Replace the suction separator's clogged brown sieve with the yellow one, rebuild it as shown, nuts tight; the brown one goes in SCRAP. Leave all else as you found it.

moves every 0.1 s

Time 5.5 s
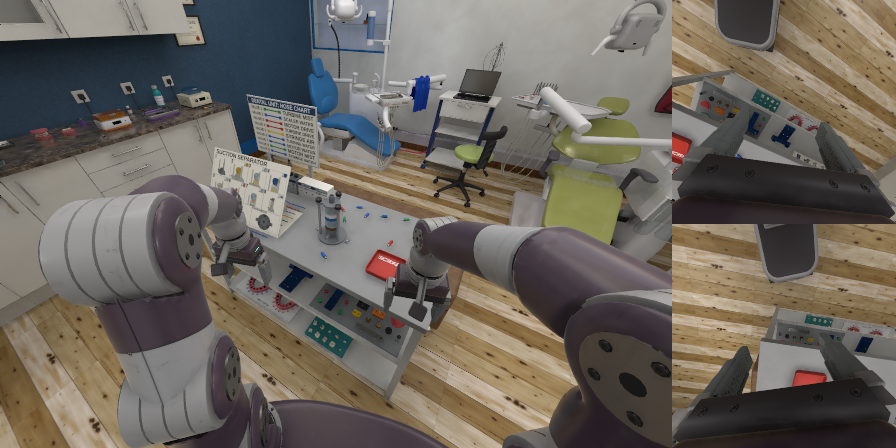C541 R542627323500600500402500520094e551537263 L443630348500600500402500520094e457539288

R500499499 L500499499
R500498499 L500497499
R500493499e500494500 L501493499e500494500
R501486499e500486500 L501486499e500486500
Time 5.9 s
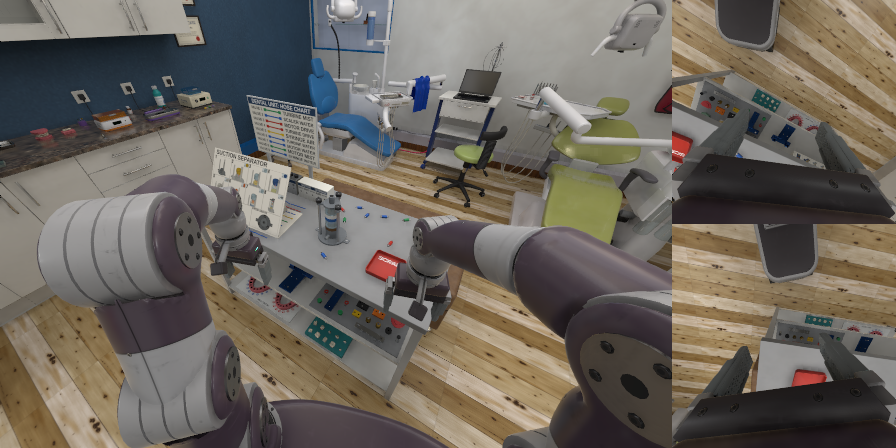C541 R542626323500600500402500520094e551537263 L443629348500600500402500520094e457539288

R501480499e500480500 L500480499e500480501
R500476499e500478499 L500476499e500478499
R500473499e500477498 L501472499e500477498
R500473499e500476498 L501473499e500476498
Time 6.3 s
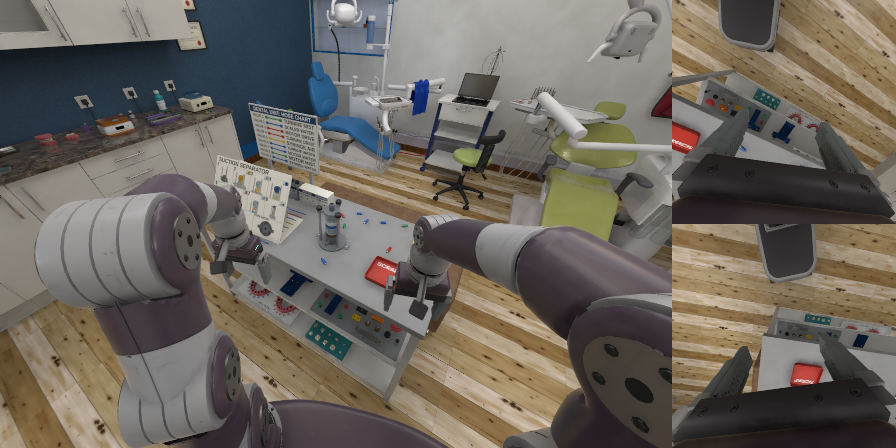C541 R542625323500600500402500520094e551538263 L444628348500600500402500520094e457540287

R501475499e500476499 L500475499e500477500
R501477499e500478500 L500477499e500478500
R500478499e500478500 L500478499e500478500
R500479499e500479500 L500479499e500479500
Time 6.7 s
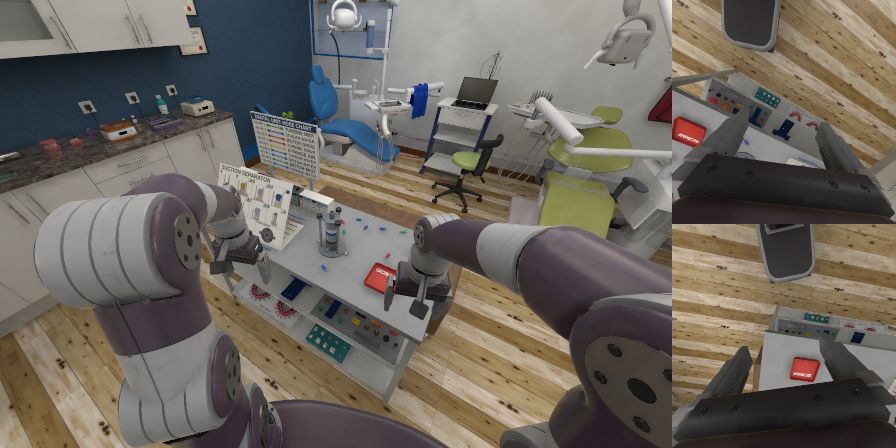C541 R542625323500600500402500520094e551537262 L443628348500600500402500520094e457538287

R500479499e500480500 L500478499e500479500
R501477499e500479500 L501477499e500478500
R501477499e500478500 L501477499e500478500
R500478499e500478500 L501478499e500478500
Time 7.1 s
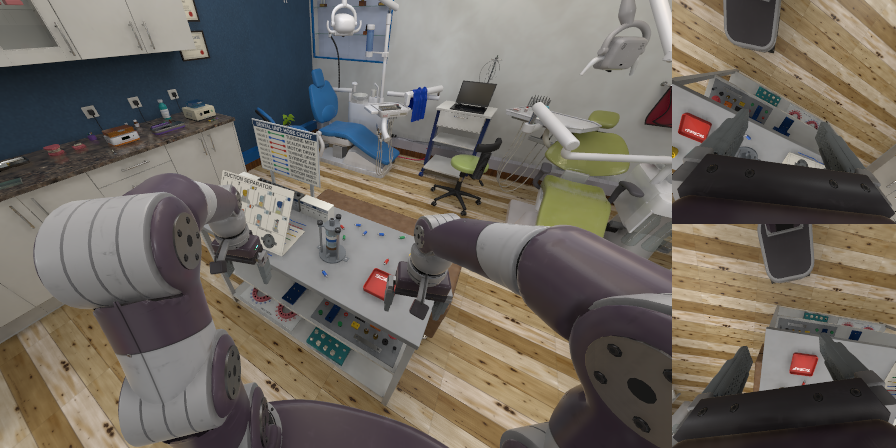C541 R542625323500600500402500520094e551538262 L443628348500600500402500520094e457540287

R500479499e500479500 L500478499e500479500
R500479500e500480500 L500479499e500480500
R501482499e500480501 L500482499e500481501
R501488499e500483502 L501487499e500483502
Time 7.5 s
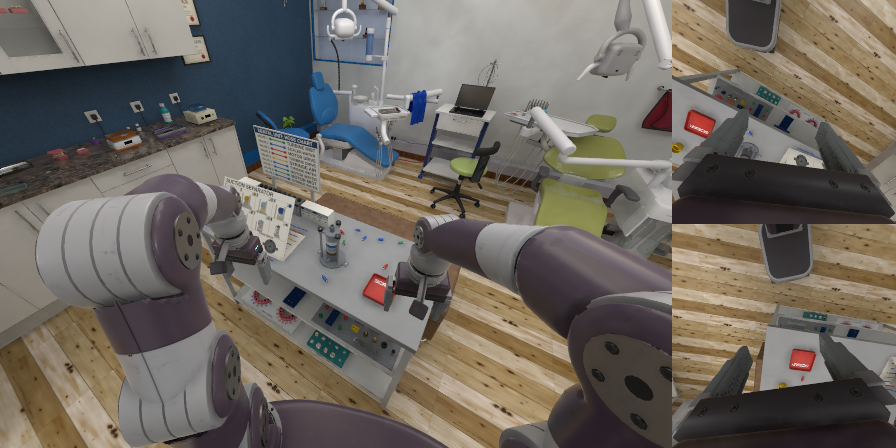C541 R542626323500600500402500520094e551537263 L443629348500600500402500520094e457539288

R500494499
hold
hold
R501499499
hold
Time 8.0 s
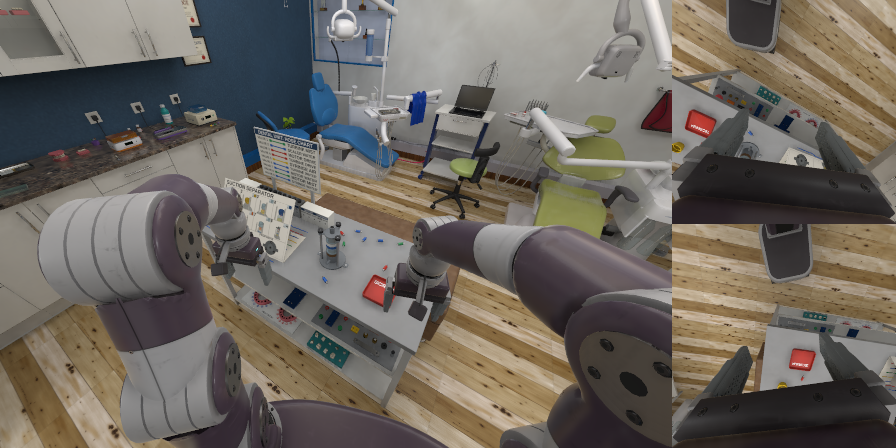C541 R542626323500600500402500520094e551537263 L444630348500600500402500520094e457539288

B500500499
B503503493
B508509482
B513516468
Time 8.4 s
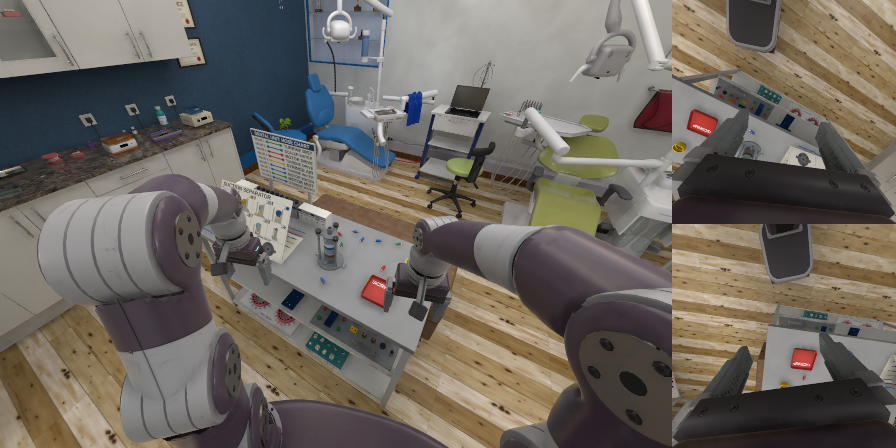C541 R542626324500600500402500520094e550537265 L443629348500600500402500520094e456539290

B518522455
B523527443
B527531435
B531534428
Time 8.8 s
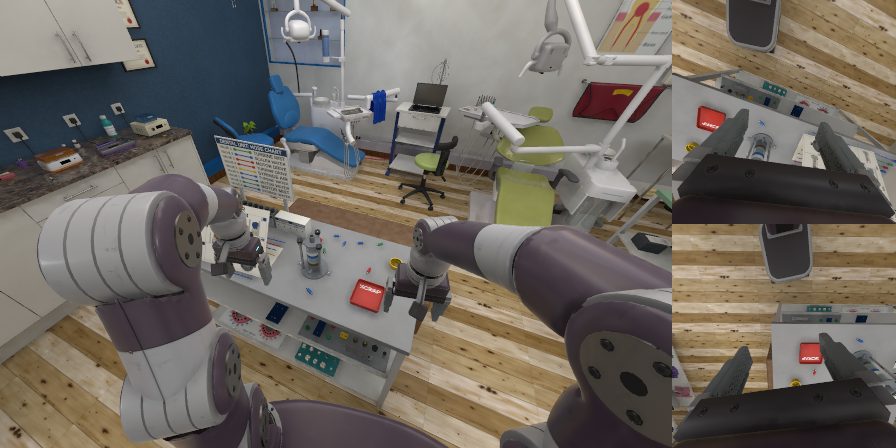C541 R542626324500600500402500520094e551537264 L444630348500600500402500520094e457539289

B532535424
B532535424
B532535424
B530534428
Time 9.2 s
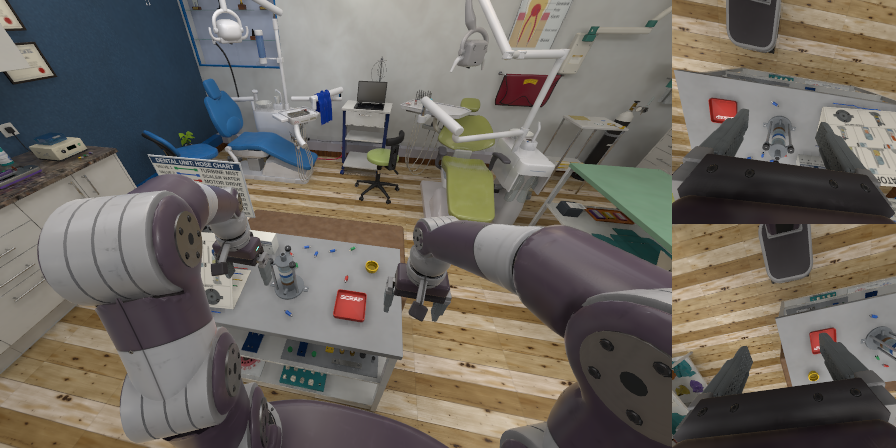C541 R542626323500600500402500520094e552537263 L444630348500600500402500520094e457539288

B527531435
B523526444
B519521454
B513516468
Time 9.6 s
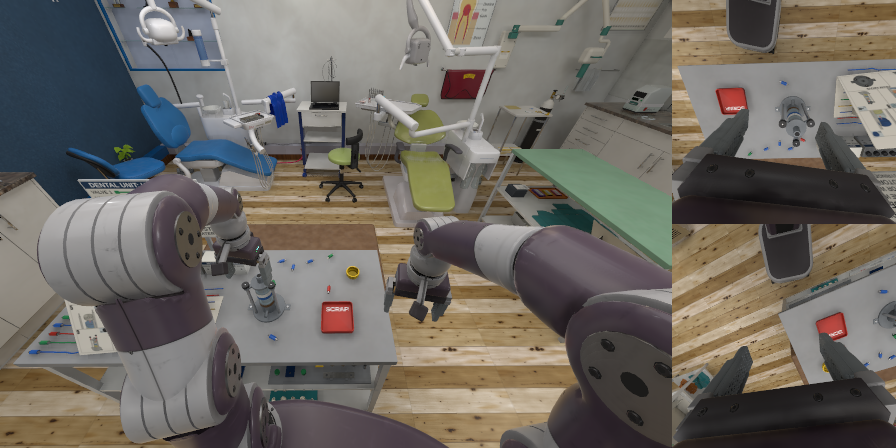C541 R543627323500600500402500520094e552537263 L444630348500600500402500520094e457539289

L502498497 B508510481
hold
hold
hold
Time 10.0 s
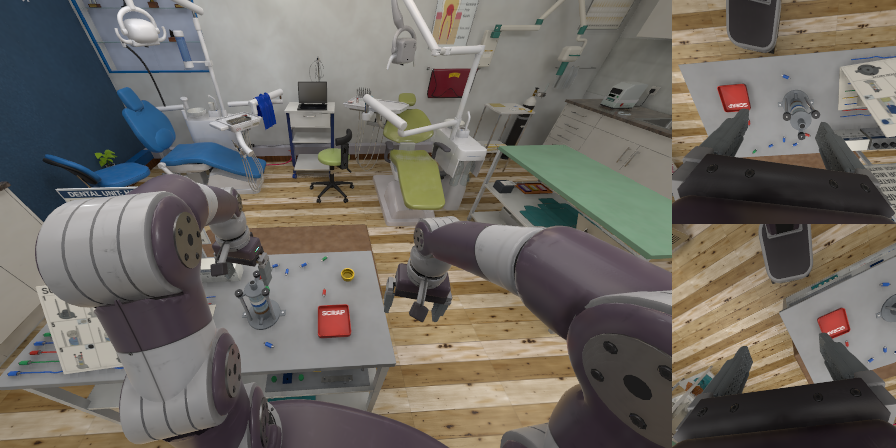C541 R542626323500600500402500520094e552537263 L444630348500600500402500520094e457538287

hold
hold
R497508501500492500478 L498508501500507500460
R495516501500484500500 L498515501500515500460
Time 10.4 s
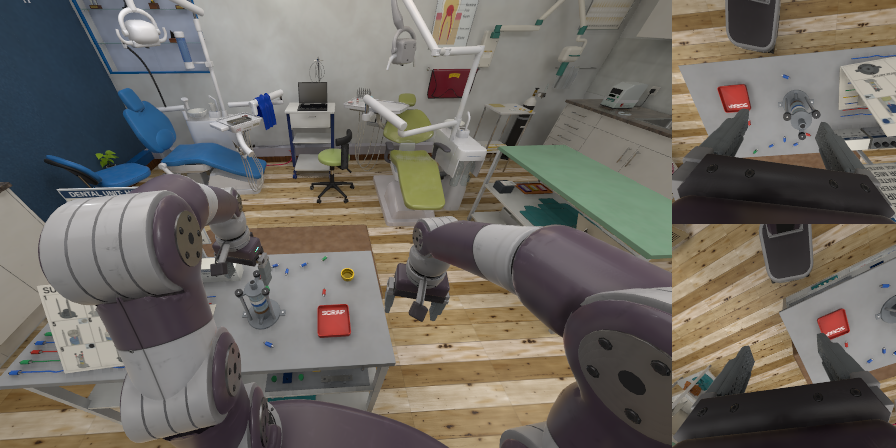C541 R542628324500600500401500516073e551537264 L443631348500600500403500523082e456539289

R494520501500481500500 L498519501500518500460
R494520501500481500500 L497519501500519500500
R494520501500481500500 L497519501500519500500
R494520501501481500500 L497519501501518500500
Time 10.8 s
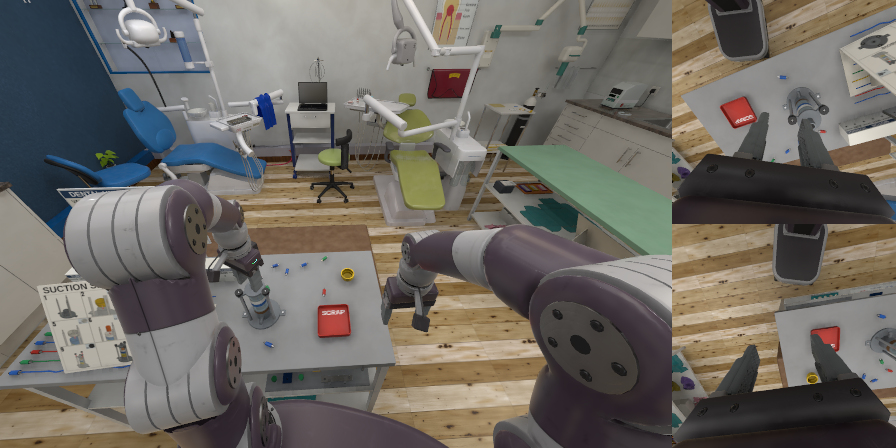C541 R539636324500600499400500491072e549539270 L442638349500600500411500546042e455541294

R494520500501481501500 L497519501501518500500
R493520500500481501500 L497518501500518500500
R493519501500481500500 L497518502500518500500
R493519502501481500500 L496518503501518500500
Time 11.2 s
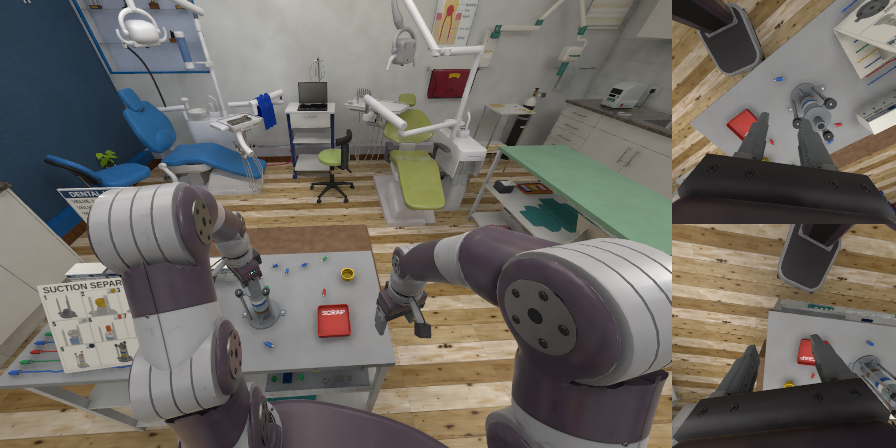C541 R536646325500600499408500460072e547541277 L440648350501600500429501570042e453544300

R492518502501481500500 L494518504501519501500
R491517502500481500500 L492517505500519501500
R489515503500481501500 L489516507500518500500
R488513503500480501500 L487514509501518500500
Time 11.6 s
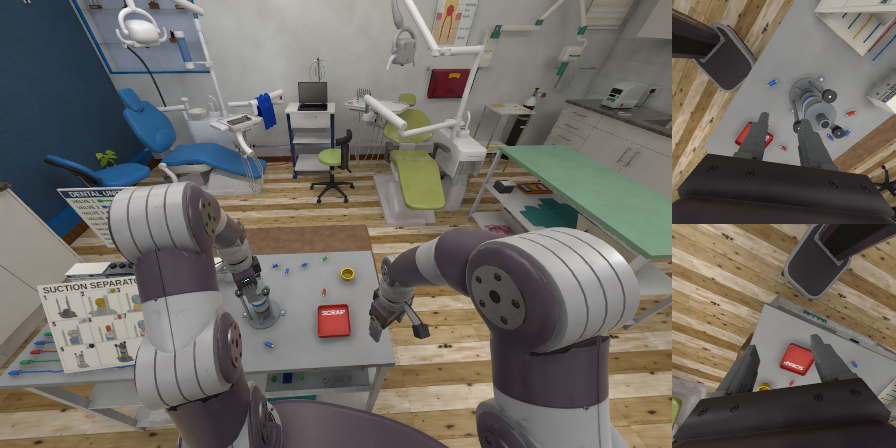C541 R532653327501600499421500439072e544545283 L438655352500600499448501586042e450548307

R487511503501481500500 L485510510501518500500
R486509504501481500500 L483506511501518500500
R485508504500481501500 L482503512500518500500
R484506505500481501500 L482501512500518501500
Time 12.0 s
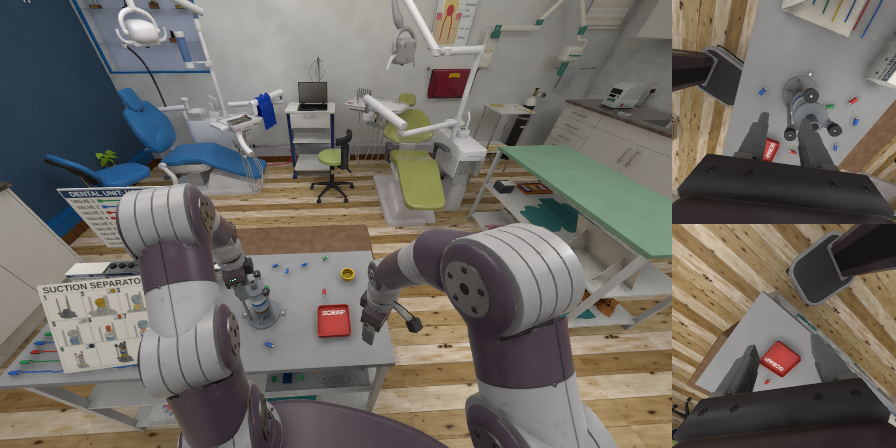C541 R526658329500600500445500417072e540548287 L430660358501600499476501597042e446552312

R484504505500481500500 L482501513501518501500
R483502505501481500500 L483502513501518500500
R483501505501481501500 L485505510500518500500
R483500505500481501500 L489507507501516501500
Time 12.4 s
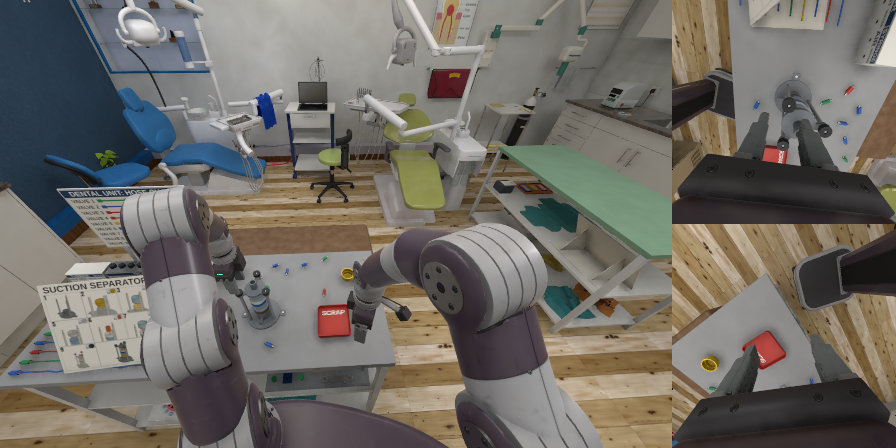C541 R518660332500600500470500404072e536550290 L422661363501600499503501600042e442556316

R483499505500481500500 L494505503501510501500
R483499505500481500500
R483499505500481501500 L501499499
R482499505500481501500
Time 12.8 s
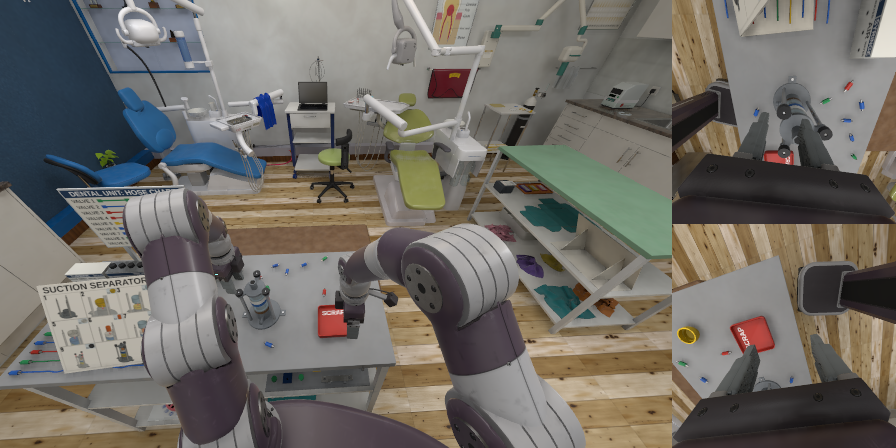C541 R510659334501600499499499400072e532552292 L420663364500600500512500599042e441557317

R482500505501481501500
R482500506501481500500
R483500506500481500500
R482501506500481501500
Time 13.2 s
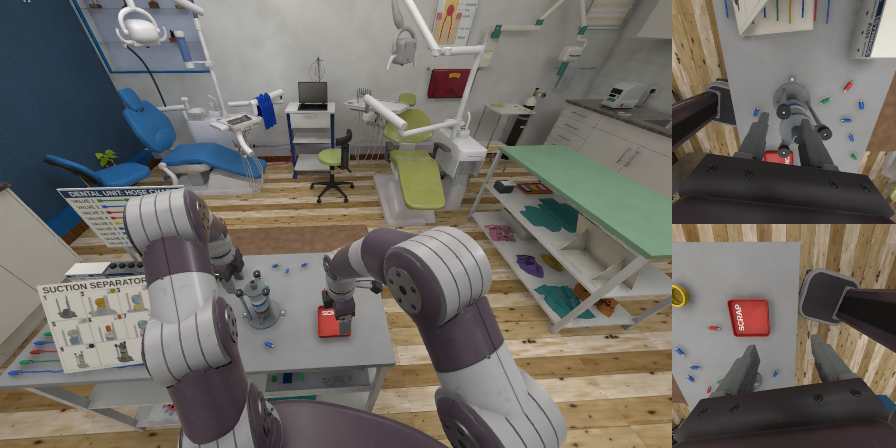C541 R502660337501600500527499404072e528555294 L420663365500600500512500599042e441557317

R482504506500481501500
R483506505500481501500
R484509504500481500500
R485513504501481500500
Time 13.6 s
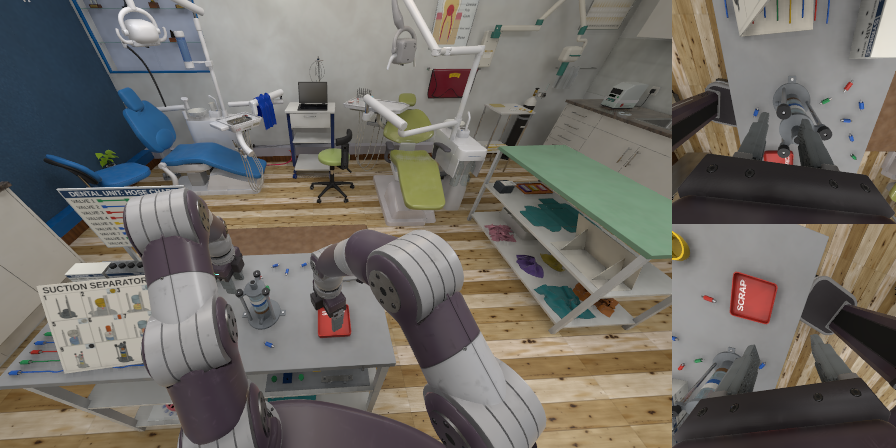C541 R495662340501600499553499415072e523560296 L420663364500600500512500599042e441557317

R488517503501481501500
R492519502500481501500
R496520501500482501500
R498519500501484501500
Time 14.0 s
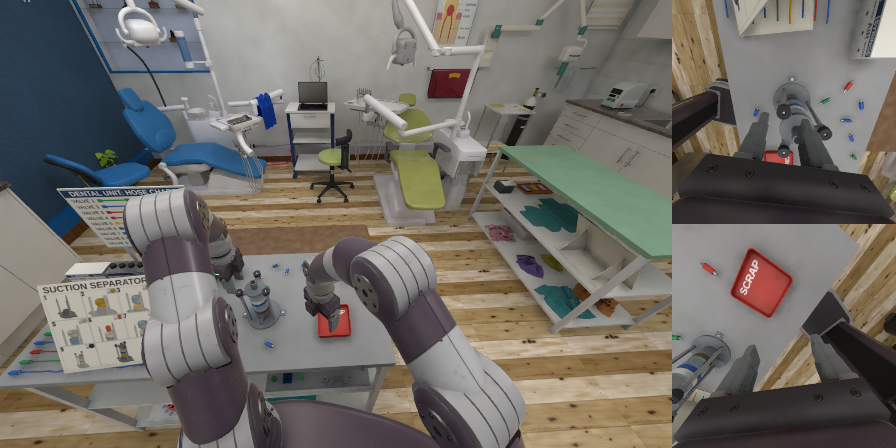C541 R490671341500600499575499433072e519566300 L421663364500600500512500599042e441557317

R500511499501490500500
R500503499
hold
hold
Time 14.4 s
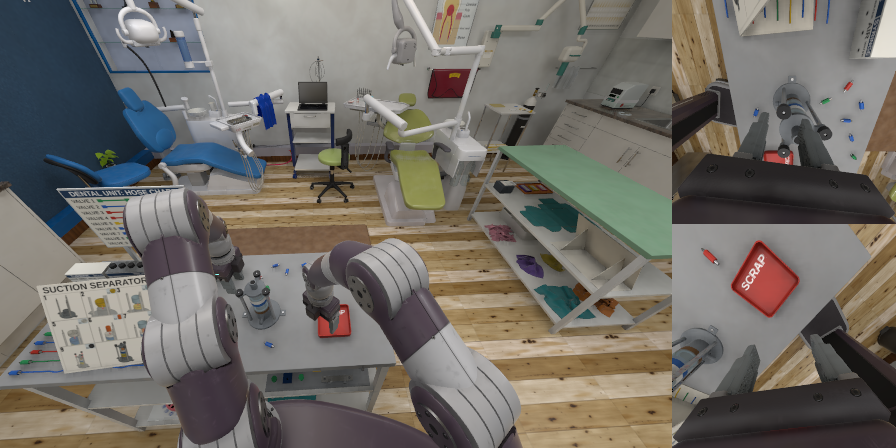C541 R490674341501600500580499440072e518568301 L421663364500600500512500599042e441557317

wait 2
R502499498
L502498498
R502498498
hold
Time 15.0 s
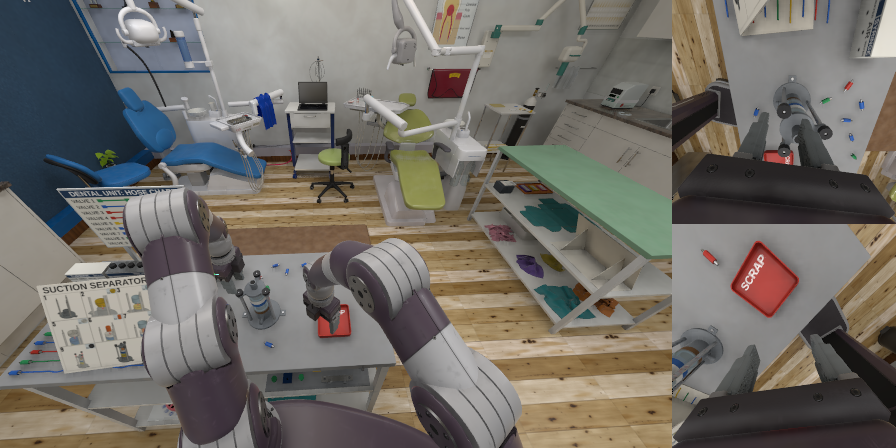C541 R490674341501600500580500440072e518567301 L421663364500600500512500599042e441557317

hold
hold
L500509499
L499519499
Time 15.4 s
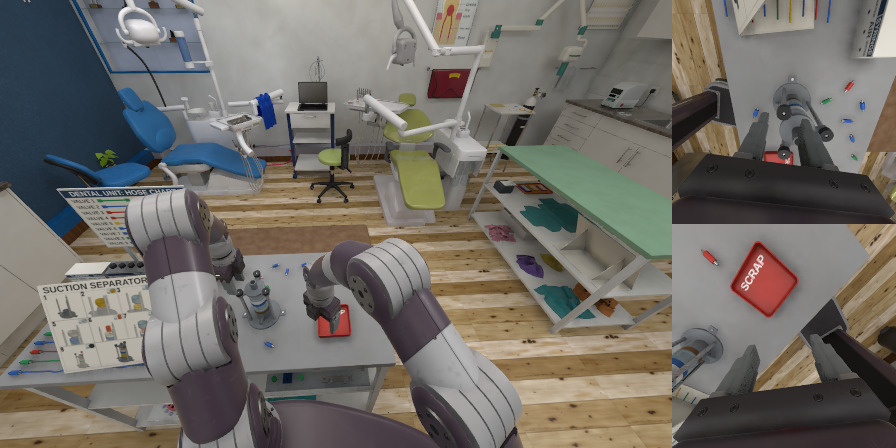C541 R490673341501600500580500440072e518567301 L421666364500600500512500599042e441558318

L499522499
L499519499
L500514498
L501509498
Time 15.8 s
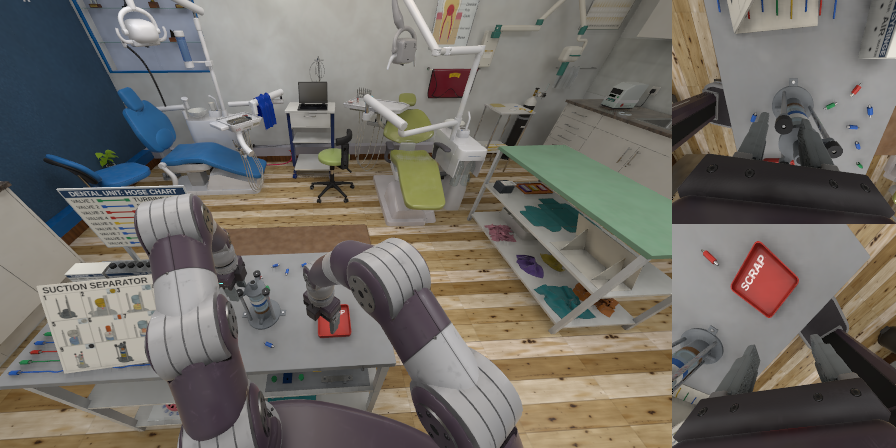C541 R490673341501600500580500440072e518567301 L420673364500600500512500599042e439562321

L501505499
L501501499
hold
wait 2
L501499499500500500460
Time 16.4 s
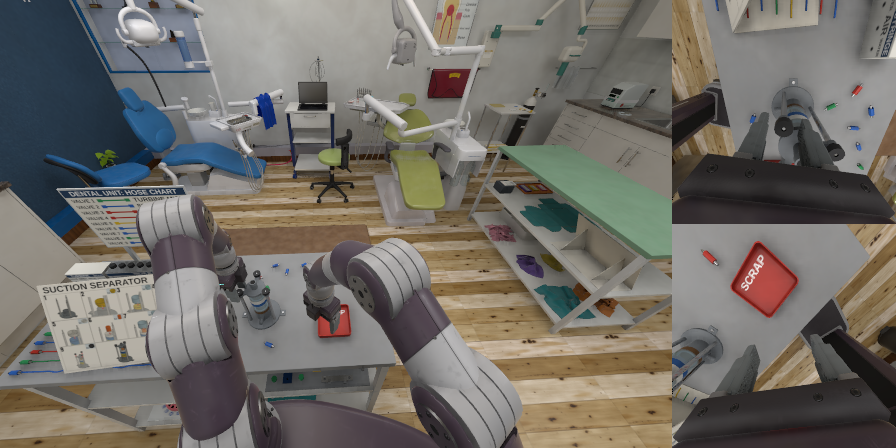C541 R490673341501600500580500440072e518567301 L420674364500600500512500599042e439563322

L501499499500500500460
L501499499500500500470
L501499499500496500500
L501499499500478500500
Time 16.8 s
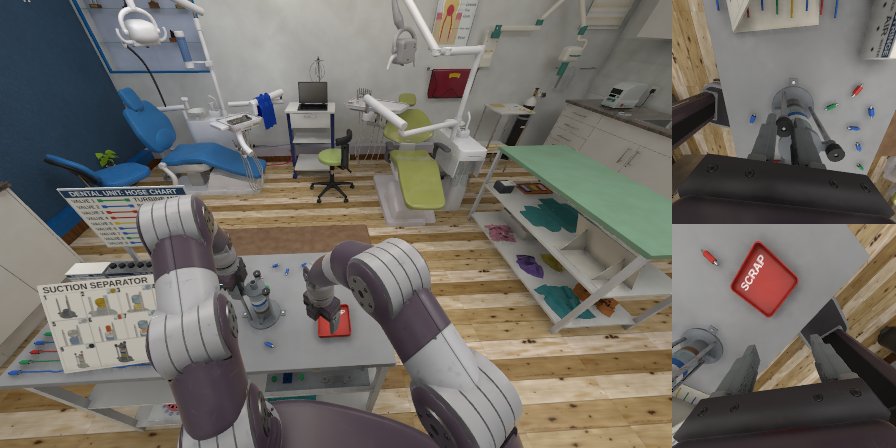C541 R490673341501600500580500440072e518567301 L420674364500600500512500599023e439563323

L501499499500459500500
L501499499500450500500
L501499499500448500500
L501499499500447500500
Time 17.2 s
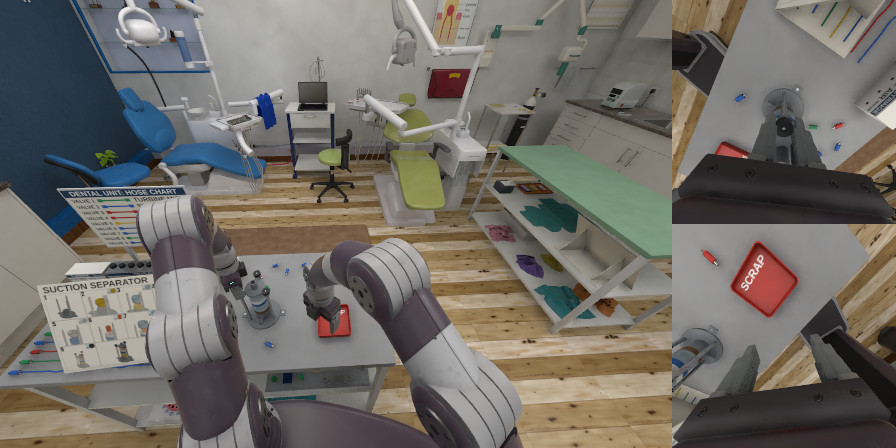C541 R490673341501600500580500440072e518567301 L420674364500600500447500585023e438563322

L501499499500447500500
L501499500500448500500
L501499500500448500500
L501499500500448500500
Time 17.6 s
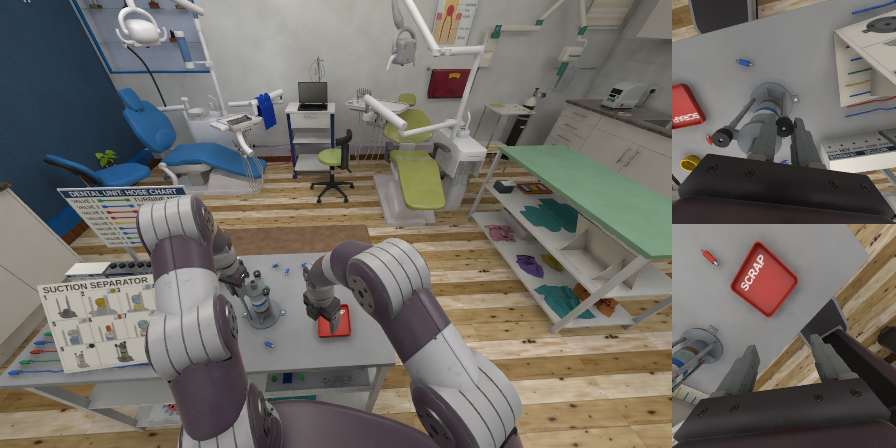C541 R490673341501600500580500440072e518567301 L420674364500600500405500532023e438563323

L500499500500447500500
L500499500500448500500
L500499500500448500500
L500499500500448500500
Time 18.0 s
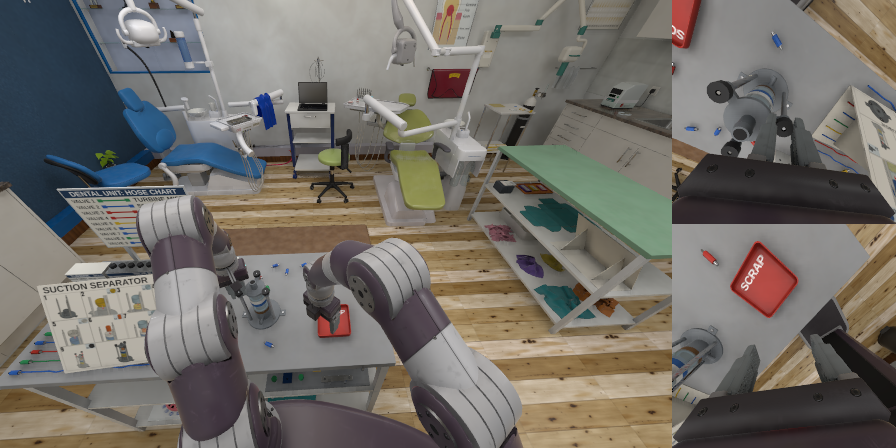C541 R490673341501600500580500440072e518567301 L420674364500600500415500448023e438564323

L500499500500448501500
L500499500500448501500
L500499500500447501500
L500499499500447500500
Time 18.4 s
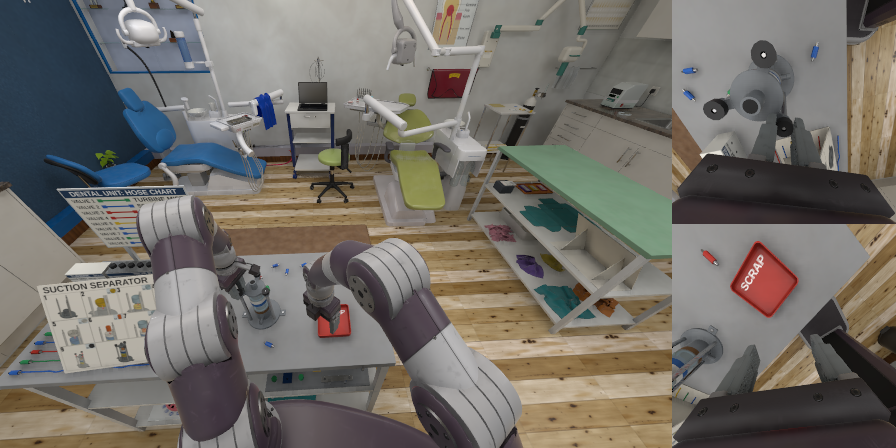C541 R490673341501600500580500440072e518567301 L420674365500600500475500403023e438564322

L500499499500448500500
L500499499500448500500
L500499499500448501500
L500499499499447500500
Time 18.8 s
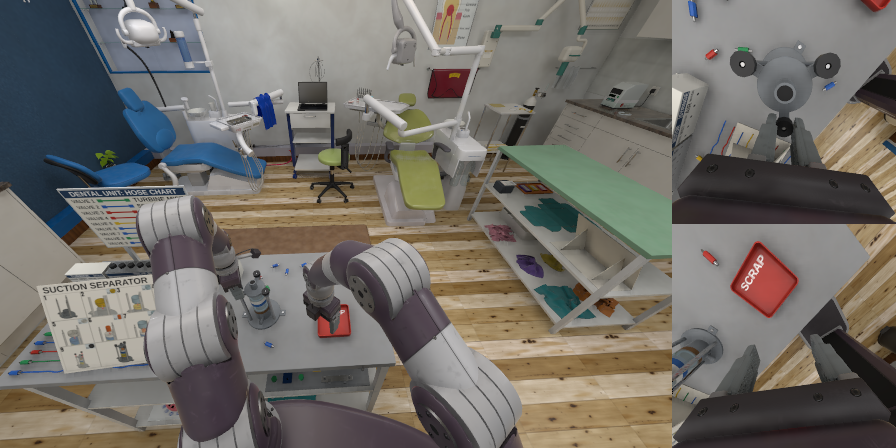C541 R490673341501600500580500440072e518567301 L420674364500600500550500413023e438563322

L500499499500448500500
L500499499500448500500
L500499499500447501500
L500499499500448501500
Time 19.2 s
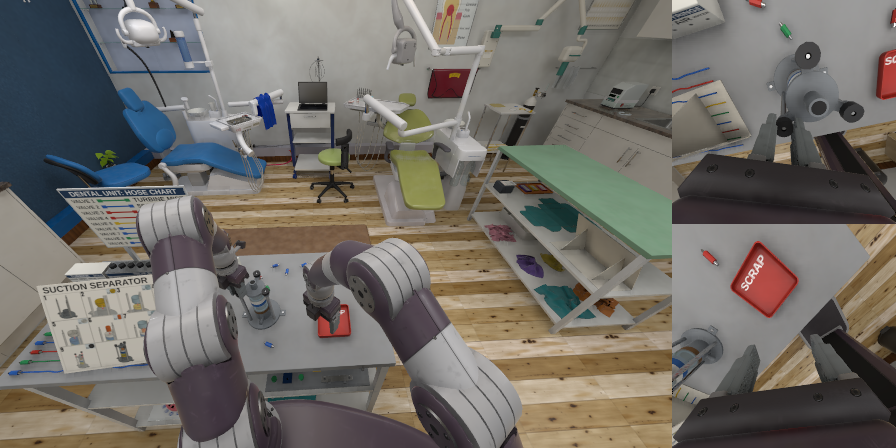C541 R490673341501600500580500440072e518567301 L420674364500600500596500473023e438564322

L500499499500452501500
L500499499500470501500
L500499499500489501500
hold
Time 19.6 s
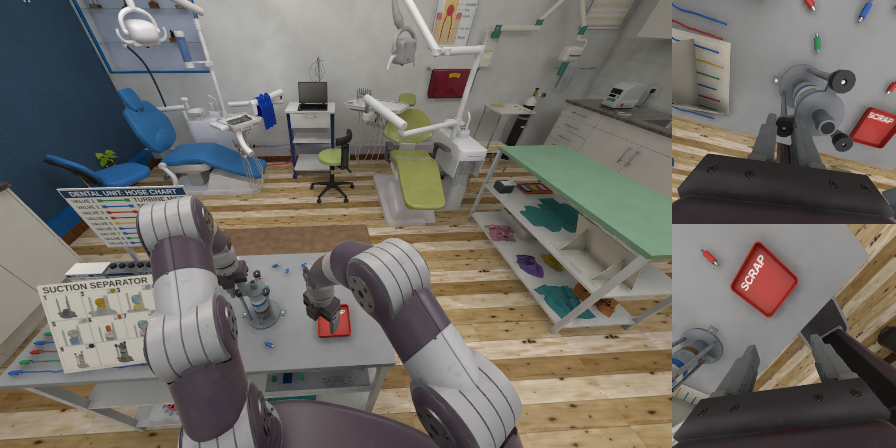C541 R490673341501600500580500440072e518567301 L420674364500600500598499519023e438564322

hold
L500499499500523500510
L500499499500546500500
L501499499500557500500
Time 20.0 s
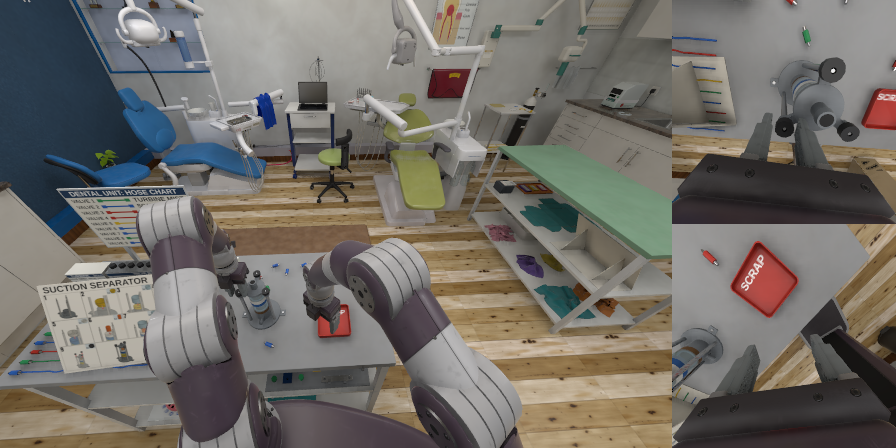C541 R490673341501600500580500440072e518567301 L420674364501600500599499487033e438564322

L501499498500557500500
L501498498500557500500
L501498498501557500500
L501499499501557500500
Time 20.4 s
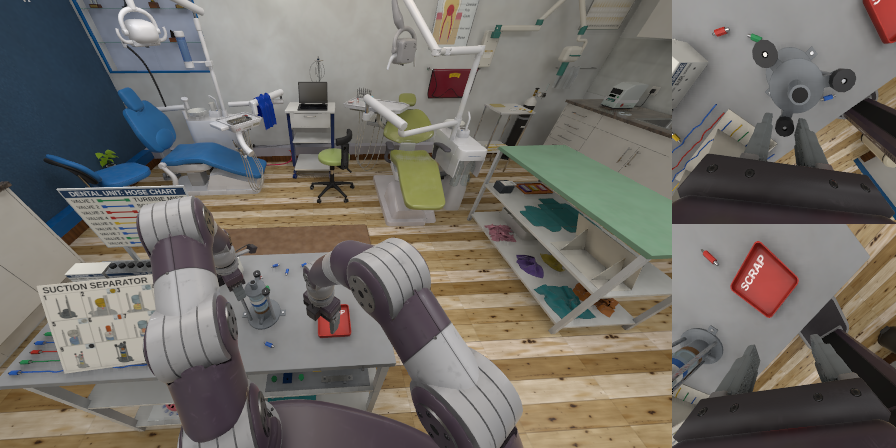C541 R490673341501600500580500440072e518567301 L420674364500600500564500423033e439563322

Re500502500 L501500499500556500500e498499504
L501499499500556500500
L501499499500557500500
L501499499500557500500
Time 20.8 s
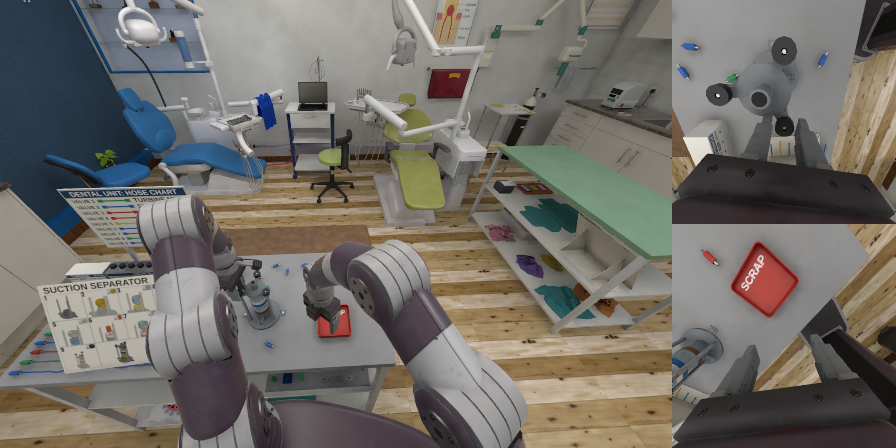C541 R490674341501600500580499440072e518568301 L420675364500600500477500403033e439563322

L501498498500557500500
L500498498500556500500
L500499499500557500500
L501499499500557500500
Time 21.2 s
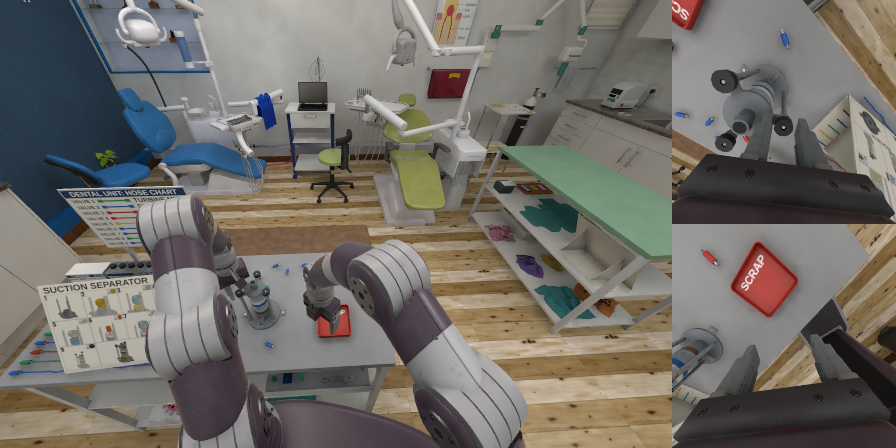C541 R490674341501600500580500440072e518568301 L420675364500600500412500453033e438563322

L501499499500556500500
L501499499500556500500
L501499499500557500500
L501499498500556500500
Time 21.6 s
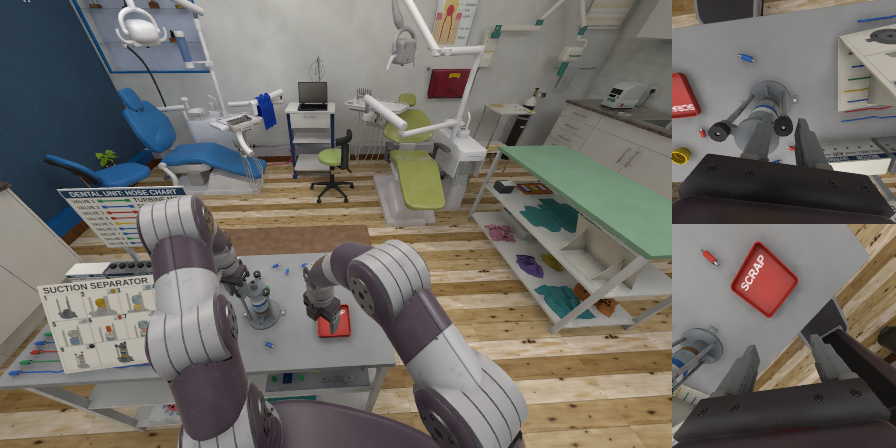C541 R490674341501600500580500440072e518568301 L420675364500600500403500523033e438564322

L501498498500557500500
L501499499500557500500
L501499499500557500500
L501499498500557500500
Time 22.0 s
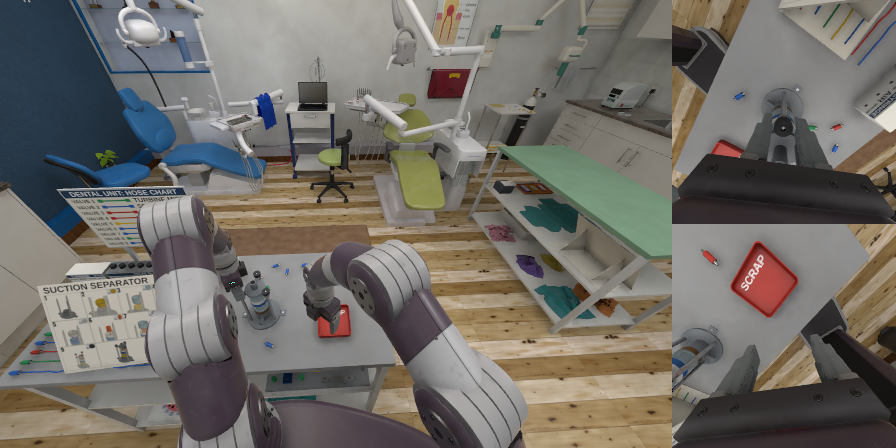C541 R490674341501600500580500440072e518568301 L420675364500600500452500588033e439564322

L501498499500557500500
L501499499500557500500
L500499499501557500500
L500499499501556500500
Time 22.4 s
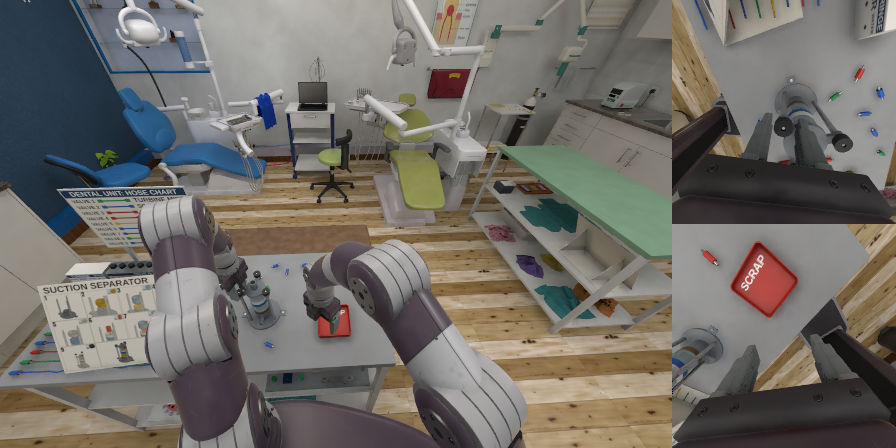C541 R490674341501600500580500440072e518568301 L420675364500600499533501594033e439564322

L501499498500553500500
L501498499500534500500
hold
hold
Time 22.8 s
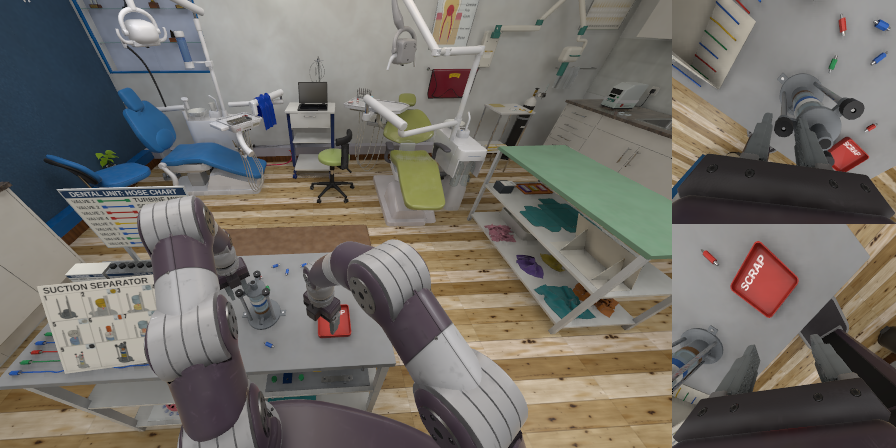C541 R490674341501600500580500440072e518568301 L420675364500600500581500558033e439564322

hold
L501499498500477500467
L501499498500454500500
L501499499500444500500
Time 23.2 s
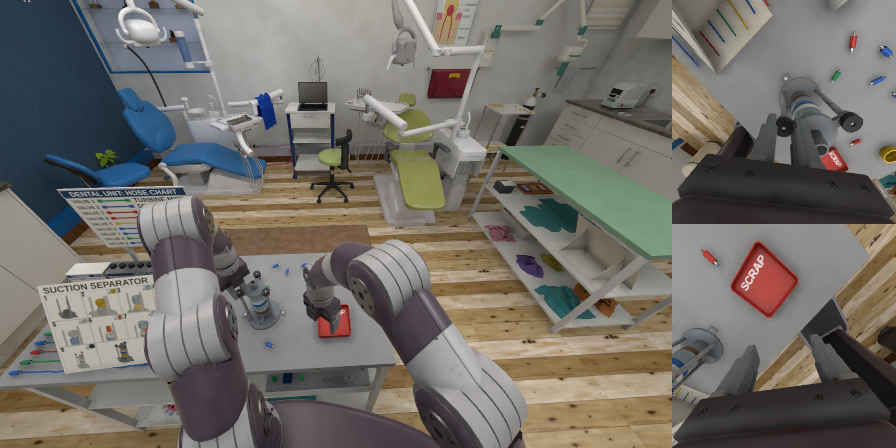C541 R490674341501600500580500440072e518568301 L420675364500600500558500581023e439564322

L501499499500443500500
L501499499500443500500
L501499499500444501500
L501499499500444501500
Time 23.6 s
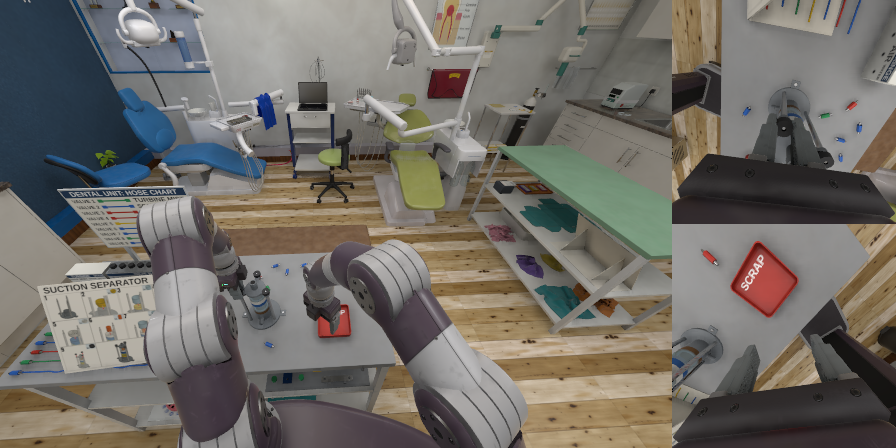C541 R490674341501600500580500440072e518568301 L420675364500600500479500598022e439564322

L501499499500444500500
L501499499500443500500
L501499499500443500500
L501499499500443500500
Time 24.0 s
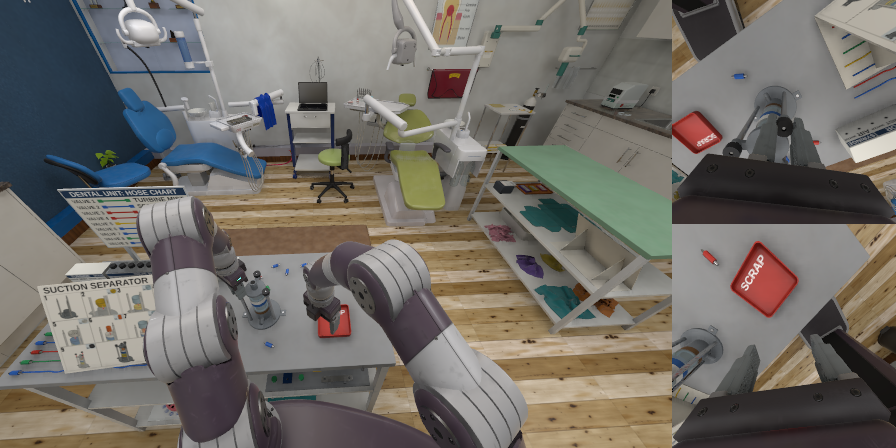C541 R490674341501600500580500440072e518568301 L420675364500600500414500550022e439564322

L500499500500443501500
L500499500500444501500
L500499500500443500500
L500499500500442500500
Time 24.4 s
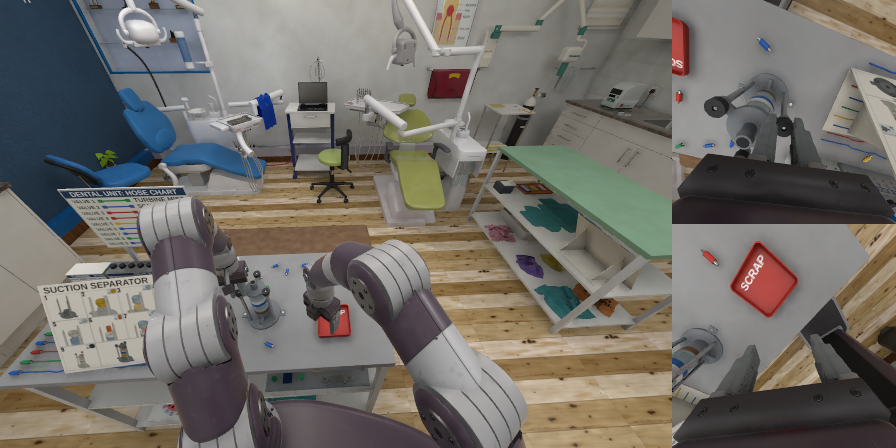C541 R490674341501600500580500440072e518568301 L420675364500600500405500470022e438564322

L500498500500443500500
L500498500500444501500
L500498499500443501500
L500498499500443500500
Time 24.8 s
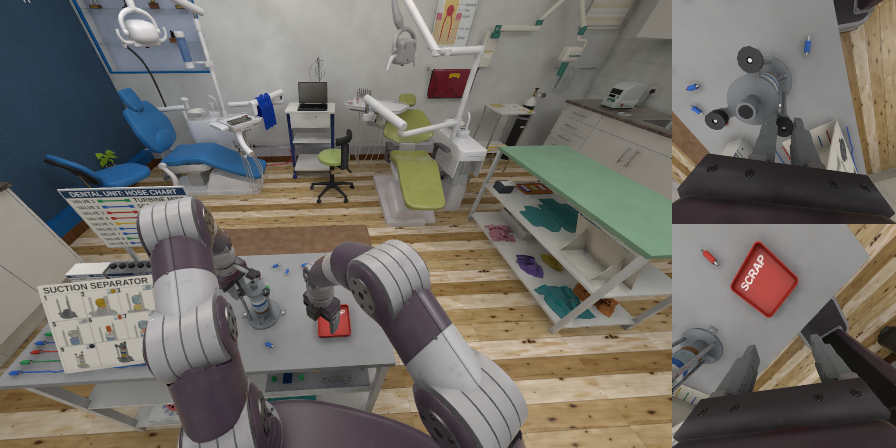C541 R490674341501600500580500440072e518568301 L420674364500600500459500409022e439564322

L500498499500443500500
L500498499499443500500
L500498499499443500500
L500498499500444501500
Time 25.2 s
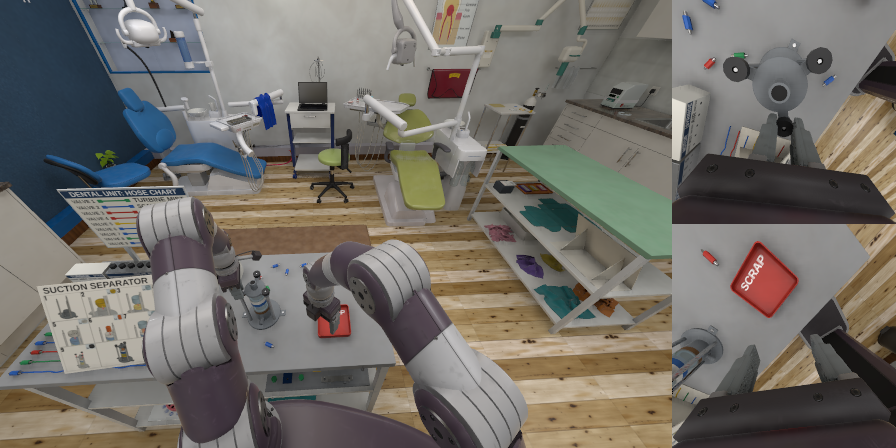C541 R490674341501600500580500440072e518568301 L420674364500600500540500408022e438564322

L500498499500443501500
L500498499500444501500
L500498499500444500500
L500498499499443500500
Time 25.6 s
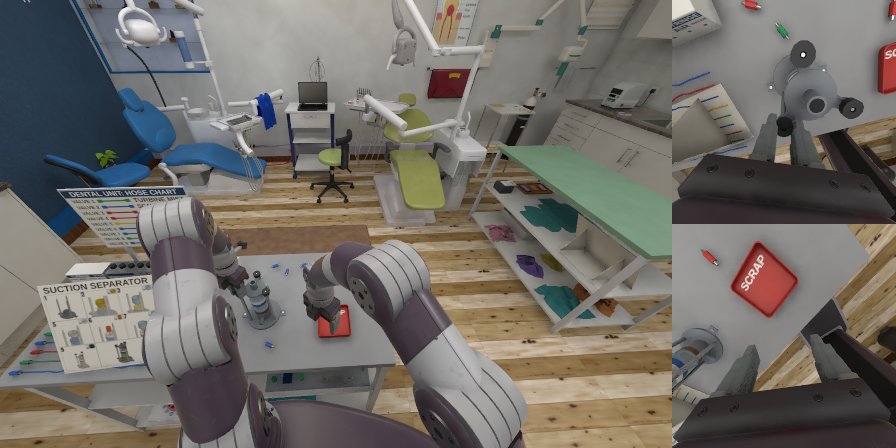C541 R490674341501600500580500440072e518568301 L420674364500600500591500459022e439564321

L500498499499448500500
L500498499500466501500
L500498499500487501500
hold
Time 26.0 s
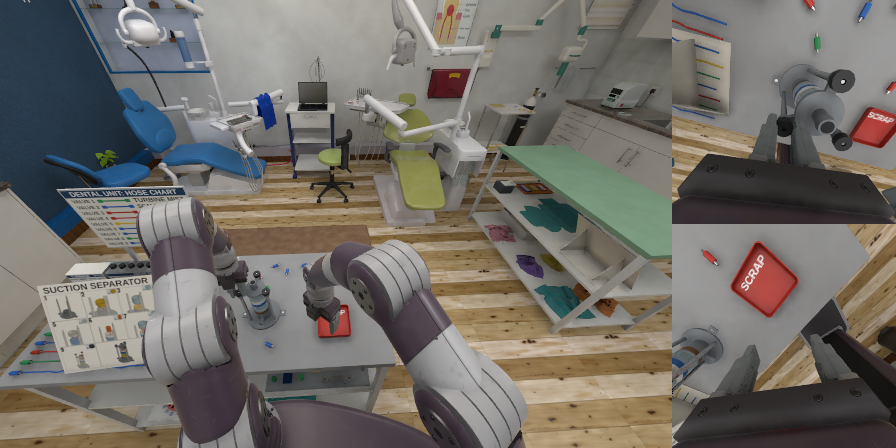C541 R490674341501600500580500440072e518568301 L420674364500600500598500518022e439564322

hold
L500498499500524500511
L500498499500547500500
L501499498500556501500
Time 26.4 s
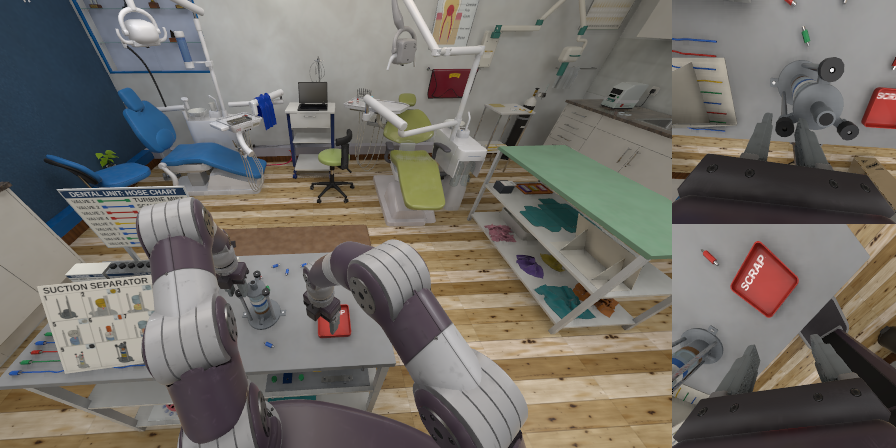C541 R490674341501600500580500440072e518568301 L420674364501600500600499496033e439564322

L502499498500557501500
L501499499500556500500
L501499499500557499500
L501499498500556499500
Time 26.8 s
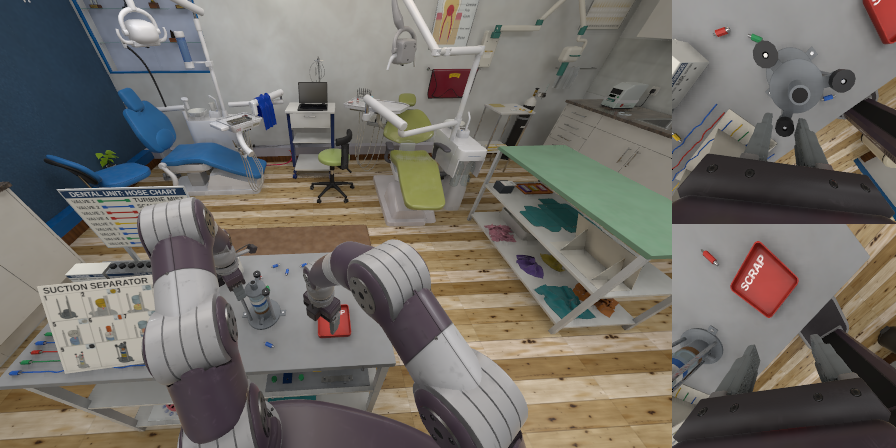C541 R490674341501600500580500440072e518568301 L420674364500600500556500417033e439564322

L501499498500557500500
L501499499500557500500
L501499499500556500500
L500499499500556500500
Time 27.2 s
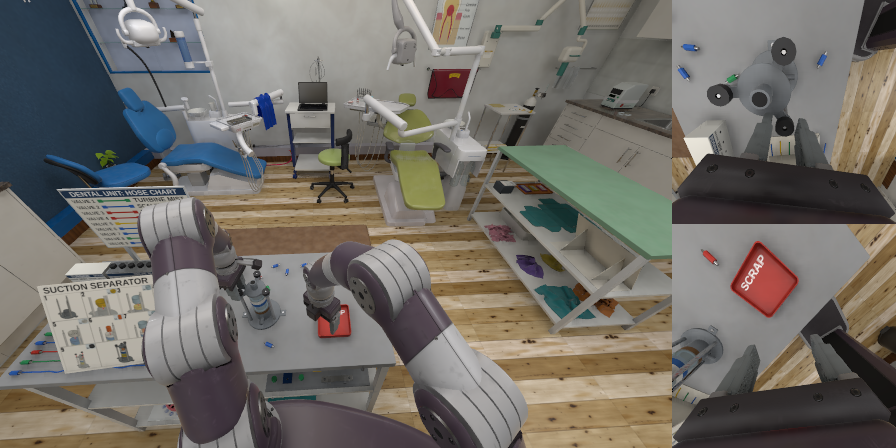C541 R490674341501600500580500440072e518568301 L420674364500600500476500403033e439564322

L500499498500557499500
L501499498500556499500
L501499499500557500500
L501498499500557500500
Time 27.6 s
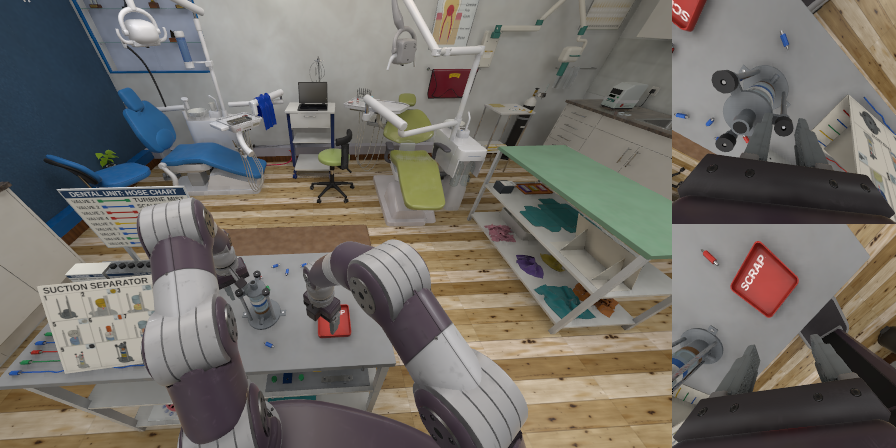C541 R490674341501600500580500440072e518568301 L420674364500600500412500453033e439564321

L501498499500556500500
L501499499501556500500
L501499499500557500500
L500499499500557500500
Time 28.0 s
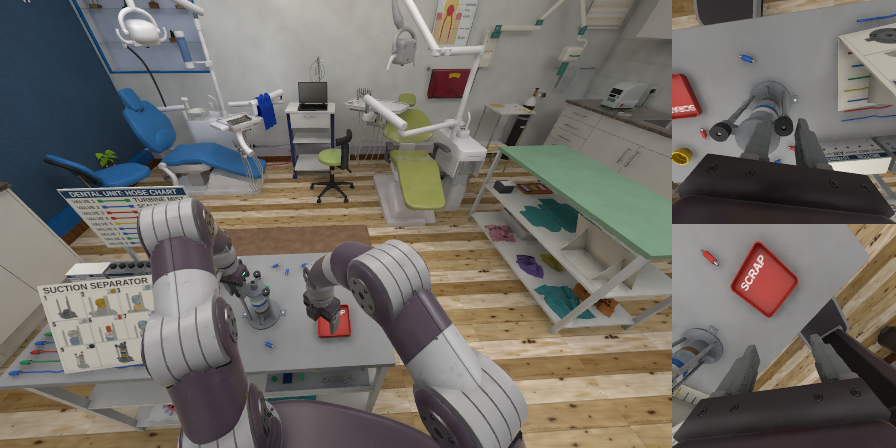C541 R490674341501600500580500440072e518568301 L420674364500600500403500524033e439564321

Re500502500 L501499499500557500500e498498503
L501499498500557500500
L501499498500556500500
L501499499500556500500
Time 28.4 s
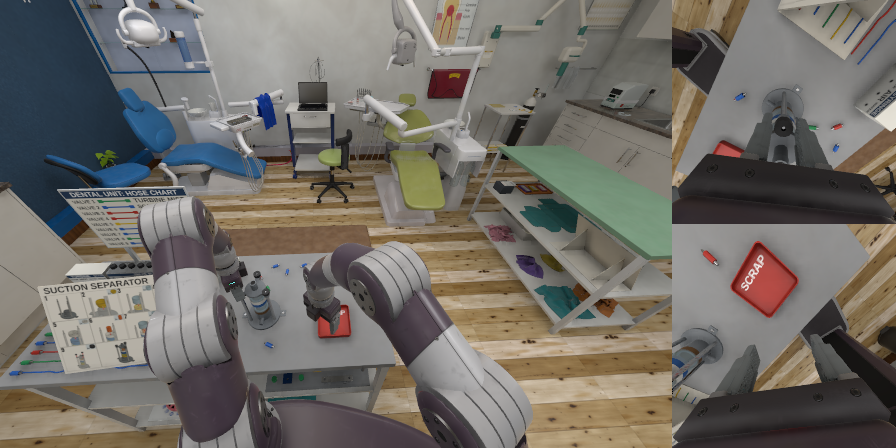C541 R490674341501600500580499440072e518568300 L420675364500600499462500593033e439564322

L501498499501556500500
L500498499501556500500
L500499498500557500500
L501499498500557500500
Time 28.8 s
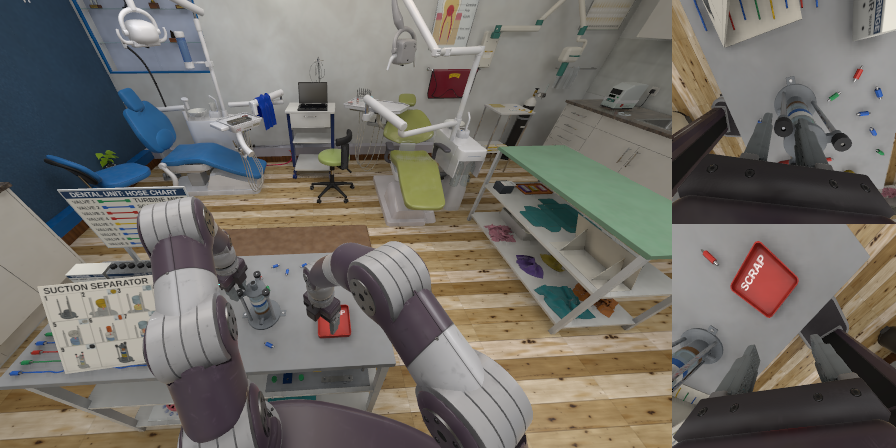C541 R490674341501600500580500440072e518568300 L420675364500600500543500590033e439564322

L501499499500553500500
L501499499500534500500
hold
hold
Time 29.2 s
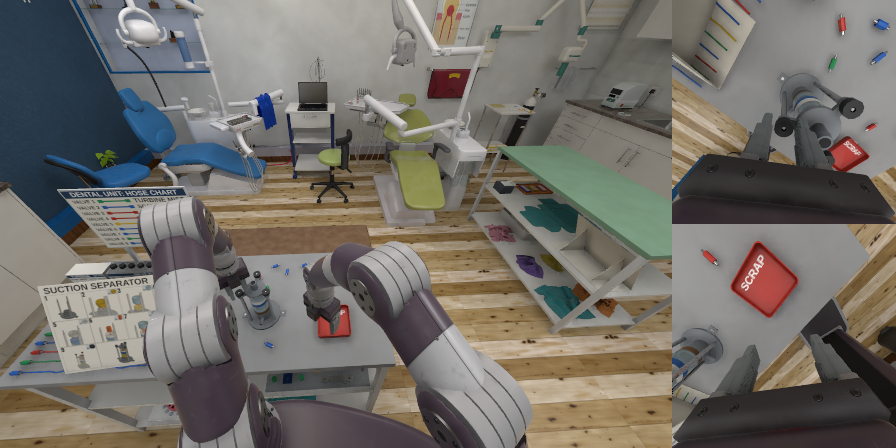C541 R490674341501600500580500440072e518568300 L420675364500600500582500558033e439564322

hold
L501499499500477500467
L501499499500454500500
L501499499500444500500
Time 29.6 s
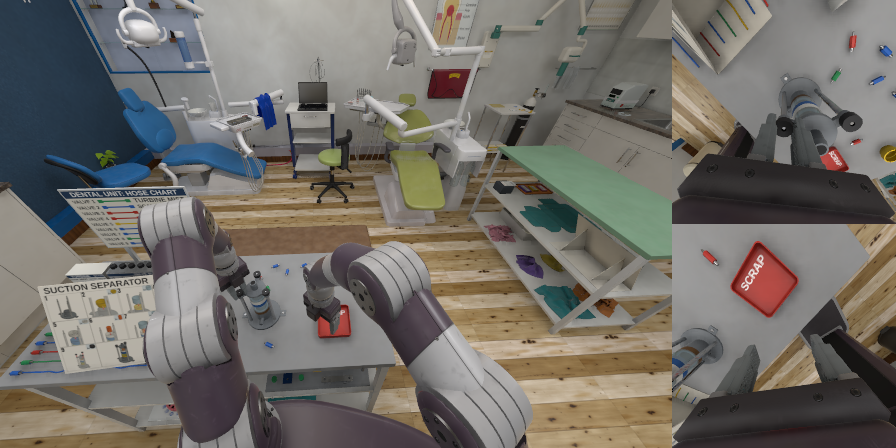C541 R490674341501600500580500440072e518568300 L420675364500600500559500581023e439564322

L501499499500443500500
L501499499500442500500
L501499499500443501500
L501499499500444501500
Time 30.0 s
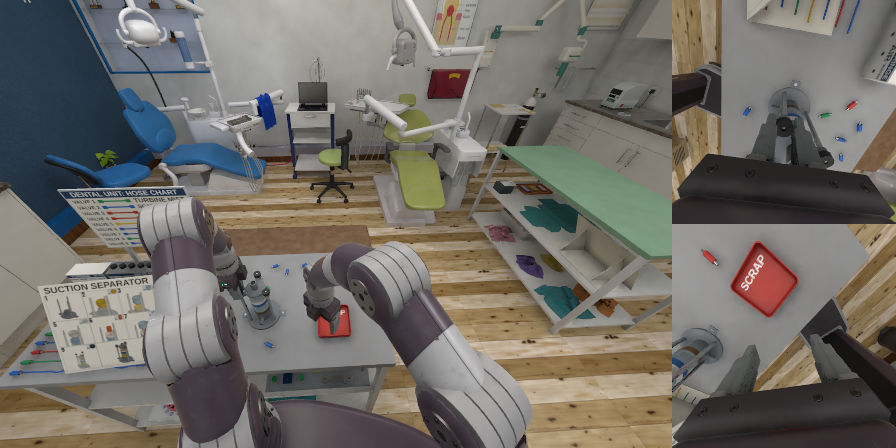C541 R490674341501600500580500440072e518568301 L420675364500600500479500598023e439564322

L501499499500443500500
L501499499500443500500
L501499500500443500500
L501499500500443500500
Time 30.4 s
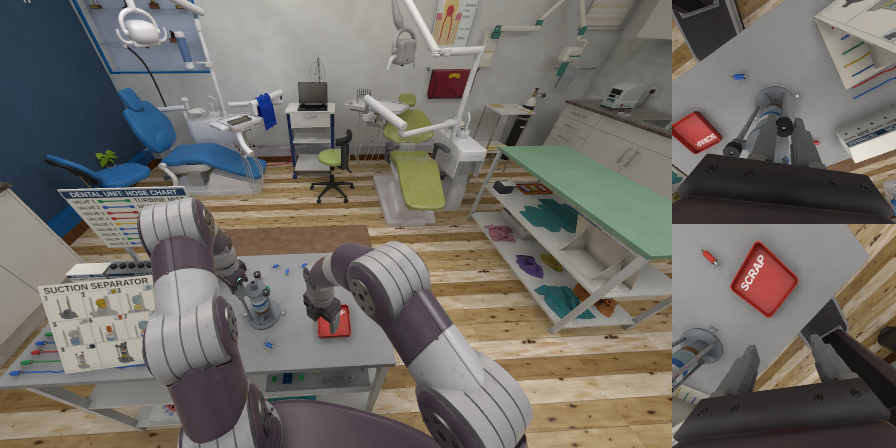C541 R490674341501600500580500440072e518568301 L420675364500600500419500559023e439564322

L501499500500444500500
L501499500500443500500
L500499500500444500500
L500499500500444500500
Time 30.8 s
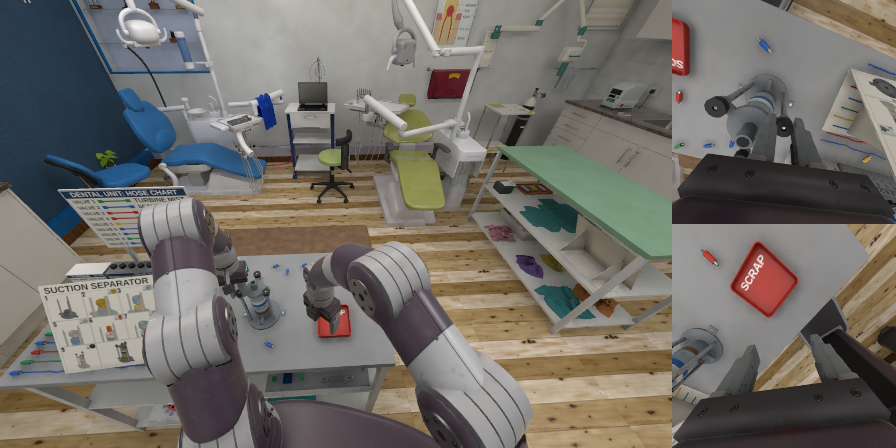C541 R490674341501600500580500440072e518569301 L420675364500600499405500470023e439564322

L500499500500443501500
L500499500501443501500
L500499500501443501500
L501499499500443500500
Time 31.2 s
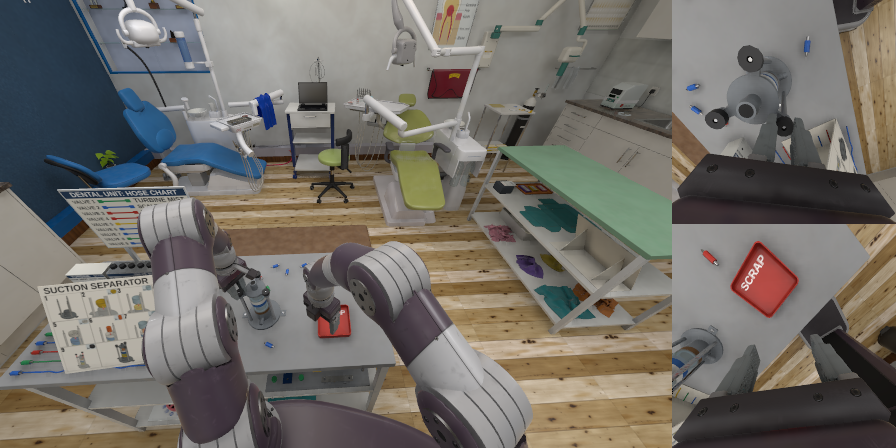C541 R490674341501600500580500440072e518569301 L420675364500600500459500409022e439564322

L501499499500443500500
L501499499500443501500
L501499499500444501500
L501499499500443501500
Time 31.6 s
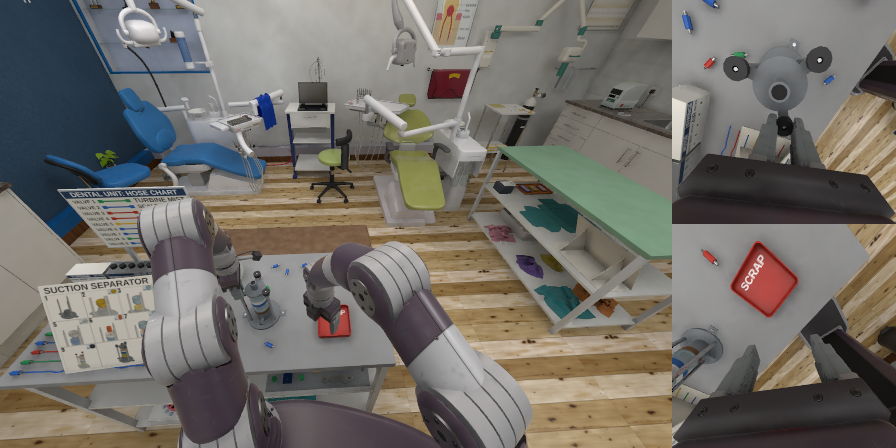C541 R490674341501600500580500440072e518568301 L420675364500600500530500405022e439564322

L501499499500443500500
L501499500500443500500
L501499500500443500500
L501499500500443500500
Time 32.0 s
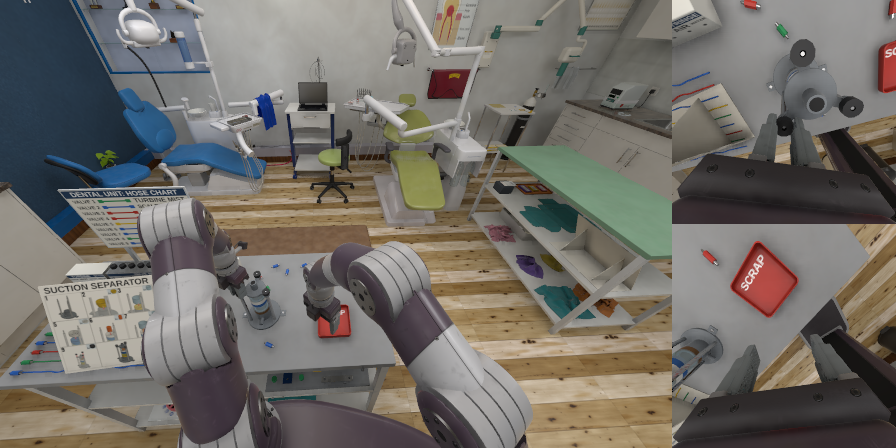C541 R490674341501600500580500440072e518568301 L420675364500600500595500468022e439564322

L500499500500447500500
L500499500500467500500
L500499500500487500500
hold
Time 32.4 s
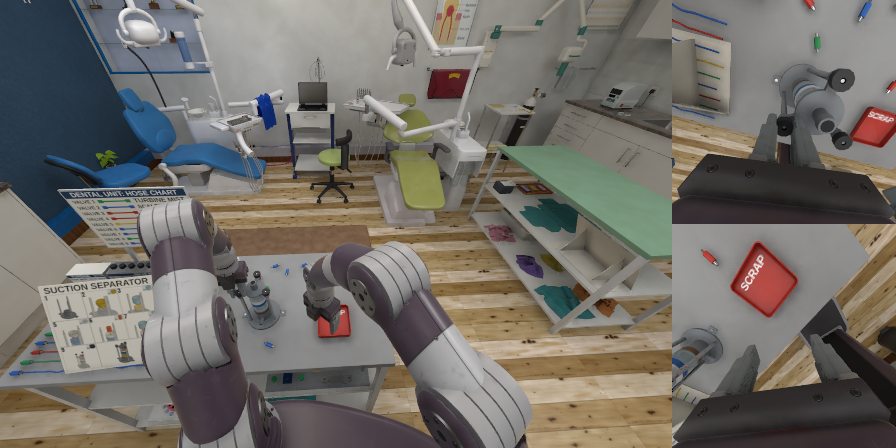C541 R490674341501600500580500440072e518569301 L420675364500600500598500519022e438564322

hold
L500499500500524500511
L500499500500547500500
L501499499500558500500
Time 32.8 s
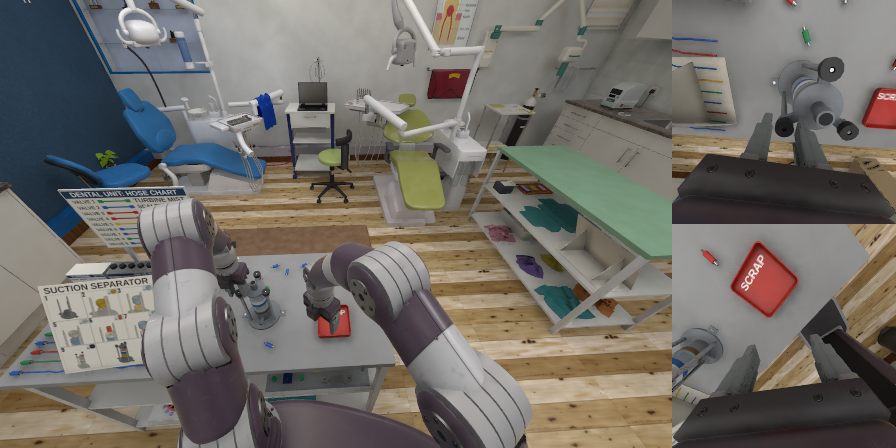C541 R490674341501600500580500440072e518569301 L420675365500600500599500486033e439565322

L501499498500557500500
R501499498 L501498498500557500500
L501498498500556500500
L501499499500557499500
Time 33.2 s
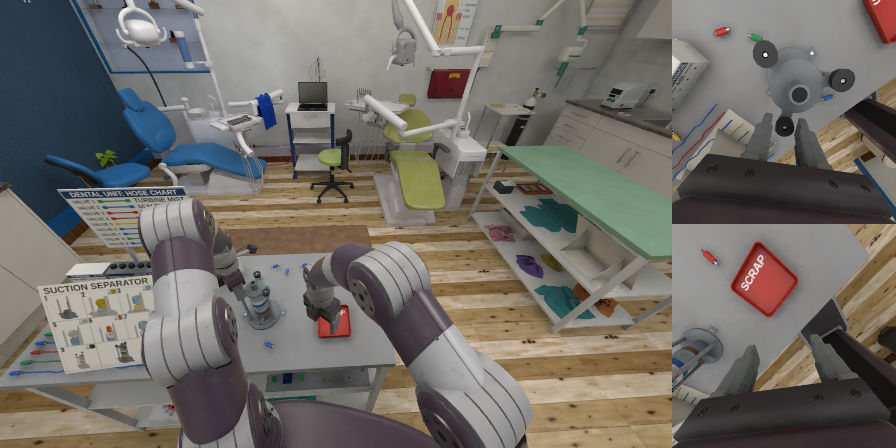C541 R490674341501600500580500440072e518568300 L420674364500600500564500423033e439564321

L501500499500557499500
L501499499500557500500
L501499498500556500500
L501499498500556500500
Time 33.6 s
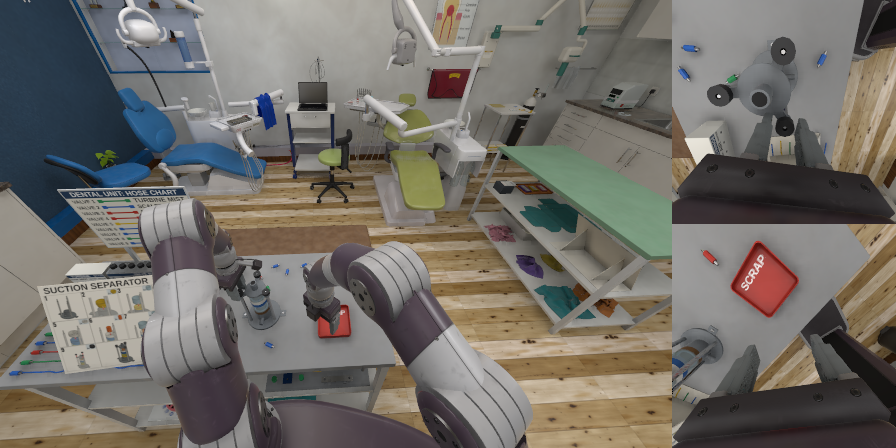C541 R490674341501600500580499440072e519568300 L420675364500600500486500401033e439564321

L500499498500556500500
L501498499500557500500
L501498499500557499500
Re500502500 L501499499500556499500e498498503
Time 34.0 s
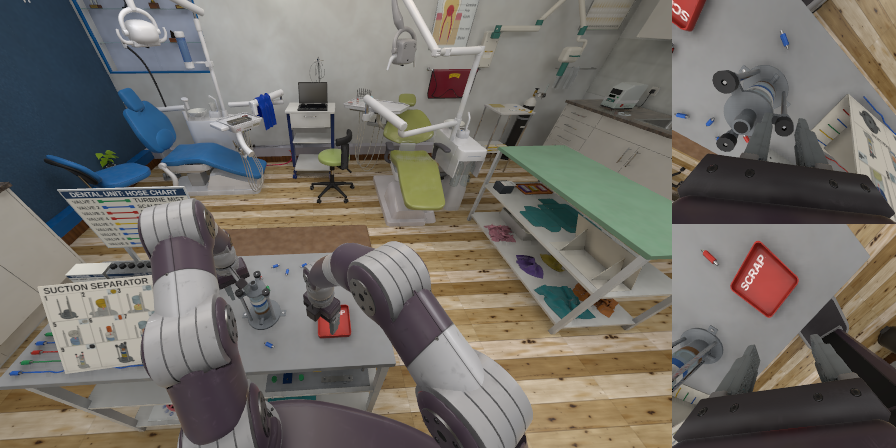C541 R490674341501600500580500440072e518568300 L420675364500600500412500453033e439564321

L500499499500557500500
L501499499500556500500
L501499499500556500500
L501499499501556500500
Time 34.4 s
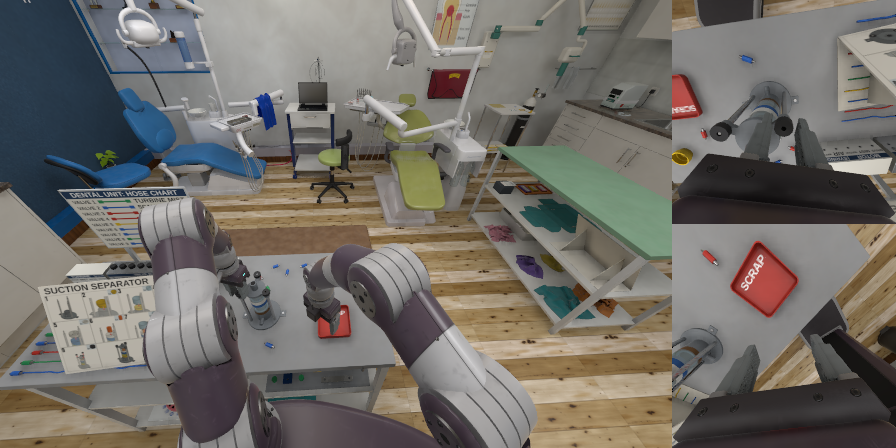C541 R490675341501600500580499440072e519569300 L420675364500600499406500534033e439564322

L501499499501556500500
L501499498500556500500
L501498499500557500500
L500498499500557500500
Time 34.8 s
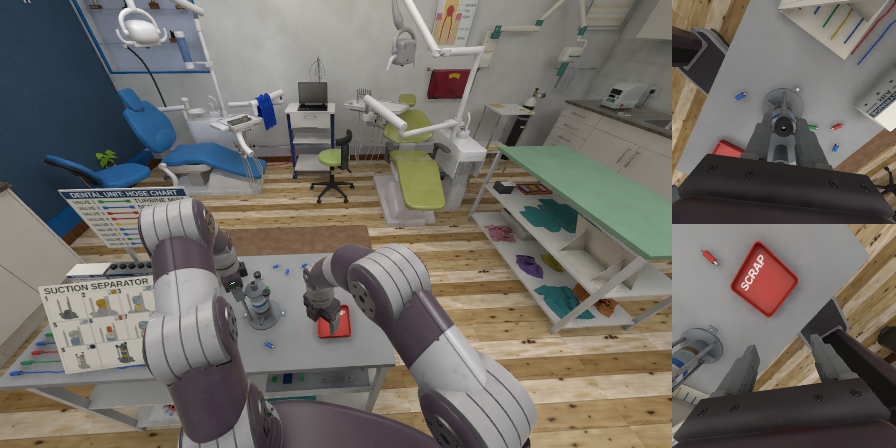C541 R490675341501600500580500440072e519569300 L420675364500600500462500593033e439564322

L500499499500557500500
L501499498500556500500
L501499498501556500500
L501499499501557500500
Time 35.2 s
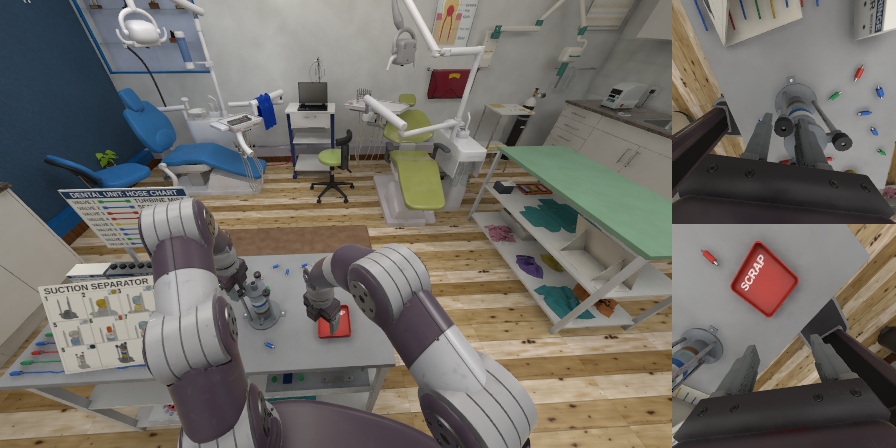C541 R490675341501600500580500440072e519569300 L420675364500600499533501594033e439564322

L501499499500553500500
L501499499500534500500
hold
L500498499500502500500
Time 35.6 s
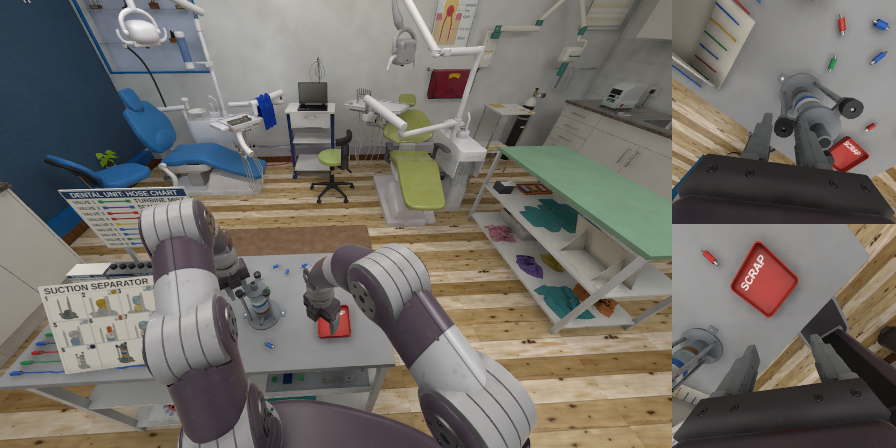C541 R490675341501600500580500440072e519569300 L420675364500600500582500558033e439565322

hold
hold
L501499498500476500467
L501499498500453500500
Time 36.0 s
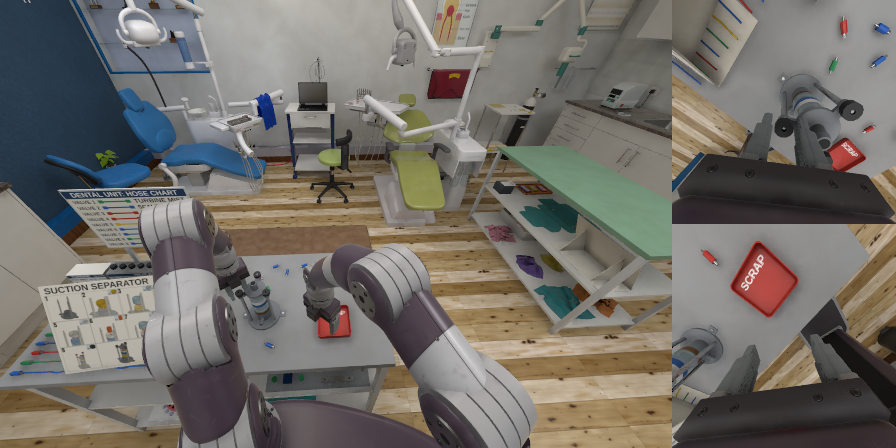C541 R490675341501600500580500440072e519569300 L420675364500600500574500567025e439565322

L501499499500444500500
L501499499500443501500
L501499499500444501500
L501499499500444500500
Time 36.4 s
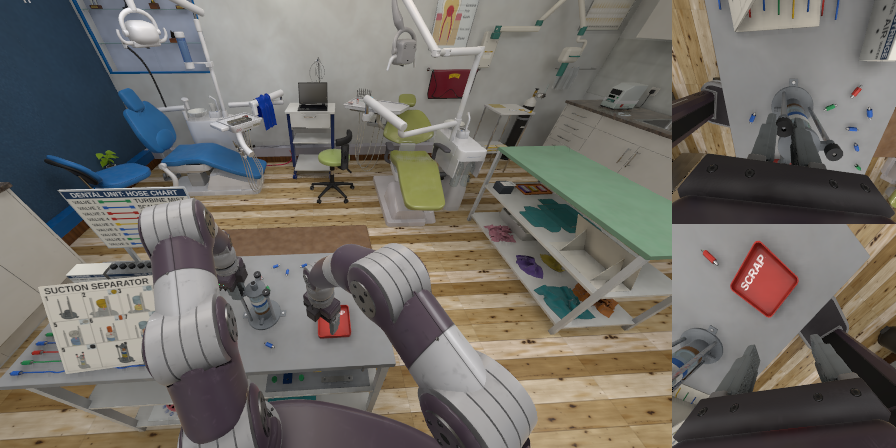C541 R490675341501600500580500440072e519569300 L420675364500600500500500600023e439565322

L501499499500444500500
L501499499500443500500
L501499500500443500500
L501499500500443500500
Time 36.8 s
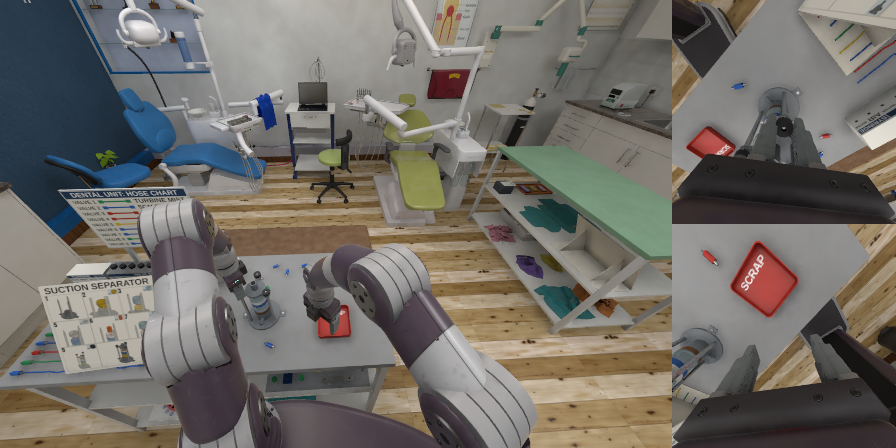C541 R490675341501600500580500440072e519569300 L420675364500600500426500567023e439565322

L501499500500443500500
L501499500500443500500
L501499500500444501500
L500499500500443501500
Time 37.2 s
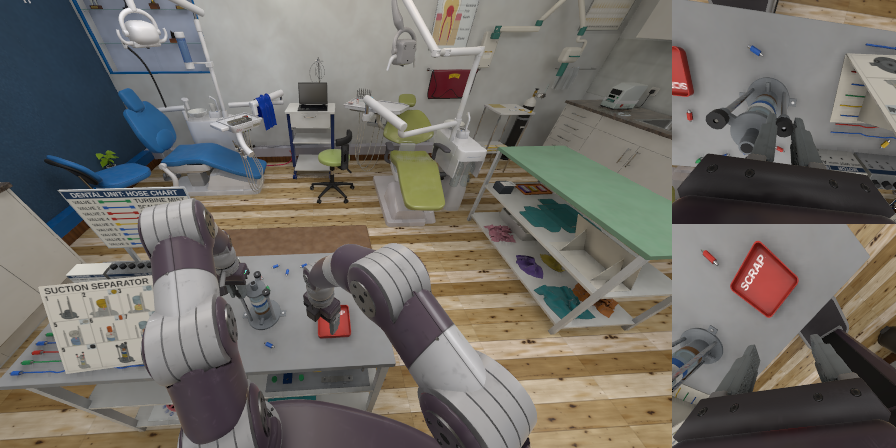C541 R490675341501600500580500440072e518569301 L420675364500600500400500490023e439565322

L500499500500443500500
L500498500501444500500
L500498500501443500500
L500498500500443500500
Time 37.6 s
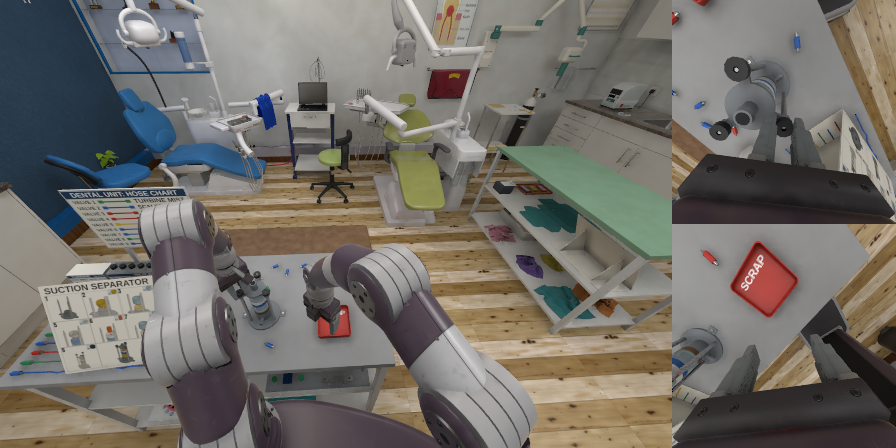C541 R490675341501600500580500440072e518569300 L420675364500600500441500419023e439565322

L500498499500444501500
L501498499500444501500
L501498499500443501500
L501498499500443501500
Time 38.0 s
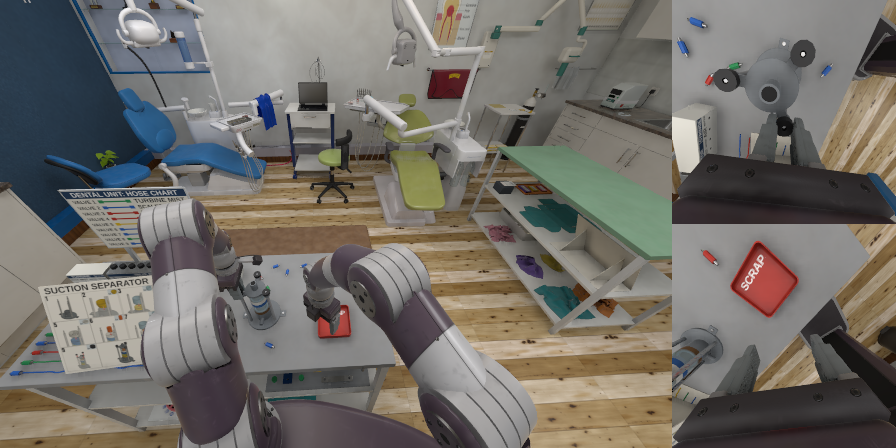C541 R490675341501600500580500440072e519569300 L420675364500600500510500400022e439565322

L501498499500443501500
L501498499500444500500
L501498499500443500500
L501498500500443500500
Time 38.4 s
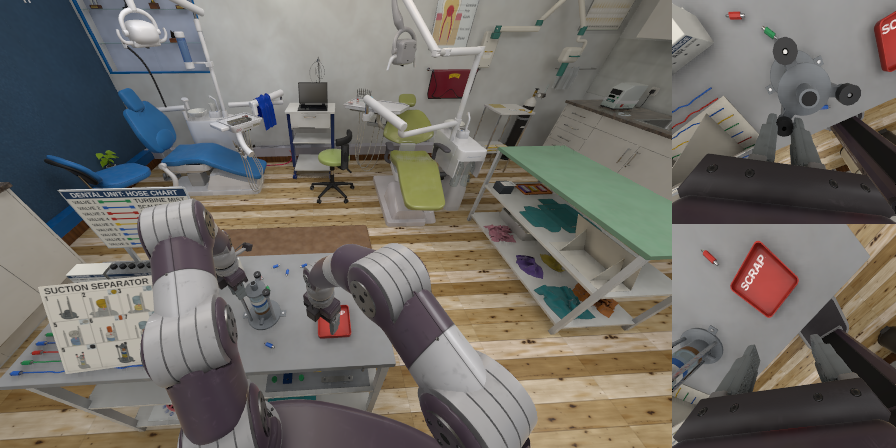C541 R490675341501600500580500440072e519569300 L420675364500600500586500450022e439565321

L501498500500444500500
L500498500500446500500
L500498500500466500500
L500498500500488500500
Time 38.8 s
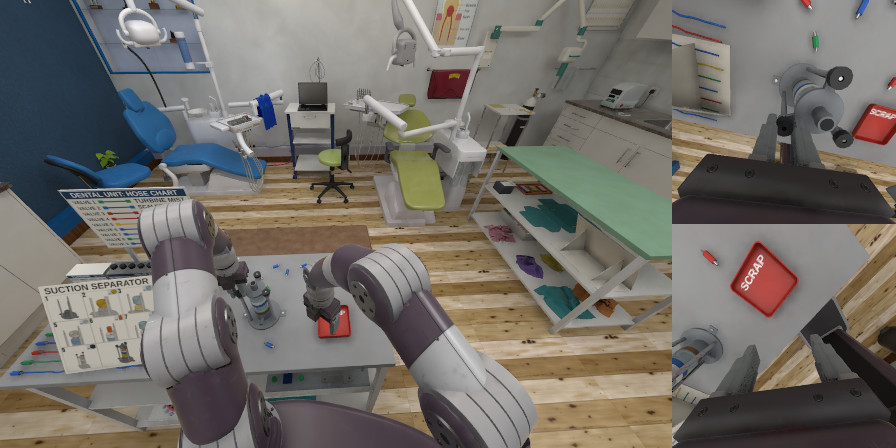C541 R490675341501600500580500440072e518569300 L420675364500600500599500517022e439565322

hold
hold
L500498500500524500511
L500498500500547500500
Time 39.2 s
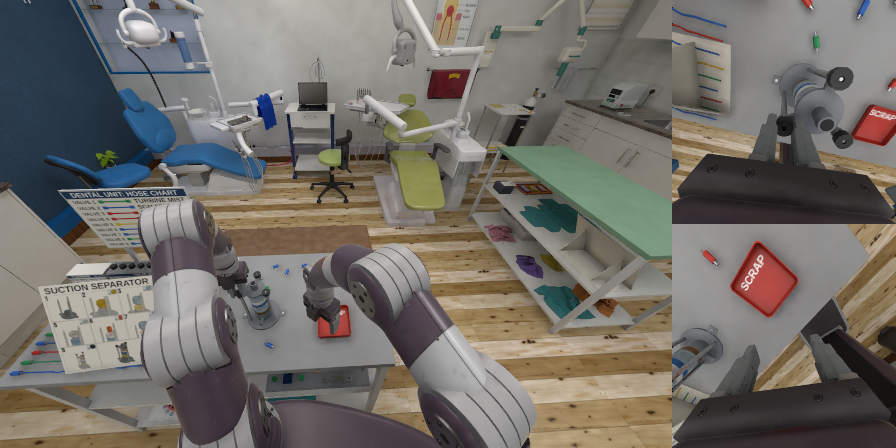C541 R490675341501600500580500440072e518569300 L420675365500600500600500506033e439565322

L501499499500556500500
L501499498500557499500
L501499498500557499500
L501499498500557500500
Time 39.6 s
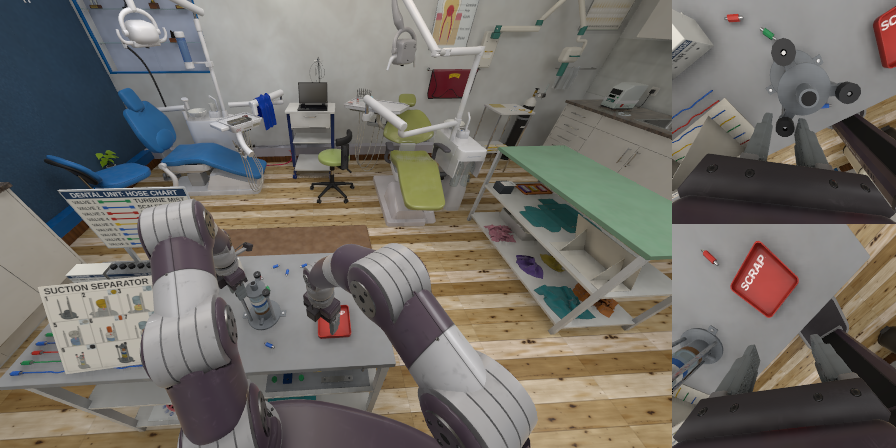C541 R490675341501600500580500440072e519569300 L420675364500600500572500430033e439565321

L501499498500556500500
L501499499500557500500
L501499499500556500500
L501499499500556500500
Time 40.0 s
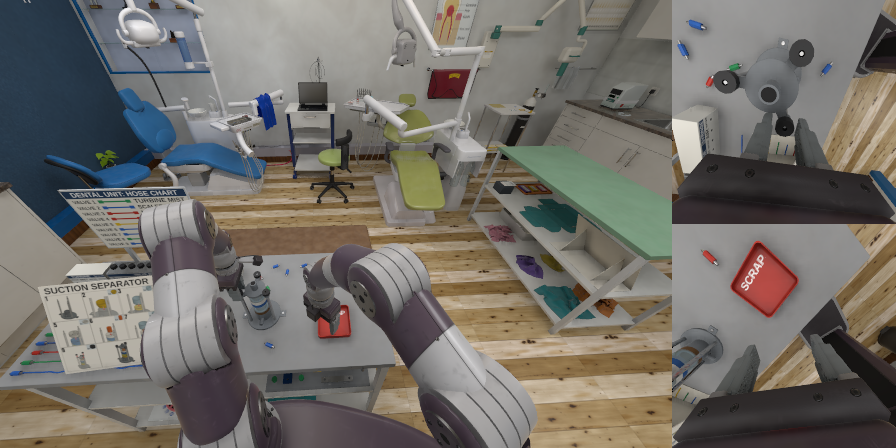C541 R490675341501600500580500440072e519569300 L420675364500600500497500400033e439565321

L501498498500557499500
L501498498500557499500
L501499499500556500500
L501499499500556500500
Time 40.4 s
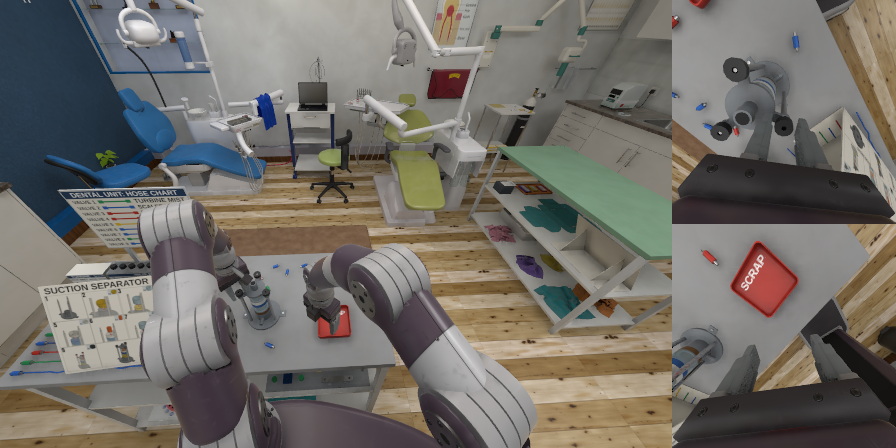C541 R490675341501600500580500440072e519569300 L420675364500600500424500435033e439565321

L501499499500557500500
L500499499500557500500
L500499499500557500500
L501499498500557500500
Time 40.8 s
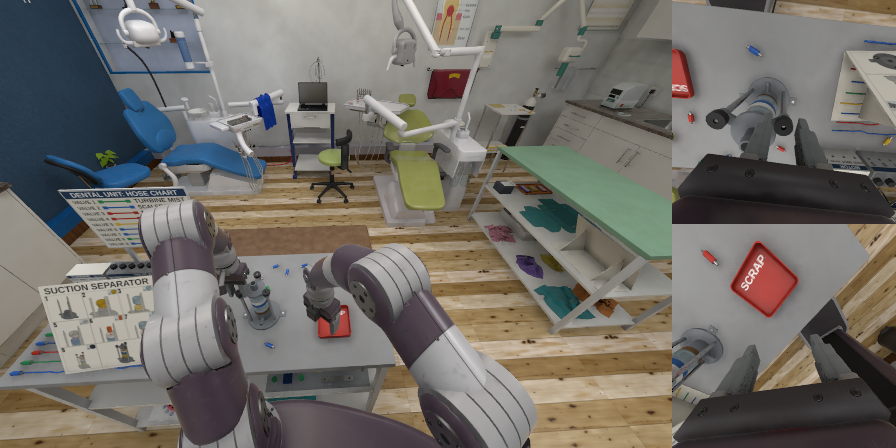C541 R490675341501600500580500440072e519569300 L420675364500600500401500513033e439565321

L501499498500557500500
L501498499500557500500
L501498499500556500500
L501499499501557500500
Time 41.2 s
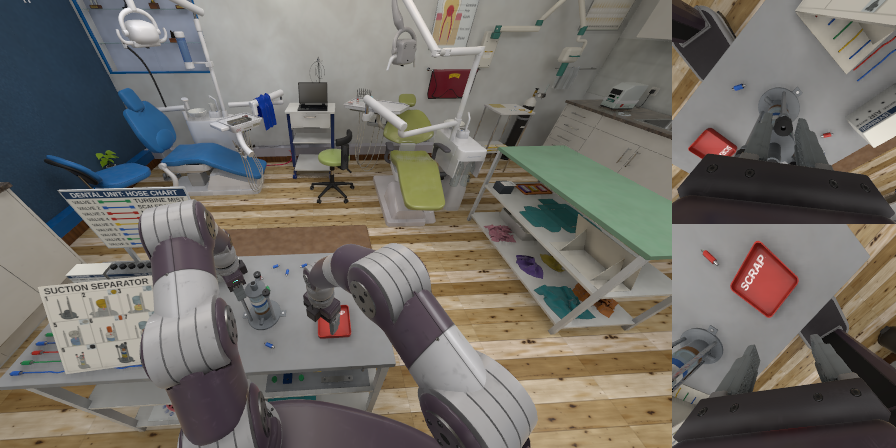C541 R490675341501600500580500440072e519569300 L420675364500600500444500583033e439565321

L501499499501557499500
L500499498500556500500
L500499499500557500500
L501499499500557500500
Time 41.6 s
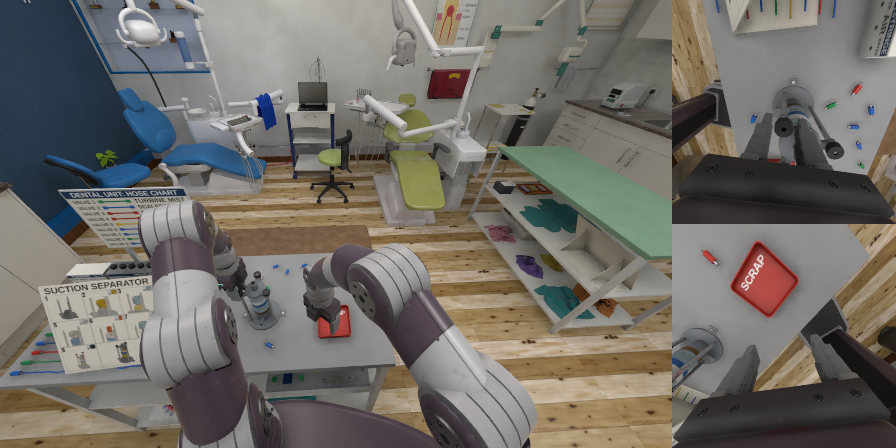C541 R490675341501600500580500440072e519569300 L420675364500600500513500599033e439565321

L501498499500557500500
L501498498501552500500
L501499498501533500500
L501499499500512500500
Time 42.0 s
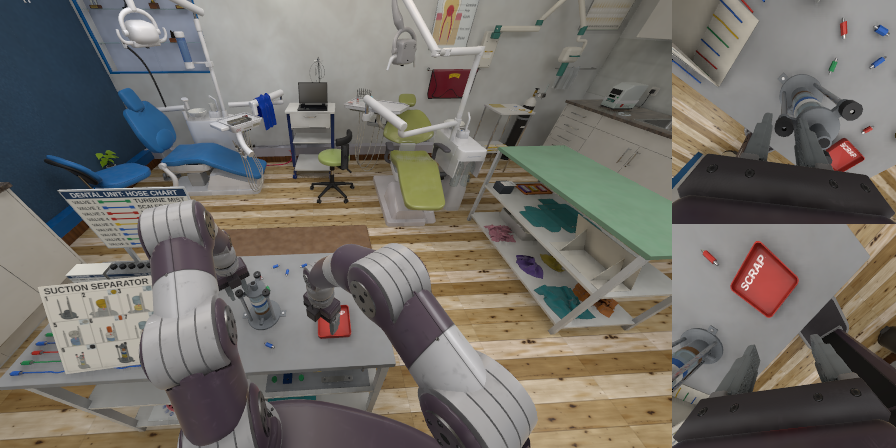C541 R490675341501600500580500440072e519569300 L420675364500600500579500561033e439565321

hold
hold
L501499498500477500467
L501499498500454500500
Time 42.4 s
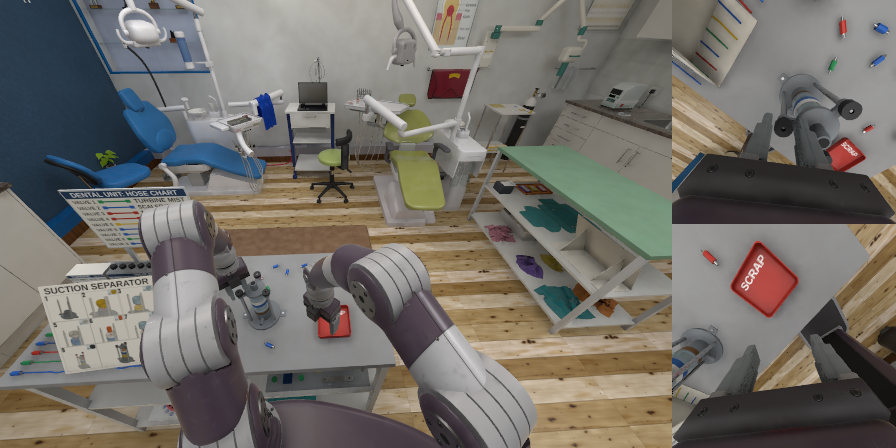C541 R490675341501600500580500440072e519569300 L420675364500600500580500560033e439565321

L501499499500444500500
L501499499500444500500
L501499499500444501500
L501499499500445501500
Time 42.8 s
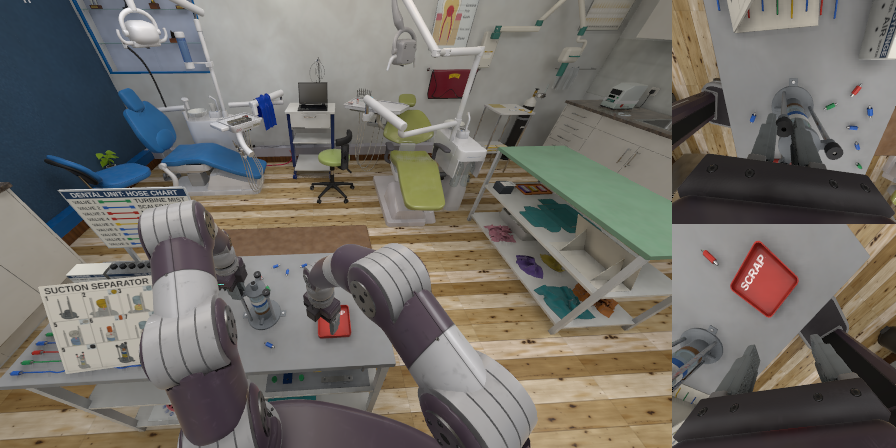C541 R490675341501600500580500440072e519569300 L420675364500600500501500600023e439565321

L501499499500444500500
Re500502500 L501499500500443500500e498498504
L501499500500444500500
L501499500500444500500
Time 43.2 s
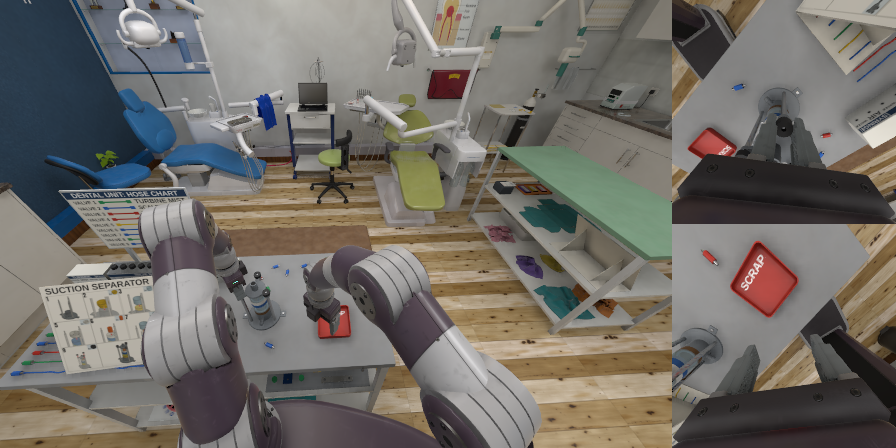C541 R490675341501600500580500440072e519570300 L420675364500600500427500569023e439565322

L501499500500444500500
L501499500500444500500
L501499500500445500500
L501499500500444500500
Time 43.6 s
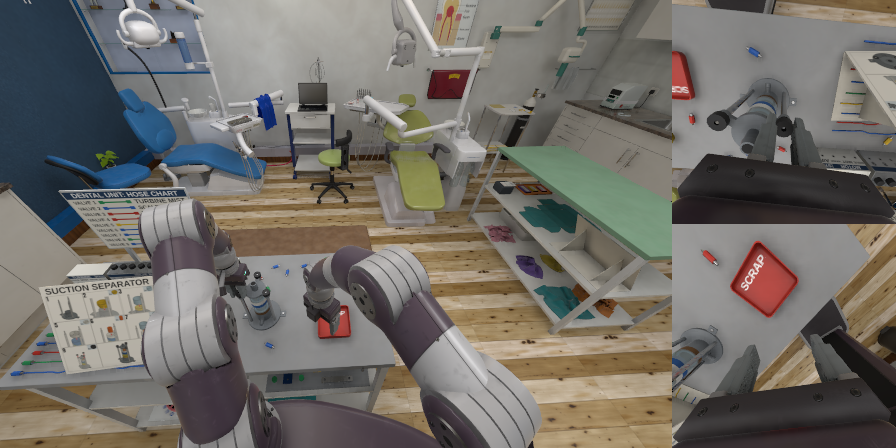C541 R490675341501600500580500440072e519570300 L420675364500600500400500494023e439565322

L501499500500444500500
L500499500500445500500
L500498500500445501500
L500498500500444501500
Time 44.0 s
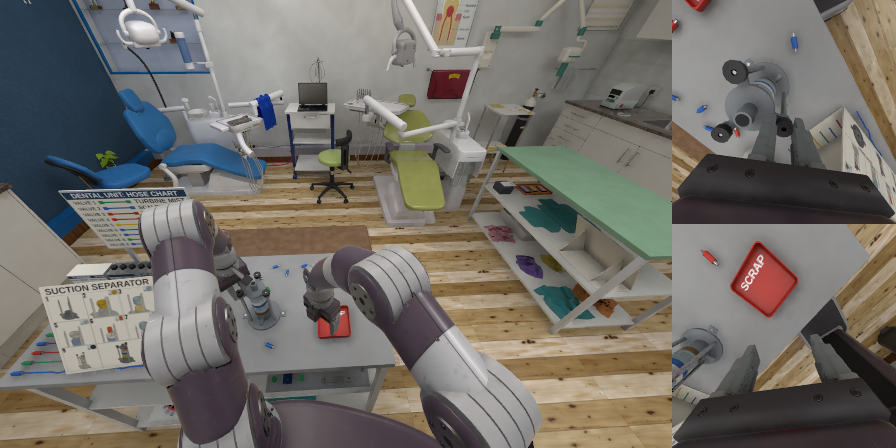C541 R490675341501600500580500440072e518570300 L420675364500600499437500422023e439565322

L500498500500444501500
L500497500500445501500
L500497500501444501500
L500497499501444501500
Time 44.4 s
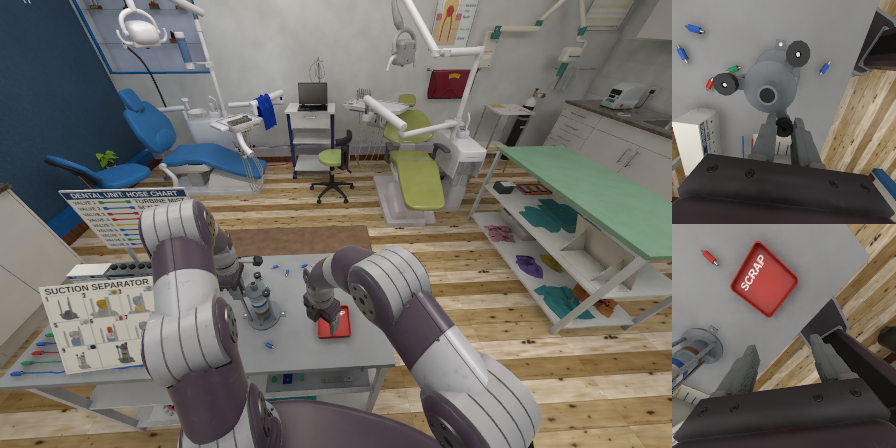C541 R490675341501600500580500440072e519570300 L420675364500600499515499401023e439565322

L500498499500445501500
L500498499500449500500
L500498499500467500500
L500498499501487501500
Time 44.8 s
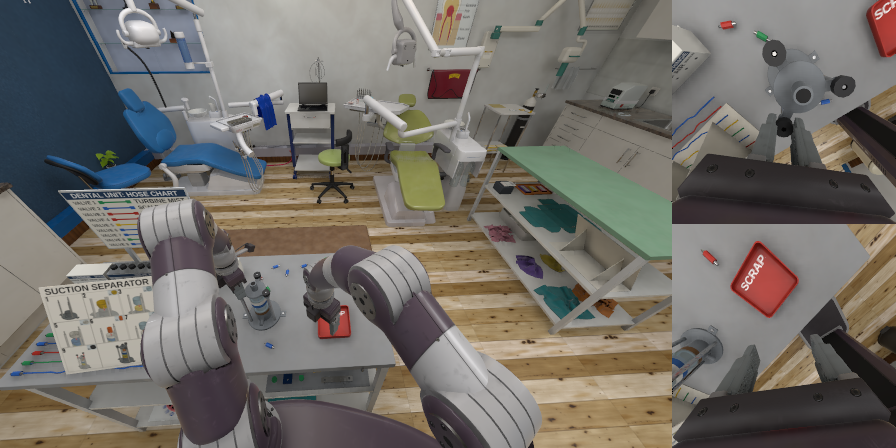C541 R490675341501600500580500440072e519570300 L420675364501600500572499431023e439565321

hold
hold
L501495498e501501496
L501491497500501500500
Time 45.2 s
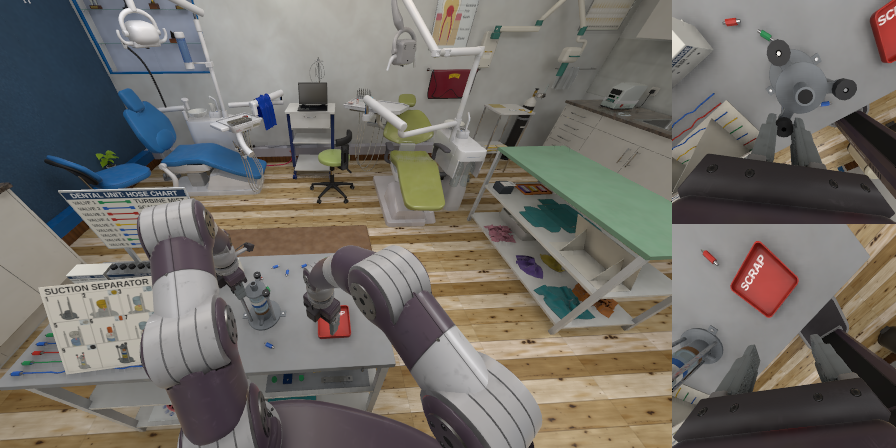C541 R490675341501600500580500440072e519570300 L420673364500600500576500435023e439564320

L500488493500505500500
L500487489499510500500
L500492484499514500500
L499496480500517500500
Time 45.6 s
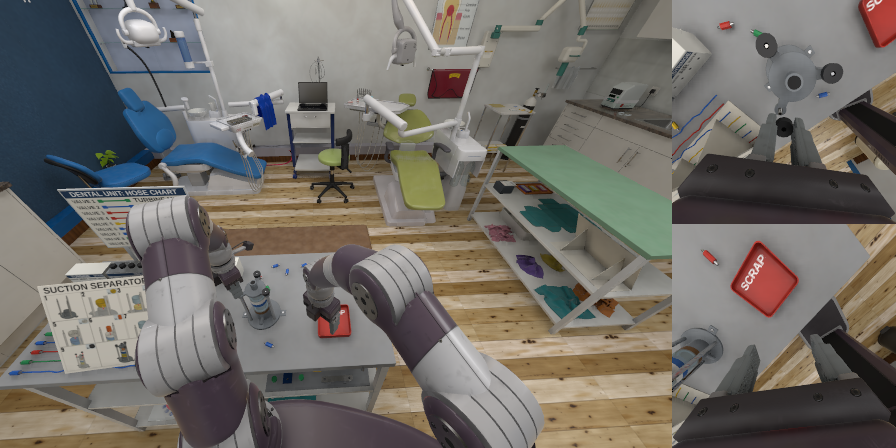C541 R490674341501600500580500440072e519569300 L420668361500600500566500425023e440560317

L499499478500518500500
L499500478500518500500
L499502479500518500500
L499506480499518500500
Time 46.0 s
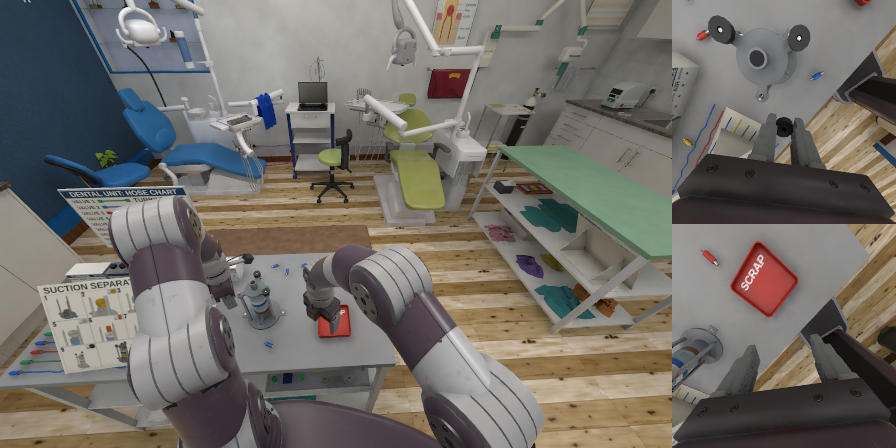C541 R490674341501600500580500440072e519569300 L419669352500600501544501410023e440557312

L500511483499518500500
L500514487500518500500
L500517490500518500500
L500518491500519500500
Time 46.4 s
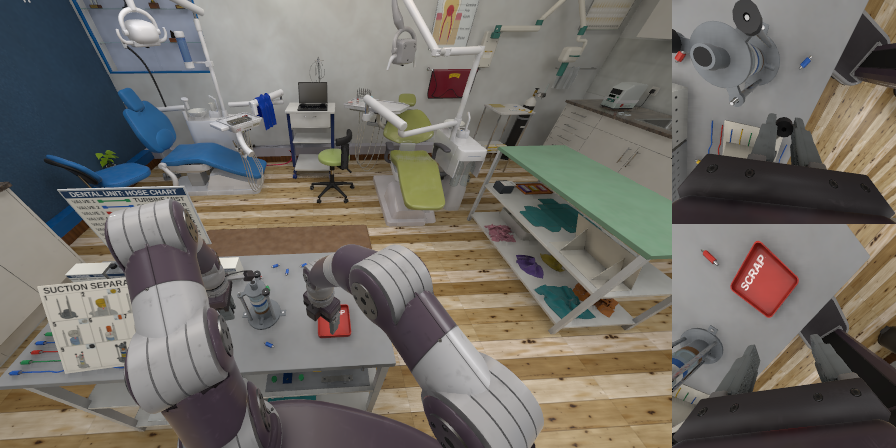C541 R490674341501600500580500440072e519569300 L419674347500600500522500402023e438559312

L501519493500519500500
L501519495500518500500
L500519496500518500500
L500519497501518500500
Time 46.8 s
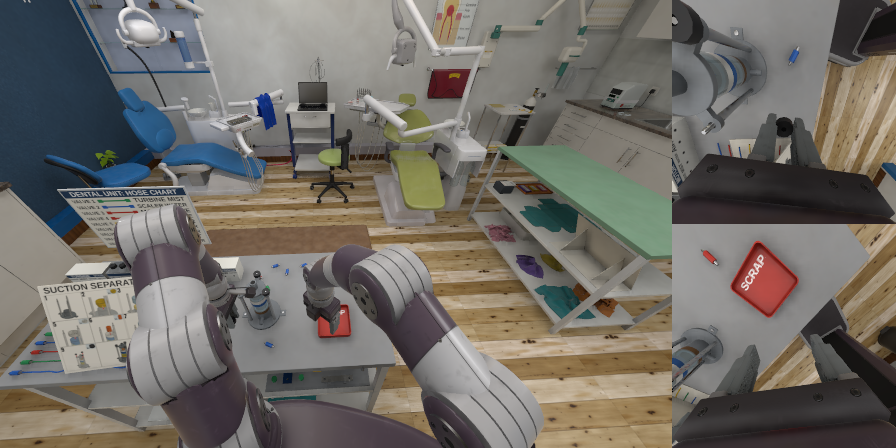C541 R490674341501600500580500440072e519569300 L419683345500600499494499400023e435564316

L501519498501518500500
L501519499501518500500
L501519499500518501500
L501519499500518501500
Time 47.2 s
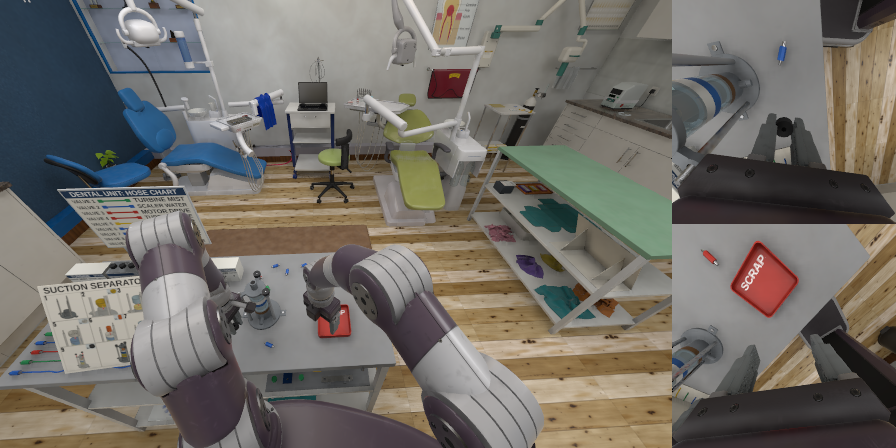C541 R490674341501600500580500440072e519569300 L419693344500600499464500407023e433571320

L501519499501518500500
L501519498501518500500
L500519498500518500500
L500519499500518500500
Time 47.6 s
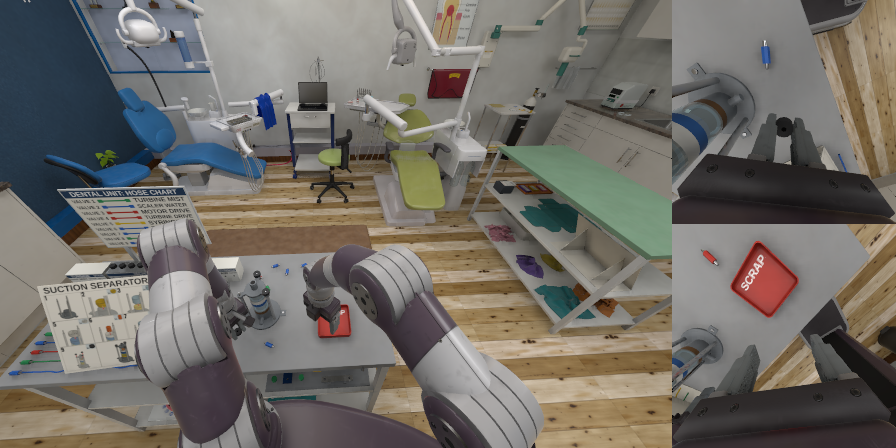C541 R490674341501600500580500440072e519569300 L419702344500600499441500419023e431578324

L500519500501518500500
L501519499501518500500
L501519499500518500500
L501519499500518500500
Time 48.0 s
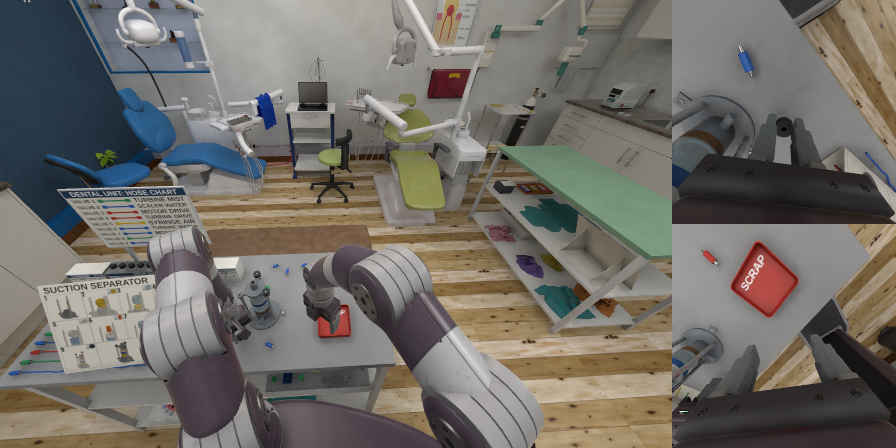C541 R490674341501600500580500440072e519569300 L419710344501600499421500438023e429585327

L501517499501514501500
L501514499501509501500
L501510499
L500507499500501500500
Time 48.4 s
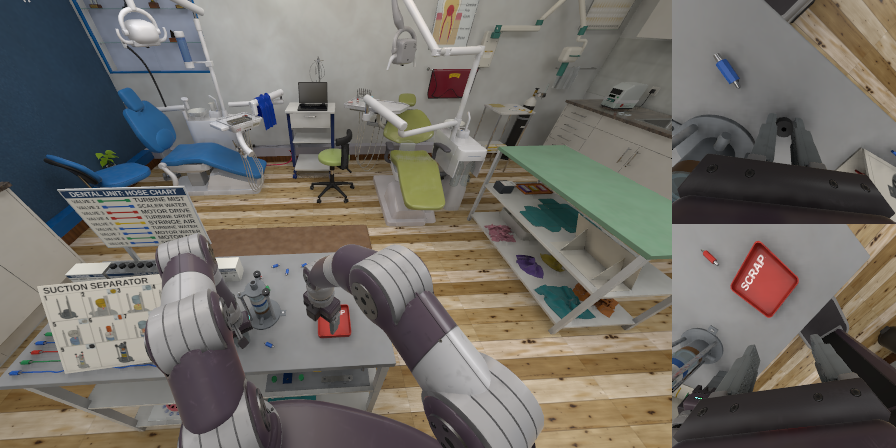C541 R490674341501600500580500440072e519569300 L419717344500600500413500451023e428591329

hold
hold
hold
L501499499
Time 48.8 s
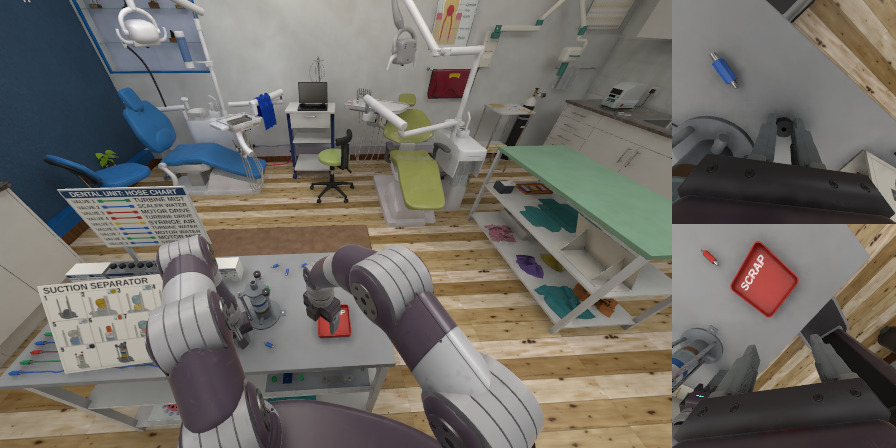C541 R490674341501600500580500440072e519569300 L419718344500600500413500451023e428592329

L501499499500500500519
hold
hold
hold
L501497499500501500500
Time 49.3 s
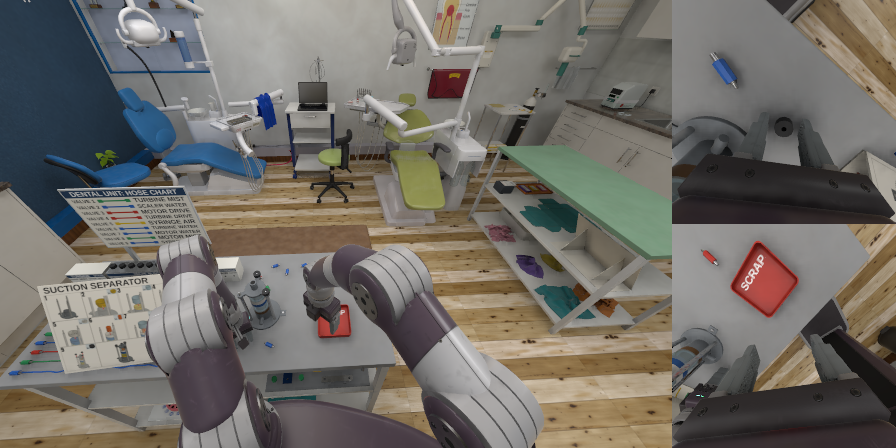C541 R490674341501600500580500440072e519569300 L419718344500600500413500451042e428592329

L501488499500504500500
L501479499501507500500
L501474498501512500500
L501473498500517500500
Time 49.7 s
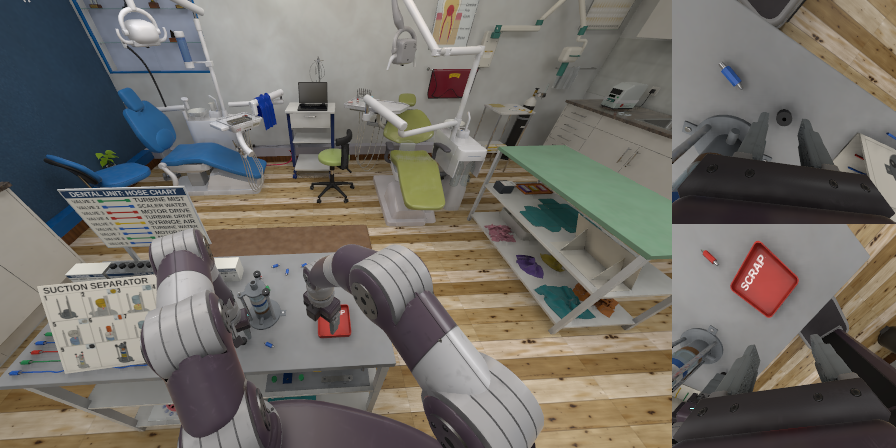C541 R490674341501600500580499440072e519569300 L419711344500600501408500460042e429586327

L500473499499520500500
L500474500500520500500
L501474499500519500500
L501473499500519500500
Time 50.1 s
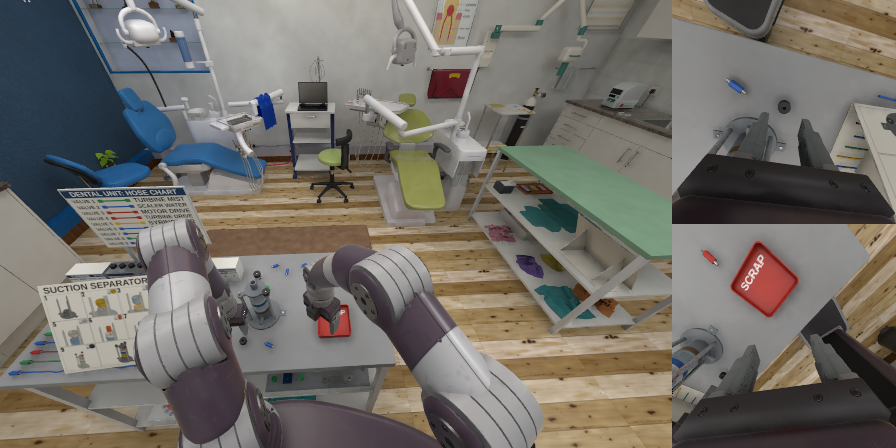C541 R490674341501600500580499440072e519569300 L419700344500600501401500489042e431576323

L501473498499519500500
L501474499499519500500
L501474499500519500500
L501474499500520500500
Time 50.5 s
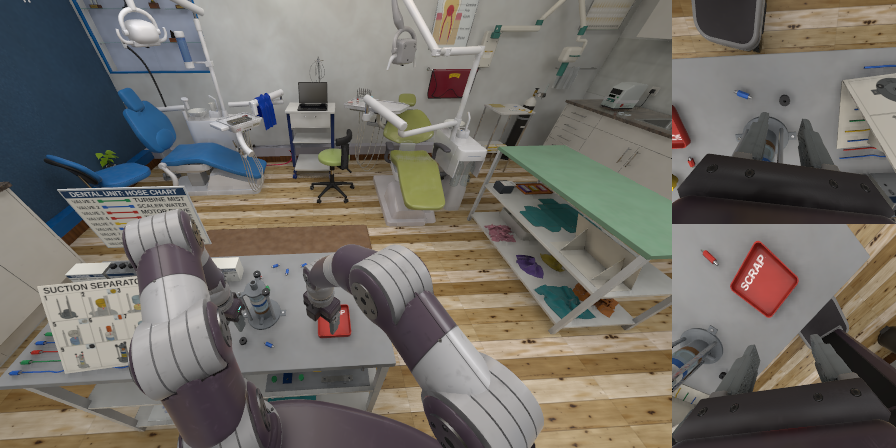C541 R490674341501600500580499440072e519569300 L419688344500600500402500520042e434568318

L501473500500520500500
L501473501500519500500
L502474503500519500500
L503475506499519500500
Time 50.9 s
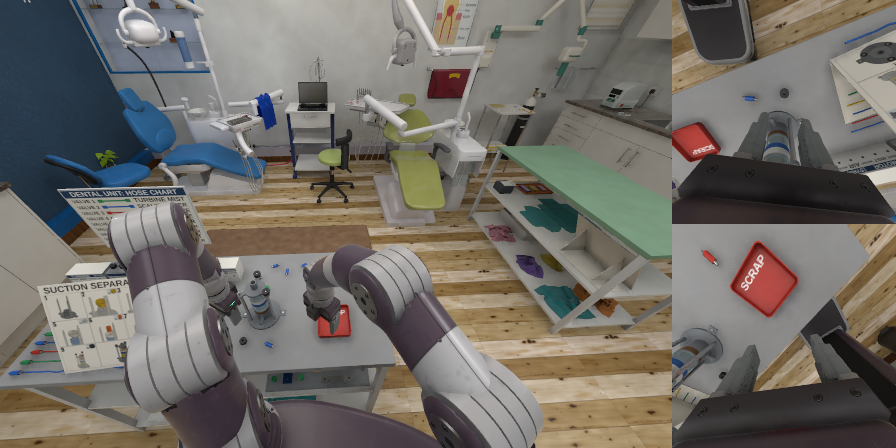C541 R490674341501600500580499440072e519569300 L419677346500600500412499548042e437560313

L504477509499519500500
L504478512500519500500
L505480515500520499500
L506482518500520499500
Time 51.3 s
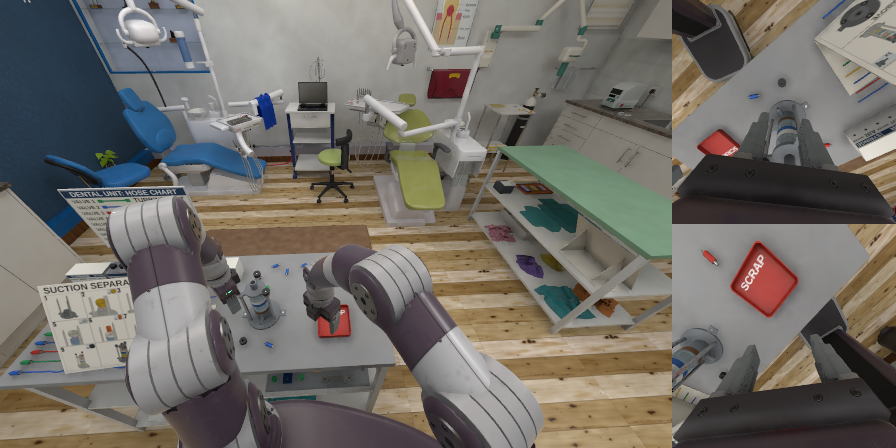C541 R490674341501600500580500440072e519569300 L421668352500600500430500571042e440556311

L507487520500519500500
L508490522500519500500
L508494523500519500500
L508496524501519500500
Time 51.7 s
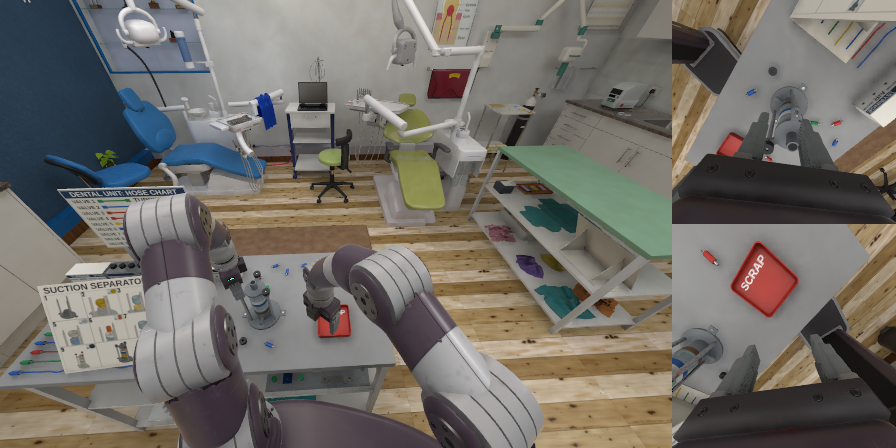C541 R490674341501600500580500440072e519569300 L423665360500600499449501586042e443557315

L508498523501519500500
L508498523501519500500
L507498524501519500500
L508499524501519500500
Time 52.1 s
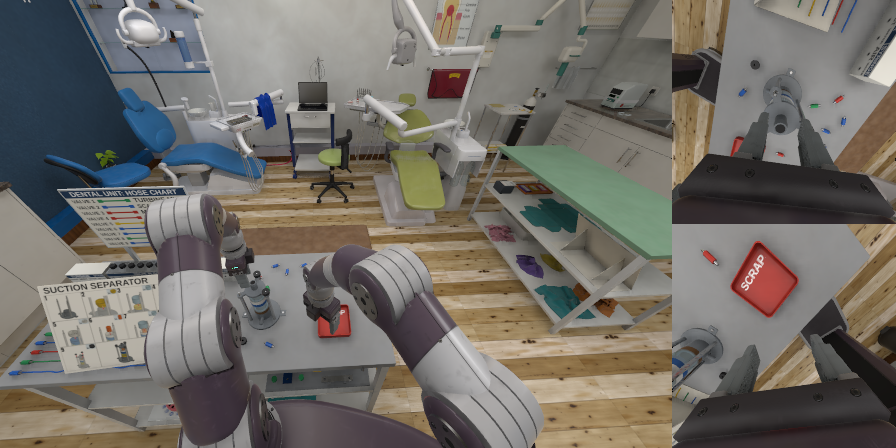C541 R490674341501600500580500440072e519569300 L426664372500600500479500598042e444561320

L508499523500519500500
L508500522500519500500
L507504521501519500500
L506511517501519499500
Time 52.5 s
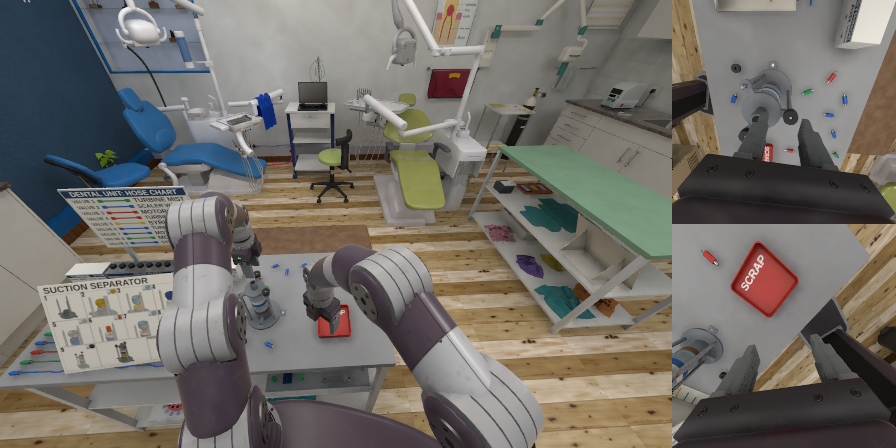C541 R490674341501600500580500440072e519569299 L429666382500600499508501600042e445567326

L504516509501518500500
L502519502501515500500
L501516499501508500500
L500512499501503500500
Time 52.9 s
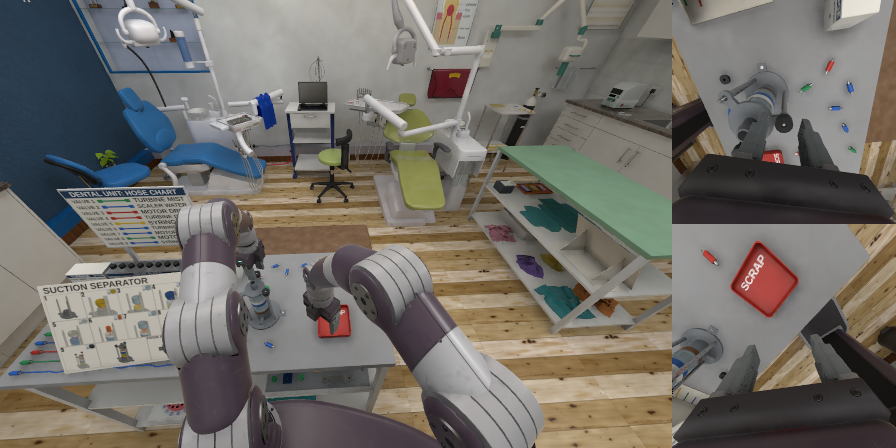C541 R490674341501600500580500440072e519569299 L430673383500600500525500597042e445572330

L500506499
hold
hold
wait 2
L501500498500500500460
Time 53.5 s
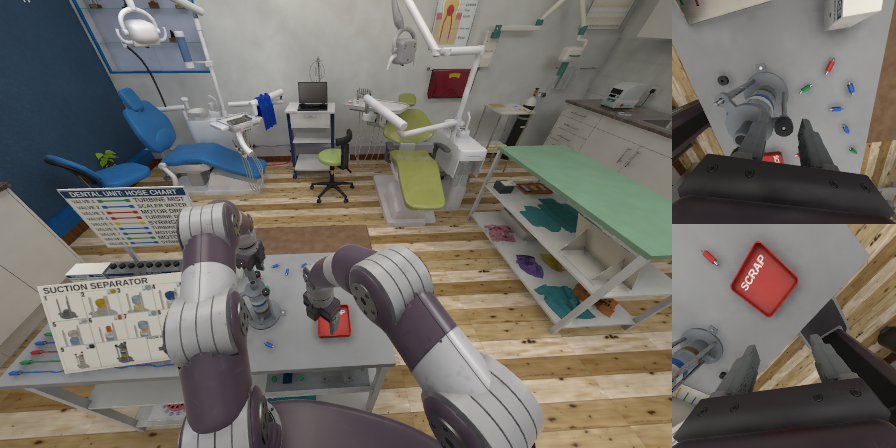C541 R490674341501600500580500440072e519569299 L430675384500600500526500597042e444573331

L501500499500500500460
L501500499500500500467
L501500499500496500500
L501500499500478500500
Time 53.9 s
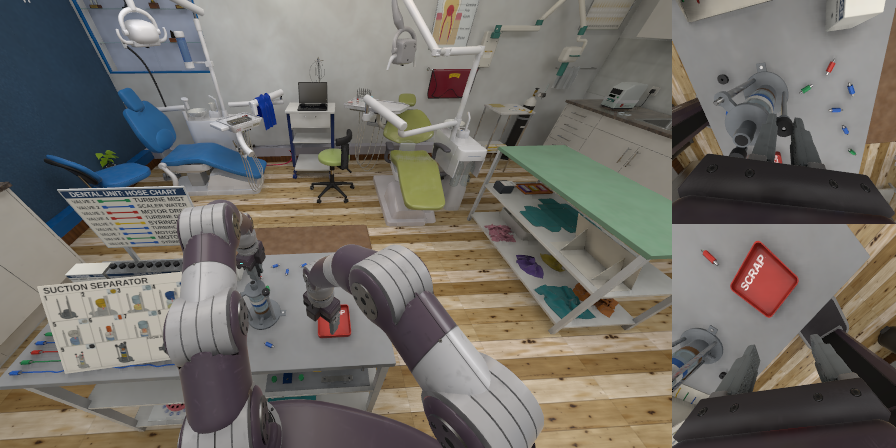C541 R490674341501600500580500440072e519569300 L430675384500600500520500598022e444573331

L501499499500459500500
L501499499500449500500
L501499499500447500500
L501499499499448500500
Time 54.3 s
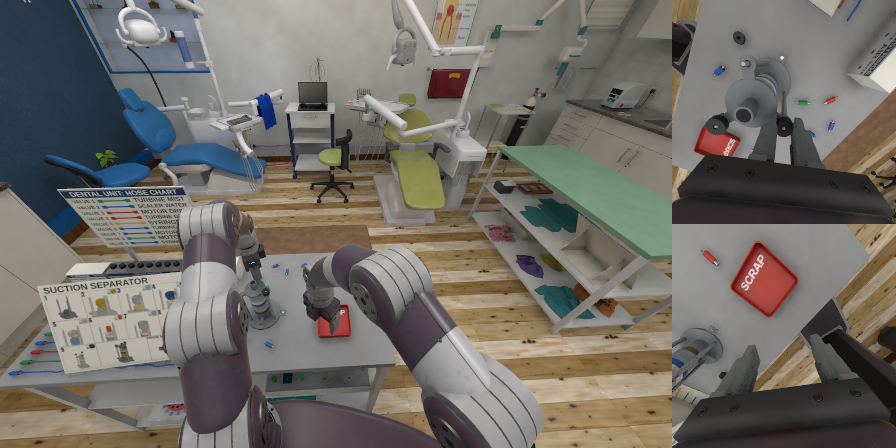C541 R490674341501600500580500440072e519569300 L430675384500600500449500586022e445573331

L501499499499448500500
L500499499500448500500
L500499499500447500500
L500499499500448500500
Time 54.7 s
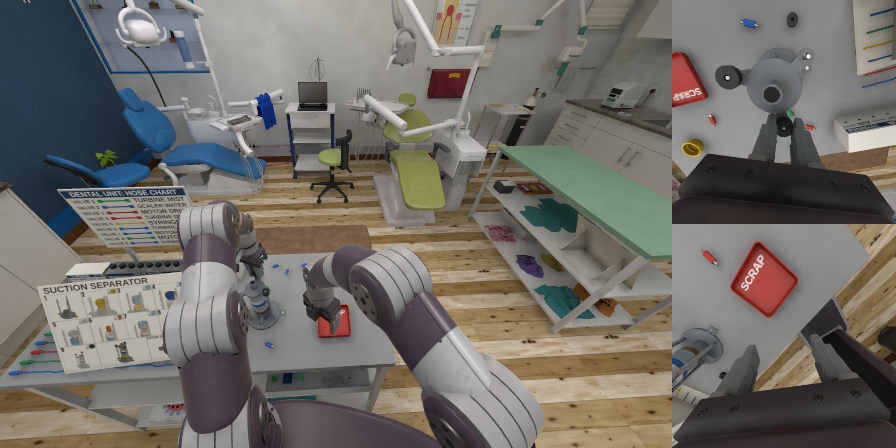C541 R490674341501600500580500440072e519569300 L430675384500600500404500527022e444573331

L500499499500448500500
L500499499500447501500
L500499499500447501500
L500499499500448501500
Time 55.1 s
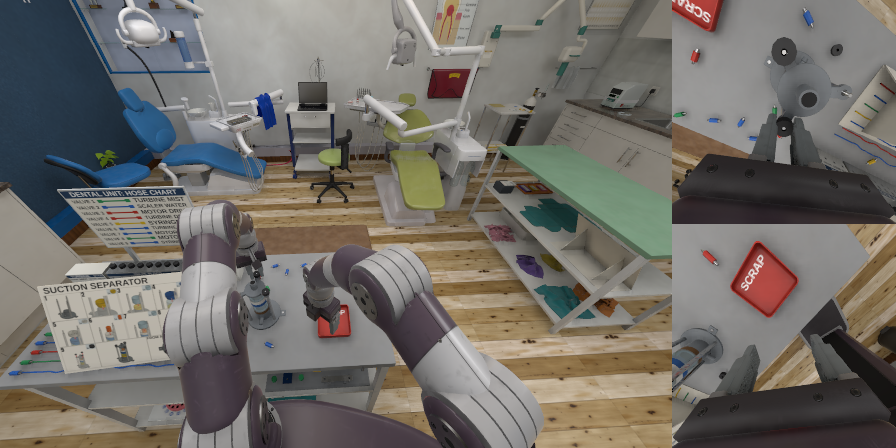C541 R490674341501600500580500440072e519569300 L430675384500600500412500452022e444573331

L500499499500447501500
L500499499500448501500
L500499499500448501500
L500499499500448500500
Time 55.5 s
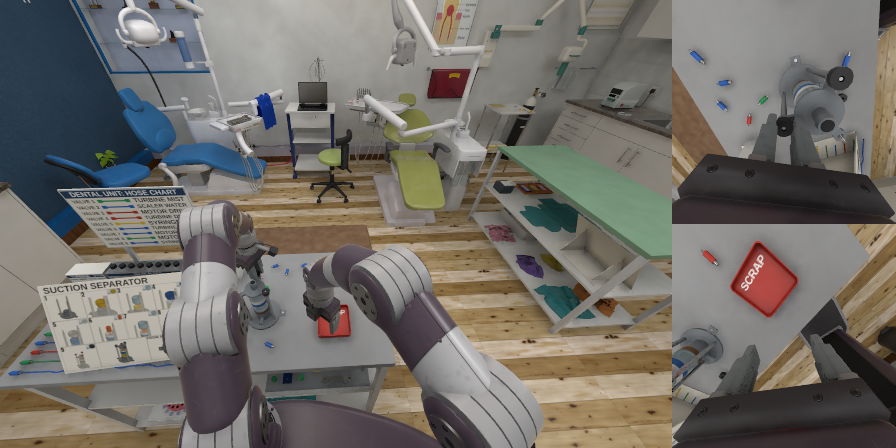C541 R490674341501600500580500440072e519569300 L430675384500600500472500404022e444573331

L500499499500448500500
L500499499500448501500
L500499499500447501500
L500499499500447500500
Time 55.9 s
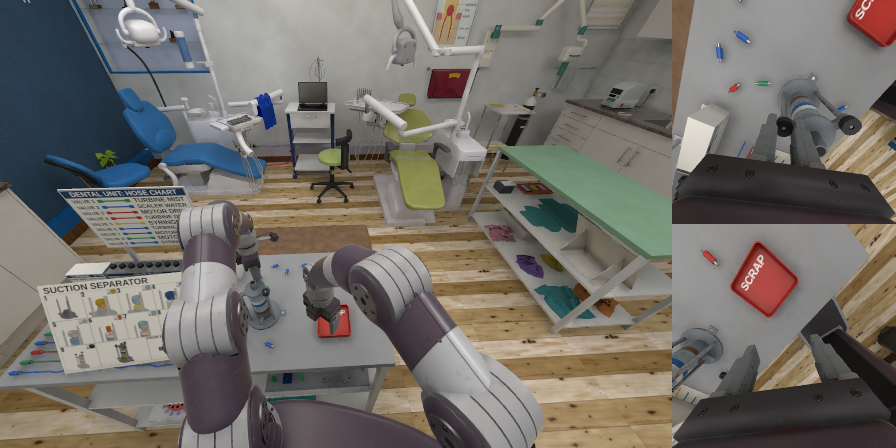C541 R490674341501600500580500440072e519569300 L430675384500600500546500411022e444573331

L500499499500447500500
L500499499500448500500
L500499499500448500500
L500499499500448500500
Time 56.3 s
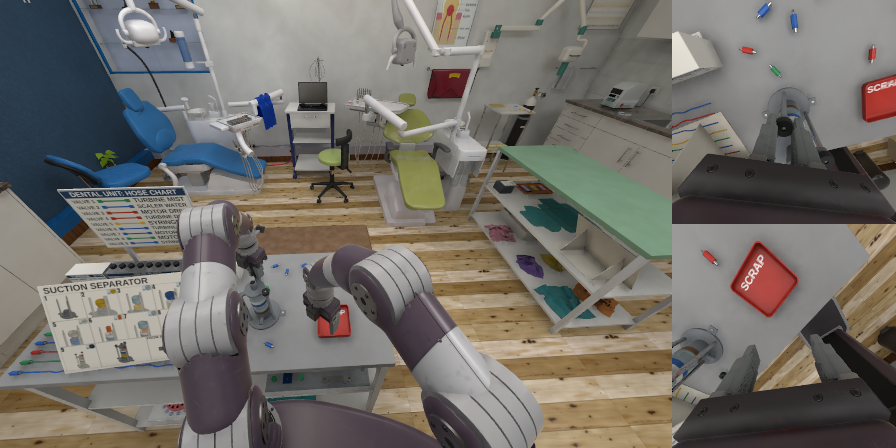C541 R490674341501600500580500440072e519569300 L430675384500600500595500469022e444573331

L500499499500451500500
L500499499500469500500
hold
hold
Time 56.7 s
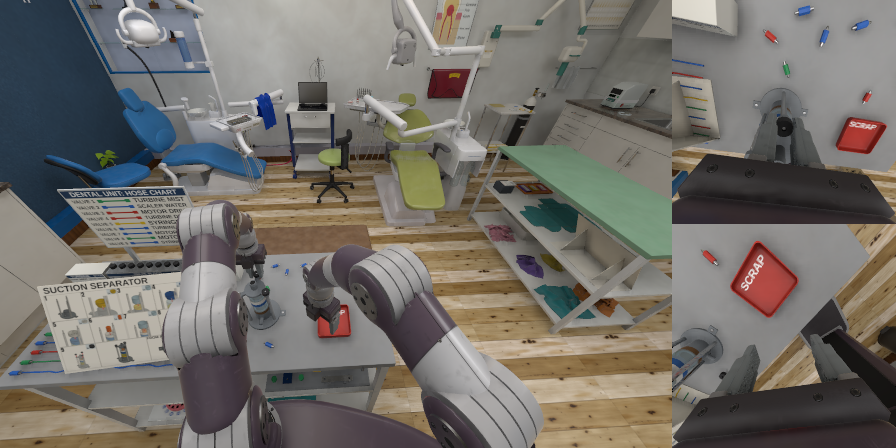C541 R490674341501600500580500440072e519569300 L430675384500600500600500505022e444573331

hold
L500499499500523500511
L500499499500547501500
L500499498500557500500
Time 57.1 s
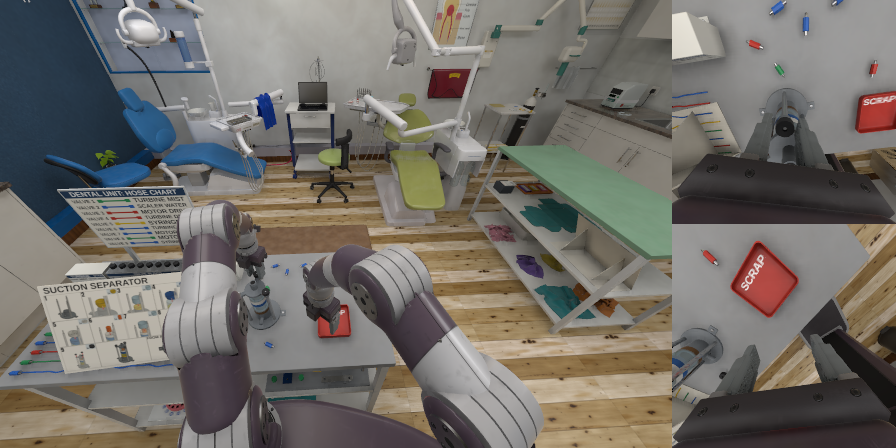C541 R490674341501600500580500440072e519569299 L430675384500600500596500474033e444573331

L501499498500558500500
L501499498500557500500
L502499499500556500500
L501498499500556500500
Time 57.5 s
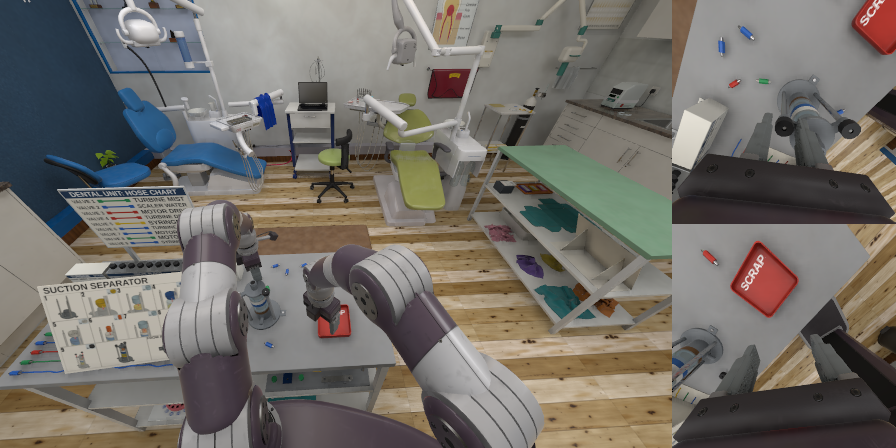C541 R490674341501600500580500440072e519569299 L430675384500600500535500406033e445573331

L501499499500556500500
L501499498500557499500
L501499498500557499500
L500498499500557500500
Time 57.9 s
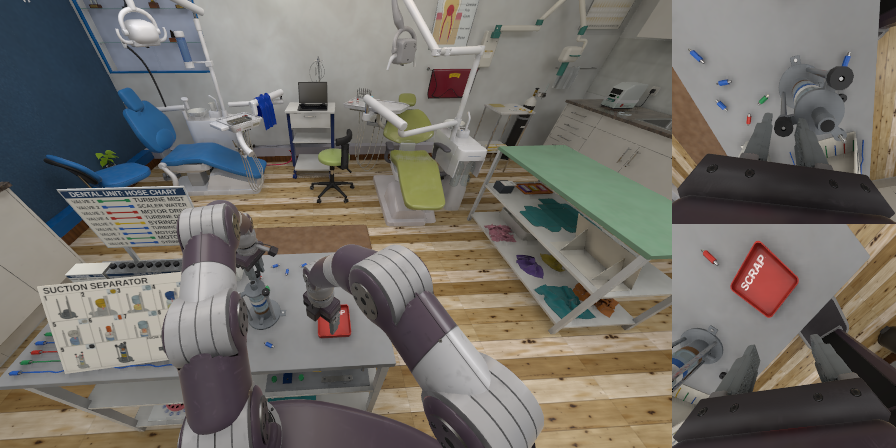C541 R490674341501600500580500440072e519569299 L430675383500600500454500411033e445573331

L501498499500556500500
L501499499500557500500
L501499499500556500500
L501499499500556500500
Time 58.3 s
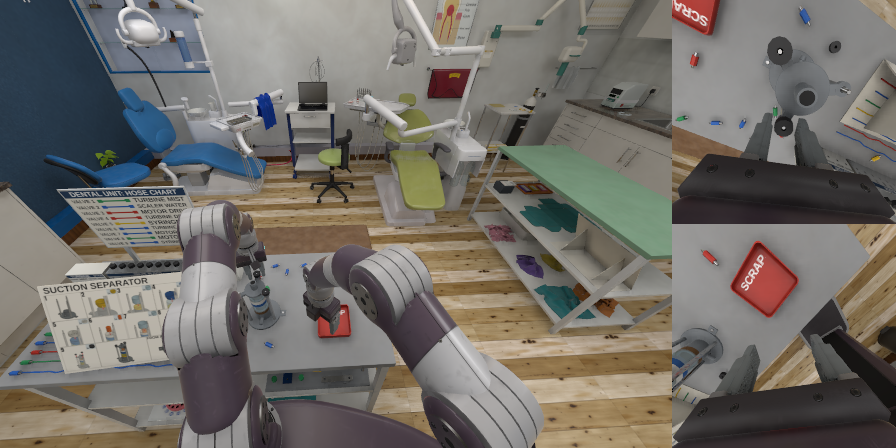C541 R490674341501600500580500440072e519569299 L430675384500600500406500465033e445573331

L501499499500557500500
L501499498500556500500
L501498498500557500500
L500498499500556500500
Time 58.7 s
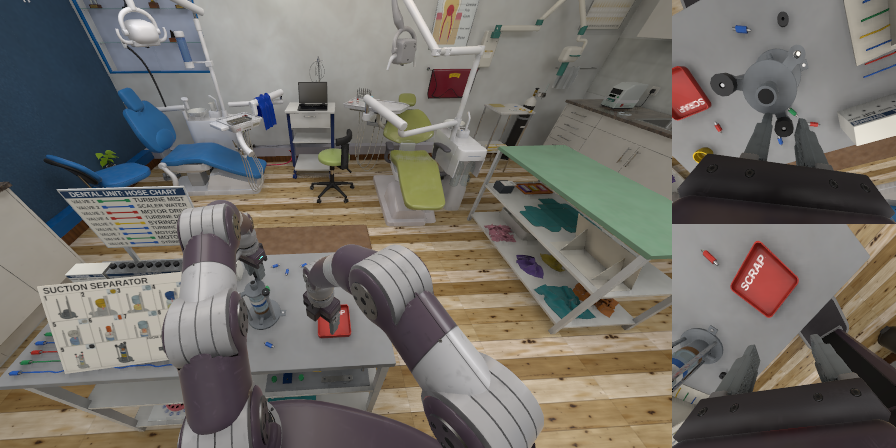C541 R490674341501600500580500440072e519569299 L430675383500600500417500555033e445573331

L500499499500556500500
L501499499500557500500
L501499499500557500500
L501499499500556500500
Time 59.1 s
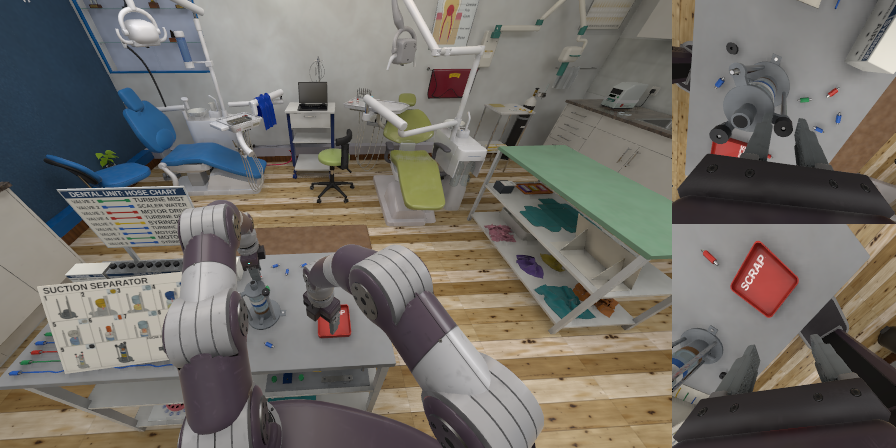C541 R490674341501600500580500440072e519569299 L430675384500600500485500599033e445573331

L501499498500557499500
L501498498500557499500
L500498499501556500500
L501499499501556500500
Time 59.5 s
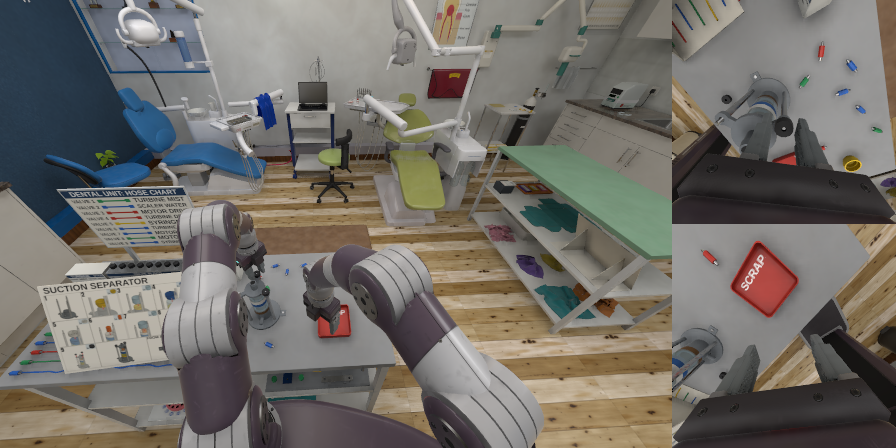C541 R490674341501600500580500440072e519569299 L430675384500600500563500578033e445573331

L501499498500553500500
L501499498500534500500
L501499499500512500500
L501499499500502500500
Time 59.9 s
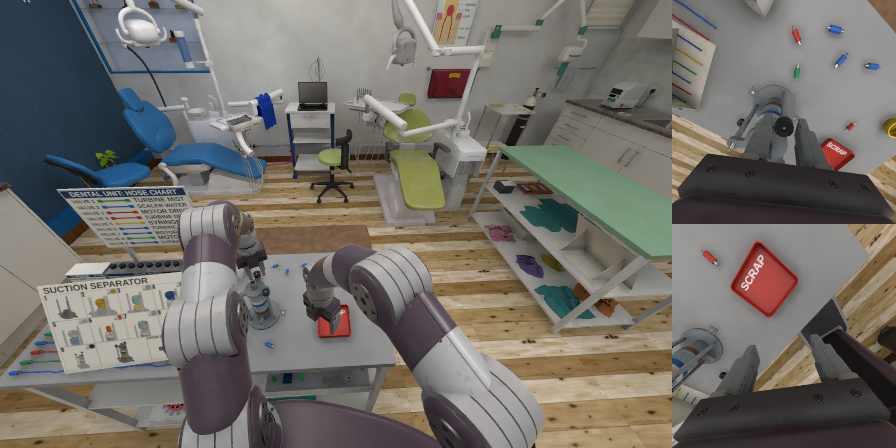C541 R490674341501600500580500440072e519569299 L430675384500600499589500546033e445573331

hold
hold
L500498499501476500467
L500498499501453500500
L501499499500444500500
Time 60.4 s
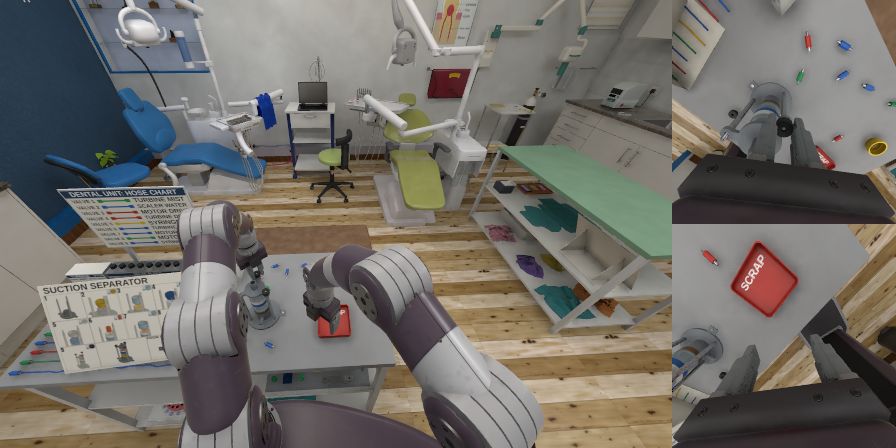C541 R490674341501600500580500440072e519569299 L430675384500600500576500565023e445573330

L501499498500444500500
L501499499500444500500
L501499499500443500500
L501499499500443500500
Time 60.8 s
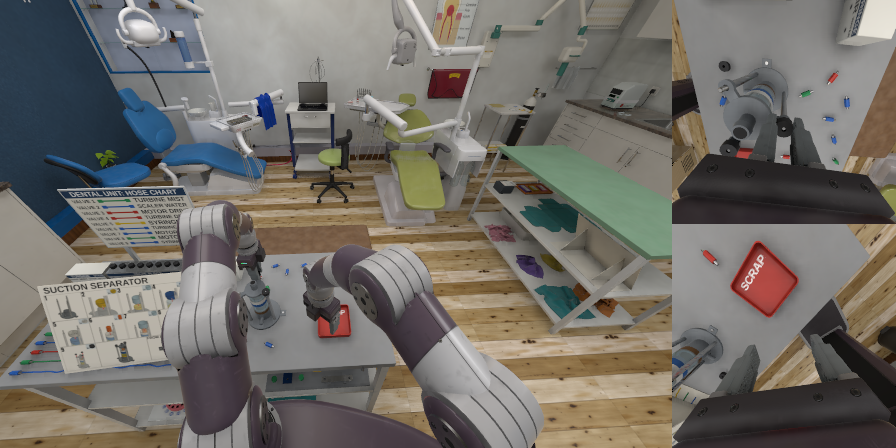C541 R490674341501600500580500440072e519569300 L430675384500600500503500600022e445573331

L501499499500443500500
L501499499500443500500
L501499500500443500500
L501499500499443500500
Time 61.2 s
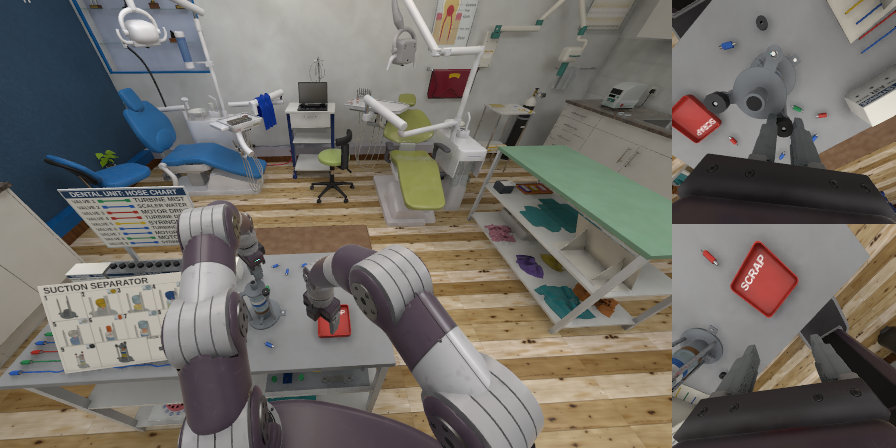C541 R490674341501600500580500440072e519569300 L430675384500600500428500569022e445573331

L501499500499444500500
L501499500500444500500
L500498500500443500500
L500498500500443500500
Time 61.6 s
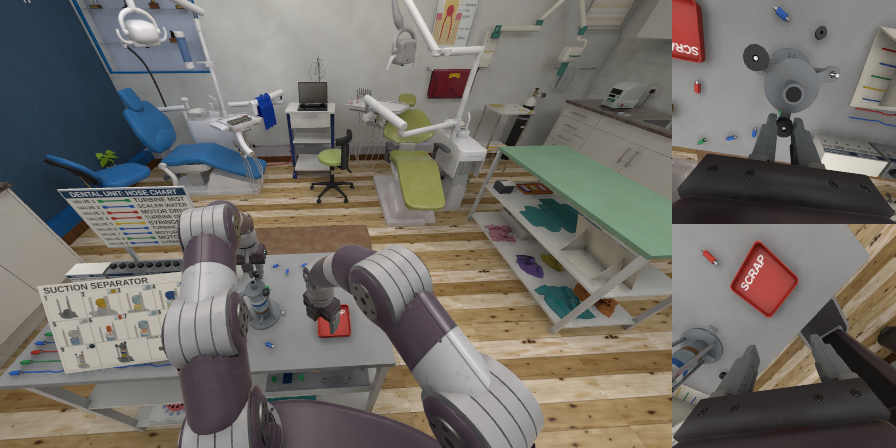C541 R490674341501600500580500440072e519569300 L430675384500600499402500482022e445574331

L500498500501443500500
L500498500501443501500
L500498500500443501500
L500498500500443501500
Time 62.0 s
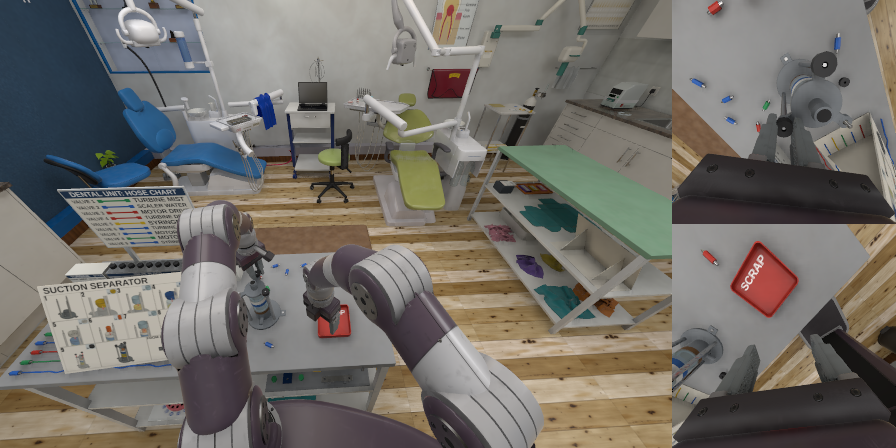C541 R490674341501600500580500440072e519569300 L430675384501600500447500415022e444574331

L500498500500443501500
L500498500500443501500
L499498499500443501500
L499498499500443501500
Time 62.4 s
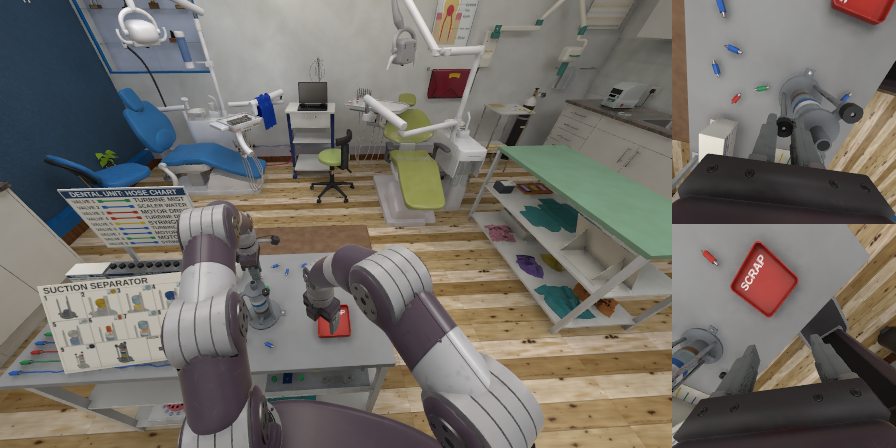C541 R490674341501600500580500440072e519569300 L430675384501600500527500404022e444573331

L499498499499443501500
L500498499499444501500
L500498499499444501500
L500498499500444501500
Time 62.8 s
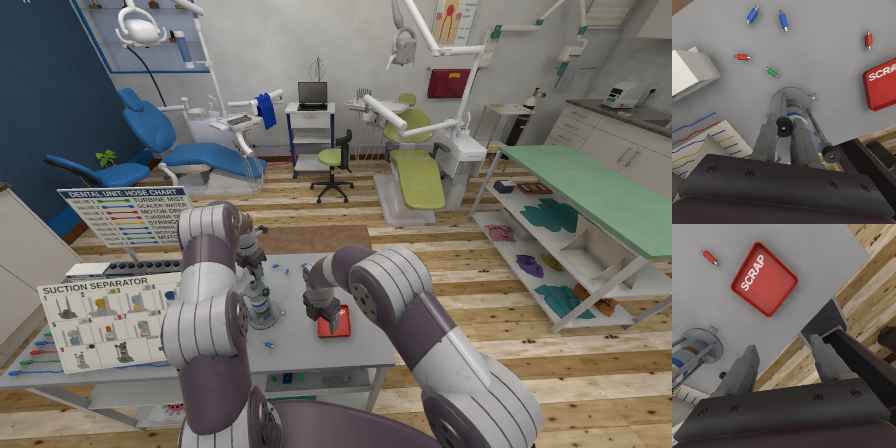C541 R490674341501600500580500440072e519569299 L430675384501600500585500447022e444573330

L500498499500447501500
L500498499500467501500
L500498499500488501500
hold
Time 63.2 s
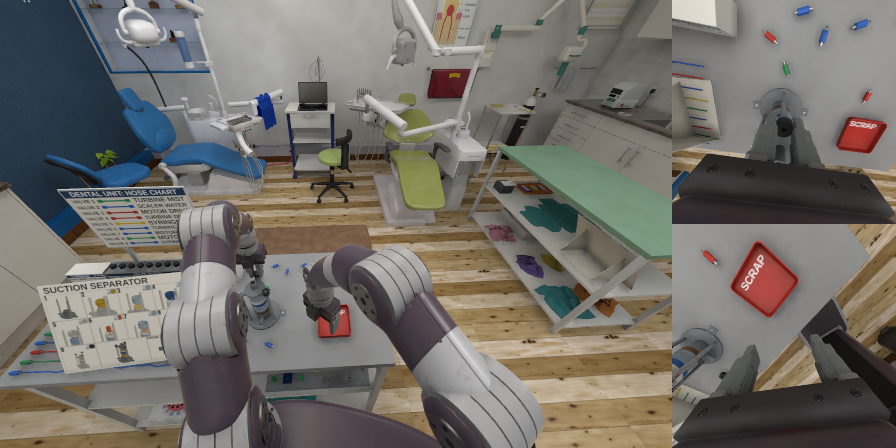C541 R490674341501600500580500440072e519569299 L430675384500600500600500505022e444573330

hold
L500498498500523500511
L500498498500547500500
L500498499500556500500
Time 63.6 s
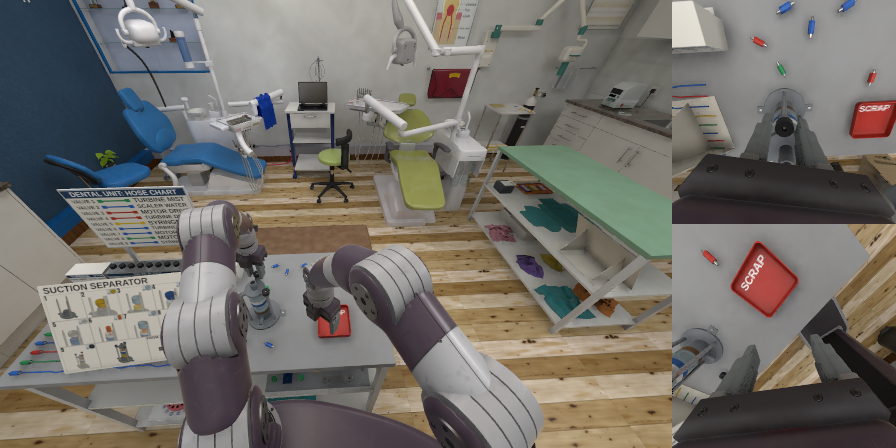C541 R490674341501600500580500440072e519569299 L430674384500600500596500473033e444573330

L501499499500557500500
L501499499500557500500
L501499498500557500500
L501499498500556500500
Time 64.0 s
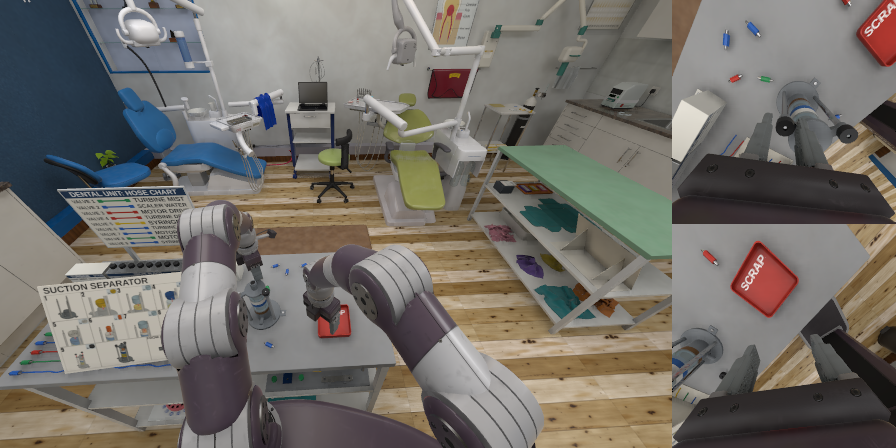C541 R490674341501600500580500440072e519569299 L430674384500600500544500410033e445574330

Re500502501 L501499499500556500500e499498503
L501499499500557499500
L501499498500557499500
L501499498500557500500
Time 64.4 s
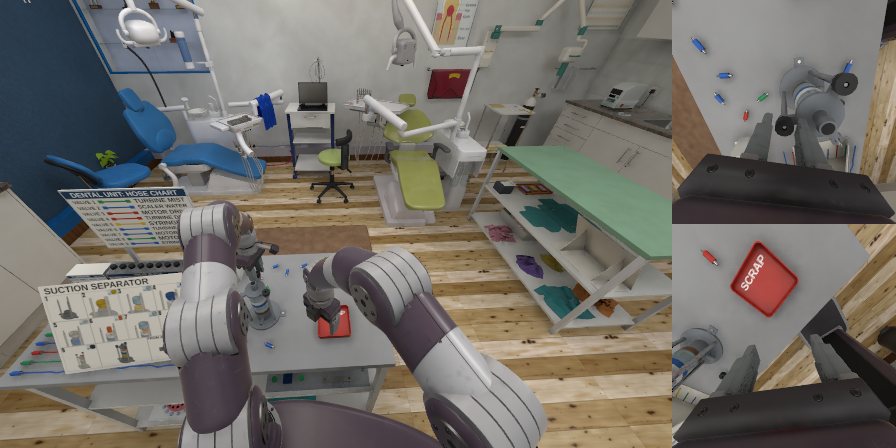C541 R490675341501600500580499440072e519570299 L430675384500600500463500407033e444574331

L501498499500557500500
L501499499500556500500
L501499499500556500500
L501499498500556500500
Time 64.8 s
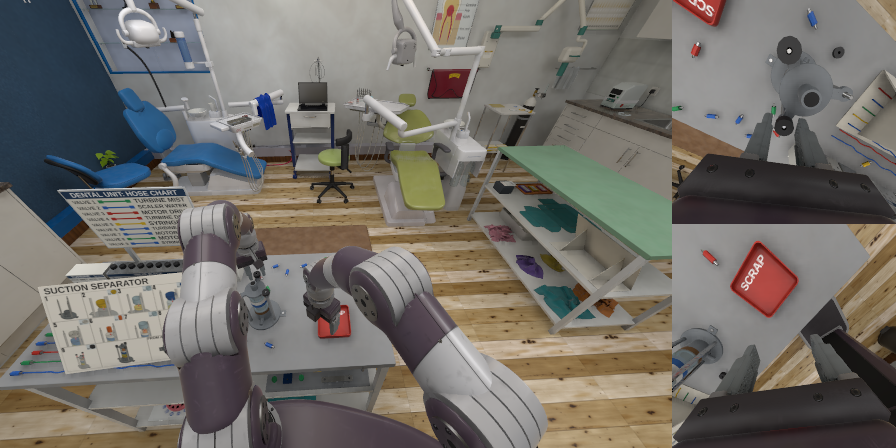C541 R490675341501600500580500440072e519570299 L430675384500600500406500465033e445574331

L501499498500557500500
L500499499500556500500
L500498499500556500500
L501498499500557500500
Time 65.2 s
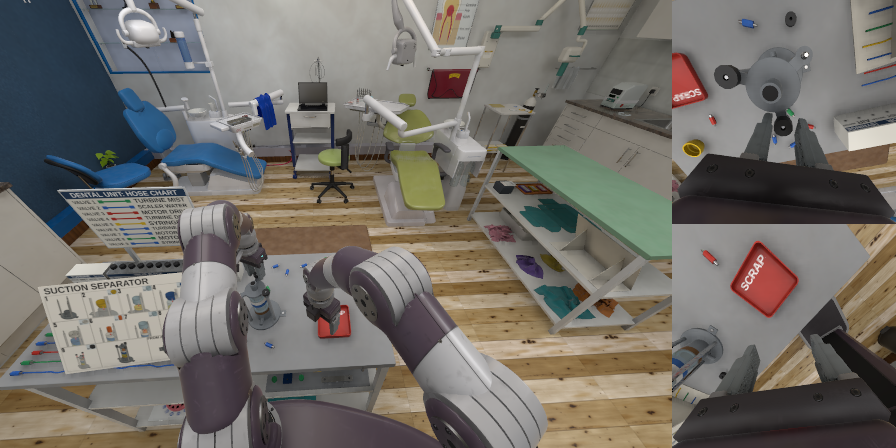C541 R490675341501600500580500440072e519570299 L430675384500600500407500537033e444574331

L501499498500557500500
L501499498500557500500
L501499499500556500500
L501499499500557500500
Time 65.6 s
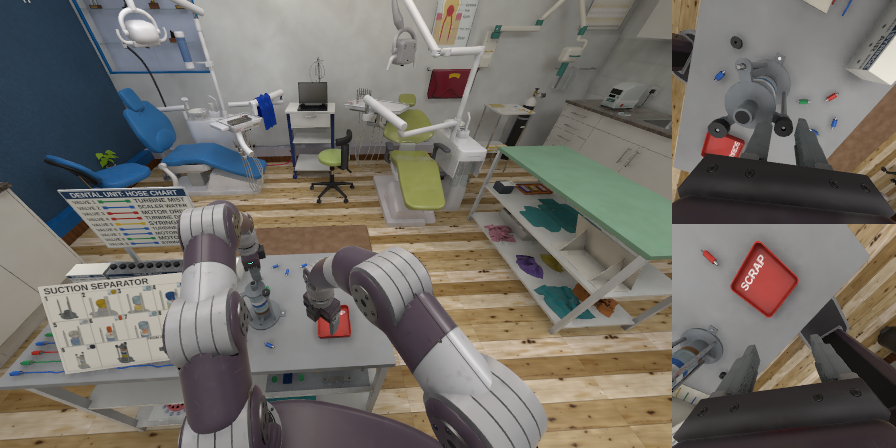C541 R490675341501600500580500440072e519570299 L430675384500600500475500597033e445574331

L501499499500557500500
L501498499500556499500
L501498499500557499500
L500499498501557500500
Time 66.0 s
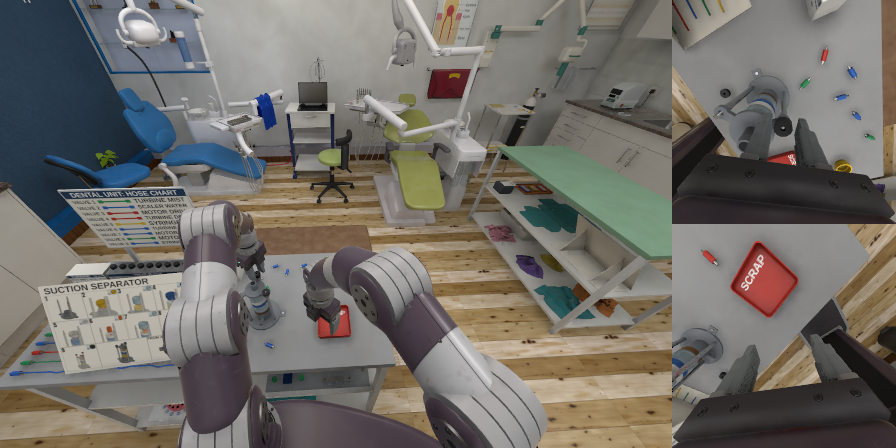C541 R490675341501600500580500440072e519570299 L430675384500600499555500583033e445574331

L500499498501553500500
L501499499500534500500
L501498499500512500500
hold
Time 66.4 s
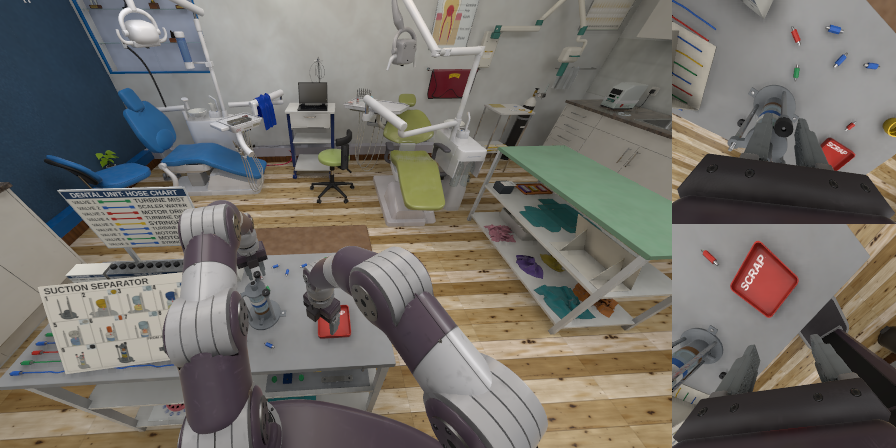C541 R490675341501600500580500440072e519570299 L430675384500600500589500545033e445574331

hold
L501499499500476500467
L501499499500453500500
L501499499500444500500
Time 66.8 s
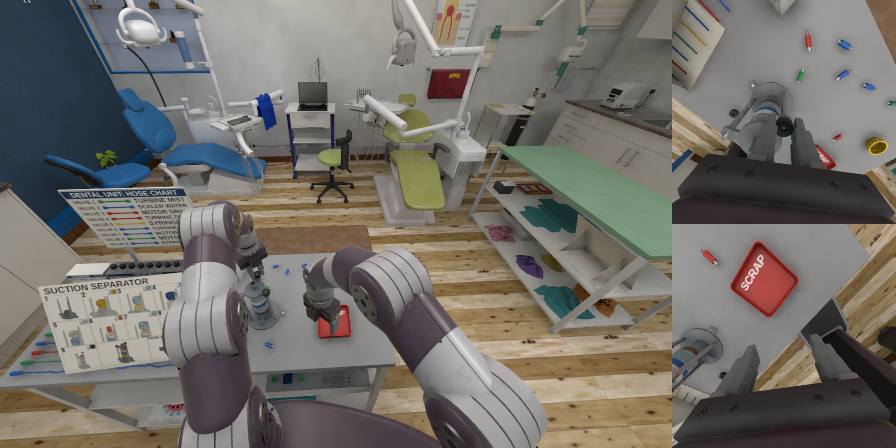C541 R490675341501600500580500440072e519570299 L430675384500600500576500565023e445574331

L501499499500444501500
L501499499500443501500
L501499499500443500500
L501499499500443500500
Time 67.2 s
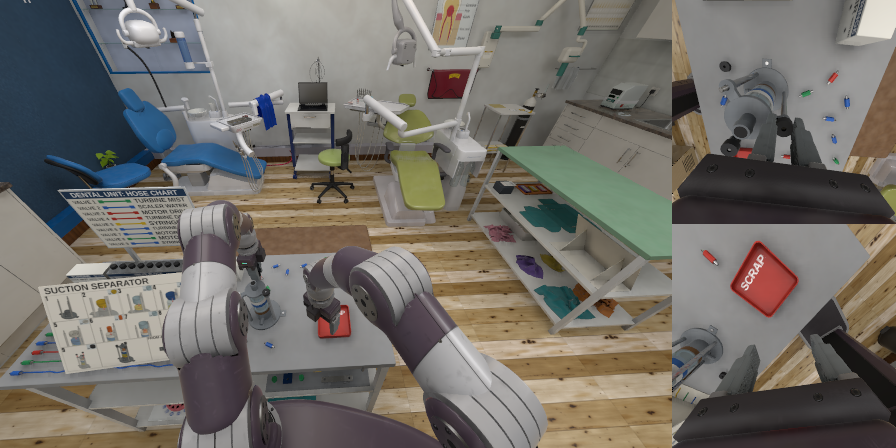C541 R490675341501600500580500440072e519570300 L430675384500600500493500600023e445574331

L501499500500443500500
L501499500500443500500
L501499500500444500500
L501499500500443500500
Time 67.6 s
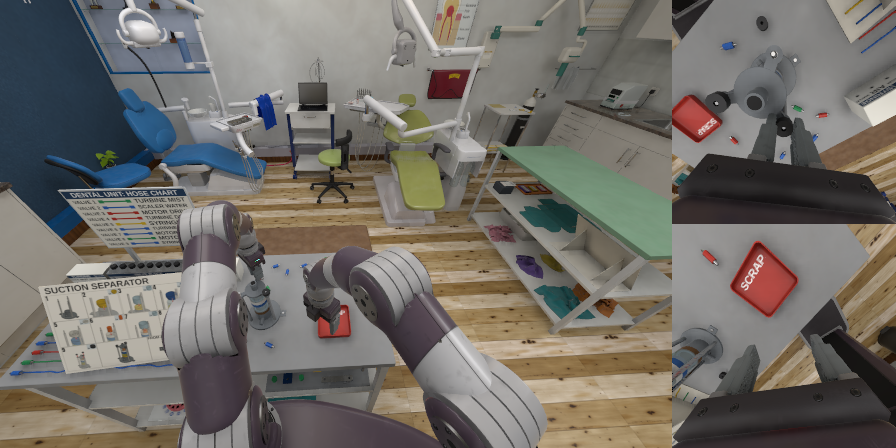C541 R490675341501600500580500440072e519570300 L430675384500600500421500562023e444574331

L501499500500443500500
L501499500500443500500
L501499500500443500500
L501499500500443500500
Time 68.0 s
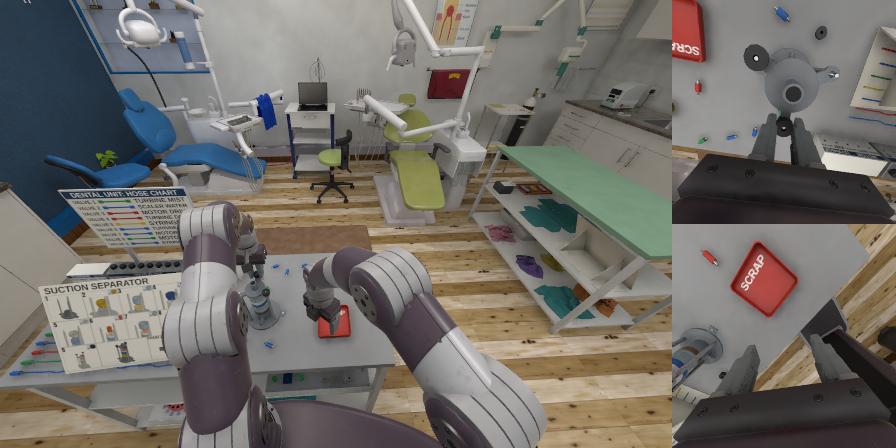C541 R490675341501600500580500440072e519570300 L430675384500600500400500493023e444574331

L501499500500444501500
L500499500500443501500
L500499500501444500500
L501499500501443500500
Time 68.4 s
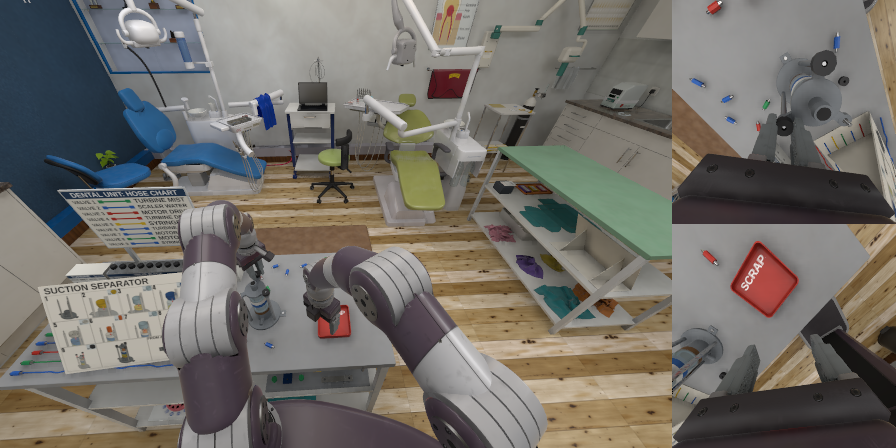C541 R490675341501600500580500440072e519570299 L430675384500600500446500416022e444574331

L501499500500443500500
L501499500500443501500
L501499500500444501500
L501499500500443501500
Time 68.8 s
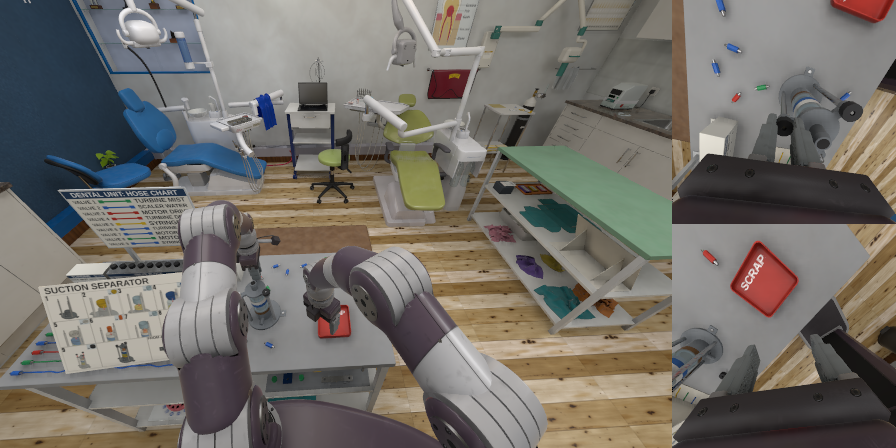C541 R490675341501600500580500440072e519570300 L430675384500600500527500404022e445574331

L501499500500443501500
L501499500500443501500
L501499500500443500500
L501499500501443500500
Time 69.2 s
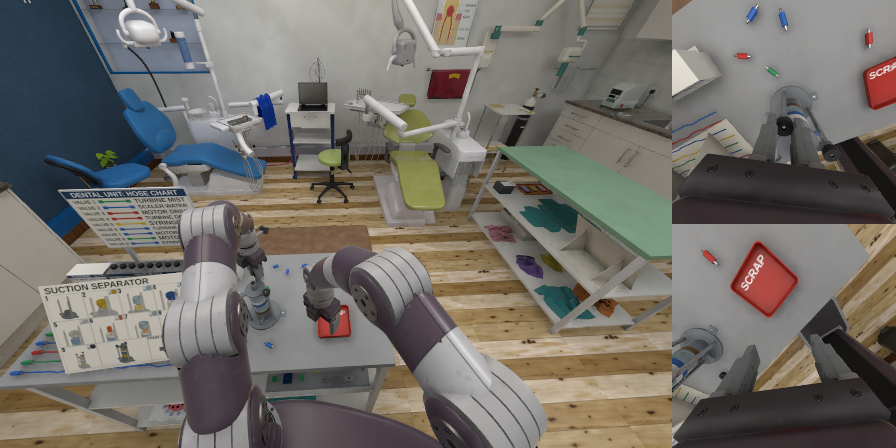C541 R490675341501600500580500440072e519570300 L430675384500600499584500446022e445574331

L501499500501446501500
L501499500500466501500
L501499500500488500500
hold
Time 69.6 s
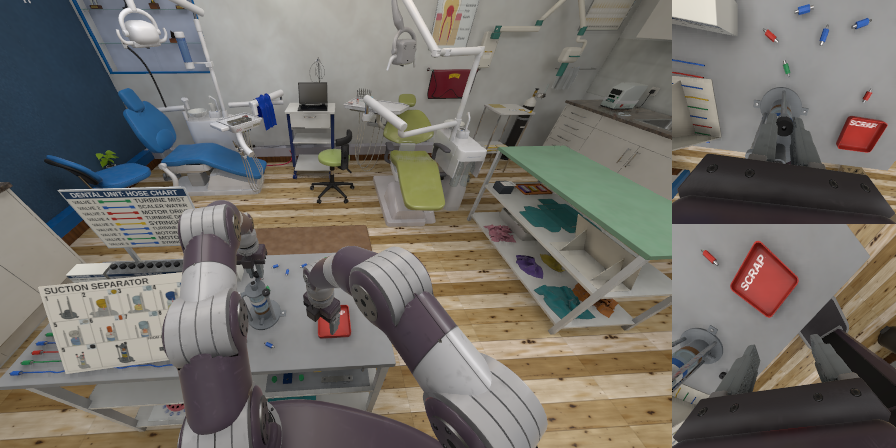C541 R490675341501600500580500440072e519570300 L430675384500600499600500505022e445574331

hold
L501499500501524500511
L501499500501547500500
L501499499500557500500
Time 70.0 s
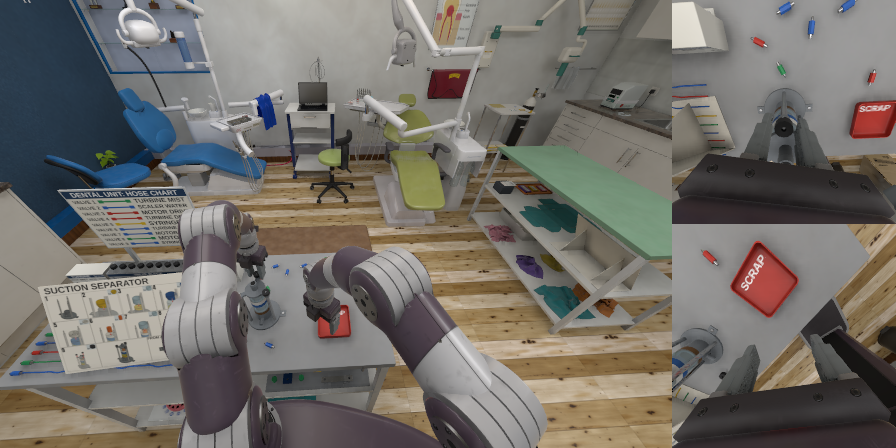C541 R490675341501600500580500440072e519570300 L430675384500600500598500483033e445574331

L501499498500557500500
L501498498500557499500
L500498498500557499500
L500499499500557500500
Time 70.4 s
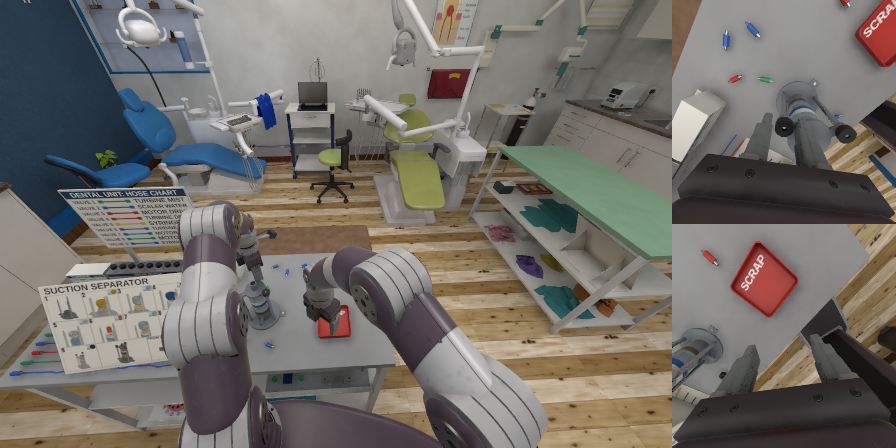C541 R490675341501600500580500440072e519570299 L430675384500600500553500415033e445574331

L501499499500556500500
L501499499500557500500
L501499499500557500500
L501499498500556500500
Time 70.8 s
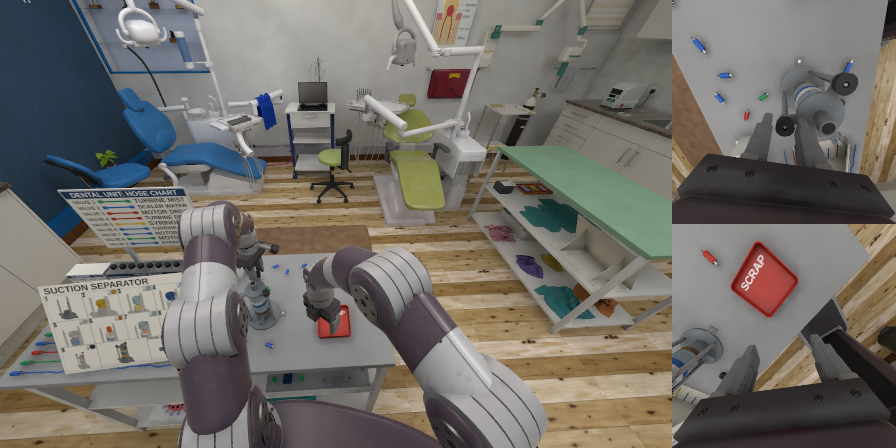C541 R490675341501600500580500440072e519570299 L430675384500600500463500407033e445574331

L501498498500556499500
L501498499500556499500
L501499499500556500500
L501499499500557500500
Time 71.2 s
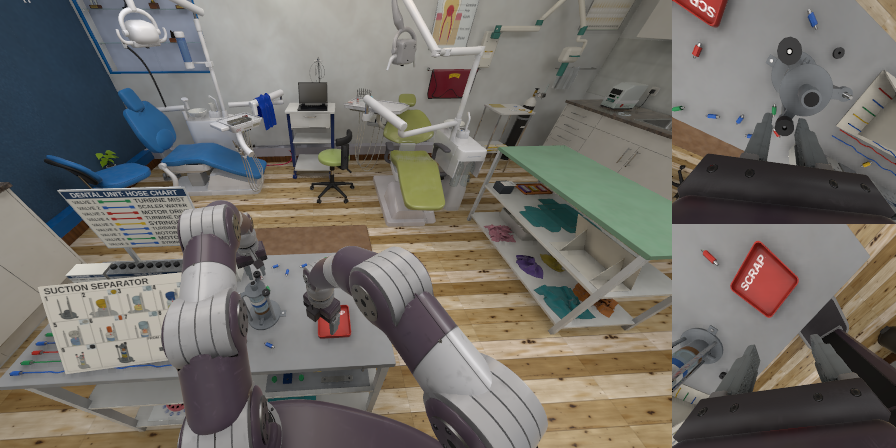C541 R490675341501600500580500440072e519570299 L430675384500600500410500456033e445574331

L501499499500557500500
L500499499500557500500
L500499498500557500500
L501498498500556500500
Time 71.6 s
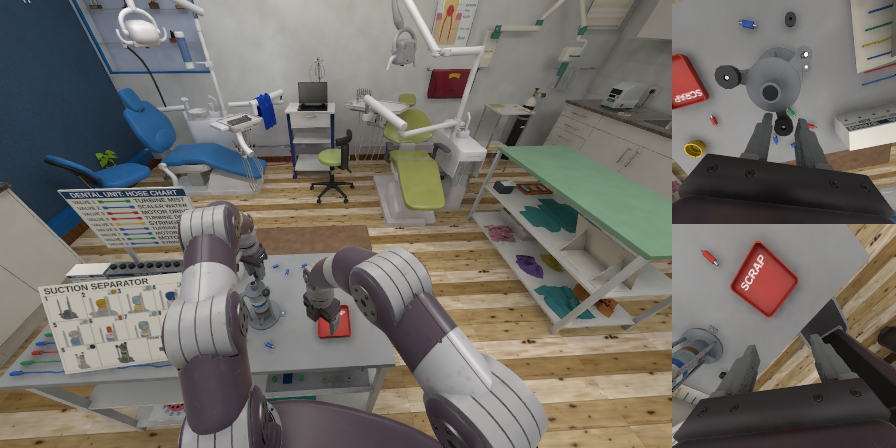C541 R490675341501600500580500440072e519570299 L430675384500600500407500537033e445574331

L501498499501556500500
L501499499501557500500
L501499499500556500500
L501498499500556500500
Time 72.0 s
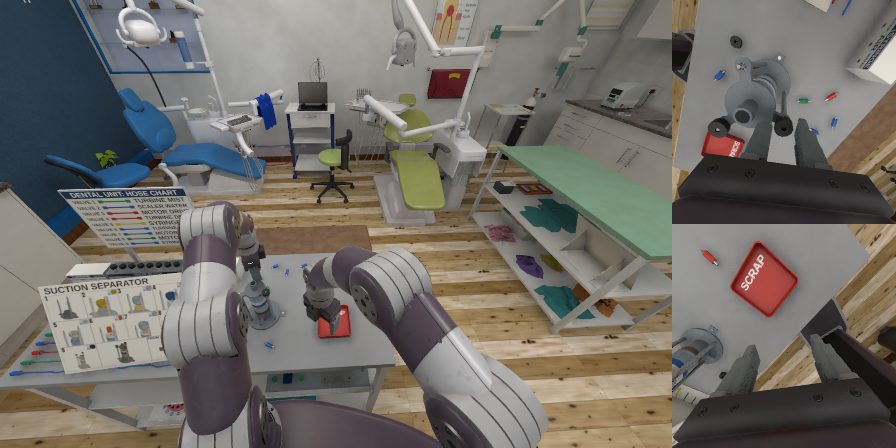C541 R490675341501600500580500440072e519570299 L430675384500600500475500597033e445574331

L500498499500557500500
L500499498500557500500
L501499499500557500500
L501499499501557500500
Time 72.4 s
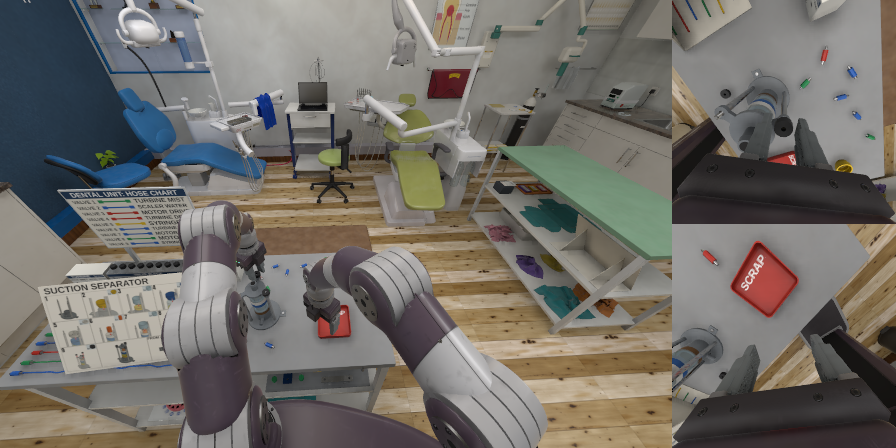C541 R490675341501600500580500440072e519570299 L430675384500600499556501583033e445574331

L501499499501552499500
L501499498500533500500
L501498499500513500500
L501498499
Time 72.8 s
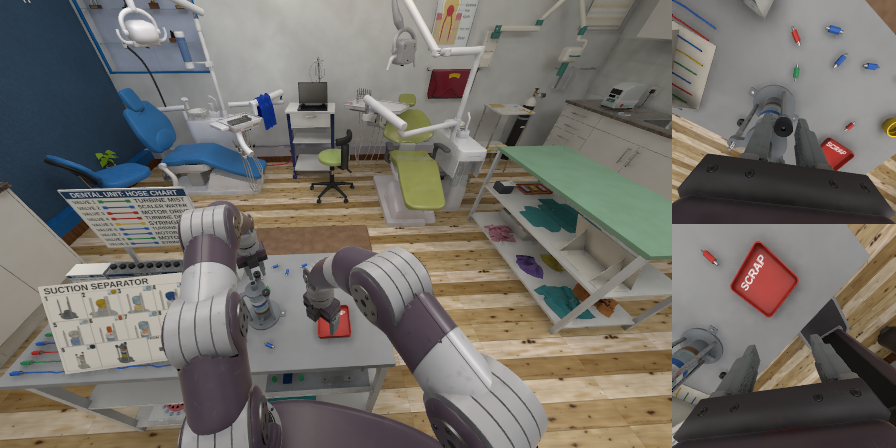C541 R490675341501600500580500440072e519570299 L430675384500600500589500546033e445574331

hold
L500499498500495500467
L501499499500476500500
L501499499500456500500
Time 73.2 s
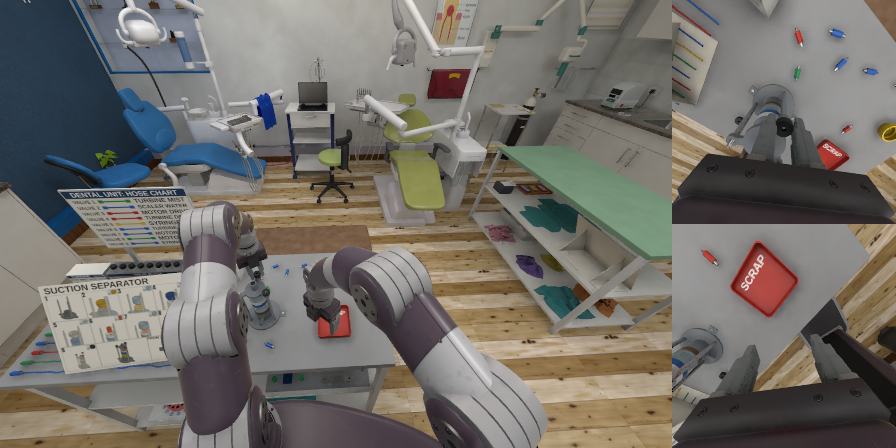C541 R490675341501600500580500440072e519570299 L430675384500600500582500557024e445574331

L501499499500445501500
L501499499500443501500
L501499499500443500500
L501499499500444500500
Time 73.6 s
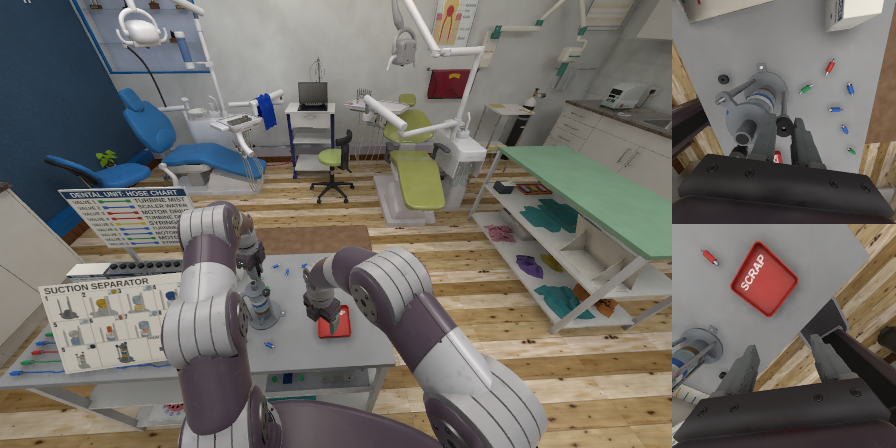C541 R490675341501600500580500440072e519570300 L430675384500600500514500599024e445574331

L501499499500443500500
L501499500500443500500
L501499500500443500500
L501499500500443500500
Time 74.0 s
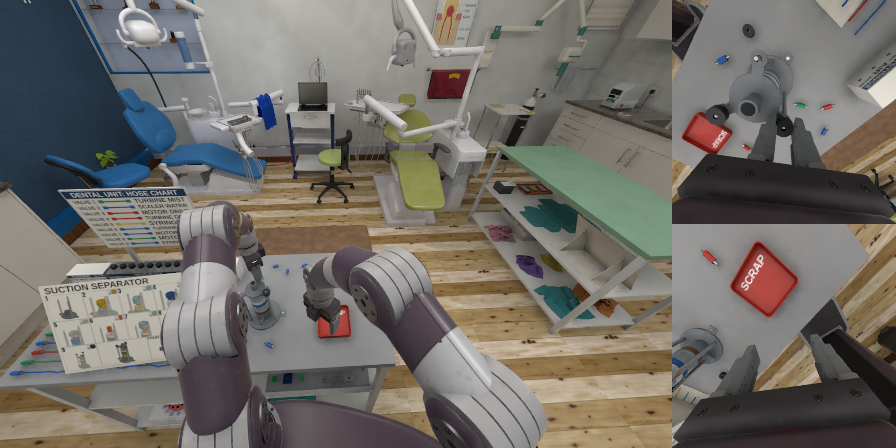C541 R490675341501600500580500440072e519570300 L430675384500600500436500577024e445574331

L501499500500443500500
L501499500500443500500
L501499500500443500500
L501499500500443500500
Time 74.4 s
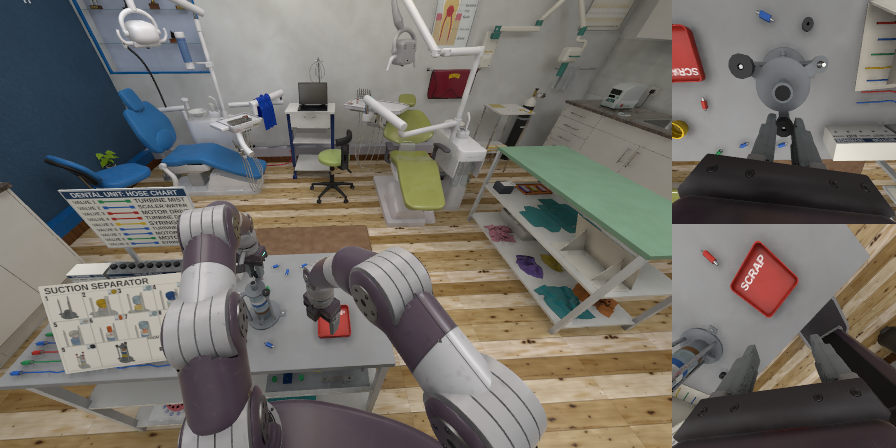C541 R490675341501600500580500440072e519570300 L430675384500600500401500514024e445574331

L501499500500443500500
L501499500500443500500
L500499500500443500500
L500498500500443500500
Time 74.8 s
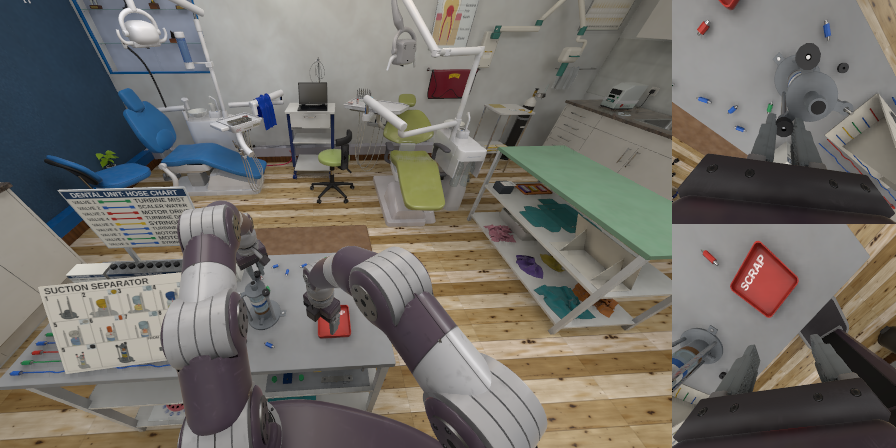C541 R490675341501600500580500440072e519570300 L430675384500600500430500429024e445574331

L500498500500442500500
L500498500500444500500
L500498500500444501500
L500498500500443501500
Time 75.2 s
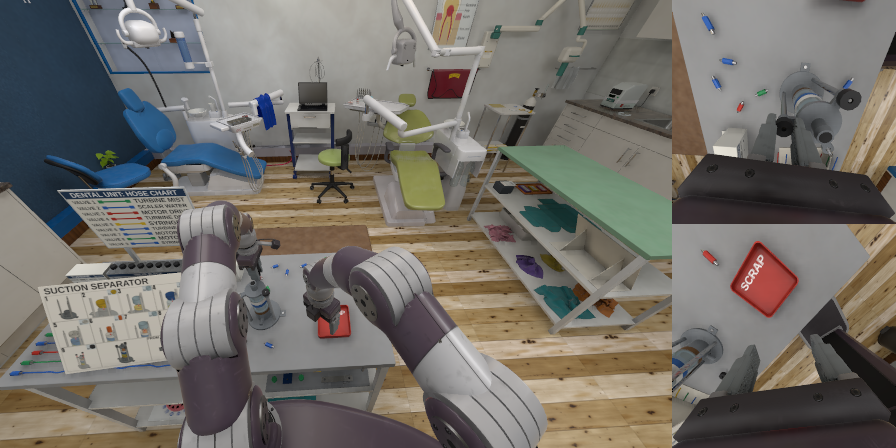C541 R490675341501600500580500440072e519570299 L430675384500600500507500400024e445574331

L500498500500443500500
L500498499500443500500
L500498499500443500500
L500498499500444500500
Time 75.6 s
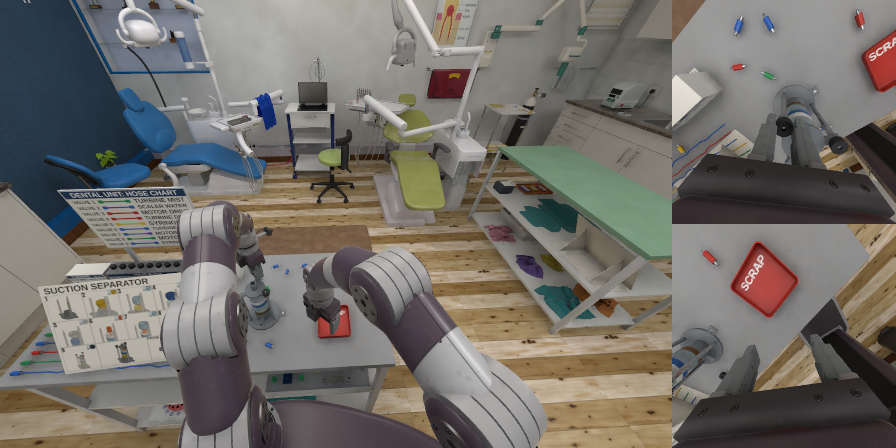C541 R490675341501600500580500440072e519570299 L430675384500600500578500438024e445574330

L500498499500443500500
L500498499499448500500
L501498499499467500500
L501498499500488500500
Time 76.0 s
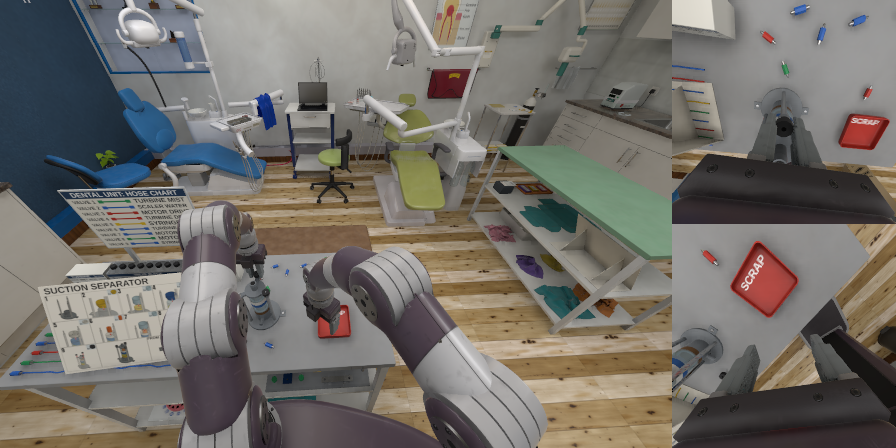C541 R490675341501600500580500440072e519570299 L430675384500600500600500500024e444574331

hold
hold
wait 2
L501498499500523500510
L501498499500546500500
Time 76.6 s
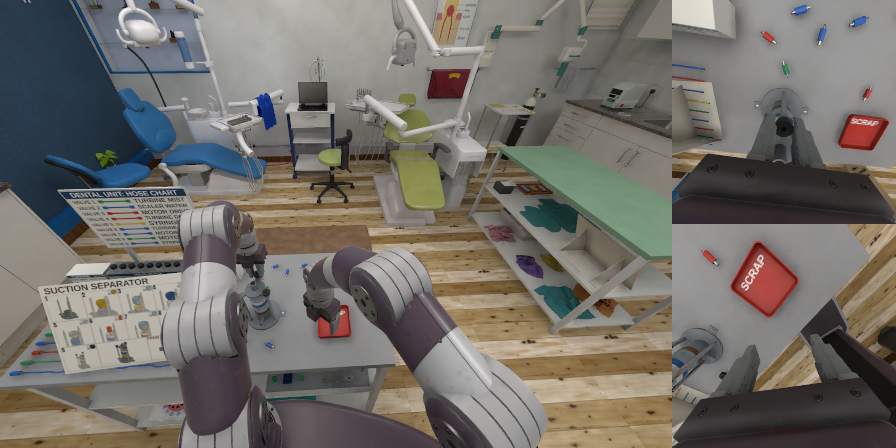C541 R490675341501600500580500440072e519570299 L430675384500600500600500492034e445574330

L501499498500556500500
L501499498500557500500
L500499498500557500500
L500499499500557499500
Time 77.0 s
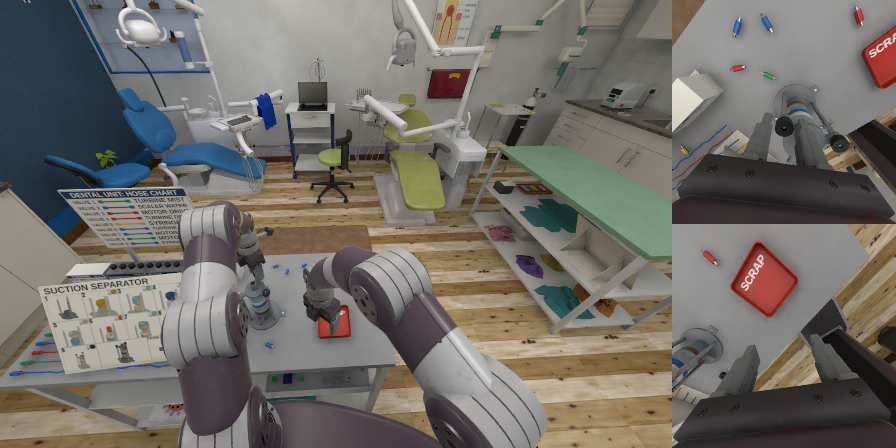C541 R490675341501600500580500440072e519570299 L430675384500600500570500428034e445574330

L501499499500556499500
L501499498500556500500
L501499498500557500500
L501499499500557500500
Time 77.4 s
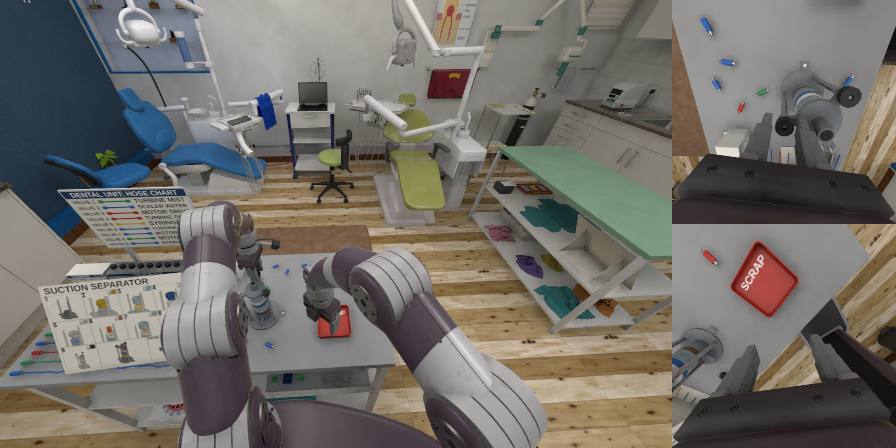C541 R490675341501600500580500440072e519570299 L430675384500600500493500400034e445574330

L501499499500556500500
L501499499500557499500
L501499498500557499500
L500499498500556500500
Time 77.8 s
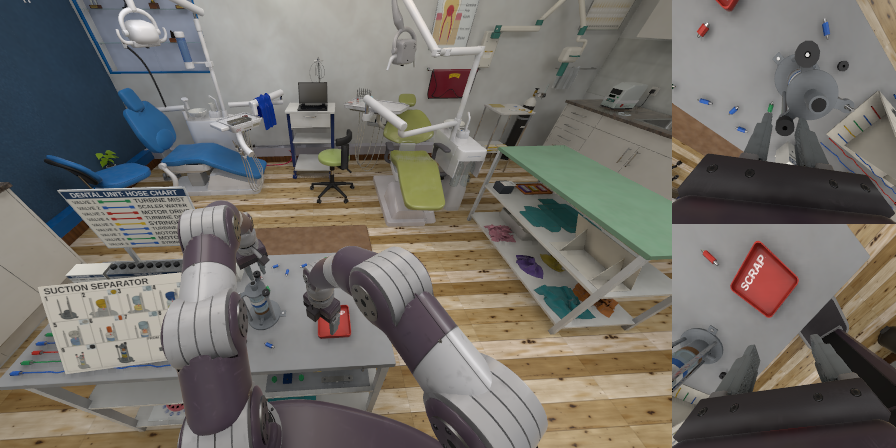C541 R490675341501600500580500440072e519570299 L430675384500600500415500447034e445574330

L501498499500556500500
L501498499500557500500
L501499499500558500500
L501499498500556500500
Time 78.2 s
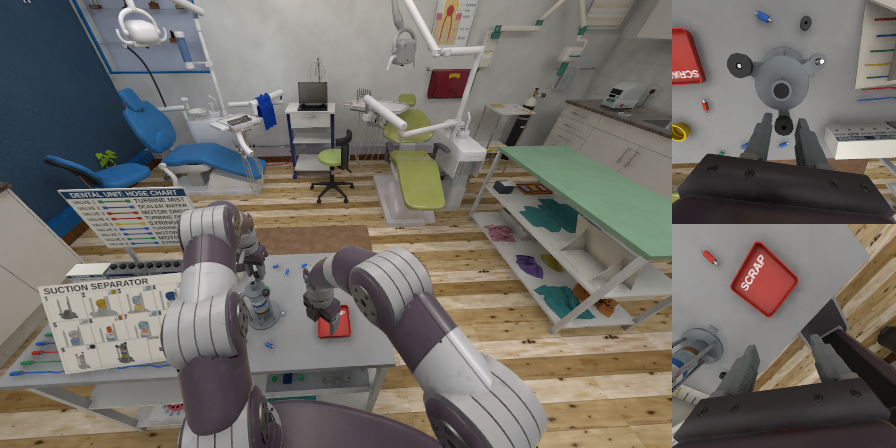C541 R490675341501600500580500440072e519570299 L430675384500600500404500528034e445574330

L501499498500556500500
L501498499501556500500
L501499499500557500500
L500499499500557500500
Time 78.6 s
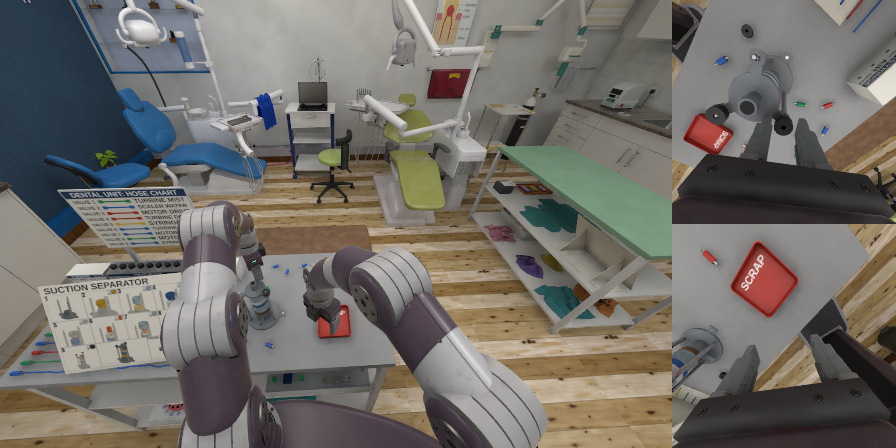C541 R490675341501600500580500440072e519570299 L430675384500600500455500589034e445574330

L500499499500557500500
L501498499500557500500
L501498498500557500500
L501499498501557499500
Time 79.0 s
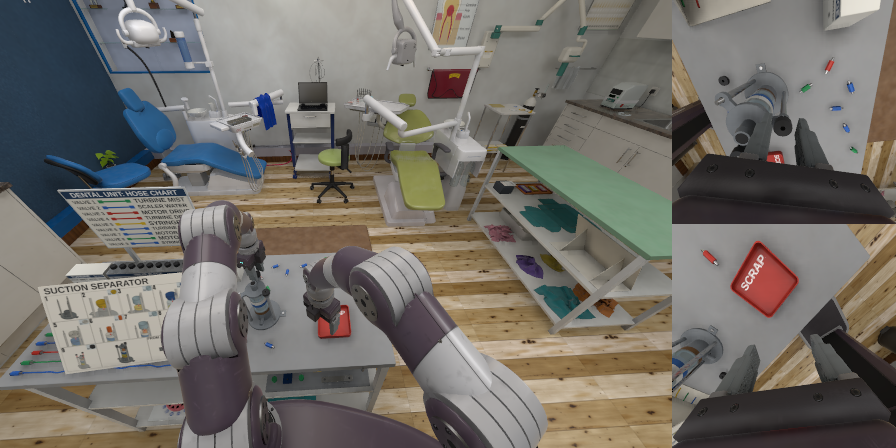C541 R490675341501600500580500440072e519570299 L430675384500600499526501596034e445574330

L501499498501557499500
L501499499500553500500
L501499499500534500500
hold
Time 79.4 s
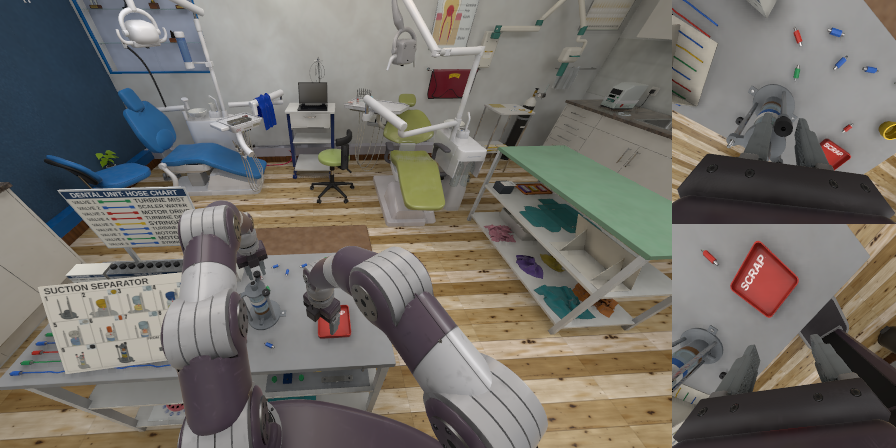C541 R490675341501600500580500440072e519570299 L430675384500600500588500547034e445574331

hold
hold
L500498499500477501466
L500498499500455501500
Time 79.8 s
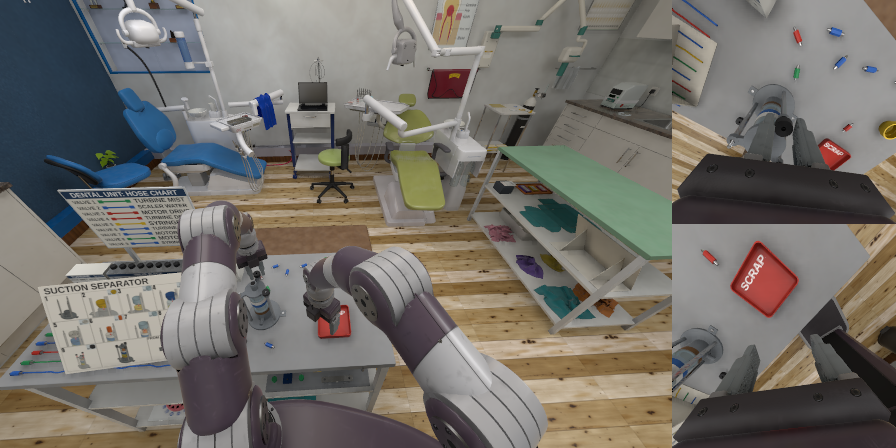C541 R490675341501600500580500440072e519570299 L430675384500600500582500557024e445574330

L501499499500446500500
L501499499500445500500
L501499499500444501500
L501499499500444501500
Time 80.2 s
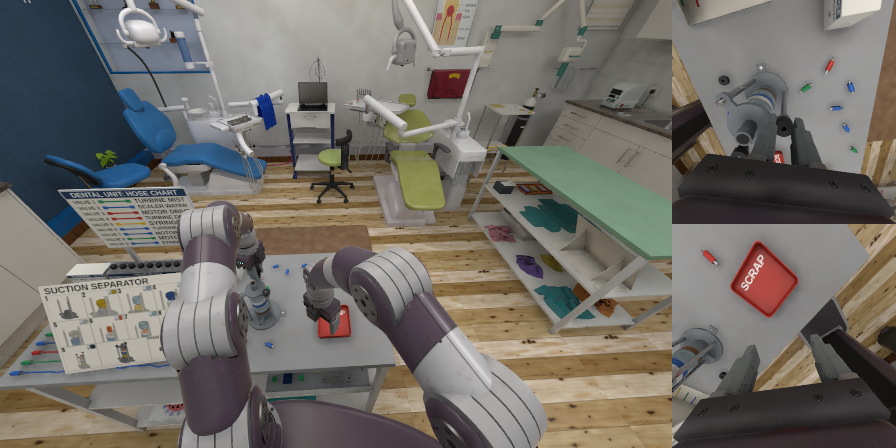C541 R490675341501600500580500440072e519570300 L430675384500600500516500599023e445574331

L501499500500445500500
L501499500500445500500
L501499500500445500500
L501499500500444500500
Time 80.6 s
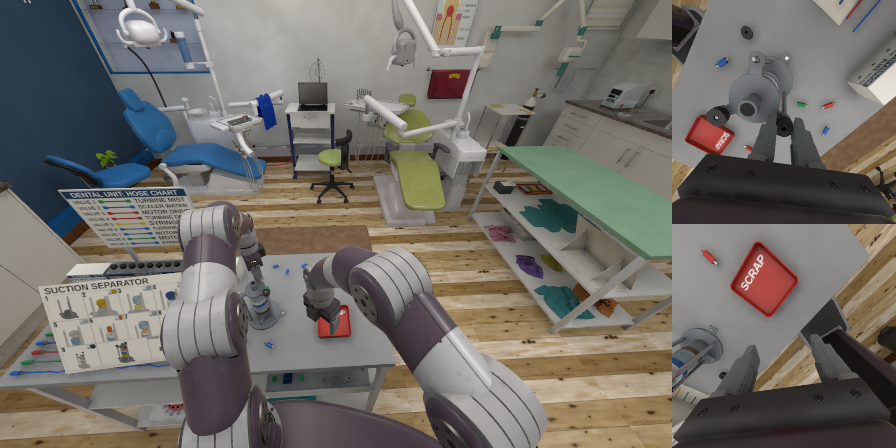C541 R490675341501600500580500440072e519570300 L430675384500600500439500579023e445574331

L501499500500445501500
L501499500500445500500
L501499500500445500500
L501499500500445500500
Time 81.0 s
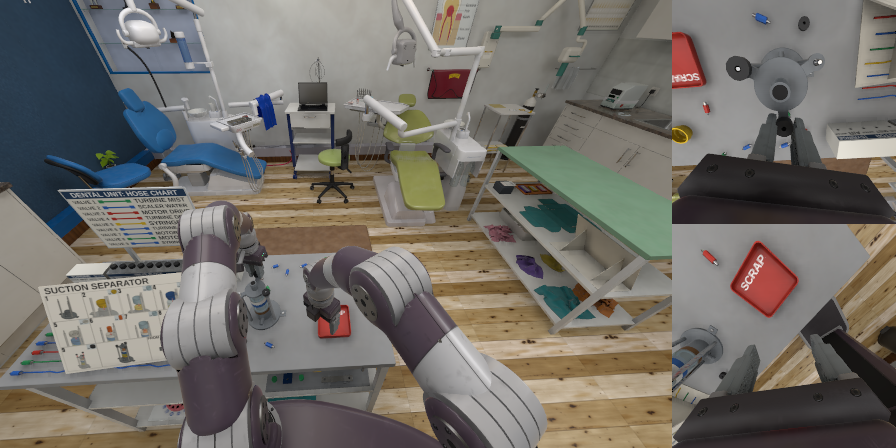C541 R490675341501600500580500440072e519570300 L430675384500600500402500520023e445574331

L501499500500445500500
L500498500500444501500
L500498500500444501500
L500498500500445501500
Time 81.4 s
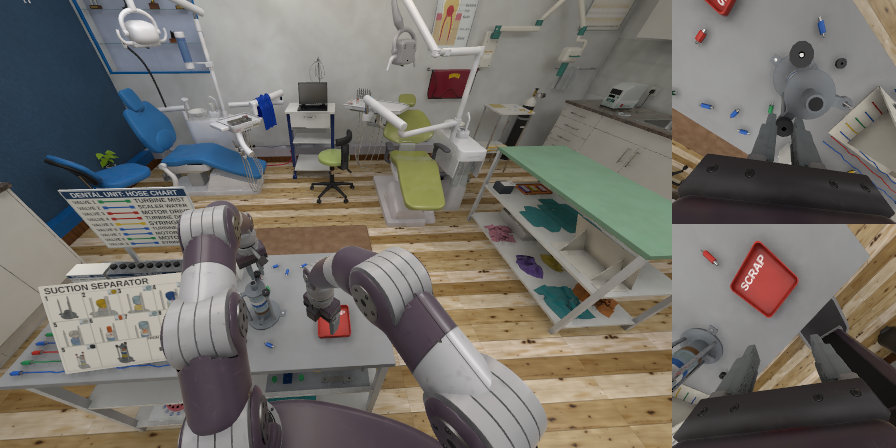C541 R490675341501600500580500440072e519570300 L430675384500600499424500435023e445574331

L500497500500444501500
L501497500501444501500
L501497500501444501500
L500498499501445500500
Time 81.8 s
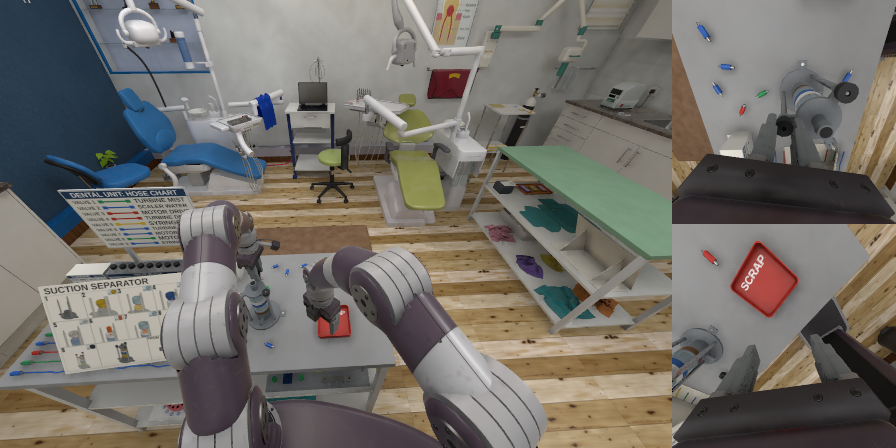C541 R490675341501600500580500440072e519570299 L430674384500600500496500400023e445574330

L500498499500445500500
L501498499500449500500
L501498499500468501500
L501498499501488501500
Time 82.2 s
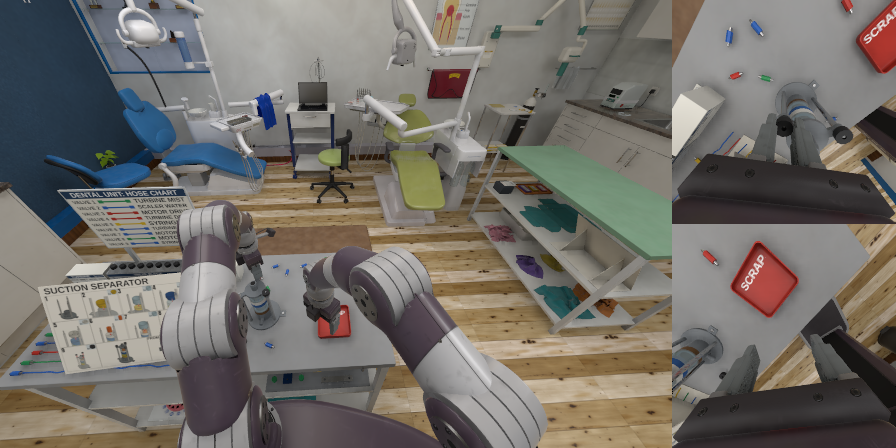C541 R490675341501600500580500440072e519570299 L430674384501600500558499419023e445574330

hold
L501499499500500500500
hold
hold
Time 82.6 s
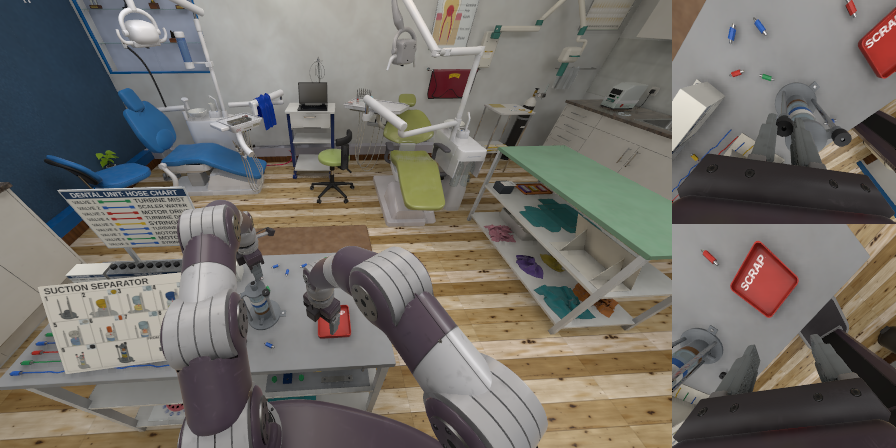C541 R490675341501600500580500440072e519570299 L430674384500600500562500421023e445573330

L500495499
L500490499
L500484498500503500500
L500482497501506500500
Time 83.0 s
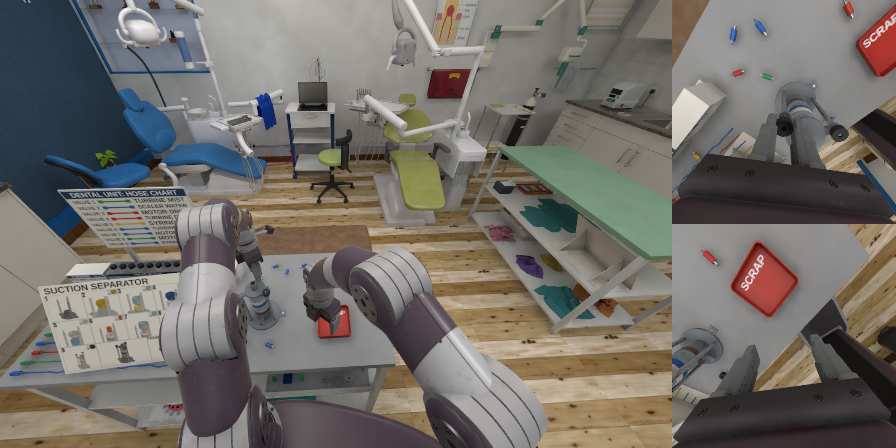C541 R490675341501600500580500440072e519570299 L430671384500600500561500421023e445572329

L496483490500509500500
L491486481500511500500
L485492472500515500500
L482497466499517500500
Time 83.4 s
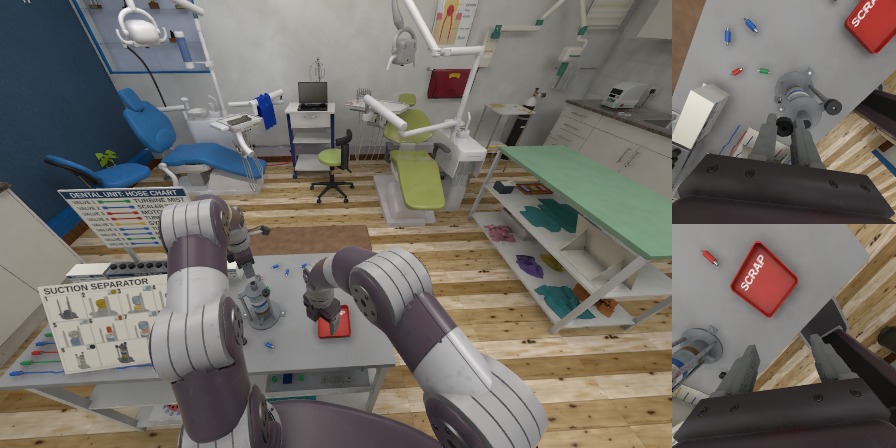C541 R490675341501600500580499440072e519570299 L427665379500600501549500413023e443565323

L480499463499518500500
L480499463500518500500
L480499463500518500500
L480499463499519501500
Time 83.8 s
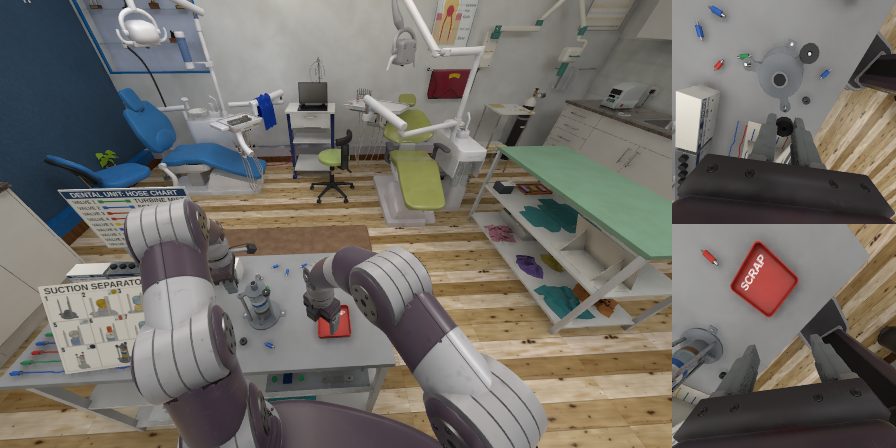C541 R490675341501600500580499440072e519570299 L417665362501600501522501402023e440560315

L479501462499519501500
L480504463499518500500
L481511465499518500500
L482517468499518501500
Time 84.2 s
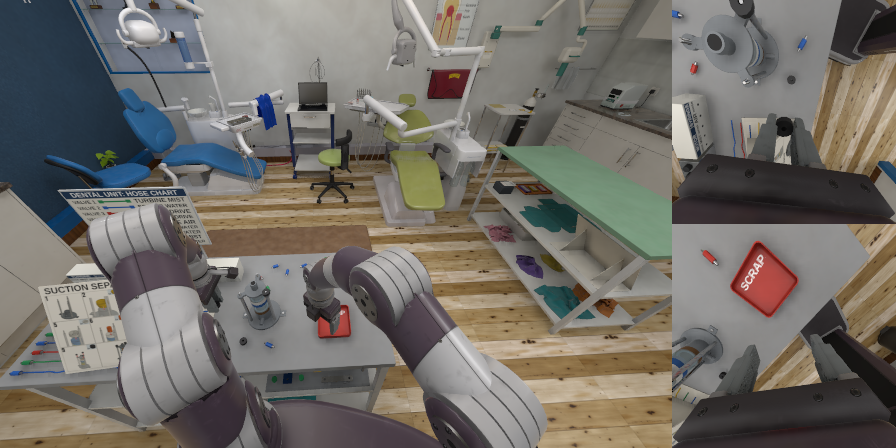C541 R490675341501600500580500440072e519570300 L409668347501600500494500400023e435558308

L485526473500519501500
L489532480500519500500
L493537486500518500500
L496539492500518501500
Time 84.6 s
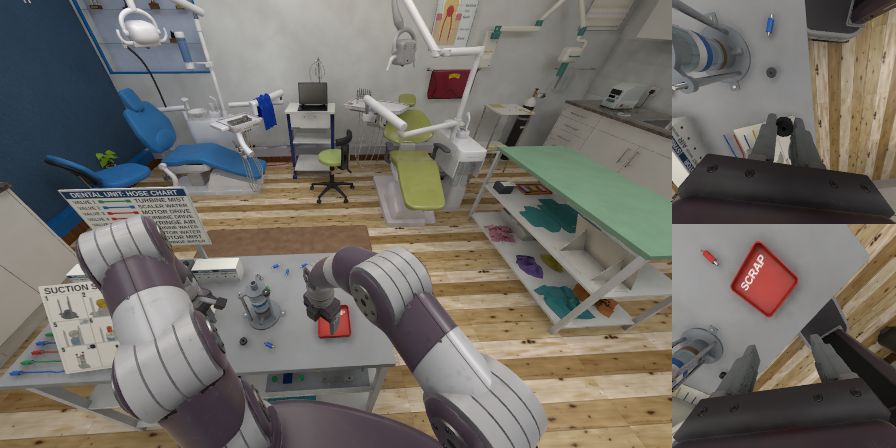C541 R490675341501600500580500440072e519570300 L403681338501600500468500405023e428564309

L499540496500519501500
L501540498500518501500
L501541499501518501500
L500541499501518500500
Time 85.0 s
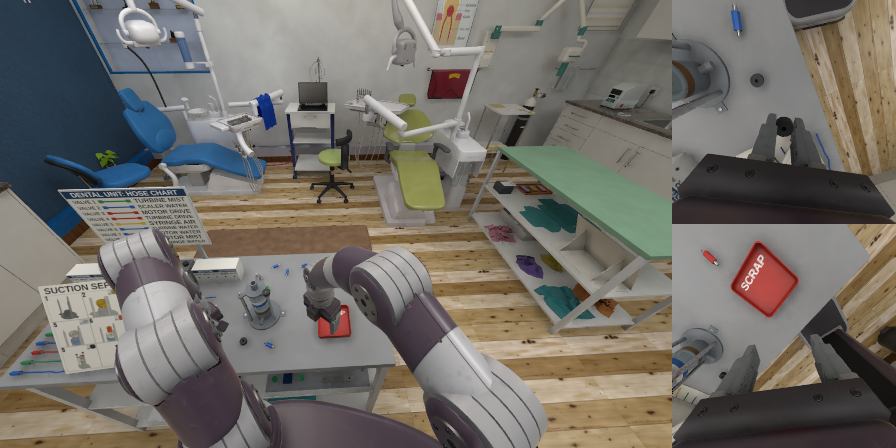C541 R490675341501600500580500440072e519570300 L403698337500600499443499418023e422577315

L500540499501518500500
L501539500501518500500
L501530500501513501500
L501522499501507501500
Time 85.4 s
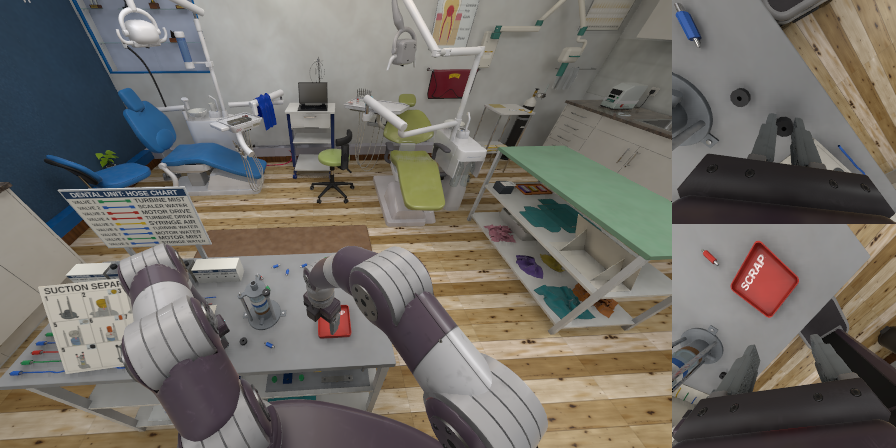C541 R491675341501600500580500440072e519570299 L403714337501600499425500434023e418590320

L501513499501503501500
L501508499
hold
hold
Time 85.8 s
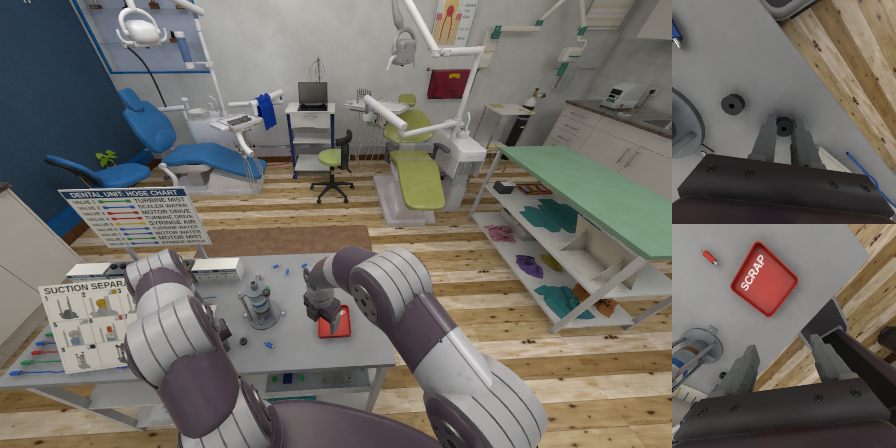C541 R491675341501600500580500440072e519570300 L403719337500600500424500436023e418594321

hold
L501499499500500500519
hold
hold
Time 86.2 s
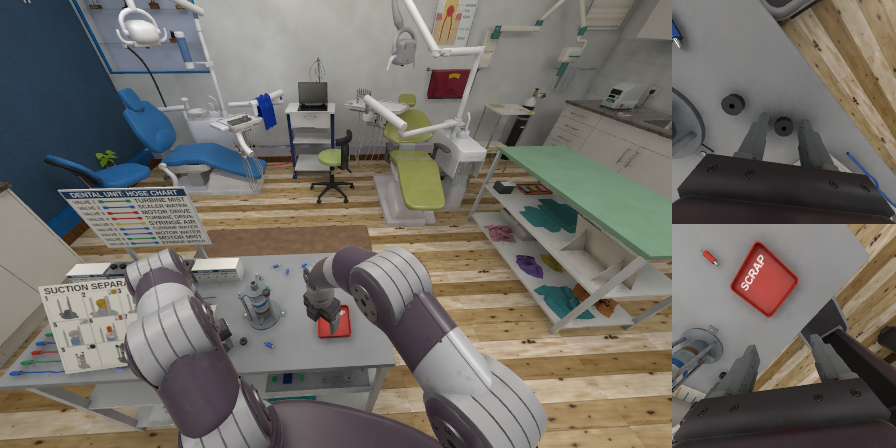C541 R491675341501600500580500440072e519570300 L403719337500600500424500436042e418594321

hold
L500493499500502500500
L500484499500505500500
L501476499500510500500
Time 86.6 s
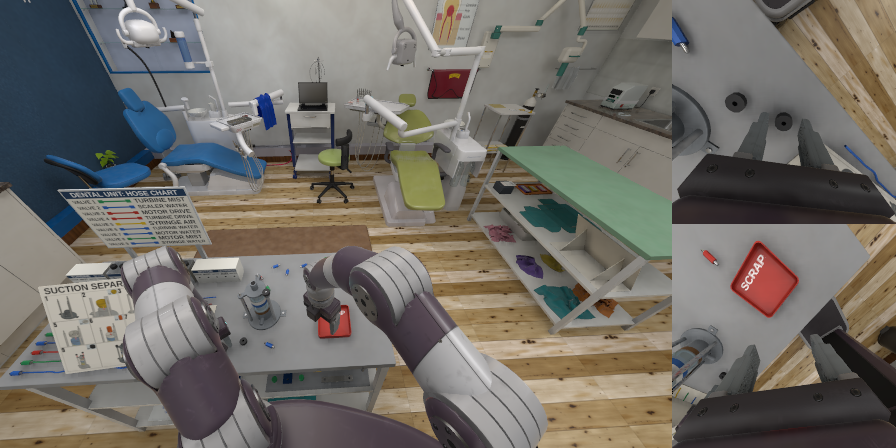C541 R491675341501600500580499440072e519570299 L403715337500600500420500440042e418591320

L501474498500515500500
L501474498500518500500
L501475499500519500500
L501475500500520500500
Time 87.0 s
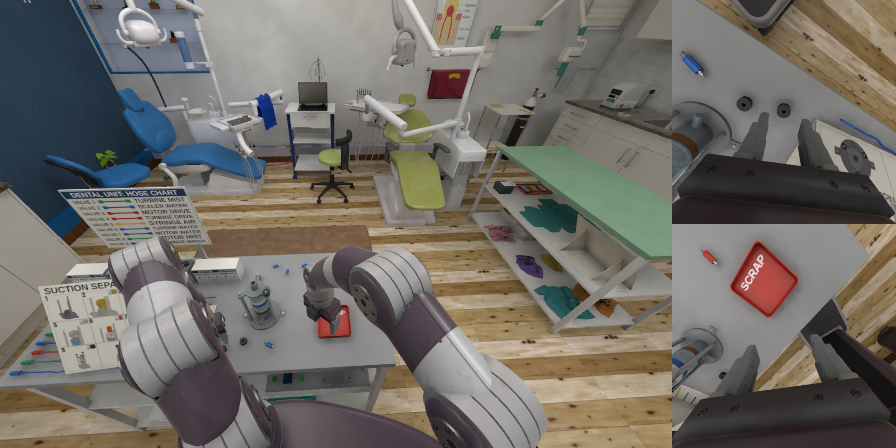C541 R490675341501600500580499440072e519570300 L403704337500600500407500463042e421582317

L501475499499519499500
L500474499499519500500
L501475498500519500500
L501474499500519500500
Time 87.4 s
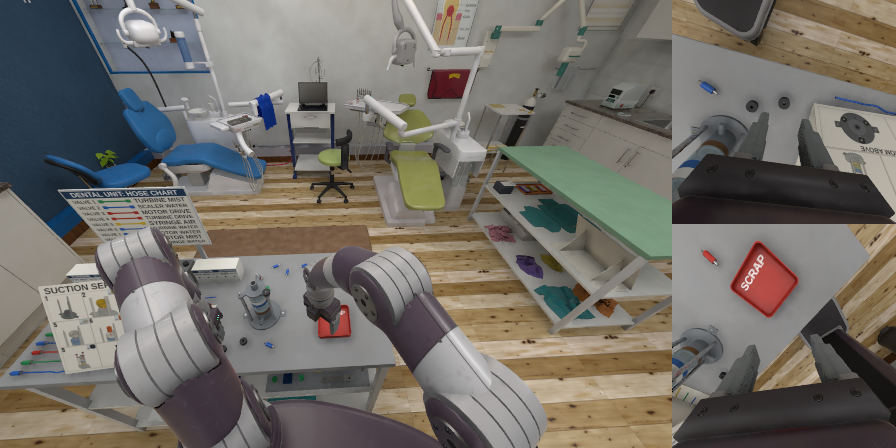C541 R490675341501600500580499440072e519570300 L403693337500600500400500491042e424574314

L500475499500519500500
L501475499500519499500
L502475500500519499500
L503475500500518500500
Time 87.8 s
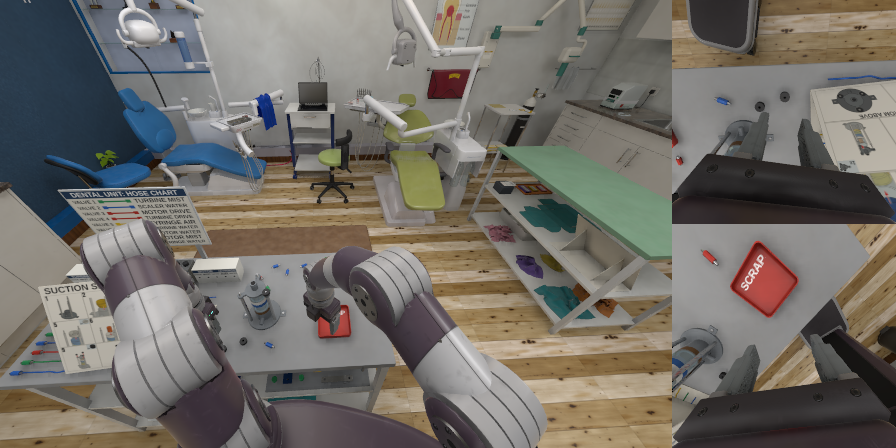C541 R490675341501600500580499440072e519570300 L403684338500600500401500516042e427566310

L505475501500519500500
L507476503499519500500
L509477505499519500500
L511479506500519500500
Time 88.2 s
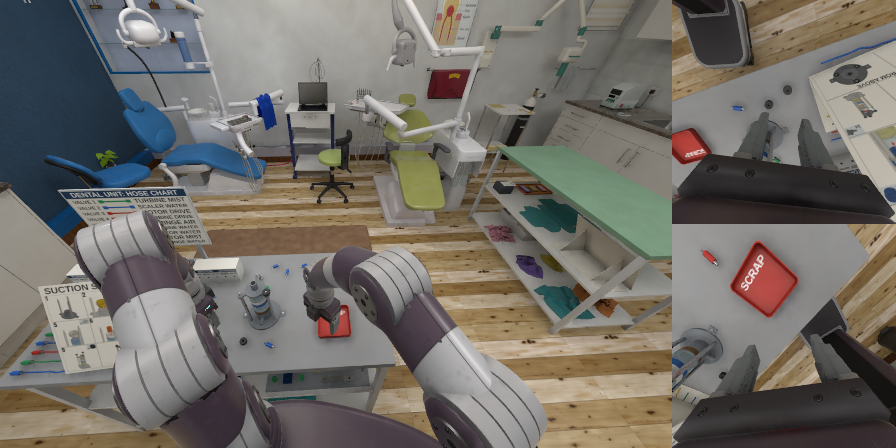C541 R490675341501600500580499440072e519570300 L406673340500600500411500546042e432560307

L513481508500519500500
L515484510500519500500
L518487511500519499500
L519489511500519499500
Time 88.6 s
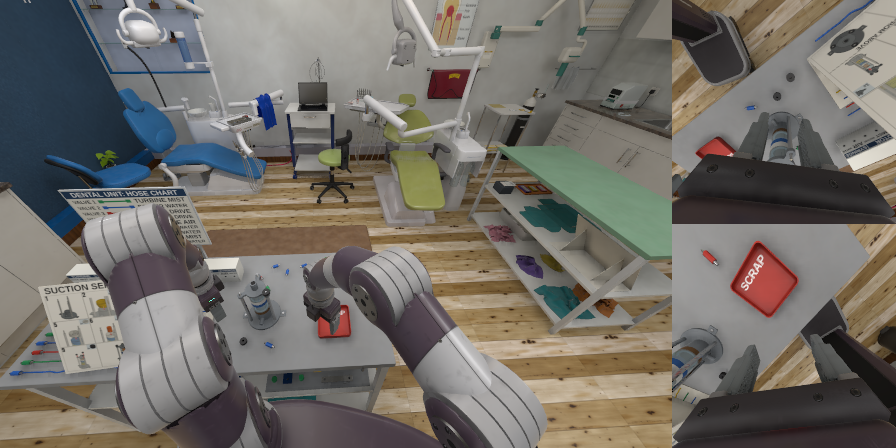C541 R490675341501600500580499440072e519570300 L413667345500600500428500569042e437556306

L520492512500519500500
L520494513500519500500
L520496513501519499500
L521498513501519499500
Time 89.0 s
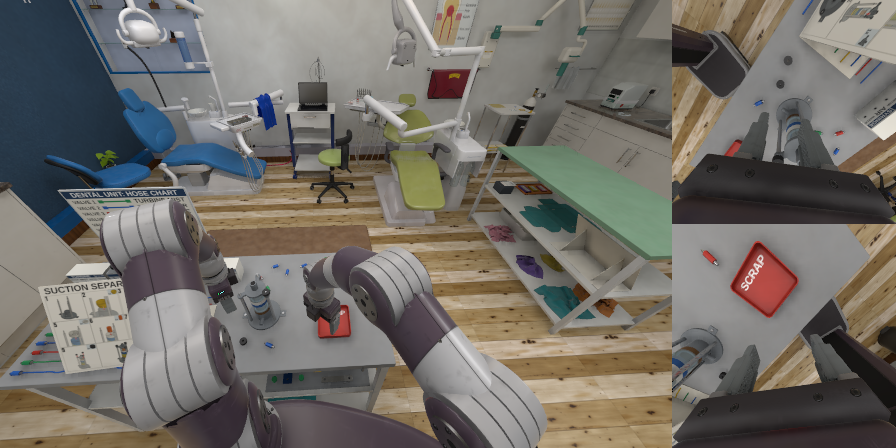C541 R490675341501600500580500440072e519570300 L421665351500600500450500587042e442555308

L521499513500519500500
L521499513500519500500
L521499513500519499500
L520499513501519499500
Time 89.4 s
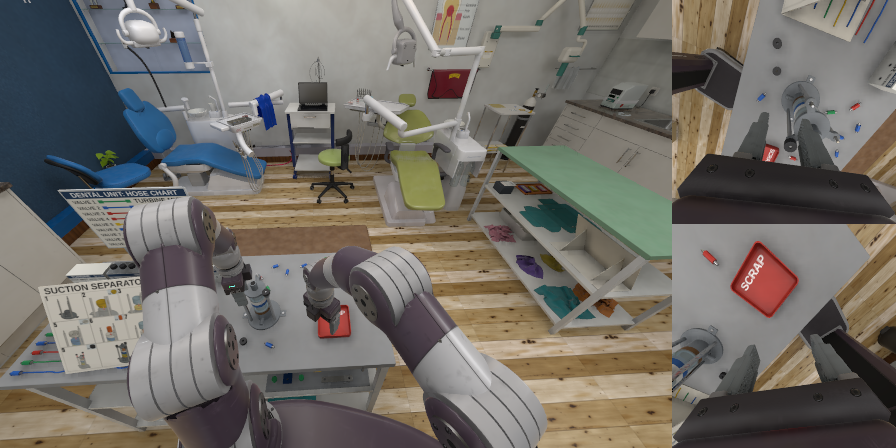C541 R490675341501600500580500440072e519570300 L428665356500600499473501596042e446556311

L520499513501519500500
L521498513501519500500
L521499513500519500500
L519503512500519499500
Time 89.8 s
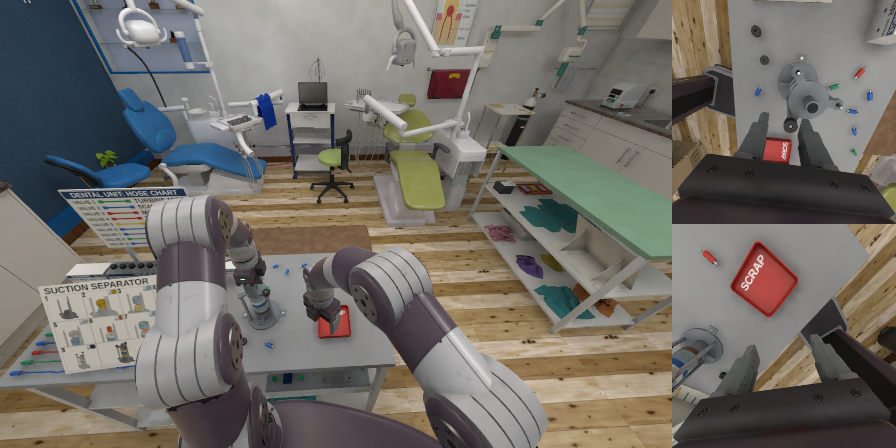C541 R490675341501600500580500440072e519570300 L438665363499600499505501600042e450558314

L517508511500519499500
L512514507501518500500
L506518502501516500500
L502517499501511499500
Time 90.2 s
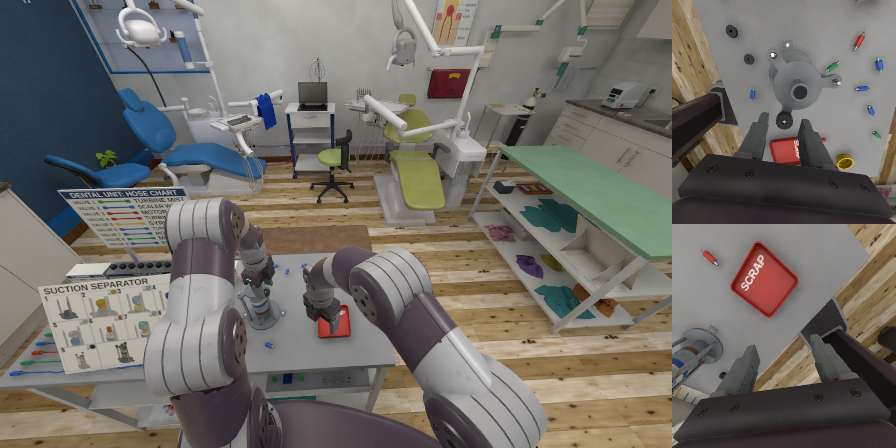C541 R490675341501600500580500440072e519570299 L442672365500600499530501595042e451562319

L500514499501506500500
L500508499
L501503499500500500500
hold
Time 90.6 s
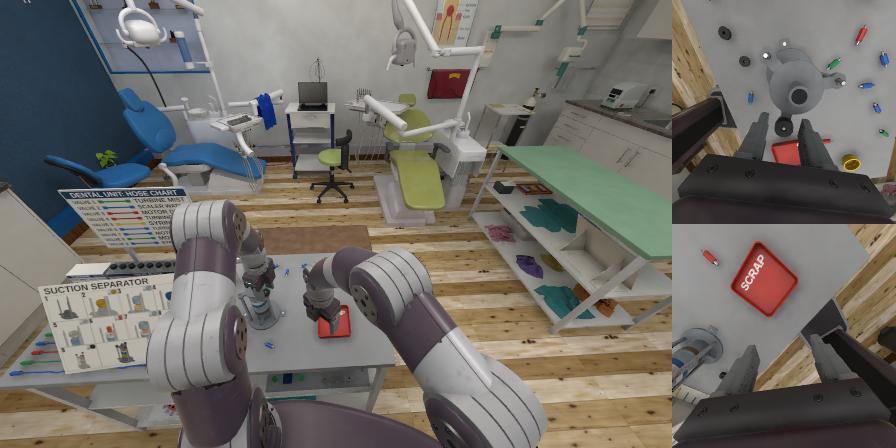C541 R490675341501600500580500440072e519570299 L442675366500600500533500595042e451564321

hold
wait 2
L501499498500500500460
L501500498500500500460
L501500499500500500467
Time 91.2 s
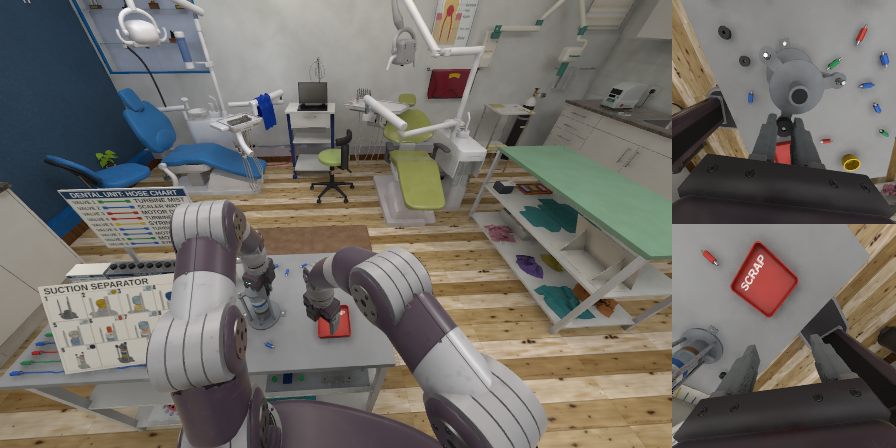C541 R490675341501600500580500440072e519570299 L442675366500600500532500595022e451564321

L501500498500496500500
L501500498500478500500
L501500498500459500500
L501500498500449500500
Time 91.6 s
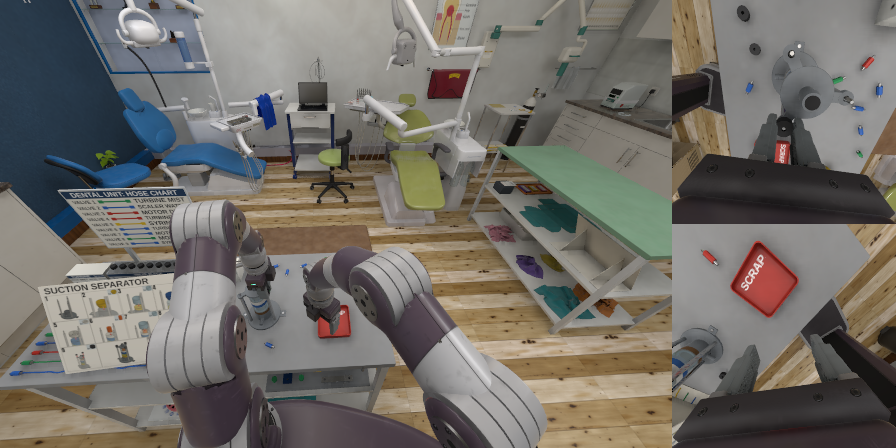C541 R490675341501600500580500440072e519570299 L442675366500600500493500600022e451564321

L501499499500447501500
L501499499500447501500
L501499499500447500500
L501499499500447500500
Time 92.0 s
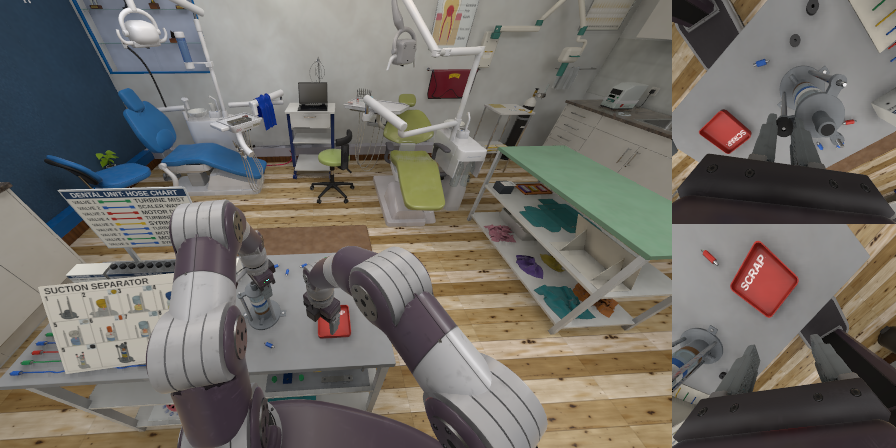C541 R490675341501600500580500440072e519570300 L442675366500600500432500573022e451564321

L501499499500447500500
L500499499500448500500
L500499499500448500500
L500499499500447501500
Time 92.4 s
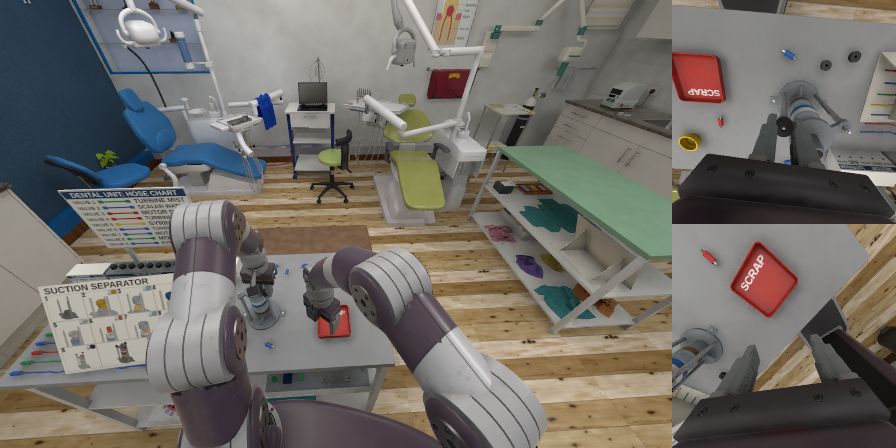C541 R490675341501600500580500440072e519570300 L441675366500600500400500495022e450564321

L500499499500447501500
L500499499500448500500
L500499499500448500500
L500499499500449500500
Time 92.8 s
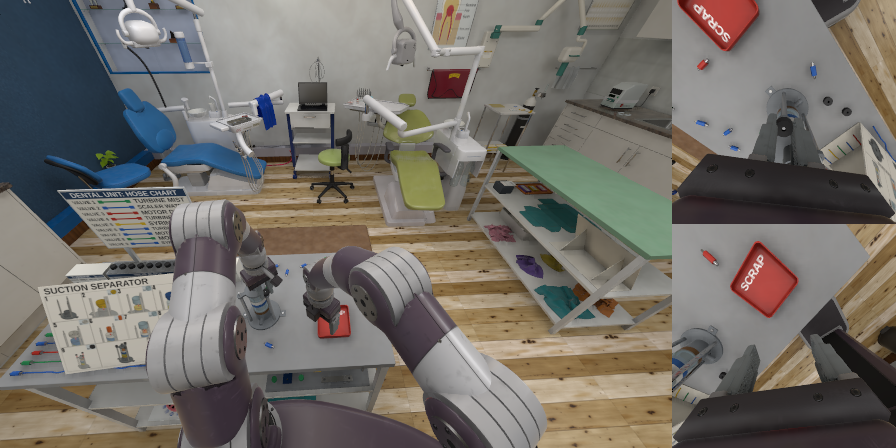C541 R490675341501600500580500440072e519570300 L442675366500600500432500427022e450564321

L500499499500448500500
L500499499499447500500
L499499499499447500500
L499499499500447501500
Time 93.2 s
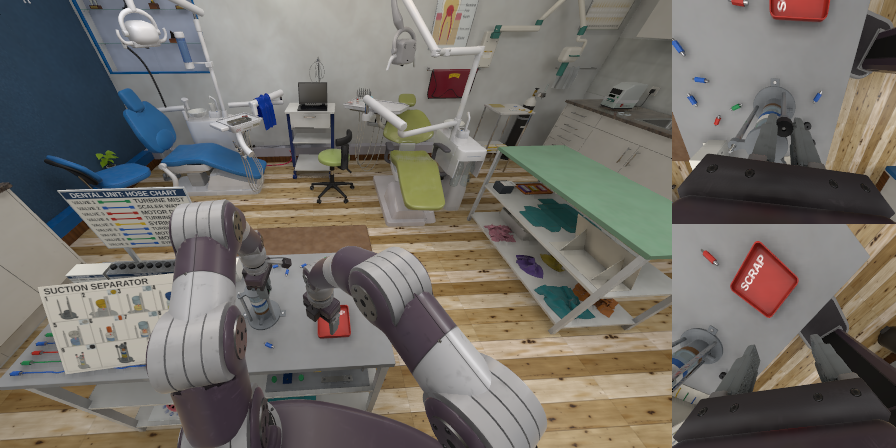C541 R490675341501600500580500440072e518570300 L442675366501600500503500400022e450564321

L499499499500448501500
L499499499500448501500
L499499498499448501500
L499499498499448501500
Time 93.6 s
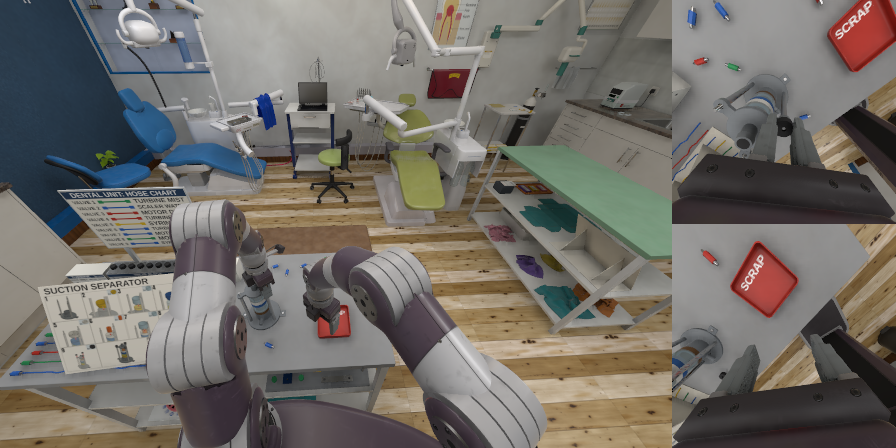C541 R490675341501600500580500440072e518570299 L442675366500600500572500430022e450564321

L499499498499448501500
L500499498500448500500
L500499498500451500500
L500499498499469500500
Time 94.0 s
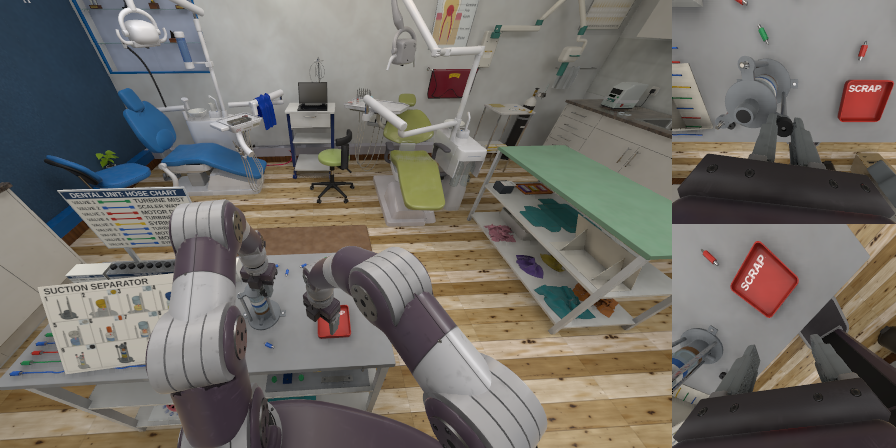C541 R490675341501600500580500440072e519570299 L442675366500600500600500494022e451564321

L500499498499488500500
hold
hold
L500499498500524500511
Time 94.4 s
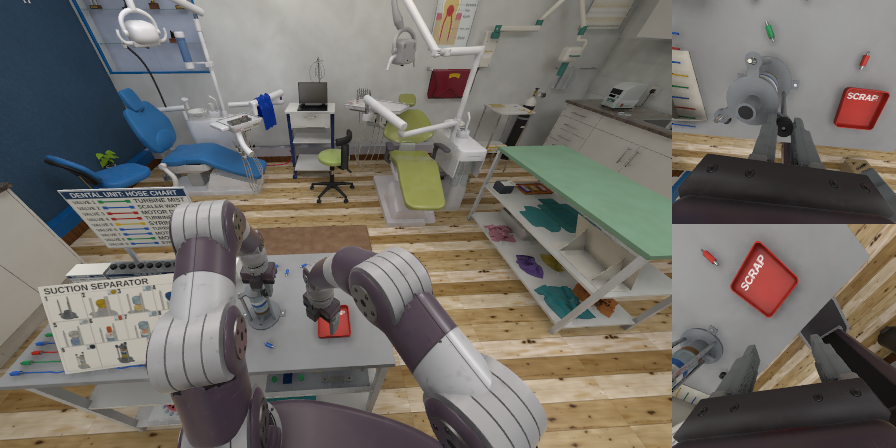C541 R490675341501600500580500440072e519570299 L442675366500600500600500499022e451564321

L500499498500547500500
L500499498500557500500
L501499498500558500500
L501499499500557500500
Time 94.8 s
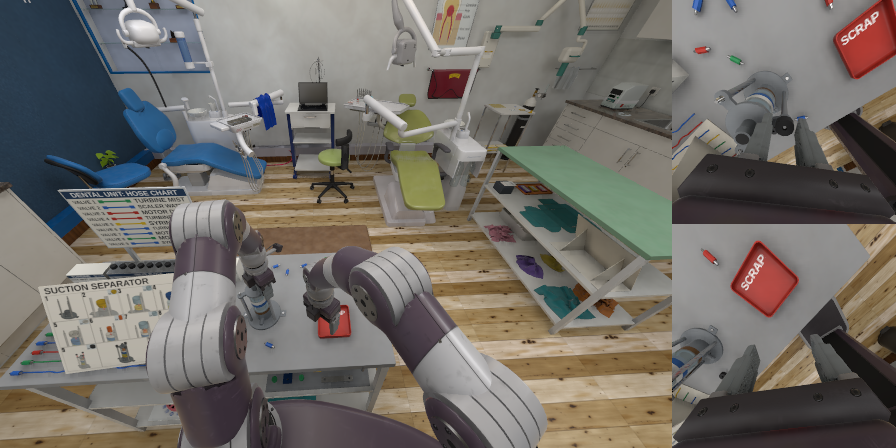C541 R490675341501600500580500440072e519570299 L442675366500600500565500424033e451564321

L501499499500556500500
L501499499500556500500
L501499498500557500500
L501499499500557500500
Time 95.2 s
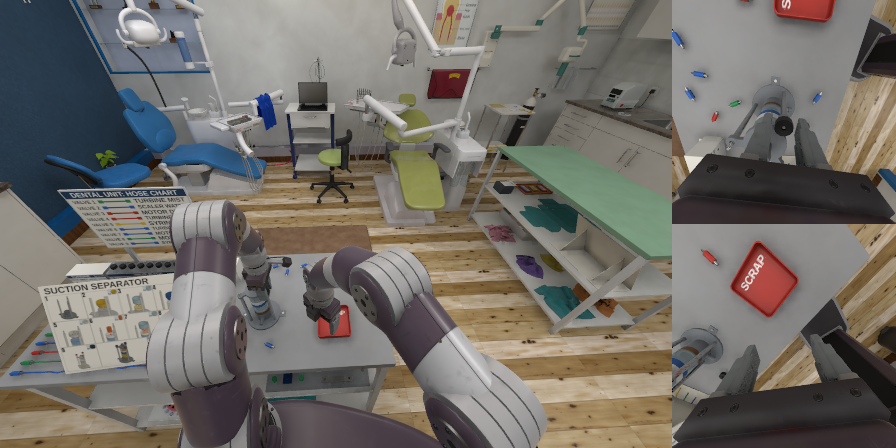C541 R490675341501600500580500440072e519570299 L442675365500600500487500401033e451564321

L501499499500557500500
L501498499500557500500
L501498498500557500500
L501499499500557500500
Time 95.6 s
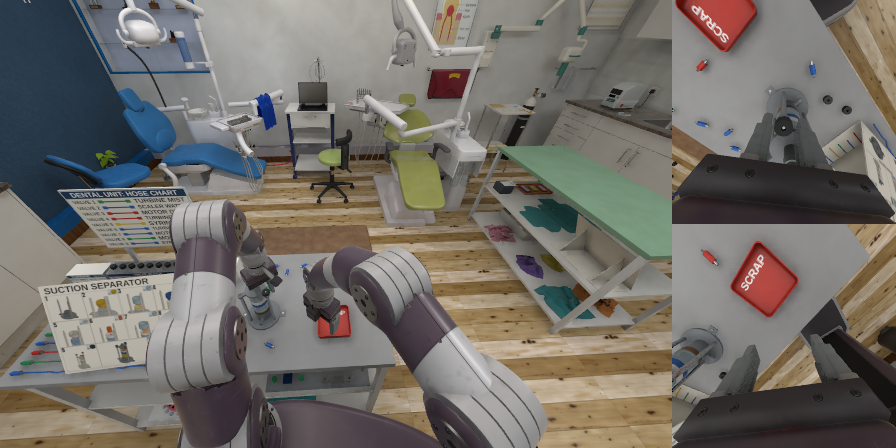C541 R490675341501600500580500440072e519570299 L442675365500600500417500444033e451564321

L500499499500556500500
L500499499500556500500
L501499499500556500500
L501499499500557500500
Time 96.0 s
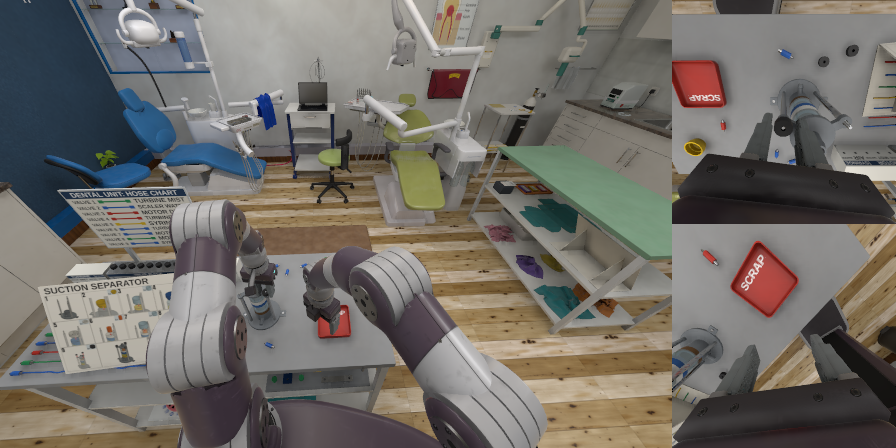C541 R490675341501600500580500440072e519570299 L442675366500600500403500523033e451564321

L501499499500557500500
L501499498500556500500
L501499498500557500500
L500499499500557500500
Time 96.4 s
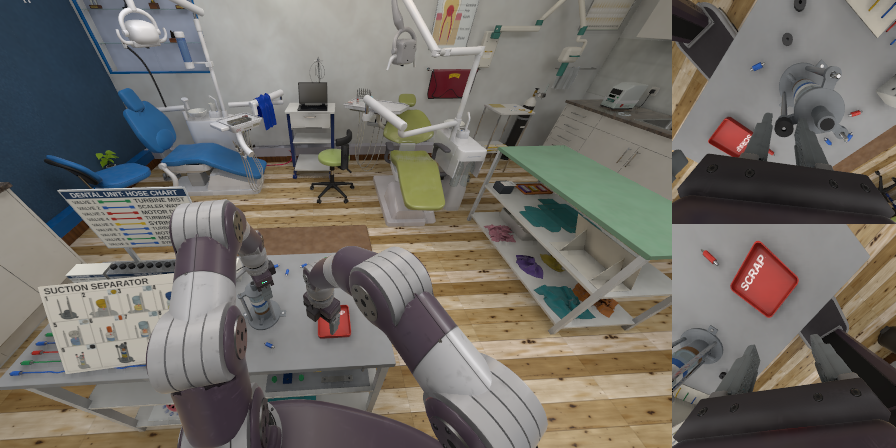C541 R490675341501600500580500440072e519570299 L442675366500600500452500588033e451564321

L500499499500557500500
L501499499500557500500
L501498498500556500500
L501498498500556500500
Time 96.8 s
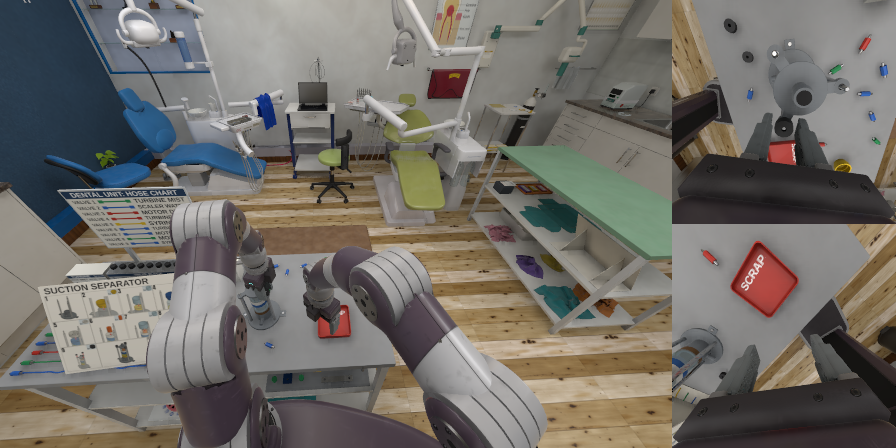C541 R490675341501600500580500440072e519570299 L442675366500600500533500594033e451564321

L501499499500557500500
L501499499500556500500
L501499499501553499500
L501499499501534499500
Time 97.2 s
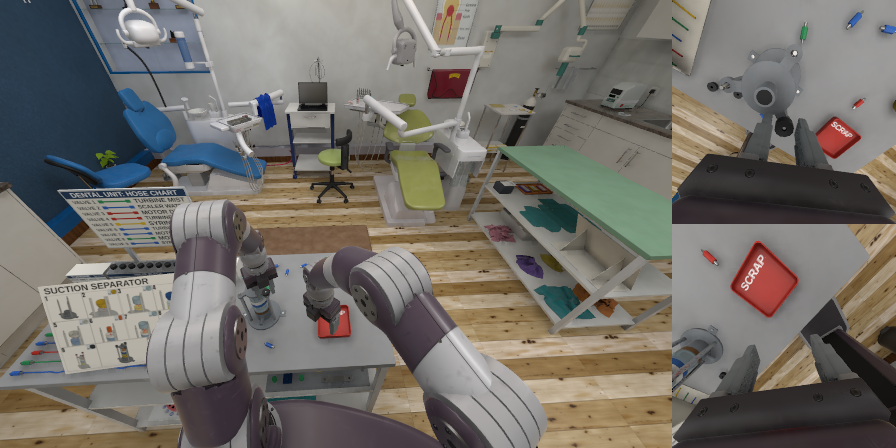C541 R490675341501600500580500440072e519570299 L442675366500600500590500544033e451564321

L500499499500513500500
hold
hold
L501499498500476500467
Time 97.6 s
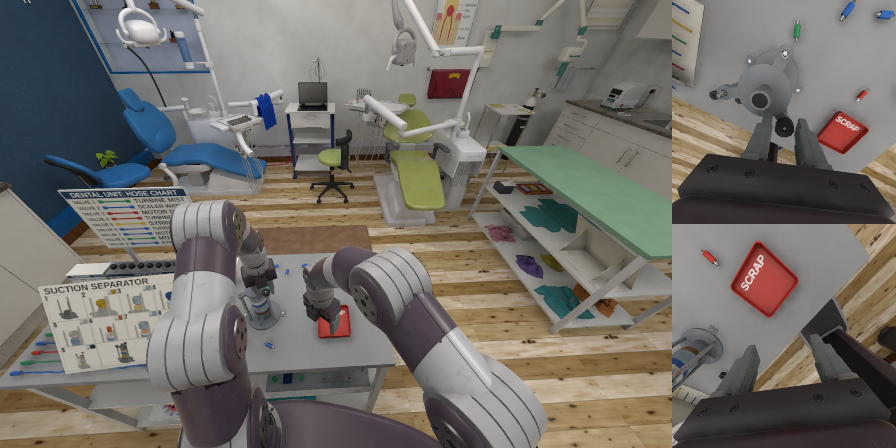C541 R490675341501600500580500440072e519570299 L442675366500600500590500543032e451564321

L501499498500453500500
L500499498500443501500
L501499498500443501500
L501499499500443500500
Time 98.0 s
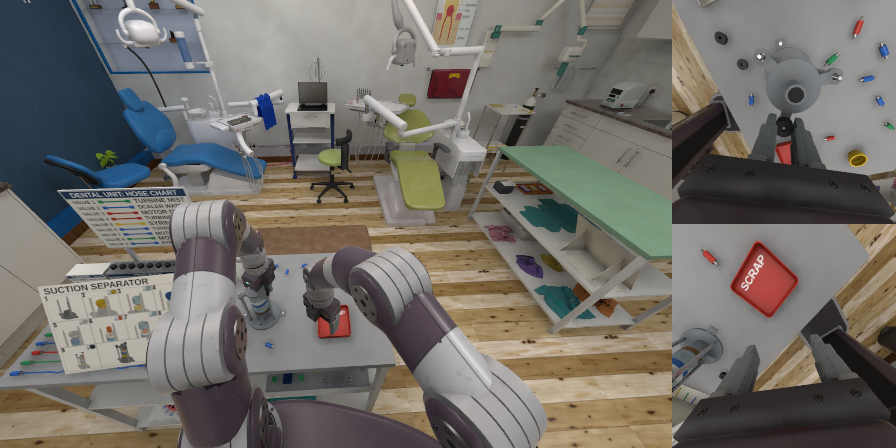C541 R490675341501600500580500440072e519570299 L442675366500600500530500595023e451564321

L501499499500444500500
L501499499500444501500
L501499499500444501500
L501499499500443500500
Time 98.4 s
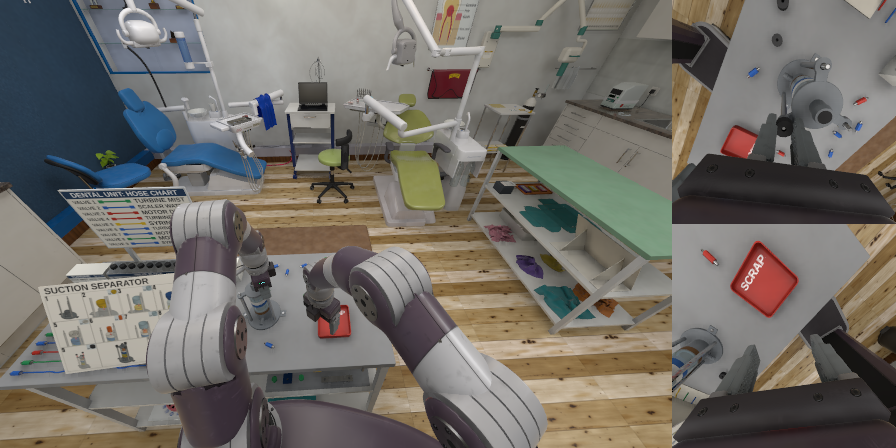C541 R490675341501600500580500440072e519570300 L442675366500600500449500586023e451564321

L501499499500444500500
L501499499500444500500
L501499499500442500500
L501499500500443500500
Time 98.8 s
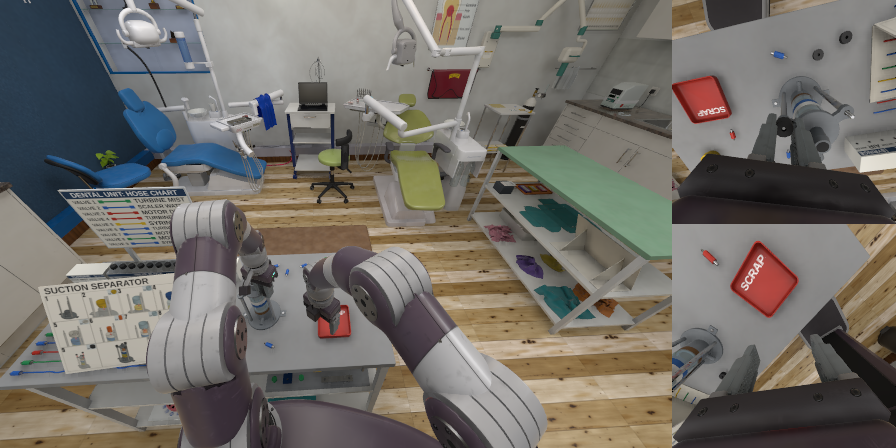C541 R490675341501600500580500440072e519570300 L442675366500600500405500530023e451564321

L500499500500443500500
L500499500500443500500
L500499500501443500500
L500499500501443501500
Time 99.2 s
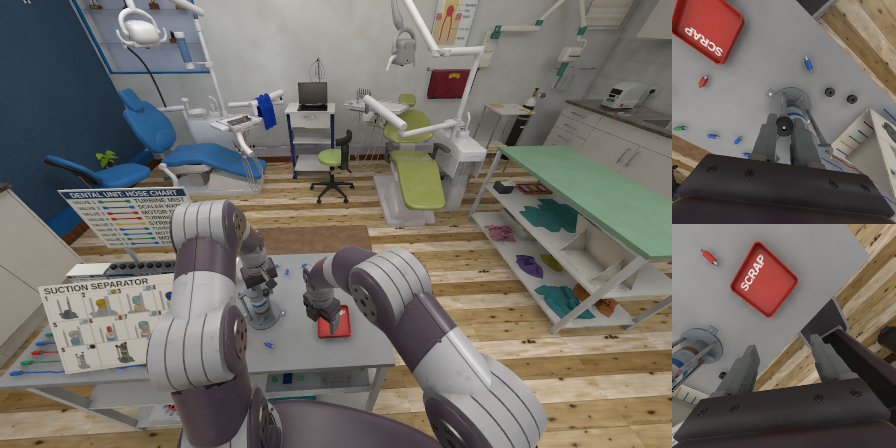C541 R490675341501600500580500440072e519570300 L442675366500600500419500441022e451564321

L500499499500443500500
L500499499500443500500
L501499499500443501500
L501499499500443501500
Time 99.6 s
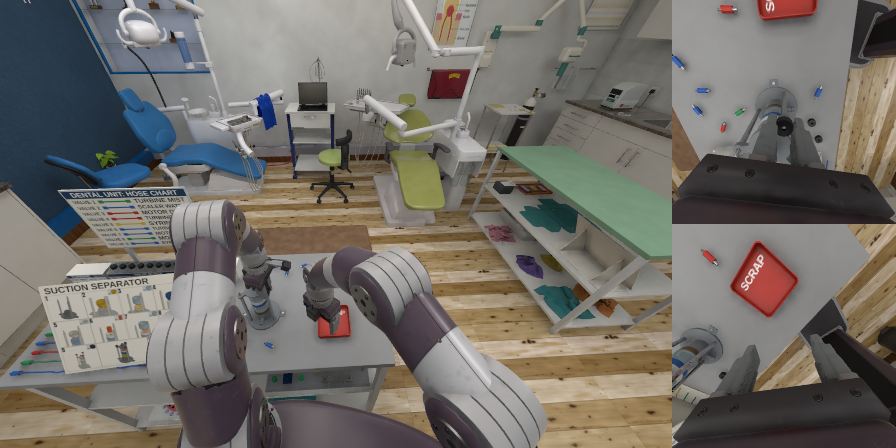C541 R490675341501600500580500440072e519570300 L442675366500600500490500400022e451564321

L501499499500444501500
L501499499500444501500
L500499499500444501500
L500499499500443500500
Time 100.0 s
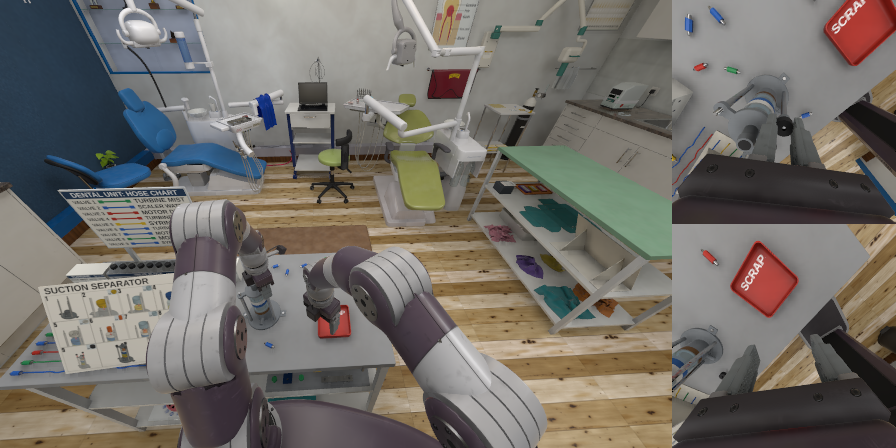C541 R490675341501600500580500440072e519570300 L442675366500600500567500426022e451564321

L500499499500443500500
L500499499500444500500
L500499499500446500500
L500499499500466500500
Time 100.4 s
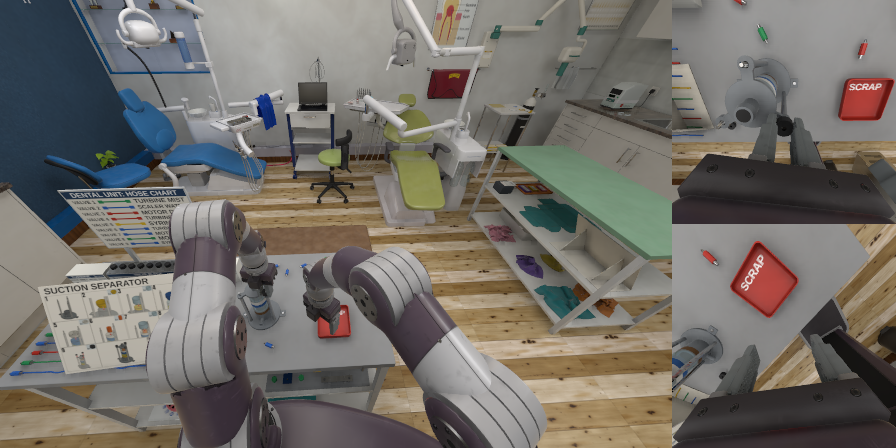C541 R490675341501600500580500440072e519570300 L441675366500600500599500487022e451564321

L500499499500487500500
hold
hold
L500499499500524500511
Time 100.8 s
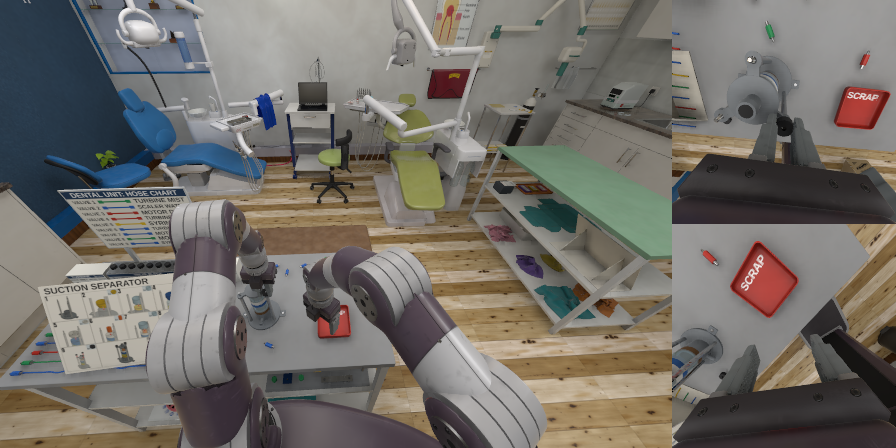C541 R490675341501600500580500440072e519570300 L441675366500600500600500495025e451564321

L500499499500547500500
L501499499500556500500
L501498499500557500500
L501498499500557500500
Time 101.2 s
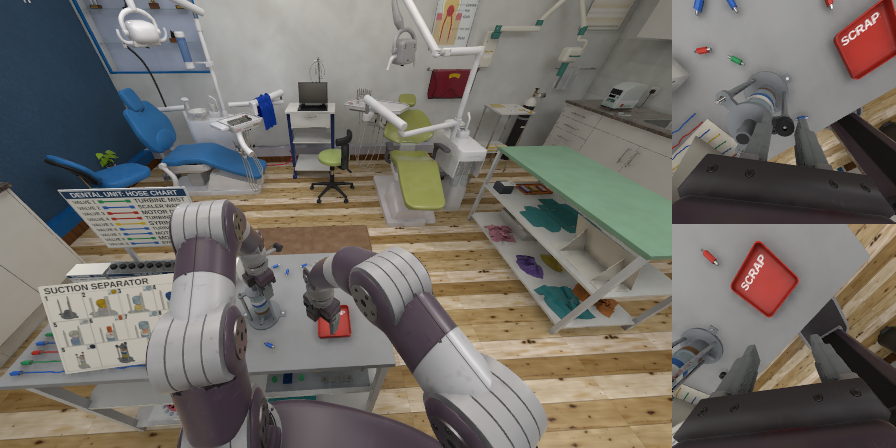C541 R490675341501600500580500440072e519570299 L442675366500600500572500431033e451564321

L501499499500557500500
L501499498500557500500
L501499498500556500500
L501499499500557500500
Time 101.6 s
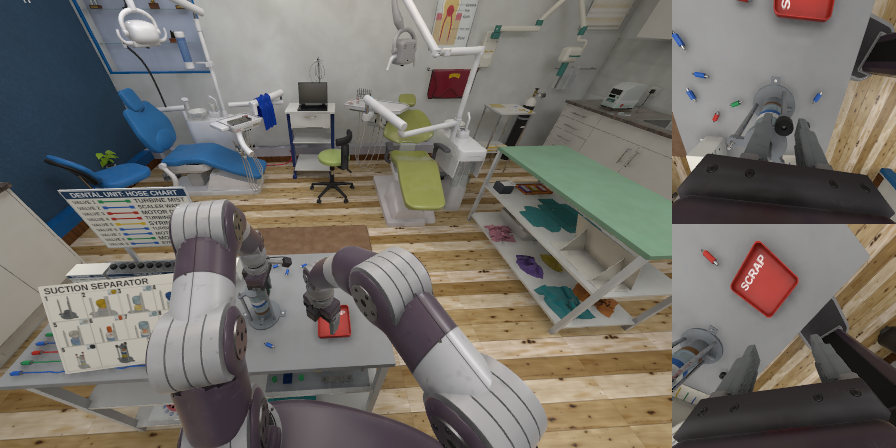C541 R490675341501600500580500440072e519570299 L442675366500600500487500401033e451564321

L501499499500556500500
L501499499500557500500
L501499499500557500500
L501499499499557500500
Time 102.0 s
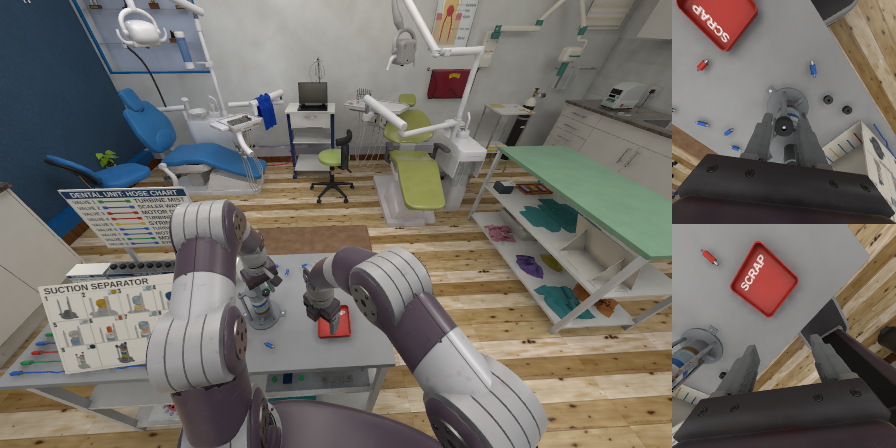C541 R490675341501600500580500440072e519570299 L442675366500600500417500444033e451564321

L501499499500557500500
L501499498500556500500
L500499498500556500500
L500498499500557500500
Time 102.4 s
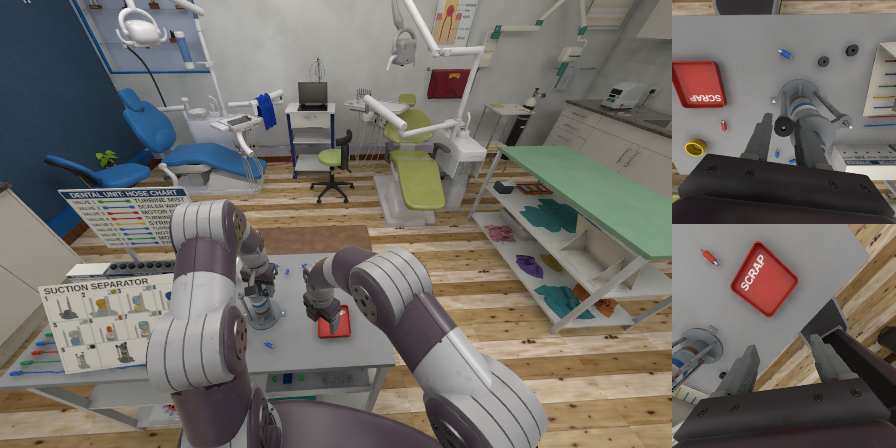C541 R490675341501600500580500440072e519570299 L442675366500600500403500523033e451564321

L501498499500556500500
L501499499500557500500
L501499499500557500500
L501499499500557500500
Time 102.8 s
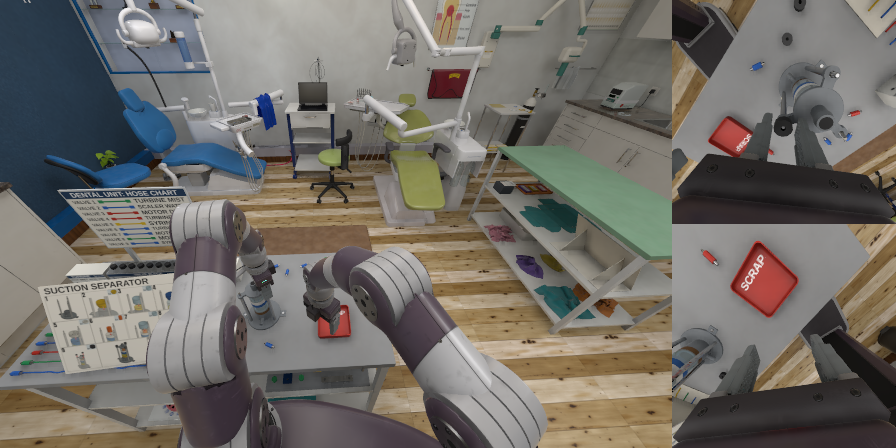C541 R490675341501600500580500440072e519570299 L442675366500600500452500588033e451564321

L501499498500557500500
L501499498500557500500
L501499499500556500500
L501499499500557500500
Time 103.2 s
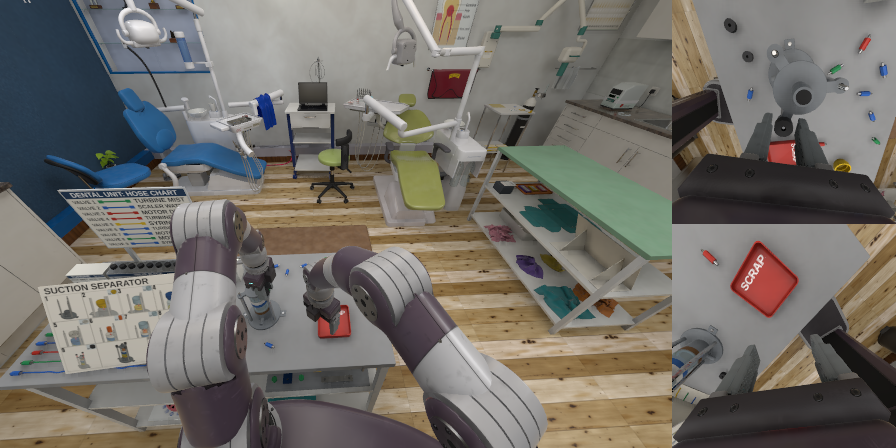C541 R490675341501600500580500440072e519570299 L442675366500600500532500595033e451564321

L500499499500557500500
L500499498501557499500
L501499498501553499500
L501499499500534500500
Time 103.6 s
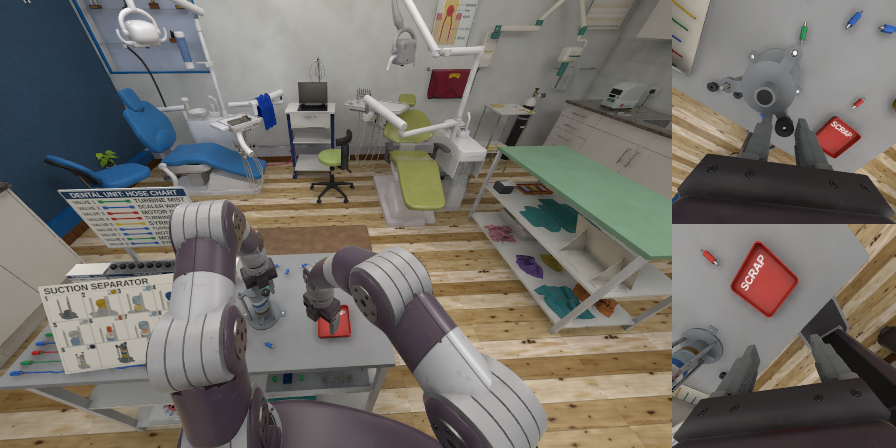C541 R490675341501600500580500440072e519570299 L442675366500600500590500544033e451564321

L501498499
L501498499500502500500
hold
hold
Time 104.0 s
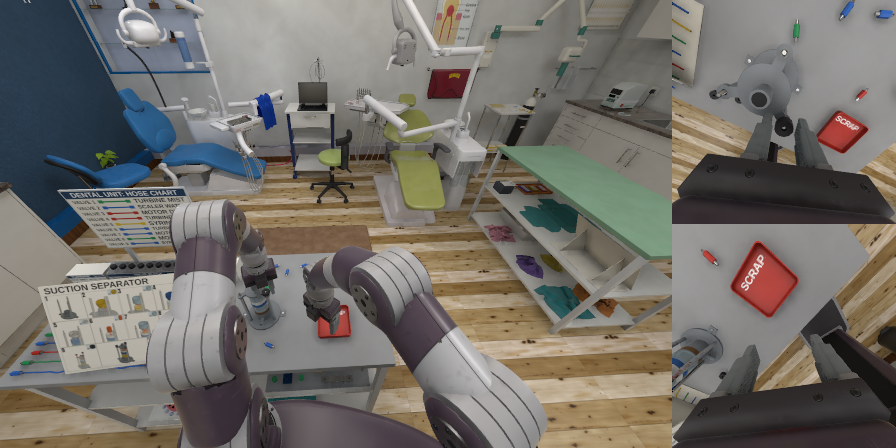C541 R490675341501600500580500440072e519570299 L442675366500600500592500539033e451564321

L500499499500476500467
L501499499500453500500
L501499499500443501500
L501499499500443501500
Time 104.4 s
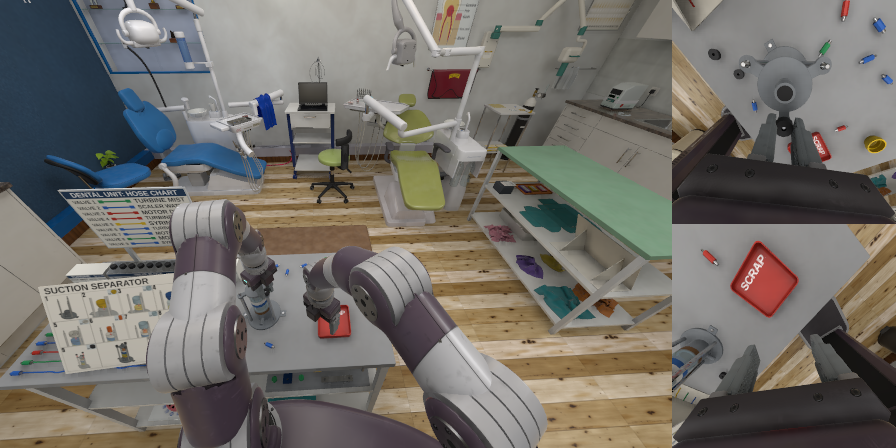C541 R490675341501600500580500440072e519570300 L442675366500600500558500581024e451564321

L501499499500443501500
L501499499500443501500
L501499499500443501500
L501499499500443500500
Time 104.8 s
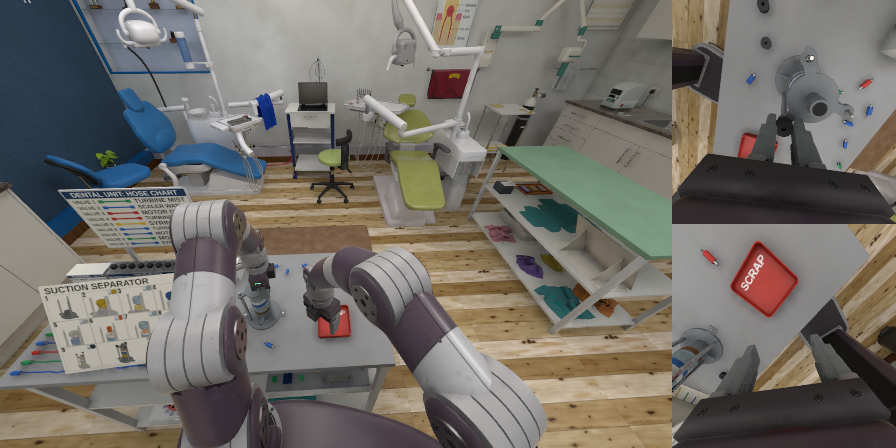C541 R490675341501600500580500440072e519570300 L442675366500600500479500598024e451564321

L501499499500443500500
L501499499500443500500
L501499499500443500500
L501499500500443500500
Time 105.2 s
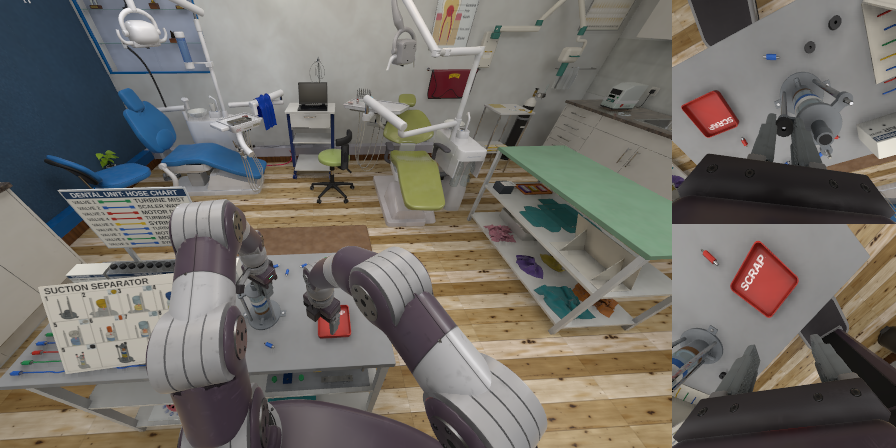C541 R490675341501600500580500440072e519570300 L442675366500600500408500540024e451564321

L501499500500443500500
L501499500500443500500
L501499500500443501500
L500499500500444501500
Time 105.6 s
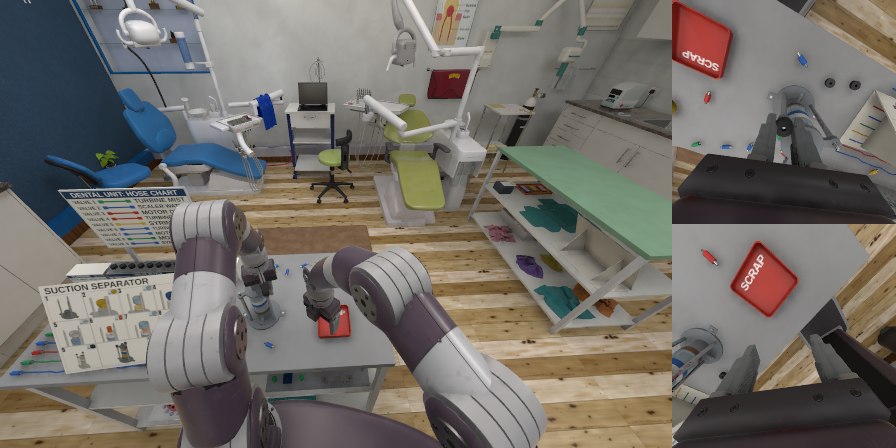C541 R490675341501600500580500440072e519570300 L442675366500600500405500469024e451564321

L500499500500444500500
L500499500500443500500
L500499500500443501500
L500499499500443501500
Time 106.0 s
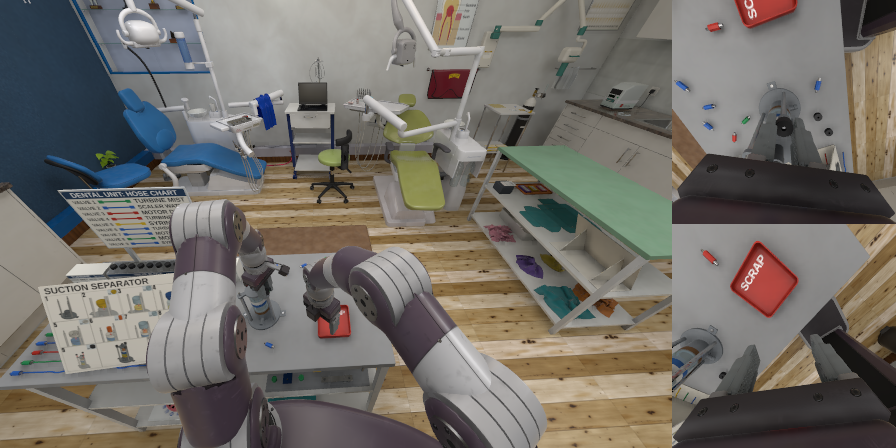C541 R490675341501600500580500440072e519570300 L442675366501600500469500405024e451564321

L500499499500443501500
L500499499500443501500
L500499499500443501500
L500499499500444501500
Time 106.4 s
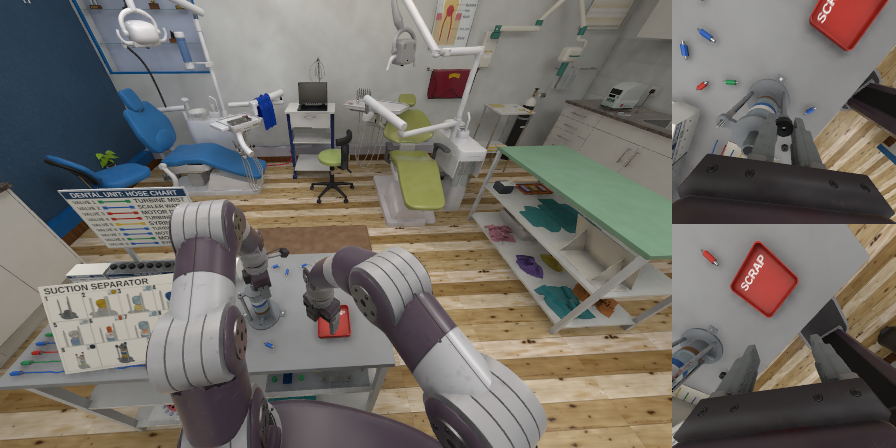C541 R490675341501600500580500440072e519570300 L442675366501600500540500409024e451564321

L500499499500443501500
L500499499500443501500
L500499499500443501500
L500499499500448500500
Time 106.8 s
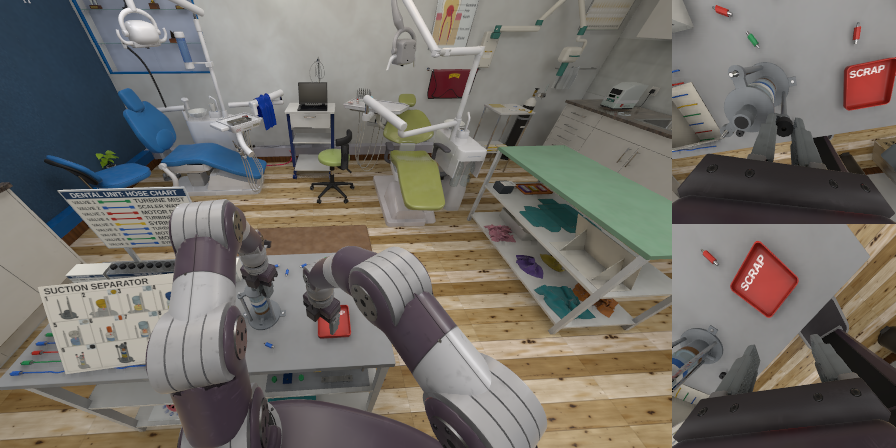C541 R490675341501600500580500440072e519570300 L442675366500600500598500479024e451564321

L500499499500467500500
L500499499500487500500
hold
hold
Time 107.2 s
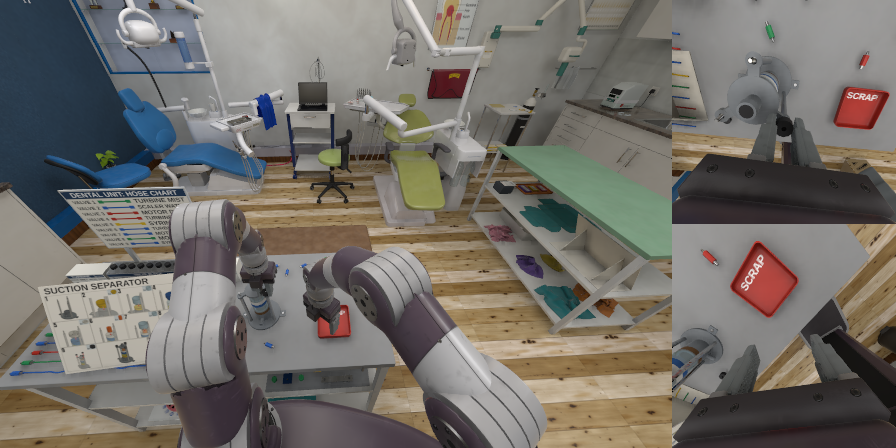C541 R490675341501600500580500440072e519570300 L442675366500600500600500499024e451564321

L501499499500524500510
L501499499500547500500
L500499499500557500500
L501499498500557500500
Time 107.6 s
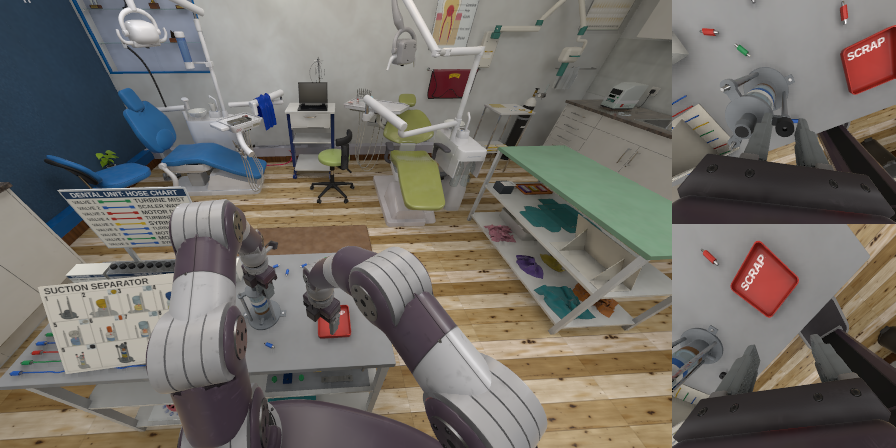C541 R490675341501600500580499440072e519570299 L442675366500600500579500439034e451564321

L501499498500556500500
L501499498500557500500
L501499499500557500500
L501499499500557500500
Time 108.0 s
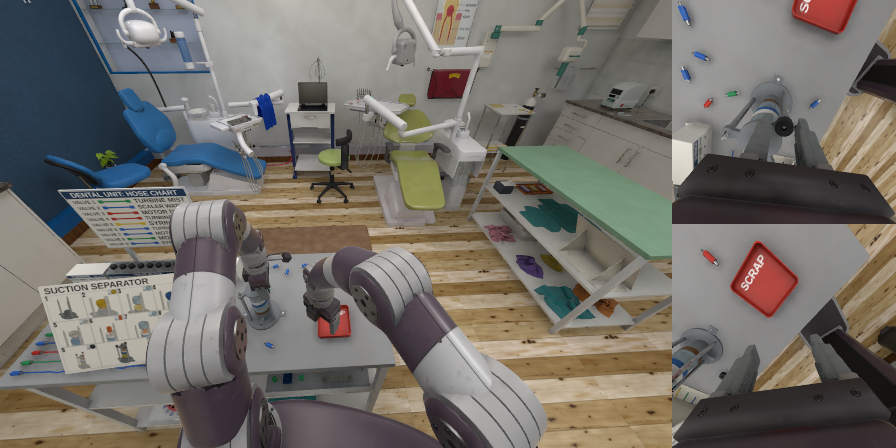C541 R490675341501600500580500440072e519570299 L442675366500600500507500400034e451564321

L501499499500557500500
L501499499500556500500
L501499499500556499500
L501498499500557499500
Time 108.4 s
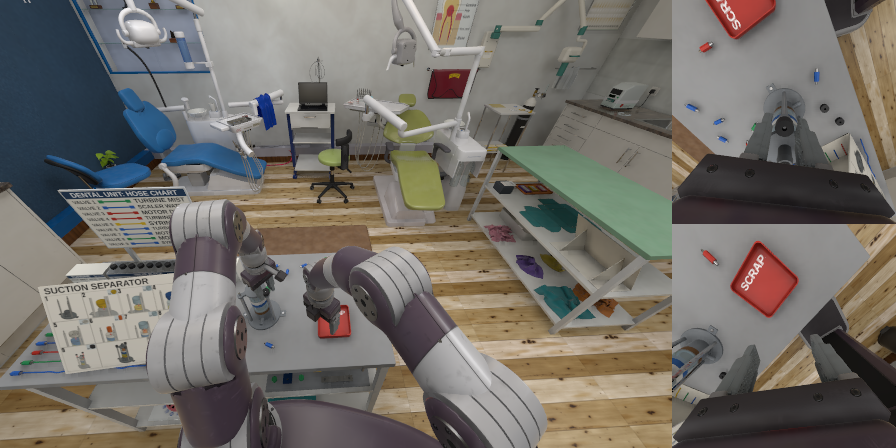C541 R490675341501600500580500440072e519570299 L442675366500600500439500421034e451564321

L500498498500556500500
L500499498500556500500
L501499499500557500500
L501499499500556500500
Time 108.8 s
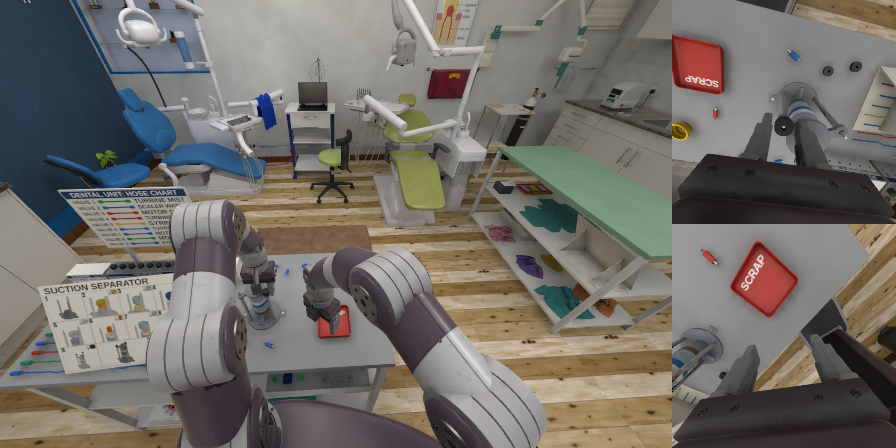C541 R490675341501600500580500440072e519570299 L442675366500600500400500503034e451564321

L501499499500557500500
L501499499500557500500
L501499499500556500500
L501499498501556500500
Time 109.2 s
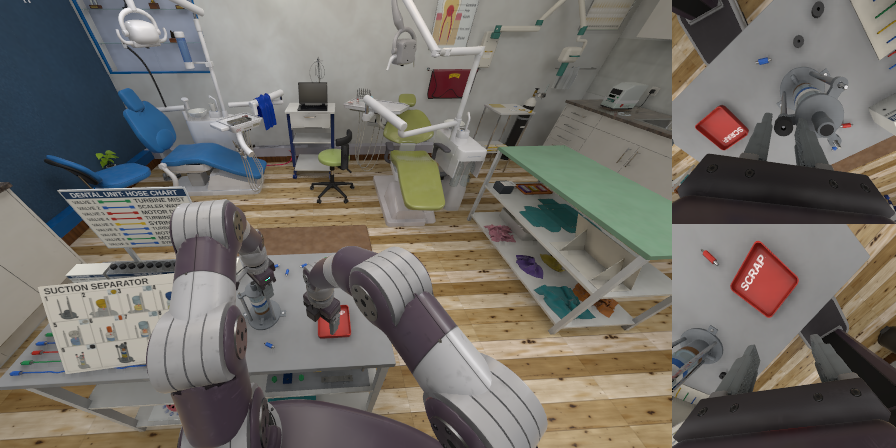C541 R490675341501600500580500440072e519570299 L442675366500600500435501576034e451564321

L501499498501557500500
L500499498500557500500
L500499499500557500500
L501499499500556500500
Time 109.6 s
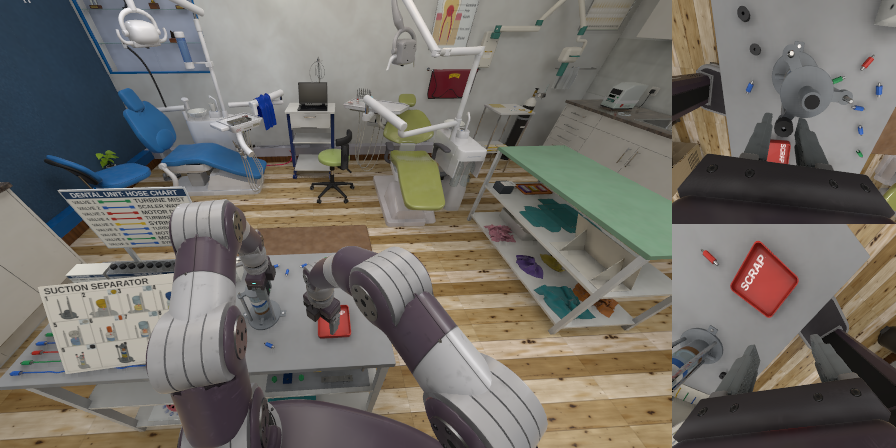C541 R490675341501600500580500440072e519570299 L442675366500600500513500599034e451564321

L501499499500556500500
L501498499500556500500
L501498499501557500500
L501499499501552500500
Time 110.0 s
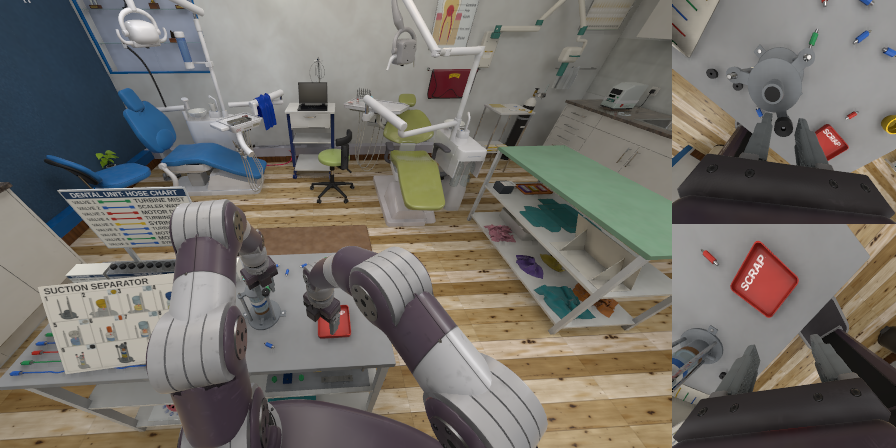C541 R490675341501600500580500440072e519570299 L442675366500600500576500565034e451564321

L501499498500533500500
hold
hold
L500499499
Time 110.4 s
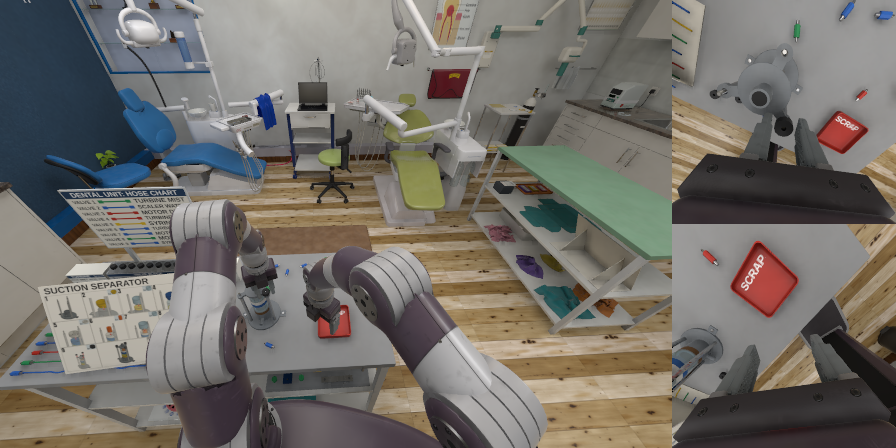C541 R490675341501600500580500440072e519570299 L442675366500600500592500540034e451564321

L500499499500496500467
L501499499500477500500
L501499499500456500500
L501499499500445500500
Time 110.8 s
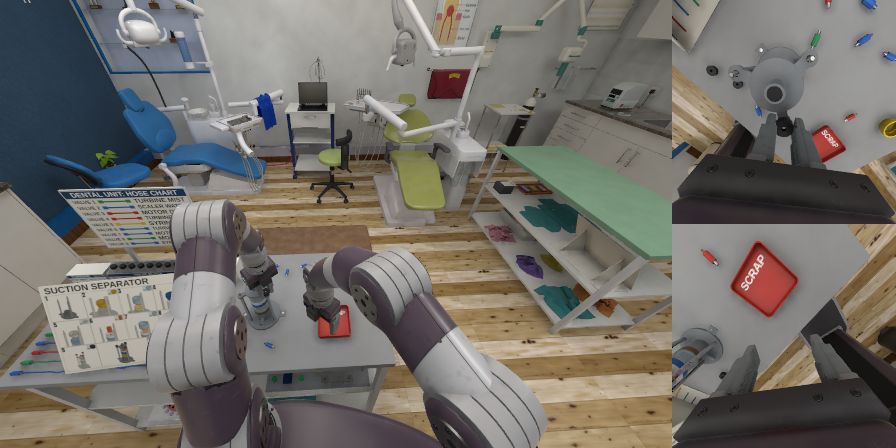C541 R490675341501600500580500440072e519570300 L442675366500600500566500575024e451564321

L501499499500444500500
L501499499500443500500
L501499499500443501500
L501499499500444501500
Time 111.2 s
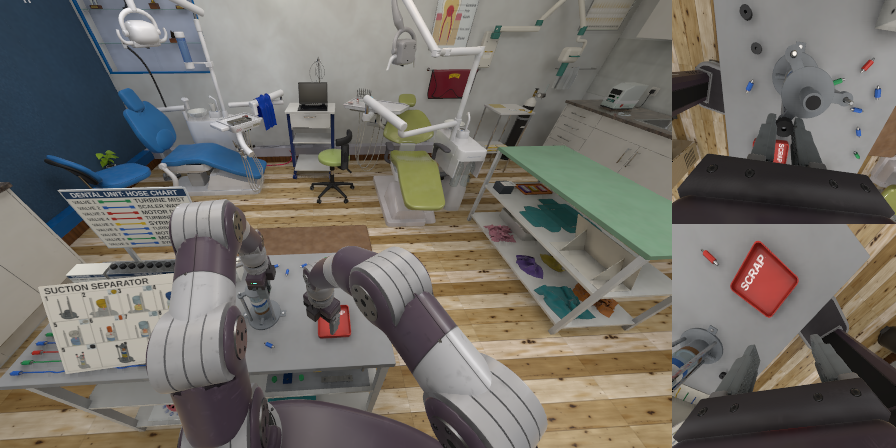C541 R490675341501600500580500440072e519570300 L442675366500600500500500600024e451564321

L501499499500443500500
L501499499500443500500
L501499499500444500500
L501499499500444500500
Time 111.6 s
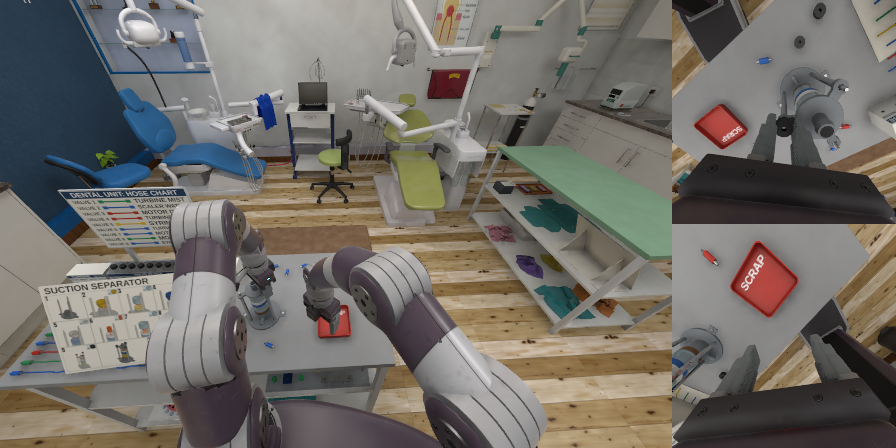C541 R490675341501600500580500440072e519570300 L442675366500600500419500559024e451564321

L501499500500443500500
L501499500500443500500
L501499500500443501500
L501499500500443501500
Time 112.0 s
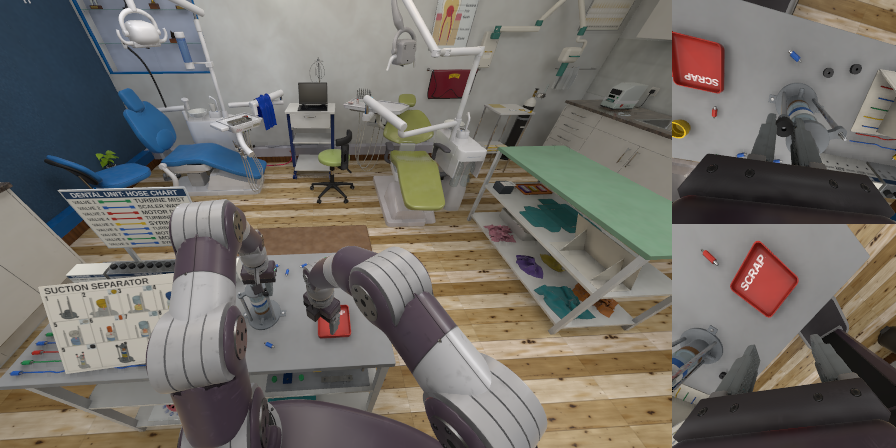C541 R490675341501600500580500440072e519570300 L442675366500600500402500480024e451564321

L500499500500444500500
L500499500500443500500
L500499500500443501500
L500499500500443501500
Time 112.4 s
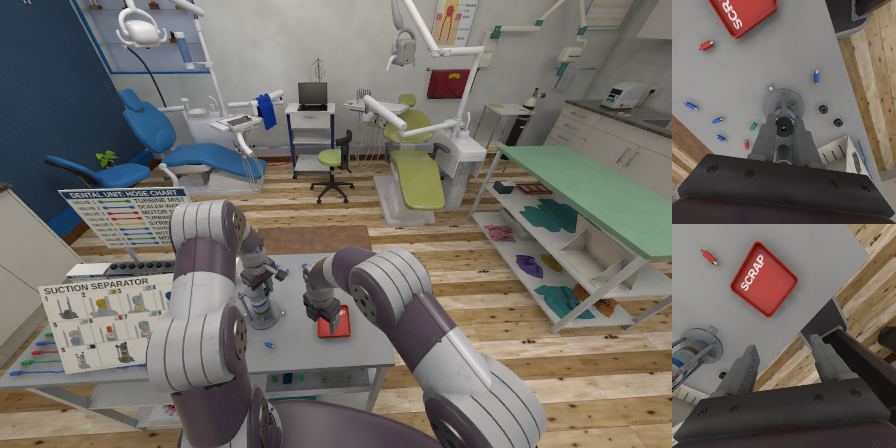C541 R490675341501600500580500440072e519570300 L442675366500600500450500414024e451564321

L500499499500443501500
L500499499500443501500
L500499499500444500500
L500499499500444500500
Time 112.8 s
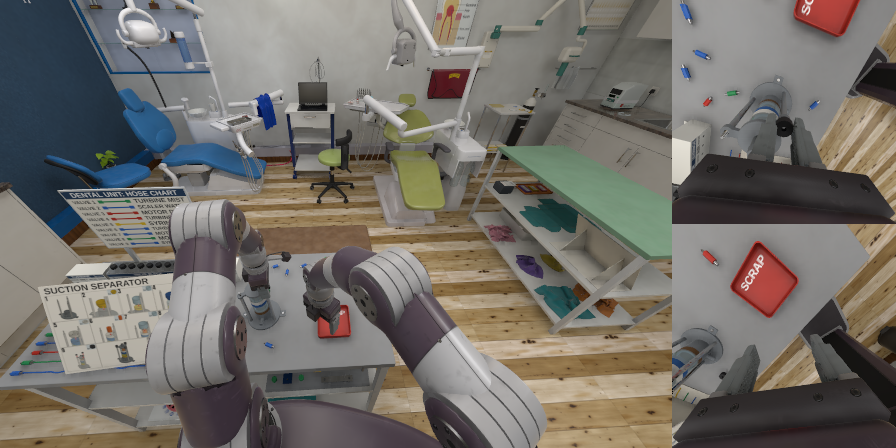C541 R490675341501600500580500440072e519570300 L442675366500600500530500405024e451564321

L500499499500444501500
L500499499499443500500
L500499499499444500500
L500499499500443501500
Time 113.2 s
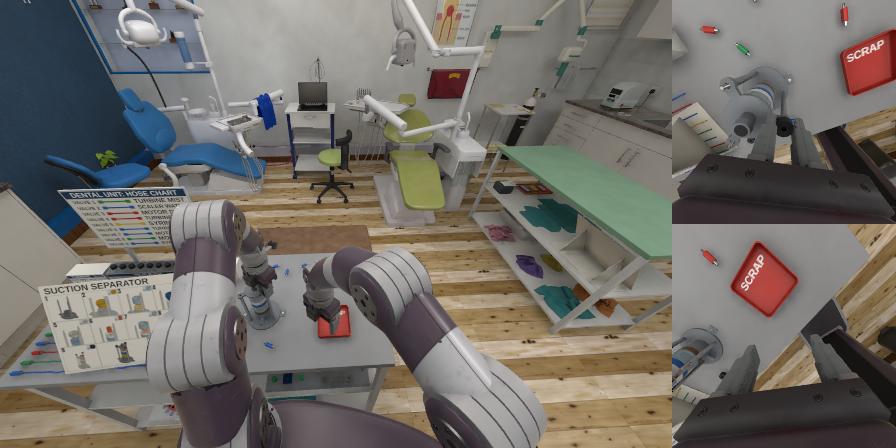C541 R490675341501600500580500440072e519570300 L442675366500600500591500459024e451564321

L500499499500447501500
L500499499500467500500
hold
L500499499500498501500
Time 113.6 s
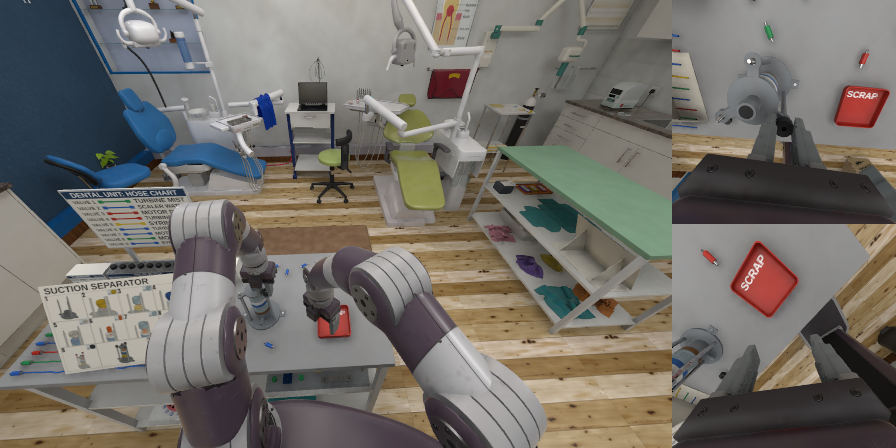C541 R490675341501600500580500440072e519570300 L442675366500600500600500498024e451564321

hold
hold
L500499499500523500510
L500499499500546500500
L501499498500557500500
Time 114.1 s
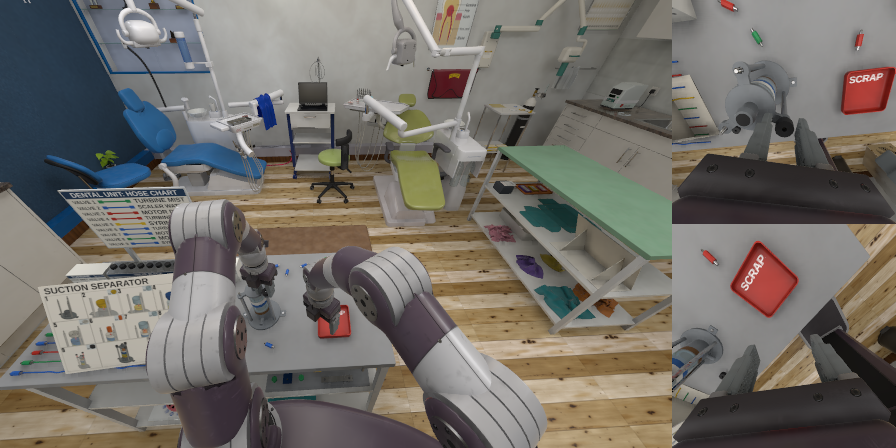C541 R490675341501600500580500440072e519570299 L442675366501600500594499467034e451564321

L501499498500557500500
L501498498500556500500
L501498499501555500500
L501499499501556500500
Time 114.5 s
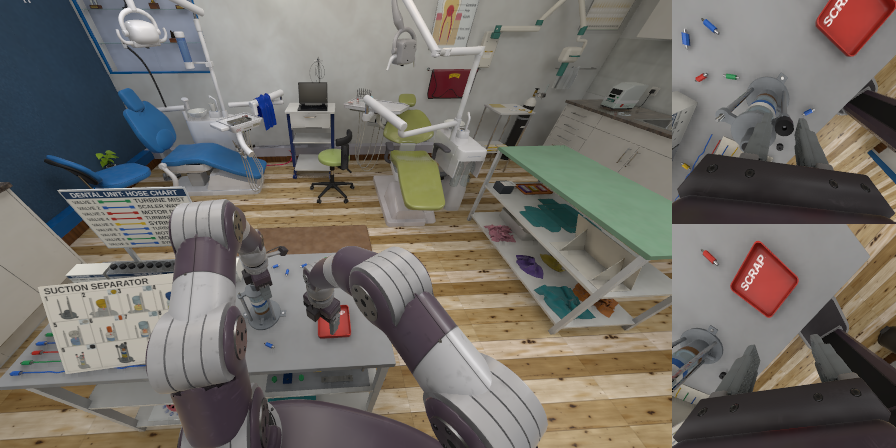C541 R490675341501600500580500440072e519570299 L442675366500600500539500408034e451564321

L501499499500556500500
L501499499500556500500
L501499499500555500500
L501499498500555500500
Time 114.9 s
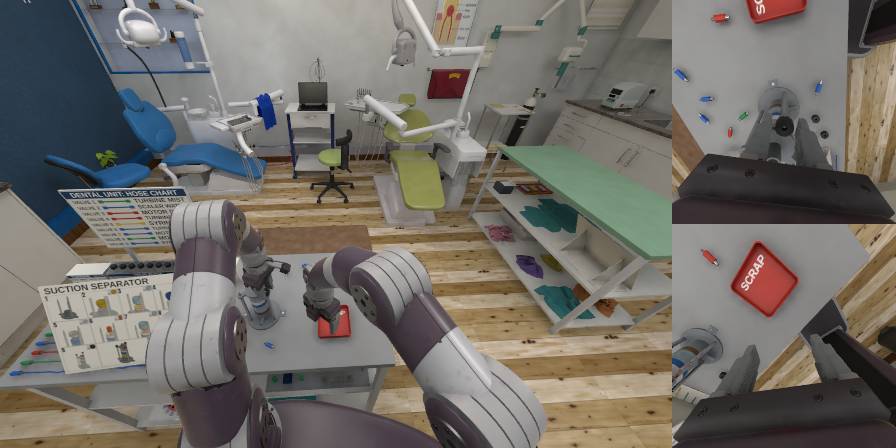C541 R490675341501600500580500440072e519570299 L442675366500600500468500405034e451564321

L501499498500556500500
L501499499500556500500
L500499499500556500500
L500499499500556500500
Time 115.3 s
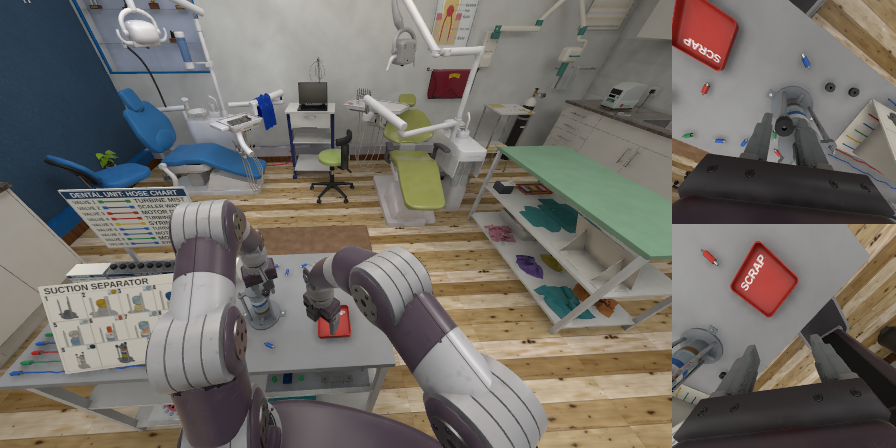C541 R490675341501600500580500440072e519570299 L442675366500600500409500459034e451564321

L501499499500556500500
L501499499500556500500
L501498499500555500500
L501498498500555500500
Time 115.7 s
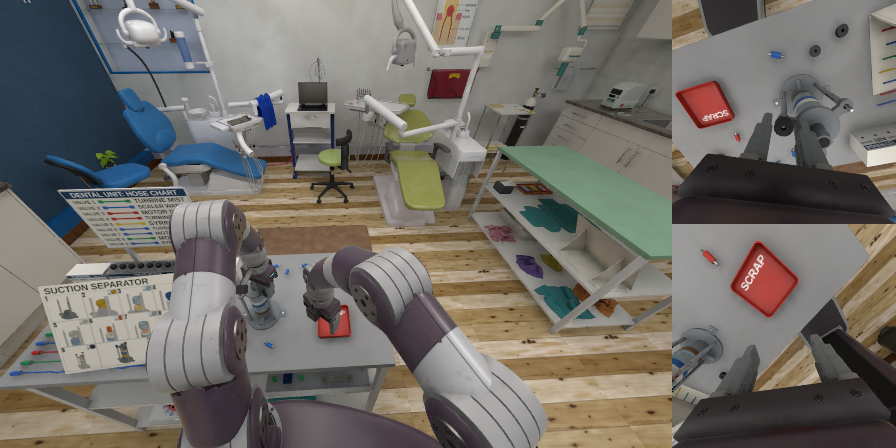C541 R490675341501600500580500440072e519570299 L442675366500600500412500547034e451564321

L501499498500556500500
L501499499500556500500
L501499499500556500500
L501499499500555500500
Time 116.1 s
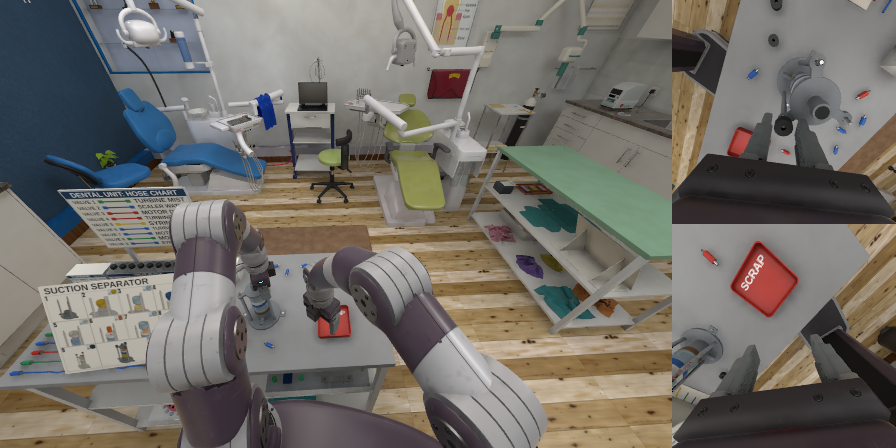C541 R490675341501600500580500440072e519570299 L442675366500600500476500597034e451564321

L500499499501555500500
L500499499501555500500
L501499498500556500500
L501499498500556500500
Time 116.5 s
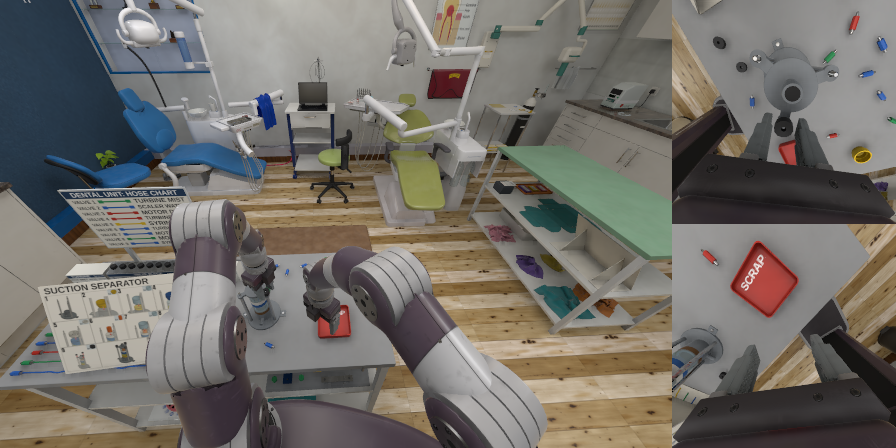C541 R490675341501600500580500440072e519570299 L442675366500600500554500584034e451564321

L501499499500552500500
L501499499500532500500
L501498499500513500500
hold
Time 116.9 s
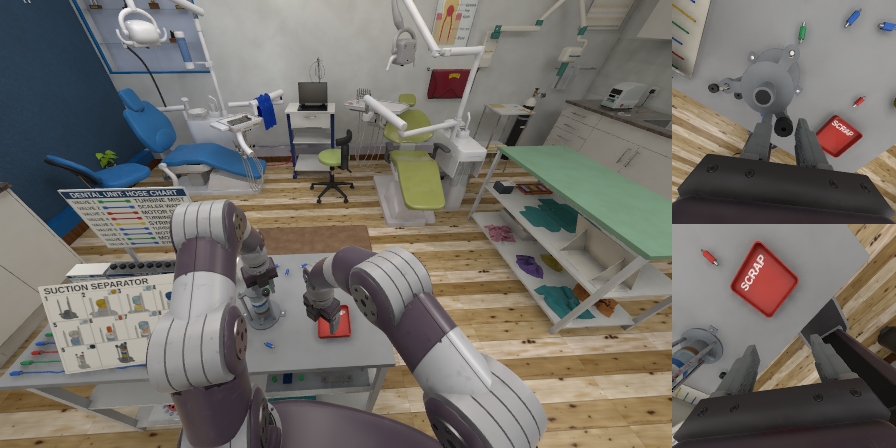C541 R490675341501600500580500440072e519570299 L442675366500600500588500548034e451564321

hold
L500499499500478500466
L501499499500456500500
L501499499501446500500
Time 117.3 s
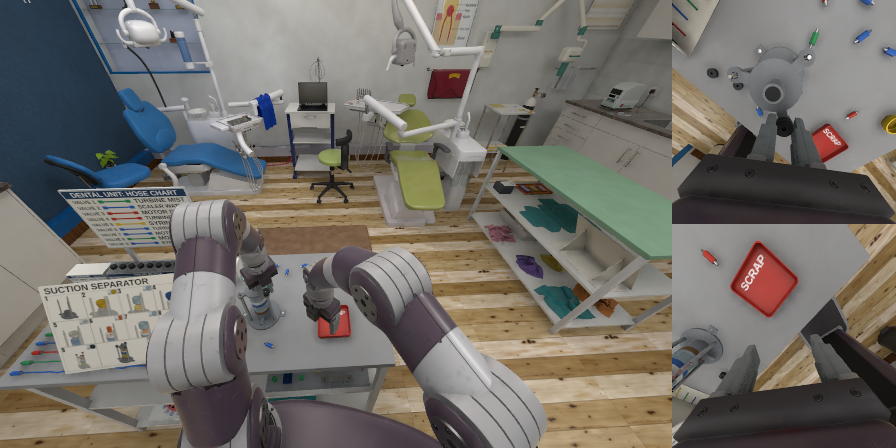C541 R490675341501600500580500440072e519570299 L442675366500600499569500572023e451564321

L501499499500446500500
L501499499500447500500
L501499499500447501500
L501499499500447501500
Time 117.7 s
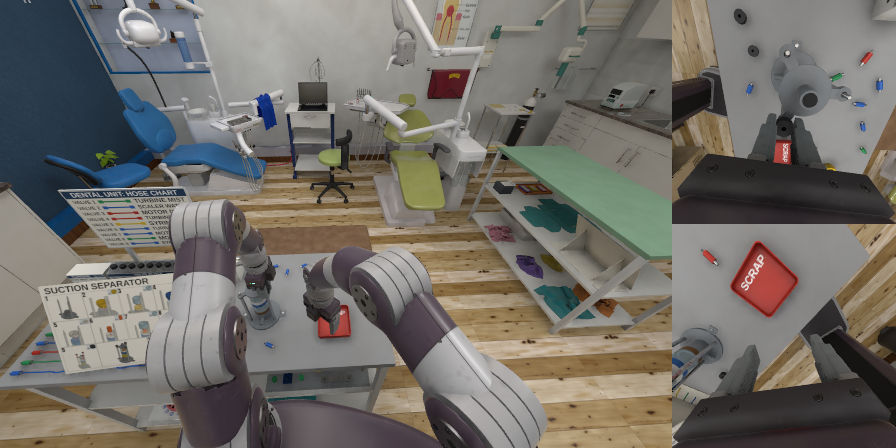C541 R490675341501600500580500440072e519570300 L442675366500600500498500600023e451564321

L501499499500446500500
L501499499500447500500
L501499499500448500500
L501499499500447500500
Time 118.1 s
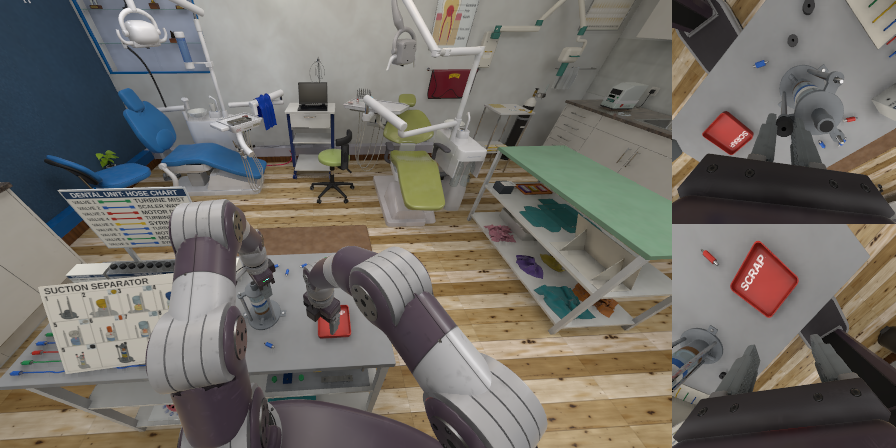C541 R490675341501600500580500440072e519570300 L442675366500600500428500570023e451564321

L501499499500446500500
L501499500500446500500
L501499500500446501500
L501498500500447501500
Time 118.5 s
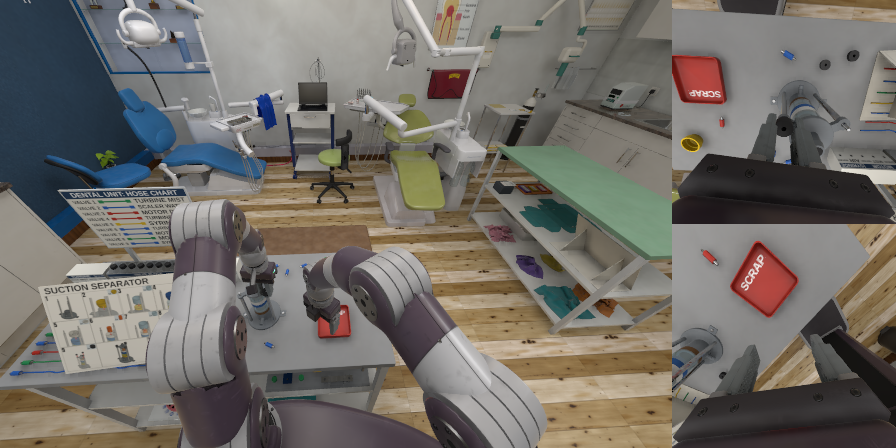C541 R490675341501600500580500440072e519570300 L442674366500600500400500497023e451564321

L501498500500447500500
L500498500500447500500
L500497500500447501500
L500497500500447501500
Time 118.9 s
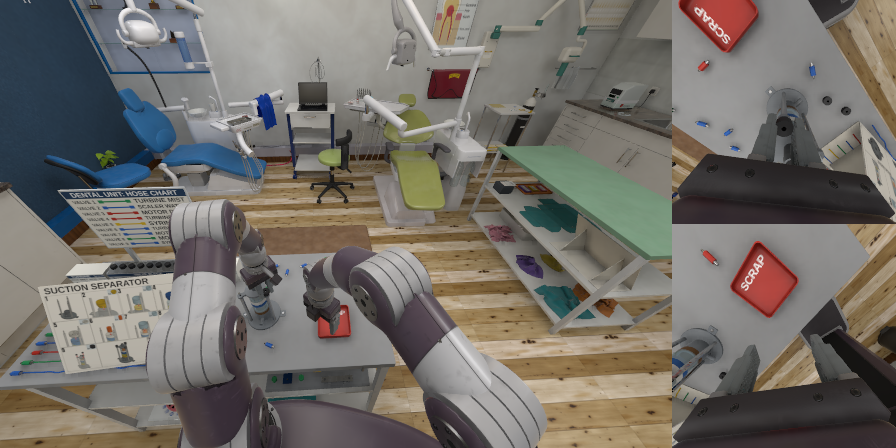C541 R490675341501600500580500440072e519570300 L442674366501600499424500435023e451564321

L500497499500447501500
L500498499501447501500
L501498499501447501500
L501498499501447500500
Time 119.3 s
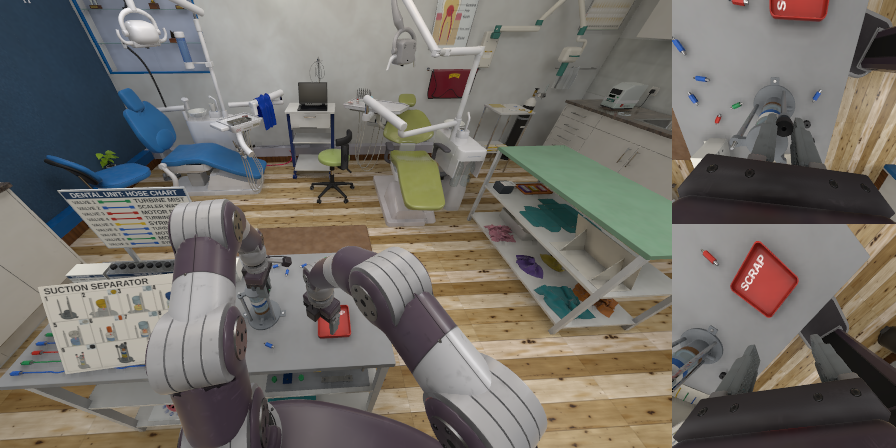C541 R490675341501600500580500440072e519570299 L442674366500600500503500400023e451563321

L501498499500450500500
L501498499500469500500
L501498499500489500500
hold
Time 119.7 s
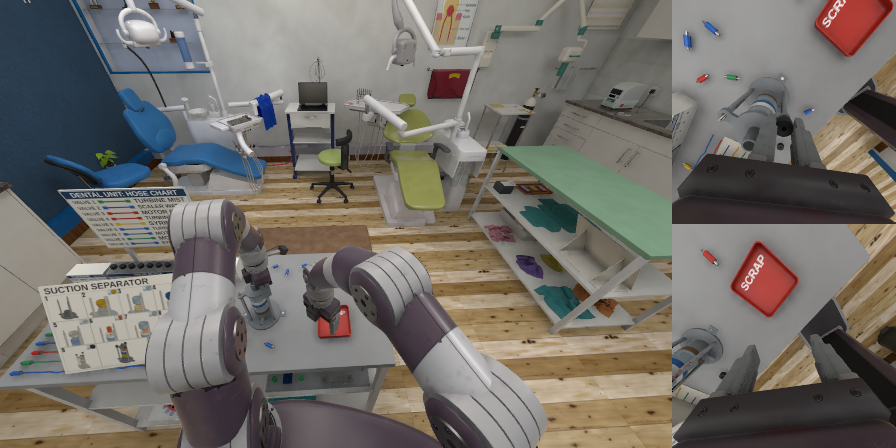C541 R490675341501600500580500440072e519570299 L442673366500600500548500412023e451563320

hold
L501495498
L501491497
L503489492500504500500
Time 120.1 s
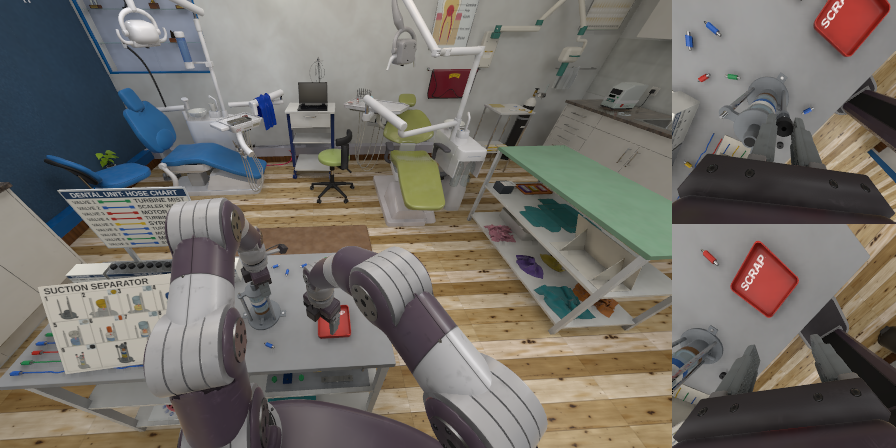C541 R490675341501600500580500440072e519570299 L442671365500600500547500412023e451562319

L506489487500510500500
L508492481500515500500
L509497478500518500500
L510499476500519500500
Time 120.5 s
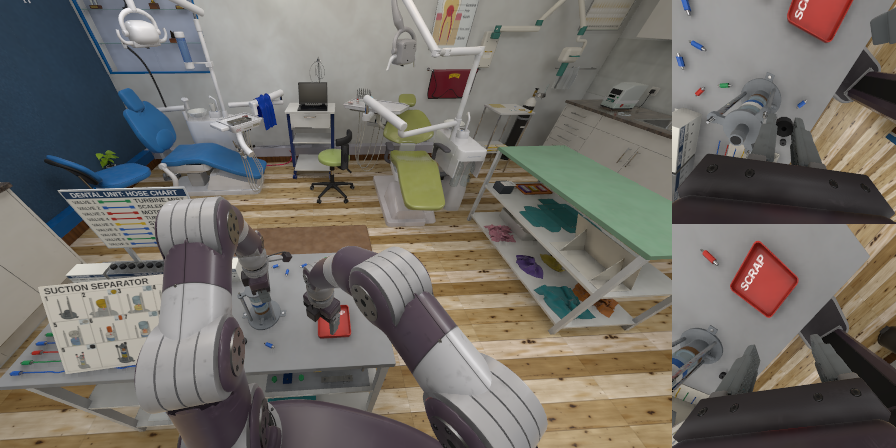C541 R490675341501600500580499440072e519570300 L445669358500600500526500403023e453558314

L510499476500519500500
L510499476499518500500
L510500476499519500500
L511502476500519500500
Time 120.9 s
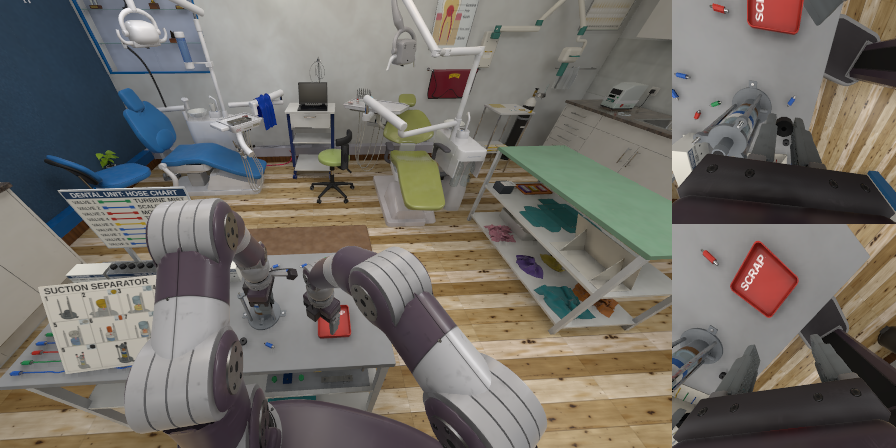C541 R490675341501600500580499440072e519570300 L449669349500600500502500400023e455554309

L510504477500519500500
L509507478499519500500
L509511479499519500500
L508514482500519500500
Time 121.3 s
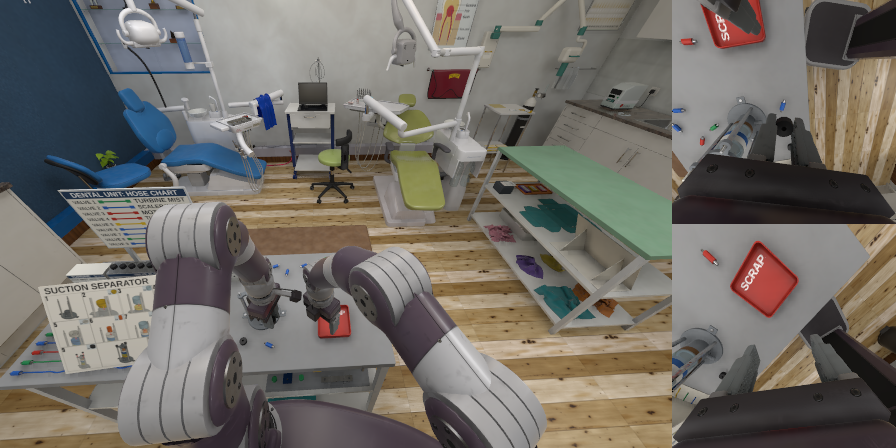C541 R490675341501600500580499440072e519570300 L453673340500600500471500404023e457554306

L507517485500519500500
L505520488500519500500
L504521490500519499500
L503522493500518499500
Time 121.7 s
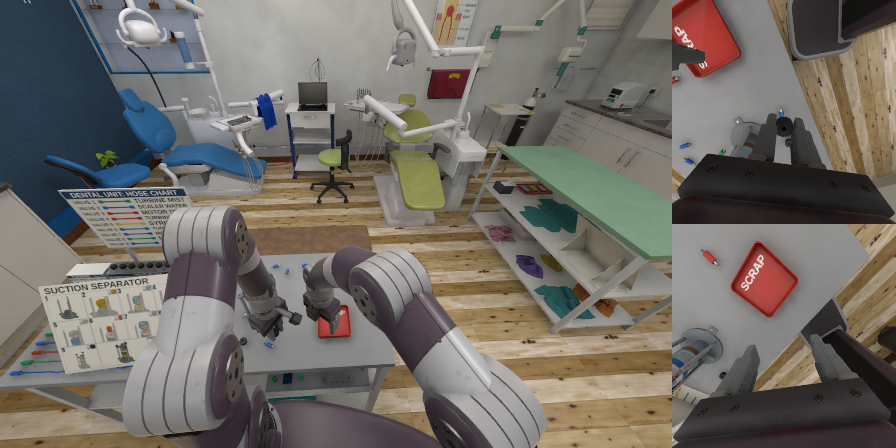C541 R490675341501600500580500440072e519570300 L455682335500600499445500416023e457558310

L503522495501518500500
L502523496501519500500
L502523497501519500500
L501523499501518500500
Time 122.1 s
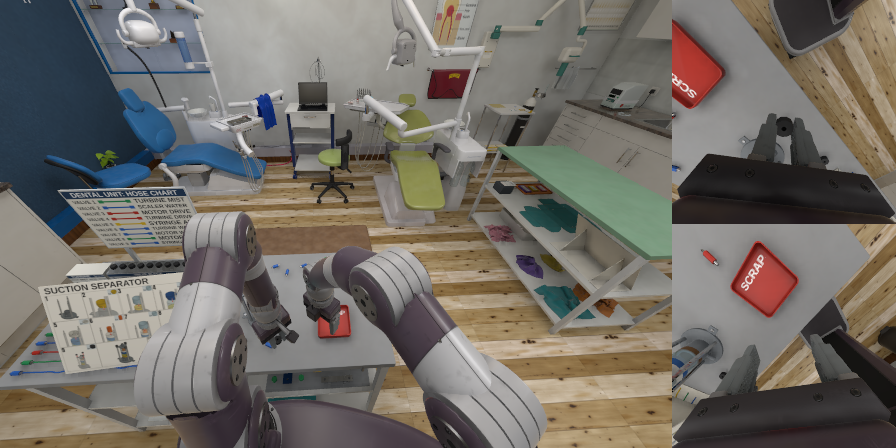C541 R490675341501600500580500440072e519570300 L455693334500600500424500435023e457566317

L501523499500519500500
Re500499500 L500522499500519500500e499522510
Re500499501 L501522499501518500500e500522504
L501522499501518500500
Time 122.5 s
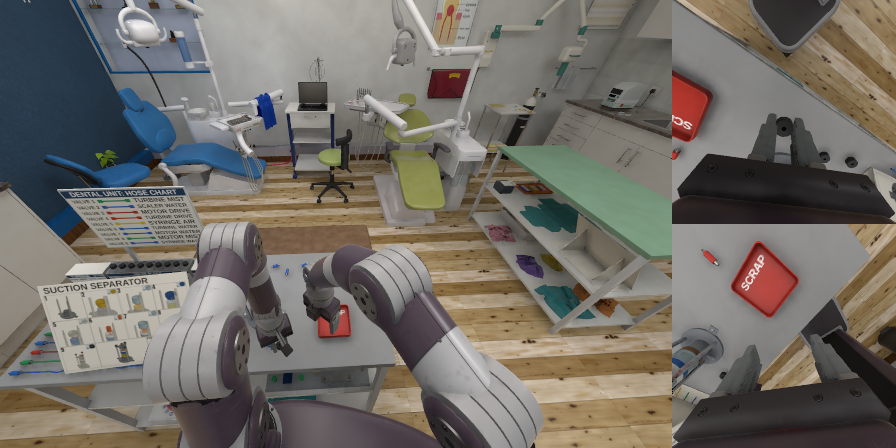C541 R490674341500600500580500440072e519569300 L455702334500600499411500455023e457575321

L501522499501519500500
L500523499500519500500
L500523499500518500500
L501521500501514500500
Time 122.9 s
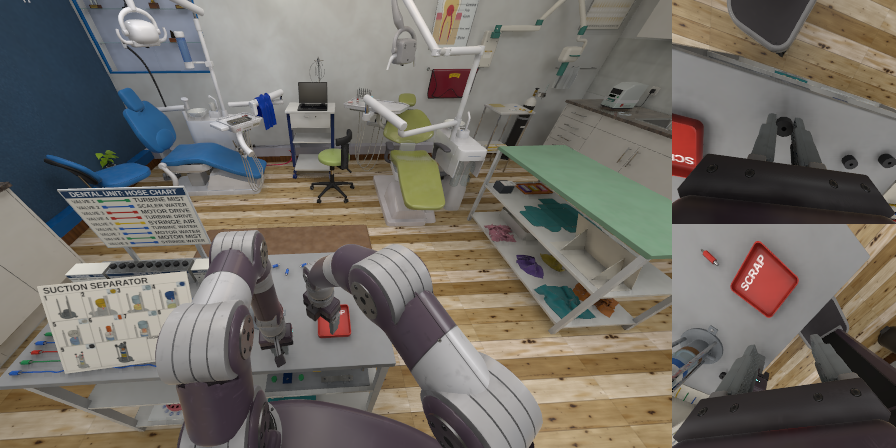C541 R490674341501600500580500440072e519569300 L455713334500600499401500484023e456584326

L501518499501510500500
L501512498501506500500
L501507499
hold
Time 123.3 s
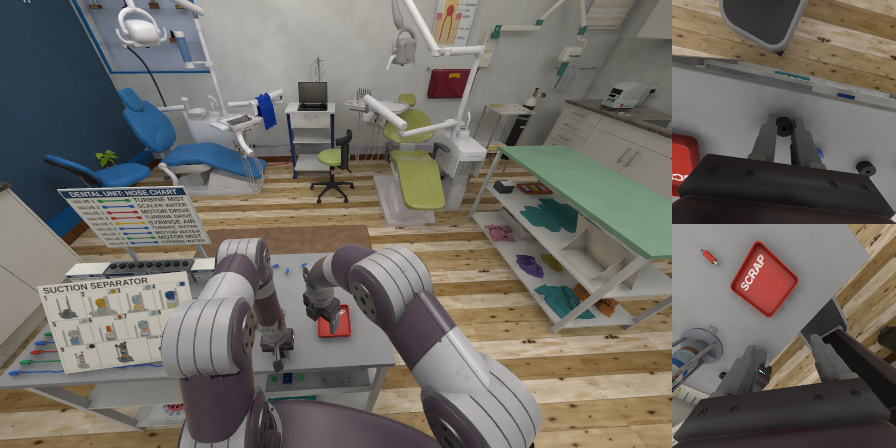C541 R490674341501600500580500440072e519569300 L455718334500600500400500492023e456590327

L500500499
hold
Le503505470
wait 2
R501499499500500501497 L501500499500500500540
hold
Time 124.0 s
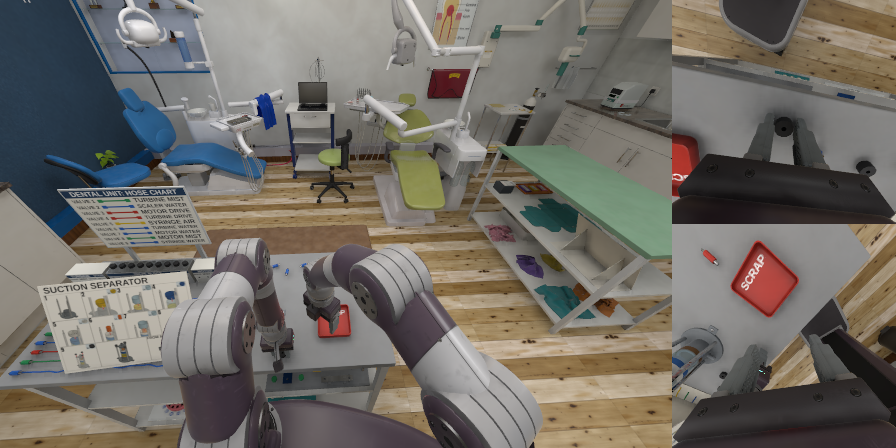C541 R490674341500600500580500440069e519569300 L455718334500600500400500492029e456591328

R501499499500500500500
hold
L500496499
L500486499e501488492
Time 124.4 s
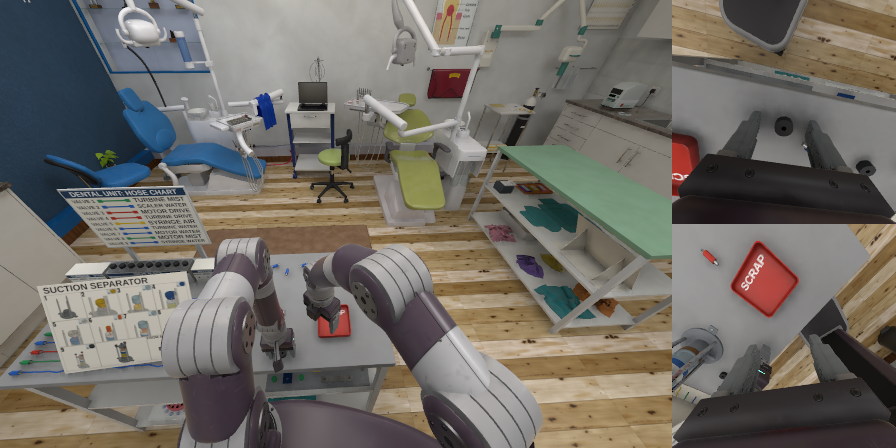C541 R490674341500600500580500440069e519569300 L455717334500600500400500492063e456590327

L500477499501502501500e501480485
Re500500499 L500478499503508501500e500481488
L499484500505514501500e499486491
L498487502506517501500
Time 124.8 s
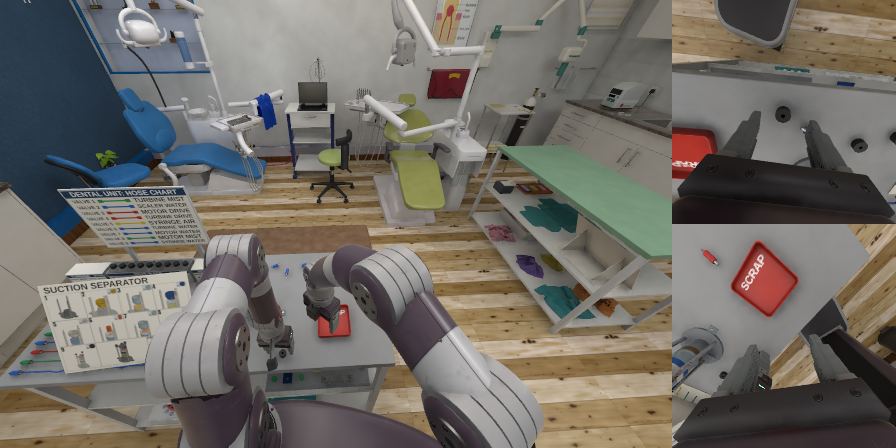C541 R490674341500600500580500440069e519569300 L455709335500600506400500506063e456583322

L497488502507518501500
L496488502508518502500e497491489
L496488502508517503500e497491489
L495488503507517503500
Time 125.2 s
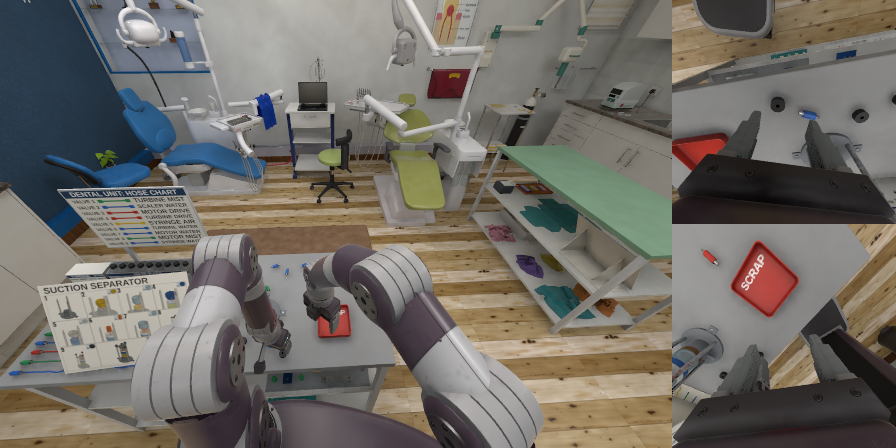C541 R490674341500600500580500440069e519569300 L453704336500599517405494531063e455579318

L494489503507517504500
L493491503507517504500
L493492503506517504500
L492492503506517504500
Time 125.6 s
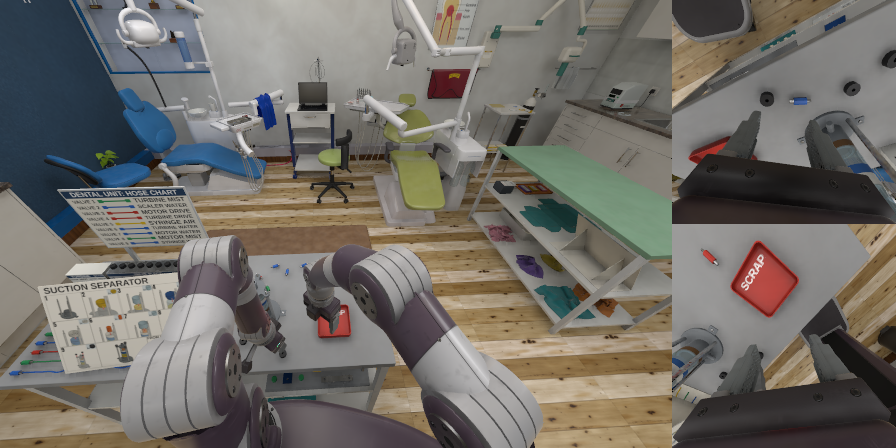C541 R490674341500600500580500440069e519570300 L450701338500597525415487551063e452576314

L492492504507517505500
L491494503507517505500
L491495503507517506500
L491495503507517506500
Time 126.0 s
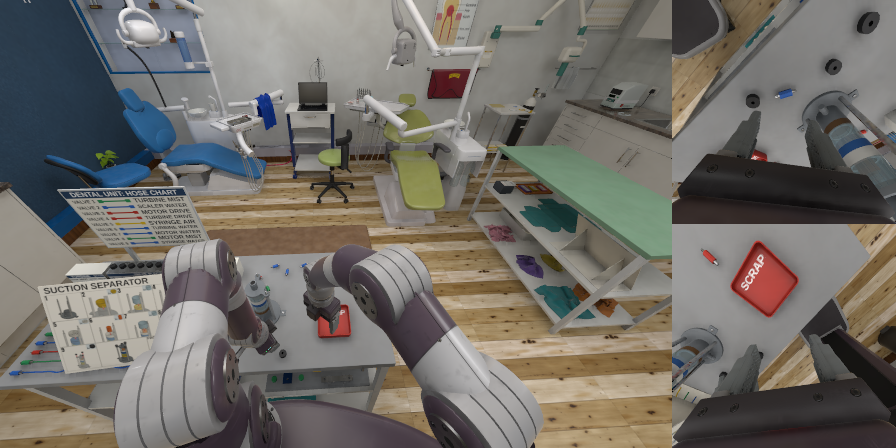C541 R490674341500600500580500440069e519569300 L445699340500593536434473571063e449576310

L491495503507517506500
L491496504507517506500
L491497504507516506500
L491497503507516506500
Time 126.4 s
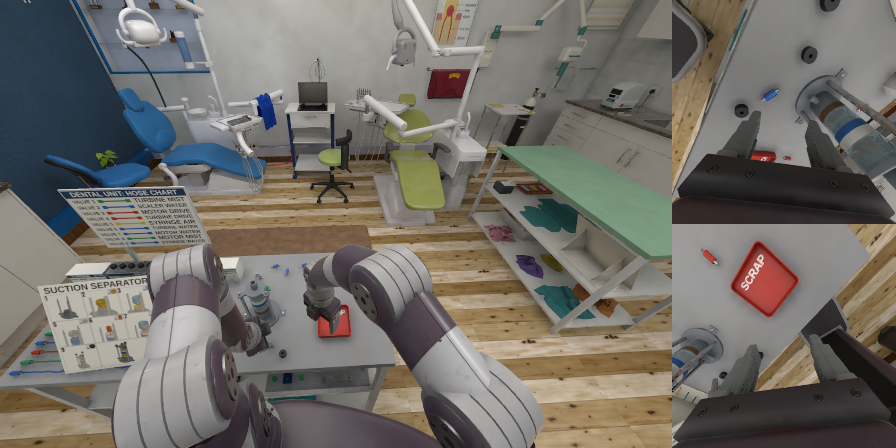C541 R490674341500600500580500440069e519569300 L441697342503589545456461581063e445576308

L491496503507516507500
L492497503507516507500
L492497504507515507500
L491497504508515507500
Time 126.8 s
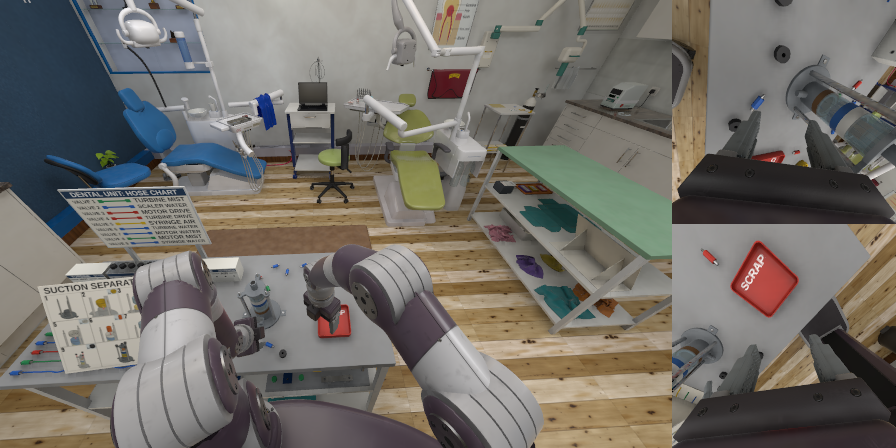C541 R490674341500600500580500440069e519569300 L438697343505585552478450584063e440578305

R499500499501499501500 L492497503508515508500
R493503503505495503500 L492497503509515508500
R486506508509491506500 L492496503509515508500
R483507510512489507500 L492496503508515508500
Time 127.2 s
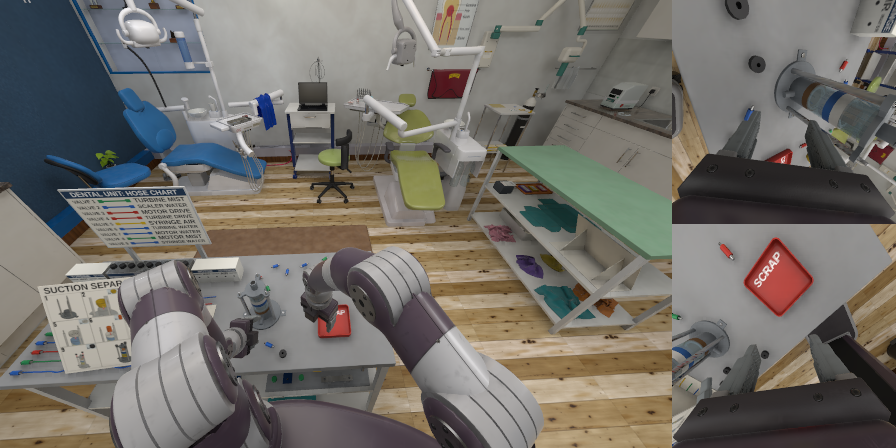C541 R487676343496600506584507446069e518570300 L434696345508579561503439579063e435581302

R482507510513488507500 L493497502508515509500
R482508510513488507500 L493497502509514509500
R482507510513488507500 L492497503509514509500
R481507510514488507500 L493497503509514509500
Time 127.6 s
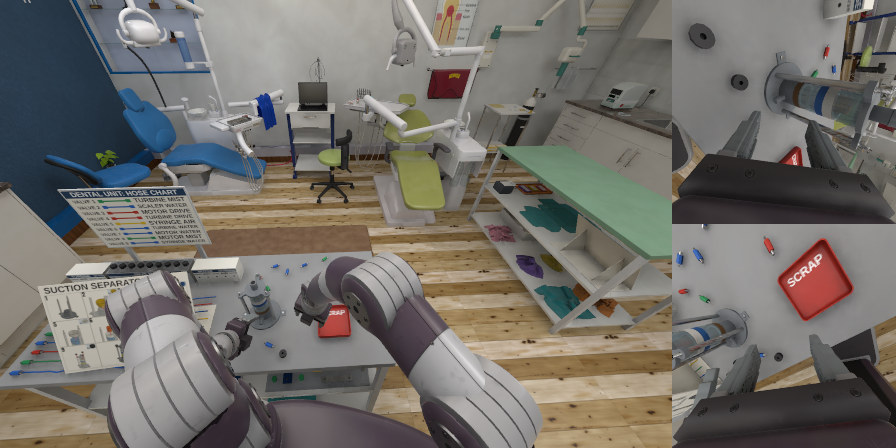C541 R478680349482595524591525467069e516572299 L430694347513572569531431566063e431584300

R481507511514488507500 L493497503509514509500
R482507511515489506500 L493497502509513510500
R482506510515490506500e497507499 L494497502509513510500e488508497
R482506508514490506500e497508500 L495497502509512509500e486508500
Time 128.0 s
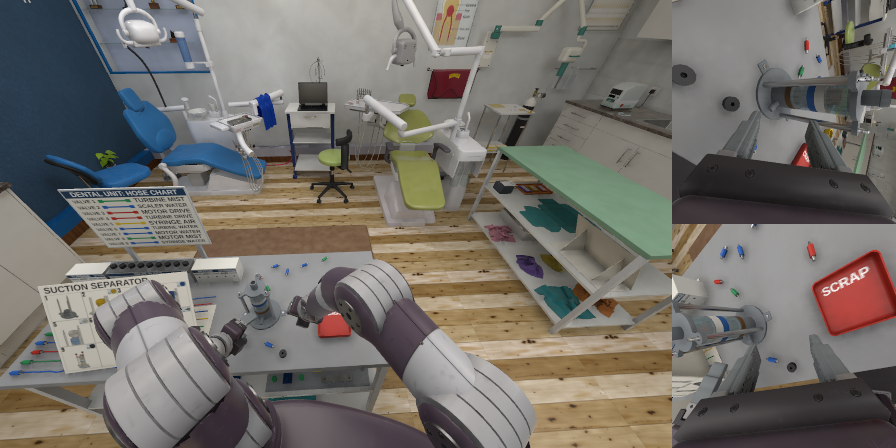C541 R470683353469587538592538488069e514577299 L428693348517564575552430548063e427587298

R484506508513491505500e496508501 L495497502508510508500e488507499
R485506508513491504500 L495498502508510508500
R485506508514490504500 L494497503508512510500
R487506507514489504500 L494498502509512511500
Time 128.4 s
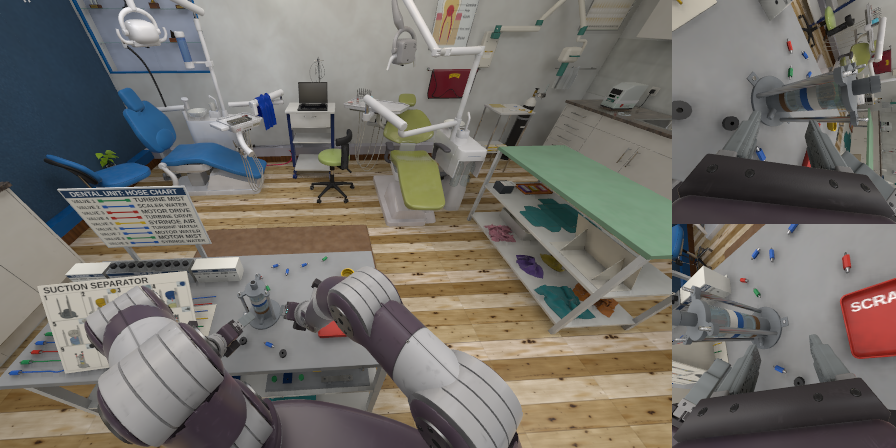C541 R463686357458577549590543509069e512582301 L425692350522558579569434530063e423590297

R489505505514488502500 L495498502509512511500
R490504504514487501500 L495498502509512511500
R490504503513487500500 L495498502509513511500
R491504503513486499500 L495498502509513511500
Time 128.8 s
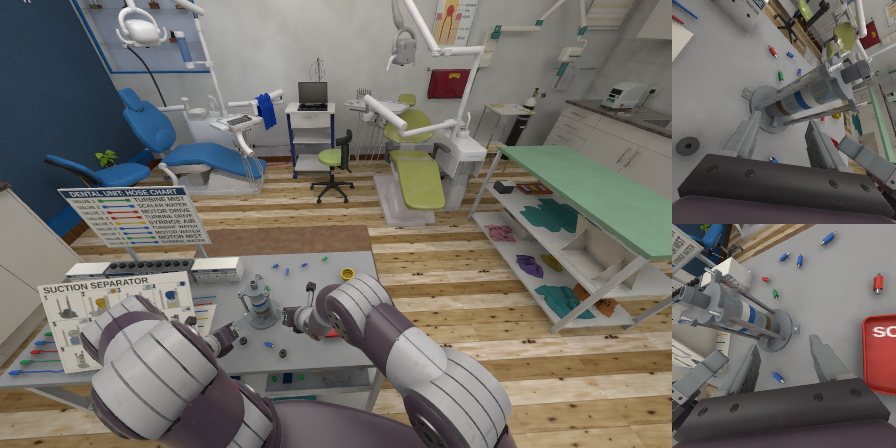C541 R459688359448567554586539533069e510589302 L422692351528551581582443508063e420594295

R492503503513486499500 L496499503509512511500
R493504502512486500500 L496499503509512511500
R493504502512486500500 L496500502509512511500
R493504501512486500500 L496500502509512511500
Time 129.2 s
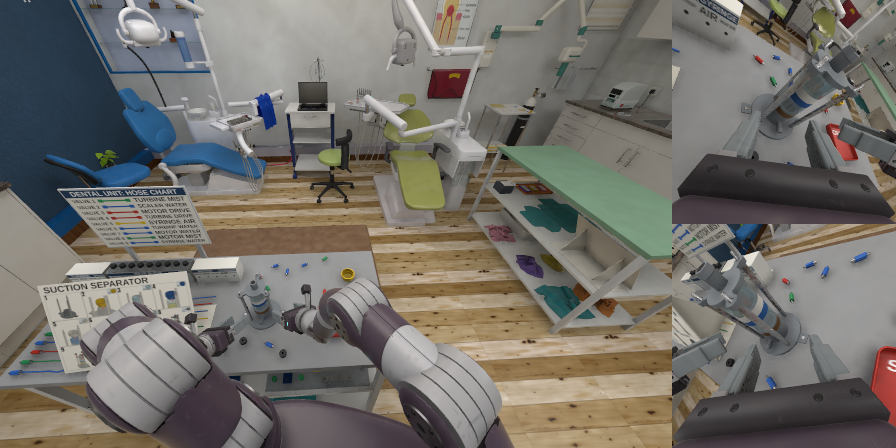C541 R455691361438558553577530557069e511595305 L420693352535546582590458485063e417599295

R493504501512486500500 L496501503509512512500
R493504501513486500500 L497501503510512512500
R493504501513486500500 L498502503509512511500
R493504501512486500500 L500502502509513511500
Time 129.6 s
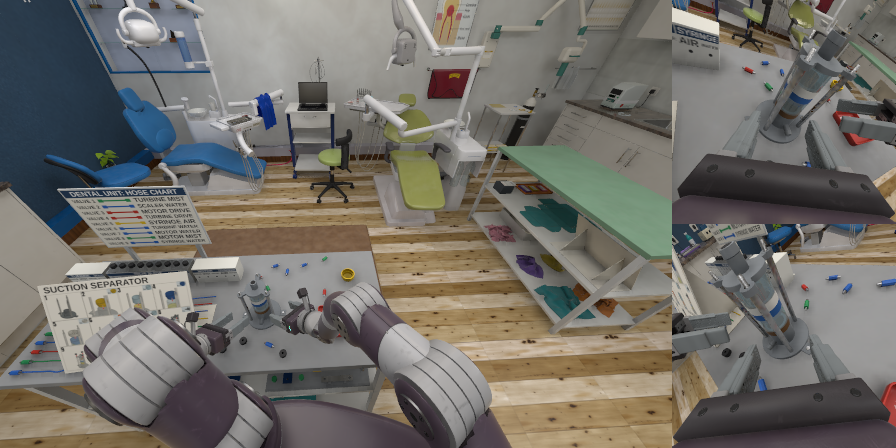C541 R452693362428549549563517576069e512602308 L419694354542541581591477464063e415604295

R494504501512486501500 L501503502509513511500
R494505501513487501500 L501504502509513511500
R494505500513487502500 L502504502509513510500
R495504500510489502500 L503503501507510508500
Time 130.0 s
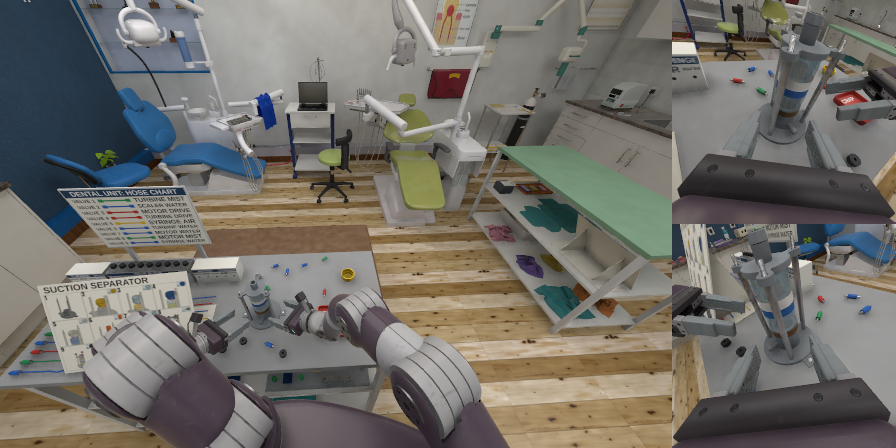C541 R449695362418539542547503588069e514611311 L420696355551538577584497446063e413609296

R498502499506494501500 L502501500504505504500
hold
hold
hold
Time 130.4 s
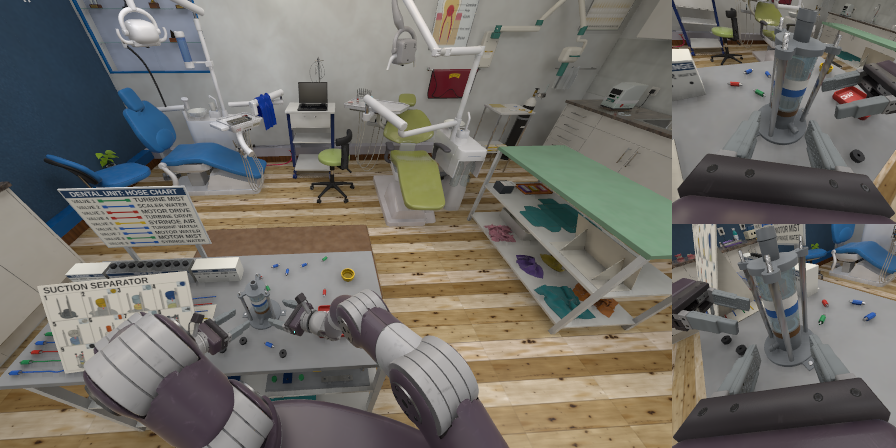C541 R448696362417538541544500590069e515613311 L420696355553537577583500444063e413610297

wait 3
R501498499
hold
hold
L501499499
hold
hold
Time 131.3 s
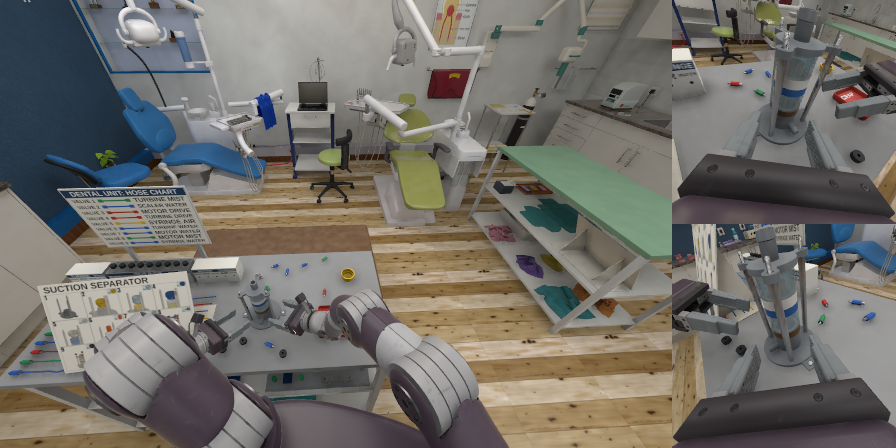C541 R448696362417538541544500590069e515613311 L420696355552537577583499444063e413610297

L507500505
L513501513
L518502520500501501500
R501499500 L520502523
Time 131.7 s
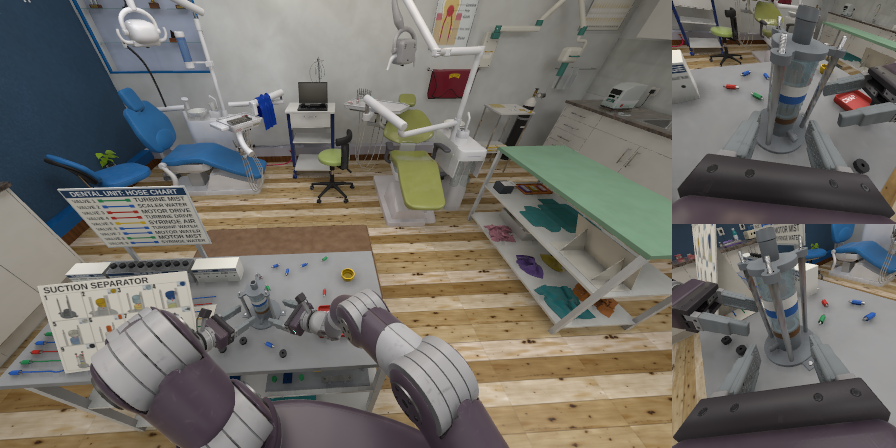C541 R449696363417538541544500590069e515613312 L423697359553537576583499444063e416611301

L517501521
L513499516
L507498507
L502498501
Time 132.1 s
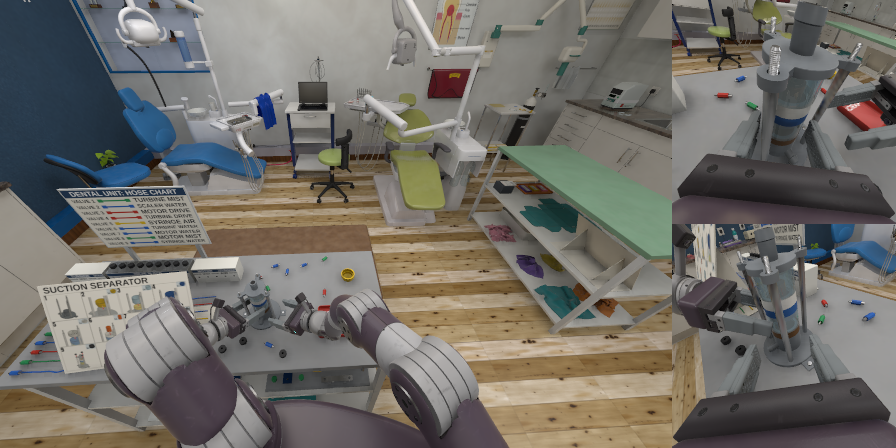C541 R448696362417538541544500590069e515613311 L429697367553538576582500443063e419611305

hold
hold
hold
L502500501
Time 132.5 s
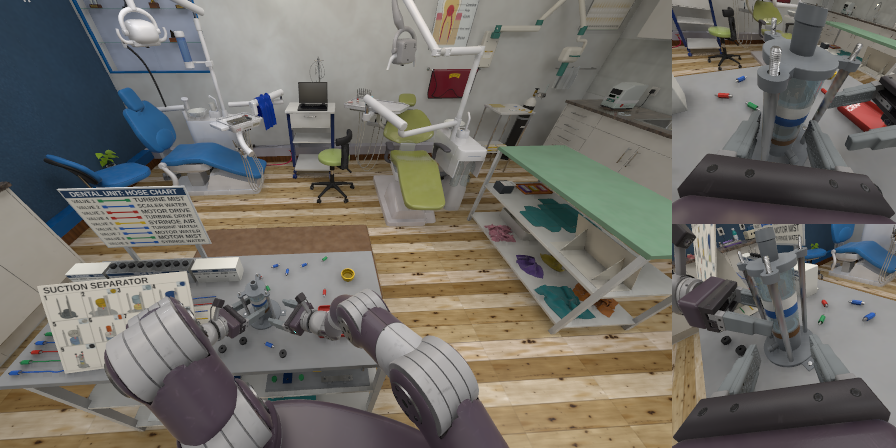C541 R448696363417538541544500590069e515613311 L429697368553538576582500443063e419611305

L503501502
L504501504
L505499505
L506498506
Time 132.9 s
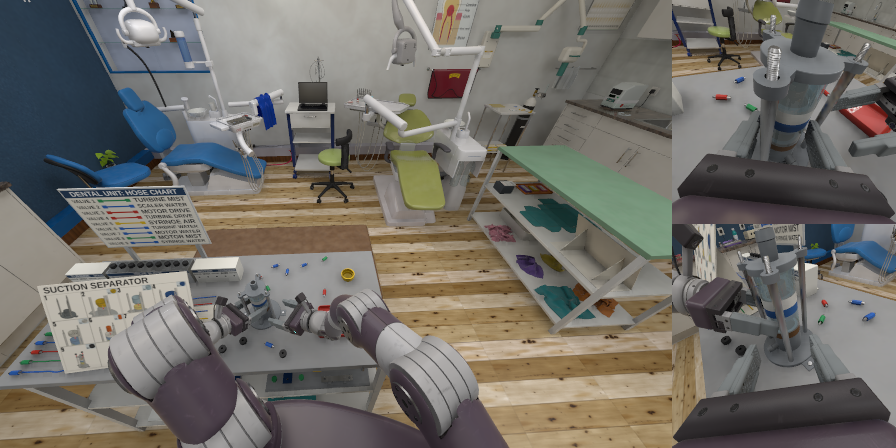C541 R448696363417538541544500590069e515613311 L431698370553538576582500443063e420612307

L505498505
L505499505
L505499505
L504499503
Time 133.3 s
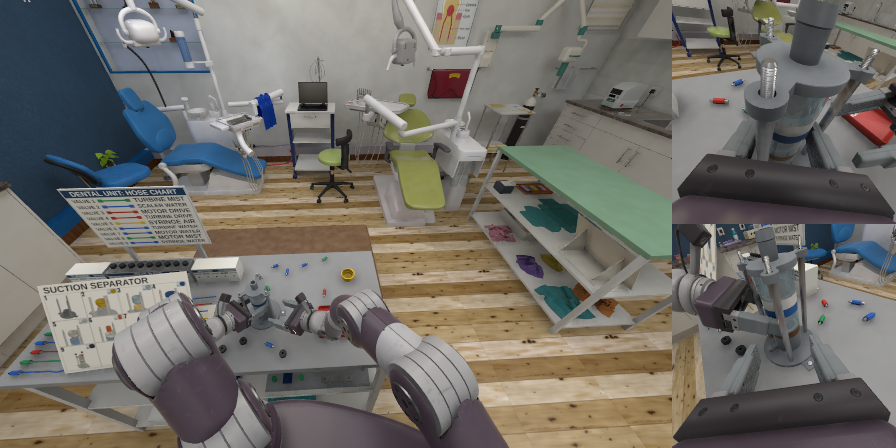C541 R448696363417538541544500590069e515613311 L433698372553538576582500443063e422612308

hold
hold
hold
hold
L500498499500500500460
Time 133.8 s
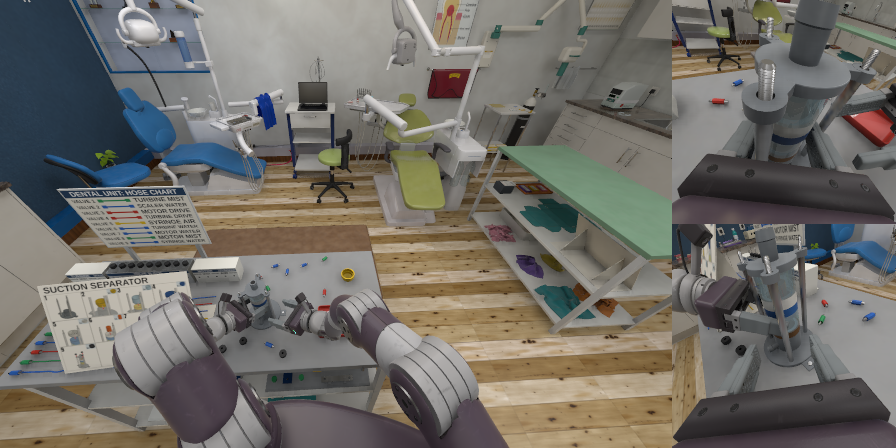C541 R448696363417538541544500590069e515613311 L433698373553538576582500443062e422612309

L501498499500500500460
L501499499500500500460
L501499499500500500490
L501499499501500500490
L501499499501500500490
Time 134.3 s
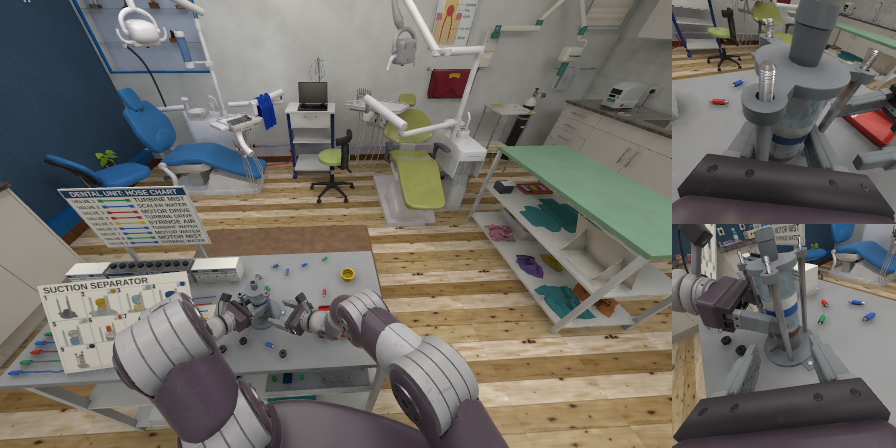C541 R448696363417538541544500590069e515613311 L433698373553537576582500443057e422613309

L501497499
L501493499
L500489499500500500500
L500487498
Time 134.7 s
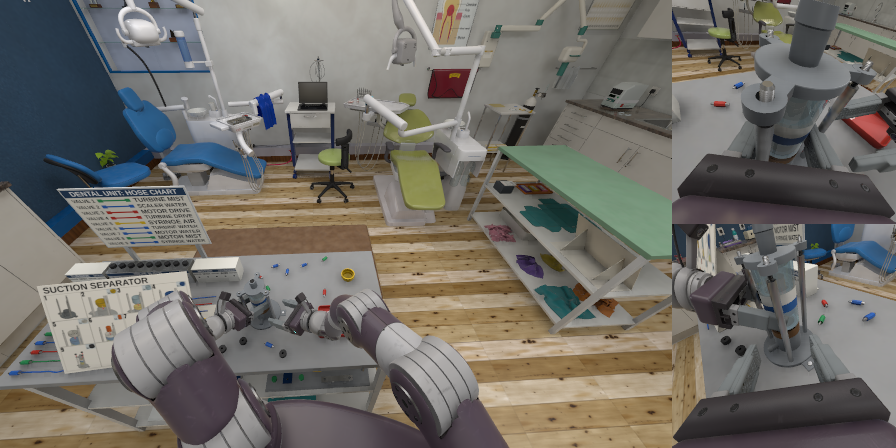C541 R448696362417538541544500590069e515613311 L433696373552538576582500443057e422611308

L501485498
L501482499
L501474499
L501465499
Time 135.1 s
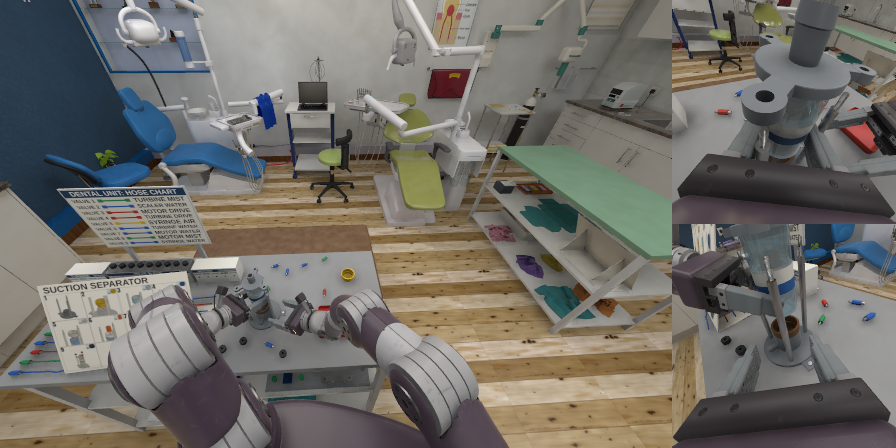C541 R448696362417538541544500590069e515613311 L433687373552538576583500444057e424604307

L501457499
L502452499
L502450499
L501452498
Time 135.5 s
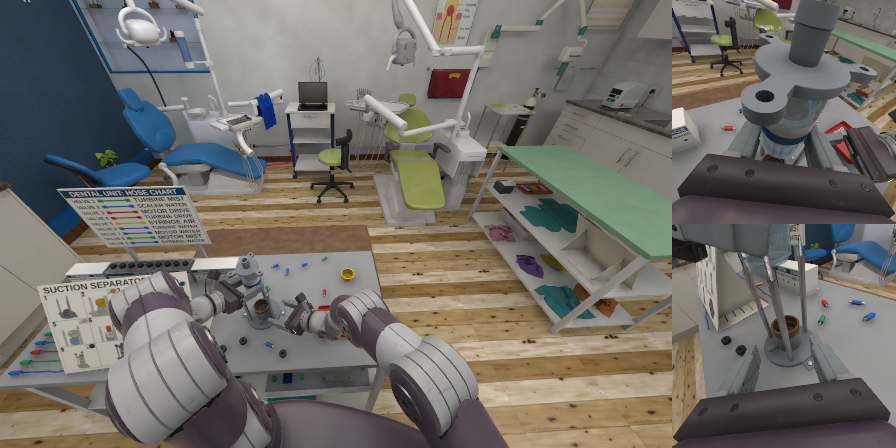C541 R448696363417538541544500590069e515613311 L433667373552538576583500444057e428588302

L498459495
L494469491
L489480482
L482489473
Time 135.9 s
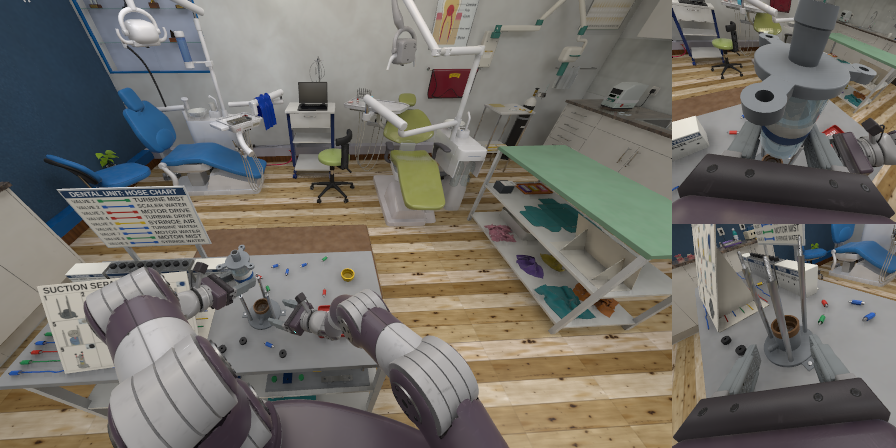C541 R448696363417538541544500590069e514613311 L429656367552538576582500443057e430579297

L476495465
L473498460
L473499459
L474500462
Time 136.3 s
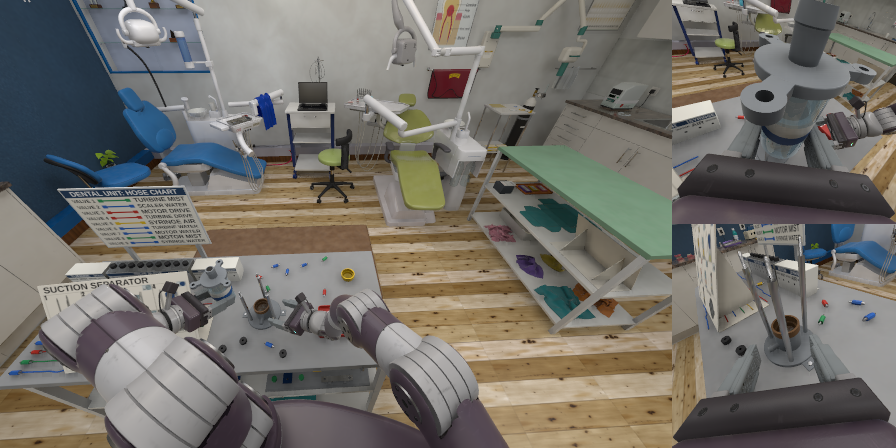C541 R448696363417538541544500590069e515613312 L418656351553537576582500443057e425578289

L478500467
L483499474
L489499483
L496499492
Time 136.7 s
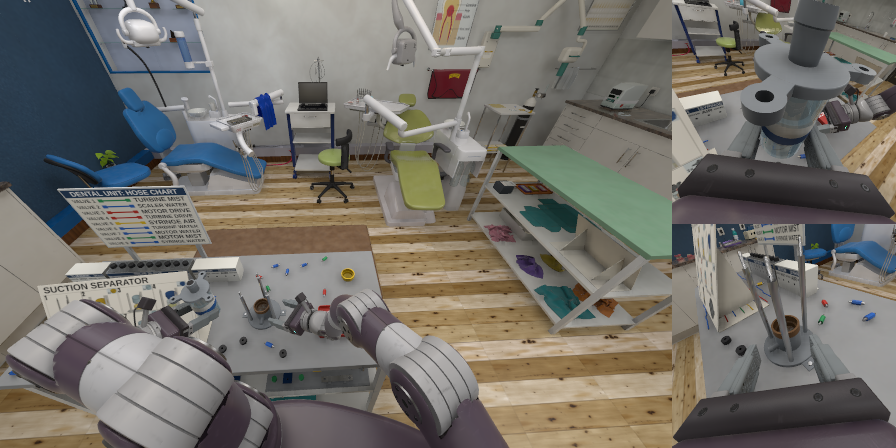C541 R449696363417538541544500590069e515613312 L411656342553537576582500443057e420579284

hold
hold
R491504505
R479510511
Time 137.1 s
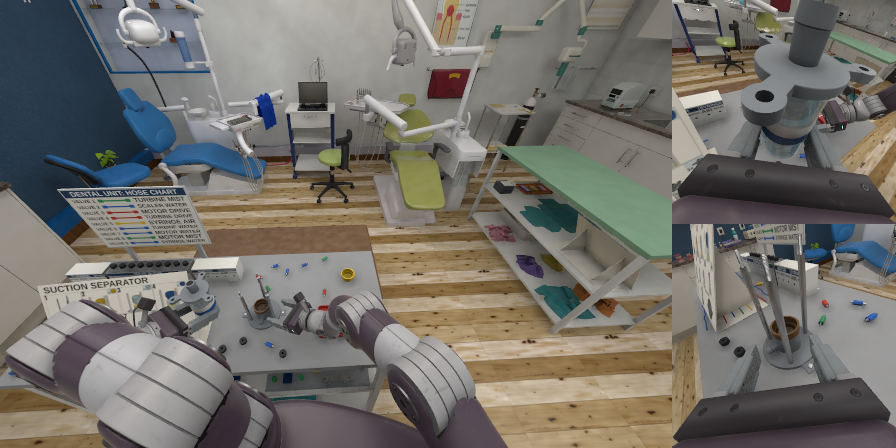C541 R445697365417538541544500590069e514615312 L411656342553538576582500443057e420579284

R470512516
R466511518
R472507515500501500500
R479503510
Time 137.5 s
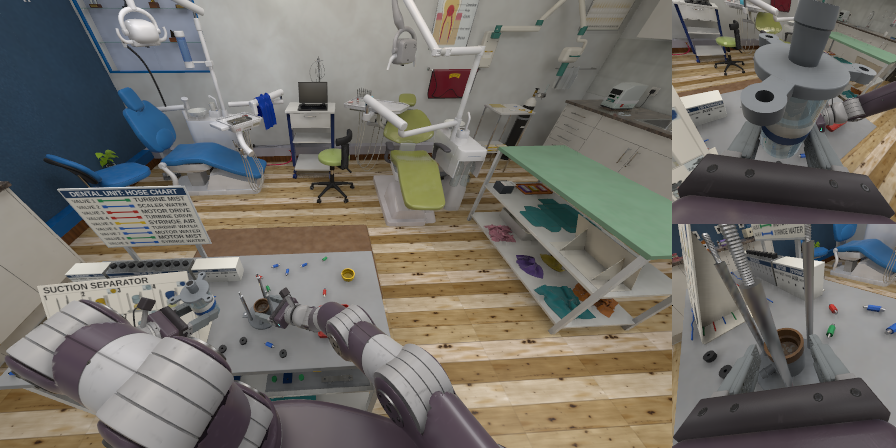C541 R433701371417538541545500590069e510627311 L412656342553538576582500443057e420579283

R486500506
R490499504
R495499502
hold
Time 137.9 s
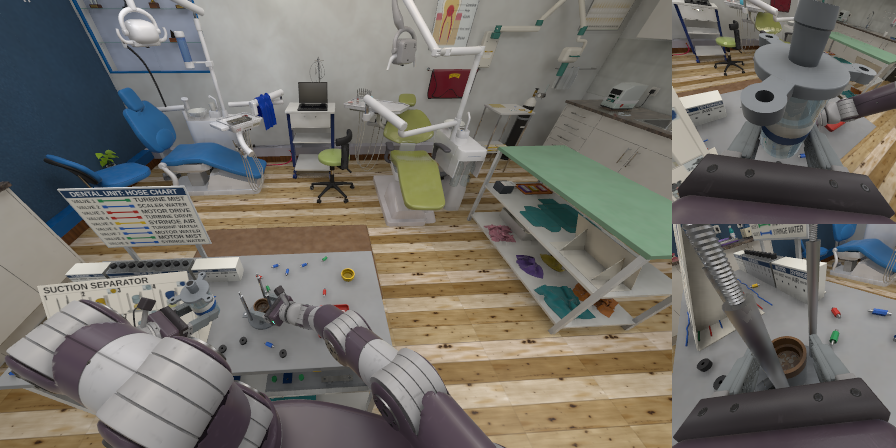C541 R429702373417538542545500589069e508632310 L412656342553538576582500443057e420579284

R500498499
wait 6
R500499498
hold
hold
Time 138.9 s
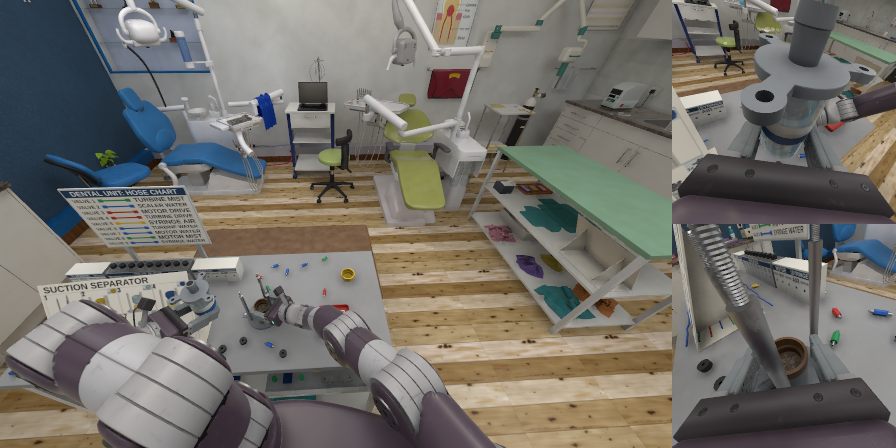C541 R429702373417538542545500589069e508632310 L412656342553538576582500443057e420579284

hold
R502497499
R502496498
hold
R501499498
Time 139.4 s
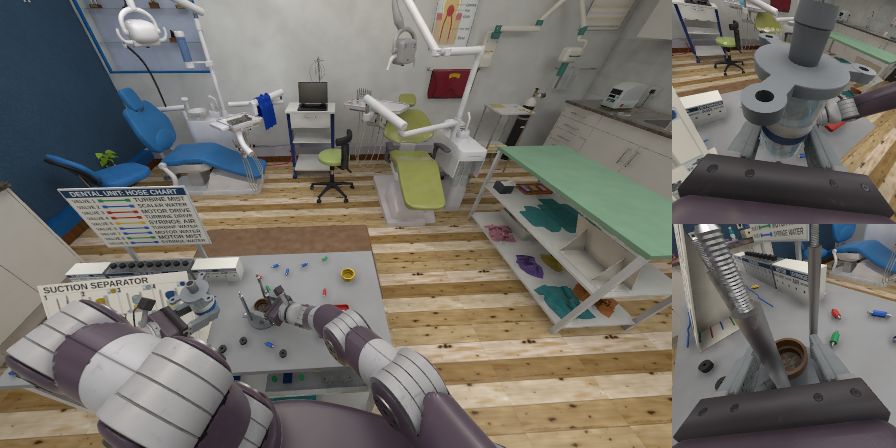C541 R429701373417537542545500589069e508631310 L412656342553538576582500443057e420579284

hold
hold
R501499499500500500460
R501499499500500500460
R501499499500500500460
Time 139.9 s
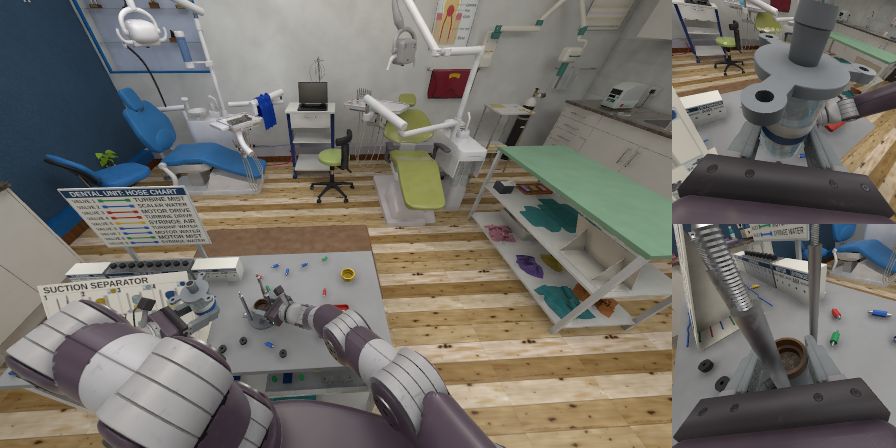C541 R429701373417538542545500589057e508631310 L412656342553538576582500443057e420579284

R501499499500500500490
R501498499500500500490
R501494499500500500490
R501490499
R501488498
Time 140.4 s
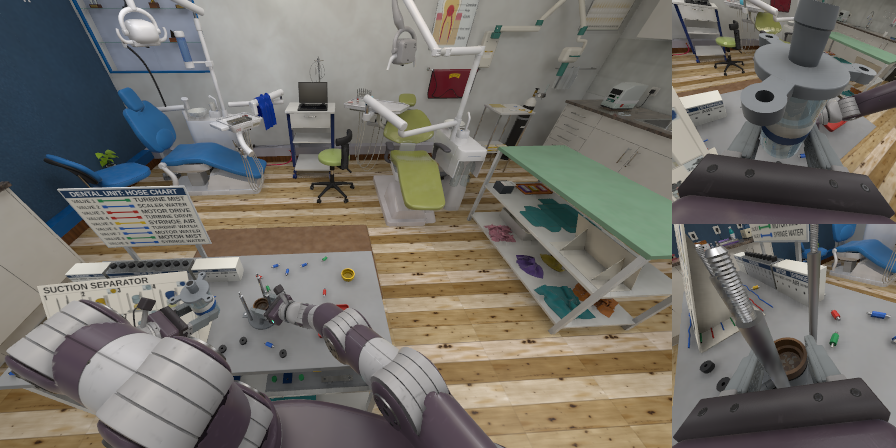C541 R429700373417538542545500589057e508629310 L412656342553538576582500443057e420579283

R501485499
R500476499
R500466499
R500455499
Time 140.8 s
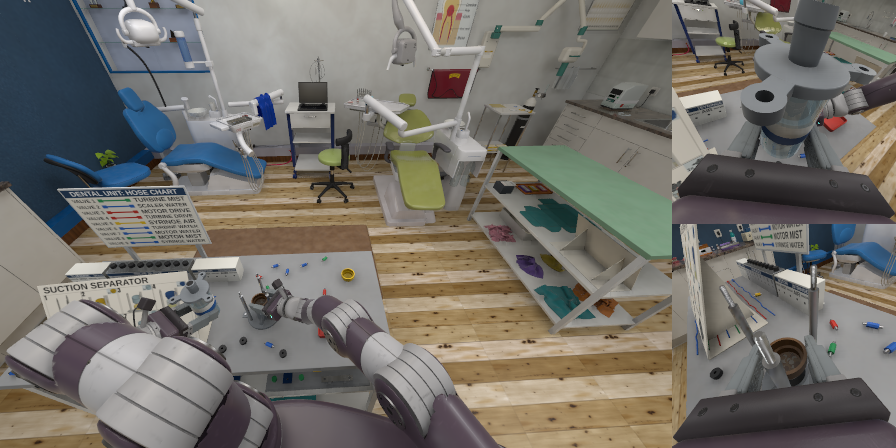C541 R429690373417538542545500589057e507619310 L412656342553537576582500443057e420579283

R500448499
R500445499
R501446499
R505455498
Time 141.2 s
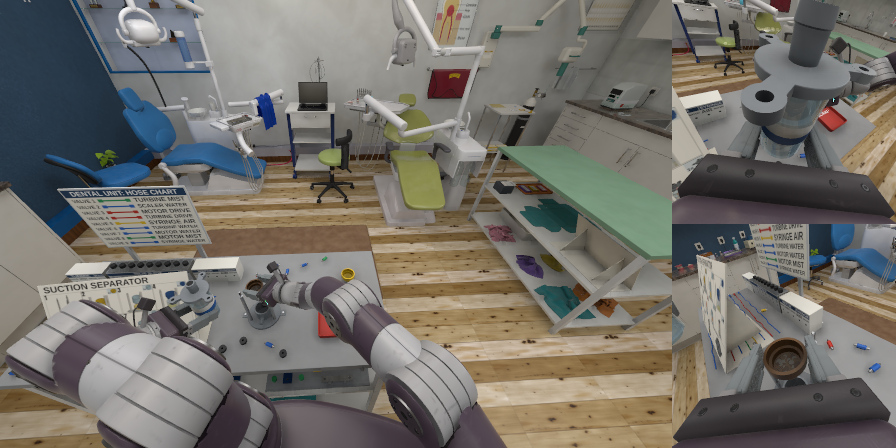C541 R429671373417538542545500589057e509600309 L412656342553537576582500443057e420579284

R511467496
R525480492
R538490488
R547500486
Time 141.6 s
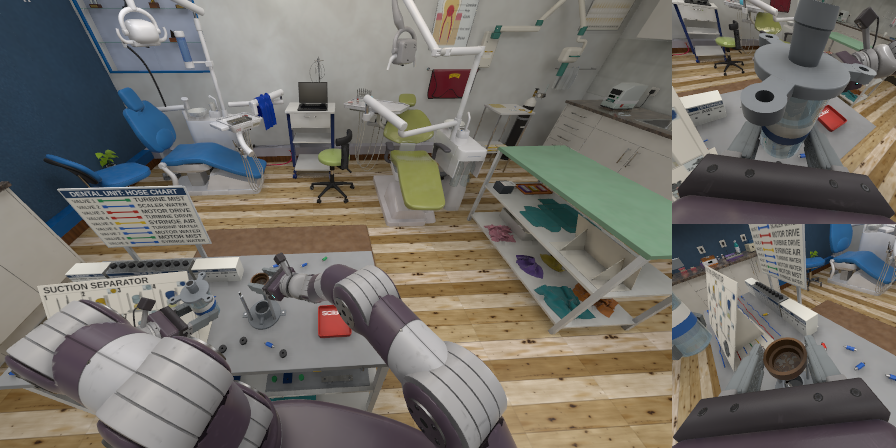C541 R439659370418538542545500589057e515588307 L412656342553537576582500443057e420579284

R551507487500501500500
R552515490500502500500
R550520493500502501500
R547525495e521509514 Le500500500
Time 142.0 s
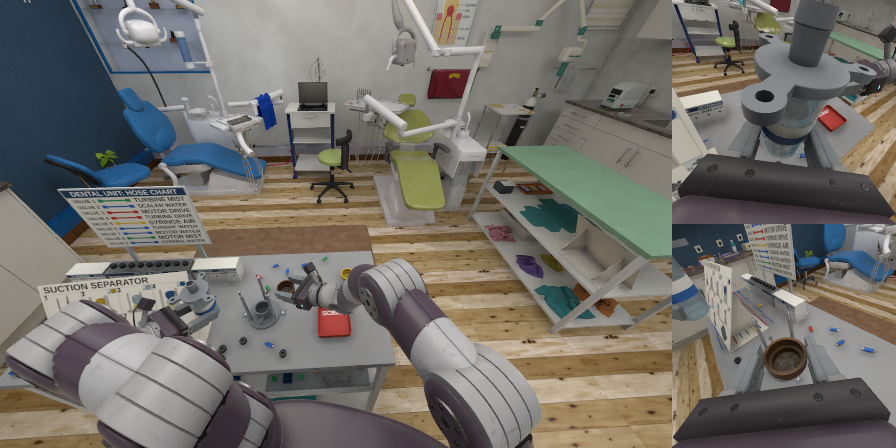C541 R460665366418537544547500588057e525585308 L411656342553537576582500443057e420579284

R548528496500502500500
R547530497500502500500
R547531497500502500500
R545529498500502500500
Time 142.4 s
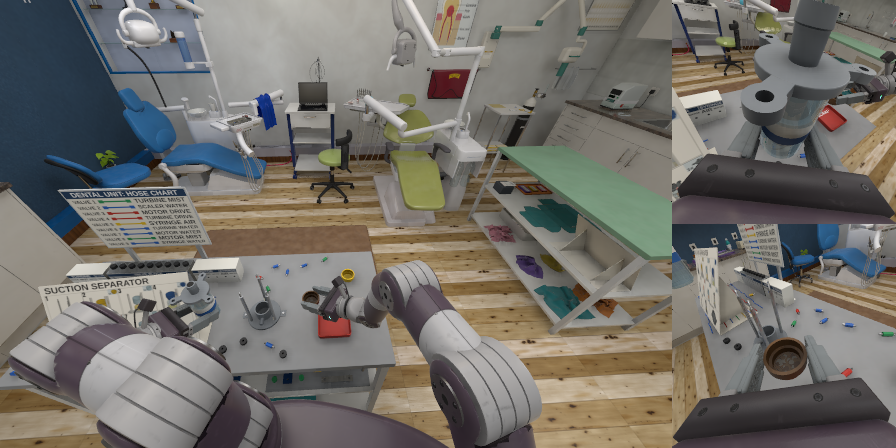C541 R480679365419538546549500587057e535593314 L411657342553538576582500443057e420580283

R544531497500503500500
R536536497
R527538498500502500500e517537504 Le498500500
R516534498e510534500 Le497500500
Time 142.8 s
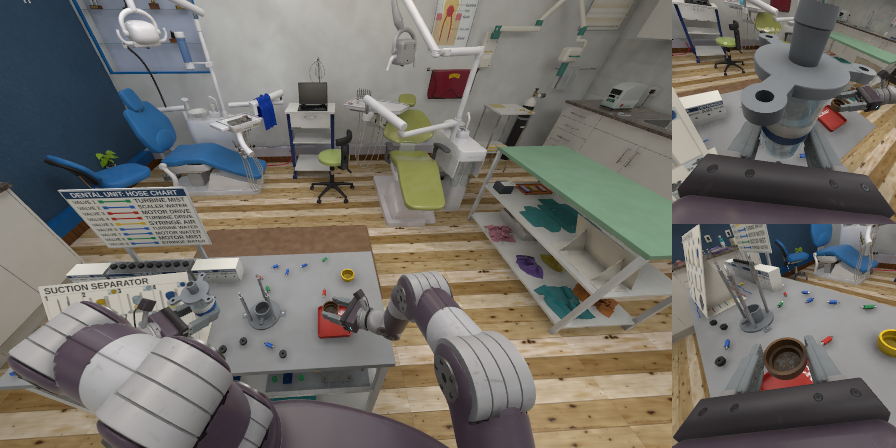C541 R495693365421537548552500586057e544606318 L411656342553538576582500443057e419579284

R508526498
R503513498
R501503499500501500500
hold
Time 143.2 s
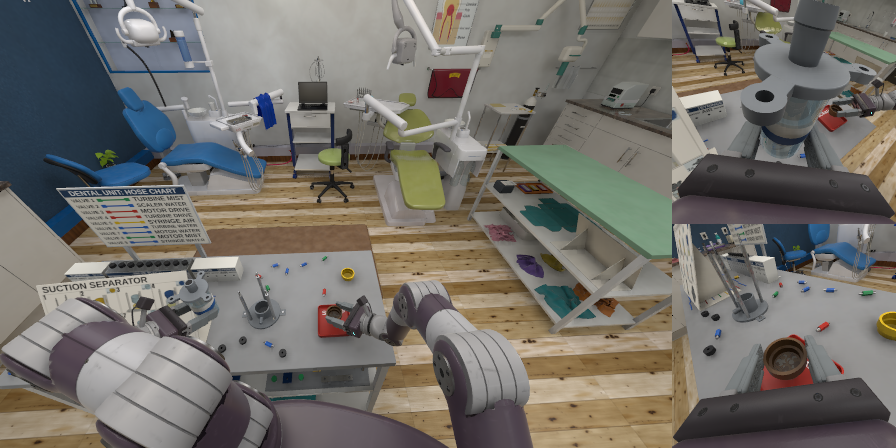C541 R497699365421538549552500585057e546612318 L411655342553538576582500443057e419578284

hold
hold
R501509499
R501519498
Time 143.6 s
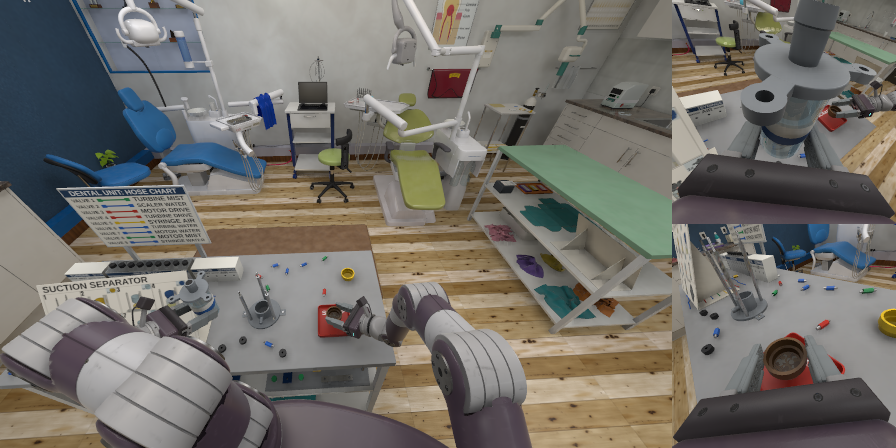C541 R497702365421538548552500585057e546613318 L411655342553538576582500443057e419578284

R501520498
R501515499
R501510499e500512496 Le498500500
R501507498
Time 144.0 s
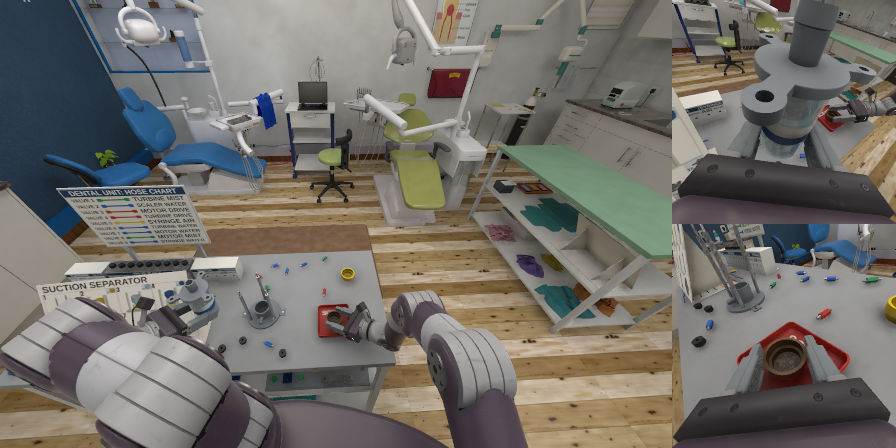C541 R497709365421538549553500585057e546621318 L411655342553538576582500443057e419577284

R501504498
R501501499
hold
hold
R501500499500500500519
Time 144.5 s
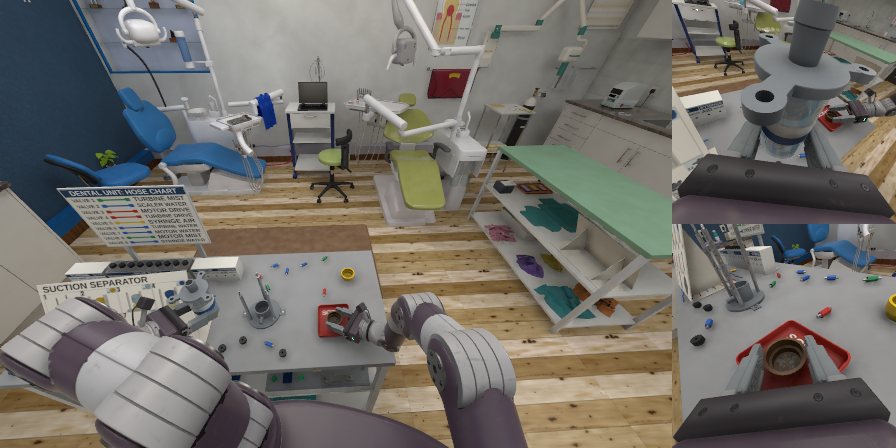C541 R497709365421537549553500585057e546622318 L411655342553537576582500443057e419577284

hold
hold
hold
R501496499
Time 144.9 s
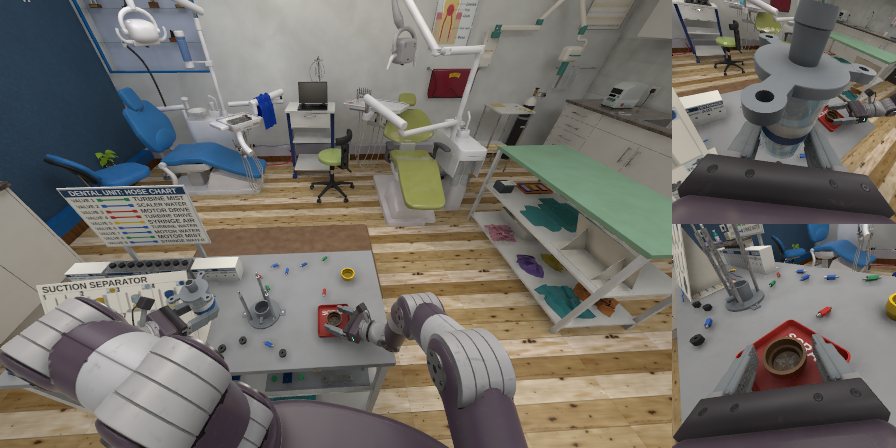C541 R497709365421538549553500585076e546622317 L411655342553538576582500443057e419577284

R501489499
R501480500500501500500
R501471501500503500500 Le502502499
R504468508500505500500
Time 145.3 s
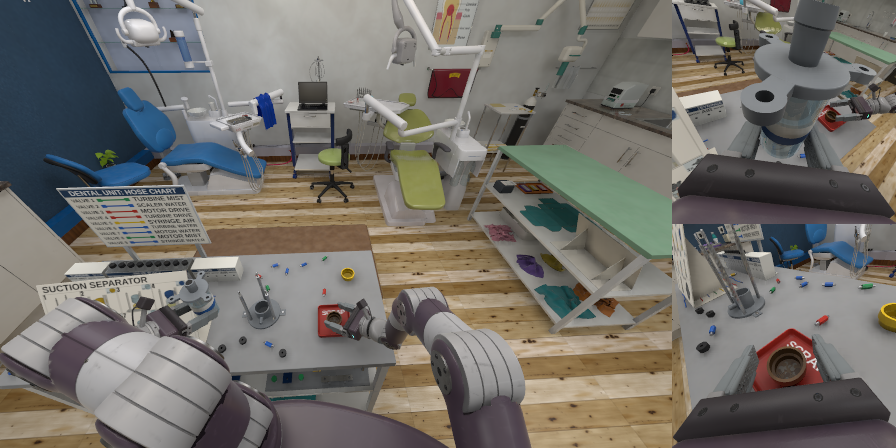C541 R497702365422538550555500584076e545614317 L411655342553538576582500443057e419578284

R509473518500507500500
R515483531500509500500
R519493543500511500500
R523499550500513500500
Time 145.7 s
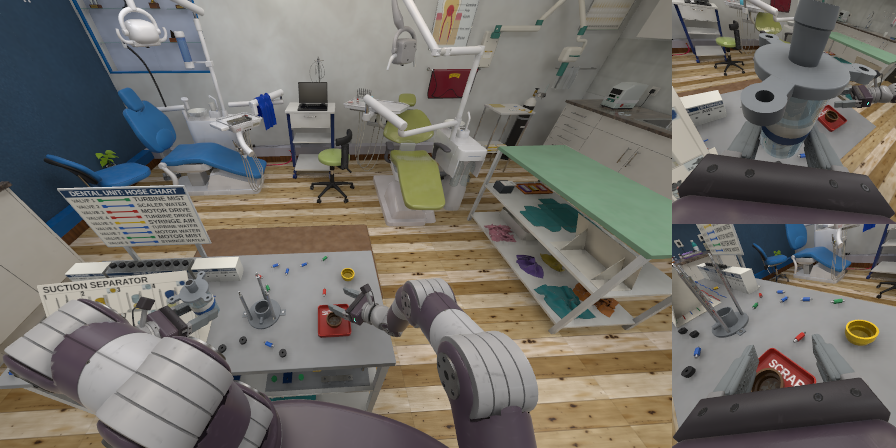C541 R502694378429538560565500576076e547609318 L411655342553538576582500443057e420578284

R525501553500514500500
R525501552500514500500
R524501549501514499500
R521504541501512499500
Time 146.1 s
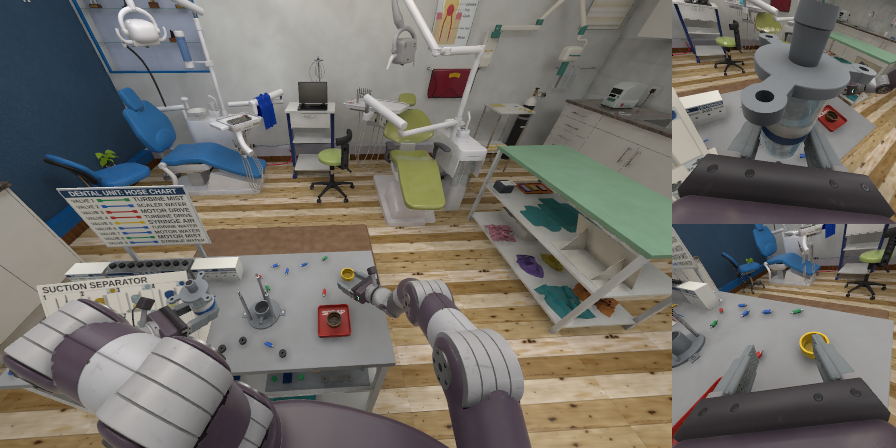C541 R511695398440538571576501564076e549615321 L411655342553538576582500443057e420578283

R516508529500509499500
R510508516500507500500
hold
hold
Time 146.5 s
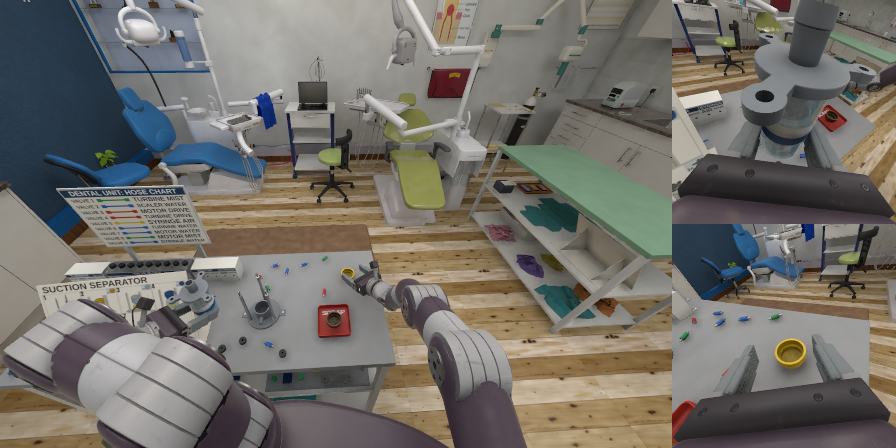C541 R516698409449538577584500555076e549621322 L411655342553538576582500443057e419578283

hold
hold
hold
R498507506
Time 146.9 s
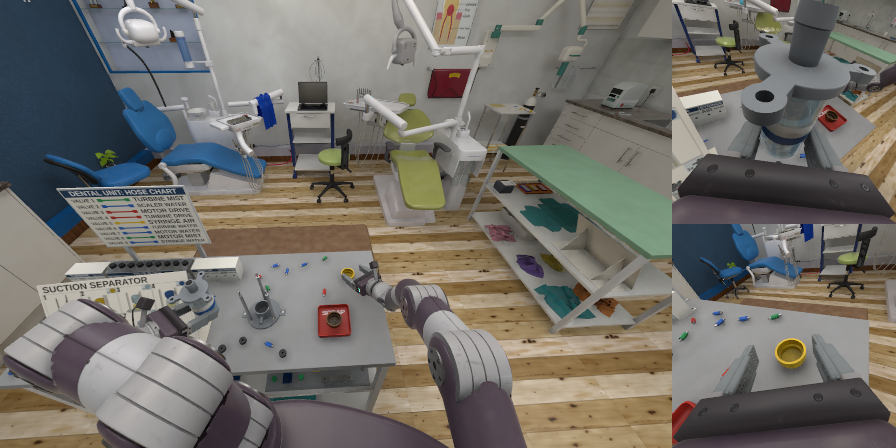C541 R516698409449538578584500555076e549621322 L411655342553538576582500443057e420578283

R494514513
R492519517
R492519517
R494520513
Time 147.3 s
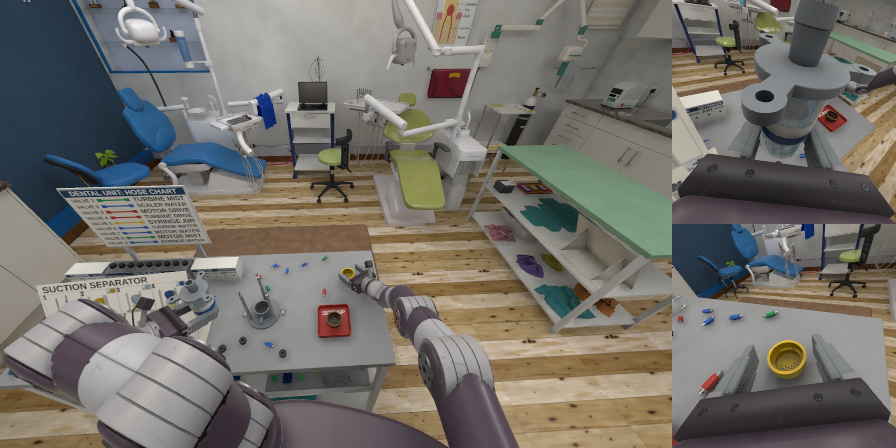C541 R513705416449538577584500555076e547634323 L411655342553538576582500443057e420578283

R496519509500500500500
R497515504
R499510502
R500505500
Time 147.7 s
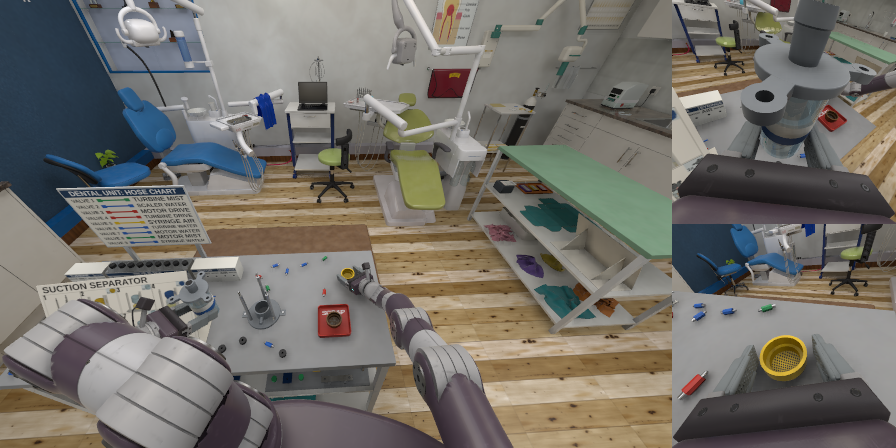C541 R511712419449538577584500555076e547645322 L411655342553538576582500443057e420578283

hold
hold
hold
hold
R497501501
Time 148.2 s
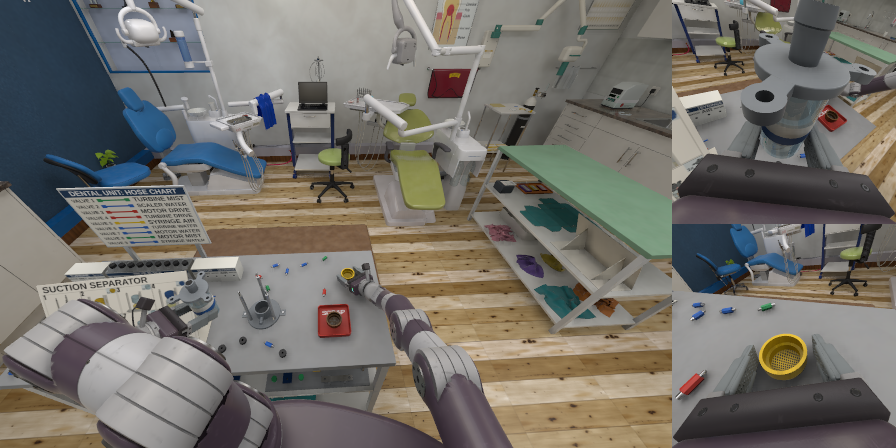C541 R511713419449538577584500555076e547646321 L411655342553538576582500443057e420578283

R494502503
R496502502
hold
hold
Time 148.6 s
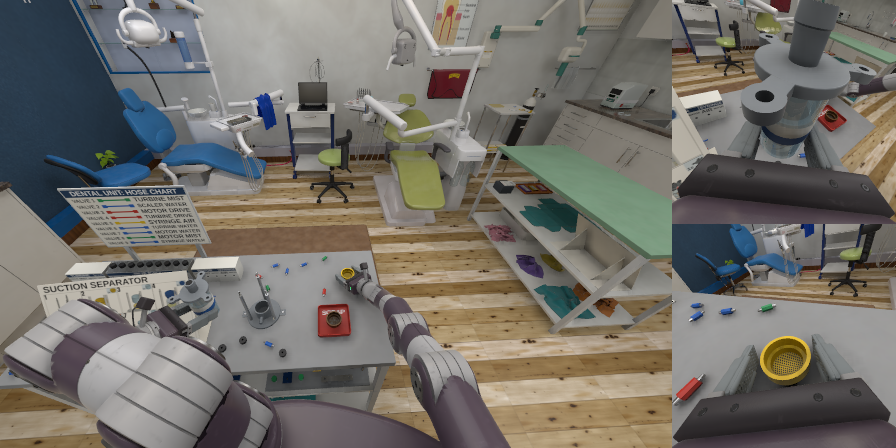C541 R510713420450538578584500554075e546649321 L411655342553537576582500443057e419578284

hold
hold
R499502499500499500460
R498501499499499500460
R498490499499499500460
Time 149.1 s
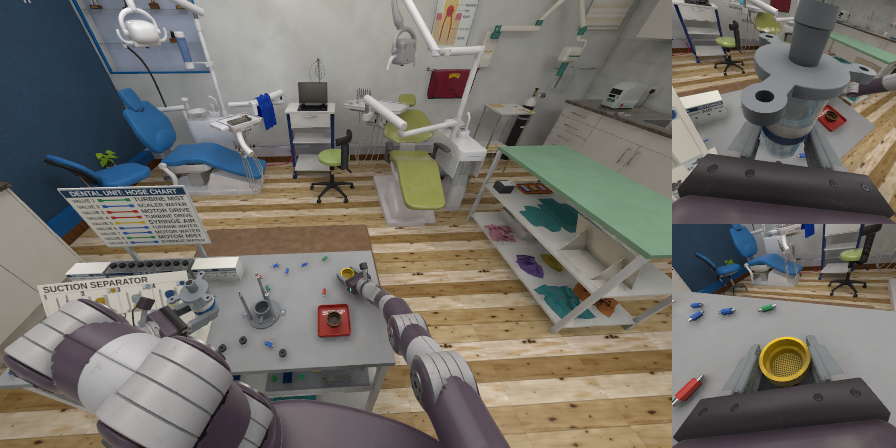C541 R509713421450538578584499555057e545650321 L411655342553537576582500443057e419578284

R499476498500499501490
R495459495500496501490
R488452488500493500490
R478453480500491500500
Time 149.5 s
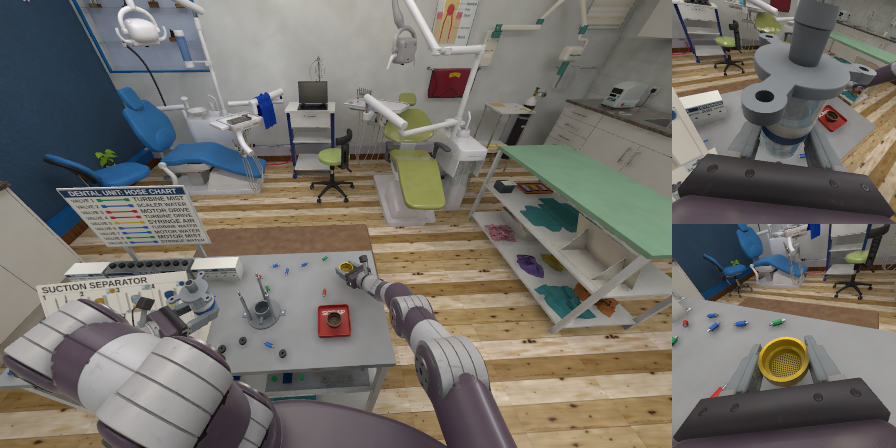C541 R508702418447538576582500557057e545631323 L411656342553538576582500443057e420578283

R468460473500490501500
R463467469500490501500
R460470467500490500500
R459471466500490500500
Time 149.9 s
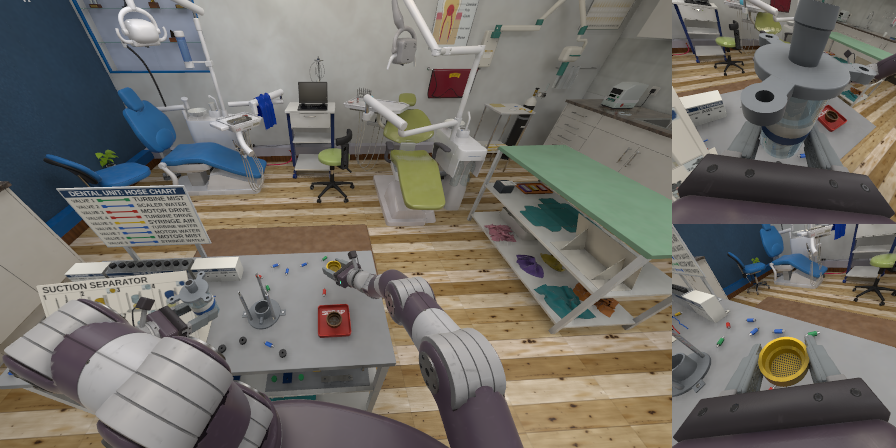C541 R492686406437538567573500569057e539613321 L411655342553537576582500443057e420578283

R459471466500491500500
R460472466500491501500e481469490 Le501500500
R460472466500490501500
R459471466500490500500
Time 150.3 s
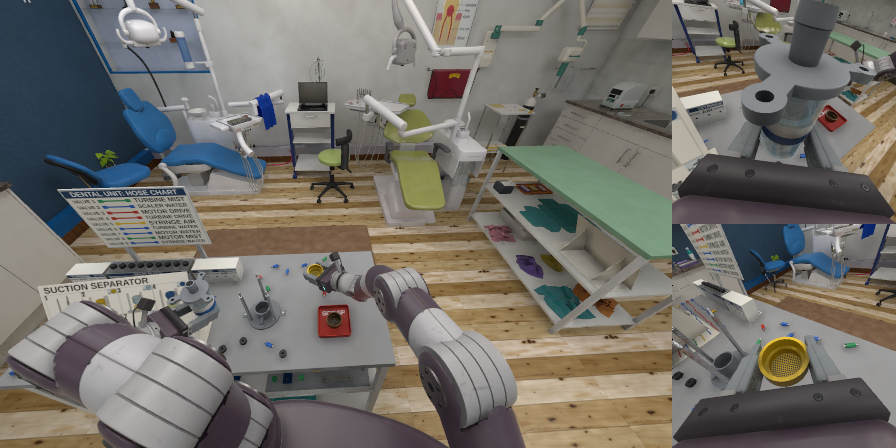C541 R475676392428538559564500577057e531601317 L411656342553538576582500443057e420579284

R459472465500490500500
R458473467500490500500
R456475469500491500500
R452479474500491501500
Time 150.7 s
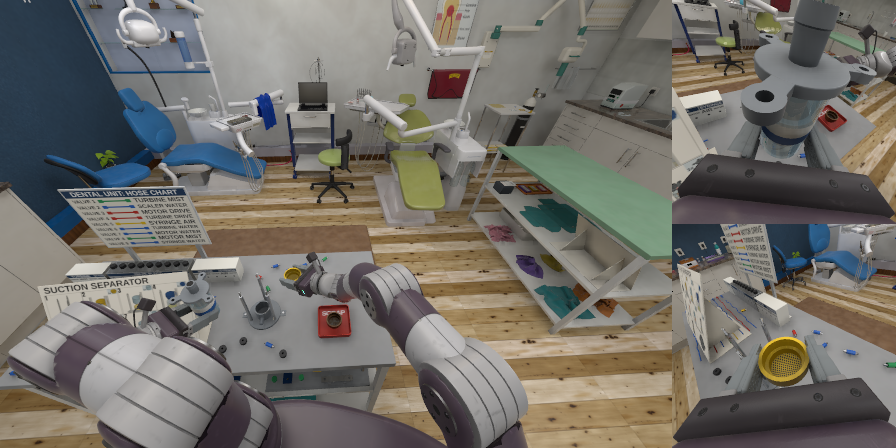C541 R457665379422538549553500585057e523591310 L411656342553538576582500443057e420579284

R450485479500491501500
R449491487500493500500
R452497494
R463507497
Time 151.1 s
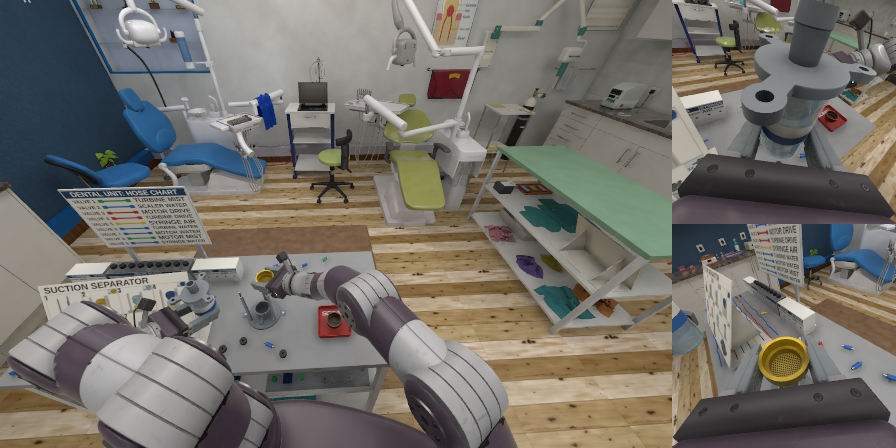C541 R435661373417538541545500589057e514593307 L411656342553538576582500443057e420579284

R477518497
R491533498
R498546499
R502552499
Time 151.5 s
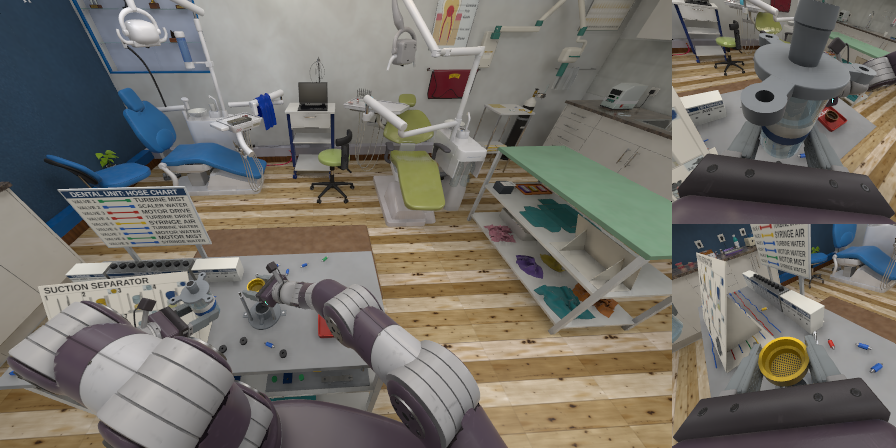C541 R429672373417539541545500589057e509607308 L412656342553538576582500443057e420579284

R503552499
R503545498
R502535499
R502523499
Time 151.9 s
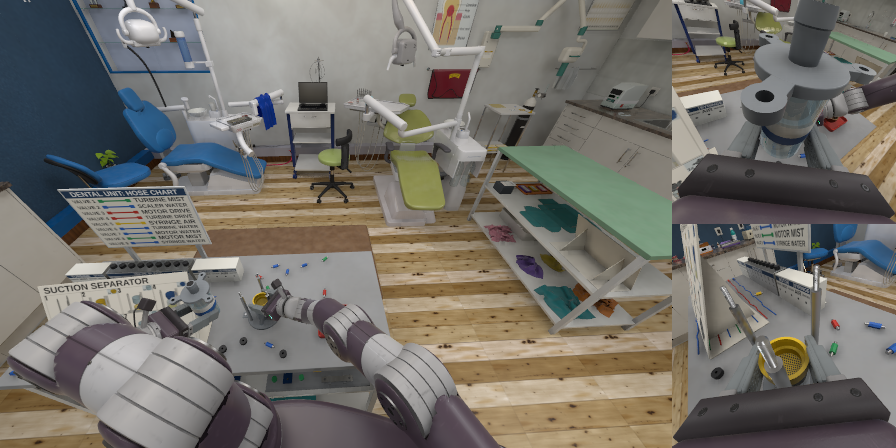C541 R429694373417538541545500589057e508625309 L412657342553538576582500443057e420579283

R502513499
R502505499
R502500499
hold
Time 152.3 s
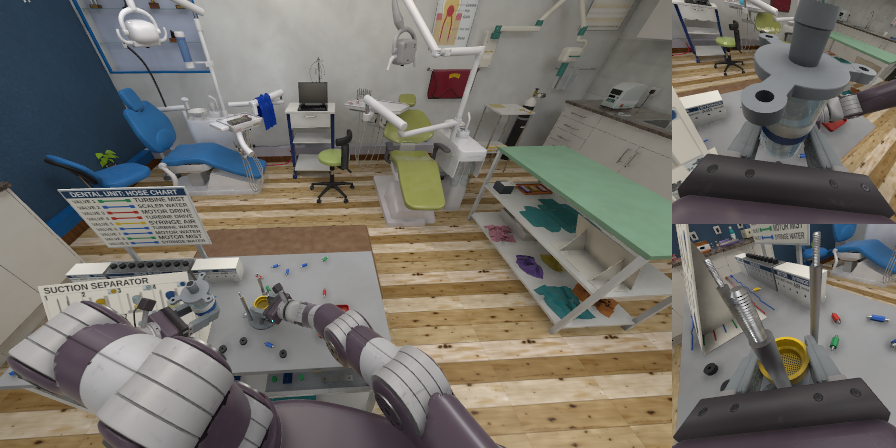C541 R429698373417538542545500589057e508629309 L412656342553538576582500443057e420579283

hold
R501499499
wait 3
R501499501
R501499503
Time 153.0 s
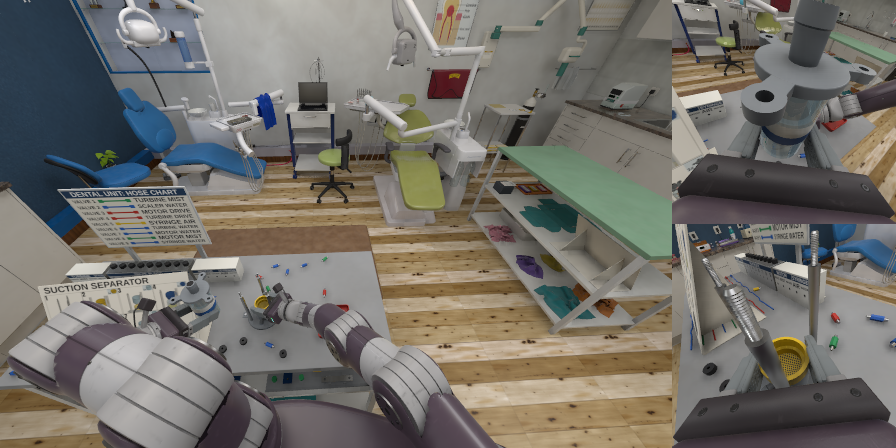C541 R429698374417538542545500589057e509629309 L412656342553538576582500443057e420579284

R501500502
R501501500
R501502499
R501502498
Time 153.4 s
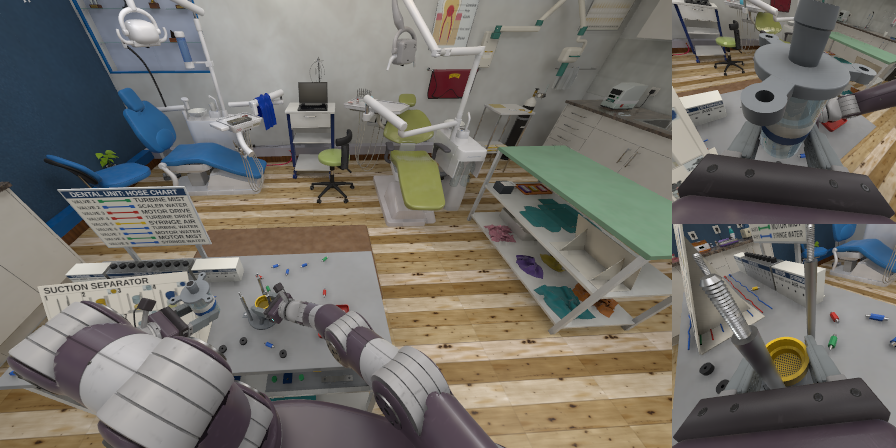C541 R429699374417538542545500589057e509631309 L412656342553538576582500443057e420579283

hold
hold
hold
R501501499
R501504499
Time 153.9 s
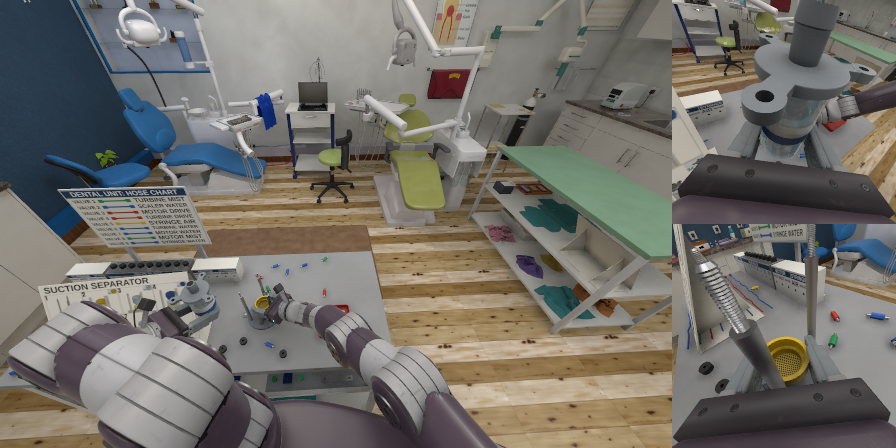C541 R429700374417538542545500589057e509632309 L412656342553538576582500443057e420579283

R501506499
R501505499
hold
hold
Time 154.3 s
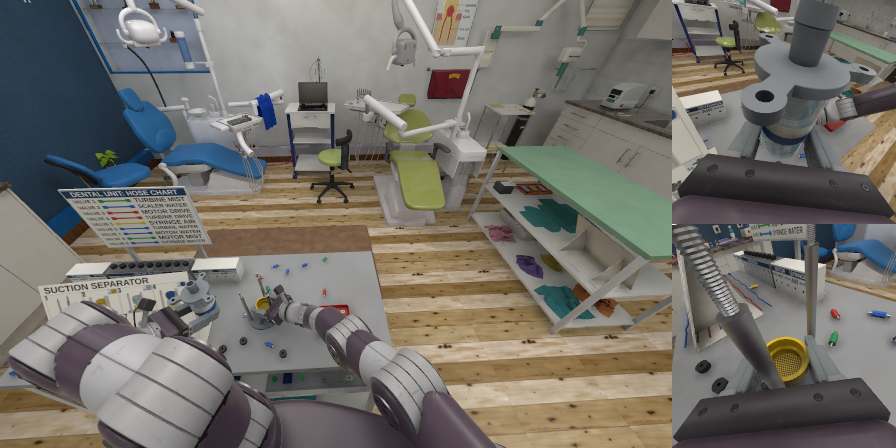C541 R429702374417538542545500589057e509634309 L411656342553538576582500443057e420579284

hold
R501501498500500500512
hold
hold
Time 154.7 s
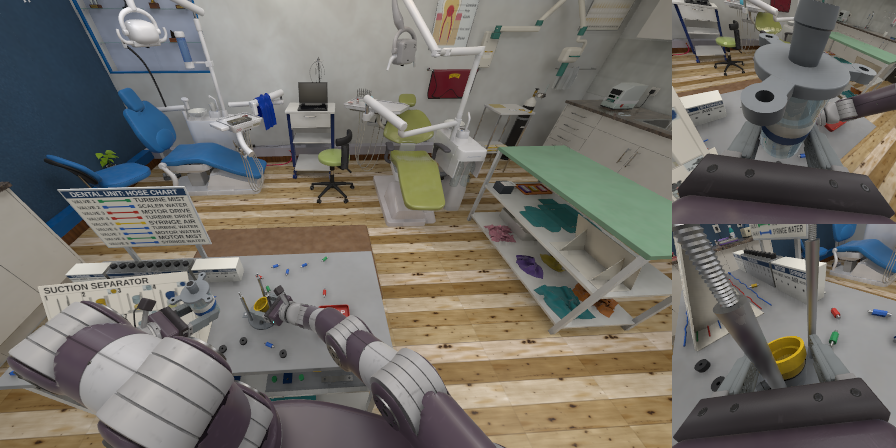C541 R429702374417538542545500589069e509635309 L412657342553538576582500443057e420579283

hold
R505498497
R510498494
R518497490 L505498503
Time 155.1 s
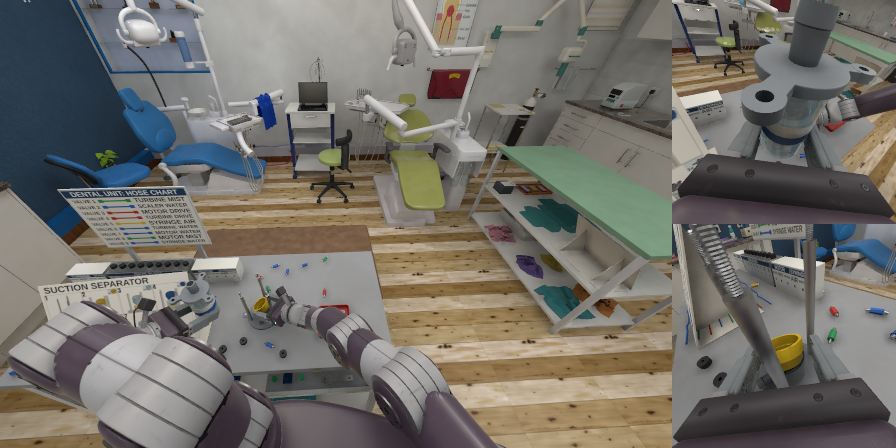C541 R432702373417538542545500589069e510633309 L412656342553537576582500443057e420579283

R527496486 L511498512
R535493482499500500500 L519498524
R541491479497501500500 L525498533
R540489479494502498500 L528498537
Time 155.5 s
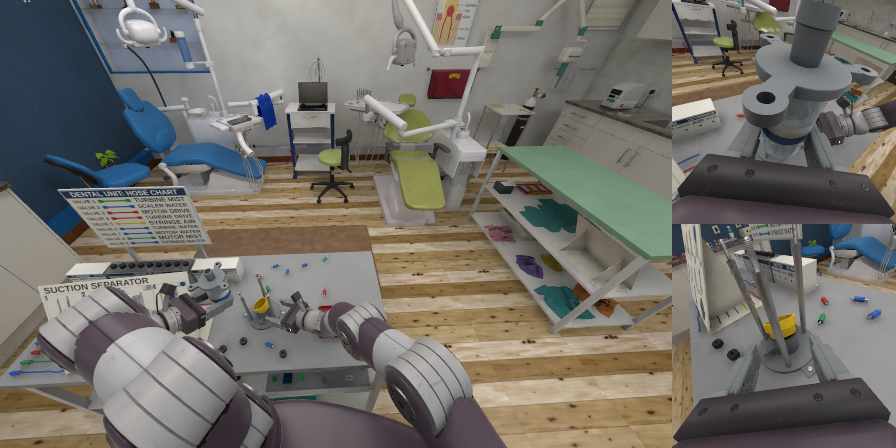C541 R447700365418540542547502589069e515621309 L420657354553538576582500443057e424578288

R535489481488504495500 L530498539
R530487483484505494500 L529499537501499500500
R529484483483506493500 L525500532
R531481483483508493500 L518507524
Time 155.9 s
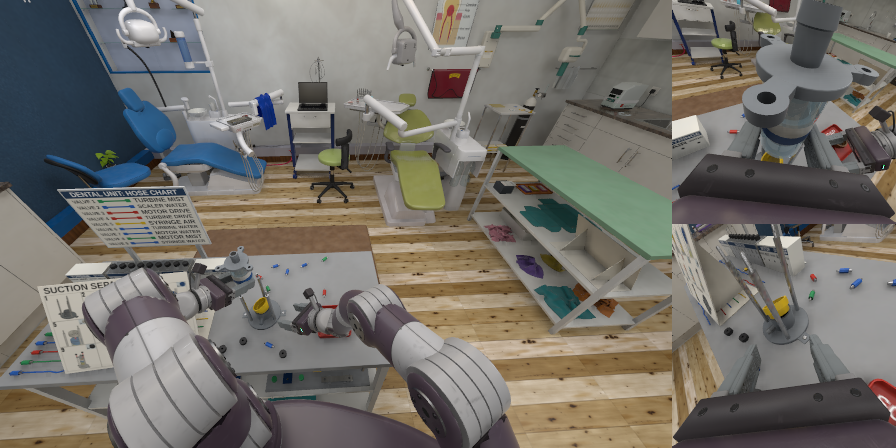C541 R460694358426555539555516582069e519604308 L430657369553538576582500443057e429579296

R533479483484509493500 L512517515
R534479482484510493500 L507529507
R535478481485510494500 L503539502
R533479482487510494500 L501546499
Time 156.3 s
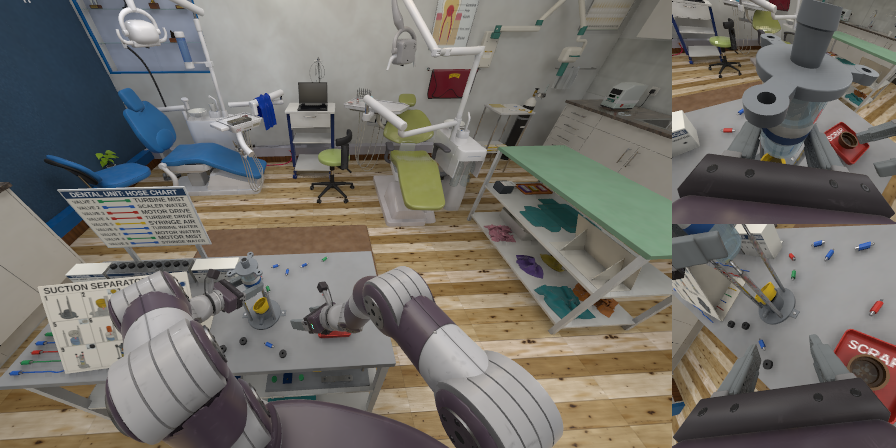C541 R474685351437569536568527568069e525586304 L433672373553537576582500443057e427588303

R528483485489509495500 L500548498
R519488490493506497500 L500543498
L500534498
R503498498 L500524498
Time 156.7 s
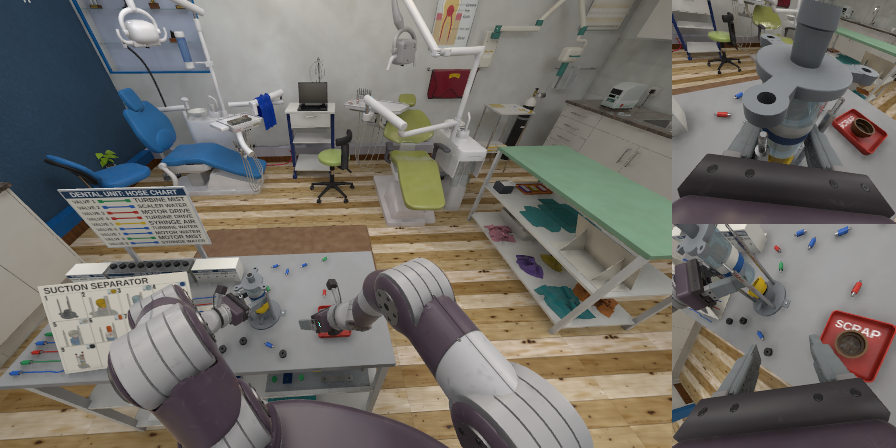C541 R481681348442574534574530561069e529577301 L433689373553537576582500443057e423603307

L500514499
L501506499
L501501498
hold
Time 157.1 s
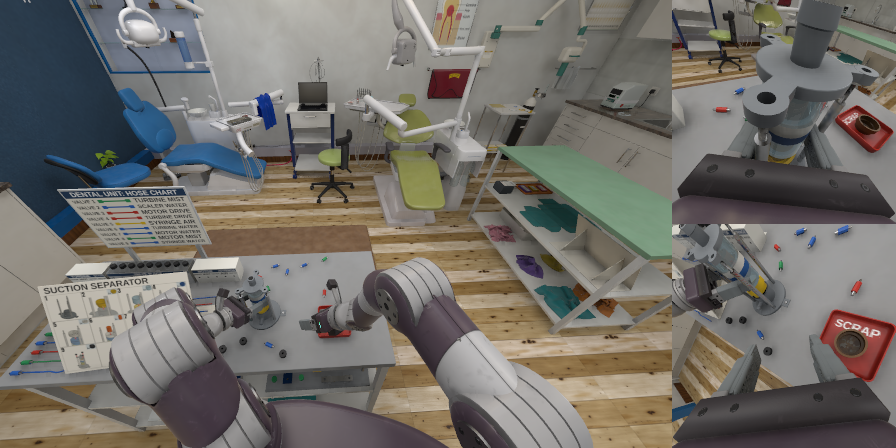C541 R481681348442574534574530561069e529577301 L433692373552537576582500443057e423607308

hold
L501499499
hold
hold
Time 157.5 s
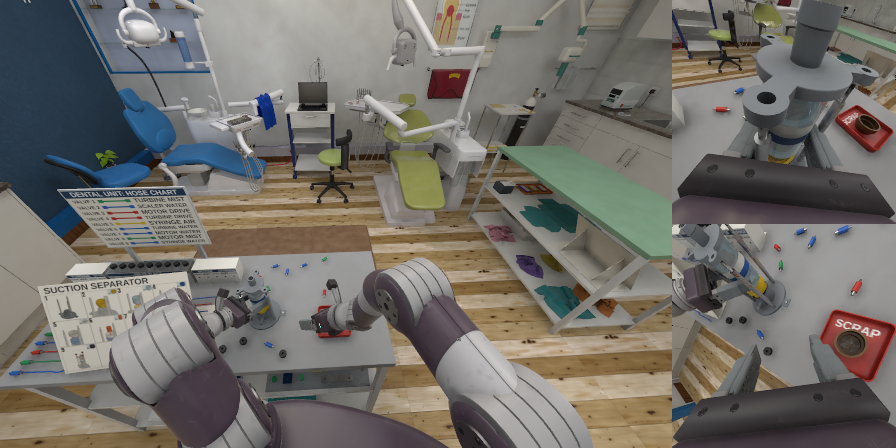C541 R481681348442574534574530561069e529577301 L433692373553537576582500443057e423607308

L501500500
L501502501
L501504501
L500505499
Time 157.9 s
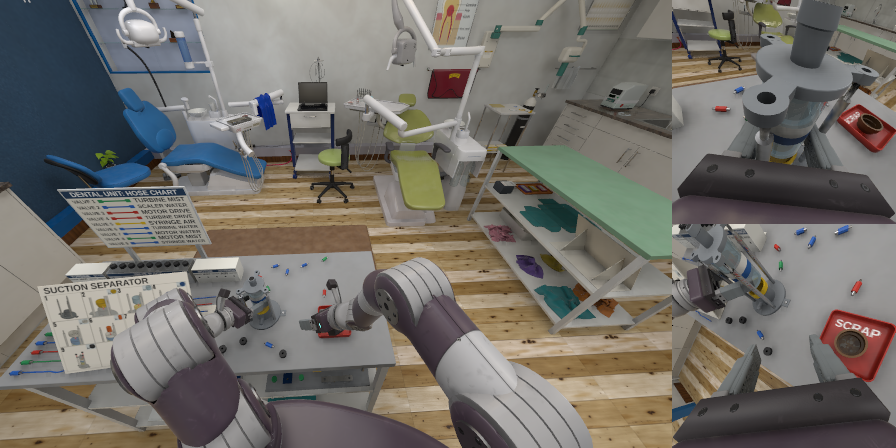C541 R481681348442574534574530561069e529577301 L433693373553537576582500443057e423608308

L500506497
L500506497
L501506498
L501506498
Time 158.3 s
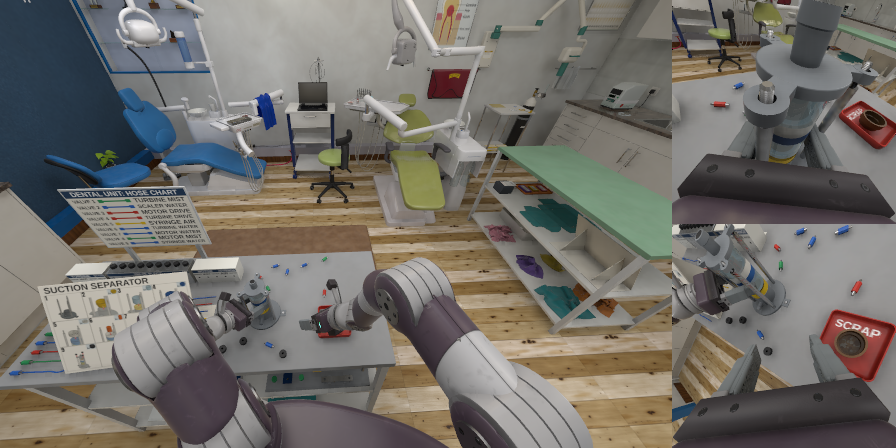C541 R481681348442574534574530561069e529577301 L433697373553537576582500443057e422611308

L500505499
L500504499
hold
hold
hold
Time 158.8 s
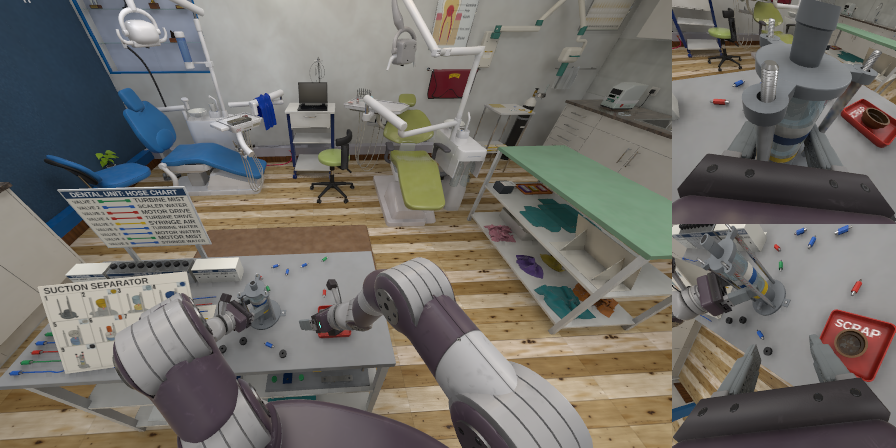C541 R481681348442574534574530561069e529577301 L432698373552537577582500443057e422613309

L501500499500500500510
L501500499500500500506
hold
hold
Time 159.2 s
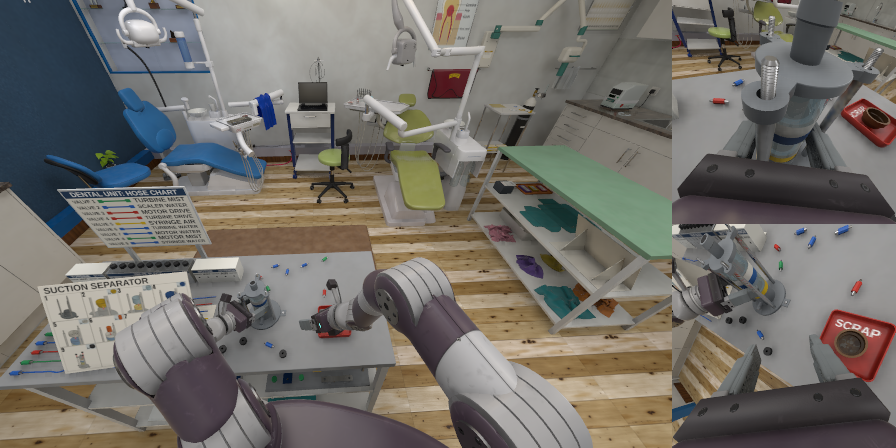C541 R481681348442574534574530561069e529577301 L433699373552538576582500443063e422613309

L499498496
L495498490
L489497482
L483496474
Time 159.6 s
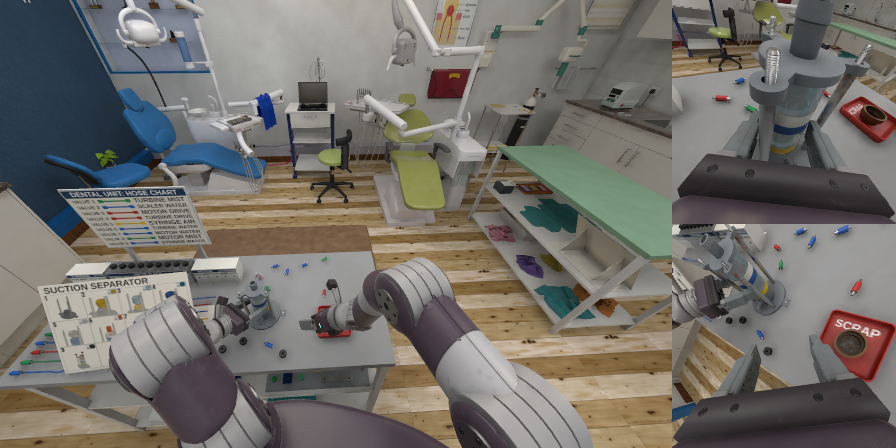C541 R481681348442574534574530561069e528577301 L431699370552538576583500444063e420613306

L481495469499499499500
L483496467498497498500
L489497473495494495500
L495498484492490492500
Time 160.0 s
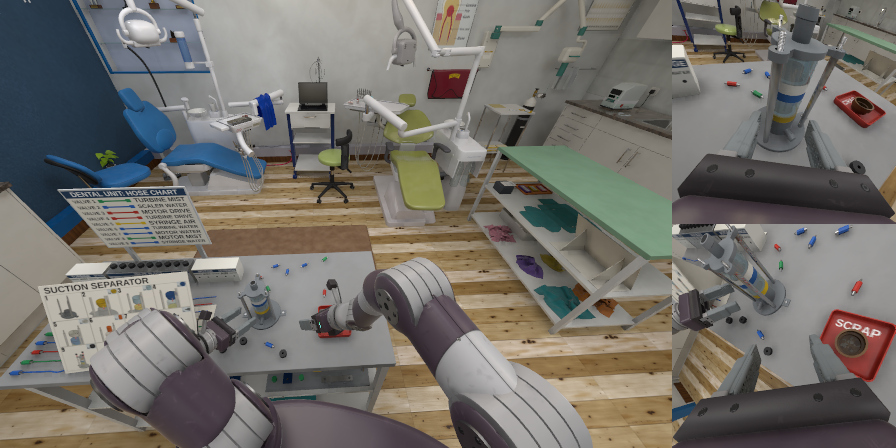C541 R481681348442574534574530561069e529577301 L423697357550538578585495448063e415610299

L499499492491488490500
L500500495491487490500
L500500495490487490500
L500499494490487490500
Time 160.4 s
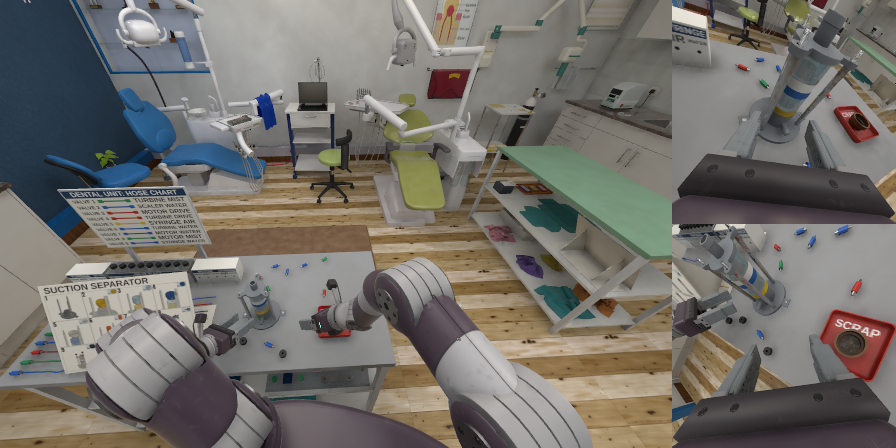C541 R481681348442574534574530561069e529577301 L422697355541542581591476467063e416606297

L501499494491486490500
L502500494491486490500
L502500494491487489500
L502500494491487489500
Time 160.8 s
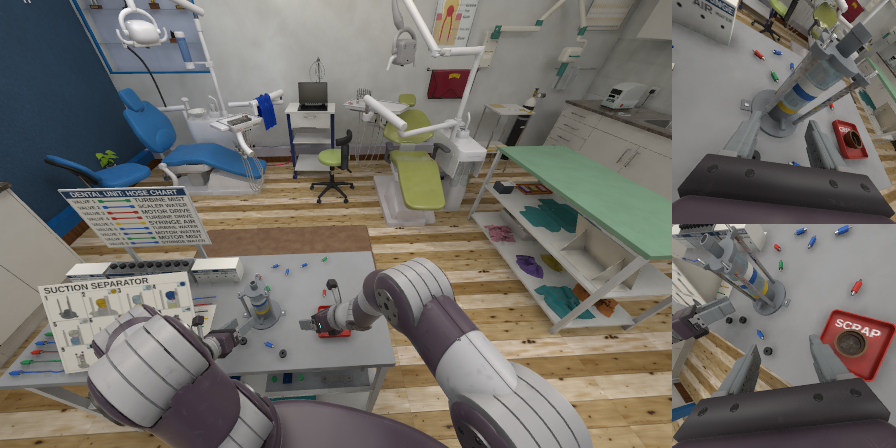C541 R481681348442574534574530561069e529577301 L423697352532548582590458489063e418602296

L503500495491487490500
L504500495491487490500
L505500495491487490500
L505500494490486489500
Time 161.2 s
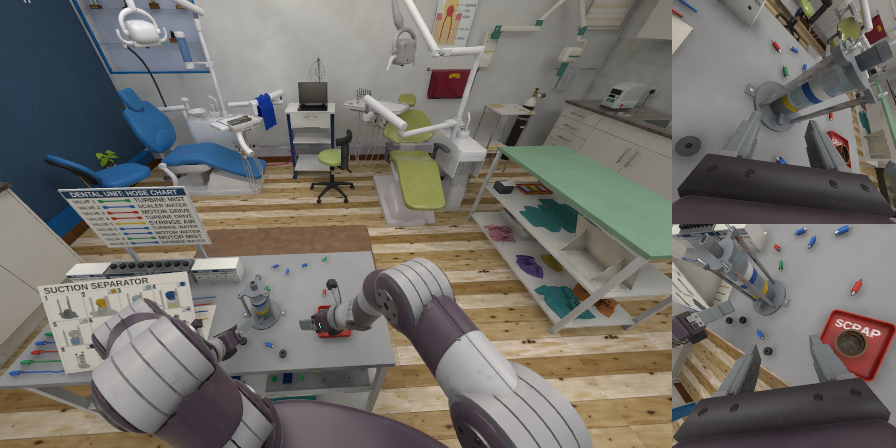C541 R481681348442574534574530561069e529577301 L424698351524554580582445513063e420598297

L505500494490486490500
L505500495491486490500
L506500496491487490500
L506500496491487490500
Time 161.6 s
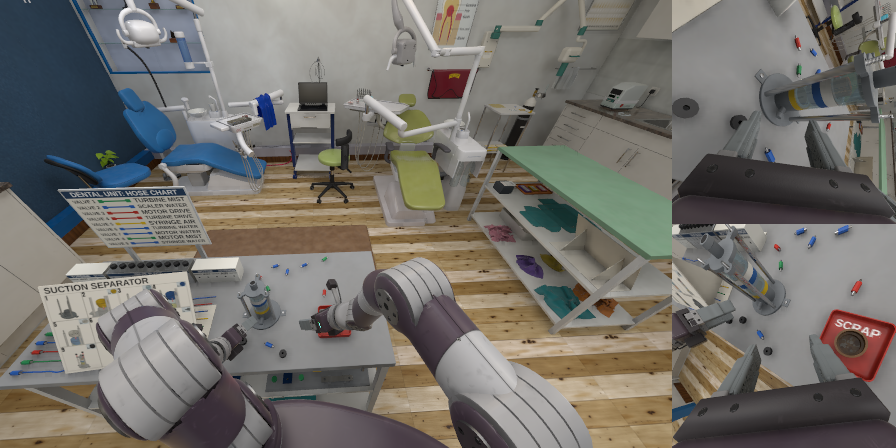C541 R481681348442574534574530561069e528577301 L426698349517562576568436537063e423593298

L506501495491486491500
L506501495491485491500
L507501496491486491500
L507500496492485491500
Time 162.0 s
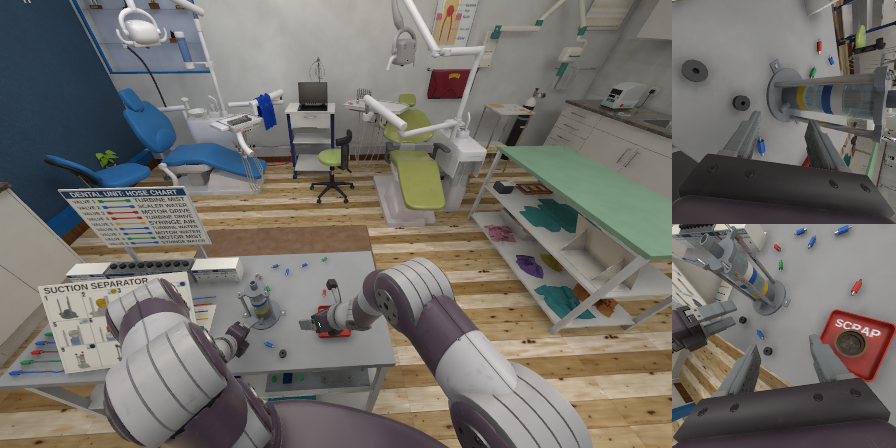C541 R481681348442574534574530561069e528577301 L428699347511570570548435558063e427589301

L507500496492485491500
L508500496492485491500
L508500496492485492500
L507500496492485492500
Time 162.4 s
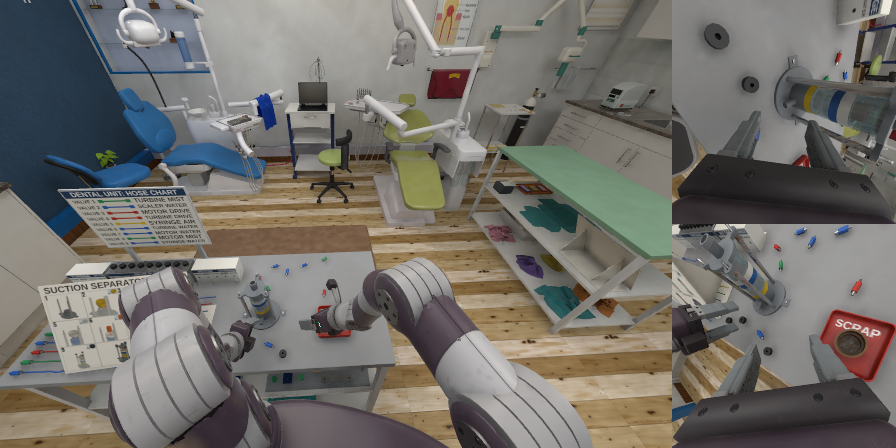C541 R481681348442574534574530561069e528577301 L431700346505577563524438574063e432586304

L508501495492484492500
L508501495493484493500
L508500496493484493500
L508500495493484492500
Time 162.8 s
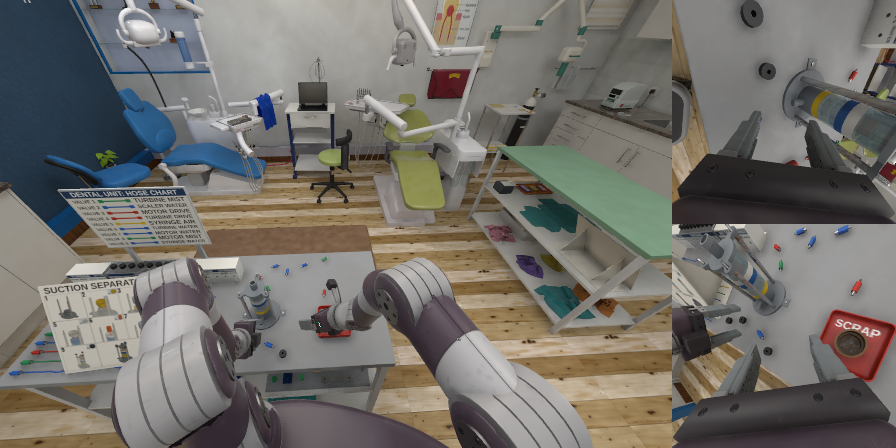C541 R481681348442574534574530561069e528577301 L434701344500584555498445584063e437583307

L508500495494483493500
L508500495494483493500
Re500500499 L508500496494483493500e508494511
L509500495495483493500
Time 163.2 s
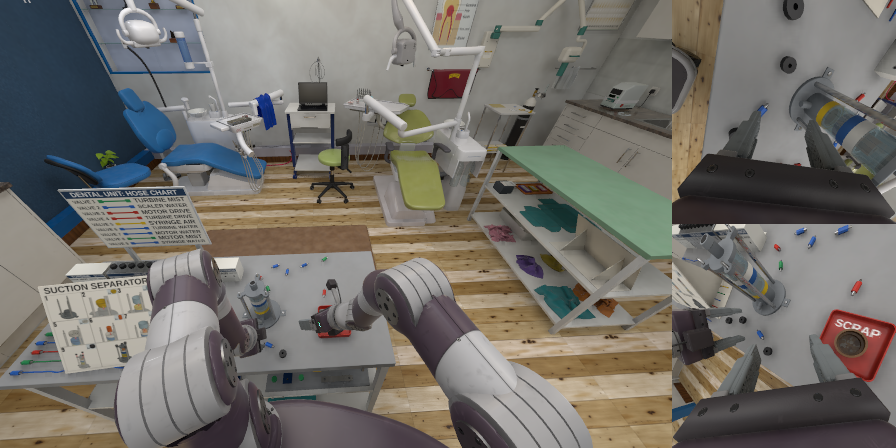C541 R481681348442574534574530561069e528577301 L437701343497588547471455584063e442581310

L509500495495483494500
L509500495495483493500
L509500495495483493500
L509500495495483494500
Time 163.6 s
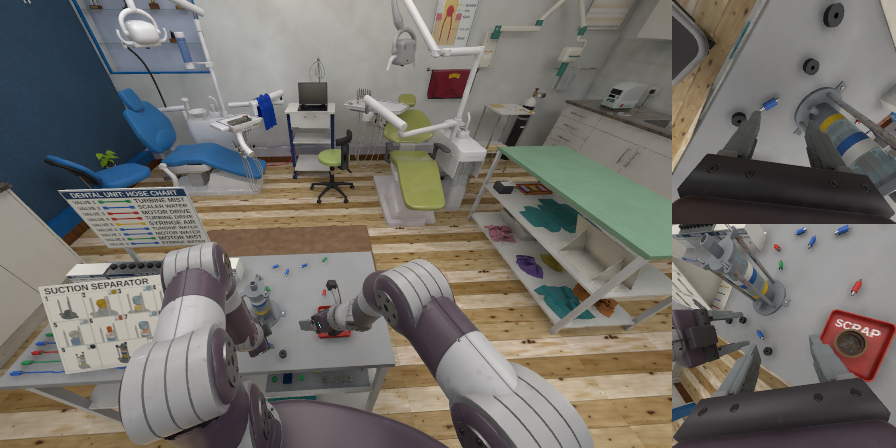C541 R481682348442574534574530561069e528577301 L440702341495592540449463578063e446579312

L509500495495482494500
L510500495495482494500
L510500495495483494500
L510500495495483493500
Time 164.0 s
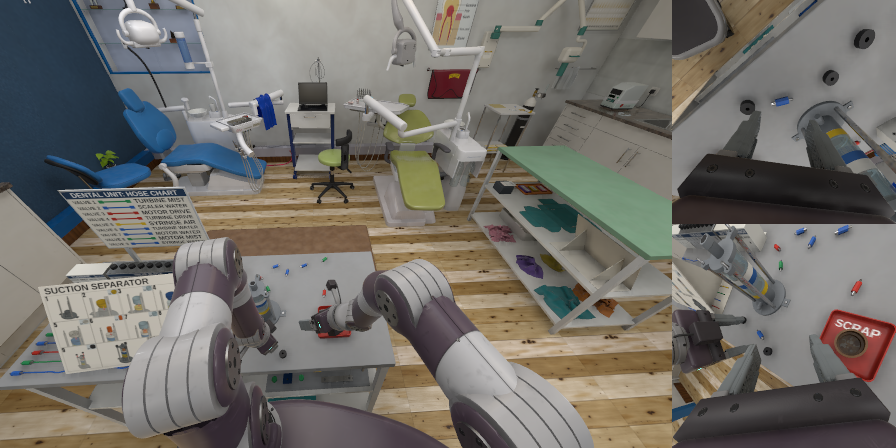C541 R481682348442574534574530561069e528577301 L443702340494595531427474564063e450578314

L510501495495483494500
L511501494495482494500
L512502494494482494500
L512502494494483494500
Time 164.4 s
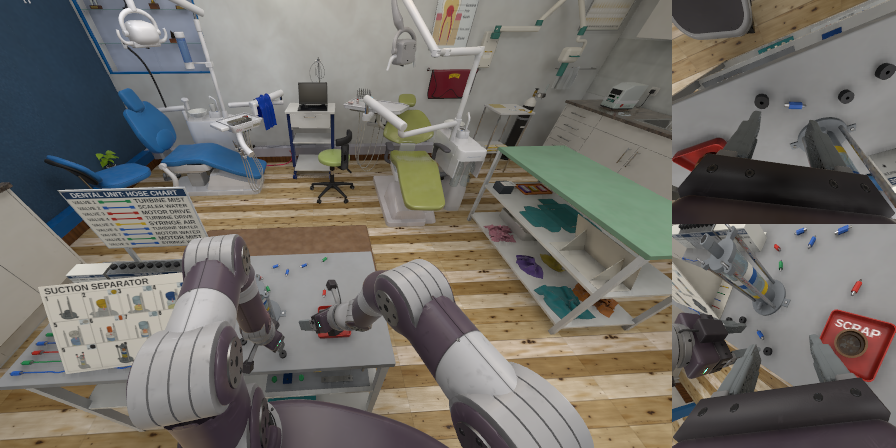C541 R481682348442574534574530561069e528577301 L448703338496598521410487541063e453578316

L512503494493483495500
L511504494493483496500
L511505495493483496500
L510506494492482497500
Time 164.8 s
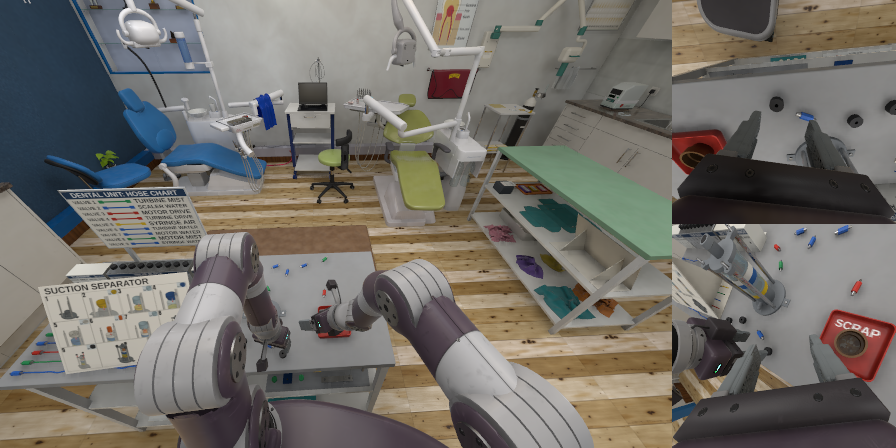C541 R481682348442574534574530561069e528577301 L453706336499599511402497517063e455579319

L507507495492482498500
L505508496493482498500
L504507497495487499500
L502502498498494500500
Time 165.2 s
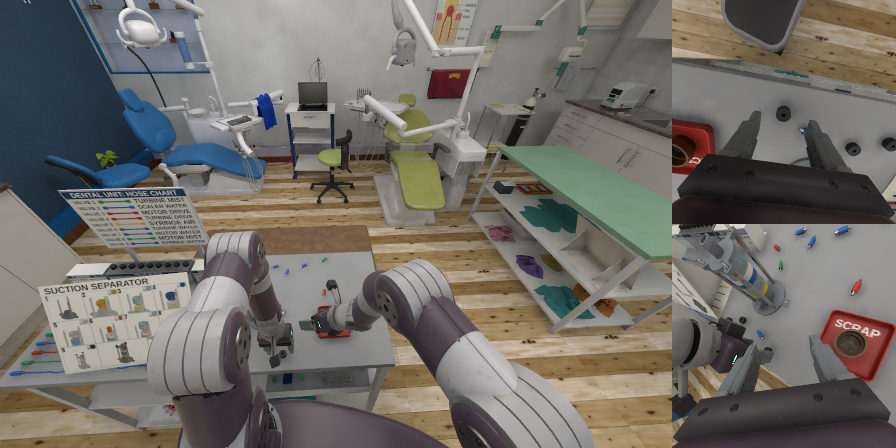C541 R481682348442574534574530561069e528577300 L455709334500600500400500493063e456582324

L501499499
Le499499513
Le499499511
Le499500508
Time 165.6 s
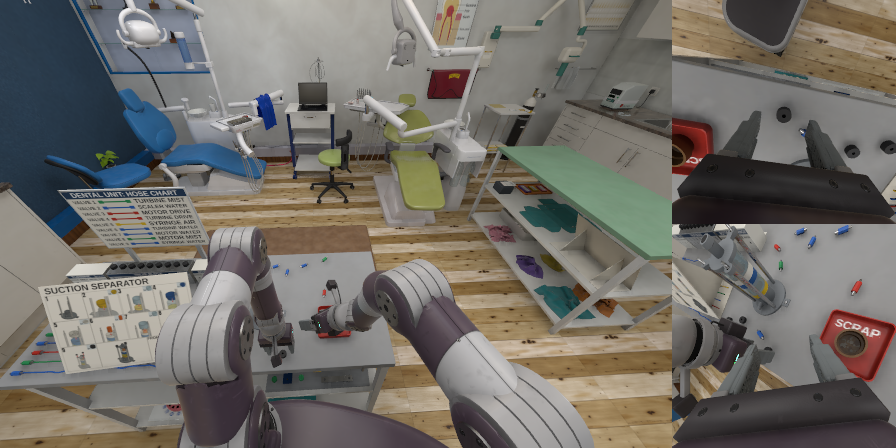C541 R481682348442574534574530561069e528577301 L455709334500600500400500492063e456582327

Le499500505
Le499500504
Le499500504
Le499500504
Le499500504
L500504499500500500480
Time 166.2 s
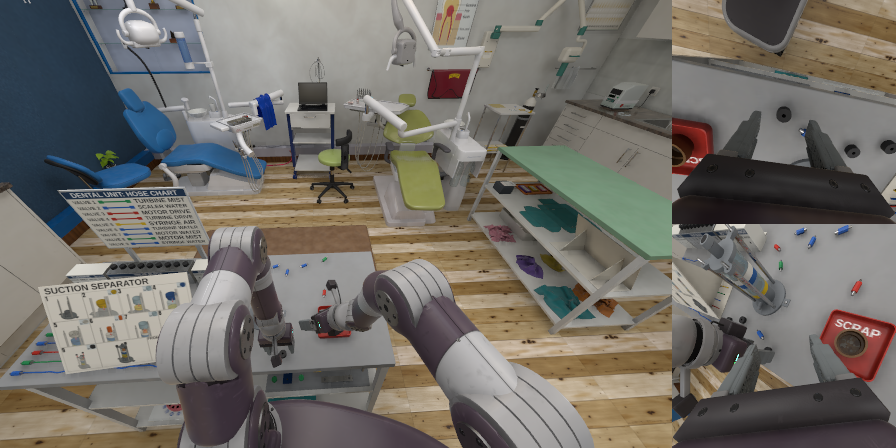C541 R481682348442574534574530561069e528577301 L455709334500600500400500492061e456582327

L500512499
Re500500499 L501517499e499517513
L501517499e499516514
L501514499e499514510
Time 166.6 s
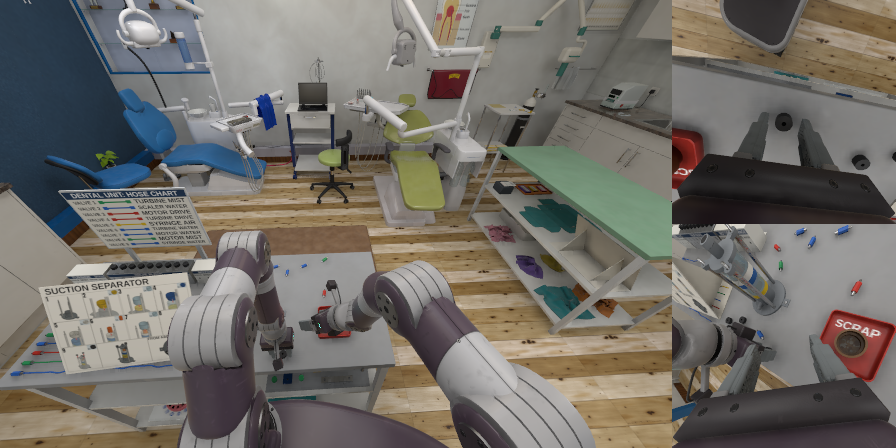C541 R481682348442574534574530561069e528578300 L455716334500600500400500492043e456589331

L501510499
L501505499
L500502498
hold
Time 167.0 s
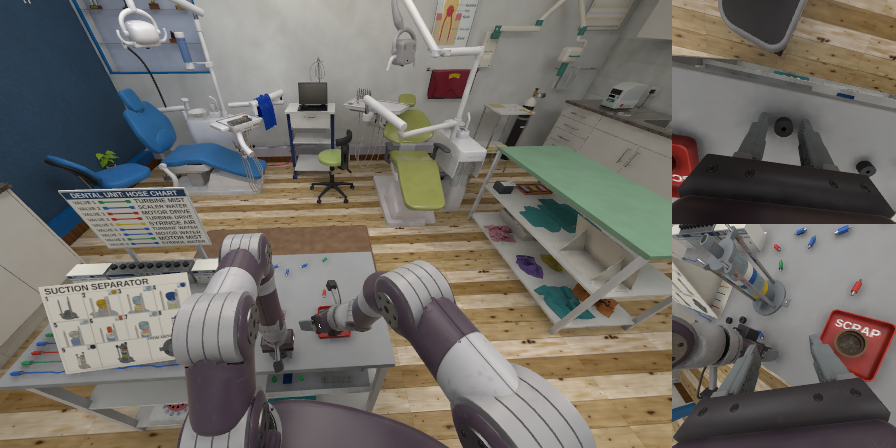C541 R481682348442574534574530561069e528578300 L455719334500600500400500492043e456592332

hold
L501499499
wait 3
L501499499500500500460
L501499499500500500460
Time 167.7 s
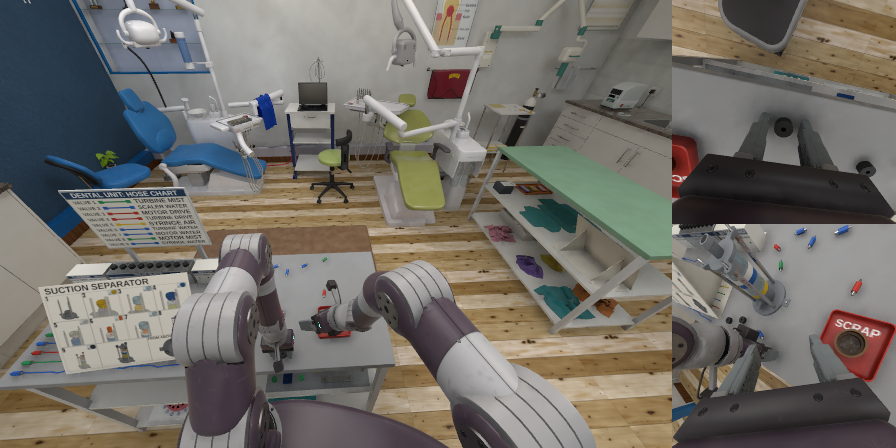C541 R481682348442574534574530561069e528578300 L455719334500600500400500492028e456592332

L501499499500500500472
hold
L500494499500498500500
L500485499500495500500
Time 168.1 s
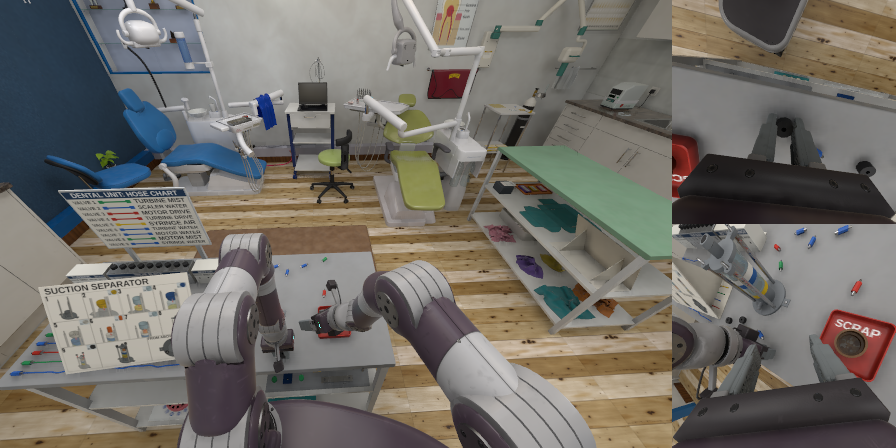C541 R481682348442574534574530561069e528578300 L455719334500600500400500491023e456591332

L501479499500491500500
L501478499500486500500
L501478499500483500500
L500479499500482500500
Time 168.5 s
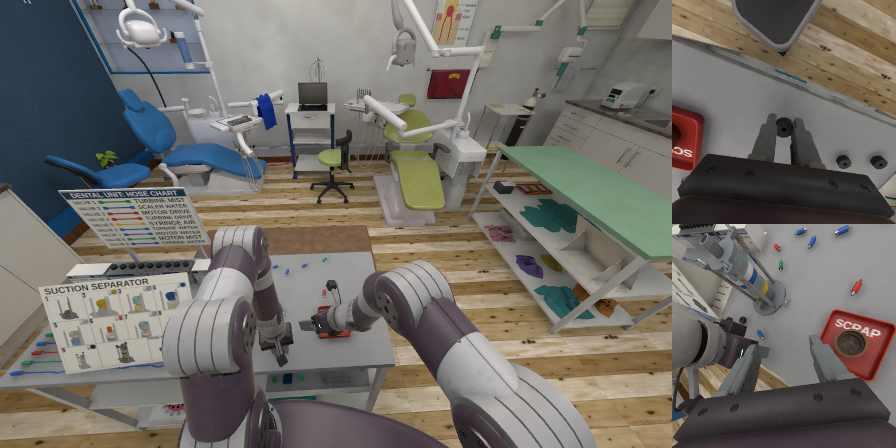C541 R481682348442574534574530561069e528578300 L455710334500600500404500472023e456582328

L500478499500482500500
L501479498500482500500
L501478499500481500500
L501479499499481500500
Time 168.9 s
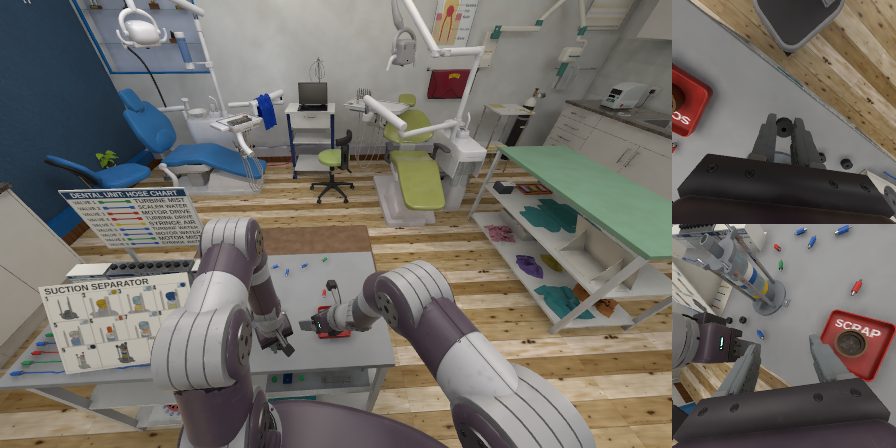C541 R481682348442574534574530561069e528578300 L455701334500600501415500447023e456574324

L501478499499481500500
L501479499500482500500
L501479499500482500500
L500479499500482500500
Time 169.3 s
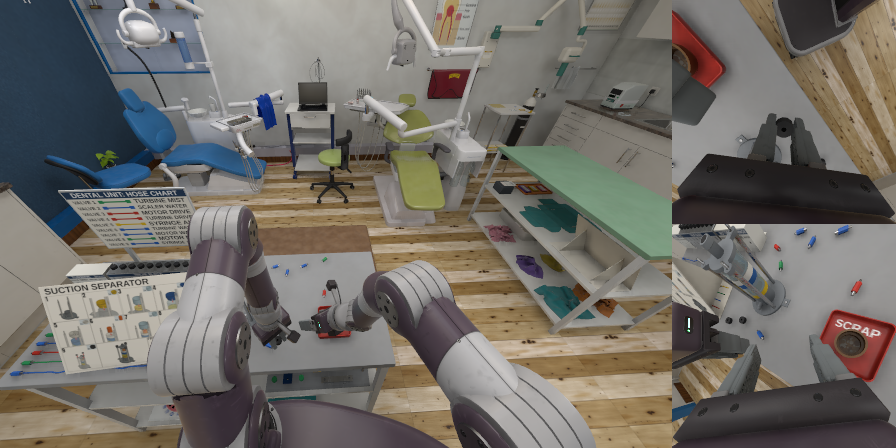C541 R481682348442574534574530561069e528578300 L455693334500600500430500429023e456565321

L500478499499482500500
L500479500499482501500
L499479502500481501500
L499479504500481500500
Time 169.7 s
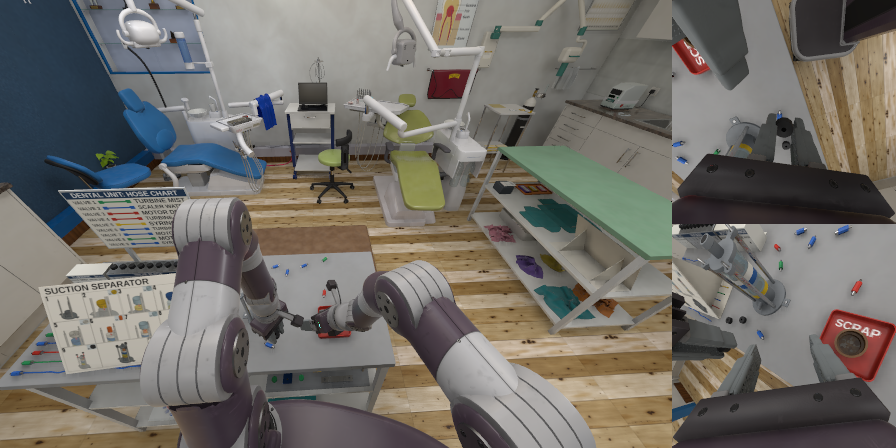C541 R481682348442574534574530561069e528578300 L455684335500600500452500412023e457558315

L498479505500482500500
L498481506500482500500
L497482509500482500500
L496484512500482500500
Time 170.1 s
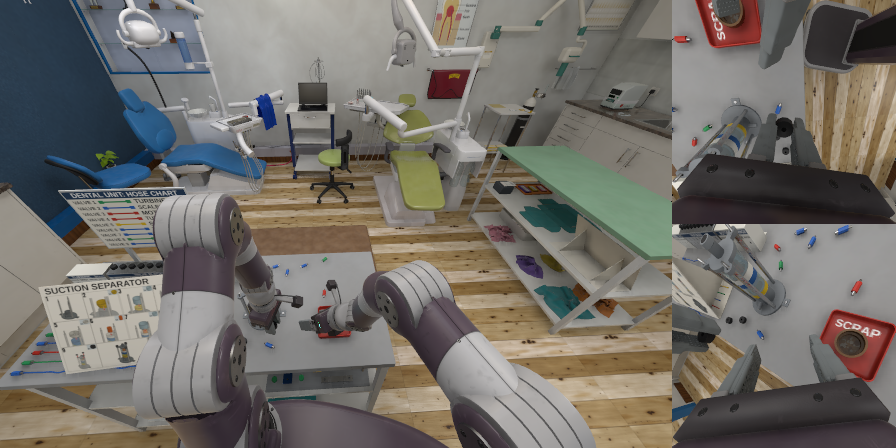C541 R481682348442574534574530561069e528578300 L453675338500600500481500402023e457553310

L494486514500482500500
L493488515500481500500
L493491517500481500500
L493494517500482501500
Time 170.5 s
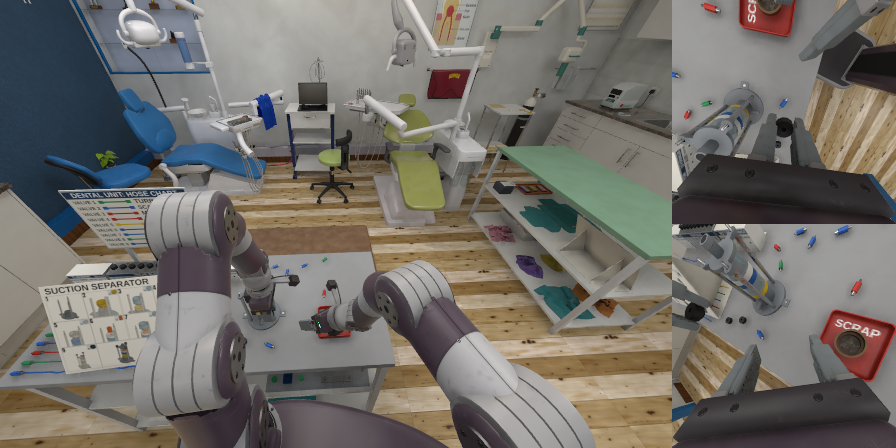C541 R481682348442574534574530561069e528578300 L450670345501600500509500400023e455552310

L493496518500482501500
L493498518500482500500
L493499518501482500500
L493499518501481501500
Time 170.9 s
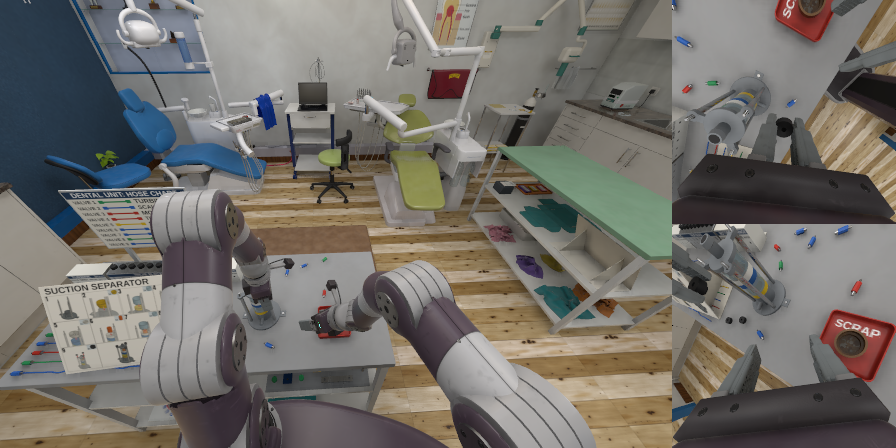C541 R481682348442574534574530561069e528578300 L447669352501600499532499405023e454554314

L493499518501481501500
L493498518501482500500
L493499518500484500500
L493500517500486500500
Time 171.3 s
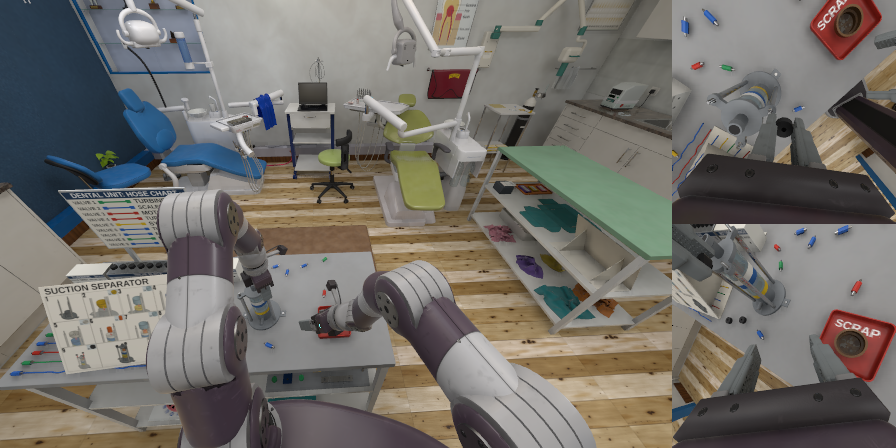C541 R481682348442574534574530561069e528578300 L443669361500600499559499419023e452557318

L495502513501490501500
L498504508
L500504503
L500501500
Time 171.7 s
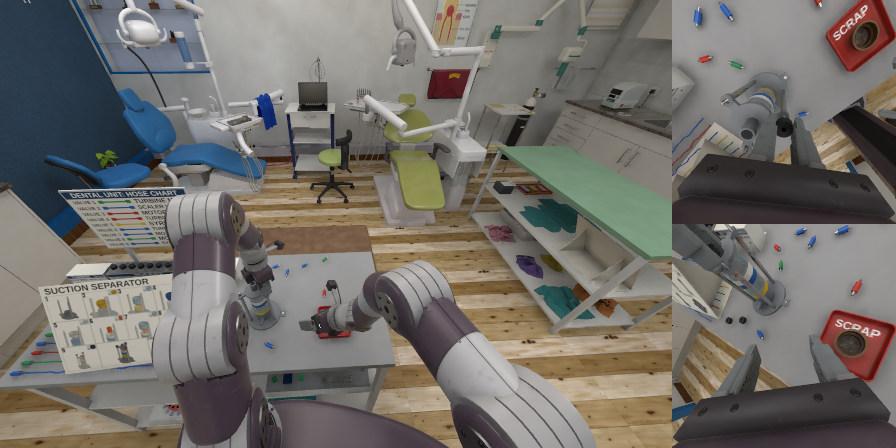C541 R481682348442574534574530561069e529578300 L442671366500600500566500425023e451560321

hold
hold
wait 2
L502500499
L502501499
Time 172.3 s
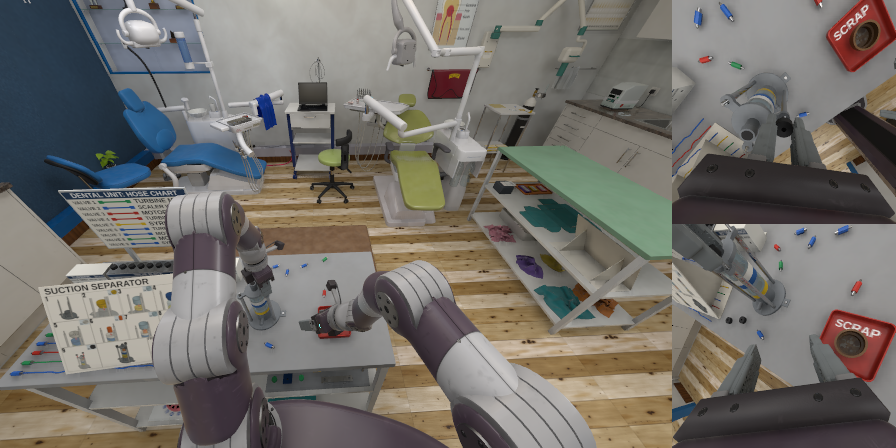C541 R481682348442574534574530561069e529578300 L442672366500600500565500424023e451560321

L501503499
L501504499
L501504499
L501504499
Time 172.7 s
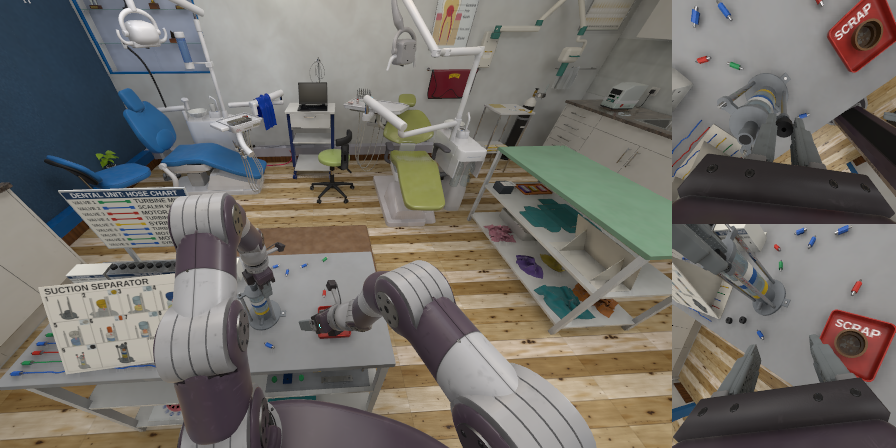C541 R481682348442574534574530561069e529578300 L442674366500600500565500424023e451561322

L501504499
L501503498
hold
L501500499
hold
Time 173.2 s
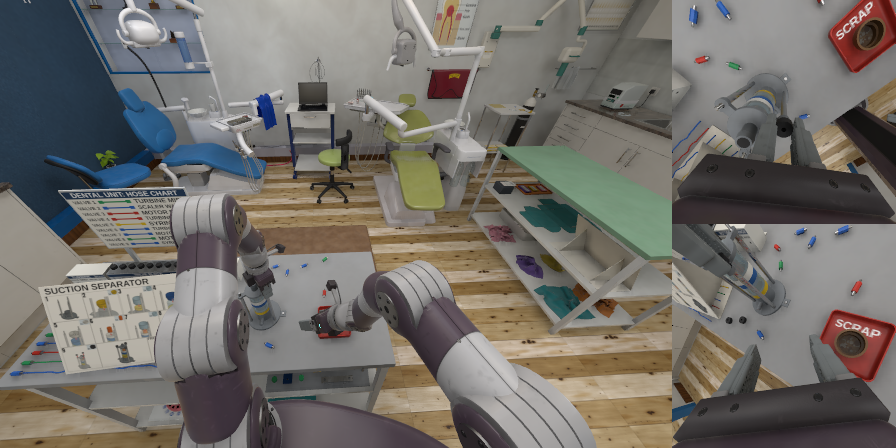C541 R481682348442574534574530561069e529578300 L442675366500600500565500424023e451562323

hold
L501500499500521500500
L501500499500543499500
L501500499500553499500
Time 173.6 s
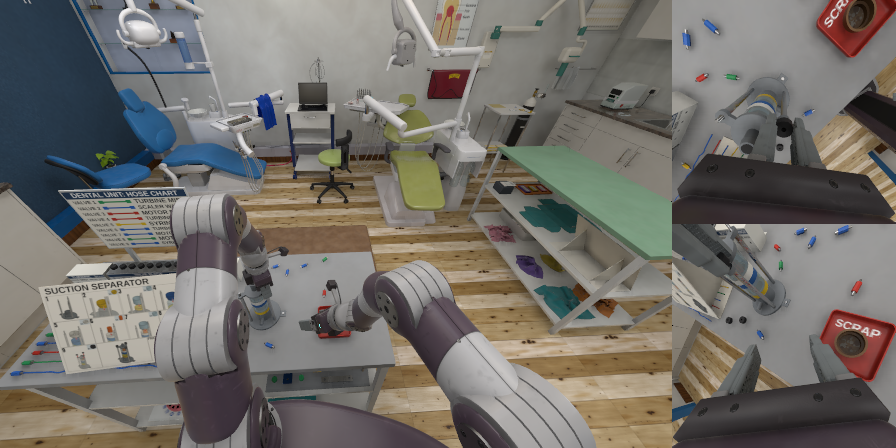C541 R481682348442574534574530561069e528578300 L442675366500600500540500408023e451562323

L501500499500553500500
L501500499500552500500
L501500499500552500500
L501500500500553500500
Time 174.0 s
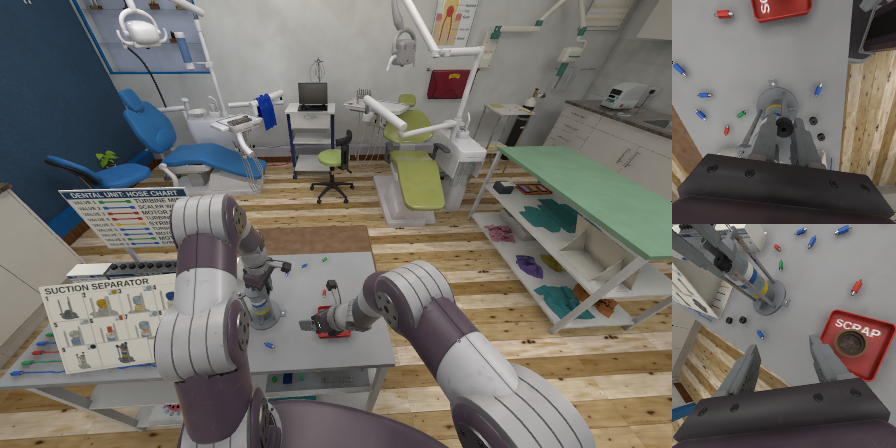C541 R481682348442574534574530561069e528578301 L442675366500600500465500406023e451562323

L501500500500553500500
L501500500500553500500
L501500500500554500500
L501500500500553500500
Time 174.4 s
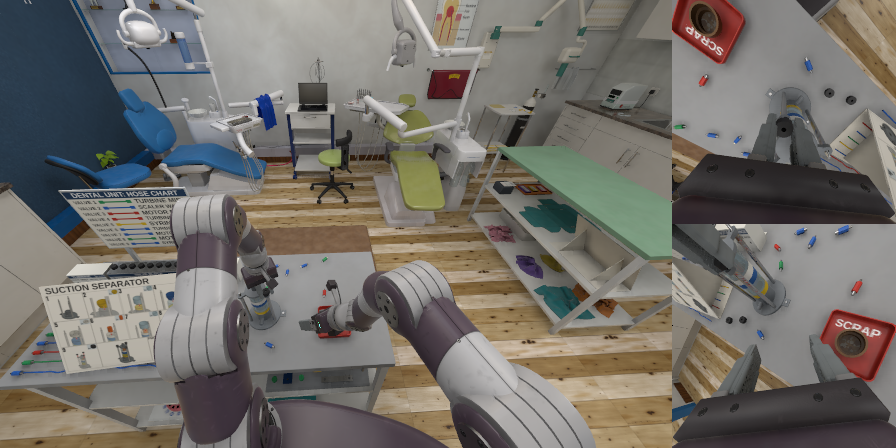C541 R481682348442574534574530561069e529578301 L442675366500600500414500449023e451563323

L501500500500553500500
L501500500500553500500
L501500500500554500500
L502500500500554499500
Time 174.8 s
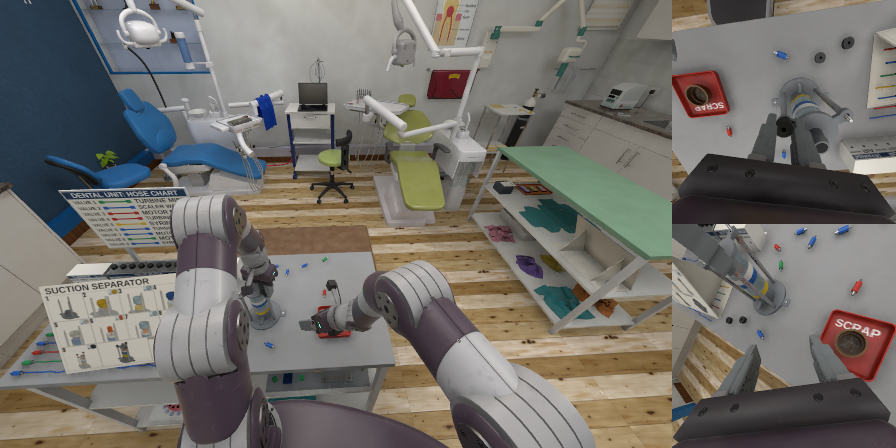C541 R481682348442574534574530561069e529578301 L442675366500600500403500524023e451563323

L502500500500552499500
L502500500500553499500
L502500500500553500500
L502500500500553500500
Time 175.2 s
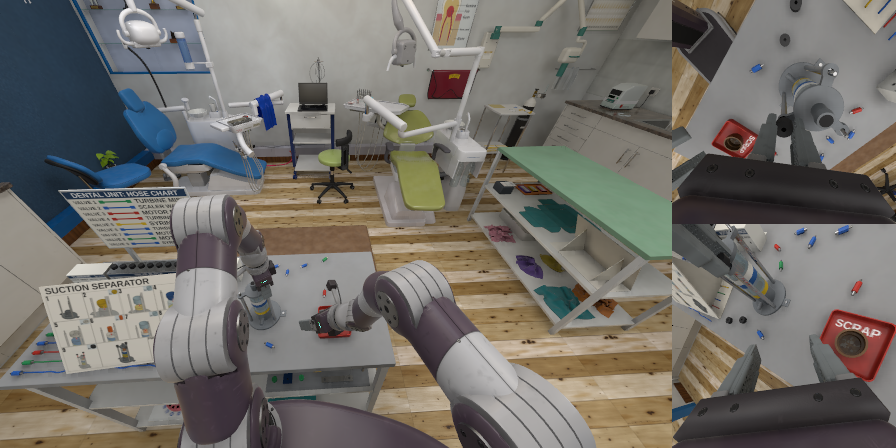C541 R481682348442574534574530561069e529578301 L442675366500600500455500589023e451563323

L502500500500554499500
L502500500500553499500
L502500499500552500500
L502500499500553500500
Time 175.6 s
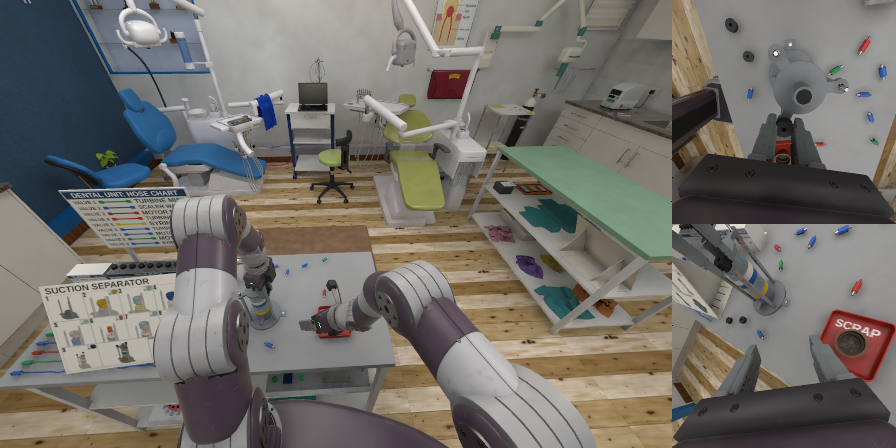C541 R481682348442574534574530561069e529578301 L442675366500600500531500595023e451563323

L502500499500553499500
L502500499500553499500
L502500499500550500500
L502500499500532500500
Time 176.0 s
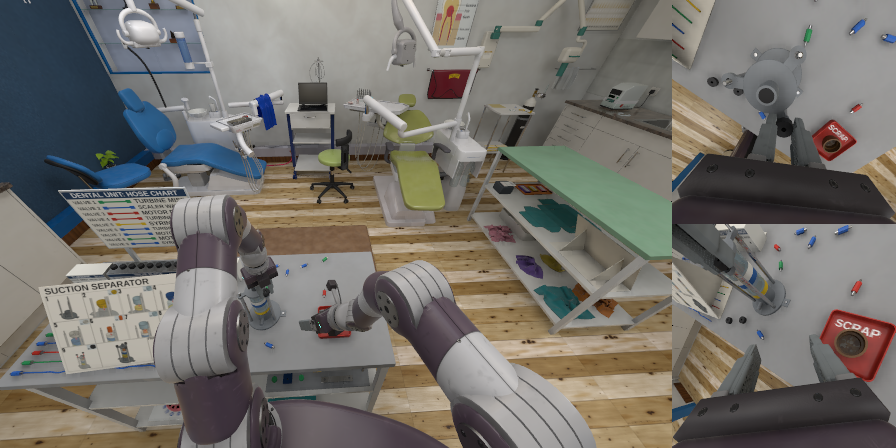C541 R481682348442574534574530561069e529578300 L442675366500600500587501549023e451563323

hold
hold
hold
L502500499500478500510
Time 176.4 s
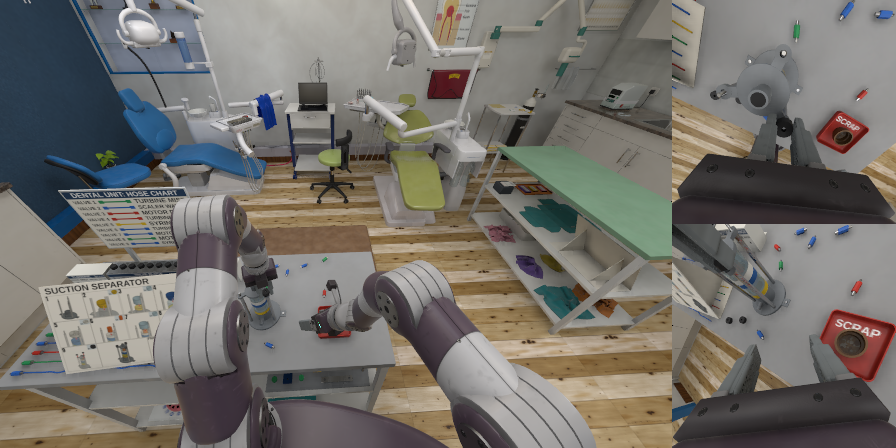C541 R481682348442574534574530561069e529578300 L442675366500600500592501539023e451563323

L502500499500454500500
L502500499501444500500
L501499498501444500500
L500498498500444500500
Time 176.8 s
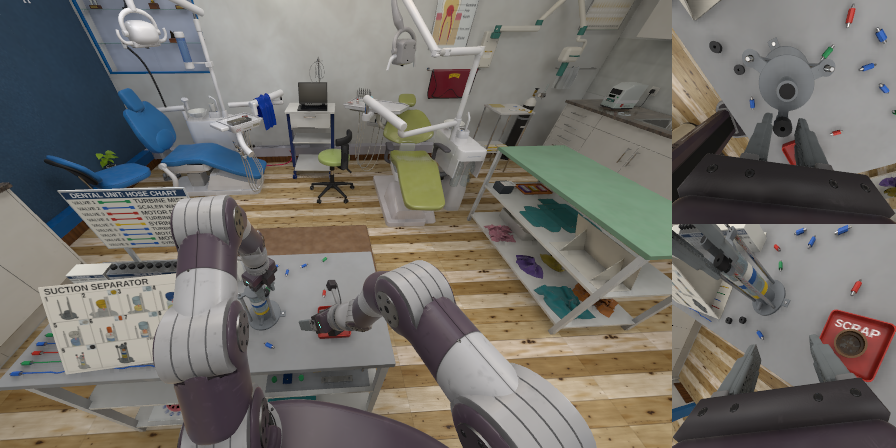C541 R481682348442574534574530561069e528578300 L442676366500600500551500586033e451563323

L500498499500443500500
L501499499500443500500
L501499499500443500500
L501499499500444500500
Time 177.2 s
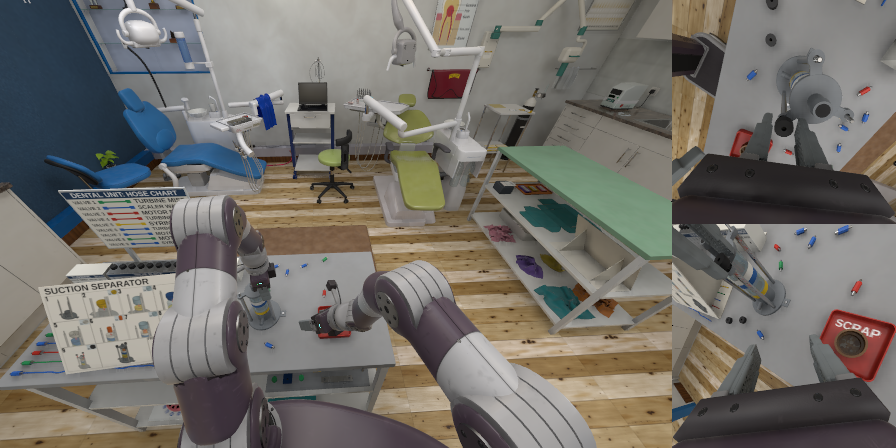C541 R481682348442574534574530561069e529578300 L442676366500600500470500595033e451563323

L501498499500444500500
L501498498499443500500
L501499498499444500500
L501499499500443501500
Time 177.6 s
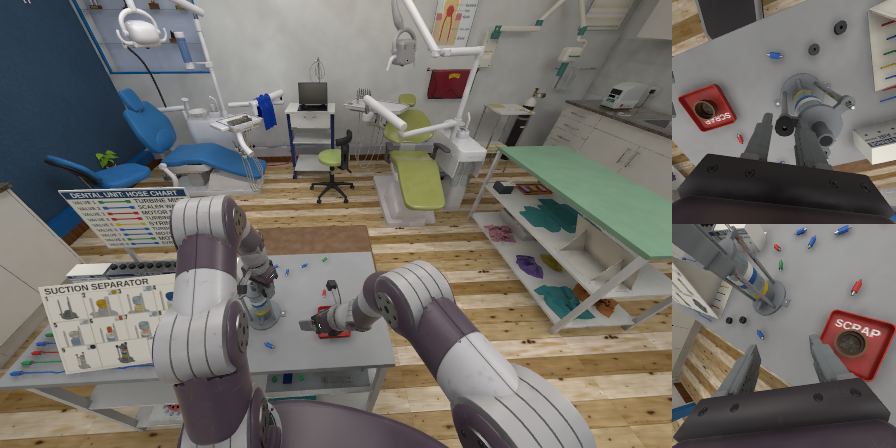C541 R481682348442574534574530561069e528578300 L442675366500600500405500533033e451563323

L501499499500443501500
L501499499500443500500
L500499498500443500500
L500499498500444500500
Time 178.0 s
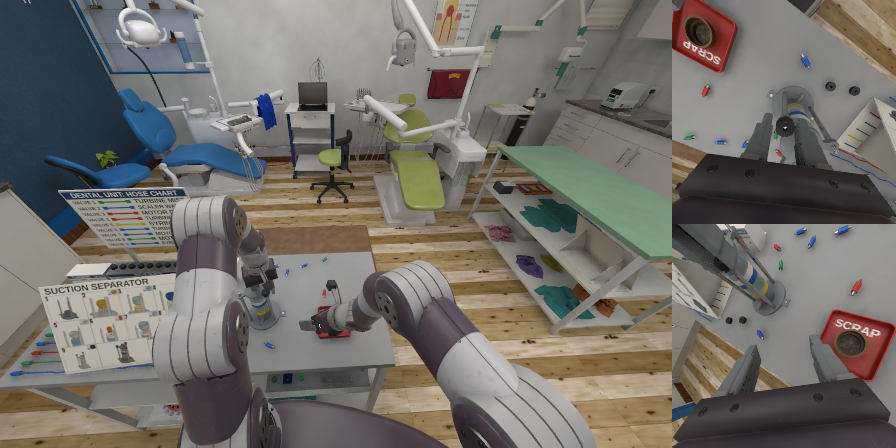C541 R481682348442574534574530561069e528578300 L442675366500600500413500451033e451563323

L501499499500444500500
L501499499500444500500
L501499499500443500500
L501499499500444501500
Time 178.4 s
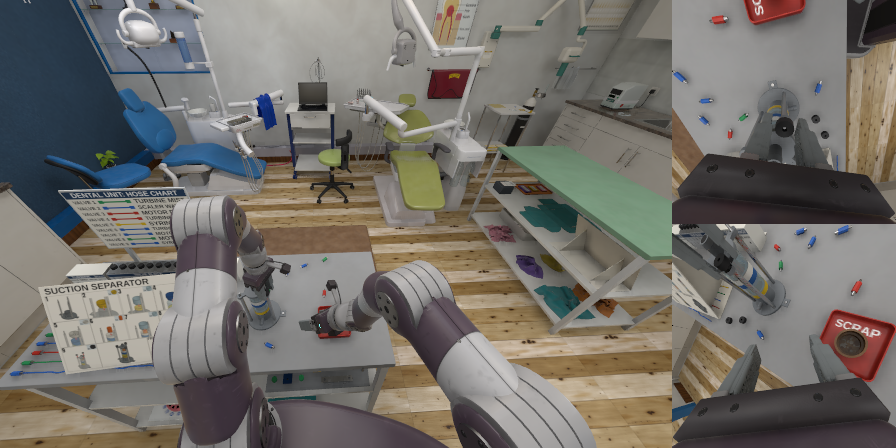C541 R481682348442574534574530561069e528578300 L442675366500600500477500403033e451563323

L501499499500443501500
L501499498501444500500
L501499498501444500500
L501499499500443500500
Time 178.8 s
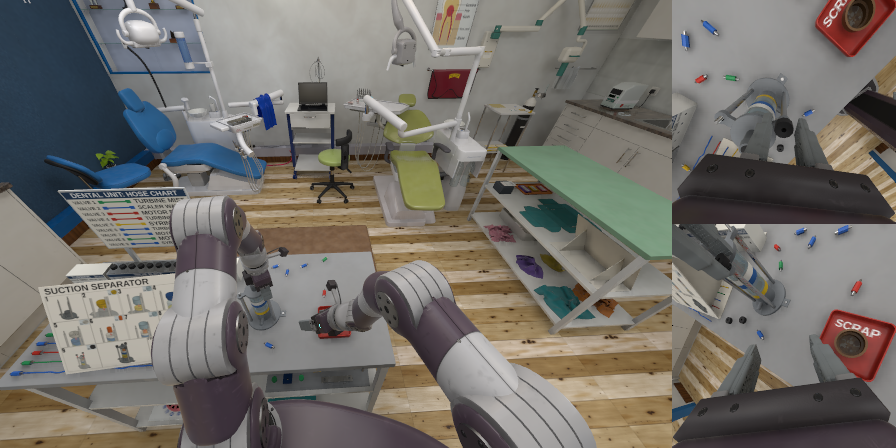C541 R481682348442574534574530561069e528578300 L442675366500600500548500412033e451563322

L501498499500443501500
L501498499500443501500
L501499499500447500500
L500499499500467500500
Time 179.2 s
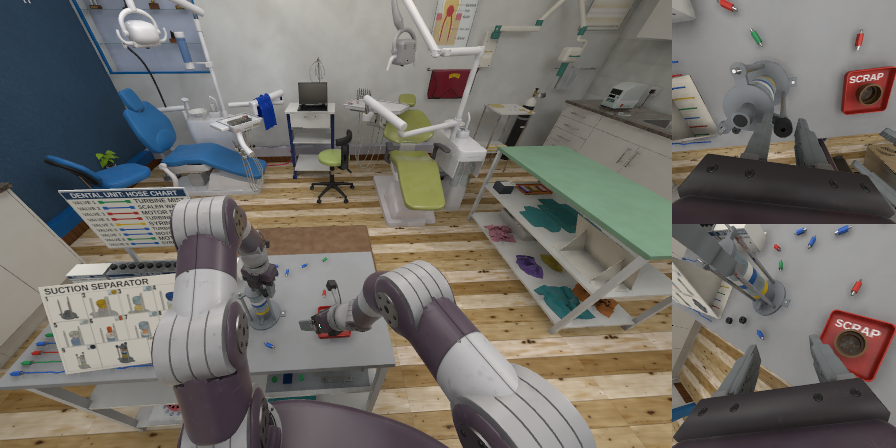C541 R481682348442574534574530561069e528578300 L442675366500600500599500486033e451563322

L500499499500488500500
hold
hold
L501499498500524500467
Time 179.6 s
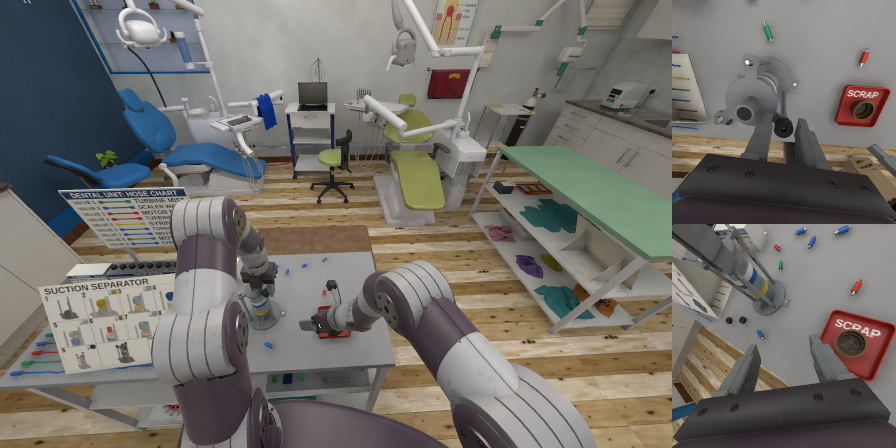C541 R481682348442574534574530561069e529578300 L442675366500600500600500496033e451563323

L501499498500547500500
L501499499500556500500
L501499499501556500500
L501499499501556500500
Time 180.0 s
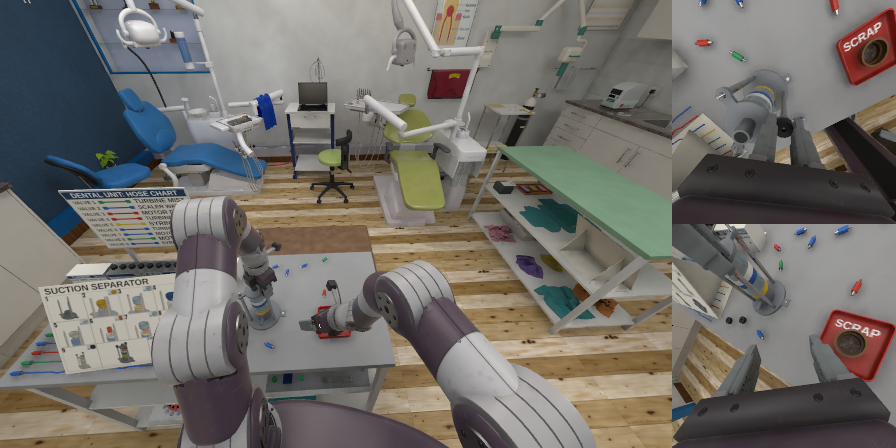C541 R481682348442574534574530561069e528578300 L442675366500600500578500437022e451563322

L501499499500556500500
Re500500499 L501499499500557500500e499498503
L500499499500557500500
L500499499500557500500
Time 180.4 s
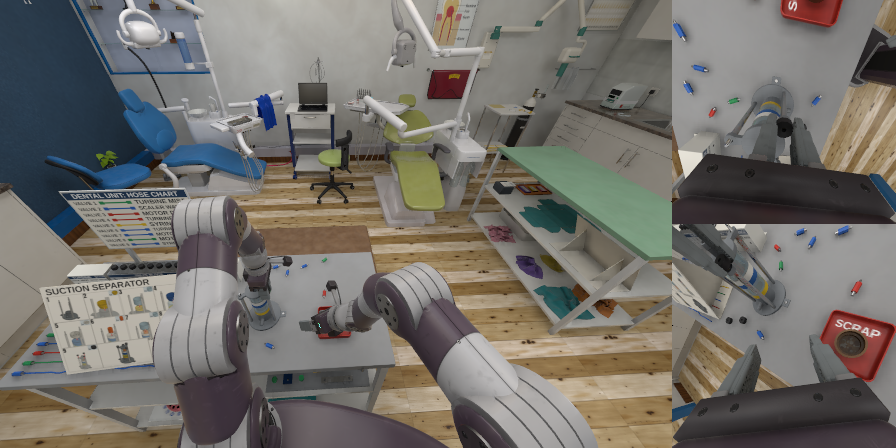C541 R481683348442574534574530561069e529579300 L442677366500600500495500400022e451564323

L500499499500556500500
L500499499500556500500
L500499500500556500500
L500499500500556500500
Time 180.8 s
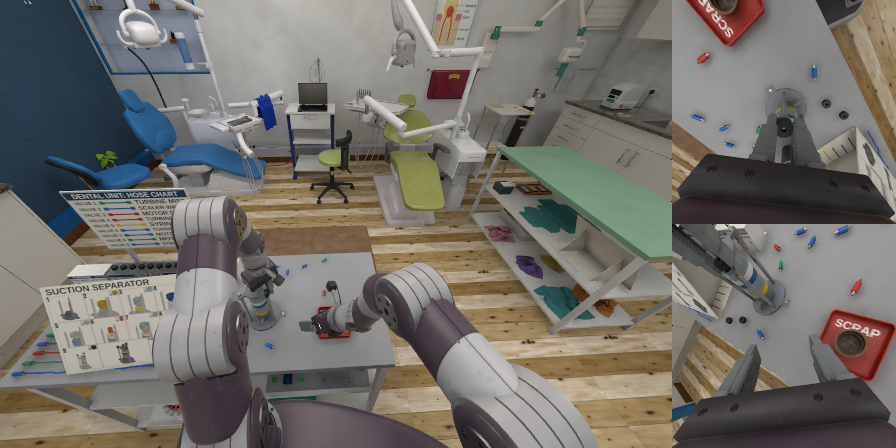C541 R481683348442574534574530561069e528579300 L442676366500600500430500429022e451564323

L501499500500557500500
L501499500500557500500
L501499500500556500500
L501499500500556500500
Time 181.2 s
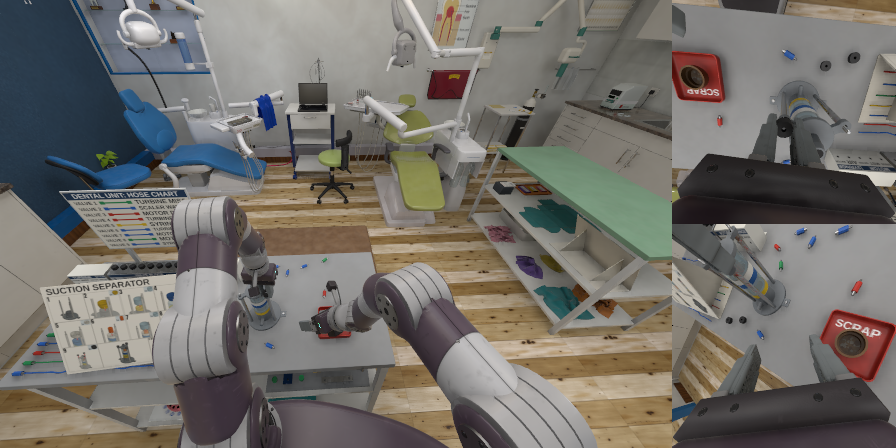C541 R481683348442574534574530561069e529579300 L442677366500600500401500514022e451564323

L501499500500556500500
L501499500500557499500
L501499500500556499500
L502499500500557500500
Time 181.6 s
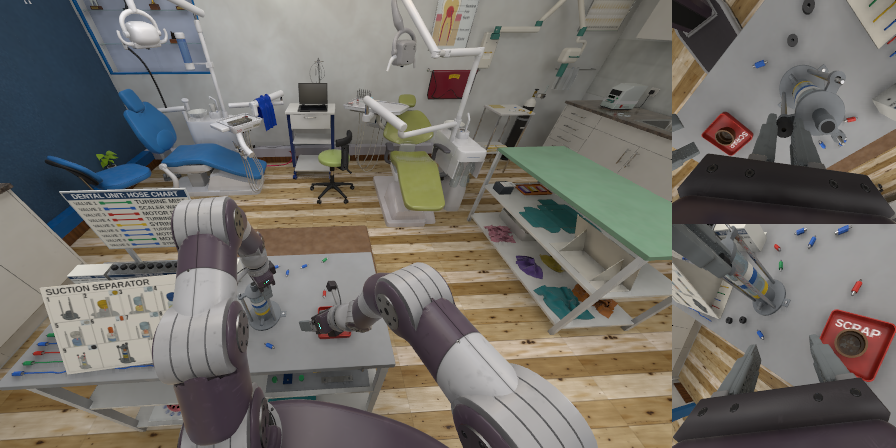C541 R481683348442574534574530561069e529579300 L442677366500600500443500582022e451564323

L502499500500557500500
L502499500500557500500
L502499499500556500500
L502499499500556499500
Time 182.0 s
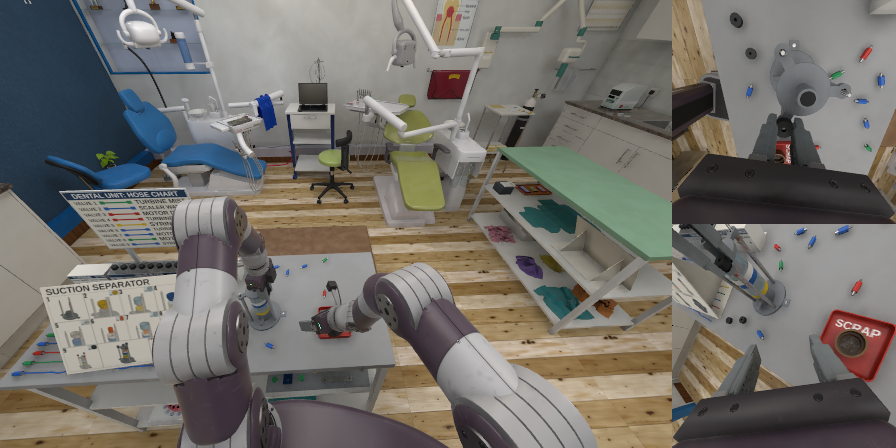C541 R481683348442574534574530561069e529579300 L442677366500600500523500597022e451564323

L502499499500557499500
L502499499500557500500
L502499499500553500500
L502499499500534500500
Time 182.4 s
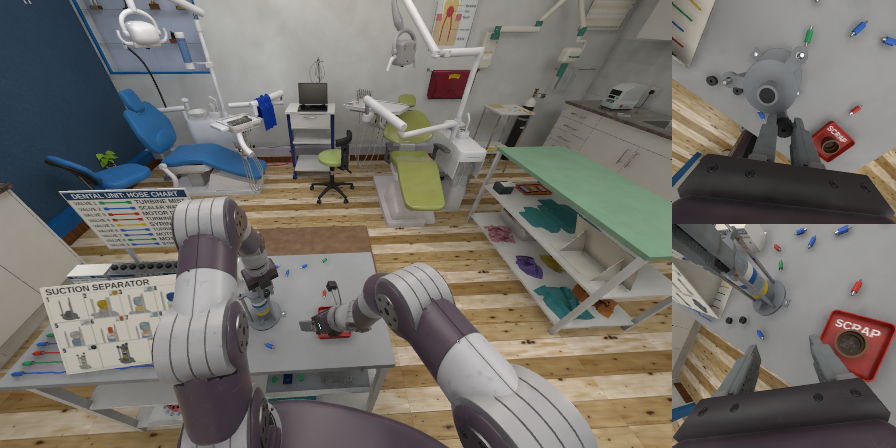C541 R481683348442574534574530561069e529579300 L442677366500600500587500550022e451564323

hold
hold
hold
L501499499500477500511
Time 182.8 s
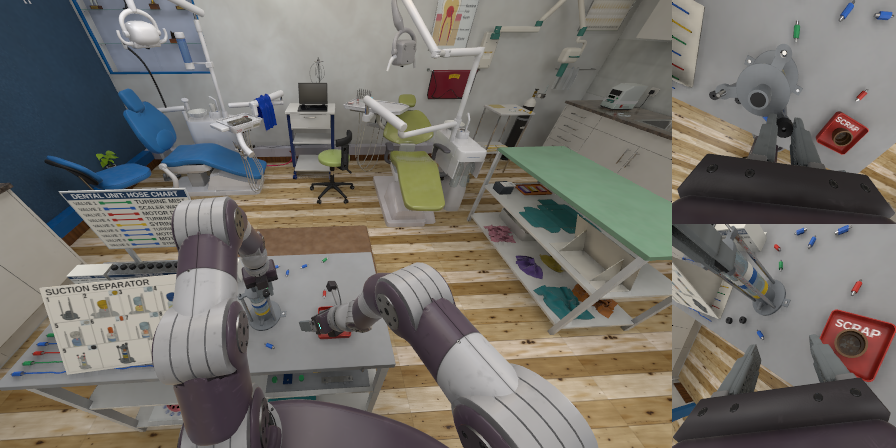C541 R481683348442574534574530561069e529579300 L442677366500600500592500540022e451564323

L501499499500454500500
L501499499500443500500
L501499498500442500500
L501499498500443500500
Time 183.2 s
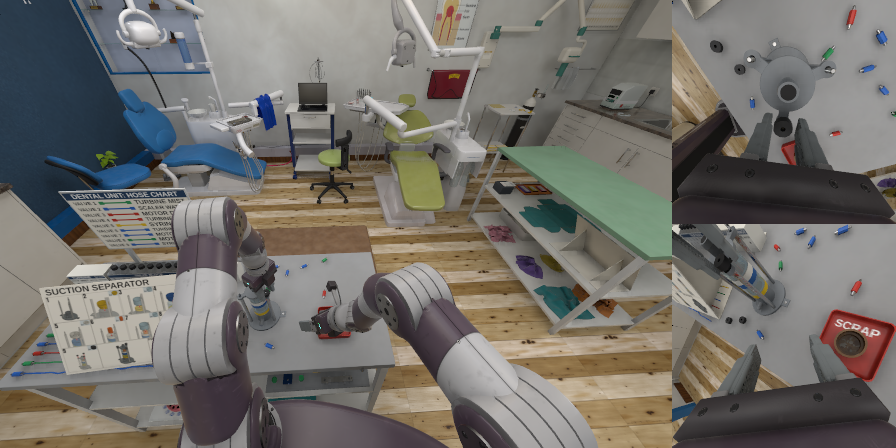C541 R481683348442574534574530561069e529579300 L442677366500600500540500592033e450564323

L501499498500444500500
L501498499500443500500
L501498499500443500500
L501499499500444500500
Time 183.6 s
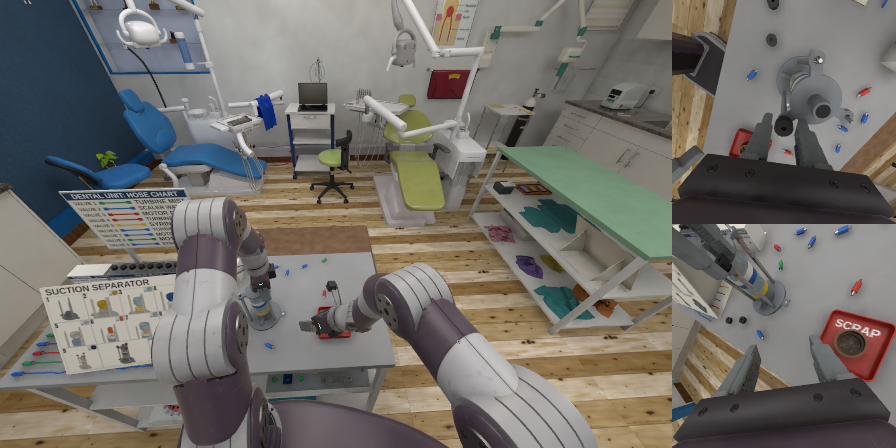C541 R481683348442574534574530561069e529579300 L442676366500600500459500591033e451564323

L501499499499444500500
L500499499499443500500
L500499499500443501500
L501499498500443501500
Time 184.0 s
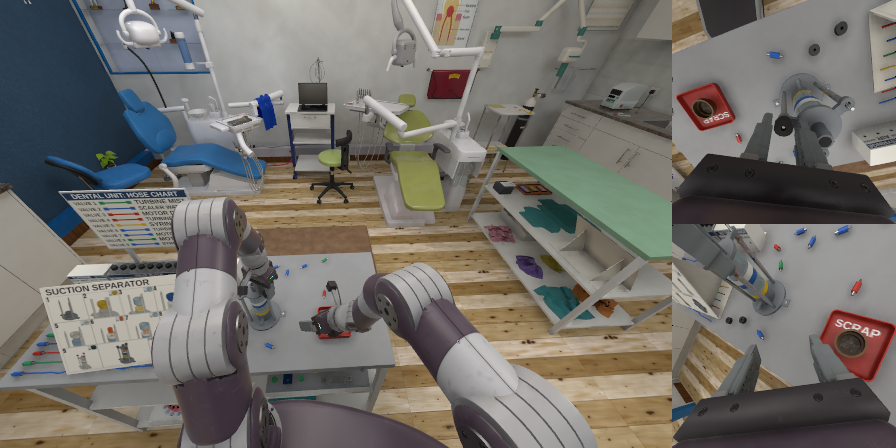C541 R481683348442574534574530561069e529579300 L442677366500600500405500531033e451564323

L501499498500444500500
L501499499500443500500
L501499499500443500500
L501499499500444500500
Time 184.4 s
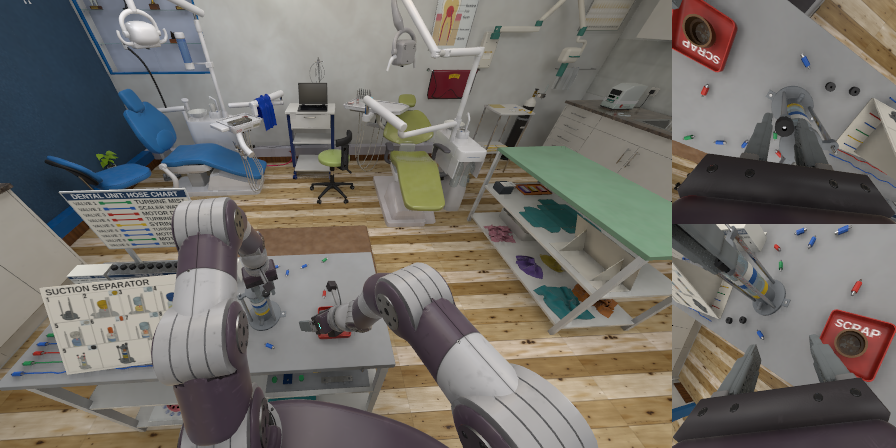C541 R481683348442574534574530561069e529579300 L442677366500600500413500451033e451564323

L501499498500443500500
L501499498500444500500
L501498499500444501500
L501498499500444501500
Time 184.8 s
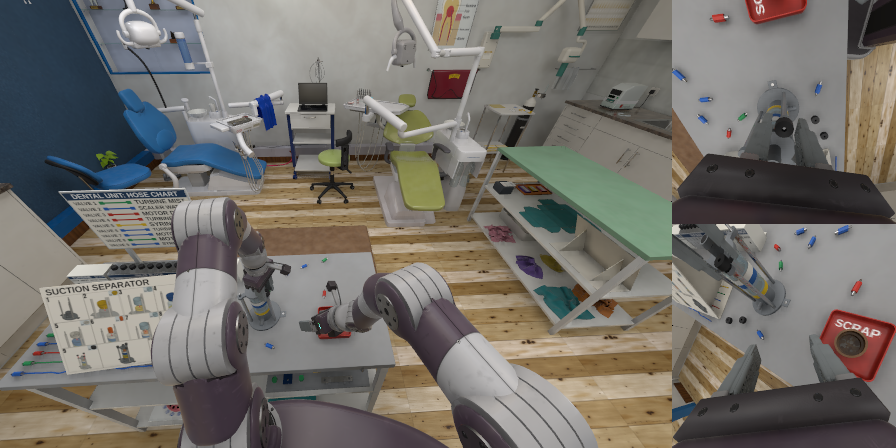C541 R481683348442574534574530561069e529579300 L442677366500600500469500405033e451564323

L501499499500444500500
L501499499501443500500
L500499499500443501500
L501499498500443501500
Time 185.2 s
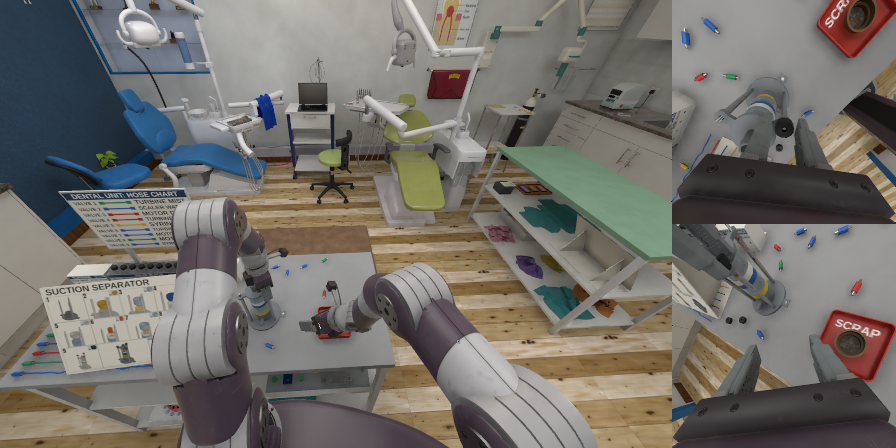C541 R481683348442574534574530561069e529579300 L442677366500600500558500419033e451564323

L501499499500444500500
L501499499501443500500
L501499499500447501500
L501498498500467501500
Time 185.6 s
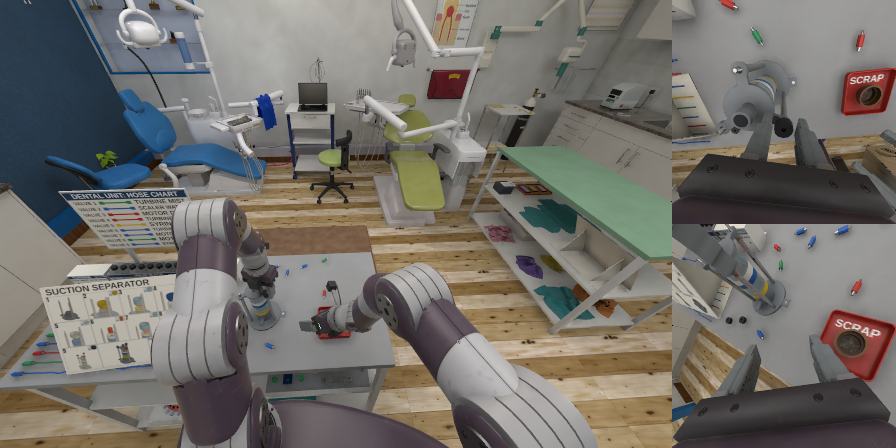C541 R481683348442574534574530561069e529579300 L442677366500600500598500478033e451564323

hold
hold
hold
L500499499500523500467
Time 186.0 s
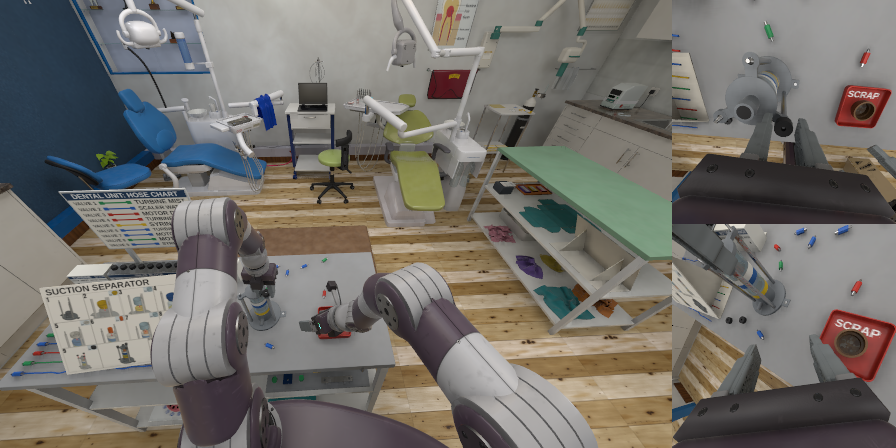C541 R481683348442574534574530561069e529579300 L442676366500600500600500497033e451564323

L500499499500546500500
L501499499500556499500
L501499499500558499500
L501499499500557499500
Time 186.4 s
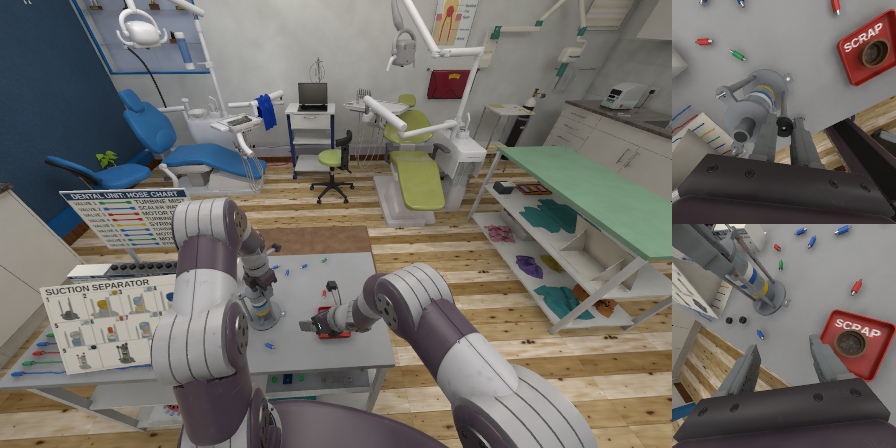C541 R481683348442574534574530561069e529579300 L442677366500600500571500430022e451564323

L501499499500556499500
L501499499500557499500
L501499499500557499500
L501499499500557499500
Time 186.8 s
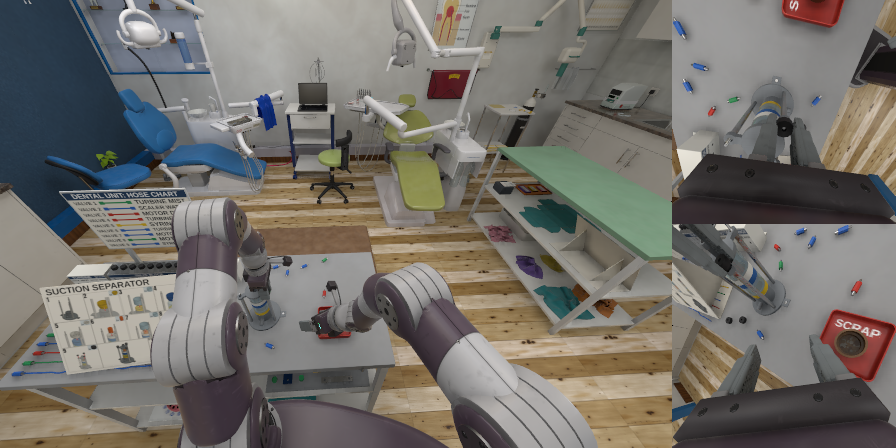C541 R481683348442574534574530561069e529579300 L442677366500600500496500400022e451564323

L501499499500557499500
L501499499500556500500
L501499499500557500500
L501499499500557500500
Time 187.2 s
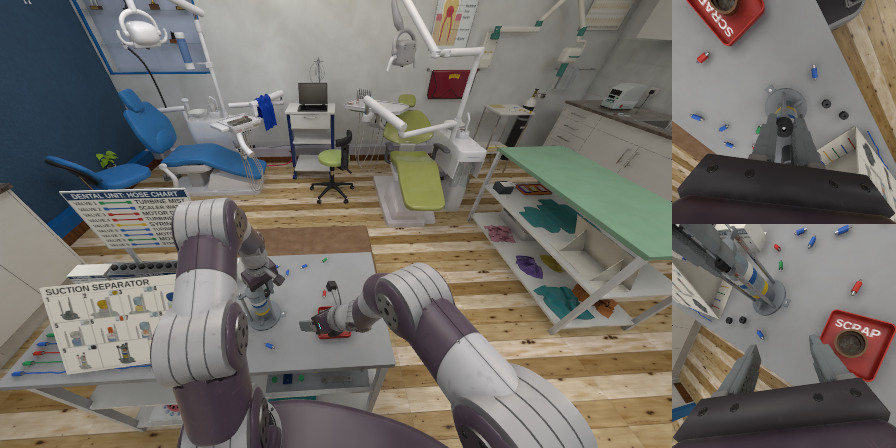C541 R481683348442574534574530561069e529579300 L442677366500600500423500436022e451564323

L501499499500557500500
L501499500500557499500
L501499500500557499500
L501499500500557500500
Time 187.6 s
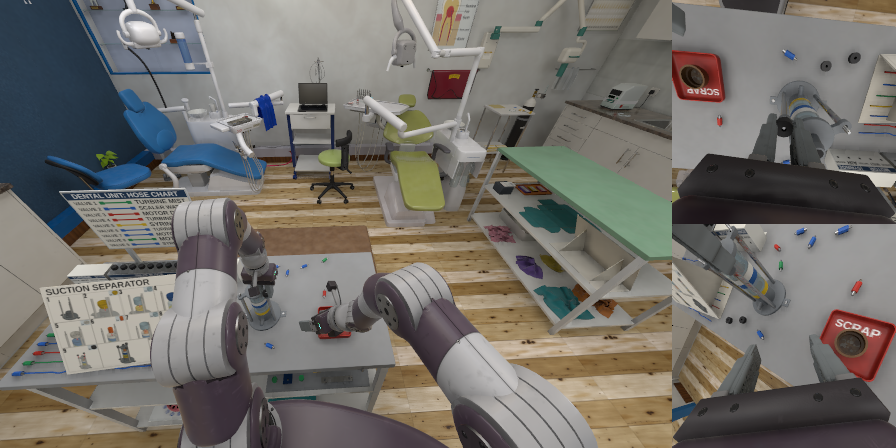C541 R481683348442574534574530561069e529579300 L442677366500600500400500504022e451564323

L501499500500557500500
L501499500500557500500
L501499499500557500500
L501499499500556499500
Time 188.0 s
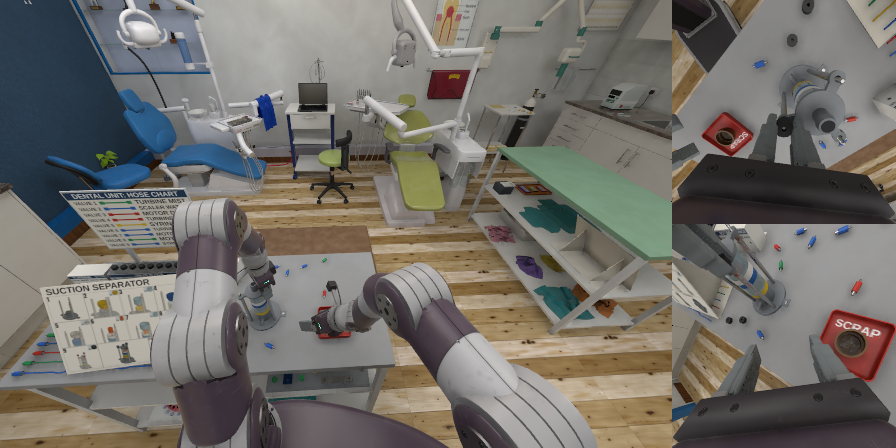C541 R481683348442574534574530561069e529579300 L442677366500600500436500577022e451564323

L501499499500557499500
L501499499500556499500
L501499499500557500500
L501499499500556500500
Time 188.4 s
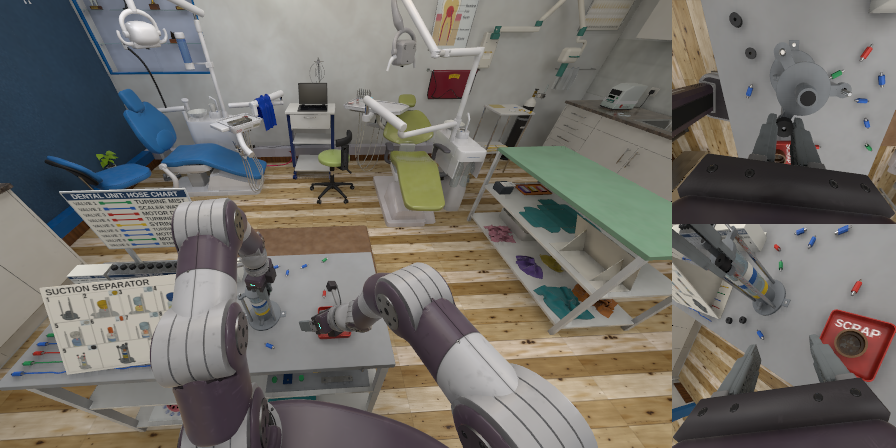C541 R481683348442574534574530561069e529579300 L442677366500600500524500597022e451564323

L501499499500557500500
L501499499500557499500
L501499499500553499500
L501499499500533500500
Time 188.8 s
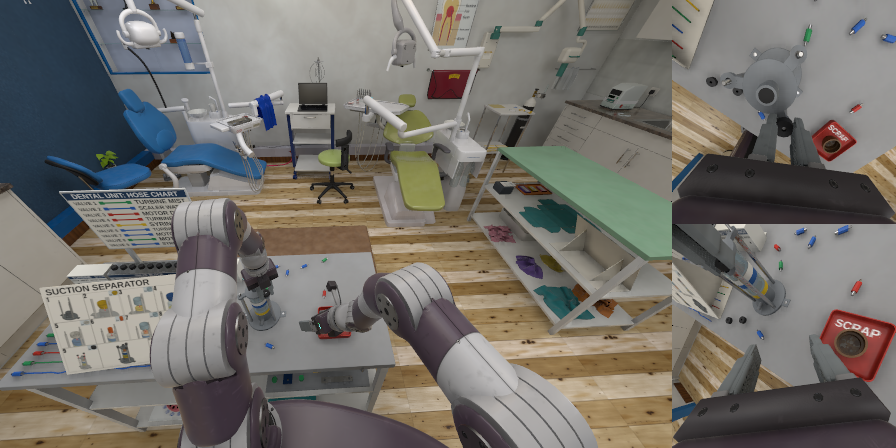C541 R481683348442574534574530561069e529579300 L442677366500600500588500548022e451564323

L501499499500512500500
hold
hold
L501499499500477500511
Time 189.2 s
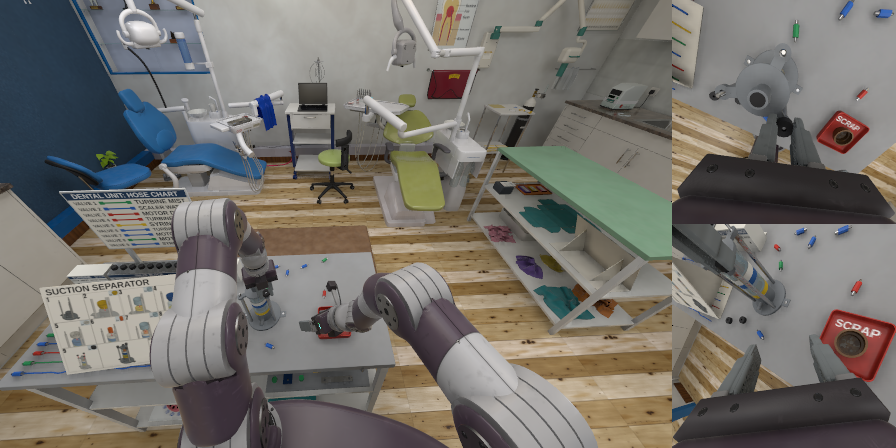C541 R481683348442574534574530561069e529579300 L442677366500600500592500539022e451564323

L501499499500453500500
L501499499500443500500
L501499499500443500500
L501499499500444500500
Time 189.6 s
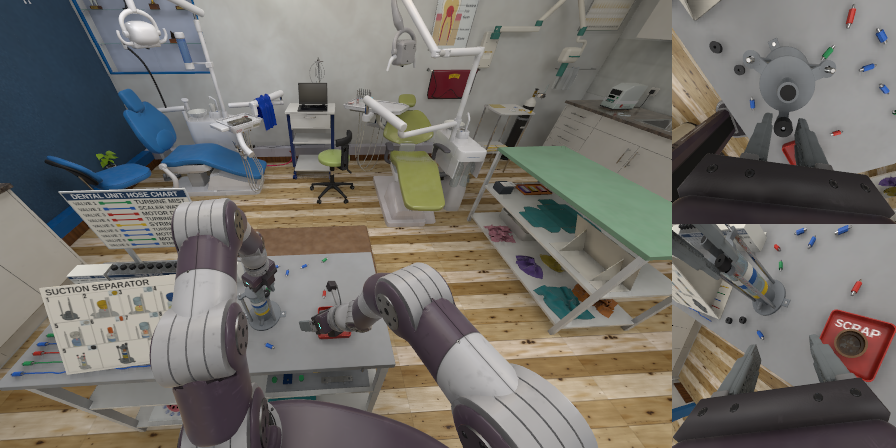C541 R481683348442574534574530561069e529579300 L442677366500600500542500591033e451564323

L501499498500443500500
L501499498500443501500
L501499499499444501500
L501499499500443500500
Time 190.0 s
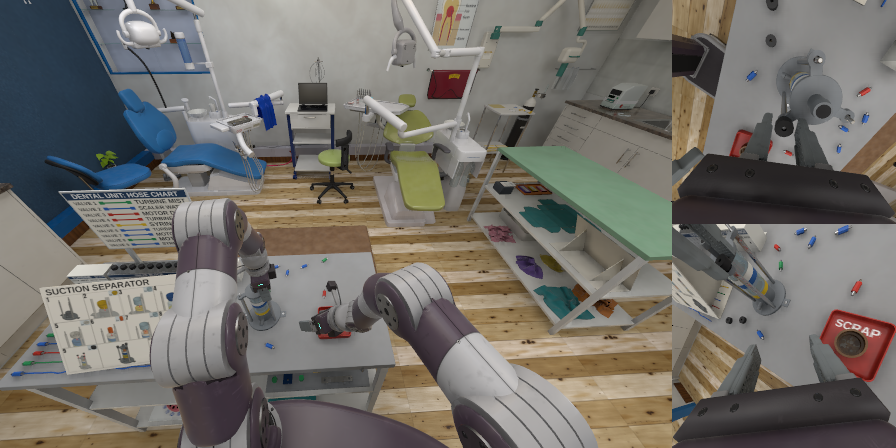C541 R481683348442574534574530561069e529579300 L442677366500600500470500595033e451564323

L500499499500444500500
L500499498500443500500
L501498499500443500500
L501498499500444500500
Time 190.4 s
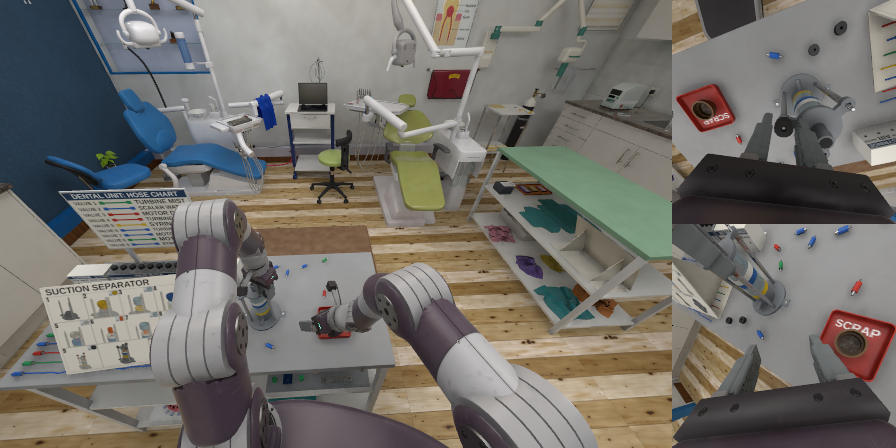C541 R481683348442574534574530561069e529579300 L442677366500600500409500542033e451564323

L501499499500443500500
L501499499500443500500
L501499499500443500500
L501499499500443501500
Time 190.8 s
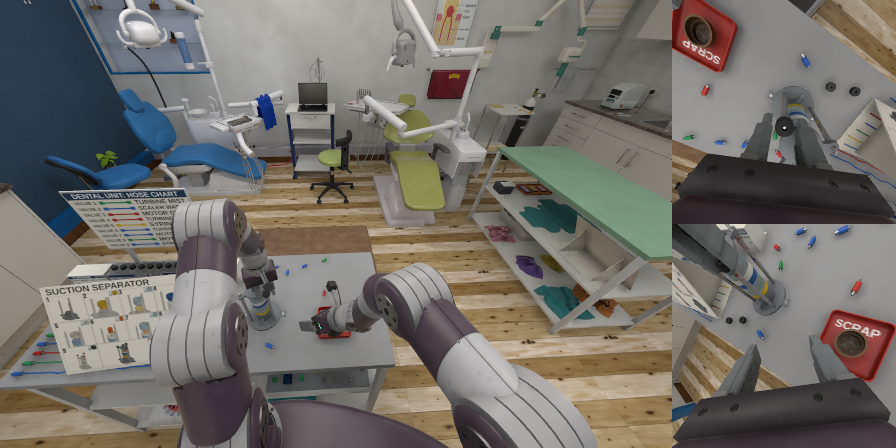C541 R481683348442574534574530561069e529579300 L442677366500600500408500460033e451564323

L501499498500443501500
L501499498500444500500
L501499499500444500500
L501499499500444500500
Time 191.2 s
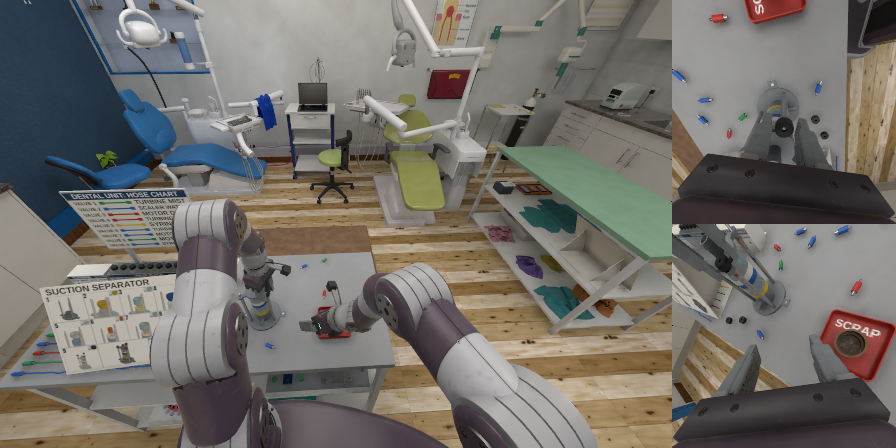C541 R481683348442574534574530561069e529579300 L442677366500600500478500402033e451565323

L501498499500443500500
L500498499500443501500
L500499499500443501500
L501499499501443501500
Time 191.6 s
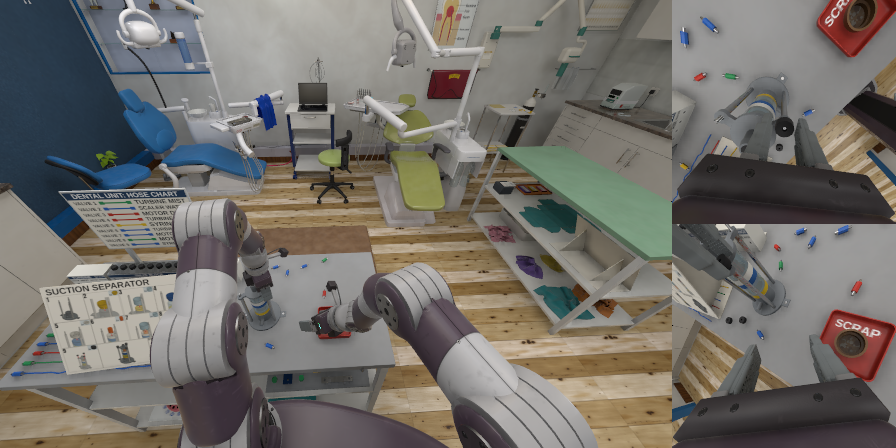C541 R481683348442574534574530561069e529579300 L442677366500600499558499419033e451565323

L501499499501444500500
L501499498500444500500
L501499498500448500500
L501499499500466501500
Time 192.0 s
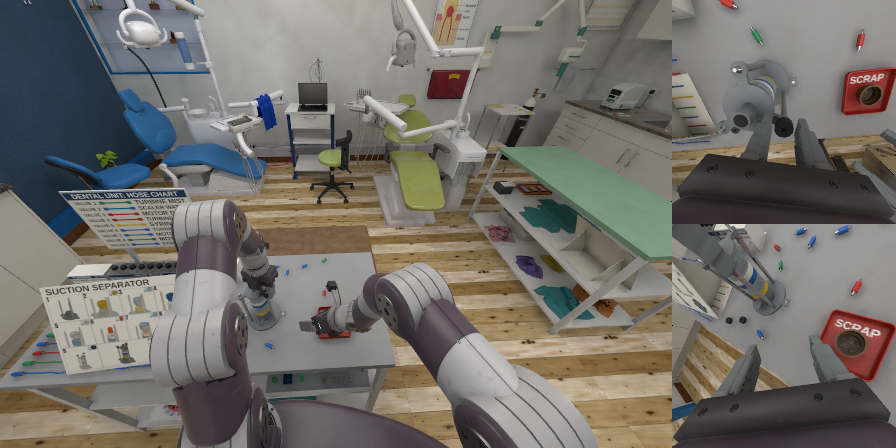C541 R481683348442574534574530561069e529579300 L442677366501600500599499487033e451565323

hold
hold
hold
L501499499500523500467
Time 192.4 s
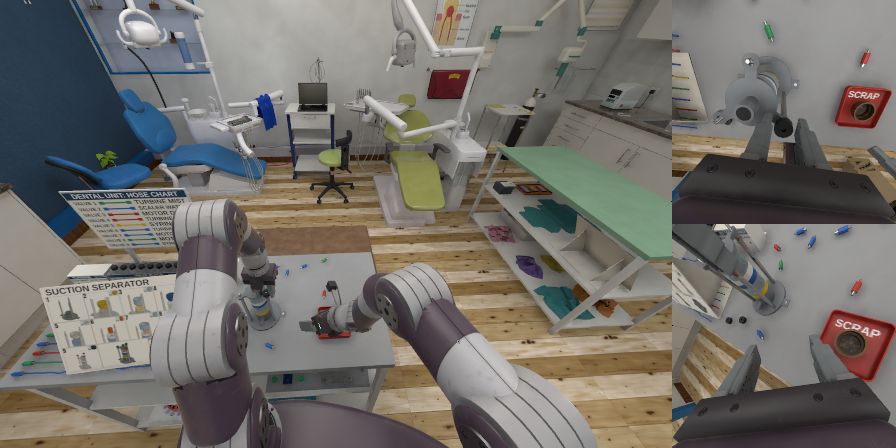C541 R481683348442574534574530561069e529579300 L442677366500600500600500497033e451565323

L501499499500546500500
L501499499500556499500
L501499499500557499500
L501499499500557499500
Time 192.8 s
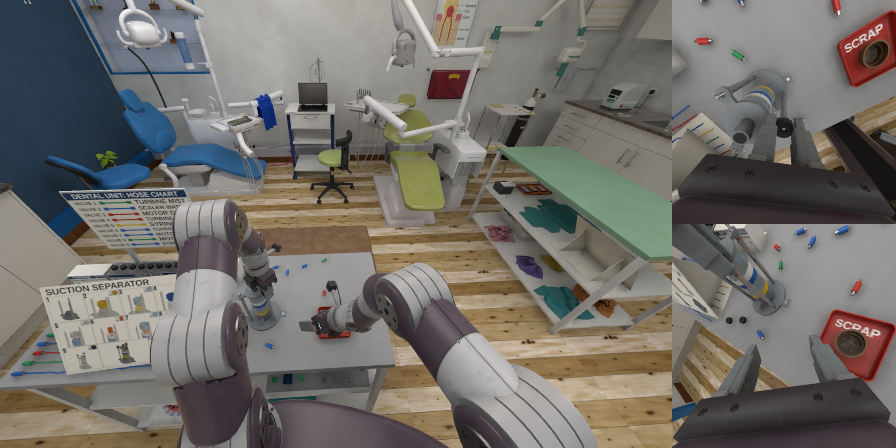C541 R481683348442574534574530561069e529579300 L442677366500600500572500431023e451565323

L500499499500557499500
L500499499500557499500
L500499499500557500500
L500499499500557500500
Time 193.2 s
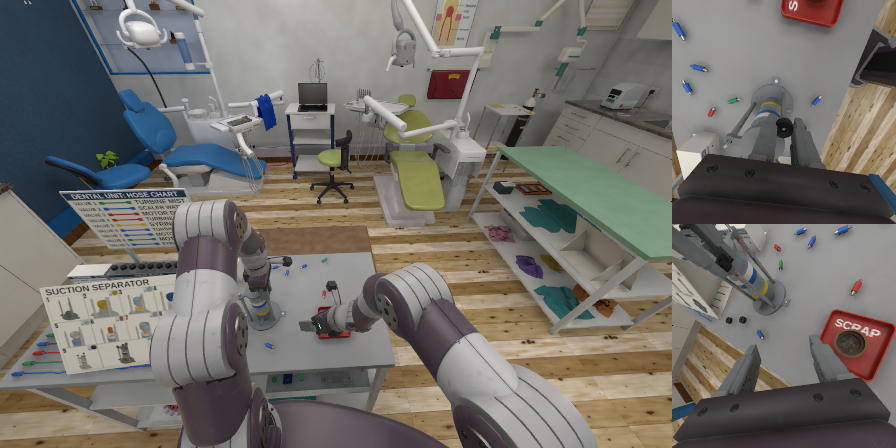C541 R481683348442574534574530561069e528579300 L442677366500600500496500400023e450565323

L500499499500556500500
L500499500500556500500
L500499500500557500500
L500499500500557500500
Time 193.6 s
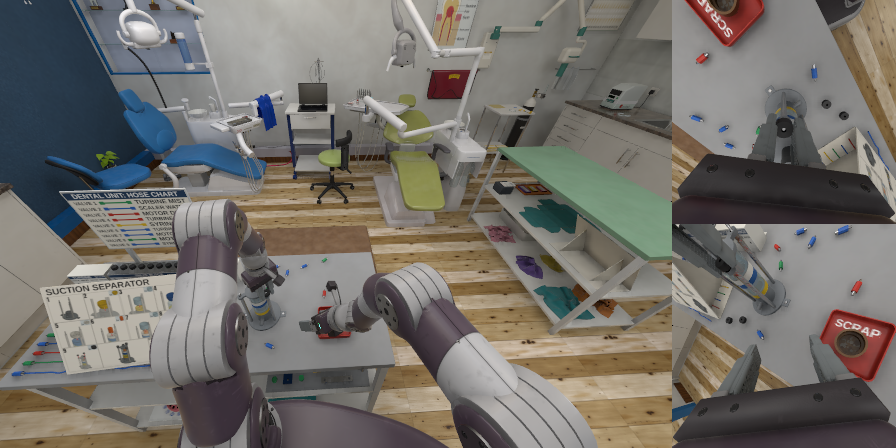C541 R481683348442574534574530561069e529579300 L442677366500600500423500436023e451565323

L501499500500556500500
L501499500500557500500
L501499500500557500500
L501499500500557499500
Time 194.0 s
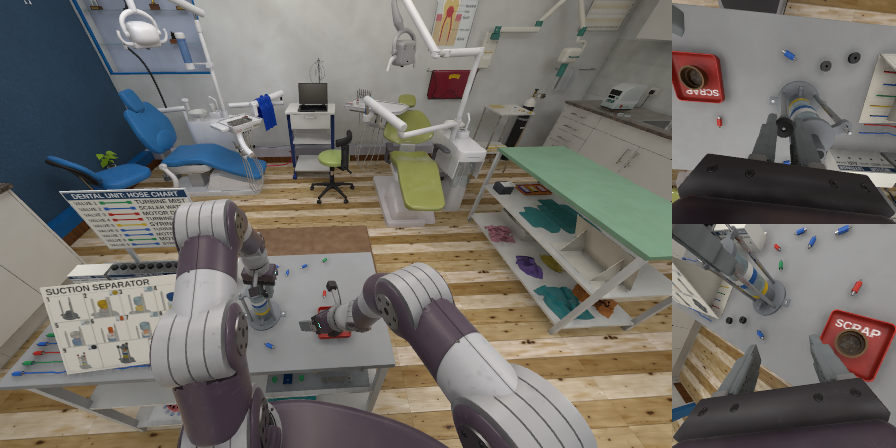C541 R481683348442574534574530561069e529579300 L442677366500600500400500504022e451565323

L501499500500556499500
L501499500501557500500
L501499500501557500500
L501499500500557499500
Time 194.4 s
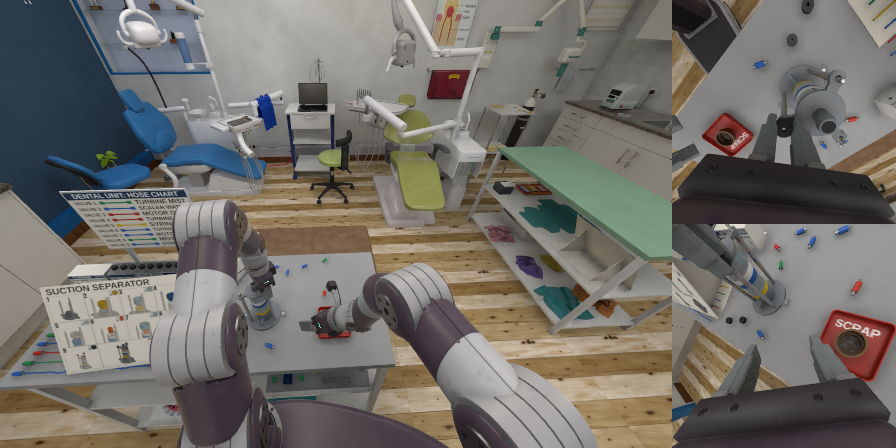C541 R481683348442574534574530561069e529579300 L442677366500600500436500577022e451565323

L501499499500556499500
L501499499500557499500
L501499499500557499500
L501499499500557499500
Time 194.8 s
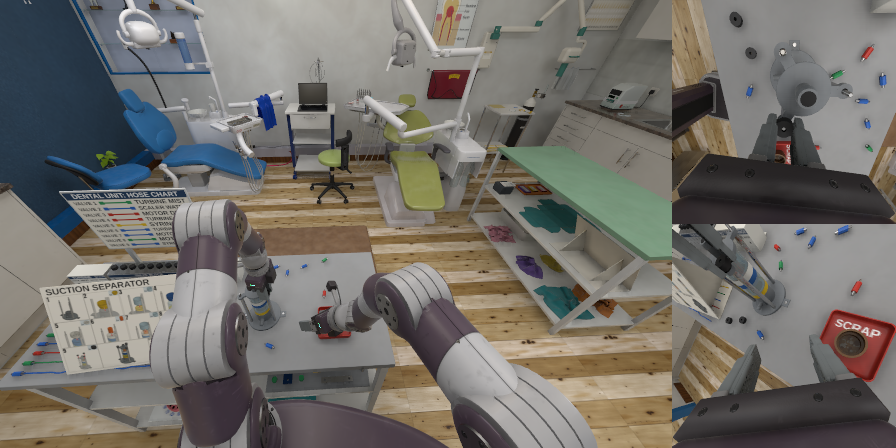C541 R481683348442574534574530561069e529579300 L442677366500600500524500597022e451565323

L501499499500557499500
L501499499500557500500
L501499499501553500500
L501499499500534500500
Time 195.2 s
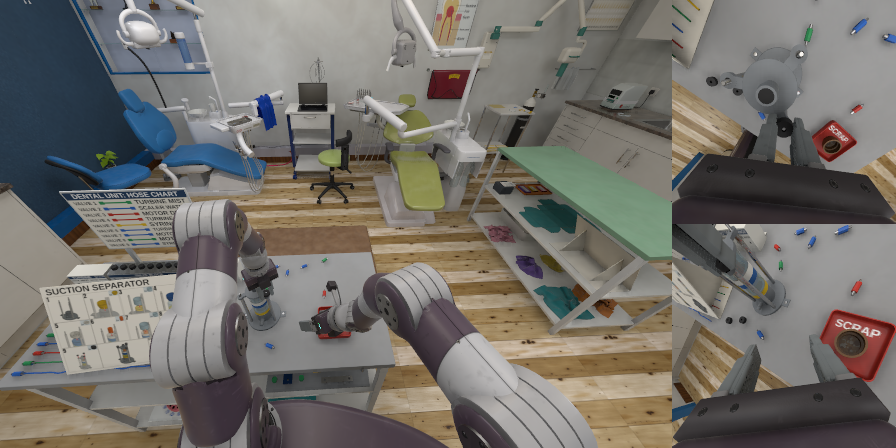C541 R481683348442574534574530561069e529579300 L442677366500600500587500549022e451565323

hold
hold
hold
L501499499500477500511
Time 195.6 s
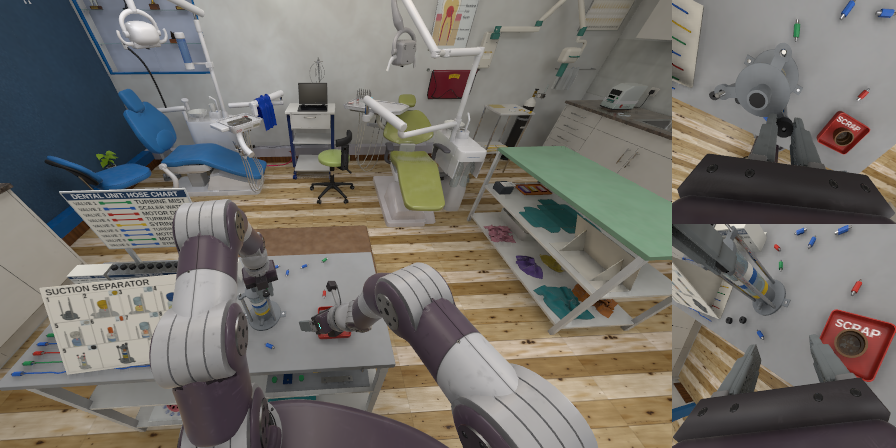C541 R481683348442574534574530561069e529579300 L442677366500600500592500539022e451565323

L501499499501454500500
L501499499501444500500
L501499499500443500500
L501499499500443500500
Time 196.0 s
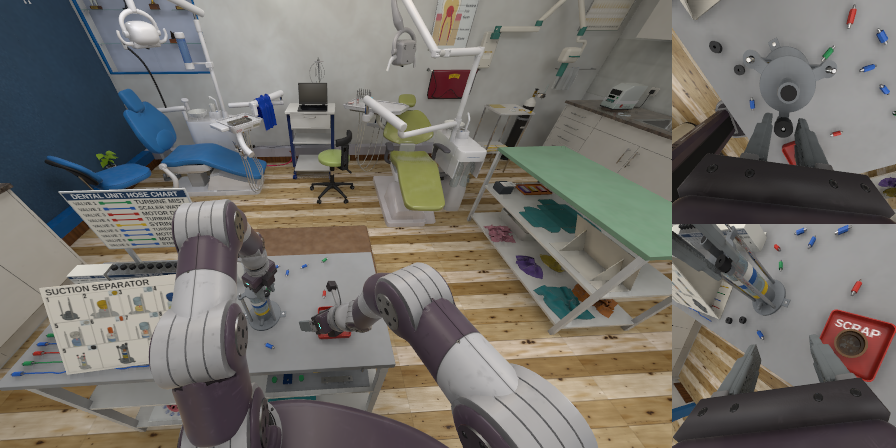C541 R481683348442574534574530561069e529579300 L442677366500600500541500591033e451565323

L501499498500444500500
L501499498500443500500
L501498499500443500500
L501498499500444500500
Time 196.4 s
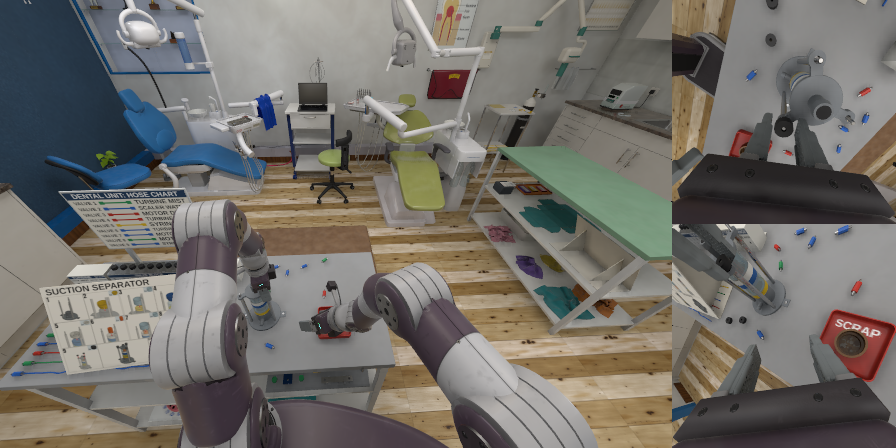C541 R481683348442574534574530561069e529579300 L442677366500600500459500591033e451565322

L501499499499444500500
L501499499499443500500
L501499499500444501500
L500499499500444501500
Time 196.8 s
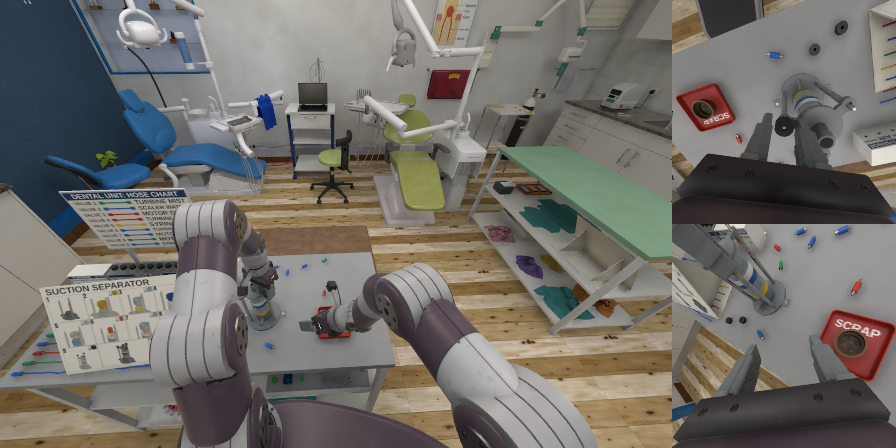C541 R481683348442574534574530561069e529579300 L442677366500600500405500532033e451565323

L501499498500443500500
L501499498500443500500
L501499499500444500500
L501499499500443500500
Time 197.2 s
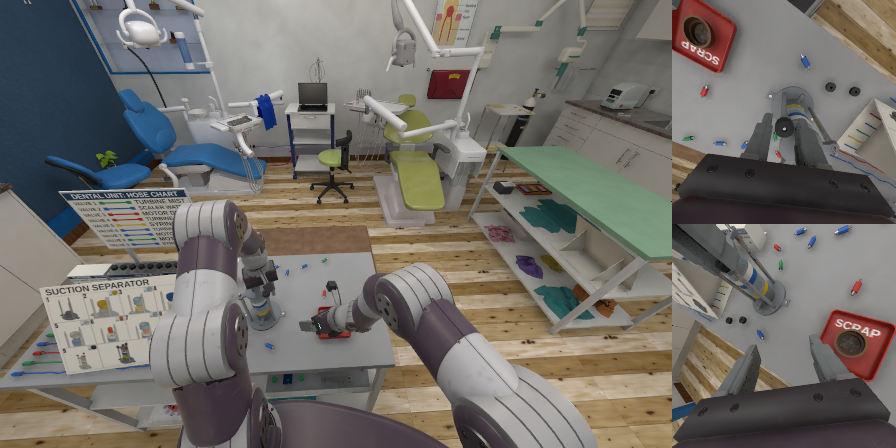C541 R481683348442574534574530561069e529579300 L442677366500600500413500451033e451565323

L501499499500443500500
L500499499500443501500
L500499499500443501500
L501498499501443500500
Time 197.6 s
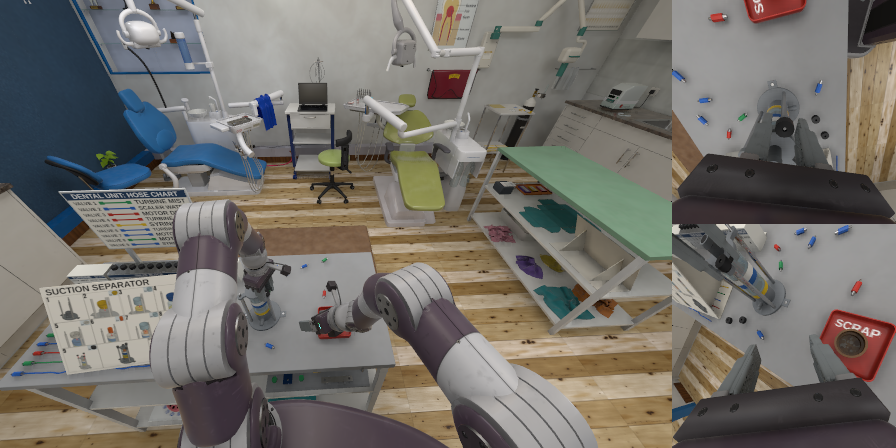C541 R481683348442574534574530561069e529579300 L442677366500600499478499402033e451565323

L501498498501443500500
L501499498500443500500
L501499499500444500500
L501499499500443501500
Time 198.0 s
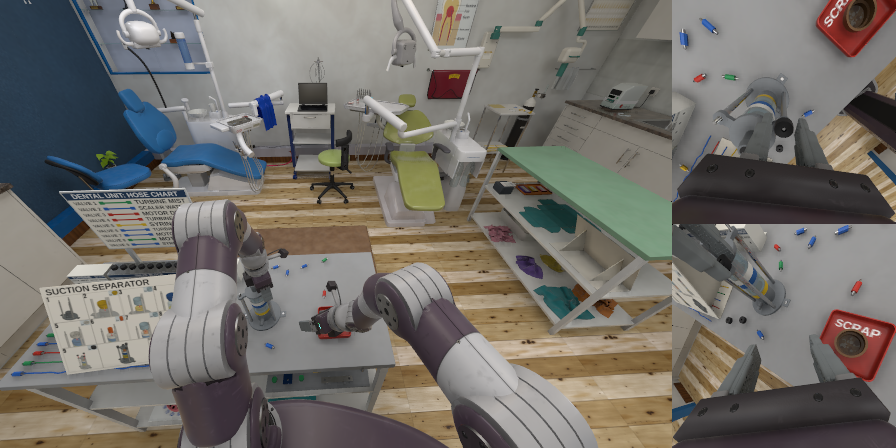C541 R481683348442574534574530561069e529579300 L442677366501600500558500418033e451565323

L501499499500443501500
L501499499500444500500
L501499499500447500500
L501499499500467500500
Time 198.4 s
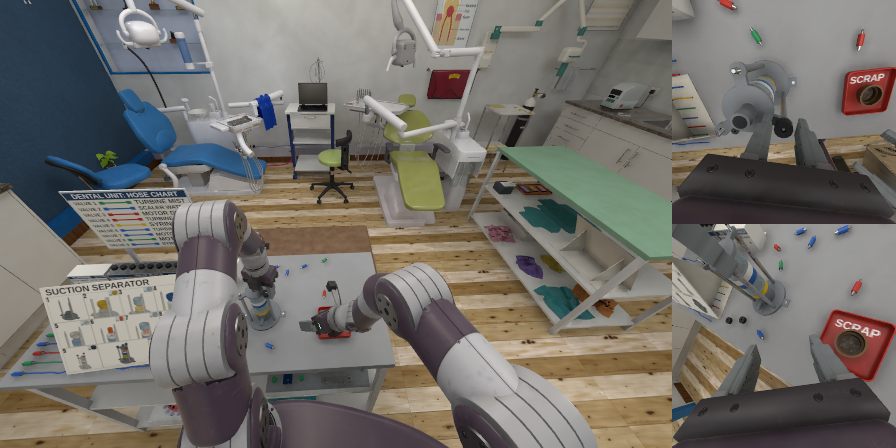C541 R481683348442574534574530561069e529579300 L442677366500600500599499486033e451565323

L501499499500488501500
hold
L501498498500500500500
hold
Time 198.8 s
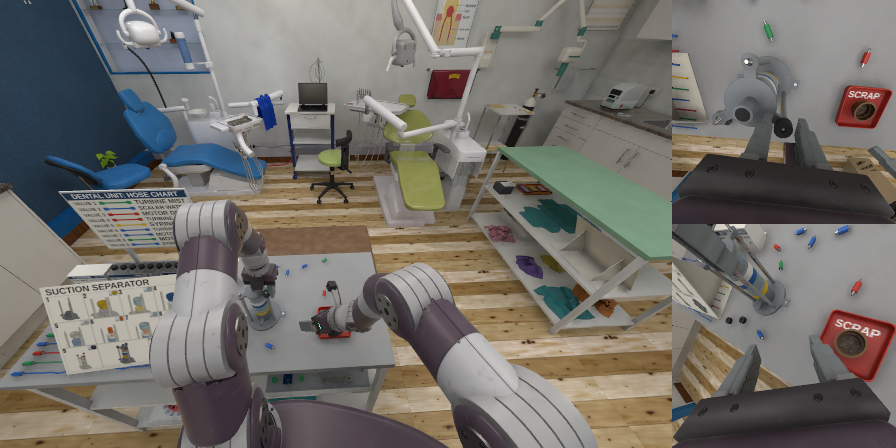C541 R481683348442574534574530561069e529579300 L442677366500600500600500497033e451565323

L500499499
L500499499500504500467
L501499499501522500500
L501499499501542500500
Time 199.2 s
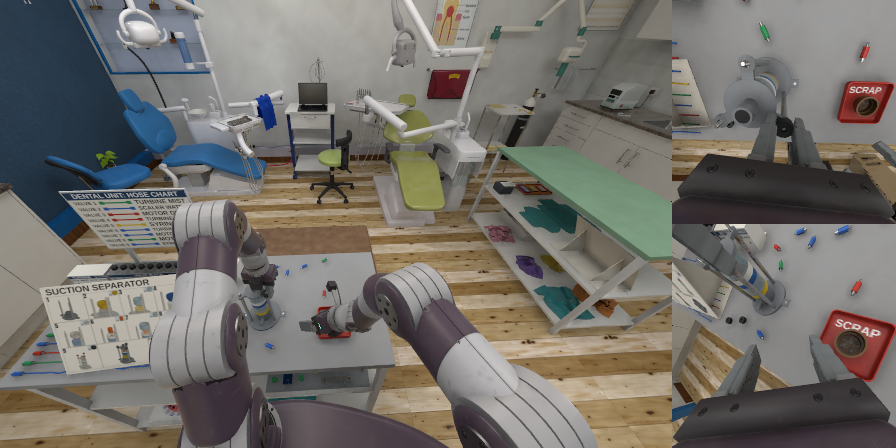C541 R481683348442574534574530561069e529579300 L442677366500600500599500484024e451565322

L501499499500552500500
L501499499500555500500
L501498499500555500500
L501498499500554500500
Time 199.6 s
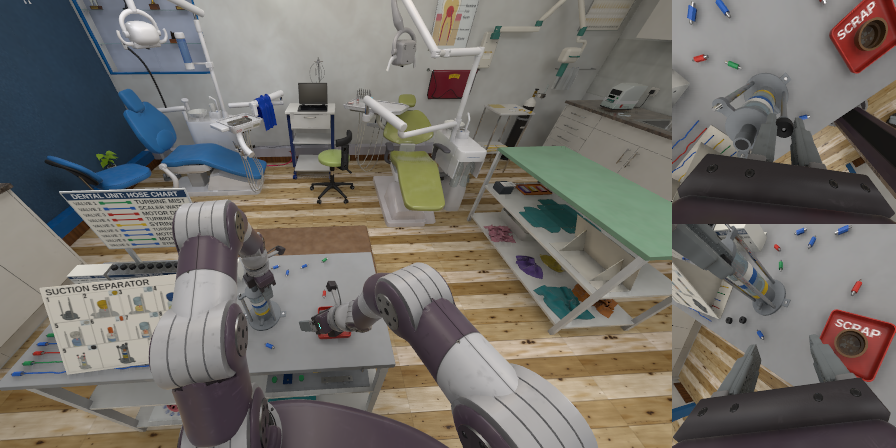C541 R481683348442574534574530561069e529579300 L442677366500600500559500419023e451565323

L501498499500554499500
L501498499500555499500
L500498499500554500500
L500498499500554500500
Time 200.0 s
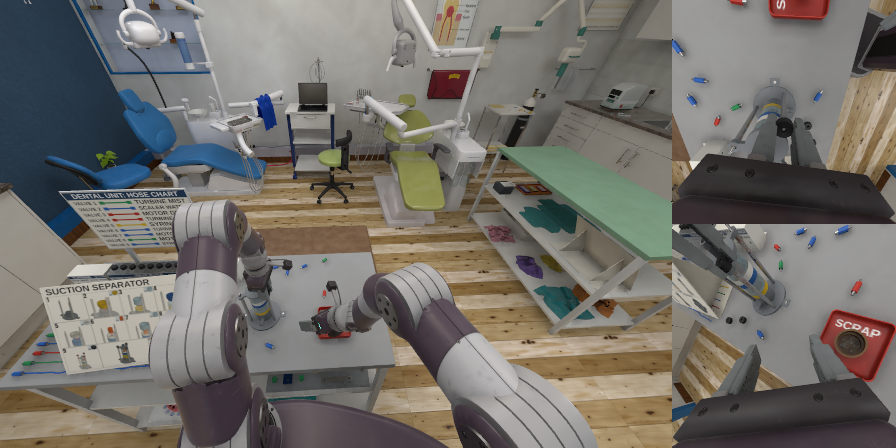C541 R481683348442574534574530561069e529579300 L442677366500600500492500400023e451565322

L500498499500554500500
L501498499500554500500
L501498499500555500500
L501498500500554500500
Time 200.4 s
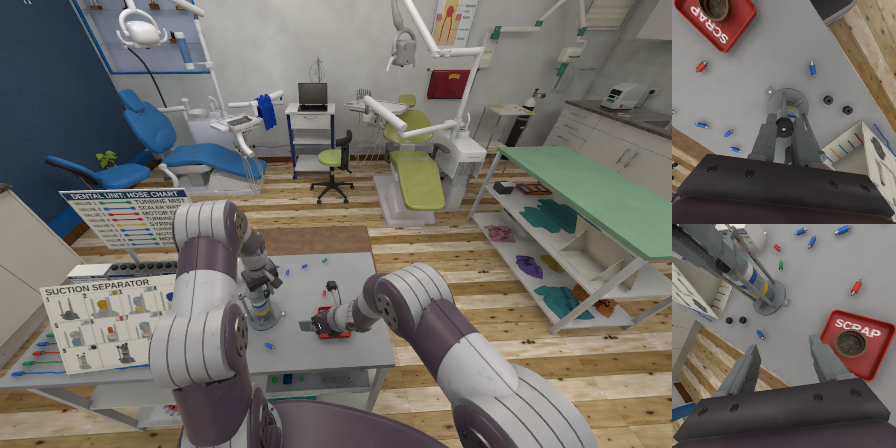C541 R481683348442574534574530561069e529579300 L442677366500600500417500444023e451565322

L501498500500555500500
L501498500500554500500
L501498500500553500500
L501498500500554500500
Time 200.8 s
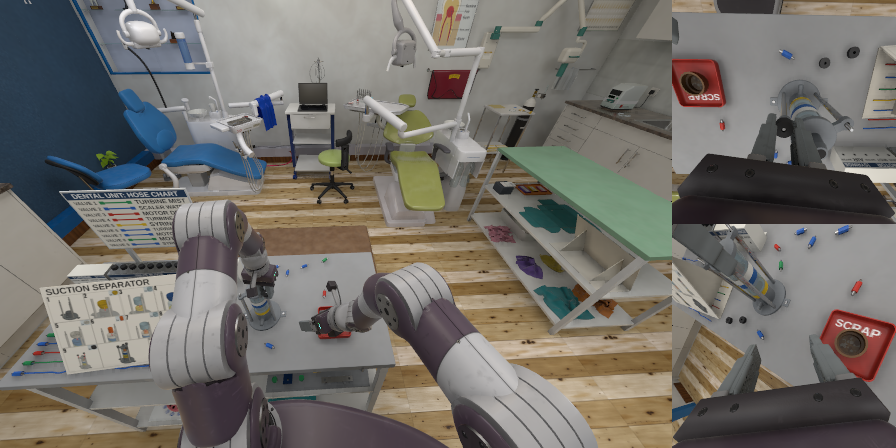C541 R481683348442574534574530561069e529579300 L442677366500600500401500511023e451565323

L501498500500554500500
L501498500500554499500
L501498499500555500500
L500498498500554500500
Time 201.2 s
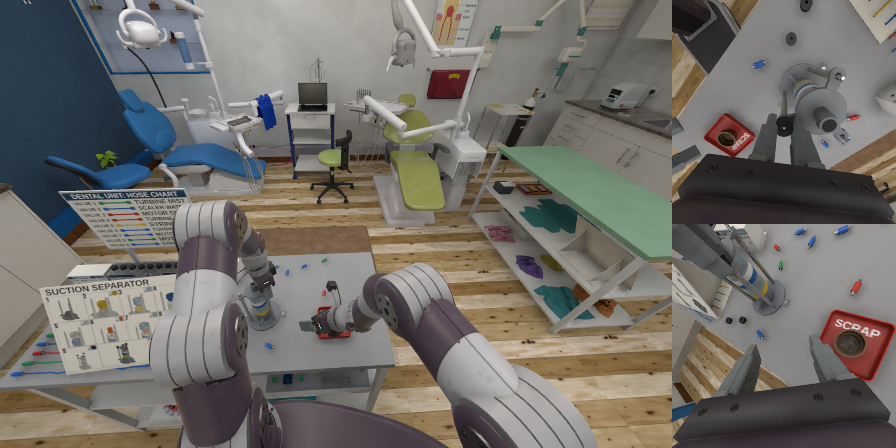C541 R481683348442574534574530561069e528579300 L442677366500600500446500584022e451565322

L500498499500549500500
L500498499500545500500
L500498499501543500500
L500498499501540500500
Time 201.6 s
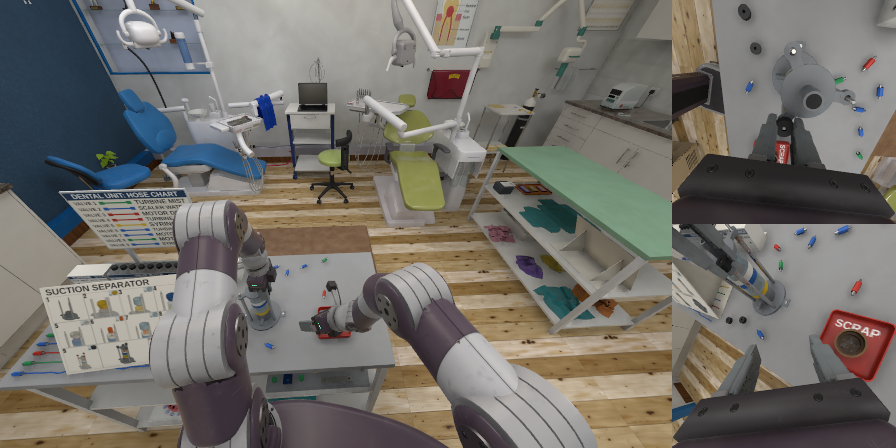C541 R481683348442574534574530561069e528579300 L442677366500600500509500600023e451565323

L500498499500526500500
L501498499500511500500
hold
hold
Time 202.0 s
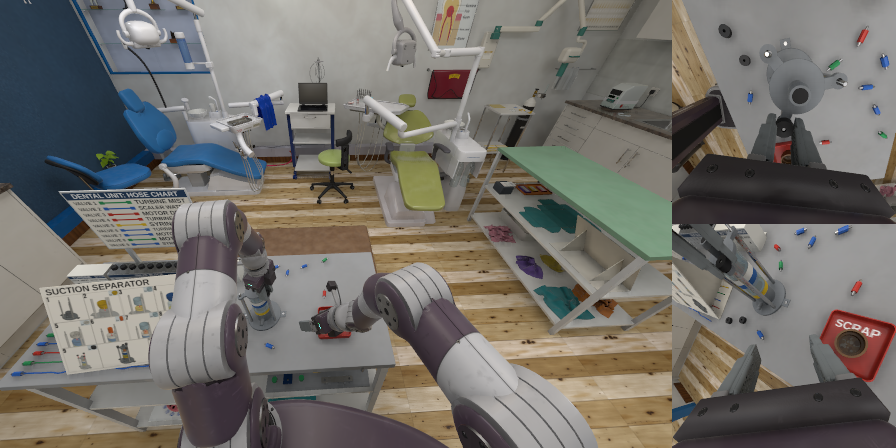C541 R481683348442574534574530561069e529579300 L442677366500600500531500595024e451565322

hold
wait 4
L502498499500516500500
L502498499500528500500
L501498499500522500500
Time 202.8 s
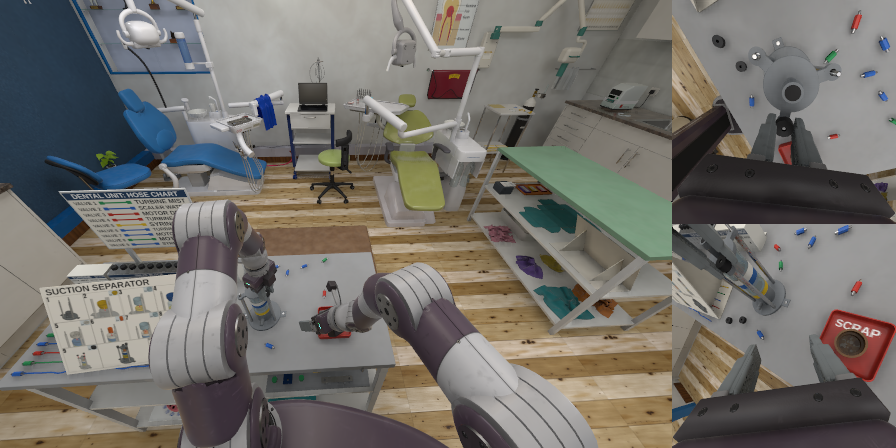C541 R481683348442574534574530561069e529579300 L442677366500600500549500587024e451565322

hold
L500498499500502500500
hold
hold
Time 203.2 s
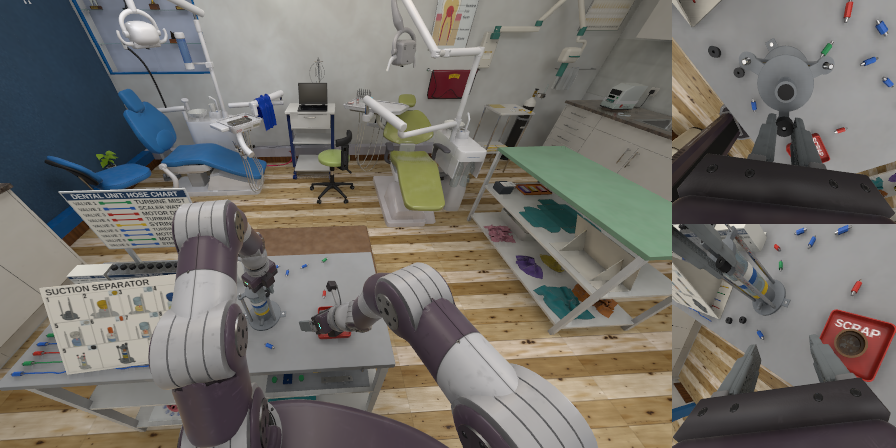C541 R481683348442574534574530561069e529579300 L442677366500600500556500583023e451565322

L501498499500500500519
hold
hold
hold
L501497499500499500500
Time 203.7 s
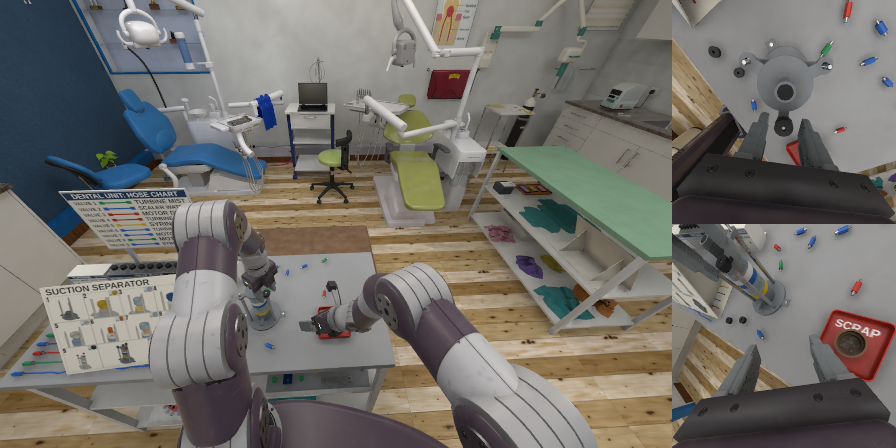C541 R481683348442574534574530561069e529579300 L442677366500600500556500583042e451565322

L501489499500496500500
L500481498500492500500
L499478497500487500500
L497480495500483500500
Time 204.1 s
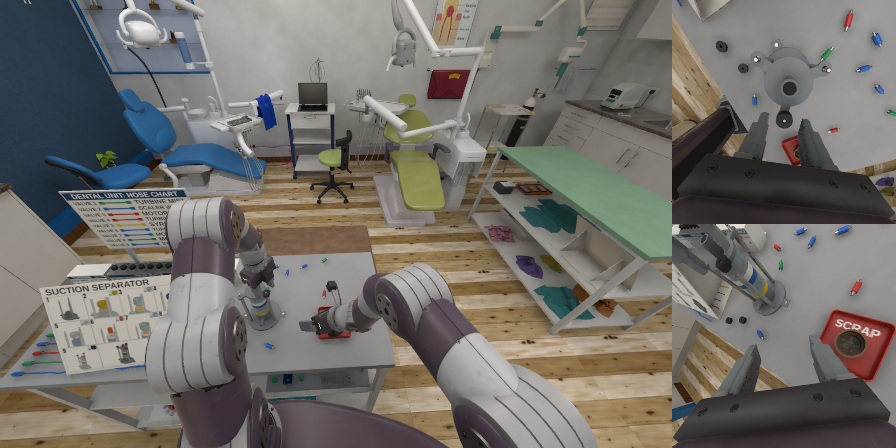C541 R481683348442574534574530561069e529579300 L442672365500600500549500587042e451561319

L492486492500481500500
L487492490500480500500
L485496488500480500500
L484498487500481501500
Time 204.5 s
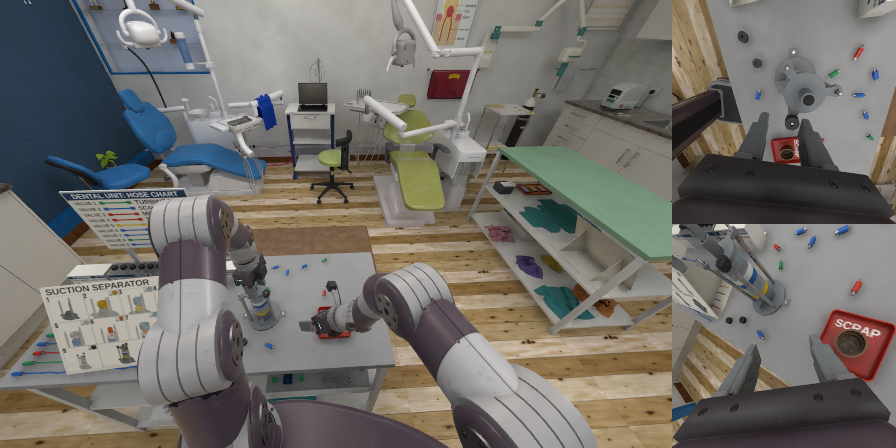C541 R481683348442574534574530561069e529579300 L437667362501600500519500598042e449558315

L485499487499481501500
L485499487499480500500
L485499487500481500500
L484499486500481501500
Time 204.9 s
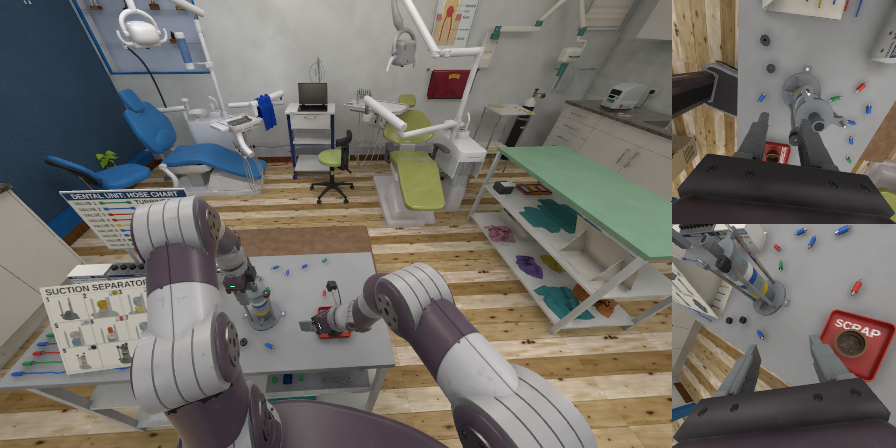C541 R481683348442574534574530561069e529579300 L430667357501600500491500600042e446557313

L484499486500480501500
L484499487500481500500
L485499487500481500500
L485499487499481501500
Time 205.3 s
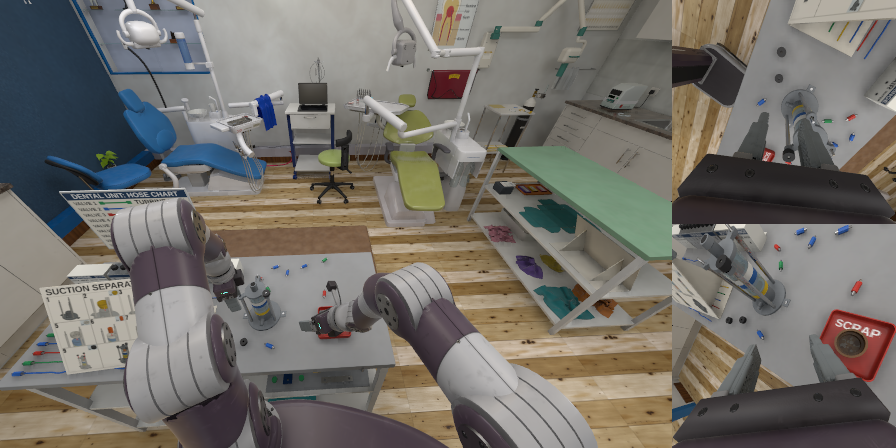C541 R481683348442574534574530561069e529579300 L423667352501600500462500593042e442556310

L485500487499481501500
L484500487500481500500
L484502487500481500500
L484503487500480501500
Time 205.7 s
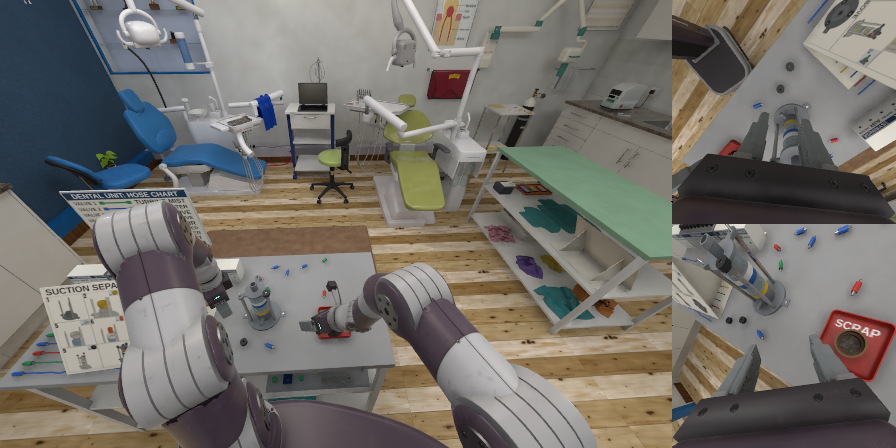C541 R481683348442574534574530561069e529579300 L416667347501600500440500580042e438556308

L485505488500480501500
L486507488500481500500
L487509488500481500500
L488511490500481501500
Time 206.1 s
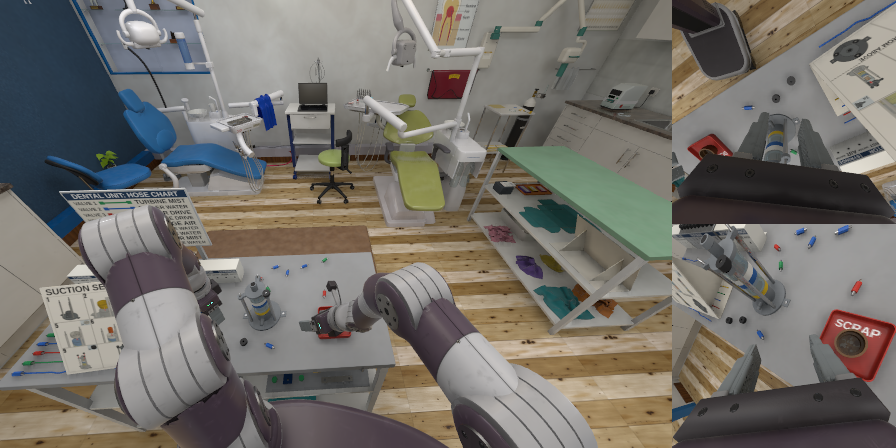C541 R481683348442574534574530561069e529579300 L409671342501600500418501557042e434558307

L489513491500481501500
L491514492500480500500
L493516493500480500500
L494517494500481501500
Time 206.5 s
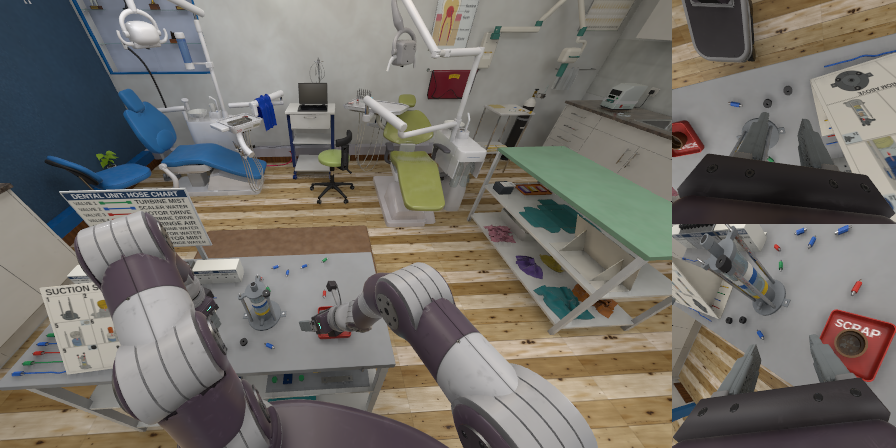C541 R481683348442574534574530561069e529579300 L405678339501600500405501531042e430562308

L496518495500481501500
L497518496500481500500
L498519497500480500500
L500519498500481501500
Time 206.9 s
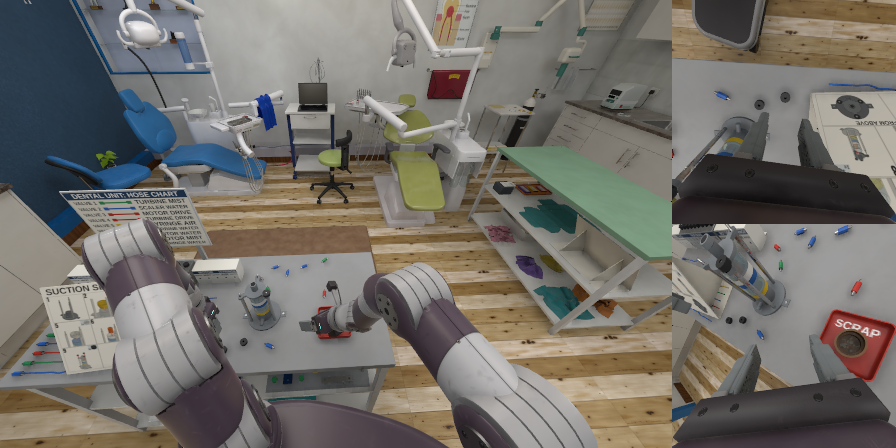C541 R481683348442574534574530561069e529579300 L403686337501600500400501502042e426567311

L500519498500481501500
L500519499500481500500
L501519498500480500500
L501519499501480501500
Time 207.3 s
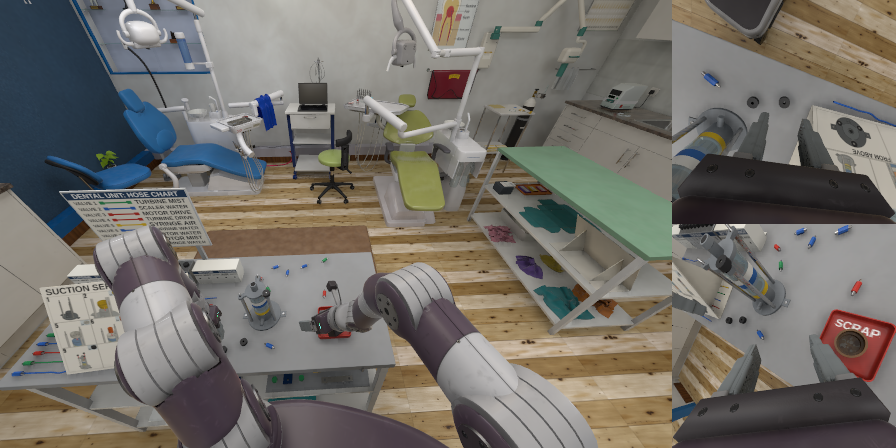C541 R481683348442574534574530561069e529579300 L403694337501600499403500477042e423574314

L501519499501481501500
L501519499500481500500
L501518499500481500500
L501519499500482500500
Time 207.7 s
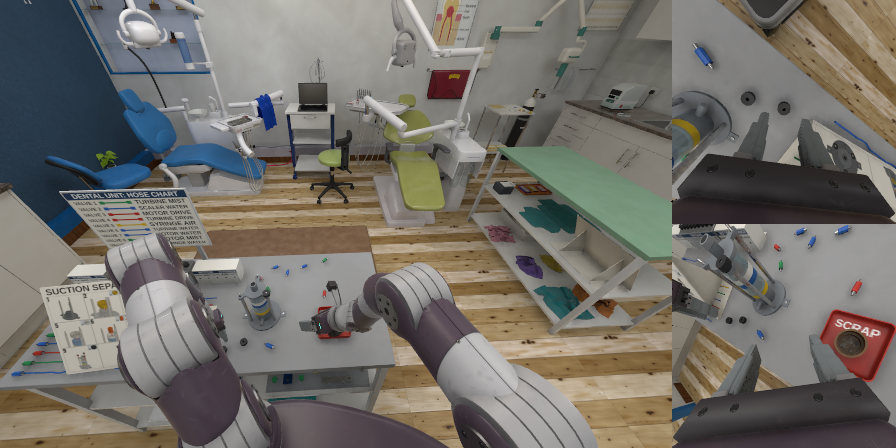C541 R481683348442574534574530561069e529579300 L403703337500600499415500447042e421581317

L501519499501486500500
L500517499501491501500
L500510499
L501503499
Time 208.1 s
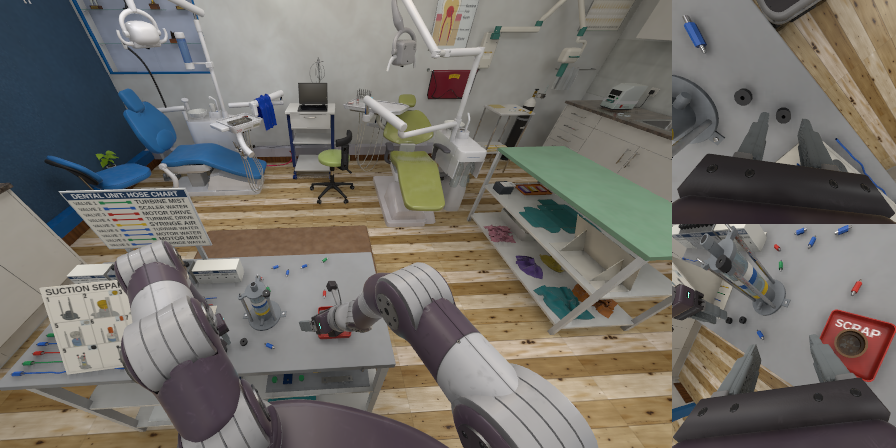C541 R481683348442574534574530561069e529579300 L403711337500600500424500435042e419587319

hold
hold
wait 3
L500499499
hold
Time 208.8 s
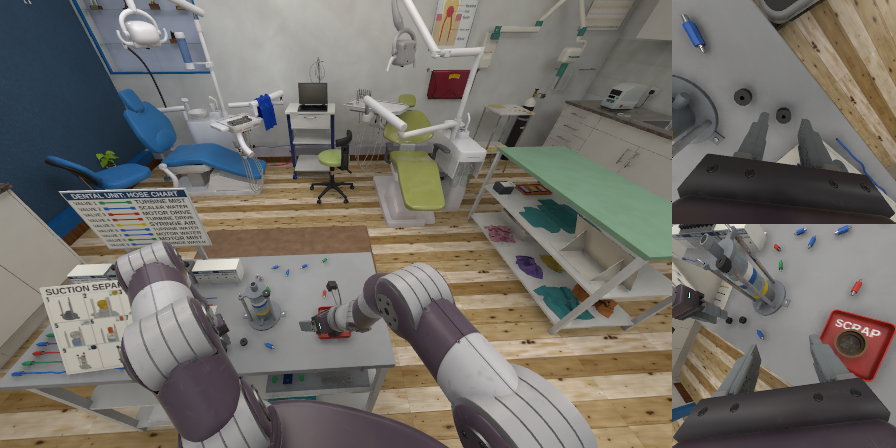C541 R481683348442574534574530561069e529579300 L403711337500600500424500435042e419587319

L500499499
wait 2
L501507500
L500515500
L500518499
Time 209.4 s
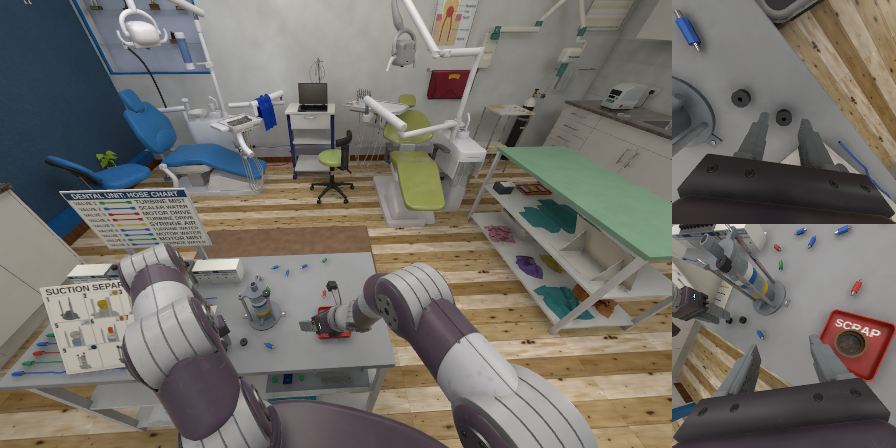C541 R481683348442574534574530561069e529579300 L403714337500600500424500435042e418590320

L500515499
L501511499
L501508499
L501504499
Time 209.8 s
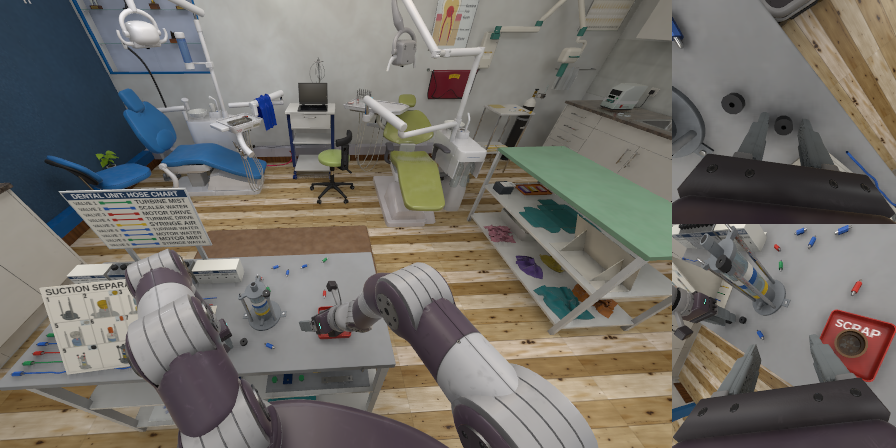C541 R481683348442574534574530561069e529579300 L403720337500600500424500435042e417595322

hold
hold
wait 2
L501499499500500500460
L501499499500500500460
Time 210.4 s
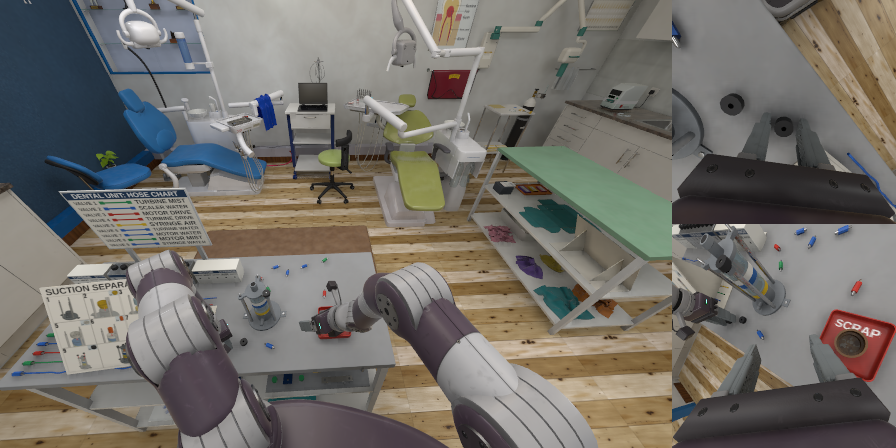C541 R481683348442574534574530561069e529579300 L403721337500600500424500435024e417596322

L501499499500500500463
hold
L501492499500498500500
L501481499500496500500
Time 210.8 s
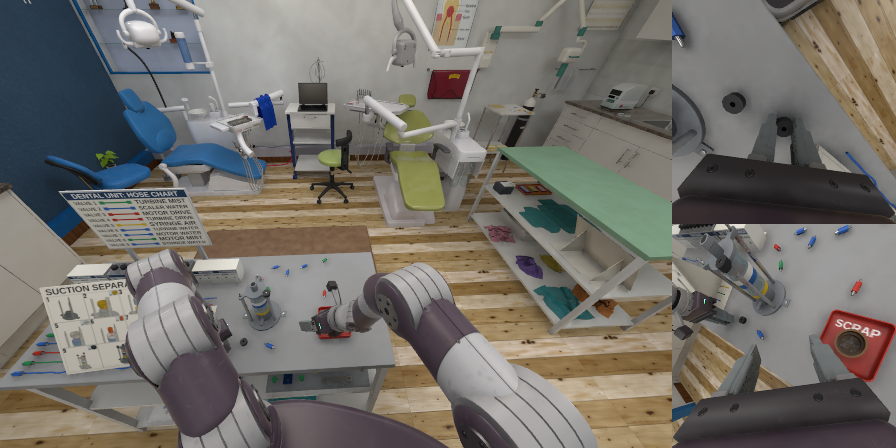C541 R481683348442574534574530561069e529579300 L403719337500600500425500434023e417595321

L500471499500491500500
L501465498500486500500
L501461498500482500500
L501460499500481500500
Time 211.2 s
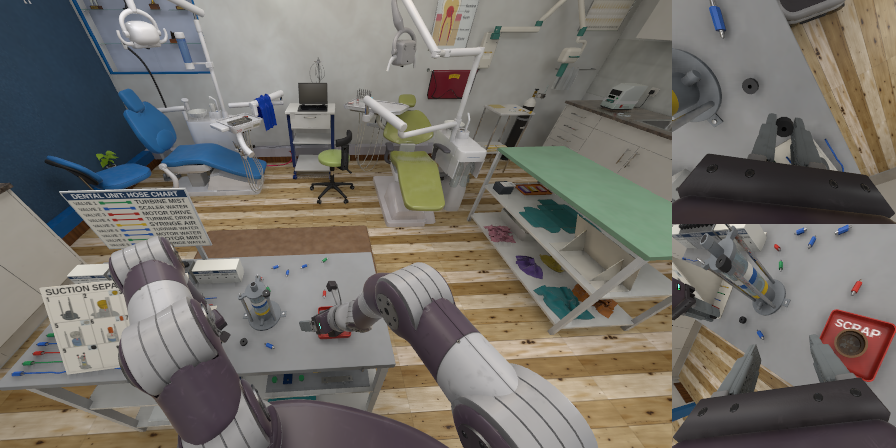C541 R481683348442574534574530561069e529579300 L403706337500600500438500422023e420583318

L500460499500481499500
L501460499499481499500
L501460499499480500500
L502460501500480500500
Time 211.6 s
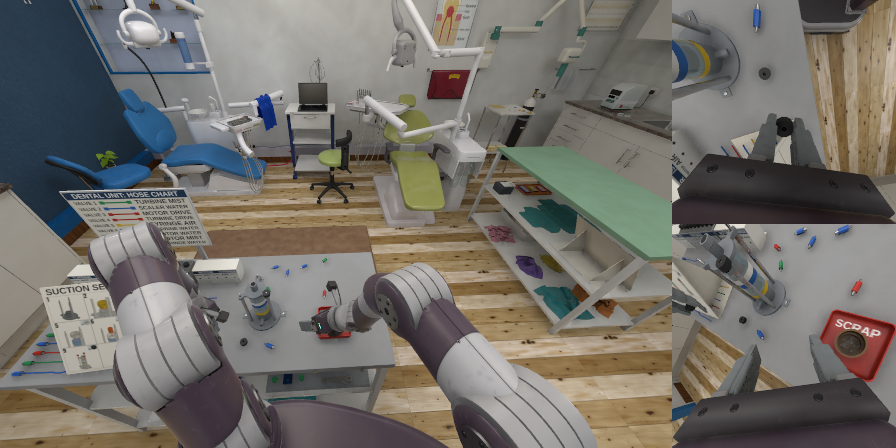C541 R481683348442574534574530561069e529579300 L403687338499600500466500406023e425570312

L504460504500480500500
L507462509500481499500
L511466515499481499500
L514471521499481500500
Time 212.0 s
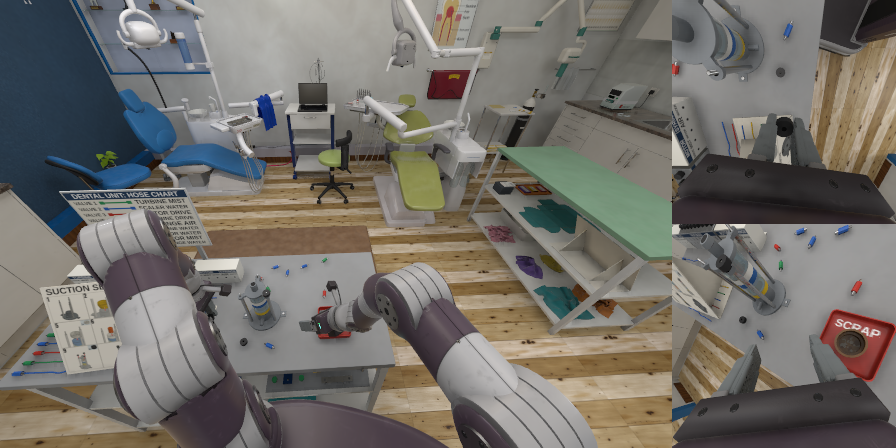C541 R481683348442574534574530561069e529579300 L406672343500600500493500400023e431560308

L516478526500481500500
L518485530501481500500
L520490532501481500500
L521495532500481499500
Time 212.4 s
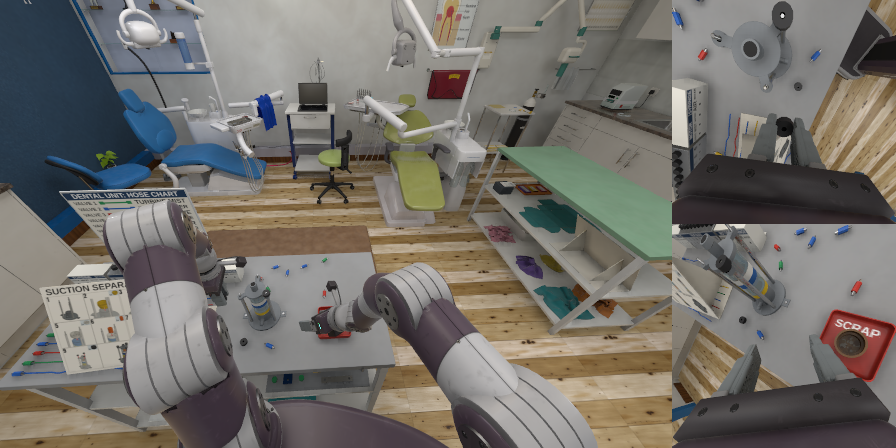C541 R481683348442574534574530561069e529579300 L414667356499600499521499402023e437559312

L521497532501481499500
L521499532501481500500
L521499533501481500500
L521499533501481500500
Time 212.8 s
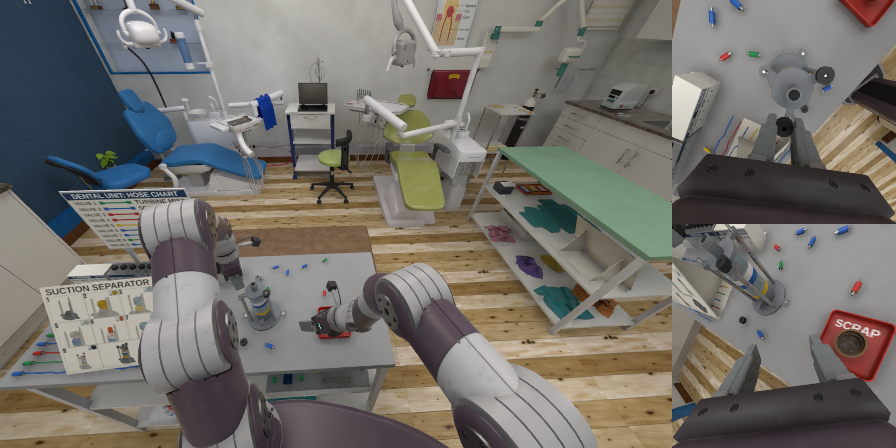C541 R481683348442574534574530561069e529579300 L421667368500600499545499411023e441563320

L520499532501482500500
L520500530501482500500
L516504525501485500500
L510511516501489500500
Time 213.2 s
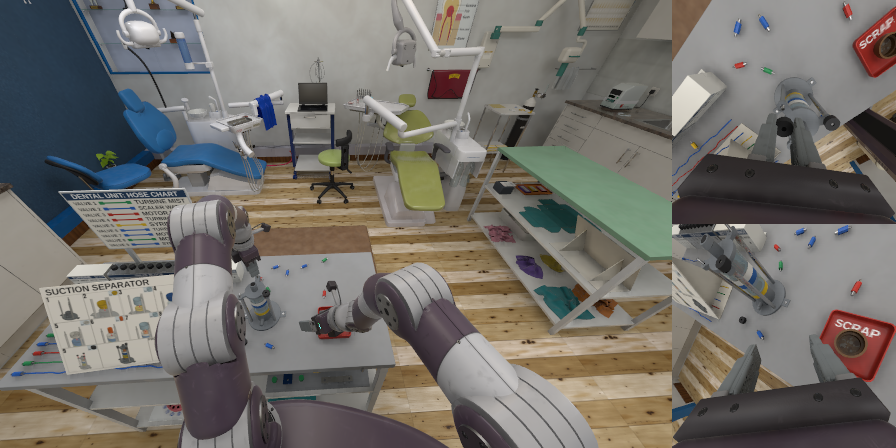C541 R481683348442574534574530561069e529579300 L429668382500600499567500426023e445569327

L505514507501493500500
L502511501
L501506499
hold
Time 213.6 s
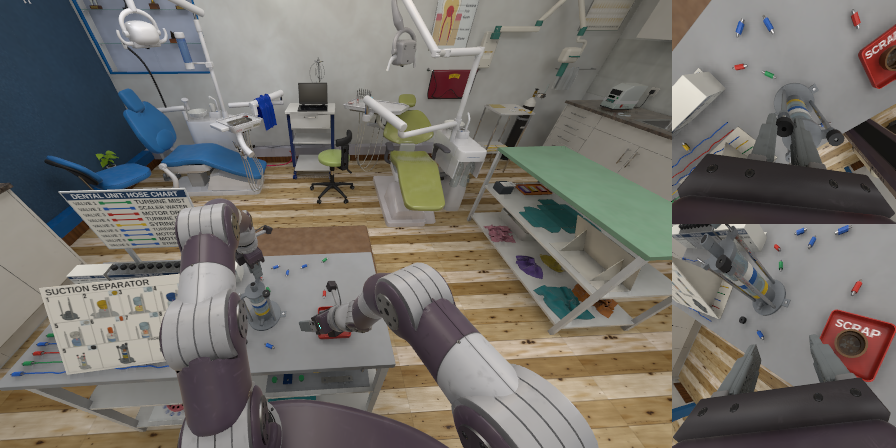C541 R481683348442574534574530561069e529579300 L430673383500600500570500429023e445572330

hold
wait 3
L501500499
L501501499
L501503499
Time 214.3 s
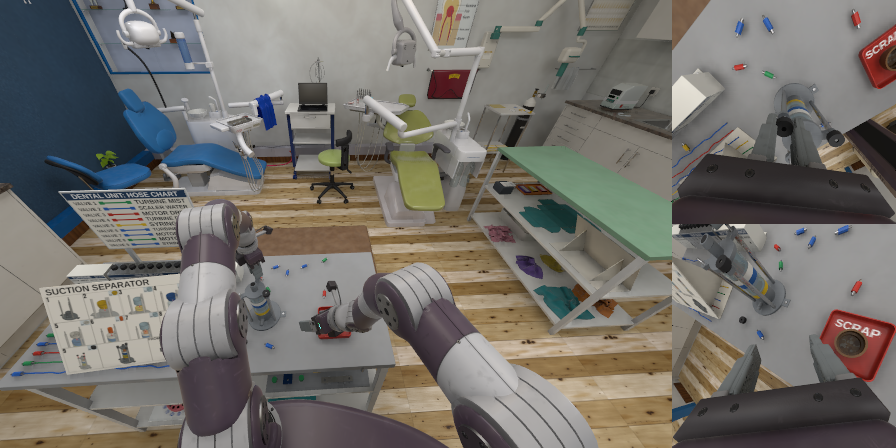C541 R481683348442574534574530561069e529579300 L430673384500600500570500429023e445573330

L501504499
L500504499
L500504499
L501504499
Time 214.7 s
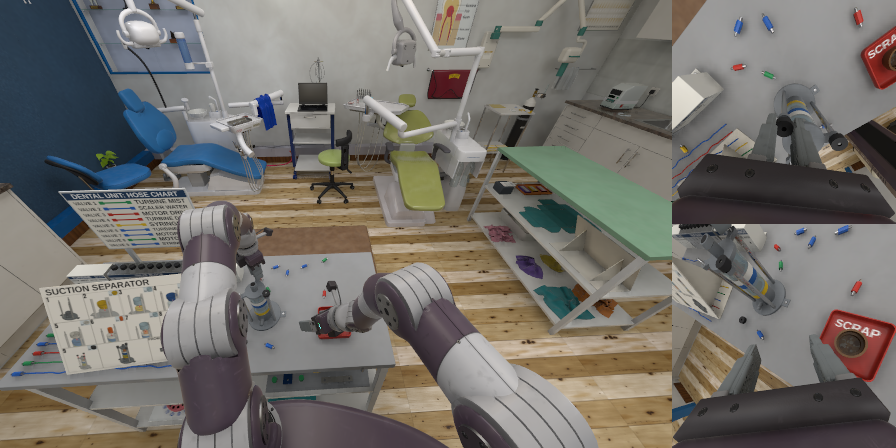C541 R481683348442574534574530561069e529579300 L430675384500600500570500429023e444574331

L501504499
hold
hold
hold
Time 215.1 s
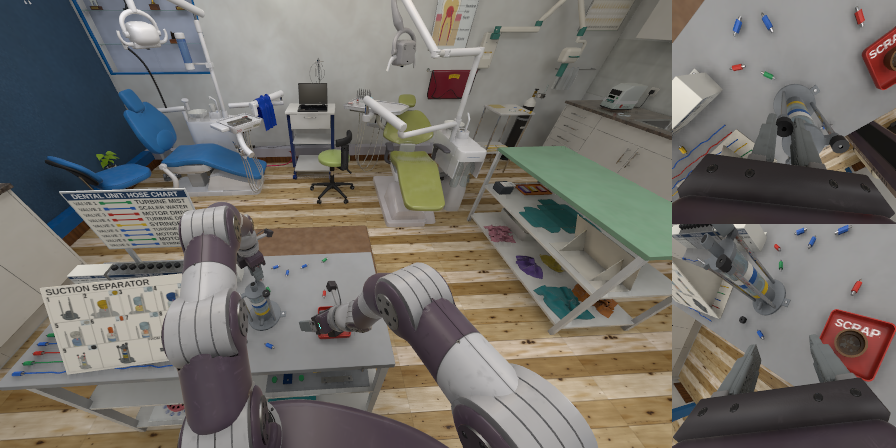C541 R481683348442574534574530561069e528579300 L430676384500600500570500429023e444575331

L501501499500523500500
L501501499500546500500
L501501499500556500500
L501501499500557500500
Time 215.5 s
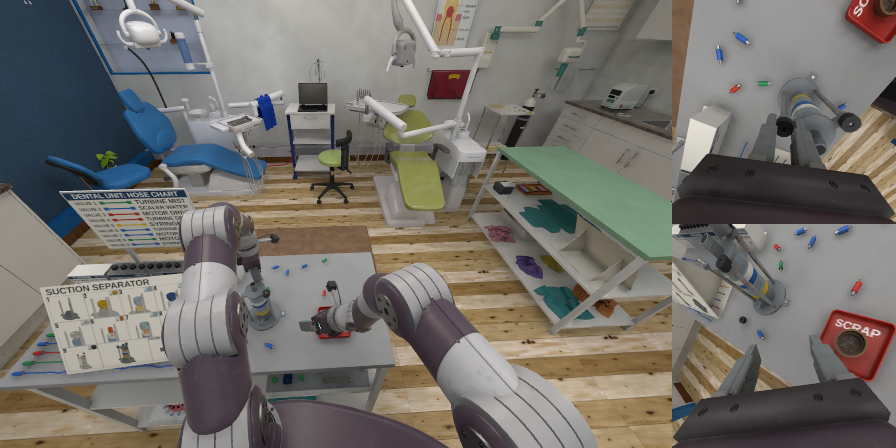C541 R481683348442574534574530561069e529579300 L430676384500600500525500403023e444575331

L501501499500557500500
L501501499500558500500
L501501499500557500500
L501501499500558500500
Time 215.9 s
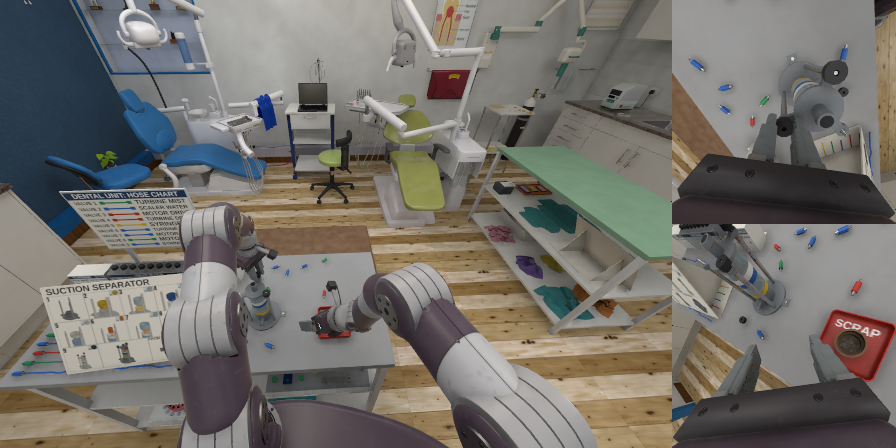C541 R481683348442574534574530561069e529579300 L430676384500600500454500411023e444575331

L501501499500557500500
L501501499500558500500
L500501499500557500500
L500501499500557500500
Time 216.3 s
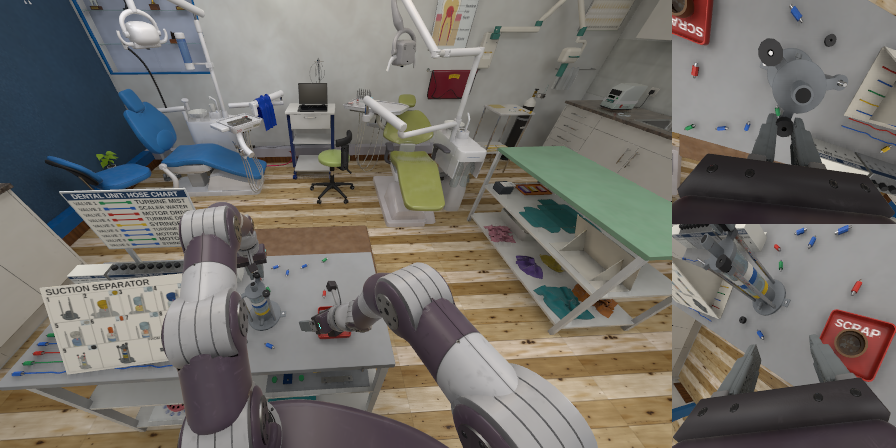C541 R481683348442574534574530561069e529579300 L430676384500600500401500486023e444575331

L500501499500557500500
L500501498499558500500
L500501498500557500500
L500501499500556500500
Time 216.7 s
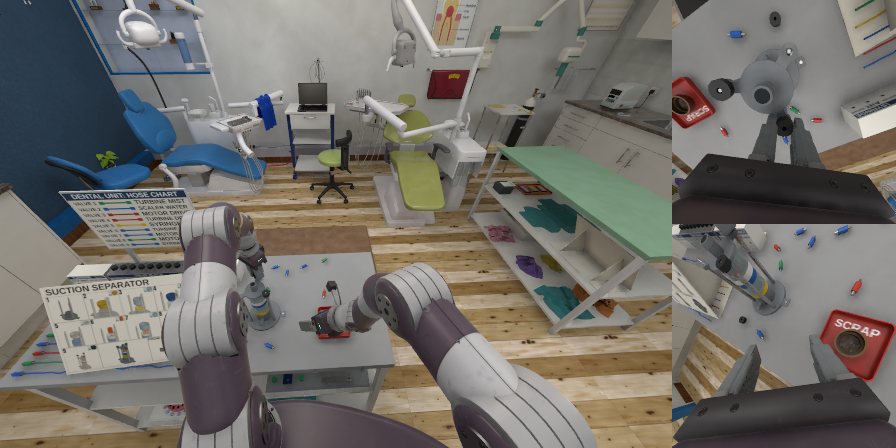C541 R480683348442574534574530561069e528579300 L430676384500600500423500564022e444575331

L500501499500556500500
L500501499500558500500
L500501499500558500500
L500501499500557500500
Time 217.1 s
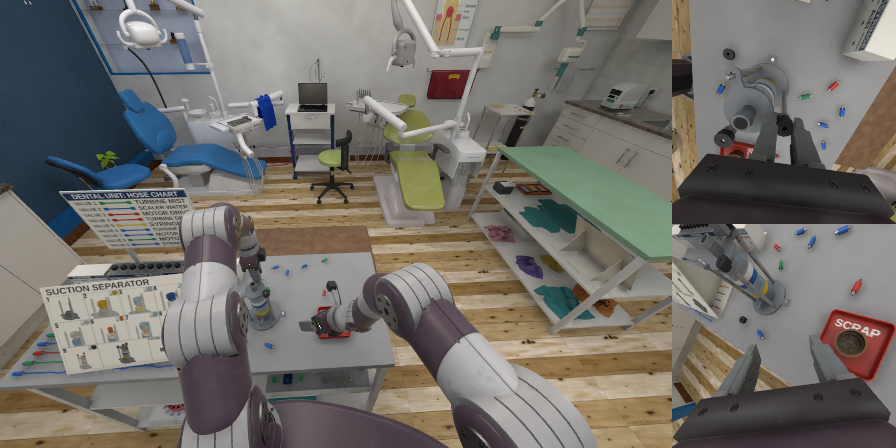C541 R480683348442574534574530561069e528579300 L430676384500600500485500599022e444575332

L499501499500556500500
L499501499500557500500
L500501500500557500500
L500501500500553500500
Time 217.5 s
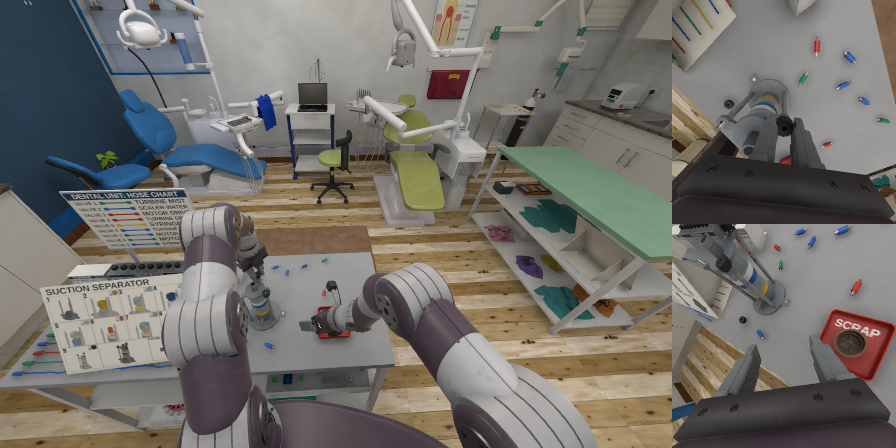C541 R480683348442574534574530561069e528579300 L430677384500600500571500571022e444575332

L500501500500535500500
hold
hold
hold
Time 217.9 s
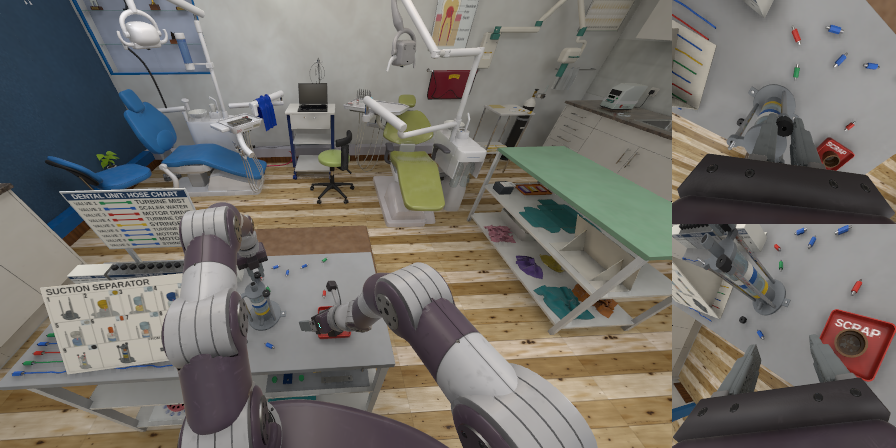C541 R481683348442574534574530561069e528579301 L430677384500600500589500546022e444575332

L500501500500477500511
L500501500500454500500
L500500499500444500500
L501498498500443501500
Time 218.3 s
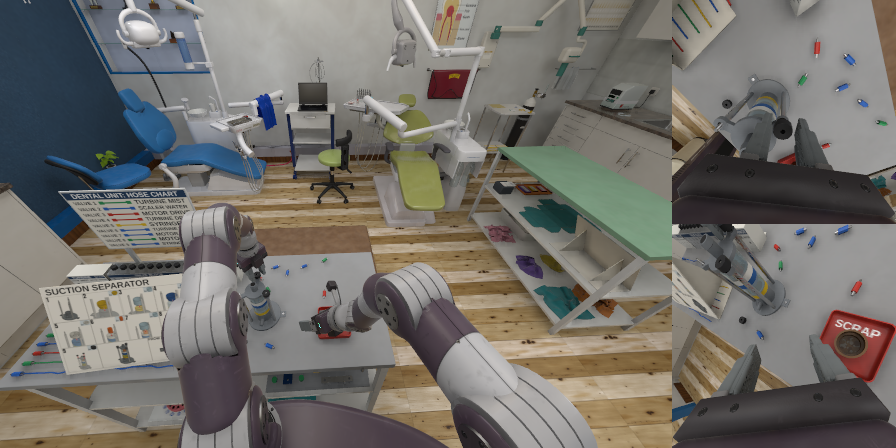C541 R481683348442574534574530561069e529579300 L430677384501600500553500585033e444575331

L501497498500443501500
L501498498500443500500
L501499499500443500500
L500499499499444500500
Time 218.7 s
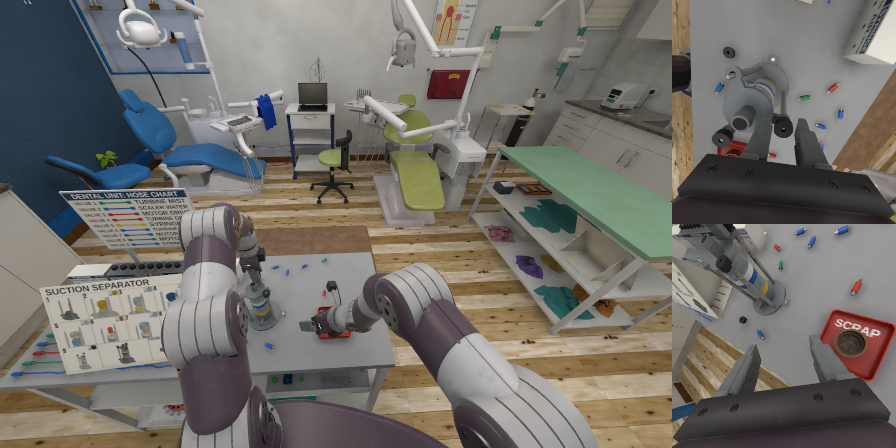C541 R481683348442574534574530561069e529579300 L430677384500600500472500596033e444575331

L500498499499443500500
L501498499500444500500
L501499499500443501500
L501499499500443501500
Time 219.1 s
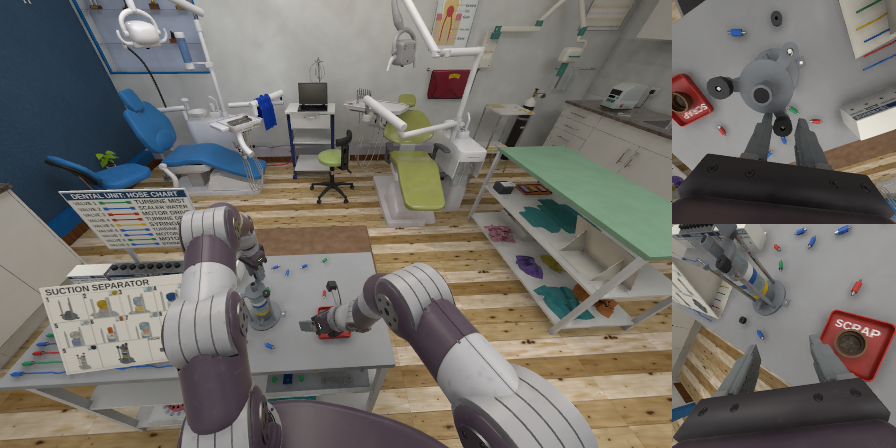C541 R481683348442574534574530561069e529579300 L430677384500600500410500544033e444575331

L501499499500443500500
L501499499500444500500
L501499498500443500500
L501499499500444500500
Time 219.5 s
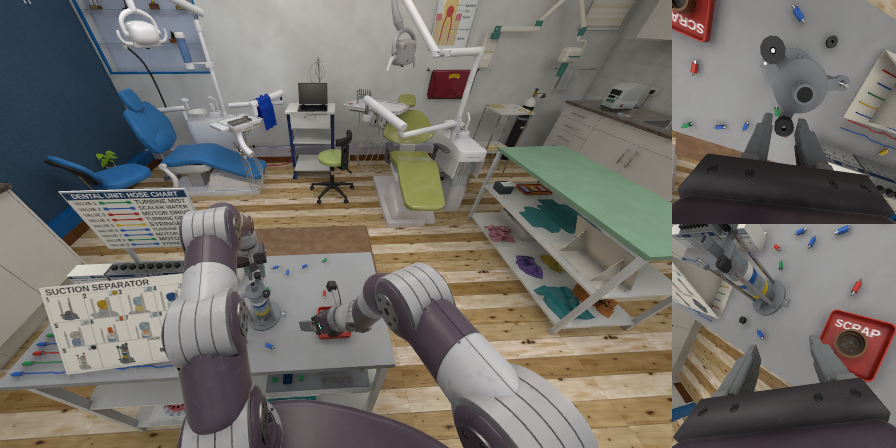C541 R481683348442574534574530561069e529579300 L430677384500600500407500463033e444575331

L501499499500444500500
L501498499500443501500
L501498499500443501500
L501499498500444500500
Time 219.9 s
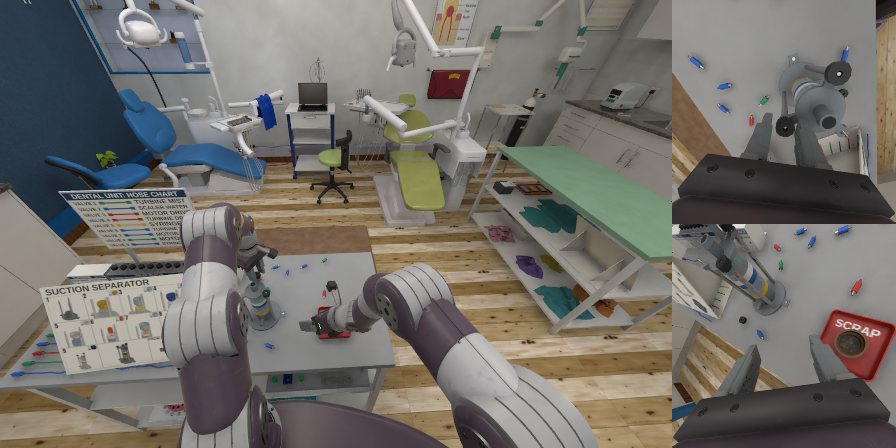C541 R481683348442574534574530561069e529579300 L430677384500600499466499406033e445575331

L500499498501444500500
L500499499501444501500
L501499499500443500500
L501499499500443500500
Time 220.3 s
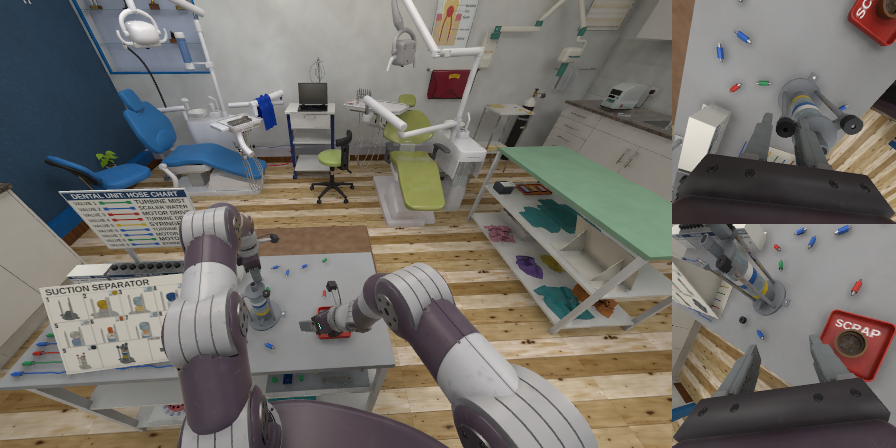C541 R481683348442574534574530561069e529579300 L430677384500600500546500411033e444575331

L501498499500443500500
L501498499500444501500
L501499499500443501500
L501499499500447501500
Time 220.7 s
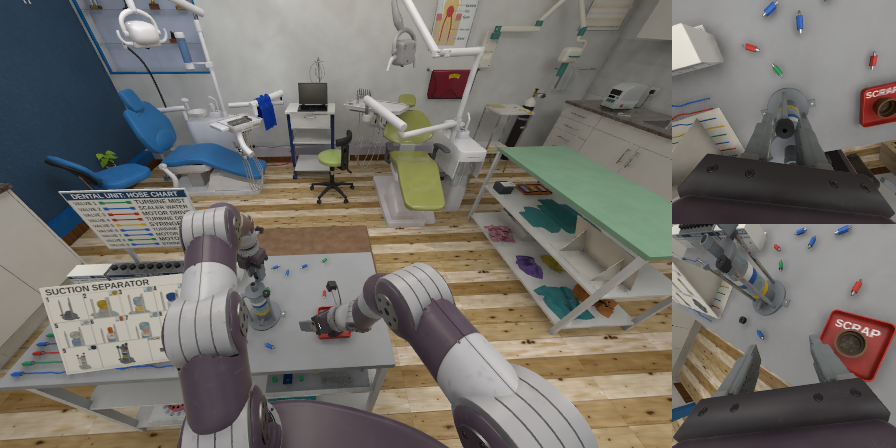C541 R481683348442574534574530561069e529579300 L430677384500600500597500476033e444575331

L501499498500467500500
hold
hold
hold
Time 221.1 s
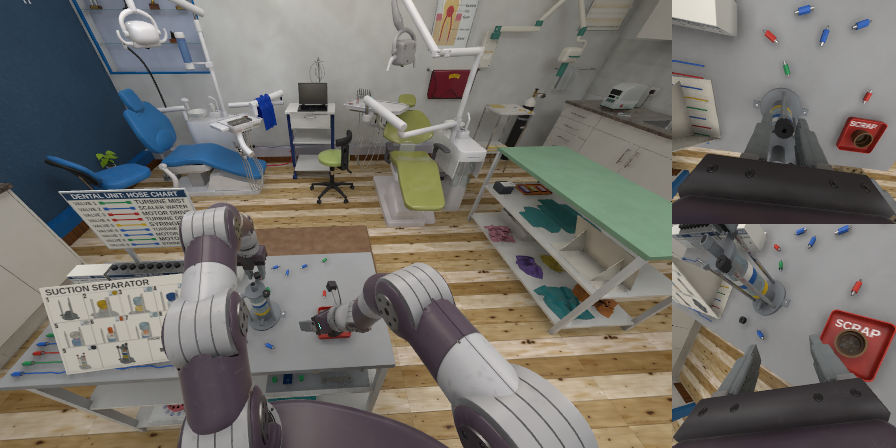C541 R481683348442574534574530561069e529579300 L430677384500600500600500505033e444575331

L501498499501523500467
L501498499501546500500
L501498499500556500500
L500498498500557500500
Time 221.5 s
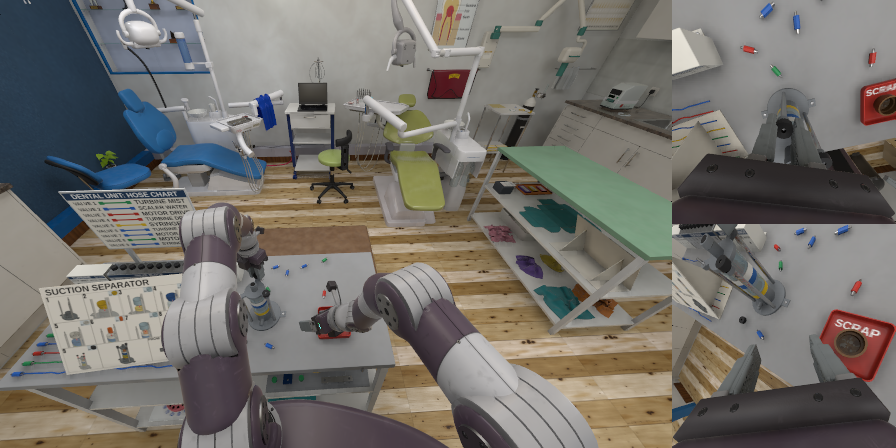C541 R481683348442574534574530561069e528579300 L430677384500600500588500453023e444575331

L500498498500557500500
L499498499500556500500
L499498499500557500500
L499498499500557500500
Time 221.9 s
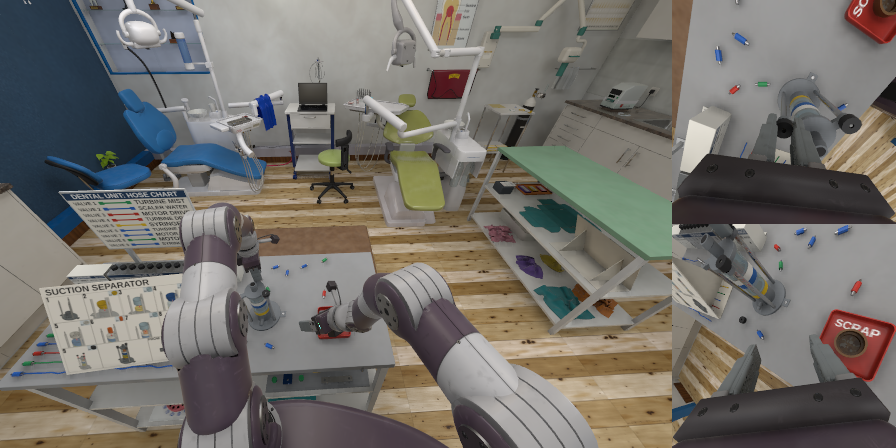C541 R480683348442574534574530561069e528579300 L430677384500600500524500403022e444575331

L499498499500557500500
L499498500500556500500
L499498500500556500500
L499498500500557500500
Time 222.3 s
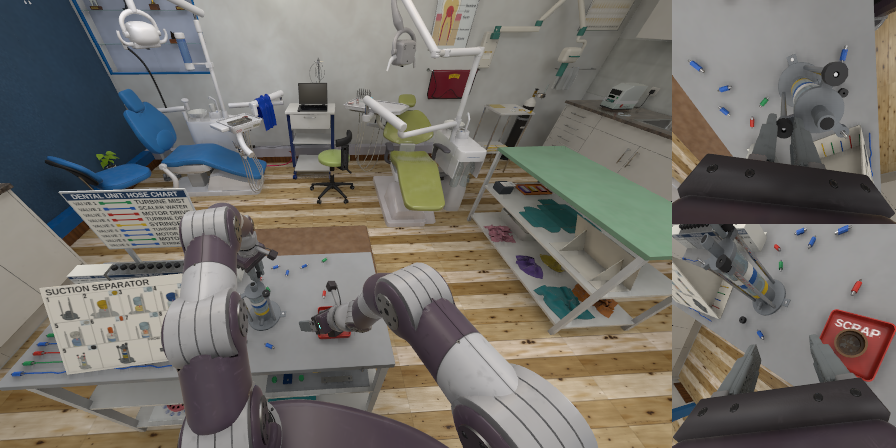C541 R480683348442574534574530561069e528579300 L430677384500600500445500417022e444575331

L500498500500557500500
L500498500500557500500
L500498501500556500500
L500498501500557500500
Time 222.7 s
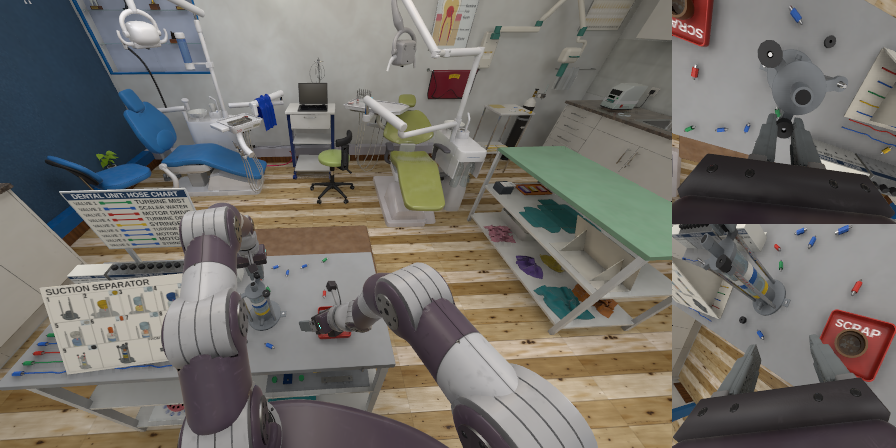C541 R481683348442574534574530561069e529579300 L430677384500600499401500486022e444575331

L500498501501557500500
L500498501501557500500
L501498501501557499500
L501498501501557499500
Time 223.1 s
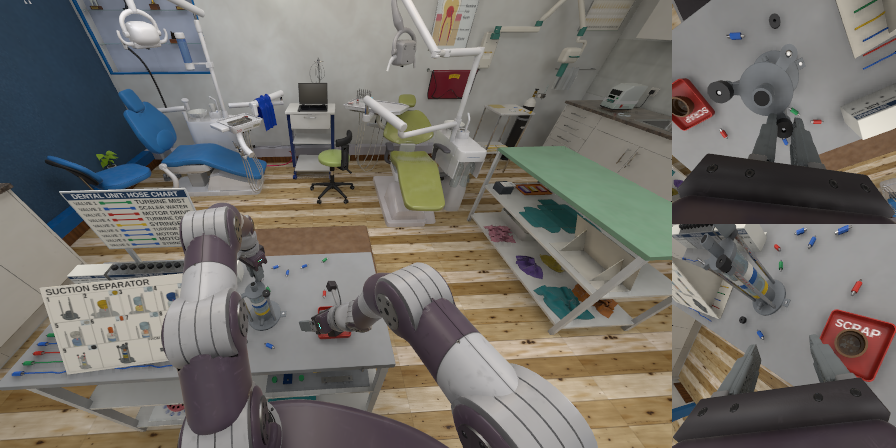C541 R481683348442574534574530561069e529579300 L430677384500600499423500564022e444575331

L501498500500556499500
L501498500500557499500
L501498500500557499500
L502498500500557499500
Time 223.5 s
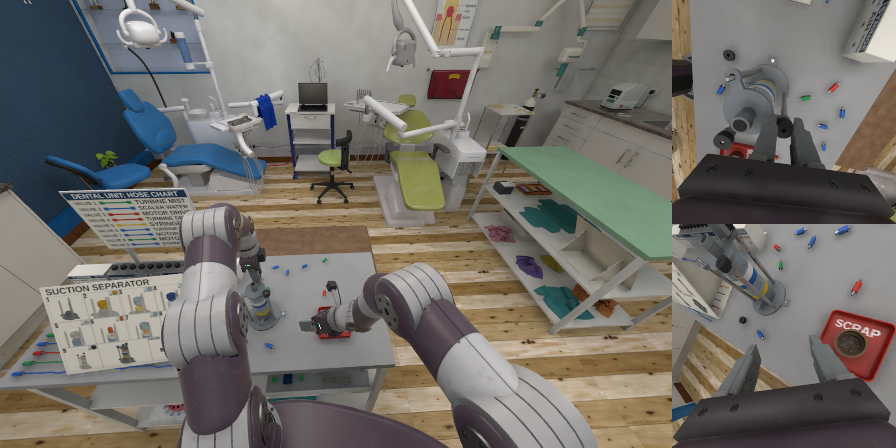C541 R481683348442574534574530561069e529579300 L430677384500600500496500600022e445575331

L502498500500557499500
L502498499500557499500
L502498499500556499500
L501498499500553499500
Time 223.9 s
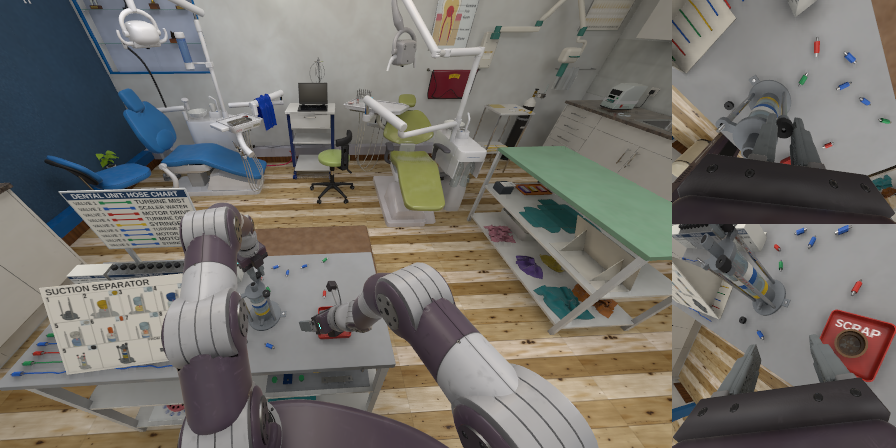C541 R481683348442574534574530561069e529579300 L430677384500600500571500570022e445575331

L501498499500534500500
hold
L501498499501502500500
hold
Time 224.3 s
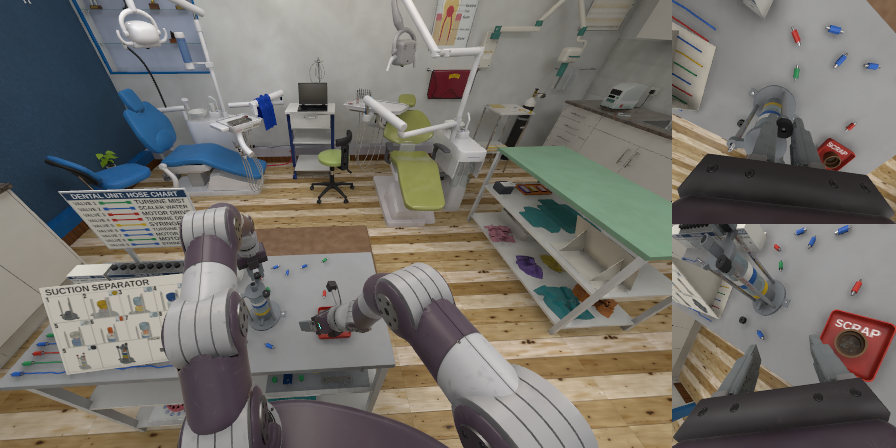C541 R481683348442574534574530561069e529579300 L430677384500600500589500546022e445575331

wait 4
L501497498
hold
hold
hold
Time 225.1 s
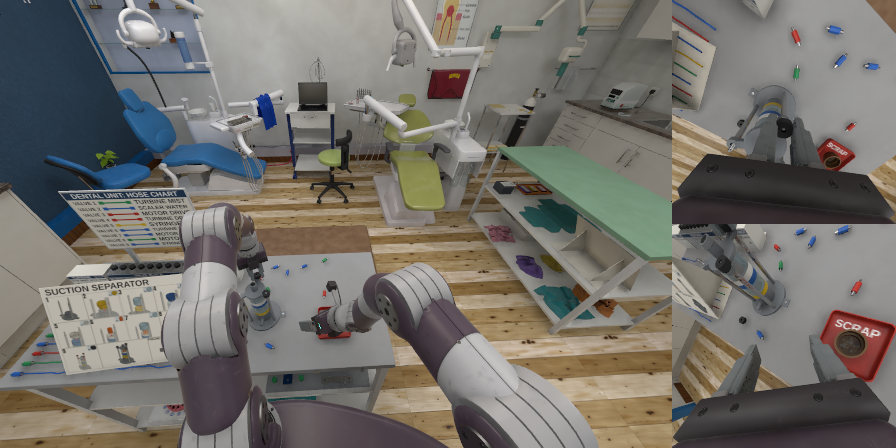C541 R481683348442574534574530561069e529579299 L430677383500600500589500546022e445575331

L501497498500477500511
L501497498500453500500
L501498499500443500500
L501499499500444500500
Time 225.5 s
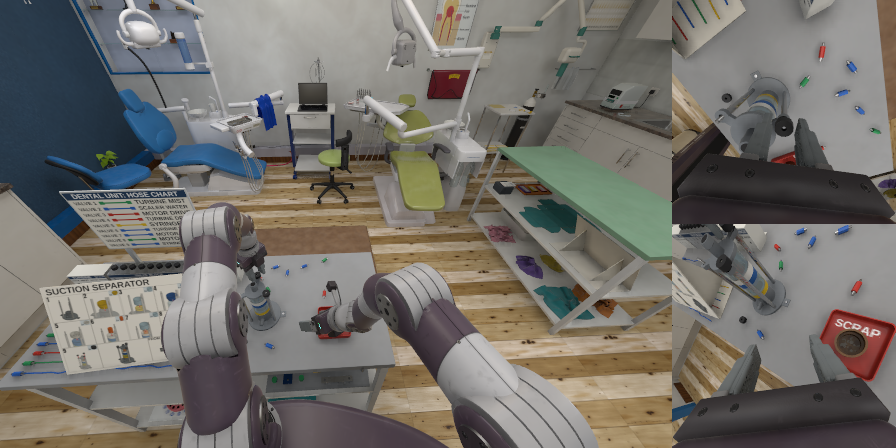C541 R481683348442574534574530561069e529579300 L430676384500600500543500590033e444575331

L501499499500443500500
L501499499500444500500
L501499499500443501500
L501499499500444501500
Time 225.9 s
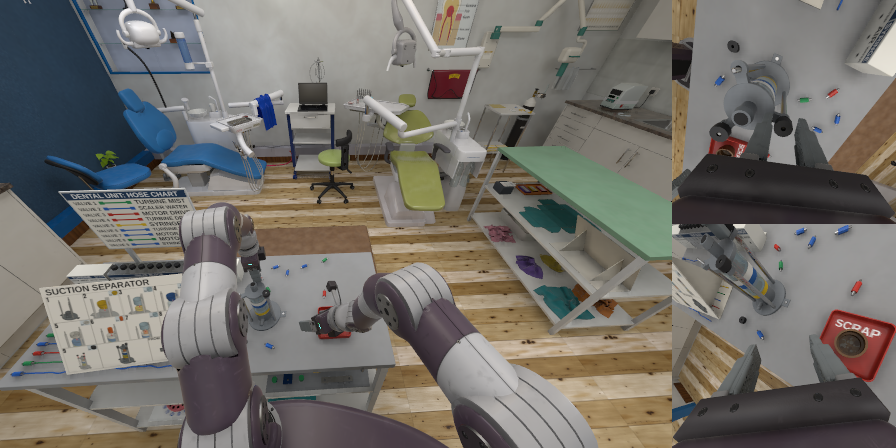C541 R481683348442574534574530561069e529579300 L430677384500600500463500593033e445575331

L501499499500444500500
L501499498500443500500
L501499498500443500500
L501498499500444501500
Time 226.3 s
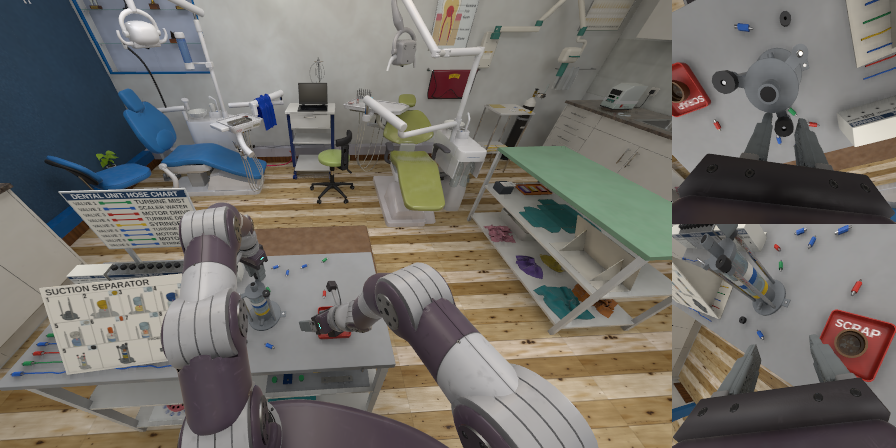C541 R481683348442574534574530561069e529579300 L430677384500600500406500534033e444575331

L501498499500443501500
L501499499500443500500
L501499499500444500500
L500499499500444500500
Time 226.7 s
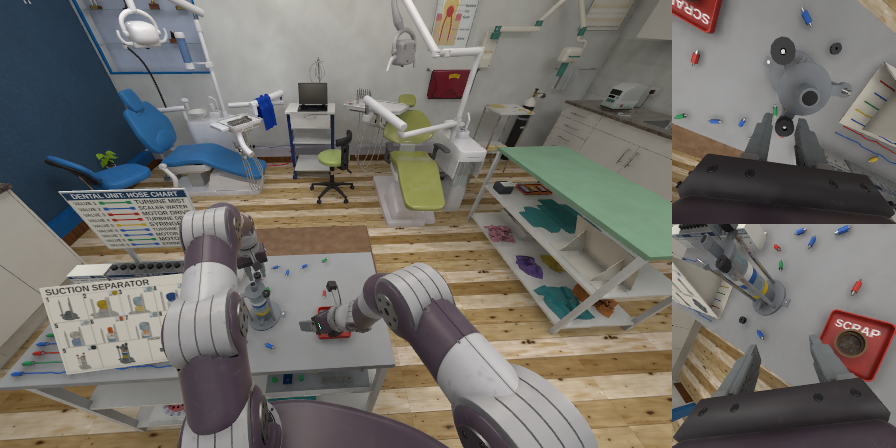C541 R481683348442574534574530561069e529579300 L430677384500600500412500453033e445575331

L501499498500444500500
L501499498500444500500
L501498499500443501500
L501498499500443501500
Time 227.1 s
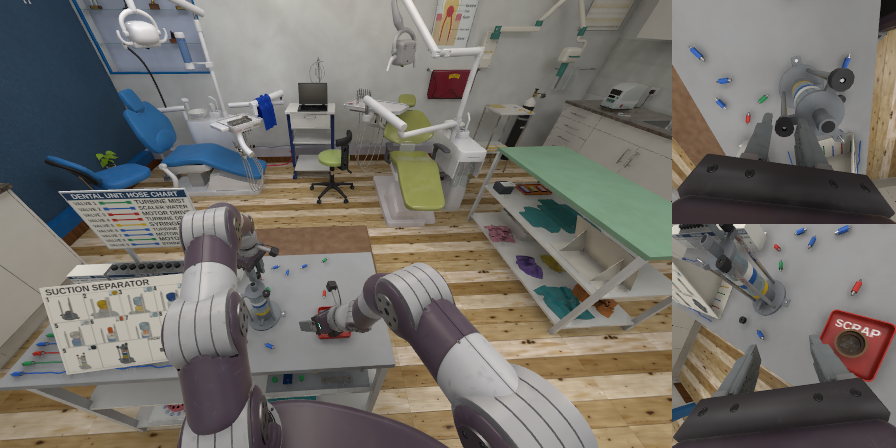C541 R481683348442574534574530561069e529579300 L430677384500600499476499403033e445575331

L501499499501443500500
L500499499501444500500
L500498499500443500500
L501498498500443501500
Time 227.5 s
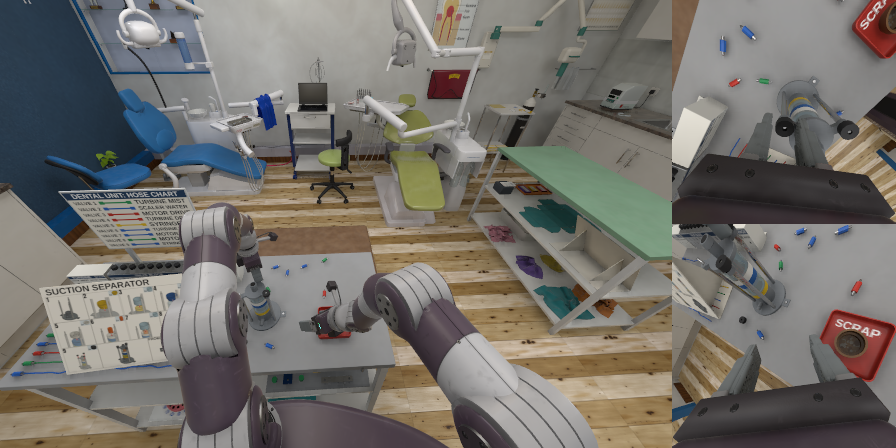C541 R481683348442574534574530561069e529579300 L430677384500600500546500411033e444575331

L501499499500444501500
L501499499500444500500
L501499499500443500500
L501499499500447501500
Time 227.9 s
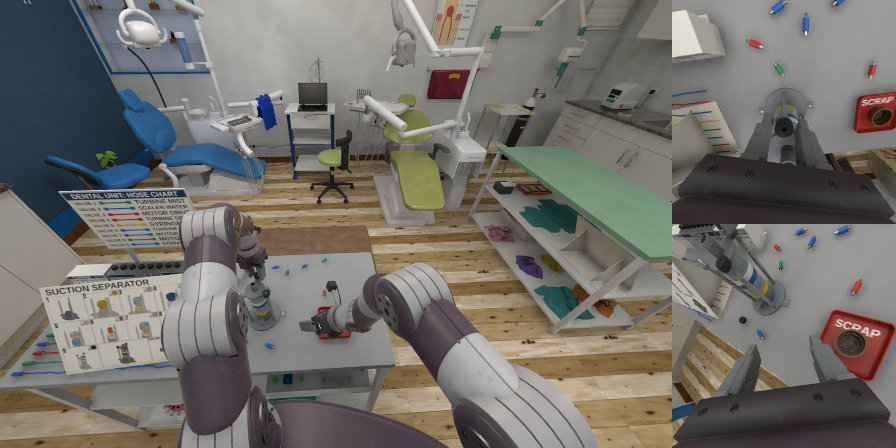C541 R481683348442574534574530561069e529579300 L430677384500600500599500484033e444575331

L501499498500467501500
L501498498500487500500
hold
hold
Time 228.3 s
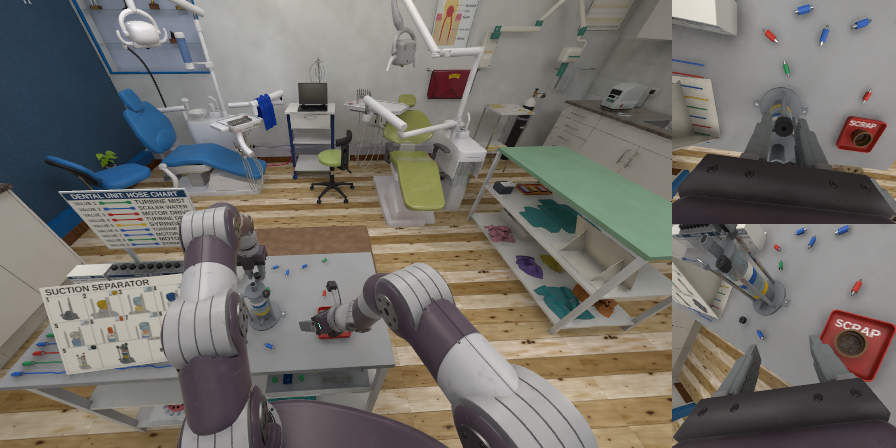C541 R481683348442574534574530561069e529579300 L430676384500600499600500505033e444575331

L501499499501524500467
L501499499501547500500
L501499499500556500500
L501499499500556500500
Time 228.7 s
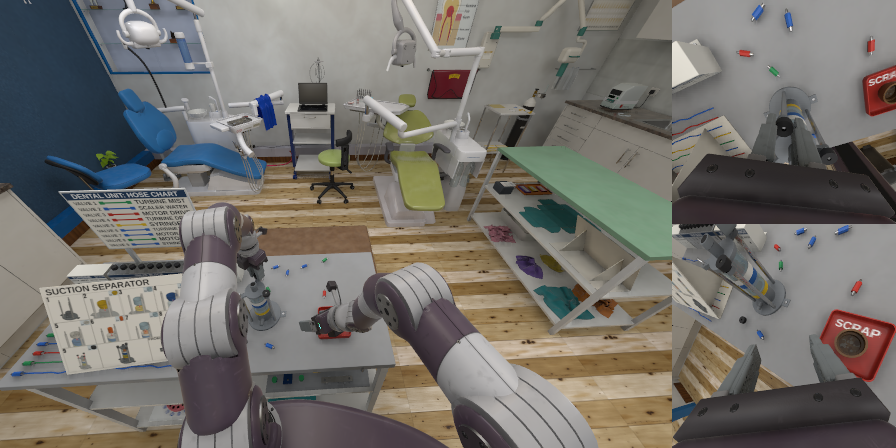C541 R481683348442574534574530561069e529579300 L430677384500600500583500444024e445575331

L501499499500556500500
L501499499500557500500
L501499499500557499500
L501499499500557499500
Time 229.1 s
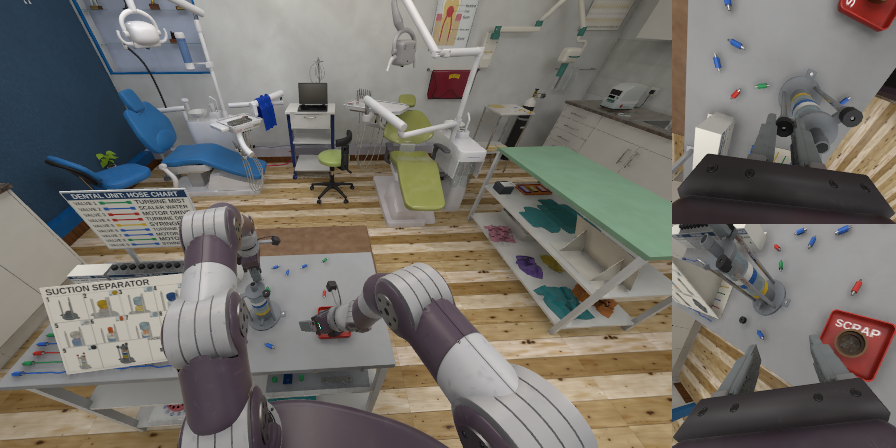C541 R481683348442574534574530561069e529579300 L430677384500600500514500401024e445575331

L501499499500557499500
L501499499500557500500
L501499499500557500500
L501499499500557500500
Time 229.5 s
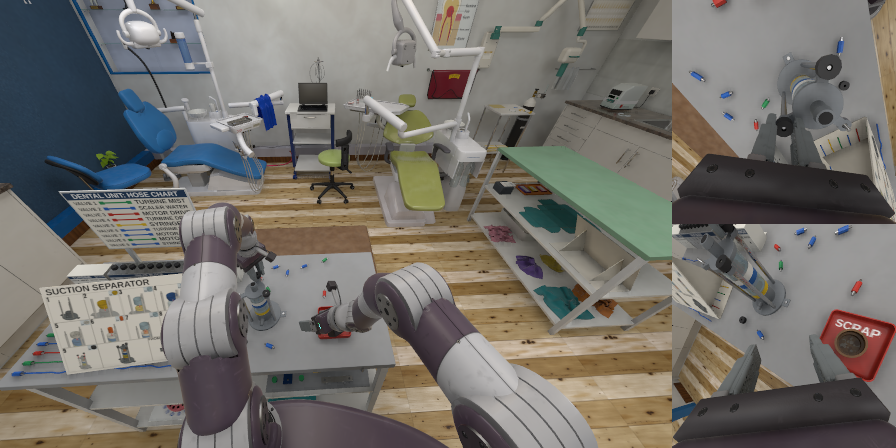C541 R481683348442574534574530561069e529579300 L430677384500600500436500424024e445575331

L501499499500557500500
L501499500500556500500
L501499500500557499500
L501499500500557499500
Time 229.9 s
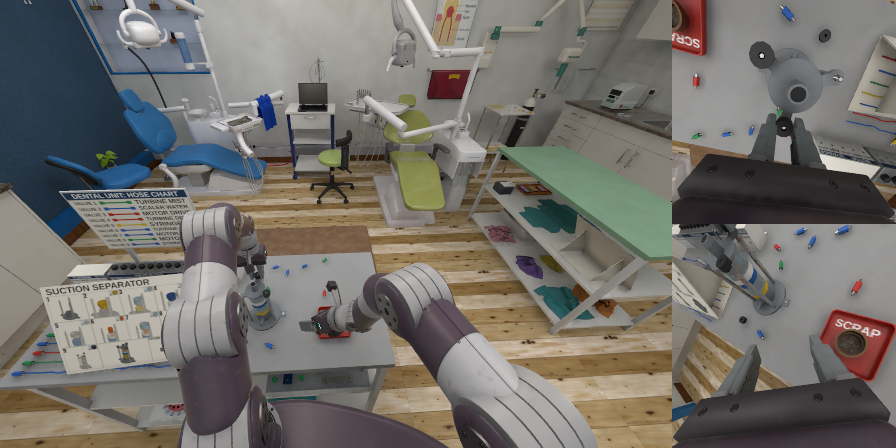C541 R481683348442574534574530561069e529579300 L430677384500600500400500497024e445575331

L501499500500557500500
L501499500501556500500
L501499500501557499500
L501499500500557499500
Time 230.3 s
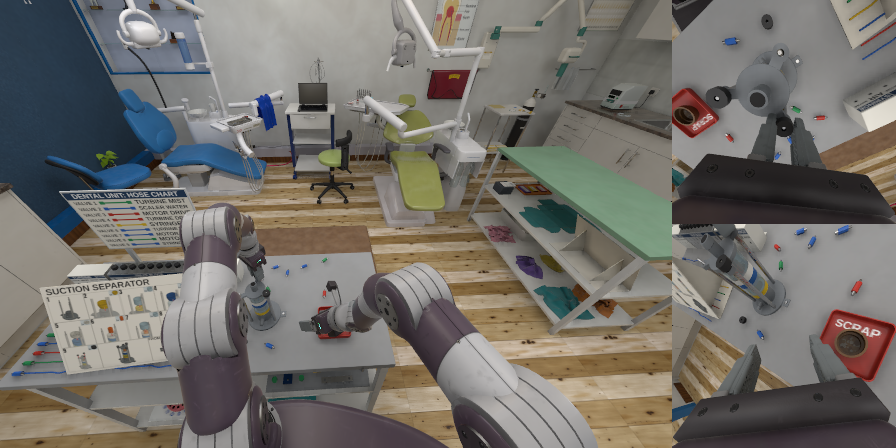C541 R481683348442574534574530561069e529579300 L430677384500600500431500572024e445575331

L501499499500557500500
L501499499500556500500
L501499499500557499500
L501499499500557499500
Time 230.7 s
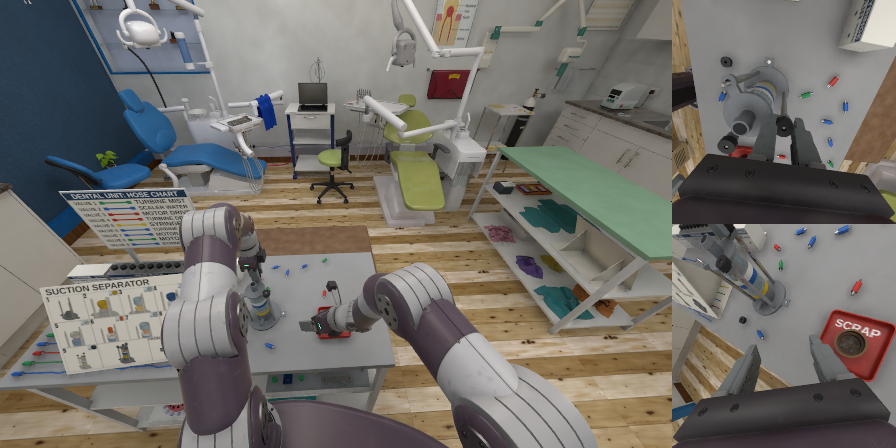C541 R481683348442574534574530561069e529579300 L430677384500600500497500600023e445575331

L501499499500556500500
L501499499500556500500
L501499499500557500500
L501499499500554500500
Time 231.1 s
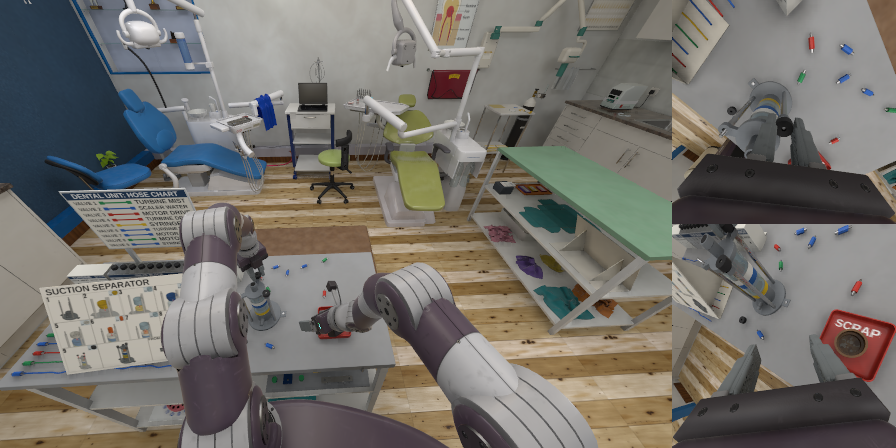C541 R481683348442574534574530561069e529579300 L430677384500600500578500562023e445575331

L501499499500533500500
L501499499500512500500
hold
hold
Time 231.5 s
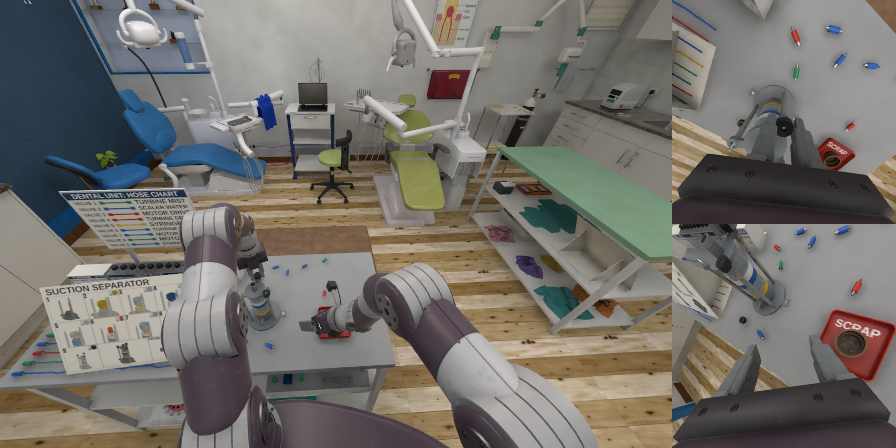C541 R481683348442574534574530561069e529579300 L430677384500600500589500545023e445575331

L501499499500477500510
L501499499500454500500
L501499499500443500500
L501499499500444500500
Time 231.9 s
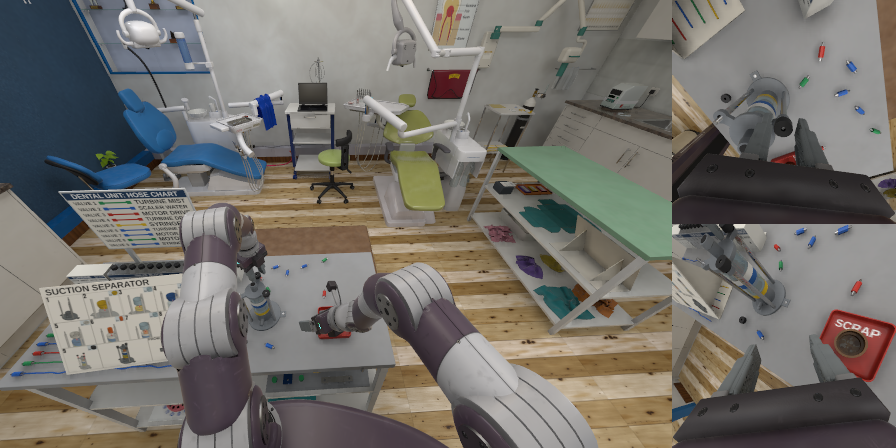C541 R481683348442574534574530561069e529579300 L430677384500600500544500590033e445575331

L501499498500444500500
L501499498500443500500
L501499499500443501500
L501499499500443501500
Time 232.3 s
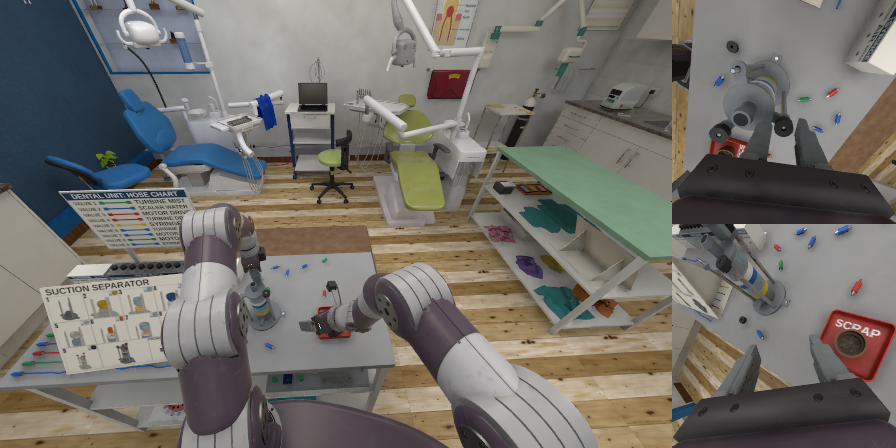C541 R481683348442574534574530561069e529579300 L430677384500600500463500593033e445575331

L501499499500443500500
L500498499500444500500
L500498498500444500500
L501499498500444500500
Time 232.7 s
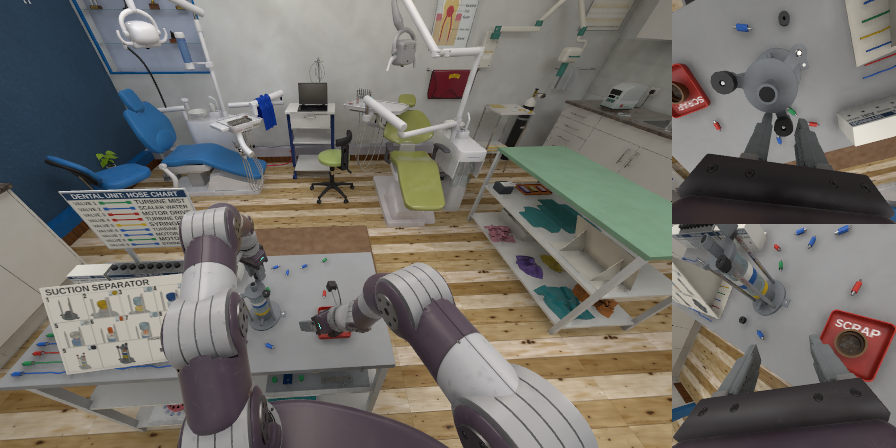C541 R481683348442574534574530561069e529579300 L430677384500600500406500535033e445575331

L501499499500443500500
L501499499500444500500
L501499499500443500500
L501499498500443500500
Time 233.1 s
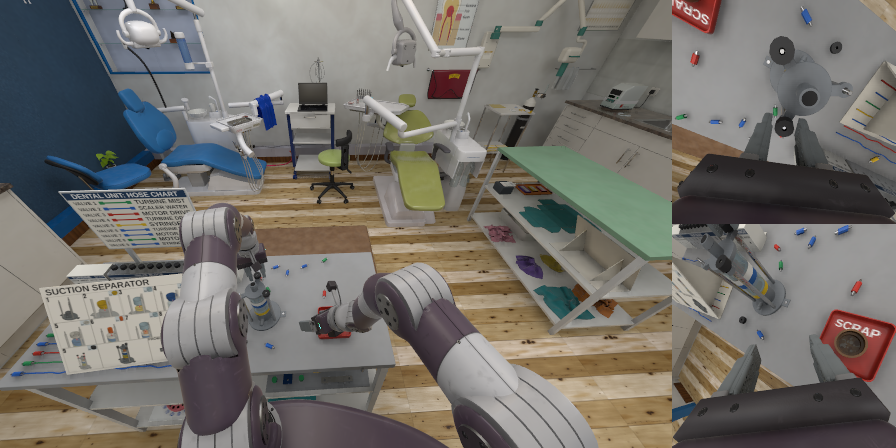C541 R481683348442574534574530561069e529579300 L430677384500600500411500454033e444575331

L501498499500443500500
L501498499500444500500
L501499499500443500500
L501499499500444501500
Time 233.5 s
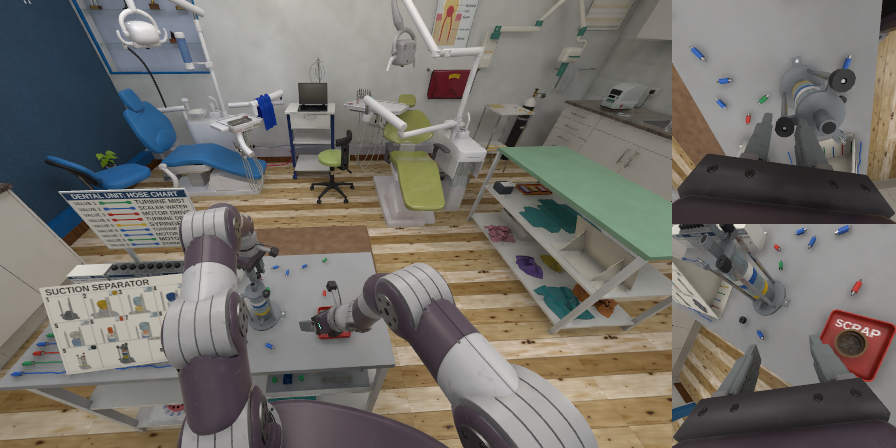C541 R481683348442574534574530561069e529579300 L430677384500600500465500406033e444575331

L500499499500444501500
L501499498500443500500
L501499498500444500500
L501498499500444501500
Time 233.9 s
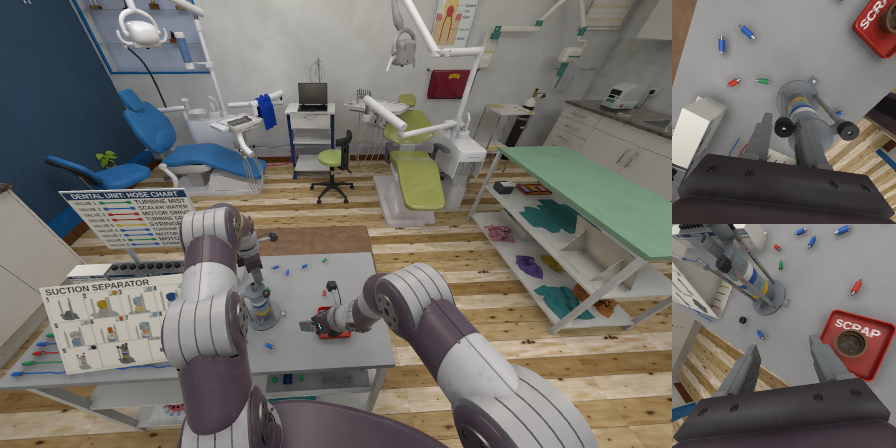C541 R481683348442574534574530561069e529579300 L430677384500600499555499417033e444575331

L501498499500444501500
L501499499501444500500
L500499499501444500500
L500499499500447501500
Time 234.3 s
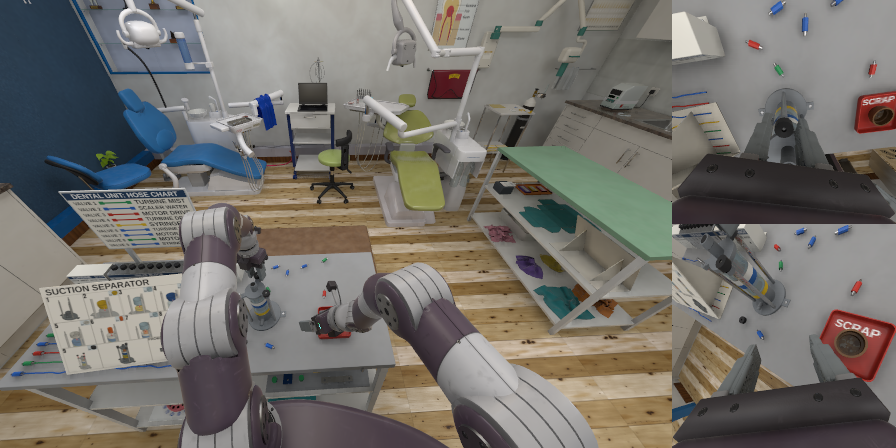C541 R481683348442574534574530561069e529579300 L430677384500600500597500474033e444575331

L501498498500466501500
L501499498500488500500
L501499499
L501499499
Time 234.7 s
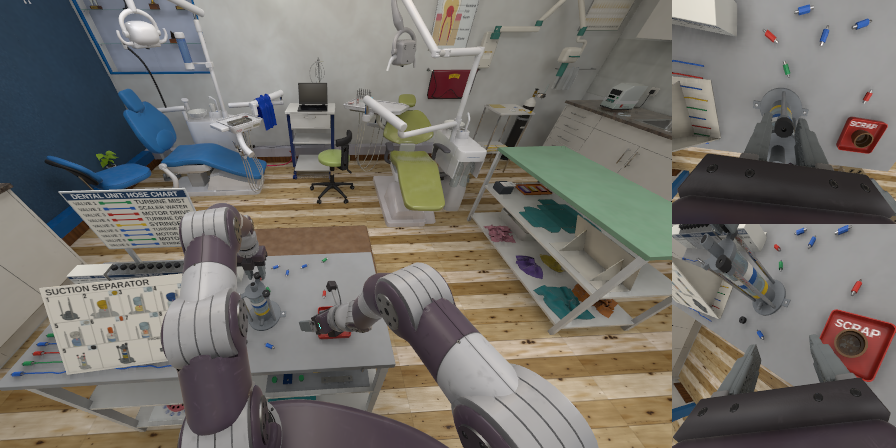C541 R481683348442574534574530561069e529579300 L430677384500600500600500505033e444575331

L501498499500505500467
L501498499500524500500
L501498499500544500500
L501498499500554500500
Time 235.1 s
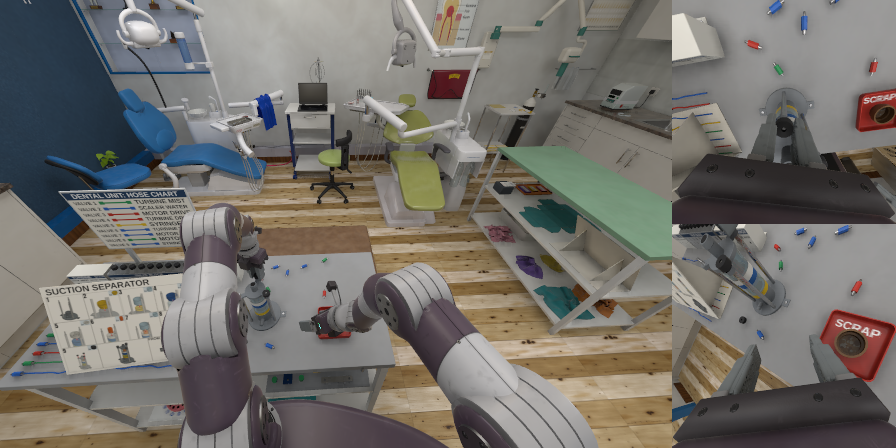C541 R481683348442574534574530561069e529579300 L430677384500600500596500472024e445575331

L501498499500557500500
L501498499500558500500
L501498499500556499500
L501498499500557499500
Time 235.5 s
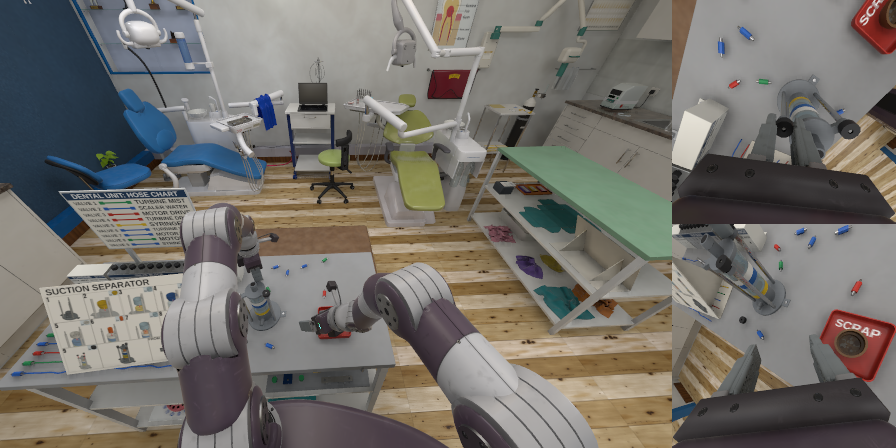C541 R481683348442574534574530561069e529579300 L430677384500600500534500406024e445575331

L501498499500557499500
L501498499500557499500
L501498499500556499500
L501498499500556500500
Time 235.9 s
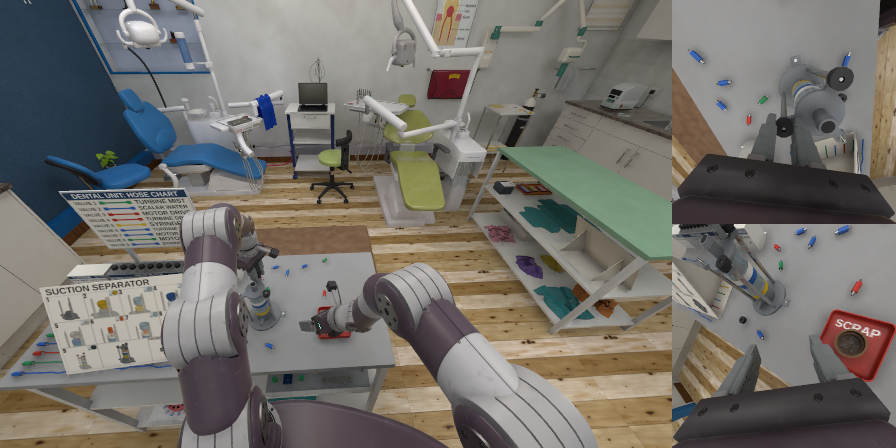C541 R481683348442574534574530561069e529579300 L430677384500600500453500412024e445575331

L501498499500557500500
L501498499500557500500
L501498500500557499500
L501498500500556499500
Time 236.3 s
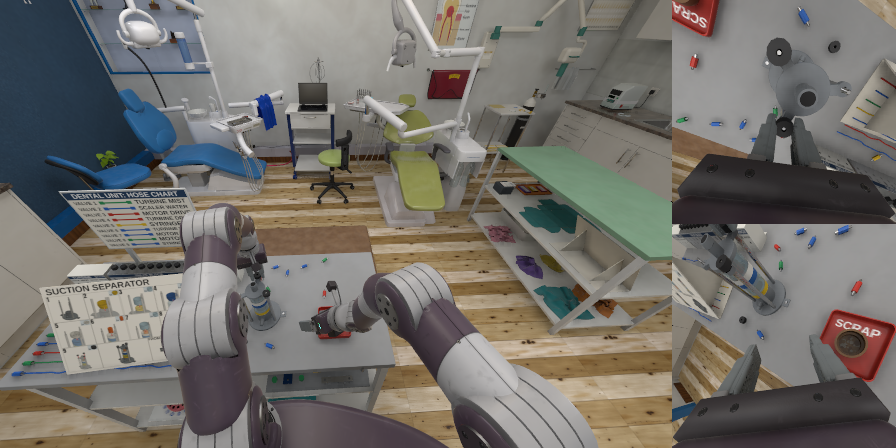C541 R481683348442574534574530561069e529579300 L430677384500600499403500476024e445575331

L501498500500557499500
L501498500501557500500
L501498500501557499500
L501498500500556499500
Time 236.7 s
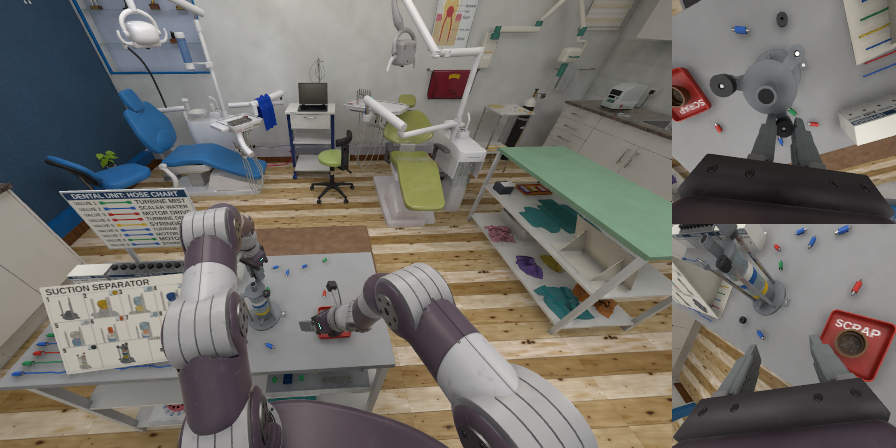C541 R481683348442574534574530561069e529579300 L430677384500600500417500556024e445575331

L502498500500556500500
L502498500500557500500
L502498499500557499500
L502498499500556499500
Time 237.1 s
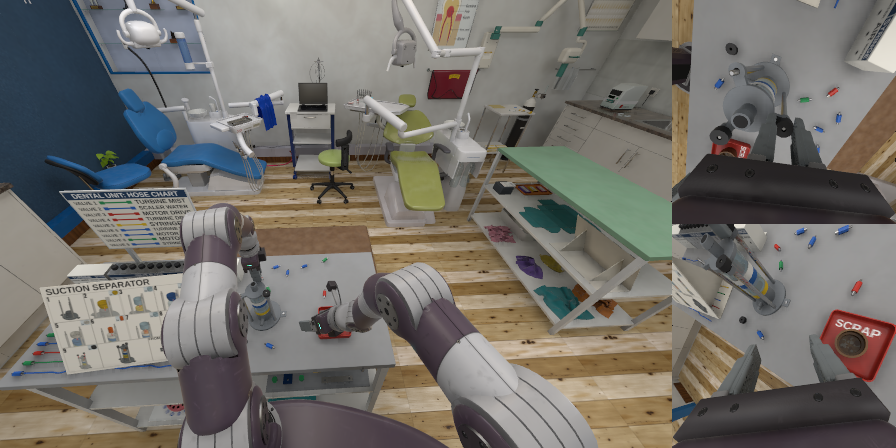C541 R481683348442574534574530561069e529579300 L430677384500600500486500599024e445575331

L502499499500557499500
L502499499500557500500
L502499499500557500500
L502499499500556499500
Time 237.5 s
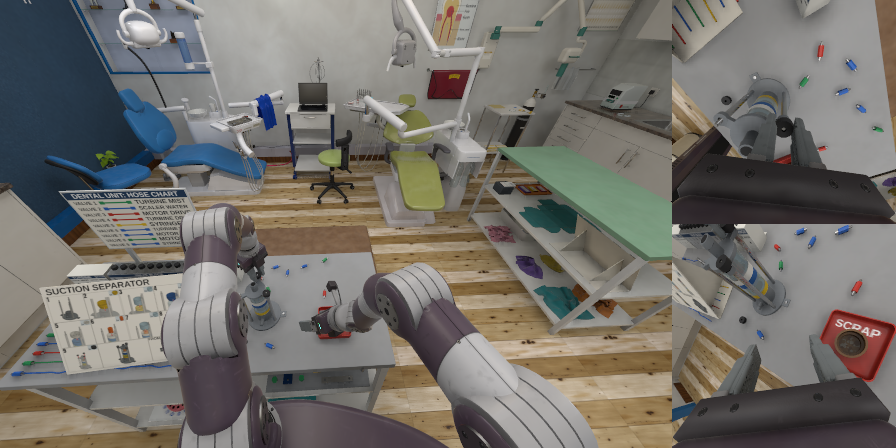C541 R481683348442574534574530561069e529579300 L430677384500600500564500577024e445575331

L502499499500553499500
L502499499500533500500
L502499499500512500500
hold
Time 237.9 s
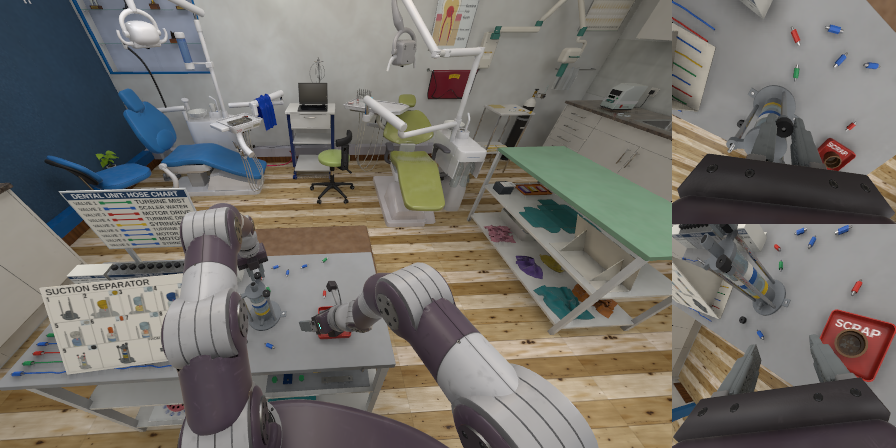C541 R481683348442574534574530561069e529579300 L430677384500600500589500545024e445575331

hold
L502498499500477500510
L502498499500454500500
L501499498500443500500
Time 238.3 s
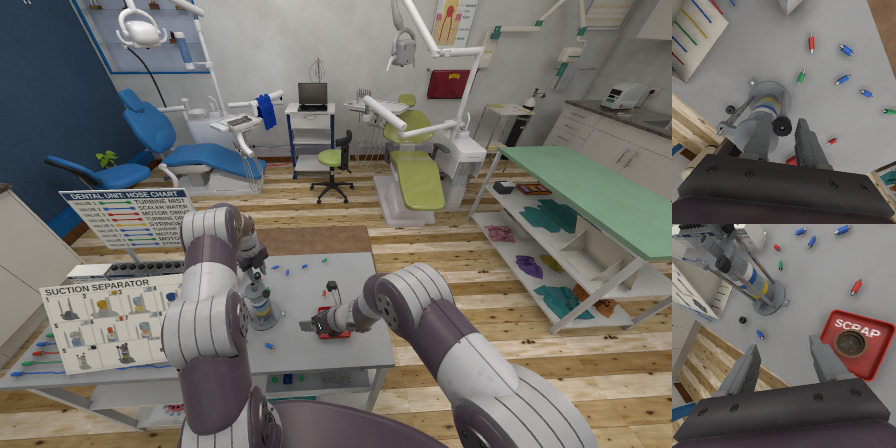C541 R481683348442574534574530561069e529579300 L430677384500600500563500578034e445575331

L500500498500443500500
L500499498500444500500
L500499498500444500500
L501499499500443500500
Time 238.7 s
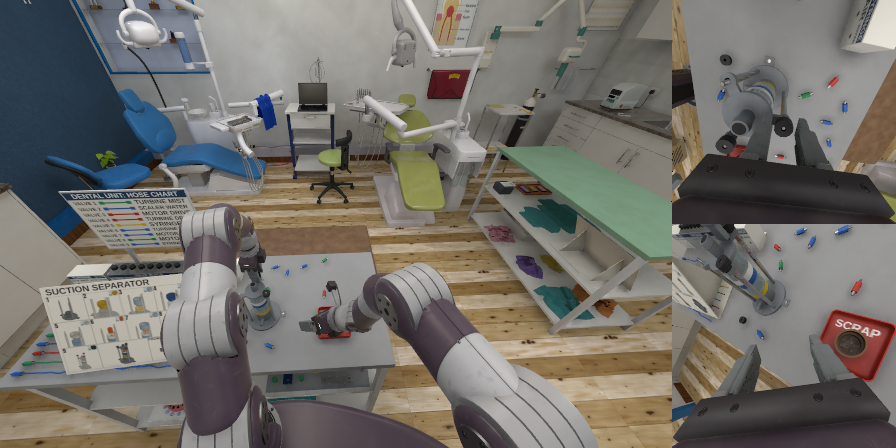C541 R481683348442574534574530561069e529579300 L430677384500600500484500599034e445575331

L501499499500444500500
L501498499499444501500
L501498498499444500500
L501499499500444500500
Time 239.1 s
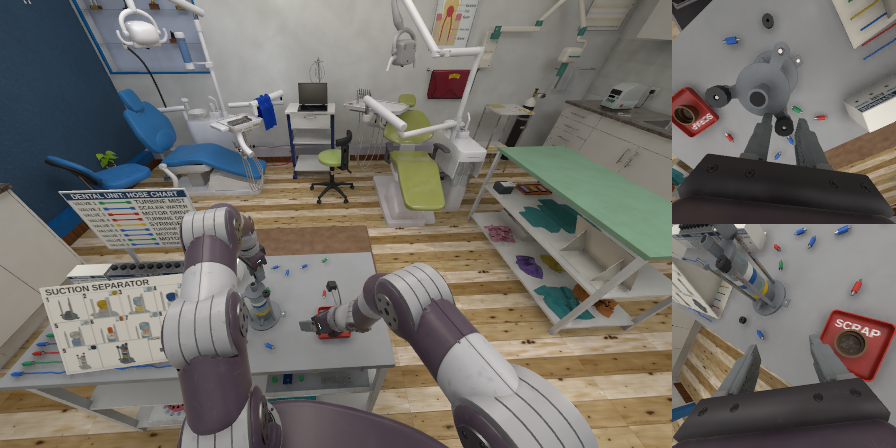C541 R481683348442574534574530561069e529579300 L430677384500600500417500555034e444575331

L501499499500444500500
L501499499500444501500
L501499498500444501500
L501499498500444500500
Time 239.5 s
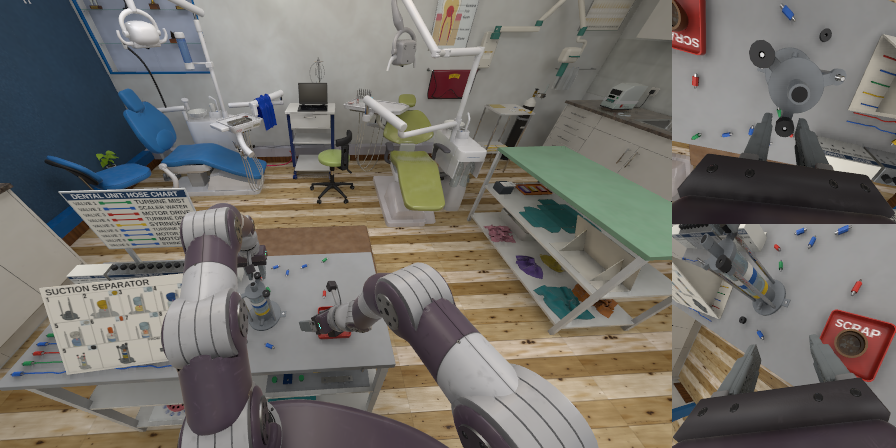C541 R481683348442574534574530561069e529579300 L430677384500600500403500476034e445575331

L501498499500445500500
L500498499500444500500
L501499499500444500500
L501499499500445500500
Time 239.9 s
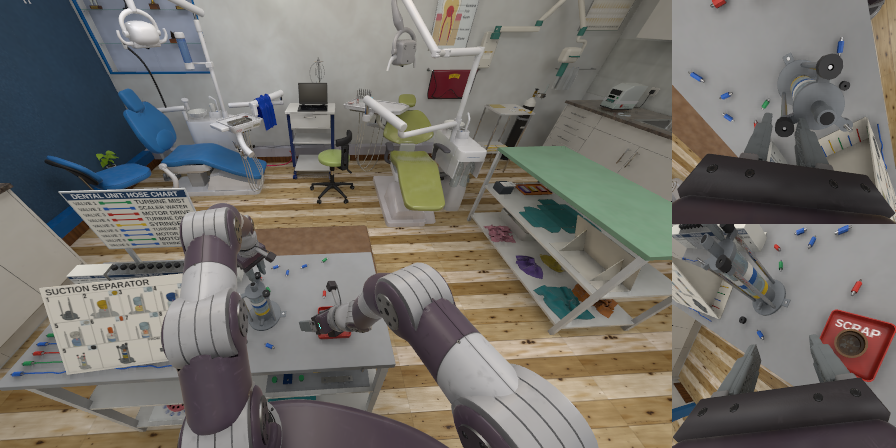C541 R481683348442574534574530561069e529579300 L430677384500600499452500412034e444576331

L501499499500445501500
L501499498500444501500
L501499498501443501500
L501498499501444500500
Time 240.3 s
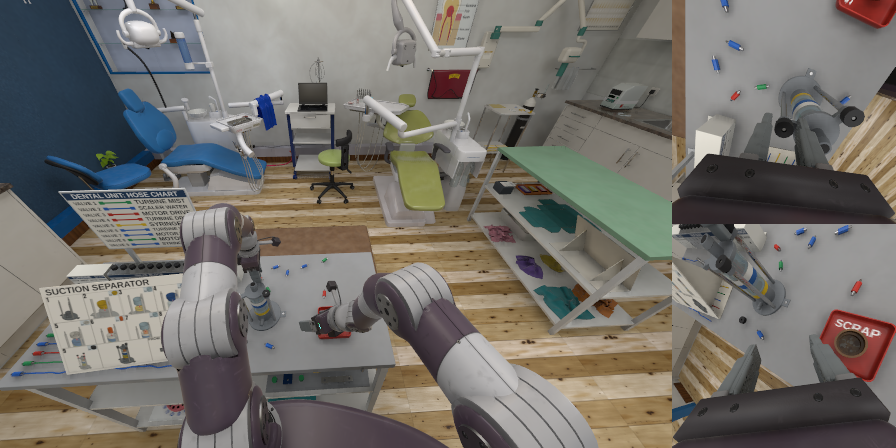C541 R481683348442574534574530561069e529579300 L430677384500600500532500405034e445575331

L501498499500444500500
L500499499500444500500
L500499499500444501500
L501499498500444501500
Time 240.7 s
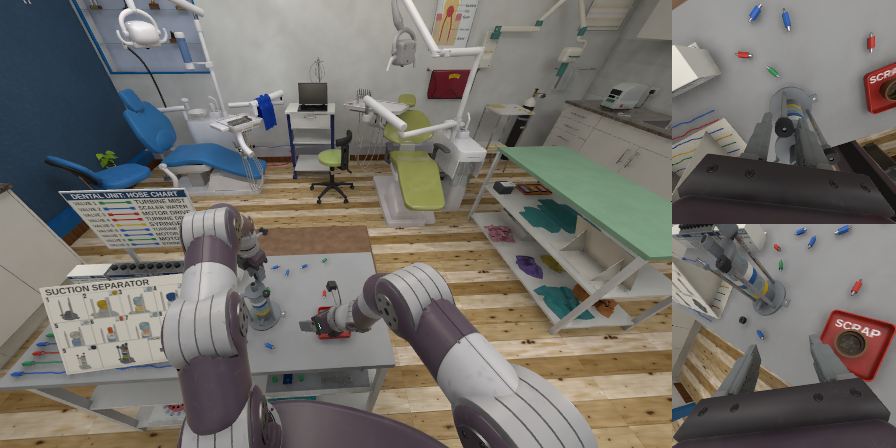C541 R481683348442574534574530561069e529579300 L430677384500600500591500459034e444576331

L501498499500447500500
L501498499500467500500
hold
L501499498500498500500
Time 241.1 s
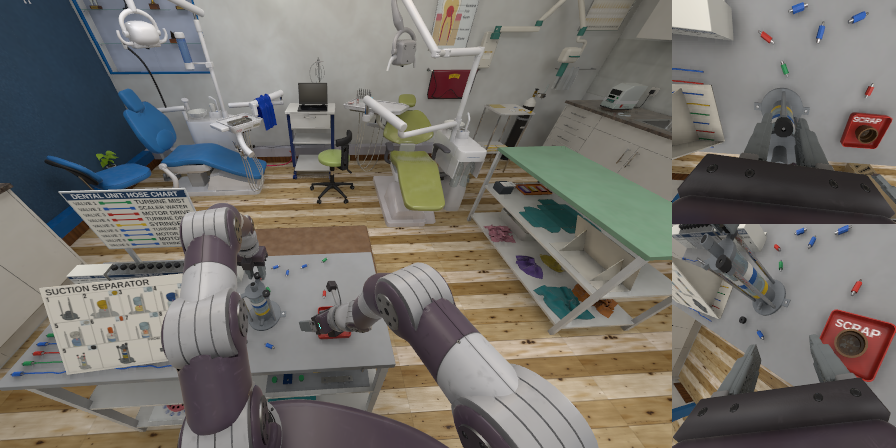C541 R481683348442574534574530561069e529579300 L430677384500600499600500498034e444576331

hold
L501499499501504500466
L501499499501523500500
L501499499500543500500
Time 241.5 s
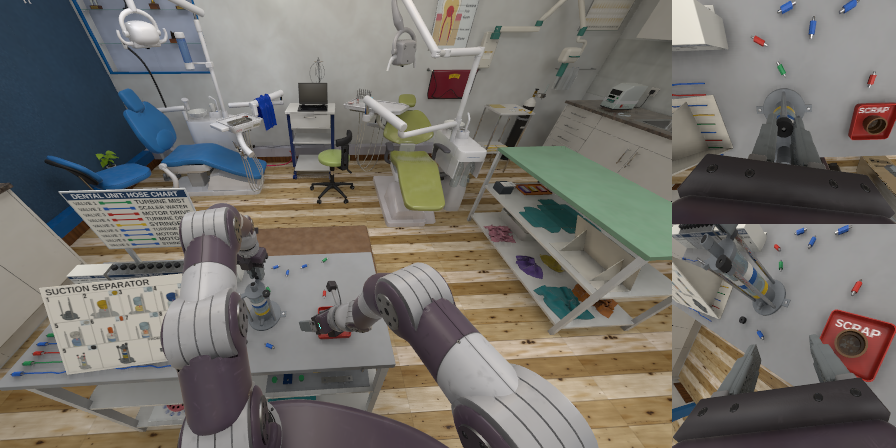C541 R481683348442574534574530561069e529579300 L430677384500600500599500485022e445575331

L501499499500553500500
L501499499500555500500
L501499499500556500500
L501499499500555500500
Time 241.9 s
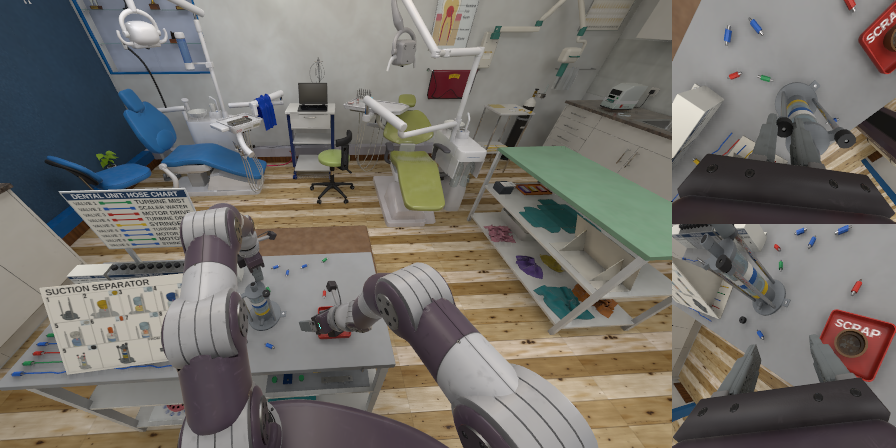C541 R481683348442574534574530561069e529579300 L430677384500600500549500413022e445576331

L501499499500555500500
L501499499500555499500
L501499499500556499500
L501499499500555499500
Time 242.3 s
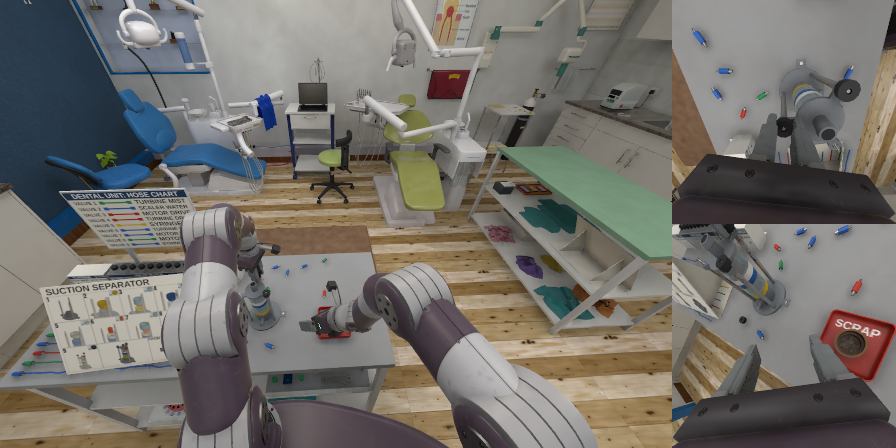C541 R481683348442574534574530561069e529579300 L430677384500600500470500404022e445576331

L501499499500555499500
L501499499500555499500
L501499500500555500500
L501499500500555500500
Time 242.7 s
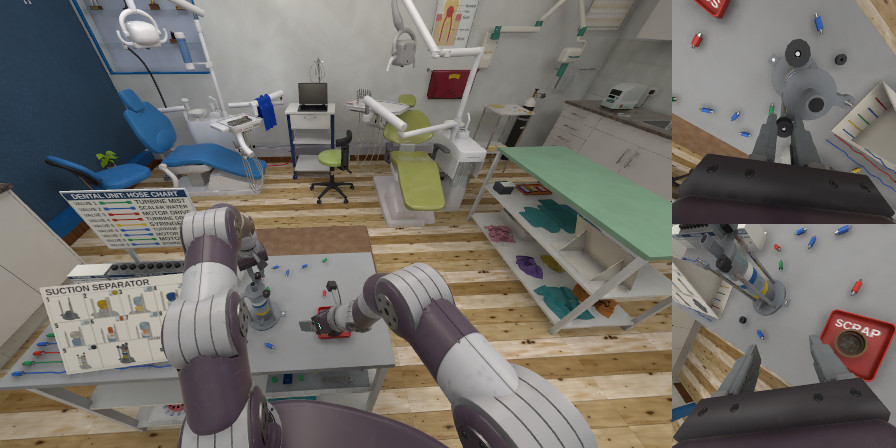C541 R481683348442574534574530561069e529579300 L430677384500600500410500456022e445576331

L501499500500555499500
L501499500500555499500
L501499500500554499500
L501499500500555499500
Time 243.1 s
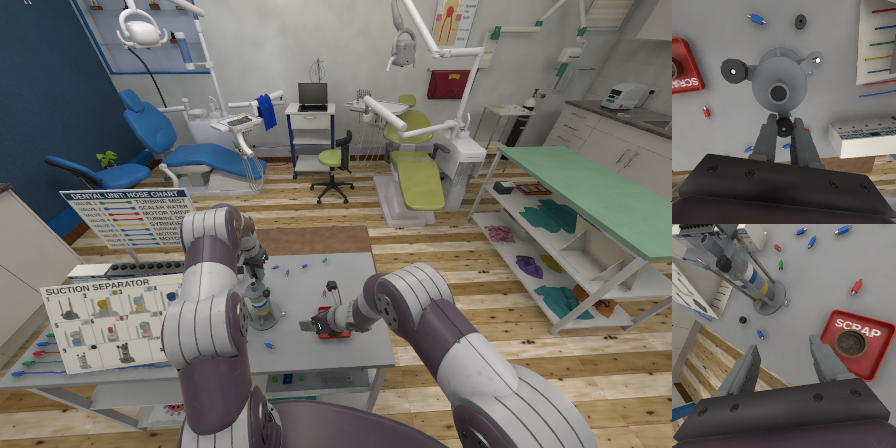C541 R481683348442574534574530561069e529579300 L430677384500600500406500534022e445576331

L501499500500556499500
L502499500500555499500
L502499500500550499500
L502499500501545499500
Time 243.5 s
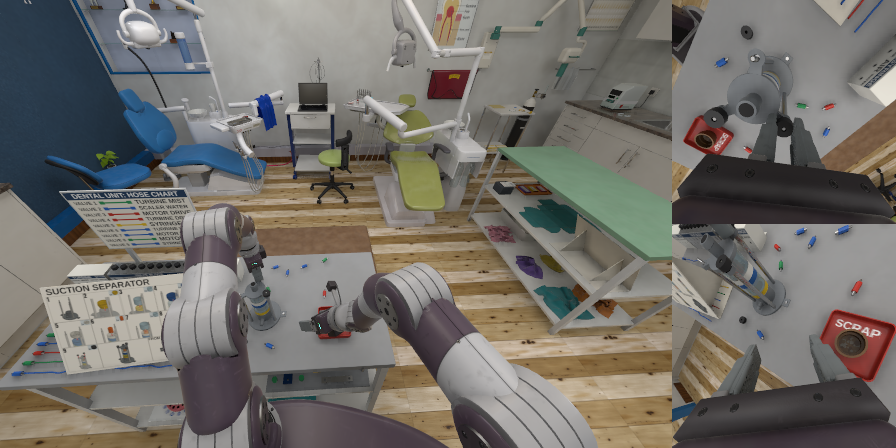C541 R481683348442574534574530561069e529579300 L430677384500600499454501589023e445576331

L502499499501544499500
L501499499500541500500
L500499499500526500500
hold
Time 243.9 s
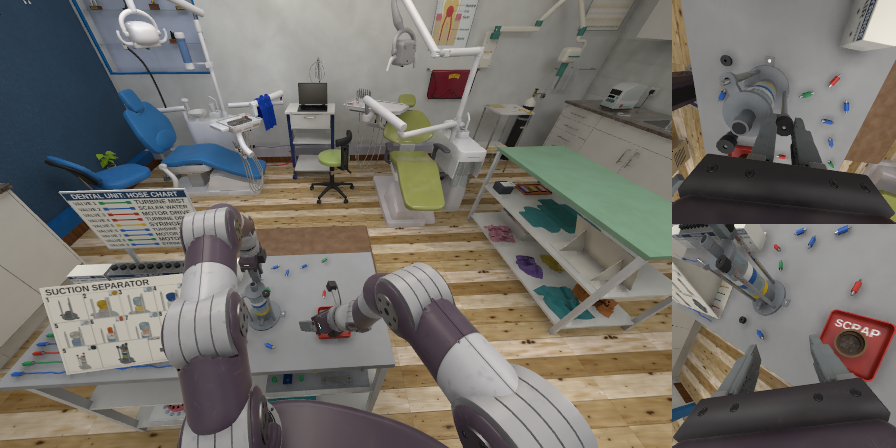C541 R481683348442574534574530561069e529579300 L430677384500600500497500600024e444576331

hold
hold
L500499499500515500500
L500499499500527500500
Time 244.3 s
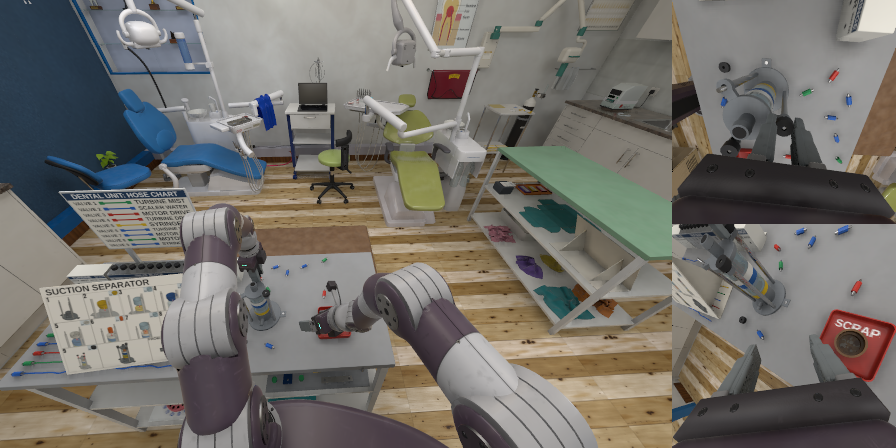C541 R481683348442574534574530561069e529579300 L430677384500600499512500599023e444576331

L500499499500521500500
hold
hold
L501499499
L501499499501501500520
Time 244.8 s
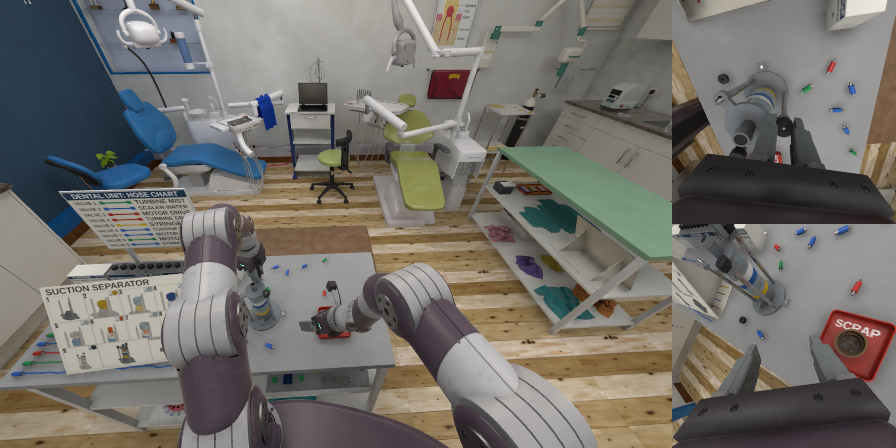C541 R481683348442574534574530561069e529579300 L430677384500600499524500597022e444576331

hold
hold
hold
L501497499
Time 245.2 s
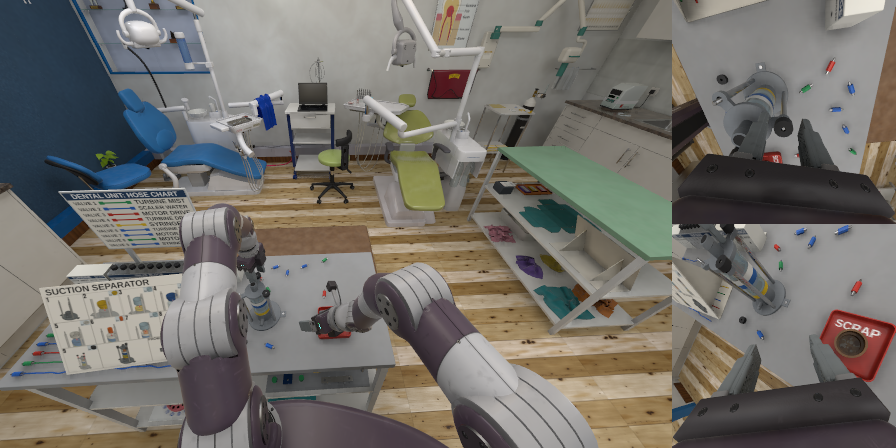C541 R481683348442574534574530561069e529579300 L430677384500600500525500597042e444575331

L501489499500497500500
L501480498500493500500
L500476496500487500500
L499478493500483500500
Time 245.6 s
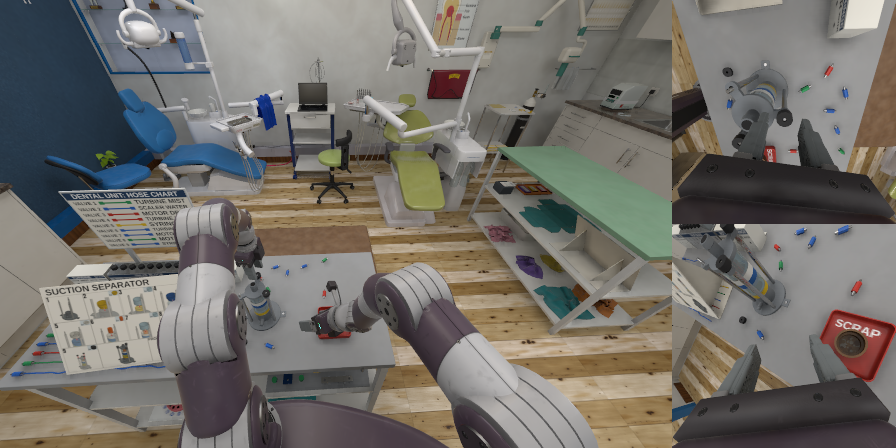C541 R481683348442574534574530561069e529579300 L430671383500600500514500599042e445572328

L498485487499482500500
L496492482499481500500
L495496479500481500500
L495498477500482501500
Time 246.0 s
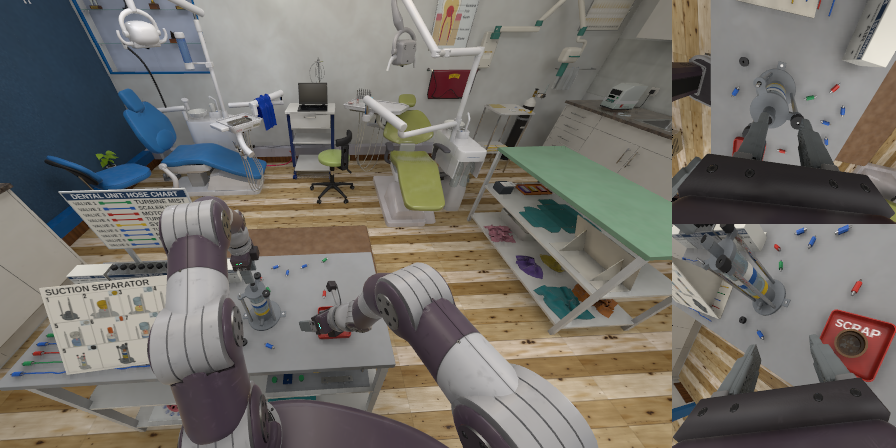C541 R481683348442574534574530561069e529579300 L428667376500600501483500599042e444566324

L494499477499482501500
L494499477499481500500
L495499478500481500500
L495499477500481500500
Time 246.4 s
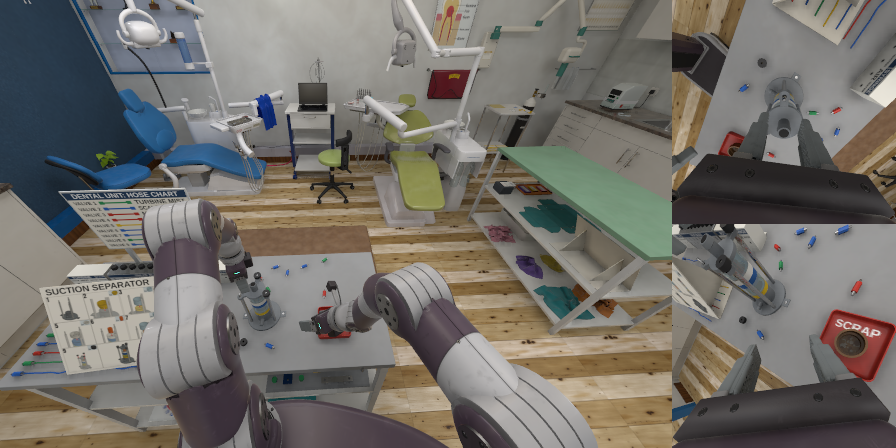C541 R481683348442574534574530561069e529579300 L425667368500600500460500591042e443562318

L495499477500482500500
L495500477499482500500
L495502477499482500500
L494504478500482500500
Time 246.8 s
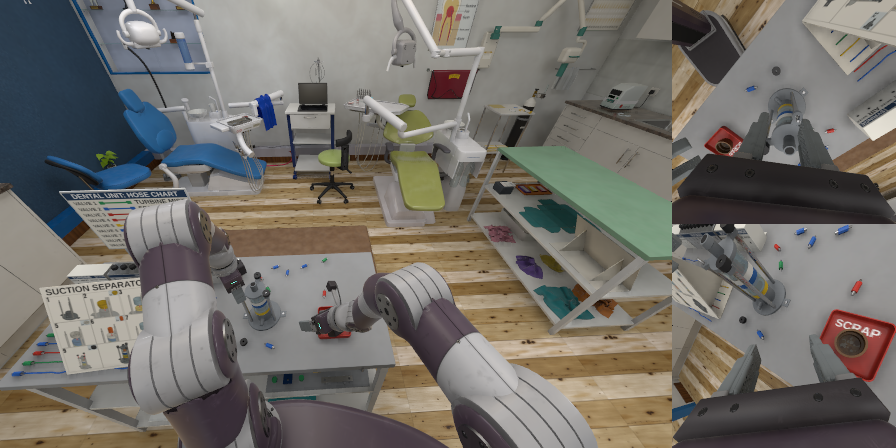C541 R481683348442574534574530561069e529579300 L422668357500600500434500575042e442559314

L495506478500481500500
L495508480499481500500
L496511482499481500500
L497514483500482500500
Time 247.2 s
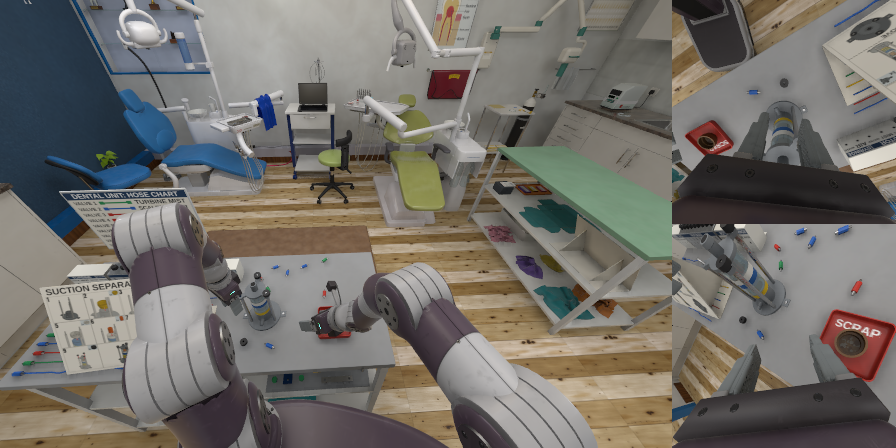C541 R481683348442574534574530561069e529579300 L421671350501600500417501556042e440559311

L497516486500482501500
L497518488500482501500
L498519491500481500500
L499520492500481500500
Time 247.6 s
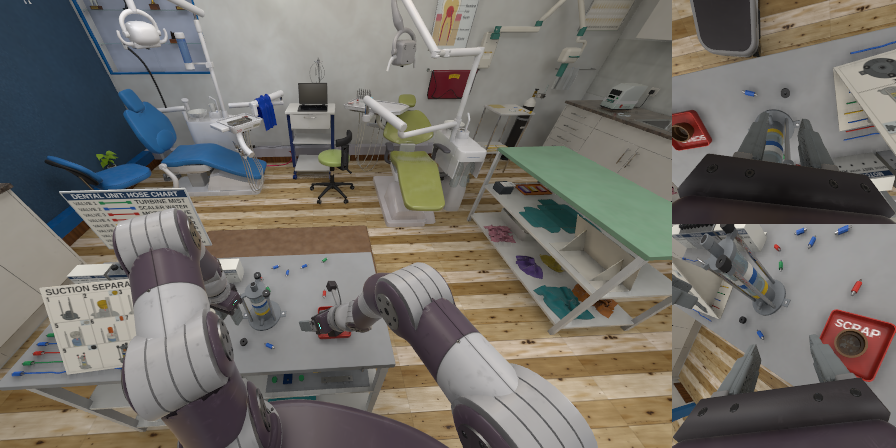C541 R481683348442574534574530561069e529579300 L419681345501600500404501528042e437563313

L499520495500482501500
L500520496500481501500
L501520497500481500500
L501521498500482500500
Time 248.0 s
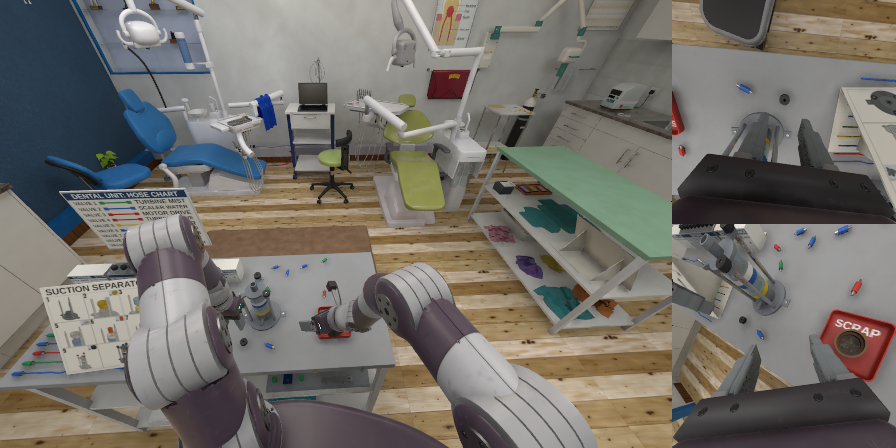C541 R481683348442574534574530561069e529579300 L419689344500600499400500504042e435569316

L501521499501482500500
L501521499501481500500
L500521499500481501500
L501521499500481501500
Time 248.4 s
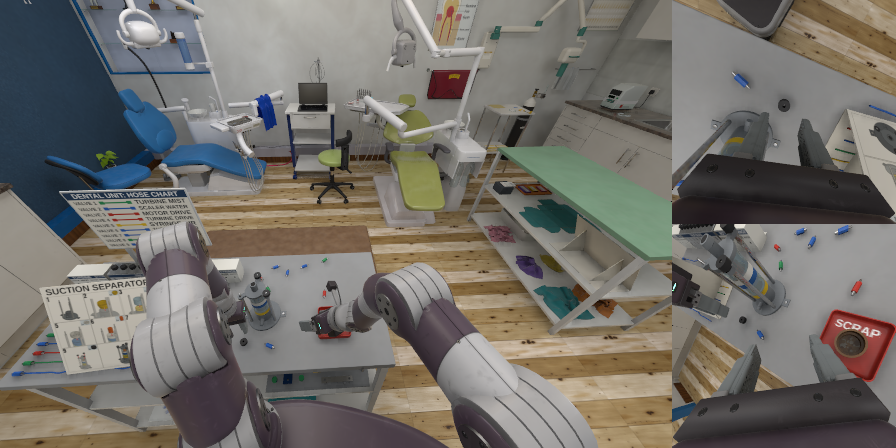C541 R481683348442574534574530561069e529579300 L419700344500600499404500473042e432576321

L501520499501482500500
L501521499501483500500
L500520499500487500500
L500518499500492500500
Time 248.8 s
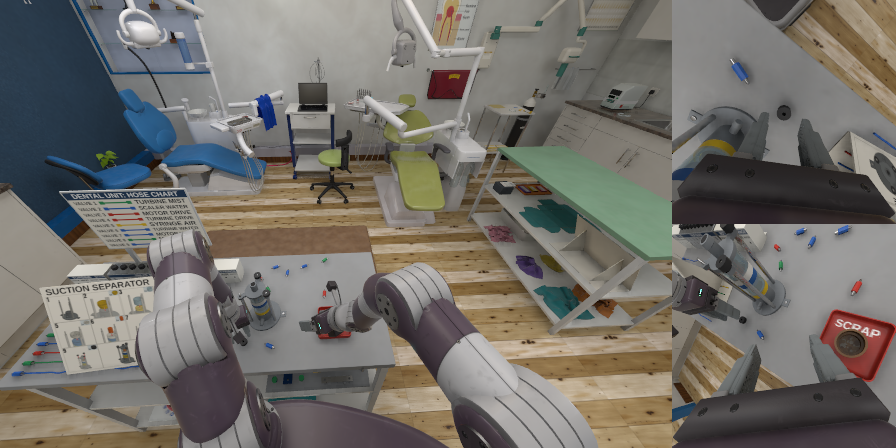C541 R481683348442574534574530561069e529579300 L419709344501600499412500452042e430584324

L501510499
hold
hold
hold
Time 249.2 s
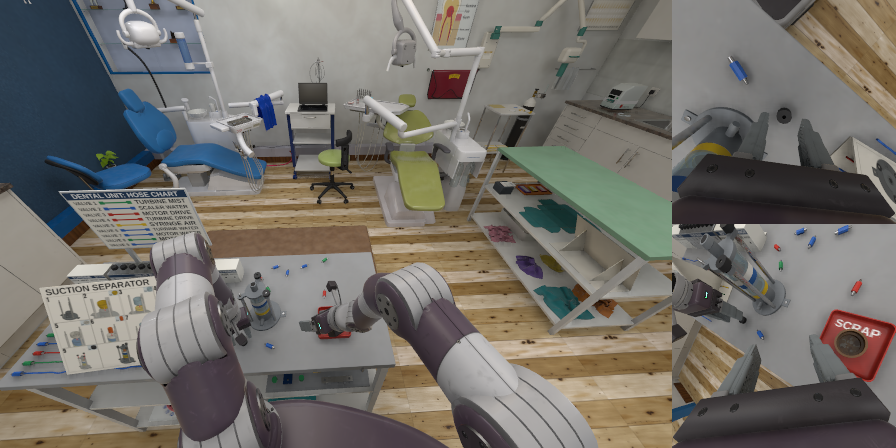C541 R481683348442574534574530561069e529579300 L419711344500600500413500451042e430586325

L500499499
hold
hold
hold
L500507499
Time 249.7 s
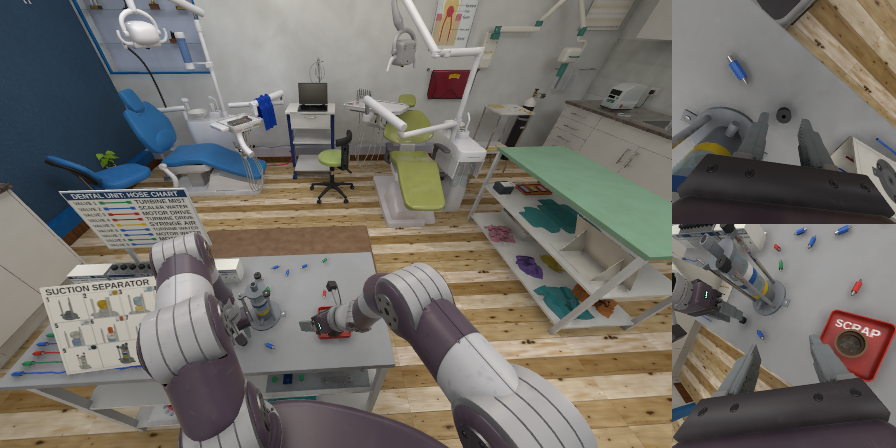C541 R481683348442574534574530561069e529579300 L419711344500600500413500451042e430586325

L500515500
L500518500
L500515500
L500512499
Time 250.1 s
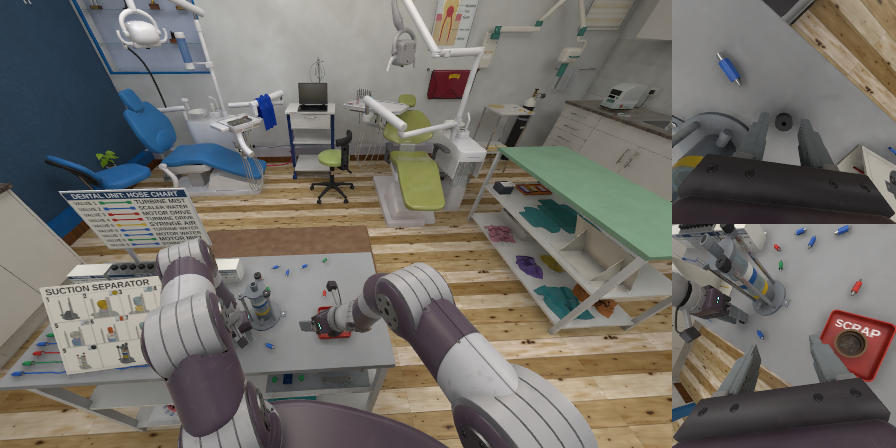C541 R481683348442574534574530561069e529579300 L418718344501600499413500451042e429593327

L501508498
L501503499
L501500499
hold
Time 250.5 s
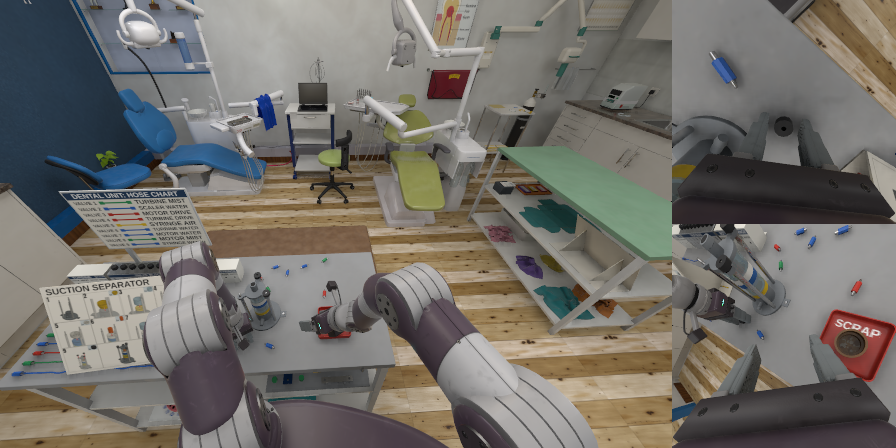C541 R481683348442574534574530561069e529579300 L418720344500600500413500451042e428595328

hold
hold
L500499499500500500460
L500499499500500500460
L501499499500500501476
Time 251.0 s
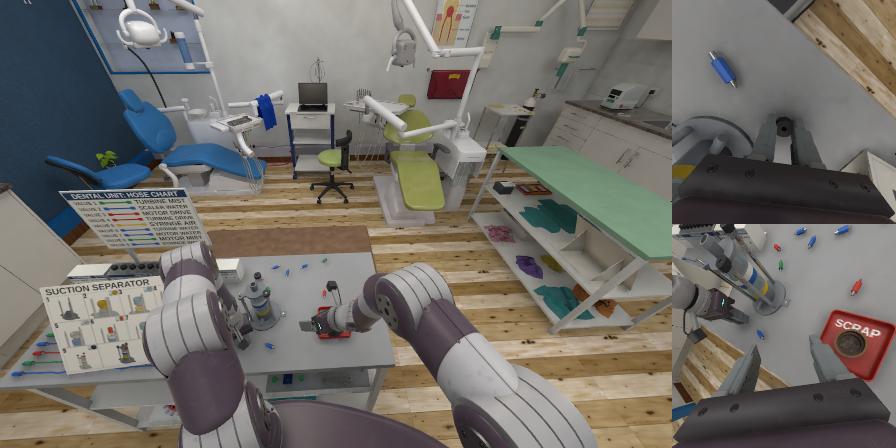C541 R481683348442574534574530561069e529579300 L418721344501600499413500451023e428595328

hold
L501494499501498500500
L501485499501495500500
L500479499500491500500
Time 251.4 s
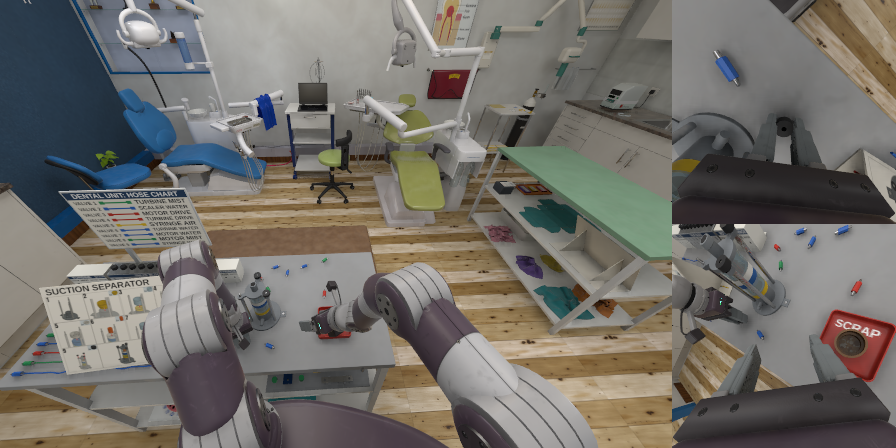C541 R481683348442574534574530561069e529579300 L418718344500600500415500448023e429593327

L501478499499486500500
L501479499500482500500
L501479499500481500500
L501480498500481500500
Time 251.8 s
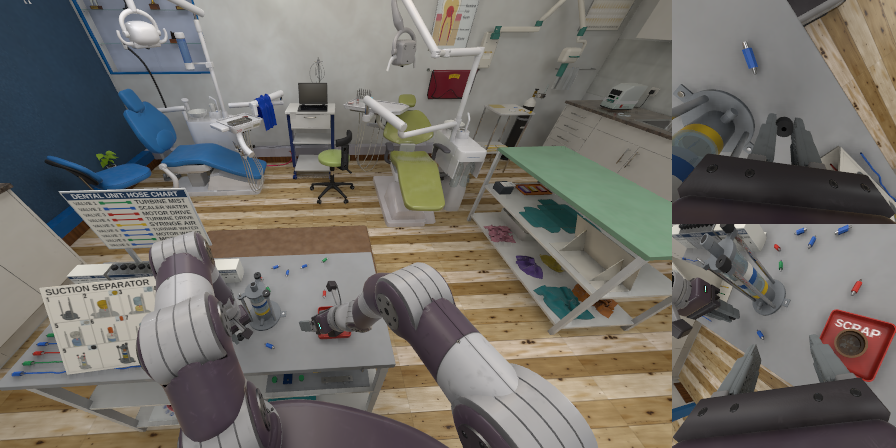C541 R481683348442574534574530561069e529579300 L418710344500600500427500432023e430585324

L500480499500481500500
L500480499500481499500
L501479499499481499500
L501479499500481500500
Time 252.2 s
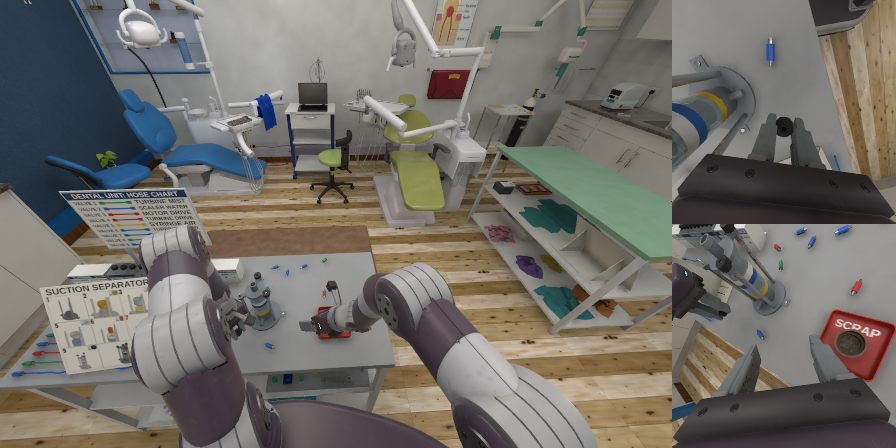C541 R481683348442574534574530561069e529579300 L418701344500600500453500412023e432578321

L501480499500482500500
L501480498500482500500
L501479498499481500500
L501479499500481500500
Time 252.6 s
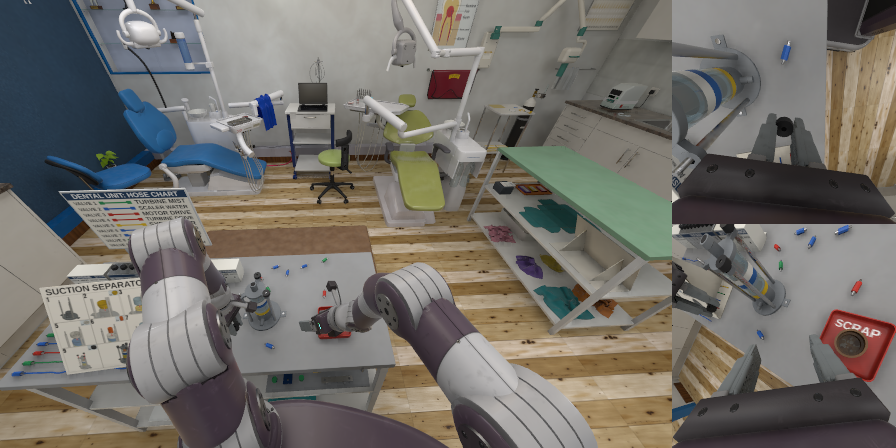C541 R481683348442574534574530561069e529579300 L418692344500600500479500402023e434571318

L501479500500481500500
L501480500500481500500
L501480501500481500500
L501480502500482500500
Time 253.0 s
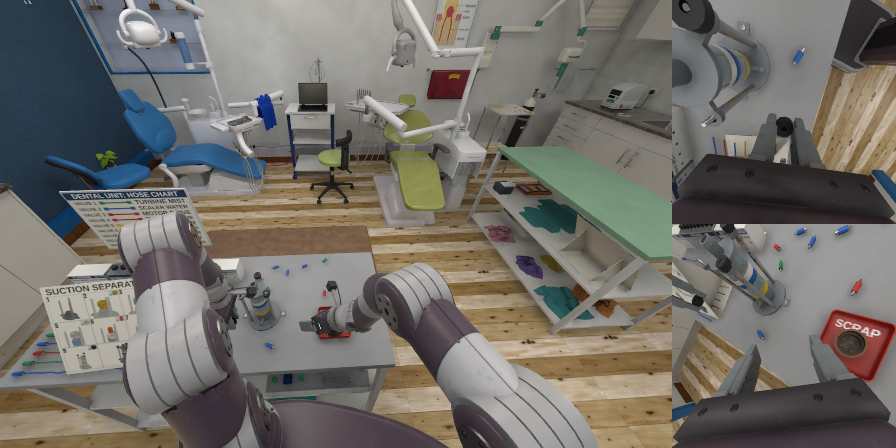C541 R481683348442574534574530561069e529579300 L418684345500600500507500400023e436565314

L501479503500482500500
L501480505499482500500
L501481507500481500500
L502483508500481500500
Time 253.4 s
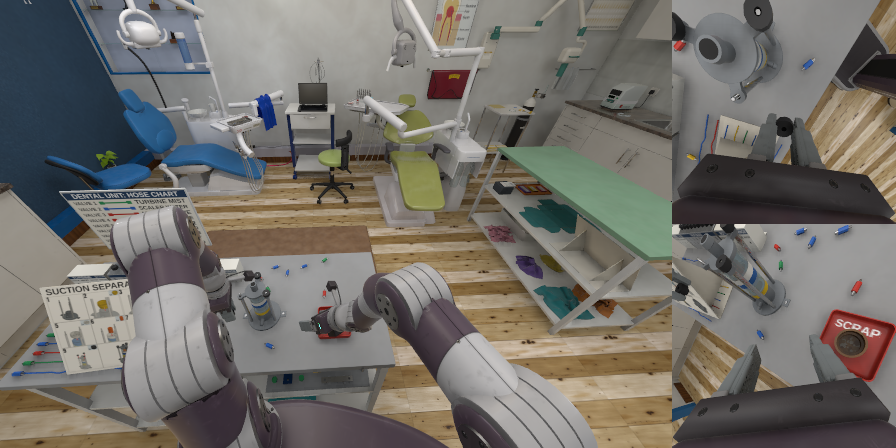C541 R481683348442574534574530561069e529579300 L419676347500600500534500406023e438561312

L502484511500481500500
L502488514500481500500
L502492517500481500500
L503496518500481500500
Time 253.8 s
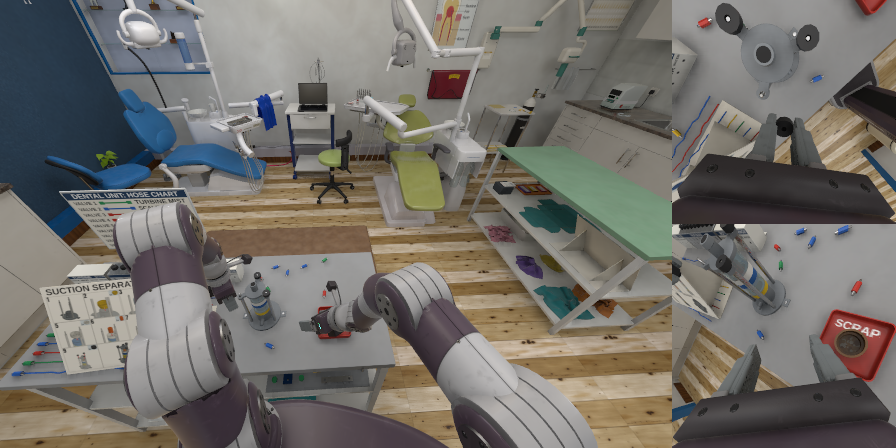C541 R481683348442574534574530561069e529579300 L419671354500600499559499419023e440560313

L502498518501482500500
L502499518501483500500
L503500517500486500500
L503502514500490500500
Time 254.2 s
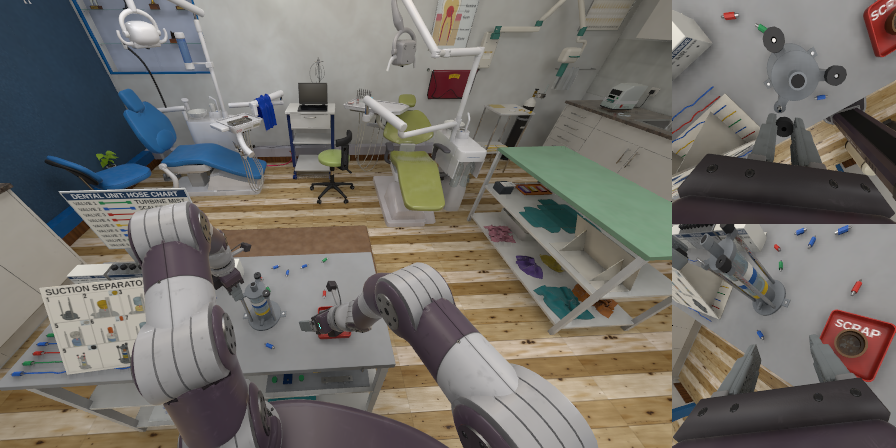C541 R481683348442574534574530561069e529579300 L420671362500600499577499436023e440563317

L502504509
L501504503
L501501500
hold
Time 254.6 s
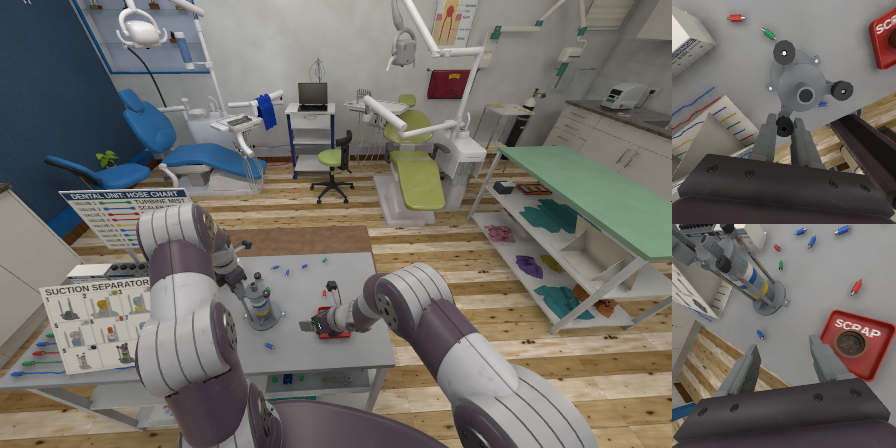C541 R481683348442574534574530561069e529579300 L420673364501600499580499440023e440565319

hold
hold
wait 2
L500500499
L501501498
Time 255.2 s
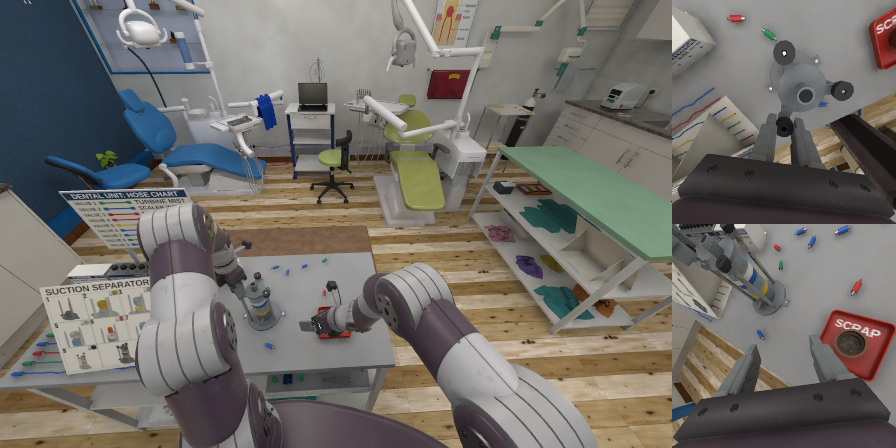C541 R481683348442574534574530561069e529579300 L420673364501600500580499440023e440565319

L501503498
L501504499
L501504499
L501503499
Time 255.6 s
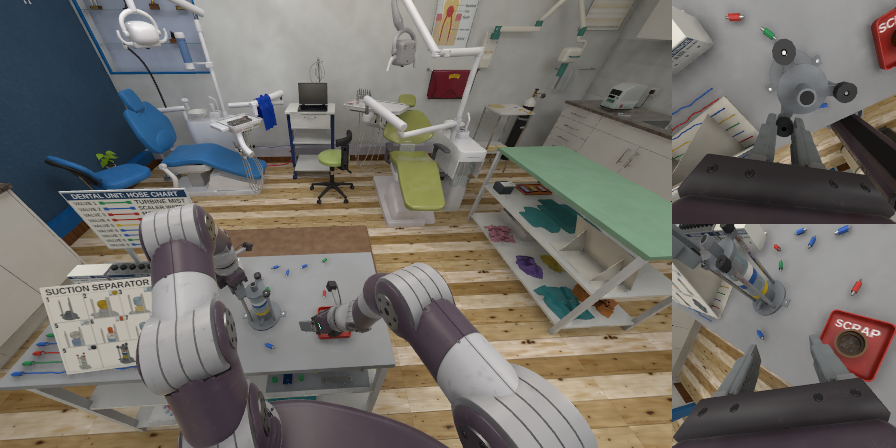C541 R481683348442574534574530561069e529579300 L420675364501600499580499440023e439566320

L501504499
L500504499
hold
hold
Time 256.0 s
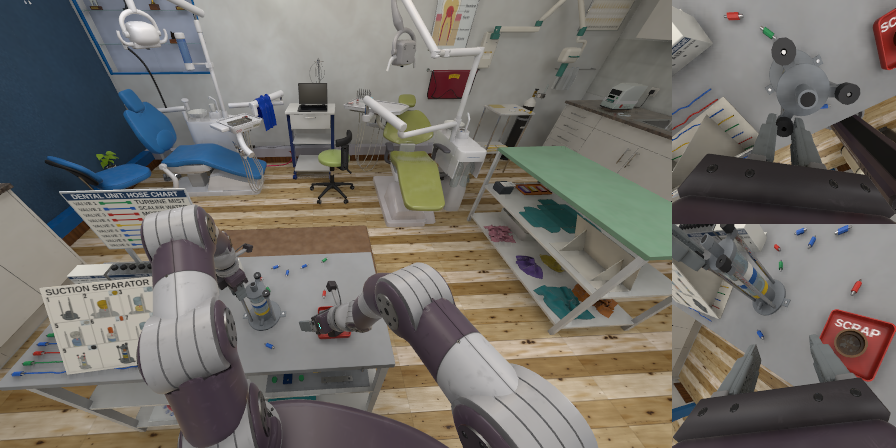C541 R481683348442574534574530561069e528579300 L420676364501600500580499440023e439567321

hold
L500500499501523501500
L500500499501546500500
L500500499500556500500
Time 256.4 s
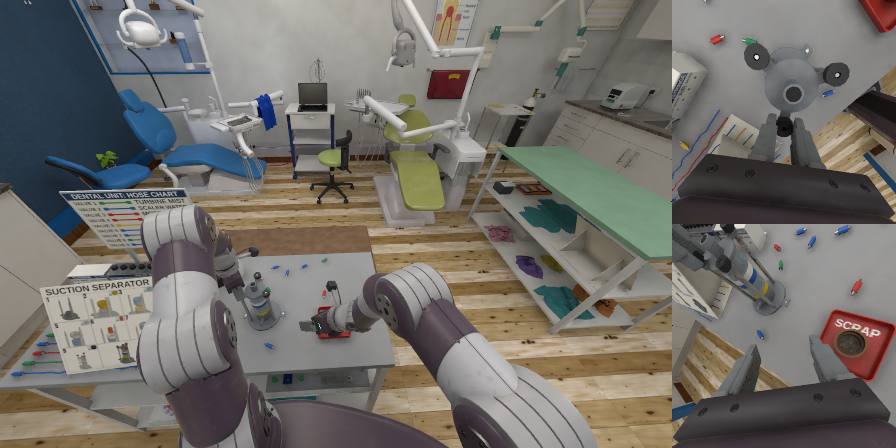C541 R481683348442574534574530561069e528579300 L420676364500600500548500412023e439567321

L500500499500557500500
L500500499500557500500
L500500499500557500500
L500500499500557500500
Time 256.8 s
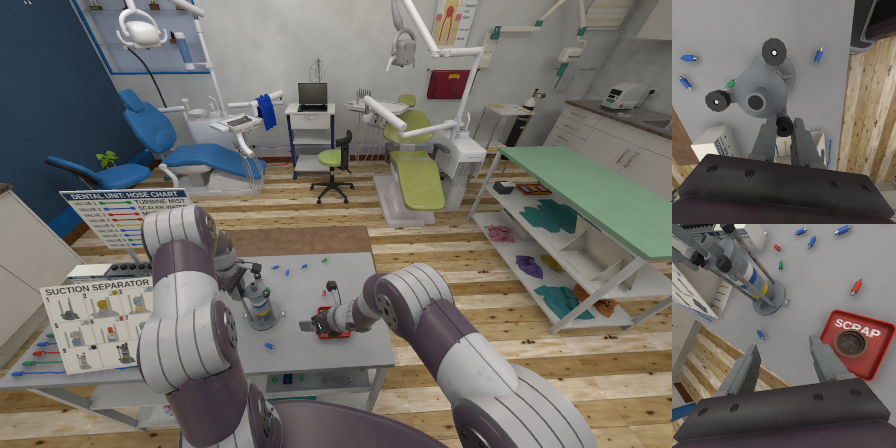C541 R481683348442574534574530561069e528579300 L420676364500600500467500406023e439567321

L500500499500557500500
L500500499500557500500
L500500499500558499500
L500500499500558499500
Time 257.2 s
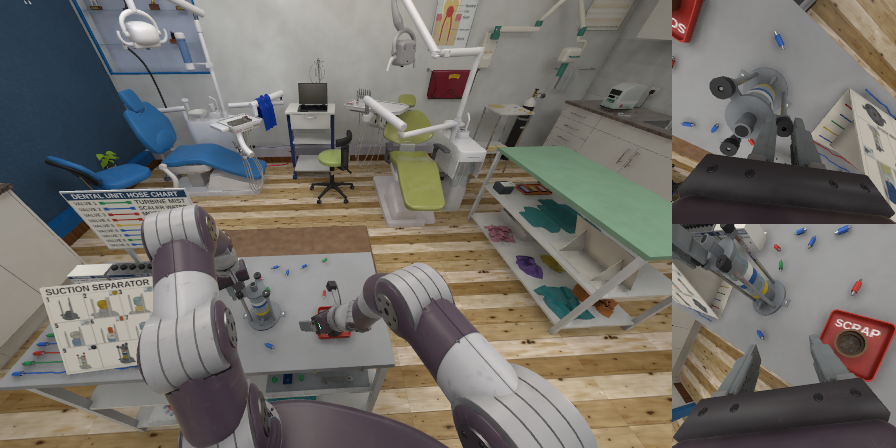C541 R481683348442574534574530561069e528579300 L420676364500600500412500452023e439567321

L500500499500557500500
L500500499501557500500
L500500499501558500500
L500500499500557500500
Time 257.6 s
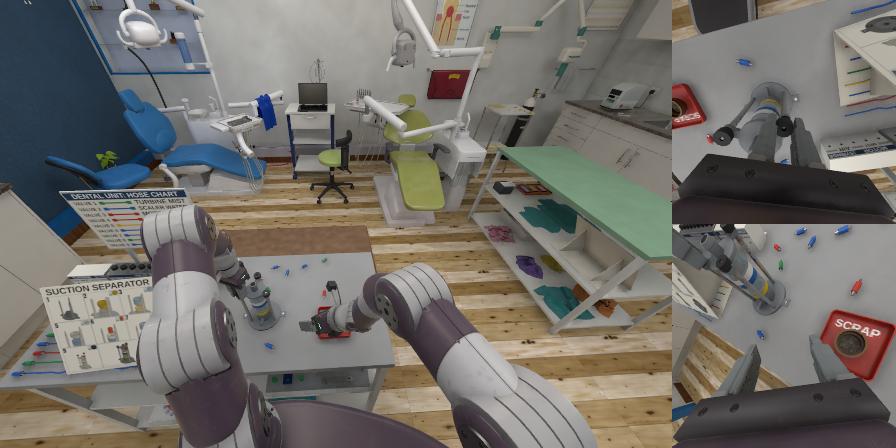C541 R481683348442574534574530561069e528579300 L420676364500600500405500533023e439567321

L500500499500557500500
L500500499500557500500
L500500499500558500500
L500500499500558500500
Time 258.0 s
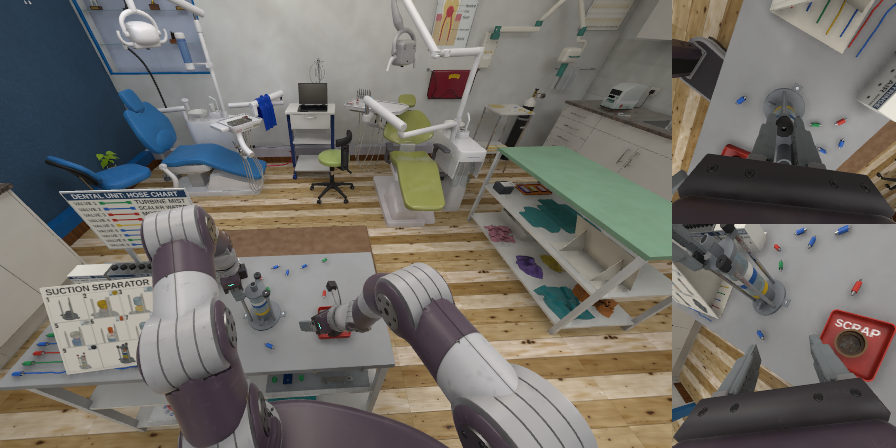C541 R481683348442574534574530561069e528579300 L420676364500600500471500596023e439567321

L500500499500557500500
L500500499500557500500
L500500499500557500500
L500500499500558500500
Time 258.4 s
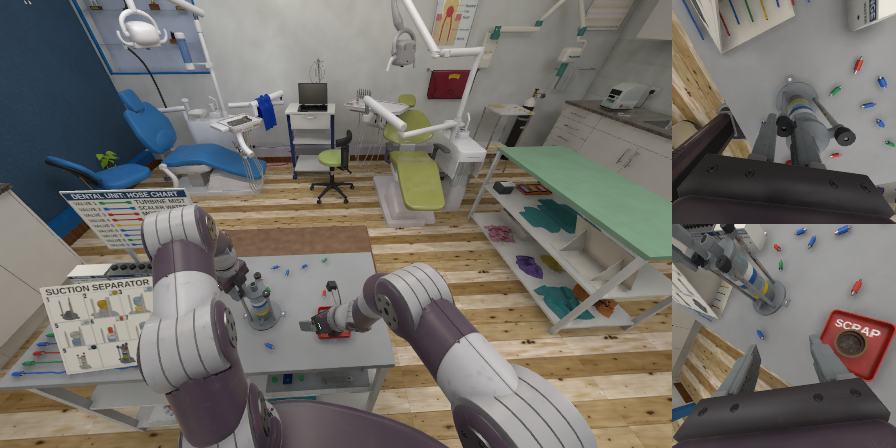C541 R481683348442574534574530561069e528579300 L420676364500600500543500590023e439567321

L500500499500553500500
L500500499500534500500
L500500499500513500500
hold
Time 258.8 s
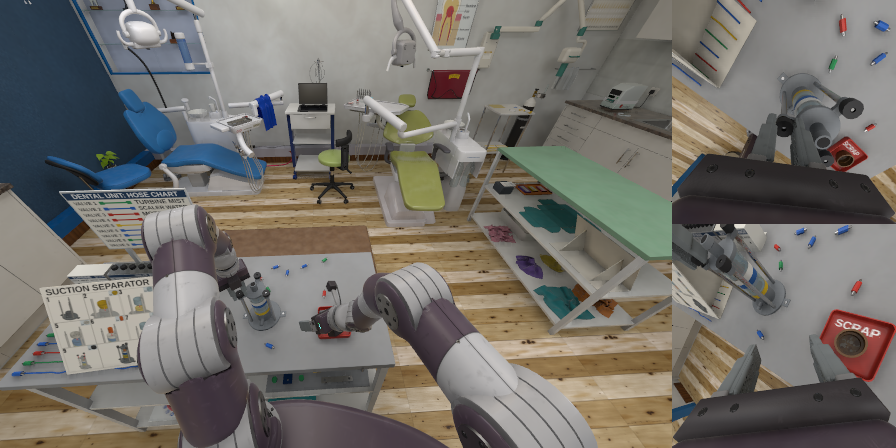C541 R481683348442574534574530561069e528579300 L420676364500600500581500559023e439567321

hold
L500500499500477500510
L500500499500454500500
L500500499500445500500
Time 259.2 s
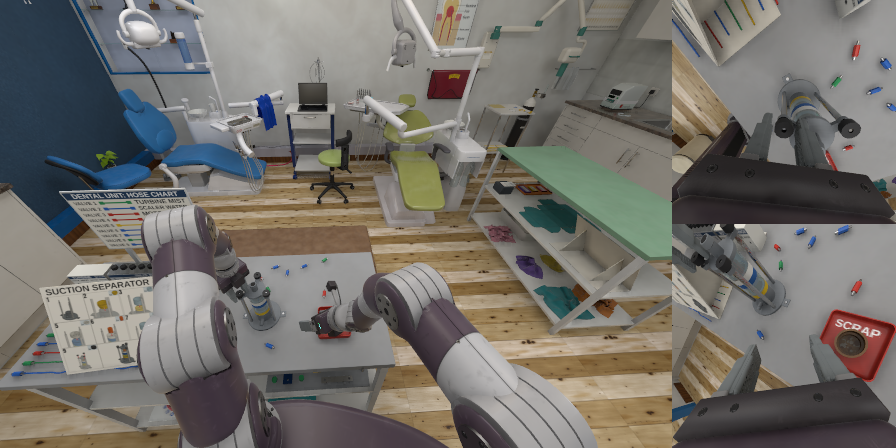C541 R481683348442574534574530561069e529579300 L420677364500600500558500582033e439567321

L501499499500444501500
L502498498500443501500
L502498498500443500500
L501498499500443500500
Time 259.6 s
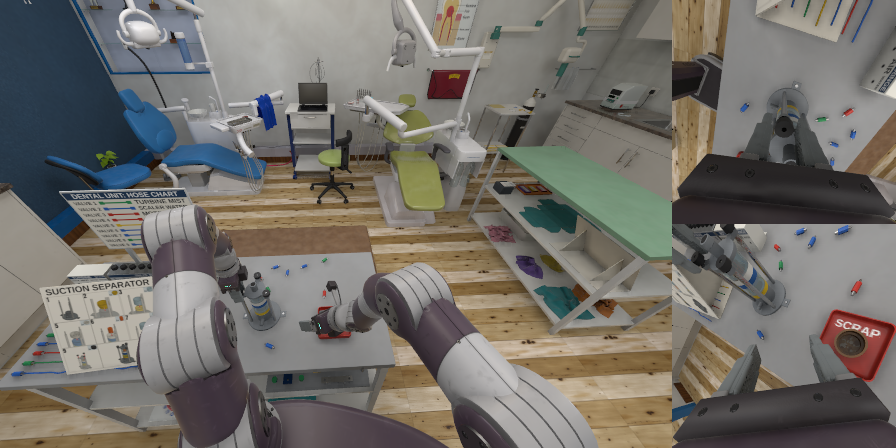C541 R481683348442574534574530561069e529579300 L420677364500600500478500598033e439567321

L500499499500444500500
L500499499500443501500
L501499499500444500500
L501498499500444500500
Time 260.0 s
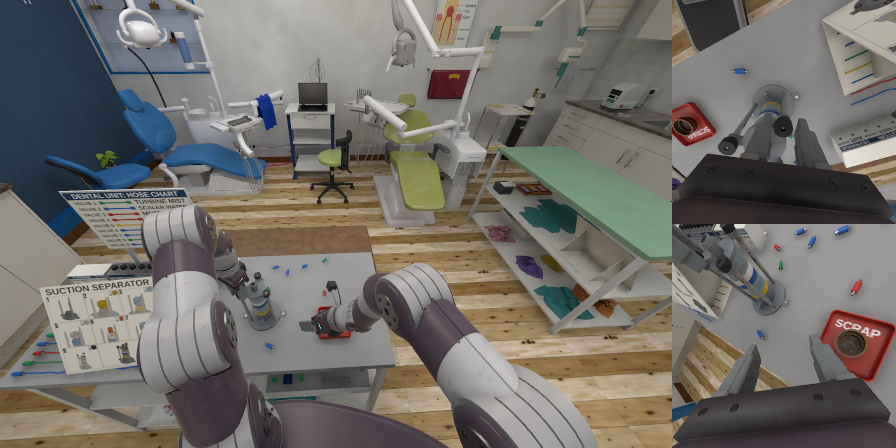C541 R481683348442574534574530561069e529579300 L420677364500600500409500541033e439567321

L501498499500443500500
L501499499500443500500
L501499499500443500500
L501499499500443500500
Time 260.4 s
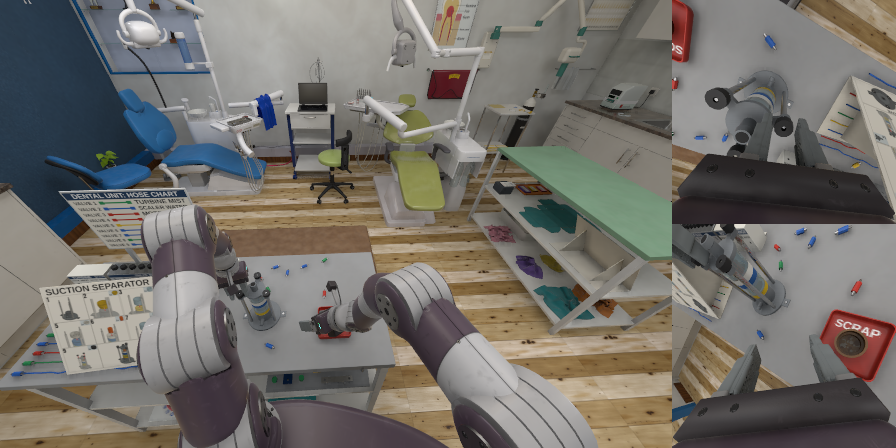C541 R481683348442574534574530561069e529579300 L420676364500600500409500459033e439567321

L501499499500444500500
L501499498500444500500
L500498498500443500500
L500498499500443500500
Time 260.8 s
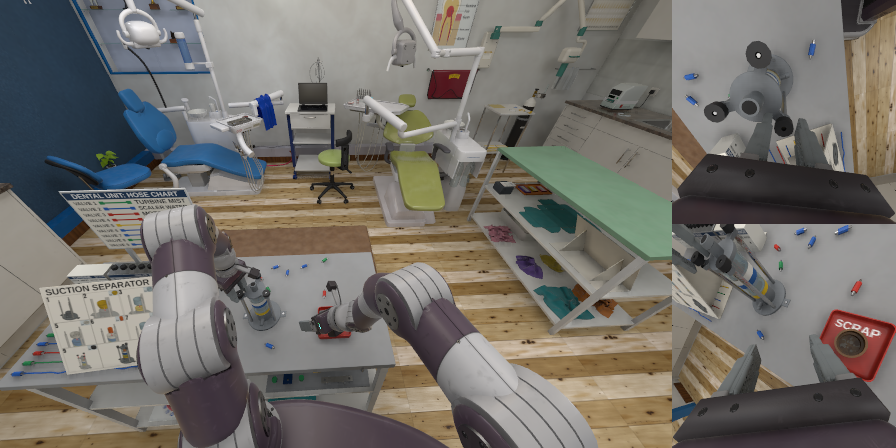C541 R481683348442574534574530561069e529579300 L420676364500600500459500409033e439567321

L501499499500444500500
L501499499500443501500
L501499499500444501500
L501499499500443500500
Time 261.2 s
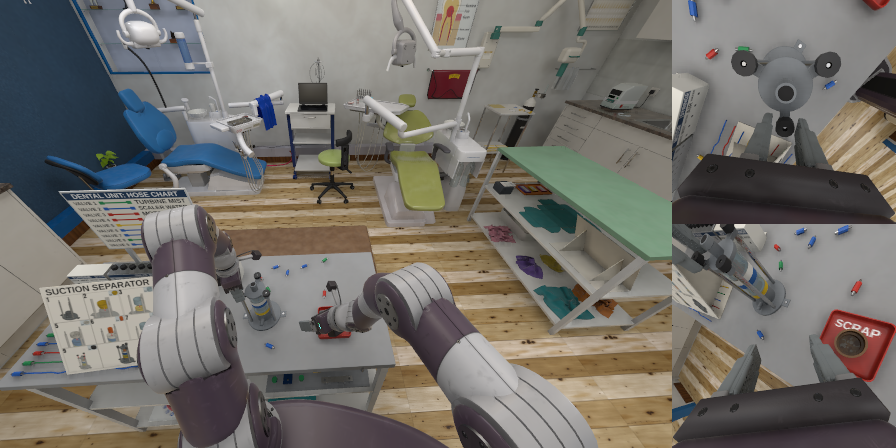C541 R481683348442574534574530561069e529579300 L420676364500600500550500413033e439567321

L501499498500444500500
L501499499500444500500
L501499499500443501500
L501499499500443501500
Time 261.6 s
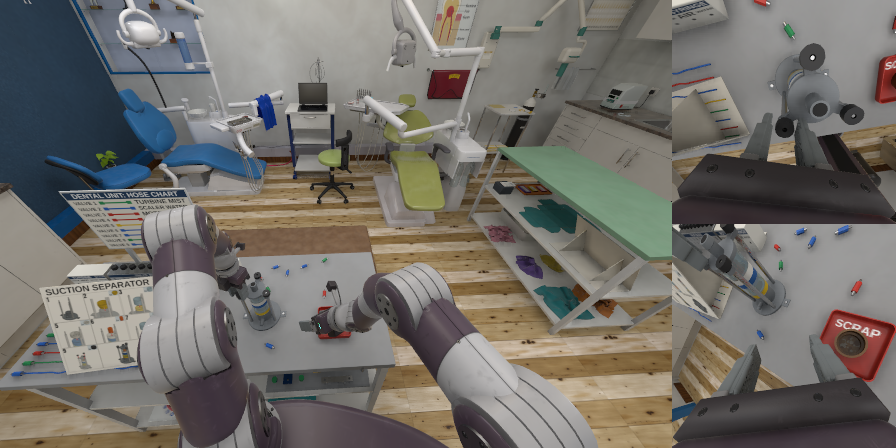C541 R481683348442574534574530561069e529579300 L420677364500600500598500479033e439567321

L501498499500447500500
L501498499500467500500
hold
hold
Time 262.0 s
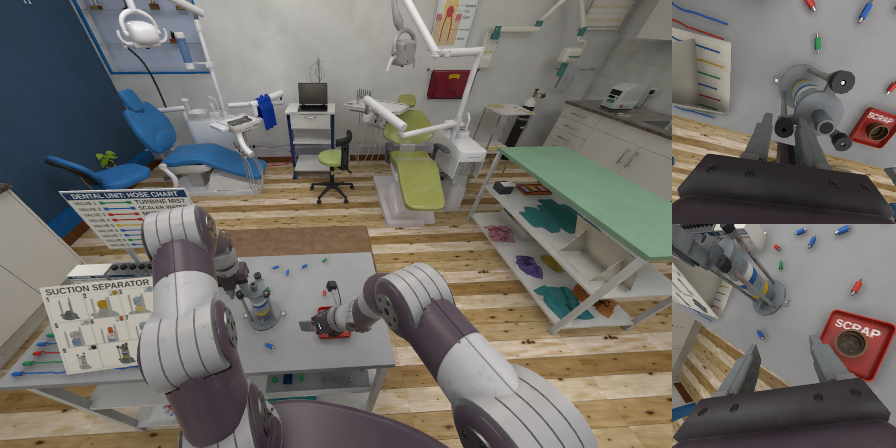C541 R481683348442574534574530561069e529579300 L420676365500600500598500518033e439567321

hold
hold
hold
L501500498
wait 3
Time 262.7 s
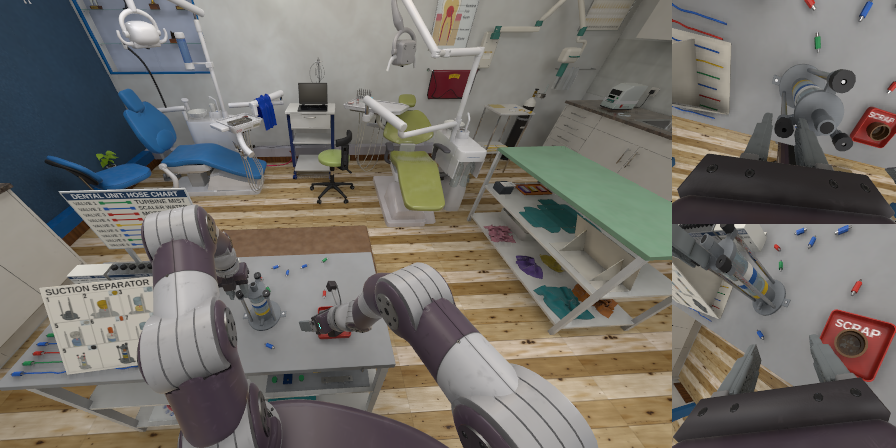C541 R481683348442574534574530561069e529579300 L420677364500600500598500518033e439567321

L500499499500523500467
L500499499501546500500
L500499499501556500500
L500499499500557500500
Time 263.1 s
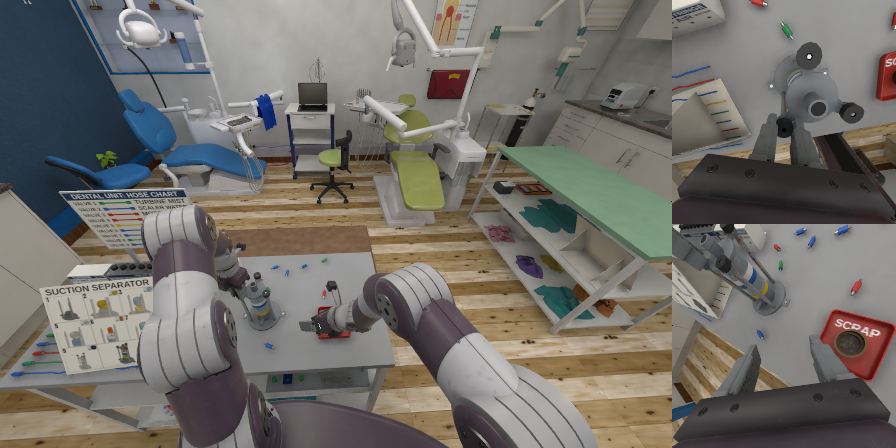C541 R481683348442574534574530561069e528579300 L420677364500600500590500456022e439567321

L500499499500557500500
L500499499500557500500
L500499499500557500500
L500499499500556499500
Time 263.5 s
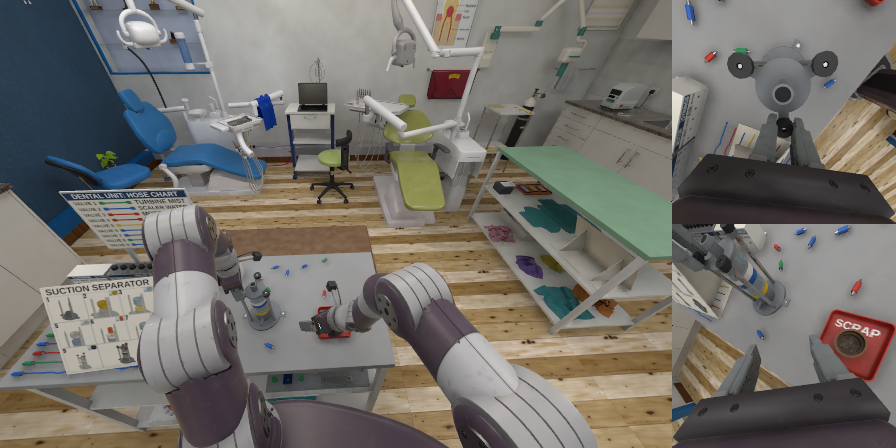C541 R481683348442574534574530561069e528579300 L420677364500600500528500404022e439567321

L500499499500557499500
L500499499500557499500
L500499499500557500500
L500499499500557500500
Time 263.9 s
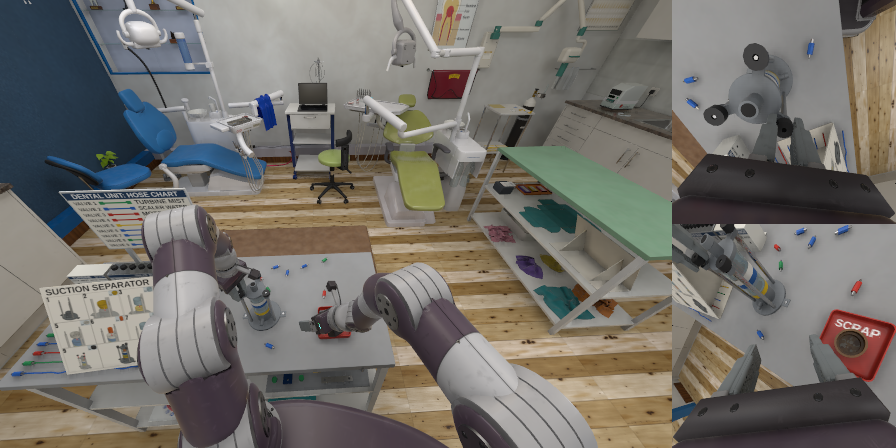C541 R481683348442574534574530561069e528579300 L420677364500600500457500410022e439567321

L500499499500557500500
L500499499500557499500
L500499499500557499500
L500499499500557500500
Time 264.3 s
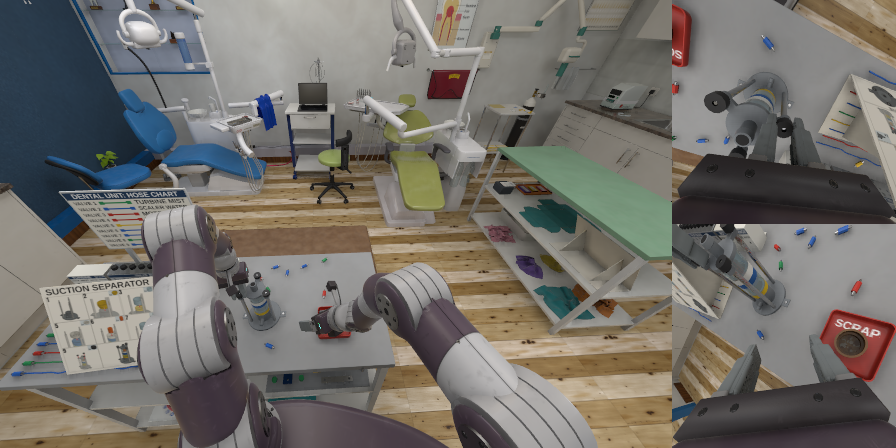C541 R481683348442574534574530561069e528579300 L420677364500600500402500482022e439567321

L500499499500557500500
L500499499500557500500
L500499499500557499500
L500499499500557499500
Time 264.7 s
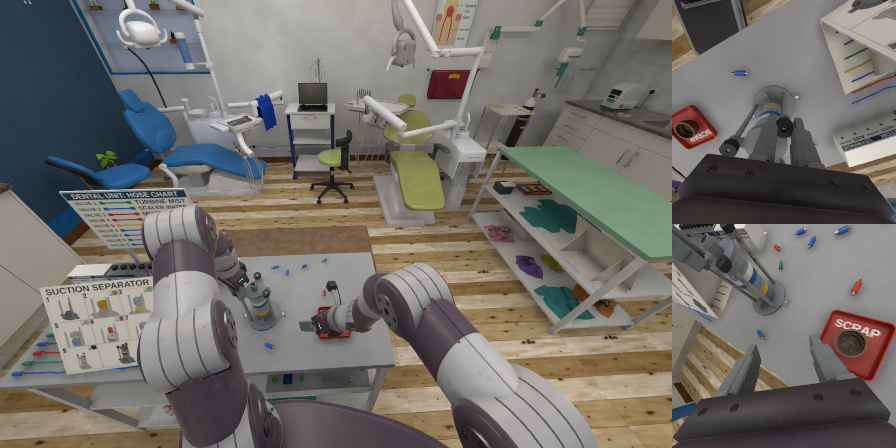C541 R481683348442574534574530561069e529579300 L420677364500600500415500553022e439567321

L500499499500557499500
L500499499500557500500
L501499499500556500500
L501499499500556500500
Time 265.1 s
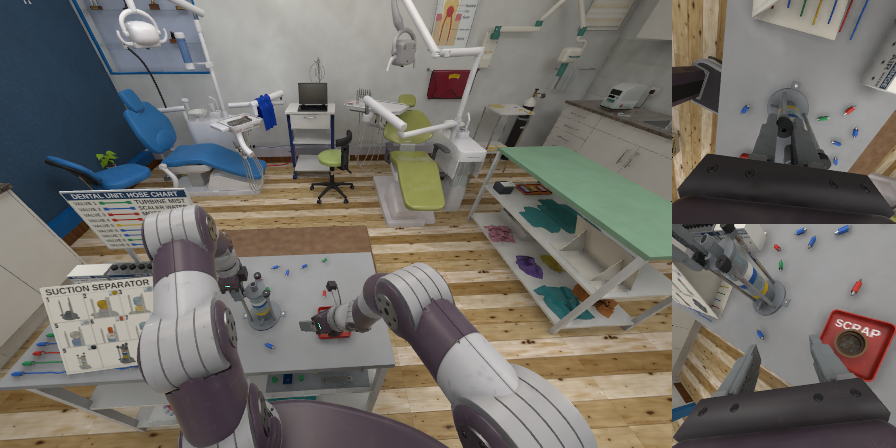C541 R481683348442574534574530561069e529579300 L420677364500600500492500600022e439567321

L501499499500556499500
L501499499500557499500
L500499499500556500500
L500499499500552500500
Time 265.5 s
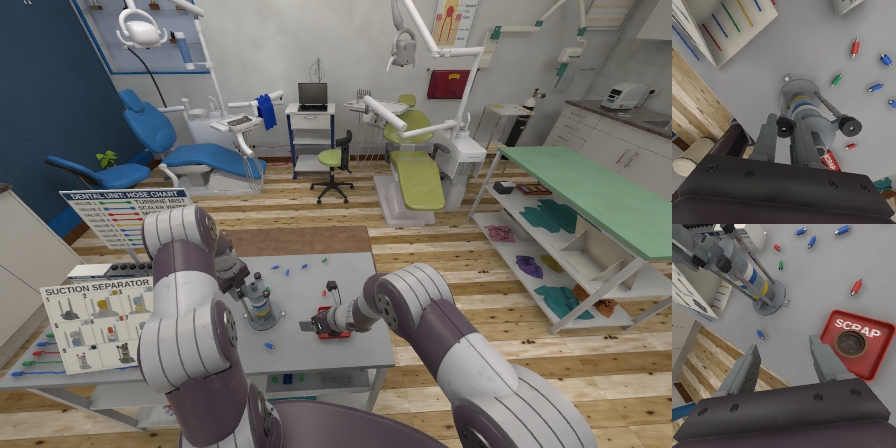C541 R481683348442574534574530561069e529579300 L420677364500600500568500573022e439567321

L500499499500534500500
hold
L500499499500502500500
hold
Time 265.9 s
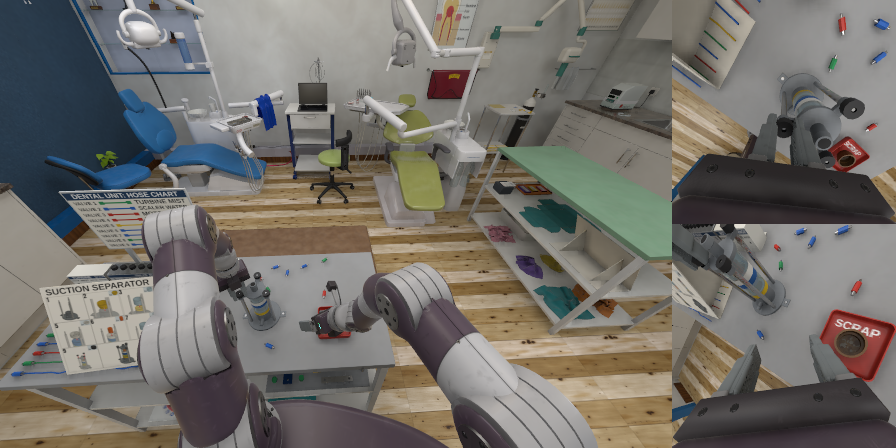C541 R481683348442574534574530561069e528579300 L420677364500600500582500558022e439567321

L500499499500496500511
L500499499500476500500
L500499499500455500500
L501499498500445500500
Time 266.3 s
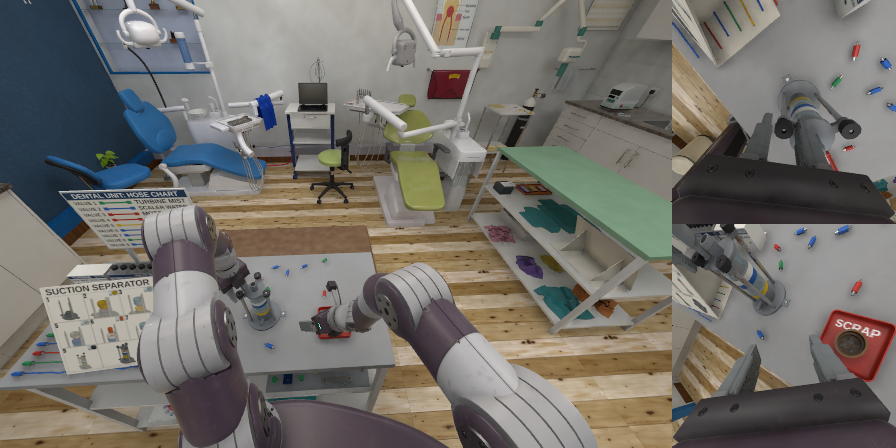C541 R481683348442574534574530561069e529579300 L420677364500600500550500587033e439567321

L502499498500444500500
L502499499500444500500
L501499499500444500500
L501499499500443501500
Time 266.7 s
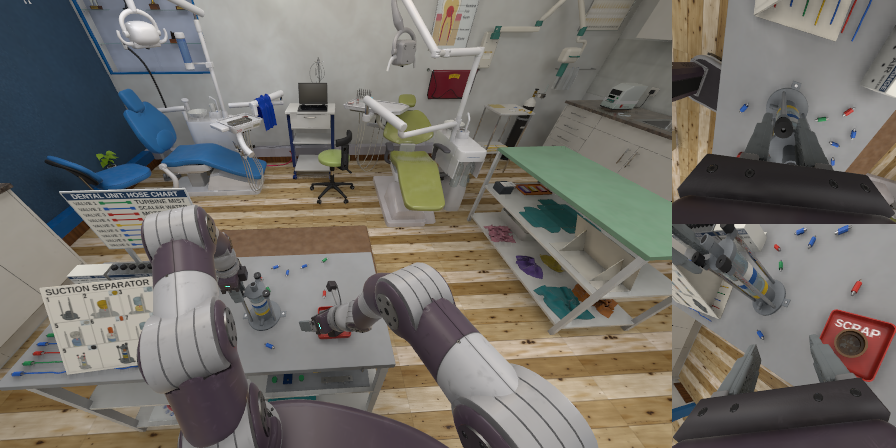C541 R481683348442574534574530561069e529579300 L420677364500600500479500598033e439567321

L501498499500443501500
L501498499500443500500
L500499498500443500500
L500499498500443500500
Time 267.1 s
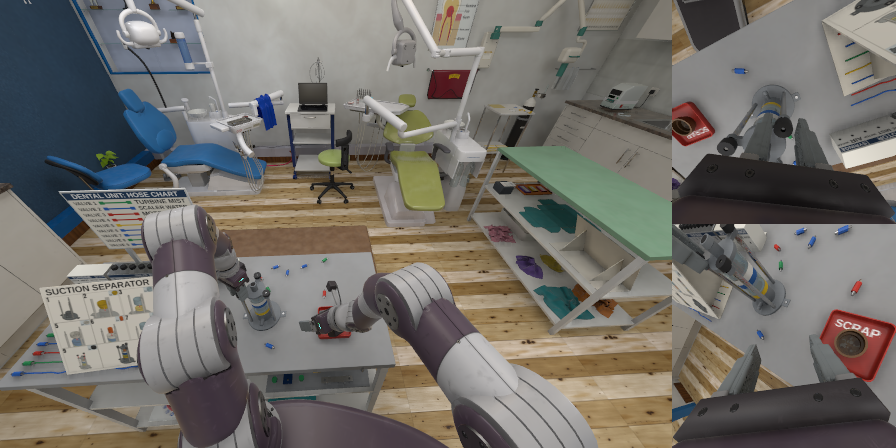C541 R481683348442574534574530561069e529579300 L420677364500600500409500540033e439567321

L501499499500444500500
L501499499500444500500
L501499499500444500500
L501499499500444500500
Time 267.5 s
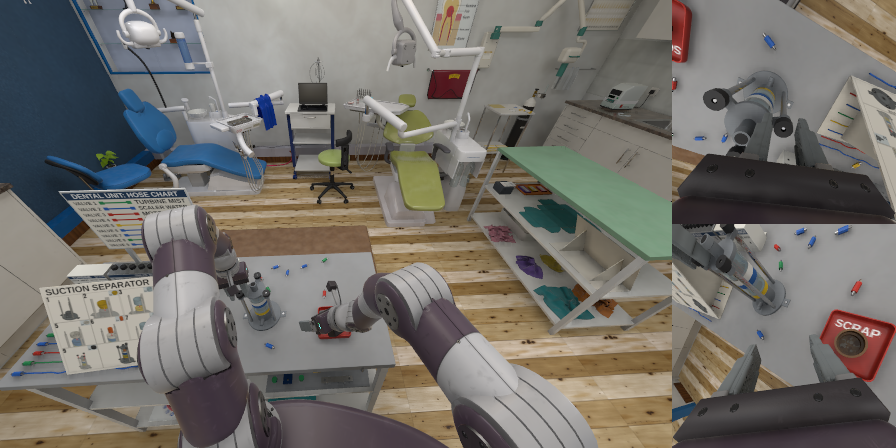C541 R481683348442574534574530561069e529579300 L420677364500600500409500459033e439567321

L501498499500444500500
L501498499500443500500
L501499499500443500500
L501499498500444500500
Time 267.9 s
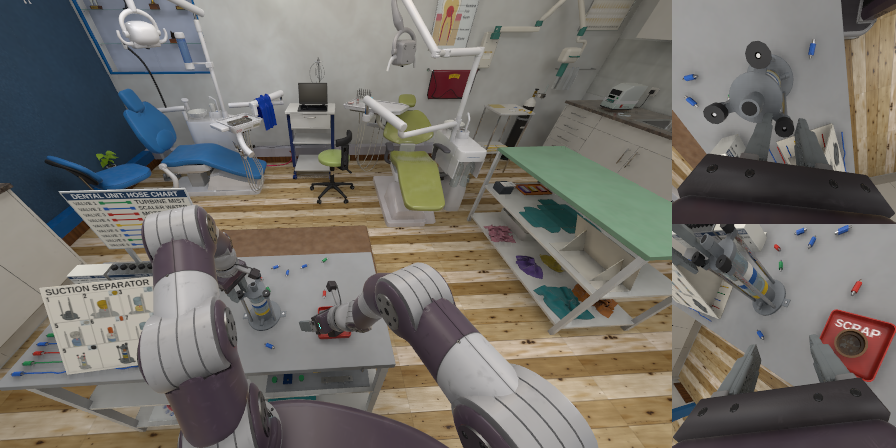C541 R481683348442574534574530561069e529579300 L420677364500600500459500409033e439567321

L501499498500443500500
L501499499500443501500
L501499499500443501500
L501499499500443500500
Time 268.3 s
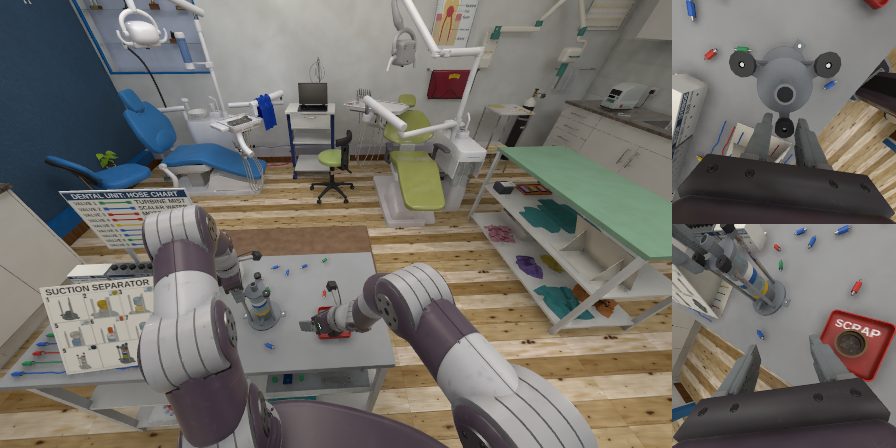C541 R481683348442574534574530561069e529579300 L420677364500600500549500413033e439567321

L500499499500443500500
L500498499500443501500
L501498499500444501500
L502499498501444501500
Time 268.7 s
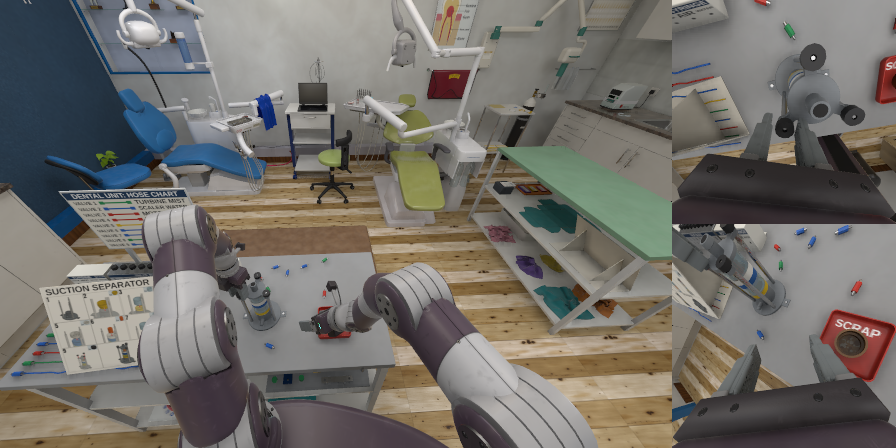C541 R481683348442574534574530561069e529579300 L420677364500600499595500468033e439567321

L501499498500447500500
L501499499500467500500
L500499499500488500500
L501499499
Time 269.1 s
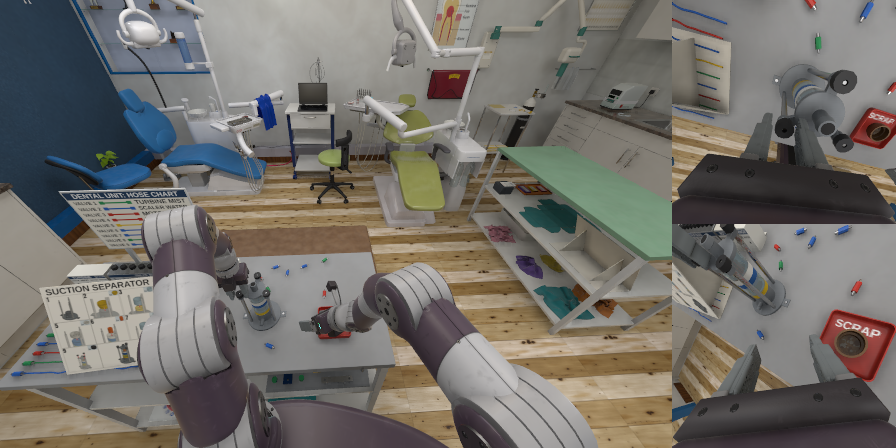C541 R481683348442574534574530561069e529579300 L420677364500600500598500519033e439567321

hold
hold
hold
L501499499500523500467
L501499499500546500500
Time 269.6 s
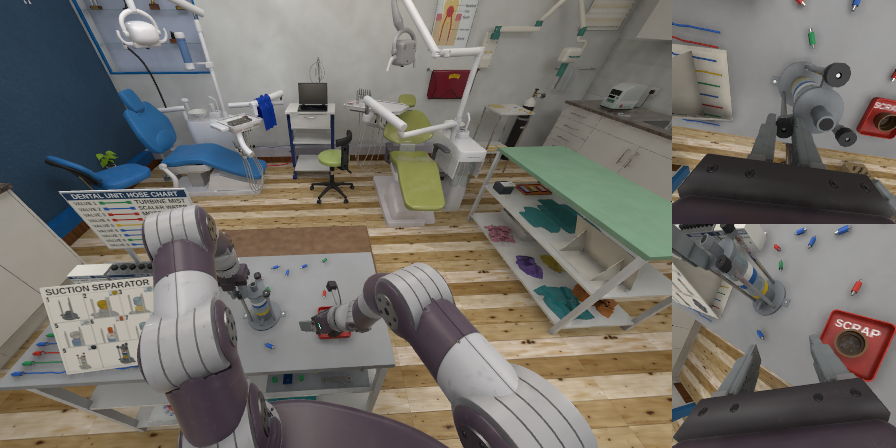C541 R481683348442574534574530561069e529579300 L420677364500600499600500497024e439567321

L500498499501557500500
L500498499501557500500
L500498499500557500500
L500498499500557500500
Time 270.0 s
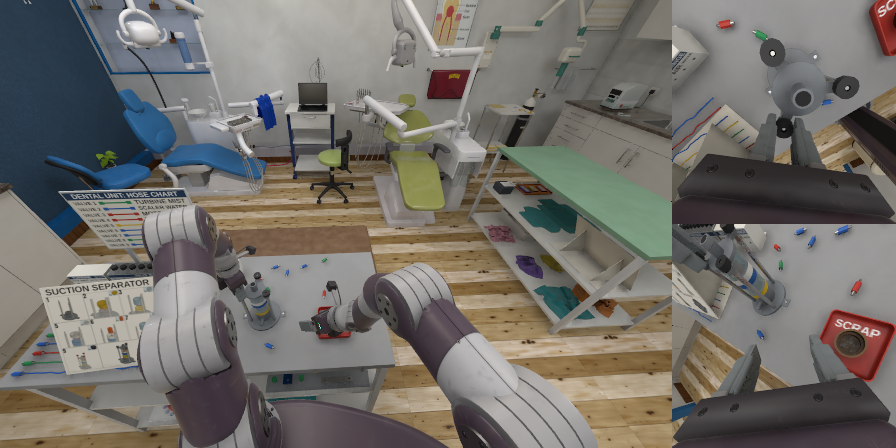C541 R481683348442574534574530561069e529579300 L420677364500600500564500424024e439567321

L500498499500556500500
L500498499500557500500
L500498499500557499500
L500498499500557499500
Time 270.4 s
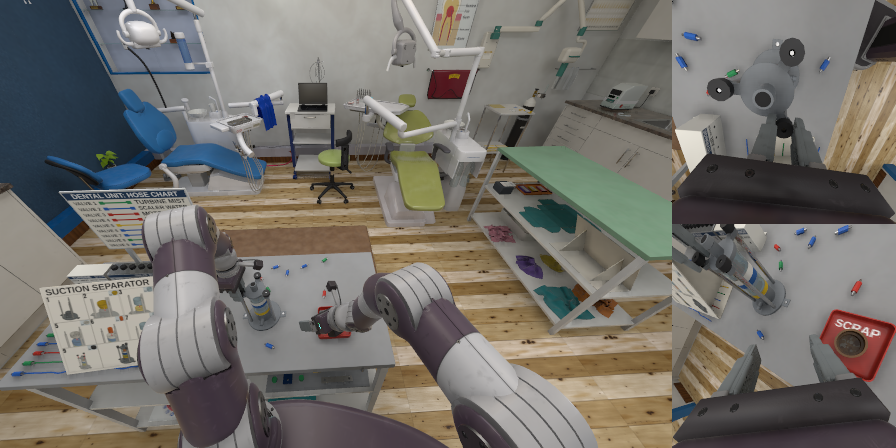C541 R481683348442574534574530561069e529579300 L420677364500600500486500401024e439567321

L500498499500557500500
L500498499500556500500
L500498500500557500500
L500498500500557500500
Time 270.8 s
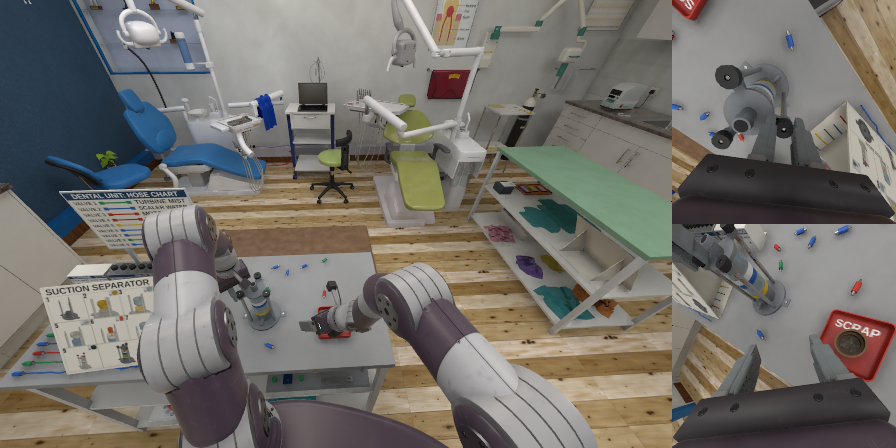C541 R481683348442574534574530561069e529579300 L420677364500600500417500444024e439567321

L500498500501556500500
L500498500501557500500
L500498500500556500500
L501498500500556500500
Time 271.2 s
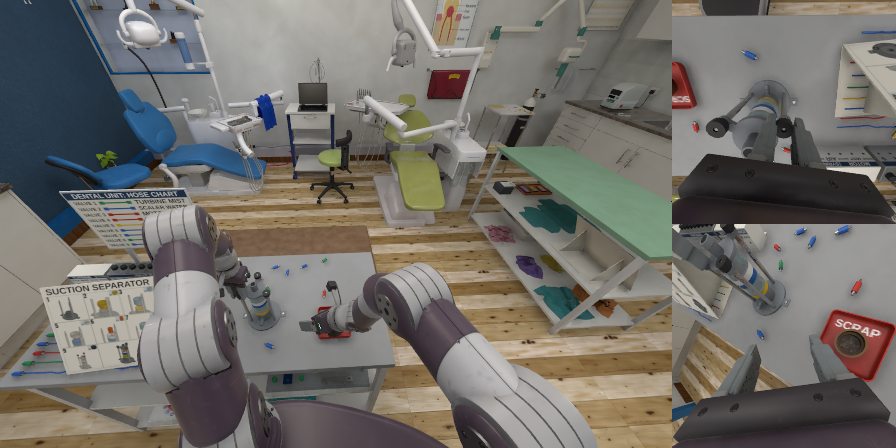C541 R481683348442574534574530561069e529579300 L420677364500600499401500513024e439567321

L501498500501557499500
L501498500501557499500
L501498500500557500500
L501498500500557500500
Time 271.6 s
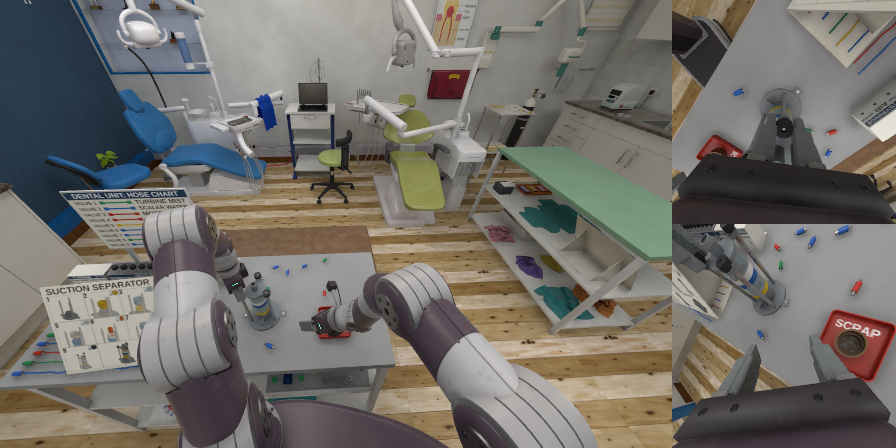C541 R481683348442574534574530561069e529579300 L420677364500600500453500588024e439567321

L501498500500557500500
L501498499500556499500
L501498499500557499500
L501498499500557499500
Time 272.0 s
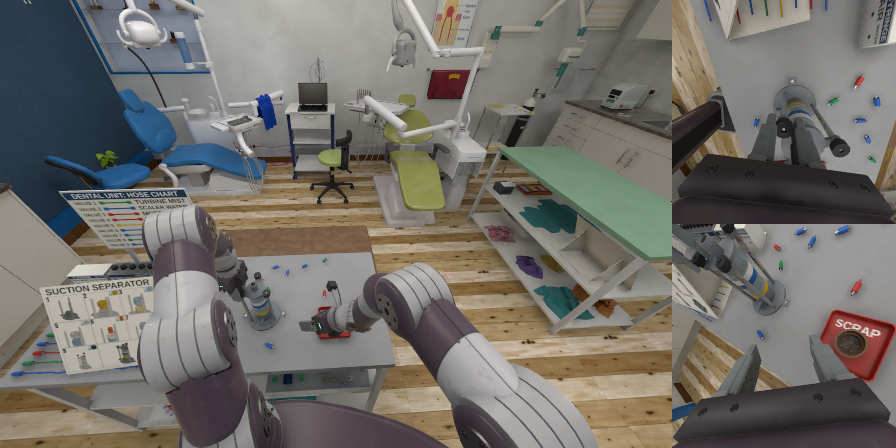C541 R481683348442574534574530561069e529579300 L420677364500600500533500594024e439567321

L501498499500556500500
L501498499500553500500
L501498499500533500500
L501498499500513500500
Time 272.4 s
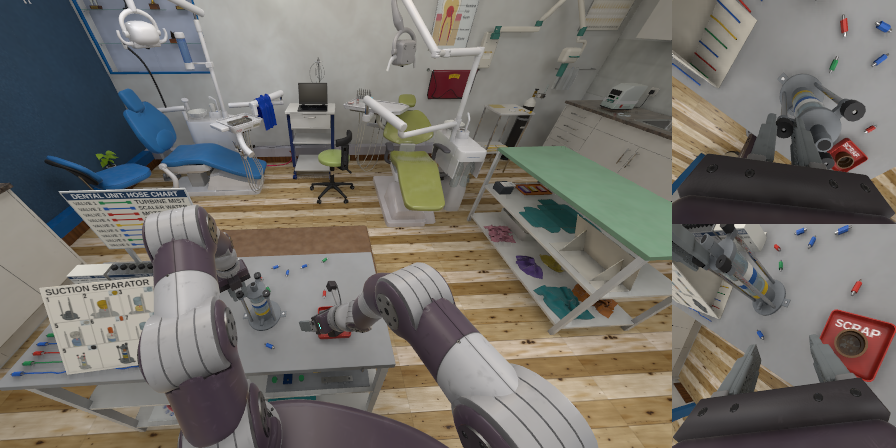C541 R481683348442574534574530561069e529579300 L420677364500600500581500558024e439567321

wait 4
L501497499
hold
hold
L501497499500477500510
L501497499500453500500
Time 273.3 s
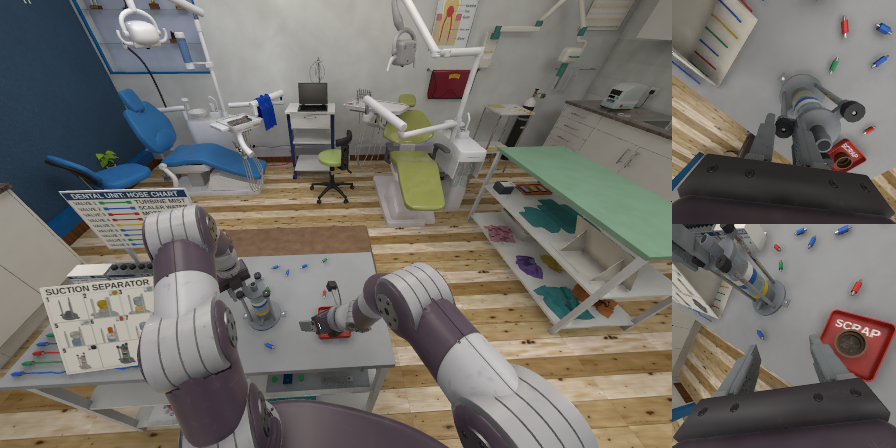C541 R481683348442574534574530561069e529579300 L420677364500600500574500568034e439567321

L501498498500444500500
L501499498500443500500
L501499499500444500500
L501499499500444501500
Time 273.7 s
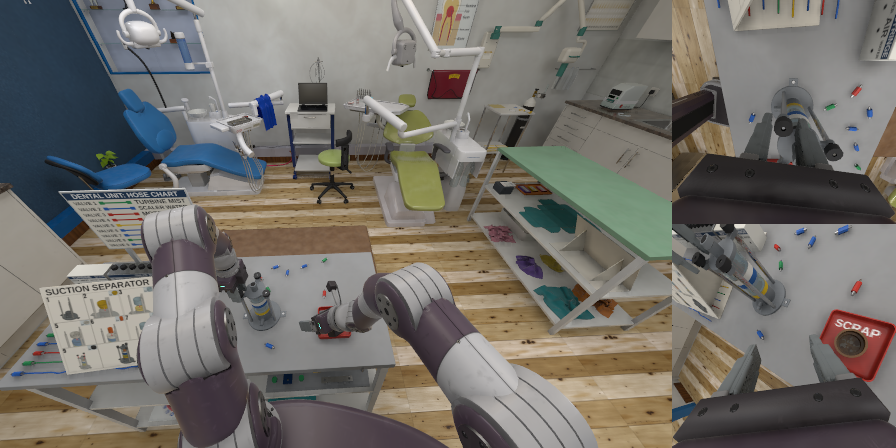C541 R481683348442574534574530561069e529579300 L420677364500600500500500600034e439567321

L501499499500444501500
L501499498500443500500
L501499498500444500500
L500499499500444500500
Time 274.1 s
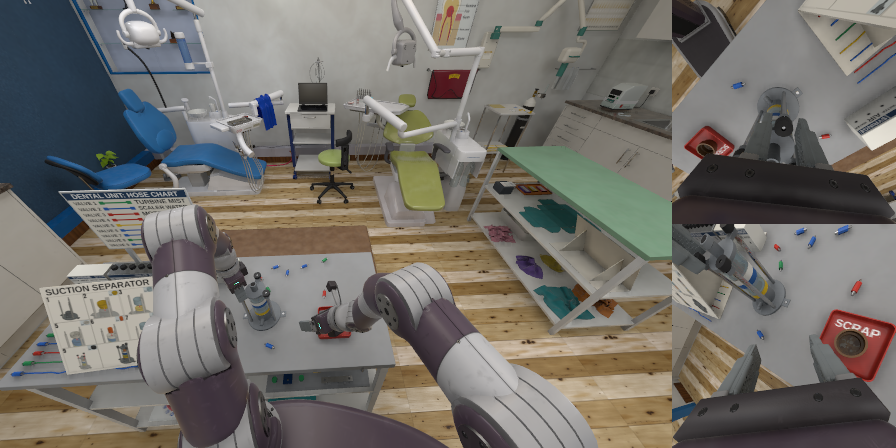C541 R481683348442574534574530561069e529579300 L420677364500600500425500567034e439567321

L501499499500444500500
L501499499500444500500
L501499499500444500500
L501498499500443500500
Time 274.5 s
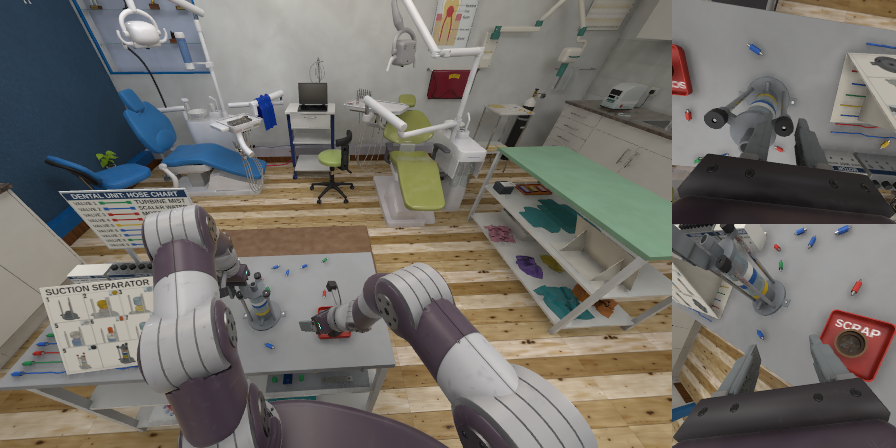C541 R481683348442574534574530561069e529579300 L420677365500600500401500489034e439567321

L501498498500444500500
L501499498500443500500
L500499499500444500500
L500499499500443500500
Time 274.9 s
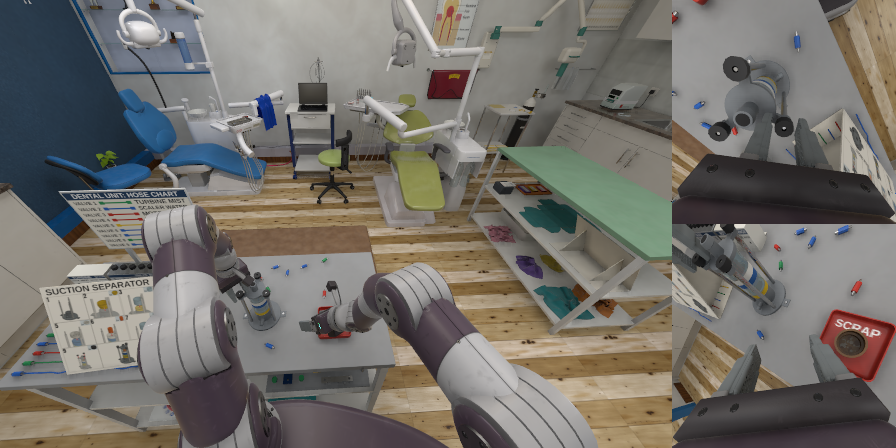C541 R481683348442574534574530561069e529579300 L420677364500600500433500426034e439567321

L501499499500443500500
L501499499500443500500
L501499499500444501500
L501499499500444501500
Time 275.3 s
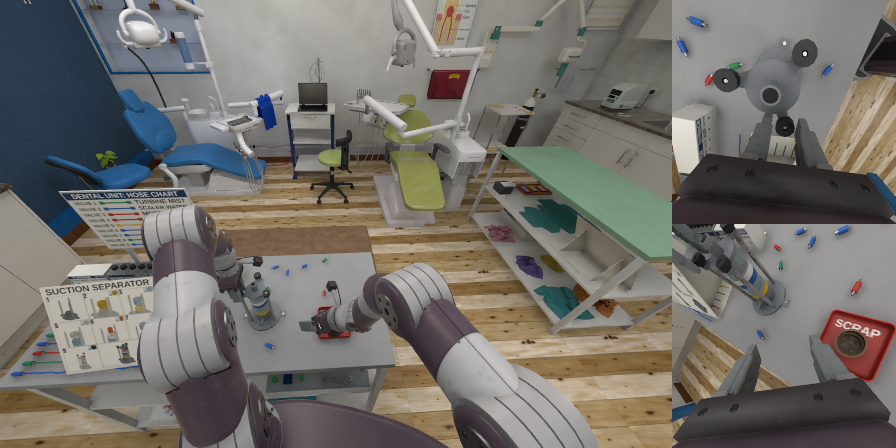C541 R481683348442574534574530561069e529579300 L420677365500600500510500401034e439567321

L501499498500443500500
L501498498500443500500
L501498499500443501500
L501499499500443501500
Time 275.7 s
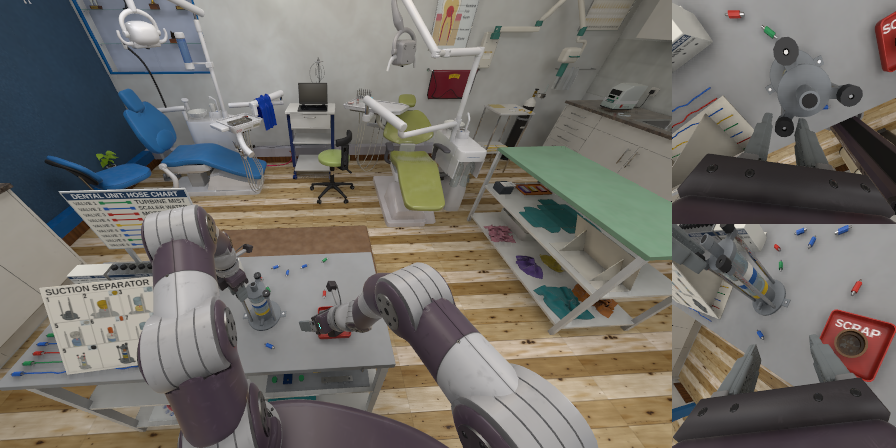C541 R481683348442574534574530561069e529579300 L420677364500600499581499441034e439567321

L501499499501444501500
L501499499500448500500
L501498499500467500500
hold
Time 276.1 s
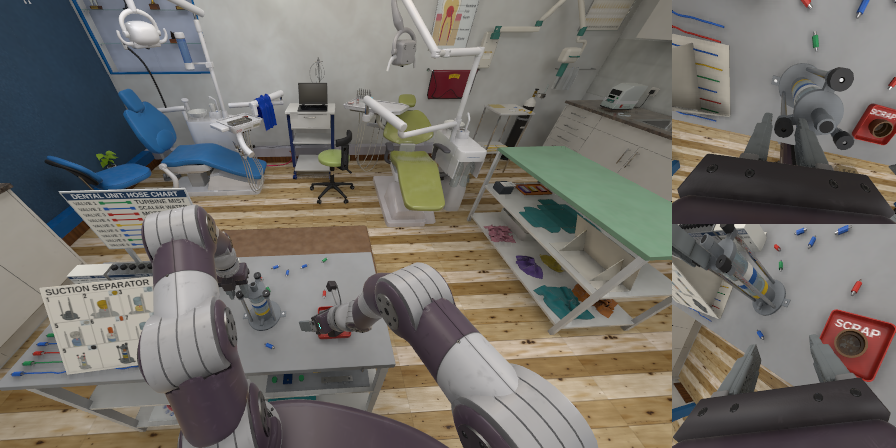C541 R481683348442574534574530561069e529579300 L420677364501600500599500514034e439567321

hold
hold
L501499499500523500467
L501499499500546500500
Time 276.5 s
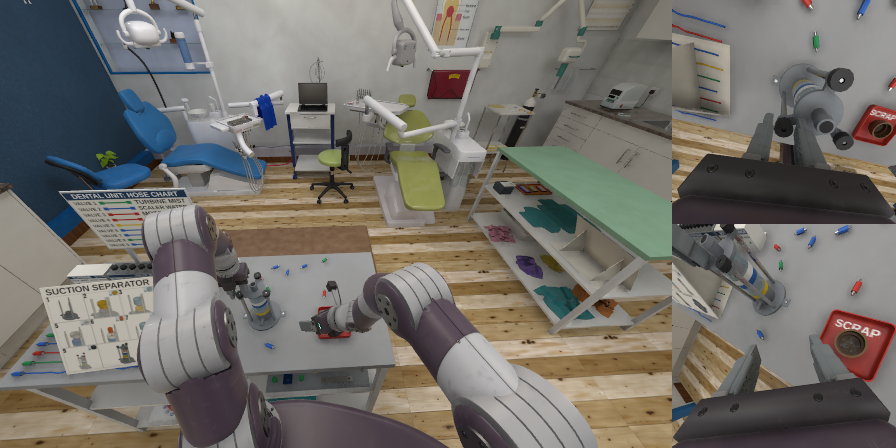C541 R481683348442574534574530561069e529579300 L420677365500600500600500506024e439567321

L501499499500556500500
L500499499500557500500
L500499499500558499500
L500499499500557499500
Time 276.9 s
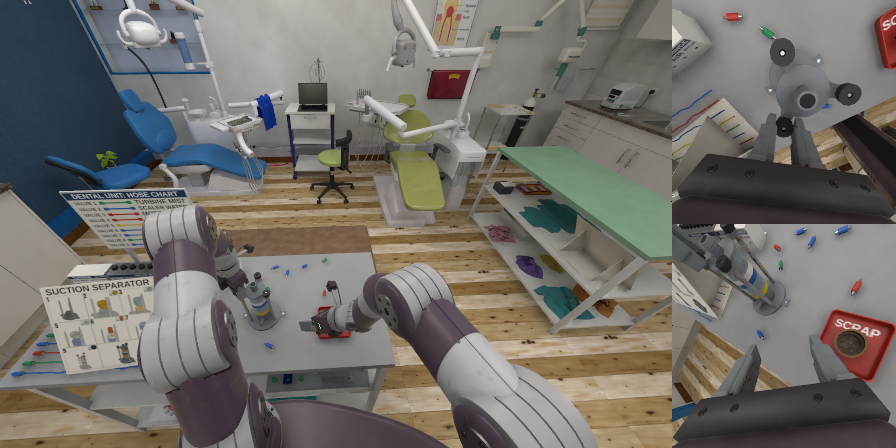C541 R481683348442574534574530561069e528579300 L420677365500600500572500431024e439567321

L500499499500557499500
L500499499500556499500
L500499499500556500500
L500499499500557500500
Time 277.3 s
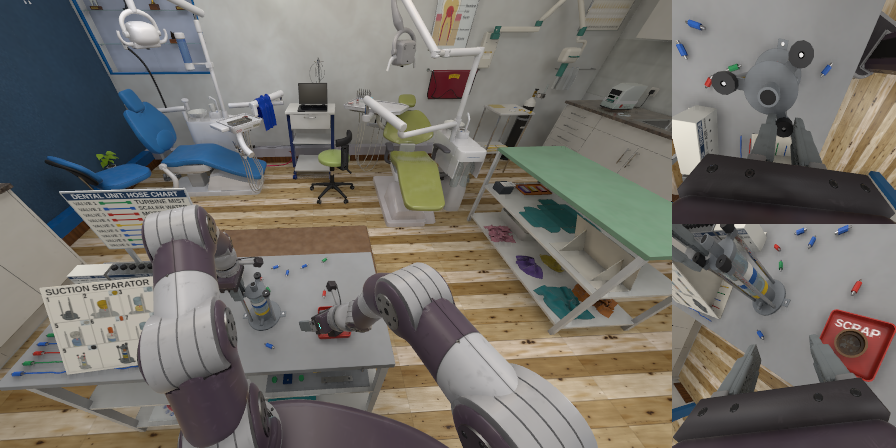C541 R481683348442574534574530561069e528579300 L420677364500600500508500400024e439567321

L500499500500558500500
L500499500500558500500
L500499500500556500500
L500499500500556499500
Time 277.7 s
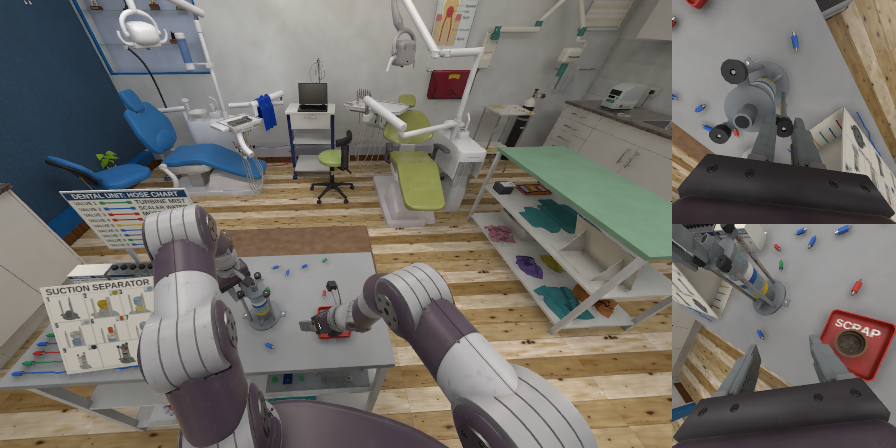C541 R481683348442574534574530561069e529579300 L420677365500600500430500428024e439567321

L500499500500556499500
L500499500501557500500
L500499500501557500500
L500500500501557499500
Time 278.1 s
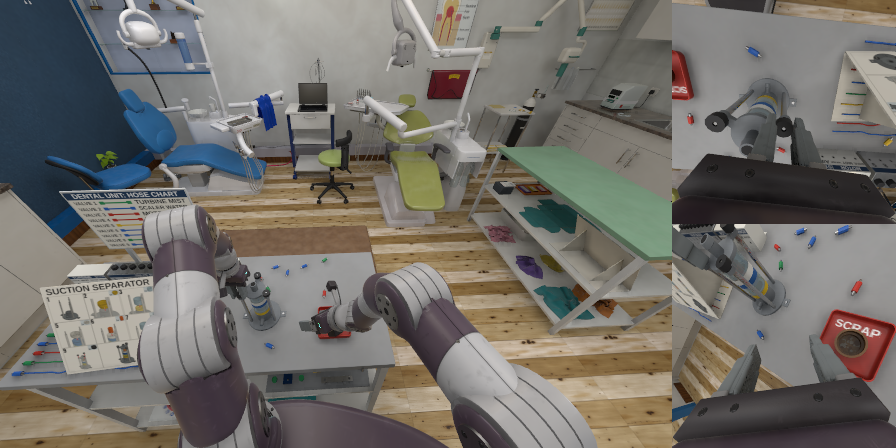C541 R481683348442574534574530561069e529579300 L420677364500600500401500514024e439567321

L501500500500556499500
L501500500500557500500
L501500500500557500500
L501500500500556500500
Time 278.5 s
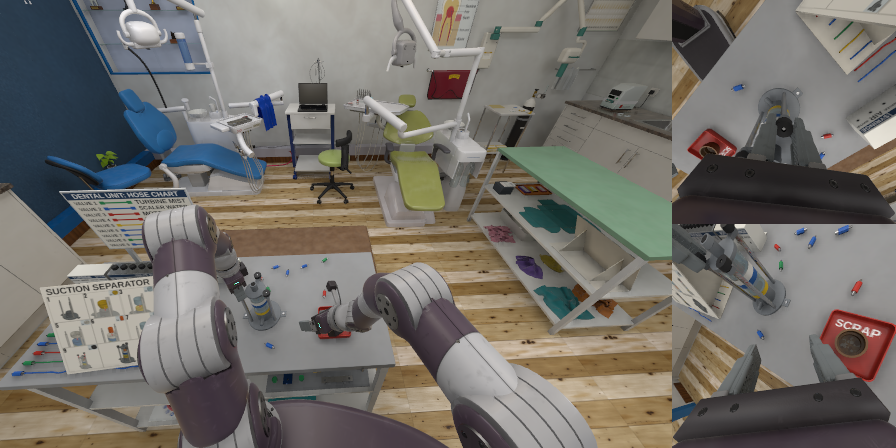C541 R481683348442574534574530561069e529579300 L420677365500600500443500582024e439567322

L501500500500557499500
L501500500500557499500
L501500500500558500500
L501500499500557500500
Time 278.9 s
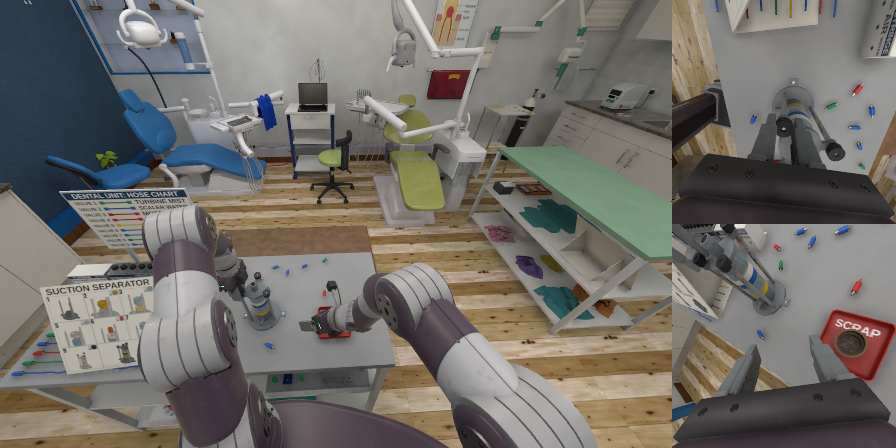C541 R481683348442574534574530561069e529579300 L420677365500600500524500597024e439567322

L501500499500557500500
L501500499500552499500
L501500499500533499500
L501500499501513500500
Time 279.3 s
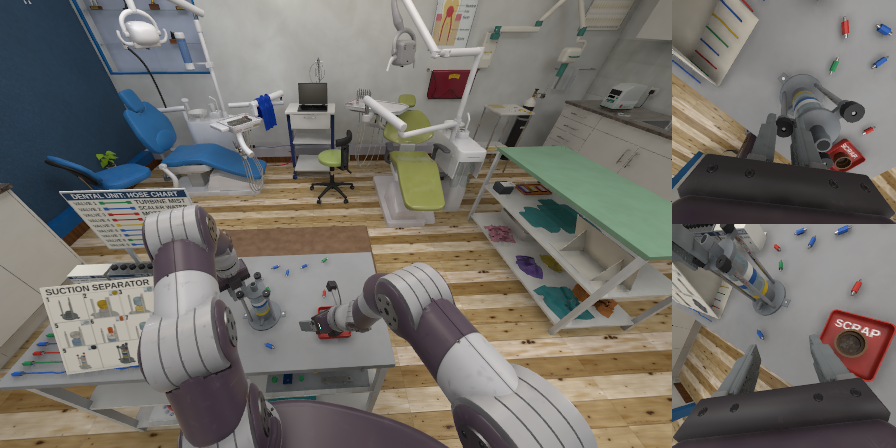C541 R481683348442574534574530561069e529579300 L420677365500600499581500559024e439567321

hold
hold
L501500499500477500510
L501500499500455500500
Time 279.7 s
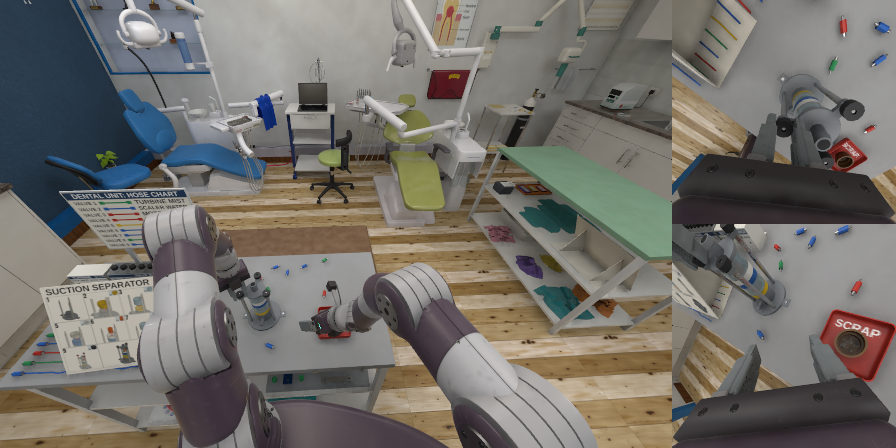C541 R481683348442574534574530561069e529579300 L420677365500600500580500560024e439567321

L501500499500446500500
L501499499500446500500
L501498498500446500500
L501498498500447500500
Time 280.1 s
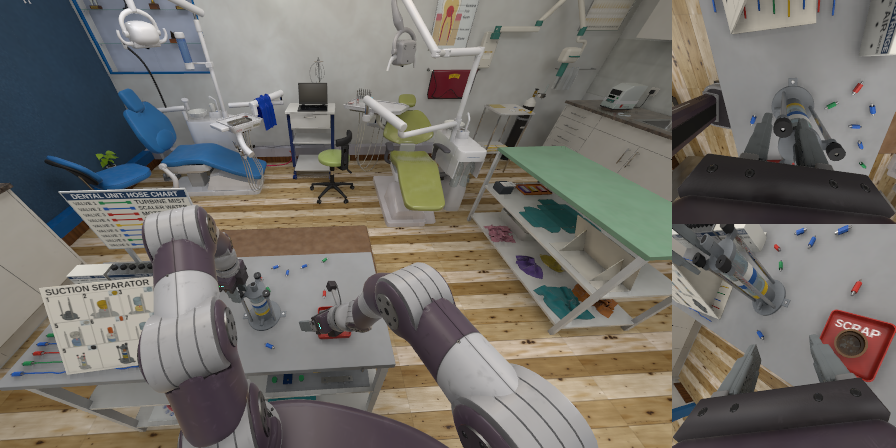C541 R481683348442574534574530561069e529579300 L420677364500600500505500600034e439567321

L501499499500447501500
L501499499500447501500
L501499499500447500500
L501499499500446500500
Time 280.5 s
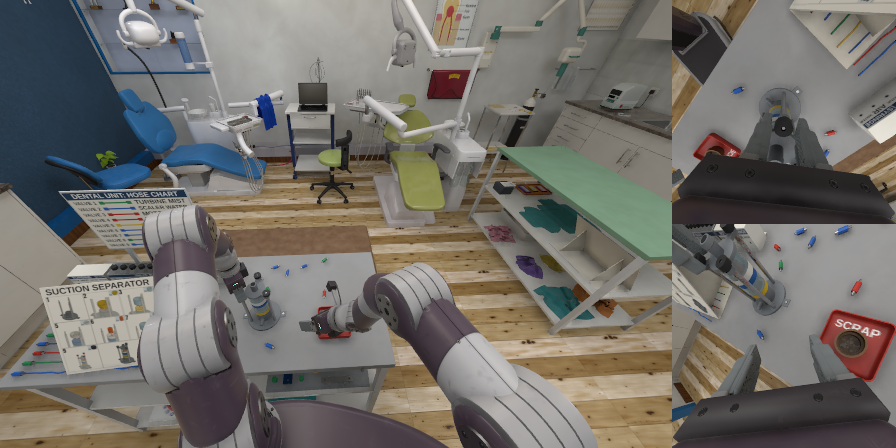C541 R481683348442574534574530561069e529579300 L420677364500600500433500574034e439567321

L500499499500446500500
L501498499500447500500
L501498498500447500500
L501499498500447500500
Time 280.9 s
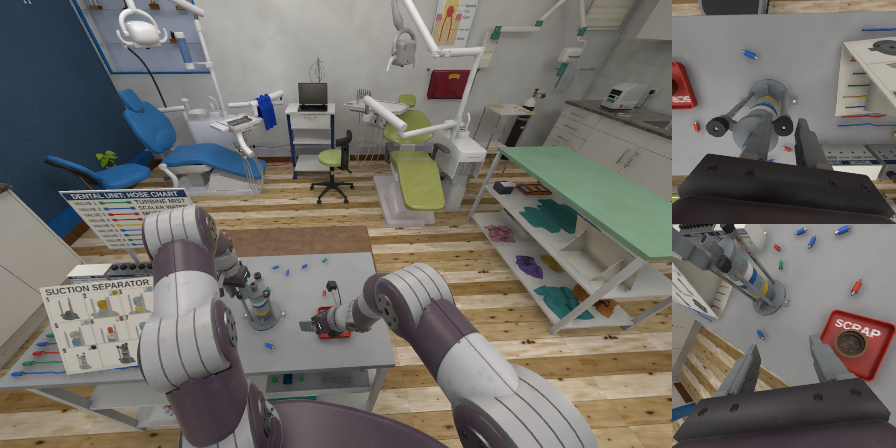C541 R481683348442574534574530561069e529579300 L420677364500600500400500504034e439567321

L501499499500446500500
L501499499500447500500
L501499499500447500500
L501499499500447500500
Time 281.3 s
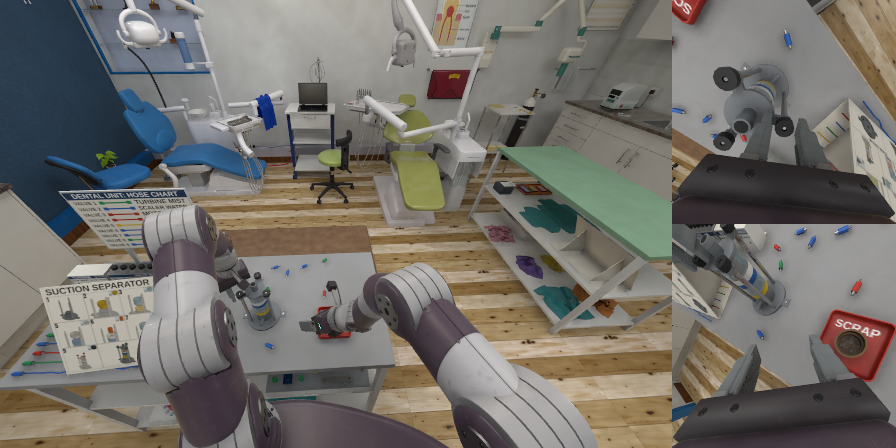C541 R481683348442574534574530561069e529579300 L420677364500600500427500432034e439567321

L501499499500446500500
L501499498500446501500
L500499498500446501500
L501498499500447500500
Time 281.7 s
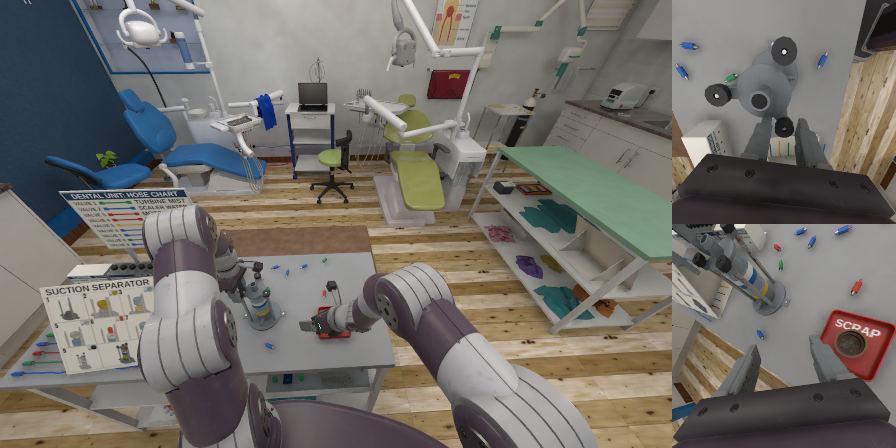C541 R481683348442574534574530561069e529579300 L420677364500600500498500400034e439567321

L501498499500447500500
L501499499500446500500
L501499499500447500500
L500499499500447501500
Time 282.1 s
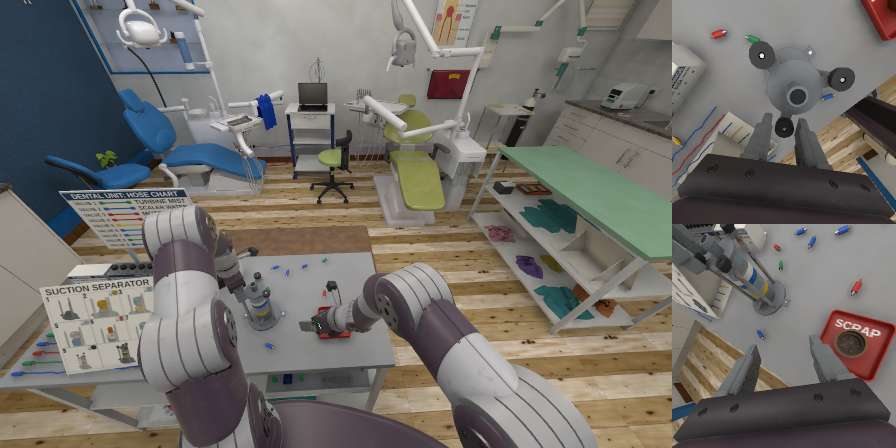C541 R481683348442574534574530561069e529579300 L420677364501600500569499428034e439568321

L500499499500447501500
L501499499500450501500
L501499499500468500500
L501498499501488500500
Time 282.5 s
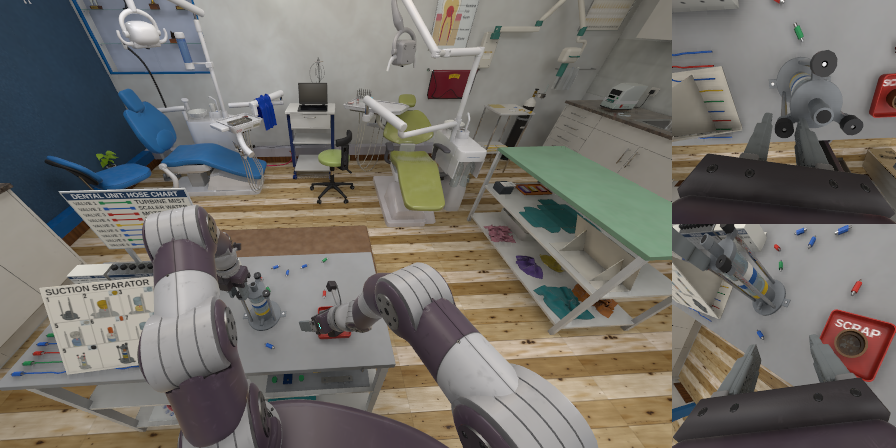C541 R481683348442574534574530561069e529579300 L420677365500600499599500486034e439568321

hold
L501499498
L501499498500504500466
L501499499500522500500
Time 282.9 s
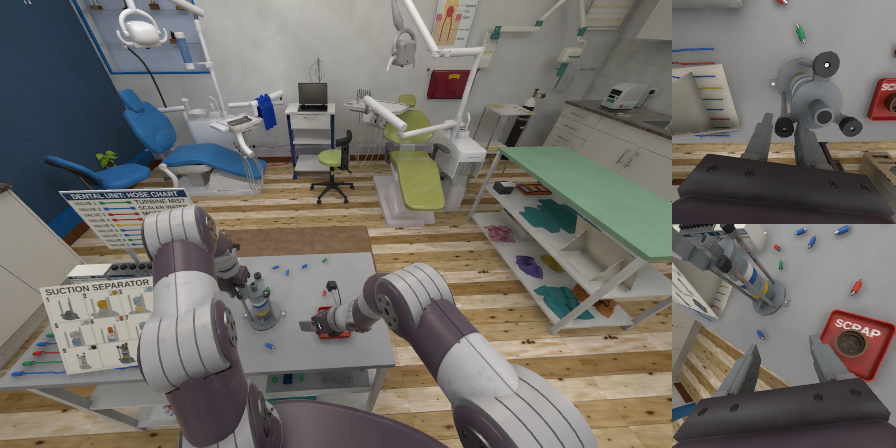C541 R481683348442574534574530561069e529579300 L420677364500600500599500486024e439567321

L501499499500542500500
L501499499500552500500
L501499499500553500500
L501499499500553500500
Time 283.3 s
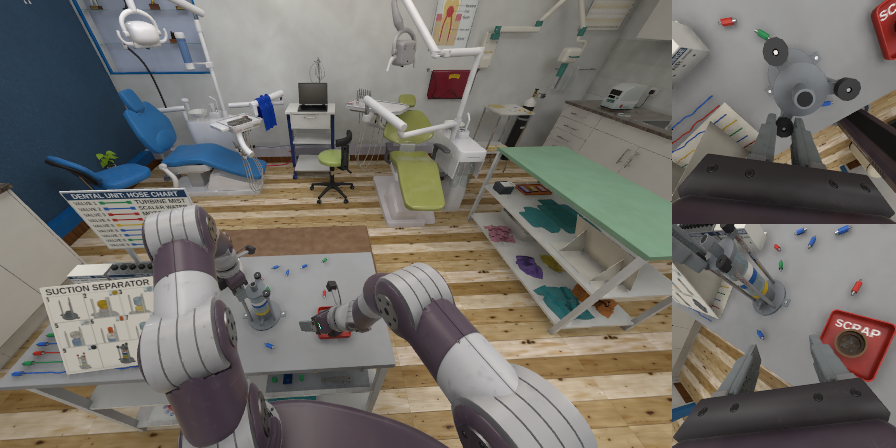C541 R481683348442574534574530561069e529579300 L420677364500600500567500426024e439567321

L501499499500553500500
L501498499500554500500
L501498499500553500500
L501498499500553500500
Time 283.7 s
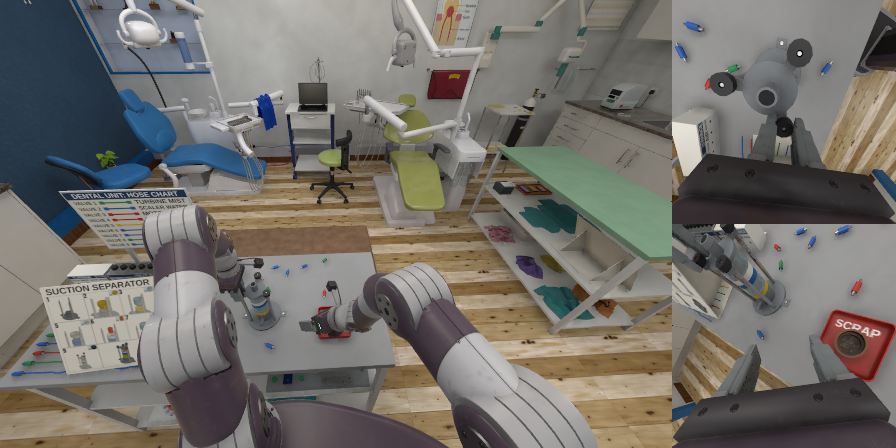C541 R481683348442574534574530561069e529579300 L420677364500600500496500400024e439567321

L501498499500554499500
L501498499500553499500
L501498499500554500500
L501498499500553500500
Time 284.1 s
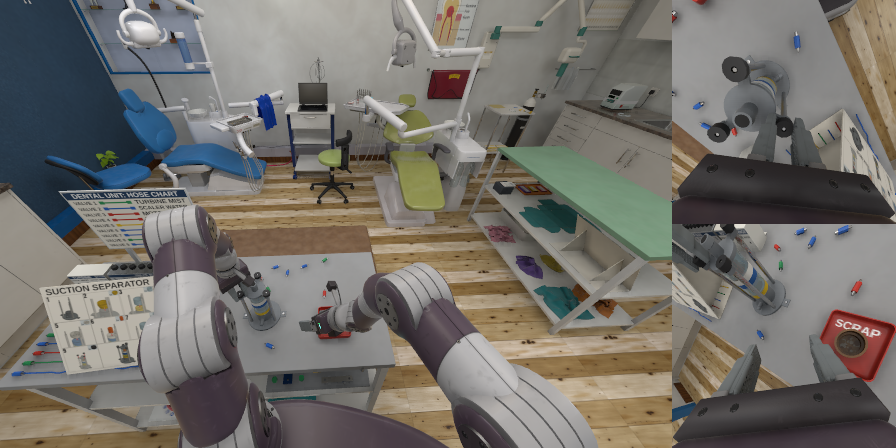C541 R481683348442574534574530561069e529579300 L420677364500600500426500433024e439567321

L501498499500553500500
L501498499500554499500
L501499499500553499500
L501499499500553499500
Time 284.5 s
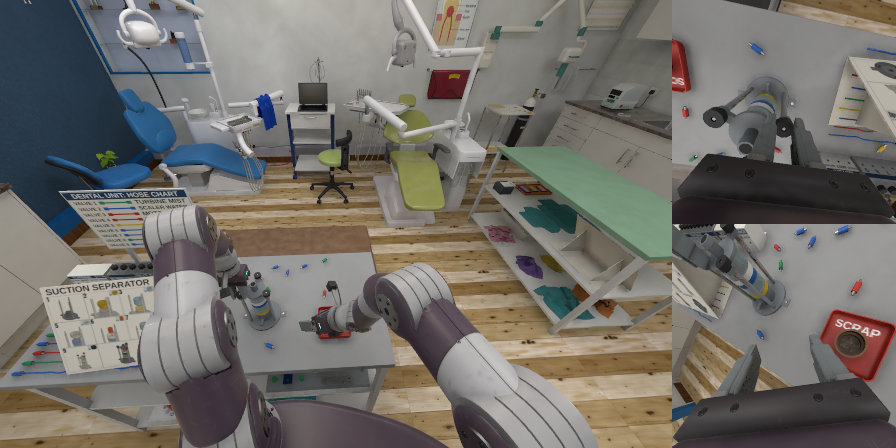C541 R481683348442574534574530561069e529579300 L420677364500600500400500505024e439567321

L501499499500553499500
L501499499500554499500
L501499499500552499500
L501499499501543500500
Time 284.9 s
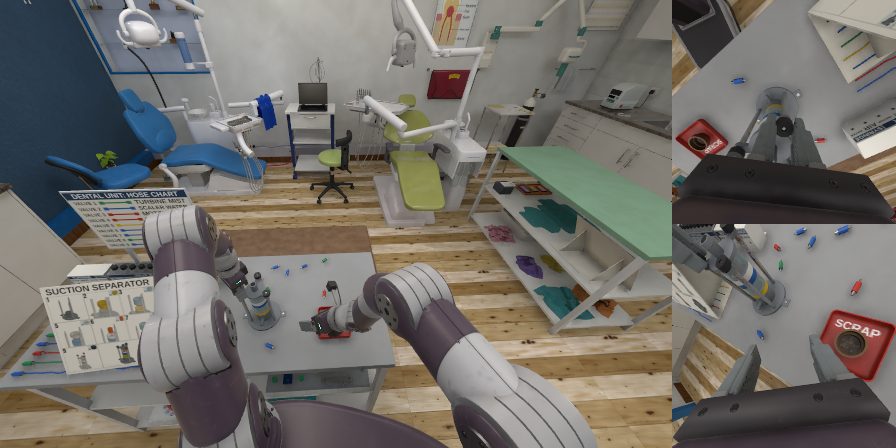C541 R481683348442574534574530561069e529579300 L420677364500600499432501573023e439568321

L501499499501534500500
L500499499500529500500
L500499499500528500500
L500499499500529500500
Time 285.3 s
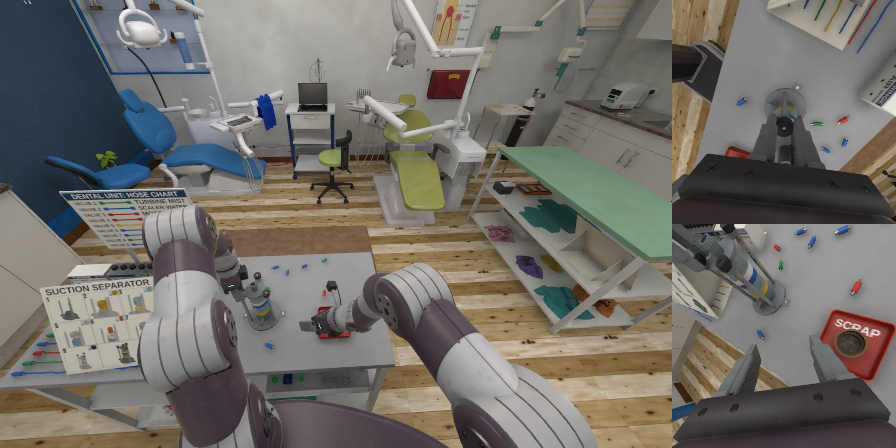C541 R481683348442574534574530561069e529579300 L420677364500600500465500594022e439568321

L500499499500528500500
L501499499500518500500
hold
hold
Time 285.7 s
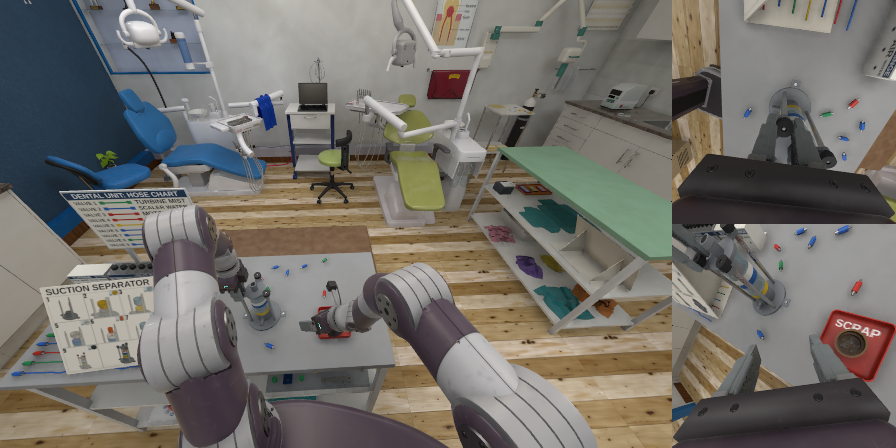C541 R481683348442574534574530561069e529579300 L420677364500600500493500600023e439568321

L501499499500502500527
hold
hold
hold
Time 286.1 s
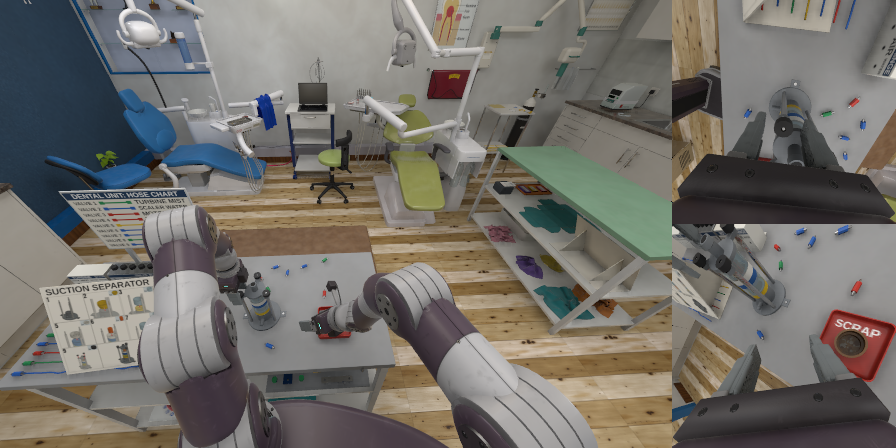C541 R481683348442574534574530561069e529579300 L420677364500600500494500600050e439568321

L501496499
L501487498
L501476498
L502469496
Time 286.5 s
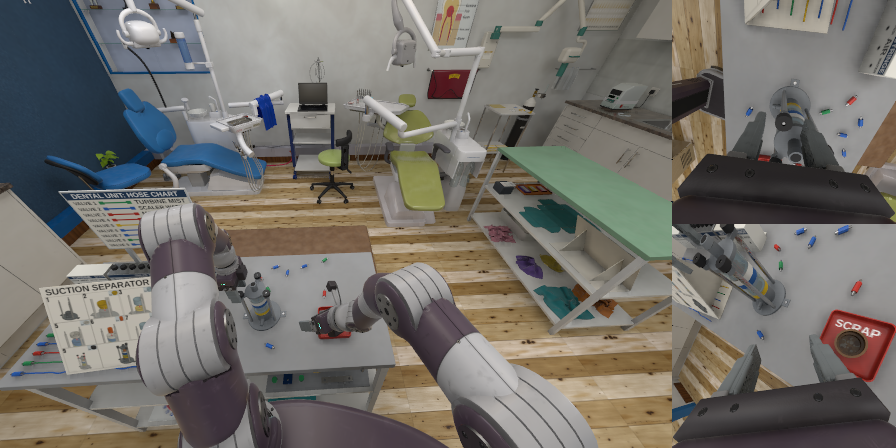C541 R481683348442574534574530561069e529579300 L420672364500600500495500600050e440565319

L504467491
L508473481
L512483471
L517491461
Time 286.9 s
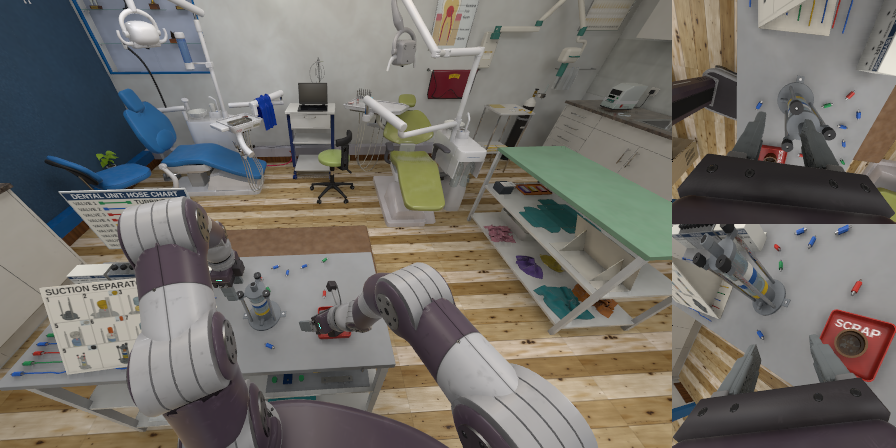C541 R481683348442574534574530561069e529579300 L423662358500600500495500600050e443556310

L519494454
L520496452
L519497455
L516498463
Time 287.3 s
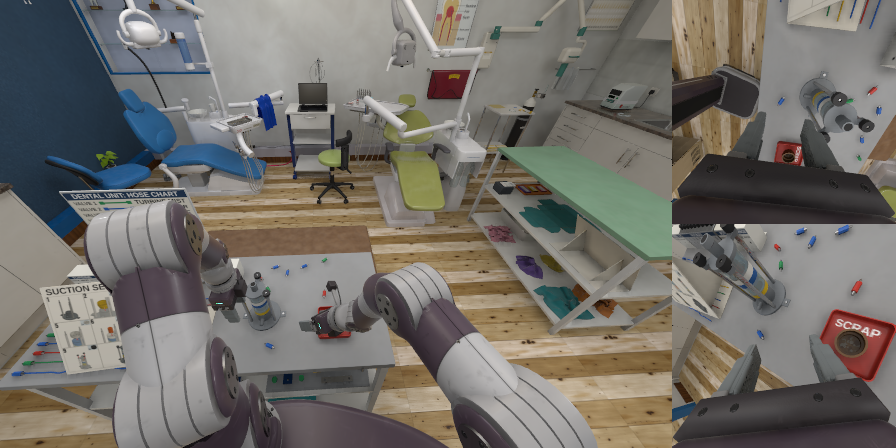C541 R481683348442574534574530561069e529579300 L430660342500600501495499600050e449549298

L512498473
L507499485
hold
hold
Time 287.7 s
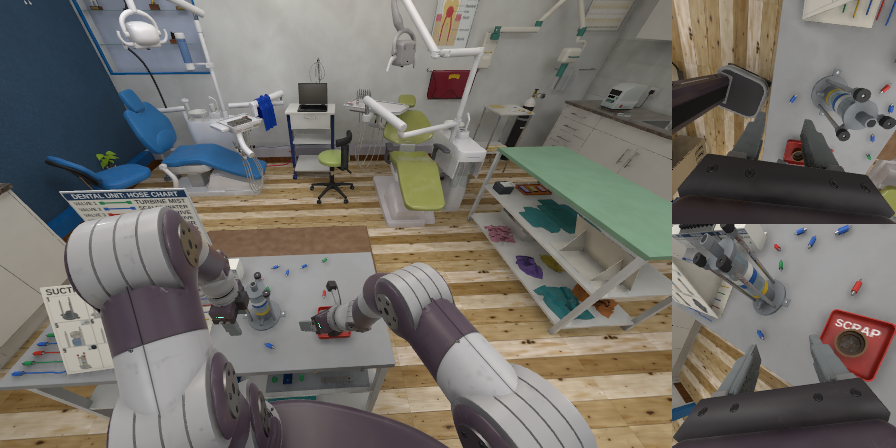C541 R481683348442574534574530561069e529579300 L434660333500600500495500600050e451547293

hold
L501499498
hold
hold
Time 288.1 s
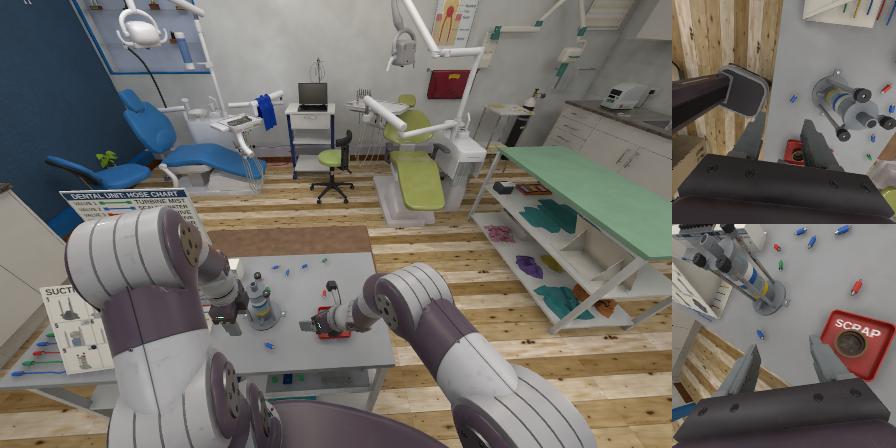C541 R481683348442574534574530561069e529579300 L434660332500600500495500600050e451547293

hold
hold
hold
hold
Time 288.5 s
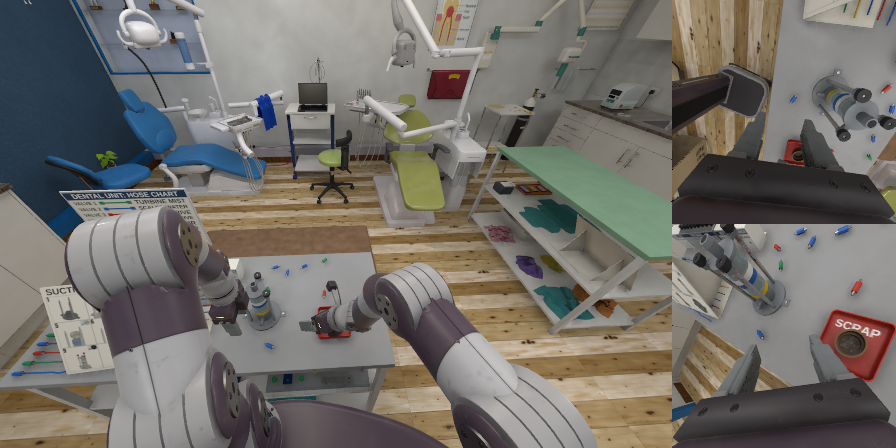C541 R481683348442574534574530561069e529579300 L434660332500600500495500600050e451547293

hold
hold
hold
hold
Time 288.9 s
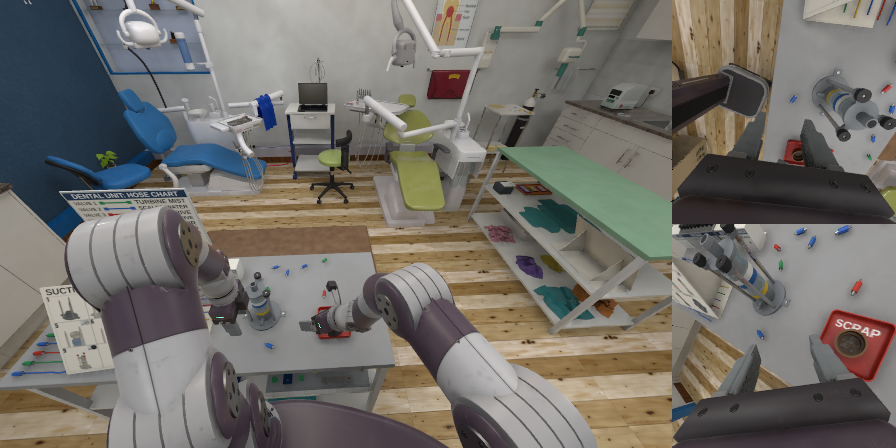C541 R481683348442574534574530561069e529579300 L434660332500600500495500600050e451547293

done
